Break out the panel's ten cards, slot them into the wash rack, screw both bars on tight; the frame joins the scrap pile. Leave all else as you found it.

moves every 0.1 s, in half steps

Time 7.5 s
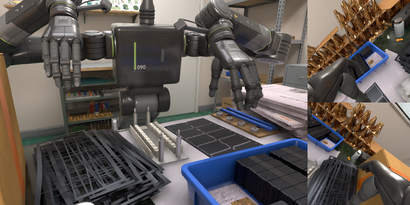C516 R454518364500600500528500404096t515488623i521606624m504606625r487607622l472604602e378504403 L542532366500600500471500596096t515512623i521394624m504394625r487393622l472396602e602504428

R502498502 L502498502
R501490504 L502490502e492512498
R501472504498500500500e511500496 L501472504498500500500e480526498
R501456504e518496493 L499456504e469528502
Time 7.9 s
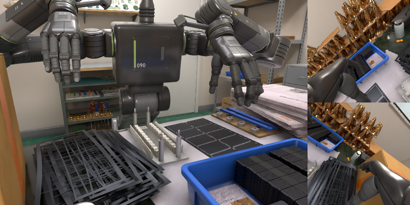C516 R454514365500600500529500404096t515488623i521606624m504606625r487607622l472604602e378503403 L542528366500600500472500596096t515512623i521394624m504394625r487393622l472396602e600507427

R501454504e519490496 L501454504e464522505
R502462502e517488497 L502464502e462522505
R502480500e517500495 L502482500e463536501
R502496498502500500500e511510494 L502498498502500500500e470536498
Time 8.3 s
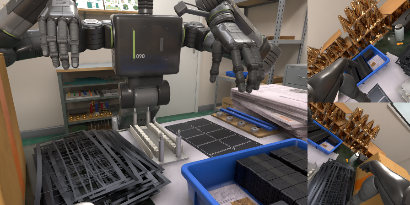C516 R454509365500600500529500404096t515488623i521606624m504606625r487607622l472604602e382502402 L542522366500600500472500596096t515512623i521394624m504394625r487393622l472396602e593512428

Re507510495 Le484522497
hold
hold
R501494504
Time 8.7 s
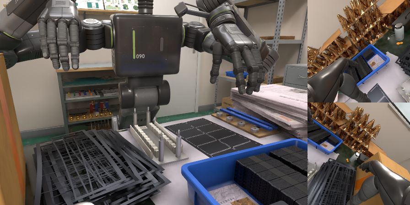C516 R454509365500600501529500404096t515488623i521606624m504606625r487607622l472604602e382503402 L542522366500600500472500596096t515512623i521394624m504394625r487393622l472396602e591515428

B499500500
B493501498
B481503495
B468504492
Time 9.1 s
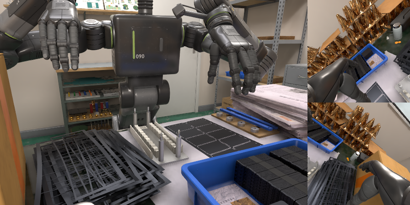C516 R452509369500600501528501404096t515488623i521606624m504606625r487607622l472604602e381503406 L540523370500600501472499596096t515512623i521394624m504394625r487393622l472396602e590515431

B456506489
B446507487
B440508485
B438509485
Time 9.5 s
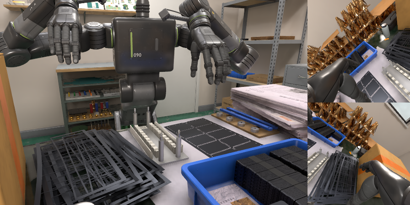C516 R444508396500600500524500403096t515488623i521606624m504606625r487607622l472604602e375503432 L532522393500600500476500597096t515512623i521394624m504394625r487393622l472396602e585514449

B439509485
B443508486
B452507487
B461505490
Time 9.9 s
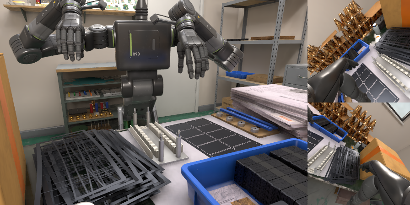C516 R437508421501600500520500402096t515488623i521606624m504606625r487607622l472604602e370503461 L525522415500600500480500598096t515512623i521394624m504394625r487393622l472396602e580515469

B473503493
B487502497
hold
hold
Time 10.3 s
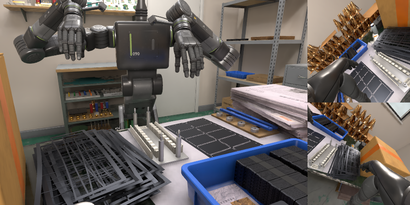C516 R436509426500600500519500402096t515488623i521606624m504606625r487607622l472604602e368503470 L524522419500600500481500598096t515512623i521394624m504394625r487393622l472396602e578515475

hold
hold
hold
hold
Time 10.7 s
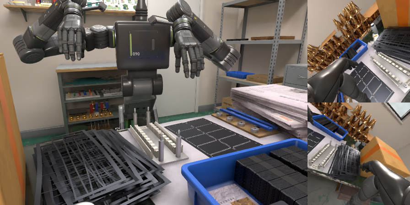C516 R436509426500600500519500402096t515488623i521606624m504606625r487607622l472604602e368503470 L524522419500600500481500598096t515512623i521394624m504394625r487393622l472396602e579515475

hold
hold
hold
Li499500500m500510500r500504501
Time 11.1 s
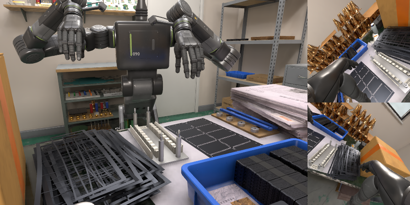C516 R436509425500600501519500402096t515488623i521606624m504606625r487607622l472604602e368503470 L524522418500600500481500598096t515512623i521394624m504394625r487393622l472396602e579515475

R501496504 Li497500500m500534493r500524499l501512505
Li495500500m501555471r501558481l504543504
Li495500500m502549457r502560455l507563481
Lm502527461r503538450l506550456
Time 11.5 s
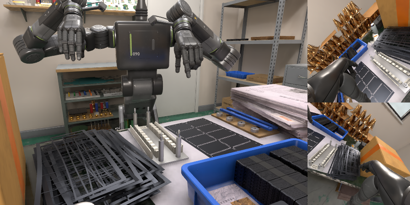C516 R436509426500600500519500402096t515488623i521606624m504606625r487607622l472604602e368503470 L524522419500600500481500598073t515512623i516395624m505453591r489457591l477452597e579515475

Lm501508480r501511465l503522458
Lm501503492r501500486l500501475
Lm500500495l500499494
Lr500500498l501500498
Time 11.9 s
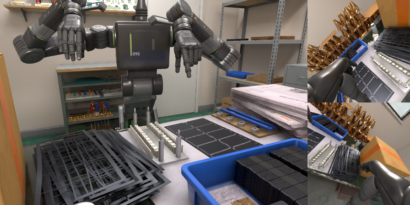C516 R436509426500600500519500402096t515488623i521606624m504606625r487607622l472604602e368503470 L524522418500600500481500598072t515512623i515395624m506457576r490460568l478461562e579515475

Lr500500498l501500498
Rr500499500
Ri501500500m501500500r500482501l500495503
Ri502500500r501452490l503467506 Ll500500499
Ri502500500m502500500r502438461l507440489
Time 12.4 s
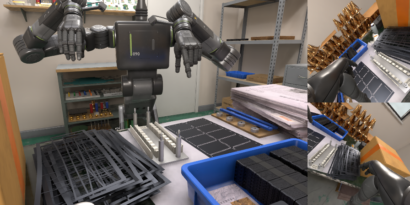C516 R436509426500600500519500402096t515488623i522605624m505606625r488585622l473594607e368503470 L524522418500600500481500598072t515512623i515395624m506456575r490460566l479461560e579515475

Rr502456449l507442460
Rr501482461l502470455
Rr501498481l500494469
Rl501502489
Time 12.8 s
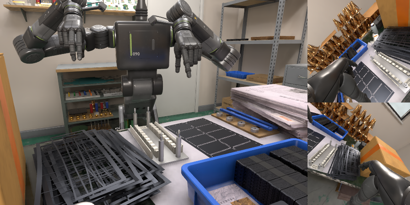C516 R436509426500600500519500402096t515488623i523606624m506606625r490540571l478538564e368503470 L524522418500600500481500598072t515512623i515395624m506456575r490460566l479461560e579515475

Rr500500495l501500496
Rr500500498
Rr500500498l500500499
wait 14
R506500501i501498501 L502498502500502500500i500502501
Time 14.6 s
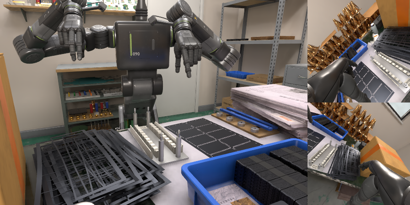C516 R436509426500600500519500402096t515488623i523606624m506606625r490540566l479539560e368503470 L524522418500600500481500598072t515512623i515395624m506456575r490460566l479461560e579515475

R524508494498498500500t500506501i501491501m500494500e505494493 L508500502498514498500t500494502i500512502e521490508
R546518484494494499500t500511501i500486501m500488500e516498481 L514502501497528495500t500489502i500517502e539482518
R574532476492490498500t500511501i500488500m500488500e537516465 L523504498495544493500t500489501e550486528
R594542467490488498500t500512500i500490500m500488500e556532452 L525508497495558493500t500489500i500510500e550498534
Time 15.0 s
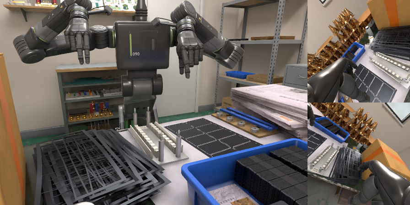C516 R444513422501600498523497403081t515498624i524592626m506596625r490540566l479539560e372504465 L526523418503600498499502600054t515502625i515410626m506456575r490460566l479461560e585512478

R605548463488488498500t500513500i500489500m500488500 L527510495495564493500t500491499i500510499
R607548464487488495500t500513500i500488500m500488500 L529508497496566491500t500490500i500510500e536514536
R608550468485488495500t500513500i500489500m500488500 L529506497496566491500t500489500i500504500e528514532
R606552480481488494500t500511500i500488500m500488500 L529508497494566491500t500499500i500501500
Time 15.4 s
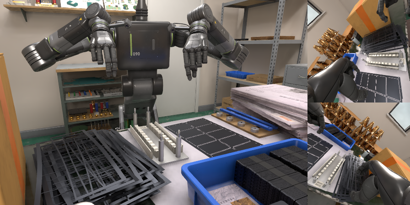C516 R466523414504599490531489405052t515513624i524579626m506581625r490540566l479539560e386512456 L532525417508599493544503590037t515491625i515421626m506456575r490460566l479461560e593514485

R600560511471488492500t500510500i500488500m500488500e554568492 L529512497494566491500t500491499i501511498m500500498r500500499l500500499
R587560545462490486500t500509500m500488500e538582514 L529516497494564491500t499500500i500502500m500501500r499500500l501500500
R565556584454494483500t500509500i500494500m500495500e520588534 L531532496496564491500t500496500l500500501
R546550607451496480500t500503500i500496500m500495500e511588547 L533550496496564491500t500498500m500500501r500500501l500500501
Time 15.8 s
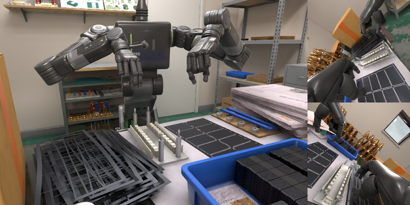C516 R484535421512593467535465413028t515524624i524567626m506567625r490540566l479539560e395527457 L538529415510598485579501561031t515487624i515424625m506457574r490460566l479461560e597515490

R532544616451498480500t500503500m500497500e507588556 L531574496495548493500
R523540610455500481500t500503499i500497499m500497499e510586563 L527594495497528495500
R520542598457502481500t500501500i500500499m500499500e507580569 L521590496498512498500
R518550587457502481500t500503500i500499500m500498500e502570574 L515572497
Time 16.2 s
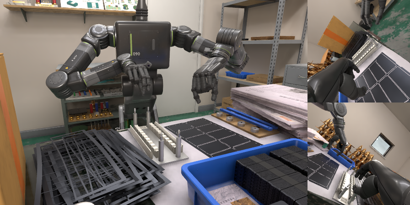C516 R490543442525575439528434430021t515528624i524563625m506565625r490540566l479539560e397544470 L544547414509598481592499540029t515484624i515423626m506456574r490460566l479461560e598521494

R516560576455500481500t501512497i499495499m500494498r500500498l500501498e498558573 L508548500
R517576569449500480500t502521493i498490497m500490496r500500497l501500497e501550567 L504526501
R519592561443500479500t500498500i500502500m500502500r500500501l501500500e515546558
R521600551439500478500t499491503r500500502e534542545 L498498500
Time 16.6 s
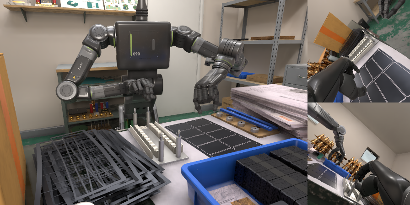C516 R495557455533546418517411457001t516542620i522557623m506558623r490540564l479539558e398555483 L545553414509598481592499540029t515484624i515423626m506456574r490460566l479461560e598524496

R519598540443498479500l500500502e551540532
R515580529453498481500e555532523
R510558520466498487500
R504530511483500493500
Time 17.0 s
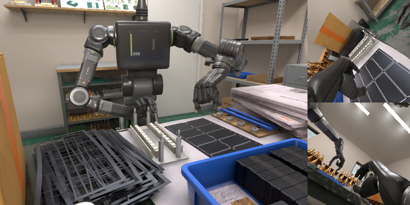C516 R498572461538511408504401490020t515530624i523564625m506564625r490540566l479539560e408562489 L545553414509598481592499540029t515484624i515423626m506456574r490460566l479461560e598524496

hold
hold
hold
hold
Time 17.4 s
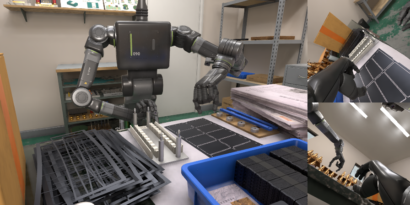C516 R498574462538509408503400492020t515529625i523564625m506564625r490540566l479539560e410562490 L545553414509598481592499540029t515484624i515423626m506456574r490460566l479461560e598524496

hold
R498496500 L498496502
hold
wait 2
L498520502494496497500
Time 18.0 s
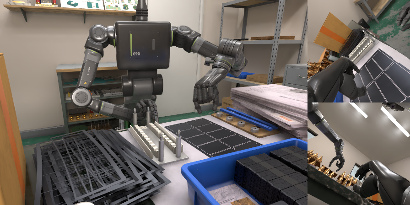C516 R498573462538509408503400492020t515529625i523564625m506564625r490540566l479539560e409562490 L545553414509598481592499540029t515484624i515423626m506456574r490460566l479461560e598524496

L498544502487492493500
L498566502482488490500
L498570502480486490500
L498562502483490493500
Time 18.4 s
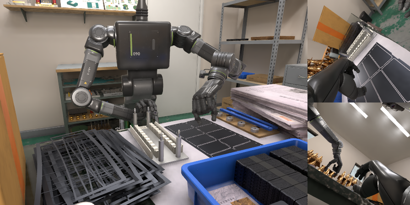C516 R498573462538509408503400492020t515529625i523564625m506564625r490540566l479539560e409562490 L545565413516595472588499547029t515484624i515423626m506456574r490460566l479461560e598530502

L498544502489494496500
L498532500
L498526502
L500516502
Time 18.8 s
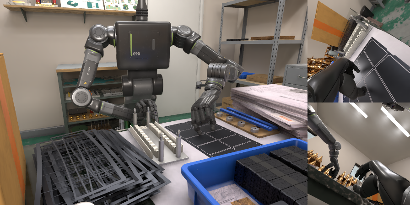C516 R498573462538509408503400492020t515529625i523564625m506564625r490540566l479539560e409562490 L545573413519593467587500549029t515484624i515423625m506456574r490460566l479461560e597533504

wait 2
L500506500
hold
R506502491 L499508504
R519506475 L495512513502502500500
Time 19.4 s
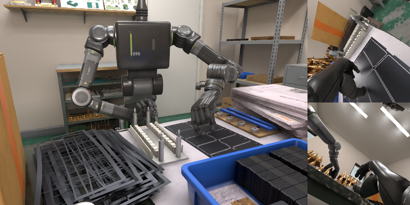C516 R498574461538509408503400492020t515529625i524564625m506564625r490540566l479539560e410562489 L545573413518592467587500549029t515484624i514423625m506456574r490460566l479461560e597534505

R528510461 L494514521502504500500
R533510456 L490514531502506498500t502500501
R525508466 L489512535502506498500t504500501i502500500
R511502484 L486512538504508499500t505500501
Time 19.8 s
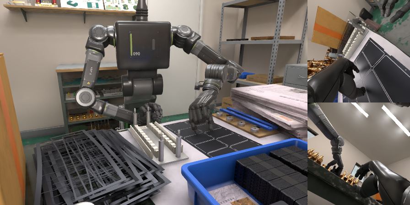C516 R504576453538508408503400492020t515529625i524564625m506564625r490540566l479539560e415563487 L543573417517592465588501547030t511484624i514421625m506456574r490460566l479461560e599534508

R501500496 L489512537504508499500
L489512537504508499500t507500500i503502500
L489512537504506501500
L487512536504506501500t508500500i503503500
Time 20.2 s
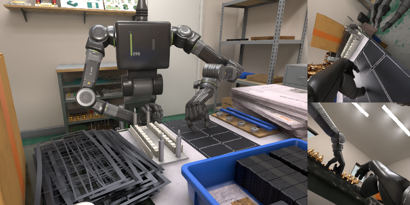C516 R505576453538509408503400492020t515529625i524564625m506564625r490540566l479539560e416563487 L541573423516592464591501542030t512484624i515422625m506456574r490460566l479461560e601534511

L490512531504506499500
Lt508500501i502502501
Lt508500501
hold
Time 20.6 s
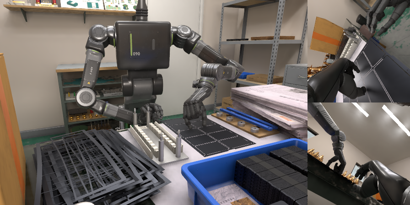C516 R505576453538509408503400492020t515529625i524564625m506564625r490540566l479539560e416563487 L540573426515592464592501540029t514484625i515423626m506456574r490460566l479461560e602534513

Lt508500500i501502500
R500498498
R505498487 L502508502t509500500
R509498475 L502502498t509500500
R510500467 L503498496
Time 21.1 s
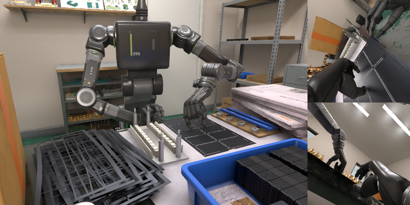C516 R506576450538509408503400492020t515529625i524564625m506564625r490540566l479539560e417562486 L540573426515592465592500540028t517483624i516424625m506456574r490460566l479461560e602533512

R510500469 L502492498
R506498481 L500488500i500500501
L498484502t502500500i499499500
Lt496500500i499498500
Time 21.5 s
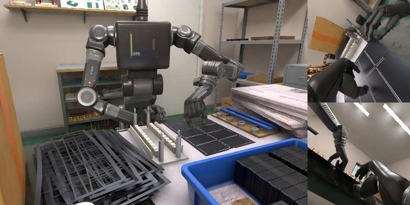C516 R507576446538509408503400492020t515529625i524564625m506564625r490540566l479539560e418562485 L540571426515593465592500540028t522484624i516424626m506456574r490460566l479461560e602533511

Lt494500500
Lt494500500
L500498500
hold
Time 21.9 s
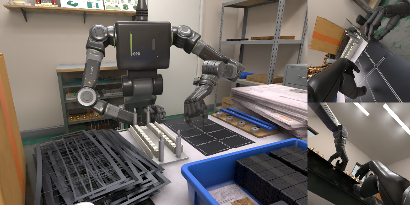C516 R507576446538509408503400492020t515529625i524564625m506564625r490540566l479539560e418562485 L540571426515593466592500540029t516483624i515423626m506456574r490460566l479461560e602533511

Rt500506500i500496501m500496501 L494496511500498500500
R494500501 L483492533500494500500
R492500500t500506500i500495500m500495500 L472492560
Rt500505500i500493500m500494500 L461496584
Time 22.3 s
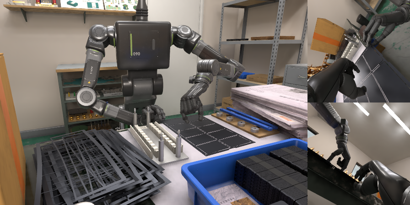C516 R506576446538509408503400492009t515535625i524560626m506560626r490540566l479539560e417562485 L537570434516593466591500542029t515483624i515423626m506456574r490460566l479461560e603533514

Rt500505500i500493500m500494500 L460500588
Rt500505500i500494500m500495500 L465504575
Rt500505499i500494499m500494499 L478512549
Rt500503499i500497499m500498499 L488518522
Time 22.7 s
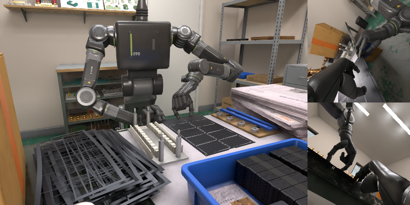C516 R506576446538509408503400492000t515540625i524553626m506553625r490540566l479539560e417562485 L531571447516593466591500542029t515483624i515423626m506456574r490460566l479461560e604535521

Rt501510496i499495498m500496498r500500498l500500498 L497520506
Rt502518492i497492496m500494496r500500497 L498518498
Rt502521491i497491496m499493496l501500497 L500514500
Rt502521491i498490496m499492496r500500497
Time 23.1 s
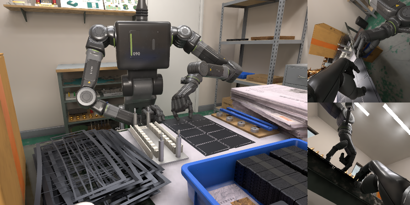C516 R506576446538509408503400492000t515541624i523551625m506552624r490540563l479539557e417562485 L530573448516592465591501542029t514484624i515423625m506456574r490460566l479461560e604536522

Rm499493496r500500497l501501497 Li500499500
hold
Ri497491496r500500497l500500498 Lt502500500
Rm500494497l500500498
Rr500501497l500500498 Lt503500500
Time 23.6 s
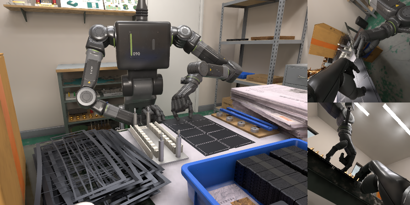C516 R506576446538509408503400492000t515541624i524551625m506551624r490540560l479540554e417562485 L530573448516592465591501542029t513484624i515423625m506456574r490460566l479461560e604536522

Li501499500
Rr500501498l500501498
Lt504499500
Lt504499501
Rr499501499l500501499
R500494500 Lt504499501i501499501
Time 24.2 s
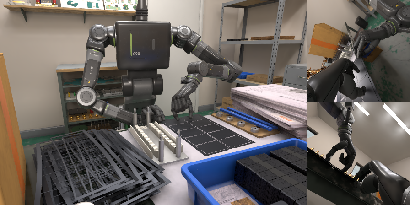C516 R506576446538509408503400492000t515541624i524551625m506551624r490541557l478541551e417562485 L530573448516592465591500542029t514484624i515423625m506456574r490460566l479461560e604536522

R500490500
R498488500r500502499
R498486500 Lt505499500
R496486499502500500500
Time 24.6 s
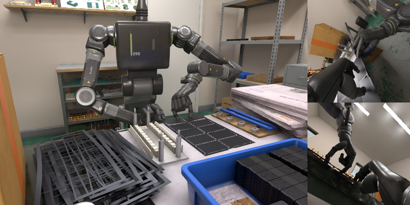C516 R506575446538509408503400492000t515540624i523550625m506551624r490543556l478542551e417561484 L530572448516592465591501542029t514484625i515423625m506456574r490460566l479461560e604536522

R492486498504500503500
R490490498507500503500e482490488 L500514498t503499500i500499500
R490490498507498503500e483492491
Re489496496
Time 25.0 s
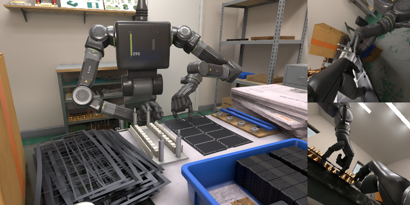C516 R505572446538514409506401487000t515541624i524551625m506551624r490543556l478542551e414560483 L530573448516592465591500542030t515484624i515422625m506456574r490460566l479461560e604536522

hold
hold
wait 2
R499500496
R499502496 Li501500500
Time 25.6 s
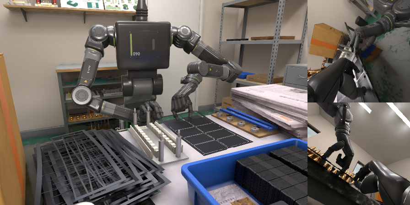C516 R505573446538514409506401487000t515541624i524551625m506551624r490543556l478542551e413560483 L530573448516592465591500542030t515484624i515422625m506456574r490460566l479461560e604536522

hold
Lt503498500
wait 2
R503496496 L502498498
R505494493 L503482496
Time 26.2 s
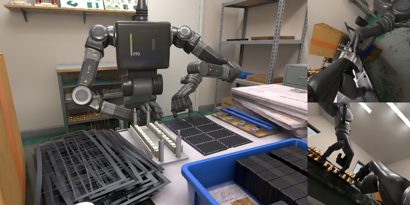C516 R505573446538514409506401487000t515541624i524551625m506551624r490543556l478542551e413560483 L530573448516593466591500542029t516483624i515422625m506456574r490460566l479461560e604536522

R506492491 L505474485i500501500
R503492493 L507478473t499500500
R503494493 L515488452t498501500
R505494493 L522496437
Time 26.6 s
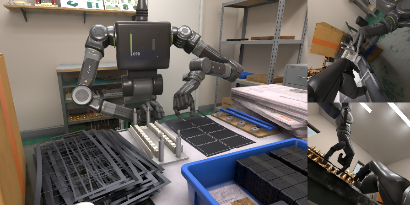C516 R506571444538514409506401487000t515541624i524551625m506551624r490543556l478542551e414560482 L533569442516593466591500542028t517483624i515423625m506456574r490460566l479461560e604534518

L519504443
L514512460t499501500
L505518483
L501520496
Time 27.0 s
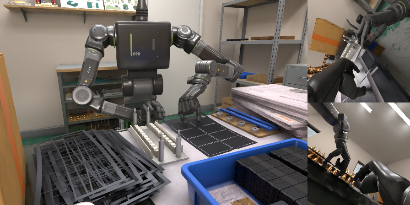C516 R507571443538514409506401487000t515541624i524551625m506551624r490543556l478542551e414559482 L536571433516593466591500542029t515484624i515423625m506456574r490460566l479461560e602534515

L498520502
L500518500
R498492502507500503500
R498484502517500505500
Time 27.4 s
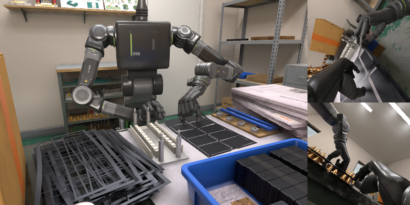C516 R507571444538516409507401485000t515541624i524551625m506551624r490543556l478542551e414559482 L535573433515592465591501542029t514485624i515424625m506456574r490460566l479461560e602535515

R498482502521500508500 Li500498501
R498482502519500508500 Lt502499501
R498484502517502507500 Lt503498501i500497501
R498488502515502507500 Lt502499500i501499500
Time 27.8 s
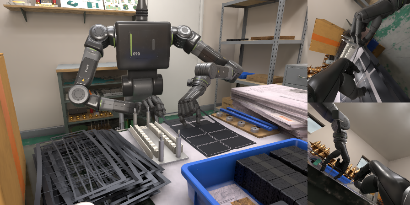C516 R507568444536530412512405472000t515541624i524551625m506552624r490543556l478542551e410558482 L535573433515592465591501542029t514484625i515423626m506456574r490460566l479461560e602535515

R498494500
Lt503499500
hold
hold
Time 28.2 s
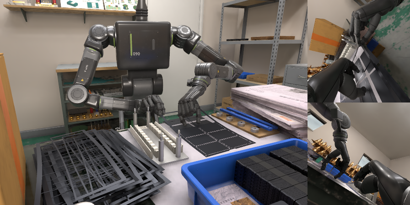C516 R506568444535534413513406469000t515541624i524551625m506552624r490543556l478542551e409558482 L536573433516592465591500542030t514484624i515423625m506456574r490460566l479461560e602535515

L502496500
L502482498
R501498496 L506472489t503499500
L511474476t499500500i500501500
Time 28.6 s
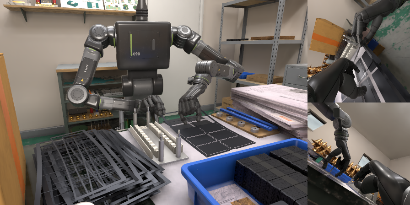C516 R506568444535534413513406469000t515541624i524551625m506552624r490543556l478542551e409558482 L536570432516593466591500542029t517483625i515422625m506456574r490460566l479461560e602534514

L519484455
R500500500 L524494439t498501500
L523506445
L515516464
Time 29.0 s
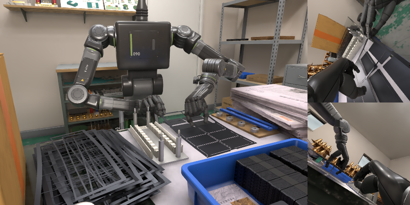C516 R507568443535534413513406469000t515541624i524551625m506552624r490543556l478542551e409558482 L541569422516593466591500542029t515483624i515423625m506456574r490460566l479461560e601532508

L507520485
Ri497490496m500495498 L501522496
L498520502
R498496500502500500500 L500516502
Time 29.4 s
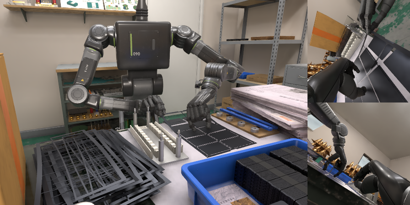C516 R507568443535534413513406469000t515541624i523551625m506552625r490543556l478542551e410558481 L542573420516593466591500542029t514484624i515423625m506456574r490460566l479461560e599534508

R498484498508498502500
R501470496513500505500e492490486 Li500499500
R501464494517500507500 Lt502499500
R501466494517500507500 L502514500
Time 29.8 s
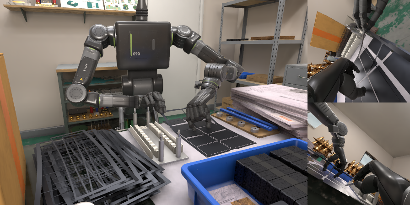C516 R507564443535542416516409461000t515541624i523551625m507552625r490543556l478542551e409557480 L542573420516592465591501542029t513484624i515424625m506456574r490460566l479461560e599534508

R499468496515500505500 Lt503499500
R498472498511500504500m499494496 Li500498501
hold
R498490502502500500500
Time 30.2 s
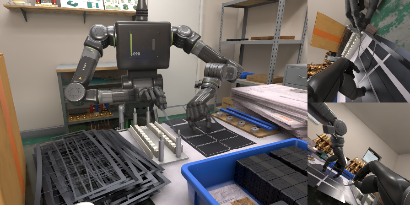C516 R508560442533550420519413454000t515541624i523552625m506552625r490543556l478542551e408556478 L542572420515592465591501542029t514484624i515424625m506456574r490460566l479461560e599534508

Lt504499501
hold
R496494501 Li501497501
R496494499 Lt503500500i501499500
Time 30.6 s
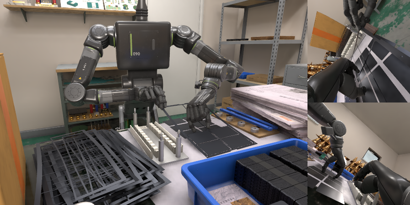C516 R507560442533550420519413454000t515541624i523552625m506552624r490543556l478542551e408556478 L542573420516592465591500542029t514484625i515423626m506456574r490460566l479461560e599534508

R501492496
R503488493
R503486493 Lt503499500
R502488492
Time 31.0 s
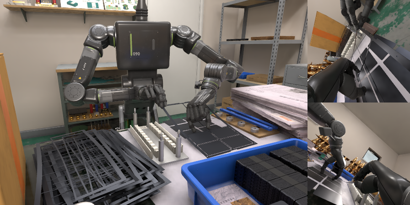C516 R508558441533550420519413454000t515541624i523552625m506552624r490543556l478542551e408555478 L542573420516592465591500542029t515484624i515422625m506456574r490460566l479461560e599534508

R501492496
hold
hold
hold
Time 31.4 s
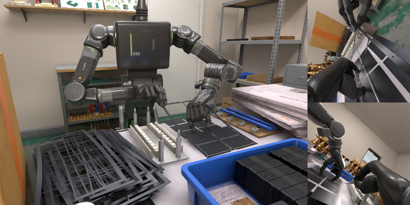C516 R508557441533550420519413454000t515541624i523551625m506552624r490543556l478542551e409555477 L542573420516592465591500542029t515484624i515422625m506456574r490460566l479461560e599534508

R498504500 L502496502
R498506500 L502480500
R498508502 L504468491
R497506504 L508464479i500501500
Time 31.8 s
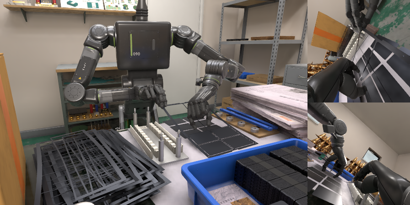C516 R508558441533550420519413454000t515541624i523552625m506552624r490543556l478542551e408556478 L543569418516593466591500542029t517483624i516422626m506456574r490460566l479461560e600532507

R497508506 L519478455t498500500
R497508506 L529492434
L523512443t498501500
Rm500495498 L515524466
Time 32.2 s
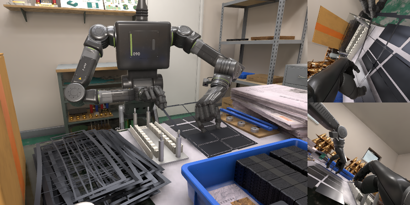C516 R508560441533550420519413454000t515541624i523552625m506552624r490543556l478542551e408556479 L547569407516593466591500542029t515483624i515422626m506456574r490460566l479461560e597531501

L505526487
L500522498
L498518502
R500496502 L500516502
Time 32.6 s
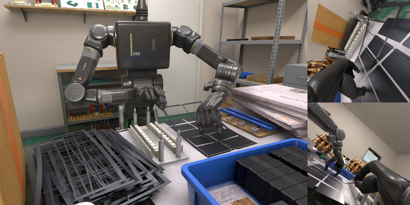C516 R508560441533550420519413454000t515541624i523552625m507552625r490543556l478542551e408556479 L548572406515593465591501542029t515484624i515423625m506456574r490460566l479461560e595532500

R500482498504500503500 L500516502
R501468494507500503500e503490482 Lt501499500i500499500
R502462492507500503500
R501464494507500503500 Li500499500
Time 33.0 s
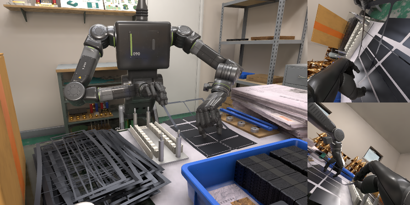C516 R508555440532554422521416450000t515542624i523552626m507553625r490543556l478542551e409554476 L548572406515592465591501542029t514484624i515424625m506456574r490460566l479461560e595532500

R501466496507500503500
R500468498506500501500t502519492m499493497
R500478500 Lt503499501i500498501
hold
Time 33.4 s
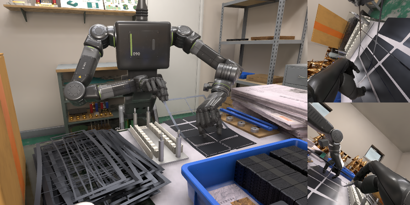C516 R509551439531557424522418447000t515542624i523552626m506553625r490543556l478542551e410554474 L548572406516592465591501542028t513483624i515423625m506456574r490460566l479461560e595532500

R498494502500498500500
Lt504500500
hold
hold
R500486498 Lt505500500i501498500
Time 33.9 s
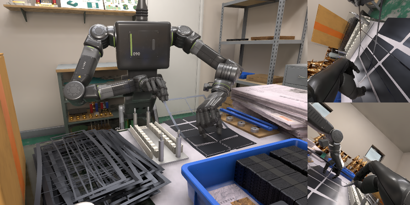C516 R509551439531558425523418447000t515542624i523552626m506553625r490543556l478542551e410554474 L548572406515592465591501542028t514483624i514423626m506456574r490460566l479461560e595532500

R501480494
R504476491 Lt505501501
R504476491 Li501498500
Lt505501501
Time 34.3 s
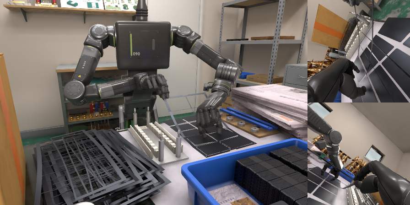C516 R509548437531557424522418447000t515542624i523552626m506553625r490543556l478542551e411553473 L548573406516592465591500542029t515484625i515422625m506456574r490460566l479461560e595532500

Lt503500500
hold
Li500501500
hold
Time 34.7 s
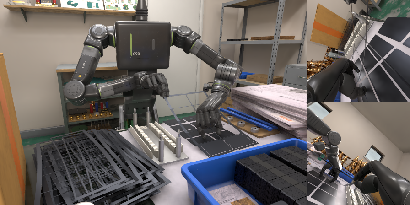C516 R509547437532557424522418447000t515542624i523552626m506553625r490543556l478542551e411553473 L548573406516592465591500542030t515484624i515421625m506456574r490460566l479461560e595532500

Lt504500500
hold
R500498500
hold
Lt501496500i500504500l500500499
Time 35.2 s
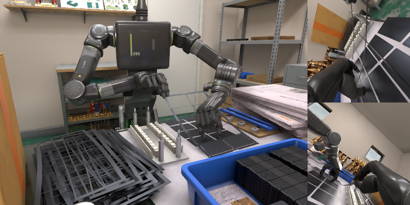C516 R510547437532557424522418447000t515542624i523552626m506553625r490543556l478542551e411553473 L548573406516592465591500542030t515484624i515422625m506456574r490460566l479461560e595532500

R500498500 Lt501491499i501509499m500500497r500500498l500500498
Lt501486498i501514498r500500497l501500497
Rt501518492m499492496 Lt502489499i502511499m500500497r500500497
R498502502 L501502504t501506501i500495501m500500502r500500502l500500501
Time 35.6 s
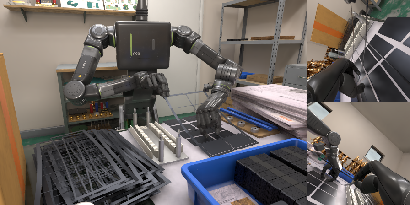C516 R510547437532557424522418447000t515542624i523552626m506553625r490543556l478542551e411553473 L548573406516592465591501542014t514474623i515432624m506457571r490460563l479461557e595533500

R497506504 L501486504t501512502i500490502m500500502r500500502
R497508506e500500500 L501478504t501513501i500488501m500500502
Re500498498 L500480502t500505500i500493500m500500501
Lt500499500i500496500
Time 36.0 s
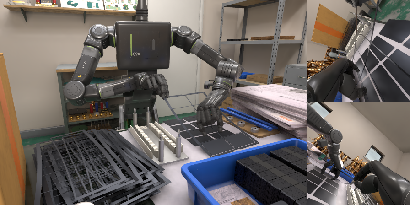C516 R509548438532557424522418447000t515542624i523552626m506552625r490543556l478542551e411553473 L548570406516593466591500542033t515486624i515419625m506457574r490460566l478461559e596532500

Lt500498500
Li500501500
R498498502
L498500502i500502500
R495500503 L498496500i500502500
R495504505 L500480492i500503500
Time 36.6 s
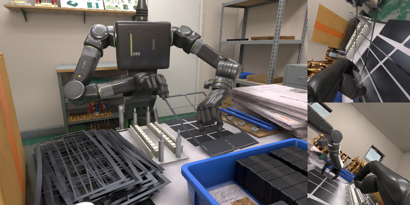C516 R509548438532557424522418447000t515542624i523552626m506552625r490543556l478542551e411553473 L548570406516593466591500542030t515484624i515421626m506457574r490460566l478461559e596531500

R495508507 L509468477
R496510509 L522476447
R497510507500502500500 L530496430
L523518443
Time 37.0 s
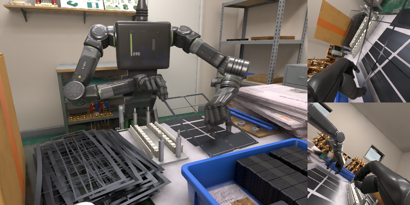C516 R508550439531557424522418447000t515541624i523552626m506552625r490543556l478542551e410554474 L553567395516593466591500542030t515484624i515422625m506457574r490460566l478461559e592528493

L512532472
L505534493
L502526500
L500520502
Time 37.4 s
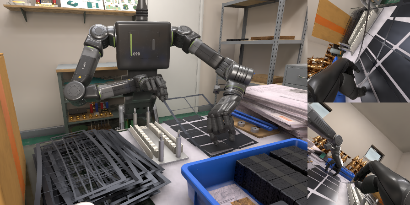C516 R509551439531557424522418447000t515542624i523552626m506552625r490543556l478542551e410554474 L554572393515593465591501542029t515484624i515423625m506457574r490460566l478461559e589530491

R498494502 L500520502
R498480498502500500500
R501466494504500501500 Lt501499500
R504462491t502514494i499493497m500494496 Lt502499500i501500500
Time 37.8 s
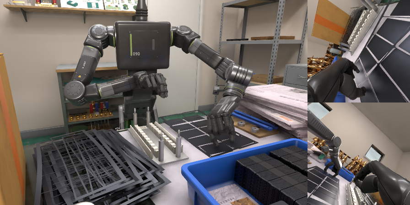C516 R509547439531559425522419446000t514546622i523549625m505551624r490543556l478542551e411553473 L554573393516592465591501542029t513484624i514423625m506457574r490460566l478461559e589530491

R504468491502500500500t503512495i499494497l500500501e510488482
R503472493502500500500t503513494i498493497r500500501 Lt503499500
R501478494502500500500t503514494m500493496 Lt503499501
R501486496t503515493i497492496 Li501500501
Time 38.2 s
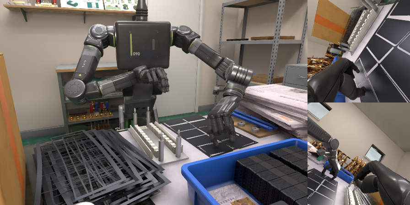C516 R509542437531560426523420445000t515546622i523550625m506551624r490543557l478542551e413551470 L554573393516592465591501542029t513484624i515423625m506457574r490460566l478461559e589530491

Rt503515494r500500499l501500500 Lt504499501
Rt502510496i498493497m499495497r500501498l500501498
Rt501501500i500498500m499499500
R500500500t501497500i501500500m499501500r500500499l500500499 Lt504499500i501500500
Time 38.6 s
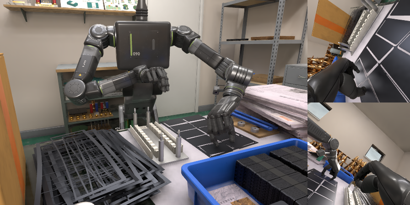C516 R509541437531560426523420445000t515545622i524551626m506552625r490544555l478543550e413551470 L554573393516592465591501542029t514484625i515423626m506457574r490460566l478461559e589530491

R494516509493500497500t500495501i501502500m500503501r500499501l500499501 L502512502
R488538522483500493500t500490501i501507501m500508501r500497505l501499502 L502508502t505499500i502499500
R480568541468500488500t500486501i501512501m500511501r500497508l501499506e465524546 L499502504
R475592556456500483500t500487501i500512500m500510500r500498510l501498506e469528553 L499496504i501500500
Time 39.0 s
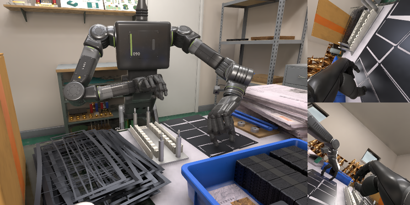C516 R507551442534545418517411458012t515534623i525560626m506561625r490541561l478541554e409554476 L554573393516593466591500542029t516483625i516422626m506457574r490460566l478461559e589530491

R475610554451500480500e488530551 L499490504
R482618541451500480500t500497501i499503500r500500502l500499502e516530542 L499486504
R491606525460498484500r500500501l500500502e537526530 L498486502t499500500i499500500
R497584507472498488500m501499500 Lt497501500
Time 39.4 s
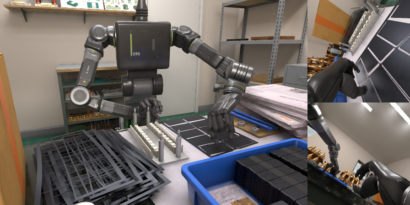C516 R504572449538514409505401487021t514529624i524565626m506565625r490540566l478540558e411560484 L554571393516593466591500542029t518483625i516422626m506457574r490460566l478461559e589529491

R498552498485500493500
R498520498494500497500l501500501 L500496502
R500502500
Ri500500499 Lt499500500
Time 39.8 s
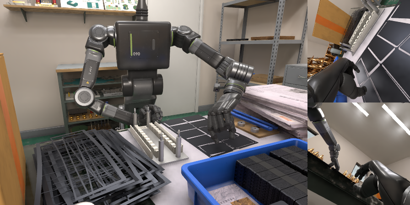C516 R504576449539509408503400492021t515529625i524564626m507564625r490540566l479540559e415562486 L554570393516593466591500542029t516484625i515422626m506457574r490460566l478461559e589529491

Rl500499501 L498498502
R499498496 L500498500500498500500
R503496484506500503500 L509498498500494500500
R507496475509500504500 L513500494500492500500
R507496475509500504500 L511502496
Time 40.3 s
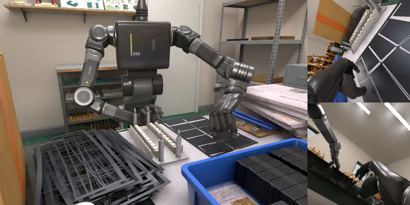C516 R505576446538513408505401488021t515529625i524565625m507564625r490540566l479539560e414561485 L556571392517593467589500545029t515484625i515422626m506457574r490460566l478461559e589529491

R505496483506500503500 L502506500
R502496488 L498512502
R502498492 L498516502
R501498496 L498514502
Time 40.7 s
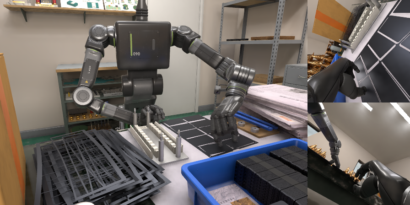C516 R506576442538515409506401486021t515529625i524565625m507564625r490540566l479539560e414561484 L556573392517593467589500546029t515484625i515423625m506457574r490460566l478461559e589530491

L500514502
hold
hold
Rt501505500i500497500m500496500 Lt502499500
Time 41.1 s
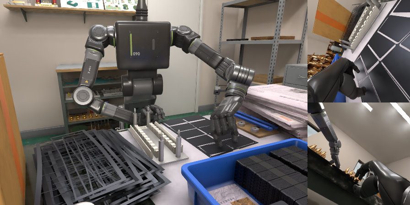C516 R506576442538515409506401486020t514529625i524565625m507564625r490540566l479539560e415561483 L556573392517592466589501546029t514484625i515423625m506457574r490460566l478461559e589530491

R502500498t501506500i500496500m500495500
Rm500495500
Rt500506499i500496500m500495500
Rt501507499i500496500m500495500 Lt503499499
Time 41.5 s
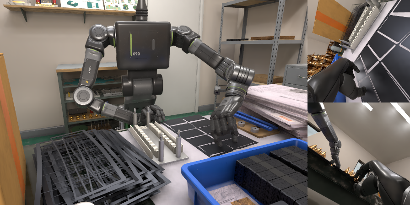C516 R506576443538516409506401486010t514533625i524560625m507558625r490540566l479539560e415561484 L556573392517592466589501546029t514484624i515423625m506457574r490460566l478461559e589530491

Ri500496500m500495500
Ri500496500m500495500 Lt503498500
Rt500505500i500496500m500495500
Rt500505500i500496500
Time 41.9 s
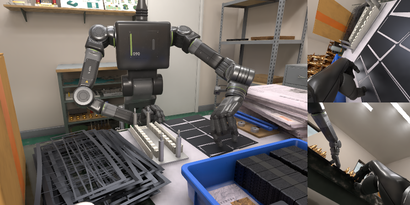C516 R506576443538516409506401486003t515536625i524555625m507552626r490540566l479539560e415561484 L556573392517592466589501546029t514484624i515423625m506457574r490460566l478461559e589530491

Rt500506499i500495500m500500499 Lt503499500
Rt501505499i499500500m499497499
Rt501511496i499498498m499494497r500500498l500501499
Rt502518493i498494497m499491496r500500497l501500497
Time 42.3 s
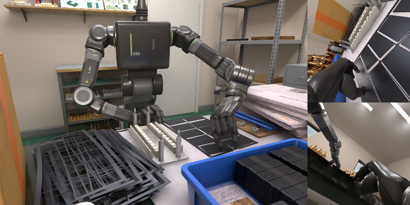C516 R506576443538516409506401486000t515539624i523553624m506551626r490540565l479539559e415561484 L556573392517592466589501546029t515484624i515423625m506457574r490460566l478461559e589530491

Rt503522491i498492496m499489494
Rr500500497l501500497 Lt503499501
Rm499489494r500500497
Rr500500497l500500498
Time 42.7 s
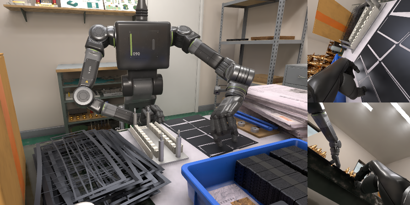C516 R506576443538516409506401486000t515540624i523551624m508551625r490540562l479539556e415561484 L556573392517592466589501546029t515483624i515423625m506457574r490460566l478461559e589530491

Rr500500497l500500498
R501498496i499494498r500500497l500501498
hold
Rr500501498l500501498 Lt504499500
R501496496
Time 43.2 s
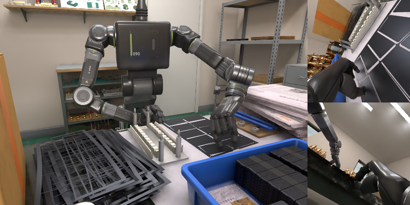C516 R506576443538516409506401486000t515540624i523551624m509551625r491540559l479540553e415561484 L556573392517592466589500546029t515483625i515423625m506457574r490460566l478461559e589530491

R501492496
R499486496m496489494r499501498l500501499
R497482493502500500500
R495480493506500501500 Lt504500500
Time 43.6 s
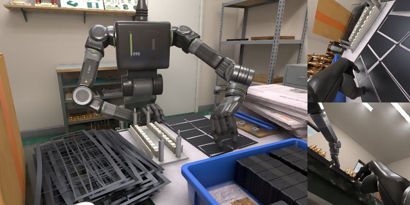C516 R506574443538516409506401485000t516542624i523553625m503544622r490541557l478541551e414560483 L556573392517592466589500546029t515483624i515423625m506457574r490460566l478461559e589530491

R497478493507500503500t501518492i498490496m502499500r500502499
R498484498506500503500t500514494m501501501
hold
R502496500t498514494i497487495m500498499
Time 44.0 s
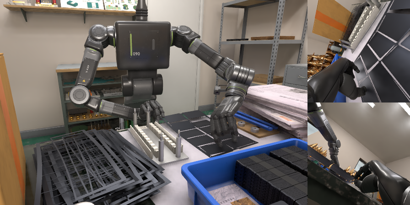C516 R505572442538520410508402481000t518544623i524555626m505541620r490543556l478541551e411559482 L556573392517592466589500546029t515484624i515423625m506457574r490460566l478461559e589530491

hold
hold
R500506502 L498510502
R499514506496500499500 L496506501
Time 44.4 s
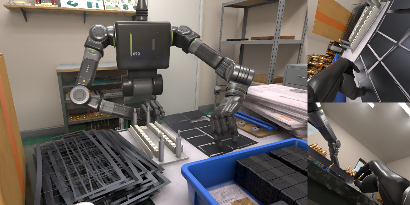C516 R505572442538520410508402481000t517544623i525554626m505540620r490543556l478541551e411559483 L556573392517592466589500546029t515484624i515423625m506457574r490460566l478461559e589530491

R500520508494500497500 L496500501
R501518506493500497500 L496494501
R499514504 L498488502i500499500
R497508504 L498484502t501499500
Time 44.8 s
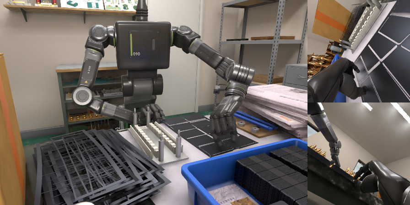C516 R506575443538516409506401485000t517544623i525554626m505540620r490543556l478541551e414561484 L555572392517593467589500546029t518484624i515422625m506457574r490460566l478461559e589530491

L500486502t498500500
R498500502 Lt497500500
Rt497514494 Lt497500500i500501500
L498498502
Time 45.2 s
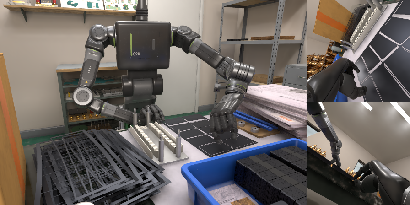C516 R505576443538516409506401485000t517544623i525554626m505540620r490543556l478541551e414561484 L555571392517593467589500546029t516484624i515422625m506457574r490460566l478461559e589529491

hold
hold
hold
R497498504
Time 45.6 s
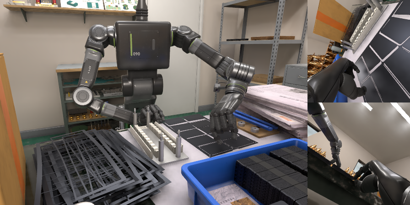C516 R505576443538516409506401485000t517544623i525554626m505540620r490543556l478541551e414561484 L555571392517593467589500546029t515484624i515423625m506457574r490460566l478461559e589529491

hold
hold
hold
Rt497510496i497490496m500500501 L495474513
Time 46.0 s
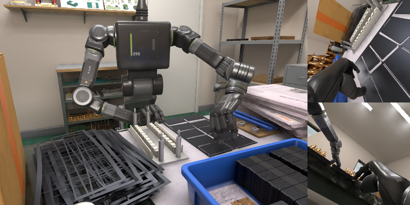C516 R505576443538516409506401485000t517544623i525554626m505540620r490543556l478541551e414561484 L555571392517593467589500546029t515484624i515423625m506457574r490460566l478461559e589529491

Rt499503499i499497499m501500500 L490452533
Rt500499500i500501500m500501500 L471450566
Rt500499500i500501500m500502500 L451468596
Rt499499500i500502500m499503500 L440480611
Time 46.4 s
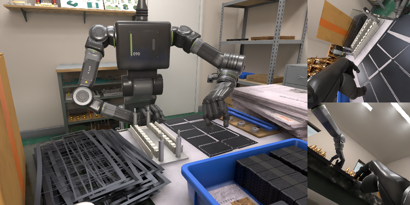C516 R505576443538516409506401485000t518542624i525556626m505541620r490543556l478541551e414561484 L550563403517593466589500546029t515484624i515423625m506457574r490460566l478461559e596529498

Rt499498500i500502500 L437482614e537504552
Rt499494500i500506500m500509502r500499501l500499501 L437488612
Rt498489500i500508499m500514503r500499502l500499504 L441494607
R495498505t498490500m501518504r500498506l500499503 L448504588
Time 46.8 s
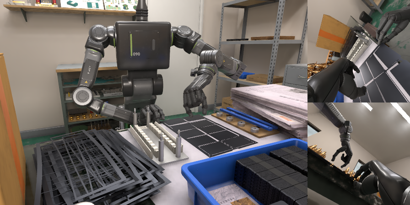C516 R505576443538516409506401485004t517536624i525561626m505549622r490542557l478541552e414561484 L537560426517592466589500546029t515484624i515423625m506457574r490460566l478461559e602530508

R492498511i499503500m501514504r500499504l501499506 L459512565
R491500517r500499507e496498501 L474510538
R491500515m501504501l501499504
R492498509t499499501r500499503
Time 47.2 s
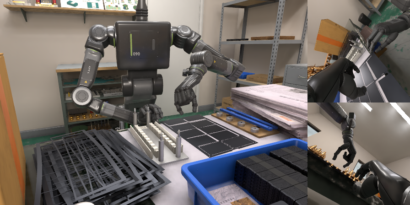C516 R504576446538516409506401485019t516530624i524564626m506563625r490541564l479539558e413561485 L532562435517593466589500546029t515484624i515423625m506457574r490460566l478461559e602532511

Rr500500502
hold
R500500500
hold
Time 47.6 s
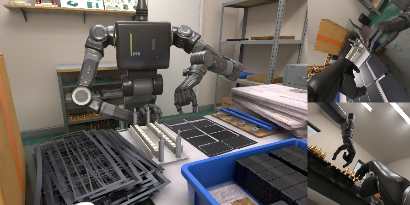C516 R503576446538516409506401485020t515529625i524564626m506564625r490540566l479539559e412561485 L532562435517593467589500546029t515484624i515423625m506457574r490460566l478461559e602532511

hold
Rt500499500i500502501
Rt500491501i499512502m499492494
Rt499476502i497527502m499482477
Rt500466499i494534498m500480461
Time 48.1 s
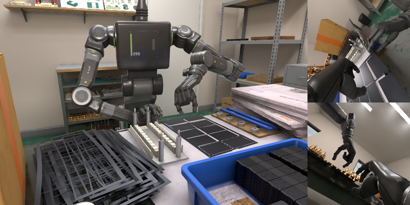C516 R504576446538516409506401485038t514514627i522584628m504550610r490540566l479539559e412561485 L532562435517593467589500546029t515484624i515423625m506457574r490460566l478461559e602532511

Rt500468497i495528496m501489459
Ri495516496m501497477
Ri497506498m500499491
Rm500500496
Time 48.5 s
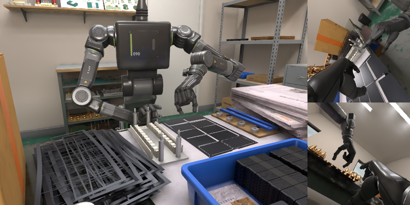C516 R504576446538516409506401485071t515488623i516605624m506543578r490540566l479539559e412561485 L532562435517593467589500546029t515484624i515423625m506457574r490460566l478461559e602532511

Ri499500500
R500498500498500500500t500510501i499495501m500501497 L496504509
R500498498494500499500t500515502i499490502 L491516523
R502498498493500497500t500515501i500488501 L489526535
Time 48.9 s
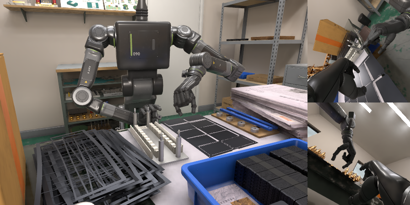C516 R504576446538513409505401488057t515499625i515598625m506544574r490540566l479539559e413561485 L531564438517593467589500546029t515484624i515423625m506457574r490460566l478461559e602533512

Rt500512500i500487500 L486530538500502500500
Rt500510500i500489500 L490530533
Rt500512500i500488500 L494530521
Rt500513500i500488500 L497526507
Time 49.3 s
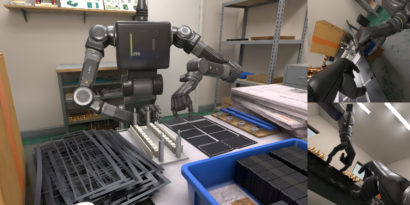C516 R504576446538512408504401489035t515513625i515582625m506544574r490540566l479539559e414561485 L530571443517593467589500545029t515484624i515423625m506457574r490460566l478461559e602536517

Rt500510500i500488500 L498518502
Rt500509500i500488500 L498512500
Rt500508500i500488500 L498508500
Rt500510500i500489500 L500506500
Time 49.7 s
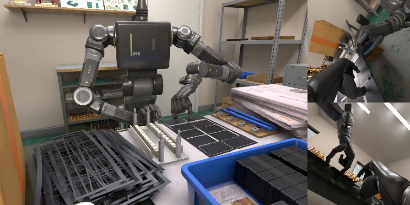C516 R504576446538512408504401489016t515525625i515568626m506543574r490540566l479539559e414561485 L529573443517593466589500545029t515484624i515424625m506457574r490460566l478461559e602537518

Rt500504500i500494500 L500506500i500499500
Rt500505500i500496500
Rt501503499i501495499 L500506500
Rt501511497i502489497m500500498r500500498l500500499
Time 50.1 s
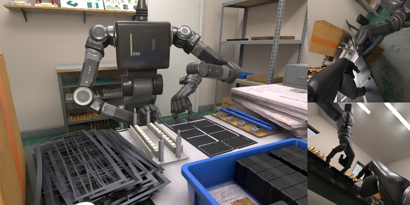C516 R504576446538512408504401489006t515531624i516561625m506543574r490540566l479539559e414561485 L529573443517593466589500545029t514484624i515423625m506457574r490460566l478461559e602537518

Rt500501500i500501500m500500501r500499500l500500501
R500500498i499504501m500500501 Lt501500500
R501500494m500500501r500500501l500500501 Li500498500
R504498491
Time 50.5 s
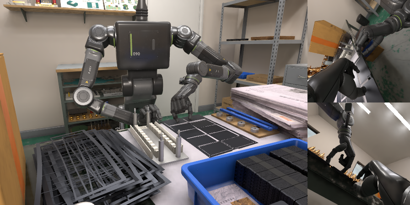C516 R504576445538512408504401489006t515531625i515562625m506544575r490540566l479539560e414561485 L529573443517593466589500545029t514484624i515423625m506457574r490460566l478461559e602537518

R504498491
R504500491 Lt502500500
R502500492 Li501499501
R501498494
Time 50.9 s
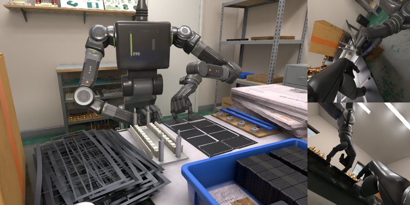C516 R505576444538512408504401489007t515531625i515562625m506544574r490540566l479539560e415561484 L529573443517593466589500545029t515484624i515423625m506457574r490460566l478461559e602537518

R501498496
hold
R498500498
Lt502499501
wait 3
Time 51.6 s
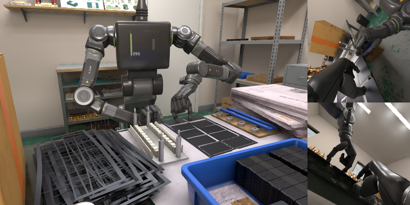C516 R505576443538512408504401489007t515531625i515562625m506544574r490540566l479539560e415561484 L529573443517593466589500545029t515483625i515422626m506457574r490460566l478461559e602537518

Lt502500500i501499500
hold
R498500498
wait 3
Rt500506500i500495500
R500498500 Lt502500499i500500499
Rt500506500i501494500
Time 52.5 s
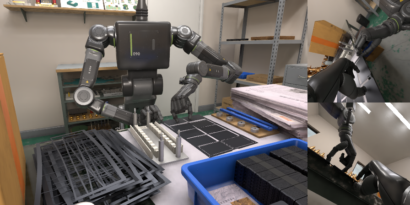C516 R505576443538512408504401489000t515536625i516558626m506543574r490540566l479539560e415561484 L529573443517593466589500545029t515484624i515422625m506457574r490460566l478461559e602537518

Rt500506500i501494500
Rt500505500i501494500
Rt500502499 Li500500501
R500498500t501506497i501495497m500500499r500500499l500500499 Lt502499501
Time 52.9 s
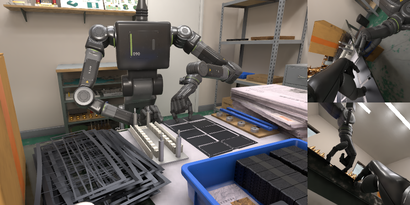C516 R505576443538512408505401489000t515538625i517552626m506543574r490540566l479539560e415561484 L529573443517593466589500545029t515484624i515422625m506457574r490460566l478461559e602537518

Rt502513495i502490495m500500497r500500497l501500497
Rt502520492i503484492
Rm500500497r500500497l501501497
Rm500500497r500500497l501500497
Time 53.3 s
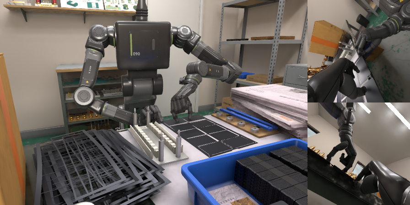C516 R505576443538512408504401489000t515540624i517550624m506544571r490540563l479539556e415561484 L529573443517593466589500545029t515484624i515423625m506457574r490460566l478461559e602537518

Rm500500497r500500497
Rm500500497r500500497l500500498
Rm500500497r500500497l500500498
hold
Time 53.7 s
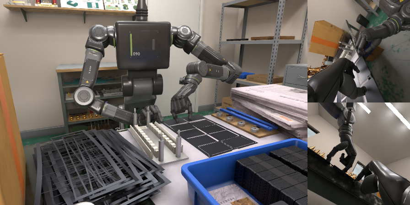C516 R505576443538512408504401489000t515540624i517550624m506544567r491540559l479539554e415561484 L529573443517593466589500545029t515484624i515423625m506457574r490460566l478461559e602537518

Rt502519492m500500497r500501498l500501498 Li501500500
hold
hold
Rm500501498r499501499l500501499
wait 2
Rr500501499l500501499
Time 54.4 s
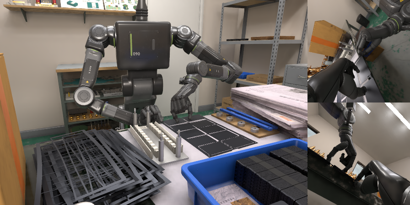C516 R505576443538512408504401489000t515540624i517550624m506545563r490541557l478541551e415561484 L529573443517593466589500545029t515484624i515423625m506457574r490460566l478461559e602537518

R500496502
R499494504 Li500501500
R499494506
R499494506
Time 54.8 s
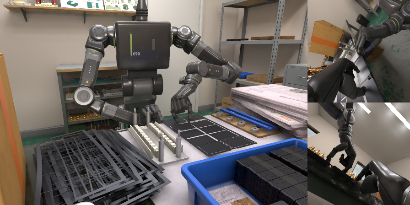C516 R505575444538512408504401489000t515540624i517550624m506545563r490542556l478542551e415561484 L529573443517593466589500545029t515484624i515423625m506457574r490460566l478461559e602537518

R499496506 Lt503499500
R499498506
R499498506
R499498504 Li500500501
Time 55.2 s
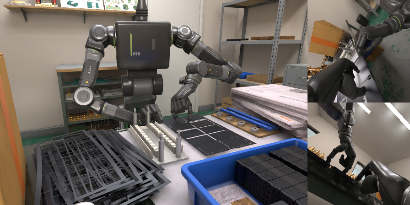C516 R505575445538512408504401489000t515540624i517550624m506545563r490542556l478542551e415561484 L529573443517593466589500545029t515484624i515423625m506457574r490460566l478461559e602537518

hold
Li500499500
hold
Li501499500
R500496500501500504500 Li501499500
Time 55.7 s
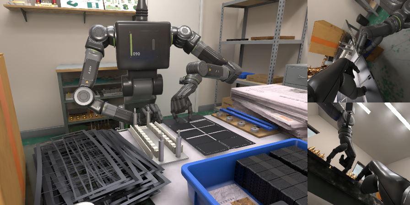C516 R505575445538512408505401489000t515540624i517550624m506545563r490542556l478542551e415561484 L529573443517593466589500545029t515484624i515423625m506457574r490460566l478461559e602537518

R500490502500500508500 L500506500
R500486500500500510500
R500484500500500510500 L500506498
R500484500502500511500
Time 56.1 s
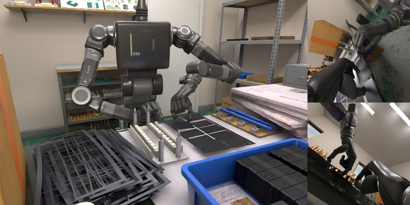C516 R505573445537515408511401489000t515540624i517550624m506545563r490542556l478542551e413560483 L529572443517593466589500545029t515484624i516422625m506457574r490460566l478461559e602537518

R500484500502500509500 L503508496i499500500
R500484500502500509500
R502484500500500508500 Lt504499501
R502488500501500506500 L500508498
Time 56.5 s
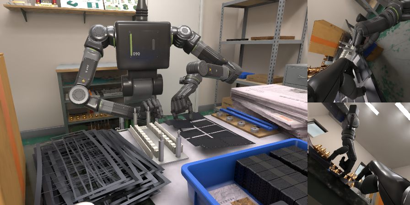C516 R506570445536518409518402488000t515540624i517550624m506545563r490542556l478542551e410559482 L530572442517593466589500545029t513483624i515422625m506457574r490460566l478461559e602536517

Lt505500501
Lt506500500
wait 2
R502498500 Lt507500500
hold
R504496501500502502500
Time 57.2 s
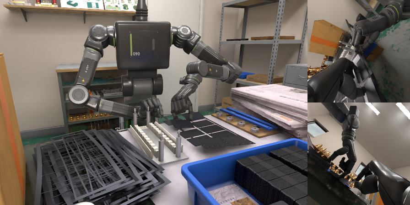C516 R506570446536519409518402487000t515540624i517550624m506545563r490542556l478542551e410559482 L530572442518592466589499545029t513484624i515422625m506457574r490460566l478461559e602537517

R506496503 Lt507499501
Rt504519492i503486493r500501500 Lt508499501
R503498505
R501498504 Lt508499500
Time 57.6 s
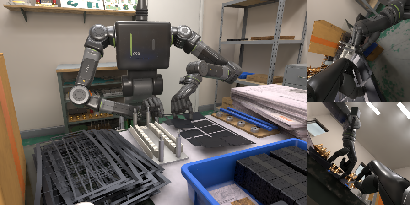C516 R507569446535519408519403487000t515540624i517550624m506545563r490543556l478542551e411559483 L530572442518592466589499545029t514484625i515422625m506457574r490460566l478461559e602536517

R501498506
hold
hold
hold
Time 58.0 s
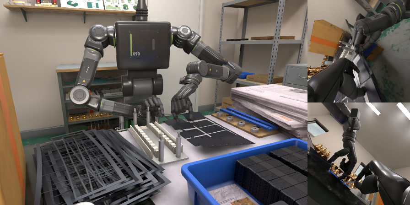C516 R507569447535519408519403487000t515541624i517551624m506545563r490543556l478542551e411559483 L530572442518592466589499545030t515484624i515422625m506457574r490460566l478461559e602536517

hold
hold
hold
R498496500500496502500 Lt508498500
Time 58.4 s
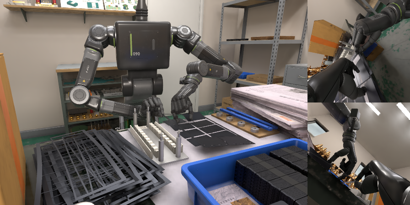C516 R507569447535519408519403487000t515541624i517551624m506545563r490543556l478542551e411559483 L530572442518592466589499545030t515484624i515422625m506457574r490460566l478461559e602536517

R498494500500494502500
R498496498502492502500
R499498496502490502500
R499498494502490500500
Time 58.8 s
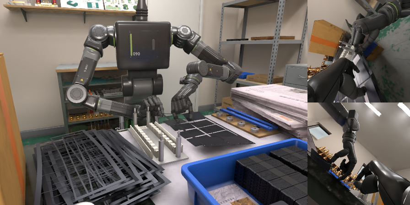C516 R507568446541520411521403488000t515541624i517551624m506545563r490543556l478542551e408558481 L530572442518592466589499545029t515484624i515422625m506457574r490460566l478461559e602536517

R501498494502490500500
R501498494502492500500
R501498494500492500500e495488483
R501500496
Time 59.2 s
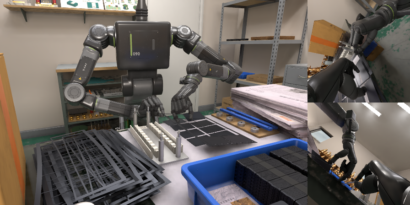C516 R507568445546520413522403489000t515541624i517551624m506545563r490543556l478542551e406556479 L530572442518592466589499545030t515484624i515422625m506457574r490460566l478461559e602536517

Lt508498501
hold
R500498500
hold
hold
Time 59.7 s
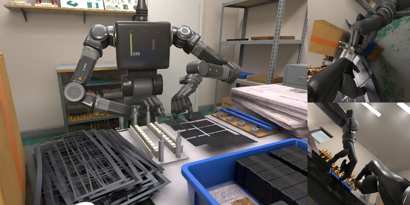C516 R507569445546520413522403489000t515541624i517551624m506545563r490543556l478542551e407555478 L530572442518592466589499545029t515484625i515422625m506457574r490460566l478461559e602536517

R498498502500498500500 Lt508498500
R497498504
R497498506502496502500
R497500506 Lt508498499
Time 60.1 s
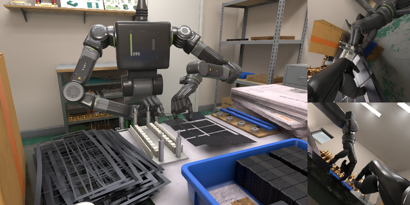C516 R507568446547521414523403489000t516541624i517551624m506545563r490543556l478542551e406555478 L530572442518592466589499545029t515484625i515422625m506457574r490460566l478461559e602536517

R497500506
hold
hold
R498498500 Lt503499500
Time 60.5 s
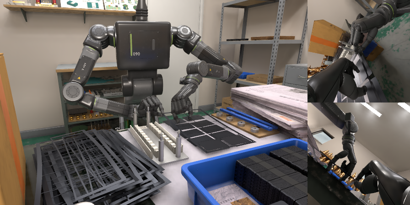C516 R507569447547521414523403489000t516541624i517551624m506545563r490543556l478542551e405555478 L530573442517593466589499545029t518483624i515422625m506457574r490460566l478461559e602537517

hold
Rt501518492
L500504502t502499501
L500500502
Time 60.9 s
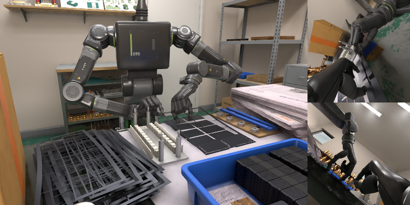C516 R506568447547521414523403489000t516541623i517551624m506545563r490543556l478542551e405555478 L530573442517593467589499545029t517483624i515422625m506457574r490460566l478461559e602537517

L500496502t502499501
L499492506
L496486509t501500500
L493476513t498501500
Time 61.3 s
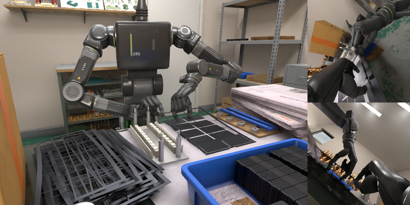C516 R506569447547521414523403489000t516541623i517551624m506545563r490543556l478542551e405555478 L529571444517593467589500545028t518483625i515422625m506457574r490460566l478461559e602536518

L493468513t497501500
L496456509
L500450500
R500500502500504498500 L510452482
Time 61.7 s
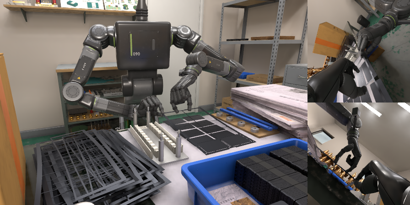C516 R506568447547521414523403489000t516541623i517551624m506545563r490543556l478542551e405555478 L529562444517593467589500545029t516483625i515422625m506457574r490460566l478461559e603534516

R500504500499508496500 L520460461500502500500
R500510500499510494500 L535470435500504500500
R498516500498510491500 L543478415500504500500
R498518500498510487500 L548490399
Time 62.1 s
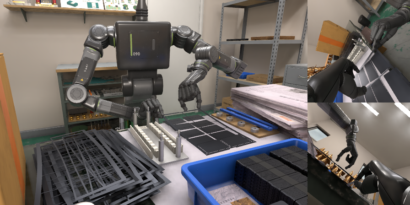C516 R506571446542518411517402488000t516541623i517551624m506545563r490543556l478542551e408557481 L537557430516593466590500543029t516483625i515422625m506457574r490460566l478461559e603529510

R498520500496508487500 L548500397500502500500
R500520500496506487500 L548508397
R500518500498504489500 L546508401498502500500
R500514500500502492500 L539506416
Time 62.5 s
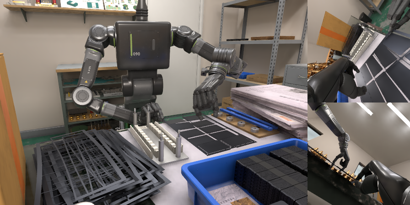C516 R506575446540513409507401490000t515542623i517552625m506545563r490543556l478542551e413560484 L547558409515593466591500542029t516483625i515422625m506457574r490460566l478461559e599527501

R498510502501500494500t501517493i503484493 L531504437
R498508502 L515502466
hold
Rt501514494
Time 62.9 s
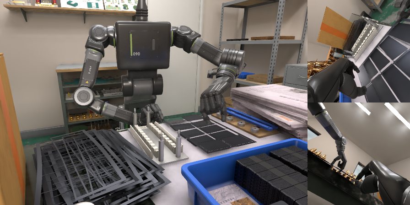C516 R506575446541511409505401490000t515544623i516553625m506545563r490543556l478542551e415561484 L550559403515593466591500542029t516483625i515422625m506457574r490460566l478461559e596527496

hold
hold
L500498500
R498498500500500500500
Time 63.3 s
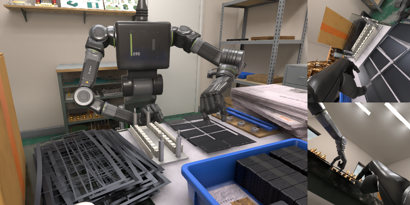C516 R506575446541511409505401490000t515544623i516553625m506545563r490543556l478542551e415561484 L550559403516593466591500542029t516483625i515422625m506457574r490460566l478461559e596527496

hold
hold
Ri504481492
R498498502500500500500
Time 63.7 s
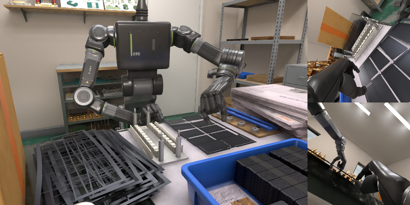C516 R506575446541511409505401490000t515543623i516553625m506545563r490543556l478542551e415561484 L550559403516593466591500542029t516483625i515422625m506457574r490460566l478461559e596527496

hold
hold
Rt501515493i504483492
Rt502514494i503485493
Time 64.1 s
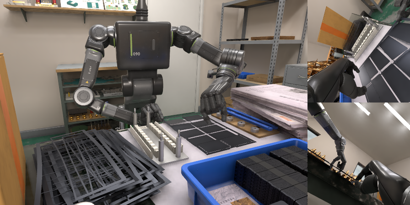C516 R506575446541511409504401490000t514542623i517552625m506545563r490543556l478542551e415561484 L550559403516593466591500542029t516483625i515422625m506457574r490460566l478461559e596527496

Rt501506497i502493497
Rt500498500i500502501
R500500500t500497500i500503501
Rt499496500i499503500
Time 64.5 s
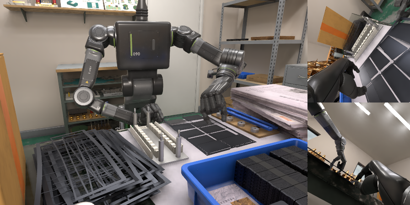C516 R506575446541511409505401490000t515541622i517555626m506545563r490543556l478542551e415561484 L550559403516593466591500542029t516483625i515422625m506457574r490460566l478461559e596527496

Ri499503499
Rt500494501i499503500
Rt500487502i498510500m500499504r500499504l500499501
Rt501485502l501498505
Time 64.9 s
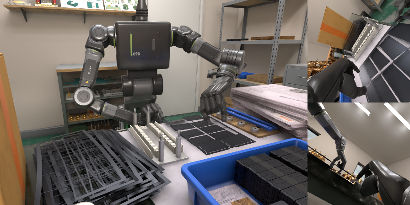C516 R506575446541511409505401490004t515534623i515562625m506544565r490542558l478541551e415561484 L550559403516593466591500542029t516483625i515422625m506457574r490460566l478461559e596527496

Rt500485502i499507500m500498505r500497504l500498504
Rt500496501m500500506r500499505l501498506
Rt500502500m500500505r500499505
Rm500501504l501500504
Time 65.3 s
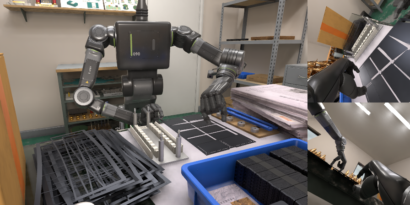C516 R506575446541511409505401490013t515527624i515567626m507543572r490540564l479539558e415561484 L550559403516593466591500542029t516483625i515422625m506457574r490460566l478461559e596527496

Rr500500502l500500502
Rt500501500m500500502r500500501
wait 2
R497502506
R496506511498502500500
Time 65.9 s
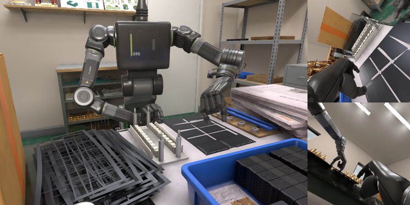C516 R506575447541511409505401490011t515529624i515567626m507543574r490540566l479539559e415561484 L550559403516593466591500542029t516483625i515422625m506457574r490460566l478461559e596527496

R495506517498504500500
R494502521496504497500
R495500517496504497500
hold
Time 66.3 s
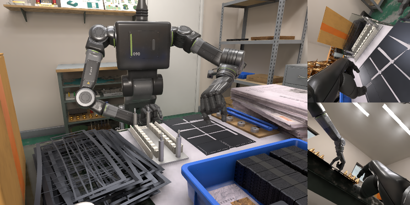C516 R505576450538509408503400492011t515529624i515567626m507543574r490540566l479539559e416563487 L550559403516593466591500542029t516483625i515422625m506457574r490460566l478461559e596527496

hold
hold
R498498502
hold
R497496504
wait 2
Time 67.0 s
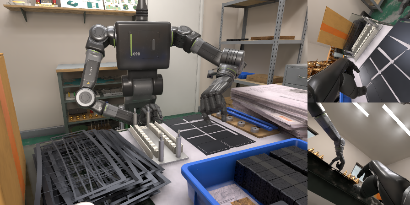C516 R505576450538509408503400492011t515529624i515567626m507543574r490540566l479539559e415563487 L550559403516593466591500542029t516483625i515422625m506457574r490460566l478461559e596527496

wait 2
Rt500495502i500507502m499500506
Rt500482503i501519503m499503523
Rt500469500i504529500m497532545
Rt500466497i507531496m499557544
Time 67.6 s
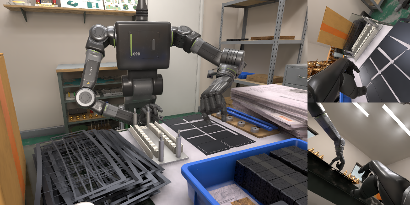C516 R505576450538509408503400492052t515507626i517590628m504557611r490540566l479539559e415563487 L550559403516593466591500542029t516483625i515422625m506457574r490460566l478461559e596527496

Rt500475496i506521495m500552526
Ri505513497m503535506
Rm502515500
hold
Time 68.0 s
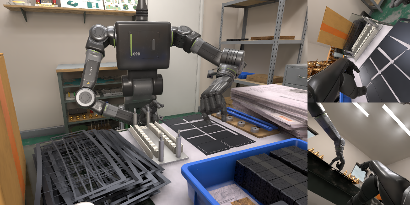C516 R505576450538509408503400492096t515488623i523606624m506605626r490540566l479539559e415563487 L550559403516593466591500542029t516483625i515422625m506457574r490460566l478461559e596527496

Ri501500500
hold
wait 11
R503498496t500507501i500494501m500498499 L505506485t499502500i500499500
R506498489t500510501i500491501m500495499 L512514468t499508500i500493500
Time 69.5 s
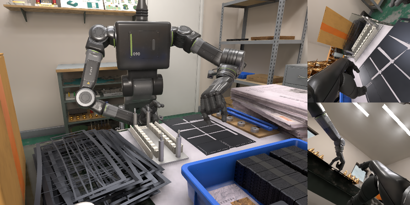C516 R505576450538509408503400492096t515489623i524605624m506606626r490540566l479539559e416563487 L550560402516593466591500542029t516484625i515422625m506457574r490460566l478461559e595527496

R509496485t500509501i500492501 L514518458t499513499i500488500
R509496487t500507500i500494500m500495500 L514516460t500513499i501487500
R505496493t500507500i500494500m500494500 L509510475i500492500
Rt500507500i500495500m500494500
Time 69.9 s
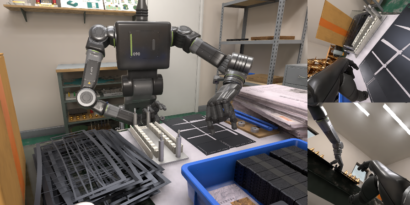C516 R507576447538509408503400492081t515501624i524594625m506599625r490540566l479539559e417563486 L553564394515593466591500542050t515497624i515408626m506457574r490460566l478461559e591527491

Rt500507500i500494500m500494500
Rt500507500i500494500m500494500
Rt500506500i500494500m500494500
Rt500505500i500495500m500495500
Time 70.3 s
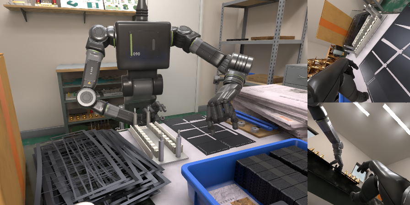C516 R507576447538509408503400492065t515509624i524587625m506591625r490540566l479539559e417563486 L553563394516593466591500542052t515499624i515408626m506457574r490460566l478461559e591527491

Rt500505500i500495500m500495500
Ri500495500m500495500
Rt500504500i500495500m500495500
Rt500503500i500495500m500495500
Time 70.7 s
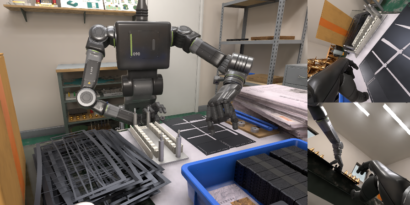C516 R507576447538509408503400492054t515514624i524581625m506585625r490540566l479539559e417563486 L553563394516593466591500542052t515499624i515408626m506457574r490460566l478461559e591527491

Rt500504500i500495500m500495500
Ri500495500m500495500
Rt500503500i500495500m500495500
Rt500503500i500495500m500495500
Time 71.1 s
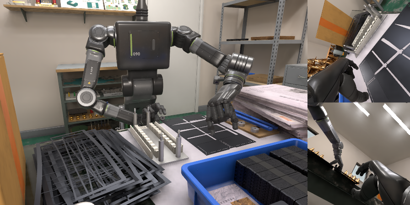C516 R507576447538509408503400492044t515518624i524574625m506579625r490540566l479539559e417563486 L553563394516593466591500542052t515499624i515408626m506457574r490460566l478461559e591527491

Rt500503500i500495500m500495500
Rt500503500i500495500m500496500
Rt500503500i500495500m500496500
Rt500503500i500495500m500496500
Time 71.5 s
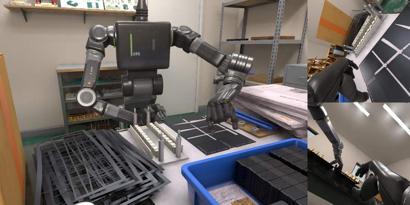C516 R507576447538509408503400492035t515521624i524568625m506574625r490540566l479539559e417563486 L553563394516593466591500542052t515499624i515408626m506457574r490460566l478461559e591527491

Rt500503500i500495500m500496500
Rt500504500i500495500m500496500
Ri500495500m500496500
Rt500504500i500495500m500496500
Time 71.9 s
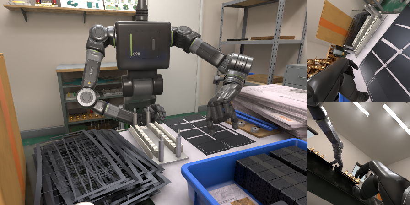C516 R507576447538509408503400492025t515525624i524562625m506568625r490540566l479539559e417563486 L553563394516593466591500542052t515499624i515408626m506457574r490460566l478461559e591527491

Rt500504500i500495500m500496500
Rt500504500i500495500m500496500
Rt500504500i500495500m500496500
Rt500504500i500495500m500496500
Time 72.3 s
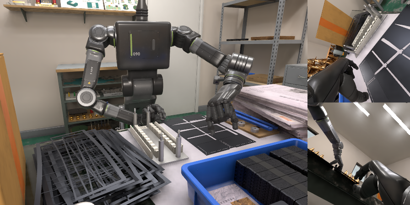C516 R507576447538509408503400492016t515529624i524556626m506564625r490540566l479539559e417563486 L553563394516593466591500542052t515499624i515408626m506457574r490460566l478461559e591527491

Rt500504500i500495500m500496500
Rt500504500i500496500m500496500
Rt500504500m500496500
Rt500504500m500496500
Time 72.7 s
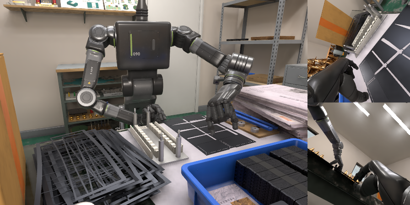C516 R507576447538509408503400492006t515534624i524551626m506559625r490540566l479539559e417563486 L553563394516593466591500542052t515499624i515408626m506457574r490460566l478461559e591527491

Rt500504500m500496500
Rt500504500m500496500
Rt500505500m500495500
Rt500499500m500495500
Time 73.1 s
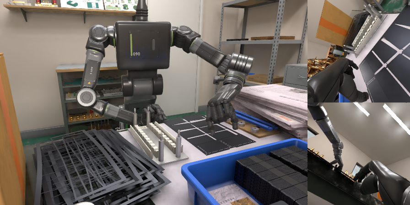C516 R507576447538509408503400492000t515538625i524551626m506554625r490540566l479539559e417563486 L553563394516593466591500542052t515499624i515408626m506457574r490460566l478461559e591527491

Rt500507498i499494498m500498499
Rt501514494i497490496m500496496r500500497l501500498
Rt502521491i497489495m500494495
Rr500500497l501500497
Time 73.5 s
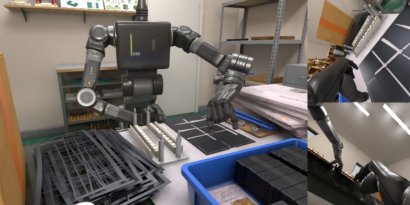C516 R507576447538509408503400492000t515540624i524550625m506551623r490540563l479539558e417563486 L553563394516593466591500542052t515499624i515408626m506457574r490460566l478461559e591527491

Ri497488495r500500497l501500497
hold
Rr500500497l500500498
Rr500500497l500500498
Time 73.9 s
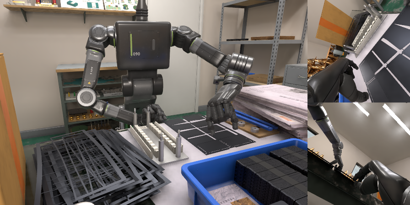C516 R507576447538509408503400492000t516540624i526550625m507550623r491540560l480539555e417563486 L553563394516593466591500542052t515499624i515408626m506457574r490460566l478461559e591527491

hold
Ri494488495m499495498r500501498l500501498
hold
R500494502502500502500
R498488502504500503500r499501499l500501499
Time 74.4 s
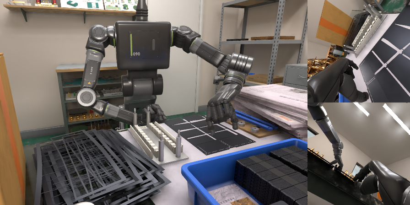C516 R507575447538509408503400491000t516540623i524550626m506551624r491541558l479540552e417562486 L553563394516593466591500542052t515499624i515408626m506457574r490460566l478461559e591527491

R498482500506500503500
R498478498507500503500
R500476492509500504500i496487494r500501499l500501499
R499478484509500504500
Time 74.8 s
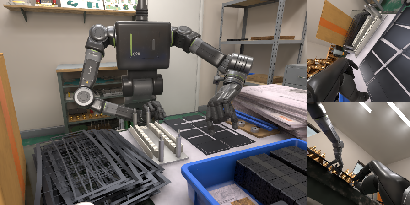C516 R507572447538515409506401486000t516540624i525549625m506550624r490542557l478541551e414561485 L553563394516593466591500542052t515499624i515408626m506457574r490460566l478461559e591527491

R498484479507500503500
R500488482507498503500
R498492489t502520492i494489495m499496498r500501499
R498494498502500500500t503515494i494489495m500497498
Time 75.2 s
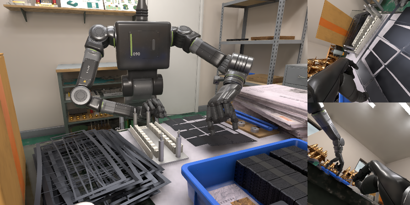C516 R507570443538521410508402481000t515544622i525547625m506548622r490542556l478542551e412560483 L553563394516593466591500542052t515499624i515408626m506457574r490460566l478461559e591527491

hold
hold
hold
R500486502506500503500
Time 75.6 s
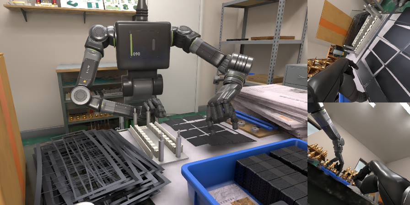C516 R507570443538521410508402481000t516545622i524548625m506548622r490543555l478542551e412560483 L553563394516593466591500542052t515499624i515408626m506457574r490460566l478461559e591527491

R502470500513500507500
R505462495517500507500e490490488
R506460491517500505500t501513495i496489495m499495498e495490485
R508466489515500505500
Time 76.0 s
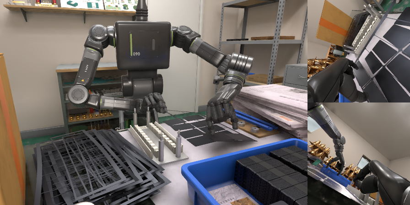C516 R508564442536532413512405470000t516545622i523548625m506549622r490543555l478542551e410558481 L553563394516593466591500542052t515499624i515408626m506457574r490460566l478461559e591527491

R508474491511500504500
R507482493
R507488495
R505494495
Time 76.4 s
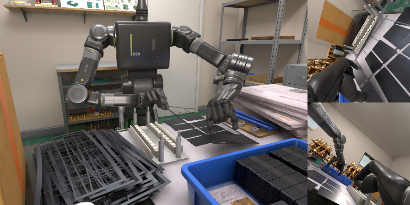C516 R510560440536538414514407465000t516545622i521548625m505548623r490543555l478542551e411558480 L553563394516593466591500542052t515499624i515408626m506457574r490460566l478461559e591527491

R503498496m500495497
R500498498
hold
hold
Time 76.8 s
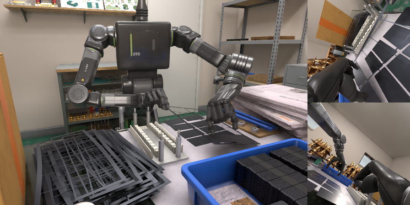C516 R511560439536537414514407465000t515545622i521548625m504548622r490543555l478542551e411558480 L553563394516593466591500542052t515499624i515408626m506457574r490460566l478461559e591527491

hold
R496498501505500497500t501512495m501494497 L502500498
R491496502512500492500 L507502495
R492496500514500491500 L512510490
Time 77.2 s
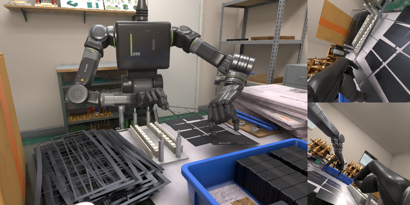C516 R510560440537541416511409460000t516545622i521548625m505548622r490543555l478542551e411558480 L555564393516593466591500542052t515499624i515408626m506457574r490460566l478461559e591527491

R494496501514500491500 L512518488
R496498501512500492500 L510524492
R498498502510500492500t499512495m500494496 L507526495
L502526500
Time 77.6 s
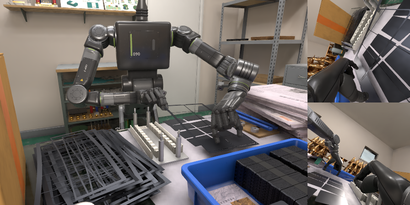C516 R510560439540545420506412453000t516545623i521548625m505547622r490543555l478542551e410558481 L557569391516593466591500542052t515499624i515408626m506457574r490460566l478461559e589528490

L500524502i501500500
L498520502
L498518502
L500522502
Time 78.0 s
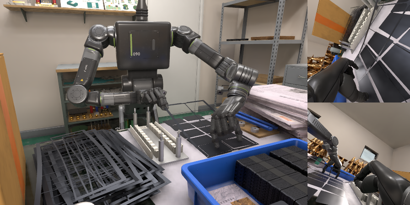C516 R510560440540545420506412453000t516544623i522549625m505547621r490543555l478542551e410558481 L556573391515592465591501542052t514499624i515407625m506457574r490460566l478461559e589530490

L500524502
L502522502t501499501i501501500
L502522502
R498498500t502515493i499490496m500496498 Lt503498501
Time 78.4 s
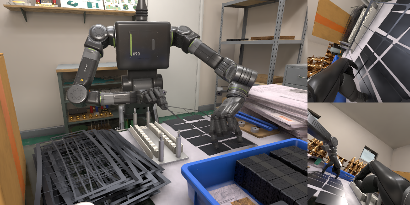C516 R510560440540545420506412453000t516545623i521547624m505547621r490543555l478542551e410558481 L556573391516592465591501542054t512501624i514407625m506457574r490460566l478461559e588530490

Lt504497501
Lt505497501
Rt500515493m500495497 Lt505496501
R501500496m500496499 Lt506496501i502502501
R503500494
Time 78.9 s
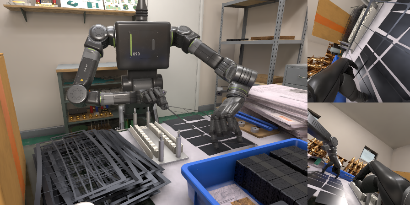C516 R509560440540545420506412453000t517545622i524547625m506547622r490543555l478542551e410558481 L556573391516592464591501542054t512500624i514407625m506457574r490460566l478461559e588530490

R503500494500498500500i496491496 Lt507495501i503502501
hold
R501500496 Lt508495501
hold
Lt508494500i502503500
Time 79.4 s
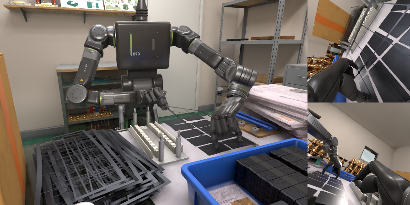C516 R510560439540545420506412453000t517545623i524547625m506546622r490543555l478542551e410558481 L556573391516592464591501542053t513500624i515407625m506457574r490460566l478461559e588530490

hold
R501498504
R502498509 Lt508494501i502504501
R503500515 Lt509493501
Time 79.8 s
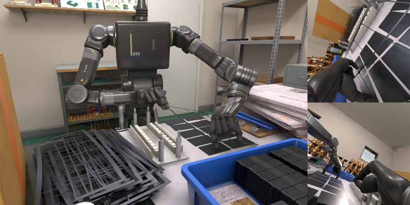C516 R510560441540545420506412453000t517545622i524547625m506546622r490543555l478542551e410559481 L556573391516592464591501542053t514500624i515406625m506457574r490460566l478461559e588530490

R501500516e504502503
R500500518e502502502 Li502505501
R499500516t501516493i497492497m499496498e501502504 Lt509493501
R497500516m499497498 Lt509492501
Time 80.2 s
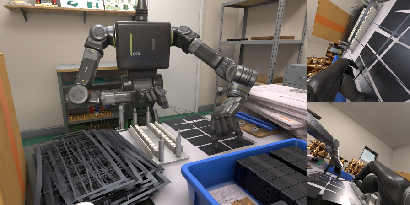C516 R510560445540545420506412454000t517546622i524547625m506546622r490543555l478542551e411559482 L556573391516592464591501542053t514500624i515406625m506457574r490460566l478461559e588530490

R497500514
Lt509492501i501506501
Lt510492501
R500498498
Lt510492501
hold
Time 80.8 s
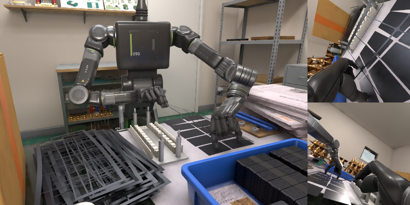C516 R510560446540545420506412454000t516547622i524547625m505547622r490543555l478542551e411560483 L556573391516592464591500542053t515499624i515407625m506457574r490460566l478461559e588530490

R500506498500500502500 L502518502t510491501
R498514498499500504500 L502510502i502506501
R498520500497500504500 L501502504i501506501
R498522500495500503500 L499496504t509493501i501505501
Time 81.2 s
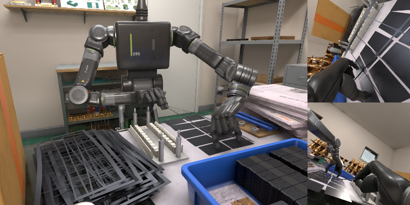C516 R510562446539545420507411454000t516547622i524547625m505547622r490543555l478542551e410560484 L557573391516592465591500542048t517496625i516410626m506457574r490460566l478461559e588529490

R495522503493500503500 L497492507t507495501
R495522507493500503500 L494492511t504497501i499498500
R492522511493502503500 L493492515t501500500i499495499
R493522513493502505500 L493494517t498502500
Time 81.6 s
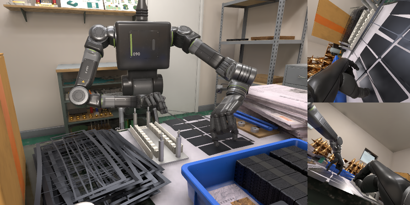C516 R509567447538542418509410458000t516547622i524548625m505546622r490543555l478542551e410561485 L556572393516593466591500542043t523492626i515411626m506457574r490460566l478461559e589530491

R494522511491500504500 L495494513t494505499
R495522507489500504500 L497498507t493506499
R495522503489500504500e505500497 L497498504
R498520502491500502500 Lt497503499
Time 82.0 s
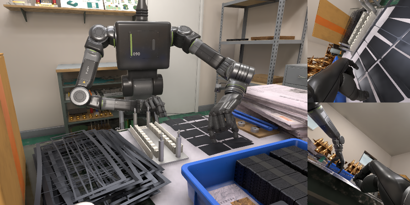C516 R508572448537537415512407464000t516547622i525549625m505546622r490543555l478542551e410561486 L555571394516593466591500542050t516498625i515408625m506457574r490460566l478461559e590530493

R498516502493500503500
R497514504495500503500
R499508504496500501500
R500504500
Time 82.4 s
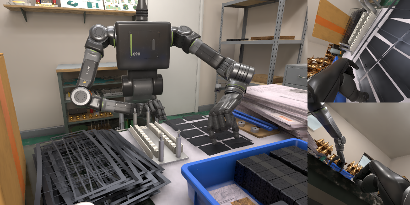C516 R508575448536534413513406468000t516547622i525549625m505546622r490543555l478542551e411561486 L555571395516593466591500542052t515499624i515408625m506457574r490460566l478461559e591530493

hold
hold
hold
hold
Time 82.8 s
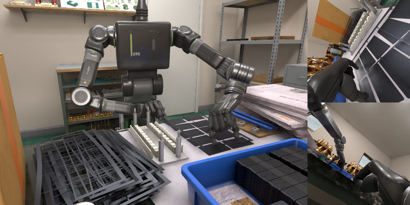C516 R508575448536534413513406468000t516547622i525549625m505546622r490543555l478542551e412562486 L555571395516593466591500542052t515499624i515408625m506457574r490460566l478461559e591530493

hold
R497498504
R495498505
hold
hold
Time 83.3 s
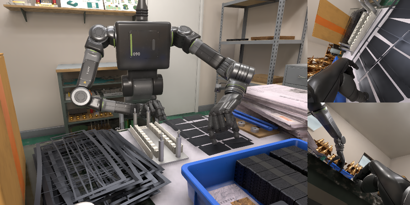C516 R507575448536534413513406468000t516547622i525549625m505546622r490543555l478542551e411562487 L555571395516593466591500542052t515499624i515408625m506457574r490460566l478461559e591530493

hold
R500496500507500503500
R502494500517500507500
R502492500522500510500
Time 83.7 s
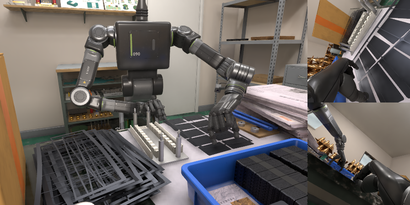C516 R508575448535540415515408463000t516547622i525549625m505546622r490543555l478542551e410561487 L555571394516593466591500542052t515499624i515408625m506457574r490460566l478461559e591530493

R502494500522498510500
R500494498520500510500
R500496498517500507500
R500496500511500504500
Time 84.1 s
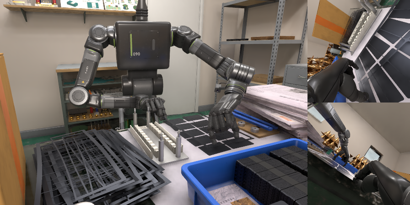C516 R508574448532554422521416450000t516547622i525549625m505546622r490543555l478542551e409561487 L555571395516593466591500542052t515499624i515408625m506457574r490460566l478461559e591530493

hold
hold
hold
Rt501507497i498495498m500498499 L495476507t500493500i500505500
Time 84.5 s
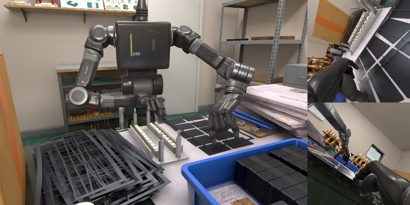C516 R508574448532556424521417448000t516547622i525549625m505546622r490543555l478542551e409561487 L555571394516593466591500542052t515499624i515408625m506457574r490460566l478461559e590530493

R500500502t500499500i500499500m500499500 L491456517t500488500i500511500
Ri500501500m500501500 L484442531506500501500t500487500i500512500
R502498502t500498500i500501500m500502500 L477446546511500504500t500499500i500501500
R502498502t500498500i500501500m500503500 L469446555515502507500t500493500i500506500m500500499
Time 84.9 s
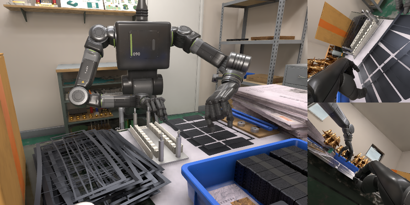C516 R508575448532556424521417448000t516546622i526551626m505547622r490543555l478542551e409561487 L552562400515594469591500542035t515488624i515419626m506457574r490460566l478461559e594527494

Rt500495501i499503500m500504501r500499501l500500501 L468452561519502508500t500499500i500502500m500500501e521480508
Rt499486502i500511500m500512502r500498504l500499504 L470460557517502507500t500497500i500505500
Rt499484502i498508499m501514503r500497505l500499503 L474470548515502505500t500497500i500504500m500500501
Rt499489501i499511499m501513502r500499506l501498505 L484482528509502504500t501489499i501512498m500500497r500499498l501500499
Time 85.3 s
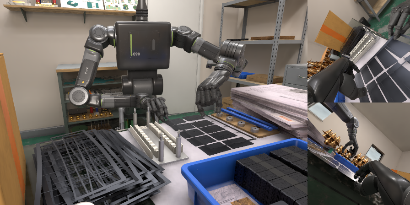C516 R509575448532556424522417448009t515535623i525560626m505558624r490541559l478541554e409561487 L546554412510597479591500540030t515485624i515423626m506457575r490460566l478461559e597524496

Rt500495501i499507499m501509501l500500503 L494490509t500499500i500502500m500500499r500500501l501500500
Rt500498501i498506500m501506501r500500502l500500503 Li500497500r500500501
Rm502504501r500500502l500500502 Lm500500502l500500501
Ri498501500r500500502
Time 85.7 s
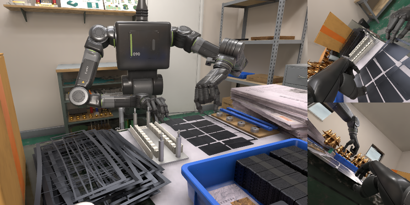C516 R509575448532556424522417448023t515530624i524568625m506567625r490540563l478540557e409561487 L546553413509598481592500540028t515483624i516424625m506457574r490460566l479461559e597524496

Ri499499500m502500501
Ri499498500r500500502l500500501
Ri499497500m501498500
Ri498497500m501497500
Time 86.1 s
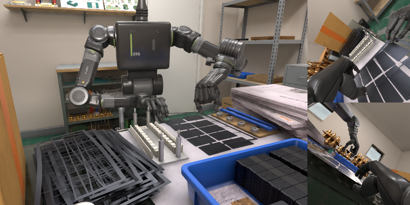C516 R509575448532556424521417448023t515530624i524567626m506567626r490540565l478540559e409561487 L546553413509598481592500540029t515484624i516423625m506457575r490460566l479461560e597524496

Ri498497500m501497499l501499501
hold
Ri498498499m501498499
Ri499498499
R497498506e499496496
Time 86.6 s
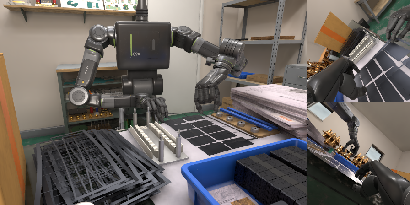C516 R509575448532556424521417448020t515530625i524564625m506564625r490540566l479539560e409561487 L546553413509598481592500540029t515484624i516423625m506457575r490460566l479461560e597524496

R494500509i499499500
R493504513
R493510515
R493514513
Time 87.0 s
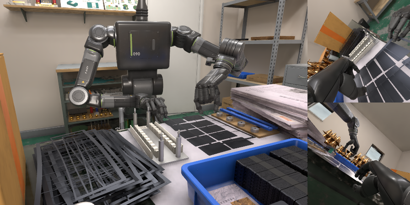C516 R508576450532556424521417448019t515530625i524564625m506564625r490540566l479539560e409561487 L546553413509598481592500540029t515484624i516423625m506457575r490460566l479461560e597524496

R494516509
R495516503
R498516502
R498510502i498499500
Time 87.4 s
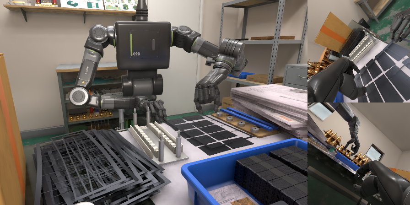C516 R507580451532556424521417448019t515530625i524564625m506564625r490540566l479539560e409562489 L546553413509598481592500540029t515484624i516423625m506457575r490460566l479461560e597524496

Rm502500500
hold
Rm502501500
hold
Rm498498500
Ri499499500m499498500
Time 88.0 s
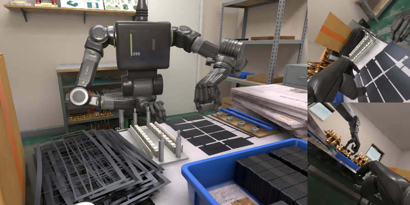C516 R507580451532556424521417448019t515530625i523564626m505563625r490540566l479539560e409562489 L546553413509598481592500540029t515484624i516423625m506457575r490460566l479461560e597524496

hold
Rm501500500
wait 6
Ri500505500
Ri500507501
Ri499507501m500499500
Ri498508501
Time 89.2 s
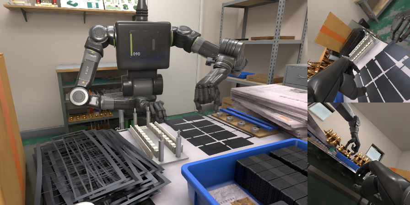C516 R507580451532556424522417448022t515530625i524569626m505564626r490540566l479539560e409562489 L546553413509598481592500540029t515484624i516423625m506457575r490460566l479461560e597524496

Ri498507500
Ri498506500m500499500
Ri498506500
Ri499506500m500499500
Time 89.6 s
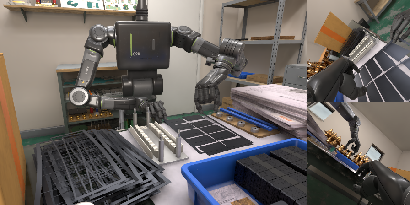C516 R507580451532556424522417448025t515530624i523576627m504564626r490540566l479539560e409562489 L546553413509598481592500540029t515484624i516423625m506457575r490460566l479461560e597524496

Ri500506500m500499500
Ri502505499
Ri502505499m499500500
Ri500506499
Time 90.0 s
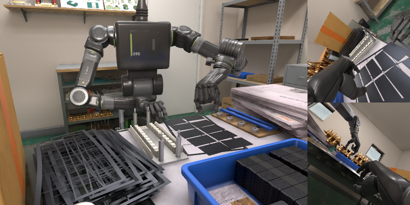C516 R507580451532556424522417448028t515530624i524583626m504563626r490540566l479539560e409562489 L546553413509598481592500540029t515484624i516423625m506457575r490460566l479461560e597524496

Ri498504500
R497498504496502499500
R490496510491502496500i498500500
R486494520485506493500
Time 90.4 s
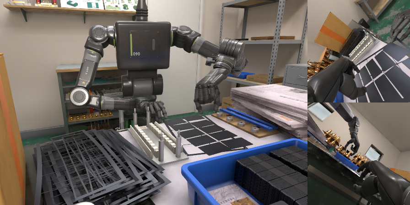C516 R506580452531554422520416450030t515530624i522587626m503563626r490540566l479539560e409562489 L546553413509598481592500540029t515484624i516423625m506457575r490460566l479461560e597524496

R487490526475510491500
R497488528469514490500
R506486524465516489500e546518515
R513490517465514489500
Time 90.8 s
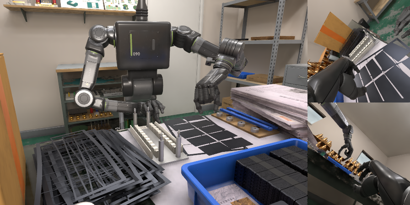C516 R505577456527535410511406467030t515530624i521586626m503563626r490540566l479539560e414565494 L546553413509598481592500540029t515484624i516423625m506457575r490460566l479461560e597524496

R515492505467514490500
R513498498471512492500
R511500494473510493500 L498498502
R507500493480506496500
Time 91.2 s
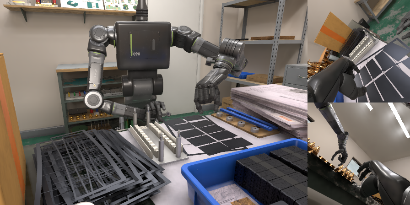C516 R508576456521513403503401487030t515530624i521586626m503563626r490540566l479539560e424567495 L546553413509598481592500540029t515484624i516423625m506457575r490460566l479461560e597524496

R503498496490502498500
hold
hold
R499500494500502500500t500502500i503499500m503498499
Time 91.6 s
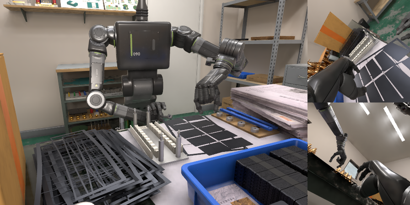C516 R508576456520509402502400492030t515530624i521586626m503563626r490540566l479539560e426567495 L546553413509598481592500540029t515484624i516423625m506457575r490460566l479461560e597524496

R500500488t500503500i503493500
R501498486i502489500
R501498486i500489500
R500498488i500488500
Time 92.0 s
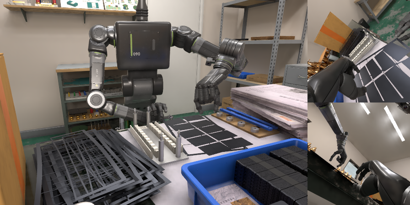C516 R509576453519508402502400492022t516532624i524576626m506561625r490540566l479539560e426567494 L546553413509598481592500540029t515484624i516423625m506457575r490460566l479461560e597524496

R500498492i500487500
R501498496i500493500
R500498498t500506498i499499499m500497499r500500499l500500499
Rt499500500i500497500m500500501r499500500l500501500
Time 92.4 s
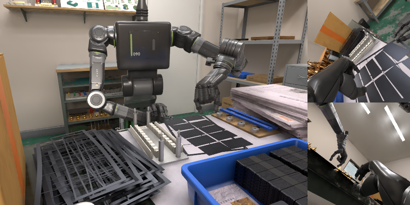C516 R509576451519509402502400492015t515534624i524566625m506561625r490540566l479539559e427567493 L546553413509598481592500540029t515484624i516423625m506457575r490460566l479461560e597524496

R498498500t500503499i500496499m500499499l500500499
Rt501509497i500492498m500496498r500500498l500500498
Rt500498500i500497500m500501500r500500501l500499500
Rr500500501l500500501
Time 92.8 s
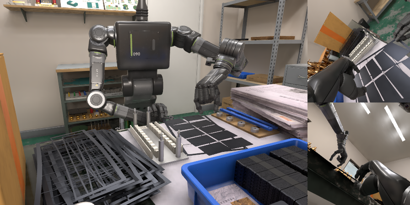C516 R509576451519509402502400492005t516539622i523560624m506558624r490540565l479539558e427567493 L546553413509598481592500540029t515484624i516423625m506457575r490460566l479461560e597524496

Rt499493502
hold
R500498502t500503501i500495500m500496500 L509494496t500504500i500496500
R502498502t500505500 L527488487
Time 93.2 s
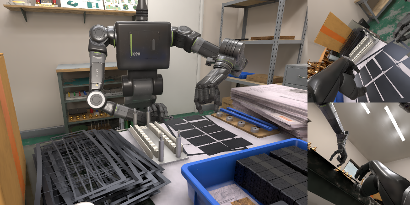C516 R509576451519509402502400492012t515533624i524560626m506561625r490540566l478539560e427567493 L546553413509598481592500540030t515485624i516422625m506457575r490460566l479461560e597524496

R503498505t500505500i500495500m500495500 L552480473502500500500
Rt500505500i500494500m500495500 L575474462504500501500
Rt500504500i500495500m500495500 L591470452504500503500
Rt500505500i500495500m500495500 L597470450504500503500
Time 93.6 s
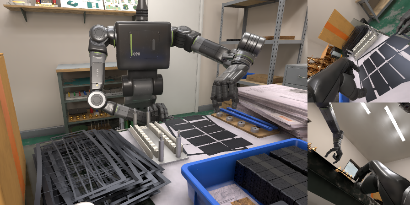C516 R510576452519509402502400492000t515539625i524553626m506554625r490540566l478539560e427567494 L561549405507598483592500540035t515488624i515419625m506457575r490460566l479461560e597519493

Rt500504499i499497499m500499499 L600472448504500501500
Rt501512495i498494497m500496497r500500498l501500498 L597476450504500499500
Rt502520491i497491495m499493495r500500497 L586480458504500501500
Rt503521491i498490496m499492496l501501497 L570482467
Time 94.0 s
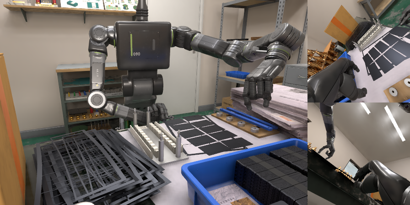C516 R510576452519509402502400492000t515541624i523552625m506552624r490540565l479539558e427567494 L581545395506599486592500540035t515488624i515419625m506457575r490460566l479461560e592509483

Ri498489496m499492496r500500497 L543488480502500498500
Rr500500497l501500498 L518492491
Rt502519492l500500498
Rr500500497l500500498
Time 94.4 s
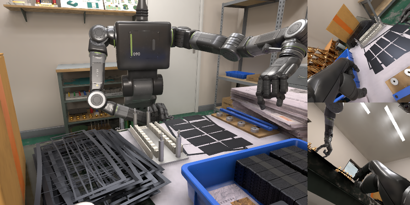C516 R510576452519509402501400492000t515541624i525552626m506552624r490540561l479540555e427567494 L586543393506599488592500540035t515488624i515419625m506457575r490460566l479461560e588503478

hold
R498498500r500501497l500501498
hold
hold
Rr500501498l500501498
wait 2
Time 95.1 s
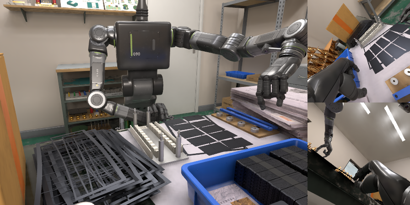C516 R510576452519508402501400492000t515541624i525551626m506552624r490542557l478542551e427567493 L586543393506599488592499540035t515488624i515419625m506457575r490460566l479461560e588504478

R498492502i496489495r500501499
R498484502
R498472502502500500500
R498462502504500501500
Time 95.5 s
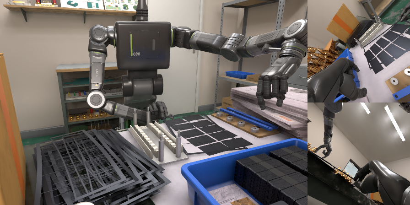C516 R510573452519509402502400491000t515541624i523551625m506552624r490542556l478542551e426567493 L586543393506599488592499540035t515488624i515419625m506457575r490460566l479461560e588504478

R498450500506500501500
R499440496508500502500e485490481
R499432494508500502500
R499436494
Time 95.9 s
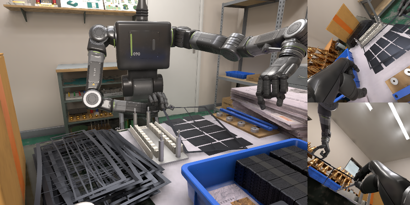C516 R510562451519515403503401486000t515541624i523551625m506552624r490542556l478542551e423565490 L586543393506599487592499540035t515488624i515419625m506457575r490460566l479461560e588503478

R499458496502500500500
hold
R498496502
hold
hold
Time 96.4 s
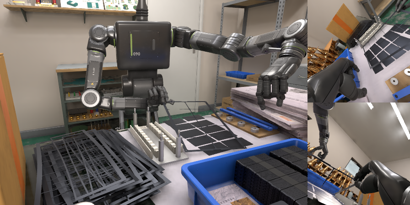C516 R510557450519516403503401485000t514541624i523551625m506552624r490542556l478542551e422564489 L586543393506599488592499540035t515488624i515419625m506457575r490460566l479461560e588504478

R501476494
R505452487
R506436481502500498500
R504430480e505488474
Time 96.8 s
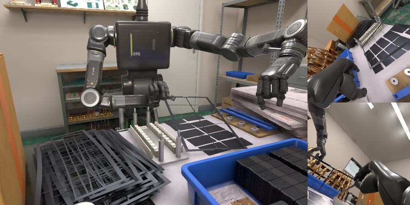C516 R511549448519516403503401484000t514542624i523551625m506553624r490542556l478542551e422563487 L586543393506599488592499540035t515488624i515419625m506457575r490460566l479461560e588503478

R503426482498500500500e506486469
R503424482494498499500
R501416482490498498500
R500408482486496497500
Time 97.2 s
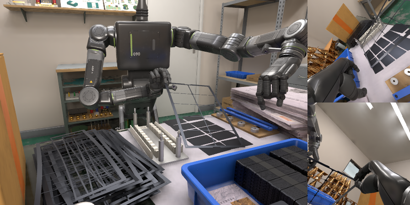C516 R512534443520514403503401487000t514542624i523551625m506553625r490542556l478542551e424561481 L586543393506599488592499540035t515488624i515419625m506457575r490460566l479461560e588504478

R495396483486496497500e500472457
R487390481487494495500e495466452
R472384474487492495500e481460449
R456390465489492496500t505518492i498491496m499489494r499501500e461456450
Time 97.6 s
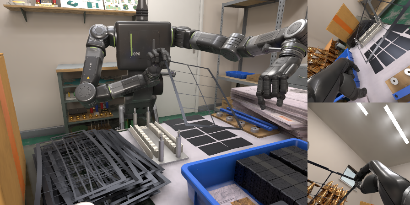C516 R510512439524504403501400496000t514542624i523550625m506554625r490542556l478542551e422554471 L587543393506599488592499540035t515488624i515419625m506457575r490460566l479461560e588504478

R430416452490492498500e424450459
R406448439494492499500e388444476
R391478430496494499500e368442497
R386492427498496498500e365438512
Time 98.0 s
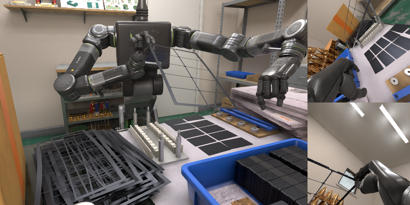C516 R493500426529500404500400500000t514542623i524551625m506554625r489543556l478542551e402543466 L586543392506599488592499540035t515488624i515419625m506457575r490460566l479461560e588504478

R388500427498496498500e373434524
R388502427500496500500e381430534
R388502427500496500500e394428541
R388502427500496500500e410430544
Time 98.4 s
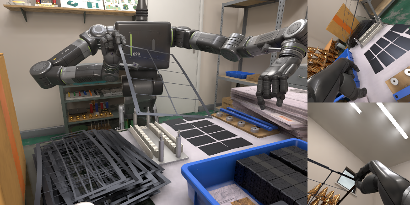C516 R471500411532500405500400500000t514542623i524551625m506554625r489543556l478542551e377529472 L586543392506599488592499540035t515488624i515419625m506457575r490460566l479461560e588504478

R388500427498496500500e426434543
R390502428500496500500e441442540
R388506427500496498500m499488494e453450534
R391518430
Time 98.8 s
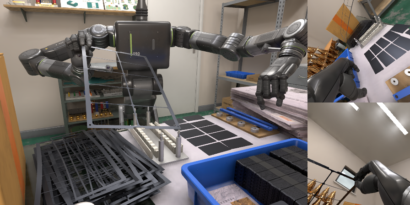C516 R448501396535500406500400500000t514542623i524551625m506554625r489543556l478542551e364516481 L586543392506599488592499540035t515488624i515419625m506457575r490460566l479461560e588504478

R402542440502498500500
R413562455504500501500
R434570471504502501500
R458560484504502501500
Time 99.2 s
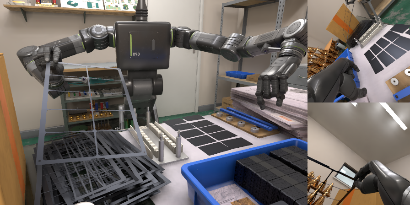C516 R430513385536502407501400498000t514542623i524551625m505554625r489543556l478542551e361514484 L586543392506599487592499540035t515488624i515419625m506457575r490460566l479461560e588504478

R481534492
R494512499
hold
hold
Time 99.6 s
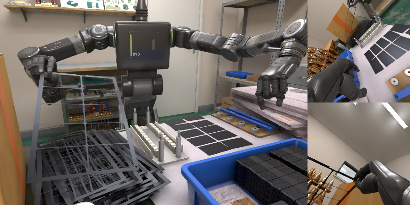C516 R427518384535503407501400497000t514542623i524551625m505554625r489543556l478542551e361515484 L586543392506599488592499540035t515488624i515419625m506457575r490460566l479461560e588504478

hold
hold
Rt505518493m500488493
R504496503
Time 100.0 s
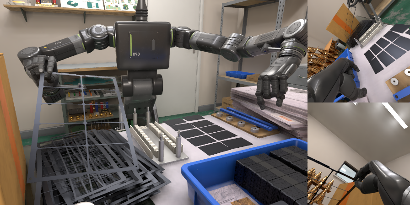C516 R427518384535503406501400497000t514542623i524551625m505554625r489543556l478542551e361515484 L586543392506599488592499540035t515488624i515419625m506457575r490460566l479461560e588504478

hold
hold
R502496502
hold
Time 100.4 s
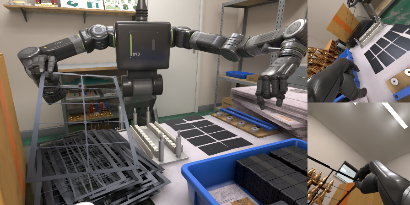C516 R428517384535503406501400497000t514542624i524551625m505554625r489543556l478542551e361515484 L586543392506599488592499540035t515488624i515419625m506457575r490460566l479461560e588504478

hold
R498522508504500501500 Lt500498500i499501500
R495550515506500501500 Lt500492500i500506500m500500499r500500499l500500499
R491576523509500504500 Lt500497500i500502500r499500500l501500500
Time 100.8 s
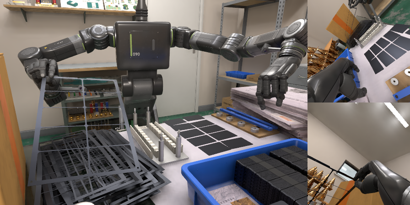C516 R427522385535506407502400494000t514542624i524551625m505553625r489543556l478542551e361516485 L586543392506599488592499540032t515485624i515421625m506457574r490460566l479461559e588504478

R491586525509500504500 Lt500494500i500505500l500500499
R491592525511500504500e505516505 Lt500501500i499500500l500500501
R493588523511500504500 Li499500500m500500501
R494580519511500504500 Li500499500r501500500
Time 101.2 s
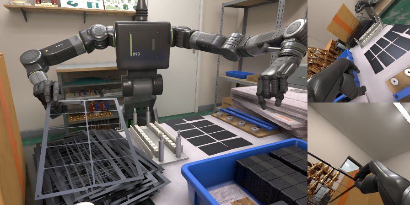C516 R425541390535514407505401487000t515541624i524551625m505552624r489543556l478542551e362520487 L586543392506599487592499540028t515483624i515423625m506457574r489460566l478461560e588503478

R495578517513500505500
R495568513511500504500
R496560511511500504500
R498550508511500504500
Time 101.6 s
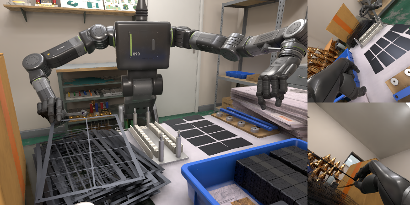C516 R424556393535522409508403479000t515541624i524551625m505551624r489543556l478542551e364524487 L586543392506599488592499540029t515484624i515423625m506457575r490460566l479461560e588504478

R499542506511502504500
R499526504t503519492i497489495m501492495
hold
R502498502
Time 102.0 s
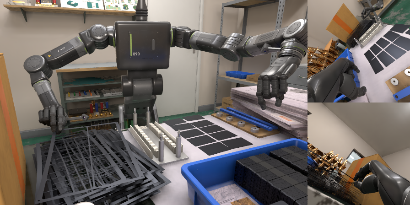C516 R424563393533527410509404474000t515540624i524551625m507551623r489543556l478542551e365525488 L586543392506599488592499540029t515484624i515423625m506457575r490460566l479461560e588504478

Rm499493497
hold
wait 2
L501498504
hold
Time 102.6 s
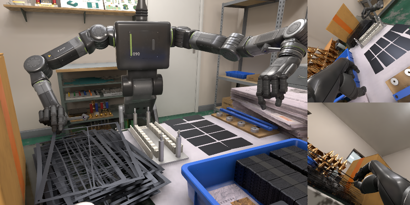C516 R424563393533528410509404474000t515540624i524551625m507551624r489543556l478542551e364525488 L586543393506599488592499540029t515484624i515423625m506457575r490460566l479461560e588504478

hold
L502498502
hold
hold
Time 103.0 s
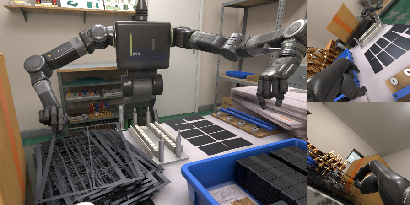C516 R424563393533528410509404474000t515540624i524551625m507551624r489543556l478542551e364525488 L586543393506599488592499540029t515484624i515423625m506457575r490460566l479461560e588504479

Rt501510496i498495498m499497498
Rt501500500i500499500m500499500
Rt500499500i500501500m500501500
Rt500499500i500502500m500502500
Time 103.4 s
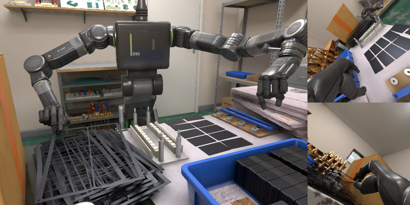C516 R424563393533528410509404474000t515538625i524552625m507552624r489543556l478542551e364525488 L586543393506599488592499540029t515484624i515423625m506457575r490460566l479461560e588504479

Rt500499500i500503500m500503500
Rt500498500i500503500m500503500
Rt500492500i500510500m500509501r500498503l501498502
Rt500492500i500510500m500510501r501497504l501498503
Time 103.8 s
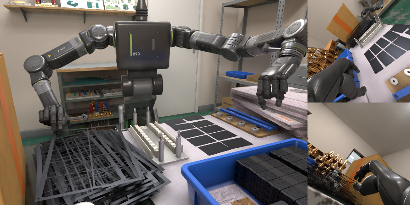C516 R424563393533528410509404474010t515533625i524558625m507558624r490542558l478541552e364525488 L586543393506599488592499540029t515484624i515423625m506457575r490460566l479461560e588504479

Rr500498507l501498506
Rr500499505
Rr500500504
Rl500500502
R500498502r500500502l500500502
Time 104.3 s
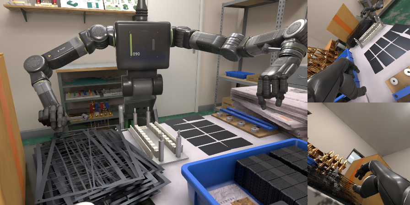C516 R424563393533528410509404474020t515529625i524564625m507564625r490540564l479539558e364525488 L586543393506599488592499540029t515484624i515423625m506457575r490460566l479461560e588504479

R500500502r500500502
R500502502
R502504502
R498502512
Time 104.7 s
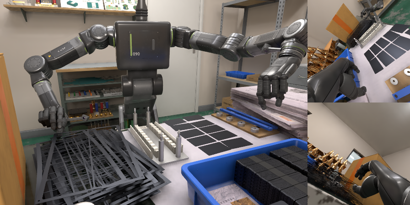C516 R424563393533528410509404474020t515529625i524564625m507564625r490540566l478539559e365526487 L586543393506599488592499540029t515484624i515423625m506457575r490460566l479461560e588504479

R493500527
R490498543
R492494553
R500482561
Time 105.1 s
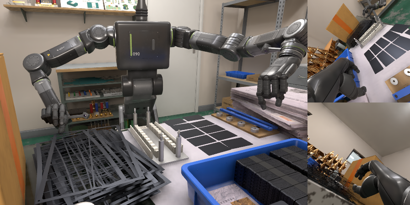C516 R422563402533528410509404474020t515529625i524564625m507564625r490540566l478539559e362523491 L586543393506599488592499540029t515484624i515423625m506457575r490460566l479461560e588504479

R511468569
R518464567
R518468556
R513478537
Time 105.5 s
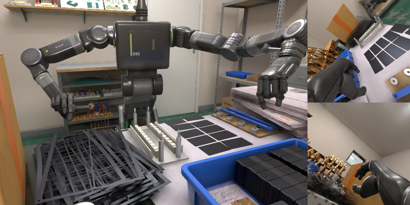C516 R425557415533528410509404474020t515529625i524564625m507564625r490540566l478539559e357518496 L586543393506599488592499540029t515484624i515423625m506457575r490460566l479461560e588504478

hold
R503496505
hold
hold
R521498516500498500500t500502500
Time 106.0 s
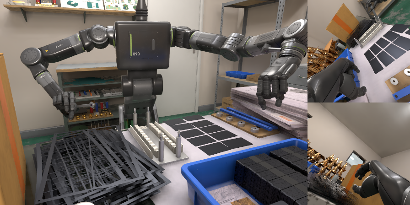C516 R426556416533528410509404474020t515529625i524564625m507564625r490540566l478539559e357517496 L586543393506599488592499540029t515484624i515423625m506457575r490460566l479461560e588504478

R546498535i500499500m500499500e507512493
R576500558
R596502570502498502500
R612504583
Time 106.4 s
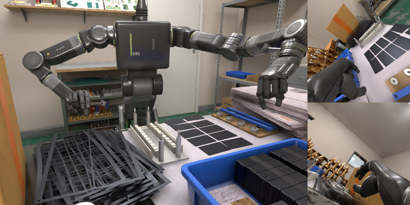C516 R439557426534529410510404473018t515531625i524563625m507563625r490540566l478539559e360522496 L586543393506599488592499540029t515484624i515423625m506457575r490460566l479461560e588503478

R618502586502496500500
R620504586
R620506584502496500500e565590500
R621510579e579594503
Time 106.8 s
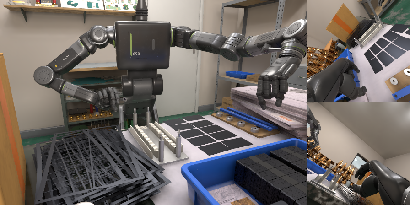C516 R464558443535530411511405472017t516531625i524563625m507563625r490540566l478539559e370540496 L586543393506599488592499540029t515484624i515423625m506457575r490460566l479461560e588504478

R625514569e594596508
R631522562e611594516
R630528554502500500500e621586519
R633534548e628576521
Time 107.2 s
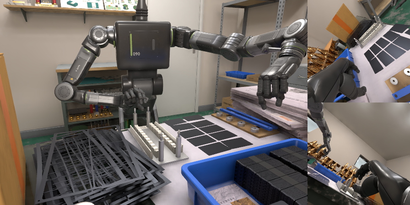C516 R490563456535530412511405472017t516531625i524563625m507563625r490540566l478539559e392559499 L587543393506599487592499540029t515484624i515423625m506457575r490460566l479461560e588504478

R634538544e632562524
R632536542500500500500e635546526
R632536542500502500500e637534529
R625534539
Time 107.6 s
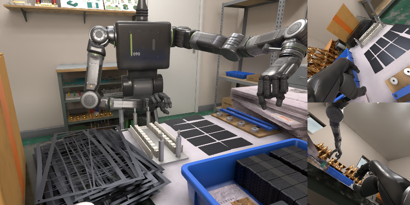C516 R518571465534530411511405471017t516531625i524563625m507563625r490540566l478539559e420570505 L587543393506599487592499540029t515484624i515423625m506457575r490460566l479461560e588504478

R611530528
R582520500
R554510472
R532502453
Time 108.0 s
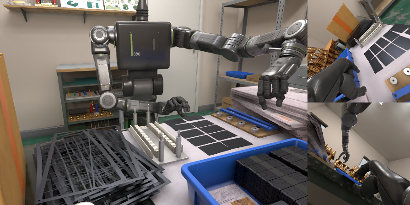C516 R536576465534530411511405471017t516531625i524563625m507563625r490540566l478539559e439570507 L587543393506599487592499540029t515484624i515423625m506457575r490460566l479461560e588504478

R521498453
R510496469
R502496488500500500500
R498498502
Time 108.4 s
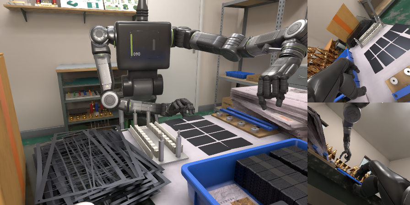C516 R539576458534531411511405471017t516531625i524563625m507563625r490540566l478539559e442569504 L587543393506599488592499540029t515484624i515423625m506457575r490460566l479461560e588504478

hold
hold
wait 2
R496500501
hold
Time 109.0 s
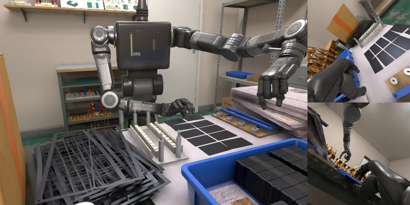C516 R539576459534531411511405471017t516531625i524563625m507563625r490540566l478539559e442569504 L587543393506599488592499540029t515484624i515423625m506457575r490460566l479461560e588504478

hold
hold
Rt499506500i500495500m500495500
hold
Rt500506500i500495500m500495500
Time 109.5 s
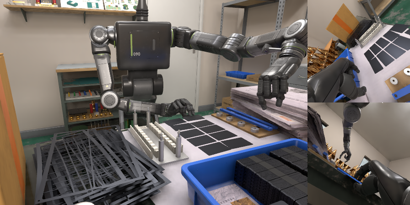C516 R539576459534531411511405471008t515535625i524559625m507559625r490540566l478539559e442569504 L587543393506599488592499540029t515484624i515423625m506457575r490460566l479461560e588504478

Rt500506500i500495500m500495500
Rt500505500i500495500m500495500
Rt500506500i500495500m500495500
Rt500503499i500496500
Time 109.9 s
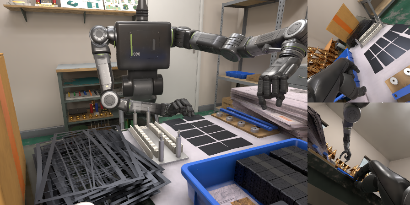C516 R539576459534531411511405471000t515540625i524554626m507554626r490540566l478539559e442569504 L587543393506599488592499540029t515484624i515423625m506457575r490460566l479461560e588504478

Rt501507498i499498499m499498499r500500499
Rt501512495i498495497m499496497r500500497l501500498
Rt502516494i498494497m499494497
Rr500500497l501501497
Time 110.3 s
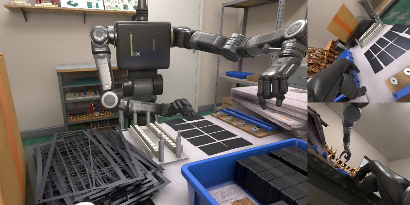C516 R539576459534531411511405471000t515542624i524554625m506554625r490540563l479539557e442569504 L587543393506599488592499540029t515484624i515423625m506457575r490460566l479461560e588504478

Rm499494497r500500497
Rl500500498
Rr500500497l500500498
hold
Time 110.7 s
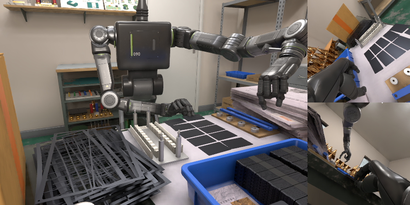C516 R539576459534531411511405471000t515542624i524554625m505554625r490540560l479540555e442569504 L587543393506599488592499540029t515484624i515423625m506457575r490460566l479461560e588504478

Rt501514495i498493497m500494497r500501497l500501498
hold
R496494501r500501498l500501498 L494498501
R494472501 L477508493496500499500
R488446500504500501500 L454520485493498497500
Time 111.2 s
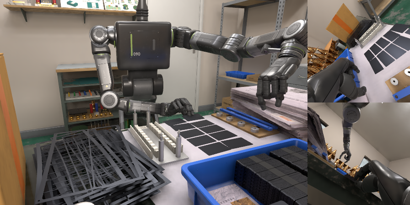C516 R539574459534531411511405471000t514542624i523553625m506554625r490541558l478541552e441569504 L585544392506599487592500540029t515484624i515423625m506457575r490460566l479461560e588505479

R469422484517500507500t502513495r500501499l500501499 L428534474487498495500
R448408463532500512500e446502494 L409544466485498493500
R431396446544498517500e450498486 L399550462483498493500
R421388436551498520500r499501499e470494476 L395552461481496492500
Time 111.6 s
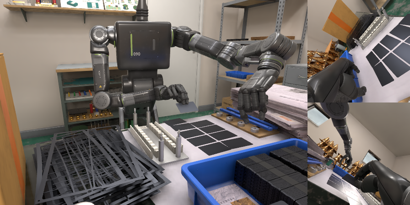C516 R529558452531551420518414452000t514543624i523553625m506554625r490542557l478542551e432570503 L569553385511597477591499541029t515484624i515423625m506457575r490460566l479461560e585514479

R416392431555498523500e501488455 L401552462483496493500
R413402424556498525500e528476428 L411550466483498495500
R409426413559500530500e545462405 L434550475487500495500
R408452407560502536500e547446393 L460550486493500497500
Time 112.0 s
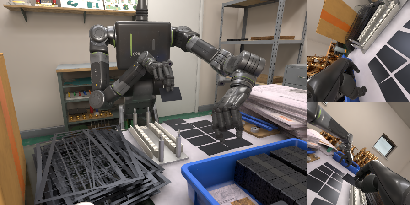C516 R511540436519583447531444423000t514543624i523553625m506554625r490543556l478542551e435565489 L551564377515593467590500543029t515484624i515423625m506457575r490460566l479461560e577521477

R409472403560504538500e522426376 L481548494
R412490406556504537500e479410368 L494546501
R430526431542504526500e435428404 L497538506
R454560463524502515500e419464458 L496528509
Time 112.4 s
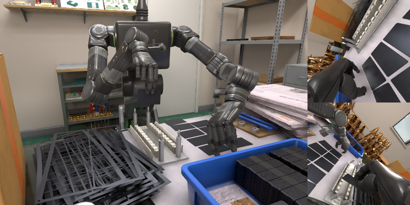C516 R494539419496598481538484409000t514543624i523553625m506554625r490543556l478542551e432550466 L549573376516593466590500543029t514484624i515424625m506457575r490460566l479461560e574524477

R476574489511502506500e433498499 L493518517i500499500
R488568498 L491518525
R498540502 L494516521502500500500t504499500
Li502499501
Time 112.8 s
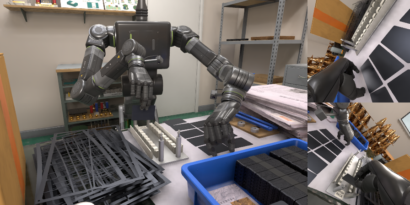C516 R490552418492599486538490408000t514543624i523553625m506554625r490543556l478542551e423551468 L548573379516592465590501543030t511484624i513422625m506457575r490460566l479461560e576527479

R500498500 Lt506499501
Lt507499501i503500501
Lt507499501
Lt508499500
Rt501512495m500493496 Lt509499500i503501500
R502498500
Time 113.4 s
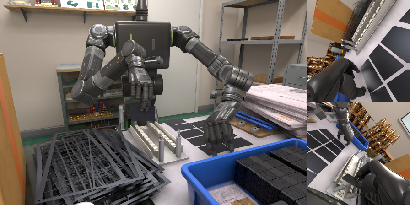C516 R490553418493599486538490408000t514543624i523553625m506554625r490543556l478542551e422551468 L548573379516592464590501543029t512484624i514422625m506457575r490460566l479461560e576527479

Lt509499500
Lt509499500
Lt510499501
hold
Li502502501
R500500502498500500500 L495518515504500499500t510499500e507502505
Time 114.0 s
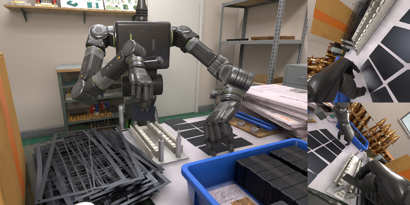C516 R490552418493599486538490408000t514542624i523553625m506553624r490543556l478542551e423551468 L547573379516592464590501543029t513484625i515423626m506457575r490460566l479461560e576527479

R501504504 L493518527504498499500t511499500
R501510506 L489518537504496499500
R501510504 L488518540504496499500i502501500
R500512502 L488518540t509499500
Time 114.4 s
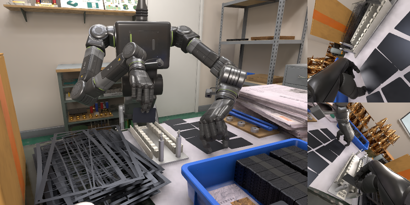C516 R491555418493599485537489408000t514542624i523553625m506553624r490543556l478542551e422552469 L545573384518592464589500545028t515483624i515423626m506457575r490460566l479461560e580528483

R500512500 L490518539506498501500
R502512502 L492520533
R504512503 Li501501500
R502514502500500498500 L499520514504500499500t509501500
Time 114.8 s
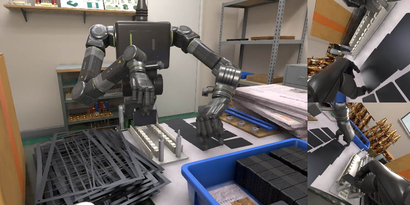C516 R491557418493599485537489408000t514542624i523553625m506553624r490543556l478542551e422553470 L544573388517592465589501546027t515482624i516423626m506457575r490460566l479461560e583530486

R496516499502500492500
R492518498505500487500 Lt508501500
R490520498507500485500
R490516498507500487500 L500518508t508502500
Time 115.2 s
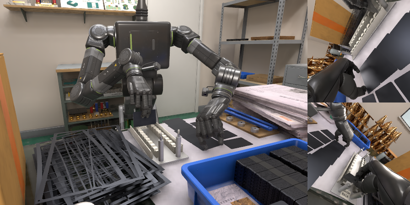C516 R490560418502599488537488408000t514542624i523553625m506553624r490543556l478542551e419555473 L544573388518592465589500546028t515482624i515423626m506457575r490460566l479461560e583530486

hold
Li501501500
Lt508502501
hold
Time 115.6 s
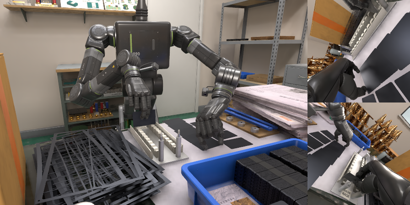C516 R490560418504599489536488408000t514543624i523552625m506553624r490543556l478542551e418556474 L544573388518592465589500546028t516483624i515423625m506457575r490460566l479461560e583530486

R500500502
R502488502496502509500 Li501500500
R503474505493502517500 Lt508503501
R507462507491502523500
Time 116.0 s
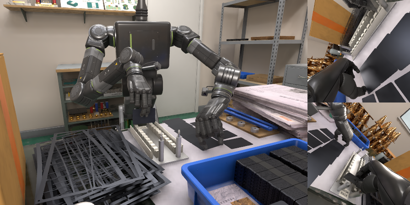C516 R490558418496599486536488408000t514542624i523552624m506552624r490543556l478542551e419554472 L544573388518592465589500546028t515483625i515423625m506457575r490460566l479461560e583530486

R507464507491504523500i500495499m499495498
R505476505493502515500
R502490502 Li501499500
Lt507504500
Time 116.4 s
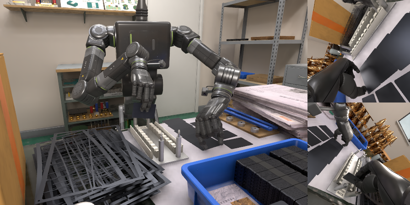C516 R490554419487598482536488408000t514542624i524553625m506553624r490543556l478542551e424552468 L544573388518592466589499546028t515483625i515423625m506457575r490460566l479461560e583530486

hold
Li500499500
R500504500502496498500
R500514502505490495500
R500520502505490493500
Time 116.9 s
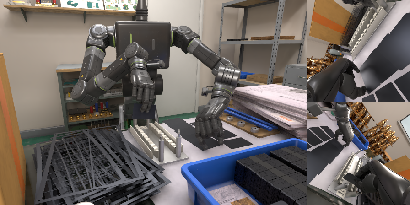C516 R490555419489598483539489409000t514542624i524553625m506553624r490543556l478542551e422552469 L544573388518592465589500546028t515483624i515423625m506457575r490460566l479461560e583530486

R500518502
R500512500500498498500 Lt508504500
R500512502 Li501499501
R502512502
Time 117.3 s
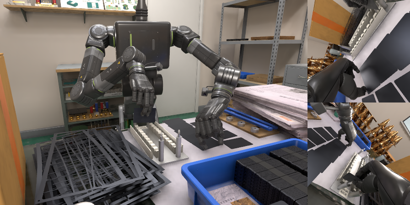C516 R490558419492598485541489409000t514542624i524553625m506553624r490543556l478542551e420553471 L544573388518592465589500546029t515484624i515423625m506457575r490460566l479461560e583530486

R504514503 Li501498501
R502512500500500498500t502513496i498494497
R498514500503500493500 Lt507503501
R494516499507500487500
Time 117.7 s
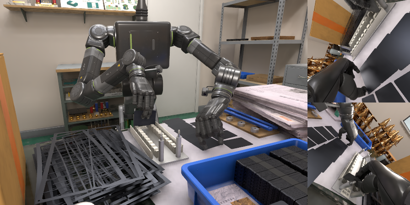C516 R491561419494599485541489409000t513542624i524553625m506553624r490543556l478542551e419555473 L544573388518592465589500546029t516484624i515423625m506457575r490460566l479461560e583530486

R492514498507500483500
R494508497505500487500e477504512
R496504499502500492500
hold
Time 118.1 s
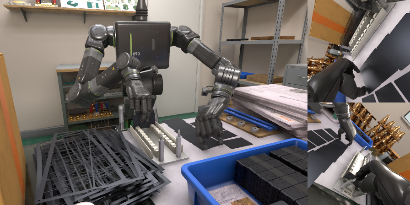C516 R490563419502599489540489409000t514542624i524553625m506553624r490543556l478542551e416556475 L544573388518592465589500546029t516484624i515423626m506457575r490460566l479461560e583530486

Lt506503501
Li501497500
Rt503510497i499494498m500496498 L503518505
Rt501503499i500498499m500499499 L506512499
Rt500499500i500501500m500501500 L507506495t506504500
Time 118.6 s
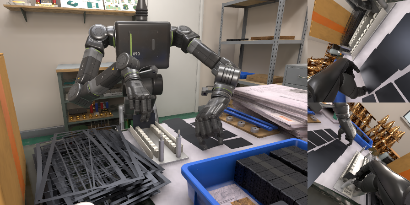C516 R490563419503599489540489409000t514542625i524553625m506553624r490543556l478542551e415556475 L544573388518592466589499546029t516484625i516422625m506457575r490460566l479461560e583529486

Rt500499500i500501500m500501500 L507504493502498500500i500498500
R502494500t500498500i500502500m500502500 L507500497t503504500i499501500
R500470502498500498500t500498500i500503500m500503500 Lt501503500i499502500
R499440504493502495500t500493500i500506500m500506500r500499501l500499501 L506502503500500500500t499503500
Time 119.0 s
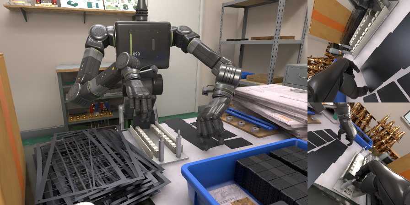C516 R490562419503599489540488409001t514539625i524556625m506556625r490543556l478542551e416555475 L544572387519593467589499546031t520485625i515422625m506457575r490460566l479461560e582529485

R498408508487502493500t501491500i500507500m500508501r501497503l500500503 L504502503t498502500
R500400518482502490500m500505501r500498506l500499504 Lt497502500
R507428560465500483500m500503500r500499504l501498506 Lt497501500
R514470605450496476500r500500503l501498504e455542573 Lt497500500
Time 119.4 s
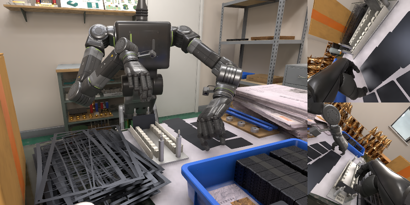C516 R491544423511596474537472412017t514531625i524563625m506563625r490540561l478541556e417554473 L545573387519593467589499546032t517486624i515422625m506457575r490460566l479461560e582529485

R519508620444494475500r500500502l500500502e433548601 Lt498496500i500505500m500500499l500500499
R522528608446494475500r500500502l500500502e433540613 Lt499489499i501511499m500500497r500500498l500500497
R526544595450496476500r500500502e441534625 Lt499498500i501500500m500500499r500500499l501500500
R533562580452496476500r500500502l501499502e454524623 Li500496500m500500501r500500501l500500501
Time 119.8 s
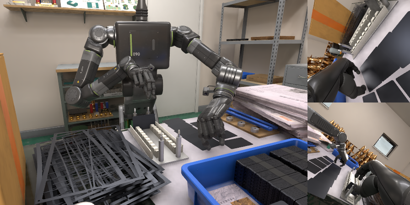C516 R495547444527576441531435431018t515531625i524563625m506563625r490540564l478540559e404563495 L545573387518593467589499546022t515479624i515428625m506457573r491460565l479461558e583529485

R540580567453494479500r500500502e466512591 Lt500504500i500493500
R547598560455492481500r500500502e484504542 Li499495500
R550610555453492479500e513506509 Li500496500
R553606541455494479500e542516506
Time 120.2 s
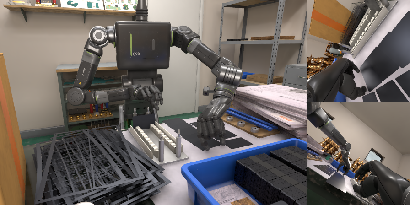C516 R505565455539548421521412457018t515531625i524563625m506563625r490540566l479539560e401565506 L545573387519593467589499546029t515483624i515421625m506457574r491460566l478461560e582529485

R551578512467494483500e555518499
R545544480482496490500 Li500499500
R535520458
R525506456 Li500501500
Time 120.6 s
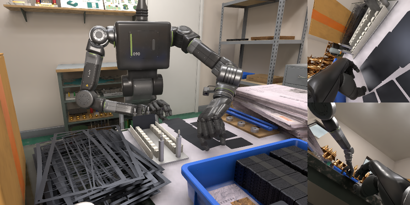C516 R514576453544531416514405473018t515530625i524563625m506563625r490540566l479539560e412568504 L545573387518593467589499546030t515483624i515421625m506457574r491460566l478461560e582529485

R513498474500498500500
Li500502500
R498498502500500500500
Li500502501
hold
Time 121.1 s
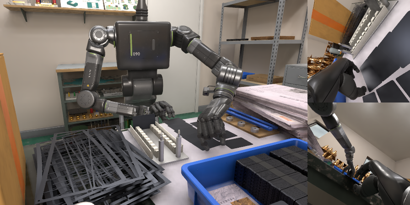C516 R516576449545531416514405473018t515530625i524563625m506563625r490540566l479539560e414568502 L545573387518593467589499546029t515483624i515422626m506457574r491460566l478461560e582529485

hold
Rt500505500i500496500m501497501 Li501502500
Rt500506500i500495500m501496501
Rm500496500
Rt500506500i500495500m500494500
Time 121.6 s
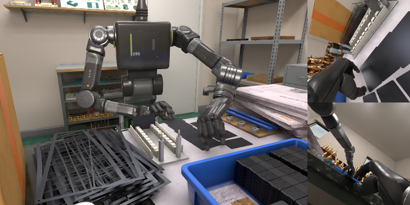C516 R516576449545531416514405473009t515536625i524558625m507560626r490540566l479539560e414568502 L545573387518593467589499546029t515483624i515422626m506457574r491460566l478461560e582529485

Rt500505500i500495500m500494500
Rt500505500i500495500m500495500 Li501502499
Rt500505500i499495500m500494500
Rt501506498i499498499m500497498r500500499l500500499
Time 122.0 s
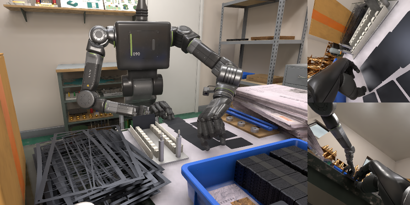C516 R516576449545531416514405473000t515540625i524554626m506554626r490540566l479539560e414568502 L545573387518593467589499546028t515483624i515423625m506457574r491460566l478461560e582529485

Rt501511496i498496498m499496497r500500497l500500497
Rt502516493i498494497m499494496l501500497 Li500502500
Rr500500497
Rt502514495i499493497r500500497l501501497
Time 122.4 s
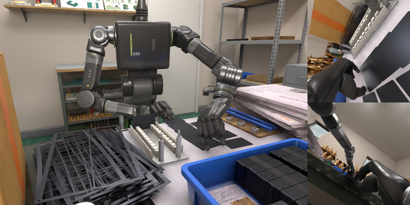C516 R516576449545531416514405473000t515542624i523554625m506554625r490540563l479539557e414568502 L545573387518593467589499546028t515483624i515423625m506457574r491460566l478461560e582529485

hold
R498484502r500500497
R496456501502500500500r500500497l500500498
R491426494513502507500
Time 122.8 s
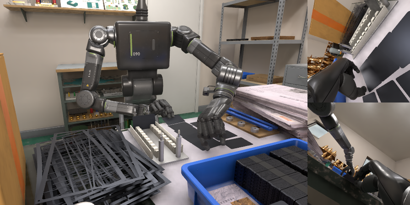C516 R516572449544531416515405472000t515542624i524553625m506553625r490540560l479540554e413568502 L545573387518593467589499546028t515483624i515423625m506457574r491460566l478461560e582529485

R488402479530506514500t501513495r500501498l500500498e489502516
R483390470543510519500e513506517 Li500501501
R483390464549510522500e544508496
R483400460548508524500r500501499l500501499e570502463
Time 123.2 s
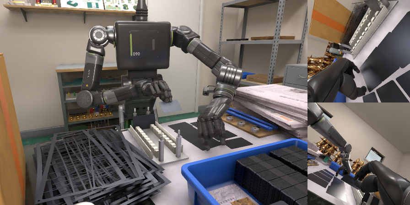C516 R512553443534557426522418447000t514543624i524553625m506554625r490541558l479540552e415568504 L545573387518593467589499546028t515483624i515423626m506457574r491460566l478461560e582529485

R478410447552508528500e591490422
R465428428559508534500e601468389 Li501500500
R452444409564506539500m499493496r499501499l500501499e587438358
R443462395565504541500e543400333
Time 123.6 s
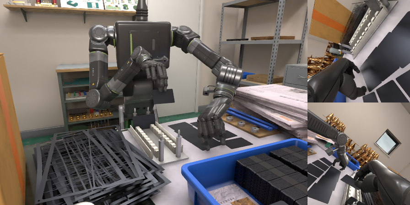C516 R505539430514587453533451419000t514543624i524553625m506554625r490542557l478541551e433562483 L545573387518593467589499546028t515483624i515423626m506457574r491460566l478461560e582529485

R440488399560504538500e491388346
R447530425543504529500e448414402 Li500500499
R460564454527502518500e435456457
R477576481513502507500e449498500
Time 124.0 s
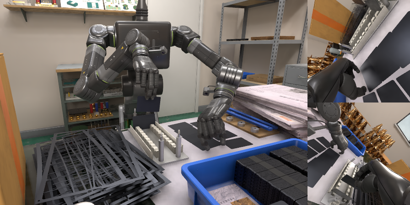C516 R494544414493598484538488408000t514543624i524553625m505553625r490542556l478542551e427545462 L545573387518593467589499546028t515483624i515423625m506457574r491460566l478461560e583529485

R488564498 Li499499500
R497534504
hold
Li500499501
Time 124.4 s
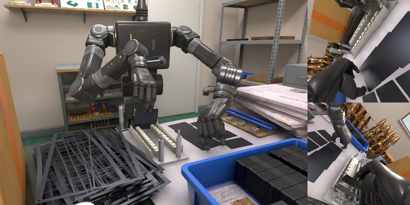C516 R493552414493599486538490408000t514543624i524553625m505553625r490542556l478542551e423548464 L545573387518593467589499546028t515483624i514423625m506457574r491460566l478461560e583529485

hold
R498500502
R498506500503500496500 L498506502i501499500
R498514498507502495500 L498516502
R498518498507502495500 L493518513500502498500
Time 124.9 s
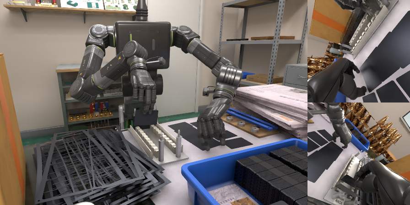C516 R493554414495599489537492407000t514543624i524553625m505553625r490542556l478542551e422548465 L545573387518592466589500546028t515484624i514424625m506457574r491460566l478461560e582529485

R500516498 L489518526502504498500
R502512500 L483516537
R504510503 L481516543504504499500
R500512502501500496500 L481516545t503501501i503500501
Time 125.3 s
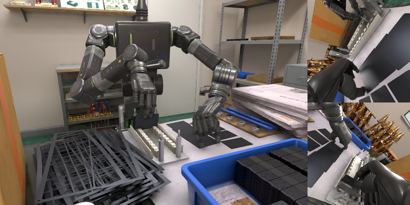C516 R493557414496599490537492407000t514543624i524553625m505553625r490542556l478542551e422549466 L542573393517592465590500544029t513483624i513421625m506457574r491460566l478461560e585531489

R494514499504500491500 L481516543
R488514498507500485500 L482516541t504500501
R489512496507500483500 L482516539i504502501
R492506498505500487500 L488516530t505499500i504503500
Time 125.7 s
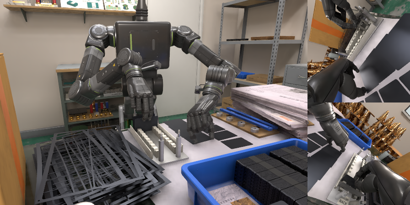C516 R492560413505600494536492407000t514543624i524553625m505553625r490542556l478542551e419552469 L539573399517592465590500544031t513484625i514420626m506457574r491460566l478461560e588533492

R496502499 L494516519t505499500
L498516512506502499500t505499500i504504500
Li503502500
Lt503494500i502507500m500500499r500500499l501500499
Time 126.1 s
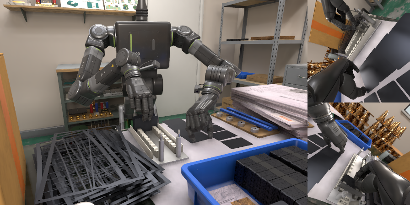C516 R492560413507600494536492407000t514543624i524553625m505553625r490542556l478542551e418552470 L538573400517592465590500544030t513484624i514420625m506457574r491460566l478461560e588533493

R498502502 Lt503488498i502512499m500500497r500500497l501500497
Rt501508497i499496498m500496498r500501500 L501514504t503484497i502516498
Rt500501500i500499500m500499500r500501500 L504510499502502500500t503488498i502514498m500500497r500500497l501500497
Rt500499500i500501500m500501500r500499500 L507504493t501504501i501503500m500500497r500500497l501500497
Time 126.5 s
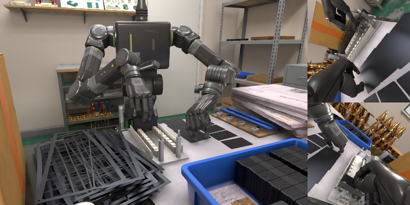C516 R492560413507600494536492407000t514541624i524554625m505554625r490543556l478542551e418552470 L538573400516592465590501543011t515470622i515431624m506457571r491460563l479461556e588533493

Rt500498500i500501500m500501500r500499500 L509500496t500512502i500495501m500500497l500500498
R500490502498500500500t500498500i500502500m500502500 L505498497m500500499r499499499l499499499
R499462504492500500500t500498500i500503500m500503500 L502498500m500500501r499499501l500500502
R498432508484498499500t500492500i500508500m500507500r500499502l500499502 Lm500500503r500499502
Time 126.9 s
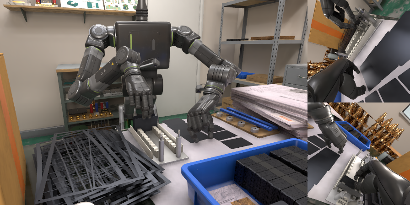C516 R492556413507599491536489407003t514539624i524556625m505557625r490542556l478542551e418552469 L539573399516593466590500543025t515481624i515425625m506457570r490460562l479460556e588533492

R500408522474496495500t501491500m500507500r500499504l500499503 Lm500500503r500500503l500500503
R503416549463496491500l501498506 Ll500500502
R505456599450496484500m501502500r500500506l500499504e461534554
R509498634445496479500l500500503e439552592 Lm500500501
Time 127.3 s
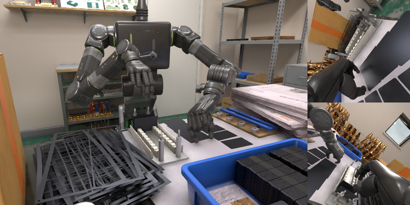C516 R493543425515592463536460416017t515531624i524563625m506563625r490540562l478540556e415553472 L539573399516593466590500543026t515482624i515424625m506457572r490460564l479461558e588532493

R512524635446496475500r500500504l500500502e434552611
R518534618450496476500e442546621
R528552599451496478500r500500502e452538623
R538572579451496478500l501500501e466526614
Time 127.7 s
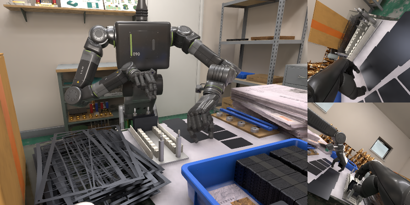C516 R497550446529570435528428436018t515530624i524563625m506563625r490540565l478540558e403563495 L539573399516593466590500543027t515483624i515424625m506457573r490460564l479461558e588533492

R546592566453496479500e484520595
R552608559453496479500e508516563
R557618552451494478500l500499501e537518530
R556594527461492482500
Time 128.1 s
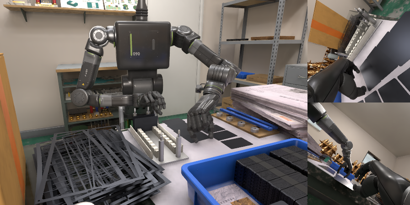C516 R508571456539540417517408464018t515530624i524563625m506563625r490541566l479539559e404567509 L539573399516593466590500543027t515483624i515424625m506457573r490460564l479461558e588532492

R550562493474494489500
R540526463487498493500
R530510453
R517500465
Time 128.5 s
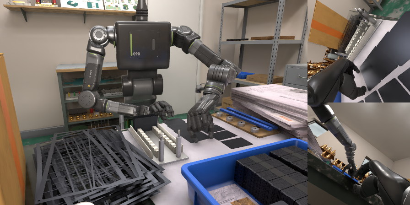C516 R516576449542530415514405473018t515530624i524563625m506563625r490541566l478539560e415568504 L539573399516593466590500543027t515483624i515424625m506457573r490460564l479461558e588532492

R505498483
hold
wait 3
Rt500501500m500499500
R497498504t500505500i500496500m500495500
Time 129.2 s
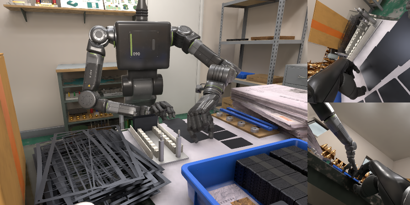C516 R516576448542531415514405472017t515531624i524563625m506562625r490541566l478539560e415568503 L539573399516593466590500543027t515483624i515424625m506457573r490460564l479461558e588532492

R497498506
Rt500505500i500496500m500495500
Rt500505500i500495500m500495500
Rt500505500m500495500
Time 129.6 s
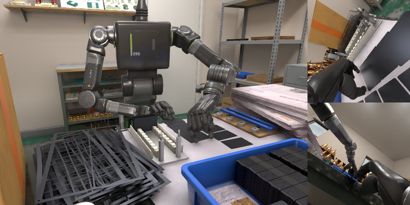C516 R516576449542531415514405472004t515537625i524557625m506556625r490541566l478539560e415568503 L539573399516593466590500543027t515483624i515424625m506457573r490460564l479461558e588532492

Rt500505500i500495500m500495500
Rt500505500i499495500m500496500
Rt500501500m500499500
Rt501506498i499499499m499497498r500500499l501500499
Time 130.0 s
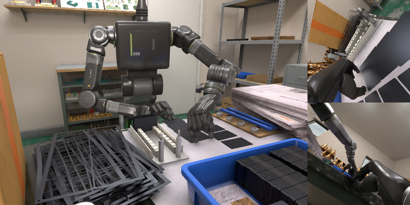C516 R516576449542531415514405472000t515539625i524553626m507553626r490541566l478539560e415568503 L539573399516593466590500543027t515483624i515424625m506457573r490460564l479461558e588532492

Rt501512495i499497498m499495497r500500497l501500497
Rt502516493i499496497m499493496
Rt501514495i499495498r500500497l501500497
R498484502i499494498r500500497l501501497
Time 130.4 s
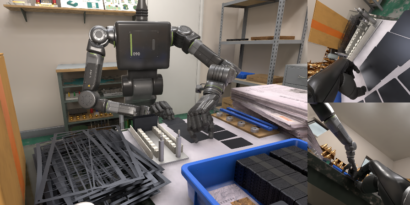C516 R516576449542531415514405472000t515541624i524553625m506553625r490540563l479539556e415568503 L539573399516593466590500543027t515483624i515424625m506457573r490460564l479461558e588532492

R495456503502500500500
R491426494513502507500r500500497l500500498
R485402481532504514500r500500497l500500498e486500511
R484390468543506519500
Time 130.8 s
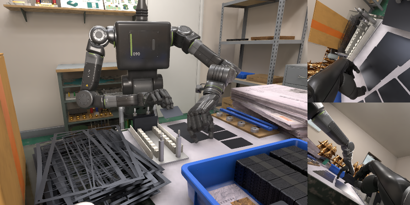C516 R514560446538546420519411458000t515542624i524553625m506553625r490540559l479540553e412568505 L539573399516593466590500543027t515483624i515424625m506457573r490460564l479461558e588532492

R483392462549506522500
R482398458551508522500r500501498l500501499
R476408444554506527500
R467428420559506534500e600462383
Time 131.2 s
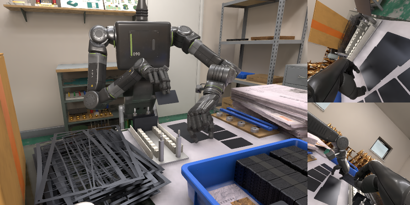C516 R509542436524577441529436429000t515542624i524553625m506553625r490541557l479541552e425568498 L539573399516593466590500543027t515483624i515424625m506457573r490460564l479461558e588533492

R457444394562504539500r499501499l500501499e587430348
R451462374565504541500e545390323
R448488380560504538500e494378340
R454528410544504527500m500493496r500502499e453408397
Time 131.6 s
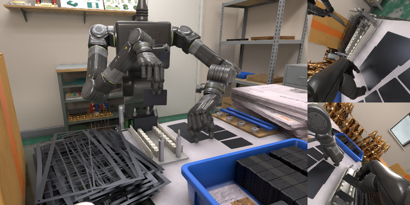C516 R499538413498598478538480410000t515542624i524553625m506553625r490542557l478541551e435549466 L539573399516593466590500543027t515483624i515424625m506457573r490460564l479461558e588532492

R465564448526504515500e441454456
R479578480511502506500e451498499
R490564498
R497538504
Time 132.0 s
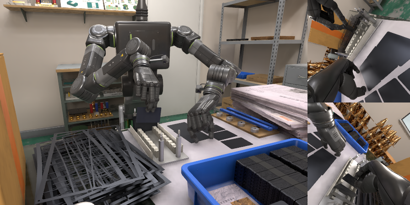C516 R495552409493599486538490408000t515542624i524553625m507553625r490543556l478541551e425545461 L539573399516593466590500543027t514483624i514424625m506457573r490460564l479461558e588533493

hold
hold
hold
R497504506506494499500 L498508502
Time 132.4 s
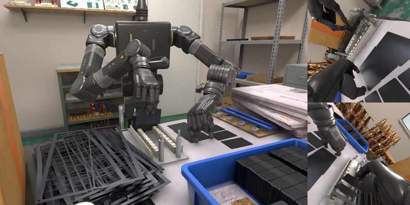C516 R495552409493599486538490408000t515542624i524553625m507553625r490543556l478541551e425546462 L539573399516593466590500543027t514483624i514424625m506457573r490460564l479461558e588533493

R497510507510490500500 L497516504
R495512505508492500500 L493518513
R498512502 L490518522502502500500
R500514500 L486516532
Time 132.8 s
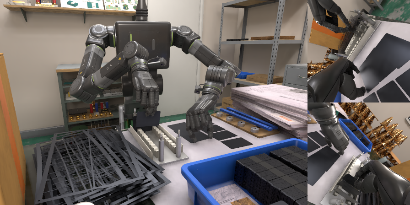C516 R495555410494599491542494409000t515542624i524553625m507553625r490543556l478541551e424546463 L538573401516592465590501543028t511483624i514424625m506457573r490460564l479461558e589533494

R500514502 L485516538
R501512504 L485516538504504499500
R504510503500500498500 L485516538
R500512502503500494500 L485516538
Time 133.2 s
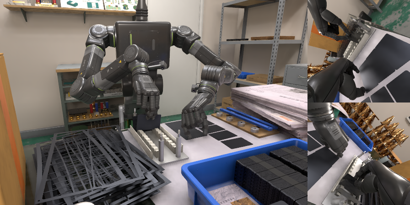C516 R495558410495599491542494409000t515542624i524553625m507552625r490543556l478541551e423548464 L535573407515592464591501541028t511483624i513423625m506457573r490460564l479461558e591535497

R494512499504500489500 L485516536
R490512498507500485500 L485516536
R488510498507500485500 L485516534e508502512
R492506498504500489500 L489516524
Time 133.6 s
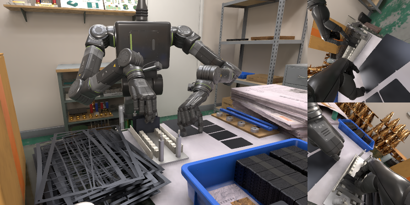C516 R494561410504600496541494409000t515542624i524553625m507552625r490543556l478541551e420550467 L532573412515592464591501541028t511483624i513423625m506457573r490460564l479461558e592535500

L495516515
hold
hold
hold
hold
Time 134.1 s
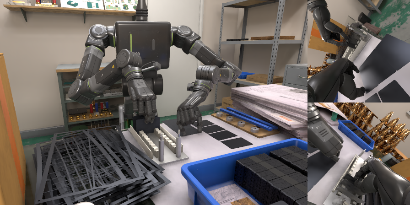C516 R494561410505600496541494409000t515542624i524553625m507552625r490543556l478541551e419550468 L532573413515592464591501541028t511483624i513423625m506457573r490460564l479461558e593535500

Rt500506498i499497499m499497499 L502510502502502500500
Rt499500500i500499500m500499500 L505506497
Rt500499500i500501500m500501500 L505502495
R500494500t500499500i500502500m500502500 L505498495i501501500
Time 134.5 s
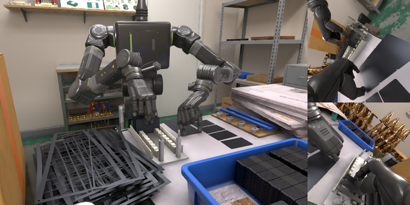C516 R494561410505600495541494409000t515540624i524554625m507554625r490543556l478541551e419551468 L532573412514592465591501541028t514483624i515423625m506457573r490460564l479461558e593535499

R500474502494502499500t500498500i500503500m500502500
R499448504488502498500t500498500i500503500m500503500 Lt501501500i500499500m500500502r500500502l500500501
R498422510482504497500t500491500i500508500m500508500r500498503l500500502 Li500499500
R498422510481504494500r500499503l500499503
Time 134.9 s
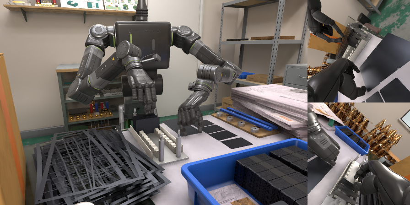C516 R494550410507599486539485409010t515535624i524560625m506559625r490542557l478541552e420549466 L533573412515593465591501541028t515483624i515423625m506457574r490460566l478461559e593534499

R498454508m500506500r500498506l501498506 Lt501502501
Rl501498505
Rl500500503
R500498502r500500502l500500502 L500498502
Rr500500502l500500502 Lt501503500
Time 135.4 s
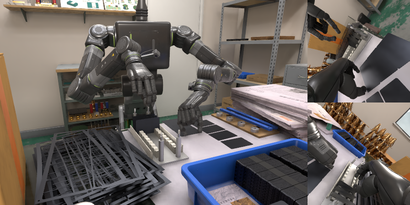C516 R494546411508598483538481410018t515531624i524563625m507563625r490541563l478540557e420548465 L532573412515593465591501541028t515483625i515423625m506457575r490460566l478461559e593534499

Rr500500502
Rr500500502
hold
Rr500499501
R500494502498500500500 L500500500
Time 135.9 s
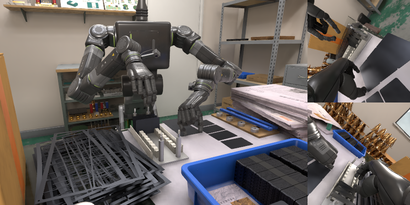C516 R494546411508598483538481410018t515531624i524563625m507563625r490540566l478539559e420548465 L533573412514593465591501541030t515485624i515423625m506457575r490460566l478461559e593534499

R500486502494502499500 L498502498
R499484538481502494500 Lt501500500
R501488590464502487500
R501500629453500481500
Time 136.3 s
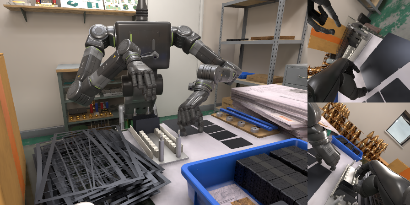C516 R494543421514593466535463414018t515531624i524563625m507563625r490540566l478539559e417552470 L533573411515593465591501541031t515486624i515423625m506457575r490460566l478461559e592534499

R502510645447500478500 Lt500498500
R509528632447500478500e442556629 L500502500
R519544610451498480500e445540626
R528560589453498481500e455526618 Lt501498500
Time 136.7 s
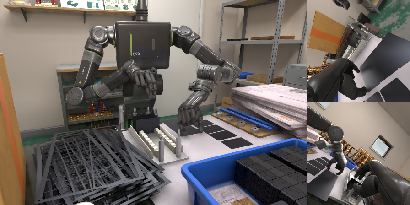C516 R497549445526572436528431433018t515531624i524563625m507563625r490540566l478539559e406564495 L533573411515593465591501541030t515485624i515423625m506457575r490460566l478461559e592534499

R539580573455498481500e472514580
R548600558453498481500e496510542 Lt501498500
R554610547453498481500e525514529 Lt501497500
R556606539455498481500
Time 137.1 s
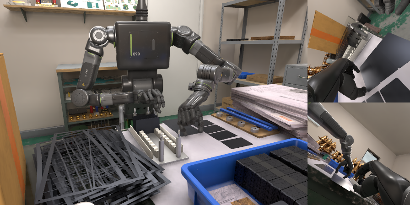C516 R507568455535544417517410459018t515531624i524563625m507563625r490540566l478539559e405567507 L533573411515593465591501541030t515484624i515423625m506457575r490460566l478461559e592535499

R550576514466496485500
R540544481479496492500
R529518457
R521506453
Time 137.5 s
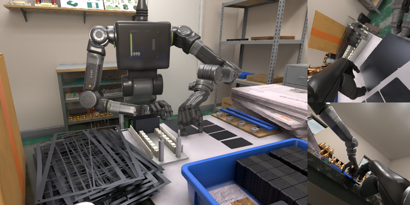C516 R515576451538530413512405472018t515531624i524563625m507563625r490540566l478539559e416569505 L533573411515593465591501541029t515484624i515423625m506457575r490460566l478461559e592534499

R515500464
R505498485500500500500
hold
R498498500
hold
Rt500504500i500496500m500496500
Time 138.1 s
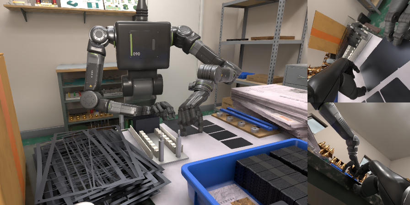C516 R516576448538530413512405472018t515531624i524563625m507563625r490540566l478539559e418569502 L533573411515592465591501541029t515484624i515423625m506457575r490460566l478461559e592534499

Rt500505500i500495500m500495500
R500498502500502500500t500505500i500495500m500495500
Rt500505500i500494500m500495500
Rt500504500i500495500m500495500
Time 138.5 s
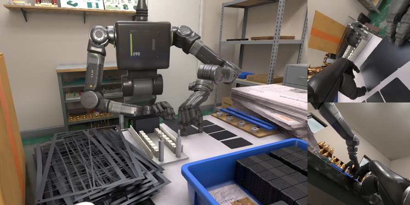C516 R517576448537530412512405472007t515536624i524558626m507558625r490540566l478539559e418569503 L533573411515592465591501541029t515484624i515423625m506457575r490460566l478461559e592534499

Rt500505500i500494500m500495500
Rt500505500i499495500m500495500
Rm500498500 Lt502498500
Rt501506497i499497498m499498498
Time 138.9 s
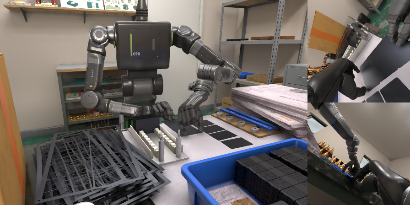C516 R517576448537530412512405472000t515539625i524553626m507553626r490540566l478539559e418569503 L533573411515592465591501541029t515484624i515423625m506457575r490460566l478461559e592534499

Rt501511495i499495497m499496497r500500497l501500498
Rt502514494i498494497m499494497
Rr500500497l501501497
Ri498493497r500500497
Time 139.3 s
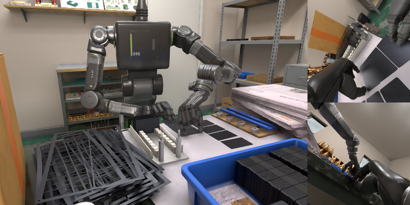C516 R517576448537530412512405472000t515541624i523553625m506553625r490540563l479540557e418569503 L533573411515592465591501541029t515484624i515423625m506457575r490460566l478461559e592534499

Rl500500498
R498482502r500500497l500500498
R496458501502500500500 Lt502498501
R491430494515502505500t501512496i499494498r500501497l500501498
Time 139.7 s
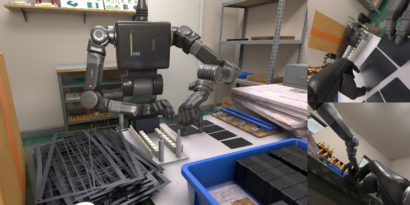C516 R516572448537531412512405472000t515541624i523552625m506552625r490540560l479540554e417569503 L533573411515592465591501541029t515484624i515423625m506457575r490460566l478461559e592534499

R485408481530502512500e482500509
R483394472542502516500m500495497r500501498l500501498e498502510 Lt502498500
R482390466547500519500
R479394459551500522500
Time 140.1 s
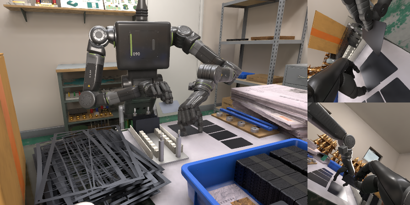C516 R513553443531557424521418447000t515542624i524552625m506553625r490541557l478541552e417569504 L533573411515592465591501541029t515484625i515423625m506457575r490460566l478461559e592534499

R477408442554502525500r500501499l500501499e578486422 Lt502498499
R474424426555502529500e582460373
R470446402557500533500e553420331
R464464383556502535500r499501499e515384318
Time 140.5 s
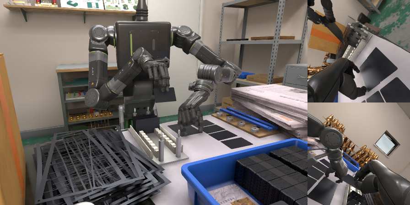C516 R508539429516586451533448421000t515542624i524552625m506553625r490542557l478542551e431561481 L533573411515592465591501541029t515483624i515423625m506457575r490460566l478461559e592534499

R456480371556504535500e485364334
R456498381551506530500e473372377
R465530418535504521500e471426437 Lt501498500
R476562457518502512500e474486489
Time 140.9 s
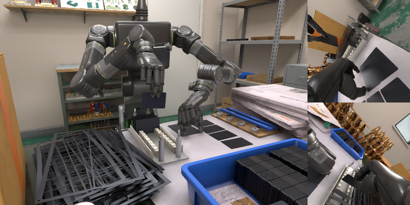C516 R499539407495598482538486408000t515542624i524552625m506553625r490542556l478542551e428537455 L533573411515593465591501541029t516484624i515423625m506457575r490460566l478461559e592534499

R486576487507500503500e478524518
R490566498e481528523
R496536501
R498514502
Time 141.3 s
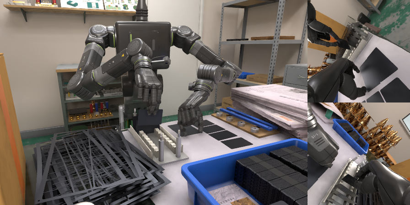C516 R497552405493599486538490408000t515542624i524552625m506553625r490542556l478542551e424542458 L533573411515593465591501541029t515484624i515423625m506457575r490460566l478461559e592534499

hold
hold
R500498502
R500504502500502500500 L498506502
R500512500502504498500 L498516502
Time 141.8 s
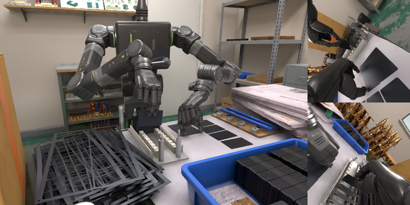C516 R497553405493599486537489408000t515542624i524552625m506553625r490542556l478542551e424542459 L533573411515592465591501541029t515484624i515423625m506457575r490460566l478461559e592534499

R500518500 L496520509
R500518498 L491520523502498502500t502497501
R502516500 L485520534t504496501
R504512503 L481518543504498501500
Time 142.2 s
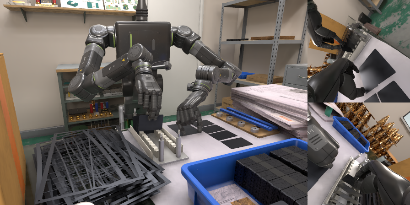C516 R497557405493599487536490407000t515542624i524552625m506553625r490542556l478542551e424544460 L531573414514592464591502542029t509483624i513422625m506457575r490460566l478461559e593536501

R502510502500500498500 L481518545504498501500t509497501i502501501
R496512501503500493500 L481518545504498501500t511498501
R492514498505500487500 L481518545t512499501i503502501
R489512496505500483500 L481518543t513500500
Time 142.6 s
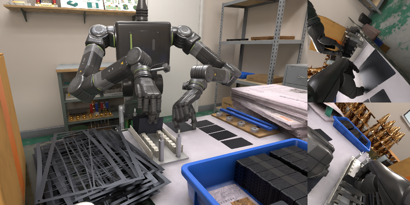C516 R497560405498599489536490407000t515542624i524552625m506553625r490542556l478542551e422545462 L528573421515592464590503543027t509481624i513421626m506457575r490460566l478461559e594537504

R491508496505500485500 L485518536t514501500i503503500
L491518525t514501500i503503500
Lt514501500i503503500
R500496502 Lt515501500
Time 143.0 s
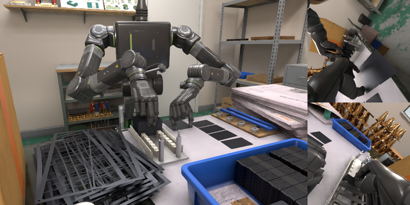C516 R496561405504600491535490407000t515542624i524552625m506553625r490542556l478542551e420547463 L526573424515592464590502543027t512482624i515422626m506457575r490460566l478461559e595538506

Lt515502500
Lt515502500
Rt501508497i498495498m500495498r500501500 Li502503500
Rt500503499i499498499m500498499r500501500 L499514504504498499500t515502501
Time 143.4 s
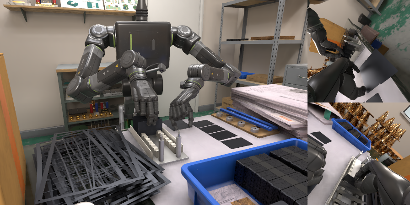C516 R496561405504600491535490407000t515542624i524552625m506553625r490542556l478542551e420547463 L526573424515592464590502543028t514482624i516422626m506457575r490460566l478461559e595538506

Rt500499500i500501500m500501500r500499500 L502508498
Rt500499500r500499500 L503504496504498499500t514502501
R500494500t500498500i500502500m500502500 L502504498i500501499
R500472502496498499500t500498500i500503500m500503500 L500504502t509503500i498499500
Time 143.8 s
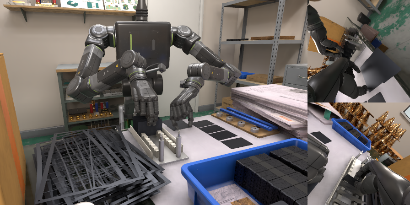C516 R496561405504600491535490407000t514539624i524554625m506554625r490542556l478542551e420547463 L527572423517592465590500543027t520483625i517425625m506457575r490460566l478461559e594537504

R499444506491498496500t500494500i500507500m500506500r500500501l500499501 Lt507503500i498498500
R498418512485496495500t500492500i500508500m500508500r500498503 Lt506504500
R497410526479496494500r500499506l500498503 Lt504504500
R495436568467496490500l501498506e468512520
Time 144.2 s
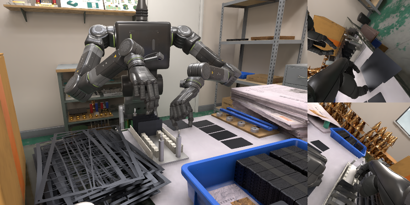C516 R496547406508598481537480409015t514532624i524562625m506562625r490540559l478541553e419544461 L527572423516592466590500544028t521483625i515423625m506457575r490460566l478461559e594537504

R494474615458498484500r500500503l501499504e450544558 Lt503503500
R494504644453498481500i500501500r500500502l500500503e444564589 Lt502503500
R497516650453500481500r500500502l500500502e449568606 Lt500503500
R504530635453500479500r500500502e455562616 Lt500503500
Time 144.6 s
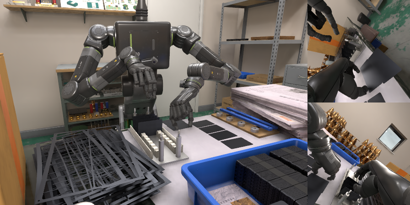C516 R495544431519586452533448421017t514531624i524563625m506563625r490540563l478540558e409555477 L527572423516593466590500544029t519484624i515423625m506457575r490460566l478461559e594537504

R514544615455500479500r500500502e459552618 L502504502t499503501
R526566597453498481500r500500502l501500501e464538609 Lt499503501
R540588575453498481500e482520570 Lt499503501
R551606561451498480500e507520550 Lt499502500
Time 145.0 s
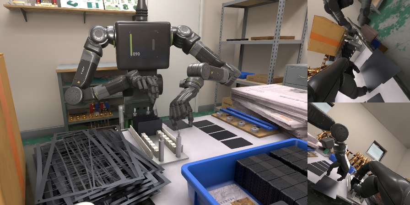C516 R500555450530562427523421443018t514531624i524563625m506563625r490540566l479540559e402563497 L526573424516593466590500544030t517485625i515423625m506457575r490460566l478461559e594537504

R558612550451498480500 Lt499502500
R558608538456496483500 Lt499501500
R550574506470496488500 Lt499501500
R538538473483498493500 Lt499501500
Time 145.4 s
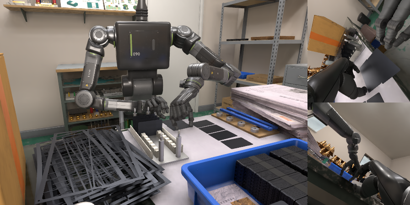C516 R511574456537534413513406469018t514531624i524563625m506563625r490540566l479540559e412568502 L527573424516593466590500544030t516485625i515423625m506457575r490460566l478461559e594538504

R527514454 Lt499501500
R521504455 Lt499500500
R512500472
Lt499499500
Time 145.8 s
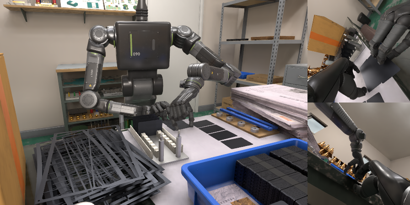C516 R516576448538531413512405472018t514531624i524563625m506563625r490540566l479540559e418568498 L527573424516593466590500544030t515485625i515423625m506457575r490460566l478461559e594538504

R498498498500500500500
R498498500
Rt501499500 Lt500499499
R498500502500498500500t501504500i500495500m500496500
R496498501500494500500 Lt500499499i500499500
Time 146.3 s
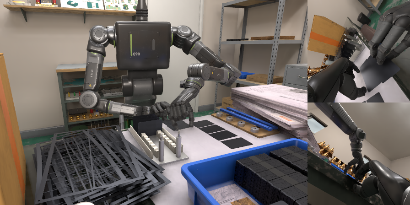C516 R516576448538531413512405472017t515531624i524563625m506563625r490540566l479540559e418567498 L527573424516593466590501544029t514484624i515423625m506457575r490460566l478461559e594538504

R496498501500492500500i500495500m500496500
R495498503500494500500t500503500i500495500m500495500 Lt501500501
R495500503500496500500t499503500i500495500
Ri500495500m500495500
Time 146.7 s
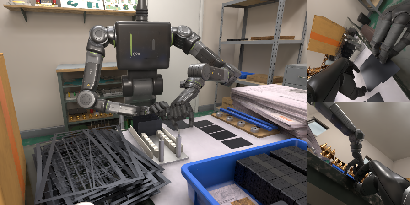C516 R516576448542531414514405472005t515536624i524556626m506557625r490540566l479540559e415567497 L527573424516593466590501544029t515484624i515423625m506457575r490460566l478461559e594538504

Rt500503500i500494500m500495500
Rt500503500i500496500m500495500
Rt500503500i500498499
Rt500503499i499497499m500499499
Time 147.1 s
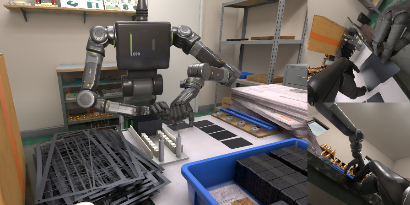C516 R515576448542531414514405473000t515537624i524552626m507552626r490540566l479540559e415567497 L527573424516593466590500544029t515483625i515422625m506457575r490460566l478461559e594538504

R500500500t501508497i498495498m499497498r500500498l500500498
Rt502513495i498492497m499494496r500500497
Rl501500497
R498494500t501512496i498491497r500500497
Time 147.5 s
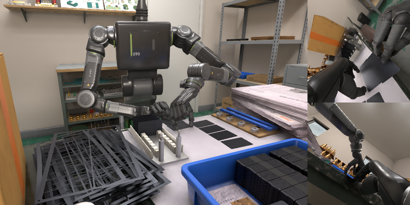C516 R516576448542530414513405473000t515539624i524551626m506552625r490540563l479540557e415567497 L527573424516593466590500544029t515483625i515422625m506457575r490460566l478461559e594538504

R496472501r500500497l501501498
R494444499506502503500l500500498 Lt501501500
R490414488523504509500t501513495m500495498r500500497l500500498e478494496
R488396475538506515500e488496498
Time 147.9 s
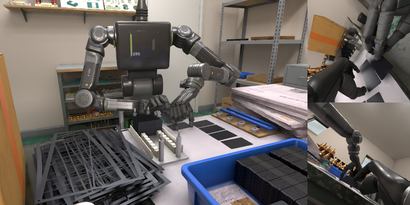C516 R514567448540537416516407466000t515540624i524550625m506551624r490540560l479540554e412566496 L527573424516593466590500544029t515484624i515422625m506457575r490460566l478461559e594538504

R486386465547506519500i498494498r500501497l500501498e511500494
R485388462551506522500e544500474 Li500501500
R484400446552506526500e569488436
R480418425555504529500t501512496m499494497r500501498l500501498e584468404
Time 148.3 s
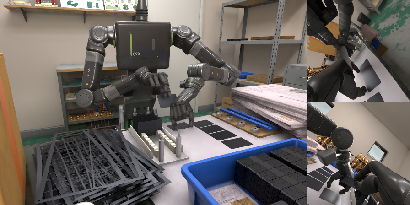C516 R511546439528569433526428436000t515540623i524550626m507552625r490541558l478541553e419565490 L527573424516593466590500544029t515484624i515423625m506457575r490460566l478461559e594538504

R477436400557504531500e583446388 Lt502500500
R472456381555504533500e554416370
R471474366552504535500t502512496i499496498m499492496r499502499e515382358
R467488365549504532500e487364367
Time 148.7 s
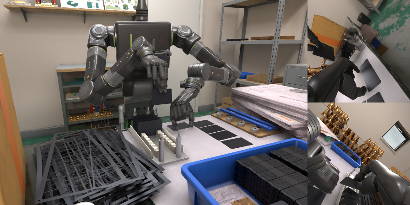C516 R505537417507593464537464414000t514540624i524549625m507552625r490542556l478542551e431549465 L527573424516593466590500544028t515484624i515423625m506457575r490460566l478461559e594537504

R466508383542504526500e485392411 Lt501501500
R472546425528504516500e488458467
R483574464515502509500e485508505 Li500499500
R489580492t503513495i499497499 Lt501500500
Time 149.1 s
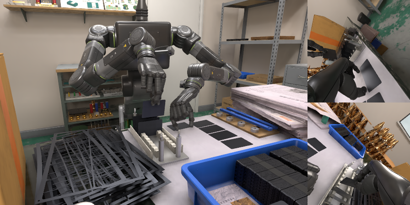C516 R500545400493599486538489408000t514539624i524548625m507552625r490543556l478542551e428536454 L527573424516593466590500544029t515484624i515423625m506457575r490460566l478461559e594538504

R492558498
R496530501
hold
Lt501500500
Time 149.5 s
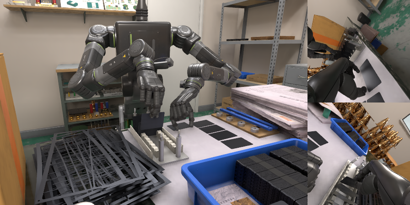C516 R499553400493599486538489408000t515539624i524549625m507552625r490543556l478542551e426539457 L527573424516593466590500544029t515484624i515423625m506457575r490460566l478461559e594538504

hold
L500502502
R500498502496508497500 L500510502
R502500502494518497500 L499518504
R504502503496522497500 L493520515502502500500
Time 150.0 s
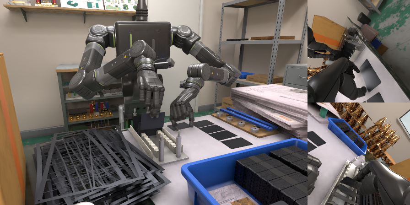C516 R499553400493598484532487406000t515539624i524549625m507552625r490543556l478542551e427540457 L527573424516592465590501544029t514484624i515423625m506457575r490460566l478461559e594538505

R502502500496520499500 L488520528502504500500
R500504500 L482518539502506500500t503499501
R498508502 L479518545t505499501
R498510502 L479516547504504499500t507499501
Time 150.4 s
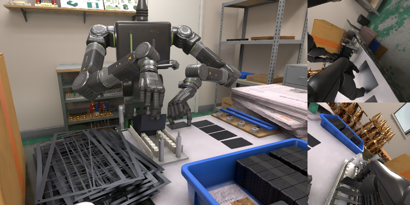C516 R499554400492598483524485404000t515539624i524549625m507552625r490543556l478542551e429541458 L524573428515592463591502542030t510484624i513421625m506457575r490460566l478461559e595539507

R498510502 L479516545t509499501i503501501
R500512502 L481516543i503502501
R504512503 L482518541506502499500t510499501
R500512500501500494500 L486518532t511498500i504503500
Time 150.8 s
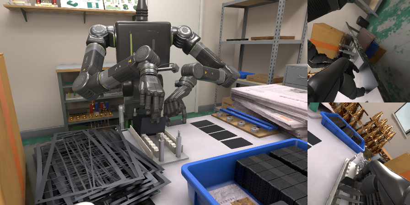C516 R499557400492598483524486404000t515539624i524549625m507552625r490543556l478542551e429543459 L521573435515592463591501541030t511484624i513421626m506457575r490460566l478461559e595540510

R494512499504500489500 Lt512498500
R488512498507500485500 Lt512498500
R488510498507500483500 Lt513498500i504503500
R492506498504500489500 Li504503501
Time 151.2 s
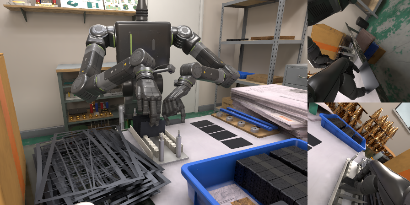C516 R498560400501599487522487403000t515539624i524549625m507552625r490543556l478542551e426545461 L520573437515592464591501540030t512484624i515422625m506457575r490460566l478461559e595540510

R496500499501500494500 Lt513498500i503504501
hold
Lt512497500
Lt512497500
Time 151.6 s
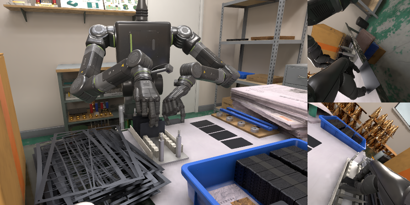C516 R498560400503599488522487403000t515539624i524549625m507552625r490543556l478542551e425546462 L520573437515592464591501540030t514484624i515422626m506457575r490460566l478461559e595540510

Rt502507498i499498500m499496498 L500514508t513502500i503499500
Rt500501500i500499500m500499500 L502504502
Rt500499500i500501500m500501500 L505490495504500501500t512503500i503498500
R500498502t500499500m500502500 L509474487t510504500
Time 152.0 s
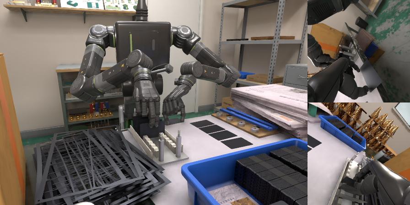C516 R498560399503599488522487403000t514538624i524550626m507553625r490543556l478542551e425546462 L521572436515593466592500540032t524486624i518421626m506457575r490460566l478461559e595540509

R500486502498498500500t500498499i500502500m500502499 L522462470506500503500t505504500i499498500
R499460504494490499500t500498500i500503501m500503500 L543462445511500506500t493502500i497498499
R497432507490482498500t500492500i500511500m500509500r500499502l500499501e479478484 L561470426515500507500t489501500
R496412520485476495500i500512500m500509500r500498506l501498505e469476484 L569472418517500507500t490500500
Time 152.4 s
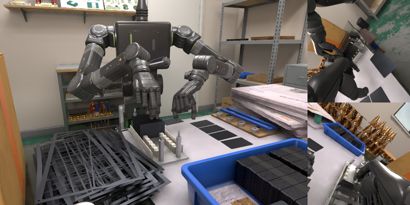C516 R498551400506598483530482406010t514533624i524556626m507559625r490543557l478541551e423543460 L531565424512596473592500540035t518488624i515419625m506457575r490460566l478461559e597533504

R492420551475478493500t501495500r500498504l500499504 L562474424515500507500i499500500
R489458600465486489500r501497504l501498504 L548480440511500506500
R487494640460494484500r501498504l501498503 L530486463507500503500
R486510656457498481500l501499503 L511492484
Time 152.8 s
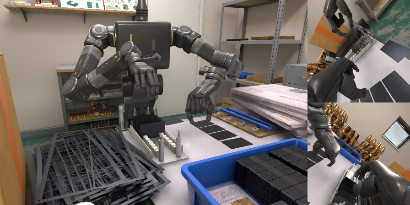C516 R496543420516590460535457417019t515530624i524564626m507563625r491539563l479538557e414548467 L540562413508598481592501540035t515488624i515419625m506457575r490460566l478461559e595528497

R491520653457500481500t500500501r500500502e446558598 L503496496
R500534636457502481500r500500502l500500501e450548598
R510546618457500479500m499500500l500500501e460544602
R524570594455500479500r500501501l500500501e472540603
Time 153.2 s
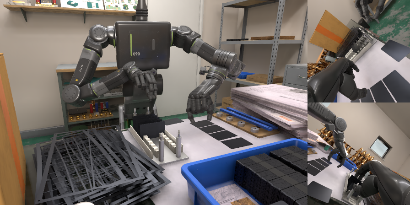C516 R497550445527571435527430434019t515530625i524564626m506563625r491539565l479538559e404559487 L540562413508598481592501540035t515488624i515419625m506457575r490460566l478461559e595528496

R539592573451500480500r499501501e491534588
R551608561451498480500e516528564
R557614554453498481500l500500501e543526539
R555598533458498484500
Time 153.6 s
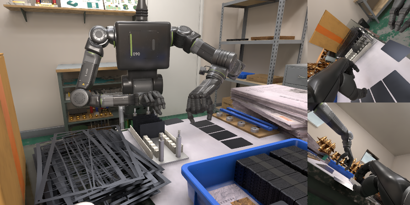C516 R508570456535541416515409462019t515530625i524564626m506563625r490540566l478539559e406566501 L540562413508598481592501540035t515488624i515419625m506457575r490460566l478461559e595528496

R547564499472496488500
R537532468485498493500
R526512452
R518502459
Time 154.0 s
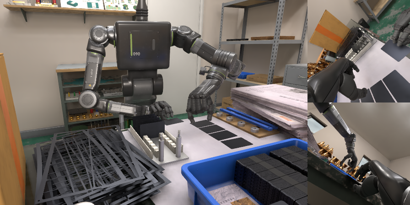C516 R515576449537530412511405472019t515530625i524564626m506563625r490540566l478539560e417567498 L540562413508598481592501540035t515488624i515419625m506457575r490460566l478461559e595528496

R509498477
R501498494
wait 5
L498498500
R498500502
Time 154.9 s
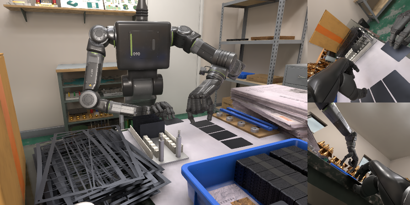C516 R516576448537531412512405472019t515530625i524564626m506563625r490540566l478539560e418567497 L540562413508598481592501540035t515488624i515419625m506457575r490460566l478461559e595528496

hold
R498498502
hold
R498498502500498500500
R493498505500492500500
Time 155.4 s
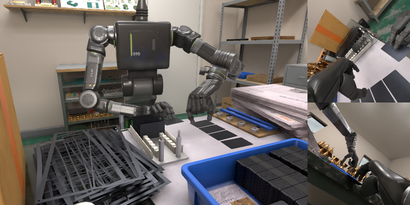C516 R516576448537531413512405472019t515530625i524564626m506563625r490540566l478539560e417567497 L540562413508598481592501540035t515488624i515419625m506457575r490460566l478461559e595528496

R489498506500484500500
R489498504
R494498501498494500500
hold
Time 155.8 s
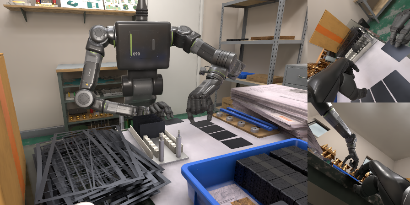C516 R514576449544531415514405473019t515530625i524564626m506563625r490540566l478539560e413565495 L540562413508598481592501540035t515488624i515419625m506457575r490460566l478461559e595528496

hold
hold
Rt500506500i500493500m500496501
hold
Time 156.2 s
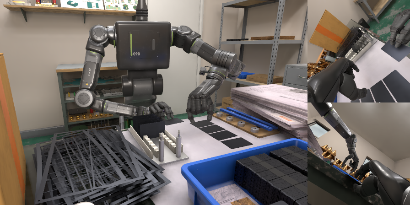C516 R515576449544530415514405473014t515533625i524561626m506562626r490540566l478539560e413565495 L540562413508598481592501540035t515488624i515419625m506457575r490460566l478461559e595528496

Rt500506499i499493499m500495500
Rt500506499i499493499m500494499
Rt500505500i500494500m500494500
Rm500495500
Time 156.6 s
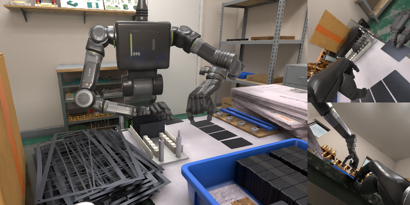C516 R515576449544530415514405473000t515539625i524553626m506555626r490540566l478539560e413565495 L540562413508598481592501540035t515488624i515419625m506457575r490460566l478461559e595528496

Rt500500501i500500499m500495500
Rt500504498i499496498m500499498
Rt501510496i498494498m500497498r500500498l501501498
Rt502515494i498492498m500495497r500500497
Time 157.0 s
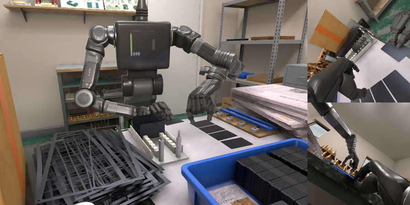C516 R515576449544530415514405473000t515540624i524552626m506553625r490540565l479539559e413565495 L540562413508598481592501540035t515488624i515419625m506457575r490460566l478461559e595528496

Rt501513495l501501497
Rt501513495i498492497r500500497l501500497
Rr500500497
Rl500500498
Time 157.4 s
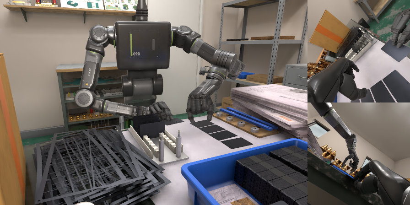C516 R515576449544530415514405473000t515540624i524552626m506552625r490540561l479540555e413565495 L540562413508598481592501540035t515488624i515419625m506457575r490460566l478461559e595528496

Rr500500497l500500498
hold
Rr500501497l500501498
hold
hold
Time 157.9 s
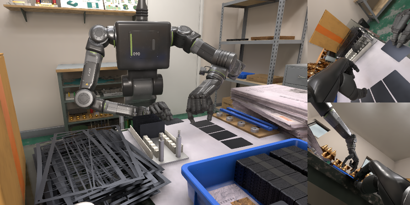C516 R515576449544530415514405473000t515540624i524552626m506552625r490541558l478541553e413565495 L540562413508598481592501540035t515488624i515419625m506457575r490460566l478461559e595528496

R498472502502500500500r500501498l500501498 L518498481496502497500t500496500i500504500
R494442501506500503500 L540500461493502497500t500494500i501506500m500500499r500500499
R490410488520504510500e476494495 L565500437489504496500t500498500i501502500r500500499
R489392473537508517500r500502499e491498496 L578502425487504495500t500497500i500504500
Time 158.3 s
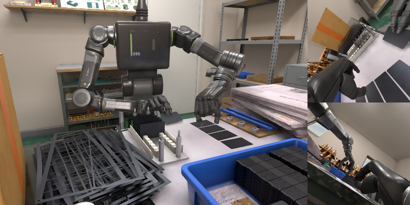C516 R514567448542537417517407467000t515541624i524551626m507552625r490542556l478542551e410565494 L547563406509597477592500539029t515484624i515423625m506457574r490460566l478461559e594527494

R489380463549510522500e518502491 L585500421487504495500t499500500i500499500r500500501
R489384461553510522500e553498470 L580502426487504495500t500499500m500500501r500500501
R486400444554508527500e578484434 L568506436487504495500
R483420417555506531500e586464403 L553516449489504494500
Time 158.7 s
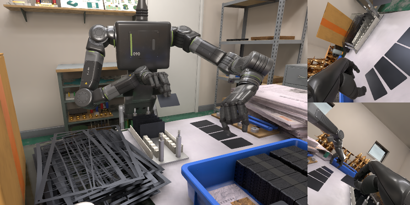C516 R511545439528570434526429435000t515541624i524551626m507553625r490543556l478542551e419563488 L564564390511594468593501536029t515483624i515422625m506457574r490460566l478461559e590523487

R482438393553504533500e583444390 L537530465493502495500
R480458374551504532500e555414376 L520540481
R478474363549504530500e516382367 L505544495
R473482354547506530500e493356368 L497540504
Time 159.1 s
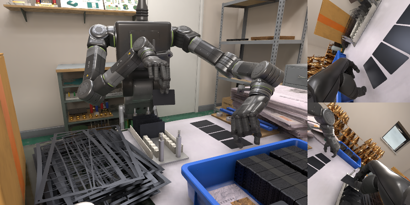C516 R507537415507593464537464414000t515541624i524551626m507553625r490543556l478542551e430547463 L569572385512593465594501535029t515483624i515422625m506457575r490460566l478461559e585524484

R472502372542506526500e493382409 L494528509
R474540411529504518500e495444462 L494520521
R483576452517502509500e492502500 L493520525
R489584482e486530518 L494518521
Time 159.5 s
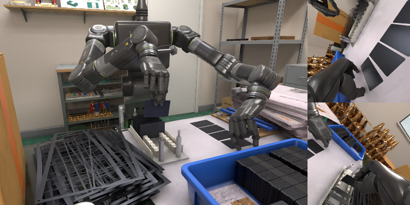C516 R502544396493599485538489408000t515541624i524551626m507553625r490543556l478542551e429532452 L568573386513592463594501535029t511484624i513422625m506457575r490460566l478461559e587526486

R493566497e491538525 Lt506499501i502501501
R496534501e497526518 Lt507500501
R498510502 Lt508499501i503502501
Lt509500500
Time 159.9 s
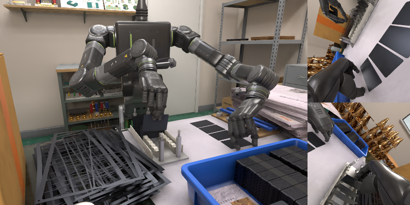C516 R501553395493599485537489408000t515541624i524551626m507553625r490543556l478542551e428537455 L568573387513592463594501535029t511484624i514422625m506457575r490460566l478461559e587526487

Lt510499500
L498518512i503502501
R498506500500504498500 L492518521504498499500t510499500
R498514500499508494500 L487520534504494501500t510499500i503502500
R498516500 L483520544504492501500t510499500
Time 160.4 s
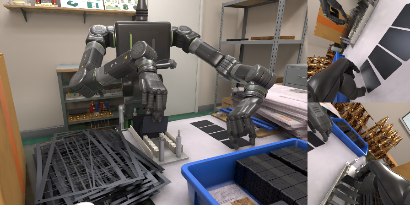C516 R500554395494599486535489407000t515541624i524551626m507553625r490543556l478542551e428538456 L567573389513592463593502537029t513484624i515423626m506457575r490460566l478461559e589528490

R500514500498504498500 L483520548506492499500i503502500
R502512500 L481520545506492501500t510500501
R504512503 L481520545506492501500t510500501
R500512502503500496500 L481520545504494501500
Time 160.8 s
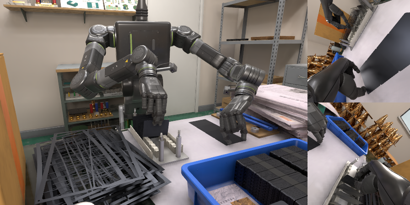C516 R501557395495599485533488406000t515541624i524551626m507553625r490543556l478542551e428540457 L564573396515592464591502542028t514483624i516424626m506457575r490460566l478461559e594530497

R494514499504500491500 L481522545504494501500
R490514498505500485500 L481522545i501500500
R488512498507500483500 L481522545506498501500t511500500
R490506498505500487500 L483522546506498501500i501499500
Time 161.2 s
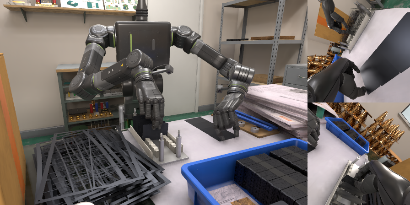C516 R500561395503599489532489406000t515541624i524551626m507553625r490543556l478542551e425543459 L561573403517592464589502545028t514484624i516424626m506457575r490460566l478461559e598532503

L483520544
L487520534t512500500
R500498500 Li501500500
hold
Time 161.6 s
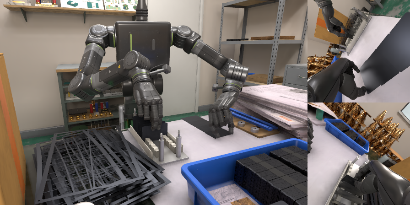C516 R499561395506599490532488406000t515541624i524551626m507553625r490543556l478542551e424543460 L559573408517592464589501545029t514483624i516422625m506457575r490460566l478461559e599532506

hold
hold
Rt501507498i499496499m499497499 L499514504504498499500t512500500i500501500
Rt500501500i500499500m500499500 L500508498506498499500t513500501
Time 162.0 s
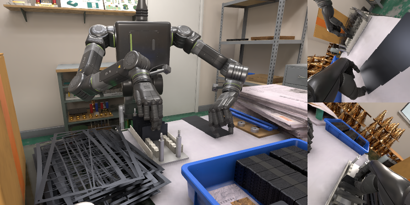C516 R499561395506599489532488406000t515541624i524552626m506553625r490543556l478542551e424543460 L559573408518592465589500546029t516484624i516423625m506457575r490460566l478461559e599532506

Rt500499500i500501500m500501500 L501504496
R500492502t500499500i500502500m500502500 L500502500
R499470504496496499500t500498500i500503500 Lt507500500i499499500
R499442506492494498500t500498500i500503500m500503500 Lt506500500
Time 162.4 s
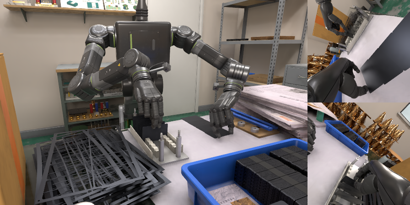C516 R500557395506599488533487407001t515539624i524554626m506555625r490543556l478542551e424543459 L559572407518593467589499546028t520483625i515423625m506457575r490460566l478461559e599531504

R497416516484492497500t500493500i500510500m500507500r500498502l500499502 Lt504501499
R500408533478492496500t500493500m500508500r500499504l500499503
R505436580471492492500r500498507l501497504 Lt502501500
R510476626468494488500t500497500l501499505e467546546
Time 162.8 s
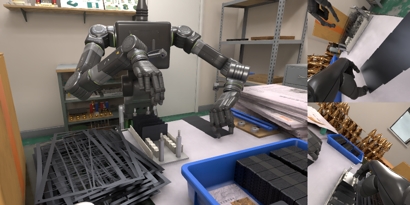C516 R501543405512595472537470412016t515532624i524563626m506563625r490541561l478539555e421542459 L559572407518593467589500546029t519484624i515423625m506457575r490460566l478461559e599531504

R513504655464496485500r500500504e464564568 Lt501500500
R514510660463498483500r500500502l500500503e475566579 Lt501500500
R516516660463498483500r500500502e485568587 Lt500501500
R521522655463498483500l500500502e492564594 L497502504500500500500t500501500
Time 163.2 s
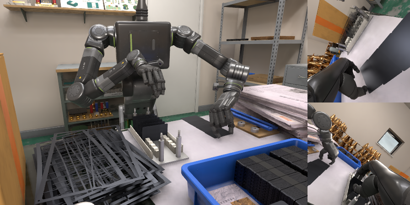C516 R504544436523583448533444424018t515531624i524564626m506563625r490541564l478539558e415555474 L559573407518593467589500546029t518484624i515423625m506457575r490460566l478461559e599531504

R536542637459498482500r500500502e495558599 Lt499501500
R554564621455498481500r500499501e501550598 L500502502
R572590600453496479500e515540582 Lt499501500
R584604580453494479500e536530558
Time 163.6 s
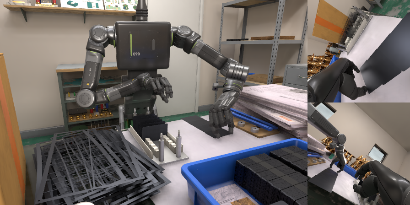C516 R516557458534559426524419447018t515531624i524564626m506563625r490540566l478539559e416565493 L559573407518593467589499546029t517484624i515423625m506457575r490460566l478461559e599532504

R588610562455494479500e560522538 Lt499501501
R585604553459494482500e580516528
R571574522468496486500 Lt498501501
R555546488482496490500
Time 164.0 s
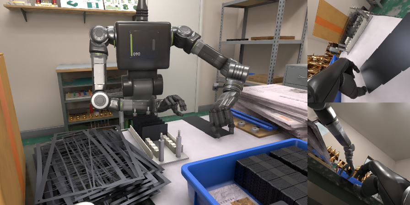C516 R532574465541533415514405471018t515531624i524564626m506563625r490540566l478539559e430569499 L559573407518593467589499546029t515484625i515423625m506457575r490460566l478461559e599532504

R538522461493498495500 Lt499501500
R528506452
R515500464
hold
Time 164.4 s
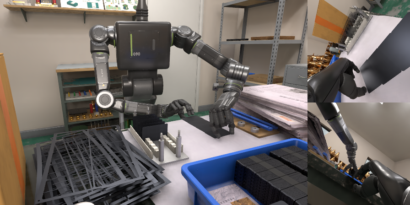C516 R538576457542531415513405472018t515531624i524564626m506563625r490540566l478539559e437567496 L559573407518593467589499546030t515484625i515423625m506457575r490460566l478461559e599532504

R498498498 Lt500500499
hold
hold
Rt500503500i500494499m500495500 Li501500500
Rt500504500i500493499
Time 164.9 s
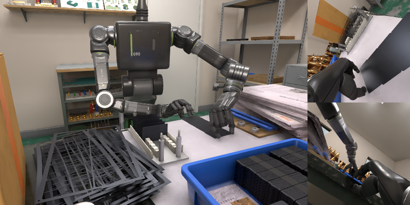C516 R538576457542531415513405472016t515531624i524562626m506562625r490540566l478539559e437567496 L559573407517593467589500546029t515484624i515423625m506457575r490460566l478461559e599532504

Rm500495500
R498500500498498500500t500504500i500495500m500495500
Rt500503500i500496500m500495500
Rt500504500i500496500m500495500
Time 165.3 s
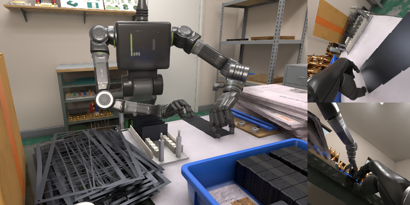C516 R538576457543530415514405473004t515536624i524555625m506555626r490540566l478539559e437567495 L559573407517593467589500546029t515484624i515423625m506457575r490460566l478461559e599532504

R500498502t500504500i500495500m500495500 Li500500501
Rt500504500
Rt500501500i499499500m500498499
Rt501507497i499497498m500496497r500500499l501500499
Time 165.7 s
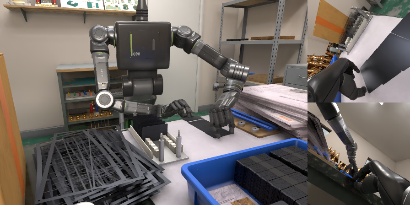C516 R538576457543530415513405473000t515538625i524552626m506553626r490540566l478539559e437567495 L559573407517593467589500546029t515484624i515423626m506457575r490460566l478461559e599532504

Rt501512495i498495497m499494496r500500497l501500497
Rt502513495i498494497m499493496 Li501500500
Ri498493497r500500497
R496484501502500500500r500500497l500500498
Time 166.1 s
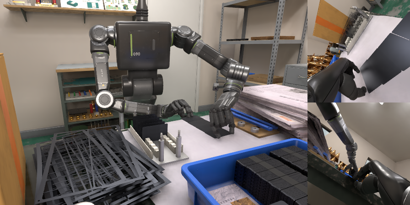C516 R538576457543530415513405473000t515540623i523552625m506552625r490540563l479539557e437567495 L559573407517593467589500546029t515484624i515423626m506457575r490460566l478461559e599532504

R492460500l500500498 Li500500499
R479434492509502504500r500500497l501501498
R458414474524504511500t501511496r500500497l501501498e454496485
R437398455537506517500e447492481
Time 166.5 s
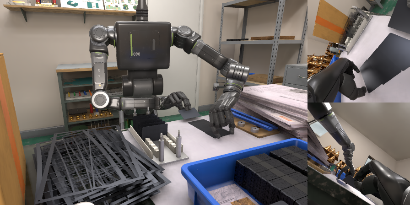C516 R534565455540539417517408465000t515541623i523552625m506552625r491540559l479540554e431567494 L559573407517593467589500546030t514484624i515422625m506457575r490460566l478461559e599532504

R424388442547508521500r499501498l500500498e460488474
R422390432552508524500e485482460 Lt501499501
R424396420554508525500e515470436 Li501500501
R438418402552506526500r500501499l500501499e533456417
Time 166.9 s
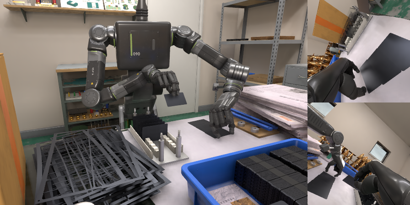C516 R518545441527571435527430434000t515541623i523552625m506552625r490540558l479540552e427563485 L559573407518593467589500546029t514484625i515423625m506457575r490460566l478461559e599531504

R452444381548504528500e539444406
R466466363545504529500e537432405
R471476356543504529500r500501499l500501499e519408392
R473482356542504526500e494378383 Lt501500499
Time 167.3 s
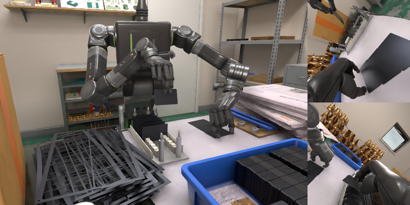C516 R510537415509592462536461415000t515541623i523552625m506552625r490541557l478542551e433549465 L559573407517593467589500546029t515484625i515423626m506457575r490460566l478461559e599531504

R471490358540504524500e488370394
R470514380533506521500r499501499e498406435
R476552422522504512500
R485578462511502506500
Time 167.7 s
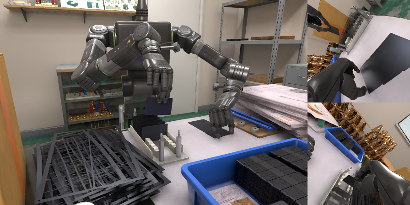C516 R504540392494599484537487408000t515541623i523552625m506552625r490542556l478542551e433531451 L559573407517593467589500546028t516484624i515423626m506457575r490460566l478461559e599531505

R488580488 Lt500500501i500499500
R492558498
R496528501
R498506502
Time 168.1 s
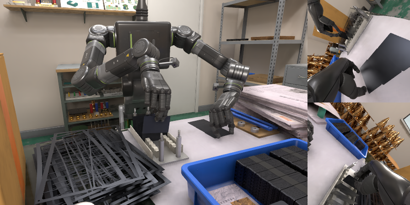C516 R503552391493599486537489408000t515541623i523552625m506552625r489542555l478542551e431535453 L559573407518593467589500546028t515483625i515423626m506457575r490460566l478461559e599531505

hold
Lt500501500
R500500502 L498502500
R504504503500496498500 L498512502t499501499
R507508503503494496500 L497520504
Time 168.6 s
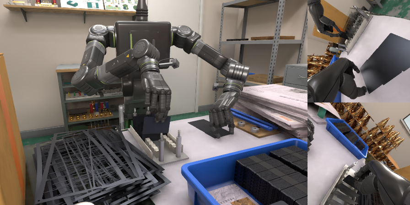C516 R503553391493599485538489408000t515541623i523552625m506552625r489542555l478542551e431535454 L559573407518593467589500546029t515484624i515424625m506457575r490460566l478461559e599532504

R504510503 L495520513i500499500
R502512500 L491520523502498498500i500498500
R500512500500498500500 L486518532
R500510502 L480518539t503499501e512502521
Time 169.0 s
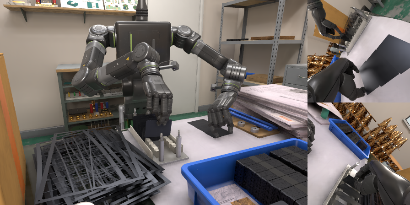C516 R504556391495599487540490409000t515541623i523552625m506552625r489542555l478542551e431537454 L558573410518592465588501547030t512484624i513422625m506457575r490460566l478461559e600532507

R499510504 L482518539504500499500
R502512502 L482516539t504494500i502507500m500500498r500500499l501500499
R498512500501500494500 L483516537t505488499i503513499m500500497r500500497l501500497
R494512499504500489500 L483516535t505486498i503516498m500500497
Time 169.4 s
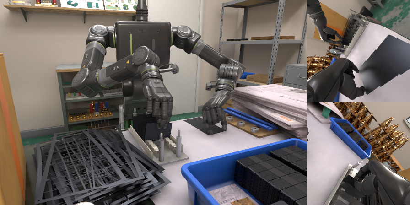C516 R504558391496599487540490409000t515541623i523552625m506552625r489542555l478542551e430538455 L555573416518592465588501548025t511480624i514423625m507457573r490460565l479461558e602532511

R488512498507500485500 L485518536t504492499i502511499m500500497r500500497
R489510496507500483500 L487516534t503500500i501504500m500500497r500500497l500500498
L493516527t503505501i501498501m500500497l500500498
R496500501 Lt502507501i501496501m500500497r500500497l500500498
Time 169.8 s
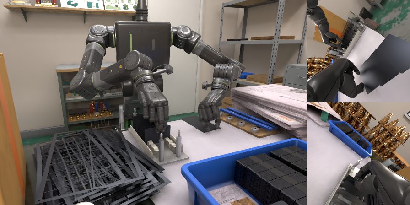C516 R503561391505599491539490408000t515541623i523552625m506552625r489542555l478542551e427540457 L552573420518592465588501548014t513473623i515431624m507457569r490460562l479460555e604532514

Lt502507501i501496501m500499498r500499498l500499499
R498498500 Li501496501m500499500r500499500
Lt502506501i501496501m500500502l500500501
Li501495501m500500503r500500502l500501502
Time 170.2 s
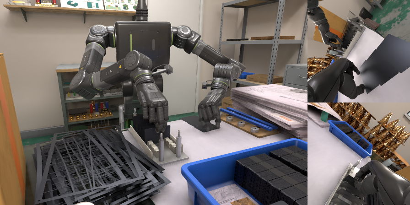C516 R503561391505599491539490408000t515541623i523552625m506552625r489542555l478542551e427540457 L553573421518592465588501548019t513476623i514429624m507456568r490459561l478460555e604532514

Rt500505498i499497499m500497499 L499514504504500499500t502506501m500500503r500500502l500501503
Rt499500500i500500501m500499500 L503510496504500501500r500500502
Rt500499500i500501500m500501500 L503504493502502502500m500500502r500500502
Rt500498500i500501500m500502500 L503502494i500494501l501500501
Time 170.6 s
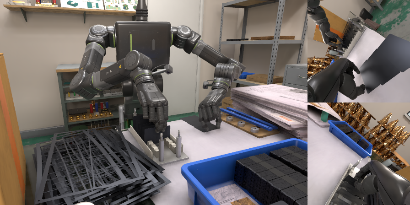C516 R503561391505599491539490408000t514539624i523553625m506553625r489542555l478542551e427540457 L553573420516593466588502547022t514478623i515426625m507456571r490459563l478461557e603532514

R500482502498500500500t500498500i500503500m500503500 L503500496m500500502
R500456502492502498500t500498500i500503500m500503500 Lr500500501
R498426510487502495500t500493501i500509500m500509500r500500503l500498503e490484490 Ll500500501
R497408524481500494500r500499504l500499503e483484491
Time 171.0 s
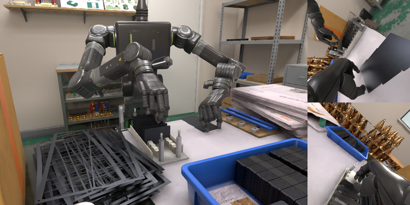C516 R503550391507599485538483409010t514534624i523559625m506559625r490542557l478541552e426539456 L553573420517593466588501547025t514480623i515423625m507456573r490459564l479461558e603532513

R498422561475500491500r501498507l501498506e474506507 Lt501505501m500500501r500500502l500500502
R501460610470498488500t501498500r500500504l501499503 Lt501506501l500500501
R502494647466498485500t501499500m500501500r500500504
R503508662466496485500r500500502l500500502 Lt501506501
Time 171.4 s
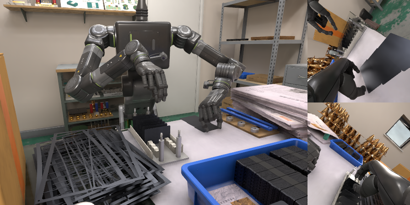C516 R503543413516592463536460416017t515531624i523563625m506563625r490541563l478540556e420545462 L553573420517593466588502547027t514482624i515423625m507456574r490459566l479461560e603532513

R505512662466496485500t500499500r500500502e470568580 Lt502506501
R508514660466496485500r500500502e477562585
R515528654463496483500l500500502e481560596
R532548639459496480500e484558605
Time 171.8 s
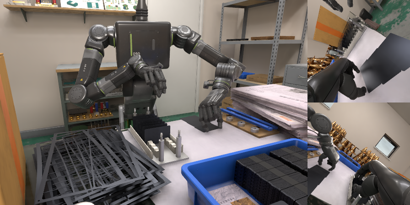C516 R506546444527577442532436430018t515530624i523563625m506563625r490541565l478540559e414558480 L553573420517593466588501547029t514484624i515423625m507456574r490459566l479461560e603532513

R550574620455496479500r500499501e490550602 Lt503504501
R571596595452496476500l501499501e511536582 Lt503503501
R583612575452494476500e534526556
R583614563455492479500e559522534 Lt503502500
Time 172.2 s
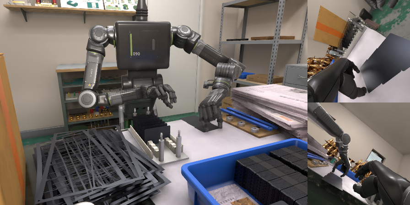C516 R521565461539548422521412457018t515530624i523563625m506563625r490540566l479539560e416567496 L553573420517593466588501547030t514485625i515423625m507456574r490459566l479461560e603532513

R575596543461492482500
R562564508474494487500 Lt503501500
R548534475485496493500
R535514454 Lt504501500
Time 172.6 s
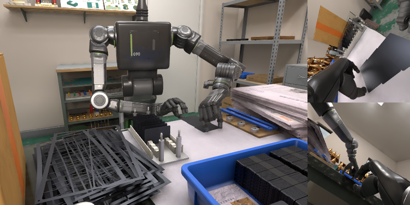C516 R533576461545530416515405474018t515530624i523563625m506563625r490540566l479539560e430568498 L553573420517593466588501547030t514485625i515423625m507456574r490459566l479461560e603532513

R525504456
R511500474502500500500
hold
Lt504500500
R498498502
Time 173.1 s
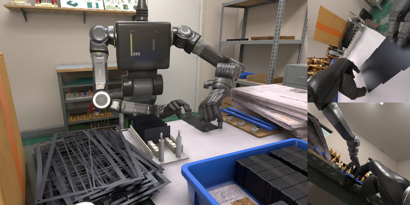C516 R536576457545531416515405473018t515530624i523563625m506563625r490540566l479539560e433568495 L553573420517593466588501547030t515485624i515423625m507456574r490459566l479461560e603532513

Rt500501500i500498500m500498500
Rt500505500i500495500m500495500
Lt504499500
R498498498t500504500i500495500m500495500
Rt500504500i500495500m500495500
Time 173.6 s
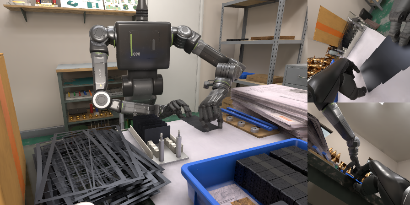C516 R536576457545531416515405473008t515535624i523558626m506558625r490540566l479539560e433568495 L553573420517593466588501547030t515485624i515423625m507456574r490459566l479461560e603532513

Rt500504500i500495500m500495500
Rt500504500i500494500m500495500
Rt500504500m500495500
Rt500502500i500498499m500499500 Lt504498501
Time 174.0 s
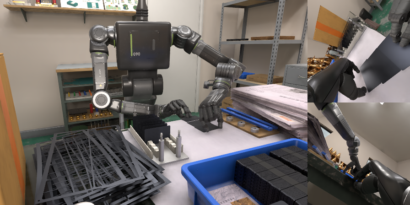C516 R536576456545531416515405473000t515538625i524553626m506553626r490540566l479539560e433567495 L553573420517593466588501547030t515485624i515423625m507456574r490459566l479461560e603532513

Rt500506498i499496498m500498498l500500499
Rt501511496i499494498m500496497r500500497l500500497
Rt501514494i498492497m499493496l501500497
Rm499494497r500500497
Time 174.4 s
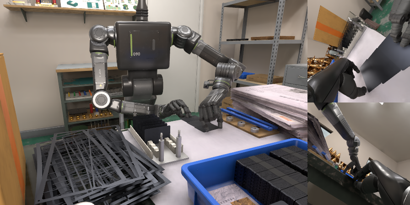C516 R536576456545531416515405473000t515540624i524552626m506552625r490540564l479539558e433567495 L553573420517593466588501547029t515484625i515423625m507456574r490459566l479461560e603532513

Rt501513495i498491496m499493497r500500497l501501497
Ri498492497
Rr500500497
R496478501t502514495r500500497l500500498 Lt504498499
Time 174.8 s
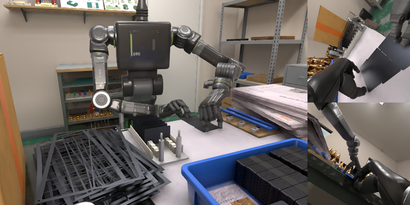C516 R536576456545531416515405473000t515540624i524552626m506552625r490540561l479540555e433567495 L553573420517593466588501547029t515484625i515423625m507456574r490459566l479461560e603532513

R492452500504500501500
R472424484515504507500m500495497r500501497l500500498e463496489
R450406466530506514500e450492486
R431392448543510519500e452490483
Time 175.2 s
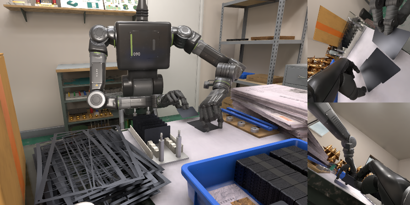C516 R530563453541542419519409463000t515541624i524551626m506552625r490541557l479540552e426567493 L554573420517593466588501547029t515484624i515423625m507456574r490459566l479461560e603532513

R420386438551510522500i498492497m499494497r500501499l500501499e475486473 Lt504498500
R422390422554510527500e504478446
R430404407553508529500e532462421
R451430387550506528500r499501499l500501499e545448405
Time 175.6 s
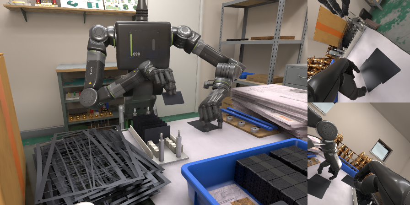C516 R515543438526574438529433431000t515541624i524551626m506552625r490541557l478541552e425562483 L553573420517593466588501547029t515484624i515423625m507456574r490459566l479461560e603532513

R467454365546506527500e546434401
R480474353544504527500e533416392 Lt504497501
R484480350542504526500e518392387
R483486348540504526500e512380394
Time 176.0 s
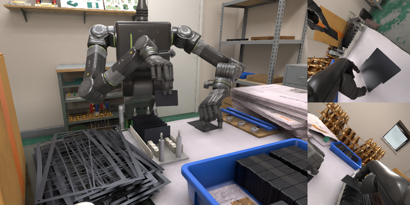C516 R509537410507593464537464414000t515541624i524551626m506552625r490542556l478542551e432545461 L553573420517593466588501547029t515484625i515423625m507456574r490459566l479461560e603532513

R482492350538506524500e524388419
R483526387529504518500
R485562432517502509500
R485582471507502505500 Lt503497500
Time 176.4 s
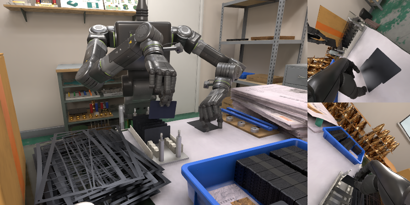C516 R506542387494599485538488408000t515541624i524551626m506552625r490542556l478542551e436530451 L553573420517593466588501547029t516484625i515423625m507456574r490459566l479461560e604532513

R488578489
R494552499
R496522501
Lt503497499
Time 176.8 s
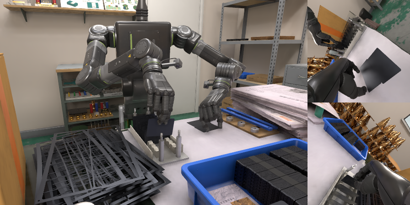C516 R504553386493599486537490408000t515541624i524551626m506552625r490542556l478542551e435535453 L553573420517593466588501547029t516484625i515423625m507456574r490459566l479461560e604532513

hold
Lt502497499
R498502502500500498500 L496506501
R498510502499504494500 L496516501
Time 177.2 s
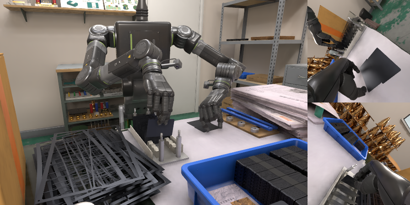C516 R504553386494599486537489408000t515541624i524551626m506552625r490542556l478542551e435535453 L553573420517593466588501547029t515484624i515423625m507456574r490459566l479461560e604532513

R498516500500504492500 L495520507
R498516500 L490522518
R500514498 L484520530t504496501
R504512501 L478518539504500503500t507497501
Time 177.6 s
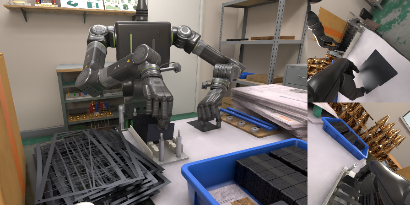C516 R505557386496599486535488407000t515541624i524551626m506552625r490542556l478542551e434537455 L552573422517592465588502547028t510483624i513423625m507456574r490459566l479461560e604532515

R502512502500502498500 L477518544i502500501
R496512501503502493500 L477518544t510498501
R490512498504500489500 L477518542t512499501i503501501
R488512498507500485500 L478518541
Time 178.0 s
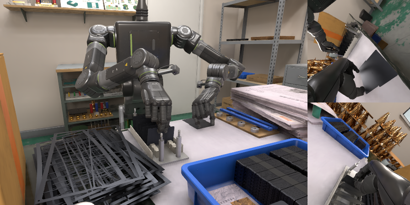C516 R504560386501599488534488407000t515541624i524551626m506552625r490542556l478542551e433539456 L548573429517592464588502547028t510482624i514421626m507456574r490459566l479461560e605533519

R490510498507500485500 L481518537t513500501
R492504498504500491500t502512496i497491496r500501500 L489518526t514500500i503502500
Lt515501500
Lt515501500i503503500
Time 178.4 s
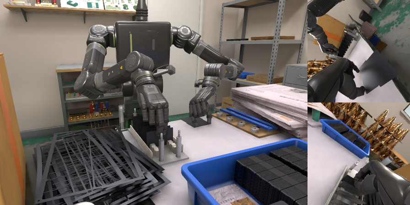C516 R503561385507599491533489406000t515540624i523550625m506552625r490543556l478542551e431540457 L546573432517592464588502547028t512482624i515421625m507456574r490459566l479461560e606533521

Lt515501501i503503500
Lt516502501i503504500
hold
Lt516502500
Rt502511496i499493497m500495497 Lt517504500i502502500
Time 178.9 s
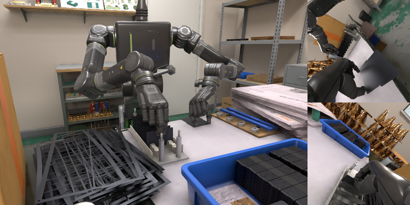C516 R503561385507599491533489406000t515540624i523550625m506552625r490543556l478542551e431540457 L546573432517592464588502547028t513482624i516422625m507456574r490459566l479461560e606533521

Rt501505499i499497499m500498499 L498514512504500499500
Rt500499500i499500500m500501500 L498508510506502499500t517505500i501502500
Rt500499500i499501500 L500506498
R500496502t500498500i500501500m500502500 L505506483t513505500i500501500
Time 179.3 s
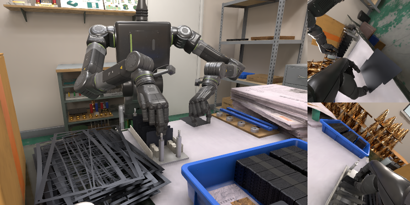C516 R503561385507599491533489406000t515538624i523552626m506553625r490543556l478542551e431540457 L546572431518592466589500546030t521485624i517424625m507456574r490459566l479461560e606533519

R500476502496498499500t500498500i500502500m500502500 L505514483i498498500
R500452502492496498500t500496500i500505500m500505500 L503524493
R498424508486494499500t500492500i500511500m500509500r500500503l500499501 L498528508500500500500
R500410520482494499500t500494500r500499504l501498505e482482486 L494528521500502500500t502501501
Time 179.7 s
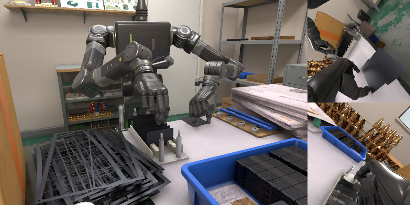C516 R503549387508598484536482408012t515533624i523559626m506560625r490543557l478541551e430539456 L546572431519592467589499546033t523487624i515422625m507456574r490459566l479461560e605533517

R501430559476496495500r500498507 L494526521t501500501
R502468604473496491500 Lt501500501
R501498641472496488500r500500503l501499503 Lt502500501
R500504649470498488500r500500502
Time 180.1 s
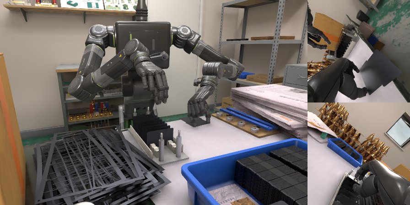C516 R503543407515593465536462415018t515531624i523564626m506563625r490541563l479539557e423546462 L545573432519592466589499546033t516487625i514422625m507456574r490459566l479461560e605533519

R501510651470498488500r500500502l500500502e465564577 Lt503499500i501499500
R503512651470498486500l500500502e470560582
R505518650470498486500e477558589 Lt504499500
R513524645468498486500r500499501e481556598
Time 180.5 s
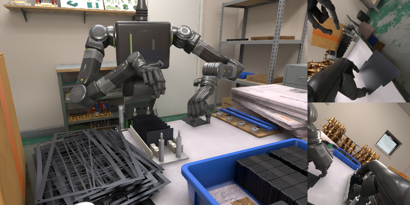C516 R504545437524581446532441426018t515531624i523564626m506563625r490541565l479539559e416558478 L545573433518592466589499546033t515486624i514421625m507456574r490459566l479461560e605533519

R530546630462498485500e484550603 Lt504498500
R550570612457498481500e491540598 Li502500500
R570594589455498479500e507530581
R584608571455496479500e534522556
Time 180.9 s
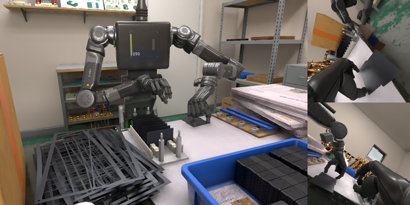C516 R515558458534557425523418448018t515531624i523564626m506563625r490540566l479539559e415567497 L545573433518592466589499546033t515486624i515420625m507456574r490459566l479461560e605533519

R585608555457494481500e557518531 Lt503499501
R581600546461494482500e574514516 Lt501494500i501506500r500500499l500500499
R566572515470496486500 Lt501488499i501511499m500500497r500500497l500500497
R551540479483498493500 L502520500502502502500t502484498i502515499l501500497
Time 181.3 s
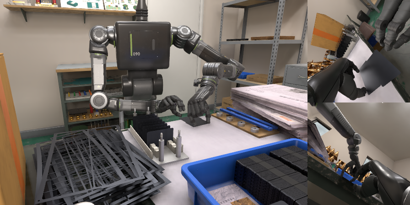C516 R530575464541532414514405471018t515531624i523564626m506563625r490540566l479539559e428569502 L545573433518592466589500546029t513484624i514423625m507456572r491459564l478461558e605533519

R535518456494498497500 Lt502486498i502513499m500500497r500500497
R526506450 Lt503494500i502507500m500500497r499500497l501499498
R515502464 L504518501t502501501i501502500m500500497l500500498
R505500483 Lt502504501i501500500m500500497r500500497l500500498
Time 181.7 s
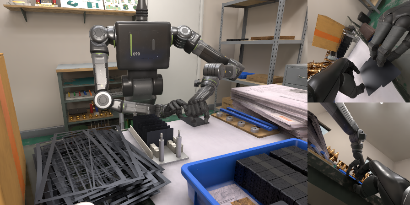C516 R535576457542530414513405473018t515531624i523564626m506563625r490540566l479539559e435568498 L545573433516592465589501545018t513475623i514427625m507456568r490460561l479460555e605533520

Lt502506501i501499500m500500497r500499498l500499498
Lt502507501i501498500m500500499l500499499
Lt502508501m500500501r500499501l500500501
Li501497501m500500503r500500502
Lt502509501m500500503r500500503l501501502
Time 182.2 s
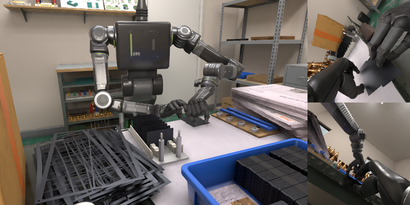C516 R535576456542531414513405472018t515531624i523564626m506563625r490540566l479539559e435568498 L545573433516592465589501545020t513476623i514426624m507456569r490459561l478460555e605533520

R500500498 Lm500500503r500501502l501500502
R501502496 Lr500501502
Li501497501m500500502l500500502
Lr500500501
Lr500500501
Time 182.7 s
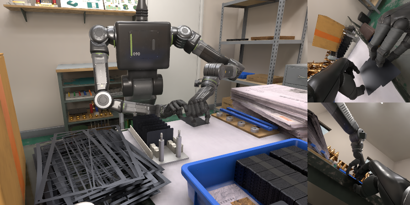C516 R536576456541531414513405472018t515531624i523564626m506563625r490540566l479539559e435568498 L545573433516592465589502545023t513479623i514426625m507456572r490460564l479460558e605533520

Lm500500501
Rt500504500i501495500m500496500
R496498499500496500500t500505500i501494500m500495500 Lr500500501
R494500501500494500500i500494500 Lt502505501
R494500501500494500500t500504500i500493500m500495500 Ll500500501
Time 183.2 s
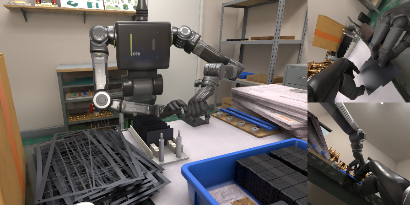C516 R535576456544531415514405473008t515535624i524558626m506559625r490540566l479539559e434568497 L545573433516592465589502545023t513479623i514426625m507456572r490460565l479460558e605533520

R496500501500494500500t500504500i500494500m500495500
Rt500504500i500494499m500495500
Rt500504500m500495500
Rt500501500m501500500
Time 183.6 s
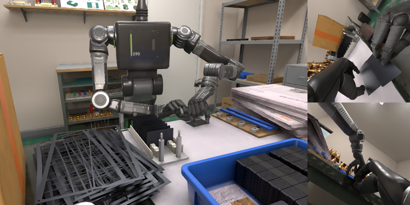C516 R535576457545531416515405473000t515538625i524553626m506553626r490540566l479539559e432568496 L545573433516592465589502545023t513479623i514426625m507456572r490460565l478460559e605533520

Rt501506498i499496499m500498499r500500499
Rt501512496i498493498m500496497r500500497l500501498
Rt502514495i498492497m499494497l501500497
Rr500500497l501501497
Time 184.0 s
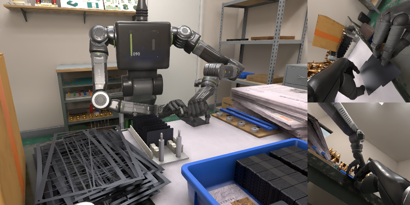C516 R535576457545531416515405473000t515540624i524552626m506552625r490540563l479539557e432568496 L545573433516592465589502545023t513479623i514426625m507456572r490460565l478460559e605533520

Rt501513495i497491496m499494497r500500497l501501498
R498500498l501500498
R496478497r500500497l500500498
R491450496504502501500t502513495i498491497l500500498
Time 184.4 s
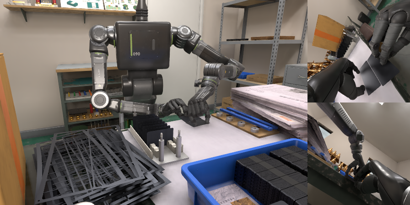C516 R534573457545531416515405473000t515541624i523552625m506552624r490540560l479540554e432568496 L545573433516592465589502545023t513479623i514426625m507456572r490460565l478460559e605533520

R471422480517504507500
R447404459532508514500r500501497l500501498e449496492
R428388441545510521500e454490483
R420382429552512524500e480484466
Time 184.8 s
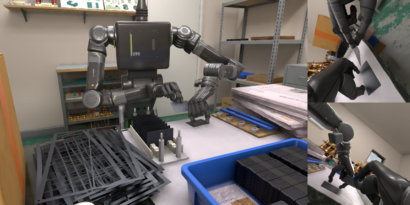C516 R523554448536555425522416450000t515541624i524551626m506552625r490541557l479541552e423567494 L545573433516592465589502545023t513480623i514426625m507456572r490460565l478460559e605533520

R425392414556510527500e512474437
R437408394555508529500r500501499l500501499e538460408
R457436374552506528500e549446393
R479462357544504527500e542426388
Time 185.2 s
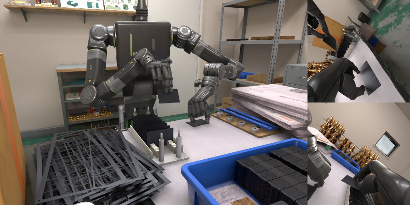C516 R511539426518584449532446422000t515541624i524551626m506552625r490542556l478542551e429559478 L545573433516592465589502545024t513480623i514426625m507456572r490460565l478460559e605533520

R489478345540504526500r499502499e527404383
R492482340540504524500e515382381
R489488345538504524500e523386403
R489492349534504523500e540396428
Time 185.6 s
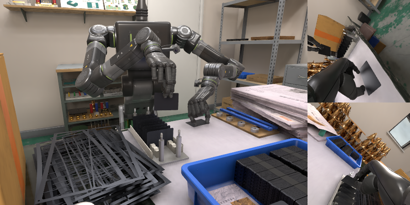C516 R509536396500596474538475411000t515541624i524551626m506552625r490543556l478542551e434538455 L545573433516592465589502545024t513480623i515426625m507456572r490460565l478460559e605533520

R491520378527504518500e541428459
R489556418518504510500
R488582457509502506500
R489584482
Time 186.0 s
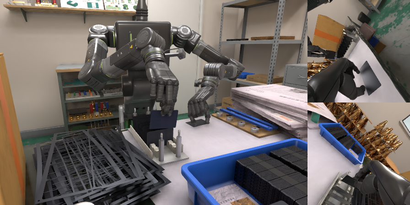C516 R507546381493599486538489408000t515541624i524551626m506552625r490543556l478542551e439529451 L545573432516592465589502545024t513480623i515426625m507456572r490460565l478460559e605533520

R495564495
R496532499
hold
hold
R500502500502502500500 L501518504
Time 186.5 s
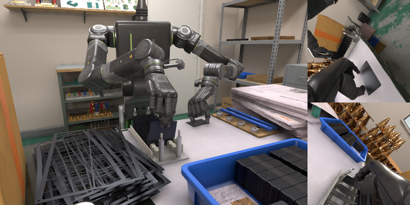C516 R506553381493599485538489408000t515541624i524551626m506552625r490543556l478542551e438533453 L545573432516592465589502545024t513480623i515426625m507456572r490460565l478460559e605533520

R502510500505506497500 L497518514
R504516501507510493500 L493520525504502499500
R502518500505508495500 L487518536504504501500
R500514502 L481518543504506501500
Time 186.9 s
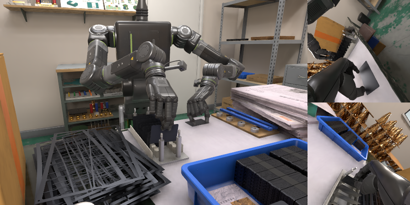C516 R507556381495599489533491406000t515541624i524551626m506552625r490543556l478542551e440533453 L544573435515592464590502544028t511482623i513423625m507456572r490460565l478460559e606533522

R499512504 L481518543
R501510504500500498500 L482518539
R498512500501500494500 L482518539506502499500
R494514497504500489500 L485518538
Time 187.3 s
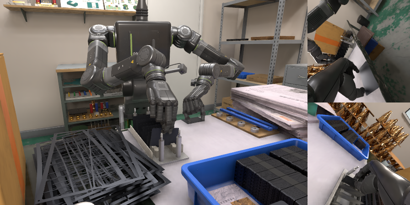C516 R507558381497599489532491406000t515541624i524551626m506552624r490543556l478542551e440535454 L541573442514592463590503543030t509484623i513421625m507456572r490460565l478460559e607533526

R488514498505500485500 L490518529
R488510498507500483500
R492506498504500489500
R496500499
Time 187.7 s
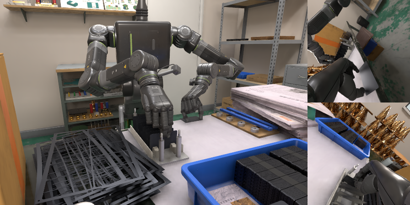C516 R506561381506600494531492405000t515541624i524551626m506552625r490543556l478542551e437537455 L540573444514592463591503542030t509484623i513421625m507456572r490460565l478460559e608533527

hold
hold
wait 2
R497496504
hold
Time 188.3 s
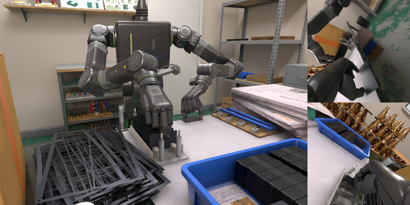C516 R506561381506600493531492405000t515541624i524551626m506552625r490543556l478542551e436537455 L540573444514592464591503542030t509484623i513421625m507456572r490460565l478460559e608533527

hold
hold
L498510510504504499500
Rm500495498 L499504506504504501500
L505502493
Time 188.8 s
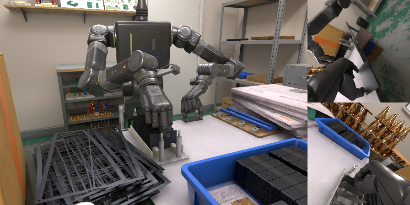C516 R506561381506600494531492405000t515541624i524551626m506552625r490543556l478542551e436537455 L540573444513592464591503541030t510484623i514421625m507456572r490460565l478460559e608532527

L510504480502502500500
L510512482i500501500
L503520493500500500500t502502501i500499500m499500502r500500501l500501501
L498522512500496500500
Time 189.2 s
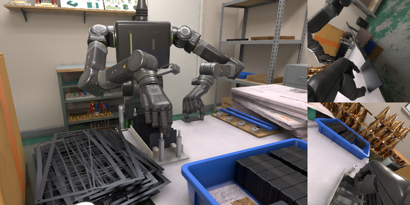C516 R505560381506600493531492405000t515541624i524551626m506552625r490543556l478542551e436537455 L541573442513592464591502540029t513484623i515422626m506456573r490460565l478461559e607532525

R500500500 L494522521502494502500
L494520521504494503500t505503501i501499500
Lt508504501
Lt511504501
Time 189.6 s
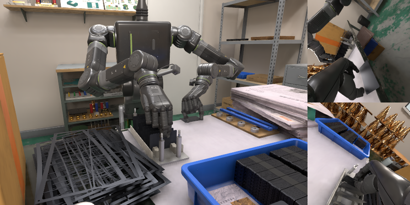C516 R506561381506600493531492405000t515541624i524551626m506552625r490543556l478542551e436537455 L540574444514592463590504544030t508483624i513421625m506456574r490460566l478461560e608533527

Lt512504501i503500500
Lt514504502
Rt501506498i499496498m500497499 L498512508t515507502i503498501
Rt499500500i500499500m500499500 L502500502t516507501i503497501
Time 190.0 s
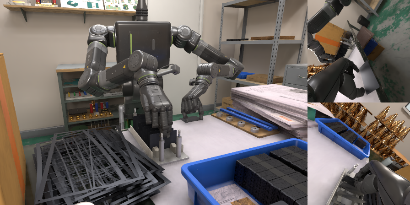C516 R506561381506600493531492405000t515540624i524551626m506553625r490543556l478542551e436537455 L540573444514592464590503544032t510485624i515420625m506456574r490460566l478461560e608533527

Rt500499500i500501500m500501500 L505486495t518508501
Rt500499500i500502500m500502500 L511470484504500501500t516507500
R500482502496498499500t500498500i500503500m500503500 L525462466506502503500i499500500
R497456504492496500500t501498500i501507501m500503500 L546464442511502504500t494498500i498501500
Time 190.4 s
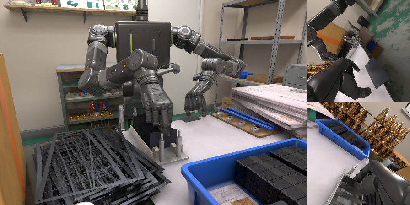C516 R506559381507599492532490406001t514537624i524551626m506555625r490543556l478542551e436537455 L544568439513594468590502543040t527492625i516418626m506456574r490460566l478461560e608530524

R496430509486494499500t501492500i501515500m500508500r500498504l500499503 L562472424515504507500t489496500
R496410520478490498500t501491500i500515499r500499503 L567472417517506507500
R496422552473492495500t500494500i500511499m500506500r500498507l501498506e462512505 L559476426515504507500
R495456601471496492500t500499500i500503499r500500504 L546478442511504506500
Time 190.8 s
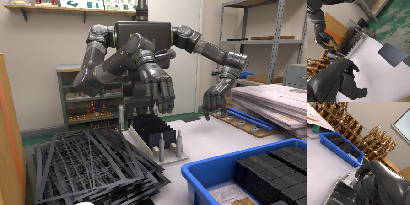C516 R506543388510597476536474410020t515529624i524565626m506563625r490541561l478540556e431537455 L557564423507597478592502540036t516488625i515419626m506456574r490460566l478461560e607526513

R495492640472498488500i500499500r500500504l500500503 L527486465t499499500
R495504654472498488500r500500502l500500502 L511492486502500500500
R494508658472500488500r500500502 L502498498
R496510658472500488500e466564581
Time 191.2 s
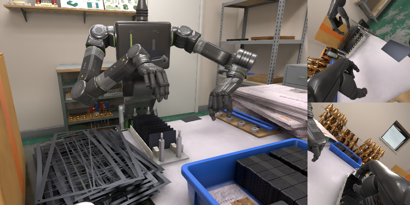C516 R505543418518588457534453418018t515530624i524564625m506563625r490541564l478539558e422552468 L560562420506598480592502540035t515488625i515419626m506456574r490460566l478461560e605526509

R496514654472500488500r500500501l501500501e471558586
R500518655470500488500r500499501e476554593
R514534647466500485500e480554602
R536556629461500482500r500499501e486546603
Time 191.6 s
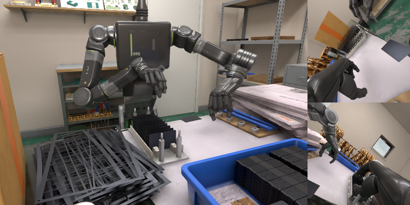C516 R507547447526574438528433432018t515530624i524564625m506563625r490541565l479539559e417563487 L560562420506598480592502540035t515488625i515419626m506456574r490460566l478461560e605526509

R561584608455500481500e500536592
R577602584453500481500e526526566
R587610568453498481500e551518542
R583604555457498481500e572514526
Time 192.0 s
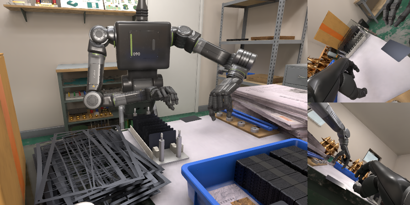C516 R523567462533546418517411458018t515530624i524564625m506563625r490540566l479539559e421569501 L560562420506598480592502540035t515488625i515419626m506456574r490460566l478461560e605526508

R571582532464498485500
R555554499475498491500
R539526467489498496500
R528510452
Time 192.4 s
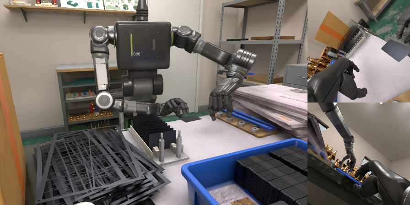C516 R534576460537530412512405472018t515530624i524564625m506563625r490540566l479539559e435569502 L560562420506598480592502540035t515488625i515419626m506456574r490460566l478461560e605526508

R519502457
R509498475 L498498502
R501498494
hold
hold
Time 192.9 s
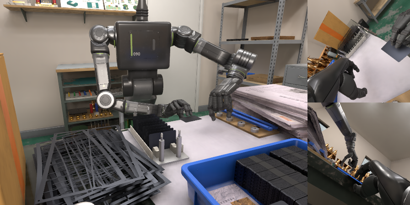C516 R536576456537531412512405472018t515530624i524564625m506563625r490540566l479539559e438568499 L560562420506598480592502540035t515488625i515419626m506456574r490460566l478461560e605526508

R496498501500496500500t500502500i500498500m500498500
R494498501500490500500t500505500i500495500m500495500
R492498500500490500500i500495500
R494498501500492500500t500504500i500495500m500495500
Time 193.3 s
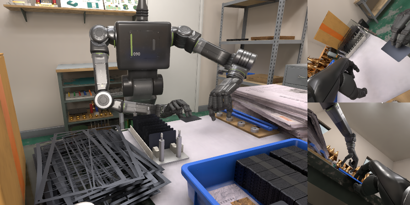C516 R535576456541531414514405472010t515534624i524560625m506559625r490540566l479539559e435568497 L560562420506598480592502540035t515488625i515419626m506456574r490460566l478461560e605526508

Rt500504500i500495500m500495500
R498498502t500504500i500495500m500495500
Rt500504500i500494500m500495500
Rt500504500i500495500m500495500
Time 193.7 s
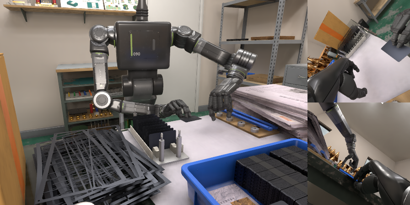C516 R535576456542531415514405472001t515538624i524554626m506554626r490540566l479539559e434568497 L560562420506598480592502540035t515488625i515419626m506456574r490460566l478461560e605526509

Ri500497500m500499500
Rt500505498i499497498m500498498
Rt501511496i498495497m500496497r500500497l500500498
Rt501514494i497493496m499493496
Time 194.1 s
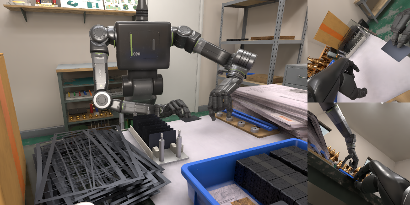C516 R535576456542531415514405472000t515540624i524553626m506553625r490540565l479540559e434568497 L560562420506598480592502540035t515488625i515419626m506456574r490460566l478461560e605526509

Rr500500497l501500497
R498484502i498492497r500500497
R493462503l501501498
R481436492509500504500r500500497l500500498
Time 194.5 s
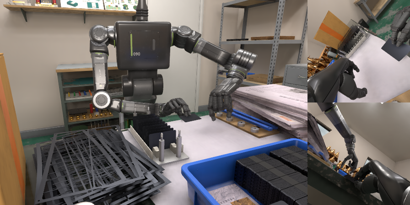C516 R535573456542531415514405472000t515541624i524552625m506552625r490540561l479540556e433568497 L560563420506598480592502540035t515488625i515419626m506456574r490460566l478461560e605526509

R460416476523502509500e454496487
R441402458536506515500t502512496r500501497l500500498e450492484
R427392445545508519500e461490478
R425392434549508522500r500501498l500501498e485484462
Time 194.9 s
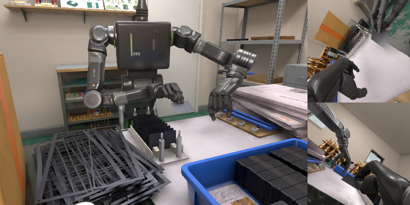C516 R524556449535554423521416451000t515541624i524552625m506552625r490541558l479540553e424567493 L560562420506598480592502540035t515488625i515419626m506456574r490460566l478461560e605526508

R427396423552506524500e513474435
R445418406550504526500r500501498l500501498e535460415
R465444385544504525500e545448405
R483466368538504524500e545438405
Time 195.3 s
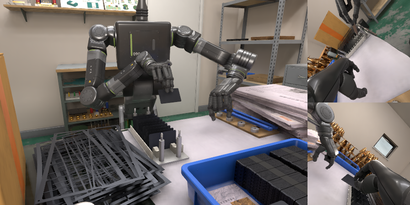C516 R512540430521581446531442425000t515541624i524552625m506552625r490542556l478541551e428559478 L560562420506598480592502540035t515488625i515419626m506456574r490460566l478461560e605526509

R491476358536504523500r499502499e529416394
R494480354535504521500e526404397
R492482352533504521500e533402413
R495490358533504521500e546410433
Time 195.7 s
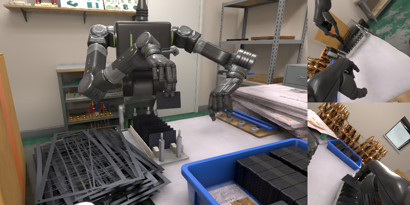C516 R510537401505594467537468413000t515541624i524552625m506552625r490543556l478541551e435541458 L560563420506598480592502540035t515488625i515419626m506456574r490460566l478461560e605526509

R495498367529504518500e551410445
R495520389524504515500
R492554425515502509500
R491576462505502505500
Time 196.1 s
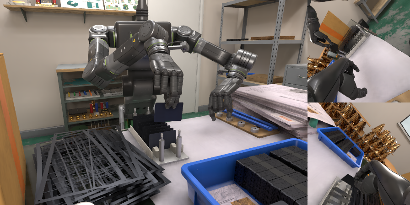C516 R509540379494599485537488408000t515541624i524552625m506552625r489543556l478541551e444527450 L560563420506598480592502540035t515488625i515419626m506456574r490460566l478461560e605526509

R489578486
R493558497
R496532499500500500500
R498508500
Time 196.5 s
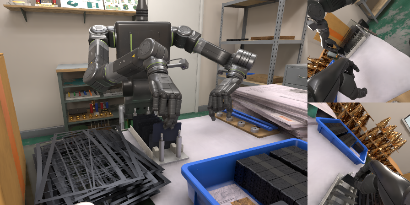C516 R508553377493599486537489408000t515541624i524552625m506552625r489543556l478541551e443531452 L560562420506598480592502540035t515488625i515419626m506456574r490460566l478461560e605526509

hold
hold
hold
hold
R498508502500498500500
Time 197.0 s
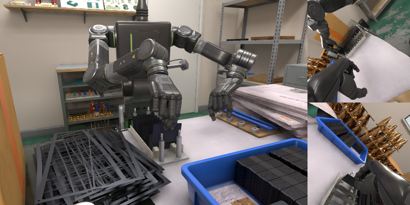C516 R508553377493599486537489408000t515541624i524552625m506552625r489543556l478541551e443531452 L560563420506598480592502540035t515488625i515419626m506456574r490460566l478461560e605526509

R498516502502498500500
R497518504
R500512502
R502510502
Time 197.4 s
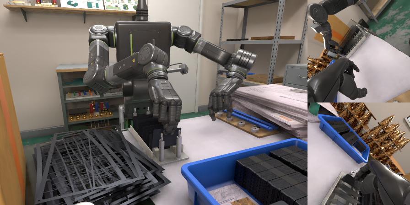C516 R508557377493599487538491408000t515541624i524552625m506552625r489543556l478541551e443533453 L560563420506598480592502540035t515488625i515419626m506456574r490460566l478461560e605526509

R502510502
R498512502503500494500
R492514500504500489500
R488512498505500485500
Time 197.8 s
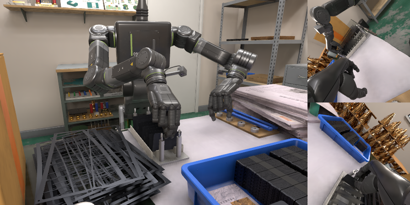C516 R508560377497599489537491408000t515541624i524552625m506552625r489543556l478541551e442534454 L560563420506598480592502540035t515488625i515419626m506456574r490460566l478461560e605526509

R488510498505500483500
R492504498504500489500
hold
hold
hold
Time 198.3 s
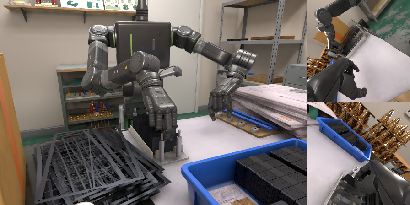C516 R507561376504600491537491407000t515541624i524552625m506552625r489543556l478541551e440536455 L560563420506598480592502540035t515488625i515419626m506456574r490460566l478461560e605526509

Lt500501500i500499500
Lt500506501i502493501m500499512
Lt500514501i505484501m499486535
Lt500520499i506482500m499463547
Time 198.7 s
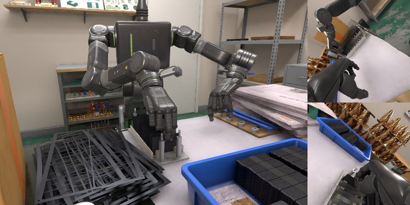C516 R507561376504600491537491407000t515541624i524552625m506552625r489543556l478541551e440536455 L560563420506598480592502540054t515498626i518406627m505451599r490460566l478461560e605526509

Lt500518497i506484497m501443536
Li504491497m502451516
hold
Lm500489499
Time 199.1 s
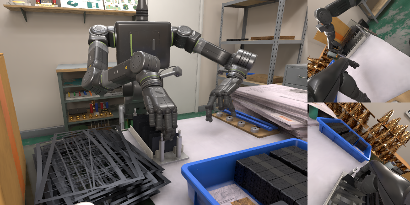C516 R507561376504600491537491407000t515541624i524552625m506552625r489543556l478541551e440536455 L560563420506598480592502540096t515512623i523398626m507396625r490460566l478461560e605526509

hold
Rt501506498i499496499m500497499 L502496502t500495501i501503500m500507500
Rt500501500i500499500m500499500 L505494505502500500500t500489501i501509499m500513500
Rt500499500i500501500m500501500 L509492508t500487501i501508499m500513500
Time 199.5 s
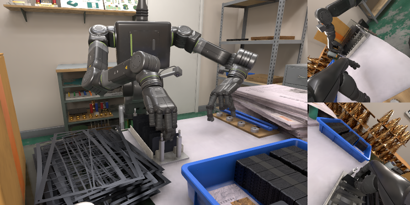C516 R507561376504600491537491407000t515540624i524553626m506553625r489543556l478541551e440536455 L561562421506598481592502540084t515504624i523406627m506404625r490460566l478461560e605525509

Rt500498500i500502500m500502500 L510490510502500500500t500487500i500505498m500512500
R498484502t500498499i500502499m500502499 L514488513504500501500t500488500i500506499m500512500
R498462502t500497500i500503500m500503500 L518488514506500501500t500487500i500511500m500512500
R495436503500498498500t500492500i500509500m500508500r500498504l500500502 L522486514506500501500t500487500i500513500m500512500
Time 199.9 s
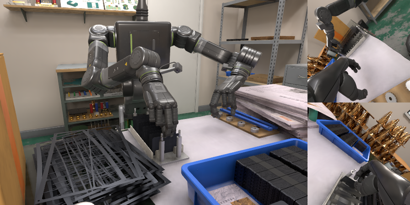C516 R507556376504600491537491408003t515537624i524556625m506556625r489543556l478541551e440535454 L564560423505599484592501540057t515489624i524416625m506418625r490460566l478461560e607524510

R491416504r500499503l500499503 L525484517506500503500t500489500i500513500m500512500
R472412517500492500500r500498507l501498506 L529482520506500503500t500490500i500512500m500512500
R443430534500484502500m501502500r500500504e435486487 L529484520506502501500t500491500i500512500m500511500
R413454548500478500500r500500504l500500503e403502497 L529484520508500502500t500491500i500507500m500505500
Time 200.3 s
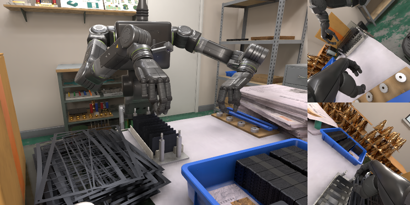C516 R500541381504600491544490411017t515531624i524563625m506563625r490541562l478539557e435531451 L570558427504599488592501539029t515477624i524431625m506433625r490460566l478461560e609522513

R397468557502474500500r500500502l500500502 L529482520508500502500t500497500i500505500m500504500
R394478561502470500500t500499501m500501500r500500502 L528482522508500502500t500497500i500503500
R398480562502470500500 L530482522508500502500i500501500
R398480562502472500500r500500501l501500501 L533482521508500502500t501491498i499504499m500505498r500500498l501499498
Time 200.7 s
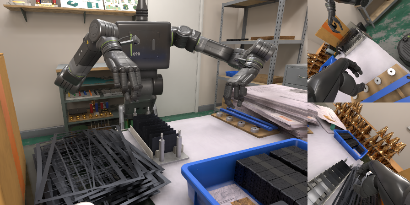C516 R479536393506600492560490421018t515530625i524563625m506563625r490541564l478539558e413534455 L577554431502600493592501540023t515473624i524435625m506435625r490460566l478461560e611519516

R399480560502472500500r500499501l501500501 L533482521508500502500t500498500i500501500m500501500r499500500l501500500
R408482553502474500500 L531484520506500501500t500492498i500504499m500503499r500500499l500499499
R426486543502480500500r500499501 L527486519506500503500t499503501i501499501m500497501r500500501l500500501
R452490527502486500500 L525492517506500503500
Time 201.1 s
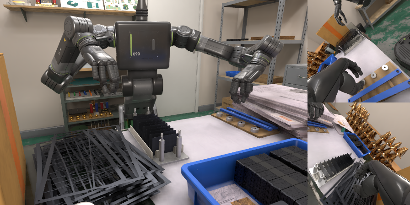C516 R463533402507600493572490431018t515530625i524563625m506564625r490540566l479539559e396534462 L583552435500600497592501540016t515468624i524437625m506437625r490460565l479461559e613517518

R479496512 L522504514506502501500
L514514511i500499500
R500500502 L505518505502500500500
L500516502
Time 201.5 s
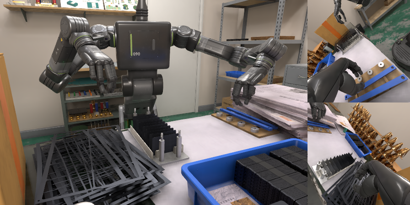C516 R461533403507600494573491433018t515530625i524563625m506564625r490540566l479539559e394534463 L586555437500600500592500539021t515471624i524435626m506435625r490460566l479461560e613517519

L498512502
L498508502
hold
hold
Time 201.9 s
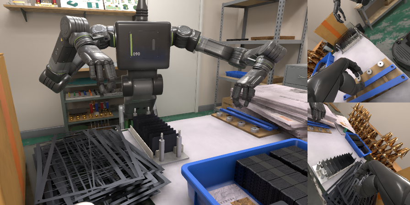C516 R461533403507600494573491433018t515530625i524563625m506564625r490540566l479539559e394534463 L585557437500600500592500539021t515471624i524435626m506435625r490460566l479461560e613518519

hold
L502514500
L507532497
L509542498502500498500
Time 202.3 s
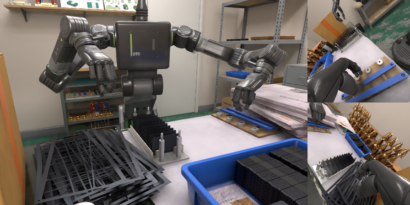C516 R461533403507600494573491433018t515530625i524563625m506564625r490540566l479539559e394534463 L586561436500600500592500539021t515471624i524435626m506435625r490460566l479461560e612519519

L506540499
L502536500e498506500
L498532502
L500518502
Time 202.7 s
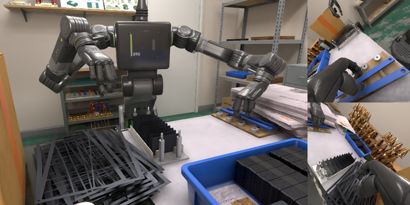C516 R461533403507600494573491433018t515530625i524563625m506564625r490540566l479539559e394534463 L587569436500600501592499539021t515471624i524435626m506435625r490460566l479461560e612521519

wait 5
L498496502
hold
hold
hold
Lt500494500i500506500m500505500
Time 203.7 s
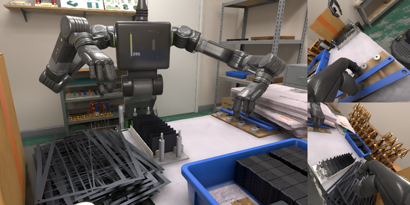C516 R461533403507600494573491433018t515530625i524563625m506564625r490540566l479539559e394534463 L587569436500600501592499539021t515471624i524435626m506435625r490460566l479461560e612521519

hold
Li500506500m500505500
Lt501500500i500501500
Lt501490497i499505498m500504498r500500499l500500499
Lt502480493i498510496m500508496r500500497l500500497
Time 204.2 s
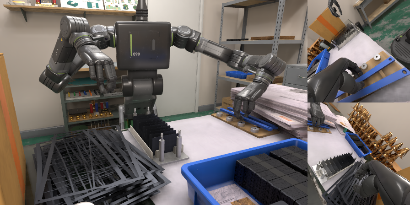C516 R461533403507600494573491433018t515530625i524563625m506564625r490540566l479539559e394534463 L587569436500600501592499539013t515468625i524440626m506440625r490460566l479461559e612521519

Lt503473489i497513495m499511494l501500497
Lr500500497
Li498513495m499511495r500500497l501499498
Ll501500498
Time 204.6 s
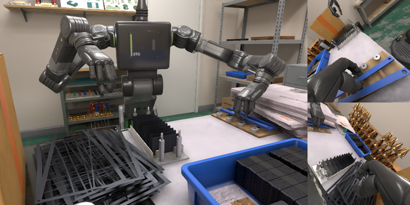C516 R461533403507600494573491433018t515530625i524563625m506564625r490540566l479539559e394534463 L587569436500600501592499539010t515466624i523440625m506440625r490460562l479461556e612521519

Lr500500497l500500498
Lr500500497l500500498
hold
Lr500499498l500499498
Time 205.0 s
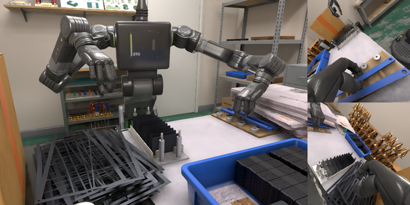C516 R461533403507600494573491433018t515530625i524563625m506564625r490540566l479539559e394534463 L587569436500600501592499539010t515466624i525441625m506440625r490460558l479460553e612521519

hold
hold
L494472499r499499499l500499499
L487446495
L468422488
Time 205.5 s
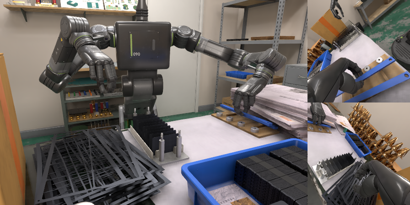C516 R461533403507600494573491433018t515530625i524563625m506564625r490540566l479539559e394534463 L585562436500600501592499539010t515466624i525441625m506440625r490459557l478459552e612520518

L445414481r500499499l500499499
L421420468
L402438461500500502500
L389464454
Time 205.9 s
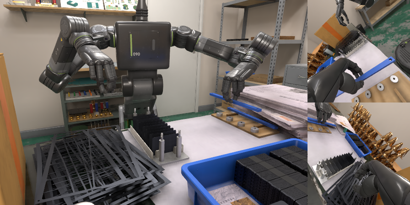C516 R461533403507600494573491433018t515530625i524563625m506564625r490540566l479539559e394534463 L569548428500600501592500539010t515466624i525441625m506440625r490458556l478458551e609518509

L380482448e453506426
L380492448e447504425
L380492448498500502500
L377492450
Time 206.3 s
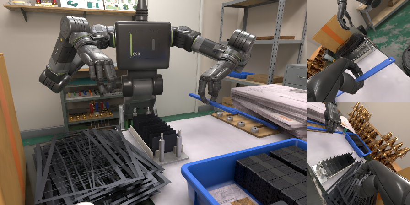C516 R461533403507600494573491433018t515530625i524563625m506564625r490540566l479539559e394534463 L544547417499600500592501539010t515466624i525441625m506440625r490458556l478458551e598519494

L377492450
L380492448498502502500
L380494448
L379496450
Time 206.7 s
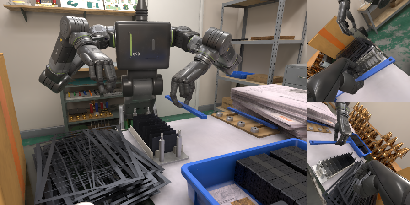C516 R461533403507600494573491433018t515530625i524563625m506564625r490540566l479539559e394534463 L519546406499600500592501538010t515466624i525441625m506440625r490458556l478458551e582519479

L383498451
L396504457
L409510464498500502500e421484464
L426516471
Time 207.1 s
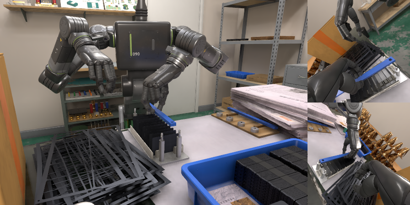C516 R461533403507600494573491433018t515530625i524563625m506564625r490540566l479539559e394534463 L498548397498600500592501538010t515466624i525441625m506440625r490458556l478458551e564516469

L441516476
L468512488
L491502496
hold
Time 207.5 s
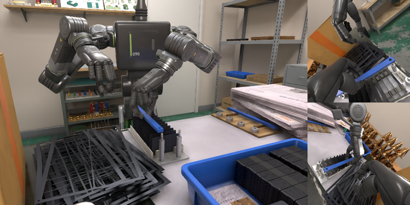C516 R461533403507600494573491433018t515530625i524563625m506564625r490540566l479539559e394534463 L492550394498600500592502538010t515466624i525441625m506440625r490458556l478458551e556515466

hold
hold
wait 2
L504498503
hold
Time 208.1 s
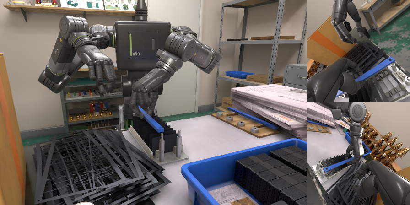C516 R461533403507600494573491433018t515530625i524563625m506564625r490540566l479539559e394534463 L492550394498600499592502538010t515466624i525441625m506440625r490458556l478458551e556515467

hold
hold
L503502505502498500500
L505506505502496500500
L505506505
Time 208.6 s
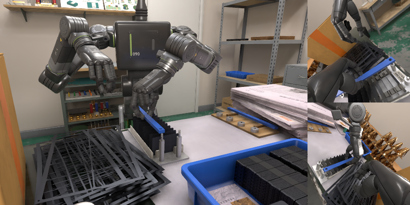C516 R461533403507600494573491433018t515530625i524563625m506564625r490540566l479539559e394534463 L493551395498600500592502539010t515466624i525441625m506440625r490458556l478458551e556516467

L504504503502498502500
R502496502 L502502502
L502504502
L502506502
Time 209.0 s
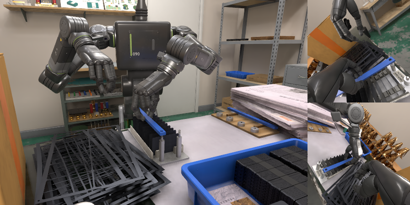C516 R461533403507600494573491433018t515530625i524563625m506564625r490540566l479539559e394534463 L493552395497600501592502540010t515466624i525441625m506440625r490458556l478458551e557516467

L502508502
L502510502
L502512502
L502512502
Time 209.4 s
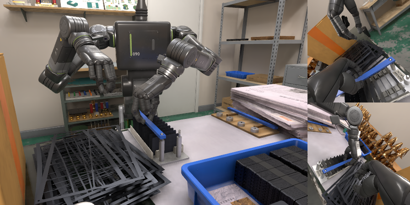C516 R461533403507600494573491433018t515530625i524563625m506564625r490540566l479539559e394534463 L493555395497600501591502540010t515466624i525441625m506440625r490458556l478458551e556518468

L501510504
L501508504
L502506502
hold
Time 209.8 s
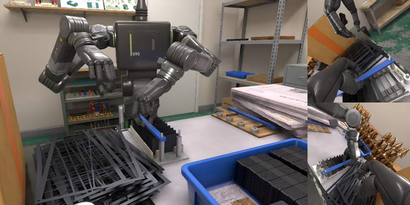C516 R461533403507600494573491433018t515530625i524563625m506564625r490540566l479539559e394534463 L493557395497600501592502540010t515466624i525441625m506440625r490458556l478458551e556519468

L502502502
hold
hold
hold
hold
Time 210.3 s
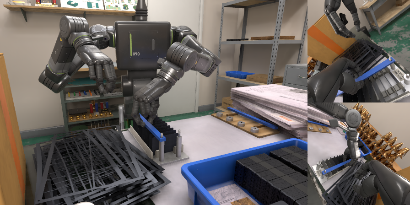C516 R461533403507600494573491433018t515530625i524563625m506564625r490540566l479539559e394534463 L493557395497600501591503540010t515466624i524441625m506440625r490458556l478458551e556519468

hold
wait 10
Li497514495r500499500
hold
hold
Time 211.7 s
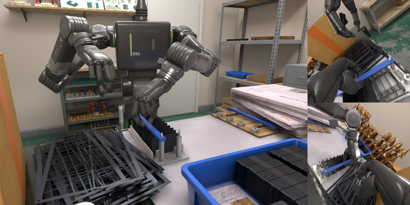C516 R461533403507600494573491433018t515530625i524563625m506564625r490540566l479539559e394534463 L493557395497600501591503540010t515466624i524441625m506440625r490457556l478458551e556519468

hold
hold
L502498502500500500500
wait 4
Lt502486495i498508497m500507497
Lt500499500i500501500m500501500
Lt500501500i500499500m500499500
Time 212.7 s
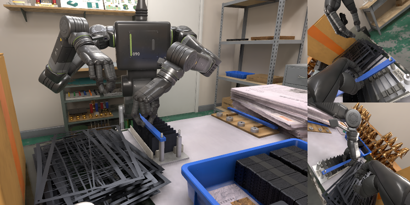C516 R461533403507600494573491433018t515530625i524563625m506564625r490540566l479539559e394534463 L493557395497600501591503540012t514467624i524440626m506440625r490457556l478458551e556519468

Lt500501500i500498500m500498500
Lt500501500i500498500m500498500
Lt500502500i500497500m500497500
Lt500504500i500496500m500495500
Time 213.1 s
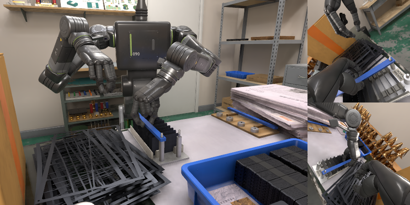C516 R461533403507600494573491433018t515530625i524563625m506564625r490540566l479539559e394534463 L493557395497600501591503540017t514469624i524437626m506437625r490457556l478458551e556519468

Lt500503500i500496500
Li500497500m500496500
Li500499500
Lm499500500
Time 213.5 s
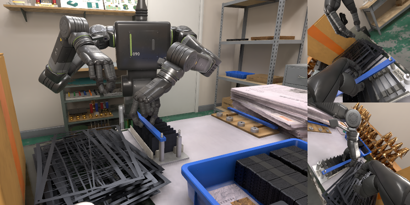C516 R461533403507600494573491433018t515530625i524563625m506564625r490540566l479539559e394534463 L493557395497600501591503540023t514472624i524434626m506433625r490457556l478458551e556519468

Li500501500m500501500
L502486502i500501500m500502500r500501502l500501502
L502460502t501500500r500503504
L513440509500500498500r500502506l501502506
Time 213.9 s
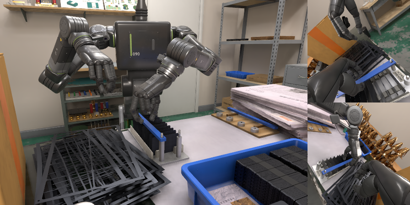C516 R461533403507600494573491433018t515530625i524563625m506564625r490540566l479539559e394534463 L493552395497600501591502540022t515472624i524435626m506434625r490459559l478459553e556518468

L536438523501500496500r500501503l500501503
L571454544502502492500r500500502l501502504
L605478565502502490500r500500502l501501503
L629498578504502489500l501501503
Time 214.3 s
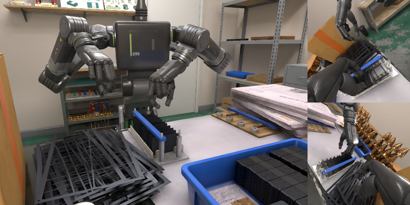C516 R461533403507600494573491433018t515530625i524563625m506564625r490540566l479539559e394534463 L509545405503600501592497540022t515472624i524435626m506435625r490460563l479461558e569516471

L639506584507504487500r500500502e612508565
L639506584507504487500r500500502l500500501e607500570
L638506586507504487500r500500502l500500501e601498579
L638508586507504487500r500500502e592496583
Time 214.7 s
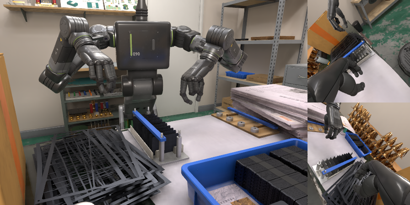C516 R461533403507600494573491433018t515530625i524563625m506564625r490540566l479539559e394534463 L537546422512599505592488537022t515472624i524435626m506435625r490460565l479461559e592518486

L639506584507504487500
L639506584507504487500
L637506584505504487500
L631512579504502489500
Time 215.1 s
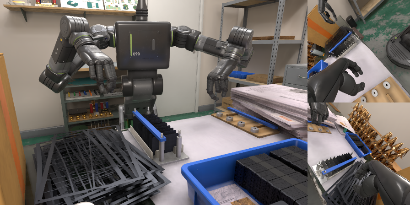C516 R461533403507600494573491433018t515530625i524563625m506564625r490540566l479539559e394534463 L566548439521598507591478535022t515472624i524435626m506435625r490460566l479461560e608515506

L621524568506502491500
L601534554
L578540540503500496500
L552534524
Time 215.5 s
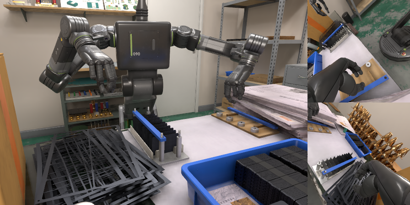C516 R461533403507600494573491433018t515530625i524563625m506564625r490540566l479539559e394534463 L585555449524597509591475534022t515472624i524435625m506435625r490460566l479461560e616512522

L522516510
hold
L498498502
hold
hold
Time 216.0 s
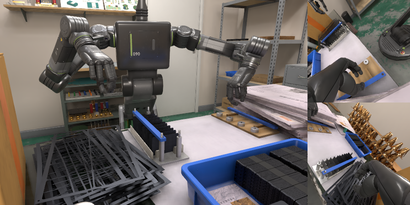C516 R461533403507600494573491433018t515530625i524563625m506564625r490540566l479539559e394534463 L587557450524597509591474534022t515472624i524435625m506435625r490460566l479461560e616512524

hold
hold
L496498499
hold
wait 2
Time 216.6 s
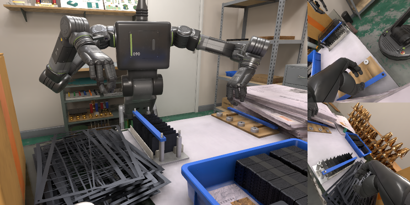C516 R461533403507600494573491433018t515530625i524563625m506564625r490540566l479539559e394534463 L586557449524597509590474534022t515472624i524435625m506435625r490460566l479461560e616512524

L508514500500502500500
L516530499
L520540500500504500500
L516540501e499504504
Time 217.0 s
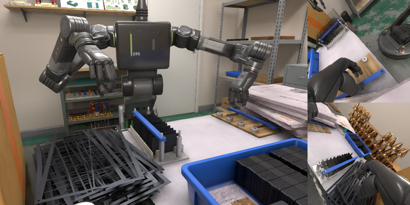C516 R461533403507600494573491433018t515530625i524563625m506564625r490540566l479539559e394534463 L589562449524597509591474532022t515472624i524435625m506435625r490460566l479461560e616514524

L512538502
L509530504
L504518503
hold
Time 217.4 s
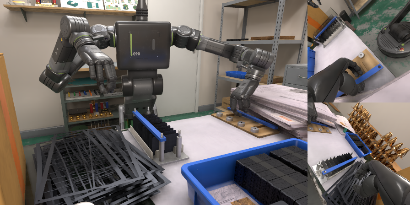C516 R461533403507600494573491433018t515530625i524563625m506564625r490540566l479539559e394534463 L592569449524597509591474532022t515472624i524435625m506435625r490460566l479461560e616514525

L498498502
hold
hold
L500498502t500495500i499506500m500504501
hold
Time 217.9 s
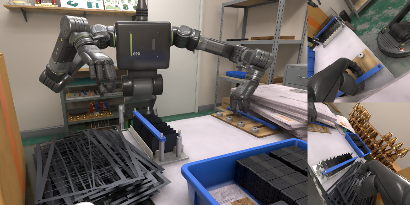C516 R461533403507600494573491433018t515530625i524563625m506564625r490540566l479539559e394534463 L591569449524597509591474532017t515470625i524438626m506436625r490460566l479461560e616514525

Lt500495500i500506500m500505500
Lt500500499i500501500m500506500
Lm501506500
Lt500494499i499504499m500502499
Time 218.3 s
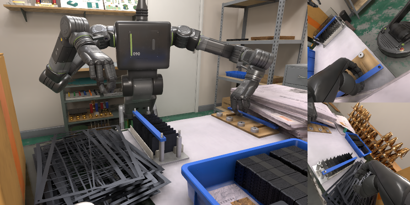C516 R461533403507600494573491433018t515530625i524563625m506564625r490540566l479539559e394534463 L592569449524597509591474532015t515470624i524440626m506441626r490460566l479461560e616514525

Lt501482495i499509497m500504496r500500498l500499498
Lt502474491i498512495m499508494r500500497l501500497
Lt503473490i498514495m499511495l501500497
Lm499512495r500500497l501499497
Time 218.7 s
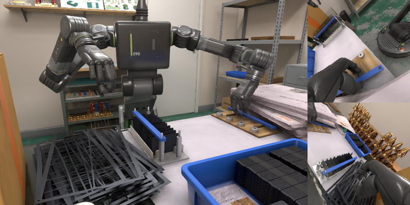C516 R461533403507600494573491433018t515530625i524563625m506564625r490540566l479539559e394534463 L592569449524597509591474532011t514467624i524442625m506440625r490460563l479461557e616514525

Lr500500497l501500498
Ll500500498
Lr500500497l500500498
hold
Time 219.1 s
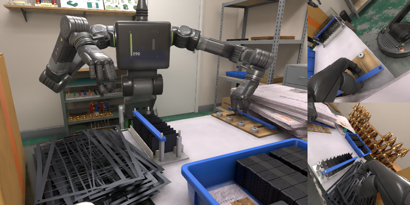C516 R461533403507600494573491433018t515530625i524563625m506564625r490540566l479539559e394534463 L592569449524597509591474532011t514467624i525442626m506441625r490460560l479460554e616514525

Lr500499497l500499498
hold
hold
L485488495t505474490m500511495r499499498l500499499
L469476490
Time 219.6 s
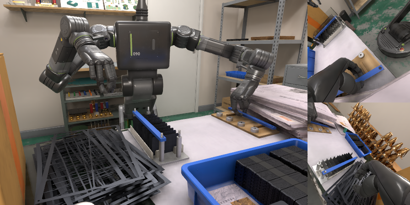C516 R461533403507600494573491433018t515530625i524563625m506564625r490540566l479539559e394534463 L591568449524597509591474532011t515467624i525442626m506441625r490459557l479459552e615515525

L450468482
L441464476
L434442475t504475490i496514494r500498499l500499499
L434420475
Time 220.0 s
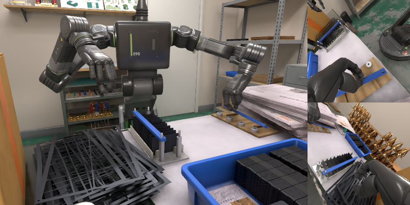C516 R461533403507600494573491433018t515530625i524563625m506564625r490540566l479539559e394534463 L580561444524597509591474532000t516454621i523447624m506448622r490458556l478458551e613515518

L421418468498498502500t501487494i498509497m499505498
L406436459497498504500
L414464463499498506500t499506504i501500501m500499503r500503511l501503509
L451484480t499505504i500502501
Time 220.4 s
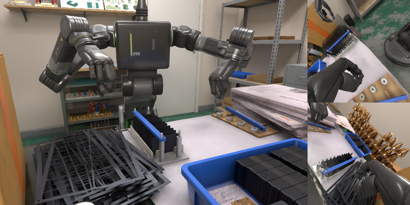C516 R461533403507600494573491433018t515530625i524563625m506564625r490540566l479539559e394534463 L563548437522597508591477533000t516455621i524447625m505448623r490458558l478459552e607515504

Lt499503503m501500503
L501498504498500500500t500499500i499501499m501500500r500500502
Lt501487495i498507497m500506497r500500498l500500499
Lt502479491i498510496m499510495r500500497l501500497
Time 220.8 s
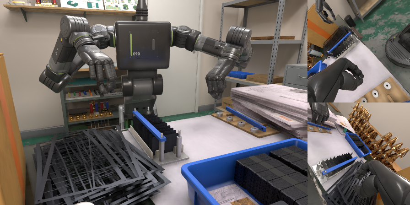C516 R461533403507600494573491433018t515530625i524563625m506564625r490540566l479539559e394534463 L561547436522597508591477533000t515457624i523448625m506448625r490460566l479461559e607515504

Lt501488495i499507498m499506497r500500498l501500498
L514504503500502500500t501493497i499503498m500502498r500500499
L537514507500508498500t501504500i500495500m500494500r500500501l500500501
L561524512500512498500t500514501i501487501m500487501r500500502l500500502
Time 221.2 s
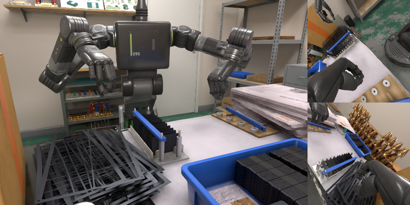C516 R461533403507600494573491433018t515530625i524563625m506564625r490540566l479539559e394534463 L564549436522597507592477531000t515456623i524448625m506448624r490460564l479461557e608515505

L577532513500514498500t500516501i501487501m500487501
L583536514500516498500i500490500
L581538514501516496500i499496500r500500501l500500501
L563538510501512496500
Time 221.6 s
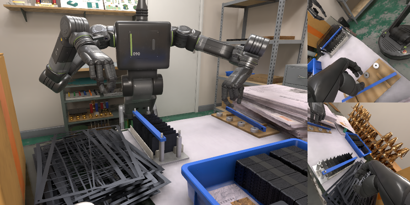C516 R461533403507600494573491433018t515530625i524563625m506564625r490540566l479539559e394534463 L580556439524597505594475521022t515472624i524435625m506435625r490460566l479461559e611516511

L542538506500508498500
L526534505
L517526505
L517512505
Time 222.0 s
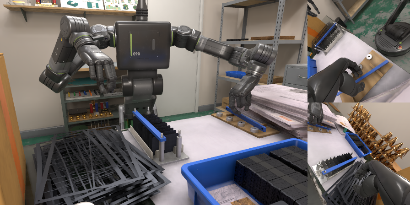C516 R461533403507600494573491433018t515530625i524563625m506564625r490540566l479539559e394534463 L587564440525597505595474518022t515472624i524435626m506435625r490460566l479461560e611517514

L517502505
L517494505
L517494505
L512496502
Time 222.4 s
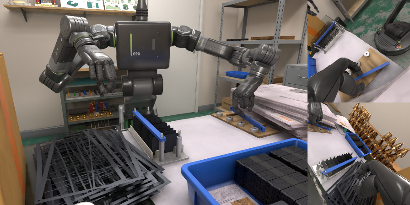C516 R461533403507600494573491433018t515530625i524563625m506564625r490540566l479539559e394534463 L591564441525597504595474518023t515472624i524435626m506434625r490460566l479461560e612516515

hold
hold
hold
L496502491499510516500
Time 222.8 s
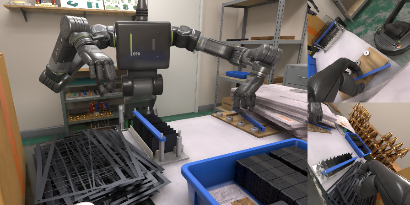C516 R461533403507600494573491433018t515530625i524563625m506564625r490540566l479539559e394534463 L592564441525597504595475517023t515472624i524435626m506434625r490460566l479461560e612516515

L495508483496518532500
L497518483497520538500
L500520490496516532500
L501512496499508518500
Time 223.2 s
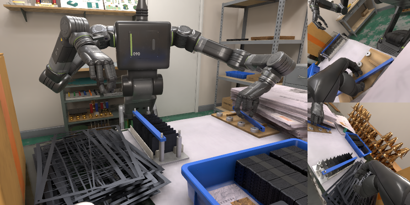C516 R461533403507600494573491433018t515530625i524563625m506564625r490540566l479539559e394534463 L591568437501600500600499505023t515472624i524435626m506434625r490460566l479461560e609520511

L500504500499502506500
hold
L498498502
hold
Lt500496500i500506499m500504500
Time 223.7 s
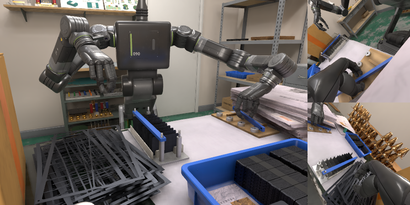C516 R461533403507600494573491433018t515530625i524563625m506564625r490540566l479539559e394534463 L591568437500600500600500505022t515472624i524435626m506435625r490460566l479461560e608521510

Li500506499
Lt500496500i500505500m500504500
Lt500497500i500504500m500505500
Lt500497500i500504500
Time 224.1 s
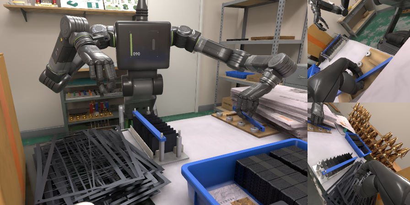C516 R461533403507600494573491433018t515530625i524563625m506564625r490540566l479539559e394534463 L591568437500600500600500505011t515467624i524442625m506440625r490460566l479461560e608520510

Lt500497500i500505500m500505500
Lt500497500i500504500m500505500
Lt500496500i500505500m500505500
Lt500497499i500502499m500501499
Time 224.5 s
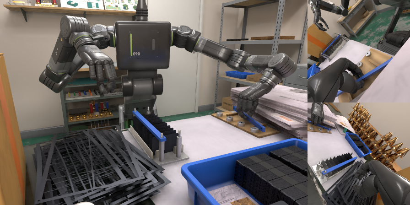C516 R461533403507600494573491433018t515530625i524563625m506564625r490540566l479539559e394534463 L591568437500600500600500505006t515466625i524445626m506445626r490460566l479461560e608520510

Lt501489496i499505498m500504497r500500498l500500498
Lt502481493i498508497m499507496r500500497
Lt502479492i497509496m499509495l501500497
Li497510496m499510496r500500497
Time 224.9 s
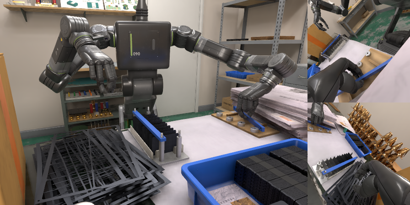C516 R461533403507600494573491433018t515530625i524563625m506564625r490540566l479539559e394534463 L591568437500600500600500505004t515464624i523445625m506444625r490460563l479461557e608520510

Li498511496r500500497l501499497
Lr500500497
Lm499509495r500500497l500500498
Lr500500497l500500498
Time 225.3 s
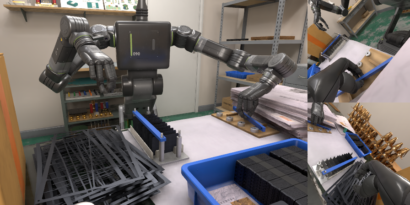C516 R461533403507600494573491433018t515530625i524563625m506564625r490540566l479539559e394534463 L591568437500600500600500505004t515464624i525446626m506445625r490460560l479460554e608520510

hold
Lr500499498l500499498
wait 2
L496492499501492482500i497510495r500499499l500499499
L492486498505484464500
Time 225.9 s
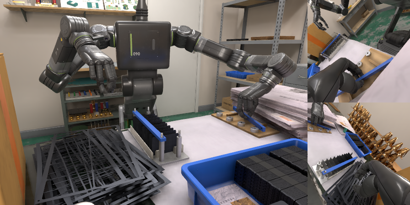C516 R461533403507600494573491433018t515530625i524563625m506564625r490540566l479539559e394534463 L591568437504600501600496507004t515464624i524446625m505445625r490459557l479459552e608520511

L488486500507482454500
L488494500507484453500r499499499e503480486
L490498500509486455500
L492498498509486455500
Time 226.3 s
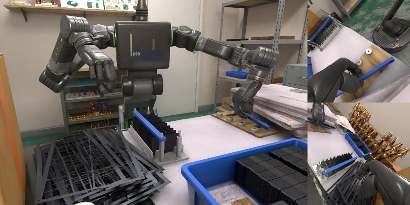C516 R461533403507600494573491433018t515530625i524563625m506564625r490540566l479539559e394534463 L590567437535593509591464517004t515464624i524446625m505445625r490458556l478458551e609517509

L490500498509486455500
L490502498509486455500
L492508500508490457500
L494512501507494463500
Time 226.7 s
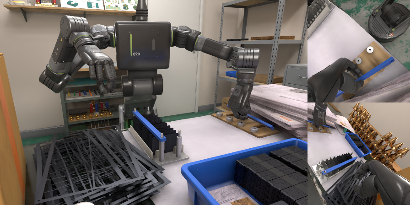C516 R461533403507600494573491433018t515530625i524563625m506564625r490540566l479539559e394534463 L590567437561577519574436522004t515464624i524446625m505445625r490458556l478458551e605516501

L496508501505498476500
L498502500502498490500
L500498502
L500498502500500500500
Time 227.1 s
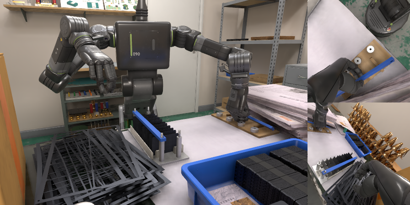C516 R461533403507600494573491433018t515530625i524563625m506564625r490540566l479539559e394534463 L590568437569569522566428521004t515464624i524446625m505445625r490458556l478458551e603517499

hold
L500498502t501490497i498506498m500505498
Lt499500500i500501500m500501500
Lt500501500i500499500m500499500
L500498502t500501500i500499500m500498500
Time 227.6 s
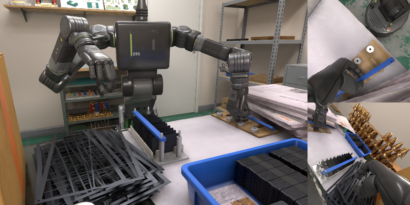C516 R461533403507600494573491433018t515530625i524563625m506564625r490540566l479539559e394534463 L590569437569569521566428521006t515466624i524445625m505444625r490458556l478458551e603517499

Lt500501500i500498500m500498500
Lt500502500i500497500m500497500
Lt500506500i500491500m500493500r500501502l500501501
Lt500505500i500492500r500502506l501503503
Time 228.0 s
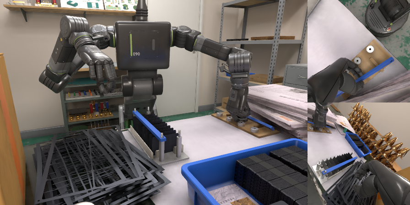C516 R461533403507600494573491433018t515530625i524563625m506564625r490540566l479539559e394534463 L590569437569569521566428521012t515469624i524441625m505442625r490458557l478458552e603517499

Lt500503500i500495500m501492500l501502505
Lm501492501l500501503
L494496501m501491502r500500502l500500502
L486488497m501491502r500500502l500500502
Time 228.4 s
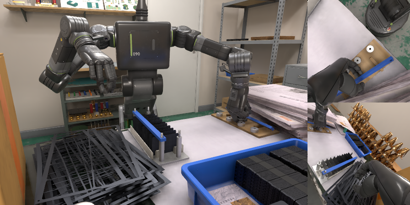C516 R461533403507600494573491433018t515530625i524563625m506564625r490540566l479539559e394534463 L590568437569569521566428521020t515472624i524435625m506438624r490460562l478461556e603517499

L480482496499500504500m501491502
L484476497497500514500r500500502
L496474501492500529500m500502500r500500502l501500502
L507474503485500548500m500505500
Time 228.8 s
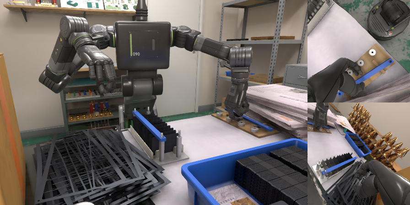C516 R461533403507600494573491433018t515530625i524563625m506564625r490540566l479539559e394534463 L586564436561577520573436523024t515472624i524435625m507430626r490460565l478461558e604516500

L517478507480500561500
L521480508479500567500l500500501
L521486508479500565500
L519490506480500563500
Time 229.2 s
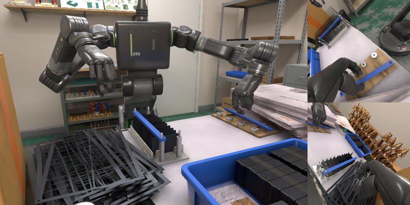C516 R461533403507600494573491433018t515530625i524563625m506564625r490540566l479539559e394534463 L589561436522597507593477529021t515472624i524435625m507435626r490460566l479461560e611517512

L515492505484500550500
L507494503493500525500
hold
L498498502500500500500
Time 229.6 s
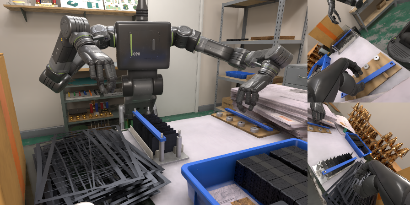C516 R461533403507600494573491433018t515530625i524563625m506564625r490540566l479539559e394534463 L590561437500600500595500530021t515472624i524435625m507435626r490460566l479461560e612518517

hold
L498502502
L498516500
L498532500
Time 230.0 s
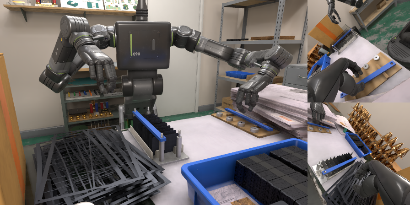C516 R461533403507600494573491433018t515530625i524563625m506564625r490540566l479539559e394534463 L590562437500600500595500530021t515472624i524435625m507435626r490460566l479461560e612519517

L498538500
L500534502
L500520502
hold
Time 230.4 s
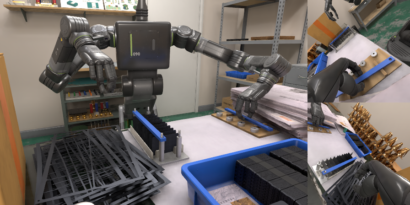C516 R461533403507600494573491433018t515530625i524563625m506564625r490540566l479539559e394534463 L590569436500600500595500530021t515472624i524435625m507435626r490460566l479461560e610522517

L498498502
hold
hold
Lt500496500i500505500m500506500
hold
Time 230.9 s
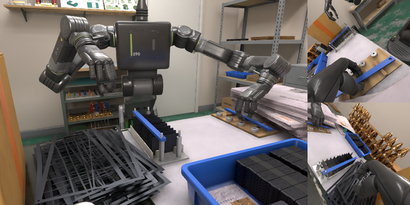C516 R461533403507600494573491433018t515530625i524563625m506564625r490540566l479539559e394534463 L590569436500600500595500530017t515470624i524438626m507438626r490460566l479461560e610522517

Lt500496500i500505500m499506500
Lt500496500i500506500
Lt500501500i500506500m500501499
Lt501491497i499504498m500505497r500500499l500500499
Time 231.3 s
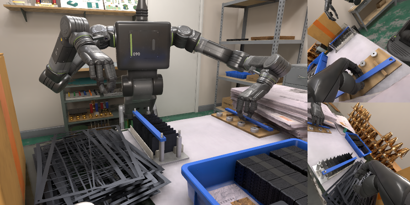C516 R461533403507600494573491433018t515530625i524563625m506564625r490540566l479539559e394534463 L590569436500600500595500530014t515470625i525442626m506441625r490460566l479461560e610522517

Lt502481493i498507496m500509495r500500497l501500497
Lt503472489i497510495m499512494
Lt503475490m499512495r500500497l501499497
Lt503476491r500500497l501500497
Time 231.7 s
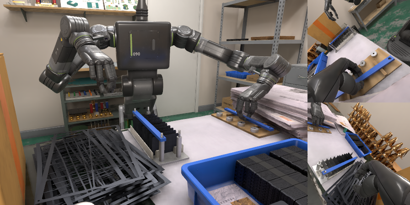C516 R461533403507600494573491433018t515530625i524563625m506564625r490540566l479539559e394534463 L590569436500600500595500530010t515467624i524441625m506442625r490460562l479460556e610522517

Li498512496l500500498
Lr500500497l500500498
hold
Lt502476491i498512495r500499497l500499498
hold
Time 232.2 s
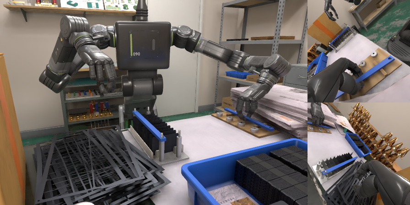C516 R461533403507600494573491433018t515530625i524563625m506564625r490540566l479539559e394534463 L590569436500600500595500530010t515467624i524442625m506442625r490460558l478460553e610522517

hold
L492476498r500499498l500499498e503486494
L483450495
L462426486
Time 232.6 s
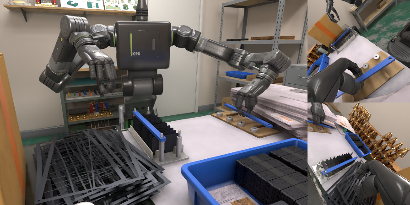C516 R461533403507600494573491433018t515530625i524563625m506564625r490540566l479539559e394534463 L588563436500600500595500530010t515467624i524442625m506442625r490459556l478459551e611519516

L443420481m499512494r500498499
L421420468
L404434461500498500500
L389458454500496500500
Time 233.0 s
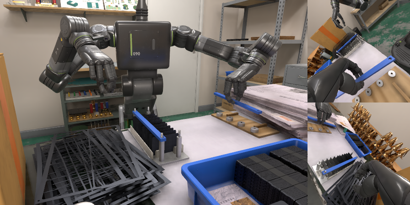C516 R461533403507600494573491433018t515530625i524563625m506564625r490540566l479539559e394534463 L571549428500600500595500531010t515467624i524442625m506442625r490457556l478459551e608517508

L377476450500494502500
L375488449500494502500e450508431
L375490449498494502500e446504432
L373492449498494502500e438504431
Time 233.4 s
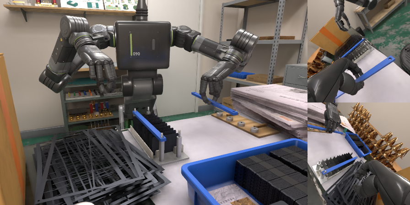C516 R461533403507600494573491433018t515530625i524563625m506564625r490540566l479539559e394534463 L546547417499600500594501535010t515467624i524442625m506442625r490457556l478459551e598519494

L375492449497494504500e432502432
L375494449497494504500
L379496450498494502500
L388504456
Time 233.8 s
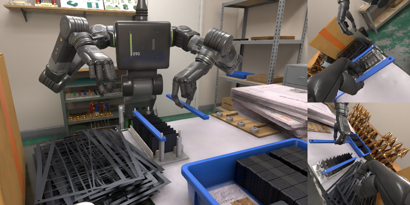C516 R461533403507600494573491433018t515530625i524563625m506564625r490540566l479539559e394534463 L520547407498600499592502538010t515467624i524442625m506442625r490457556l478459551e583519480

L403512463
L423518469
L438518476
L464510487
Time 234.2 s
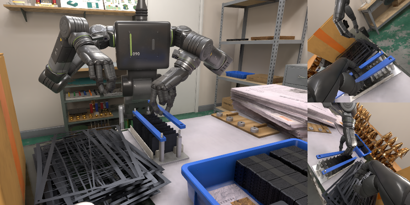C516 R461533403507600494573491433018t515530625i524563625m506564625r490540566l479539559e394534463 L505550400498600499592502538010t515467624i524442625m506442625r490457556l478459551e569518472

hold
hold
hold
hold
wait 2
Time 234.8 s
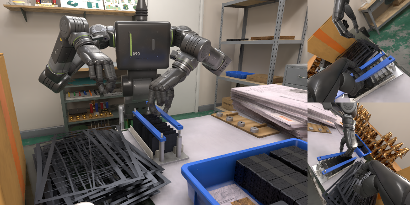C516 R461533403507600494573491433018t515530625i524563625m506564625r490540566l479539559e394534463 L504550400498600499592502538010t515467624i524442625m506442625r490457556l478459551e568519472

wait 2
L504500503496498501500
L502502502494496501500
L502504502494496499500
L502506502
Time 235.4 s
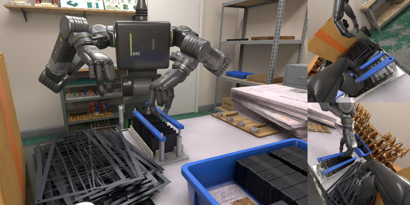C516 R461533403507600494573491433018t515530625i524563625m506564625r490540566l479539559e394534463 L505551400498600496591503540010t515467624i524442625m506442625r490457556l478459551e569520473

L502508502
L502510502
L502510502
L502510502
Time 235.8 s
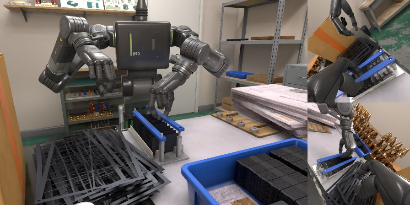C516 R461533403507600494573491433018t515530625i524563625m506564625r490540566l479539559e394534463 L505554400498600495591503540010t515467624i524442625m506442625r490457556l478459551e569521473

L502512502
L502512502
L502510502
L502506502
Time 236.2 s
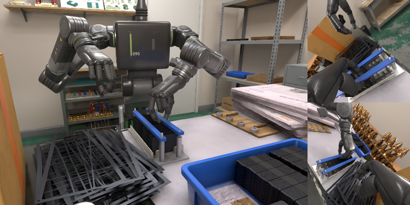C516 R461533403507600494573491433018t515530625i524563625m506564625r490540566l479539559e394534463 L505556400498600495592503540010t515467624i524442625m506442625r490457556l478459551e569522474

hold
L502500502
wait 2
Lt502488496i499505498m500506497
Lt501500500i500500501m500501500
Lt500501500i500499500m500499500
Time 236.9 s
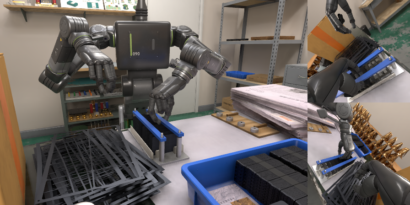C516 R461533403507600494573491433018t515530625i524563625m506564625r490540566l479539559e394534463 L505557400498600495591503540012t515468624i524441625m507441625r490457556l478459551e569523474

Lt500501500i500499500m500499500
Lt500501499i500498499m500498499
Lt500502500i500497500m500497500
Lt500508500i500489500m500490500r500502504l500500502
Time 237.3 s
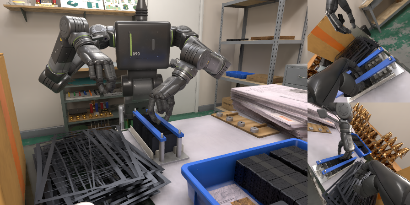C516 R461533403507600494573491433018t515530625i524563625m506564625r490540566l479539559e394534463 L505557400498600495591503540016t515470624i524439625m507439625r490457556l478459551e569523474

Lt500508500i500486500m500490500l500501503
Lt500506500i499486499r500502507l501502506
Li499495500l500501504
Li500501500l500500502
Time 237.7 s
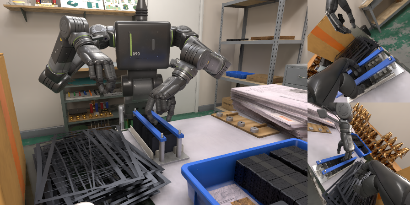C516 R461533403507600494573491433018t515530625i524563625m506564625r490540566l479539559e394534463 L505557400498600495591503540036t515478624i524425625m507429625r490459562l478460556e569523474

Li500504501r500500502l500500502
Lr500500502
hold
L500484502r500500502l501500502
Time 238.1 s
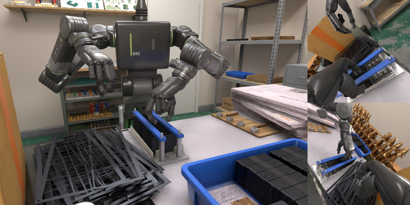C516 R461533403507600494573491433018t515530625i524563625m506564625r490540566l479539559e394534463 L505557400498600495591503540034t515478624i524429626m507429625r490459565l478460558e569523474

L502458500
L514438503e514468491
L537436507500498500500
L575452511502494500500
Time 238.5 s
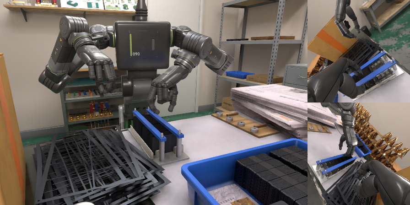C516 R461533403507600494573491433018t515530625i524563625m506564625r490540566l479539559e394534463 L508547400499600495591503541034t515478624i524429626m507429625r490459566l479460559e572518473

L619478515502490500500
L647500518504490499500
L653508518504490499500
L653506518504488499500
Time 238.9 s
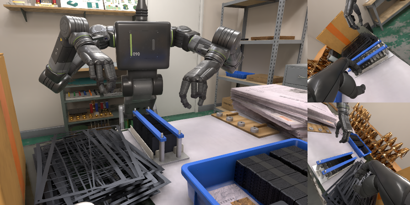C516 R461533403507600494573491433018t515530625i524563625m506564625r490540566l479539559e394534463 L535545403499600497588502547034t515478624i524429626m507429625r490459566l479460559e587517482

L653506518502488498500e563490551
L655508520502488498500e558486550
L653514520502490498500e547488544
L634528522502492500500e534498537
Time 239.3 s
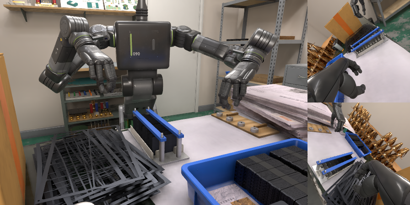C516 R461533403507600494573491433018t515530625i524563625m506564625r490540566l479539559e394534463 L566548407500600499584501554034t515478624i524429626m507429625r490459566l479460559e599516492

L612548524502494500500e524506533
L581558524
L557556521
L536540515500500498500
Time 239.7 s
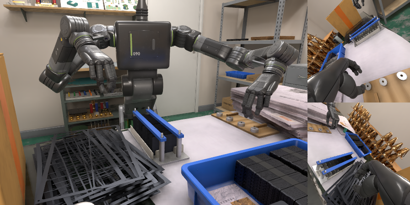C516 R461533403507600494573491433018t515530625i524563625m506564625r490540566l479539559e394534463 L585559411499600500583501556034t515478624i524429626m507429625r490459566l479460559e603518499

L515518507
L502504502
hold
hold
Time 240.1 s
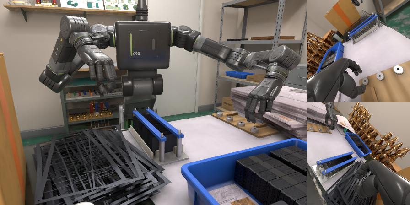C516 R461533403507600494573491433018t515530625i524563625m506564625r490540566l479539559e394534463 L587561412500600500583500556034t515478624i524429626m507429625r490459566l479460559e603519499

hold
hold
L498496502
L496496501
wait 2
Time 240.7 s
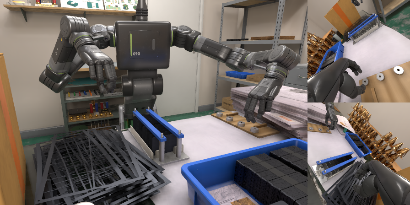C516 R461533403507600494573491433018t515530625i524563625m506564625r490540566l479539559e394534463 L586561412500600500583500556034t515478624i524429626m507429625r490459566l479460559e603519499

hold
L502516502
L502536500500498500500
L502544500
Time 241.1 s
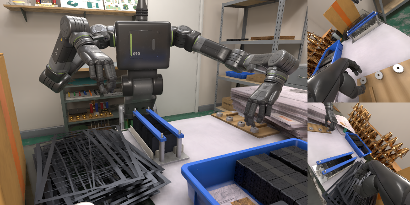C516 R461533403507600494573491433018t515530625i524563625m506564625r490540566l479539559e394534463 L587566412500600500582500557034t515478624i524429626m507429625r490459566l479460559e602520499

L500536500
L500520502
L500506502
hold
hold
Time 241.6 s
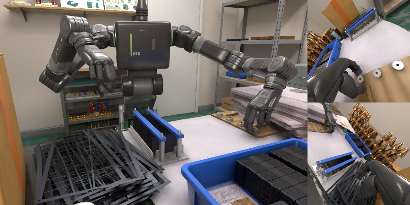C516 R461533403507600494573491433018t515530625i524563625m506564625r490540566l479539559e394534463 L587570412500600500582500557034t515478624i524429626m507429625r490459566l479460559e601522499

hold
Lt500496501i500506500m500504501
hold
Lt500496500i500506500m500505500
Lt500494500i500506500m500506500
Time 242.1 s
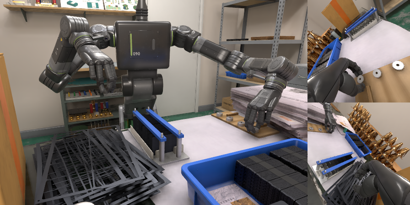C516 R461533403507600494573491433018t515530625i524563625m506564625r490540566l479539559e394534463 L587570412500600500582500557025t515474625i524435626m507433626r490459566l479460559e601522499

Lt500494500i500506500m500506500
Li500506500m500506500
Lt500498499i500502499m500502499
Lt501493498i499504498m500503498r500500499l500500499
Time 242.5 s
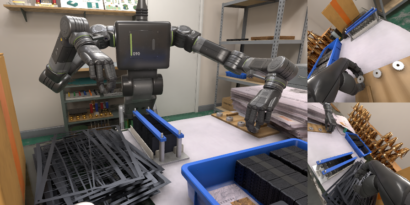C516 R461533403507600494573491433018t515530625i524563625m506564625r490540566l479539559e394534463 L587570412500600500582500557019t515472625i524439626m507437626r490459566l479460559e601522499

Lt502487496i499506498m499505497r500500497l500500497
Lt502484495i499507498m499506497
Lr500500497
Li498508498m500507498r500500497l501499498
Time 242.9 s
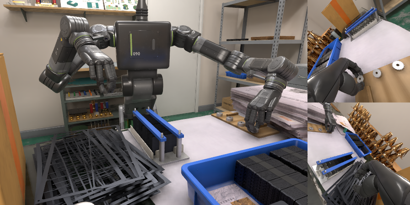C516 R461533403507600494573491433018t515530625i524563625m506564625r490540566l479539559e394534463 L587570412500600500582500557017t515470624i524439626m506438625r490460563l479460557e601522499

Lt501486496i498508497l501499498
Lr500500497l500499498
hold
Lm500507497r500500497l500500498
hold
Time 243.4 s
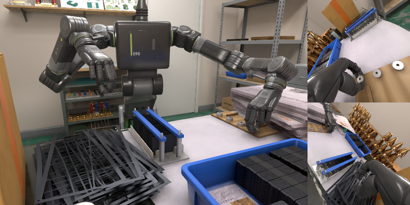C516 R461533403507600494573491433018t515530625i524563625m506564625r490540566l479539559e394534463 L587570412500600500582500557017t515470624i524439625m506438626r491460559l479459553e601522499

Lr499499498l500499498
hold
hold
L494472501r500499499l500500499
L487444495
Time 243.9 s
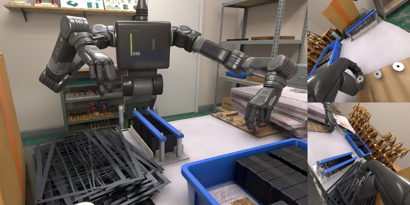C516 R461533403507600494573491433018t515530625i524563625m506564625r490540566l479539559e394534463 L586567412500600500582500557017t515470624i523439625m506438625r490458557l478458552e601522499

L459418480
L430412464r500499499
L396416447500492500500
L378430437500482500500e457474439
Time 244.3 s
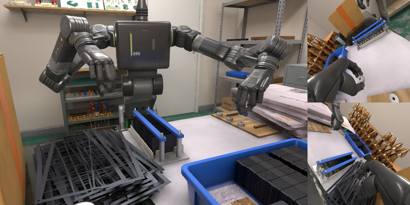C516 R461533403507600494573491433018t515530625i524563625m506564625r490540566l479539559e394534463 L571551403500600500580500560017t515470624i523439625m506438625r490457556l478458551e598517492

L364452433500472500500e447480437
L363468431500466500500e435486436
L359480428500462500500e421490434
L360484426498460500500e409484433
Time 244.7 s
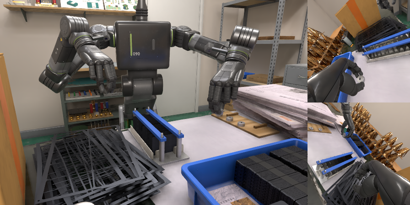C516 R461533403507600494573491433018t515530625i524563625m506564625r490540566l479539559e394534463 L543545388500600501563499577017t515470624i523439625m506438625r490457556l478458551e585513479

L358486425498458500500e395478433
L361486428498460500500e382472438
L374490437498466500500e378470448
L390492448498476500500e381466461
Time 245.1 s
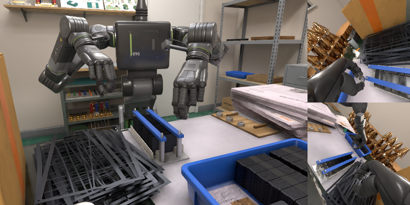C516 R461533403507600494573491433018t515530625i524563625m506564625r490540566l479539559e394534463 L516543374500600501542499591017t515470624i523439625m506438625r490457556l478458551e562507466

L414498463498488500500e397466472
L432500473e416466482
L464500485498498500500e451476492
hold
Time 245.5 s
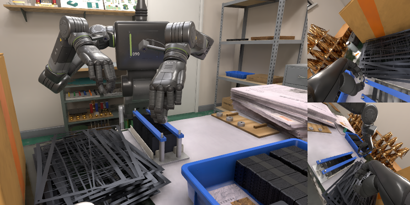C516 R461533403507600494573491433018t515530625i524563625m506564625r490540566l479539559e394534463 L504543368500600500538500592017t515470624i523439625m506438625r490457556l478458551e545501462

hold
hold
hold
hold
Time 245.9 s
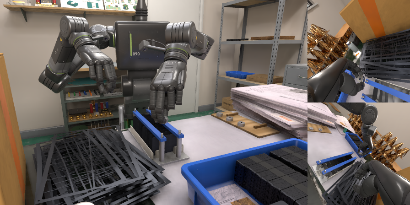C516 R461533403507600494573491433018t515530625i524563625m506564625r490540566l479539559e394534463 L504543368500600500538500592017t515470624i523439625m506438625r490457556l478458551e546501462

hold
hold
L504498503
hold
hold
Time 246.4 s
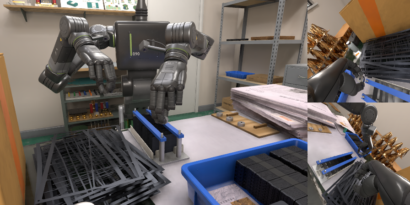C516 R461533403507600494573491433018t515530625i524563625m506564625r490540566l479539559e394534463 L504543368500600500538500592017t515470624i523439625m506438625r490457556l478458551e546501462

hold
L499508504
L499520504
L501526504e498508502
L502524502e500500502
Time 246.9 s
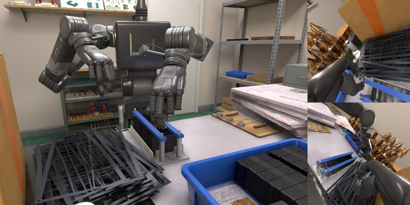C516 R461533403507600494573491433018t515530625i524563625m506564625r490540566l479539559e394534463 L504547368500600500538500592017t515470624i523439625m506438625r490457556l478458551e545502462

L504518503
L502512502
L502508502
L502506502e498496502
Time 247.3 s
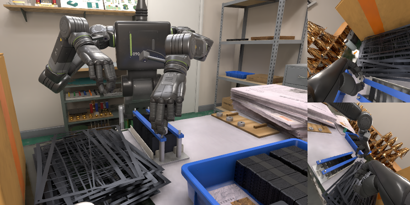C516 R461533403507600494573491433018t515530625i524563625m506564625r490540566l479539559e394534463 L504551368500600500538500592017t515470624i523439625m506438625r490457556l478458551e545503462

L501504504e500494500
L502504502e498494502
L501504504e498498500
L501502504e498498500
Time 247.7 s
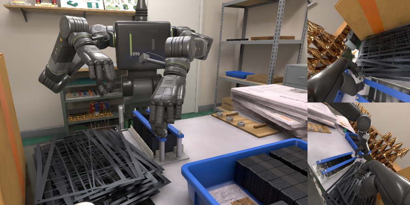C516 R461533403507600494573491433018t515530625i524563625m506564625r490540566l479539559e394534463 L504552368500600500538500592017t515470624i524439625m506438625r490457556l478458551e546502462

Le498498500
hold
hold
L504498503t500490498i499506499m500506498
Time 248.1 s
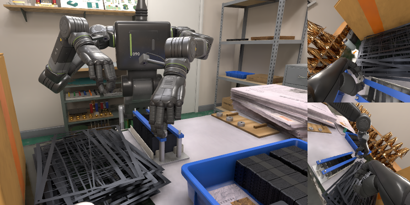C516 R461533403507600494573491433018t515530625i524563625m506564625r490540566l479539559e394534463 L504553368500600500538500592017t515470624i524439625m506438625r490457556l478458551e546501462

Lt500497499i500502499m500502499
Lt500501500i500499500m500499500
Lm500498500
Lt500501500i500498500m500498500
Lt500502500i500498500m500498500
Lt500506500i500493500m500494500r500501501l500501501
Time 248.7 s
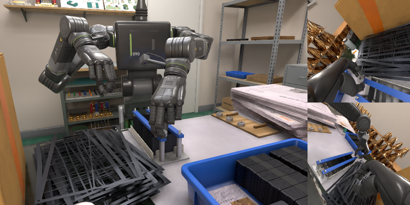C516 R461533403507600494573491433018t515530625i524563625m506564625r490540566l479539559e394534463 L504553368500600500538500592023t515473624i524435626m507435626r490457556l478458551e546501462

Lt500506500i500492500m500493500r500503503l500501504
Lt500504500i500494500m500495500r500502506l500501503
Li500498500l501501505
Lr500500503l501501504
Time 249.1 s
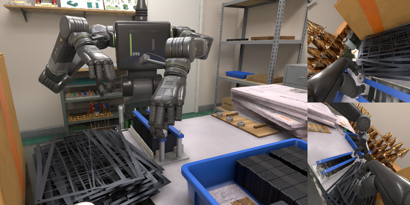C516 R461533403507600494573491433018t515530625i524563625m506564625r490540566l479539559e394534463 L504553368500600500538500592034t515478624i524429626m507429626r490460562l478460556e546502462

Lr500500502l501501504
L501492504r500500502
L501472504r500500502
L509452508500502502500r500500502l500500501e520474500
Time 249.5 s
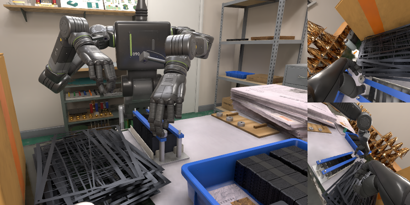C516 R461533403507600494573491433018t515530625i524563625m506564625r490540566l479539559e394534463 L504550368500600500538500592034t515478624i524429626m507429626r490460564l479461559e546501462

L535452529500508502500r500500502
L567468554500516500500
L597488576500522500500
L609500587500526500500
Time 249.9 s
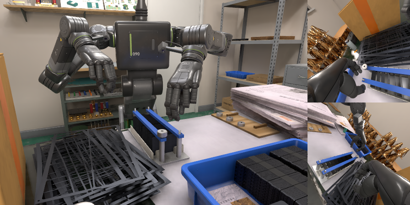C516 R461533403507600494573491433018t515530625i524563625m506564625r490540566l479539559e394534463 L518544379500600499549501587034t515478624i524429626m507429626r490460566l479461560e567499466

L618506594502528500500e635518569
L616504594502530500500e620512576
L616504594502530500500e606512582
L614506594502530500500e593514585
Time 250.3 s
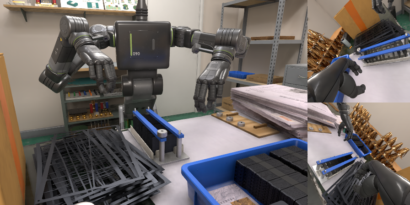C516 R461533403507600494573491433018t515530625i524563625m506564625r490540566l479539559e394534463 L541546398500600499565500576034t515478624i524429626m507429626r490460566l479461560e592503482

L616506594502530500500e583512587
L617506592502528500500e572508589
L615514588502526500500e562506588
L609522580502524500500
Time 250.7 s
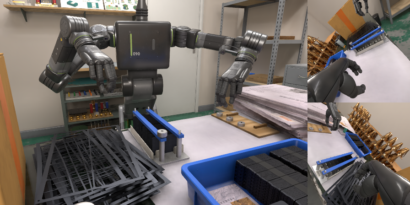C516 R461533403507600494573491433018t515530625i524563625m506564625r490540566l479539559e394534463 L565548416500600499578500562034t515478624i524429626m507429626r490460566l479461560e608504500

L593540565502518500500
L578554548500510500500
L557558531
L541548520
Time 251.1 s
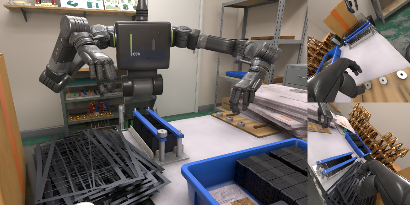C516 R461533403507600494573491433018t515530625i524563625m506564625r490540566l479539559e394534463 L579559425500600499582500557034t515478624i524429626m507429626r490460566l479461560e613507512

L520526510
L507508503
hold
L500498502
hold
L500508502
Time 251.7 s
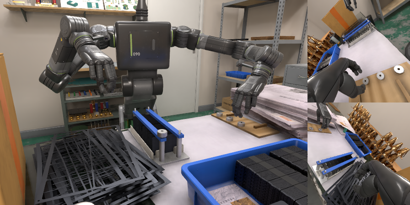C516 R461533403507600494573491433018t515530625i524563625m506564625r490540566l479539559e394534463 L581561426500600500582500557034t515478624i524429626m507429626r490460566l479461560e614508513

L502526502502502500500
L502540502
L500540502
L500528502
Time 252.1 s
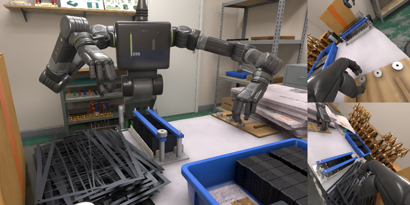C516 R461533403507600494573491433018t515530625i524563625m506564625r490540566l479539559e394534463 L582568426500600501583500556034t515478624i524429626m507429626r490460566l479461560e613511513

L500512502
hold
hold
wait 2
Lt500495500i500506500m500506500
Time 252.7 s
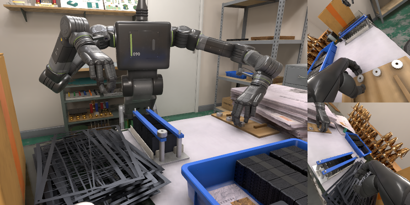C516 R461533403507600494573491433018t515530625i524563625m506564625r490540566l479539559e394534463 L582570426500600501583500556034t515478624i524429626m507429626r490460566l479461560e612512513

hold
Lt500495500i500506500m500506500
Lt500496500i500506500m500506500
Lt500496500i500506500m500506500
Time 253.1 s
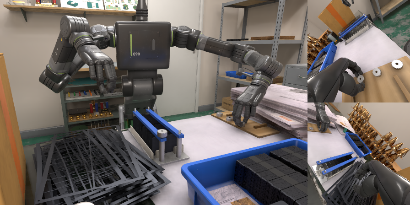C516 R461533403507600494573491433018t515530625i524563625m506564625r490540566l479539559e394534463 L582570426500600501583500556020t515472624i524437626m507437626r490460566l479461560e612512513

Lt500496500i500506500m500506500
Lt500497499i499502499m500502499
L500500502t501491497i499503498m499503497r500500498l500500498
Lt502485496i499505498m499505497r500500497l501500497
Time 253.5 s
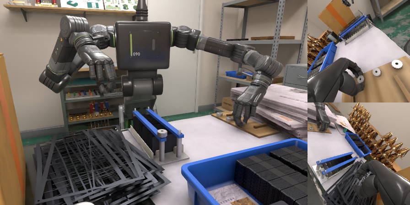C516 R461533403507600494573491433018t515530625i524563625m506564625r490540566l479539559e394534463 L582570426500600501583500556018t515471624i524438625m506438625r490460565l479461559e612512513

Lt502485496i499507498m499506497
Lr500500497l501499497
Lm500507498r500500497
Ll500500498
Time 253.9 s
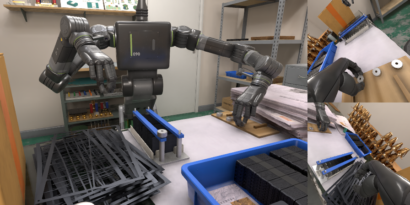C516 R461533403507600494573491433018t515530625i524563625m506564625r490540566l479539559e394534463 L582570426500600501583500556017t515470624i524438625m506439625r490460561l479460555e612512513

Lr500500497l500500498
hold
Lt501486496r500499497l500499498
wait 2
Lr499499499l500499498
L498498502
hold
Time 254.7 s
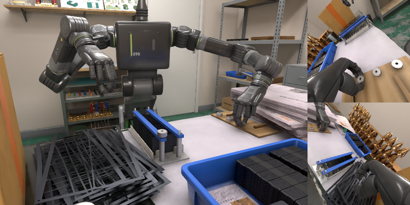C516 R461533403507600494573491433018t515530625i524563625m506564625r490540566l479539559e394534463 L582570426500600501583500556017t515471624i524439625m506439625r490459557l478459551e612512513

Lr500498499
L498498502
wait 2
L496474499e502484498
L489448494
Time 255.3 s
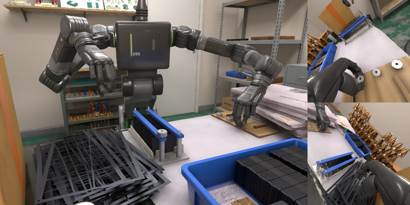C516 R461533403507600494573491433018t515530625i524563625m506564625r490540566l479539559e394534463 L582569426500600501583500556017t515470624i524438625m506438626r490457556l478458551e613511512

L468426477
L443420460500498500500
L420418438500492500500
L405426424500486500500
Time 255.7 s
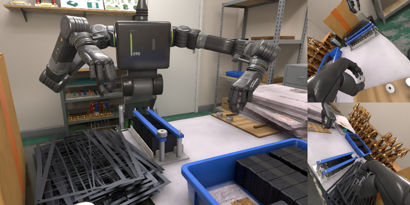C516 R461533403507600494573491433018t515530625i524563625m506564625r490540566l479539559e394534463 L572554418500600501581500558017t515470624i524438625m506438626r490457556l478458551e610507505

L395446412500476500500e448478412
L392464408498466498500
L390476403498458498500
L388480403498456500500
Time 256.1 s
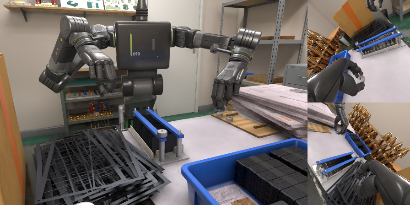C516 R461533403507600494573491433018t515530625i524563625m506564625r490540566l479539559e394534463 L550546399500600501567499574017t515470624i524438626m506438626r490457556l478458551e597503486

L390484403498456500500
L394486408496458499500t500487496i498508497e393476422
L399488421496466499500
L412492438498476500500
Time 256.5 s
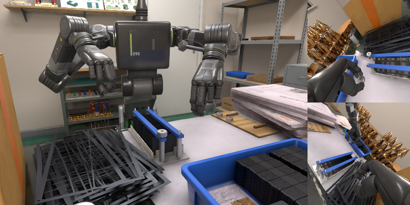C516 R461533403507600494573491433018t515530625i524563625m506564625r490540566l479539559e394534463 L528543380500600501544499590017t514471624i523439625m506438626r490457556l478458551e576498470

L426498459498488500500
L442500472
L468500488
Lt502486496i499506498
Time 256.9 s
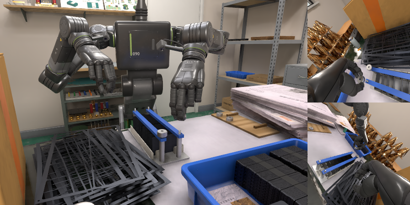C516 R461533403507600494573491433018t515530625i524563625m506564625r490540566l479539559e394534463 L516543373500600500539500592017t513471624i523439625m506438626r490457556l478458551e562498465

hold
L504500503
hold
L500504502500498502500
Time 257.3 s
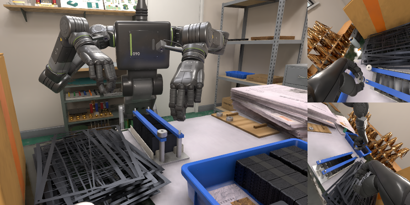C516 R461533403507600494573491433018t515530625i524563625m506564625r490540566l479539559e394534463 L516544373500600500539500592017t513471624i523439625m506438626r490457556l478458551e562498465

L500516502
L502524502
L502526502
L502522502
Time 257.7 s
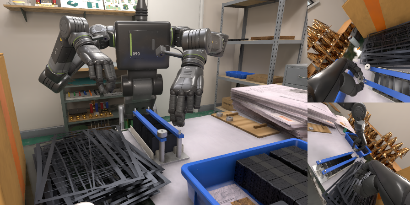C516 R461533403507600494573491433018t515530625i524563625m506564625r490540566l479539559e394534463 L516548373499600500538500593017t514471624i523439625m506438626r490457556l478458551e562500465

L501516504
L502510502
L502508502
L500506502
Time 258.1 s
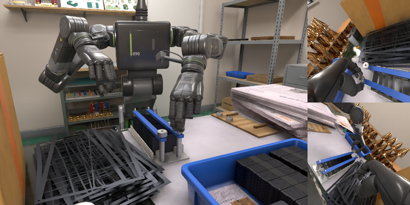C516 R461533403507600494573491433018t515530625i524563625m506564625r490540566l479539559e394534463 L516551373500600500538500592017t514471624i523439625m506438626r490457556l478458551e562502465

L501506504t503486496i499507498m500507497
L501504504
L502504502
hold
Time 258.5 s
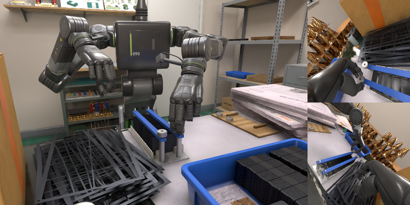C516 R461533403507600494573491433018t515530625i524563625m506564625r490540566l479539559e394534463 L516553373500600500538500593017t514471624i523439625m506439625r490457556l478458551e562503465

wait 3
Lt501493498i500503499m500503498
Lt501500500i500501500m500501500
Lt500501500i500499500m500499500
Lt500501500i500498500m500498500
Lt500501500i500497500m500497500
Lt500502500i500497500m500497500
L502498502t501507500i500492500m500492500r500502503l500501503
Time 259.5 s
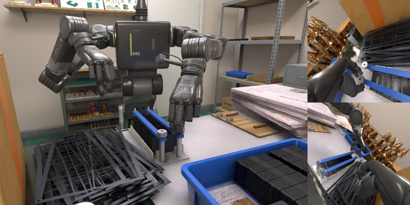C516 R461533403507600494573491433018t515530625i524563625m506564625r490540566l479539559e394534463 L516553373500600500538500592023t514474624i524436625m506436625r490457556l478458551e561503465

Lt501506500r500503504
Lt501502500r500502506l501502506
Lt500499500l500501503
hold
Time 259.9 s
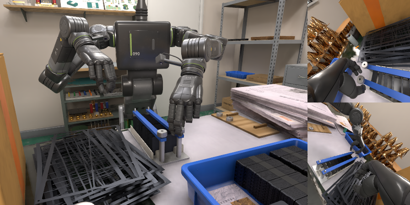C516 R461533403507600494573491433018t515530625i524563625m506564625r490540566l479539559e394534463 L516553373499600500538500592034t515478624i524429625m506429625r490460562l478460556e561503465

Lr500500502l500500502
L503482505r500500502
L503458505r500500502e507474497
L520446524500506500500r500500502l501500502
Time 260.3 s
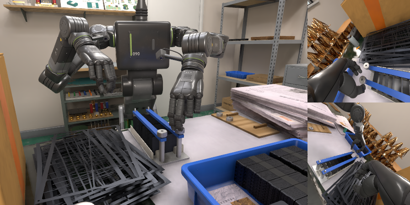C516 R461533403507600494573491433018t515530625i524563625m506564625r490540566l479539559e394534463 L516548373500600500538500592034t515478624i524429625m506429625r490460564l478461558e562501465

L546460558500516500500r500500502
L576482592500524500500
L594498614500530500500
L600504623502532500500e629514590
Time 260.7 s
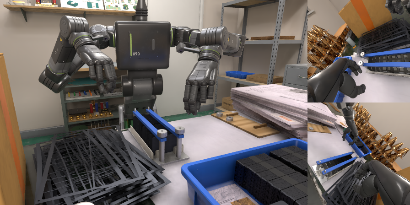C516 R461533403507600494573491433018t515530625i524563625m506564625r490540566l479539559e394534463 L531545392500600499554501584034t515478624i524429625m506429625r490460566l479461559e584501475

L598506625502534500500e615510600
L598506627502534500500e603508608
L598506625502534500500e590506613
L600510623502534500500e577504615
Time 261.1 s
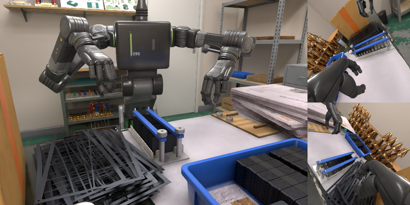C516 R461533403507600494573491433018t515530625i524563625m506564625r490540566l479539559e394534463 L551546417500600499572501570034t515478624i524429625m506429625r490460566l479461559e606502497

L599514619502532500500e565502619
L595528606502526500500e548500607
L584548580502518500500e532502586
L571560555502510500500
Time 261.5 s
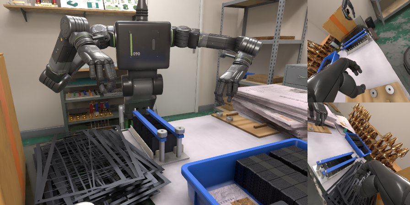C516 R461533403507600494573491433018t515530625i524563625m506564625r490540566l479539559e394534463 L569554436500600499582501557034t515478624i524429625m506429625r490460566l479461559e617502519

L555560533
L535542517
L515520507
L504502503
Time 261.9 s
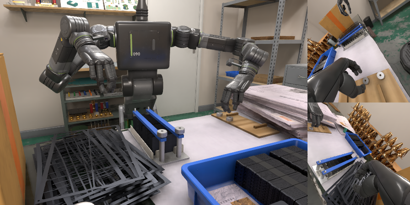C516 R461533403507600494573491433018t515530625i524563625m506564625r490540566l479539559e394534463 L576561439500600500582500557034t515478624i524429625m506429625r490460566l479461559e618504525

hold
hold
L499516504
L501534504
L501544504500502500500
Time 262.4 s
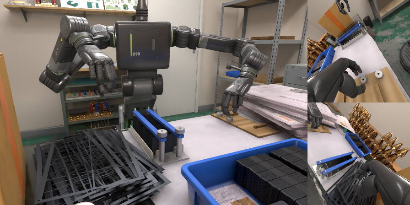C516 R461533403507600494573491433018t515530625i524563625m506564625r490540566l479539559e394534463 L576566440500600500582500557034t515478624i524429625m506429625r490460566l479461559e618505525

L500536502
L498522502
hold
hold
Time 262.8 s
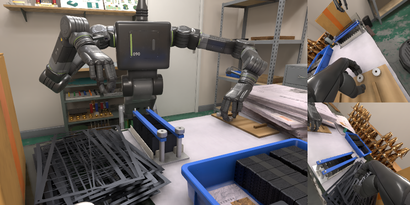C516 R461533403507600494573491433018t515530625i524563625m506564625r490540566l479539559e394534463 L576570440500600500583500556034t515478624i524429625m506429625r490460566l479461559e617507524

hold
Lt500496500i500504500m500505500
hold
Lt500496500i500505500m500505500
Lt500496500i500505500m500505500
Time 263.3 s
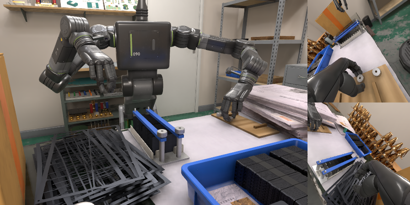C516 R461533403507600494573491433018t515530625i524563625m506564625r490540566l479539559e394534463 L576570440500600500583500556025t515474624i524434625m506434625r490460566l479461559e618507524

Li500505500m500505500
Lt500496500i500505500m500505500
Lt500501500i500505500m500502500
Lt500497499i500501499m500501499
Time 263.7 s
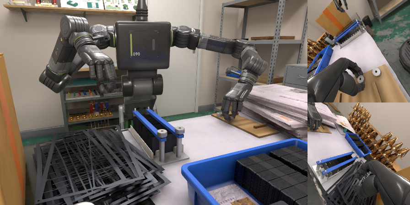C516 R461533403507600494573491433018t515530625i524563625m506564625r490540566l479539559e394534463 L576570440500600500583500556020t515473625i524438626m506437626r490460566l479461559e618507524

Lt501491498i499503499m500503498r500500498l500500499
Lt501485496i499504498m500505497r500500497l500500497
Lt501486496i499506498m500506498
Lt501487496i499507498m500507498r500500497
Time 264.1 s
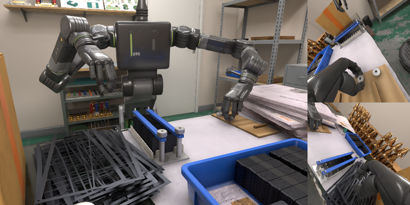C516 R461533403507600494573491433018t515530625i524563625m506564625r490540566l479539559e394534463 L576570440500600500583500556017t515470624i524438625m506437625r490460563l479461557e618507524

Lr500500497l501499498
Ll501499498
Lr500500497l501499498
Ll500500498
Lr500499497l500500498
hold
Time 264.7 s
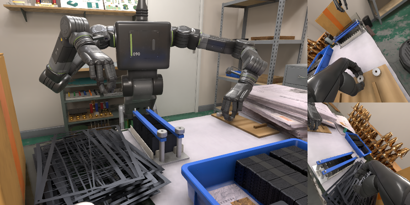C516 R461533403507600494573491433018t515530625i524563625m506564625r490540566l479539559e394534463 L576570440500600500583500556017t515470624i524438625m507438625r490459558l479460553e618507524

Lr500499498l500499498
hold
hold
L494470501r499499499
L484442499
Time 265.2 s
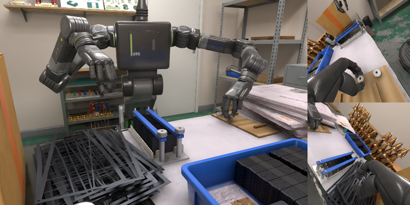C516 R461533403507600494573491433018t515530625i524563625m506564625r490540566l479539559e394534463 L576567440500600500583500556017t515470624i524438625m507438625r490458557l478459551e618507524

L451418492
L415412486500498498500e493480462
L379416481500490498500e485482442
L360430477500482500500e476488426
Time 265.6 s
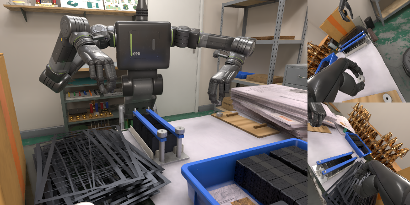C516 R461533403507600494573491433018t515530625i524563625m506564625r490540566l479539559e394534463 L557551437501600500580499560017t515470624i524438625m507438625r490458556l478459551e617503518

L346454476500472502500e464498412
L340472475500464502500
L340482475500460500500
L338484475500458500500
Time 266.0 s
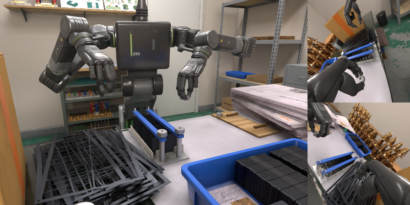C516 R461533403507600494573491433018t515530625i524563625m506564625r490540566l479539559e394534463 L525545431501600500564499577017t515470624i524438625m507438625r490458556l478459551e607503498

L338486475500458502500
L340486475498460502500e373504386
L356488476498466502500
L378492476498476500500
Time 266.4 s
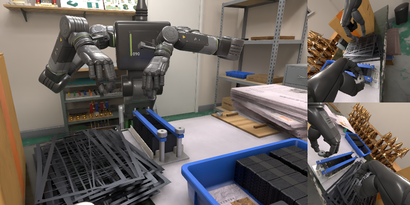C516 R461533403507600494573491433018t515530625i524563625m506564625r490540566l479539559e394534463 L494543425500600500542500591017t515470624i524438625m507438625r490458556l478459551e583505475

L405496475500486500500
L429498476
L462500486
L488500498
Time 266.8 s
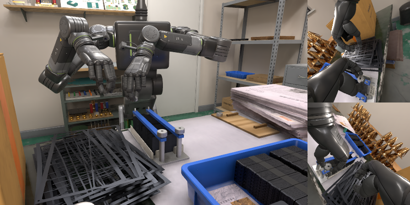C516 R461533403507600494573491433018t515530625i524563625m506564625r490540566l479539559e394534463 L481543421501600500538499592017t515470624i524438625m507438625r490458556l478459551e567505467

L502498502
hold
hold
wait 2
L504498501
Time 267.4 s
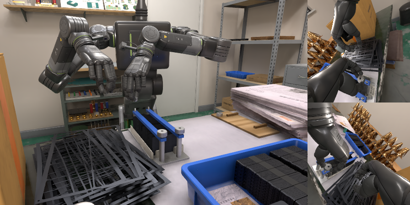C516 R461533403507600494573491433018t515530625i524563625m506564625r490540566l479539559e394534463 L481543421500600500538500592017t515470624i524438625m507438625r490458556l478459551e567505467

Lt502488497i498507498m499508497r500499499
hold
hold
L503508505
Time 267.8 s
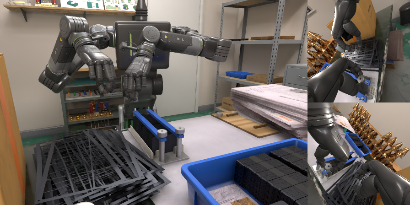C516 R461533403507600494573491433018t515530625i524563625m506564625r490540566l479539559e394534463 L482544421500600500538500592017t516471624i523438625m506439625r490457556l478459551e567505467

L505518505
L505524505
L504524503e506508503
L502520502
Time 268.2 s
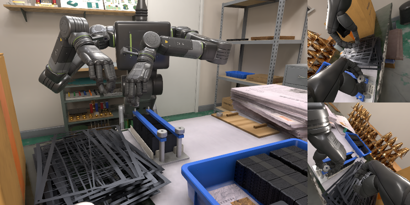C516 R461533403507600494573491433018t515530625i524563625m506564625r490540566l479539559e394534463 L482549421500600500539500592017t516471624i523438625m506439625r490457556l478459551e568507468

L502514500t501487496m500506497
L502508502
L502506502
L502506502
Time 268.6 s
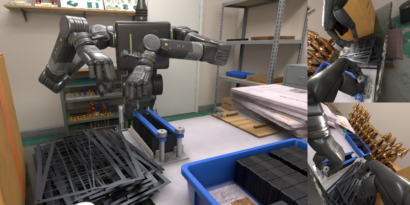C516 R461533403507600494573491433018t515530625i524563625m506564625r490540566l479539559e394534463 L482551421500600500538500592017t516470624i523438625m506439625r490457556l478459551e568508468

L502506502
L502506502
L502502502t500487497m500506498
L502500502
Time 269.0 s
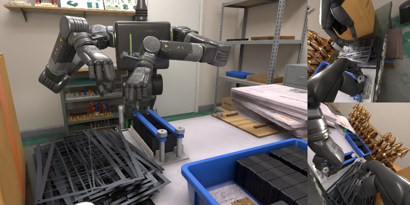C516 R461533403507600494573491433018t515530625i524563625m506564625r490540566l479539559e394534463 L482552421500600500538500592017t516470624i523438625m506439625r490457556l478459551e568509468

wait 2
Lt499493498i500504499m500503499
Lt500500499i500501500m500501500
Lt500501500i500499500m500499500
Lt500502500i499498500m500498500
Lt500502500i500498500m500497500
Lt500502500i500497500m500497500
L502498502t500505500i500493500m500493500r500501504l500501502
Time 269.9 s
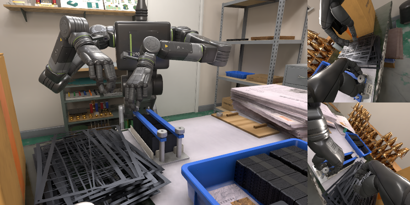C516 R461533403507600494573491433018t515530625i524563625m506564625r490540566l479539559e394534463 L482553421500600500538500592024t516474624i524434626m506435625r490457556l478459551e568509468

Lt499504500l500502505
Lm500495500r500502507
hold
Lr500499503l501500502
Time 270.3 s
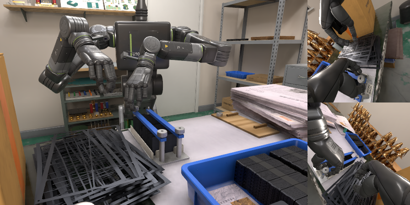C516 R461533403507600494573491433018t515530625i524563625m506564625r490540566l479539559e394534463 L482553421500600500538500592034t515477624i523429626m506429625r490459563l478461556e568509468

Lr500500502
L504482503r500500502l501500502
L506456503l500500502
L532448512500506502500r500500502
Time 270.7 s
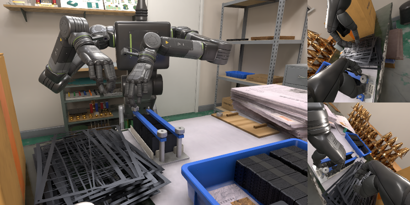C516 R461533403507600494573491433018t515530625i524563625m506564625r490540566l479539559e394534463 L483547421500600500539500592034t515478624i523429626m506429625r490459565l479461559e568508468

L576466529500516502500r500501501l500500501
L620486542500524500500e624490565
L643498550500530500500e637488590
L651504554500532500500e636488610
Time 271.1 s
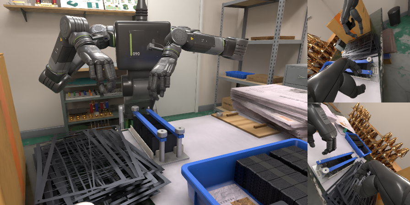C516 R461533403507600494573491433018t515530625i524563625m506564625r490540566l479539559e394534463 L507545430500600499554501584034t515478624i523429626m506429625r490460566l478461559e589505480

L654508558500534500500
L652506558502534500500
L652506556502534500500
L652508554502532500500
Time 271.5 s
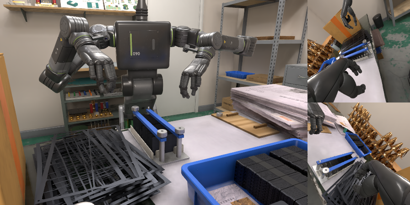C516 R461533403507600494573491433018t515530625i524563625m506564625r490540566l479539559e394534463 L538547441500600500572500569034t515478624i523429626m506429625r490460566l478461559e612502506

L651514554500530500500
L635526549500526500500
L612548542500518498500
L585560533
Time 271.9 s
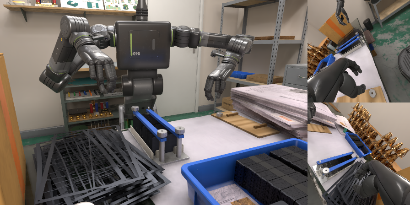C516 R461533403507600494573491433018t515530625i524563625m506564625r490540566l479539559e394534463 L564554451500600499582500557034t515478624i523429626m506429625r490460566l478461559e620500530

L562560526502504500500
L537542517
L517520509500500498500
hold
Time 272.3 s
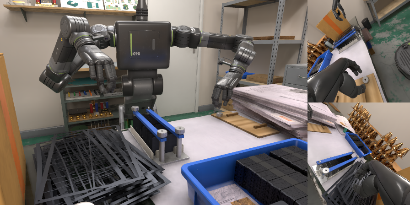C516 R461533403507600494573491433018t515530625i524563625m506564625r490540566l479539559e394534463 L571561454500600500582500557034t515478624i523429626m506429625r490460566l478461559e620500535

L498498502
L498498502500500500500
hold
L498500502
L494516501
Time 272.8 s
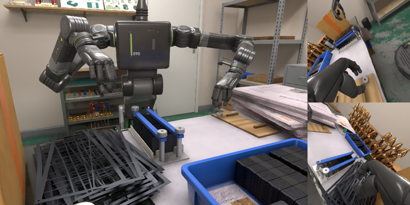C516 R461533403507600494573491433018t515530625i524563625m506564625r490540566l479539559e394534463 L571562454500600500582500557034t515478624i523429626m506429625r490460566l478461559e620500536

L492532500
L492540500e498506489
L496536501
L498520502
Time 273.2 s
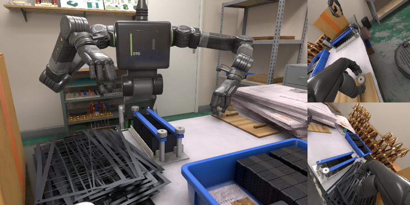C516 R461533403507600494573491433018t515530625i524563625m506564625r490540566l479539559e394534463 L570570453500600500582500557034t515478624i523429626m506429625r490460566l478461559e620502534

hold
L500498502
hold
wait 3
L496498501
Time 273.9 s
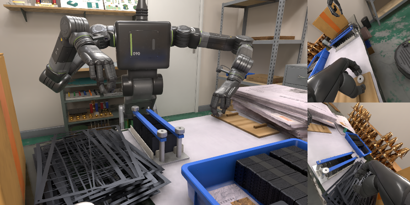C516 R461533403507600494573491433018t515530625i524563625m506564625r490540566l479539559e394534463 L570570453500600500582500557034t515478624i523429626m506429625r490460566l478461559e620502534

hold
hold
hold
Lt500496500i500506500m500505500
hold
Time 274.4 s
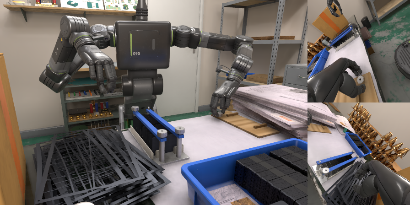C516 R461533403507600494573491433018t515530625i524563625m506564625r490540566l479539559e394534463 L569570453500600500582500557030t515476624i523431626m506431625r490460566l478461559e620502533

Lt500496500i500506500m500505500
Lt500496500i500506500m500505500
Li500506500m500505500
Lt500496500i500506500m500505500
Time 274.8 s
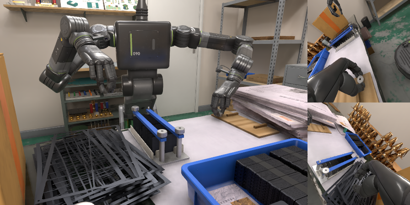C516 R461533403507600494573491433018t515530625i524563625m506564625r490540566l479539559e394534463 L569570453500600500582500557020t515472624i524438626m506437626r490460566l478461559e620502533

Lt500501500i500502500m500506500
Lt500495499i500503499m500502499
Lt501489497i499505498m500503498r500500498l501500498
Lt501488497r500500497
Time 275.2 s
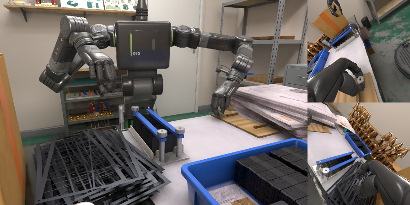C516 R461533403507600494573491433018t515530625i524563625m506564625r490540566l479539559e394534463 L569570453500600500582500557018t515472624i524440626m506438625r490460565l479461558e620502533

Ll501500497
Lt501489498i499506498m500505498r500500497
Li499507498r500500497l501500498
Lm500506498l500500498
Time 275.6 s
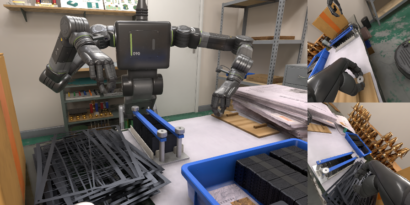C516 R461533403507600494573491433018t515530625i524563625m506564625r490540566l479539559e394534463 L569570453500600500582500557017t515471624i524440626m506438625r490460561l479461555e620502533

Lt501489497r500500497l500500498
Lt501488497l500500498
Lr500499497l500499498
Ll500499498
Li499507498r500499498
Lt501487496r500499499l500499499
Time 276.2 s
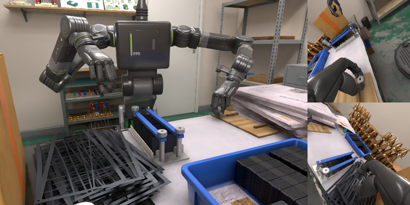C516 R461533403507600494573491433018t515530625i524563625m506564625r490540566l479539559e394534463 L569570453500600500582500557017t515471624i524440626m506438625r490459557l478460552e620502533

Lr500499499l500499499
L498494502t501486496m500506497
L496474501i498508497m500507497r499499499
L490450498r499499499
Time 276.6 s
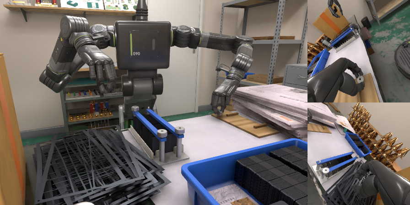C516 R461533403507600494573491433018t515530625i524563625m506564625r490540566l479539559e394534463 L569567453500600500582500557017t515471624i524440626m506438625r490458556l478459551e620502534

L467430490t502486496r500498499
L439424480
L408422470500494500500
L391426463500486500500
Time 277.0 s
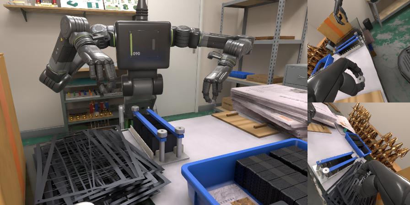C516 R461533403507600494573491433018t515530625i524563625m506564625r490540566l479539559e394534463 L555552448500600500581500559017t515471624i523440626m506438625r490457556l478459551e619501527

L378444458500474500500e472502403
L368462456500464500500e461504388
L364476457500458500500e444508377
L362480457500456502500
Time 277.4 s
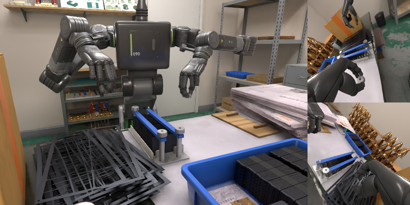C516 R461533403507600494573491433018t515530625i524563625m506564625r490540566l479539559e394534463 L529546439500600501564499577017t515471624i523440626m506438625r490457556l478459551e611502505

L366482456498454502500
L370484456498456500500
L383490461500466500500
L403494467500478500500
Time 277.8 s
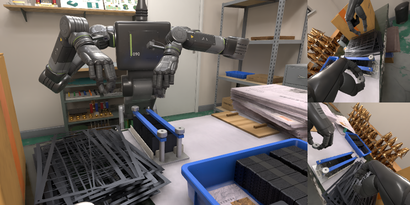C516 R461533403507600494573491433018t515530625i524563625m506564625r490540566l479539559e394534463 L504543430500600501542499591017t516471624i523440626m506438625r490457556l478459551e591504480

L426498473500488500500e426498449
L443498481e444496465
L467498490e469498482
hold
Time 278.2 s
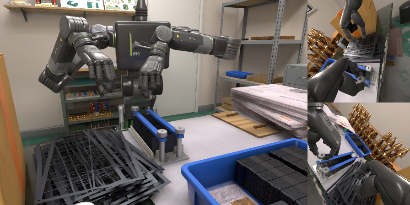C516 R461533403507600494573491433018t515530625i524563625m506564625r490540566l479539559e394534463 L493543426500600501538499592017t516471624i523440626m506438625r490457556l478459551e579504472

hold
L502498502498500502500
hold
hold
hold
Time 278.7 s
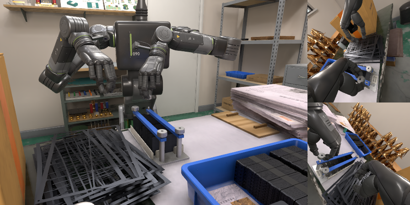C516 R461533403507600494573491433018t515530625i524563625m506564625r490540566l479539559e394534463 L493543426500600500538500592017t516471624i523440626m506438625r490457556l478459551e579504472

hold
L504498503
L506498501
hold
hold
L502498502
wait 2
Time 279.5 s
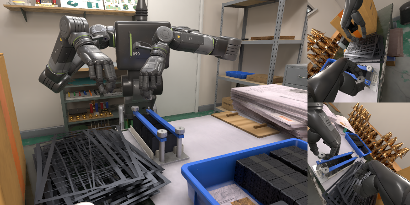C516 R461533403507600494573491433018t515530625i524563625m506564625r490540566l479539559e394534463 L494543426500600500538500592017t516471624i523440626m506438625r490457556l478459551e579504473

L499510504
L499520504500500498500
L499526504
L502522502
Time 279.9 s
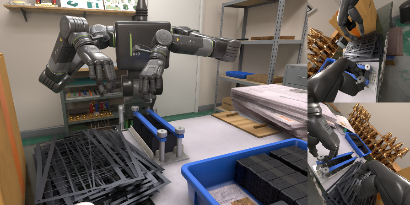C516 R461533403507600494573491433018t515530625i524563625m506564625r490540566l479539559e394534463 L494547426501600500538500592017t516471624i523440626m506438625r490457556l478459551e579506473

L502520502
L504514503
L502510502
L502506502
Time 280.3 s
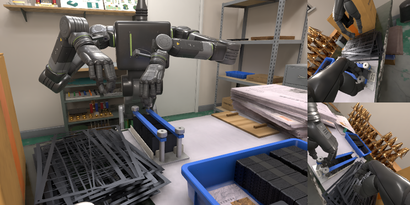C516 R461533403507600494573491433018t515530625i524563625m506564625r490540566l479539559e394534463 L494551426501600500538500592017t516471624i523440626m506438625r490457556l478459551e579508473

L500506502
L502504502
L502504502
L502502502
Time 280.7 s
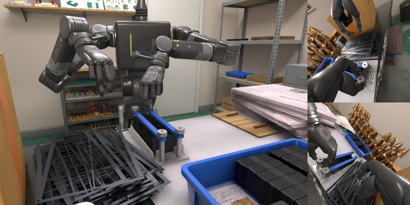C516 R461533403507600494573491433018t515530625i524563625m506564625r490540566l479539559e394534463 L494552426501600500538500592017t516471624i523440626m506438625r490457556l478459551e579509474

hold
hold
L502498502
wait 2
R509498526500496502500t500495500i500505500m500505500 Lt501492498i500504499m500503499
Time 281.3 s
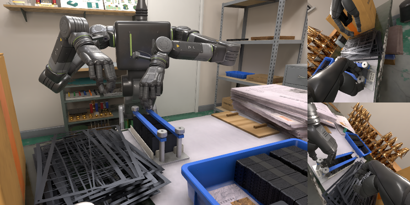C516 R461533403507600494573491433018t515530625i524563625m506564625r490540566l479539559e394534463 L494553426501600500538500592017t516471624i523440625m506438625r490457556l478459551e579509474

R520498555502492502500t500493500i500507500m500507500 Lt500501500i500501500m500501500
R532498588504488503500 Li500499500m500499500
R539498605503484505500 L502494502t500501500i499498500m500498500
R542498618503482505500 L502474502t500502500i499498500m500498500
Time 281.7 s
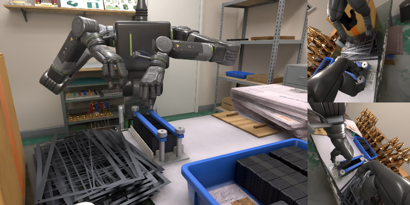C516 R467533421505600496580494440032t514523625i524570625m506570625r490540566l479539559e393536465 L494552426501600500538500592021t515473624i523437626m506436626r490457556l478459551e579509474

R542500620503482505500 L503450496500498500500t500503500i500497500m500497500
R543500623505480505500 L512438472500486502500t500505500i500492500m500493500r500502504l500500502e492460486
R541498616505482505500e511492488 L521440443500470500500t500503500m500494500l500501503
R534498596505484505500e507484483 L533452415500456500500r500502507l501502506
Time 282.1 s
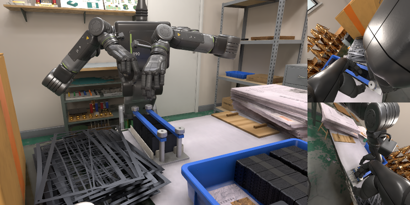C516 R475533445502600499587498450032t514523625i524570625m506571625r490540566l479539559e396537465 L497541418500600500525500597032t515477624i523430626m506430626r490459559l478459553e577503471

R525498572503488505500e503480484 L538462401500450500500i500499500
R515500540e502488488 L536474411500454500500l500500503
R507498516 L526480432498466500500r500500502l500500502
R501498504 L515490464498480500500r500500502l500500502
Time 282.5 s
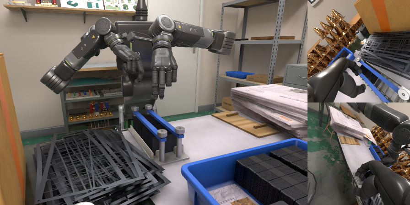C516 R478533452500600500589500454032t514523625i524570625m506571625r490540566l479539559e396535462 L503536402500600501497499600032t515477624i523430626m506429626r490459564l478460558e570498467

L506492489
L502496502r500500502
hold
hold
hold
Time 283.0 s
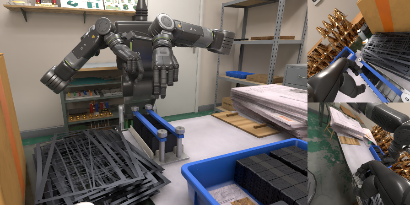C516 R478533452500600500589500454032t514523625i524570625m506571625r490540566l479539559e396535462 L503536401500600500495500600032t515477624i523430626m506429626r490459566l478460559e570498467

hold
R504498503
hold
hold
hold
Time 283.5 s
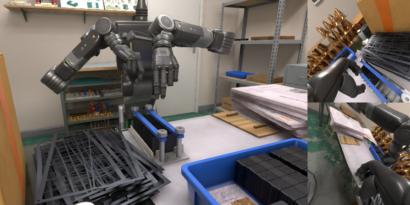C516 R478533452500600500589500454032t514523625i524570625m506571625r490540566l479539559e396535462 L503536401500600500495500600032t515477624i523430626m506429626r490459566l478460559e570498467

B502497502
R502498502 B509489508
B518479517
B527469526
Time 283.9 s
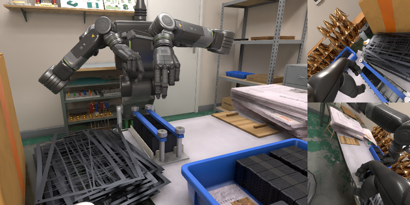C516 R477533449500600499590500456032t514523625i524570625m506571625r490540566l479539559e395535456 L504535398500600500493500600032t515477624i523430626m506429626r490459566l478460559e568498465

B534460532
B539455536
B539455536
B538457535
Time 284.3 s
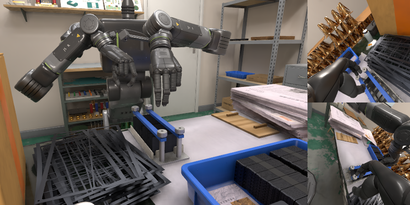C516 R471534428500600500594500465032t514523625i524570625m506571625r490540566l479539559e390535428 L503536381500600500483500599032t515477624i523430626m506429626r490459566l478460559e561498455

B533462531
B526471524
B517480516
B508491507
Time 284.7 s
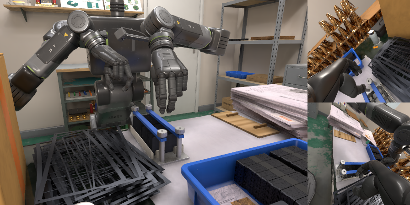C516 R469534413500600500596500472032t514523625i524570625m506571625r490540566l479539559e388535407 L505536368500600501475499597032t515477624i523430626m506429626r490459566l478460559e557498447

hold
hold
hold
hold
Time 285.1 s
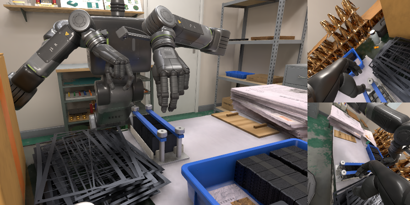C516 R470533414500600500596500473032t514523625i524570625m506571625r490540566l479539559e388535406 L505535369500600500475500597032t515477624i523430626m506429626r490459566l478460559e557498447

hold
hold
hold
hold
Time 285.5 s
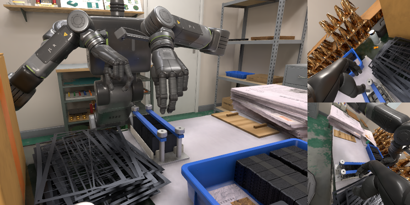C516 R470533413500600500596500473032t514523625i524570625m506571625r490540566l479539559e388535406 L505536368500600500475500597032t515477624i523430626m506429626r490459566l478460559e556498446

hold
hold
R511518508500514500500t501500500m500499500 L500508502500480500500t500499500m500501500
R522542514500530500500 L500520502500458500500
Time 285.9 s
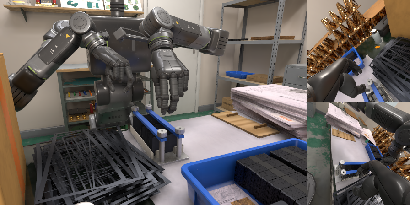C516 R471536414500600500594500466032t515523625i524570625m506570625r490540566l479539559e388535407 L505537368500600500467500594032t515477624i523430626m506430626r490459566l478460559e556498446

R536560523500550500500e536532513 L500534502500434500500
R546564527500564500500e558524505 L500538500500416500500
R549544532500568500500e580504487 L498538500500406500500
R543520529498564500500e590484475 L498532500500404498500e409502464
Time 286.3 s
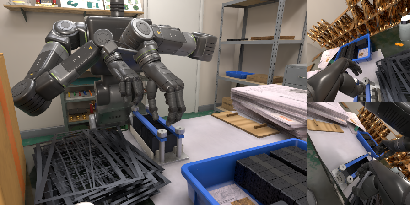C516 R480547419500600501572500430032t515523625i524570625m506570625r490540566l479539559e399540408 L504545368499600500420499560031t515476624i523430626m506430626r490459566l478460559e543502440

R527504518498540500500e563480480 L498520500500404498500e407470466
L498508500500404498500e402454469
L498500500498412498500e405460477
R500498502500500500500 L498498502498428498500
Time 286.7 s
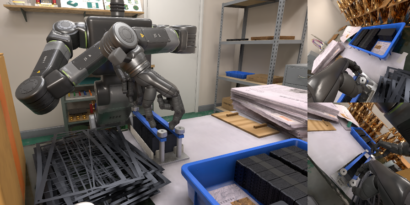C516 R482548420500600500562500422032t515523625i524570625m506570625r490540566l479539559e407538405 L504548367500600500400500499031t515476624i523430626m506430626r490459566l478460559e524496434

L500498502500456500500
hold
L504498503
hold
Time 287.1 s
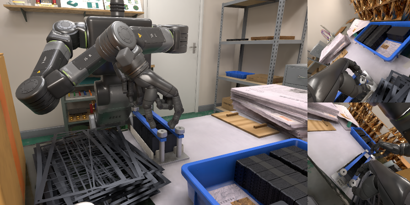C516 R482548420500600500562500422032t515523625i524570625m506570625r490540566l479539559e408538405 L504548368500600500401500487031t515476624i523430626m506430626r490459566l478460559e517495433

hold
R501500506e498494498 L501500506
R502504511e499490494 L500504508
R504512509e493490493 L503510507
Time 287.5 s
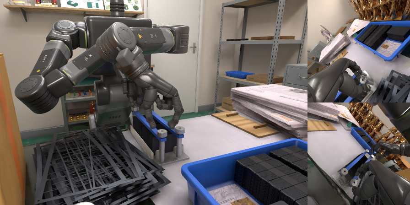C516 R482548421500600500562500422032t515523625i524570625m506570625r490540566l479539559e408537405 L504548368500600500401500487031t515476624i523430626m506430626r490459566l478460559e518496433

R503516505e489492496 L501516504
R500518502e486498499 L502518502
R500516502 L500516502
R500510502 L500510502
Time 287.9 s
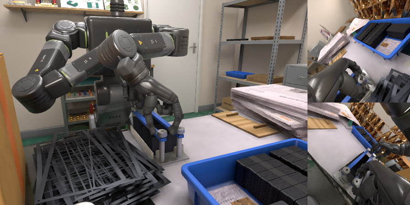C516 R482552421500600500562500422032t515523625i524570625m506570625r490540566l479539559e405536404 L504552368500600500401500487031t515476624i523430626m506430626r490459566l478460559e518498433

R502502502
hold
hold
R502498502500494500500t500504499i500499500m500499500 L500498502500506500500t500495500i500506500m500506500
R502498502500488500500t500508498i499496499m500497499r500500499l500500499 L498498500500510500500
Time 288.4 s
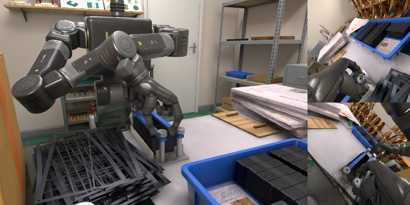C516 R482552422500600500563500423031t515524625i524570625m506569625r490540566l479539559e405537404 L504552368500600500401500488029t515475624i523431626m506431626r490459566l478460559e518498433

Rt500503500i500499500m500499500r501500500l500500501 L498498500498508500500i500507499m500506499
Rt500499500 Lt500496500i500507499m500506499
Rt500497501r500500501l500500501 Lt499496500i500506500m500501500
R502498502500494500500 L500498502500508500500t500499500i500501500m500501500
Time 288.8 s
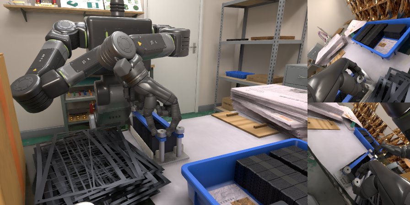C516 R482552422500600500566500425027t515526624i524568625m506568625r491540566l479539560e403536404 L504552368500600500400500492019t515471625i524438626m506436626r490459566l478460559e519498433

R500500502500460500500t500499500 L500498502500540500500t500494498i500501499m500503498r500500499e544490504
R500500502500422500500 L500498502500576500500t501491497i499503498m500505497r500500497l500500497
R500498502500398500500 L502498502500600500500t501492498l501500497
R500498502500390500500 L502498502500610500500t500491498i499505499m500506498r500500497e608482529
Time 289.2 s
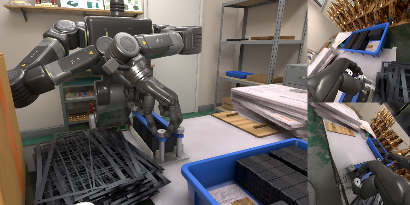C516 R482553422499600500592501462028t515525624i524569625m506568625r490540566l478539560e391530403 L503553368500600500407500536018t516470624i523438625m506436625r490459564l479460557e533496436

R502496500500386500500 L502496502500614502500t500492498r500500497l501499498
R502496500500388498500 L502496502500612502500t500490498l500500498
R502496500502388498500 L502498502500612502500t500489497i499505498m500506498r499500497l500500498e589492546
R500496500502384498500 L502498502500616500500t500487496i499506498m500507498r499500497l500500498
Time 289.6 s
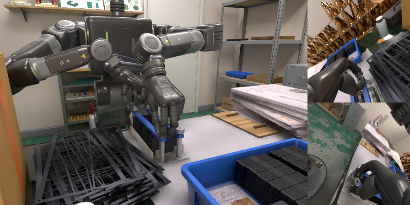C516 R482553421499600499592501539028t515525624i524569625m506568625r490540566l478539560e387522399 L504553368500600500462500592018t516471624i523439625m506437625r490460561l479460554e553493444

R502496502502390498500 L500498502500608500500l500499498e560492538
R502498502502402498500 L502498502500596502500r500499497l500499498e541492528
R502498502500412500500 L502496500500586502500l500499498
R500496502500418500500 L502496500500580502500
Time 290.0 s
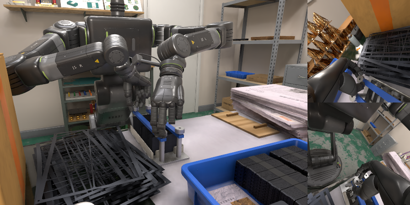C516 R482553421500600500545500589028t515525624i524569625m506568625r490540566l478539560e400520396 L504553368501600500530499595017t516470624i523439625m507437625r490459557l478459552e562492450

R500498502500422500500 L500496500500576502500
R500498502500424502500 L500498500500576502500r500499499
R500498502498422502500e571482493 L500496498500578502500
R502498502498418500500e569454489 L500496498502582502500e456556475
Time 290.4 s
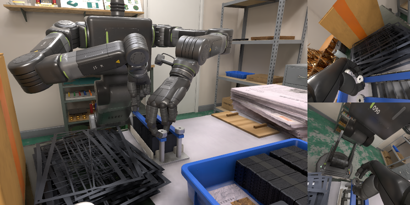C516 R482552422500600500491500600028t515525624i524569625m506568625r490540566l478539560e414518395 L504553368501600499575500566017t517471624i523438625m507438625r490458556l478459551e561498450

R502498502500416500500e564428486 L500496500502584502500
R500498500500418500500e563416490 L500498500502582500500
R498498502500422502500e560420495 L498498500500580500500
R498498502500428500500e555426500 L498496500502574500500
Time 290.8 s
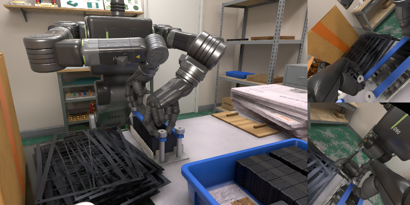C516 R482552422500600500438500578028t515525624i524569625m506568625r490540566l478539560e426503393 L504553368500600499599500514017t518470624i524438625m507438625r490458556l478459551e548503442

R500498500500452500500 L498496502502548500500t497488497m499505498r500499499
Re516478501 L498496502502520500500
hold
R500498502 Lt496488496
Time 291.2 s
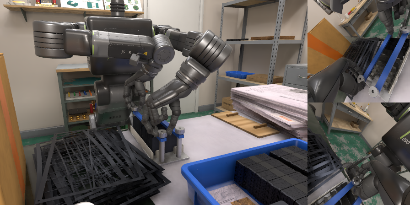C516 R483552421500600500423500563028t515525624i524569625m506568625r490540566l478539560e431496393 L504553368500600500600500492017t518470624i524438625m506438625r490457556l478459551e539502438

R498498502500500500500
R498498500500502500500t500505500i500495500m500495500 L498496502500496500500t498493498i500504499m500503499
R496498497500508500500e492492498 L498496502500492500500t500499500i500501500m500501500
R494498497500510500500i500495500m500495500e490488498 L497496504502490500500t501501500i500499500m500499500
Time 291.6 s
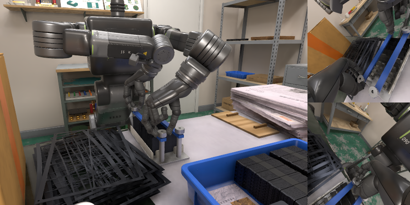C516 R482552421500600500424500565022t515528624i524565625m506565625r490540566l478539560e431496393 L504553368500600499600500494018t517471624i524437626m506437626r490457556l478459551e540502439

Rt500504500i500495500m500495500e494490499 L497496504502492500500t500502500i499498500m500498500
Rt500499500i500495500m500500499 L497498504t500502500i499498500m500498500
Rt500501500i500499500m500499500 Lt500502500i500497500m500497500
R500498500500516500500t501506499i499498499m500497499r500500499l501500499e491494496 L500498502500484500500t500503500i500497500m500497500
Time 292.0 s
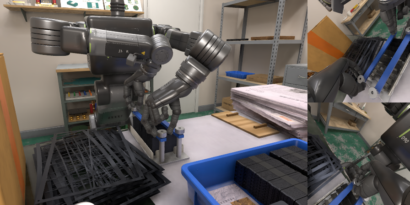C516 R482552421500600500426500567020t515528625i524562626m506564625r490540566l478539560e430494393 L504552368500600500600500498023t518473624i523435626m506435626r490457556l478459551e541502439

R500500500500548500500t501511497i499496498m500494498r500500497l501500497 L500498502500452500500t499501500i500497500m500497500r500501502l500501502
R500500500500574500500e445500487 L501500504500426500500t499501500l501502503
R500498502500586500500t502510497i499495498m500493497r500500497l501500497 L499498504500416502500t498500500r500502506l501502505
R500498502498588500500t502511497i499494498m499492497r500500497l501500497 L497496504500414502500r500501504
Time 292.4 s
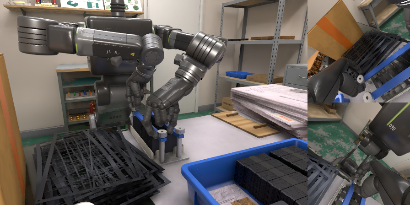C516 R482552421499600500461500592018t514531624i524562625m507564625r490540563l479539557e421494391 L504553368501600500592499540028t517475624i523432626m506432626r490459559l479461554e556504447

R498498502500588498500 L498496502500414502500
R500498500500586498500r500500497l500500498 L497496504500416502500r500500502l500500502
R500498500500584498500t502511497r500500497l500500498 L497498504500418500500e516492513
R500498500500582498500l500500498 L498498502500418500500r500500502l500500502e501508504
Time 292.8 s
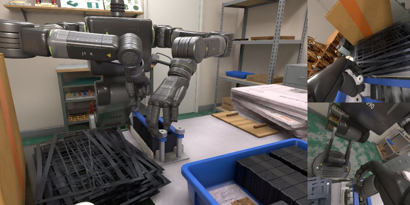C516 R482553421499600500520500598017t515531624i524562625m506564625r490540560l479539554e405495390 L504552368500600500554500584028t516475624i523432626m506432626r490459562l479461557e563500452

R500500500500586498500 L500500500500412500500r500500502l500500502
R500500500500592500500r500501498l500501498 L500498500500408500500
R500498500500592500500e433476511 L498496500500410500500r500500502
R500498498498586498500 L500498500500416500500
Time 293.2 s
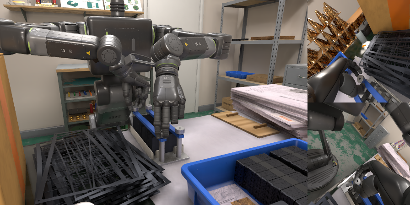C516 R482553421499600500573501568017t515531624i524562625m506563625r490540557l479540552e391492392 L503553368500600500495500600028t516475624i523432626m506432626r490459565l478461559e559502449

R500498498498580498500r499501499l500501499 L502498500500420500500
R500498500500578498500e470492508 L502500502500420500500r500501501
R500498500500578500500e476528506 L500498502502422498500
R500498500500580500500t500510497r500502499l500501500e487550506 L500500502502420498500e432500464
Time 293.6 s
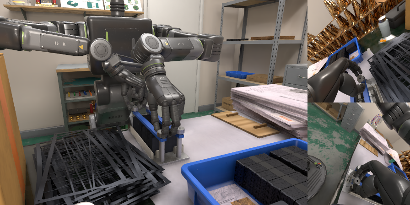C516 R482553421499600500598501520017t516531624i524563625m506563625r490541556l478541551e385491393 L504553368499600499443500582028t516475624i523432626m506432626r490460566l478461559e549503443

R500498500498584500500 L500498502502416498500
R502498500498590500500 L500498502502410498500e413490467
R502496498498596500500 L499500504502406500500e408482470
R502496498498598498500 L502498502500404500500e401480473
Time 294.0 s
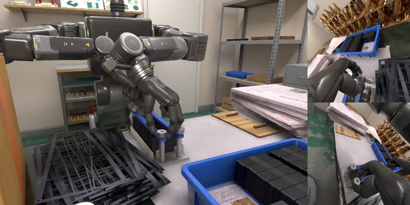C516 R481553421499600501591501460017t516531624i524562625m506563625r490543556l478542551e390500392 L503553368499600500406499534028t516475624i523432626m506432626r490460566l478461559e532501436

R502496498498594498500 L502496502500406498500e394478479
R502498500498568500500t499512497m500495498 L500498502500432498500
L500496502500468500500
hold
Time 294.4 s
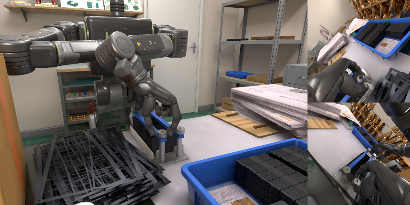C516 R482553421501600500563500422017t515530624i524561625m506562625r490543556l478542551e404506391 L503553368500600500401500487028t516475624i523432626m506432626r490460566l478461559e517499433

R500496500500500502500 L503498505500500500500
L502498502
hold
R500498500
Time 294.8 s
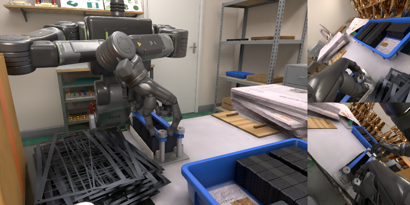C516 R482553421500600500562500422017t515530624i524561625m506562625r490543556l478542551e404505391 L504553368500600500401500487028t516475624i523432626m506432626r490460566l478461559e517499433

R500498502500500500500
hold
hold
hold
R502498502500500500500
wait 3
R500498502500494502500t500511497i499496499m500496499 L501498504500506500500t499498500i500503500m500503500
R500498500498488502500t500504499i499498500m500498500 L503498505500510500500t499495500i500506500m500506500
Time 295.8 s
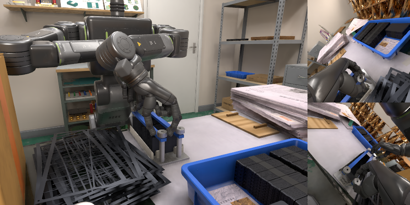C516 R482553421500600500564500423017t515530624i524562625m506563625r490543556l478542551e404506391 L504553368500600500401500489025t515474624i523433626m506433626r490460566l478461559e517499433

Rt500499500i500501500m500501500 L503498505500508500500i500506500
R500498500500496500500 L502498502500504500500t500495500i500506499m500506499
Rt499499500i500502500m500502500 Lt500501500i500501499m500506499
R502498502500492500500t499498500i500502500m500503500 L500496502500508500500t500499499i500503499m500501499
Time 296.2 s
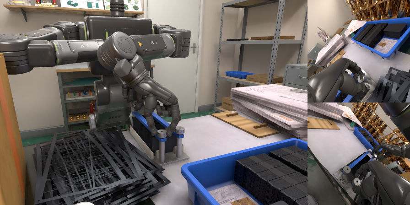C516 R482553421500600500567500425022t515527625i524563625m506564625r490543556l478542551e402505391 L504553368500600500400500492019t515472625i524436626m506439626r490460566l478461559e519499433

R501498504500458500500t499497500i500503500m500504500 L500496502500542500500t501493498i499504499m500502499r500500499
R501498504500420502500 L502498500500580500500t501489497i499507499m500503498r500500497l501500497
R500500502500398502500i500502500e410456511 L502498502498600502500e606486523
R499498504500392500500i500502500r500499502l500500503e433420507 L500498502500606502500m500504498r500500497
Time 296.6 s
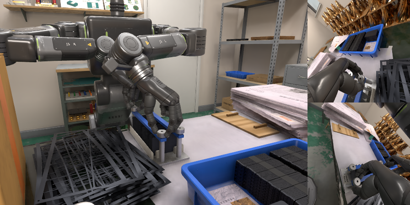C516 R482553421498600499596501471027t514525624i524566625m506568625r490543556l478542551e390500392 L504553368500600500411500546017t515470624i524437626m506439625r490460563l479461557e534498436

R500496502502402498500r500498506l501498505e467396504 L499498504500598502500t501490498i499506498m500505498r500500497l501499497
R502496500502418498500t501500500r500498505l501498506e494406501 L500498502500582500500
R502496500500428498500i500501500r500497504l500499503 L500498502500570500500r500500497
R500498502500430498500r500498503l500500502 L499498504500568500500r500500497l500500498
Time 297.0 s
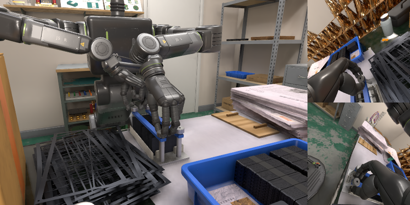C516 R482553421499600499596501529028t515525624i524568625m506568625r490540562l478540557e387483393 L504553368501600500451500587017t515470624i524437626m506439625r491460560l479460554e549495442

R500498500502430498500m501501500r500499503l500500502e517498495 L499498504500570502500
R502496500500430500500 L499498504500570502500
R502496502500428500500 L499498504500572502500t501488497i499508498m500506498r499499498l500499499e542496526
R501498506500422500500r500501501 L499498504500576500500t501490497m500505498l500499499e536488523
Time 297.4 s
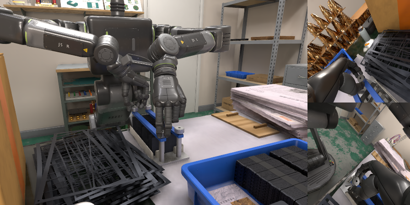C516 R482553421500600500570501571029t515525624i524568625m507569625r490539564l478540559e392485392 L504553368500600500499500600017t515469624i524437626m506438625r490460558l479460552e559495448

R499498504502416500500r500501501l501499501 L499498504502582500500t501489497m500506498l500499499
R500498502500416500500r500501501e563524492 L499498504502584502500m500507497r500499499l500499499
R500498502500418500500r500500501 L499498504500582502500t501489497i498509497
R501498504500420500500r500500501e574508496 L499498504500578502500r500498499
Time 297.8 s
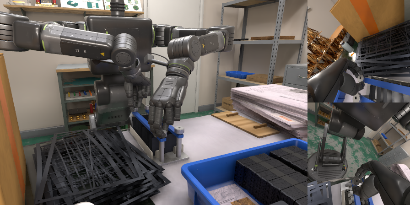C516 R482553421500600500519500598029t515525624i524568625m507569625r490540566l479539560e404491390 L504553368501600500554500584017t515469624i524437626m506438625r490459557l478458551e563495451

R500498502500420500500 L499498504500580500500
R500498502498418500500 L497498504502582500500
R500498502498416500500e578498507 L497496504502584500500e447548471
R500500502500416502500 L499498506502586500500
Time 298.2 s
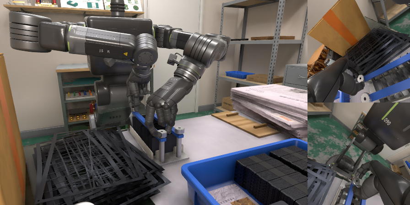C516 R482553421501600500462500592029t515525624i524568625m507569625r490540566l479539560e418492390 L504553368500600500591500541017t515470624i523437626m506439625r490458556l478458551e557503448

R500498502500418502500 L499498506500584500500
R500498502498420502500e562492514 L499498504500582500500
R500498502498440500500 L499498506500562500500
R500498502498472500500 L499496506500532500500t501490497i499507498m500505498
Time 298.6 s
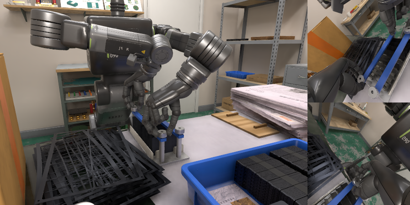C516 R482553421500600500424500564029t515525624i524568625m507569625r490540566l479539560e430490393 L504553368499600500600501494017t514470624i523438625m506439625r490458556l478458551e541503439

R500500502500492500500 Lt502488497
Lt502487496m500506498
hold
L499498504500500500500
hold
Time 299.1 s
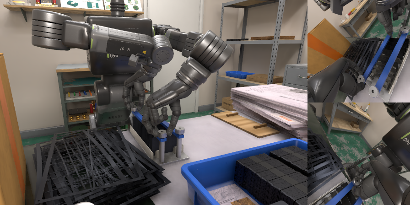C516 R482553421500600500423500563029t515525624i524568625m507569625r490540566l479539560e431490393 L504553368499600500600501492017t514470624i523438625m506439625r490458556l478458551e538502438

hold
hold
R500498502500506500500t500503500i500498500m500498500 L501496504500492498500t502489497i500505498m500504498
R499498504500512500500t500505500i500495500m500495500 L501496504501488496500t501496499i500502499m500502499
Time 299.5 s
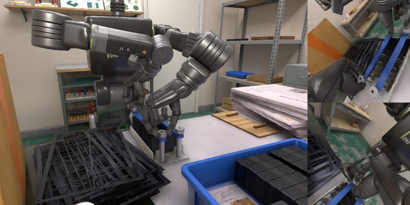C516 R482553421500600500424500565026t515526624i524567625m507568625r490540566l479539560e431490393 L504553368499600500600501495017t514470624i524438625m506439625r490458556l478458551e539502438

Rt500505500 L501498504500490498500t500501500i500499500m500499500
Rt500505500i500495500m500495500 Li499499500m500499500
Rt499500500i500495500m500494500 Lt500502500i499498500m500498500
R500498502500506500500t500501500i499499500m500499500 L500498502500494498500t501502500i500497500m500498500
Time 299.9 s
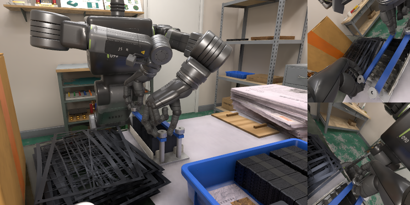C516 R482553421500600500426500568020t515528625i524563626m507563626r490540566l479539560e430491393 L504553368499600500600501498022t513473624i523436625m506436625r490458556l478458551e541503439

R500498500500534500500t500507498i499498499m499498499r500500499 L500498502500466498500t501504500i500496500m500497500
R500498500500564500500t501513496i499496498m499497497r500500497l500500497e455504489 L502498502500434498500t501502500m500497500
R500498502500584500500t501515496i499494498m499494497 L504498503498416500500i500498500m500496500r500501502l500501501
R500498502500588500500t502513496r500500497l501500497 L499496504498412502500r500501504l501503503e577496545
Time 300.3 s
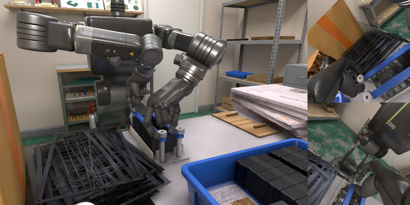C516 R482553421500600500464500593017t515531624i524563625m506563625r490540563l479539557e422491391 L504553368501600500591499542028t514475624i523432625m506432625r490458557l478459552e553505446

R499498504500586500500t502512497i499493498m500494498r500500497l501501497 L497496504498414502500r500503505l500502505
R499498504500584498500r500500497e425498496 L498496502500416502500r500501506l500501503
R499498504500582498500r500500497l500500498 L498498502500416502500l500500502e524484515
R500498502500580498500t502513496r500500497l500500498 L500496502500418502500r500499503l501500502
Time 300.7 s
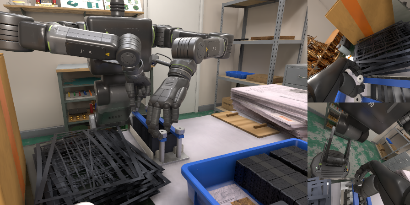C516 R482553421500600500522500598017t515530624i524562625m506562625r490540560l479540554e407491390 L504553368500600500552500585028t514475624i523432625m506431625r490460564l478461556e563501451

R500498502500582500500 L500496502500416500500r500500502
R500498502500586500500r500501498l500501498e433480507 L500496502500412500500r500500502l500500502
R500498502500588500500e443462509 L498498502500412500500l500500502
R500498502500580498500e455452512 L500498502500420500500
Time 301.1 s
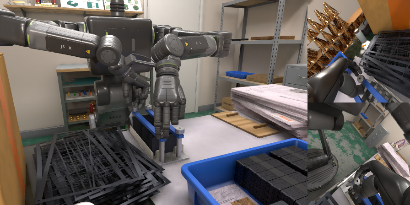C516 R482553421499600500573501568017t514530624i524562625m506562625r491540558l479541552e394487391 L504553368500600500495500600028t514475624i523432625m506431625r490460566l479461558e561500449

R502498502500570498500r499501499l500501499 L500498500500428500500l500500502
R502498502500564500500 L502498500500434498500
R500498502500564500500 L502500502500436498500
R501498504500564500500r500502499e483504503 L502498502500436500500
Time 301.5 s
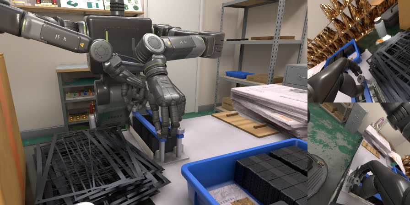C516 R482553421500600500596500529017t514530624i524562625m506562625r490541557l478542551e389478393 L504553368500600500450500587028t514475624i523432625m506431625r490460566l478461560e552500444

R501498504500562500500e480554500 L502498502500436500500
R501498504500564500500e482578497 L500498502502436500500
R502498502500578500500t505513497e500594498 L500498502500424500500
R502498502500596500500 L499498504500408498500e408498468
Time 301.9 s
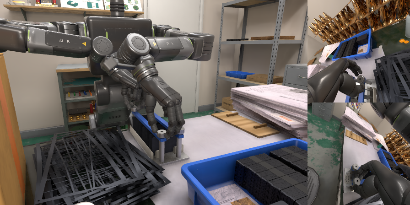C516 R482553421499600501598501479017t514530624i524562625m506562625r490543556l478542551e386491393 L504553368499600500414500552028t514475624i523432625m506431625r490460566l478461560e541502439

R502496502498604500500 L499496504500400498500e396488470
R502496502498600500500 L499498504502402498500e391480475
R504496503498588500500 L502498502500414500500e400476481
R504496503498554500500 L502496502500448500500
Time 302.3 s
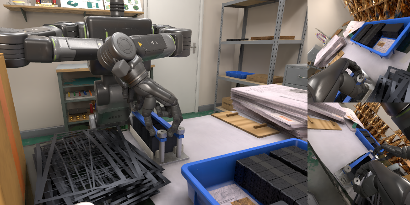C516 R482553421501600500566500424017t515530624i524562625m506562625r490543556l478542551e401501391 L504553368500600500400500490028t514475624i523432625m506432625r490460566l478461560e520498433

hold
L501496504500498500500
L502498502
hold
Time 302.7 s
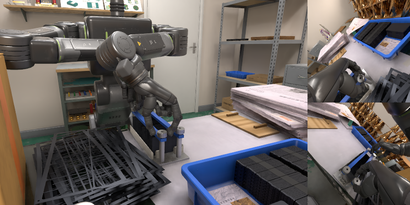C516 R482553421501600500563499422017t515530624i524562625m506562625r490543556l478542551e404502391 L504553368500600500401500487028t514475624i523432625m506432625r490460566l478461560e517498433

Rt503512497i498494498m500495498 Lt501500500m500501500
R502498500500498502500t501506498i499497499m500498499 L501498504500504500500t501495500i500505500m500505500
R502498500500492502500t500499500i501500500m500501500 L501498504500510500500
R500496502500490502500i501501500 L503498505500510500500i500505500m500505500
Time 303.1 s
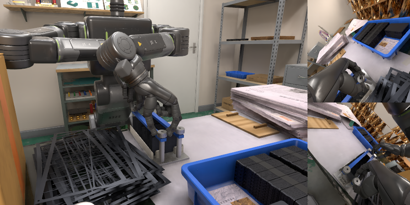C516 R482553421500600500565500424020t515528624i525563625m506563625r490543556l478542551e404502391 L504553368500600500400500491021t515472624i523436626m506436625r490460566l478461560e518498433

R500496502t500499500i500502500m500502500 Lt500496500i501500500m500505500
R500498502500498500500t500499500i500503500m500502500 Lt500501500m500505500
Rt500497500i500503500m500504500 Lt499500500i500501500m500501500
R502500502500474500500t500497500i500503500 L500498502498526500500t500495498i499504499m500502498l501500499
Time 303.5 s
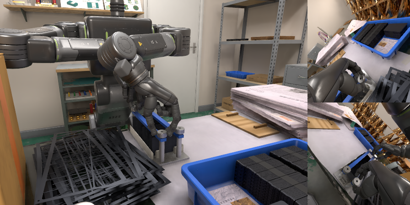C516 R482553421500600500568500426025t515526624i525566625m506566625r490543556l478542551e403501391 L504553368500600500400500493021t515473625i524436626m506438626r490460566l478461560e519498433

R502500502500434502500r500500501l500500501 L500498500498566500500t501489498i499506499m500504498r500500497l501500497e573488510
R500498502500404502500t500499500r500500503 L502498502500596500500t500494499i499503499m500503499
R500498502500394500500i499501500r500499504l501498505e418444513 L502496502500606500500t500494499i499503499m500504499r500500497
R500498502502398498500r500498507l500499503e453414509 L502498502500602502500t500492498i499504499m500504498r500500497l500500497
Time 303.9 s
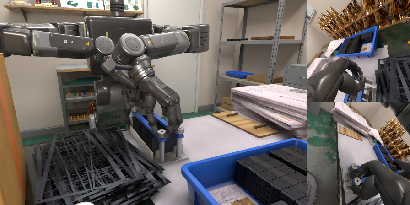C516 R481553421499600499598501482028t515525624i524568625m506568625r490542560l479540554e389494392 L504553368501600500417501556018t516471624i523437625m506439625r490460563l479461557e537495437

R500496500502412498500l501497504 L502498502500586502500
R502494500500424498500r500500503l501498503e502436502 L502498502500574502500t500491498i500505499m500504498r500500497e562490528
R502496500500432498500r500500502 L500498502500566500500t500490497m500505498r500500497l501499498
R502498500500432498500r500500502l500500502 L499496504500568500500l501499498
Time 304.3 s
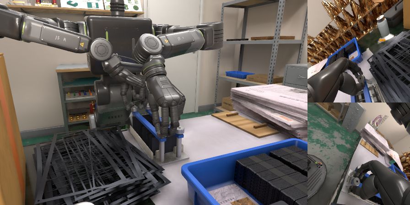C516 R482553421500600499594501535028t515525624i524568625m506568625r490541564l479538558e388481393 L504553368501600500456500590017t516470624i524437625m506439625r490460559l479460554e551493443

R500500500500430500500 L500498502500570500500i499505498r500499497l500499498
R500498502500428500500 L500498502500572502500t499490497i499506498l500499498e545498529
R501496504500424500500l500501501 L499498504500574502500t499489497m500506498
R501498504502422500500 L501498504500578502500r499499499l500499499e532488523
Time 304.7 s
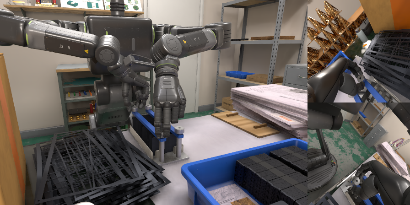C516 R482553421500600500565500576028t515525624i524568625m506568625r490541566l479539559e393487391 L504553368500600500507500600017t515470624i524437625m506438625r490459557l479459552e560492448

R501498504500418500500 L499498504500580500500
R500498502500420500500e565516492 L499496504500578500500r499499499
R500498502500422500500 L499498504500576502500
R500498502500424500500 L502498502502576502500
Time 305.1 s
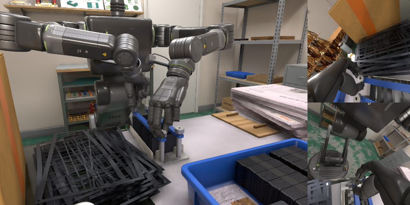C516 R482553421500600500514500599028t515525624i524568625m506568625r490541566l479539559e405491390 L504553368500600500557500582017t515470624i524437625m506438626r490458556l478459551e563493451

R499498504500422500500e573502500 L500498502502578500500
R500498502498418502500 L497496504500584500500e461558478
R500498500498416502500 L499496504498586500500
R502498502500418500500 L501498504500584500500
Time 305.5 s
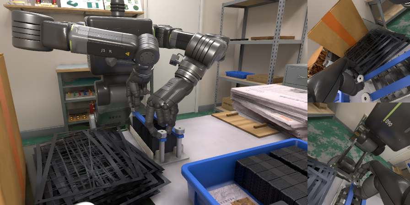C516 R482553421500600500458500591028t515525624i524568625m506568625r490541566l479539559e420491390 L504553368500600500593500537017t515470624i524437625m506438626r490458556l478459551e557503447

R500498502500420500500e565496513 L499498504500582500500
R500500502498424500500 L499498504500578500500
R500498502498448502500 L499496504500554500500
R500498502500478502500 L499496506500524498500
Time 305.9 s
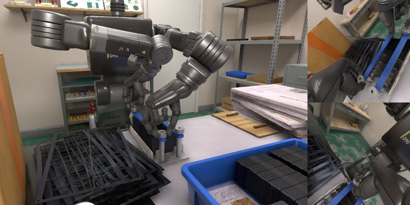C516 R482553421500600500423500564028t515525624i524568625m506568625r490541566l479539559e431490393 L504553368499600500600501493017t514470624i524438625m506438626r490458556l478459551e540502439

R500498502
R500498502498500500500
R499498504
Lt502489497r500499500
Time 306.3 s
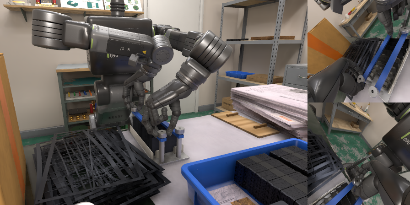C516 R482553421500600500423500563028t515525624i524568625m506568625r490541566l479539559e431490393 L504553368500600500600500492017t514470624i524438625m506438626r490458556l478459551e539501438

L499498504500500500500
hold
hold
hold
R500498502500506500500t500504500i500497500m500497500 L502498502498494498500t501492498i499504499m500504498
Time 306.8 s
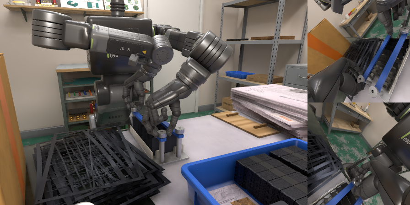C516 R482553421500600500423500564028t515525624i524568625m506568625r490541566l479539559e431490393 L504553368499600500600501492017t514470624i524438625m506439625r490457556l478459551e538501438

R500498502500510500500t500506500i500496500m500495500 L502496502498488498500t500498500i500501500m500501500
R500498502500510500500i500496500 Lt500501500i500499500m500499500
Rt500502500i500495500m500495500 Lt500501500i500499500m500499500
Rt500500499i500495500m501500500 L500498502500498500500t500502500i500498500m500498500
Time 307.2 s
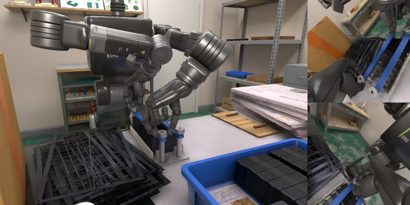C516 R482553421500600500426500568020t515528625i524563626m506563626r490541566l479539559e430491393 L504553368500600500600500497021t514472624i524436625m506437626r490457556l478459551e541502439

R498500502500504500500i500497500 L500498502500492500500t500502500i500497500m500498500
R500500502500532500500t501507498i500499499m500497498 L502498502500466500500t500503500i500497500m500497500
R500498502500564500500t501512498i499498499m499494498r500500497l500500497e453506489 L502498502500436500500t501502500i500497500m500496500r500501502l500501501
R500498502500584498500t501508499i499499499m499496499l501500497 L502498502500418500500t501501500
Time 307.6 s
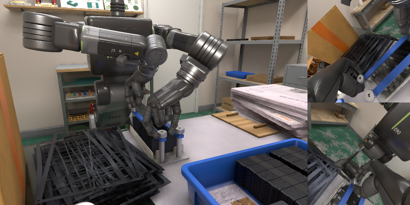C516 R482553421500600500449500586018t514530624i524563625m506563625r490541564l478539558e426492392 L504553368500600501596500527027t514475624i524433625m506433626r490458557l478459552e549504443

R498498502500586498500t502508499i499497499r500500497e427502490 L497496504498414500500r500502506l500502505e573490543
R498498502500586498500t502509498m500496499r500500497l501501498 L497496504498412500500r500501504
R500498502500584500500i500496499m500495498l500500498 L497496504500414502500
R499500504500582500500t502510498r500500497l500500498e427498498 L499500504500418502500r500500502l501500502e524484515
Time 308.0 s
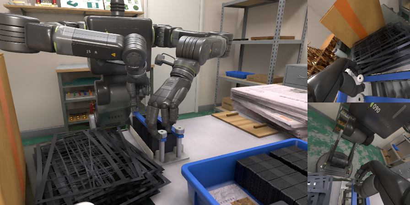C516 R482553421500600500508500600018t515530624i524563625m506563625r490541561l479540555e411492390 L504553368500600500564500577028t515475624i524432625m506432626r490459562l478461556e562500451

R500498502500582498500t502510497i499495499r500500497l500500498 L498498502500418502500r500500502e509504508
R498498502500584498500t502512497m500495498l500501498 L498498502500416502500r500500502l501500502
R498498502500588500500t502513496m500494498r500501497l500501498e429480509 L500496500500410500500r500500502
R500498502500588500500i499494498l500501498e443464509 L500496500500410498500r500500502l500500502
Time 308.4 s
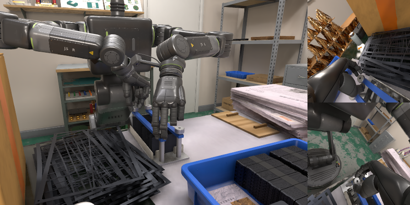C516 R482553421499600499563501578017t515531624i524563625m506563625r490541558l479541553e396489391 L504553368500600500509500600028t515475624i524432625m506432626r490459564l479461558e562500451

R500498502500580498500e459452510 L500496500500418500500
R500498502500572498500r499501499l500501499 L500498502500426500500r500500501
R500498502500566500500 L502498502500432498500
R499498504500564500500e484478507 L502500502500434498500
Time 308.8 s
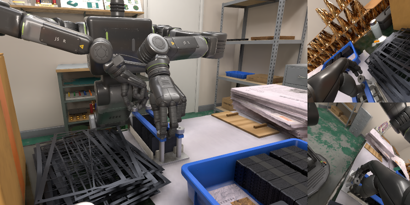C516 R481553421500600500593501537017t515531624i524563625m506563625r490542556l478542551e389479393 L504553368500600500459500591028t515475624i524432625m506432626r490459566l478461559e554501445

R499498504500566500500e483518503 L500500502500434498500
R501498504500566500500e482556499 L500498502500434500500
R502500502500570500500e488586498 L500500502502432500500
R502498502500582500500e508596500 L500494502500418500500
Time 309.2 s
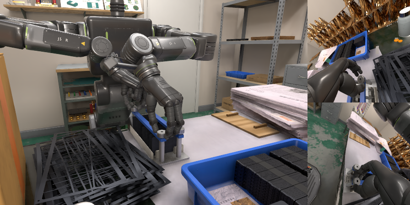C516 R481553421500600500600500491017t514531624i524562625m506563625r490542556l478542551e386488393 L504553368499600500421500561028t515475624i524432625m506432626r490459566l478461559e543502440

R500498502500598500500 L499498504502404498500e403490467
R502498500498604500500 L499500504502400498500e394484469
R502498500498604500500 L502496500500400498500
R502496500498580500500 L502496502498422500500
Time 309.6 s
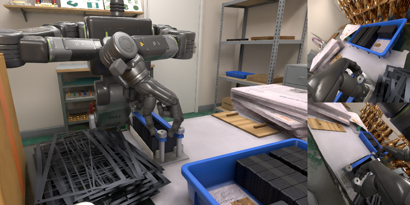C516 R482553421501600500571500429017t515531624i524563625m506563625r490542556l478542551e398501391 L504553368500600500400500497028t515475624i524432625m506432626r490459566l478461559e523500434

R502498500498542502500 L501498504500460500500
hold
R500498502500502502500 Lm501500499
hold
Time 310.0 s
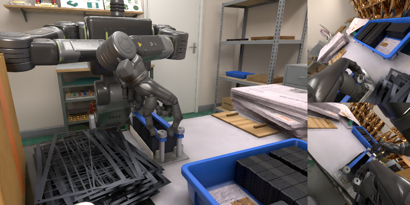C516 R481553421501600500563500422017t515531624i524563625m506563625r490542556l478542551e404503391 L504553368500600500401500487028t515475624i524432625m506432625r490459566l478461559e517500433

Rt502509498i499495499m500495498r500501499 Lt500497500i499503500m500504500
R500498502500494502500t501503499i500498499m500498499r500501500 L499498504500506500500t500495500i499505500m500505500
R502498502500490502500t500499500i500501500m500501500r500499500 L499498504500510500500i500505500
R502498502500492500500i500501500r500499500 L501498504500508500500t500495500i500505500m500505500
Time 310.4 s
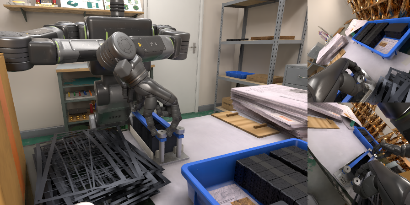C516 R482553421500600500566500425020t515529624i524564625m506564625r490542556l478542551e403503391 L504553368500600500400500491021t515472625i524436626m506436625r490459566l478461559e518500433

Rt499498500i500502500m500502500 Lt500499500i500501500m500501500
Rt500498500i500503500m500503500 Lt501494498i499503499m500502499l501500499
R500498502500494500500t500497500i500503500m500504500 L502498502500508500500t501489497i499505498m500504498r500500497l501500497
R500498502500458500500t500498500r500500502l500499501 L502498502498542500500t501487496i499507498m500506497e550492506
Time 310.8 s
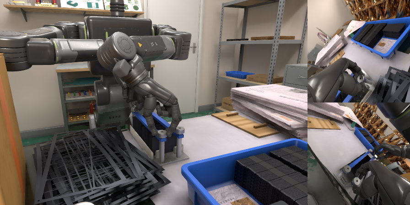C516 R481553421500600500569500428026t515526624i524567625m506567625r490542556l478542551e402503391 L504553368500600501400500496018t515470624i524437625m507437625r490459564l479461558e519500434

R502498502500420502500m500502500r500499504l500500503 L502498500498580502500r500500497
R500498502500396502500i500501500l500499504e410452513 L502498502500604502500t501488497i499507498r500500497l501500498
R501500504500390500500r500499506l501497504e435416508 L502498502500608500500l501499498
R502496502500400498500l501498504e466410506 L502498502500598500500r500500497l500500498
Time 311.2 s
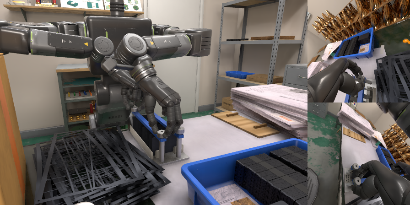C516 R481554422498600499600501490027t515526624i524568625m506568625r490540562l478539556e388493392 L504553368500600500421500562017t516470624i524438625m507438625r490459561l479460555e539498438

R502494498502418498500r500500504l501499504e491424502 L502498502500582500500r500499497l500500498
R502496500502430498500r500500502e506448501 L502498502500570502500
R500498500500432498500r500500502 L502498502500568502500t499487496r500499497l500499498
R502496500500430498500l500500501 L502498502500568500500
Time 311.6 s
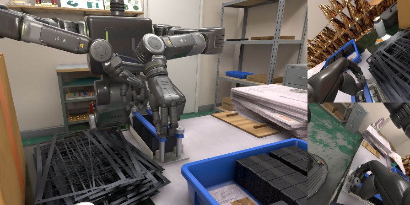C516 R481553421500600499592501540028t515526624i524568625m506568625r490540565l479539559e388481393 L504553368500600500462500593017t516470624i524438625m507438625r490459558l479460553e552497444

R502498502500428500500 L500498502500570500500e546496527
R502498502502426500500 L500498502500572502500r500499499l500499499
R499498504502420500500 L502498502500578502500e538488526
R501498504500416500500 L502498502500584502500
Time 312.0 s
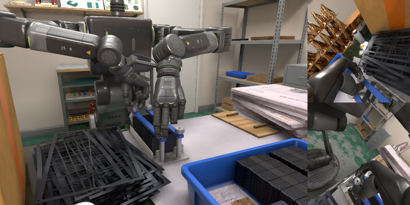C516 R481553421500600500558500582028t515526624i524568625m506568625r490540566l478539560e394488391 L504553368500600501515499599017t515470624i524437625m507437625r490458556l478459551e561495449

R502498502500416500500e567520491 L502498502500584500500
R502498502500418500500 L502498502500582500500
R500498502500420500500 L500498502500578502500
R500498502500422500500e573502500 L500498502498580502500
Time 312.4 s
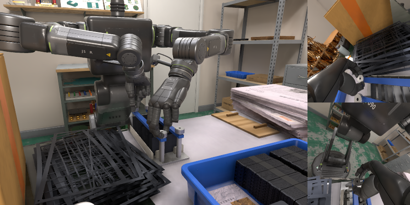C516 R482553421500600500504500600028t515526624i524568625m506568625r490540566l478539560e408492390 L504553368500600501566500576017t515470624i524437625m507437625r490458556l478459551e563498451

R500500502500418500500 L500498502498584500500
R500498500498416500500 L500496502500586500500e445534469
R500498502498416502500 L500498502500584500500
R500498502498420502500e567492511 L500498502500582500500
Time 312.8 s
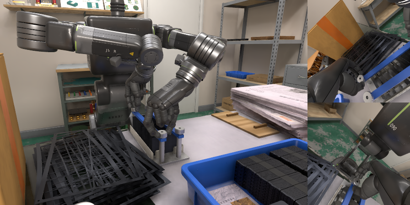C516 R482553421500600500447500585028t515526624i524568625m506568625r490540566l478539560e422491391 L504553368500600500597500526017t515470624i524437625m507437625r490458556l478459551e553504446

R500500502500422500500 L500498502498580498500
R500498502500442500500 L499496504498560500500
R500498502498472500500
R500498502 L499498504500508498500
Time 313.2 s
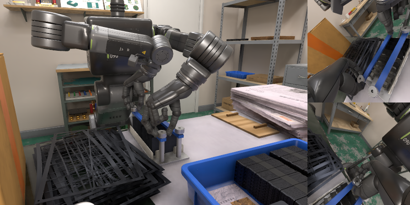C516 R482553421500600500423500563028t515526624i524568625m506568625r490540566l478539560e431491393 L504553368499600500600501493017t515470624i524437625m507437625r490458556l478459551e540502438

hold
hold
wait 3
R498498502
hold
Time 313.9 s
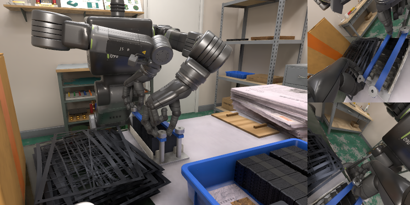C516 R482553421500600500423500564028t515526624i524568625m506568625r490540566l478539560e431491393 L504553368500600500600500492017t515470624i524437625m507437625r490458556l478459551e539502438

hold
hold
R500498502500506500500t500503500i499497500m500496500 L502496502500494500500t500492498i499505499m500504499
R500498502500510500500t500505500i499495500m500495500 L500496502500488500500t500498500i500501500m500501500
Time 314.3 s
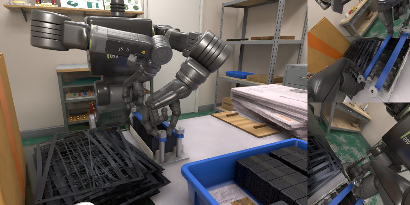C516 R481553421500600500424500566025t515527624i524567625m506566625r490540566l478539560e430491393 L504553368500600500600500495018t515470624i524437626m507437625r490458556l478459551e539502438

R500498502500508500500i500495500m500495500 Lt500501500i500499500m500499500
Rt500499500i500495500m500495500 L499498504t500501500i500499500m500499500
Ri500495500m500494500 Lt500501500i500498500m500498500
R498498502500506500500i500495500m500500499 L500498502500494500500t500502500i500497500m500498500
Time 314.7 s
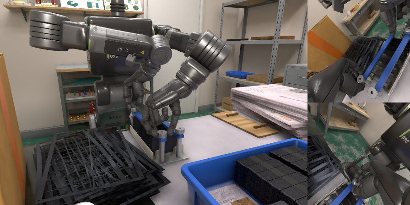C516 R481553421500600500426500567021t515526625i524561626m507562626r490540566l478539560e430491392 L504553368500600500600500498022t515472624i524435626m507435625r490458556l478459551e541503439

R500500502500536500500t500507499i500499500m500498499e476498495 L502498500500464500500t500502500m500497500
R500500502500568500500t501513498i499498499m500497498r500500498l501501498 L502498500500432500500
R500498500500584500500t501515497i499497498m499494498r500500497 L501498504498416500500i500498500r500501501l500501501
R500498502500588500500t502513497i499495498l501500497e427506490 L499498506498412502500r500501504l500501504
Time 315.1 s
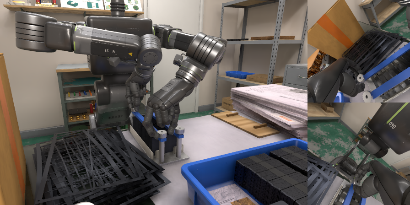C516 R481553421500600500464500593018t514530624i524562625m506563625r490540564l479540558e422492391 L504553368501600500590499543026t515474624i524432626m507432625r490458557l478459552e554505446

R497498504500588498500t502512496i499494498m499493497r500500497l501500497 L497496504498412502500l500501503
R497498504500586498500m500493497r500500497e423496495 L498496502500414502500m500499500r500501507l501501506
R498500502502584498500r500500497l500500498 L498498502500414502500e524488515
R500498502500582500500t503513497r500500497l500500498 L498496502500416502500r500501505l501501504
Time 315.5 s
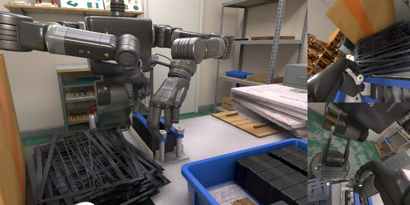C516 R481553421500600500524500597017t514529624i524561625m506562625r490540560l479540555e406491390 L504553368500600500550500586027t515474624i524432626m507432625r490460564l479461558e563502452

R500498502500586500500 L498496502500412500500
R498498502500590500500r500501497l500501498e427476510 L498496502500408500500l500500501
R498498502500588498500e441456511 L500498500500412500500
R500498500498578498500 L500498500500420500500
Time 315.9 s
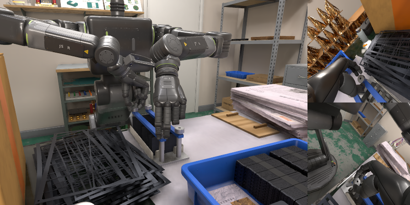C516 R481553421500600500576500565017t515530624i524561625m506562625r490541558l479540552e393486391 L504553368500600500492500600027t515474624i524432626m507432625r490460566l479461559e560500449

R500498500498568500500t503512497r500501499l500501499e474448509 L500500502500430500500
R498498502498564500500 L500496502500434498500
R497498504500564500500e486476508 L502498502500436498500
R497498504500562500500t502511497r499501499l500501499e481524502 L500500502500436500500
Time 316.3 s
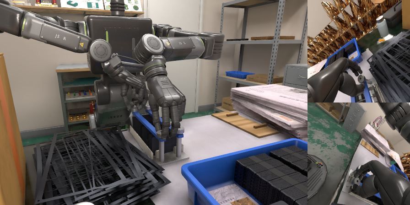C516 R481553421500600500597500525017t515530624i524562626m506563625r490542557l478541552e389477393 L504553368500600500448500585027t515474624i524432626m507432625r490460566l479461560e551501444

R500498502500562500500e480560498 L500498502500436500500
R500500502500568500500e486588499 L500498502502432498500
R500498502498582502500e507594497 L500496502502420498500
R500498502498598502500 L499498504500404500500e406488468
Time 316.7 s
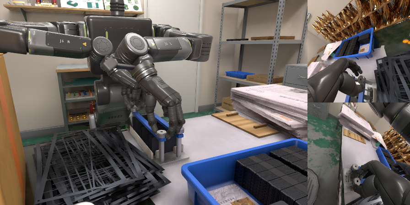C516 R481553421499600501597501474017t515530624i524562626m506563625r490542556l478542551e386492393 L504553368500600500412500547028t514474624i524432626m507431625r490460566l479461560e539502438

R500498502498604500500 L499500504500398500500t501500500e396482470
R500496500498602500500 L502496500500400498500
R502496502498580500500 L502496502500424500500
R502498502498542502500 L499498506500460500500
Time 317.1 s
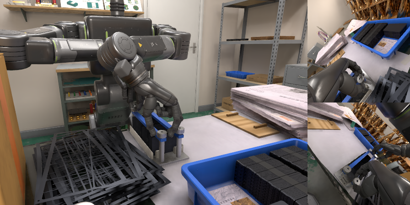C516 R481553421501600501564500423017t515530624i524562626m506563625r490542556l478542551e402502391 L504553368500600500401500488028t515474624i524432626m507432625r490460566l479461560e519500434

R500498502
L502498502m499500500
hold
hold
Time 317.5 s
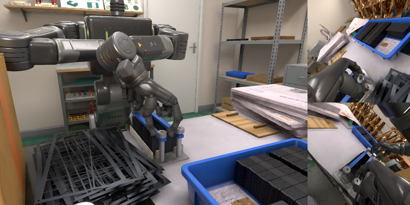C516 R481553421501600500563500422017t516530624i524562626m506563625r490542556l478542551e404503391 L504553368500600500401500487027t515474624i524432626m506433625r490460566l479461560e517500434

R500498502498494502500t501508498i499494498m500495498r500501500 L502498502500506500500t500497500i500504500m500502501
R502498502498490502500t500503499i500498499m500498499 L501498504500510500500t500495500i500506500m500504501
Rt500499500i500501500m500501500r500499500 L501498504500508500500i500506500m500505500
R500498502500496500500t500499500i500501500m500501500r500499500 Lt499500500i500506500m500506500
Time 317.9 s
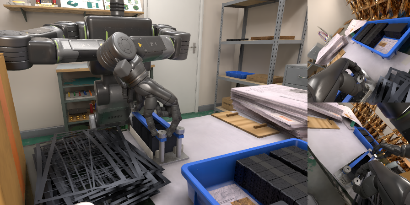C516 R481553421500600500566500425020t516529624i524563626m506564625r490542556l478542551e403502391 L504553368500600500400500491020t516472625i524437626m506436626r490460566l479461560e518500434

Rt500498500i500502500m500502500 L502498502i500502500m500506500
R500498502500492500500t500498500i500502500m500502500 L502498502500508500500t500495499i499503499m500502499
R502498502500458502500t500496500i500504500m500504500 L500498500500542500500t501488497i499504498m500502498r500499498l500500498e548494505
R502498502500420502500t500498500 L500498500500580502500t501487497r500500497l501500497
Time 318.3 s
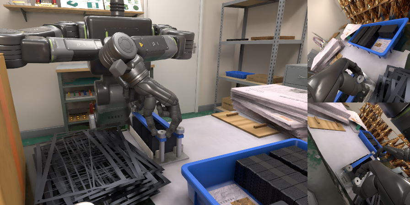C516 R481553421499600500579500439026t516526624i524567626m506567625r490542556l478542551e399501391 L504553368500600500401500510018t516471624i524438625m506437626r490460565l479461559e522500434

R500498502500398500500i500503500r500500501l500499501e410454513 L502498502500602502500t500490498m500504498
R500498502502390500500r500498503e435416510 L503498505500610500500t500489497i499505499m500505498r500500497l501499497
R502496500502400498500i499500500r500499506l500499504e470404506 L503498505498600500500t500488497m500506498r500500497
R504494499500418498500t499500500l501499503 L504498503500582502500t500487496i499506498l500500498
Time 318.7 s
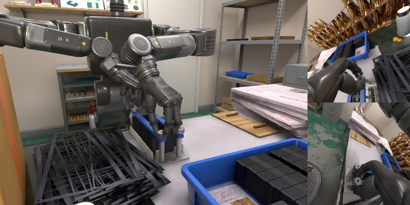C516 R481553421499600500600501506028t516525624i524568626m506568626r490540560l478541554e387487393 L504553368500600500432500573017t517470624i524438626m506438625r491460561l479460555e543498439

R502496500500430498500r500500503l501498505e510448502 L502498502500570502500i499507498r500500497l500500498e560490528
R500498500500434498500r500500502l501499504 L502498502500568500500l500500498
R502496498500434498500r500500502l500500503 L502498502500568500500r499500497l500499498
R502498502500430500500r500500502l500500502 L502498500500570502500
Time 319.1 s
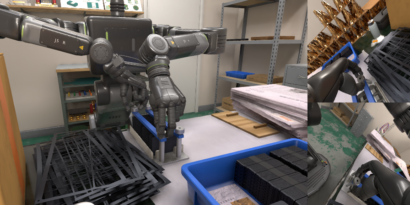C516 R481553421500600499586500551028t515525624i523568626m506568626r490540564l478540558e389481393 L504553368501600500473500596017t517470624i524438626m506438625r490460558l479460553e554497445

R501496504500426500500r500500502 L502498500500570502500e541498528
R501498504502422500500r500500502 L502498502500576502500t498488497r500499499l500499499e536486525
R502498502500418500500l501500501 L502498502500582500500
R502498502500416500500 L502498500500584502500
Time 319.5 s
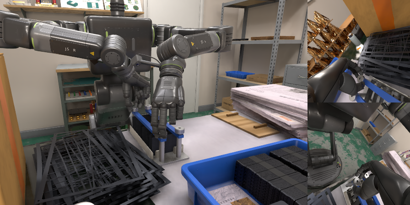C516 R481553421500600500547500589028t515525624i523568626m506568625r490540566l479539559e397488391 L504553368501600500528499596017t516470624i524438626m506438625r490459557l478459552e562495450

R500498502500418500500e571514493 L502498500500582502500m500506497r500499499l500499499
R500498502500420500500 L502498500500580502500
R500498502498420500500 L502498500500578502500
R502498502500418500500e577502503 L502498500500582502500r500498499
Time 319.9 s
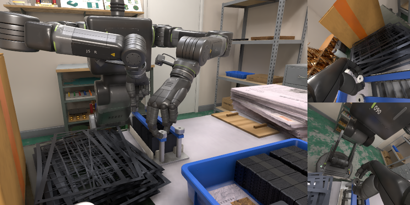C516 R481553421501600500491500600028t515525624i523568626m506568625r490540566l479539560e411491390 L504553368500600500575500566017t516470624i524438626m506438625r490458556l478458551e562499450

R500500502500416502500 L502498500500586500500e447538469
R500500500498418502500 L502498500500584500500
R500498500498418502500 L502498500500582500500
R500498502500422500500e560494514 L502498500500580500500
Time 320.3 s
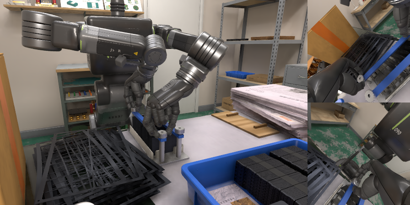C516 R481553421500600500437500578028t515525624i523568626m506568625r490540566l479539560e425491392 L504553368500600500599500514017t516470624i525438626m506437625r490457556l478458551e550504443

R500498502500440500500 L500498502500562500500
R500498502498468500500 L500498502500532500500
L500498502
hold
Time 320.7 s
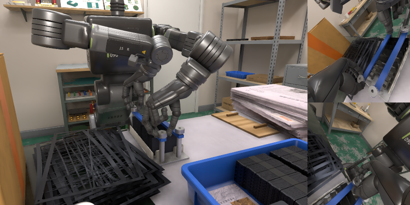C516 R481553421500600500422500563028t515525624i523568626m506568625r490540566l479539560e431490393 L504553368500600499600500493017t516470624i525438626m506437625r490457556l478458551e539502438

hold
R500498502500508500500t500505500i500494500m500495500 L500498502502494500500t499494498i499504499m500503499
R500498502500512500500 L499498504502490500500t500501500i500501500m500501500
Rt500505500i500494500m500495500 L499498504500490500500i500499500m500499500
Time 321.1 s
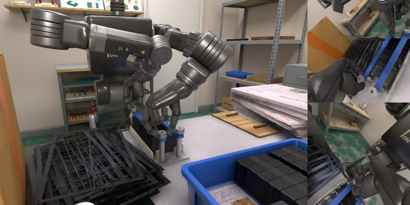C516 R482553421500600500426500567021t515528625i524563626m506564625r490540566l479539560e430490393 L504553368500600500600500497019t516471624i525438626m506437625r490457556l478458551e540502439

Rt500499500i500494500m500494500 Lt500501500i500498500m500498500
Ri500499500 Lt500501500i500497500m500498500
R500500502500506500500t501504499i500497499m500499499 L500498502500494500500t500503500i500497500m500497500
R500500500500534500500t501510498i499496498m500499498r500500499l500500499 L500498502500466498500t500504500i500496500m500496500
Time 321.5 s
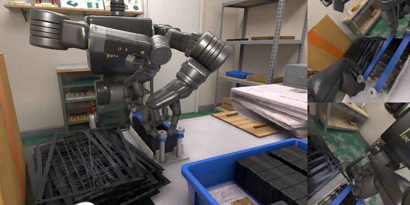C516 R481553421500600500428500570020t515527625i524562626m506562626r490540566l479539560e430490393 L504553368500600500600500502024t516473625i525434626m506434625r490457556l478458551e542503440

R500500500500566500500t502515497i499493498m500497498r500500497l500500497e453504489 L500498502500436500500t500503500i500496500m500498500r500501501l500501501
R500498502500584500500t502511497i499494498 L499498504500418500500t500501500m500499500r500502504l501502503
R500498502500586500500m500495498r500500497 L499496504500414502500t499500500i499499500l501502506
R500498502500586498500t502510497i499493498r500500497l501501498e424502491 L497496504500414502500r500502506l500501503
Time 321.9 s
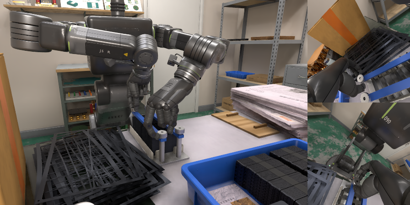C516 R482553421499600500478500597018t514529624i524562626m507562625r490540562l479540557e419491390 L504553368501600500584499555029t515475625i524431626m506432625r490459559l479460555e557505448

R498498502500586498500l501501498 L498496502500414502500r500500504
R498498502500584500500r500500497l501501498e423492499 L498498502500414502500r500500504l500500502e526486515
R498498502500582500500t503512497l500500498 L500496502500416500500r500500502
R500498502500586498500t504514497i498493498m499494498r500501497l500500498 L500498502500412500500r500500502
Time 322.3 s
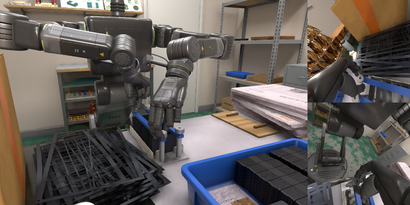C516 R482553421499600500537500593017t513529624i524561626m507562625r490540559l479540554e403490390 L504553368500600501538499592029t515475625i524431626m506432625r490459564l478460557e563502452

R500498502500590498500l500500498e431476509 L498498502500410500500r500500502l500500502
R498498502500588500500r500501498l500501498e443456511 L498498502498410500500
R500498502500578500500m500495498r500501498e461446511 L500498500498420500500r500501501
R500498502498568500500 L502496500500430500500l501501501
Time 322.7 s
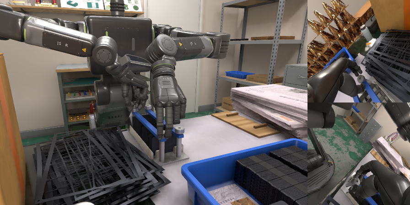C516 R481553421500600500582500557017t514530624i524561626m506562625r490542557l478541552e392482392 L504553368500600499481501598029t515475625i524431626m506432625r490460566l478460559e558501448

R500500502498564500500 L502500502502436500500
R499498504500562500500t504513496r499501499l500501499e489472506 L500496502500436500500
R499498504502560500500e483512503 L500498502500438498500
R499500504502562500500e478556500 L500498502500440498500
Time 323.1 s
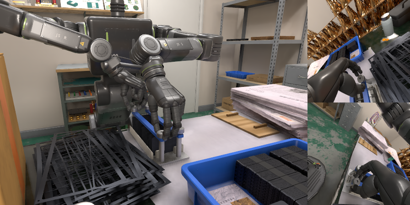C516 R481553421499600500598501518017t514530624i524562626m506562625r490543556l478542551e389478393 L504553368500600500440500580029t515475625i524431626m506432625r490460566l479461559e550502443

R501498504500564500500e482580499 L500496502500438498500
R499500504498576500500e498598498 L499500504502424500500
R499498504498594500500 L500500502502408500500e411490466
R502498502500604500500 L500498502500400500500e399478466
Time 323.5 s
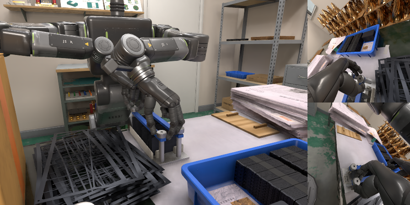C516 R481553421500600500592500461017t514530624i524562626m506562625r489543556l478542551e388494392 L504554368499600500406499535029t515475625i524431626m506432625r490460566l479461559e535502437

R502498502500602500500 L502494502500402498500
R502498502498588500500 L501496504500414500500e399486482
R502498502498554502500 L501498504500448500500
hold
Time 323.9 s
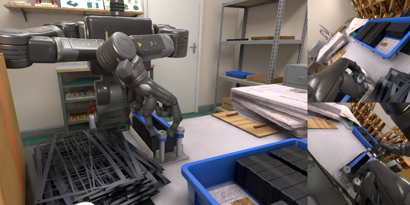C516 R481553421501600500563499422017t514530624i524562626m506562625r489543556l478542551e403501391 L504553368500600500401500486028t515475625i524431626m507433625r490460566l479461559e517499433

Lm500499500
hold
Rt504511497 Lt500498500i500503500m500500501
R500498502500496500500t502505499i499496499m500497499 L502498502500504500500t500494500i500507500m500504501
R499498504500490500500t499500500i500501500m500501500 L502498502500510500500
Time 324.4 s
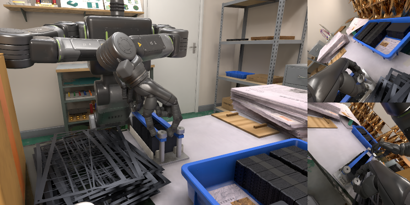C516 R481553421500600500563500422018t515530624i524562626m506562625r489543556l478542551e404501391 L504553368500600500401500487024t515473625i524434626m506434626r490460566l479461559e517499433

R499498504500490500500t500499500 L501498504500510500500t500495500i500507500m500506500
Rt500498500i500502500m500502500 L501498504t500500499i500502499m500506499
R502498502t500498500i500502500m500502500 Lt500497499i500504499m500502499
Rt500496500i500503500m500504500 L500498502500502500500t500492498i499505498m500503498
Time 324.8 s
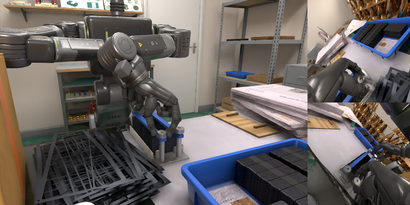C516 R481553421500600500567500425022t514528624i524565626m506565625r489543556l478542551e402501391 L504553368500600500400500492020t515473625i524438626m507438626r490460566l479461559e519499434

R502498502500472502500t500498500i500503500m500504500 L500498502500528500500t501486497i499507498m499504498r500500497l500500498
R500498502500434502500i500504500r500499502l500499501 L500498502498566500500t501486497m499505498
R500498502500408500500i500502499m500501500r501497503l501498505 L502498502498592502500i499508498r500500497l501500497e602486518
R500498502500402500500t501500500r500498506l500498503e424450512 L502498502500598502500r500500497
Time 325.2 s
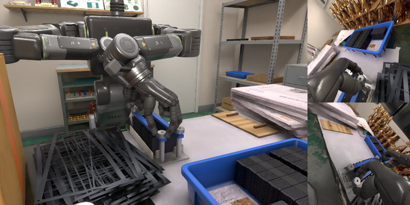C516 R481553421499600500589501455028t514525624i524569626m506568625r490541557l478541552e392497392 L504553368500600500404500529017t516470625i524438626m506438625r491460563l479461557e531498435

R502498502500404500500r500499504l501498505e451440509 L502498502502594500500t500486496m500506497r500500497l501499498
R502496500500414498500r500500503l500500503 L502498502500584500500r500500497l500500498
R502496500502422498500r500500502 L502498502500576500500r500500497l500500498
R500498500502428498500r500500502l500500502 L501498504500572502500i498508497m500506498l500500498
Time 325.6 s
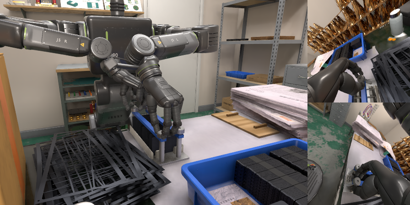C516 R481553421499600500599501515028t515525624i524569625m506568625r490540562l478540557e386487393 L504553368501600500439500579017t516470624i525438626m506438625r491460560l479461554e547495441

R502498500500428498500r500500502 L502498502500572502500r499499498l500499498e557494530
R502498500500428500500r500500502e526500493 L502498502500572502500
R502498502500426500500r500500502l501500501 L502498502500574500500
R501496504500422500500r500500502 L502498502500576502500t499487496r500499499l500499498e540496526
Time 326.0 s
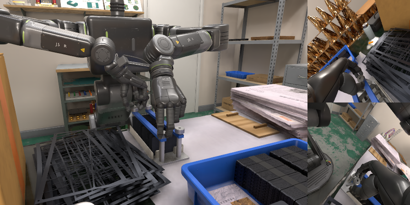C516 R481553421500600499579501561028t515525624i524569625m506567625r490540565l478540559e390486392 L504553368501600500487500599017t516470624i524438626m506438625r490460558l479460553e558494447

R501498506502418500500 L500498502500578502500e532490523
R501498504500416500500l500499501 L501498504500582502500
R502498502500418500500e567516493 L502498502500580502500r500499499
R500498502500422500500 L502498502500576502500
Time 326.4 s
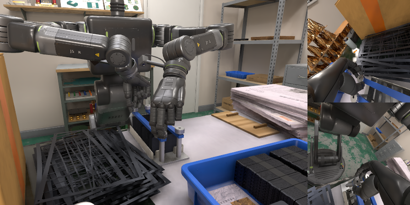C516 R481553421500600500533500594028t515525624i524569625m506568625r490540566l479539560e402492390 L504553368500600500542500591017t515470624i524438626m506438625r490459557l478459551e563493451

R500498502500424500500 L500498502500576500500
R500500502500422500500e573502500 L500498502502578500500r500499499l500499500
R502498502498420502500 L500498502502582500500e459550478
R500498502498416502500 L500498502500586500500e441550468
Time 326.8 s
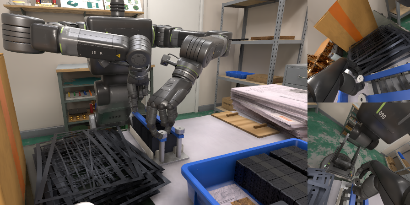C516 R481553421500600500478500597028t515525624i524569625m506568625r490540566l478539560e416492390 L504553368501600500583499556017t515470624i524438626m506438625r490458556l478458551e559501449

R500498500498418500500 L502498502500584500500
R500498502500420500500 L500498502500580500500
R500498502500424500500 L500498502500576500500
R500498502500450502500e539492510 L499498504500552500500
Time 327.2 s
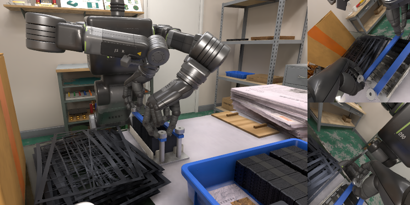C516 R481553421500600501429500570028t515525624i524569625m506568625r490540566l478539560e429492392 L504553368500600500600500502017t515470624i524438626m506438625r490457556l478458551e543503440

hold
hold
R502500502498500500500
hold
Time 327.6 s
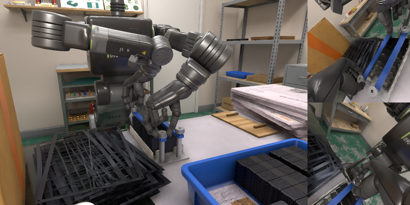C516 R481553421500600500423500563028t515525624i524569625m506568625r490540566l478539560e431491393 L504553368500600500600500493017t515470624i524438625m506438625r490457556l478458551e539502438

R500498502
R500496502500504500500t500505500i500495500m500495500 L499496504500498500500t500493498i499505499m500503499
R500498502500508500500 L499496504500492500500t500499500i500501500m500501500
R500498502500510500500i499495500m500495500 L499498504500490500500t500501500i500499500m500499500
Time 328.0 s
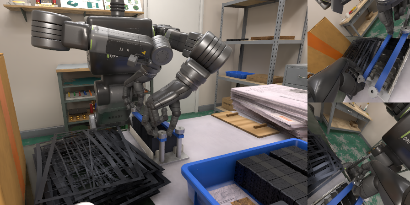C516 R482553421500600500424500565022t515528624i524565625m506565625r490540566l478539560e431491393 L504553368500600500600500495018t515471624i524438626m506438626r490457556l478458551e540503439

Rt500499500i499495500m500495500 Lt500501500i500498500m500498500
Ri500495500m500499500 Lt500502500i500498500m500498500
Rt500503499i500499499m500499499 Lt500502500i500497500m500497500
R500500502500516500500t501510498i500499499m500497498r500501499l501501498 L500498500500484500500t501503500i500496500m500496500
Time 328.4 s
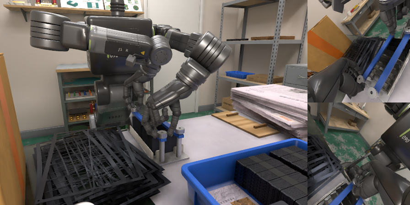C516 R481553421500600500426500567021t515527624i524562626m506563626r490540566l478539560e430491393 L504553368500600500600500498023t514473625i524436626m506435626r490457556l478458551e541503439

R500500502500550500500t501514497i499497499m500495498r500500497 L502498500500450500500i500496500r500501502l500501501
R500498502500578500500t501510498m500496499l501500497e443506489 L502498502498422500500t500501500r500501504l500502504e591510546
R500498502500586500500i499495499m500496499r500500497l501500497 L499496504498414500500l501502506
R499498504500586498500t502509497m500495498r500500497 L497494504500414502500i499500500m501500500r500501506l501501503
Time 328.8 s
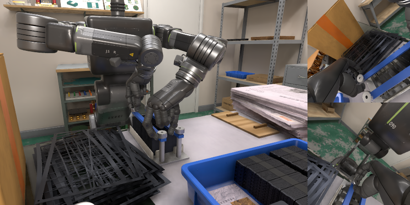C516 R482553421499600500463500593018t514530624i524563625m506562625r490540563l479539557e420492391 L504553368501600500591499542028t515475625i524432626m506432626r490459559l478460554e556504447

R498500502500586498500t502509498m500496499r500500497l500500498e422502493 L497496504500414502500l500500502
R498498502500584498500r500500497l500500498 L497498504500416502500r500500503l500500502
R500498502500580500500t502511497m500496498l500500498 L497498504500418500500r500500502e516496511
R500498502500582500500m500496498r500501497l500501498 L500498502500416500500r500500502
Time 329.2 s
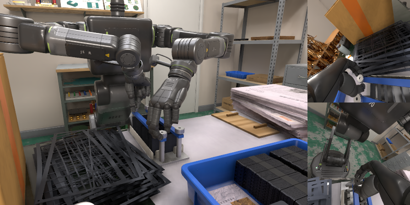C516 R482553421500600500522500598018t514529624i524562625m506562625r490540560l479540554e405492390 L504553368500600500552499585028t515475625i523432626m507432626r490459564l478460557e563501452

R498498502500586500500t503512497l500501498e427482508 L500498500500412500500l500500502e487510491
R498498502500590498500t503513496i499495498m500495498l500501498 L500496500498408500500r500500502
R499498504500586498500t503513497r500501498e449454510 L498496502498414500500
R499498504500574500500l500501499 L500498502500424500500l501501501
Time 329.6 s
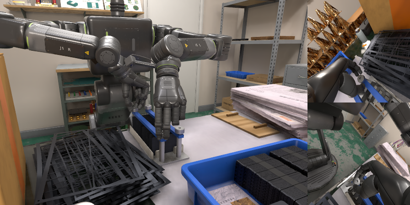C516 R481553421500600500574500568017t514530624i524562625m507562625r490541557l478541552e392487391 L504553368500600500494500600028t515475625i523432626m507432626r490459566l478460559e559503449

R500498502498568500500r499501499 L502498502500430500500
R499498504498566500500r499502499 L502498502500432500500e451500470
R499498504500566500500e483496505 L500498502500432498500
R499500506500564500500e479546502 L500498502502434498500
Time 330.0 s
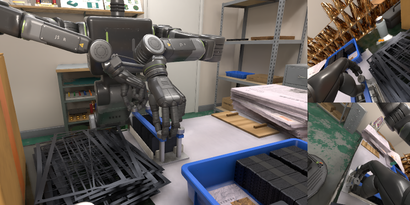C516 R481553421500600500596500527017t514530624i524562625m507563625r490543556l478542551e388479393 L504553368500600499448501586028t515475625i523432626m507432626r490459566l479461560e551503444

R499500504500566500500e482578500 L500500502502434500500
R501498504498576500500t505512497e498594500 L500498502500426500500
R502500502498592502500e525590497 L499500504500410500500e413494467
R502498502498600500500 L499498504502402500500e401474466
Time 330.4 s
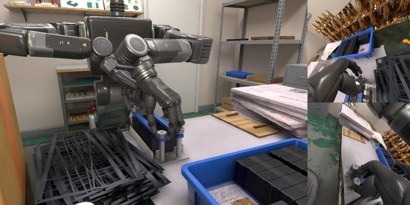C516 R481554421499600500597501474017t514530624i524562625m507563625r490543556l478542551e387496393 L504554368499600500412500547028t515475625i523432626m507432626r490459566l479461560e537504438

R504496503498600500500 L501496504500402498500e397466472
R504498503498592500500 L501498504500410498500e396470478
R502498502498564500500 L502496502500438500500
L502496502500474500500m499499500
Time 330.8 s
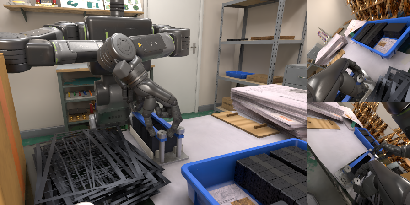C516 R481553421501600501565500424017t515531624i524563625m507563625r490543556l478542551e402504391 L504553368500600500401500489028t515475625i523432626m507433625r490459566l479461560e518498433

hold
hold
R502498502500500502500 L504498503m500498500
hold
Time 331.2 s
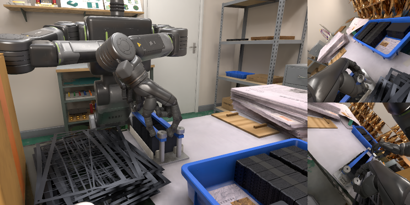C516 R481553421501600500563500422017t515531624i524563625m507563625r490543556l478542551e404505391 L504553368500600500401500487028t515475625i523432626m506433625r490459566l479461560e517498433

hold
Lm500497501
Lm500496501
R504498503
hold
Lm500496501
R504498503 Lm500496501
Lm500495501
Rt504512497m499494498
R504498503500498500500t503507498i499496499m499496499 L502498502500502500500t500494500i500506500m500503501
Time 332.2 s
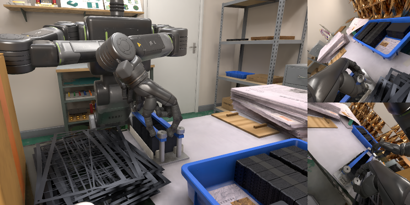C516 R481553421500600500563500422017t515530624i524563625m506562625r490543556l478542551e404505391 L504553368500600500401500487028t515475625i523432626m506433625r490459566l479461560e517498433

R502498502500492500500t500501500i500499500m500499500 L502498502500508500500
R502498502500490500500t500499500i500501500m501501500 L501498504500510500500t500494500i500507500m500505500
Rt500499500i500502500m501502500 L501498504t500500499i500502499m500506499
Rt500499500i500503500m500503500 Lt500500499m500506499
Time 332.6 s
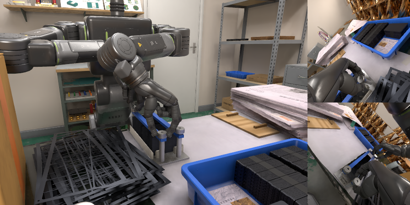C516 R482553421500600500566500425022t515528625i524564625m507564625r490543556l478542551e402504391 L504553368500600500400501491020t515473625i524437626m506438626r490459566l479461560e519498433

Rt500498500i500503500m500503500 L500498502500502502500t500496499i500504499m500501499
R500498502500482500500t501497500m500504500 L500498502500520502500t501490498i500506499m500501499r500500498l500500499
R500498502500444500500m500502500 L500498502500556500500t501487497i499507499m500503498r500500497l500500497e564488508
R500498502500412500500t500499500i500501500m500502500r500499502l500500502e413462509 L502498502500588500500l501500497
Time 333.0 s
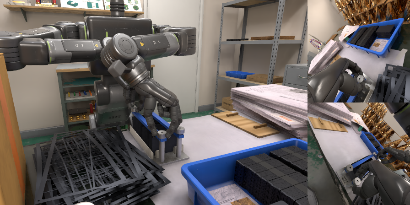C516 R481554421500600500583501444027t515525625i524567625m507568625r490543556l478542551e397503392 L504553368500600500401500516018t515471624i524438626m506438625r490459564l479461558e524497434

R500498502500396500500i500501500r500498506l500499503e418440511 L502498502500604500500r500500497
R501498504500392500500r500499504l501498506e447414508 L502498502500606502500m500505499r500500497l501499497
R502496500500404498500r500499503l500499504e476416506 L501498504500594502500t500488497i499507498m500505498
R502494498500420498500r500498504l500500503e498428502 L501498504500580502500t500487497r499500497l500500498
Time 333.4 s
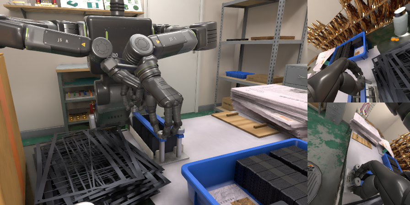C516 R481554421499600500600501510028t515525625i524568625m507569625r490541561l478540557e386488393 L504553368500600500435500576017t516470624i524438626m506438625r491459561l480460555e544493440

R500498498500430498500l500500502 L500498502500570500500t500486496i499508497m500506497r499500497l500500498
R500498500500432498500 L500498502500568500500l500500498
R502498502500430500500r500500502 L500498502500570502500t499487496m500506498r500499497l500499498
R502496502500426500500l501500501 L502498502500572502500e547500530
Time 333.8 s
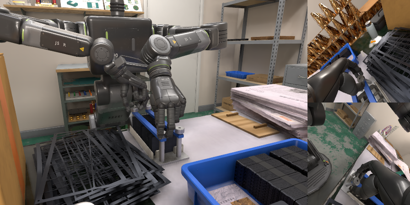C516 R481553421500600499583501555027t515525625i524568625m506567625r490539565l478540558e389484392 L504554368500600500479500598017t516470624i525439626m506438625r490459558l479460552e555493445

R501498504502424500500r500501501 L502498502500574502500
R501500504502420500500r500501501 L501498504500578502500r500499499l500499499e532488523
R501498504500416500500l500499501 L502498502500582500500
R501498504500418500500e571514491 L502498502500580500500
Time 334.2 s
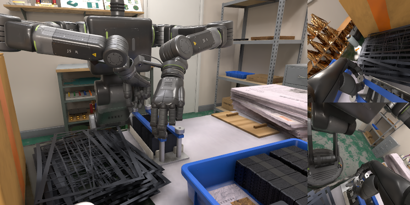C516 R482553421500600500541500591028t515525625i524568625m507568625r490540566l479539559e398491390 L504554368501600500534499594017t515470624i525438625m506438625r490458557l478459551e562491450

R500498502500422500500 L500498502500576502500r500499499
R500498500500426500500 L502498502500574502500
R500498502498426502500e569502501 L502498502500576500500
R500498502498420502500 L500496502498582500500e463554481
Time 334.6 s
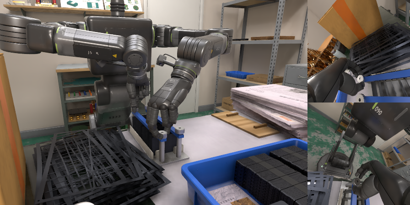C516 R481553421500600500488500599028t515525625i524568625m507568625r490540566l478539560e412492390 L504553368500600501577499564017t515470624i525438626m506438625r490458556l478459551e562497450

R500498502498416500500 L500496502498586500500e445560471
R502500502500418500500 L500498502500584500500
R500500502500420502500e567496511 L500498502500582500500
R500498502498422502500 L500498502500578500500
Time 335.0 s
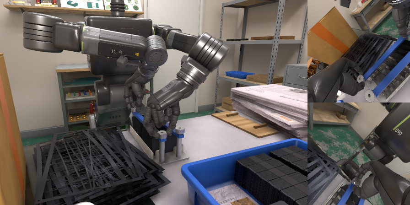C516 R482553421500600500435500576028t515525625i524568625m507568625r490540566l478539560e426492392 L504554368499600500599501511017t515470624i525438626m506438625r490458556l478459551e549504443

R500498502498444500500 L499498504500556500500
R500498502500474500500 L499496504498528498500
hold
hold
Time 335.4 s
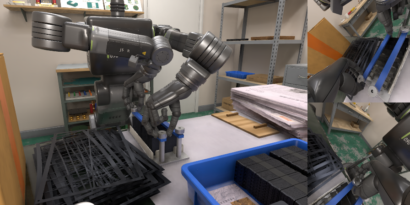C516 R482553421500600500423500563028t515525625i524568625m507568625r490540566l478539560e431491393 L504554368500600500600500492017t515470624i525439625m506438625r490458556l478459551e539503438

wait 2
R498498502
L499496504
R498498502
hold
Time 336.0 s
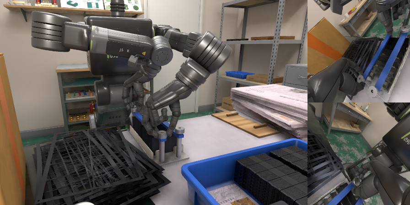C516 R481553421500600500423500564028t515525625i524568625m507568625r490540566l478539560e431491393 L504553368500600500600500493017t515470624i525439625m506438625r490458556l478459551e539503438

hold
R496498501500506500500t500502500i500499500m500499500 L497496504500494500500t501488497
R494498501500510500500t500506500i500496500m500495500 L497496504500490500500t500495499i499503499m500503499
R494498501500508500500 L499496504500492500500t500501500i500499500m500499500
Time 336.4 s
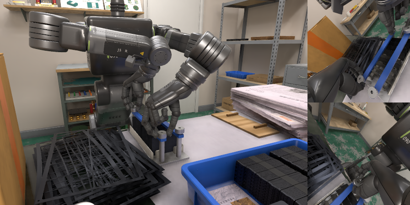C516 R481553421500600500426500567024t515527625i524566625m507566625r490540566l478539560e429491392 L504553368500600500600500497018t515471624i524438625m506438625r490458556l478459551e541503439

R497498504t500501500i500495500m500495500
Ri500495500m500495500 Lt500501500i500498500m500498500
R499498504500506500500i500495500m500495500 L500498502500494500500t500502500i500498500m500498500
R498498502500536500500i500495500m500494500e476498495 L500498500500464500500t500504500i500496500m500496500
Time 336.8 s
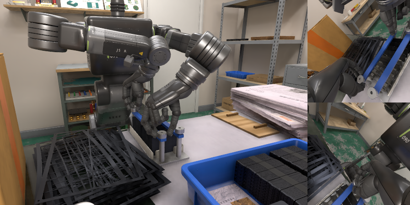C516 R481553421500600500429500570020t515525625i524560625m507561626r490540566l478539560e429492392 L504553368500600500600500501023t515473624i525436626m506435626r490458556l478459551e542503440

R498500502500568500500i500495500m500500499 L500498502500432500500
R500500500498586500500i500495500 L501498504500414500500t501501500i500496500r500501501l500501501
R500500500500588500500e429504490 L499498504500412502500r500503503l501502503
R500498500500586498500t501508498i499498499m499494499l501500499 L498496502498414502500t500499500i499499500r500502506l500502505
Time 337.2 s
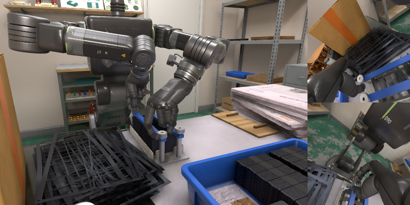C516 R480554421499600500479500598018t514526625i525556626m507563626r490540566l478539560e417492390 L504553368500600500583500557028t515475624i525432626m506432626r490460558l479460553e557505448

R500498500500586498500t502513497i498497498m499491498r500500497l501500497 L498496502498414500500l500501503
R500498500500584498500t502515496i498495498m499489497e425496500 L497498504500416500500r500500503l500500502e522488514
R500498498500584500500i498494498r500500497 L498498502500416502500r500500502l501500502
R500498498498588500500t501513497m500489496r500500497l501501497 L500500502500412502500r500500502
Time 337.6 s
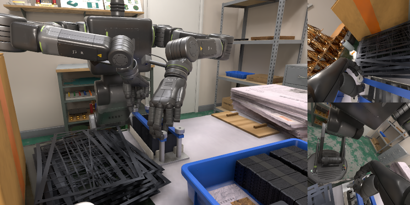C516 R480554422499600500538500593015t515530624i524557626m506563627r490540563l479539557e402491390 L504553369500600500537500593028t515475624i524432626m506432626r490460563l479461557e563502452

R500498498498592500500t500512497e427476510 L500498500500408500500r500500502
R498498498498588498500t500511497i499493497r500500497e437458512 L498496500500410500500r500500502l500500502
R499498496498578498500r500501497l500500498 L498496500500420500500r500500502
R499498496498572500500e476448510 L500498500500428500500l500500502
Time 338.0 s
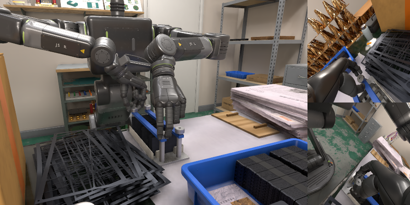C516 R480554422500600500583500556015t515530624i524556625m507563627r490540559l479540554e390485392 L504553368499600500479500598028t515475624i524432626m506432626r490460565l479461559e558502448

R499498496498568500500i499495498m499488495r500501497l500500498 L502500500500432498500
R498498498498566500500e482484507 L502500502500434498500
R500498500498564500500e477534504 L498496502500434500500
R500498500498564500500r500501499l500501499e480564500 L498498502502436500500
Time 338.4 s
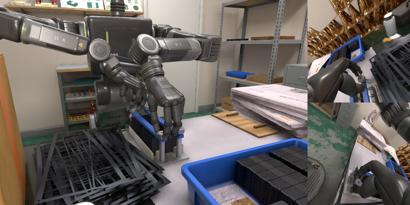C516 R481554422500600500599500513015t515529624i524556625m507563627r490541557l479540552e386482393 L504553368499600499437500577028t515475624i524432626m506432626r490460566l479461559e548503443

R498498500498570500500e489588502 L498500502502430500500
R498498500498586502500e513592498 L500500502502414498500e419498468
R500496500498600500500r499501499l500501499 L500496502500402498500e403476467
R502496500498602500500 L499496504500402498500e398472470
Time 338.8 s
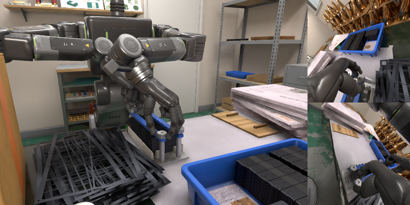C516 R480554421500600501589500454015t514529624i524556625m507563627r490542556l478541551e388498393 L504554368500600500404500527028t515475624i524432626m506432626r490460566l479461559e533502436

R502496502498598500500 L502494502500406498500e394476479
R502496502498572500500 L501498504500428500500
R499496504498536502500 L501496504
L501498504500490500500
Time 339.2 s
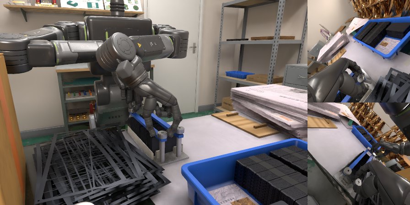C516 R481554421501600500562500422015t514530624i524556625m507563627r490542556l478542551e402504391 L504553368500600500401500487028t515475624i524432626m506433625r490460566l479461559e517499433

Lm500499500
hold
Rt501508498i499497499m499491496 L501498504498502500500t500496500i500504500m500503500
R499496504500494502500t500502500i500499500m500497499 L501498504498508500500t500495500i500506500m500505500
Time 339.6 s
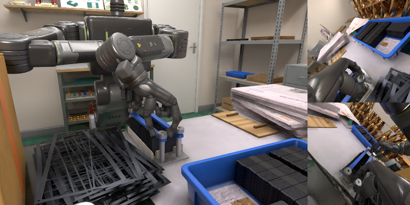C516 R480554421500600500563500422015t514529624i524556625m506563627r490542556l478542551e403504391 L504553368500600500401500487024t515473624i524434626m506434625r490460566l479461559e517499433

R502496502500488502500t500499500i500501500m500501500 L501498504500512500500t500495500i500506500
Rt500499500i500501500m500501500 Lt500495500m500505500
Rt500498500i500502500m500502500 Lt500498499m500501499
R500498502t500498500i500503500m500502500 Lt500494498i499505498m500503498r500500499l500500499
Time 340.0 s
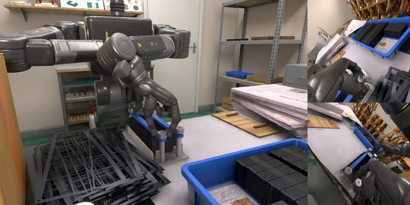C516 R480553421500600500566500425020t514527624i524558625m507566627r490542556l478542551e401504391 L504553368500600500400500492019t515471625i524436626m506437625r490460566l479461559e519499434

R500498502500490500500t500495500i500508500m500506499r500499502l500499501 L502498502500510500500t501490497i499508498m500504498r500500497l500500497
R502500502500456500500t501497500i500509500m500504499r500499504l500498504 L502498500500544500500t501491498i499506498l501500497
R502498502500422500500t501499500m500502499l501497504 L502498500500578502500m500503499r500500497e587488513
R500498502500402500500t501501500m500499499r500499507l501499505e414456514 L500498502500598502500i499506498r500500497l501499498
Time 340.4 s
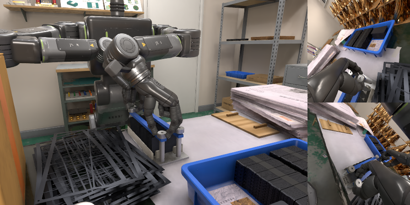C516 R480554421499600500589501454029t515524624i524567625m507570626r490541560l478539554e393501392 L504553368500600500404500528018t515470624i524436626m506438625r490460562l479461556e528499435

R500500502500394500500r500499505e439420509 L500498502500604502500t502490497i499507498m500504498l500500498
R500498500500402498500i499501500r500499505l500500503e468410506 L500498502500598500500t501491498i499506499m500503499r500500497l500500498
R502494498500416498500r500500502 L500498502500584500500t501492498i499506498r500500497l500500498
R500496500500428498500r500500502l500500502e512446500 L500498502500572502500l500499498
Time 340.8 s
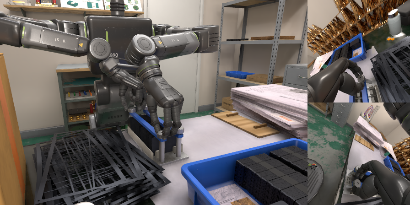C516 R480554421499600500599501517030t516524625i523568625m507569625r490540565l478539558e385486393 L504553368501600500441500580018t514470624i524436626m506437625r491460559l479460554e546495441

R502498500500432500500 L500498502500568502500t502492498r500499498l500499498
R502498500500430500500t499502499l501500501 L500498502500570502500e553496531
R501498504502426500500t499503499 L499496504500572502500t502490497i499507498m500504498r499499499l500499498
R498500508502424500500 L499496504500574502500t502491498i499505499m500503499r499499499
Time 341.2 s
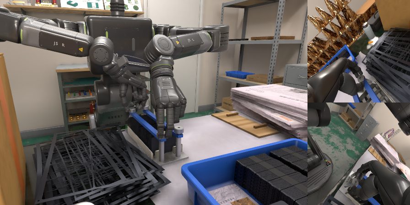C516 R481553420500600500579500561027t515525624i523568625m506565624r490540566l479539559e389484392 L504553368500600501487499599018t515470624i524436625m506438625r490459557l479459551e557495446

R498502510502418500500 L499498504500578502500l500499499e536490523
R498502508500414502500m501505502 L502498502500582500500r500499499
R501502506500412502500e573524490 L502498502498584500500i499507498r500499499
R501500504500418502500 L500498502498580502500t501491498i499508498m500504499r500498499
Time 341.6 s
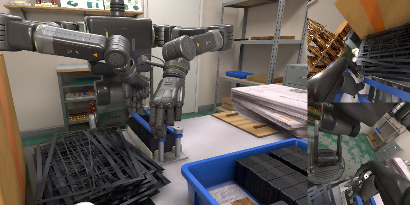C516 R481553421501600500532500595028t515526624i523568625m507570626r490540566l479539559e399490390 L504553368501600500542500591018t515470624i524436626m506437625r490458556l478458551e563494451

R499500504500420502500m500499499 L500498502500578502500t501489497i499509498
R499500504500422502500t500500501e574506498 L500498502500578500500m500505498
R500498502498420502500 L499498504500582500500
R500498502498416502500 L499498504500586500500e450552474
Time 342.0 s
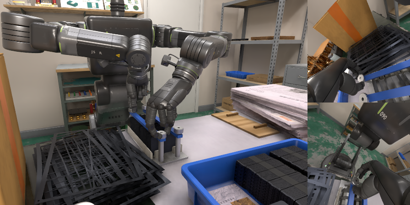C516 R481553421500600500477500597028t515526625i523568625m507568625r490540566l479539559e414492390 L504553368500600500584500554017t515469624i524436626m507438625r490457556l478458551e560500449

R500498502500416502500 L499498504500586500500
R500498502500416502500e569494511 L499498504500584500500t501491497i499508497m500503498
R500498502498418500500 L499498504500582500500t501492498i499507498m500503499
R500498502498440500500 L499498506500560500500t502491497
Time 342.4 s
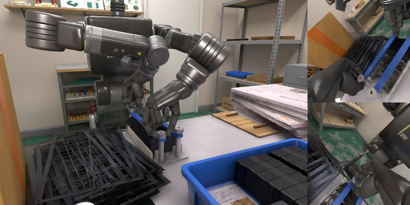C516 R481553421500600500427500569028t515526625i523569625m507568625r490540566l479539559e427491392 L504554368499600500600501500018t515470624i524437626m506438625r490457556l478458551e544503441

R499500504500470500500 L501496506500530498500t501492498i499506498
L501496504498508498500t501490497
R500498502 Lt502489497i499506498
Lt502487496m499505498
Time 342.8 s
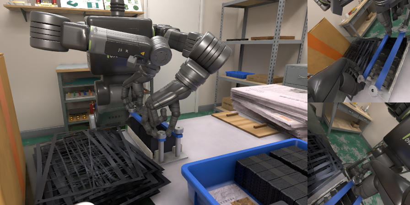C516 R481554421500600500422500563028t515526625i523569625m507568625r490540566l479539559e430491393 L504554368499600500600501493018t515470624i524438625m506437625r490457556l478458551e539502438

R500498502500502502500t500505499i500497500m500498500 Lt501491498i499504499m500503499
R500498502500508500500t500507499i500495500m500496500 L502496502500494498500t500498500i500501500m500501500
R500498502500512500500i501500500 L502496502500490500500t500501500i500499500m501499500
R500498502t500504500i500501500m500496501 L502498502500490500500t500501500i500499500m500498500
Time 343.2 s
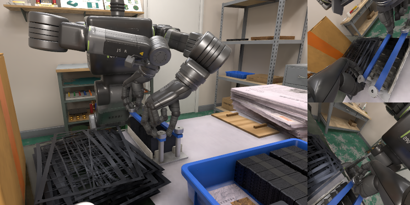C516 R481553421500600500426500567020t515531624i524568626m507565625r490540566l479539559e429491392 L504553368499600500600501497020t515472624i524436626m507436625r490457556l478458551e540503439

Rt500498500m500496500e502494500 Lt500502500i500498500m500498500
Rm500495500 Lt500503500i500498500m500498500
R500498502498508500500m500494500 L502498502500492498500i500497500m500497500
R500498502498538500500t500504499i500498499m500499499r500500499 L502498502500462498500m500498500
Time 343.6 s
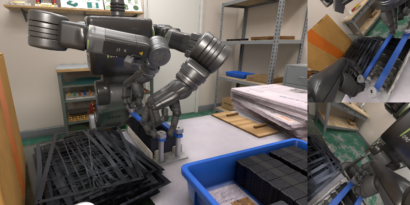C516 R481554421500600500429500571020t515529624i524568626m507561626r490540566l479539559e429491392 L504554368500600501600500502026t515474624i524433626m506433625r490457556l478458551e542503440

R500498500500570500500t501509498i500495499m499498498r500500498l500500499 L502498502498430500500m500498500r500502502l500501502
R500498500500586500500t501513497i499493499m499496497r500500497l500500497e431506489 L502498502498414500500r500501504l500501503e590506550
R498498502500588500500t502512497i499494499m499495498r500500497l501500497 L497496504500412502500r500502507l501503504
R495498503500588498500m500497499r500500497e422498493 L497496504500412502500i499499500l501501505
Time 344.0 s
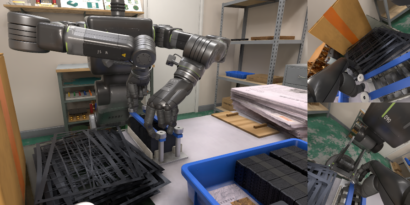C516 R481554421500600499481501598014t513533624i524566625m506558623r490540563l479539557e417492390 L504554368500600501582499558027t515475624i524432626m506432625r490459561l479461555e558504448

R495498503502586498500t504511497i499494498m500498499r500500497l501501498 L497498504500416502500r500501504
R497498504502582498500t505511497m500499500r500500497l500500498 L498496502498418500500r500500502l500500503
R497498506500582500500t506512497r500500497l500500498e428492504 L498496502500418500500r500500502e506486503
R497498507500584500500r500501497l500500498 L498496502500416502500l500500502
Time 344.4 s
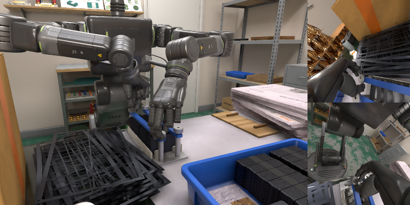C516 R481554420500600499538501593013t512533624i523564625m506557623r490540560l479539554e402491390 L504553368500600501537499593028t515475624i523431626m506432625r490459565l478461558e563499452

R497498507500588500500t507512497l500501498e431476509 L499498504500412500500r500500502
R498498508502586498500r500501498l500501498e441464511 L500498502498414500500
R499498506500578498500r500501498e461452511 L500496500498422500500
R499498506500570498500l500501499 L500496500500430500500
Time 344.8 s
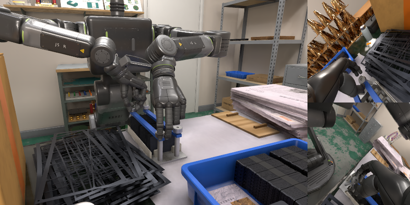C516 R480554420500600499582501557013t513533624i523565625m506557623r490541557l478541552e390484392 L504553368500600499481501598029t514476624i523431626m506432625r490459566l478460559e558499448

R501498506500564500500r500501499l500501499 L502498502502434500500
R500498508502564500500r500501499e489478506 L502498502502434500500e449500470
R502500511500562498500t507512497e483518503 L502498502500436498500t501498500
R502500511500562498500r499501499e480558500 L502498502500436498500t502498500
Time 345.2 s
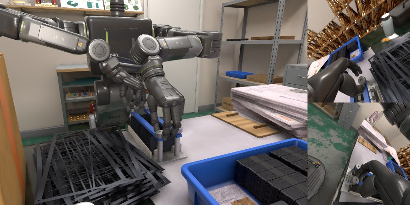C516 R480554420499600500599501516013t513533624i523565625m506557624r490542556l478542551e387480393 L504553368500600499439501580030t513477625i523431626m506432625r490459566l478460559e549500443

R502498509500566498500e485586501 L500498502502434500500
R503500507500580500500e504596499 L500498502502420500500t503496500
R503498507500596500500 L502498502502404500500t502496499
R505498505498602498500 L501500504502398498500t502495499e394498471
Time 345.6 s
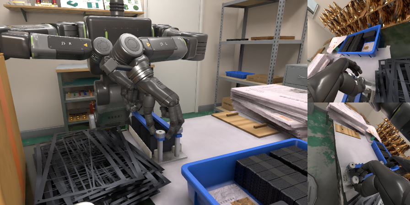C516 R480554421499600501591501459013t514533624i523566625m506557624r489543556l478542551e387496393 L503553368499600500405499532028t516475625i523431626m506432625r490459566l478460559e535501437

R507498503498600498500 L503500505502402498500e391478475
R506496503498584500500 L504496503500420498500e404470481
R506496501498548500500 L502496502500454500500
Rt506512496 L501498504500484500500t500499500
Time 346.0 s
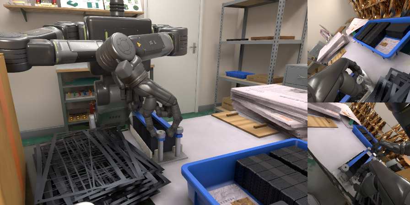C516 R480554421500600501563501422013t514533624i523565625m506557623r489543556l478542551e402504391 L504553368500600500401500487026t516473624i523431626m507433625r490459566l478460559e517497433

hold
Lt499500500m499499500
Lt499501500
R504498501498502500500t504510497i499496499 Lt499499500i500502500m499501501
Rt502504499i500498500 L499500506t499496500i500506500m500504501
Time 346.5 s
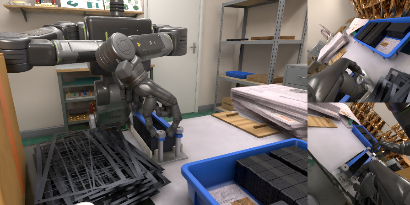C516 R480554421500600500562500422013t515533624i523565625m506557623r489543556l478542551e403504391 L504553368500600500401500487025t516473624i523432626m506433625r490459566l478460559e517497433

R502498500t499500500i500501500 L496500509
Rt500499500i500501500m500501500 L496498509t500501500i500506500m500506500
R502498502500498500500t500499500i500502500m500503500 Li500506500m500501500
R502498502500478500500t501498500i500503500m500504500 L499498504500522500500t500497499i500502499m500502499
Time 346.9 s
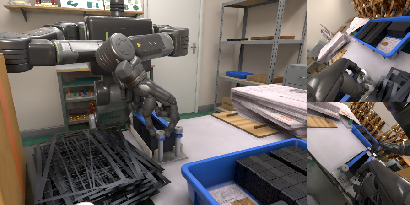C516 R480554421500600500564500423017t514530624i523567625m506558623r489543556l478542551e403504391 L503553369500600500401500487021t516473624i524438626m506437626r490459566l478460559e518498433

R500498502500452500500t501497500i500504500m500505500 L499498504500548500500t500489498i499505498m500505498r500500498l501500499
R500498502498436500500i500502500m500503500 L499498504500564502500t500485496i499506497m500507497r500500497l501500497
R500498502498432500500t500497500i500499500m500505501r500499502l500499501e433470509 L500498502500568502500i499508497e569484511
R502498502500432500500m500505501r500499504l500499504 L502498502500568500500r500500497
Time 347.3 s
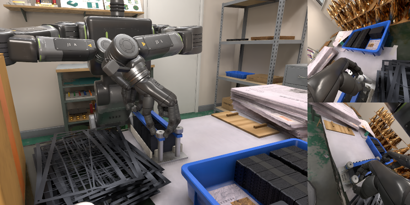C516 R480554421500600499590500457024t515527624i523569625m506564624r490542557l478541552e391500392 L503554369500600500405500531017t517470624i524438625m506438625r490459563l479460557e530496435

R502498502500432500500t500498500m500505501l500499503 L502496502500568500500i499509498r500500497l500500498
R499498504502432500500 L502496502500568500500t498487497l500500498
R499498504502432500500r500500502l501500502 L502496502500566502500t497486496m500506497r500500497l500500498e561488522
R499498504500432500500i500497500 L502498502500566502500t497484495i498509496m500506497l500499498
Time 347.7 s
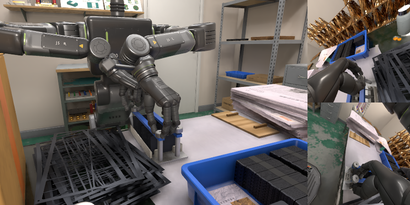C516 R480554421500600500600500503028t515526624i523571625m506567624r490541561l478540555e384493394 L503554369500600501430500571016t519470624i524438626m506439625r490459560l479460554e543494439

R499498504500432500500i500496500r500500502 L502498502500566502500t496482494i498510496m500507497r500499497l500499498
R499498504500446500500i500494499l500500501 L500498502498554500500l500499498
R500498502500516500500r500499501l500499501 L500498502500484500500i498511497m500506498r500499498l500499498
Ri500493499
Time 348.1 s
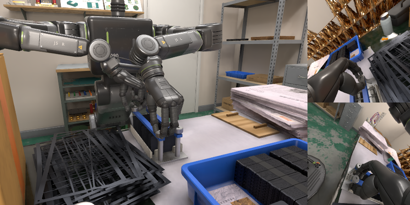C516 R481554421500600499598501518028t515526624i524570626m506567624r490541562l478540557e384490393 L503554369500600501440500580016t518470624i524438625m506439625r490458557l478459552e549493442

Ri500493499r500499501 Lt494482494m500505498r499499498l500499499
Ri500493499
hold
Ri499494498 L502498502
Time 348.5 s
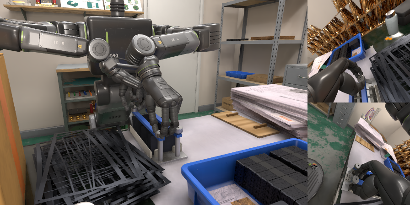C516 R481554421500600499599500514027t515526624i525568626m506567624r490540563l478539557e384490394 L503554369500600501437500578016t517470624i524438626m506439625r490458556l478458551e547494441

Ri498494498 Lt496485496i498509497r500499500
R500500502 Lt498494498i499504499m500502499
R502498502 L502496500498502500500t500501500i500499500m500499500r500501500
R502498502 Lr500501500
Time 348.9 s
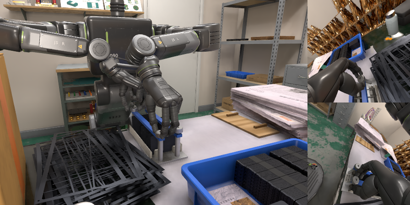C516 R481554421500600499599500514026t515526624i524567625m506567624r490540563l478539557e384490393 L503554369500600500438500578019t518472624i524437626m506438625r490458556l478458551e547494441

R500498502502498502500 Lt500501500i500498500m500498500
R500500502502476502500 L502498502500524500500t499501500i500498500m500498500e520492510
R500500502500448502500 L502498502500552500500t499503500i500496500m500496500
R500498502500430500500e522486494 L502496502500572500500t499503500
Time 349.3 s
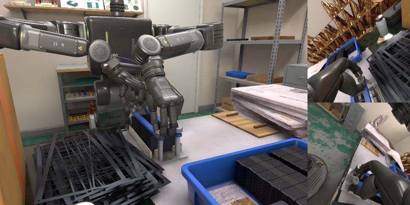C516 R481554421499600499593501536026t515526624i523566625m506567624r490540563l478539557e385489393 L503554369501600500457500590025t517474624i524434626m506435625r490458556l478458551e551493443

R500498502500420500500i499497499 L502496502500580502500
R500498502502416500500i500497500 L499496504500586502500t499500500i500498500m500498500r500501502l500501502e552496535
R499498504502414500500 L499498504500586502500m500498500r500501504
R499498506502416500500 L500496502498582502500t499499500l501502505e530488522
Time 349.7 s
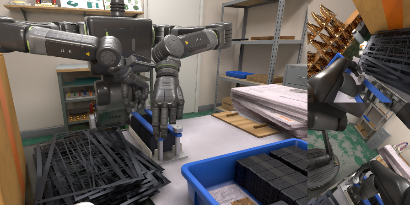C516 R481554421500600500558500581027t515526624i523568626m506567624r490540563l478539557e393491391 L503554369500600501515499599028t516475624i524431626m506432625r490459559l478459553e561492449

R499500504500422500500i500496499m501502501 L500496502498578502500r500501506l500501504
R500498500500424500500e567508493 L500494500498576502500t499500500l500500503
R500498500500426502500 L500498500500574500500r500500504l500500502
R498498500500428502500 L500498500500572500500r500500502
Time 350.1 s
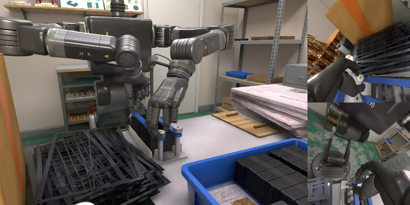C516 R481554421499600500508500600027t515526624i524568625m507568625r490540563l478539557e406494390 L504553369500600500562500578028t515475624i524431626m506432625r490460564l478460557e563493451

R498500500500424500500e571500502 L498496502500578500500r500500502l501500501e476554487
R500498500498418500500 L498498502500584500500l501500501e455570479
R500498500498412500500 L500500502500590500500
R500498500500412500500 L500500502500590500500l500501501
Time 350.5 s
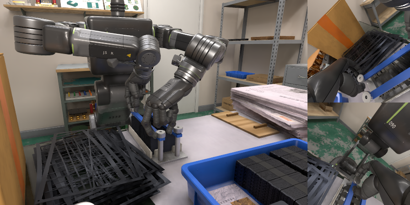C516 R481554421500600500452500588027t515526624i524567625m507568625r490540563l478539557e420494391 L504553369500600500595500530028t515475624i524431626m506432625r490460566l479460558e555504447

R498500500500412502500m499499500e567494513 L498498500498590500500i500501500
R498500500500434502500 L498498502498568500500
Rm500498499 L497496504500534500500l501500501
R500498502498492500500i500499499 L502496502500508498500
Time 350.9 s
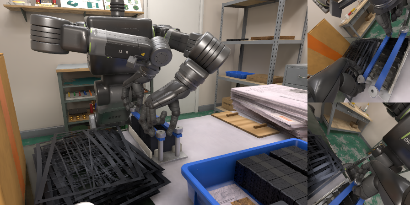C516 R480554421499600500423499564026t515526624i523565625m506568625r490540563l478539557e430493393 L503553369499600500600501492028t515475624i524432626m506432625r490460566l479461559e541503439

Rm500498499
Ri500501500m500498499
hold
Ri500501501m500497500
Ri500501501 L498500502
Ri500501500
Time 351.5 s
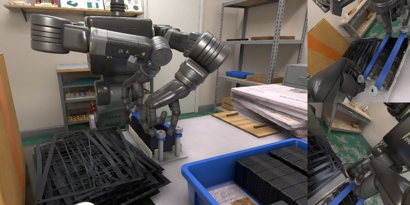C516 R481554421499600499423500564027t515526624i524567625m506568625r490540563l478539557e430493393 L503553369500600500600500492028t515475624i524432626m506432625r490460566l479461560e540503439

Ri500501500m500497499
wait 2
R499498504t500503500i500498500m500499499r500500503l501500503
R498498508t500505500i500496500m500499500
R498498508i500496500m501500500
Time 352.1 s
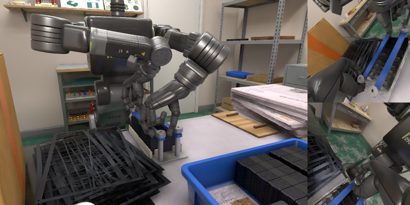C516 R481554421499600499423500564024t515528624i524566625m506567625r490540565l479539559e430493393 L503554369500600500600500492028t515475624i524432626m506432625r490460566l479461560e540503439

R499498506500504500500t500504500i500496500m500501500 L502498502500496500500
R499498504500526500500t500500499i500501500m501500500 L500498502500474500500
R500498502500552500500t500505498i500498499m500497499r500500499l500500499 L500498502500450500500
R500498502500566500500t501510497i499496498m500495498r500500497l500500497e451504490 L499496504500436500500
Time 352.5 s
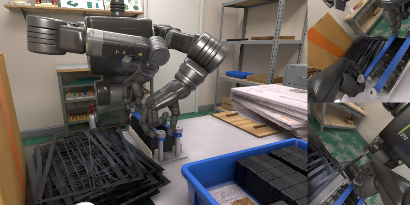C516 R480554422499600499435500576021t515530624i524564625m507567625r490540566l479539560e427494392 L503554369500600500600500509028t515475624i524432626m506432625r490460566l479461560e546504442

R500498502500568498500t501507499i499496499m499496499l501500497 L499496504498432500500
R498498502500566498500t502507498r500500497 L499496504498432502500
R498498502500566498500t502508498i499495499m500497499r500500497l501501498e442502493 L499498504500432502500
R500498502500566500500t502511497i499494499m500497499l501500498 L500498502500432502500
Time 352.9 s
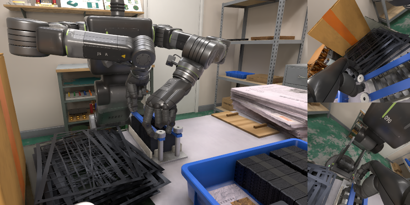C516 R480554422500600499478500598018t515531624i524564625m506565624r490540562l479540556e415494390 L503554369500600500584500555028t515475624i524432626m506432625r490460566l479461560e559505450

R500498502500568500500r500500497l500500498 L498496502500432500500
R500498502500568498500m500496499r500501497l500500498e439498500 L500496502500432500500
R500498502500566498500i499493498l500500498 L500498502500432502500
R500498502500566500500t501511497r500501497l500501498 L500498502500432502500
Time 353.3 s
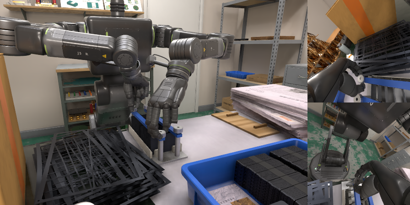C516 R480554422499600500525500597018t515531624i524564625m506564624r490541559l479540554e403493390 L503554369500600500550500587028t515475624i524432626m506432625r490460566l479461560e564501452

R502498502500568500500 L500498502500432500500
R502498502500568498500e446482508 L500496502500432500500
R502498502498568498500r500501499l500501499 L500498502500432500500
R502498502498568500500t502513497 L500498500500432500500e468498475
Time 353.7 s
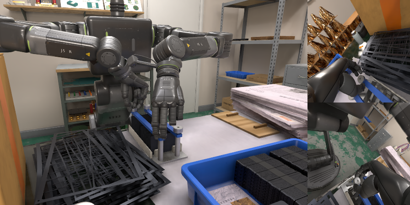C516 R480554422499600500567501574017t515531624i524563625m506564624r490541557l478541552e392490391 L503553369500600500504500600028t515475624i524432626m506432625r490460566l479461560e561500450

R502498502500568500500t502512497r500501499l500501499 L500500502500432500500
R502498500500568500500r500501499 L502498502500432500500
R502498500500568500500 L500498502500432500500
R502498502500568500500 L500498502500432500500e445500469
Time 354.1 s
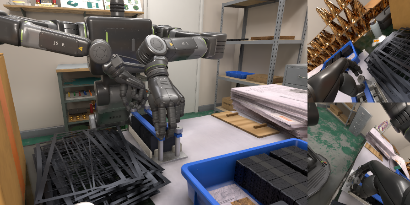C516 R480554422499600500593501536017t515531624i524563625m506564624r490543556l478542551e386485393 L503553369500600499458500591028t515475624i524432626m506432625r490460566l479461560e553501445

R502498502498568500500 L500498502500432500500
R502498500498568500500t501513496m500496499 L502498502500432500500
R502498500500568500500t502515495i498492497m500495498 L502500502502432500500
R502498500500568498500t502517494i498491497m500494497 L500498502502434500500
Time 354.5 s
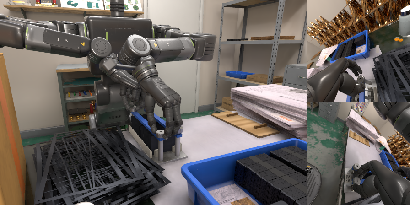C516 R480554422499600500599501489017t515532624i524563625m506564625r490543556l478542551e386489393 L503554369500600500420500560028t515475624i524432626m506432625r490460566l479461560e541502439

R504498501498568498500t502514496i498492498m500495498 L500498502500434500500e433490477
R504498501498568500500t502511497i499494498m500497499 L500500502500434500500e433480479
R502498498498570500500t502513496i499493498m499496499 L502496502500432498500
R502498498498570500500t502515495i499492497m499495498 L502498502500432500500e426492484
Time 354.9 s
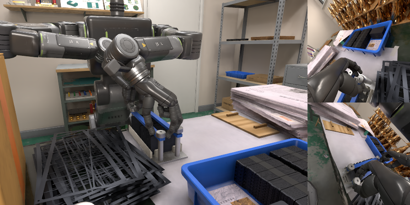C516 R480554422500600500583500444017t515531624i524563625m506564624r490543556l478542551e395496391 L503553369500600500401500517028t515475624i524432626m506432625r490460566l479461560e528501435

R502498498498564502500t502517494i498491497e575518492 L502498502500438500500
R502498500500540502500m500495498 L502496502500460500500
R502496500500518502500
Ri499492498
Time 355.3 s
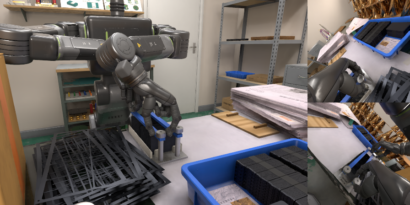C516 R480554422500600500562500422017t513531624i524562625m506563624r490543556l478542551e405499390 L503553369500600500401500487027t515475624i524432626m507433625r490460566l479461560e518500433

Lm500498501
hold
R502498502500500500500
Rt504518494i498492497
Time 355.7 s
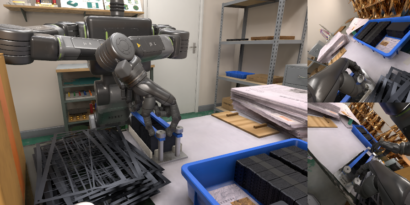C516 R480554422500600500562500421017t513531624i524562625m506564624r490543556l478542551e405499390 L503553369500600500401500487027t515475624i524432626m507432625r490460566l479461560e518500433

hold
Lm499498501
R502498502500500500500
hold
Rt505517494 Lm499497500
hold
Rt504512497i499494499m500496499
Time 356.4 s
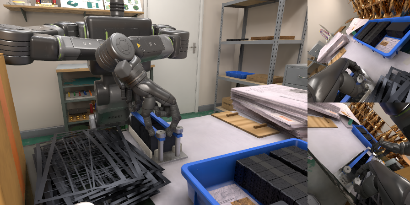C516 R480554422500600500562500421017t514531624i524562625m506564624r490543556l478542551e405499390 L503553369500600500401500488027t515475624i524432626m506432625r490460566l479461560e518500433

Rt501504500i500498500m500499500
Rt500499500i500501500m500501500
Rt500499500m500501500
Rt500499500i500502500m500502500
Rt500498500i500503500m500503500
Lm500496501
Rm500500499
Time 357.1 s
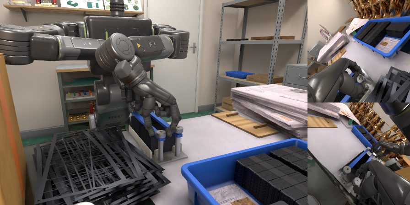C516 R480554422500600500562500421024t513527624i524566625m506567625r490543556l478542551e405499390 L503553369500600500401500488027t515475624i524432626m506432625r490460566l479461560e518500433

Rt501499500i500502500m500499500r500500503l501498502
Rt501498500m500500501r500499504l500499503
Rt502498500i499501500m500501501r500498507l501498506
Ri499501500l500500504
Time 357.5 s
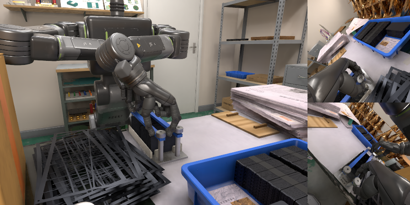C516 R480554422500600500562500421027t514526624i524568625m506567625r490541561l478540556e405499390 L503553369500600500401500488027t515475624i524432626m506432625r490460566l479461560e518500433

R502498502500490502500m500501500r500501503l500500502 L504500503500508500500
R502498500500454502500r500500502l500500502 L504500503500544500500m500496502
R500498498500418502500r500500502 L504500501500580500500
R498498498500404500500r500499503e404458514 L504498503500596502500e604488520
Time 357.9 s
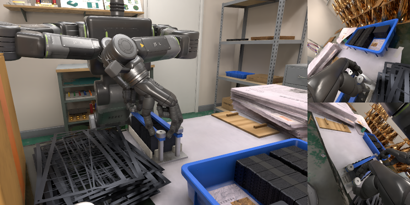C516 R480554422498600500586501450028t515525624i523568625m506568625r490541565l478540558e396496391 L503554369500600500403500524029t515475624i524432626m506429627r490460566l479461560e527500435

R500498500500402500500r500499501l500500501e426440512 L502496502500598502500m500501500
R502496502500406498500r500499501 L501496504500592502500m500503499
R502494502500418498500e478442508 L501498504500580500500
R500496500502430498500 L500498502498572500500m500502499
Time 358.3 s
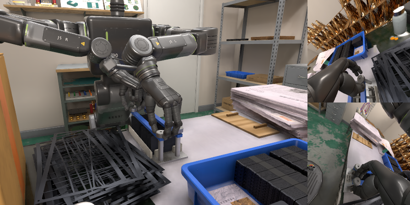C516 R480554422499600499600502509028t515525624i523568625m506568625r490540566l478540559e387485393 L503554369501600500434500576028t515475624i524432626m506431626r490460566l479461560e545497440

R502496500502434498500l501499501 L500496502498566502500
R502498500500434498500 L502498502500566502500e553494529
R502498500500434500500e522502494 L502496502500566502500
R502498502500432500500 L502496502500566500500
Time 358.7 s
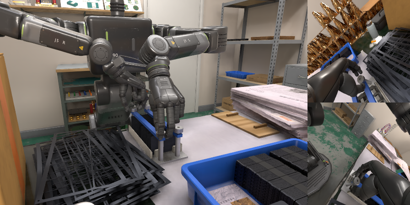C516 R480554421499600499585501552027t515525624i523568625m506567625r490540566l479539560e389480393 L503554369500600500476500597028t515475624i524432626m506432626r490460566l479461560e555496446

R501498504502428500500 L502498502500568500500
R501498504502422500500e541538490 L502498502500576502500e534488525
R501498506500418500500m501503501 L501498504500582502500
R501498504500416500500 L504496503500582502500
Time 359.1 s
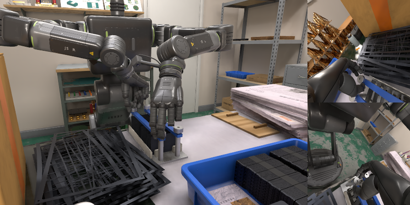C516 R480554422500600500546500589028t515525624i523568625m506568625r490540566l479539560e397487391 L503554369500600500530500595028t515475624i524432626m506432626r490460566l479461560e562494451

R500500502500420500500e569516493 L502498500500578500500
R500498500500422500500 L500498500500578500500
R500498500500422500500 L500498502500578500500
R500498502500420502500e577504503 L500498502500580500500
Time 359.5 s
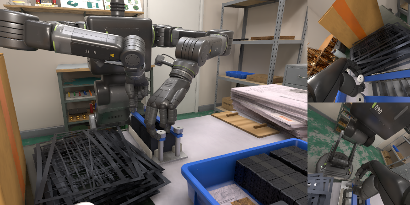C516 R480554422500600500492500600028t515525624i523568625m507569625r490540566l479539560e410490390 L504554369500600500575499566028t515475624i524432626m506432626r490460566l479461560e562498451

R500498502500416502500 L498498502500584502500e450550474
R500498502500416502500 L498498502500586502500
R500500502500416500500e569496511 L499500504500586500500
R500498502498418500500 L500496502498586498500
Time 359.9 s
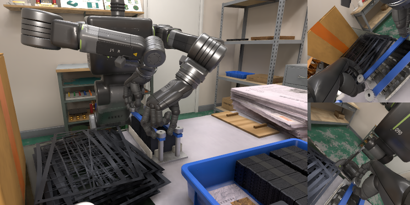C516 R481554422500600501437499577028t515525624i523568625m507569625r490540566l479539560e425490391 L504554369500600500599500512028t515475624i524432626m506432626r490460566l479461560e550505444

R500498502498440500500 L498496502498562500500
hold
R500498502500494500500
R500498502
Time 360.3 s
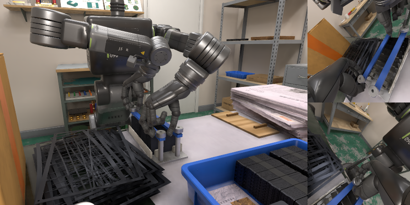C516 R481554422500600500423500564028t515525624i523568625m507569625r490540566l479539560e431489393 L503554369499600500600501492028t515475624i524432626m506432626r490460566l479461560e540503439

hold
Rt500503500i500496500m499496500
Rt500504500i500495500m499495500 L500498502500502500500
R498498500i500495500m500495500
Rt500504500i500495500m500495500
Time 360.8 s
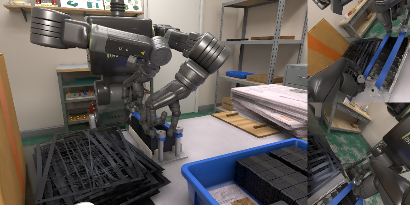C516 R480554422500600500423500564021t515528624i524564625m506564625r490540566l479539560e430489393 L503554369499600500600501492028t515475624i524432626m506432626r490460566l479461560e539503439

Ri500499500m500499500
Rt500501500i500499500m500498499
Rt501508498i499495499m500495498r500501498l500500498
Rt501515495i499492497m500492496r500500497l500500497
Rt502517495i499490497m500490496l501500497
Rt502518495i499490497m500490496r500500497l501501497
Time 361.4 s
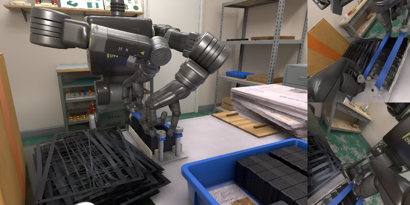C516 R480554422500600500423500564017t515531624i524563625m506563625r490540564l479539557e430489393 L504554369500600500600500492028t515475624i524432626m506432626r490460566l479461560e539503439

R500498502500508500500t501515496i499491498r500500497 L499498504500492500500
R500498502500532500500t501517495i498490497l500500498 L499498504500468500500
R498498502500554500500t501515495i498491497m499491497r500500497l500500498e465500491 L500498502500444500500
R500498502500564500500t502512497i498494498m499493498l500500498 L500496502500434500500
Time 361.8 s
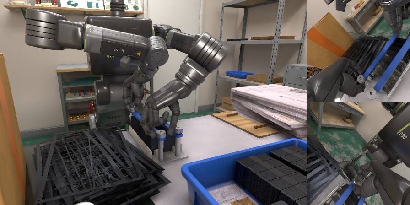C516 R480554422500600500437500578017t513531624i524561625m507563625r491540560l479539554e426490392 L504554369500600500599500512028t515475624i524432626m506432626r490460566l479461560e547505442

R500498502498568500500t504513496i498494498m499491497r500500497l500501498 L499498504500432500500
R500498502500568500500t505515495i498493497r499501498l500501498e444504493 L499498504498434500500e555492533
R500498502500562500500t506517494i498491497m500489495 L500498502498438502500
R500498500500546498500t506518494r499501499l500501499 L498494502500452502500
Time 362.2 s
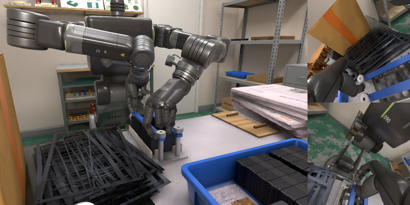C516 R480554422499600500479500598017t512531624i524561625m506563626r490541558l479541552e416490390 L503553369501600499583500555028t515475624i524432626m506432626r490460566l479461560e559504450

R500498502500488500500t507518495r500501499l500501499 L500500502500512500500
Rt508518495
L500500502500518500500
Rm499490496r500501499
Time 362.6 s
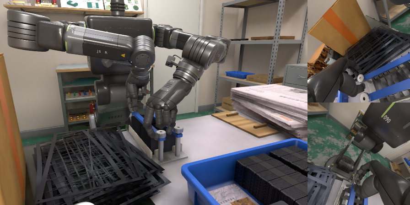C516 R480554422499600500473500596017t514531624i524562625m507563625r490541557l478542551e417491390 L504554369500600500586500551028t515475624i524432626m506432626r490460566l479461560e558504449

L497496504
Rt505513496i499494498m499493497
R498496502500502498500t501504499i500498499m500498499 L500496502
Rt500499500i500501500m500501500r500499501 L497494504
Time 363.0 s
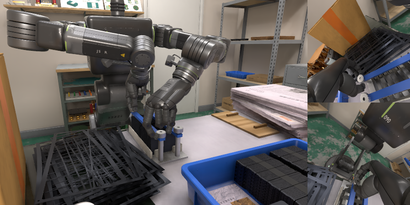C516 R480554422499600500474500596017t513530624i524562625m507563625r490542556l478542551e417491390 L504554369501600500586500551028t515475624i524432626m506432626r490460566l479461560e558504449

R498496502500500498500t500499500i500502500m501501500 L497494504
R498496502500508498500t501498500i500502500m500502500e494494499 L500496502502492500500
R498498502500542500500t501498500i500502500m500502500e464494497 L500498502502464500500
R498498502500576500500t501497500i500503500m500504500 L500498502500442500500
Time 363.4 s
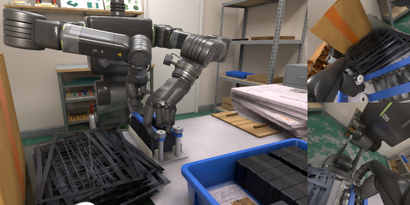C516 R480553422500600500485500599023t513527624i524564625m507566626r490541557l478542551e413490390 L503553369501600501581499559028t515475624i524432626m506432626r490460566l479461560e560504450

R498498502500592500500m500503500e420494501 L497498504498456502500
R500498502500594498500i500503500r500500502l500499502 L498500502
R500498502500596498500t501500500l500499503 L500502502
R500498502500586498500t501500500r500499506l501497504e433476511
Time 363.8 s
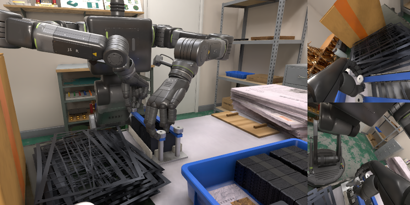C516 R480554422500600500549500587028t514525624i524568625m507569626r490541558l478541553e397488391 L503554369500600500568500573028t515475624i524432626m506432626r490460566l479461560e562502452

R500500502500554500500r500499504l501499505
Rl500500503
Rm499500500r500500502l500500503
Rr500500502
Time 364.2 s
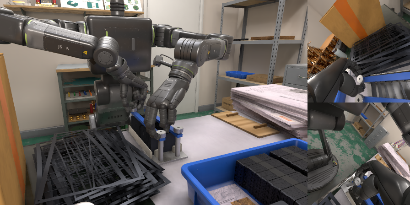C516 R480554422500600500568500573028t515525624i524568625m507569626r490540563l478540557e392485392 L503554369500600500568500573028t515475624i524432626m506432626r490460566l479461560e562502452

R500500502r500500502l500500502
Rr500500502
Rm500499500 Lt500499500i500502500m500501500
Rt500504500i500495500m500495500 Lt500495500i500506500m500505500
Rm500495500 Li500506500m500505500
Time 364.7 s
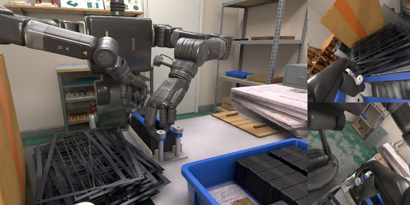C516 R480554422500600500568500573026t515526624i524567625m506567626r490540565l478539559e392485392 L503554369500600500568500573025t515473624i524434626m506433626r490460566l479461560e562502452

Rt500504500i500495500m500495500 Lt500495500i500506500m500506500
Rt500504500i500495500m500499499 Lt499500500i500504500m500506500
Rt500499500i500499500m500499499 Lt500494498i499505498m500503498
Rt501510497i499495498m500494497r500500499l501500499 Lt501483495i498509497m500507496r500500497l500500498
Rt502519494i498490497m500489496r500500497l501500497 Lt503472490i497513495m499511494
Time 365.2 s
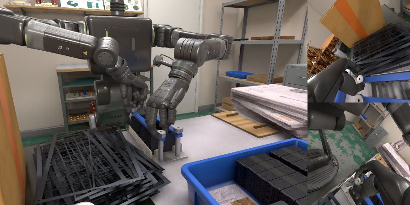C516 R480554422500600500568500573019t515530624i524563626m506564625r490540565l478539559e392485392 L503554369500600500568500573017t515471624i524439626m506437625r490460566l479461559e562502452

Ri498490497 Lt503472489i498514495m499512494r500500497l501500497
Rm499489496r500500497 Lt503472489i498515494m499513494r500500497
Rt502518494r500500497l500500498 Lr500500497l501500498
Rl500500498 Lr500500497l500500498
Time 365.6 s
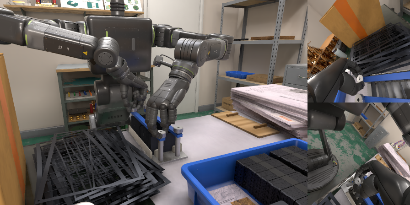C516 R480554422500600500568500573017t515531624i524562625m506563625r490540562l479540556e392485392 L503554369500600500568500573015t515469624i525439625m505438625r490460562l479461556e562502452

Rm500490496r500500497l500501498 Lr500500497l500500498
hold
Rr500501497l500501498 Li496514495r500499497l500499498
hold
hold
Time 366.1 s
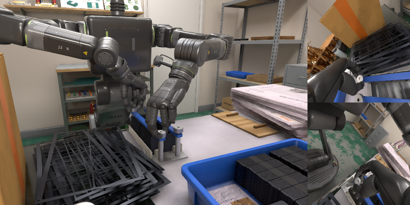C516 R480554422500600500568500573016t515531624i524562625m506563625r491541558l479541553e392486392 L503554369500600500568500573016t515469624i524439625m505438625r490460558l479460553e562502452

R500496502500514500500t502519493i498490496r499501499l500501498 L500496500500512500500r500499499l500499498
R500496502500528500500 L500496500500526500500
R500498502500534498500t503520493m500489495r499501499 L500496502500534500500
R500496502500534498500t505522492i498490496m500488495r500502499 L500498502500536500500i498516494m500512495r499499499
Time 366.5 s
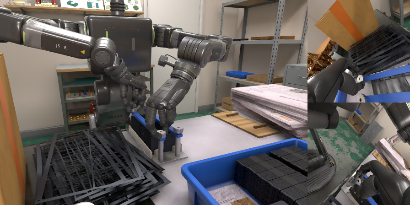C516 R480554422500600500578500562016t512531623i524561625m506563625r490541557l478542551e390484392 L503554369500600500578500563015t517469624i523438626m505439625r490459557l478459551e561504451

R500496500498534500500t506524491i498489496m500486494e491472504 L498498502500534500500
R502496500498532500500t508526491i498488496m499485494 L499498504500530500500
R502496500500528500500t509526490 L499498504500528500500t497473489r500498499
R500496500500526500500m498484493 L499498504500526500500
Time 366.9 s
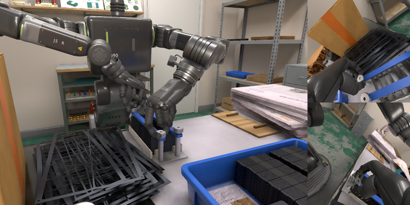C516 R480554422500600500590500544016t511531624i525560625m507564626r490543556l478542551e388479393 L503554369500600500590500545014t520469624i525438626m504440625r490458556l478459551e557505448

R500498498498520500500 L497498504500520500500
R500498498498512500500 L497496506500512500500t494474490
R502496498500508500500 L497496506500508500500
R502496498500508500500e506490501 L497498506502508500500
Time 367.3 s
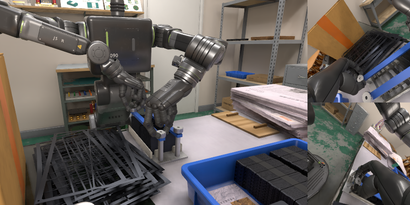C516 R480554422500600500594500535015t513532623i525559625m506564626r490543556l478542551e388478393 L503554369500600499593500536014t521468624i525439626m504440625r490457556l478459551e555506447

R502498498498508500500 L497496506502508500500t492474489
R500498498498508500500 L497496506500508500500e493492495
Rt509525490 L497498506500508500500
R502496498500506500500
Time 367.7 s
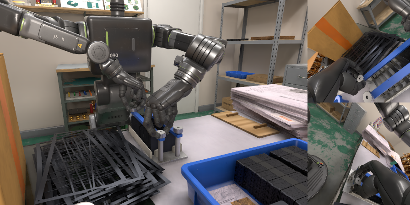C516 R480554422501600500595499531015t513532623i525559625m506564626r490543556l478542551e388476393 L503554369500600499595500531014t520468624i525439626m504440625r490457556l478459551e554505446

R502496498500506500500 L499498504502506498500t491474489m502510495
R502496498498506500500 L499498504502506498500
R500496498498506500500 L497498506502506500500
R502496498498506500500 L499498506500506500500
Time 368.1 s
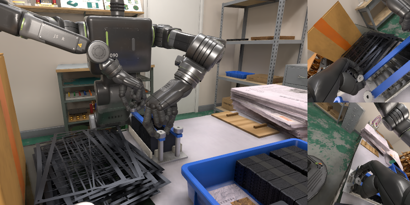C516 R480554422501600500596499528015t513532623i525559625m506564626r490543556l478542551e388476394 L503554369500600500596500528015t519469624i525439626m505439625r490457556l478459551e553505446

R502498502500500500500 L502498502500500500500t490474489
L502496498
Li497513495
hold
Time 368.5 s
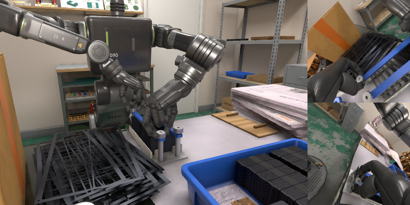C516 R480554422501600500596499528015t514532623i525559625m505564626r490543556l478542551e388477394 L503554369500600500596500529015t516469624i524441625m507437625r490457556l478459551e553505446

hold
L500498502500500500500
Rt509525490i497490496m500483492
hold
hold
L500498502
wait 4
Rt505513496i498495498m500491496 Lt496486496i499506498m500507498
Rt500499500i500499500m500499500 Lt501500500i500500501m500501500
Ri500501500m500501500 Lt500501500i500499500m500499500
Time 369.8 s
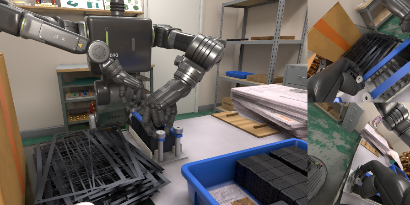C516 R480554423501600500596499528017t514530624i525560625m506566626r490543556l478542551e388477393 L503554369500600500596500529017t517471624i524440626m507437626r490457556l478459551e553505446

R500498502t500499500i500502500m500501500 Lt500501500i500498500m500498500
Rt501499500i500503500m500502500 Lt499501499i500498499m500498499
Rt501498500i500503500m500502500 L502498502t499502500i500497500m500497500
Rt501496500i500504500m500504500 Lt498504500i500493500m500496500r500502504l500500502
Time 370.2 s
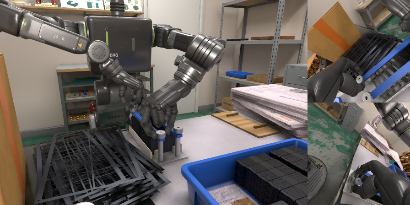C516 R480554422501600500596499528022t514528624i525563625m506568626r490543556l478542551e388477393 L503554369500600500596500529022t516473624i524437625m507434625r490457556l478459551e553505446

Rt500497500 Lm500497500l500501503
Rt500498500i500503500m500500499r500499502l500499502 Lt499502500r500502507l501502506
Ri499502500r500499504l500499503 Lr500500504l500501503
Ri499502500r500497505l501498506 Lr500500504
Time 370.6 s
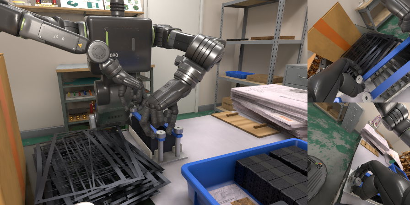C516 R480554422501600500596499528027t514526624i524567625m506569625r490542559l478541553e388477393 L503554370500600500596500528028t515475624i524432625m507431625r490459562l478460556e553505446

Rr500499506l500499504 Lr500500502l500500502
Rr500500504l500500503 Lr500500502
Rr500501503l500500502 Lr500500502
Rr500500502 Ll501500502
Lr500501501
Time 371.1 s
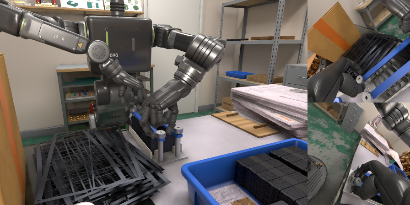C516 R480554422501600500596499528027t514526624i524568625m506569625r490541565l478540558e388477393 L503554370500600500596500529029t515475624i524432625m507431625r490459566l479461559e553505446

Rt501499501i500501501r500499501l500500501 Lr500501501
Rr500499501
R502496500 L503496496
R502494498500500502500 L504494491498500500500
Rl501499501 L503492493
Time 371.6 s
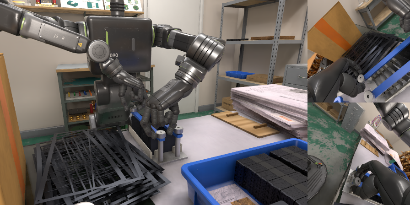C516 R480554422500600500596500528029t515525625i524569626m506569625r490540566l478540559e388476394 L503553368500600500596500529029t515475624i524432625m507431625r490460566l479460559e552505445

R502496502500496502500 L500496498498496500500
R500498502498476502500e505508497 L500498502498476500500
R500498502498454500500e505534495 L501498504500454500500
R502500502500438500500 L503498505500438500500
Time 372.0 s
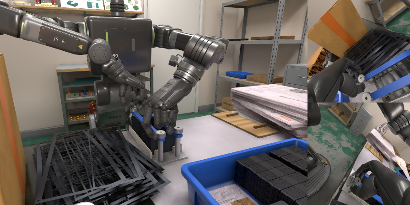C516 R480554422500600499588501547029t515525625i524569626m506569625r490540566l479539560e389479393 L504553368500600500588500548029t515475624i524432625m507431625r490460566l479460559e556505447

R502498502502430500500 L502496502500432500500
R501498504502440500500 L500498502500442502500e525478517
R501500504500468498500m501501501 L500500502498468502500
R500502502498490500500
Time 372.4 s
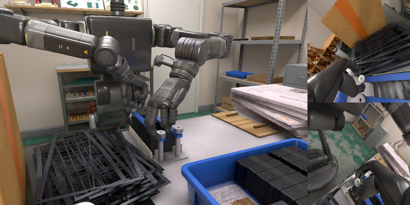C516 R480554422500600500568500573029t515525625i524569626m506568625r490540566l479539560e392485392 L504554368500600499568501574029t515475624i524432625m507431625r490460566l479460559e562501451

hold
hold
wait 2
Rt500504500i500496500m500496500 Lt500497500i500502500m500503500
Rt500506500i500493500m500494500 Lt500495500i500505500m500505500
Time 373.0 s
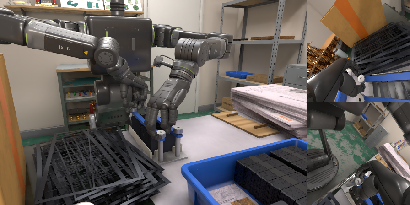C516 R480554422500600500568501573027t515526625i524568626m507568626r490540566l479539560e393485391 L504554368500600499568501574028t515475624i524432625m507432625r490460566l479460559e562501451

Rt500506500m500494500 L500498502
Rt500505500i500493500m500499500 Lt500496500i500505500m500505500
Rt500500499i500493499 Lt500501500i500503500m500505500
Rt500507498i500496499m499495498 Li499500500m500505500
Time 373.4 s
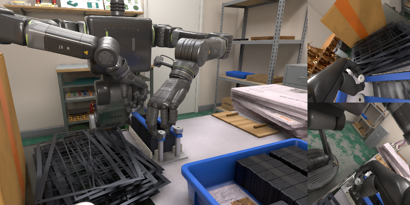C516 R480554422500600500568501573019t515529625i524561626m507565626r490540566l479539560e393485392 L504554368500600499568501574020t515472625i524436626m507438625r490460566l479460559e562501451

Rt501517495i498493497m499490496r500501498l500501498 Lm500505500
Rt502524492i498490496m499487495r500500497l501500497 Lm500505500
Rt502522493l501500497 Lt500494499i500504499m500502499
Rt502521493r500500497l501500497 Lt501487497i500507498m499504497r500500497l500500498
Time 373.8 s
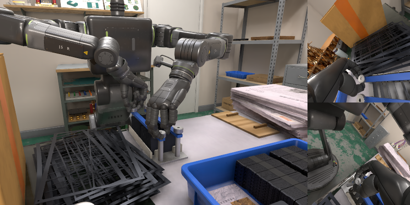C516 R480554422500600500568501573016t515531624i524561626m506563626r490540563l479539557e393485391 L504554368500600499568501574019t515473624i523436625m507442626r490460566l479460559e562501451

Rt502520493r500500497 Lt501486496i499507498m499505497
Rr500500497l500500498 Lt501484496i499508498m499507497r500500497l501500497
Rr500500497l500500498 Lt502482495i498510497m500507497r500500497
Lt502481494r500500497l501499498
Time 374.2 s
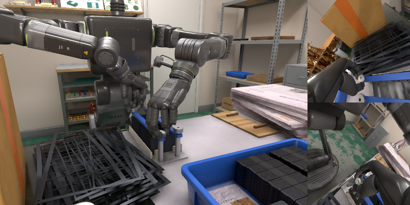C516 R480554422500600500568501573016t515531624i525560626m506563626r491540559l479539554e392485391 L504554368500600499568501574015t515470624i524437625m506443625r490460562l479460556e562501451

Rr500501497l500501498 Lt502480494i498512497m500508497r500500497l500500498
Lr500500497l500500498
Ll500500498
Ri497490496r499501499l500501499 Li498512496r500499497l500499498
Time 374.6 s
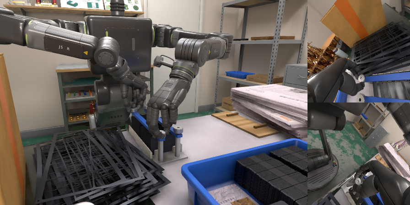C516 R480554422500600500568501573016t515531624i524560626m506563626r491541557l479540552e392485391 L504554368500600499568501574015t515470624i524438626m506443625r490460559l479460553e562501451

hold
hold
R502498502500514500500r500502499l500501499 Lr500499499l500499498
R502498502500528500500
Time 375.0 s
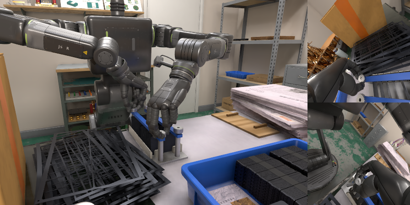C516 R480554422499600500572501569016t514531624i523560625m506563626r490542556l478542551e392485392 L504554368500600499568501574015t515471624i523438626m506443625r490459557l478459551e562501451

R500496502500534498500t502522492i499489496
R500496502500534498500t504525491i498488496m500487495 Lt503477492i498513495r499499499
R502498500500532500500t506527490i498487496m500486494 Lt503475490i498514494m499509495
R502498500500530500500t507528489i497487495m499484493 Lt504472489i498516494m499511495r499499499
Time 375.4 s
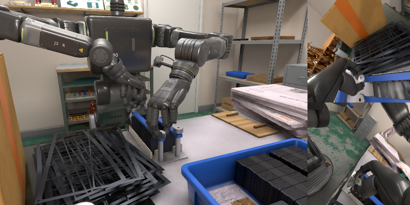C516 R480554422500600500586500551015t513531624i524559625m507564626r490543556l478542551e389482393 L504554368500600499568501574014t514470624i523438625m506443625r490458556l478458551e562501451

R502498500498528500500e495474503
R500498498498528500500
R501498496498524500500 Lm500510495r500499500
R501498496500522500500
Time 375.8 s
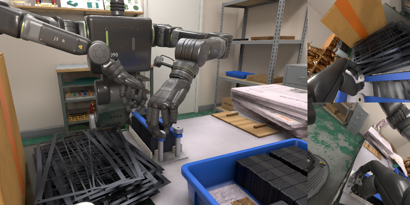C516 R480554423500600500594500535014t513532624i523557624m506565626r490543556l478542551e388478393 L504554368500600499568501574014t515470624i524438626m505444625r490457556l478458551e562501451

R503496496500516500500
Rt508527489i498490496m500482492
R501496494498506500500e506492501
R501496496498506500500
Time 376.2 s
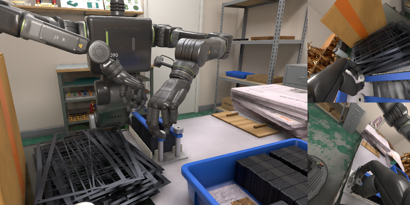C516 R480554423500600501596500530014t513532624i523557624m508565626r490543556l478542551e388478393 L504554368500600499568501574014t515470624i524438626m505444625r490457556l478458551e562501451

R501498496498506502500
R501496496498506500500
R501496496498508500500
Rt509528489
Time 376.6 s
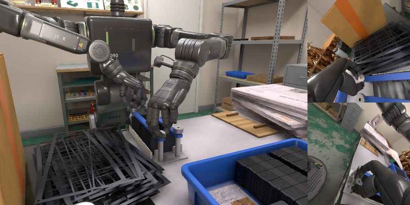C516 R480554423500600500597500526014t512532624i523557624m509565626r490543556l478542551e388477393 L504554368500600499568501574014t515470624i524438626m505444625r490457556l478458551e562502451

R501498496500506502500
R501498496500506502500 Li497517493
R501498496498508500500
R501496496498506500500t511528489i498491496m497481491
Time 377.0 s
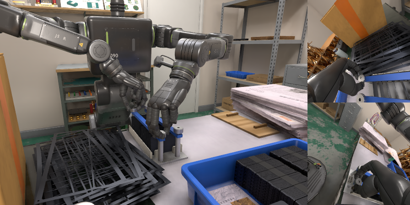C516 R480554423500600500597500523014t512532624i523557624m509565626r490543556l478542551e388478393 L504554368500600499568501574014t515470624i524438625m505444625r490457556l478458551e562502451

hold
hold
Rt507521493i499493498m498485494 Lt503479493i497513496m500507497
Rt493500500i500500501m500497499 Lt501493498i499505499m500503499
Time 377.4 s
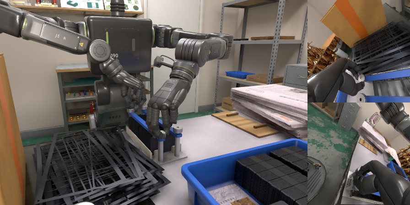C516 R480554422500600500598500522000t525547620i523555624m506553621r490543556l478542551e388478393 L504554368500600499568501574014t515470624i524437626m505444625r490457556l478458551e562502451

Rt490484504i501503501m502511504 Lt499501500i501500500m500499500
Rt490484504i500503500m502513504 Lt499501500i501499500m500499500
R498500498t490484504i500503500m502513504 Lt499501500i500499500m500498500
Rt490484504i500503500m502514504 Lt500502500i500498500m500498500
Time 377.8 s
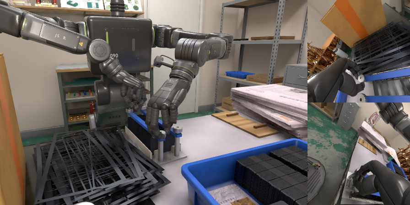C516 R480554422500600500598499521000t524544620i523559624m507555622r490543556l478542551e387478393 L504554368500600499568501574019t515472624i524435626m505442625r490457556l478458551e562502451

Rt488478504i500507501m501518504r500499501l500499501 Lt500505500i500495500m500492500r500501501l500501501
Rt486473504i501512501m501522504r500499502 Lt500506500i500493500m500487500r500500503
Rt485469504i501514501m500524503r500498506l501498505 Lt500503500i499496500m501487500r500501504l500501504
Rt482466504i502516502m500525504r500499504l500499503 Lm501495500r500501503l501501503
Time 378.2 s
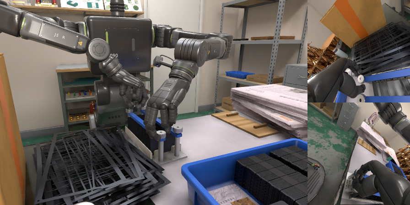C516 R480553423501600501598499520015t523535621i523563624m506567624r490541560l478540554e387477394 L503554368500600499568501574033t515477624i524429626m506428625r490458559l478460553e562502451

Rt481467503i502516502m500520503r500497504l501499506 Lt500499500r500502506l501501506
Rt481474500i502514501m500517502r500498503 Lm500502500
Rt497498500i501510501m500509501r500499503l501499504 Lr500501504l500501504
Rt507513501m500503501 L502496502500500500500r500500502l500500502
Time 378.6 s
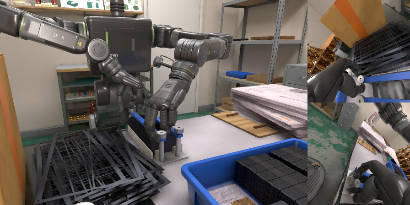C516 R480553422501600500598499521055t506509624i524573625m506583626r490539564l479539559e387477394 L503554368500600499568500574032t515476624i524430626m506430625r490460565l478461558e562502451

R501500506t509516501i500505501m501498501r500501501 L501492504
R501482506t507512500i500504501m501496500r500501501 L501472504r500500501
R503464507500504502500i500503501m501494500r500501501 L504454503500494500500
R511462508500524502500i500501501m501492499r500501502 L507456505500466500500
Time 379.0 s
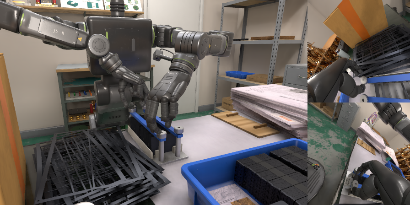C516 R480549422500600500598500519040t515523624i524577626m506578626r490540565l479539559e387475394 L504548368500600499565500576032t515476624i524430626m506430625r490460566l478461559e562499451

R516474511500548502500i499495500m500491499 L511476508500436500500
R524488513500566502500i499493499e539534487 L513490509500416500500
R530494514500576500500e561548481 L515494509500408502500e496490497
R534498513500584500500m500498500 L515496509500402502500e484502487
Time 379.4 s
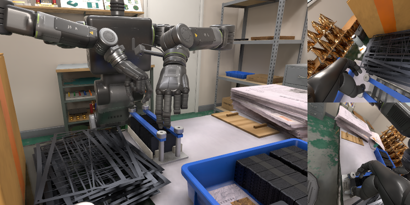C516 R485547424499600500596501472032t515523624i523570625m506571625r490541566l479539559e393480392 L507546370500600500512500599032t515476624i524430626m506430625r490460566l478461559e564494452

R536502515498590500500 L517500509500398502500e468504473
R536500515498586500500 L517496507498394500500e454496467
R530502516498576500500 L517498509500396500500e443500460
R518502512498550500500 L515500509500394500500e433506458
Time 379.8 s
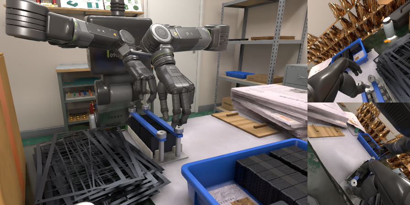C516 R492547427500600500566500425031t515524624i523570625m507570625r490541566l479539559e417484390 L510546371500600499443501582032t515476624i524430626m506430625r490460566l478461559e557494446

R507502505500524500500 L517502509502392500500e426510459
L515502509502392498500e418512460
R496500501500500502500 L514504511502392498500e419494464
L512504512502402500500e426474469
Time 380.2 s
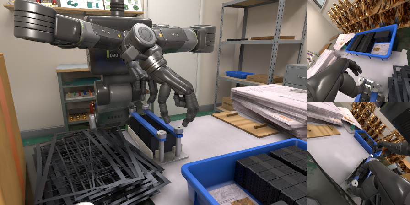C516 R492548427500600500562500422031t515524624i523570625m507570625r490541566l479539559e422486391 L514547372500600499402501521032t515476624i524430626m506430625r490460566l478461559e542495439

L512498511500414500500e433476477
L509498508500440500500e452492485
hold
hold
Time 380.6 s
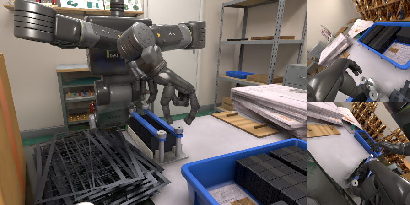C516 R492548427500600500562500422031t515524624i523570625m507570625r490541566l479539559e422485391 L515547373501600499401500486032t515476624i524430626m506430625r490460566l478461559e533492435

hold
hold
R496502499 L502502502
R493506497 L504506503
R492512498 L504512503
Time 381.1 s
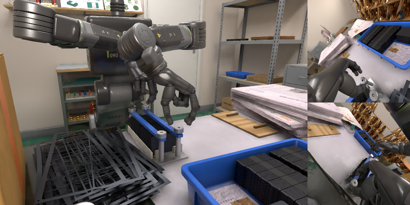C516 R491548426500600500563500422031t515524624i523570625m507570625r490541566l479539559e421486391 L516548373500600499401500487032t515476624i524430626m506430625r490460566l478461559e533493436

R496516501 L502516502
R500518502 L500518502
R500516502 L500516502
R500510502 L500508502
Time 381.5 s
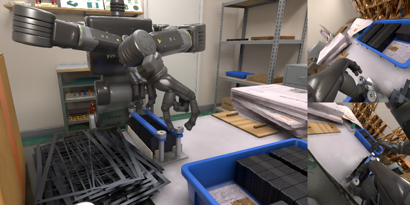C516 R491552426500600500563500422031t515524624i523570625m507570625r490541566l479539559e421488391 L516552373500600499401500487032t515476624i524430626m506430625r490460566l478461559e533495436

L502502502
hold
hold
hold
R502498502500494500500t500502500i500498500m500499500 L499498504500504500500t500497500i500504499m500503500
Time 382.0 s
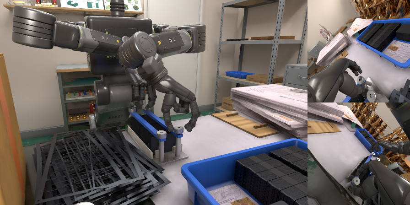C516 R491553426500600500563500422031t515524624i523570625m507570625r490541566l479539559e421489391 L516552373500600499401500487031t515476624i524430626m506430625r490460566l478461559e533495436

R502498502500490500500t500504499m500497499r500500499 L499498504500510500500t500495500i500507499m500505500
R500498502500492500500t500501500m500499500 Li500506500m500505500
Rt500503500i500499500m500498500 L500498502500504500500t500496500i500504500m500505500
Rt500499500m500501500 Lt500501500i500504500m500505500
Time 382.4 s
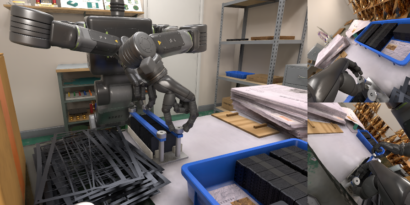C516 R491552426500600500566500425026t515526624i523568625m507568625r490541566l479539559e419489390 L516552373500600499400500492021t515472624i524437625m506436625r490460566l478461559e534495436

R502498502500492500500 L502498502500508500500i500505500m500505500
R502498502500454500500t500499500e452484497 L502498502500546500500m500500499
R500498502500414500500 L502498500500586500500i500505500
R498498502500394500500e404460502 L500498502500604500500i500506500m500498500e587474535
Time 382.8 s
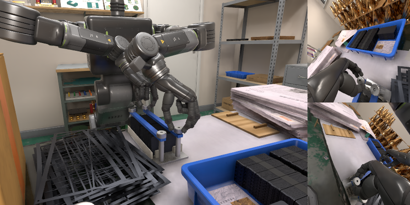C516 R491553426499600500590501456028t515526624i523568625m507569625r490541566l479539559e411486390 L516552373500600499405501531021t515475625i524442626m506436625r490460566l478461559e542493439

R498498502500394500500 L499498504500604500500i500506500
R500496500500410498500e464434509 L499496504500588500500t500495499i499502499m500501500
R502496500502432498500 L501498504500568500500t500490498i499503498m500504499r500500498l501500499e553492531
R502496500502446498500 L501498504500556500500t501485497i498506497m500506498r500500497l501500497
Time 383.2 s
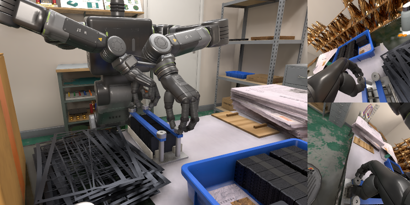C516 R491553426499600500599501513028t515526624i523568625m507569625r490541566l479539559e402474391 L515552373501600500438501578018t516473624i524441626m506438625r490460565l479461559e556490446

R502496500500450498500 L504496503500550500500t500487497i498508497
R502500500500450500500e512490502 L504498503500550500500t500486497i498510497m500505498r500500497
R502498500500446500500e499530494 L504498501500552500500t499487497r500500497l500500498
R500498502500444500500 L504498501500556500500l500500498
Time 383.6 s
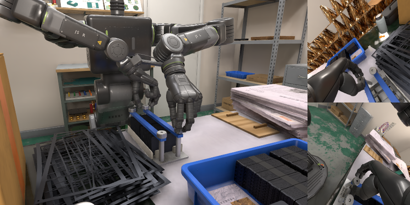C516 R491553426499600500588501548028t515526624i523568625m507569625r490541566l479539559e404471392 L515552373501600500470501595017t517472625i524442626m506439625r490460561l479461555e563488451

R499500504500442500500 L504498501500558500500r500500497l500499498
R500496502500438500500 L504498501500558500500e530492524
R499498504500432500500i500501500 L506498501500564500500r500499497l500499498e524484521
R500498502500428500500 L506498501500572500500
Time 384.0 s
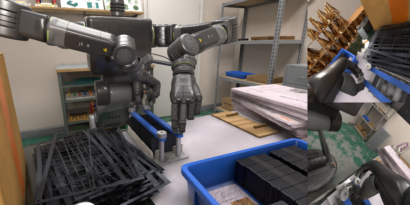C516 R491553426500600500558501581028t515526624i523568625m507569625r490541566l479539559e406483390 L515552374501600500514500599017t516472625i524442626m506439625r490459558l478459553e569487456

R502498502500426500500 L506498501500574500500
R502500502500426500500e559524501 L506498499500572502500t499487496r500499498l500499498
R502498502500426500500 L506498499500572500500
R502498502500426500500 L507498497500574500500
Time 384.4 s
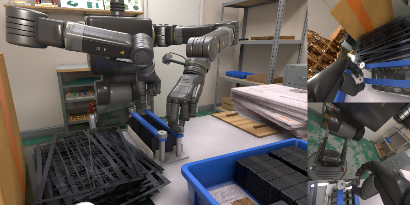C516 R491552426500600500510500600028t515526624i523569625m507569625r490541566l479539559e417489390 L515552374501600499562500579017t516472624i524442626m506439625r490458556l478458551e571490458

R500500502500422502500e573506510 L505496497500578500500r499498499e477572483
R500500500500414502500 L503496496500586500500e457586471
R500498500500408500500 L504498499500592500500e437570457
R500498502500404500500 L502498498502598500500
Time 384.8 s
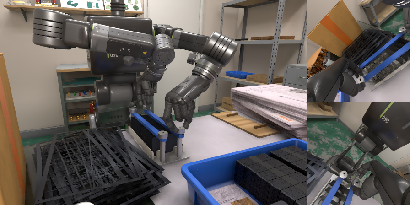C516 R491553426500600501451499587029t516524624i523569625m507569625r490541566l479539559e432490393 L516552374501600499596499529017t517472624i524441626m506439625r489457556l478458551e563504453

R500498502498406500500e571494524 L500498498502594500500
R500498502498436502500t499501500 L500496498500562500500
L500498500500526500500t497487497m500504499
Rt498502500
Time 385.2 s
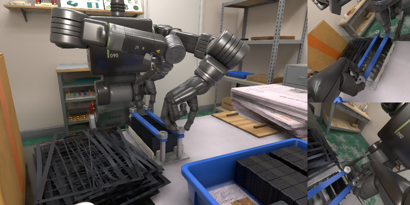C516 R491552426499600500423499563030t516524625i523569625m507569625r490541566l479539559e441489397 L516552374500600499600500492017t516472624i525441626m506438625r489457556l478458551e551503444

hold
Rt499503500
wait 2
R496500501
Rt500503499
L498498498
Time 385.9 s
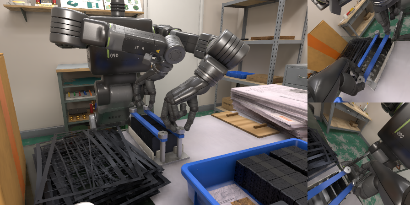C516 R491553426499600500423500564030t514524625i523569625m507569625r490541566l479539559e441489396 L516552374501600499600499492017t516471625i525441626m507438625r489457556l478458551e551503444

Rt500504499
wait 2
R498498498500506498500t500502500i500496500m500495500 L498498500500492500500t499494498i499506498m500502499
R501498496500510500500t501501500 L498498502500488500500t500501500i500501500m500501500
R501498496500508500500i500496500 Li500499500m500499500
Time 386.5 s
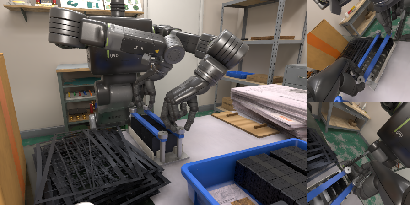C516 R491553426500600500425500566026t514525625i523566625m507565625r490541566l479539559e440489396 L516552374501600499600499496018t516473624i525441626m507438625r489457556l478458551e552504445

Ri500495500m500495500 Lt500501500i500498500m500498500
Lt500501500i499497500m500497500
R498498502500508500500i500495500m499500500 L498498502500492500500t500503500i499497500m500497500
R498498502500544500500i500495500m500501500e469500490 L498498502500454500500t500505500i500491499m500496500r500502504l500501503
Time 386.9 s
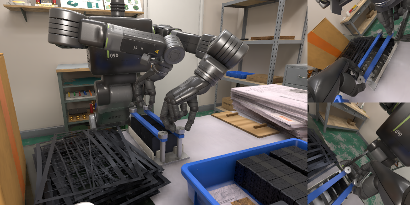C516 R491553426499600500427500569022t515525625i523561625m506562626r490541566l479539559e440489396 L516552374501600499600499499023t516475625i524438627m507435625r489457556l478458551e553504445

R498500502500582498500i500495500 L500498502500416500500t499503500i500492499r500501503
R500498500498598498500t500504499i500499499m500498499e423504477 L501498504500402502500t499500500i500495499r500502507l501502506
R500498500500596500500t500509498i499498498m500495498r500500499l500500499 L497498504500404502500t499497500i499499500r500500504l501501503
R500498500500592500500t501513497i499496498m500493498r500500497l500500497e422496483 L498496502498408502500r500500504l500500503e548480538
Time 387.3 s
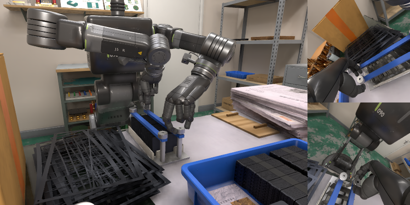C516 R491553426499600499480500598019t515528624i524559625m506564625r490541565l479539559e426490392 L516553374501600500582499557030t515476625i524431625m507432625r490459562l478460556e567505456

R500498500500586498500t501512497i499494498m500492497l501500497 L498496502498414502500r500500502l500500502
R500496500500582498500t501510497r500500497e426484492 L498496502500416502500r500500502e518490514
R500498500500584498500m499492497r500500497l501501498 L498498502500414502500
R498498500498588498500t500509498l500500498 L498498502500412502500r500500501l501500501
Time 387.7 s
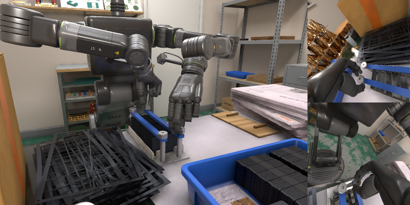C516 R491553426499600500539500592016t516530623i524559625m507563626r491540562l479539556e411487390 L516553374501600500535500594028t515475625i524431626m507432625r490459564l478460558e571502460

R498498498498588500500r499500497l500500498e444452503 L498496500498412502500r500501501
R498498498498576500500r499500497l500500498e468432508 L498498500498422500500
R498498498498560500500 L500500500500440500500r500501501l500501501
R499498496498550500500r500501498l500501498e498432512 L500500500500448500500
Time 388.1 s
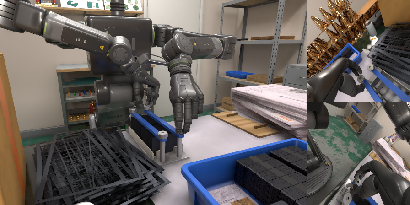C516 R491553426499600500581501559016t515530624i524559625m506564626r490540559l479540553e404476391 L516552374500600499483501599028t515475625i524431626m507432625r490459565l479461559e567502456

R499498496498548500500 L500500500500450500500
R498498498498548500500e510444512 L498498502500452498500
R496498499498548500500r500501499l500501499e497484504 L500498502502452498500
R498498500500548500500e481530492 L498498502500452500500e467502473
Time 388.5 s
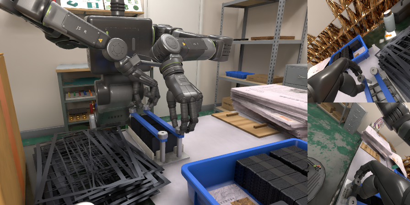C516 R491553426499600500596500529016t515530624i524559625m506564626r490541557l478541552e405467393 L516553374500600499450501587028t515475625i524431626m507432625r490460566l478461560e561504451

R498498498500548500500e472562486 L498496502500452500500
R498498498498550500500r500501499l500501499e478578488 L498494502500452500500
R498498500498558502500e490578488 L498500502500444500500
R498498498498576502500t501508498 L500498500500426500500
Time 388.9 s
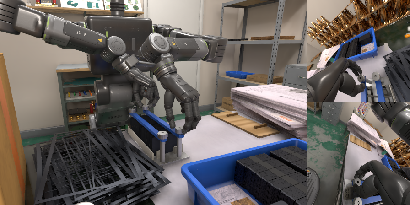C516 R491553426499600500600501493017t515530624i524559625m506563626r490542556l478542551e401481391 L516552374500600499423501563028t515475625i524431626m507432625r490460566l478461560e553504446

R500498498498594500500t500506498i499496499m500493497 L500500502502408500500e421490456
R500496500498608500500 L498500502502394500500e409460454
R500496500498606500500t500508498 L500496502500394498500e406452457
R500496502498572500500t500510497i499495498 L500494502498430498500
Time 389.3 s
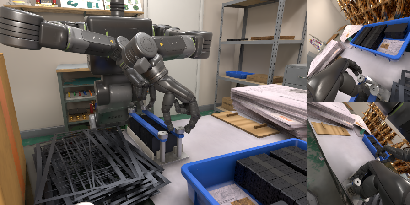C516 R491553425500600501572500431017t515529624i524559625m507563625r490542556l478542551e416490390 L516553374500600500400500499028t515475625i524431626m507432625r490460566l478461560e536499437

Rm499493497 L499496504498472500500
Rt500508498i499496499
Rt500506499i499498499m500494498
hold
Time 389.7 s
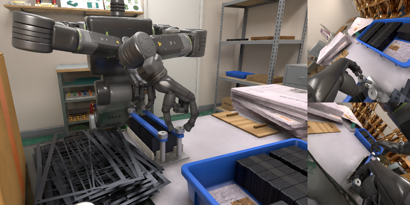C516 R491553425500600500562500422017t515529624i524559625m506563625r490542556l478542551e420492391 L516552374500600499401500486028t515475625i524431626m507432625r490460566l478461560e533498436

R500498502500498500500t500503499i500498499m500497499 L502498500500504500500t500494500i500506500m500505500
R500498502500492500500t500500499i500499500m499500500 L502498500500510500500
R500498502500490500500t500499500i500501500m499501500 L502496500500510500500t500494500i500506500m500505500
Rt500499500i500502500m500502500 L502496502t500499500i500502500m500501500
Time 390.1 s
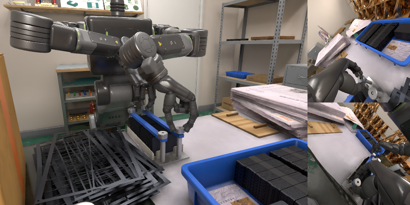C516 R491553425500600500566500425019t515528624i524560625m506564626r490542556l478542551e419491390 L516552374500600499400500491020t515471625i524436626m507436626r490460566l478461560e535498436

Rt500498500i500502500m500502500 L502498502500502500500t500494498i500504499m499502499l501500499
Rt500497500i500503500m500503500 Lt501488497i499506498m499504498r500500497l501499498
R500498502500476500500 L500498502500524500500t501485495i499507497m499506497l501499497e520478504
R500498502500432502500t500499500i500504500m500502499r500499501l500499501e429474496 L500496500500568500500t501486496r500500497e556462517
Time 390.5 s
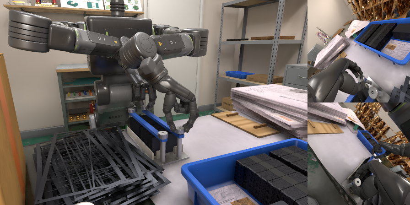C516 R491553425500600500570500429025t515525624i524563625m506567626r490542556l478542551e417491390 L516553373500600499400500497018t515470625i524436626m506437625r490460564l479461558e536497437

R500498502500402502500t500501500i500505500r500497503 L502496502500598498500t501486496i499508498m500506498r500500497l501500498
R500498502500396500500r500498506l501498505e414456502 L502498502500604500500l500500498
R500498502502402498500l501499503 L502498502500596500500r500500497l500500498
R502496500502418498500t500500501i500501500l501499506e476434508 L502496502500580500500r500499497l500500498
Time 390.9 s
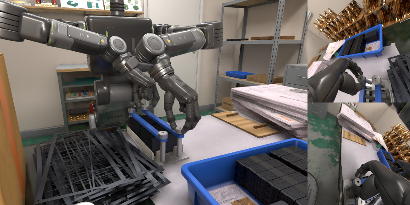C516 R491553426498600500599502489027t515526624i524567625m506568625r490540561l478540554e402482390 L516553374500600500421501561017t515469624i524437626m506437625r490460561l479460555e552492444

R502494500500434498500r500500502 L502496502500564500500
R502496500500442498500r500500502l500499504 L500498502500558500500r500499497l500499498
R500498500500446498500r500500502l500500502 L500498502498556500500
R502498500500444500500r500500502l500500501e505518497 L500498502498556500500
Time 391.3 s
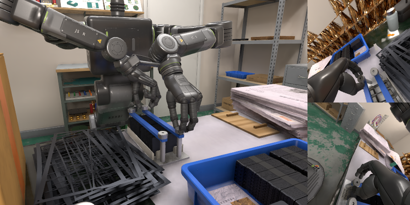C516 R491553425499600500595501532028t515525625i524568625m506568625r490540564l479539559e403472392 L516553374501600499454501589017t515470624i524437626m506437625r490459557l478460553e562491450

R502498500500440500500r500500502 L500498502500560500500r500499499l500499498
R500498502502438500500 L500498502502560500500
R498498502502436500500 L500498502500562502500
R499498504500430500500t499501499 L500498502500568502500r500499499e526496523
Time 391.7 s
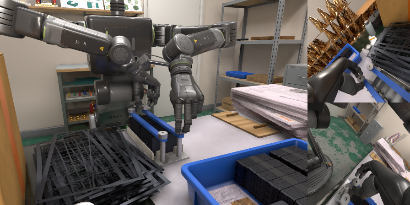C516 R491553425499600500573501568028t515525625i524568625m506568625r490540566l479539559e404483390 L516553374501600500495501600017t515470624i524437626m506437625r490458557l478459551e568491456

R499498504500424498500 L500498502500574500500
R499498504500422500500 L500498502500578500500
R500498502500424500500e563520502 L500498502500576500500
R500498502500426500500 L500498502500574500500
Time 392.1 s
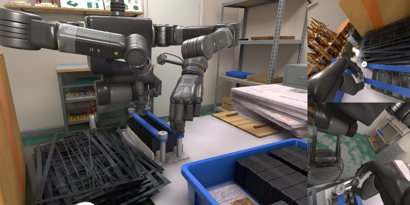C516 R491553425500600500528500596028t515525624i524568625m506568625r490540566l479539559e414490390 L516553374500600500546500589017t515470624i524437626m506437625r490457556l478459551e571491459

R500498502500426500500 L500498502500574498500
R500500502498420500500e575504513 L498496502500580498500e473558481
R500500500498412500500 L498496502500590500500e453572468
R500498500498406502500 L500498502500596500500
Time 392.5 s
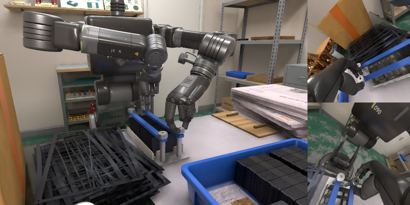C516 R492553425501600500472500596027t515526624i524568625m506568625r490540566l479539559e428491392 L516552373501600500586499551017t515470624i524437626m506437625r490457556l478459551e566502455

R498498502500402502500e581496524 L500498502500600500500
R498498502500408502500 L497498504498594498500
R498498502498442500500 L497496504498560500500
R500498502498478500500
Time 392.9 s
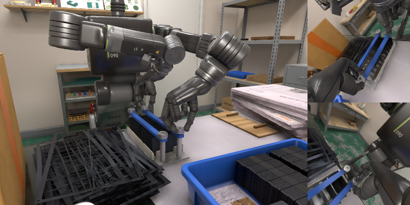C516 R491553425500600501424499564027t514526624i524568625m506568625r490540566l479539559e441491396 L516553373500600499600500494017t514470624i524437626m506437625r490457556l478459551e552503444

hold
L499498504500500498500
Rt501499500 Lt502487496m500505498
R494498499500504500500t501504500i500496500m500496500 L500498502500496498500t501494498i499503499m500502499
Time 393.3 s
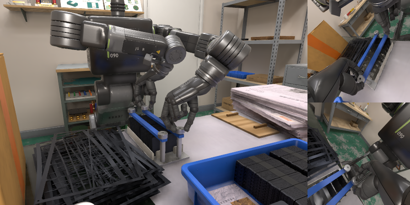C516 R492553425500600500423500563028t515525624i524568625m506568625r490540566l479539559e441491396 L516553374500600499600500492017t514470624i524438626m506437625r490457556l478459551e551503444

R488498498500510500500 L498496502500490498500t501500500i500499500m500499500
R488498498500510500500i500496500m500496500 L500498502500490498500t500501500
Rt500500501i500496500m500496500 L500498502500494500500t500501500i500498500m500498500
Rt500499500i500496500m500496500 L500498502t500502500i500498500m500498500
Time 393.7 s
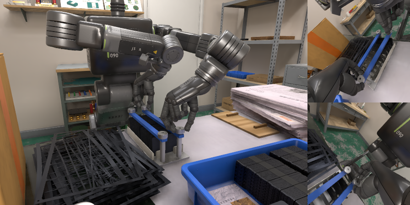C516 R490553425500600500426500567021t515527624i524563625m506563625r490540566l479539559e439491396 L516553374500600500600500497021t514472625i524436626m506435625r490457556l478459551e553503445

Ri500496500m500496500 Lt500503500i500496500m500497500
R498500500500528500500i500495500m500501500e485498495 L498498502498472500500t501503500i500496500m500497500
R498500500498570500500i499495500 L500498500498430498500r500502503l500501501
R500498500498596500500t501505499i499500499m500498499e427504478 L502498502500404500500r500502506l501502505
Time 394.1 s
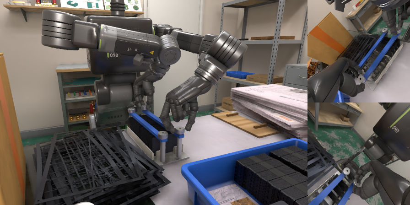C516 R490553425499600500442500581020t515526624i524559626m506564626r490540566l479539559e435491394 L516552373501600499598499519028t514475625i524432626m506432625r490458556l478459551e559504449

R500498502500598498500t501509498i499498498m500494498r500500498l500500499 L500498502500402502500r500502506l501501504
R500498500500594498500t501513497i499496498m500491497r500500497l501500497e418500482 L498498502498406502500r500500503l500500505
R500498500500590498500i499494498 L498496502498412502500r500500502l500501504
R500498500500586498500r500500497e424490491 L497498504500416502500r500500502l500501504
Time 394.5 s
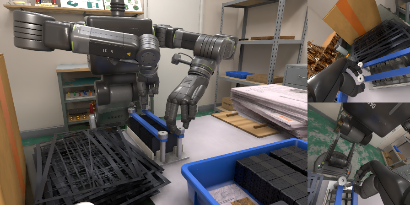C516 R490553425499600500504500600017t515530624i524560625m506564626r490540563l479539557e419491390 L516553374501600500566500575028t515475625i524431626m506432625r490459562l478460557e570502459

R500498500500586498500m500491497r500500497l500500498 L498496502500416502500e509490508
R500498498500586498500l500500498 L498498502500414502500r500500502
R500498498498590500500r500500497l500500498 L498498500498410502500r500500502
R500498498498584500500l500501498e454444505 L498498500498416500500r500500502
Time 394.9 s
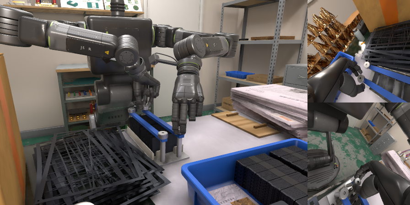C516 R490553425499600500561501579017t515530624i524560625m507564626r490540560l479540555e405487390 L516553374500600499511501599028t515475625i524431626m506432625r490460565l478461559e570501459

R501498496498570498500m499490496r500501497l500501498e474432507 L498498500500430500500
R499498496498560498500 L500498500500440500500
R499498496500558500500l500501498 L500500500500444500500
R498498498500556500500r499501499e497460507 L500498500500444500500e465500471
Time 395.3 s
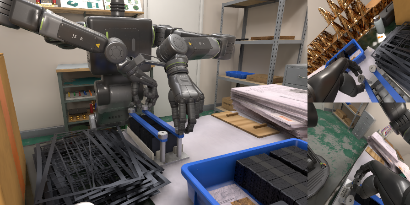C516 R490553425499600500590501544016t516530624i524560625m506564626r491541557l479541552e402474392 L516552374500600499466501594028t515475625i524431626m506432625r490460566l478461559e565502453

R498498500500556500500e489504502 L500498502500444500500
R498498500498556500500e477550493 L498498502500444498500
R498498498498558500500t499509498r500501499e479578492 L498498502500444498500
R498498498498564500500m500491497e487592491 L498502502502438500500
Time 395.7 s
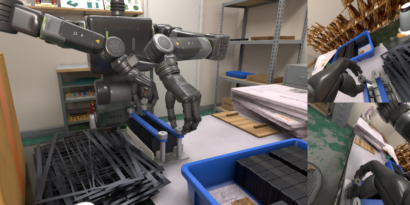C516 R490553425499600501600501507016t516530624i524559625m506563625r490542557l478541551e399481391 L516553374500600499432501573028t515475625i524431626m506432625r490460566l478461559e557503447

R498498498498582500500t499509498r500502499 L500496500500420500500
R500498498498600500500t499510497 L498498502500404500500e417498457
R500498498498610500500 L497498504500392500500e405470453
R500498500498608500500 L500496502500392500500e404460459
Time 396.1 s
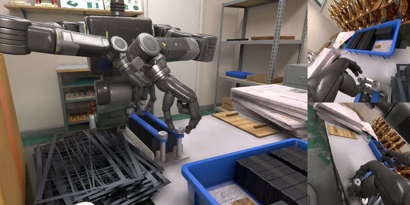C516 R490553425499600501584501445017t516529624i524559625m506563625r490543556l478541551e407494390 L516553374500600499402500518028t515475625i524431626m506432625r490460566l478461559e541501439

R500496500498572500500i499496499 L500496502500428500500
R500496502498530500500 L500496502
Rt499509497i499497499m500493497 L502496502500496500500
Rt499508498i499498499
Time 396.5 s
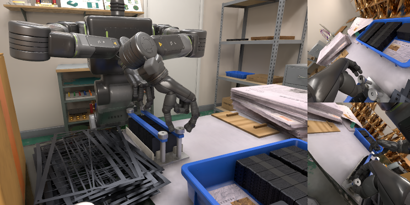C516 R490553425500600500562500422017t515529624i524559625m506563626r490543556l478541551e417497391 L516553374500600499401500486028t515475625i524431626m506432625r490460566l478461559e533499436

Rt499509498i499497499 L500498502
R500498502500498500500t499505499i500498500m500496499 L500498502500504500500t500494500i500506500m500504500
R500498502500492500500t500501500i500499500m499500500 L500498500500508500500
R500498502500490500500t500499500i500501500m500501500 L502498500500510500500i500506500m500505500
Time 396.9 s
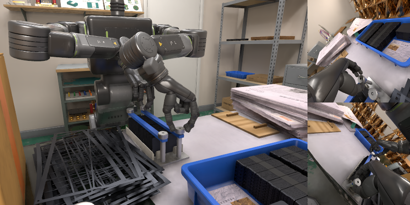C516 R490553425500600500564500423018t515529624i524559625m506563626r490543556l478541551e416497391 L516553373500600500401500489021t515472625i524435626m506435625r490460566l478461559e534499436

Rt500498500i500502500m500502500 Lt501500500i500507500m500505500
Rt500498500i500502500m500502500 L502498502i500502499m500505500
Rt500497500i500503500m500503500 Lt500497499i499502499m501500500
R500498502500474502500i500503500 L500498500498526500500t500491498i499503499m500501499r500500499e524476505
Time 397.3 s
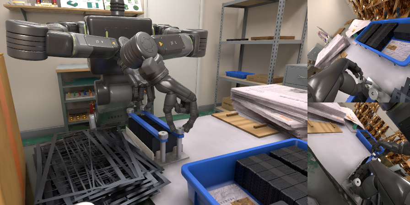C516 R490553425500600500566500425023t515526624i524562625m506566626r490543556l478541551e415496390 L516553373500600500400500491019t515473625i524438626m506438626r490460566l478461559e534499437

R500498502500432502500t500499500i500505500m500503500r500499502l500499502 L500498500498568500500t501486496i499506498m500503498r500500497l501499498e560462516
R500498502500402500500i500505500m500502499r500500504l500499503 L502498502500598500500i499507498m500505498
R500498502500394500500m500501499r500499504 L501498504502606498500t502486496m500505498r500500497l501499497
R500498502500400498500r500498507l501499505e442440505 L502498502500600498500t501486496i499507498m500506497r500500497
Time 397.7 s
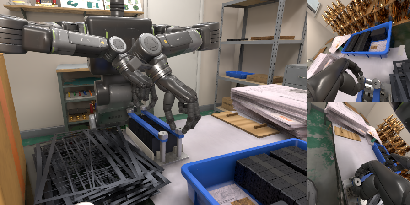C516 R490553425498600499596502474028t515525624i524567625m506569625r490543559l478540554e401491390 L516553373501600500412501547017t515470624i524439625m506438625r490460563l479460557e549493442

R502496502502414498500i499501500r500498505 L502498502500586500500m500506498l500500498
R502494500502428498500r500499504l501499504 L502496502500572502500r500500497l500500498
R502496500502434498500r500500502l500500502 L502498502500566500500
R502498498500434498500 L502498502500566500500r500500497l500499498
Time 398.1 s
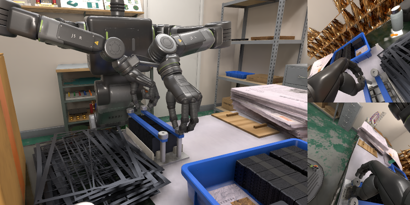C516 R490553425499600500596501528029t515525624i523568625m506569625r490541565l479539559e398480391 L516553373501600500450501587017t515470624i524439625m506438625r490460560l479460554e561491449

R502498500500436500500l500500501e515508497 L502498502500566500500
R500498502500434500500 L502498502500566500500r500499498l500499498
R501498504500432500500 L502498502500568500500e533494531
R499498504502428500500 L502498502500572502500
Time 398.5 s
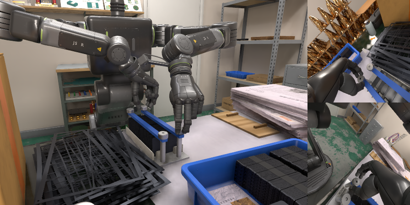C516 R490553425499600499573501568029t515525624i523568625m506569625r490541566l479539559e402485390 L516553373501600500494500600017t515470624i524439626m506438625r491459557l478459552e568491455

R500498502502424500500e547536497 L502498502500576502500r499499499l500499499
R500498502500422500500 L502498502500578500500
R502498502500424500500 L502498500500576500500
R500498502500426500500e567512503 L502498500500574500500r500499499
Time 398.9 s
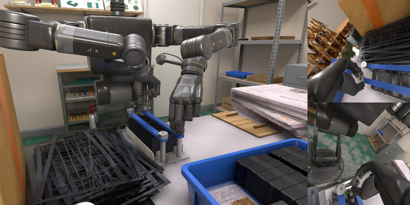C516 R490553425500600500528500596029t515525624i523568625m506569625r490541566l479539559e412491390 L516553373501600500546499589017t515470624i524439626m506438625r490458556l478458551e571492458

R500498502500426500500 L502498500500574500500
R500498502498420500500 L502498500500582500500e473558481
R500500502500412500500 L502496500500588500500e453572468
R500500500500406500500 L502498500500594502500
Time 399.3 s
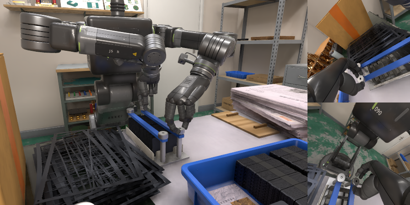C516 R490553425500600500472500596029t515525624i523568625m506569625r490541566l479539559e426492392 L516553373501600500586499551017t516470624i525438626m506438625r490457556l478458551e566502455

R500498500500402500500e581492524 L502498500500600502500
R500498502498410502500 L500498500500594500500
R500498502498444502500 L500498502500558500500t498488497m499506497r500499500
R498500502498478500500 L500498502
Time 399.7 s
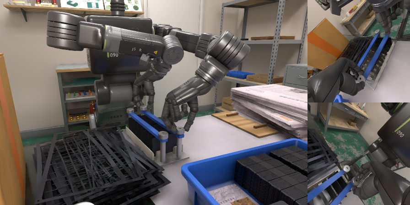C516 R490553425500600500424499565029t515525624i523568625m506569625r490541566l479539559e440491396 L516553373500600499600500495017t516470624i525438626m506437625r490457556l478458551e551503444

L500498502500504498500
hold
hold
R496498499500504500500t500505500i500496500m500496500 L500498500500496500500t500494499i499504499m500503499
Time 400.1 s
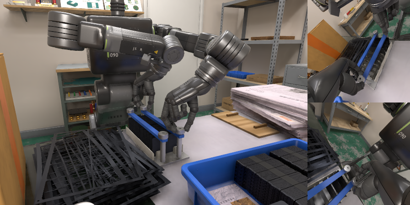C516 R490553425500600500423500563029t515525624i523568625m506569625r490541566l479539559e440491396 L516553374501600499600499493017t515470624i524438626m506437625r490457556l478458551e551503444

R493498497500510500500 L500496502500490500500t501500500i500499500m500499500
R493498497500510500500i500495500m500496500 L500498502500490500500t500501500
Rt500499500i500495500m500495500 Lt500501500i500498500m500498500
Ri500495500m500498500 L498498502t500502500i500498500m500498500
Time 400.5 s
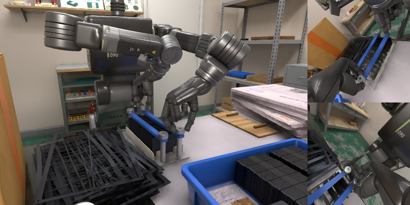C516 R489553424500600500426500567021t515528624i524563626m506564626r490541566l479539559e438491395 L516553373500600499600499498021t515471625i525436626m506435625r490457556l478458551e552503445

Rt500501500i500499500m501500500 Lt500503500i500497500m500497500
R498500502500528500500t500506499i500498499m500498499 L498498502500472500500t500504500i500496500m500497500
R498500502500570500500t501511497i499497498m500496498r500500497l501500497e452504483 L498498502500430500500r500500503l500501501
R498498502500596500500t501508498 L499498504500404502500t500501500i499498500r500502506l501503503
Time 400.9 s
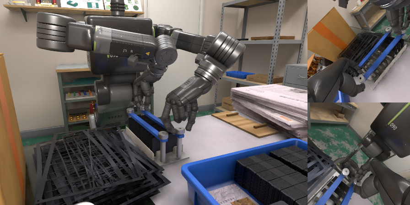C516 R489553424500600500450500586018t514530624i523562625m506564625r490541564l479539558e433492394 L516553373501600500596499528028t515475625i525432626m506432625r490457557l478458552e559505449

R500498502500596500500t502508498r500500497e422500481 L499496504498404502500r500501504l501503505e571494557
R498498502500592498500t502509498i499495499m500494498r500500497l501500498 L497496504498408502500m501500500r500502505l501501505
R498498500500588498500t501510498l501500498 L498496502498412502500r500501504l500500504
R498498500500586498500r500500497l500500498e422494493 L497500504500414502500r500502503e521488518
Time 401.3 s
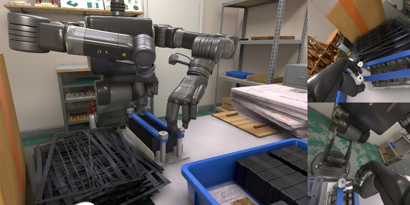C516 R489553424500600500512500599018t515530624i523562625m507564625r490540561l479539555e417492390 L517553374501600499560500580028t515475625i524431626m507432625r490459564l479460558e570502459

R500498500500584500500t501511497i499494498r500500497l500500498 L498496500500416502500r500500502l500500502
R500498500500586500500m499493497l500500498 L498498502500414502500r500500502
R498498500498588498500r500501497l500501498e434468503 L498498500500410502500
R498498500498582498500e450446505 L498498500498416500500
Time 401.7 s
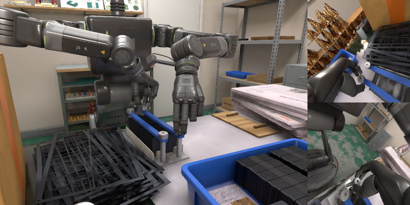C516 R489553424500600500567501575018t515531624i523562625m506564625r490541558l479540552e403488390 L516553374500600499503501600028t515475625i524431626m507432625r490460566l479460559e570501459

R498498498498572500500 L498496500498428500500
R500498498500564500500r499501499l500501499e488438508 L502500502500436500500
R498498498498558500500 L500498502500440500500i500500499
R498498500498556500500e491476504 L498498502500442500500
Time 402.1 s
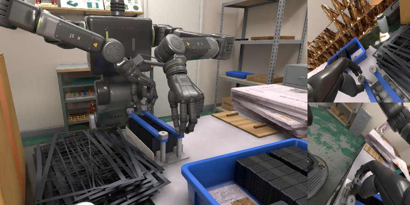C516 R489553425499600500592501539017t515531624i524563625m506564625r490542556l478541551e400475392 L516553374500600499460501592028t515475625i524432625m507432625r490460566l479460559e564502453

R498498500498560500500t501509497r500501499l500501499e482524499 L498498502502440500500
R498498500500562500500e478566496 L500498500502438500500
R498498498500562500500e486580497 L498498500500438500500
R498498498498574500500e503588496 L498500502500426498500
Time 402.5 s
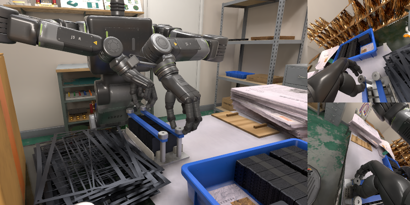C516 R489553424499600501600501496018t515531624i524563625m506564625r490543556l478542551e396485391 L516553373500600499424500565028t515475625i524431625m507432625r490460566l479460559e556503447

R500498498498592500500 L500498502500410500500e423506456
R500498498498606500500 L500498502500398500500e411482454
R502496498498614500500 L500498502500390500500e403456455
R500496500498594500500 L500496502500408500500e417456464
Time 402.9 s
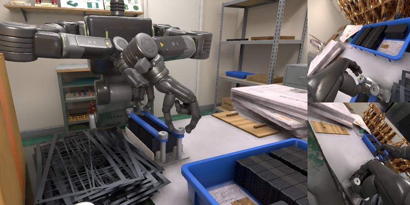C516 R489553424500600501572500430018t516530624i523562625m506562624r490543556l478542551e408497390 L516553374500600499400500499028t515475625i524431625m507432625r490460566l479460559e539500438

R500496500498550500500t500511497m500496499 L500496502500450500500
hold
hold
hold
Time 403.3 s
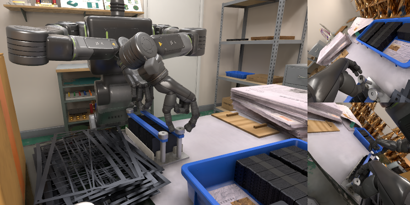C516 R489553424500600500562500422018t515529624i523562625m506562625r490543556l478542551e415500391 L516553374500600499401500486028t515475625i524431625m507432625r490460566l479460559e533498436

R498498502500494502500t500509498i500496499m500497499 L500498502500508500500t500496500i500501500m500503500
R500498502500488502500t500503500i500499500m500499500 L500498502500512500500t500494500i500504500m500505500
Rt500499500i500501500m500501500 Lt500494500m500505500
Rt500499500m500501500 L502498500t500495500i500504501m500505500
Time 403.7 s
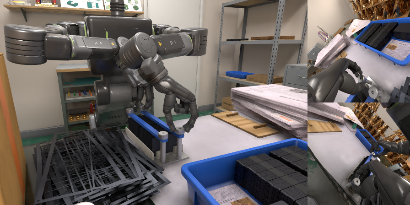C516 R489553424500600500566500425020t516528624i524563625m506563625r490543556l478542551e414499391 L516553374500600499400500491020t515471625i524435625m507436626r490460566l479460559e535498436

R498498502500498500500t500498500i500502500m500502500 Lt500500499i500504501m500501500
R500498502500492500500t500498500i500502500m500503500 L502498502500508500500i500505500
R500498502500454500500i500502500 L502498502500546500500i500507499
R500500502500412500500i500502500m500502500r500500501l500500501 L502498500500586500500t500494499i500503499m500503499e576480527
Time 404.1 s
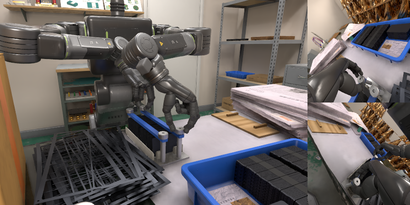C516 R489553424499600500580500440025t515526624i524565625m506566625r490543556l478542551e410498390 L516553373500600500401500512020t515472624i524439626m507437625r490460566l479460559e538497437

R498498502500396500500i500503500m500502500r500500503l500498504 L500498502500604500500t500489498i499503499m499505498r500500498l500500499
R499498504500398500500r500497505l500499503e436446506 L499496504500602500500t501483496i499505498m499506498r500500497l501500497
R501498504502408500500r500498506l501499504 L501498504500590500500m500507498
R502496500502420498500r500499503e485442503 L502498502498578500500t500486496i499507497r500500497e562486537
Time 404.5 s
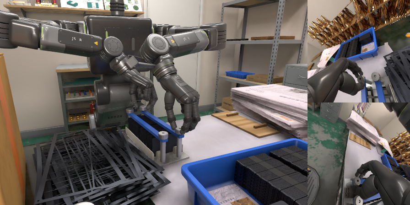C516 R489553424498600500600502504027t515526624i524568625m506568625r490540561l478540555e396488391 L516553373500600500430501572017t516470624i524438626m506437626r490460563l479460557e554493445

R502496500502428498500r500500502l501498504 L502498502498572500500i498507498m500507497r500500497l500500498
R502496498500430498500r500500502 L502498502500570500500t499486496l500500498
R502496500500430498500l501499503 L502498502500568500500r500500497l500500498
R502498502500430500500r500500502e521518496 L502498502500570500500l500499498e540496534
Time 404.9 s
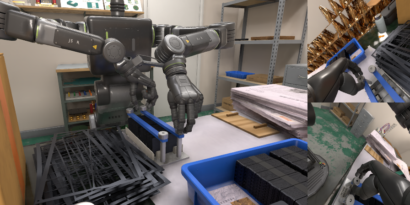C516 R489553424499600499586501551027t515526624i524568625m506568625r490540564l479539559e397483391 L516553373501600499473501596017t516470624i524438626m506437625r490460560l479460554e564492452

R501498504502430500500r500500502l500500501 L502498502500570500500r500499497l500499498
R502498502502426500500r500500502l500500501 L502498502500572500500e529486528
R500498502502424498500 L502498502502574502500t499487496r500499498l500499498
R500498502500422498500e555524499 L502498500502576500500
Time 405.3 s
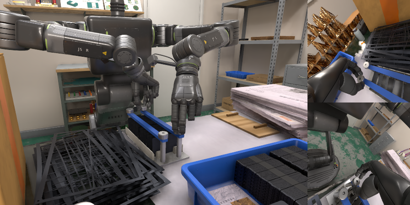C516 R489553424500600500549500587027t515526624i524568625m506568625r490540566l479539560e404490390 L516553374501600500525500597017t515469624i524438626m506437625r491459557l478459552e570490457

R500498502500424500500 L502498500500576500500
R500498502498426500500 L502498500500574500500t499487496r499499499
R500500502500426500500 L502498500500574502500
R500498502500422500500e574502508 L502496498500578500500e479564484
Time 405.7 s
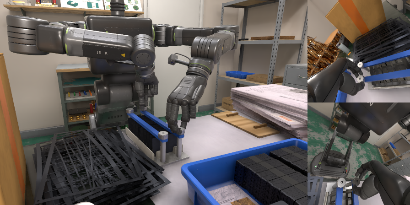C516 R489553424500600501498499600027t515526624i524568625m506568625r490540566l479539560e417493390 L516553374501600499570500571017t515470624i524438626m506437625r490458556l478459551e571494458

R500500502498414502500 L502496498500586500500e457580471
R500498502498408502500 L502498500502592500500
R500498500500404500500 L502498500502596500500
R500498502500404500500e573494522 L500498500502596500500
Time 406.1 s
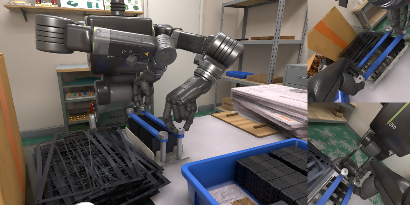C516 R489553424500600501437499578027t515526624i524568625m506568625r490540566l479539560e432493394 L516553374501600499599499514017t516469624i524437626m506437625r490458556l478459551e560504450

R500500502498434502500 L500496500502568500500
R500498500498472502500
Lt498488496r500499499
L500496502500500500500
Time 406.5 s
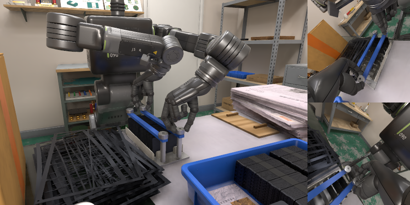C516 R489553424499600500422499563027t515526624i524568625m506568625r490540566l479539560e439492396 L516553374500600499600500493017t515469624i524437626m506437625r490457556l478459551e551503444

hold
hold
R498500502500506500500t500505500i500496500m501496500 L498496502502492500500t499493499i500504499m500504499
R495500503500512500500 L498496502502488500500t500499500i500501500m500501500
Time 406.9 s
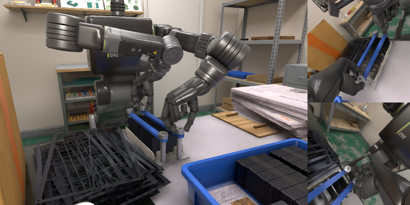C516 R489553424499600500424499565023t516528624i524566625m506566625r490540566l479539560e438492396 L516553374500600499600500495018t514470624i524438626m506437626r490457556l478459551e551503444

Ri500496500m500496500 L498496502500490500500t500501500i500499500m500499500
Rt500499500i500496500m500495500 Lt500501500i499498500m500498500
Ri500496500 Lt500502500i499497500
R498498502500508500500i500495500m500501500 L500498502500494500500t500502500i500497500m500497500
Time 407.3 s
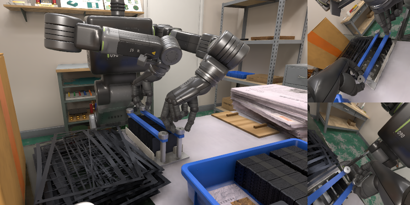C516 R489553424499600500426499567021t515526625i524562626m507562626r490540566l479539560e437492395 L516553374500600499600500499022t515472625i523435626m506435626r490457556l478459551e553503445

R500498500498544498500t500506499i499500500m500499499e469502490 L500500502500456500500t500503500i500496500m500497500
R500498500498584498500t501512497i499498499m500497498r500500498l500501498 L500500502500416500500i500496500r500501502l500501502
R500498502500598500500t501514497i499496498m499494498r500500497l501500497e423504479 L499498504500402502500i500498500r500502504l500501503
R498498502502596500500t502513497i499494498m499493498l501500497 L497496504500406502500r500501503
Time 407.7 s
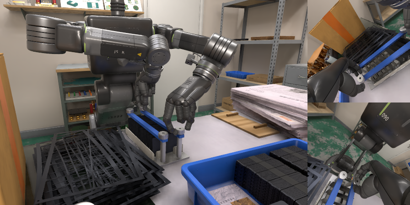C516 R489553424499600499472500596018t515530624i524562625m506562625r490540564l479539558e427493392 L517553374501600500586499550028t514475625i523431626m506432626r490459559l478460553e565505454

R498498502500588498500r500500497l501501497 L498496502500410502500r500501506l501501506
R498498502500586498500r500500497l501500497e420496491 L496496501498412502500
R498498502500584498500l500500498 L495498503498416502500r500500504e516490513
R498498502500584500500r500500497l500500498 L497496504500416502500r500500502
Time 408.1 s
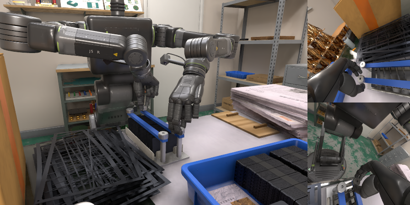C516 R489553424500600500532500595017t515530624i524562625m506562625r490540561l479539555e412492390 L516553374501600499543500591028t514475625i524431626m506432626r490459564l479460558e571501460

R498498502500586500500e431478501 L500498502500412502500r500500502l500500501
R500498502500588498500r500501497l500501498 L500496500500410500500
R498498502500580498500e458446506 L498498500500420500500
R498498502500570500500 L498498500500430500500
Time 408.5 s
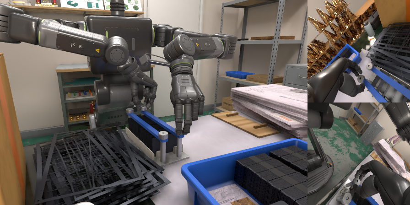C516 R489553424500600500579500561017t515530624i524562625m506563626r490541558l479540552e400485390 L516553374500600499486501599028t514475625i524431626m506432626r490459565l478460559e568502457

R500498502500562500500m500494497r500501499l500501499 L500498500500436500500
R500500502500560500500e491468504 L502498502500436500500
R497498504500562500500e484508501 L500498502500436500500
R497498504500564500500t502511497i499494498r499501499l500501499e480552498 L500498502500436498500
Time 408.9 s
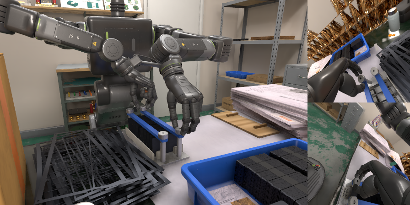C516 R489553424499600500597500522017t514530624i524562625m506563625r490542557l478541552e397479391 L516553374500600499444501583028t514475625i524431626m506432626r490459565l478460559e561504451

R500498502500566500500e484576497 L498498502500436498500
R500498502498574500500 L498498502500428500500
R500498502498588502500 L500498502500414500500e426506459
R500498500498602500500 L500498502500402500500e415488455
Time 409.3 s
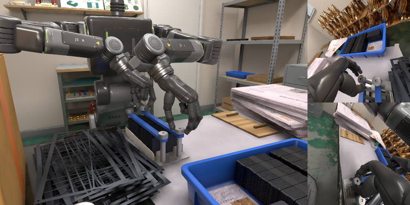C516 R489553424499600500595501468017t514531624i524562625m506563625r490542556l478542551e398491390 L516553374500600499409500541028t514475625i524431626m506432626r490459565l478460559e549505444

R500498500500610500500 L499500504502394500500e407462453
R500498502498602500500 L499498504500400500500e412454460
R500496502498562502500 L500494502500438500500
R500496502498526502500
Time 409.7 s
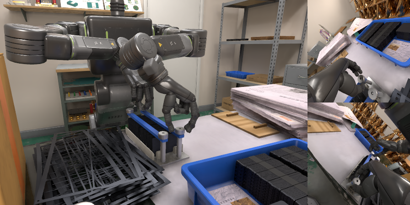C516 R489553424500600500563500422017t515530624i524563625m506563625r490542556l478542551e414499391 L516553374500600500401500486028t514475625i524431626m506432626r490459565l478460559e534498436

L500498502500498500500
Rt501508498i499495498m500495498r500501499 L500498502
Rt501507498
hold
R500498502500498500500t500504499i499497499m500497499 Lt501495500i500506500m500505500
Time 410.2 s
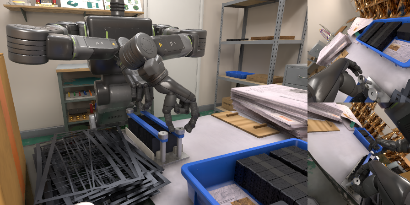C516 R489553424500600500562500422018t515530624i524563625m506563625r490543555l478542551e415499391 L516553374500600499401500487028t514475625i524431626m506432626r490459565l478460559e533499436

R500498502500492500500t500501500i500499500m500499500 L500498502500506500500t501494500i500507500m500506500
R500498502500490500500t500499500i500501500m500501500 L498498500500510500500i500508499m500506499
R500498502500492500500t500499500i500502500m500502500 L500496500500508500500t500500499i500508499m500506499
Rt500498500i500502500m500502500 Lt500497499i500504499m500502499
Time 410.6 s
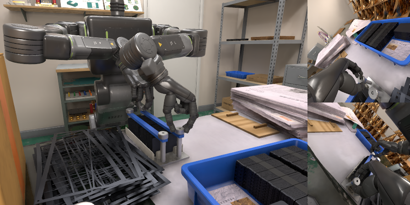C516 R489553424500600500566500425021t515528624i524564625m506564625r490543555l478542551e413498390 L516553373500600500400500491019t515472625i524438626m506438626r490459565l478460559e534498436

Rt500498500i500503500m500503500 Lt501491498i499505499m500503499r500500499l500500499
R500498502500486500500t500497500i500503500m500503500 L498498502498514500500t501485497i499505498m500504498r500500497l501500497e512484502
R500498502500446502500r500499502l500498503 L500498500498556500500t502484496i499507498m500506498e548466513
R500498502500410502500r500498506l500499503 L502498502500592500500t501486496i499508497m500507497r500500497
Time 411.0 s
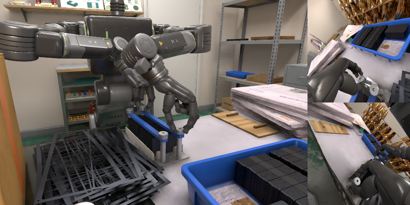C516 R489553424499600500582501443027t515525624i524568625m506568625r490542557l478541552e409497390 L516553373500600499401501516017t515470624i524438626m506438626r490459563l479460557e538495437

R500498502500396500500m500501500r500498505l500499503 L502498502502604500500t502487496r500500497l501500498
R500498502502398498500r500497504l501498504e438444506 L502498502500600500500l500500498
R500498500502412498500r500499505 L500498502500588500500r500500497l500500498
R502496498500424498500l501499503 L500496502500576500500l500500498
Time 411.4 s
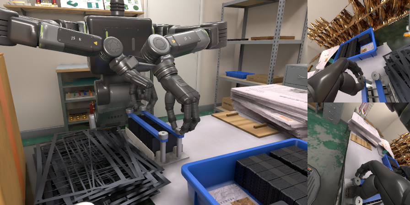C516 R489554425499600500600501507028t515525624i524568625m506568625r490539563l478539557e396487391 L516553373500600500433500574017t515470624i525439626m507438625r490460560l479460554e555492445

R502496500500432498500r500501503 L500496502500568500500r500499497l500499498
R500496500500434498500l500500502 L500498502498566500500
R500498500500434500500r500500501e517494497 L500498502500566500500e543494533
R500498502500432500500r500500501l500500502 L500498502500568500500i498507498r500499498l500499498
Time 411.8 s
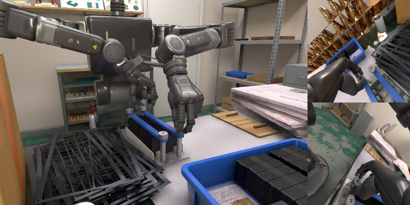C516 R489553424499600499586501551028t515525624i524568625m506568625r490540566l478539559e398482391 L516553373501600500474500597017t515470624i525439626m507438625r490459557l479459553e564491452

R502498502502430500500 L500496502500568500500
R499498504502426500500e536540495 L500498502500572500500
R499498504500424500500 L500498502500574500500
R500498502500422500500 L500498502500576500500
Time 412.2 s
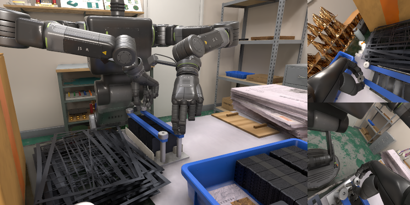C516 R489553424500600500549501587028t515525624i524568625m506568625r490540566l478539560e404489390 L516553373501600500525500597017t516470624i524438626m507438625r490458556l478459551e570491457

R500498502500424500500e561522500 L500498502500576500500
R500498502500426500500 L500498502500574500500
R500498502500426500500e566506505 L500498502500574500500
R500500502500422500500 L500496502500580500500e477552483
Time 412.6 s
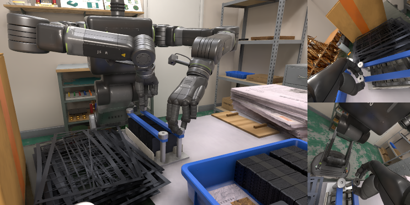C516 R489553424500600500498500600028t515525624i524568625m506568625r490540566l478539560e417492390 L516553373501600500570500571017t516470624i524438626m507438625r490458556l478459551e570494458

R500498500500414500500 L500496502500588500500e459570472
R500498502500408502500 L500498502500592500500
R500498502498404502500e579494522 L500498502500596500500
R498498502498406500500 L500496502498598498500
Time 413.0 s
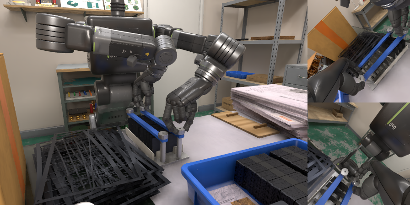C516 R489553424500600500437500578028t515525624i524568625m506568625r490540566l478539560e433492394 L516553373500600500599500514017t516470624i524438626m507438625r490458556l478459551e560504450

R498498500498436500500 L497496504498568498500
R498500502500472500500
Lt499487496m499505498r499499500
R500498502
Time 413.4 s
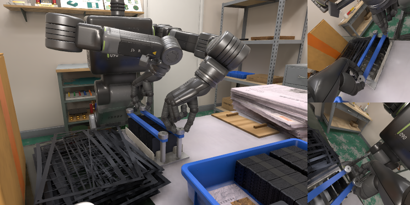C516 R489553424500600501423500563028t515525624i524568625m506568625r490540566l478539560e438492395 L516553373500600499600500493017t516470624i524438626m506438625r490458556l478459551e551502444

L500496502500500500500
hold
hold
R498498502498506500500t500505500i500496500m500495500 L500496502500494500500t500493498i499504499m500503499
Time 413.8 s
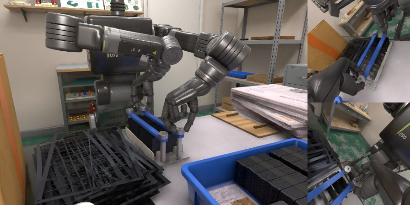C516 R489553424500600500423500564028t515525624i524568625m506568625r490540566l478539560e438492396 L516553373500600499600500493017t515470624i524438626m506438625r490457556l478459551e551502444

R500498502498510500500 L500496502500490500500t500499500i500501500m500501500
R500498502500508500500t500505500i500496500m500495500 L499496504500492500500t500501500i500499500m500499500
Rt500500499i500495500m500495500 Lt500501500i500498500m500499500
Rt500499500m500495500 L498498502t500502500i500498500m500498500
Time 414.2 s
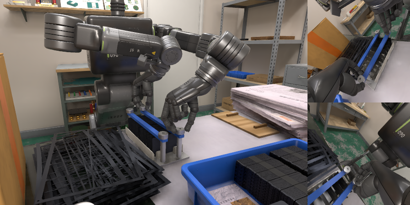C516 R489553424500600500426500567020t515527624i524563626m506562626r490540566l478539560e437492395 L516553374500600499600500498021t515472624i524436626m506436626r490457556l478459551e553503445

R498498502500508500500t500504499i499500500m500499499 L498498502500492500500t500502500i500497500m500497500
R498498502500544500500t501510498i499499499m500498498r500500498l501500499e472498488 L500498502500456498500t500504500i500496500m500496500
R500500502498582500500t501515497i499497499m500497498r500500497l501500497 L502500502500416498500
R498498502500598500500i499495498m500496498e423504479 L500500502498402500500t500501500i500497500r500501502l500501501
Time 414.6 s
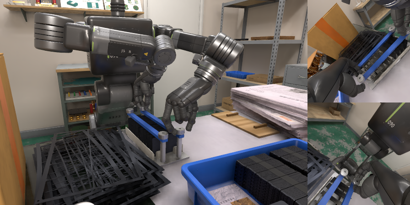C516 R489553424499600499456500590018t514530624i524563625m506562625r490540564l479539558e432492393 L517553373501600500593499535028t515476624i524432626m506432626r490457556l478459551e561504451

R497498504500596500500t502513496i499494498m500495498r500500497l501500497 L495496503498404502500r501503503l501503503
R495498503500590498500r500500497l501501497e419500486 L495494503498410502500i500500499r500502506l501502505
R497498504500586498500 L497498504498414502500m501500500r500501504
R498498502500586498500t503513497r500500497l500500498e422490493 L498496502498416502500r500500503l500500502e515490515
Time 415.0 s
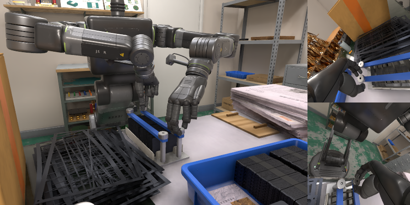C516 R489553424499600499518501598018t514530624i523562625m506562625r490540561l479540555e416492390 L516553374501600499555500584028t515475625i524432625m506432626r490460562l479461556e571501459

R497498504500586498500l500500498 L498498502500416502500r500500502l500500504
R497498504500588498500t504513497r500501497l500500498e431476501 L498496502500412502500r500500502
R497498504500588498500 L498498500498412502500r500500502
R497498504500580500500r500501498l500501498e460444506 L498496500498420500500r500500502
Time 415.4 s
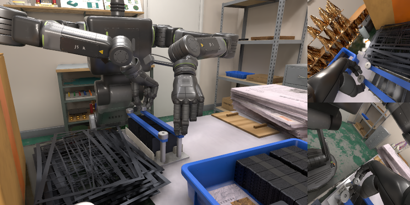C516 R489553424500600499571501570017t514530624i523562625m506562625r490541558l479540553e402487390 L516553373500600499498501600028t515475625i524432625m507432626r490460564l478461559e570501458

R497498504500568500500 L500498502500430500500r500500502
R499498504500562500500e491440506 L500498502500436500500
R497498504500560498500r500501499l500501499e491462506 L500502502500438500500r500500501e463508468
R497498506500560498500e487500504 L500498500500438500500
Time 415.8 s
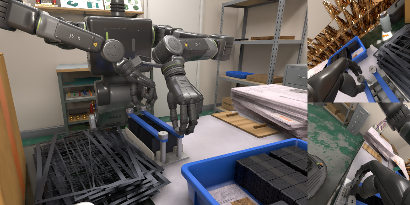C516 R489553424499600500594501534017t514530624i524563625m506562625r490541556l478541551e399476391 L516553373500600499454501589028t515475625i524432625m507432626r490460566l478461559e563503452

R499498506500562500500e478546496 L500494500500438500500
R499500506500562500500r499502499e483580495 L497500504502438500500
R499500506500570500500e493596497 L499500504502432500500
R499498504498586500500 L500494502500416500500
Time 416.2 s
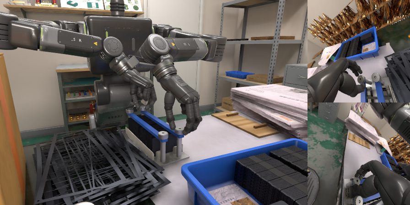C516 R489553424499600500599501487017t514531624i524563625m506563625r490543556l478542551e396489391 L516553373500600499419500558028t515475625i524432625m507432626r490460566l478461559e554503446

R501498504498602500500 L499498504500400500500e413496455
R501498504498612498500 L499500504500392500500e406470451
R501498504498604498500 L502498502500398498500e406462457
R501496504498566500500 L500494502500434498500
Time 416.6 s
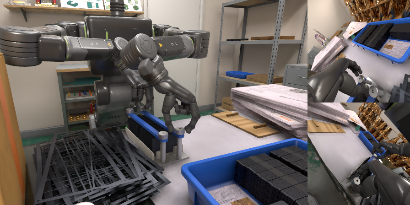C516 R489553424500600501567500426017t515531624i524563625m506563625r490543556l478542551e410500390 L516553373501600499400501491028t515475625i524432625m507432626r490460566l478461559e537499437

R501496504498528502500t504511497i499493498m499494498 L500496502
L502496502500496500500
hold
Lt500499500m500502500
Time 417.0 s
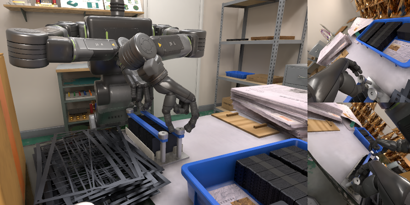C516 R489553424500600500562500422017t515531624i524563625m505562625r490543556l478542551e415501391 L516553373501600500401501486028t515475625i524432625m507432626r490460566l478461559e533499436

R502498502500496500500t502505499i500497499m500497499 L500498502500504500500t500494500i500504501m500506500
R502498502500490500500t500499500i500501500m501500500 L502498502500510500500
R502498502500490500500m500501500 L502498502500510500500t500495500i500505500m500506500
Rt500499500i500502500m500502500 L502498502t500500499i500507499m500501499
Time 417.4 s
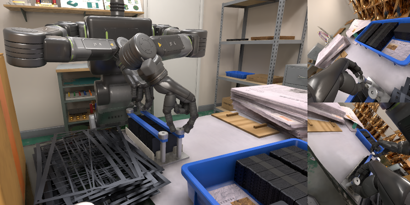C516 R489553424500600500566500425020t515529624i524565625m506563625r490543556l478542551e413501391 L516553373501600500400501491020t515471625i524436626m507437626r490460566l478461559e534499436

Rt500498500i500502500m500503500 L502498502i500507499
Rt500497500i500503500m500504500 Lt500495499i499502499m500504498
R500498502500472500500i500502500 L500496502498530500500t501489498i499502499m500506498r500500498l501500499e527476505
R500498502500428500500t500498500r500499502l500499501 L500498502500574500500r500500497l501500497e564460518
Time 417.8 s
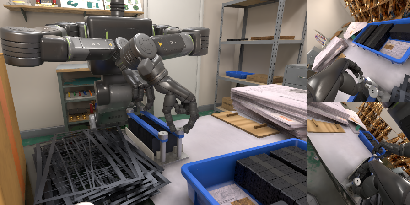C516 R489554424499600500576501435026t515526624i524568625m506567625r490543556l478542551e411500390 L516553373501600499400501505018t516471624i524437625m507438625r490460565l479461559e536497437

R498498502500400500500r500498506l501498505 L502498502500600500500t500490498i499504499
R498498502500396500500r500499504l500499504e418452504 L502498502500602500500t500489497i499505499m499506498r500500497l501500497
R500498500500402500500m501501500r500497504l500500505e448440504 L502498502500596500500t500487497m499507498r500500497l501500497
R502496498500412498500i500501500r500498504l500499504 L502498502500586500500t500486496i499506498e570498540
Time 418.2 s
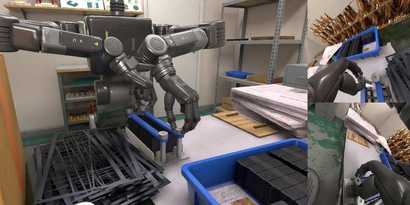C516 R489554424498600499600502499027t515526624i524568625m506568625r490540561l478540556e396491391 L516553373501600499427501569017t516470625i524438626m506438626r490460561l479461555e553491444

R502496500502424498500l501499504 L502498502500574500500m500507497r500500497l500500498
R500496500502430498500 L502498502500570500500t499486496l500500498
R500496500500430498500r500500502e515484499 L502498502500570500500r500499497
R500498500500428500500 L500498502500572500500l500499498e544494537
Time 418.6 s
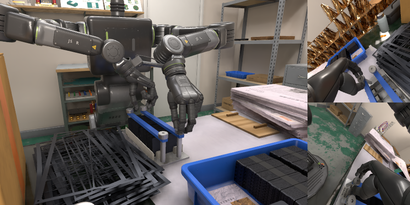C516 R489554424499600499588501548028t515526624i524569625m507569625r490539565l479539559e396484391 L516553373501600499470501595017t516470625i524438625m506438625r490460558l479461553e564492451

R502498502500426500500r500501501l500500501 L500498502500572500500
R502496502502424498500r500501501 L500498502500574500500
R499498504502422500500 L502500502502576500500t498486496r499499499l500499499
R500498502500422500500e558524497 L502498502502578500500
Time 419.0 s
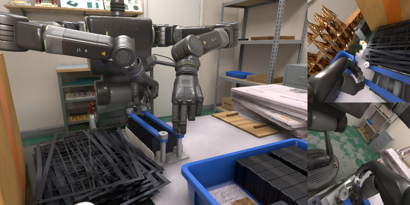C516 R489553424499600500551500586028t515525624i524569625m507569625r490540566l478539560e403491390 L516553374501600500522500598017t516470624i524438625m506438625r490459557l478459551e570491457

R500498502500422500500 L502498502502576502500
R500498502500424500500 L502498502500576500500t499487496m500508497r500498499l500499500
R500498502500424500500e568508505 L502498502500576500500
R500500502500420500500 L500498500500580500500e477548483
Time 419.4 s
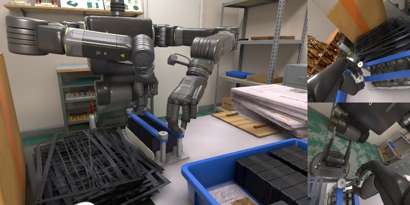C516 R489553424500600500499500600028t515525624i524569625m507569625r490540566l478539560e416494390 L516553373501600499569500572017t516469624i524437625m506438625r490457556l478458551e571494458

R500500502498414500500 L500496500502586500500e459568472
R500500502498408502500 L500498502502592500500
R500498500498404502500e582494520 L500498502502596500500
R500498500500404500500 L500498502502598500500
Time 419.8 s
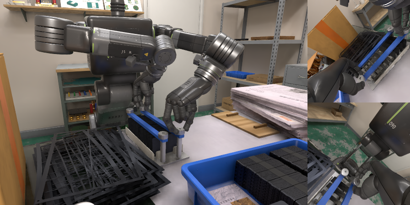C516 R489553424500600500438500579028t515525624i524569625m507569625r490540566l478539560e432493393 L516553373501600498599500515017t516469624i524437625m506438625r490457556l478458551e561504451

R500498502500432500500 L499498504502570500500t497487496
R500498502500470502500 L497498504502532500500
hold
R500498502498500500500
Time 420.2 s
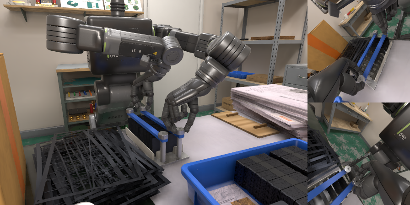C516 R489553424499600500422499563028t515525624i524569625m507569625r490540566l478539560e439493396 L516553373500600499600500493017t515470624i524437625m506438625r490457556l478458551e551503444

hold
hold
L500498502500500498500
Rt500502500i500499500m500498500 Lt498489497i499505499m500507497
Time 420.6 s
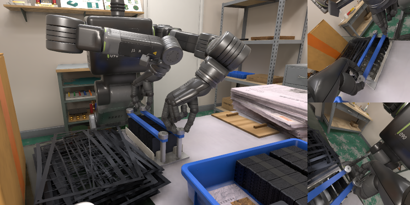C516 R489553424500600500423500563028t515526624i524569625m507569625r490540566l478539560e438493395 L516553373500600499600500493017t515470624i524437625m506438625r490457556l478458551e551503444

R498498502500506500500t500505500i500495500m500495500 L500496502500496500500t499496499i500502500m500503499
R498498502500510500500t500505500e492496498 L499496504500490500500t500501500i500499500m500499500
R498498502500510500500t500502500i500495500m500495500e494496499 L499498504500490500500t500501500
R498498502t500500499i500495500m500495500e498498500 Lt500502500i500498500m500499500
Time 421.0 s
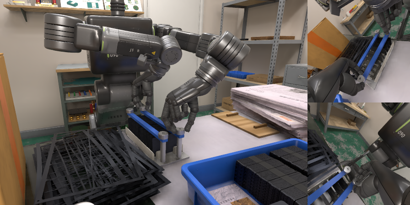C516 R489553424500600500426500568021t514528625i524563625m507564626r490540566l478539560e437492395 L516553374500600499600500498020t515471624i524436626m506436626r490457556l478458551e553503445

Ri500495500m500499500e500502498 Lt500502500i500498500m500498500
R498500502500502500500t501503500i499500500m500499500 L498498502500498500500t500504500i500496500m500496500
R498500500500534500500t501509498i499499499m500497498r500500499l501500499 L500498500500464500500t500503500
R500498500500576498500t502512498i499497499m499495498r500500497l501500497e444506483 L500496500500422500500m500497500r500501502l500501501
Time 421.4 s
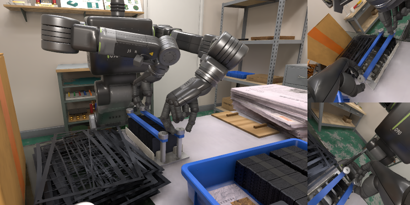C516 R489553424499600500438500578019t514529624i524562625m507563626r490540565l479539559e436493394 L517553373501600500599499514028t515475624i524432626m506432626r490457556l478458551e555504447

R498498502500598500500i499496499 L499498504500402500500r500503503l500500503
R498498502500598500500t502511498i499495499m499494498r500500497l501500497 L495496503498404502500r500502506l500501503
R498498502500592498500t502512497i499494498m500493497r500500497l501500497e419502486 L495498503498408502500r500501504l501502506
R498498502500588498500 L498496502498412502500
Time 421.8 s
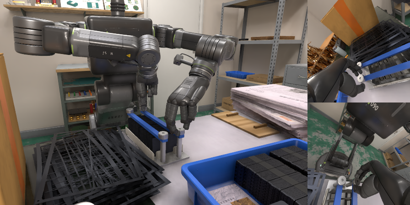C516 R489553424500600500500500600018t514529624i524562625m506562625r490540561l479539555e420494391 L516553374501600500569500573029t515475624i524432626m506431626r490459561l478460556e569503458

R498498502500584498500r500500497l500500498 L498496502500416502500r500500502l500500503e517488516
R498500502500584500500r500501497l500500498e429486496 L498498502500416502500r500500502l500500502
R498498502500588500500 L498500502500412502500r500500502
R498498502500588498500r500501498l500501498 L498496500498410500500r500500502
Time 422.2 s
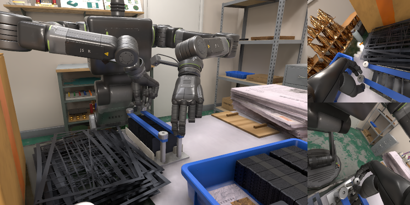C516 R489553424499600500557501582017t514530624i524562625m506562625r490541558l479539553e405491390 L516553374500600500516500599029t515475624i524432626m506431626r490459564l478461559e571501459

R498498502498580498500e452452505 L498496500498418500500r500500502l501500501
R498498502498572500500 L498498502500426500500r500500502
R498498500498566500500r500501499l500501499e486438508 L502498502500434500500
R498498502500564500500e487464506 L500498502500436500500
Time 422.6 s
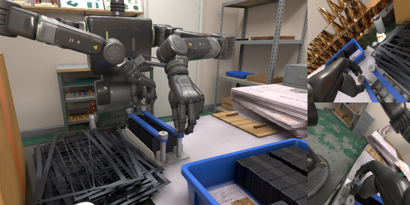C516 R489553424499600500590501544017t514530624i524562625m506563625r490541557l478541552e398481391 L516553374500600499465501594029t515475624i524432626m506431626r490460566l479461560e566502454

R497498504500562500500e480508500 L500498502500436500500
R497500504500564500500i499494498r499501499l500501499e478554498 L498500502502434500500
R498498502498566500500e484576499 L498498502502434500500
R498498502498576500500 L498496502500424500500
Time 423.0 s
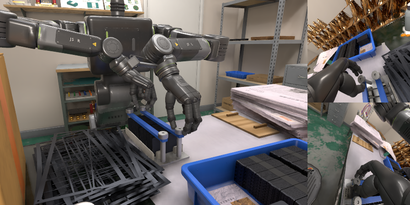C516 R489554424499600501600501499017t514530624i524562625m506563625r490542556l478542551e395488391 L516553373500600499427500568029t515475624i524432626m506431626r490460566l479461560e557503448

R500498502498588500500 L500498502500412500500
R502498502498600500500 L498500502500402500500e413494455
R502498500498610500500 L500500502502392500500e405464453
R500498502498602500500 L500496502500400498500e410452460
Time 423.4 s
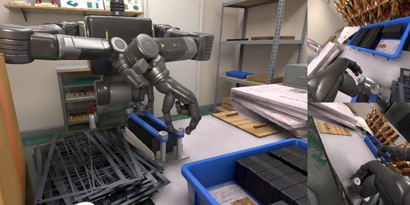C516 R489554424500600501576501435017t514530624i524562625m506563625r490542556l478542551e405498390 L516553373500600499400500504029t515475624i524432626m506431626r490460566l479461560e540502439

R500496502496564501500 L500494502500438498500
L501496504500478500500
R500496502498504502500
L500498502500500500500
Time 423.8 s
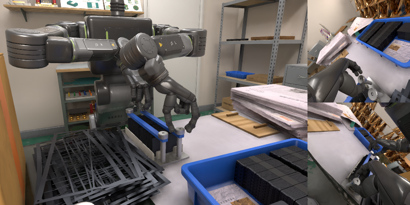C516 R489554424500600500562500422017t515530624i524562625m506563625r490542556l478542551e414501391 L516553374500600499401500486029t515475624i524432626m506431626r490460566l479461560e534498436

hold
hold
R500498502500494502500t501510497m500494498r500501500 L500498502500506500500t500498500i500502500m500502500
R502498502500490500500t500505499i499497499m500497499 L500498502500512500500t500495500i500506500m500506500
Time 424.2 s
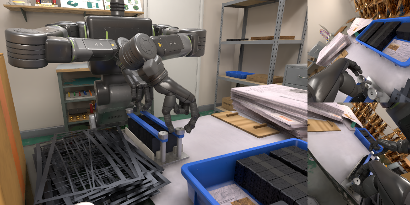C516 R489554424500600500564500423018t515530624i524562625m506563625r490543556l478542551e414501391 L516553373500600500401500488027t515474624i524433626m506432626r490460566l479461560e533498436

R500496502500492500500t500499500i500501500m500501500r500499500 Lt500495500
R500496502t500499500r500499500 Lt500495500i500506500m500506499
Rt500498500i500502500m500502500 Lt500499500i500502500m500502499
R502498502500492500500t500498500i500502500m500502500 L500498502500508500500t501495499i499503499m500504499l500500499
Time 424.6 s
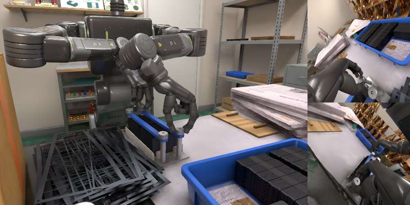C516 R489553424500600500566500425022t515528624i524564625m506565625r490542556l478542551e413501391 L516553373500600500400500492020t515472625i524437626m506436626r490460566l479461560e534498436

R500500502500454500500t500497500i500503500m500504500e452480497 L500498502500546500500t501490497i499505498m500505498r500500497l500500497e542486512
R500500502500412500500m500503500 L500498502500586500500t501487496i499507498m500507497
R498498502500396500500i500502500r500499502l500499501 L502498502500604500500r500500497
R500498502500396500500r500499506l501498505e432442505 L502498502500602500500t501487496i499507498m500507497r500500497l501499498e586478541
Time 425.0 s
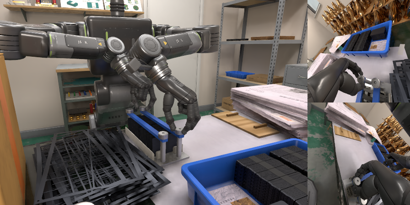C516 R488554425499600500596501473027t515525624i524567625m506568625r490541557l478541551e400496390 L516553373501600500412501547017t515470624i524438626m506437625r490460563l479461557e547495441

R500498502500408500500i500501500r500499505l500498504 L502498502500590500500l501499498
R502496498500420498500l501498506 L500496502500580500500r500500497l501499498
R500498500502428498500r500500502 L500498502500572500500t500487496r500500497l500500498
R500496498502432498500r500500502l501500504 L500498502500568502500e548492534
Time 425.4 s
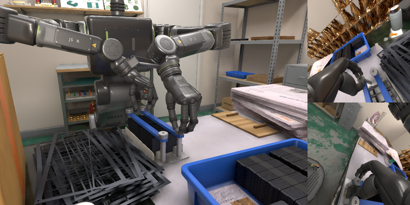C516 R488554424499600500596501529028t515525624i524568625m506568625r490541562l479539558e395485391 L516553374501600500451501587017t516470624i524439625m507438625r490460559l479460554e560493448

R502496500502432498500r500500502e519486498 L500498502500568502500r500499497l500500498
R502498502500430500500r500500502 L500496502500570500500
R502498502500428500500r500500502 L500496500500570500500
R499498504500426500500r500500502 L500498502500572500500r499499499l500499499e528488526
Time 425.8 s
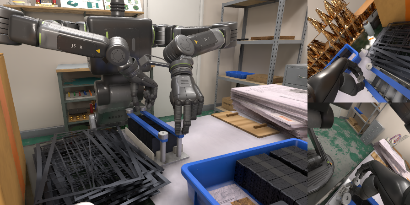C516 R489554424499600500571501571028t515525624i524568625m506568625r490541565l479539559e400486390 L516553373501600500498500600017t516470624i524439625m507438625r490459557l479459552e568491455

R499498504502422500500 L500498502500576500500
R500498502500422500500e555524499 L500498502500578500500
R500498502500424500500 L502498502500576502500m499506498r500499499l500499499
R500498502500426500500 L500496502500574500500
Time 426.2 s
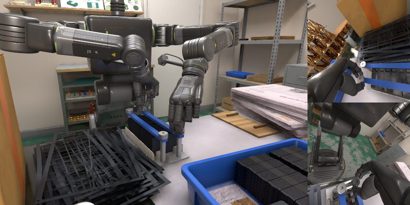C516 R489553424500600500524500597028t515525624i524568625m506568625r490541566l479539560e410492390 L516553374500600500549500587017t516470624i524439625m506438625r490458556l478458551e571490458

R498500502500426500500e566508505 L500498500500572500500
R498498500500422500500 L500496500500580500500e478564486
R500498500500414500500 L500496500498588500500e460582474
R500498502500410500500 L500498502500592500500t498487496r500499500e437570457
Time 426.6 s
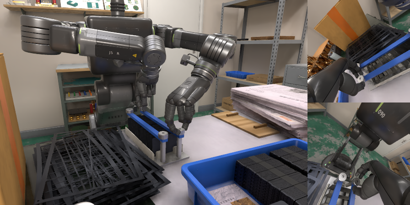C516 R489553424500600501467499594028t515525624i524568625m506568625r490541566l479539560e424493391 L516553373500600499589500546017t517470624i524438625m506439625r490457556l478458551e567502456

R500498502498404500500 L500498502500598498500
R498498502498406502500e573490522 L500498502500596498500
R500500502500434502500 L498496502500568498500
L498496502502530498500t496487497
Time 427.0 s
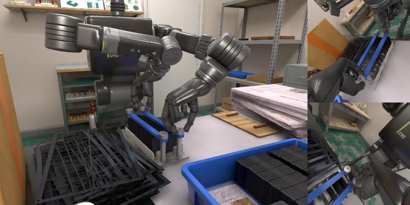C516 R489553424500600501423499564028t515525624i524568625m506568625r490541566l479539560e438492395 L516553373500600499600500494017t517470624i524438625m506438625r490457556l478458551e552504445

R498500500498494500500
R498498500
hold
hold
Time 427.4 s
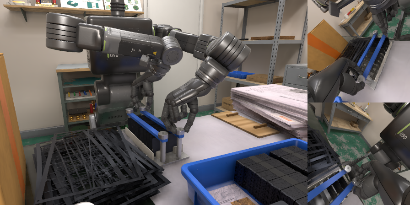C516 R489553424500600500423500563028t515525624i524568625m506568625r490541566l479539560e438492395 L516553373500600499600500493017t515470625i524438625m506438625r490457556l478458551e550504444

R498498502500506500500t500503500i500497500m500497500 L500498502500494498500t498490497i499506499m501504499
R496498501500512500500t500505500i500495500m500495500 L497498504500490498500t499496499i499502499m500502499
Rt500505500i500495500m500495500 L499498504500492500500t500501500i500499500m499500500
Rt501500500i500494500m500494500 Lt500501500m499499500
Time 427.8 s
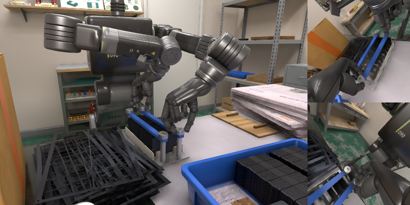C516 R489553424500600500426500567021t514528625i524563626m506564626r490541566l479539560e437492395 L516553374499600499600501498019t515471625i524437626m505437626r490457556l478458551e552505445

Rt501500500i500494500m500497500 Lt500501500i500498500m500498500
R498498502500508500500t501502499i499499499m500499499 L498498502500492498500t500502500i500497500m500498500
R500500500500544500500t501509498i499498499m500498498l500500499e469502490 L498498502500456498500t500504500i500495500m500496500r500501501l500501501
R500500500500582498500t501514497i499497499m500495498r500500497l500500497 L500498502500418498500m500496500r500502504l501502503
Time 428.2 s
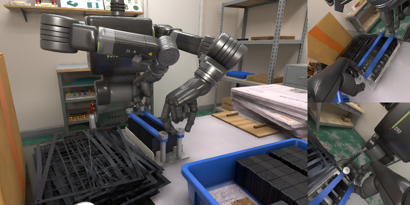C516 R489554424499600500440500580019t514529624i524562625m506563625r490541566l479539559e435492394 L516553373501600500598499517026t515474625i524433626m505433626r490457556l478458551e555505447

R498498502500600498500t501512497e421506478 L501498504500400500500m501497500r500501503l501502506
R498498502500596500500i499494498m499494498r500500497 L497496504498404502500t500500499i499499500r500502506l500501503
R498498502500590500500t502512497m499493497r500500497l501501498 L497496504498410502500t500499500
R498498502500588498500i499494498l501501498e422496491 L497496504498414502500r500500504l500500502
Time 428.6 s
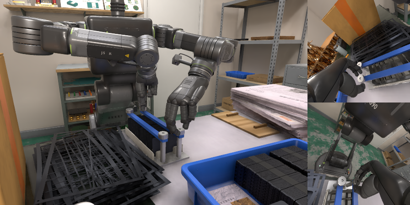C516 R489554424499600500503500600017t514530624i524561625m506562625r490541562l479540556e419494391 L516553374501600500567500574028t515475624i524431626m506431626r490460563l478460555e569505458

R498498502500584498500r500500497l501501498 L498498502500416502500r500499503
R498498502500586500500r500500497l500500498 L498498502500414502500r500500502
R498498502500588500500l500500498e431476501 L498498502500410502500r500500502l500500502
R498498500500590498500r500501497l500500498 L498498502498408500500r500501501
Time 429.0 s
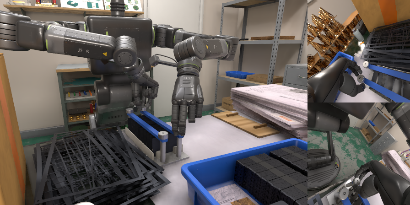C516 R489554424499600500560501580017t514530624i524561625m506562625r490541559l479540553e404490390 L516553374500600500512500599028t515475625i524431626m506431626r490459565l478460558e571503460

R498498500498582498500e458442506 L498496500498416500500
R498498500498570500500l500501498 L498498500500428500500l501501501
R500498500498564500500 L500498500500434500500
R498500502500562500500i498493498r500501499e487476504 L500500502500436500500
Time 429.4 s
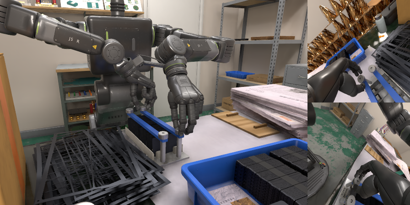C516 R489554424500600500591500541017t514530624i524562625m506563625r490542557l478541551e398479391 L516553374500600499462501592028t515475625i524431626m506431626r490460566l479461559e564505454

R498498502500562500500e482520500 L500498502500436500500
R498498502500564500500e478560498 L500498502502436500500
R500498502500566500500e486574497 L498496502500436500500
R498500502500578500500 L498500502500424500500
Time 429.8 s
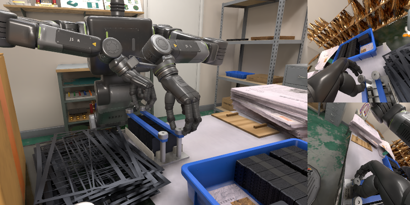C516 R489554424500600501600500497017t514530624i524562626m506563625r490542556l478542551e395488391 L516553374500600499425501566028t515475625i524431626m506431626r490460566l479461559e555506447

R500498500498590502500 L500498502500412500500e423502458
R500498500498602502500 L500498502502400500500e413476455
R500498500498612500500 L500500502502390500500e406450451
R500498502498596500500 L500498502500406500500e418452462
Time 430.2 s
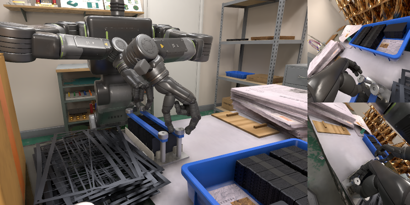C516 R488554424500600500573500432017t515530624i524562626m506562625r490542556l478542551e407497390 L516554374500600500400500500028t515475625i524431626m506431626r490460566l479461559e539502439

R500496502498554500500 L500494502500448498500
L500494502500484500500
R500498502
hold
Rt500509497i499494498m500495498 Lt500497500i500503500m500503500
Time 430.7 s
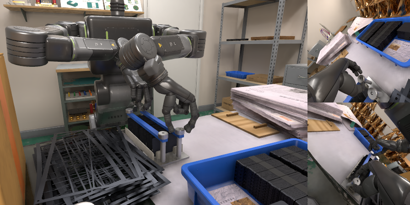C516 R489554424500600500563500422017t515530624i524562626m506562625r490542556l478542551e414500391 L516553374500600499401500486028t515475625i524431626m506431626r490460566l479461559e533499436

R500498502500496500500t500504499i500498499m500498499 L502498502500506500500t500494500i500506500m500506500
R500498502500490500500t500499500i500501500m500501500 L501498504500510500500i500506500
Rt500499500 L501498504500510500500t500497500i500506500m500506500
Rt500498500i500502500m500502500 Lt500500499i500501499
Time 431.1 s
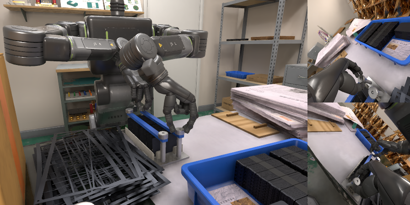C516 R489554424500600500566500425020t515528624i524564626m506564625r490542556l478542551e413500391 L516553374500600500400500491020t516471625i524436626m506437626r490460566l479461559e535499437

Rt500498500i500502500m500502500 Lt500493498i500504498m500503498
R500498502500494500500t500496500i500504500m500504500 L500498502498504500500t500488497i499506498m500504498r500500498l500500498
R500498502500458502500t500498500i500504500r500499501l500499501 L500496500498540500500m500503498r500500497e535472509
R502498502500416502500r500497503l501498503 L500496500500584498500l501500497
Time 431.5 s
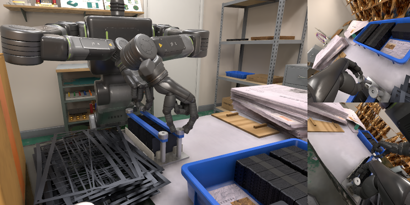C516 R488554424499600500574500433027t515525624i524567626m506567625r490542556l478541551e410498390 L516553374500600499400500502018t515470624i524437625m506438626r490460564l479461558e538497437

R500498502500398500500r500499506l500498505 L502498502500604498500m500505498r500500497e587464533
R500498502502396500500r500499505e428446504 L501498504500602500500t501488497r500500497l501499497
R500498502502406498500l500500502e458436504 L501498504500590500500t501487496i499506498m500506497r500500497e576494541
R502496500502420498500r500500502l501500502 L500498502500580500500t501486496i499507498r500500497l500500498
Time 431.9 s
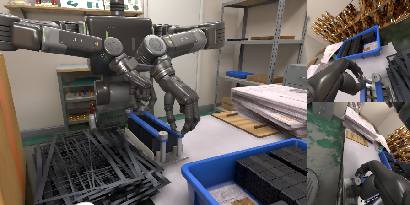C516 R488554424498600499600502497028t515525624i524569626m506568625r490540562l478539556e396488391 L516553374501600499425501566017t516470625i524437626m506438625r490460561l479460555e554492445

R502496500502430498500r500500502 L500498502500570500500r500500497l500500498
R502496500500434498500l500500502 L500496502500566500500t500487496l500500498
R500498500500434498500r500500502l500500502 L500498502500566500500r500499498l500499498e543494533
R500498502500432500500r500500502e519514496 L500498502500568500500
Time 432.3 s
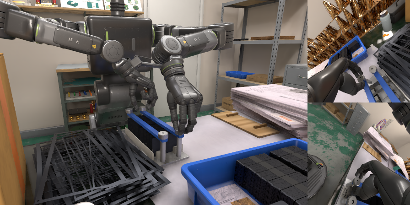C516 R488554424499600499590501543028t515525624i524569626m506568625r490540564l479539558e397482391 L516553374501600499464501593017t516469624i524437626m506438625r491460558l479460552e564492452

R502496502500430500500l500500502 L500498502500570500500
R502498502502426500500 L500498502500572500500r499499499l500499499
R500498502502422500500e542538496 L499498504502576500500
R498498502500420500500 L499498504502578500500
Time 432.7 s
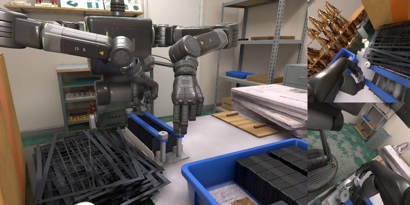C516 R489554424499600500558500582028t515525624i524569626m506568625r490540566l478539560e404489390 L516554374501600500515500599017t516469624i524437626m506437625r490459557l478459551e570492458

R499498504500422500500 L499498504500578500500t500488497r500498499
R499500504500424500500e565514500 L500498502500576500500
R500498502500426500500 L500498502500574500500
R500498500500424500500 L498498502500576500500
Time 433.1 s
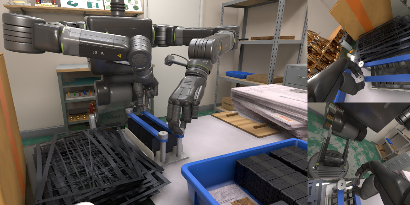C516 R489554424500600500507500600028t515525624i524569626m506568625r490540566l478539560e416492390 L516554374501600499563500578017t516469624i524437626m506437625r490457556l478458551e571495458

R500498502500418500500e575502511 L497496504500584500500e464556475
R500498502500412500500 L497496504500590500500e444564463
R500498502498406500500 L499498504500596500500
R500498502498400500500e579492524 L499498504500602498500
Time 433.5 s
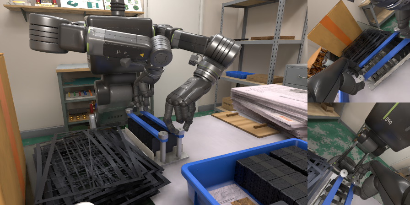C516 R489554424500600501448500586028t515525624i524569626m506568625r490540566l478539560e431492393 L516554374500600499596500527017t516469625i524437626m506437625r490457556l478458551e561505451

R498498502498424502500 L497498504500578498500
R498498502498464502500 L497496504500538498500
hold
hold
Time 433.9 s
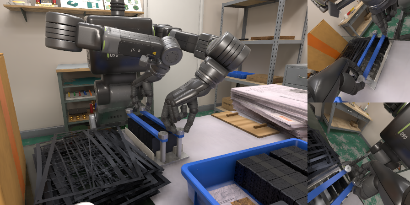C516 R489554424500600500423500563028t515525624i524569626m506568625r490540566l478539560e438491396 L516553374500600499600500493017t515470625i524438625m506438625r490457556l478458551e551503444

R498498502500506500500t500501500i500498500m501499500 L499498504500494500500i499506498m500505498
R498498502500510500500t500505500i500494500m501495500 L499498504500488500500t500494498i499503499m500502499
R498498502500510500500m500495500 Lt500501500i500499500m500499500
Rt500505500i500494500m500495500
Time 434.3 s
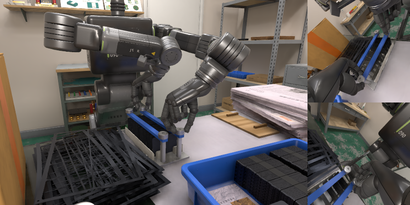C516 R489554424499600500426500567021t515528625i524564626m507564626r490540566l478539560e437492395 L516553374499600500600501497019t515471625i524437625m506437625r490457556l478458551e552504445

Rt500499500i500494500m500494500 Lt501501500i500498500m500498500
R498498502500506500500t501504499i499497499m500498499 L500498502500492498500t501501500i500497500m500498500
R498500500500542500500t501510497i499496498m500497498r500501498l501500498 L500498500500454498500t501503500i500496500m500496500
R500500500498582498500t502516496i499495498m499496497r500500497e439506480 L502498500498416500500t501503500i500496500r500502504l500500503
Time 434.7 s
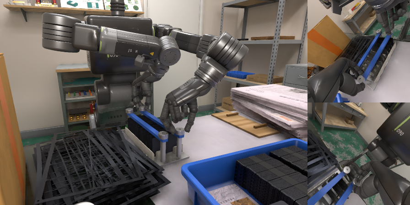C516 R489554424499600500434500575019t514528624i524562626m507563625r490540565l479539560e435492394 L516554374501600500600499509024t515474625i524434625m506434625r490457556l478458551e556504447

R498498502500600498500t502514496i499495498l501500497 L502498502498400502500t500502499r500501504l500501503
R498498502500598500500i499494498m500494498r500500497e418500482 L499496504498404502500r500502507l501502506e565488553
R498498502500590500500m500494498r500500497l501500497 L495496503498410502500l500501503
R498498502500584498500e424494491 L498496502498414502500t500499500r500500504l500500503
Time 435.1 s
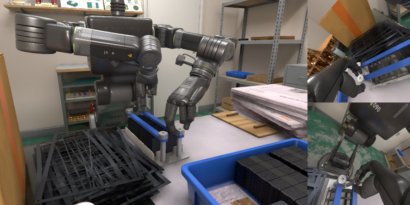C516 R489554424499600499496501600017t514530624i524562625m506563625r491540562l479539556e419493391 L517553374501600499572500569029t515475624i524432625m506432625r490460563l479460556e570503458

R498498502500584498500r499500497l500500498 L498498502500414502500r500500502l500500502e514492513
R498498502500584498500l500500498 L498496502500416502500r500500502
R498498502500586500500r500501497l500500498 L498498502500414502500
R498498502500588498500e438464504 L498498502500412500500r500500501l500500501
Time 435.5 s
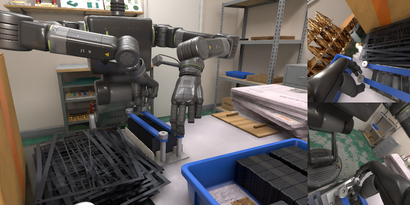C516 R489554424499600500553501585017t514530624i524562625m506562625r490540559l479539554e404490390 L516554374500600500521500598028t516474624i524431625m506432625r490460565l478460558e571502460

R500498502500580498500r500501498l500501498e460442505 L498496500498418500500r500500501
R500498502498568500500 L498496500498430500500
R500498500498562500500 L500498500500436500500l501501501
R498498502500562500500t503512497r499502499l500501499e489466506 L502496502500438500500e461498468
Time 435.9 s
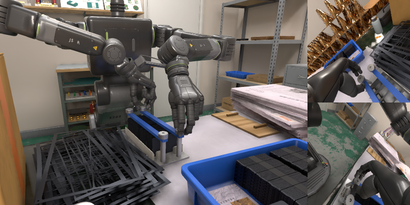C516 R489554424500600499588501548017t514530624i524562625m506563625r490541557l479540552e399478391 L516553374500600499469501595028t516474624i524431625m506432625r490460566l478460559e565503454

R497498504500562500500e482512500 L500498502500438500500
R497498504500562500500e478554498 L500498500500438500500
R500498502500564500500e482580497 L498500502502436500500
R500498502500572500500e496594499 L498496502500428500500
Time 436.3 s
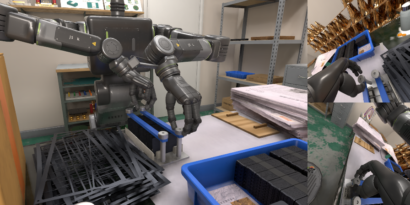C516 R488554424500600500600500506017t514530624i524562625m506563625r490543556l478541551e395486391 L516553373500600499431501572028t516474624i524431625m506432625r490460566l479461560e556504448

R500500502500588500500 L499498504500414500500
R500498502500602500500 L500498502500400500500e413496455
R500498500498612500500 L499502504502392500500e405466453
R500498500498604500500 L500498502500398500500e408452458
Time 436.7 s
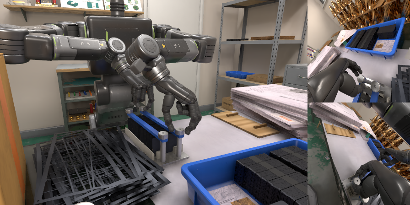C516 R488554424500600501582500442017t514530624i524562625m506563625r490543556l478541551e405500390 L516554374500600499401500514028t516474624i524431625m506432625r490460566l479461560e540502439

R500496502498564502500 L502494502500438500500
L502496502500478500500
Rt503512497i498492498l500501500
hold
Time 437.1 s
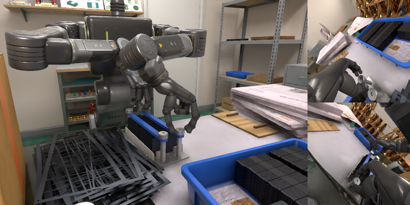C516 R488554424500600500563500422017t515530624i524562625m506563625r490543556l478541551e414503391 L516554374500600499401500486028t516474624i524431625m506432625r490460566l479461560e533499436

hold
hold
Rt501508498i499495498m500496498 Lt499497500i500504500m500504500
R500498502500502500500t500502500i500499500m500499500 Lt499496500i500505500m500505500
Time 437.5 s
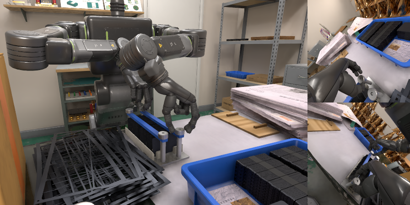C516 R488554424500600500563500422017t516530624i524562626m506562625r490543556l478542551e414503391 L516554374500600499401500486026t515474624i524432625m506433625r490460566l479461560e533499436

Rt500499500i500501500m500501500 Lt500496500i500505500m500505500
Rt500499500i500501500m500502500 Lt500501500i500505500m500505500
Rt500498500i500502500m500502500 Li500505500m500501500
Rt500498500i500502500m500503500 Lt500497499i500501499
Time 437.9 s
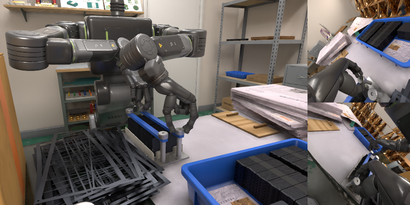C516 R488554424500600500562500422022t515528624i524565626m506565625r490543556l478542551e414503391 L516553374500600499401500486021t515474624i524438626m506437626r490460566l479461560e533499436

Rt500497500i500504500m500503500 Lt501488497i499503498m500503498r500500498l500500498
Rt500498500i500504500m500503500r500499502l501499502 Lt501484496i499505498m499506497r500500497l500500497
R502498502r500499504l500499502 Lt501489498i499505499m500505498l501500497
Ri499501500r501497505l501498505 Lt501488497i499506498m500505498r500500497l501499497
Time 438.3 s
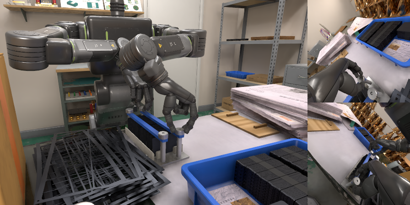C516 R488554424500600500562500422028t515526624i524569626m506568625r490542559l478541553e414503391 L516554374500600499401500486018t515471624i524437625m506438625r490460563l479461557e533499436

Rr500499506l500499503 Lr500500497
Rr500500504l501498504 Ll500500498
R500498502500492500500r500500504l501499503 L500496502500508500500r500500497l500500498
R500498502500468500500r500500502l501499503 L500496502500532500500l500500498e526478505
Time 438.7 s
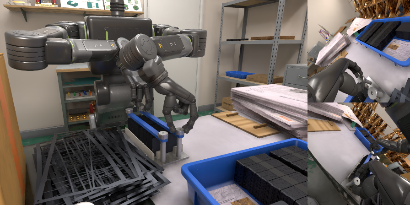C516 R489554424500600500565500424028t515526624i523569626m506568626r490540564l479539558e414503391 L516554374500600500400500490018t515470624i524437625m506437625r490460560l479460554e534499436

R500498502500444500500r500500502 L502496502500554500500e547466511
R500498502500434500500r500500501l500500501 L502496502500566500500m499506498r500499497l500499498
R500498502500432500500l500500501 L502498502500566500500t501487497
R500498500500432500500 L502498502500568500500
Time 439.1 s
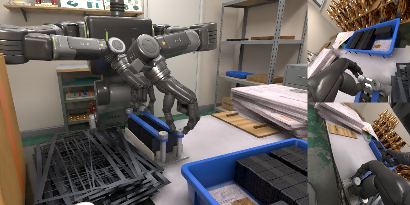C516 R488554424499600500592501461028t515526624i523569626m506568626r490540566l479539559e402498391 L516554374500600500406500535017t517470624i524437625m505438625r491459557l479459552e544494440

R500496500500432498500e450466505 L500498502500568500500t499487497i499507499r499499499l500499499
R500498502500432498500 L500496502500568500500t498488496
R500498502500432500500 L502496502500566500500
R500498500502432500500 L502498502500566500500t497489497m501505498r500498499
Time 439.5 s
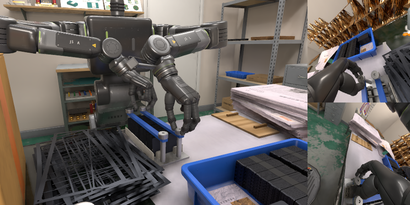C516 R488554424499600499600501508028t515526624i523569626m506568626r490540566l479539560e394491391 L516554374501600500433500574017t517470624i524437626m505438625r490458556l478459551e555492445

R502496500502434500500 L502498502500566500500t497489497
R502496500500432498500 L500498502498568500500t497487496i498508497m501506497
R502498502500438498500 L500498502500562502500t497485495i498509497e541494532
R502498502500452498500 L500498502500548502500t497484494m500507497
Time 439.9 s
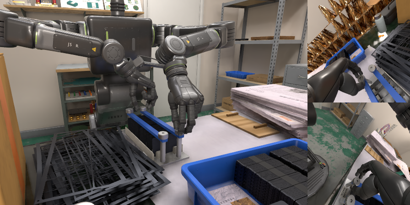C516 R489554424500600500587500550028t515526624i523569626m506568626r490540566l479539560e396488391 L516554374500600500472500596016t518470624i523437626m506439624r490457556l478459551e564491452

R500498502500506500500 L500498502500494500500t496484495
Lt495484495i499510497m500506498
Lt494484495
hold
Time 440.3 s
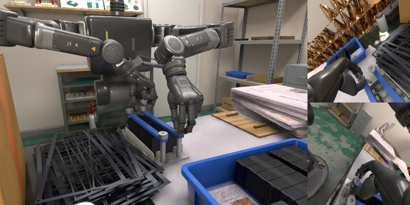C516 R489554424500600500590500544028t515526624i523569626m506568626r490540566l479539560e396487391 L516554374501600499465501594016t516469624i524437625m506438625r490457556l478459551e564491452

hold
Rt500502500i500496500m500497500 L499496504t497487496i499507498m500506498
R501498504t500505500i500493500m500495500 L497496506t499495499i499503499m500502499
Rt500505500m500495500 Lt500501500i500499500m500499500
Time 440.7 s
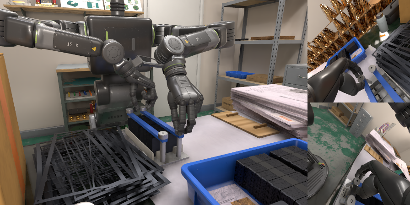C516 R489554424500600500590500544022t515528625i524564626m506565626r490540566l479539560e396487391 L516554374501600499465501594018t517470624i524436626m506438625r490457556l478459551e564491452

R501496504500504500500t500505500i500493500m500494500 L497496504502496502500t500502500i500499500
R500498502500526500500t500499500i500497500m500494500 L499496504502476502500t500502500i500499500m500499500
R500498502498548500500t500503499i500497499m500499499 L497498504500452500500t500503500i500499500m500498500
R498498502498560500500t501510497i499495498m500497498r500500499l500500499 L498498502498440498500t500503500i500498499m500497499
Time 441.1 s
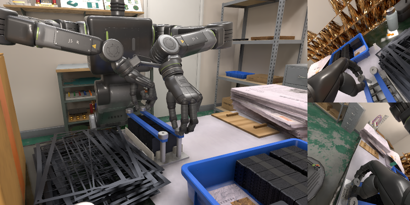C516 R489554424500600499597501524020t514527625i524561626m506563626r490540566l479539560e395486391 L516553374500600500445500584023t517472624i525434626m506434626r490457556l478459551e561492450

R498500502500564500500t502518495i499492497m500494496r500500497l501500497 L500498502500436500500t500502500i500498499
R500498502500566498500t503521494i498490497m499491496 L500498502500436500500e449506468
R502496502500566498500t504519494m499490496r500500497l501501497 L500498502500436500500t499500500i499498500m500498500r500502504l500500502
R502496502500564500500r500500497l501501497 L500498502500436498500t499501500l500501503
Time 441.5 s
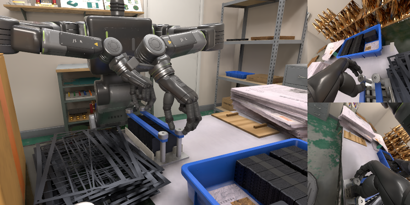C516 R489554424500600500598500478017t514530624i524561626m506562625r490540562l479539556e396492391 L516553374500600500414500551027t516474624i524432625m506432625r490458558l478459552e552493443

R502498502500564500500i498490496 L500498502500438500500r500502507l501502506
R502498502500564500500i498489496r500500497l500500498 L500498502500438500500r500500504e444508475
R502498502500564500500 L502498502500438500500r500500504l500500503
R502496502498564502500r500501497l500500498 L502498502500438498500l500500502e441504478
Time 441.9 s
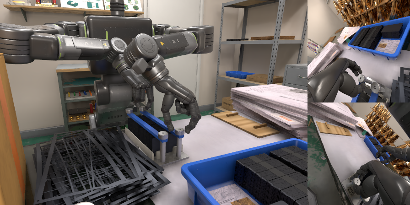C516 R489554424500600500579500438017t514530624i524561626m506562625r490540559l479540554e405498390 L516553374500600500400500509028t516474624i523431625m506432625r490459563l478460557e541496438

R502496502498560502500 L500498502500442500500i500501500r500500502l500500502e445496481
R500496502498540500500 L500496502500462500500
R500498502500516500500t506519494i498491497r500501498l500501499 Lr500501501
Lr500501501l500500501
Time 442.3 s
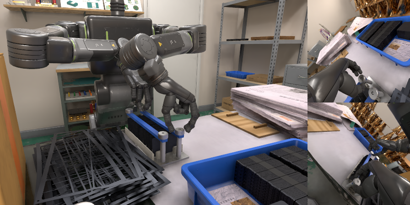C516 R489554424500600500562500422017t513530624i524560625m506563626r490542557l479540552e415501391 L516553374500600500401500487027t516474624i523432625m506432625r490459565l479460559e534495436

L500498502500500500500
Rr499501499l500501499 Lr500500501
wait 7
Rt506516495i498492497m500491496
R500496502t503507499i499497499m500496499
Rt500499500i500501500m500501500
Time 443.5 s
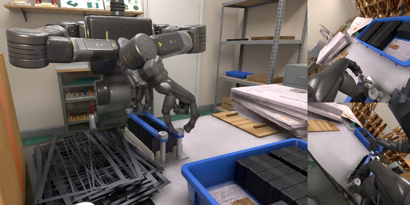C516 R489554424500600500563500422018t513529624i524561626m506563626r490542556l478542551e415501391 L516553374500600500401500487027t516474624i523432625m506432625r490460566l478460560e533495436

R500496502500494500500t500499500i500501500 L500498502500506500500
R500496502500460500500t500499500i500502500m500502500 L500498500500542500500
R500498502500422500500t500498500i500502500m500502500 L500496500500582500500
R500498502500402500500t500496500i500504500m500504500e404460500 L502496502500604500500e589474534
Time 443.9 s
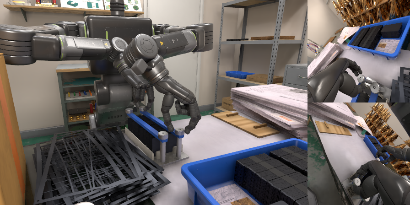C516 R489554424499600500586500448023t513527624i524564626m506566626r490542556l478542551e407499390 L516553374500600500403500524027t516474624i523432625m506432625r490460566l478460560e540494438

R500498500500398500500t501496500i500505500r500498503l500499501 L501496504500608500500
R500496500500404500500t501499500r500498506l501498505e444444503 L501498504500600500500
R500498502502416498500t501501500r500499505l500498504e473438503 L502498502498588502500
R502496500502422498500r500500503 L502498502500582502500
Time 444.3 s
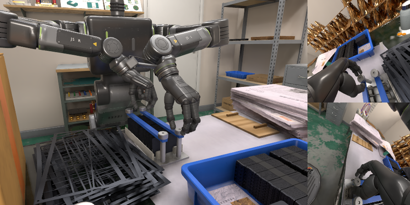C516 R488554425499600500599501510028t514525624i524568626m506569626r490541561l478539555e395488391 L516553374500600500440500580027t516474624i523432625m506432625r490460566l478460560e557490446

R502496498500428498500r500500502l501499503 L502498502500576502500e554490539
R502496498500430498500t501500500m500500499r500500502l501499503 L500496502500574502500
R502498502500430498500r500500502e511542498 L500496502500574502500
R501498504500426500500r500500502l500500502e517572495 L500498500500578500500
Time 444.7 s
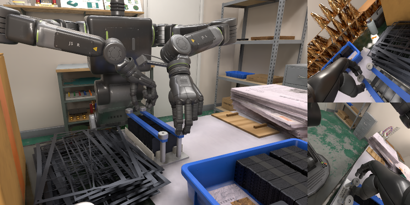C516 R489553424500600499582500557028t515525624i524568626m506568625r490541563l479538558e397486391 L516553374500600501490499599027t516474624i523432625m506432625r490460566l478460560e566489454

R500498502502422500500r500500502 L502500500500582500500e528490526
R500500502502442500500r500500502 L502500500500580502500
R500498502500472498500l500501501 L502494500498574502500
R497502504 L500496502498572502500
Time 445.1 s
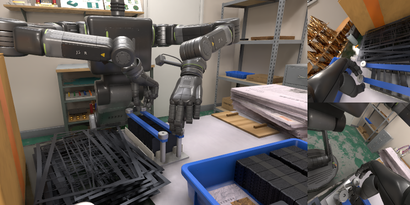C516 R489554424500600500559500580028t515525624i524568626m506569625r490541566l478539559e402494390 L516553374501600500543500590028t516474624i523432625m506431625r490460566l478460560e571488458

L498496500500554502500
Rl501500500 L500502500500528500500
R500500500
hold
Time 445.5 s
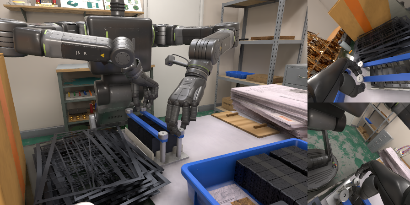C516 R489554424500600500559500580028t515525624i524568626m506569625r490541566l479539559e402494390 L516554374500600500559500581028t516474624i523432625m506431625r490460566l478460560e571491458

hold
Rt500501500i500498500 Lt499501500i500499500
Rt500505500i500494500m500496500 Lt499496500i500504500m500504500
Ri500494500
Rt500501500i500494500m500496501
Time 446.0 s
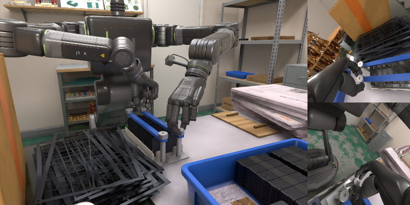C516 R489554424500600500559500580022t515527625i524563626m506565625r490541566l479539559e402494390 L516554374500600500559500581021t515471624i523435625m506434625r490460566l478460560e571491458

Ri500494499m500496500 Lt500497500i500504500
Ri500498499m500495500 Lt500497500i500504500m500499500
Rm500494500 Lt500501500i500499500
Rm500495500 Lt501491497i499504498m500505498r500500499l501500499
Rt501508498i499496499m500498498 Lt502480493i498510496m499510496r500500497l501500497
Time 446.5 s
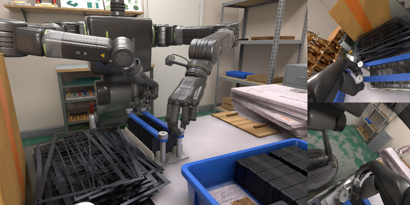C516 R489554424500600500559500580020t515526625i524562625m506560626r490541566l479539559e402494390 L516554374500600500559500581020t515470624i524436625m506434625r490460566l479460559e571491458

Rt501518495i498491497m500494496r500500498l500500498 Lt502482494i499510497
Rt502522493i498489497m500492495r500500497 Lr500500497
Rt502521494l501500497 Lm500508498r500500497l500500498
Rm500491496r500500497 Ll500500498
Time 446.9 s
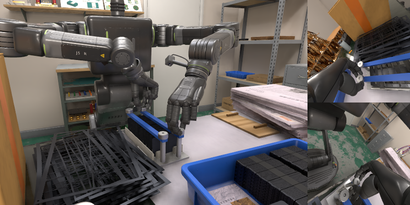C516 R489554424500600500559500580017t515529624i524560625m506560625r490540563l479539557e402494390 L516554374500600500559500581016t515468623i524437625m505436624r490460562l479460556e571491458

Rr500500497l501501498 Lr500500497l500500498
Rt503521493i498489496l500500498 Lr500500497l501499498
Rt503522493m499490496r500500497l500500498
Rl500500498 Lr500499497l500499498
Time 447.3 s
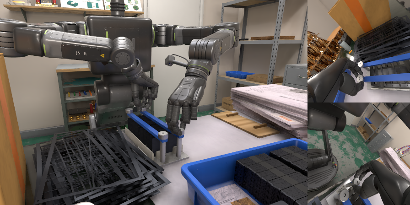C516 R489554424500600500559500580017t515529624i525560625m506560625r490540560l479540554e402494390 L516554374500600500559500581017t515468623i524438625m506436625r490460559l479459553e571491458

Rt503523493i497489496r500501497l500501498
Rt503524492l500501498
Ri497488496m500490495r500501498l500501498 Lr499499499l500499498
R500496502500502500500t503525491m500489495r500501498 L500498502500502500500
R500496502500514500500t504525491i498487495l500501499 L500498502500514500500
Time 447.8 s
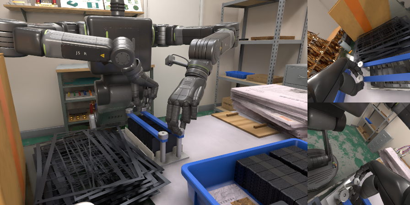C516 R489554424500600500560500580017t514529624i524560625m506560625r490541557l478541552e402494390 L516554374500600500560500580016t515468623i524438625m506436625r490458557l478458551e571492458

R500498502500528500500t504526491r500501499 L498498502500528500500r500498499e493512495
R500498502500534500500t504527490i497486495m499488494r499502499 L498498502500534500500
R500496502500534500500t505528490 L497498504500534500500
R500496502500532500500t507528490m499487494 L499498504500532500500t499482494i498509497m500507497
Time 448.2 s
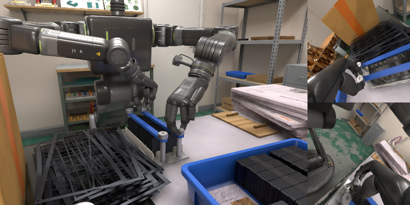C516 R489554424500600500575500566016t511529624i524560625m506560625r490543556l478542551e398492391 L516554374500600500575500566016t517468623i524437625m505437625r490457556l478458551e570495457

R500496502500532500500 L499498504500530500500t498480493i498511497m501508496
R500498502498528500500 L497498504500528500500t498477491i498512496m501510495
R500498502498526500500t510528490 L497498504500526500500t497476491m500511495
R498498502500522500500 L500498502500524500500
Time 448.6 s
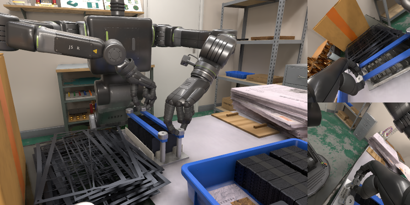C516 R489554424500600500587500550016t510529624i524559625m506560625r489543556l478542551e396490391 L516554374500600499586500550015t518468623i524439625m506437624r490457556l478458551e567498455

R498498502500522500500e496486501 L500498502500522500500
R500498500500518500500t511528489 L500498502500518500500
R500496500500516500500 L500498502500514500500t495477490m501511495
R500496500500512500500 L498498502500512500500
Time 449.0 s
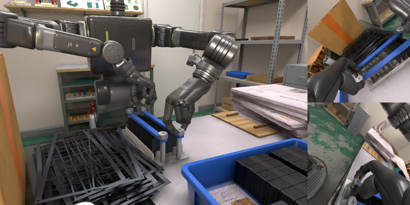C516 R489554424500600500592500538016t512530624i524559625m506561625r489543556l478542551e395488391 L516554374500600499592500539014t519467623i524439625m505437624r490457556l478458551e565499453

R500498502498508500500 L498498502500508500500
R500498502498506500500t510527490m499485493 L498498502500506500500t494478491
R498498500500506500500 L499498504500506500500
L499498504500506500500
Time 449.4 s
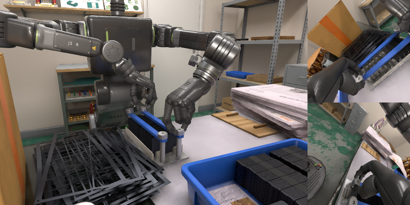C516 R489554424500600500594500534016t514530624i524559625m506561625r489543556l478542551e395488391 L516554374500600499594501535014t519467623i524439625m506436624r490457556l478458551e564500453

R500498502500504500500 L500498502500506500500t493478490
R500498502500504500500
Lt492478490
hold
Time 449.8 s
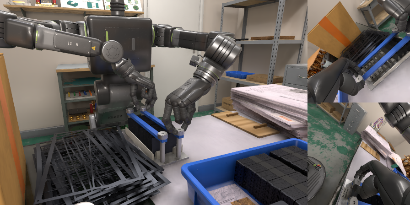C516 R489554424500600500595500533016t514530624i524559625m506561625r489543556l478542551e395488391 L516554374499600499594501533014t518467623i524439625m506436624r490457556l478458551e563500452

hold
Rt507519494i498490496m500489495 Lt495485495i499507498m500508497
Rt502506499i499497499m500497499 Lt498495499i500502499m500503499
Rt500499500i500501500m500501500 Lt500501500i500499500m500499500
Rt500499500i500502500 Lt500501500i500499500
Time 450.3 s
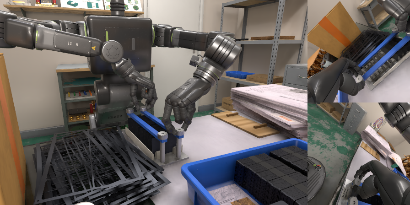C516 R489554424500600500595500532019t513528624i524561626m506563626r489543556l478542551e395488391 L516554374500600499594501533017t519469623i524438625m505435625r490457556l478458551e563500452

Rt501498500i500502500m500501500 Lt499502500i500498500m500498500
Rt501498500i500502500m500502500 Lt499502500i500498500m500498500
Rt501495500i500507500m500506500r500499502l500499501 Li500498500m500498500
Rt501497500i499506500m500505499r500498504l500499504
Rt501499500r501496505l501497504 Lt499502500i500498500r500501502l500501501
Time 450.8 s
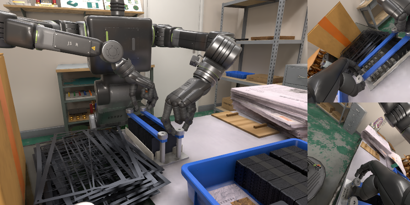C516 R489554424500600500595500532029t514524624i524567626m506568626r490542557l478541552e395488391 L516554374500600500595501532022t518471623i524435625m505432625r490457556l478458551e563500452

Rr500499506l501499505 Lt498503500i500498500m501500500r500504504l500502505
Rt500501500r500500504 Lt498503501i500497501r500501505l500501504
Rt500501500m500499500r500501503l500500503 Lt498502501r500501503l501502504
Rr500500502 Lr500499504l501501504
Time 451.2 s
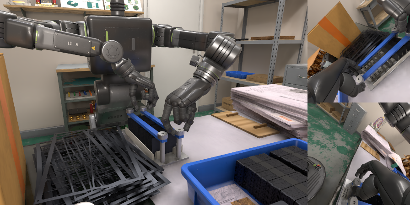C516 R489554424500600500595500532029t515525624i523568626m506569625r490541563l478540557e395488391 L516554374500600499595501532027t516474624i524432626m506432625r490459561l478460555e563500452

Rr500500502l500500502 Lt499501500m500499501l501501504
Rr500500502 Lr500499503
Rl501500501 Lr500500502l500500502
Rr500499501
Lr500501501
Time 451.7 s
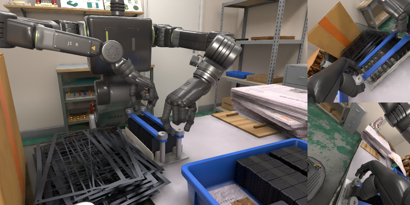C516 R489554424500600500595500532028t515525624i523568626m506568625r490540566l479539560e395488391 L516554374500600499595501532028t515475624i524432626m506431626r490459565l479461559e563500452

R500496500 L500496502r500501501
R500494500 L500494500
hold
hold
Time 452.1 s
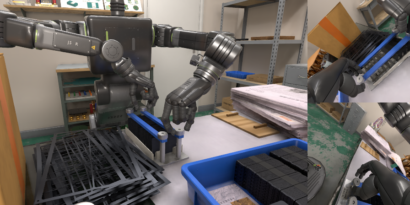C516 R489553424500600500595500532028t515525624i523568626m506568625r490540566l479539560e395488391 L516553374500600499595501532028t515475624i524432626m506431626r490460566l479461560e563500452

R500498502498482500500 L500496502500482498500e511488506
R500498502498456502500 L500496502500456498500
R500498502500436500500e519538498 L500496502500436500500
R500498502502428500500 L499498504500428502500
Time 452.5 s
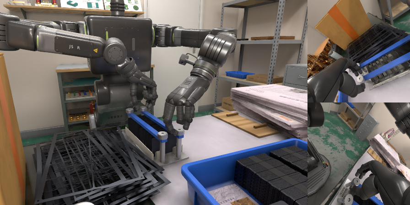C516 R489553424500600500580500560028t515525624i523568626m506568625r490540566l479539560e397490391 L516553374501600500579500561028t515475624i524432626m506431626r490460566l479461560e568496455

R500498502500428500500 L499498504500428502500e523454519
R500498502500450500500 L498498502500452502500
R500502502500478500500 L500500502500478500500
hold
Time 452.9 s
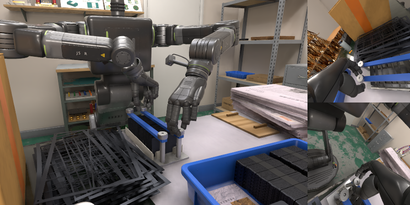C516 R489554424500600500559500581028t515525624i523568626m506568625r490540566l479539560e402495390 L516554374500600500559500581028t515475624i524432626m506431626r490460566l479461560e571490458

hold
R500500502 L498498502
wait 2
Rt500505500i500494500m500496500 Lt500496501i500506500m500506500
hold
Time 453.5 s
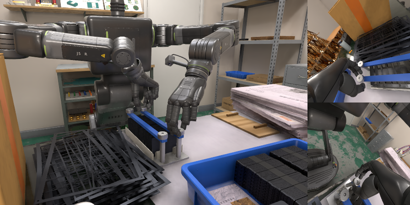C516 R489554424500600500559500580024t515527624i524565626m506566625r490540566l479539560e402496390 L516554374500600500559500581024t515473625i524434626m506433626r490460566l479461560e571490458

Rt500505500i500494500m500496500 Lt500495500i500507500m500506500
Rt500499500i500494500m500496500 Lt500494499i500502499m500500499
Rt500499500i500499500m500496501 Lt500494499
Ri500499499m500495500 Li499505498m500505498
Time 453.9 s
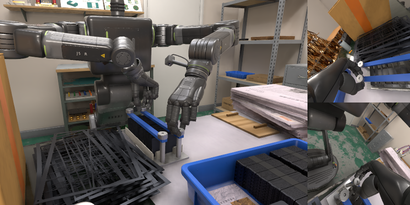C516 R489554424500600500559500580020t515527625i524562626m506562626r490540566l479539560e402495390 L516554374500600500559500581019t515469625i524436626m506434626r490460566l479461560e571490458

Rt501507498i499495498m500499499 Lt501485495i498511497m499512496r500500498l500500498
Rt502518495i499490497m500495497r500501498l500500498 Lt502476491i497517495m499517494r500500497l501500497
Rt502523493i498488497m500493496r500500497 Lt503473489i497517495
Rr500500497l501500497 Lr500500497l501499497
Rt502520494i498488496m499492496r500500497 Lr500500497
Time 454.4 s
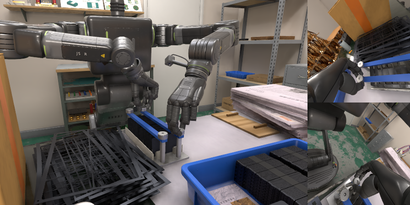C516 R489554424500600500559500580017t515530624i524561626m506561625r490540564l479539557e402496390 L516554374500600500559500581016t515468624i524439626m506437626r490460562l479461556e571490458

Rr500500497l501501497 Ll500500498
Rr500500497 Lr500500497l500500498
hold
Rm500493497r500501497l500500498 Lr500499497l500499498
hold
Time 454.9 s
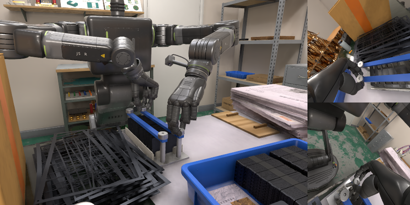C516 R489554424500600500559500580016t515529624i525560626m506561624r490540560l479540554e402496390 L516554374500600500559500581016t515468624i524439626m506436626r490460558l479460553e571490458

hold
R500498502500512500500r500501498l500501498 Lr499499499l500499499
R500498502500526500500
R500498502500534500500
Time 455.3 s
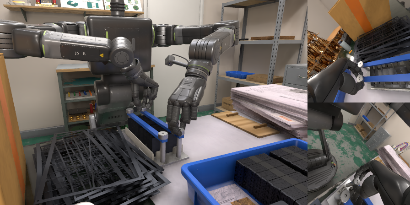C516 R489554424500600500566500575016t514530624i525560626m506561624r490541557l479541552e400495390 L516554374500600500559500581016t515468624i524439626m506436626r490458557l478459552e571490458

R500496502500534498500r499501499l500501499 Lr500499499l500499499
R500496502498534498500
R500498502498532500500t506523493i497488496m500490496r499501499
R500498500500528500500t508525491i497487495m500488495
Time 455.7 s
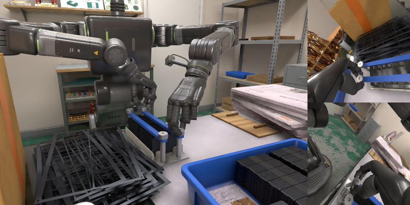C516 R489554424500600500582500558016t510530624i525559625m506562625r490542556l478542551e397493391 L516554374500600500559500581016t515468624i524439626m506436626r490458556l478458551e571490458

R500498500500526500500t510528490i496486495m499486494
R500498500500524500500r500501500e494484501
R500498500498520500500t512527490
R500498500500514500500t512527489i497485494
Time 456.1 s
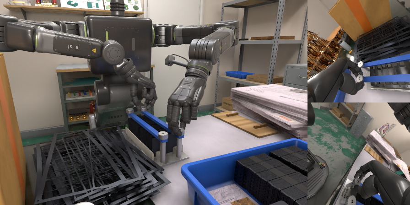C516 R489554424500600500590500544015t509531624i524560626m505562625r490543556l478542551e395490391 L516554374500600500559500581016t515468624i524439626m506436626r490457556l478458551e571490458

R500498500500510500500
hold
R500496502498506500500t513527490
R500496502498506500500
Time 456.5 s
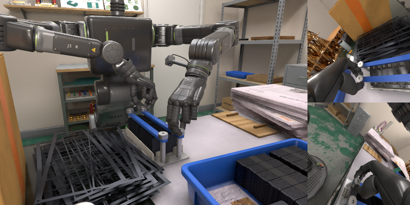C516 R489554424500600500592500540015t510531623i525559626m505562625r490543556l478542551e395490391 L516554374500600500559500581016t515468624i524439626m506436626r490457556l478458551e571490458

R500498502500506500500t514527489
R500498500500506500500
R500496502500506500500t515527489i496484493
R500496502500506500500
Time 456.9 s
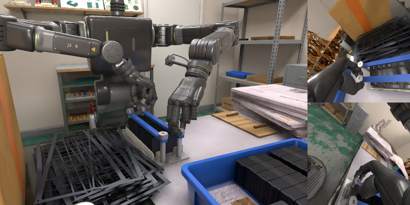C516 R489554424501600500593499536015t510531624i525559626m505562625r490543556l478542551e394490391 L516554374500600500559500581016t515468624i524439626m506436626r490457556l478458551e571490458

R500498502500506500500
R500498502500506500500t516527489m500486493
R500496502500506500500
hold
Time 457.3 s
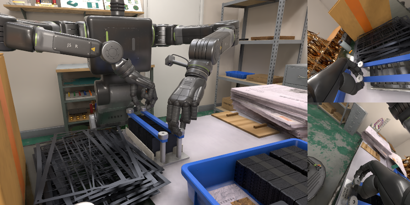C516 R489554424501600501594499533015t511531624i525559625m505562625r490543556l478542551e394490391 L516554374500600500559500581016t515468624i524439626m506436626r490457556l478458551e571490458

R500496502498504500500
Rt517528489i495483493
hold
hold
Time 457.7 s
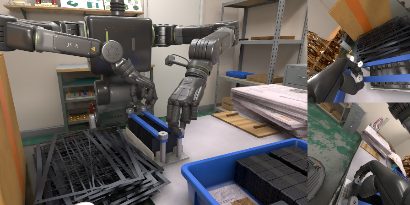C516 R489554425501600500595499533010t524534623i524558625m505562625r490543556l478542551e394490391 L516554374500600500559500581016t515468624i524439626m506436626r490457556l478458551e571490458

Rt500522491
R498498502500500500500t490511496i499490497m500493498
R497502506t490510496
Ri499489496
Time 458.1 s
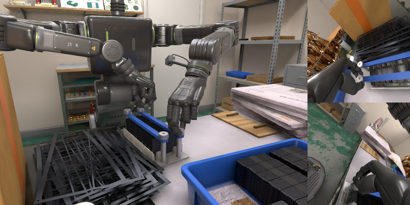C516 R489554425501600500595499532000t527548619i522554625m505551621r490543556l478542551e394490391 L516554374500600500559500581015t516468624i524439626m506437626r490457556l478458551e571490458

Ri499489495m500497499
Rt491505498i499492496m501500500
R500498502500500500500t490499501i499494498m501503502r500499501l500499501
Rt489496502i499495499r500499502l501499502
Rt490493503i500497500m500504503r500499503l501499503
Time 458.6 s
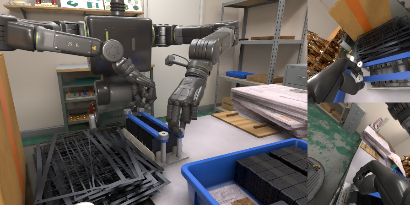C516 R490553425501600500595499532000t526546620i523555625m506553623r490542557l478541552e394490391 L516554374500600500559500581015t516468624i524439626m506437626r490457556l478458551e571490458

Rt490495501i500496499m500501501r500499503l501499503
Rt491496501r500499503
Rt491498500m500498499 Li497516494
Rt493496501i499497499m500499500l500500501 Lt501485495i498509497m500508497
Rt492490502i500504500m500505501r500500502l500500502 Lt500499500i500501500m500501500
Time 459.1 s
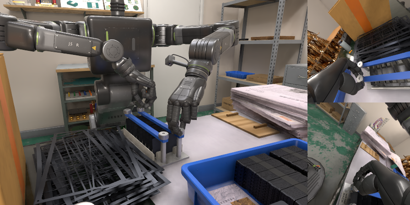C516 R490553425501600500595499532000t524545620i523555626m506553623r490541561l478540555e395490391 L516554374500600500559500581016t516469624i524439626m506437626r490457556l478458551e571490458

Rt491482503i501513501m500512502r500499504l500499504 Lt500501500i500499500m500499500
Rt491479504i501517501m500514502r500499505l500499504 Lt500501500i500498500m500498500
Rt490478504i500511500r500499503l501499503 Lt500501500i500498500m500498500
Rt490480504 Lt500502500i500498500m500498500
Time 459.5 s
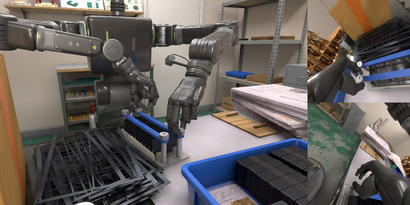C516 R490553425501600501595499532020t521534621i523570626m506568625r490540566l479539559e395490391 L516554374500600500559500581021t516471625i525435626m506434626r490457556l478458551e570490458

Rt489481504 Lt500505500i499494499m500495499r500502502l500501501
Rt489482504i500499500 Li499495499r500502506l501502505
Rt488483503 Li499497500r500500505l500501503
Rt488485502 Lt500501500m501501500r500500503l501502505
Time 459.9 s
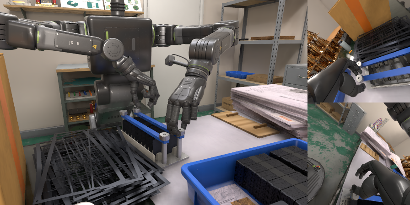C516 R490552426501600500595499532027t518526625i523569626m506568625r490540566l479539560e395490391 L516554374500600500559500581030t515475625i524430626m506429625r490459561l478459555e570490458

Li500501500r500500502l500500503
Rt488487500 Lm500502500r500500502
Lr500500502l500500502
Rt489492499 Lt500499500m500502500r500500502
Rt489493499 Lr500500502
Lr500500502l501500501
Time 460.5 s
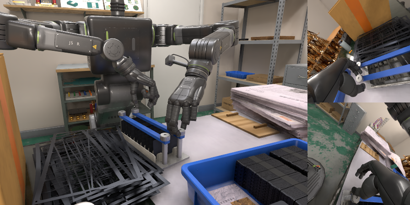C516 R490553426501600500595499532032t515522625i523569626m506568625r490540566l479539560e395490391 L516554374500600500559500581028t515475625i524431626m506431626r490459565l478460559e570490458

Rt490494499
R495506493t490495499 Lm500502499r500501501l501501501
R496506491 L500496498
R494504491500500502500t490496499 L501494496m500502499
R496504491 L501494496m500502499
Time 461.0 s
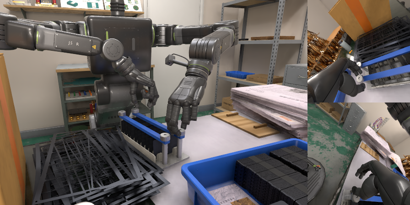C516 R489553425500600501595500531030t516524624i523569626m506568625r490540566l479539560e395490391 L516553373500600500559500581028t515475625i524431626m506432625r490460566l479461560e570490457

R498504491498496500500
R497504493498472500500t490495500
R497504493498444500500t489496500
R500504492498424500500 L500500500
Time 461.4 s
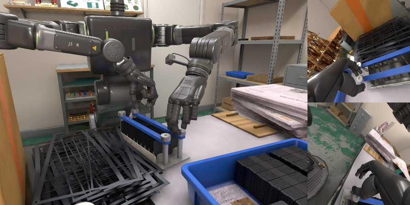C516 R489553425499600500588501548029t516524625i523569626m506568625r490540566l479539560e396490391 L516553373500600500559500581028t515475625i524431626m506431625r490460566l479461560e570490457

R502504492500416498500 L500504500
R503504494500432498500
R503506496500464498500 Lm499503500
R498504500t496493500
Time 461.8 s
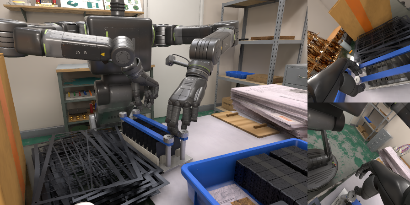C516 R489554424500600500560500580028t507526624i523569626m506568625r490540566l479539560e402495390 L516554373500600500559500581028t515475625i524431626m506431625r490460566l479461560e570490457

Rt500494500
Rt503495501 Lm500503500
Rt505495501
Rt507495501 Lm500504499
Rt509502501i500495500m500496500 Lt500496500i500504500m500503499
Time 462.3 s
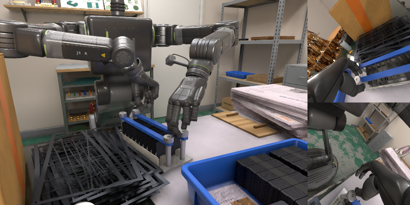C516 R489554424501600500559500581029t506525623i523569626m506568625r490540566l479539560e402495390 L516554373500600500559500581028t515474625i524432626m506431626r490460566l479461560e570490457

Rt509505501i500493500m500495500 Lt500494500i500505500m500502499
Ri500493500m500495500 Li500506500m500501500
Rt505504501i500493500m500495500 Lt499495500i500506500
Rt501504500i500493499m500495500 Lt499495500i500506500
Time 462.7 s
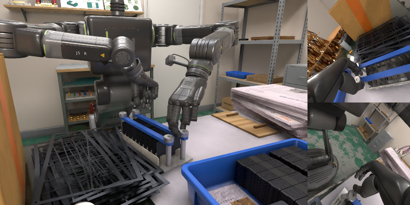C516 R489554424500600500559500581015t515530625i523560626m506562626r490540566l479539560e402495390 L516554373500600500559500581018t515468625i524439626m506431626r490460566l479461560e570490457

Rt501505500i500493500m500495500 Lt500495500i500506500
Rt500505500i500494500m500494500 Lt500495500i500506500
Rt500505500i500494500m500494500 Lt500495500i500506500
Rt500505500m500494500 Lt500495500i500506500
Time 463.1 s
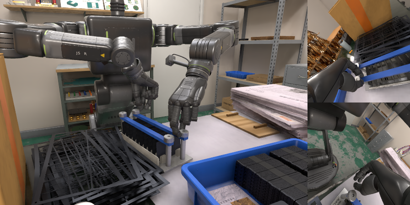C516 R489554424500600500559500581002t515536625i524552626m506554626r490540566l479539560e402495390 L516554373500600500559500581010t515463625i524446626m506431626r490460566l479461560e570490457

Rt500505500m500495500 Lt500495498i499503499m500504499
Rt500505500 Lt501487495i498506497m500509497r500499498l500500498
Rt500502499i500499499m500499499 Lt502478490i498508495m499513495r500500497l500500497
Rt501509496i499495498m500495497r500501499l500501499 Lt502477489i498508495m499514494r500500497l501500497
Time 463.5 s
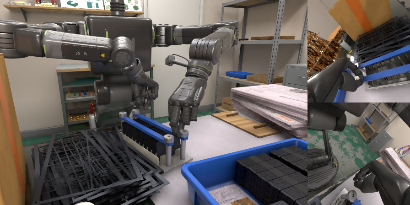C516 R489554424500600500559500581000t515540624i524550625m506551625r490540566l479539560e402495390 L516554373500600500559500581002t516458623i523450624m506433625r490460564l479461558e570490457

Rt502518492i498491496m499491495r500500497l500500498 Lt502481492i499506497m499511496r500500497l501499497
Rt502519493r500500497l501500497 Lt502481491i498508497m500511496r500500497
Rt501508497i499496498m500496498r500500497l501500497 Lt502479490i498510496m500512496r500500497l500500498
Rt500501500i499499500m501500500r500500497 Lt502479489m500513495r500500497l500500498
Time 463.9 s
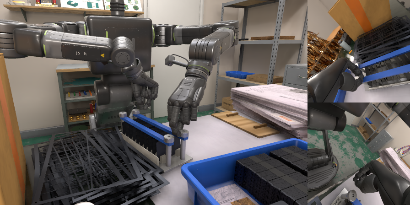C516 R489554424500600500559500581000t515543623i524550625m505549624r490540562l479539556e402495390 L516554373500600500559500581000t516456623i524449624m506434625r490460560l479461555e570490457

Rr500500497l500500498 Lt502478489i497511495l500500498
Rr500501498l500501498 Lr500499497l500499498
Ll500499498
Lm499513495
Lr499499499l500499499
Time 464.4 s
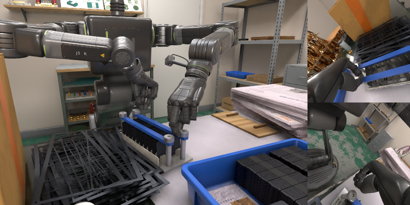C516 R489554424500600500559500581000t515541624i524550626m506550625r490541560l479540554e402495390 L516554373500600500559500581000t516456622i523449624m506434625r490458557l478459551e570490457

Rl500500501
Lr499499499l500499499
Lr500498499
hold
R502498502500508500500
R502498502500522500500
R500498502500532500500
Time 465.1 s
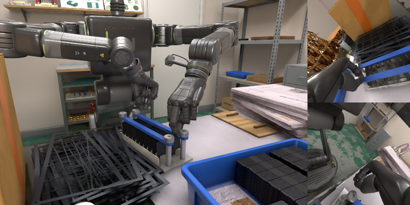C516 R489554424500600500564500577000t515541624i524550626m506550625r490541560l479540555e401495390 L516554373500600500559500581000t516456622i523449624m506435625r490457556l478458551e570490457

R498498502500534500500e479482502
R500498502500534500500
R502498502500532500500
R500498502500528500500
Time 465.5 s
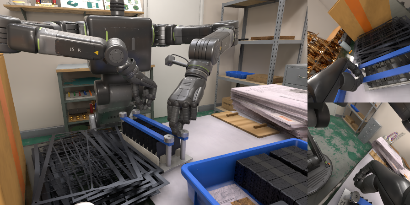C516 R489554424500600500581500559000t515541624i524550626m506550625r490541560l479540555e397491391 L516554373500600500559500581000t516456622i523449624m506435625r490457556l478458551e570490457

R500498502500526500500
R500498502500524500500
R502498502500522500500
R502498502500518500500
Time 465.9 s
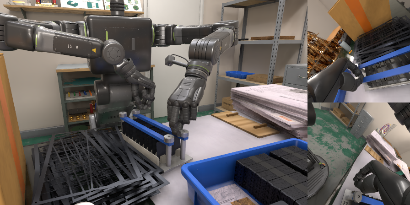C516 R489554424500600500590500544000t515541624i524550626m506550625r490541560l479540555e395490391 L516554373500600500559500581000t516456622i523449624m506435625r490457556l478458551e570490457

R500498502500516500500e498488500
R500498502498514500500
R500498502498514500500
R502498502500512500500
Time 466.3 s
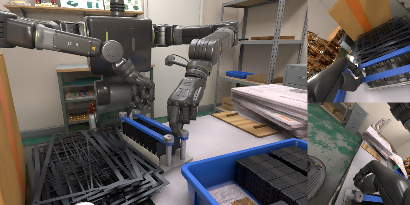C516 R489554424500600500594500534000t515541624i524550626m506550625r490541560l479540555e395488391 L516554373500600500559500581000t516456622i523449624m506435625r490457556l478458551e570490457

hold
hold
L500498502500500500500
hold
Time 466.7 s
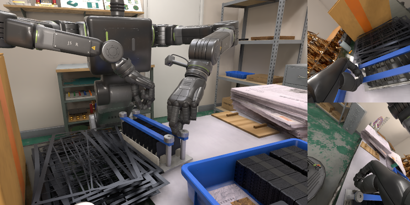C516 R489554424500600500595500532000t515541624i524550626m506550625r490541560l479540555e395488391 L515554373500600500559500581000t516456622i523449624m506435625r490457556l478458551e570490457

hold
hold
R500498502 Li497513495
hold
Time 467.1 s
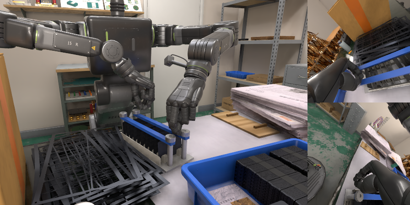C516 R489554424500600500595500532000t515541624i524550626m506550625r490541560l479540555e395488391 L515554373500600501559500580000t515451621i523448625m506441623r490457556l478458551e570490457

Rt500500499i500501500m500502500r500500501l500500501 Lt503489495i498508496m500504498r500501501l500500501
Rt500492501i502512502m500510501r500500503l500499502 Lt501506501i501494500m500497501r500502504l501503503
Rt500485501i501516500m500517501r500500504l500499504 Lt500521503i502486500m500492502r500501506l501502505
Rt500485501i500515500m500516501l501499503 Lt500524503i502487501m500491502r500502508l501502507
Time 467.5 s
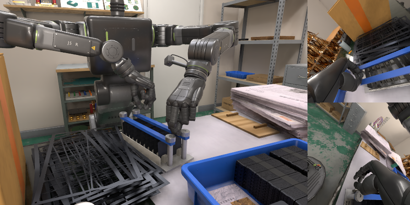C516 R489554424500600500595500532009t515535625i525559627m506559625r490541563l478539557e395488391 L515554373500600500559500580001t516456621i524442625m506438624r490459559l479461554e570490457

Ri499509499m500510500r500500502l500500502 Lt499523503i500489501
Rr500500502l500500501 Lt500510501i499495500m500495501
Rl500500501 Lt500502500r500500502l500500501
Rr500499501 Lt500498500m500497501l500500501
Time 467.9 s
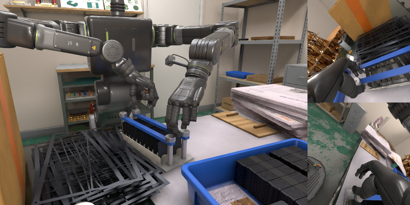C516 R489554424500600500595500532028t515525625i524568626m506569625r490540566l479539560e395488391 L516554373500600500559500581028t515475624i524432625m506433625r490460566l479461559e570490457

hold
Lm501496502
hold
hold
L498498502
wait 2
R500496502 L500496500m500496500
R500494502 L500494500
L500494500
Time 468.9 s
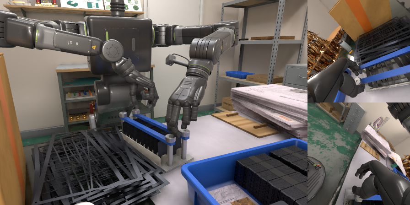C516 R489553424500600500595500532028t515525625i524568626m506569625r490540566l479539560e395488391 L516553373500600500559500581029t515474624i524432625m507429626r490460566l479461560e570490457

R498498502500494500500 Lm500499500
R498498502500470500500 Lm500503500
R500498500500444500500e513530498
R502498500500426500500 L502500502
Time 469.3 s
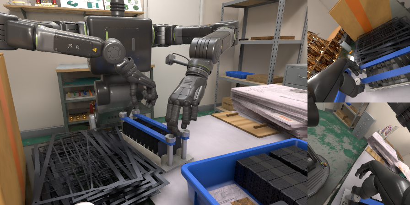C516 R489553424500600500583500555028t516525625i524568626m506569625r490540566l479539560e396490391 L516553373500600500559500581028t515475624i524432625m507431626r490460566l479461560e570490457

R500500502500418500500 L502502502
R500498502498438498500 L500502502
R500500500500470500500t497498500
R500502500500492500500t497498500
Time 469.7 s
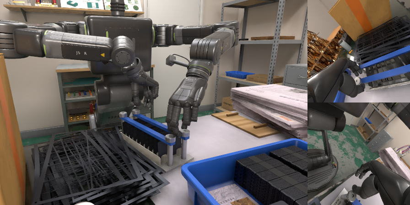C516 R489554424500600500560500580026t516528624i524568626m506569625r490540566l479539560e402495390 L516554373500600500559500581028t515475624i524432625m507431626r490460566l479461560e570490457

Rt497497500 Lm500500499
hold
R498500500t498496500
hold
Rt499501501i500495500m500496500 Lt500498501i500504500m500503501
Rt500502501i500494500m500495500 Lt500497501i500505500m500504501
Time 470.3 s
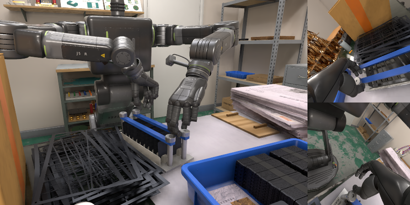C516 R489554424500600500559500581023t515528624i524566626m506567626r490540566l479539560e402496390 L516554373500600500559500581026t515474624i524433626m507433625r490460566l479461560e570490457

Rt500503501i500493500m500495500 Lt500496500i500505500m500505500
Rt500504500i500493500m500495500 Lt500494500i500505500m500506500
Rt500505500i500493500m500495500 Lt500494500i500505500m500506500
Rt500505500i500493500m500495500 Li500506500m500500499
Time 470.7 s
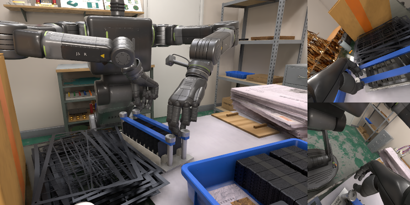C516 R489554424500600500559500580011t515533625i524557626m506560626r490540566l479539560e402496390 L516554373500600500559500581014t515468625i524440626m507437627r490460566l479461560e570490457

Rt500505500i500493500m500494500 Lt500495500i500506500
Rt500505500i500494500m500494500 Lt500494500i500506500
Rt500505500m500494500 Lt500498500i500506500
Rt500505500m500495500 Lt500497499i500502499m500501500
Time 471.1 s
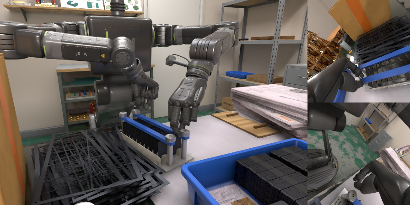C516 R489554424500600500559500581000t515539625i524550626m506553626r490540566l479539560e402496390 L516554373500600500559500581008t516465625i524447626m507435625r490460566l479461560e570490457

Rt500502499i499499499m500499499 Lt500490496i499504498m499506498r500500498l500499498
Rt501510496i499496498m500495497r500501499l500500499 Lt500486495i499504498m499507498r500500497l501500497
Rt502517493i498493497m499492496r500500497l501500497 Ll501499497
Rt502518493i498494497 Lt500488496i499504499m500507498r500500497l501499497
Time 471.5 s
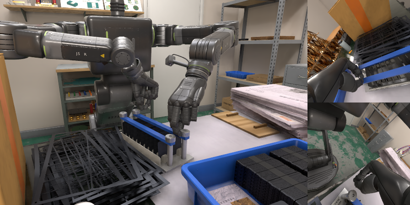C516 R489554424500600500559500580000t514541624i523547624m506549624r490540564l479539558e402496390 L516554373500600501559500581001t517459623i523449625m506437625r490460563l479461557e570490457

Rt502508497i499499499m500498499r500500497l501501497 Lt500486495i498505498m500508497r500500497
Rt501503499i501502500m501501500r500500497l501500497 Lt500484493i498506497m500509496l500500498
Rr500500497l500500498 Lt501482492i498508496m499510496r500500497l500500498
Ri501502500r500501498l500501498 Lt501479490i498509495m499511495l500500498
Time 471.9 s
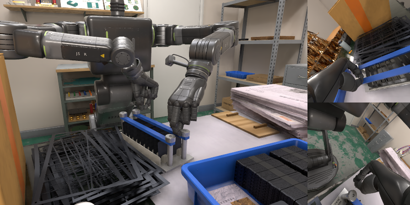C516 R489554424500600500559500580000t514540624i523547625m506551624r491540560l479539555e402496390 L516554373500600500559500580000t517456622i523448625m506438625r490460560l479460554e570491457

Rt501504499 Lt501479489i498510495m499512495r500499497l500499498
Rr499501500l500501500 Ll500499498
Lt502482491i497513495r500499498
Rm500499500 Ll500499499
Lr499499499l500499499
Ri501502500 Li498515494m500508497
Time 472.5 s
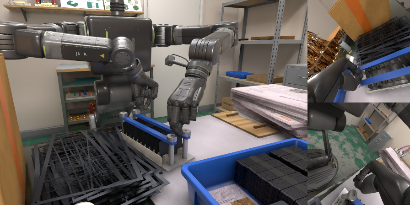C516 R489554424500600500559500581000t514540624i523547625m506550625r490541560l479541554e402496390 L515554373500600501559500580000t515451620i522446625m506443623r490458557l478458551e570491457

Lr500499499
Lr500499499
Lt503483492m499508496
hold
hold
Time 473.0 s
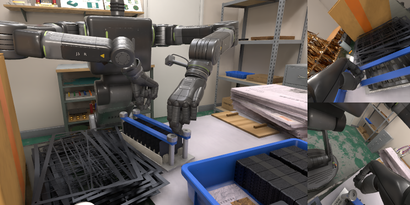C516 R489554424500600500559500581000t514540624i524547625m506550625r490541560l479541554e402496390 L516554373500600500559500580000t515450620i525448625m505444623r490457556l478458551e570491457

Li495514494m500508496
hold
Rt500503499
hold
hold
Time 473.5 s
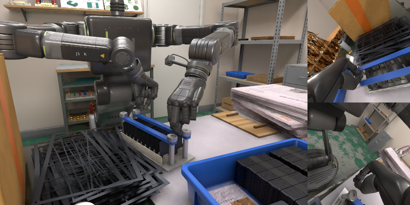C516 R489554424500600500559500581000t514540624i524547625m506550625r490541560l479541554e402496390 L515554373500600500559500580000t514450620i521446626m506444623r490457556l478458551e570491457

R502498502500514500500
R502498502500528500500
R500498502500534500500
R500498502500534500500
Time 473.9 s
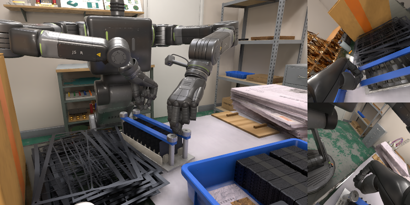C516 R489554424500600500573499568000t514540624i524547625m506550625r490541560l479541554e399495391 L515554373500600500559500580000t514450621i521446626m506444623r490457556l478458551e570491457

R500498502498532500500
R502498502498530500500
R502498502500528500500
R500498502500526500500
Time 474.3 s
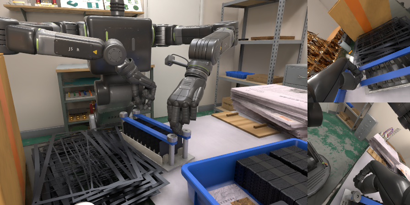C516 R489554424500600500586500552000t514540624i524547625m506550625r490541560l479541554e396493391 L515554373500600500559500580000t514450621i521446626m506444623r490457556l478458551e570491457

R500498502500522500500
R502498502500520500500
R502498502500518500500e498490500
R500498502500516500500t501504499
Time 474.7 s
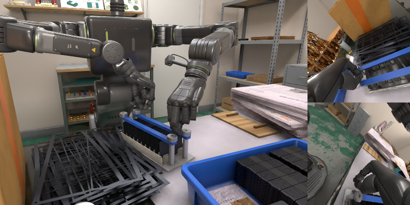C516 R489554424500600500592500539000t514540624i524547625m506550625r490541560l479541554e395491391 L515554373500600500559500580000t514450621i521446626m506444623r490457556l478458551e570491457

R500498502500514500500
R502498502500514500500
hold
hold
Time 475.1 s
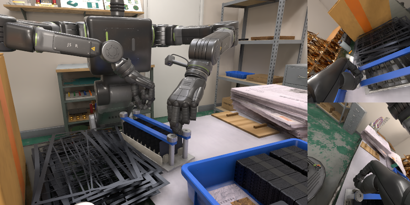C516 R489554424500600500595500532000t514540624i524547625m506550625r490541560l479541554e394490391 L515554373500600500559500580000t514450621i521446626m506444623r490457556l478458551e570491457

R500498502
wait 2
R502488502t500502499i501505501m500501500r500500501l501499501 L502490502
R500478502498498500500t500493500i502511502m500509501r500500502l500500502 L497480504498498500500
R496468497498488500500t500485500i503519502m500514500r500499505l500500502 L500468502498494500500
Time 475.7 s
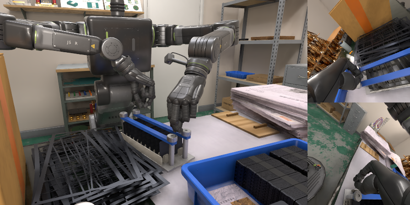C516 R489551424500600500594500533001t514538624i524551626m507555625r490541562l479540556e394489391 L515552373500600500559500581000t514450621i521447626m506445623r490457556l478458551e570490457

R495468495500480500500t500482500i501521501m500518500l500500502 L504464501500492500500t504484491i499516493
R497478495500484500500i500516499m500513500l500500502 L504474501500494500500
R498490500t500494500i499509498r500500502 Lm500508496
Ri499503499l500500501 Li496513494
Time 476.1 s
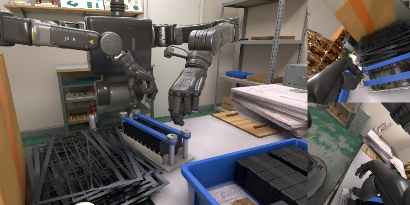C516 R488548423500600500591500542034t514522624i525571626m507571625r490540566l478540558e393488391 L516548373500600500556500583000t515449620i525450625m506445623r490457556l478458551e571487458

R500498502t501500500 Lt503485492
R498498500500494500500i499500500 L500498502500498500500t503486493i496511495m499507496
R493498493500478500500 L504498501500496500500t502498498i499502498m500500499r500501502l501501502
R490500488500462500500l501499501 L508498500500492500500t500518503i501488502m500490502r500501503l501501503
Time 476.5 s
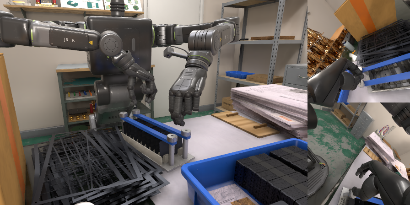C516 R488548422500600500586500550034t515522624i524571625m507571625r490540566l478540558e393488391 L516548373500600500554500584000t515450620i525449625m506444623r490458557l479459552e571487458

R487500485500452500500 L510500500500490500500t500528504i501481502m500484503r500501506l501502507
R487500483500448500500 L510500500500490500500t499527504i501483501r500501505l501502506
R489500484500450500500 L510498500500490500500i499489500
R489500484500450500500 L510498500500490500500t500505500m500498500r500500502l500501502
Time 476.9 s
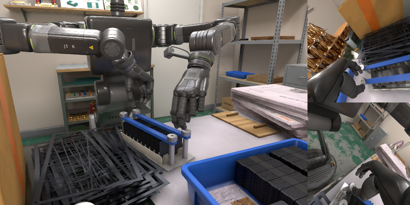C516 R485548418501600500564500577034t515522624i524571625m507571625r490540566l479539559e395493391 L519548372500600500548500588033t514477624i525430626m506429626r490459563l479461558e571486459

R489500484500450502500e529508496 L510498500500490500500i498498499r500500502l500500502
R489500486500458502500e527502497 L510500500498490500500i499500499r500500502
R493500493500476500500 Lt501500501r500500502
hold
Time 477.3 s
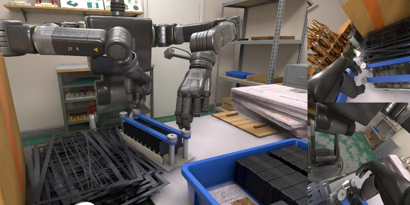C516 R483548416500600501543499590034t515522624i524571625m507571625r490540566l479539559e399494390 L520548372500600499543501590033t515477624i523429625m506429626r490459565l479461560e572486459

Lr500501501
hold
R500498502
R500502502 L498502502
R498508502 L496506501
R496516501 L496514501
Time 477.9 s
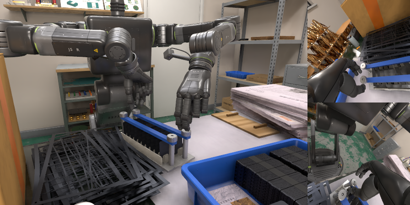C516 R483549416500600500543500590034t515522624i524571625m507571625r490540566l479539559e399495390 L520549372500600499543501590033t515477625i523429625m506429626r490460566l479461560e572486459

R498518502 L498518500
R500518502 L500518502
R500516502498498500500 L500516502500500500500
R500512502 L500510502
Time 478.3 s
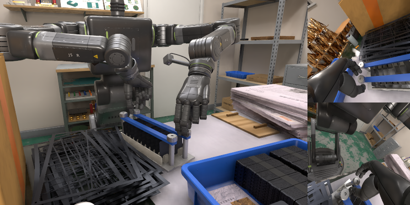C516 R483553416500600500543500590034t515522624i524571625m507571625r490540566l479539559e399497391 L520553372500600500543500590033t515477625i523429625m506429626r490460566l479461560e571488459

hold
hold
hold
Rt500503500i500496500m500496500 Lt500495499i500503500m500505499
Rt500504500i500495500m500495500 Lt500494499i500504500m500506499
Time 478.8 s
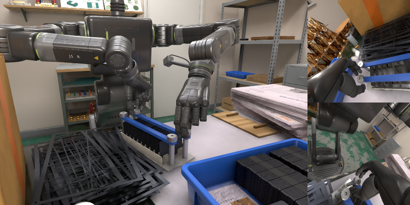C516 R483554416500600500543500590032t515523624i524570625m507570625r490540566l479539559e400498391 L520554372500600500543500590032t515477625i523430625m506430626r490460566l479461560e571489459

Ri500495500m500495500 Lt500495500i500504500
Rt500503500i500495500m500495500 Lt500497500i500504500m500505500
Rt500503501i500495500m500495500 Lt500497500i500504500
Ri500495500m499500500 Lt500496500i500504500m500504500
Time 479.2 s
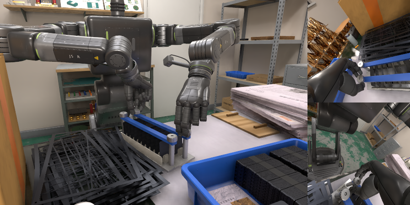C516 R483554416500600500543500590023t515527624i524564626m507565626r490540566l479539559e400498391 L520554372500600500543500590021t515471624i523435625m506436625r490460566l479461560e571489459

Rt500504500i500500499m500501499 Lt500499500i500505500m500499500
Rt500506500 Lt500499500i500501500m500502500
Rt500506500i500501500 Lt501490497i499504499m500506498r500499498l500500498
Rt500504499i499496500m500497500r500500499 Lt501483495i499507498m500509497r500500497
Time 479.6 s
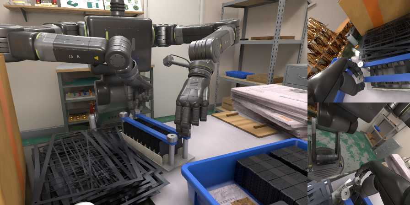C516 R483554416500600500543500590020t515531625i524566625m507567625r490540566l479539559e400498391 L520554372500600500543500590019t515471624i524437626m506437626r490460566l479461560e571489459

Rt501510496i499491498m499493498r500500497l500500498 Lt501484495m500507497r500500497l501500497
Rt502517493i498487496m499489496 Lt501484495i499508497m500509496r500500497
Rt502520493r500500497l501500497 Lr500500497l501500497
Ri498488496m500490496r500500497 Lm500509497r500500497
Rt501520493r500500497l501501498 Li499507498r500500497l500500498
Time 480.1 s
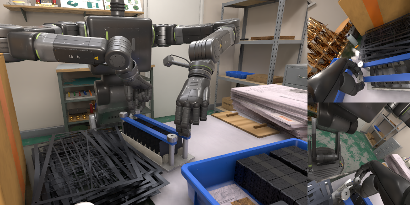C516 R483554416500600500543500590017t515532624i524563625m506564625r490540563l479539556e400498391 L520554372500600500543500590017t515470624i524438625m506437625r490460561l479461555e571489459

Rr500500497l500500498 Lr500500497l500500498
Rt502521492r500500497l500500498
Rl500500498 Lt502484495r500499498l500499498
Rr500501497l500501498
Rt501520493m500490496l500501498
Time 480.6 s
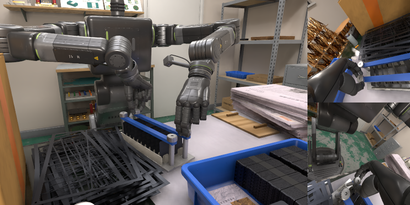C516 R483554416500600500543500590016t516532624i524563625m506564625r490540559l479540553e400498391 L520554372500600500543500590017t515469624i524438625m506437626r491459558l479460552e571489459

Lt502483495i498508498m499509496r499499499l500499499
Lt502482495m499510496
Rr500501499l500501499 Lt502482494r499499499l500499499
Li499509497r500498499
R501496504500502500500 L498498502500502500500t503480493
R506496509500506500500r499502499 L498498502500504500500t503479492i499510496m500511495
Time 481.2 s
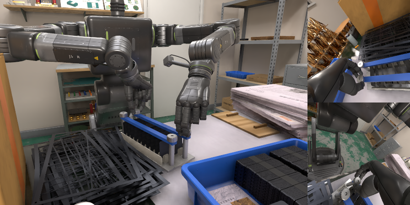C516 R483554416500600500543500590017t515532624i524563625m506564625r490541557l478542551e400498391 L520554372500600500543500590016t515469624i524438625m505437625r490457556l478458551e571489459

R511496514500510500500 L495498503500508500500
R515496519500512500500 L495498503500512500500t503478492m500511495
R518496522500512500500 L493496505500514500500i498509497
R520496522500514500500 L491496504500516500500
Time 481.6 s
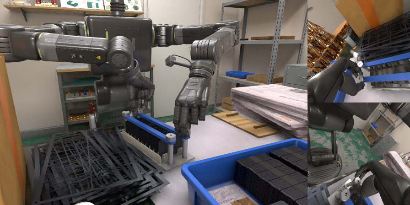C516 R486554419500600500550500587017t515531624i524562625m506564625r490543556l478542551e401498391 L519554372500600500550500587016t515469624i524439625m506438625r490457556l478458551e571490459

R520496522500514500500e511492498 L491496504500516500500
R519496520500516498500e511490498 L491496504500514500500
R519496520500514498500 L493496505500514500500
R521496520500514500500 L491496506500514500500
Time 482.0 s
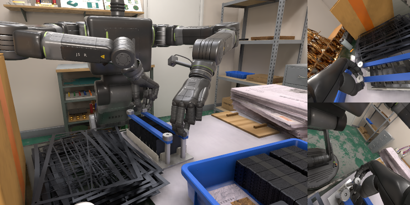C516 R490554422500600500559500581017t515531624i524562625m506564625r490543556l478542551e402496390 L518554372500600500559500581016t515469624i524438625m506438625r490457556l478458551e571492458

R519496520500512500500 L491496506500514500500
R515496517500512500500 L493496505500512500500
R512496512500508498500 L493496505500508500500e496500497
R509496508500506498500 Le498498500
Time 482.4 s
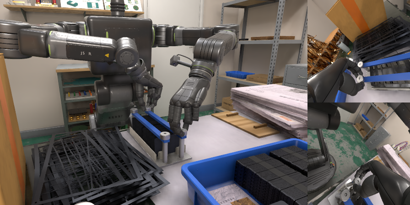C516 R493554425500600500565500576017t515531624i524562625m506563625r490543556l478542551e405495390 L517554373500600500565500576016t515469624i524439625m506438625r490457556l478458551e570493458

R505496507 L495496503498502500500
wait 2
Rt502522492
hold
R500496502500502500500t502528488i498487495m500489495 L497496504500504500500t504472489i498512496m500514494
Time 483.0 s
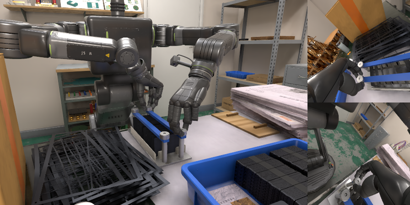C516 R493554425500600500566500575017t515531624i524562625m506563625r490543556l478542551e405495390 L517554373501600500566500575016t515469624i524439625m506438625r490457556l478458551e571493458

R500496502500510500500t503532486i497485494m499487494 L498496502500510502500t505468486i497515495m500516493
R498496502500516500500t503532486m499486494 L498496502500516502500t505468486
R500496502500520500500 L497496504500520500500t504467485
R500496502500516500500 L497496504500518500500t503467486i498516494
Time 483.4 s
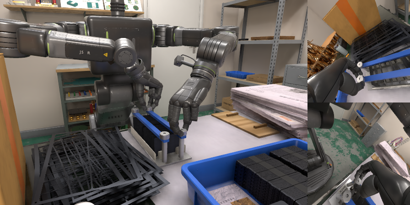C516 R493554425500600500573500568016t513532624i524561625m505564625r490543556l478542551e403494390 L517554373500600499573500568016t517469624i523438625m506438625r490457556l478458551e570495457

R500494502500510500500
hold
Rt506528488i498486495m500487494
Rt507531486i497485494m500486493
hold
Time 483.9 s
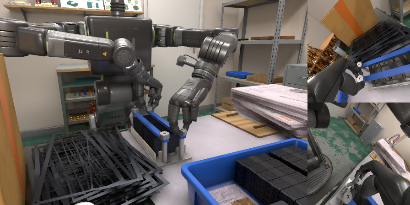C516 R493554425500600501576500565016t513532624i524561625m506564625r490543556l478542551e403494390 L518554373500600499576501565015t517469624i524438625m506438625r490457556l478458551e570496457

R500496500498506500500 L495498503500508500500
R500496500498514500500 L497498504500516500500
R498496502498520500500 L497498504502520500500
R498496500500520500500e492486500 L495498503502520500500t500468486
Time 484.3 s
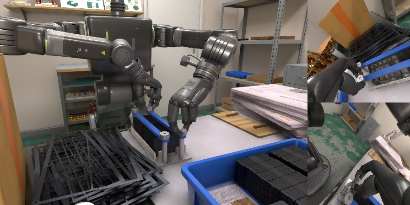C516 R493554426500600500582500558016t512533624i523561625m506564625r490543556l478542551e402493390 L518554373499600500582501558015t519469624i524438625m506439625r490457556l478458551e568497456

R500496500500514498500 L495498505500514500500
Rt510531486i498484494m500484493
Lt497468486
hold
hold
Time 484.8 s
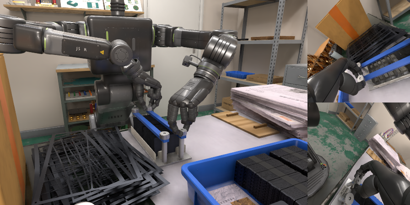C516 R493554425501600500584499554015t512533624i525561625m507565625r490543556l478542551e401492390 L518554373499600499584501555015t520469624i524438625m506439625r490457556l478458551e568498456

R498496502500510502500 L497498504502510498500
R498496502500518502500 L497498504502518498500t496468486
R498496502500520500500t511531486 L497498504500522500500
R498496502500518498500 L497498506500520500500
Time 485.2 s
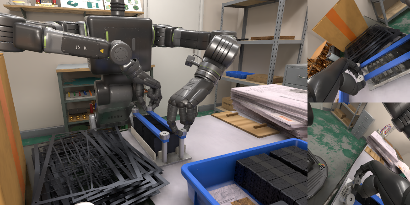C516 R493554426500600500589500547015t511533623i525561625m507565625r490543556l478542551e400491390 L518554373500600499588501547015t520469624i524438625m506439625r490457556l478458551e566499454

R498494500500512500500 L497498506500514500500t494468486
hold
Rt513531486m498482492
hold
hold
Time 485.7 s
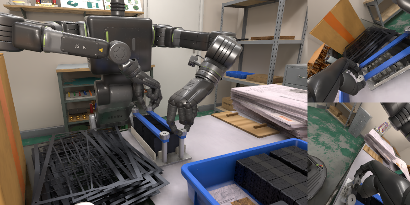C516 R493554426500600501591500542015t511533623i525561625m507565625r490543556l478542551e400490390 L518554373499600499591501542015t520469624i524438626m506439625r490457556l478458551e565500454

R500496502498510500500t514531486 L497498504502510498500t493468486m500514493
R500496502498518500500 L497498504502518498500
R500496502500522500500e498490500 L497498504500522500500e483498482
R500496500500520500500t515531486 L497498504500520500500t492468485
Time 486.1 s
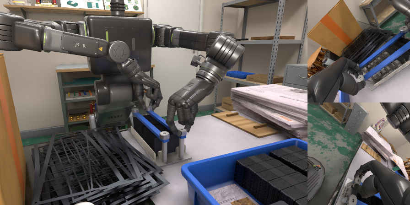C516 R493554426500600500594500534015t511533623i525560625m507565625r490543556l478542551e399490390 L518554372500600499594501534015t520469624i524438626m506440625r490457556l478458551e563500452

hold
Rt516532485
L497496504502504500500t491468486
hold
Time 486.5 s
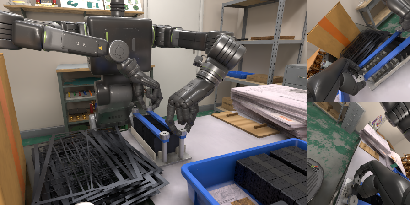C516 R493554426500600500596500530015t513533624i525560625m507565625r490543556l478542551e399489390 L518554372500600500595501530015t520469624i524438626m506440625r490457556l478458551e562499451

hold
R498496498t504526488i496485494m498481491 Lt490468485m500513493
Rt491512495m499490496 L499498504
hold
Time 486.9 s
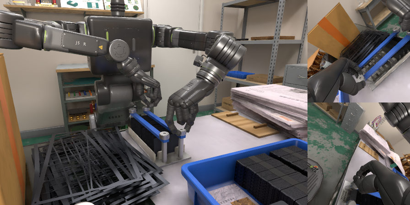C516 R494554425500600500596500529000t528551617i522555623m506553620r490543556l478542551e399489390 L517554373499600500596501529016t519469624i524437626m506439625r490457556l478458551e562499451

Rt492512494i499489496
hold
R495502503 Lt489468485
hold
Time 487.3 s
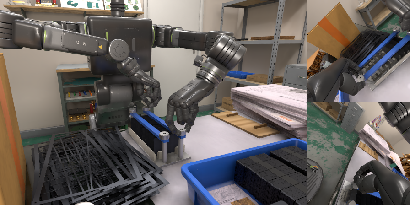C516 R494554425501600500596499529000t527552617i523557624m506553621r490543556l478542551e399489390 L517554373499600500596501530016t518469624i524437626m506439625r490457556l478458551e562499451

Rt492508495i498488495m500496498r500501499l500501499
Rt491500499i499493497m500500501r500501498l500501498
Rt490492502i499497499m500504502r500501498
Rt490484505i500502502m500507504r500501498l500501498
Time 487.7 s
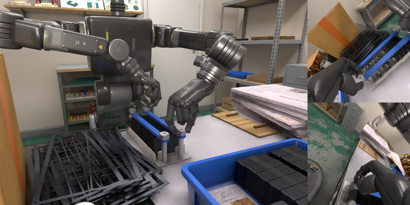C516 R494554426501600500596499529000t525550617i523558625m506555622r490544554l478543549e399489390 L517554372499600500596501529011t506464622i524437626m507440625r490457556l478458551e562499451

R495500503t491484506i501503501m500508503r500500499l500500499 L497498504500496498500t494470486
R498498502t492480506i501506501m500509502r500499502l501498502 L499496504500482498500t515482493i497516494m498512495
R498492502500498502500t494476506i501510500m500510501r500498509l502496506 L504494503500468500500t514489497
R496480499500490502500t495476505i500511500m500510500r500497512l501497510 L504496501500462500500
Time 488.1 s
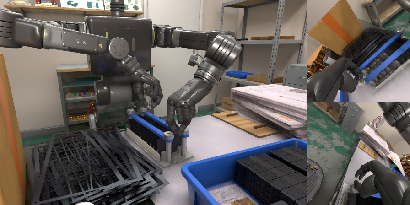C516 R494552426500600500596500530017t517535622i524566626m506567625r490542559l479540553e400488390 L517554373500600500590500543000t505448616i522448623m505443625r490457556l478458551e564499452

R494480499t496478504m500506500r500498509 L502496500498472500500t512487495i499510496m500514493
R498488502500494500500t498490501 Lt512487494m500516492
Rt500498501l500500502 Lt511486493i498510496
Rt500502500r500500501 L502498502m497517491
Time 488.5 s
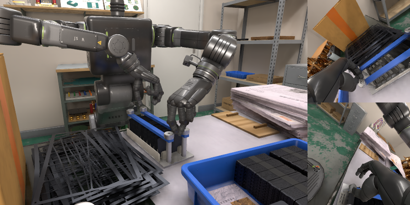C516 R493550425500600500594500533036t515520624i523572626m506571625r490540566l478539559e399487390 L517554373500600500586500551000t507447617i522450623m507443626r490457556l478458551e567498455

R500498502500496500500 L500496502t510487494i498509496
R496498499500478500500 L500490500t509497500i500501499m499509495r500501502l500501501
R493498495500458500500 L500484500t505517505i502487502m500495498r500502506l501502506
R491498494500448500500 L500476500t503529507i502483503m500487500r500501506l501502505
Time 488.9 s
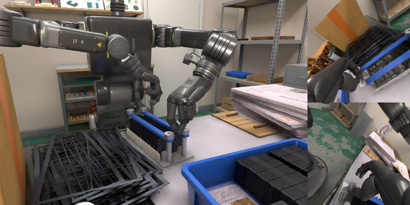C516 R492550425500600500586500551034t515522624i523572626m506571625r490540566l478539559e399488390 L517552373500600499586500551000t511453619i523444624m507441625r490459560l479460555e567497454

R493496495500444500500 L500474502500494500500t504528506i502480503m500487500r500501504l500501503
R493496497500442500500 L503480505500480500500t504519503i500488501m500490501r500500502l500500502
R493496497500444500500 L507488507500468500500t504507501r500500502
R491498494500446500500e531514498 L509496508500460500500r500500502
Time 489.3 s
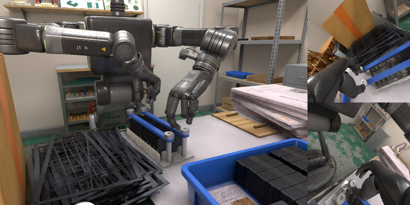C516 R491550423500600500560500580034t515522624i523572626m506571625r490540566l478539559e402493390 L518549373500600500577500564034t515478624i523429625m507429625r490459563l478461557e569494457

R493498495500452500500 L509498508500456500500r500500502l500500502e519472518
R494498497498470500500 L509498508500456500500r500500502e515468515
R498496502500488500500 L507496507500462500500e510472512
R498498502 L503500507500478500500r500501501e505486505
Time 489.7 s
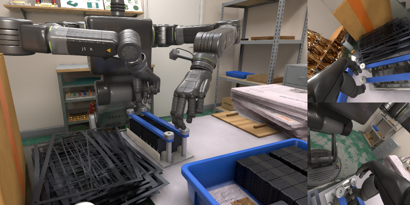C516 R490549423500600501544499590034t515522624i523572626m506571625r490540566l478539559e406494390 L520549375500600500556500583035t515478625i523428625m507428625r490459565l478461559e573489460

L500498502500492500500r500501501
hold
hold
hold
hold
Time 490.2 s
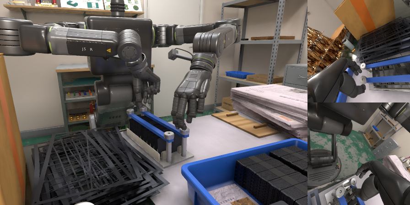C516 R490549423500600501545499590034t515522624i523572626m506571625r490540566l478539559e406494390 L520549374500600500555500583035t515478625i523428625m507428625r490460566l478461559e573488460

hold
L498498502
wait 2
L497498504
R495500505 L497500504
R493504507498500500500 L497502506
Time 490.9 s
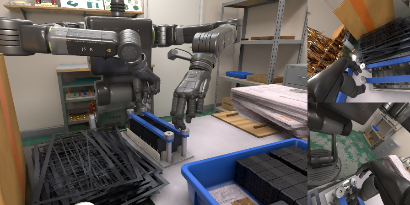C516 R490549423500600501545499590034t515522624i523572626m506571625r490540566l478539559e406494390 L519550375500600500555500583035t515478625i523428625m507428625r490460566l478461559e573488460

R495510505 L497508504
R497516504 L497516504
R498518502 L500518502
R500516502 L500516502
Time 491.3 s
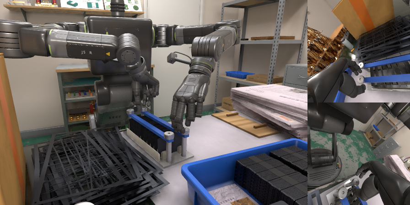C516 R489553423500600500545500590034t515522624i523572626m506571625r490540566l478539559e406496390 L519553375500600500555500583035t515478625i523428625m507428625r490460566l478461559e573489460

R500510500 L498510502
R500506502 L498506502
hold
R498500502
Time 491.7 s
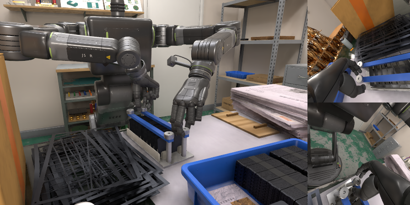C516 R489555423500600500545500590034t515522624i523572626m506571625r490540566l478539559e406497390 L519555375500600500555500583035t515478625i523428625m507428625r490460566l478461559e573490460

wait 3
Rt500504500i500494500m500496500 Lt500494500i500505500m500505500
hold
Rt500504500i500494500m500496500 Li500505500m500505500
Rt500504500i500494499m500496500 Lt500495500i500505500m500505500
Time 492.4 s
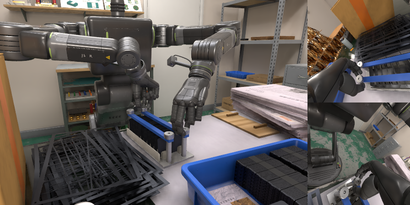C516 R489555423500600500545500590026t515526624i523566626m506567625r490540566l478539559e406497390 L519554375500600500555500583024t515473625i523433625m507433625r490460566l478461559e573490460

Rt500504500i500494499m500496500 Lt500495500i500505500m500505500
Rt500504500i500495500m500496500 Li500505500m500501500
Rt500504500i500501500m500496500 Lt500500499i500505500
Ri500499499m500499499 L500500502t500497499i500501500m499503499
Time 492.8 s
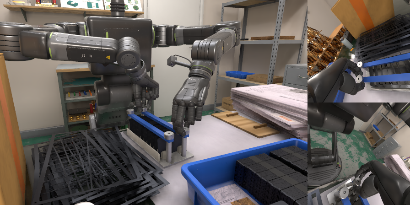C516 R489555423500600500545500590020t515528625i524563626m506563626r490540566l478539559e406497390 L519554375500600500555500583019t515471625i524438626m507434626r490460566l478461559e573490460

Rt501512497i499494498m500495498r500500498l501500498 Lt500489497i499504498m499508497r500500499l501500499
Rt502516495i499491498m500493497r500500497 Lt501482495i499507497m499510496r500500497l501500497
Rl501501497 L500498502
Rt502515495i499491497m500492497r500500497 Lt501483495m500509497r500500497
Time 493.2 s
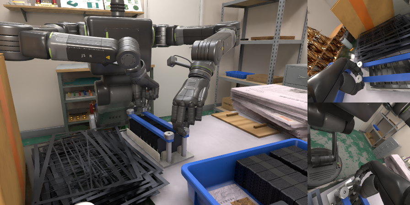C516 R489555423500600500545500590017t515530624i524561625m506563625r490540564l479540557e406497390 L519555375500600500555500583016t515469624i524439625m506436625r490460563l479461557e573491460

Rr500500497l501500498 Li499507498m500510497r500500497l501500498
R500498502r500500497l500500498 Lt501483494m500510496l501499498
Rr500500497l500500498 Lt501482494r500500497l500499498
Lr500500497l500500498
Ri498493498r500501497l500501498 Lm499511496l500500498
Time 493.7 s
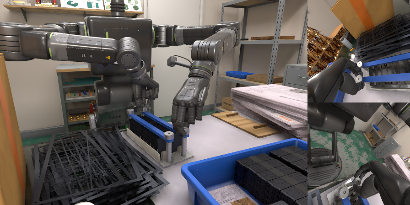C516 R489555423500600500545500590017t515530624i525561625m506563625r490540560l479540554e406497390 L519555375500600500555500583016t515468624i524440625m506436626r490460560l479460554e573491460

Lt501481494r500499497l500499498
Li498508497
Rr500501498l500501498 Lt502480493l500499499
Lm500512495r499499499l500499499
R500498502 Lt502478492i498509497m500513495
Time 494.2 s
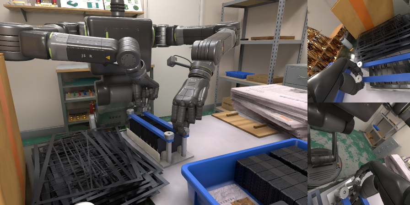C516 R489555423500600500545500590017t515530624i524561625m506563625r490541557l478542551e406497390 L519555375500600500555500583015t515468624i524440625m506436626r490459557l478459551e573491460

R502498502500502500500r499501499 L498498500500502500500r499499499
R505498505500504500500 L498498500500504500500r500498499
R509498506500508500500 L496498497500506500500
R511498508500510500500t503519494i498491497m499492497r500501500 L494498497500508500500
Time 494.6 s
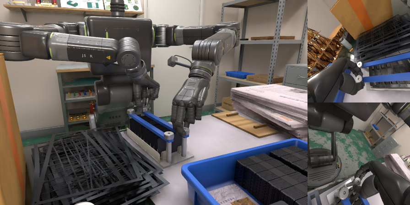C516 R490555424500600500547500588017t515529624i524560625m506562625r490542556l478542551e406497390 L519555375500600500557500582015t515469624i523440625m506436626r490457556l478458551e572491459

R513498509500510500500t503522493i498491497 L493498497500510500500
R515498509500510500500t504524492i498490496m500491496 L490498498500510500500
R513498509500510500500 L490498498500510502500
R511498508500508500500i498490497 L490498498500510502500
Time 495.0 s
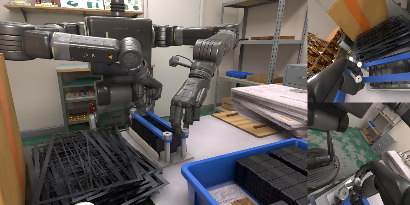C516 R492555425500600500553500585017t515529624i524560625m506561624r490543556l478542551e407497390 L518555374500600500563500578015t515469624i523441625m506437625r490457556l478458551e571493458

R509498508500506498500
R507498507500504498500 L492498500500504500500
hold
R501498504500502500500 L495498503500502500500
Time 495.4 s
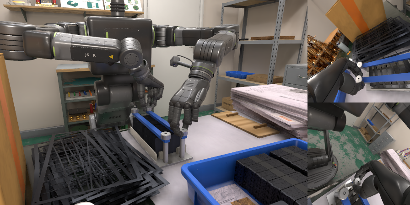C516 R494555425500600500556500583017t515529624i523560625m507561624r490543556l478542551e408497390 L517555373500600500565500576015t515469624i523441625m506437625r490457556l478458551e571493458

R501498504
Lt501476491i499507497m500511495
hold
R501498504500508500500t505532487i498486495m499488495 Lt503469487i498511496m499515493
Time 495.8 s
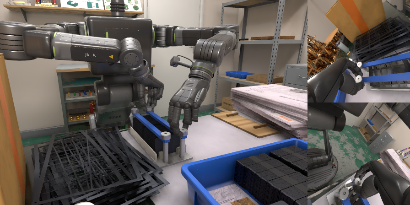C516 R494555425500600500556500583017t515529624i523560625m507561624r490543556l478542551e408496390 L517555373500600500566500576015t515468624i523441624m507436625r490457556l478458551e571493458

R499498504500520500500t505534485i498486494m499487494 Lt503467485i498512495m499517492
R499498504500530500500t506534485i497485494e482484500 Li498513495
R499498504500534500500i497486494m499486494
R499498504500534498500
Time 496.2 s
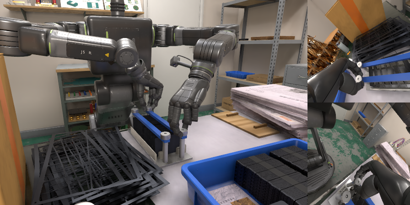C516 R493555425500600500572500570016t512530624i524559625m507562625r490543556l478542551e405494390 L517555373500600500566500575014t515468624i523441624m506436625r490457556l478458551e571493458

R500498502500532498500 L498498502
R500498502500530500500t508533486m498484493
R502498502500528500500
R502498500500526500500e494480499
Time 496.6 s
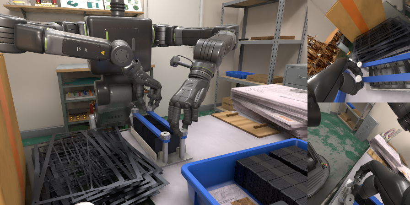C516 R493555426500600500584500554014t513531624i524558624m505563625r490543556l478542551e401492390 L517555373500600500566500575014t515468624i523441624m506436625r490457556l478458551e571493458

R500498500498522500500
R500498500498520500500
R500496500500518500500t510532486m501483492
R500496500500518500500
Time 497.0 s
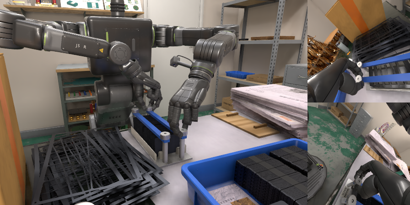C516 R493555426500600500590500543014t511532623i525557624m505564626r490543556l478542551e401489390 L517555373500600500566500575014t515468624i523441624m506436625r490457556l478458551e571493458

R500498500500516500500
R500496500500514500500t513532486m499481491
hold
hold
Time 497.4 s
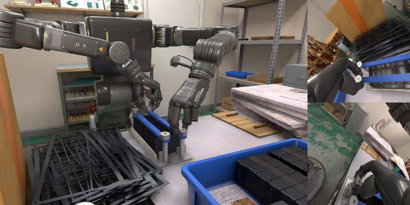C516 R493555426500600501593500536014t510532623i525557624m505564626r490543556l478542551e400488390 L517555373500600500566500575014t515468624i524441624m506436626r490457556l478458551e571493458

hold
Rt508517495i498494498m500490496 Lt502483494i499506498m500510496
Rt500499500i500500501m501500500 Lt500499500i500501500m500501500
Ri500501500m500501500 Lt500501500i500499500m500499500
Rt500499500i500501500m500501500 Lt500501500i500498500m500498500
Rt501499500i500502499m500502500 Lt500501500i500498500m500498500
Rt501498500i500502500m500502500 Lt500502500i500497500m500498500
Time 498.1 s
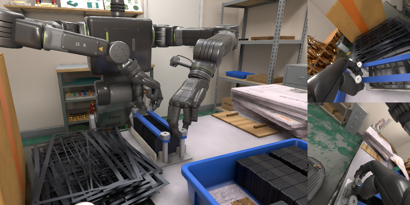C516 R494555426500600500593500536019t510529624i525560625m505566626r490543556l478542551e400488390 L517555373500600500566500575019t514471624i524439625m506433626r490457556l478458551e571493458

Rt503493500i500509500m500506500r500500503l501498502 Lt501508499i500493500m500494499r500502504l500502502
Rt503494500i499511500m501504499r500499504l501498503 Lt501507500i500493501m500496500r500501503l500501503
Rt503496500i498508500m501502499r500497505l501498506 Lt501504500i500494501m500498500r500502507l501502506
Ri499503500r500498505l500499505 Ll500500504
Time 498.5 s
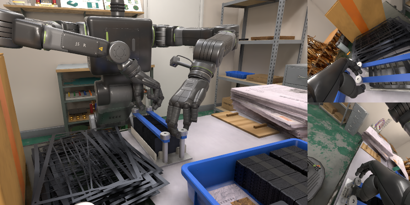C516 R494554425500600500593500536033t513523624i524571625m506571625r490541560l479540554e400488390 L517555373500600500566500575032t515477624i524432625m506429626r490459560l478460554e571493458

Rt502500501r500500504l500499503 Lr500500504l500500502
Rr500501503l500500502 Li500499500r500500502l500500502
Rr500500502l500500502 Lr500500502
Rr500500502
Lr500500502l500500501
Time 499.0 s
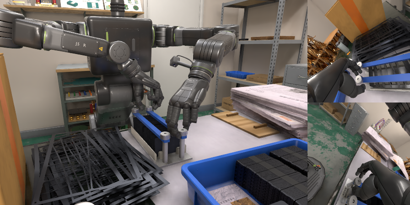C516 R494555425500600500593500536033t515523625i524571625m506571625r490541565l478539559e400488390 L517555373500600500566500575032t515477624i524430626m506429626r490459565l478460558e571493458

Rr500499501
hold
Ll501501501
hold
L498496502
R500488502 L498486502
R500478502 L500476502
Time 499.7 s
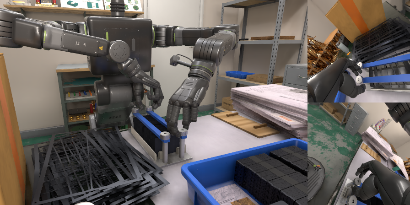C516 R494553425500600500593500536033t515523625i524571625m506571625r490540566l478539559e400488390 L517553373500600500566500575032t515477624i524430626m506429626r490459566l479461560e571493458

R500472502498494500500 L500470502
R498474502500488500500 L500472502e500480500
R494478497500478500500 L494476499500498500500e496482497
R487482493500468500500 L487484495500496500500
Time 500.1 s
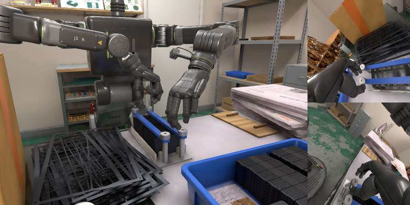C516 R493549425500600500589500546033t515523625i524571625m506571625r490540566l478539559e399486390 L516549373500600500565500576032t515477624i524430626m506429626r490459566l479461560e571490458

R477488491500462500500 L478488490500496500500
R470494488500462500500 L470494486500496500500
R465498483500462500500 L467496483500496500500
R465500483500460500500 L465500483498496500500
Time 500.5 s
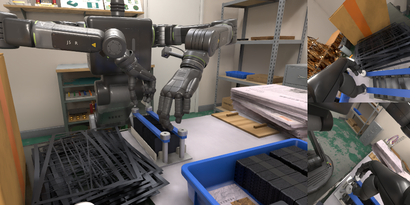C516 R487548422500600500573500568033t515523625i524571625m506571625r490540566l478539559e396489391 L510548370500600500563500578032t515477624i524430626m506429626r490459566l479461560e567489454

R468502486500460500500e494512501 L470502486498496500500
R476504489500464502500 L476504489500496500500
R485506495500474502500 L485504493
R492504498500482500500 L492502498500498500500
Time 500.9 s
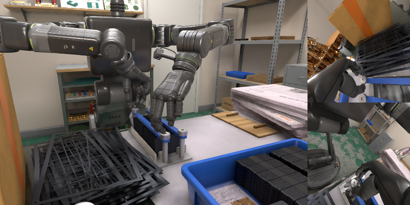C516 R482549420500600500556500583033t515523625i524571625m506571625r490540566l478539559e395492391 L506549367500600500561500579032t515477624i524430626m506429626r490459566l479461560e563489451

R496502499500490500500 L498502502
L498498502
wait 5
L502498502
hold
L502498502
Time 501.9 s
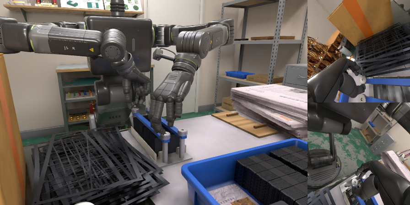C516 R482549419500600500554500584033t515523625i524571625m506571625r490540566l478539559e396493391 L506549367500600500561500579032t515477624i524430626m506429626r490459566l479461560e563489451

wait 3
R500500502 L499500504
R500504502 L499504504
R500512502 L501512504
R500518502 L502516502
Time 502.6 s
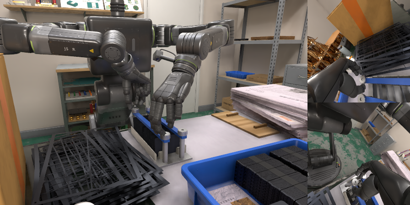C516 R482550419500600500554500584033t515523625i524571625m506571625r490540566l478539559e396493391 L506551368500600500561500579032t515477624i524430626m506429626r490459566l479461560e563490451

R500518502 L500516502e496504497
R500514502 L500514502
R500510502 L500510502
R502508502 L500508502
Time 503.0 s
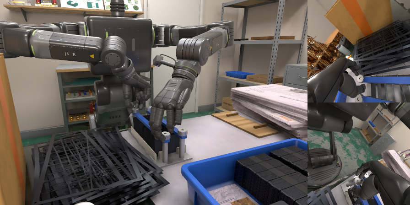C516 R482554419500600500554500584033t515523625i524571625m506571625r490540566l478539559e396495391 L506554368500600500561500579032t515477624i524430626m506429626r490459566l479461560e563491451

hold
R500500502
hold
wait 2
Rt500506499i500496500m500495500 Lt500495500i500506500m500506500
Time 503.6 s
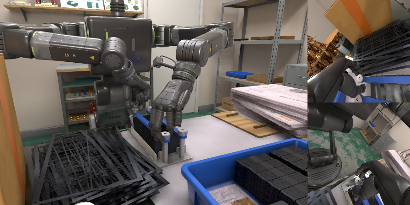C516 R482555419500600500554500584033t515523625i524571625m506570625r490540566l478539559e396496391 L506555367500600500561500579032t515477624i524430626m506429626r490459566l479461560e563491450

Rt500506499
Rt500505500m500495500 Li500506500m500506500
Rt500503500i500496500m500495500 Lt500496500i500506500m500506500
Rt500503500m500495500 Lt500496500i500502499m500501499
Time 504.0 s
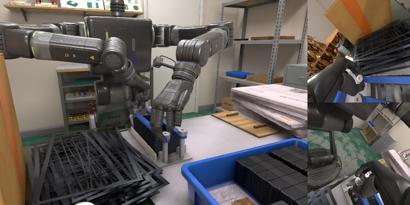C516 R482555419500600500554500584022t515529624i524566625m506565626r490540566l478539559e396496391 L506554367500600500561500579020t515471624i524436626m506436626r490459566l479461560e563491450

Rt500504500i500496500m500501500 Li500501499m500500499
Rt500499500i500496500m500501499 Lt500496499i499505499m500504498r500500499
Ri500498500 Lt501488496i498510498m500510497r500500497l500500498
Rt501508498i499498499m500494498r500501499 Lt501480493i498514496m499513495
Rt501515496i498494498m500490498r500500497l501500497 Lt502479493m499513495r500500497l501500497
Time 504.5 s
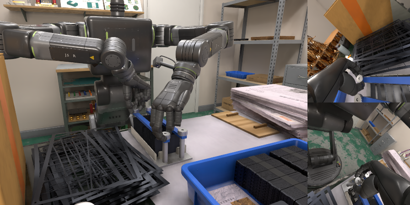C516 R482555419500600500554500584019t515530624i524564625m506565625r490540565l478539559e396496391 L506555367500600500561500579017t516469624i524439626m506437625r490459564l479461558e563491450

Rt501510498i499496499m500493499 Lr500500497
Rt501511497i499495499m500493498r500500497 Lt501486496i498508498m500509497r500500497l501499497
Rt501513496i499494498m500492497r500500497l501501498 Lt501484495i498509497r500500497
Rt501515495i499493498m499491496r500500497l501501498 Lt501482494i498510497m500511496r500500497l500500498
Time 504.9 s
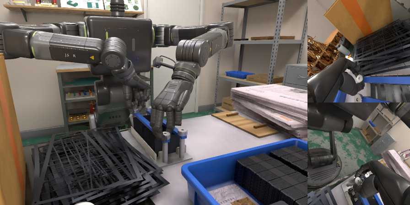C516 R482555419500600500554500584017t515531624i524563625m506564625r490540561l479540555e396496391 L506555367500600500561500579017t516469624i524438626m506437626r490459560l479460554e563491450

Rr500500497l500501498 Lt501480493i498512496m500512495l500500498
Rt501515495r500500497l500500498 Lr500499497l500500498
Rm500491496l500500498 Ll500499498
Rt501516495r500501498l500501498
Rm500490496r500501498l500501498 Lr499499499l500499499
Ri498493498
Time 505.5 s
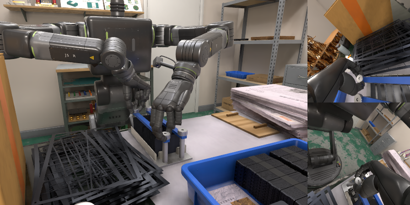C516 R482555419500600500554500584017t515531624i524563625m506564625r490541557l479541552e396496391 L506555367500600500561500579016t516469624i525439626m507437626r490458557l479459552e563491450

Rt500517494r499501499l500501499
R502498502498502500500t501521493i498490497m500488496 L501498504500502500500t502476491i497513495m499514494r500499499l500499499
R502498502500514500500t502526490i498487496m500485494r500502499 L501498504500512500500t502471487i496516493m499517492
R502498502500526500500t502528488i498487495m500485493 L502498502500524500500t502470487
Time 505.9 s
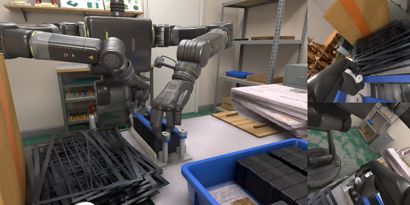C516 R482555420500600500559500581016t515532624i524562625m506563625r490542556l478542551e395495391 L506555367500600500565500576016t516468624i524438625m507437626r490457556l478458551e563492451

R500498502500532500500t502530487i498486495m500484492e477486504 L500498502500530500500
R502498502500534500500t503530487 L500498502500530500500m498517492
R502498500500534500500t505530487m499483492 L499498504500530500500
R502498500498530500500t505527489i498489496m498484493 L499498504500528500500
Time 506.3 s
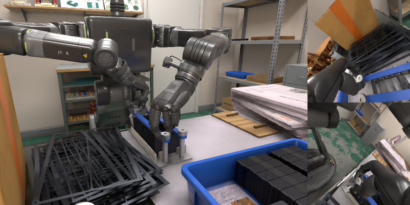C516 R482555420500600501576500565016t512532624i524561625m507564625r490543556l478542551e391493392 L506555367500600500579500561015t519468624i523438625m505438625r490457556l478458551e561496449

R502496500498528500500t507529488 L501498504500526500500
R502496500500526500500t508530487i497488496m498482492 L501496504500522500500t496471487i498518493m500515493
R502498500500524500500 L499498504500520500500
R502498500498522500500 L499496504500518500500
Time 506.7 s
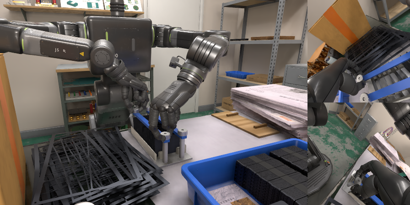C516 R482555420500600501586500552014t509533623i524560625m505564625r490543556l478542551e388491392 L506555367500600500587500549014t520468624i523438625m504439625r490457556l478458551e559499448

R502496498498516500500t512530487 L499496504500514500500t494471487
R502496498498510500500 L499498504500508500500
R502496498498506500500 L499498504500506500500
R502496498498506500500 L499496504500506500500t493471487m502513494
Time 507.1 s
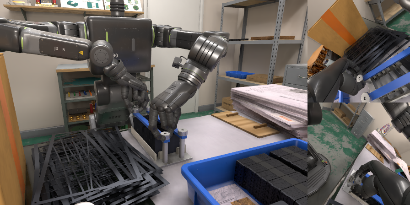C516 R482555420500600500589500546015t509533623i524560625m505564625r490543556l478542551e387491393 L506555367500600500590500544014t520468624i523438625m504440625r490457556l478458551e557500447

R502496498500506500500t514530487i497489495 L499496504500506500500
R502496498500506500500
R502496498498506500500e502490500 L499498506500506500500t491471487i498518493
R502496498498508500500
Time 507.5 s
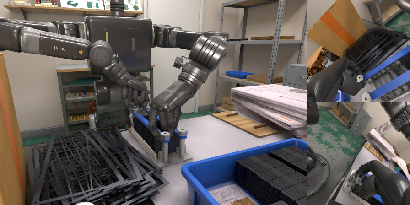C516 R482555420500600500590500543015t510533623i524561624m505564625r490543556l478542551e387490393 L506555367500600499591500541015t520468624i523438625m506439625r490457556l478458551e556500447

Rt514530486i498488495m500482491 L499498506500506500500
R502496498500506500500 L499498506502506500500
R502496498498506500500 L499498506502506500500
R502496500498506500500t513529487i496485495 L499498506500506500500t490471487m499513494
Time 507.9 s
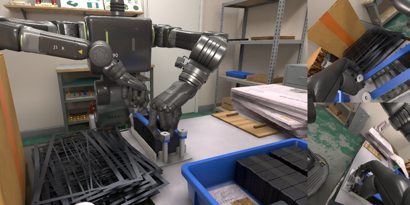C516 R482555419500600500592500540013t512534623i526563625m503562624r490543556l478542551e386489393 L506555367500600500592500539015t519468624i524438625m506439625r490457556l478458551e556500446

R502496502500506500500
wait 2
Rt513529487i496483493
hold
Rt507515495i497491497m501492497 Lt495485494i499509497m501507497
Rt499500500i499500500m500500501 Lt501500500i500501500m500501500
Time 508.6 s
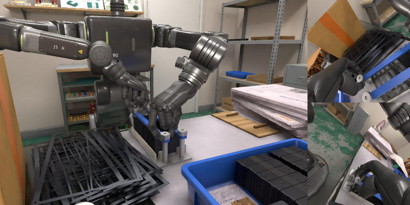C516 R482555420500600501592499539014t512533623i525563625m504562625r490543556l478542551e386489393 L506555367500600499593500538016t517469624i524437625m505439625r490457556l478458551e556500446

Rt500499500i500501500m500501500 Lt500501500i500499500m500499500
Rt501499499i500502500m500501499 Lt500501500i500498500m500498500
Rt501499500i500502500m500502499 Lt499501500i500498500m500498500
Rt501498500i500503500m500502500 Lt499502500i500497500m500498500
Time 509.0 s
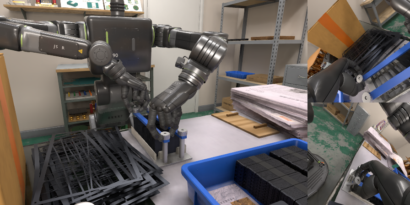C516 R482555419500600500592499538020t512531623i526566625m503565624r490543556l478542551e386489393 L506555367500600500593500537021t518471624i524435626m505436626r490457556l478458551e555500446

Rt502492501i499506500m501507501r500500503l500498502 Lt498507500i500494500m500492500r500500503l500501503
Ri498506500m502506501r500499504l501498503 Lt498506500m501492499r500501504
Rt502495501i498503500m502503500r500498507l501498506 Lt498504501i500497500r500502507l501502506
Ri499500500 Lt499501500m501499500l500501503
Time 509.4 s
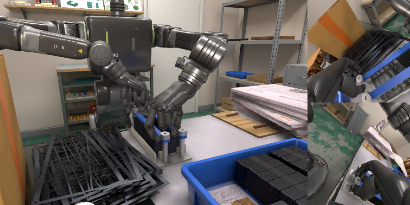C516 R482555419500600500592499538032t514524624i524571625m505570625r491541562l479539556e386489393 L506555368500600500593500537033t515477624i524430626m506428625r490459562l478460555e555500446

Rm501500500r499500503l500499503 Lr500500503l500500503
Rt501500500r500500502l500500502 Lr500500502l500500502
Rr500500502l500500502 Lr500500502
hold
Rr500499502 Lr500500502l501500501
Rl500500501 Lr500501501
hold
Ll500501501
hold
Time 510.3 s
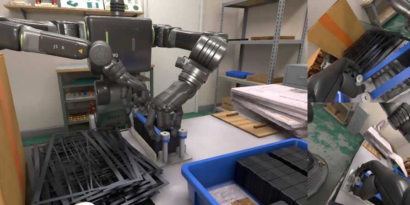C516 R482555419500600500592499538032t515524624i524570625m506570625r490540566l479539560e386489393 L506555367500600500593500537033t515477624i524430626m506429625r490460566l479461559e555500446

R500498502500498500500
R500498502500486500500
R502498502498474500500
R502498502498466500500
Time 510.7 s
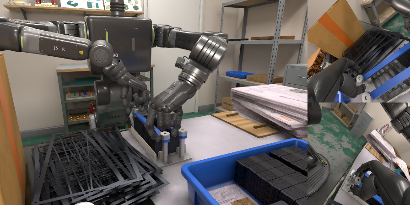C516 R482555420501600500587500549032t515524624i524570625m506570625r490540566l479539560e387490393 L506555367500600500593500537033t515477624i524430626m506429625r490460566l479461559e555500446

R502498502500462502500
R500498502500460502500
R500498502500460500500
R500500502500460500500
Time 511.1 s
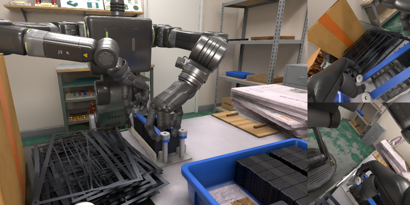C516 R482555419500600500570500571032t515524624i524570625m506570625r490540566l479539560e391493392 L506555367500600500593500537033t515477624i524430626m506429625r490460566l479461559e555500446

R502498502500462500500e530508494
R502498502500466500500
R502498500500474500500
R500498502500484500500
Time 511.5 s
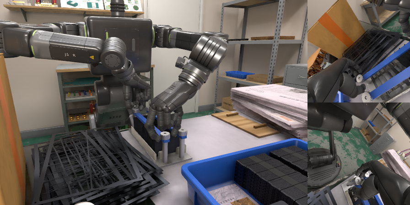C516 R482555419500600500553499585032t515524624i524570625m506570625r490540566l479539560e396495391 L506555367500600500593500537033t515477624i524430626m506429625r490460566l479461559e556501446

hold
hold
hold
Rt500505500i500496500m500495500 Lt500496500i500506500m500505500
hold
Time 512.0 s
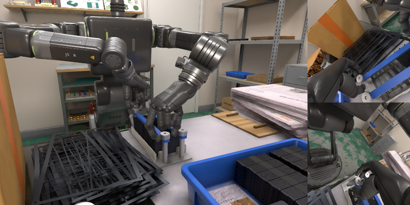C516 R482555420500600500552500585030t515524624i524570625m506569625r490540566l479539560e396495391 L506555368500600500593500537031t515477624i524431626m506430625r490460566l479461559e556501446

Ri500496500m500495500 Li500506500m500505500
Rt500504500i500496500m500499500 Lt500497500i500506500m500505500
Rt500504500i500496500 Lt500497500i500506500m500505500
Rt500504500i500495500 Lt499497501i500501500m500501500
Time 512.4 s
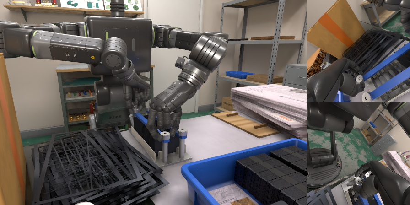C516 R482555420500600500552500585021t515530624i524565625m506567626r490540566l479539560e396495391 L506555367500600500593500537020t516472624i524437626m506436626r490460566l479461559e556501446

Rt500501500i499500500 Lt499496500
Rt501509498i499495499m500494498r500500499l500500499 Lt500491498i499508498m500506498r500499499l500500499
Rt502519493i498490497m500489496r500500497l501500497 Lt502482494i498514496m500511496r500500497l501500498
Rt503527489i498486495m499486494 Lt503474489i497518493m499516493l501499497
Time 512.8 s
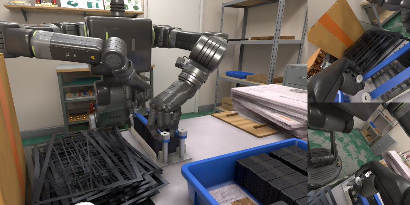C516 R482555420500600500552500585018t515532624i524563625m506566625r490540565l479539559e396495391 L506555368500600500593500537017t515470624i525439626m506437626r490460565l479461559e556501446

Rr500500497l501501497 Li497516494r500500497
Rt502526490i498486495m499485494r500500497l501500497 Lt502473489i496517494m499516493r500500497l501500497
Rm500485494r500500497 Lm500515494r500500497l500500498
Rr500500497l500500498 Lt502474490r500500497l500500498
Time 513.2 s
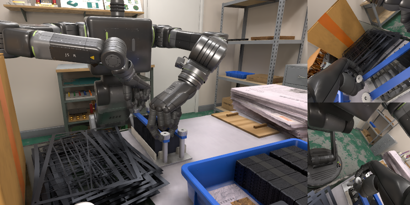C516 R482555420500600500552500585015t516533624i524562625m505565625r491540561l480539555e396495391 L506555368500600500593500537015t516469624i524440626m505438625r490460561l479461555e556501446

Lr500500497l500500498
Rr500500497l500500498
Lr500499498l500499498
Rt501525489r500501498l500501498
hold
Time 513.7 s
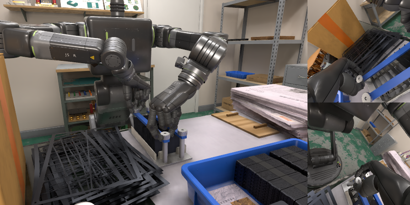C516 R482555420500600500552500585015t516533624i524562625m505565625r491540557l479540552e396495391 L506555368500600500593500537015t516470624i524440626m506438626r490459558l479459552e556501446

Lr499499499l500499499
Rr499501499l500501499
R502498500500502500500t501528488i498485495m500484494 Lt503471488i497518493m500516493r500499499l500499499
R502498502500514500500t501529487i497484494m500483493r499501499 Lt503469487i497519492m500517492r500499499
R502498502500526500500t501530487i497484494r500502499 Lt503468486
R502498502498534500500 Lr500499499
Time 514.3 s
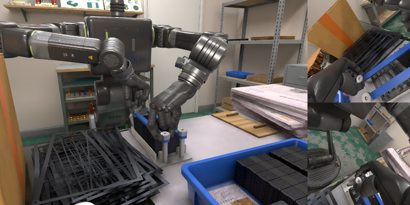C516 R482555420500600501559499580015t515533624i524562625m506565625r490542556l478541551e394495391 L506555367500600500593500537015t516469624i526442626m507438626r490458556l478458551e556501446

R502498500498534500500e479482504
R502498500500536500500
R502498498500536500500
R502498498500532500500t507530486i498487495m499481492
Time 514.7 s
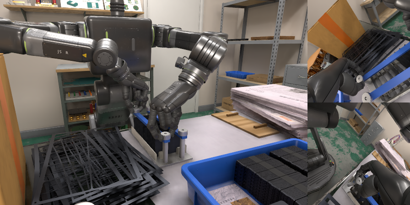C516 R482555420500600501577500564015t510533623i524560625m506566626r490543556l478541551e390492392 L506555367500600499593500537014t516469624i526443625m507438626r490457556l478458551e555501446

R502498498498528500500
R503498496498524500500t510530486m499480491
R502498498498522500500
R502496498500518500500t511530487
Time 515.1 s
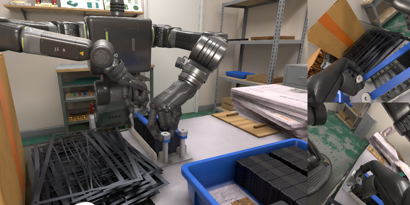C516 R482555420500600500586500551014t509534623i525559624m507566626r490543556l478541551e388490392 L506555367500600500593500537014t516470624i526443625m507438626r490457556l478458551e555501446

R502496498500512500500
R502498498498508500500t513530487
R503498496498508502500
R503496496498510502500t514530486
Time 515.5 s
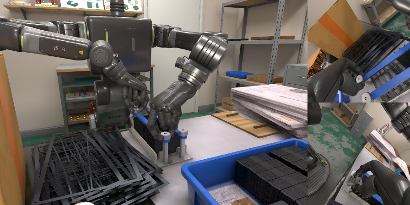C516 R482555420500600500589500545014t509534623i525559624m507566626r490543556l478541551e387490393 L506555367500600499593500537014t516470624i526443625m507438626r490457556l478458551e555501446

R502498502500500500500 Lt504468486i494516494
Rt515530486i496488495
hold
Rt516531486
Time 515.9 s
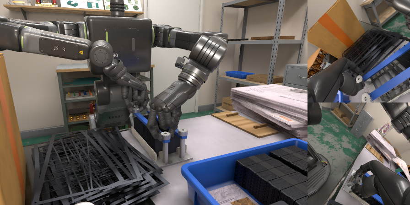C516 R482555420500600500589500546014t511534623i525559624m507566626r490543556l478541551e387490393 L506555368500600500593500537015t515470624i524442626m507438626r490457556l478458551e555501446

hold
Rt513527489i497490496m498482492 Lt504472489i497515494m499515493
Rt506512497i498496499m499492498 Lt502488497i499506498m499507498
Rt499500500i500501500m501500500 Lt500501500i500499500m500499500
Rt500499500m501501500 Lt500501500
Rt500499500i500502500m501502500 Lt500501500i499498500m501498500
Rt501499500i500502500m500502500 Lt500502500i499498500m500498500
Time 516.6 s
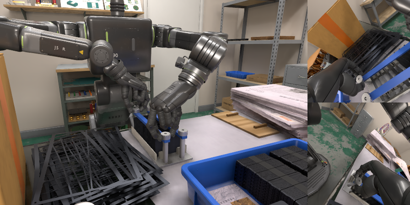C516 R482555420500600500589500546019t510531624i525561625m507568626r490543556l478541551e387490393 L506555368500600500593500537020t515472624i524439626m507435626r490457556l478458551e555501446

Rt501496500i500504500m500504500 Lt500504499i499496499m500496499r500500501
Rt503491500i500508500m499505499r500497503l501498503 Lt500507500i500488499m499492499r500503503l500501501
Rt504493500i499509500m499504499r500498506l500498505 Lt500504500i500488498m500495499r500502506l501502505
Ri499505501r500499505l500499504 Li500493499m500498500r500501504l500501504
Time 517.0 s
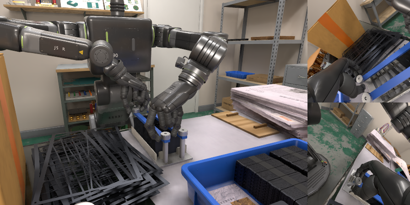C516 R482555420500600500589500545031t513524624i525569625m507571625r490540559l479540553e387490393 L506555367500600500593500537034t515478624i524429625m507429625r490460559l478459553e555501446

Rr500500503l500500502 Lt500499500i500500501m500501500r500500503l500500504
Rm500504500r500500502l500500502 Li500503501r500500502l500501504
Rm500504501r500500502 Ll501501504
Rr500500502 Lr500500502
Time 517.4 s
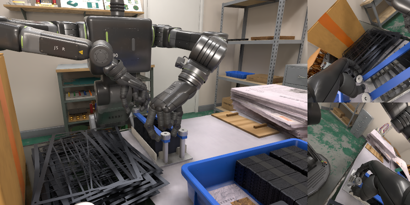C516 R482555420500600500589500545033t514523624i524570626m506571624r490541563l478539557e387490393 L506555367500600500593500537032t515477624i523429626m507430625r490460563l478461558e555501446

Rr500500502l501500502 Lr500500502
Rm500504501r500500502 Lr500500502
Rr500500502 Lr500500502
Rm500505501l500500501
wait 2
R502476502 L502476502
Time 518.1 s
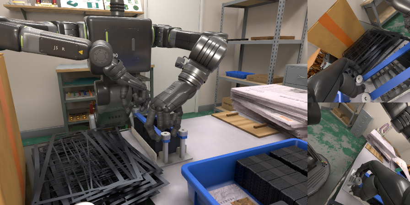C516 R481555420500600500589500545033t514523624i524570626m506572625r490541566l479539559e387490393 L506555367500600500593500537032t515477624i523430626m507430625r490460566l479461559e555501446

R499452504 L502456502
R495432505m500500501 L505438505
R490424510m500495500 L514436511
R479410516e475454512 L535430521
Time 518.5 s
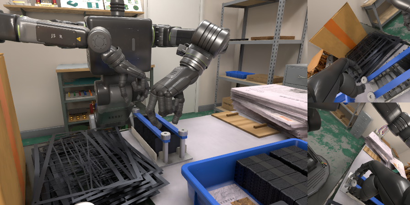C516 R481543421500600500589500545035t514523624i524570626m506574626r490541566l479539559e385484393 L507544368500600500593500537032t515477624i523430626m507430625r490460566l479461559e557496447

R471400525m500496499e468448516 L555426531e543462531
R471408525e468456518 L570424540e551460541
R475428522 L571424544
R485462513 L560438536
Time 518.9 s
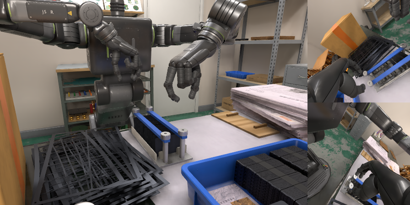C516 R475525425500600500589500545033t514523624i524570626m506571625r490541566l479539559e378476397 L520530375500600499593500537032t515477624i523430626m507430625r490460566l479461559e567488455

L546452525
R500498500 L524474513
hold
hold
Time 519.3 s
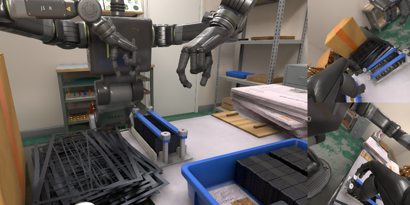C516 R474524425500600500589500545033t514523624i524570626m506571625r490541566l479539559e378475397 L526524378500600499593500537032t515477624i523430626m507430625r490460566l479461559e571486458

hold
L499498504
hold
hold
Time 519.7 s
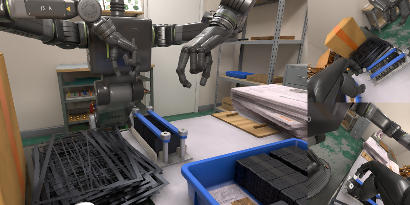C516 R474524425500600500589500545033t514523624i524570626m506571625r490541566l479539559e378475397 L526523379500600500593500537032t515477624i523430626m507430625r490460566l479461559e571486458

hold
hold
hold
hold
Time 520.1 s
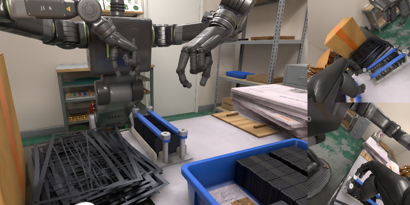C516 R474524425500600500589500545033t514523624i524570626m506571625r490541566l479539559e378475397 L526524379500600500593500537032t515477624i523430626m507430625r490460566l479461559e571486458

hold
hold
hold
hold
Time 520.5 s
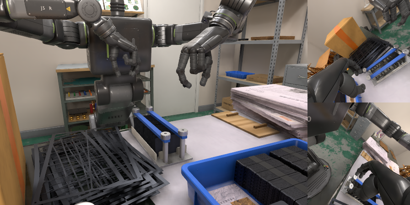C516 R474524425500600500589500545033t514523624i524570626m506571625r490541566l479539559e378475397 L526524379500600500593500537032t515477624i523430626m507430625r490460566l479461559e571486458

done
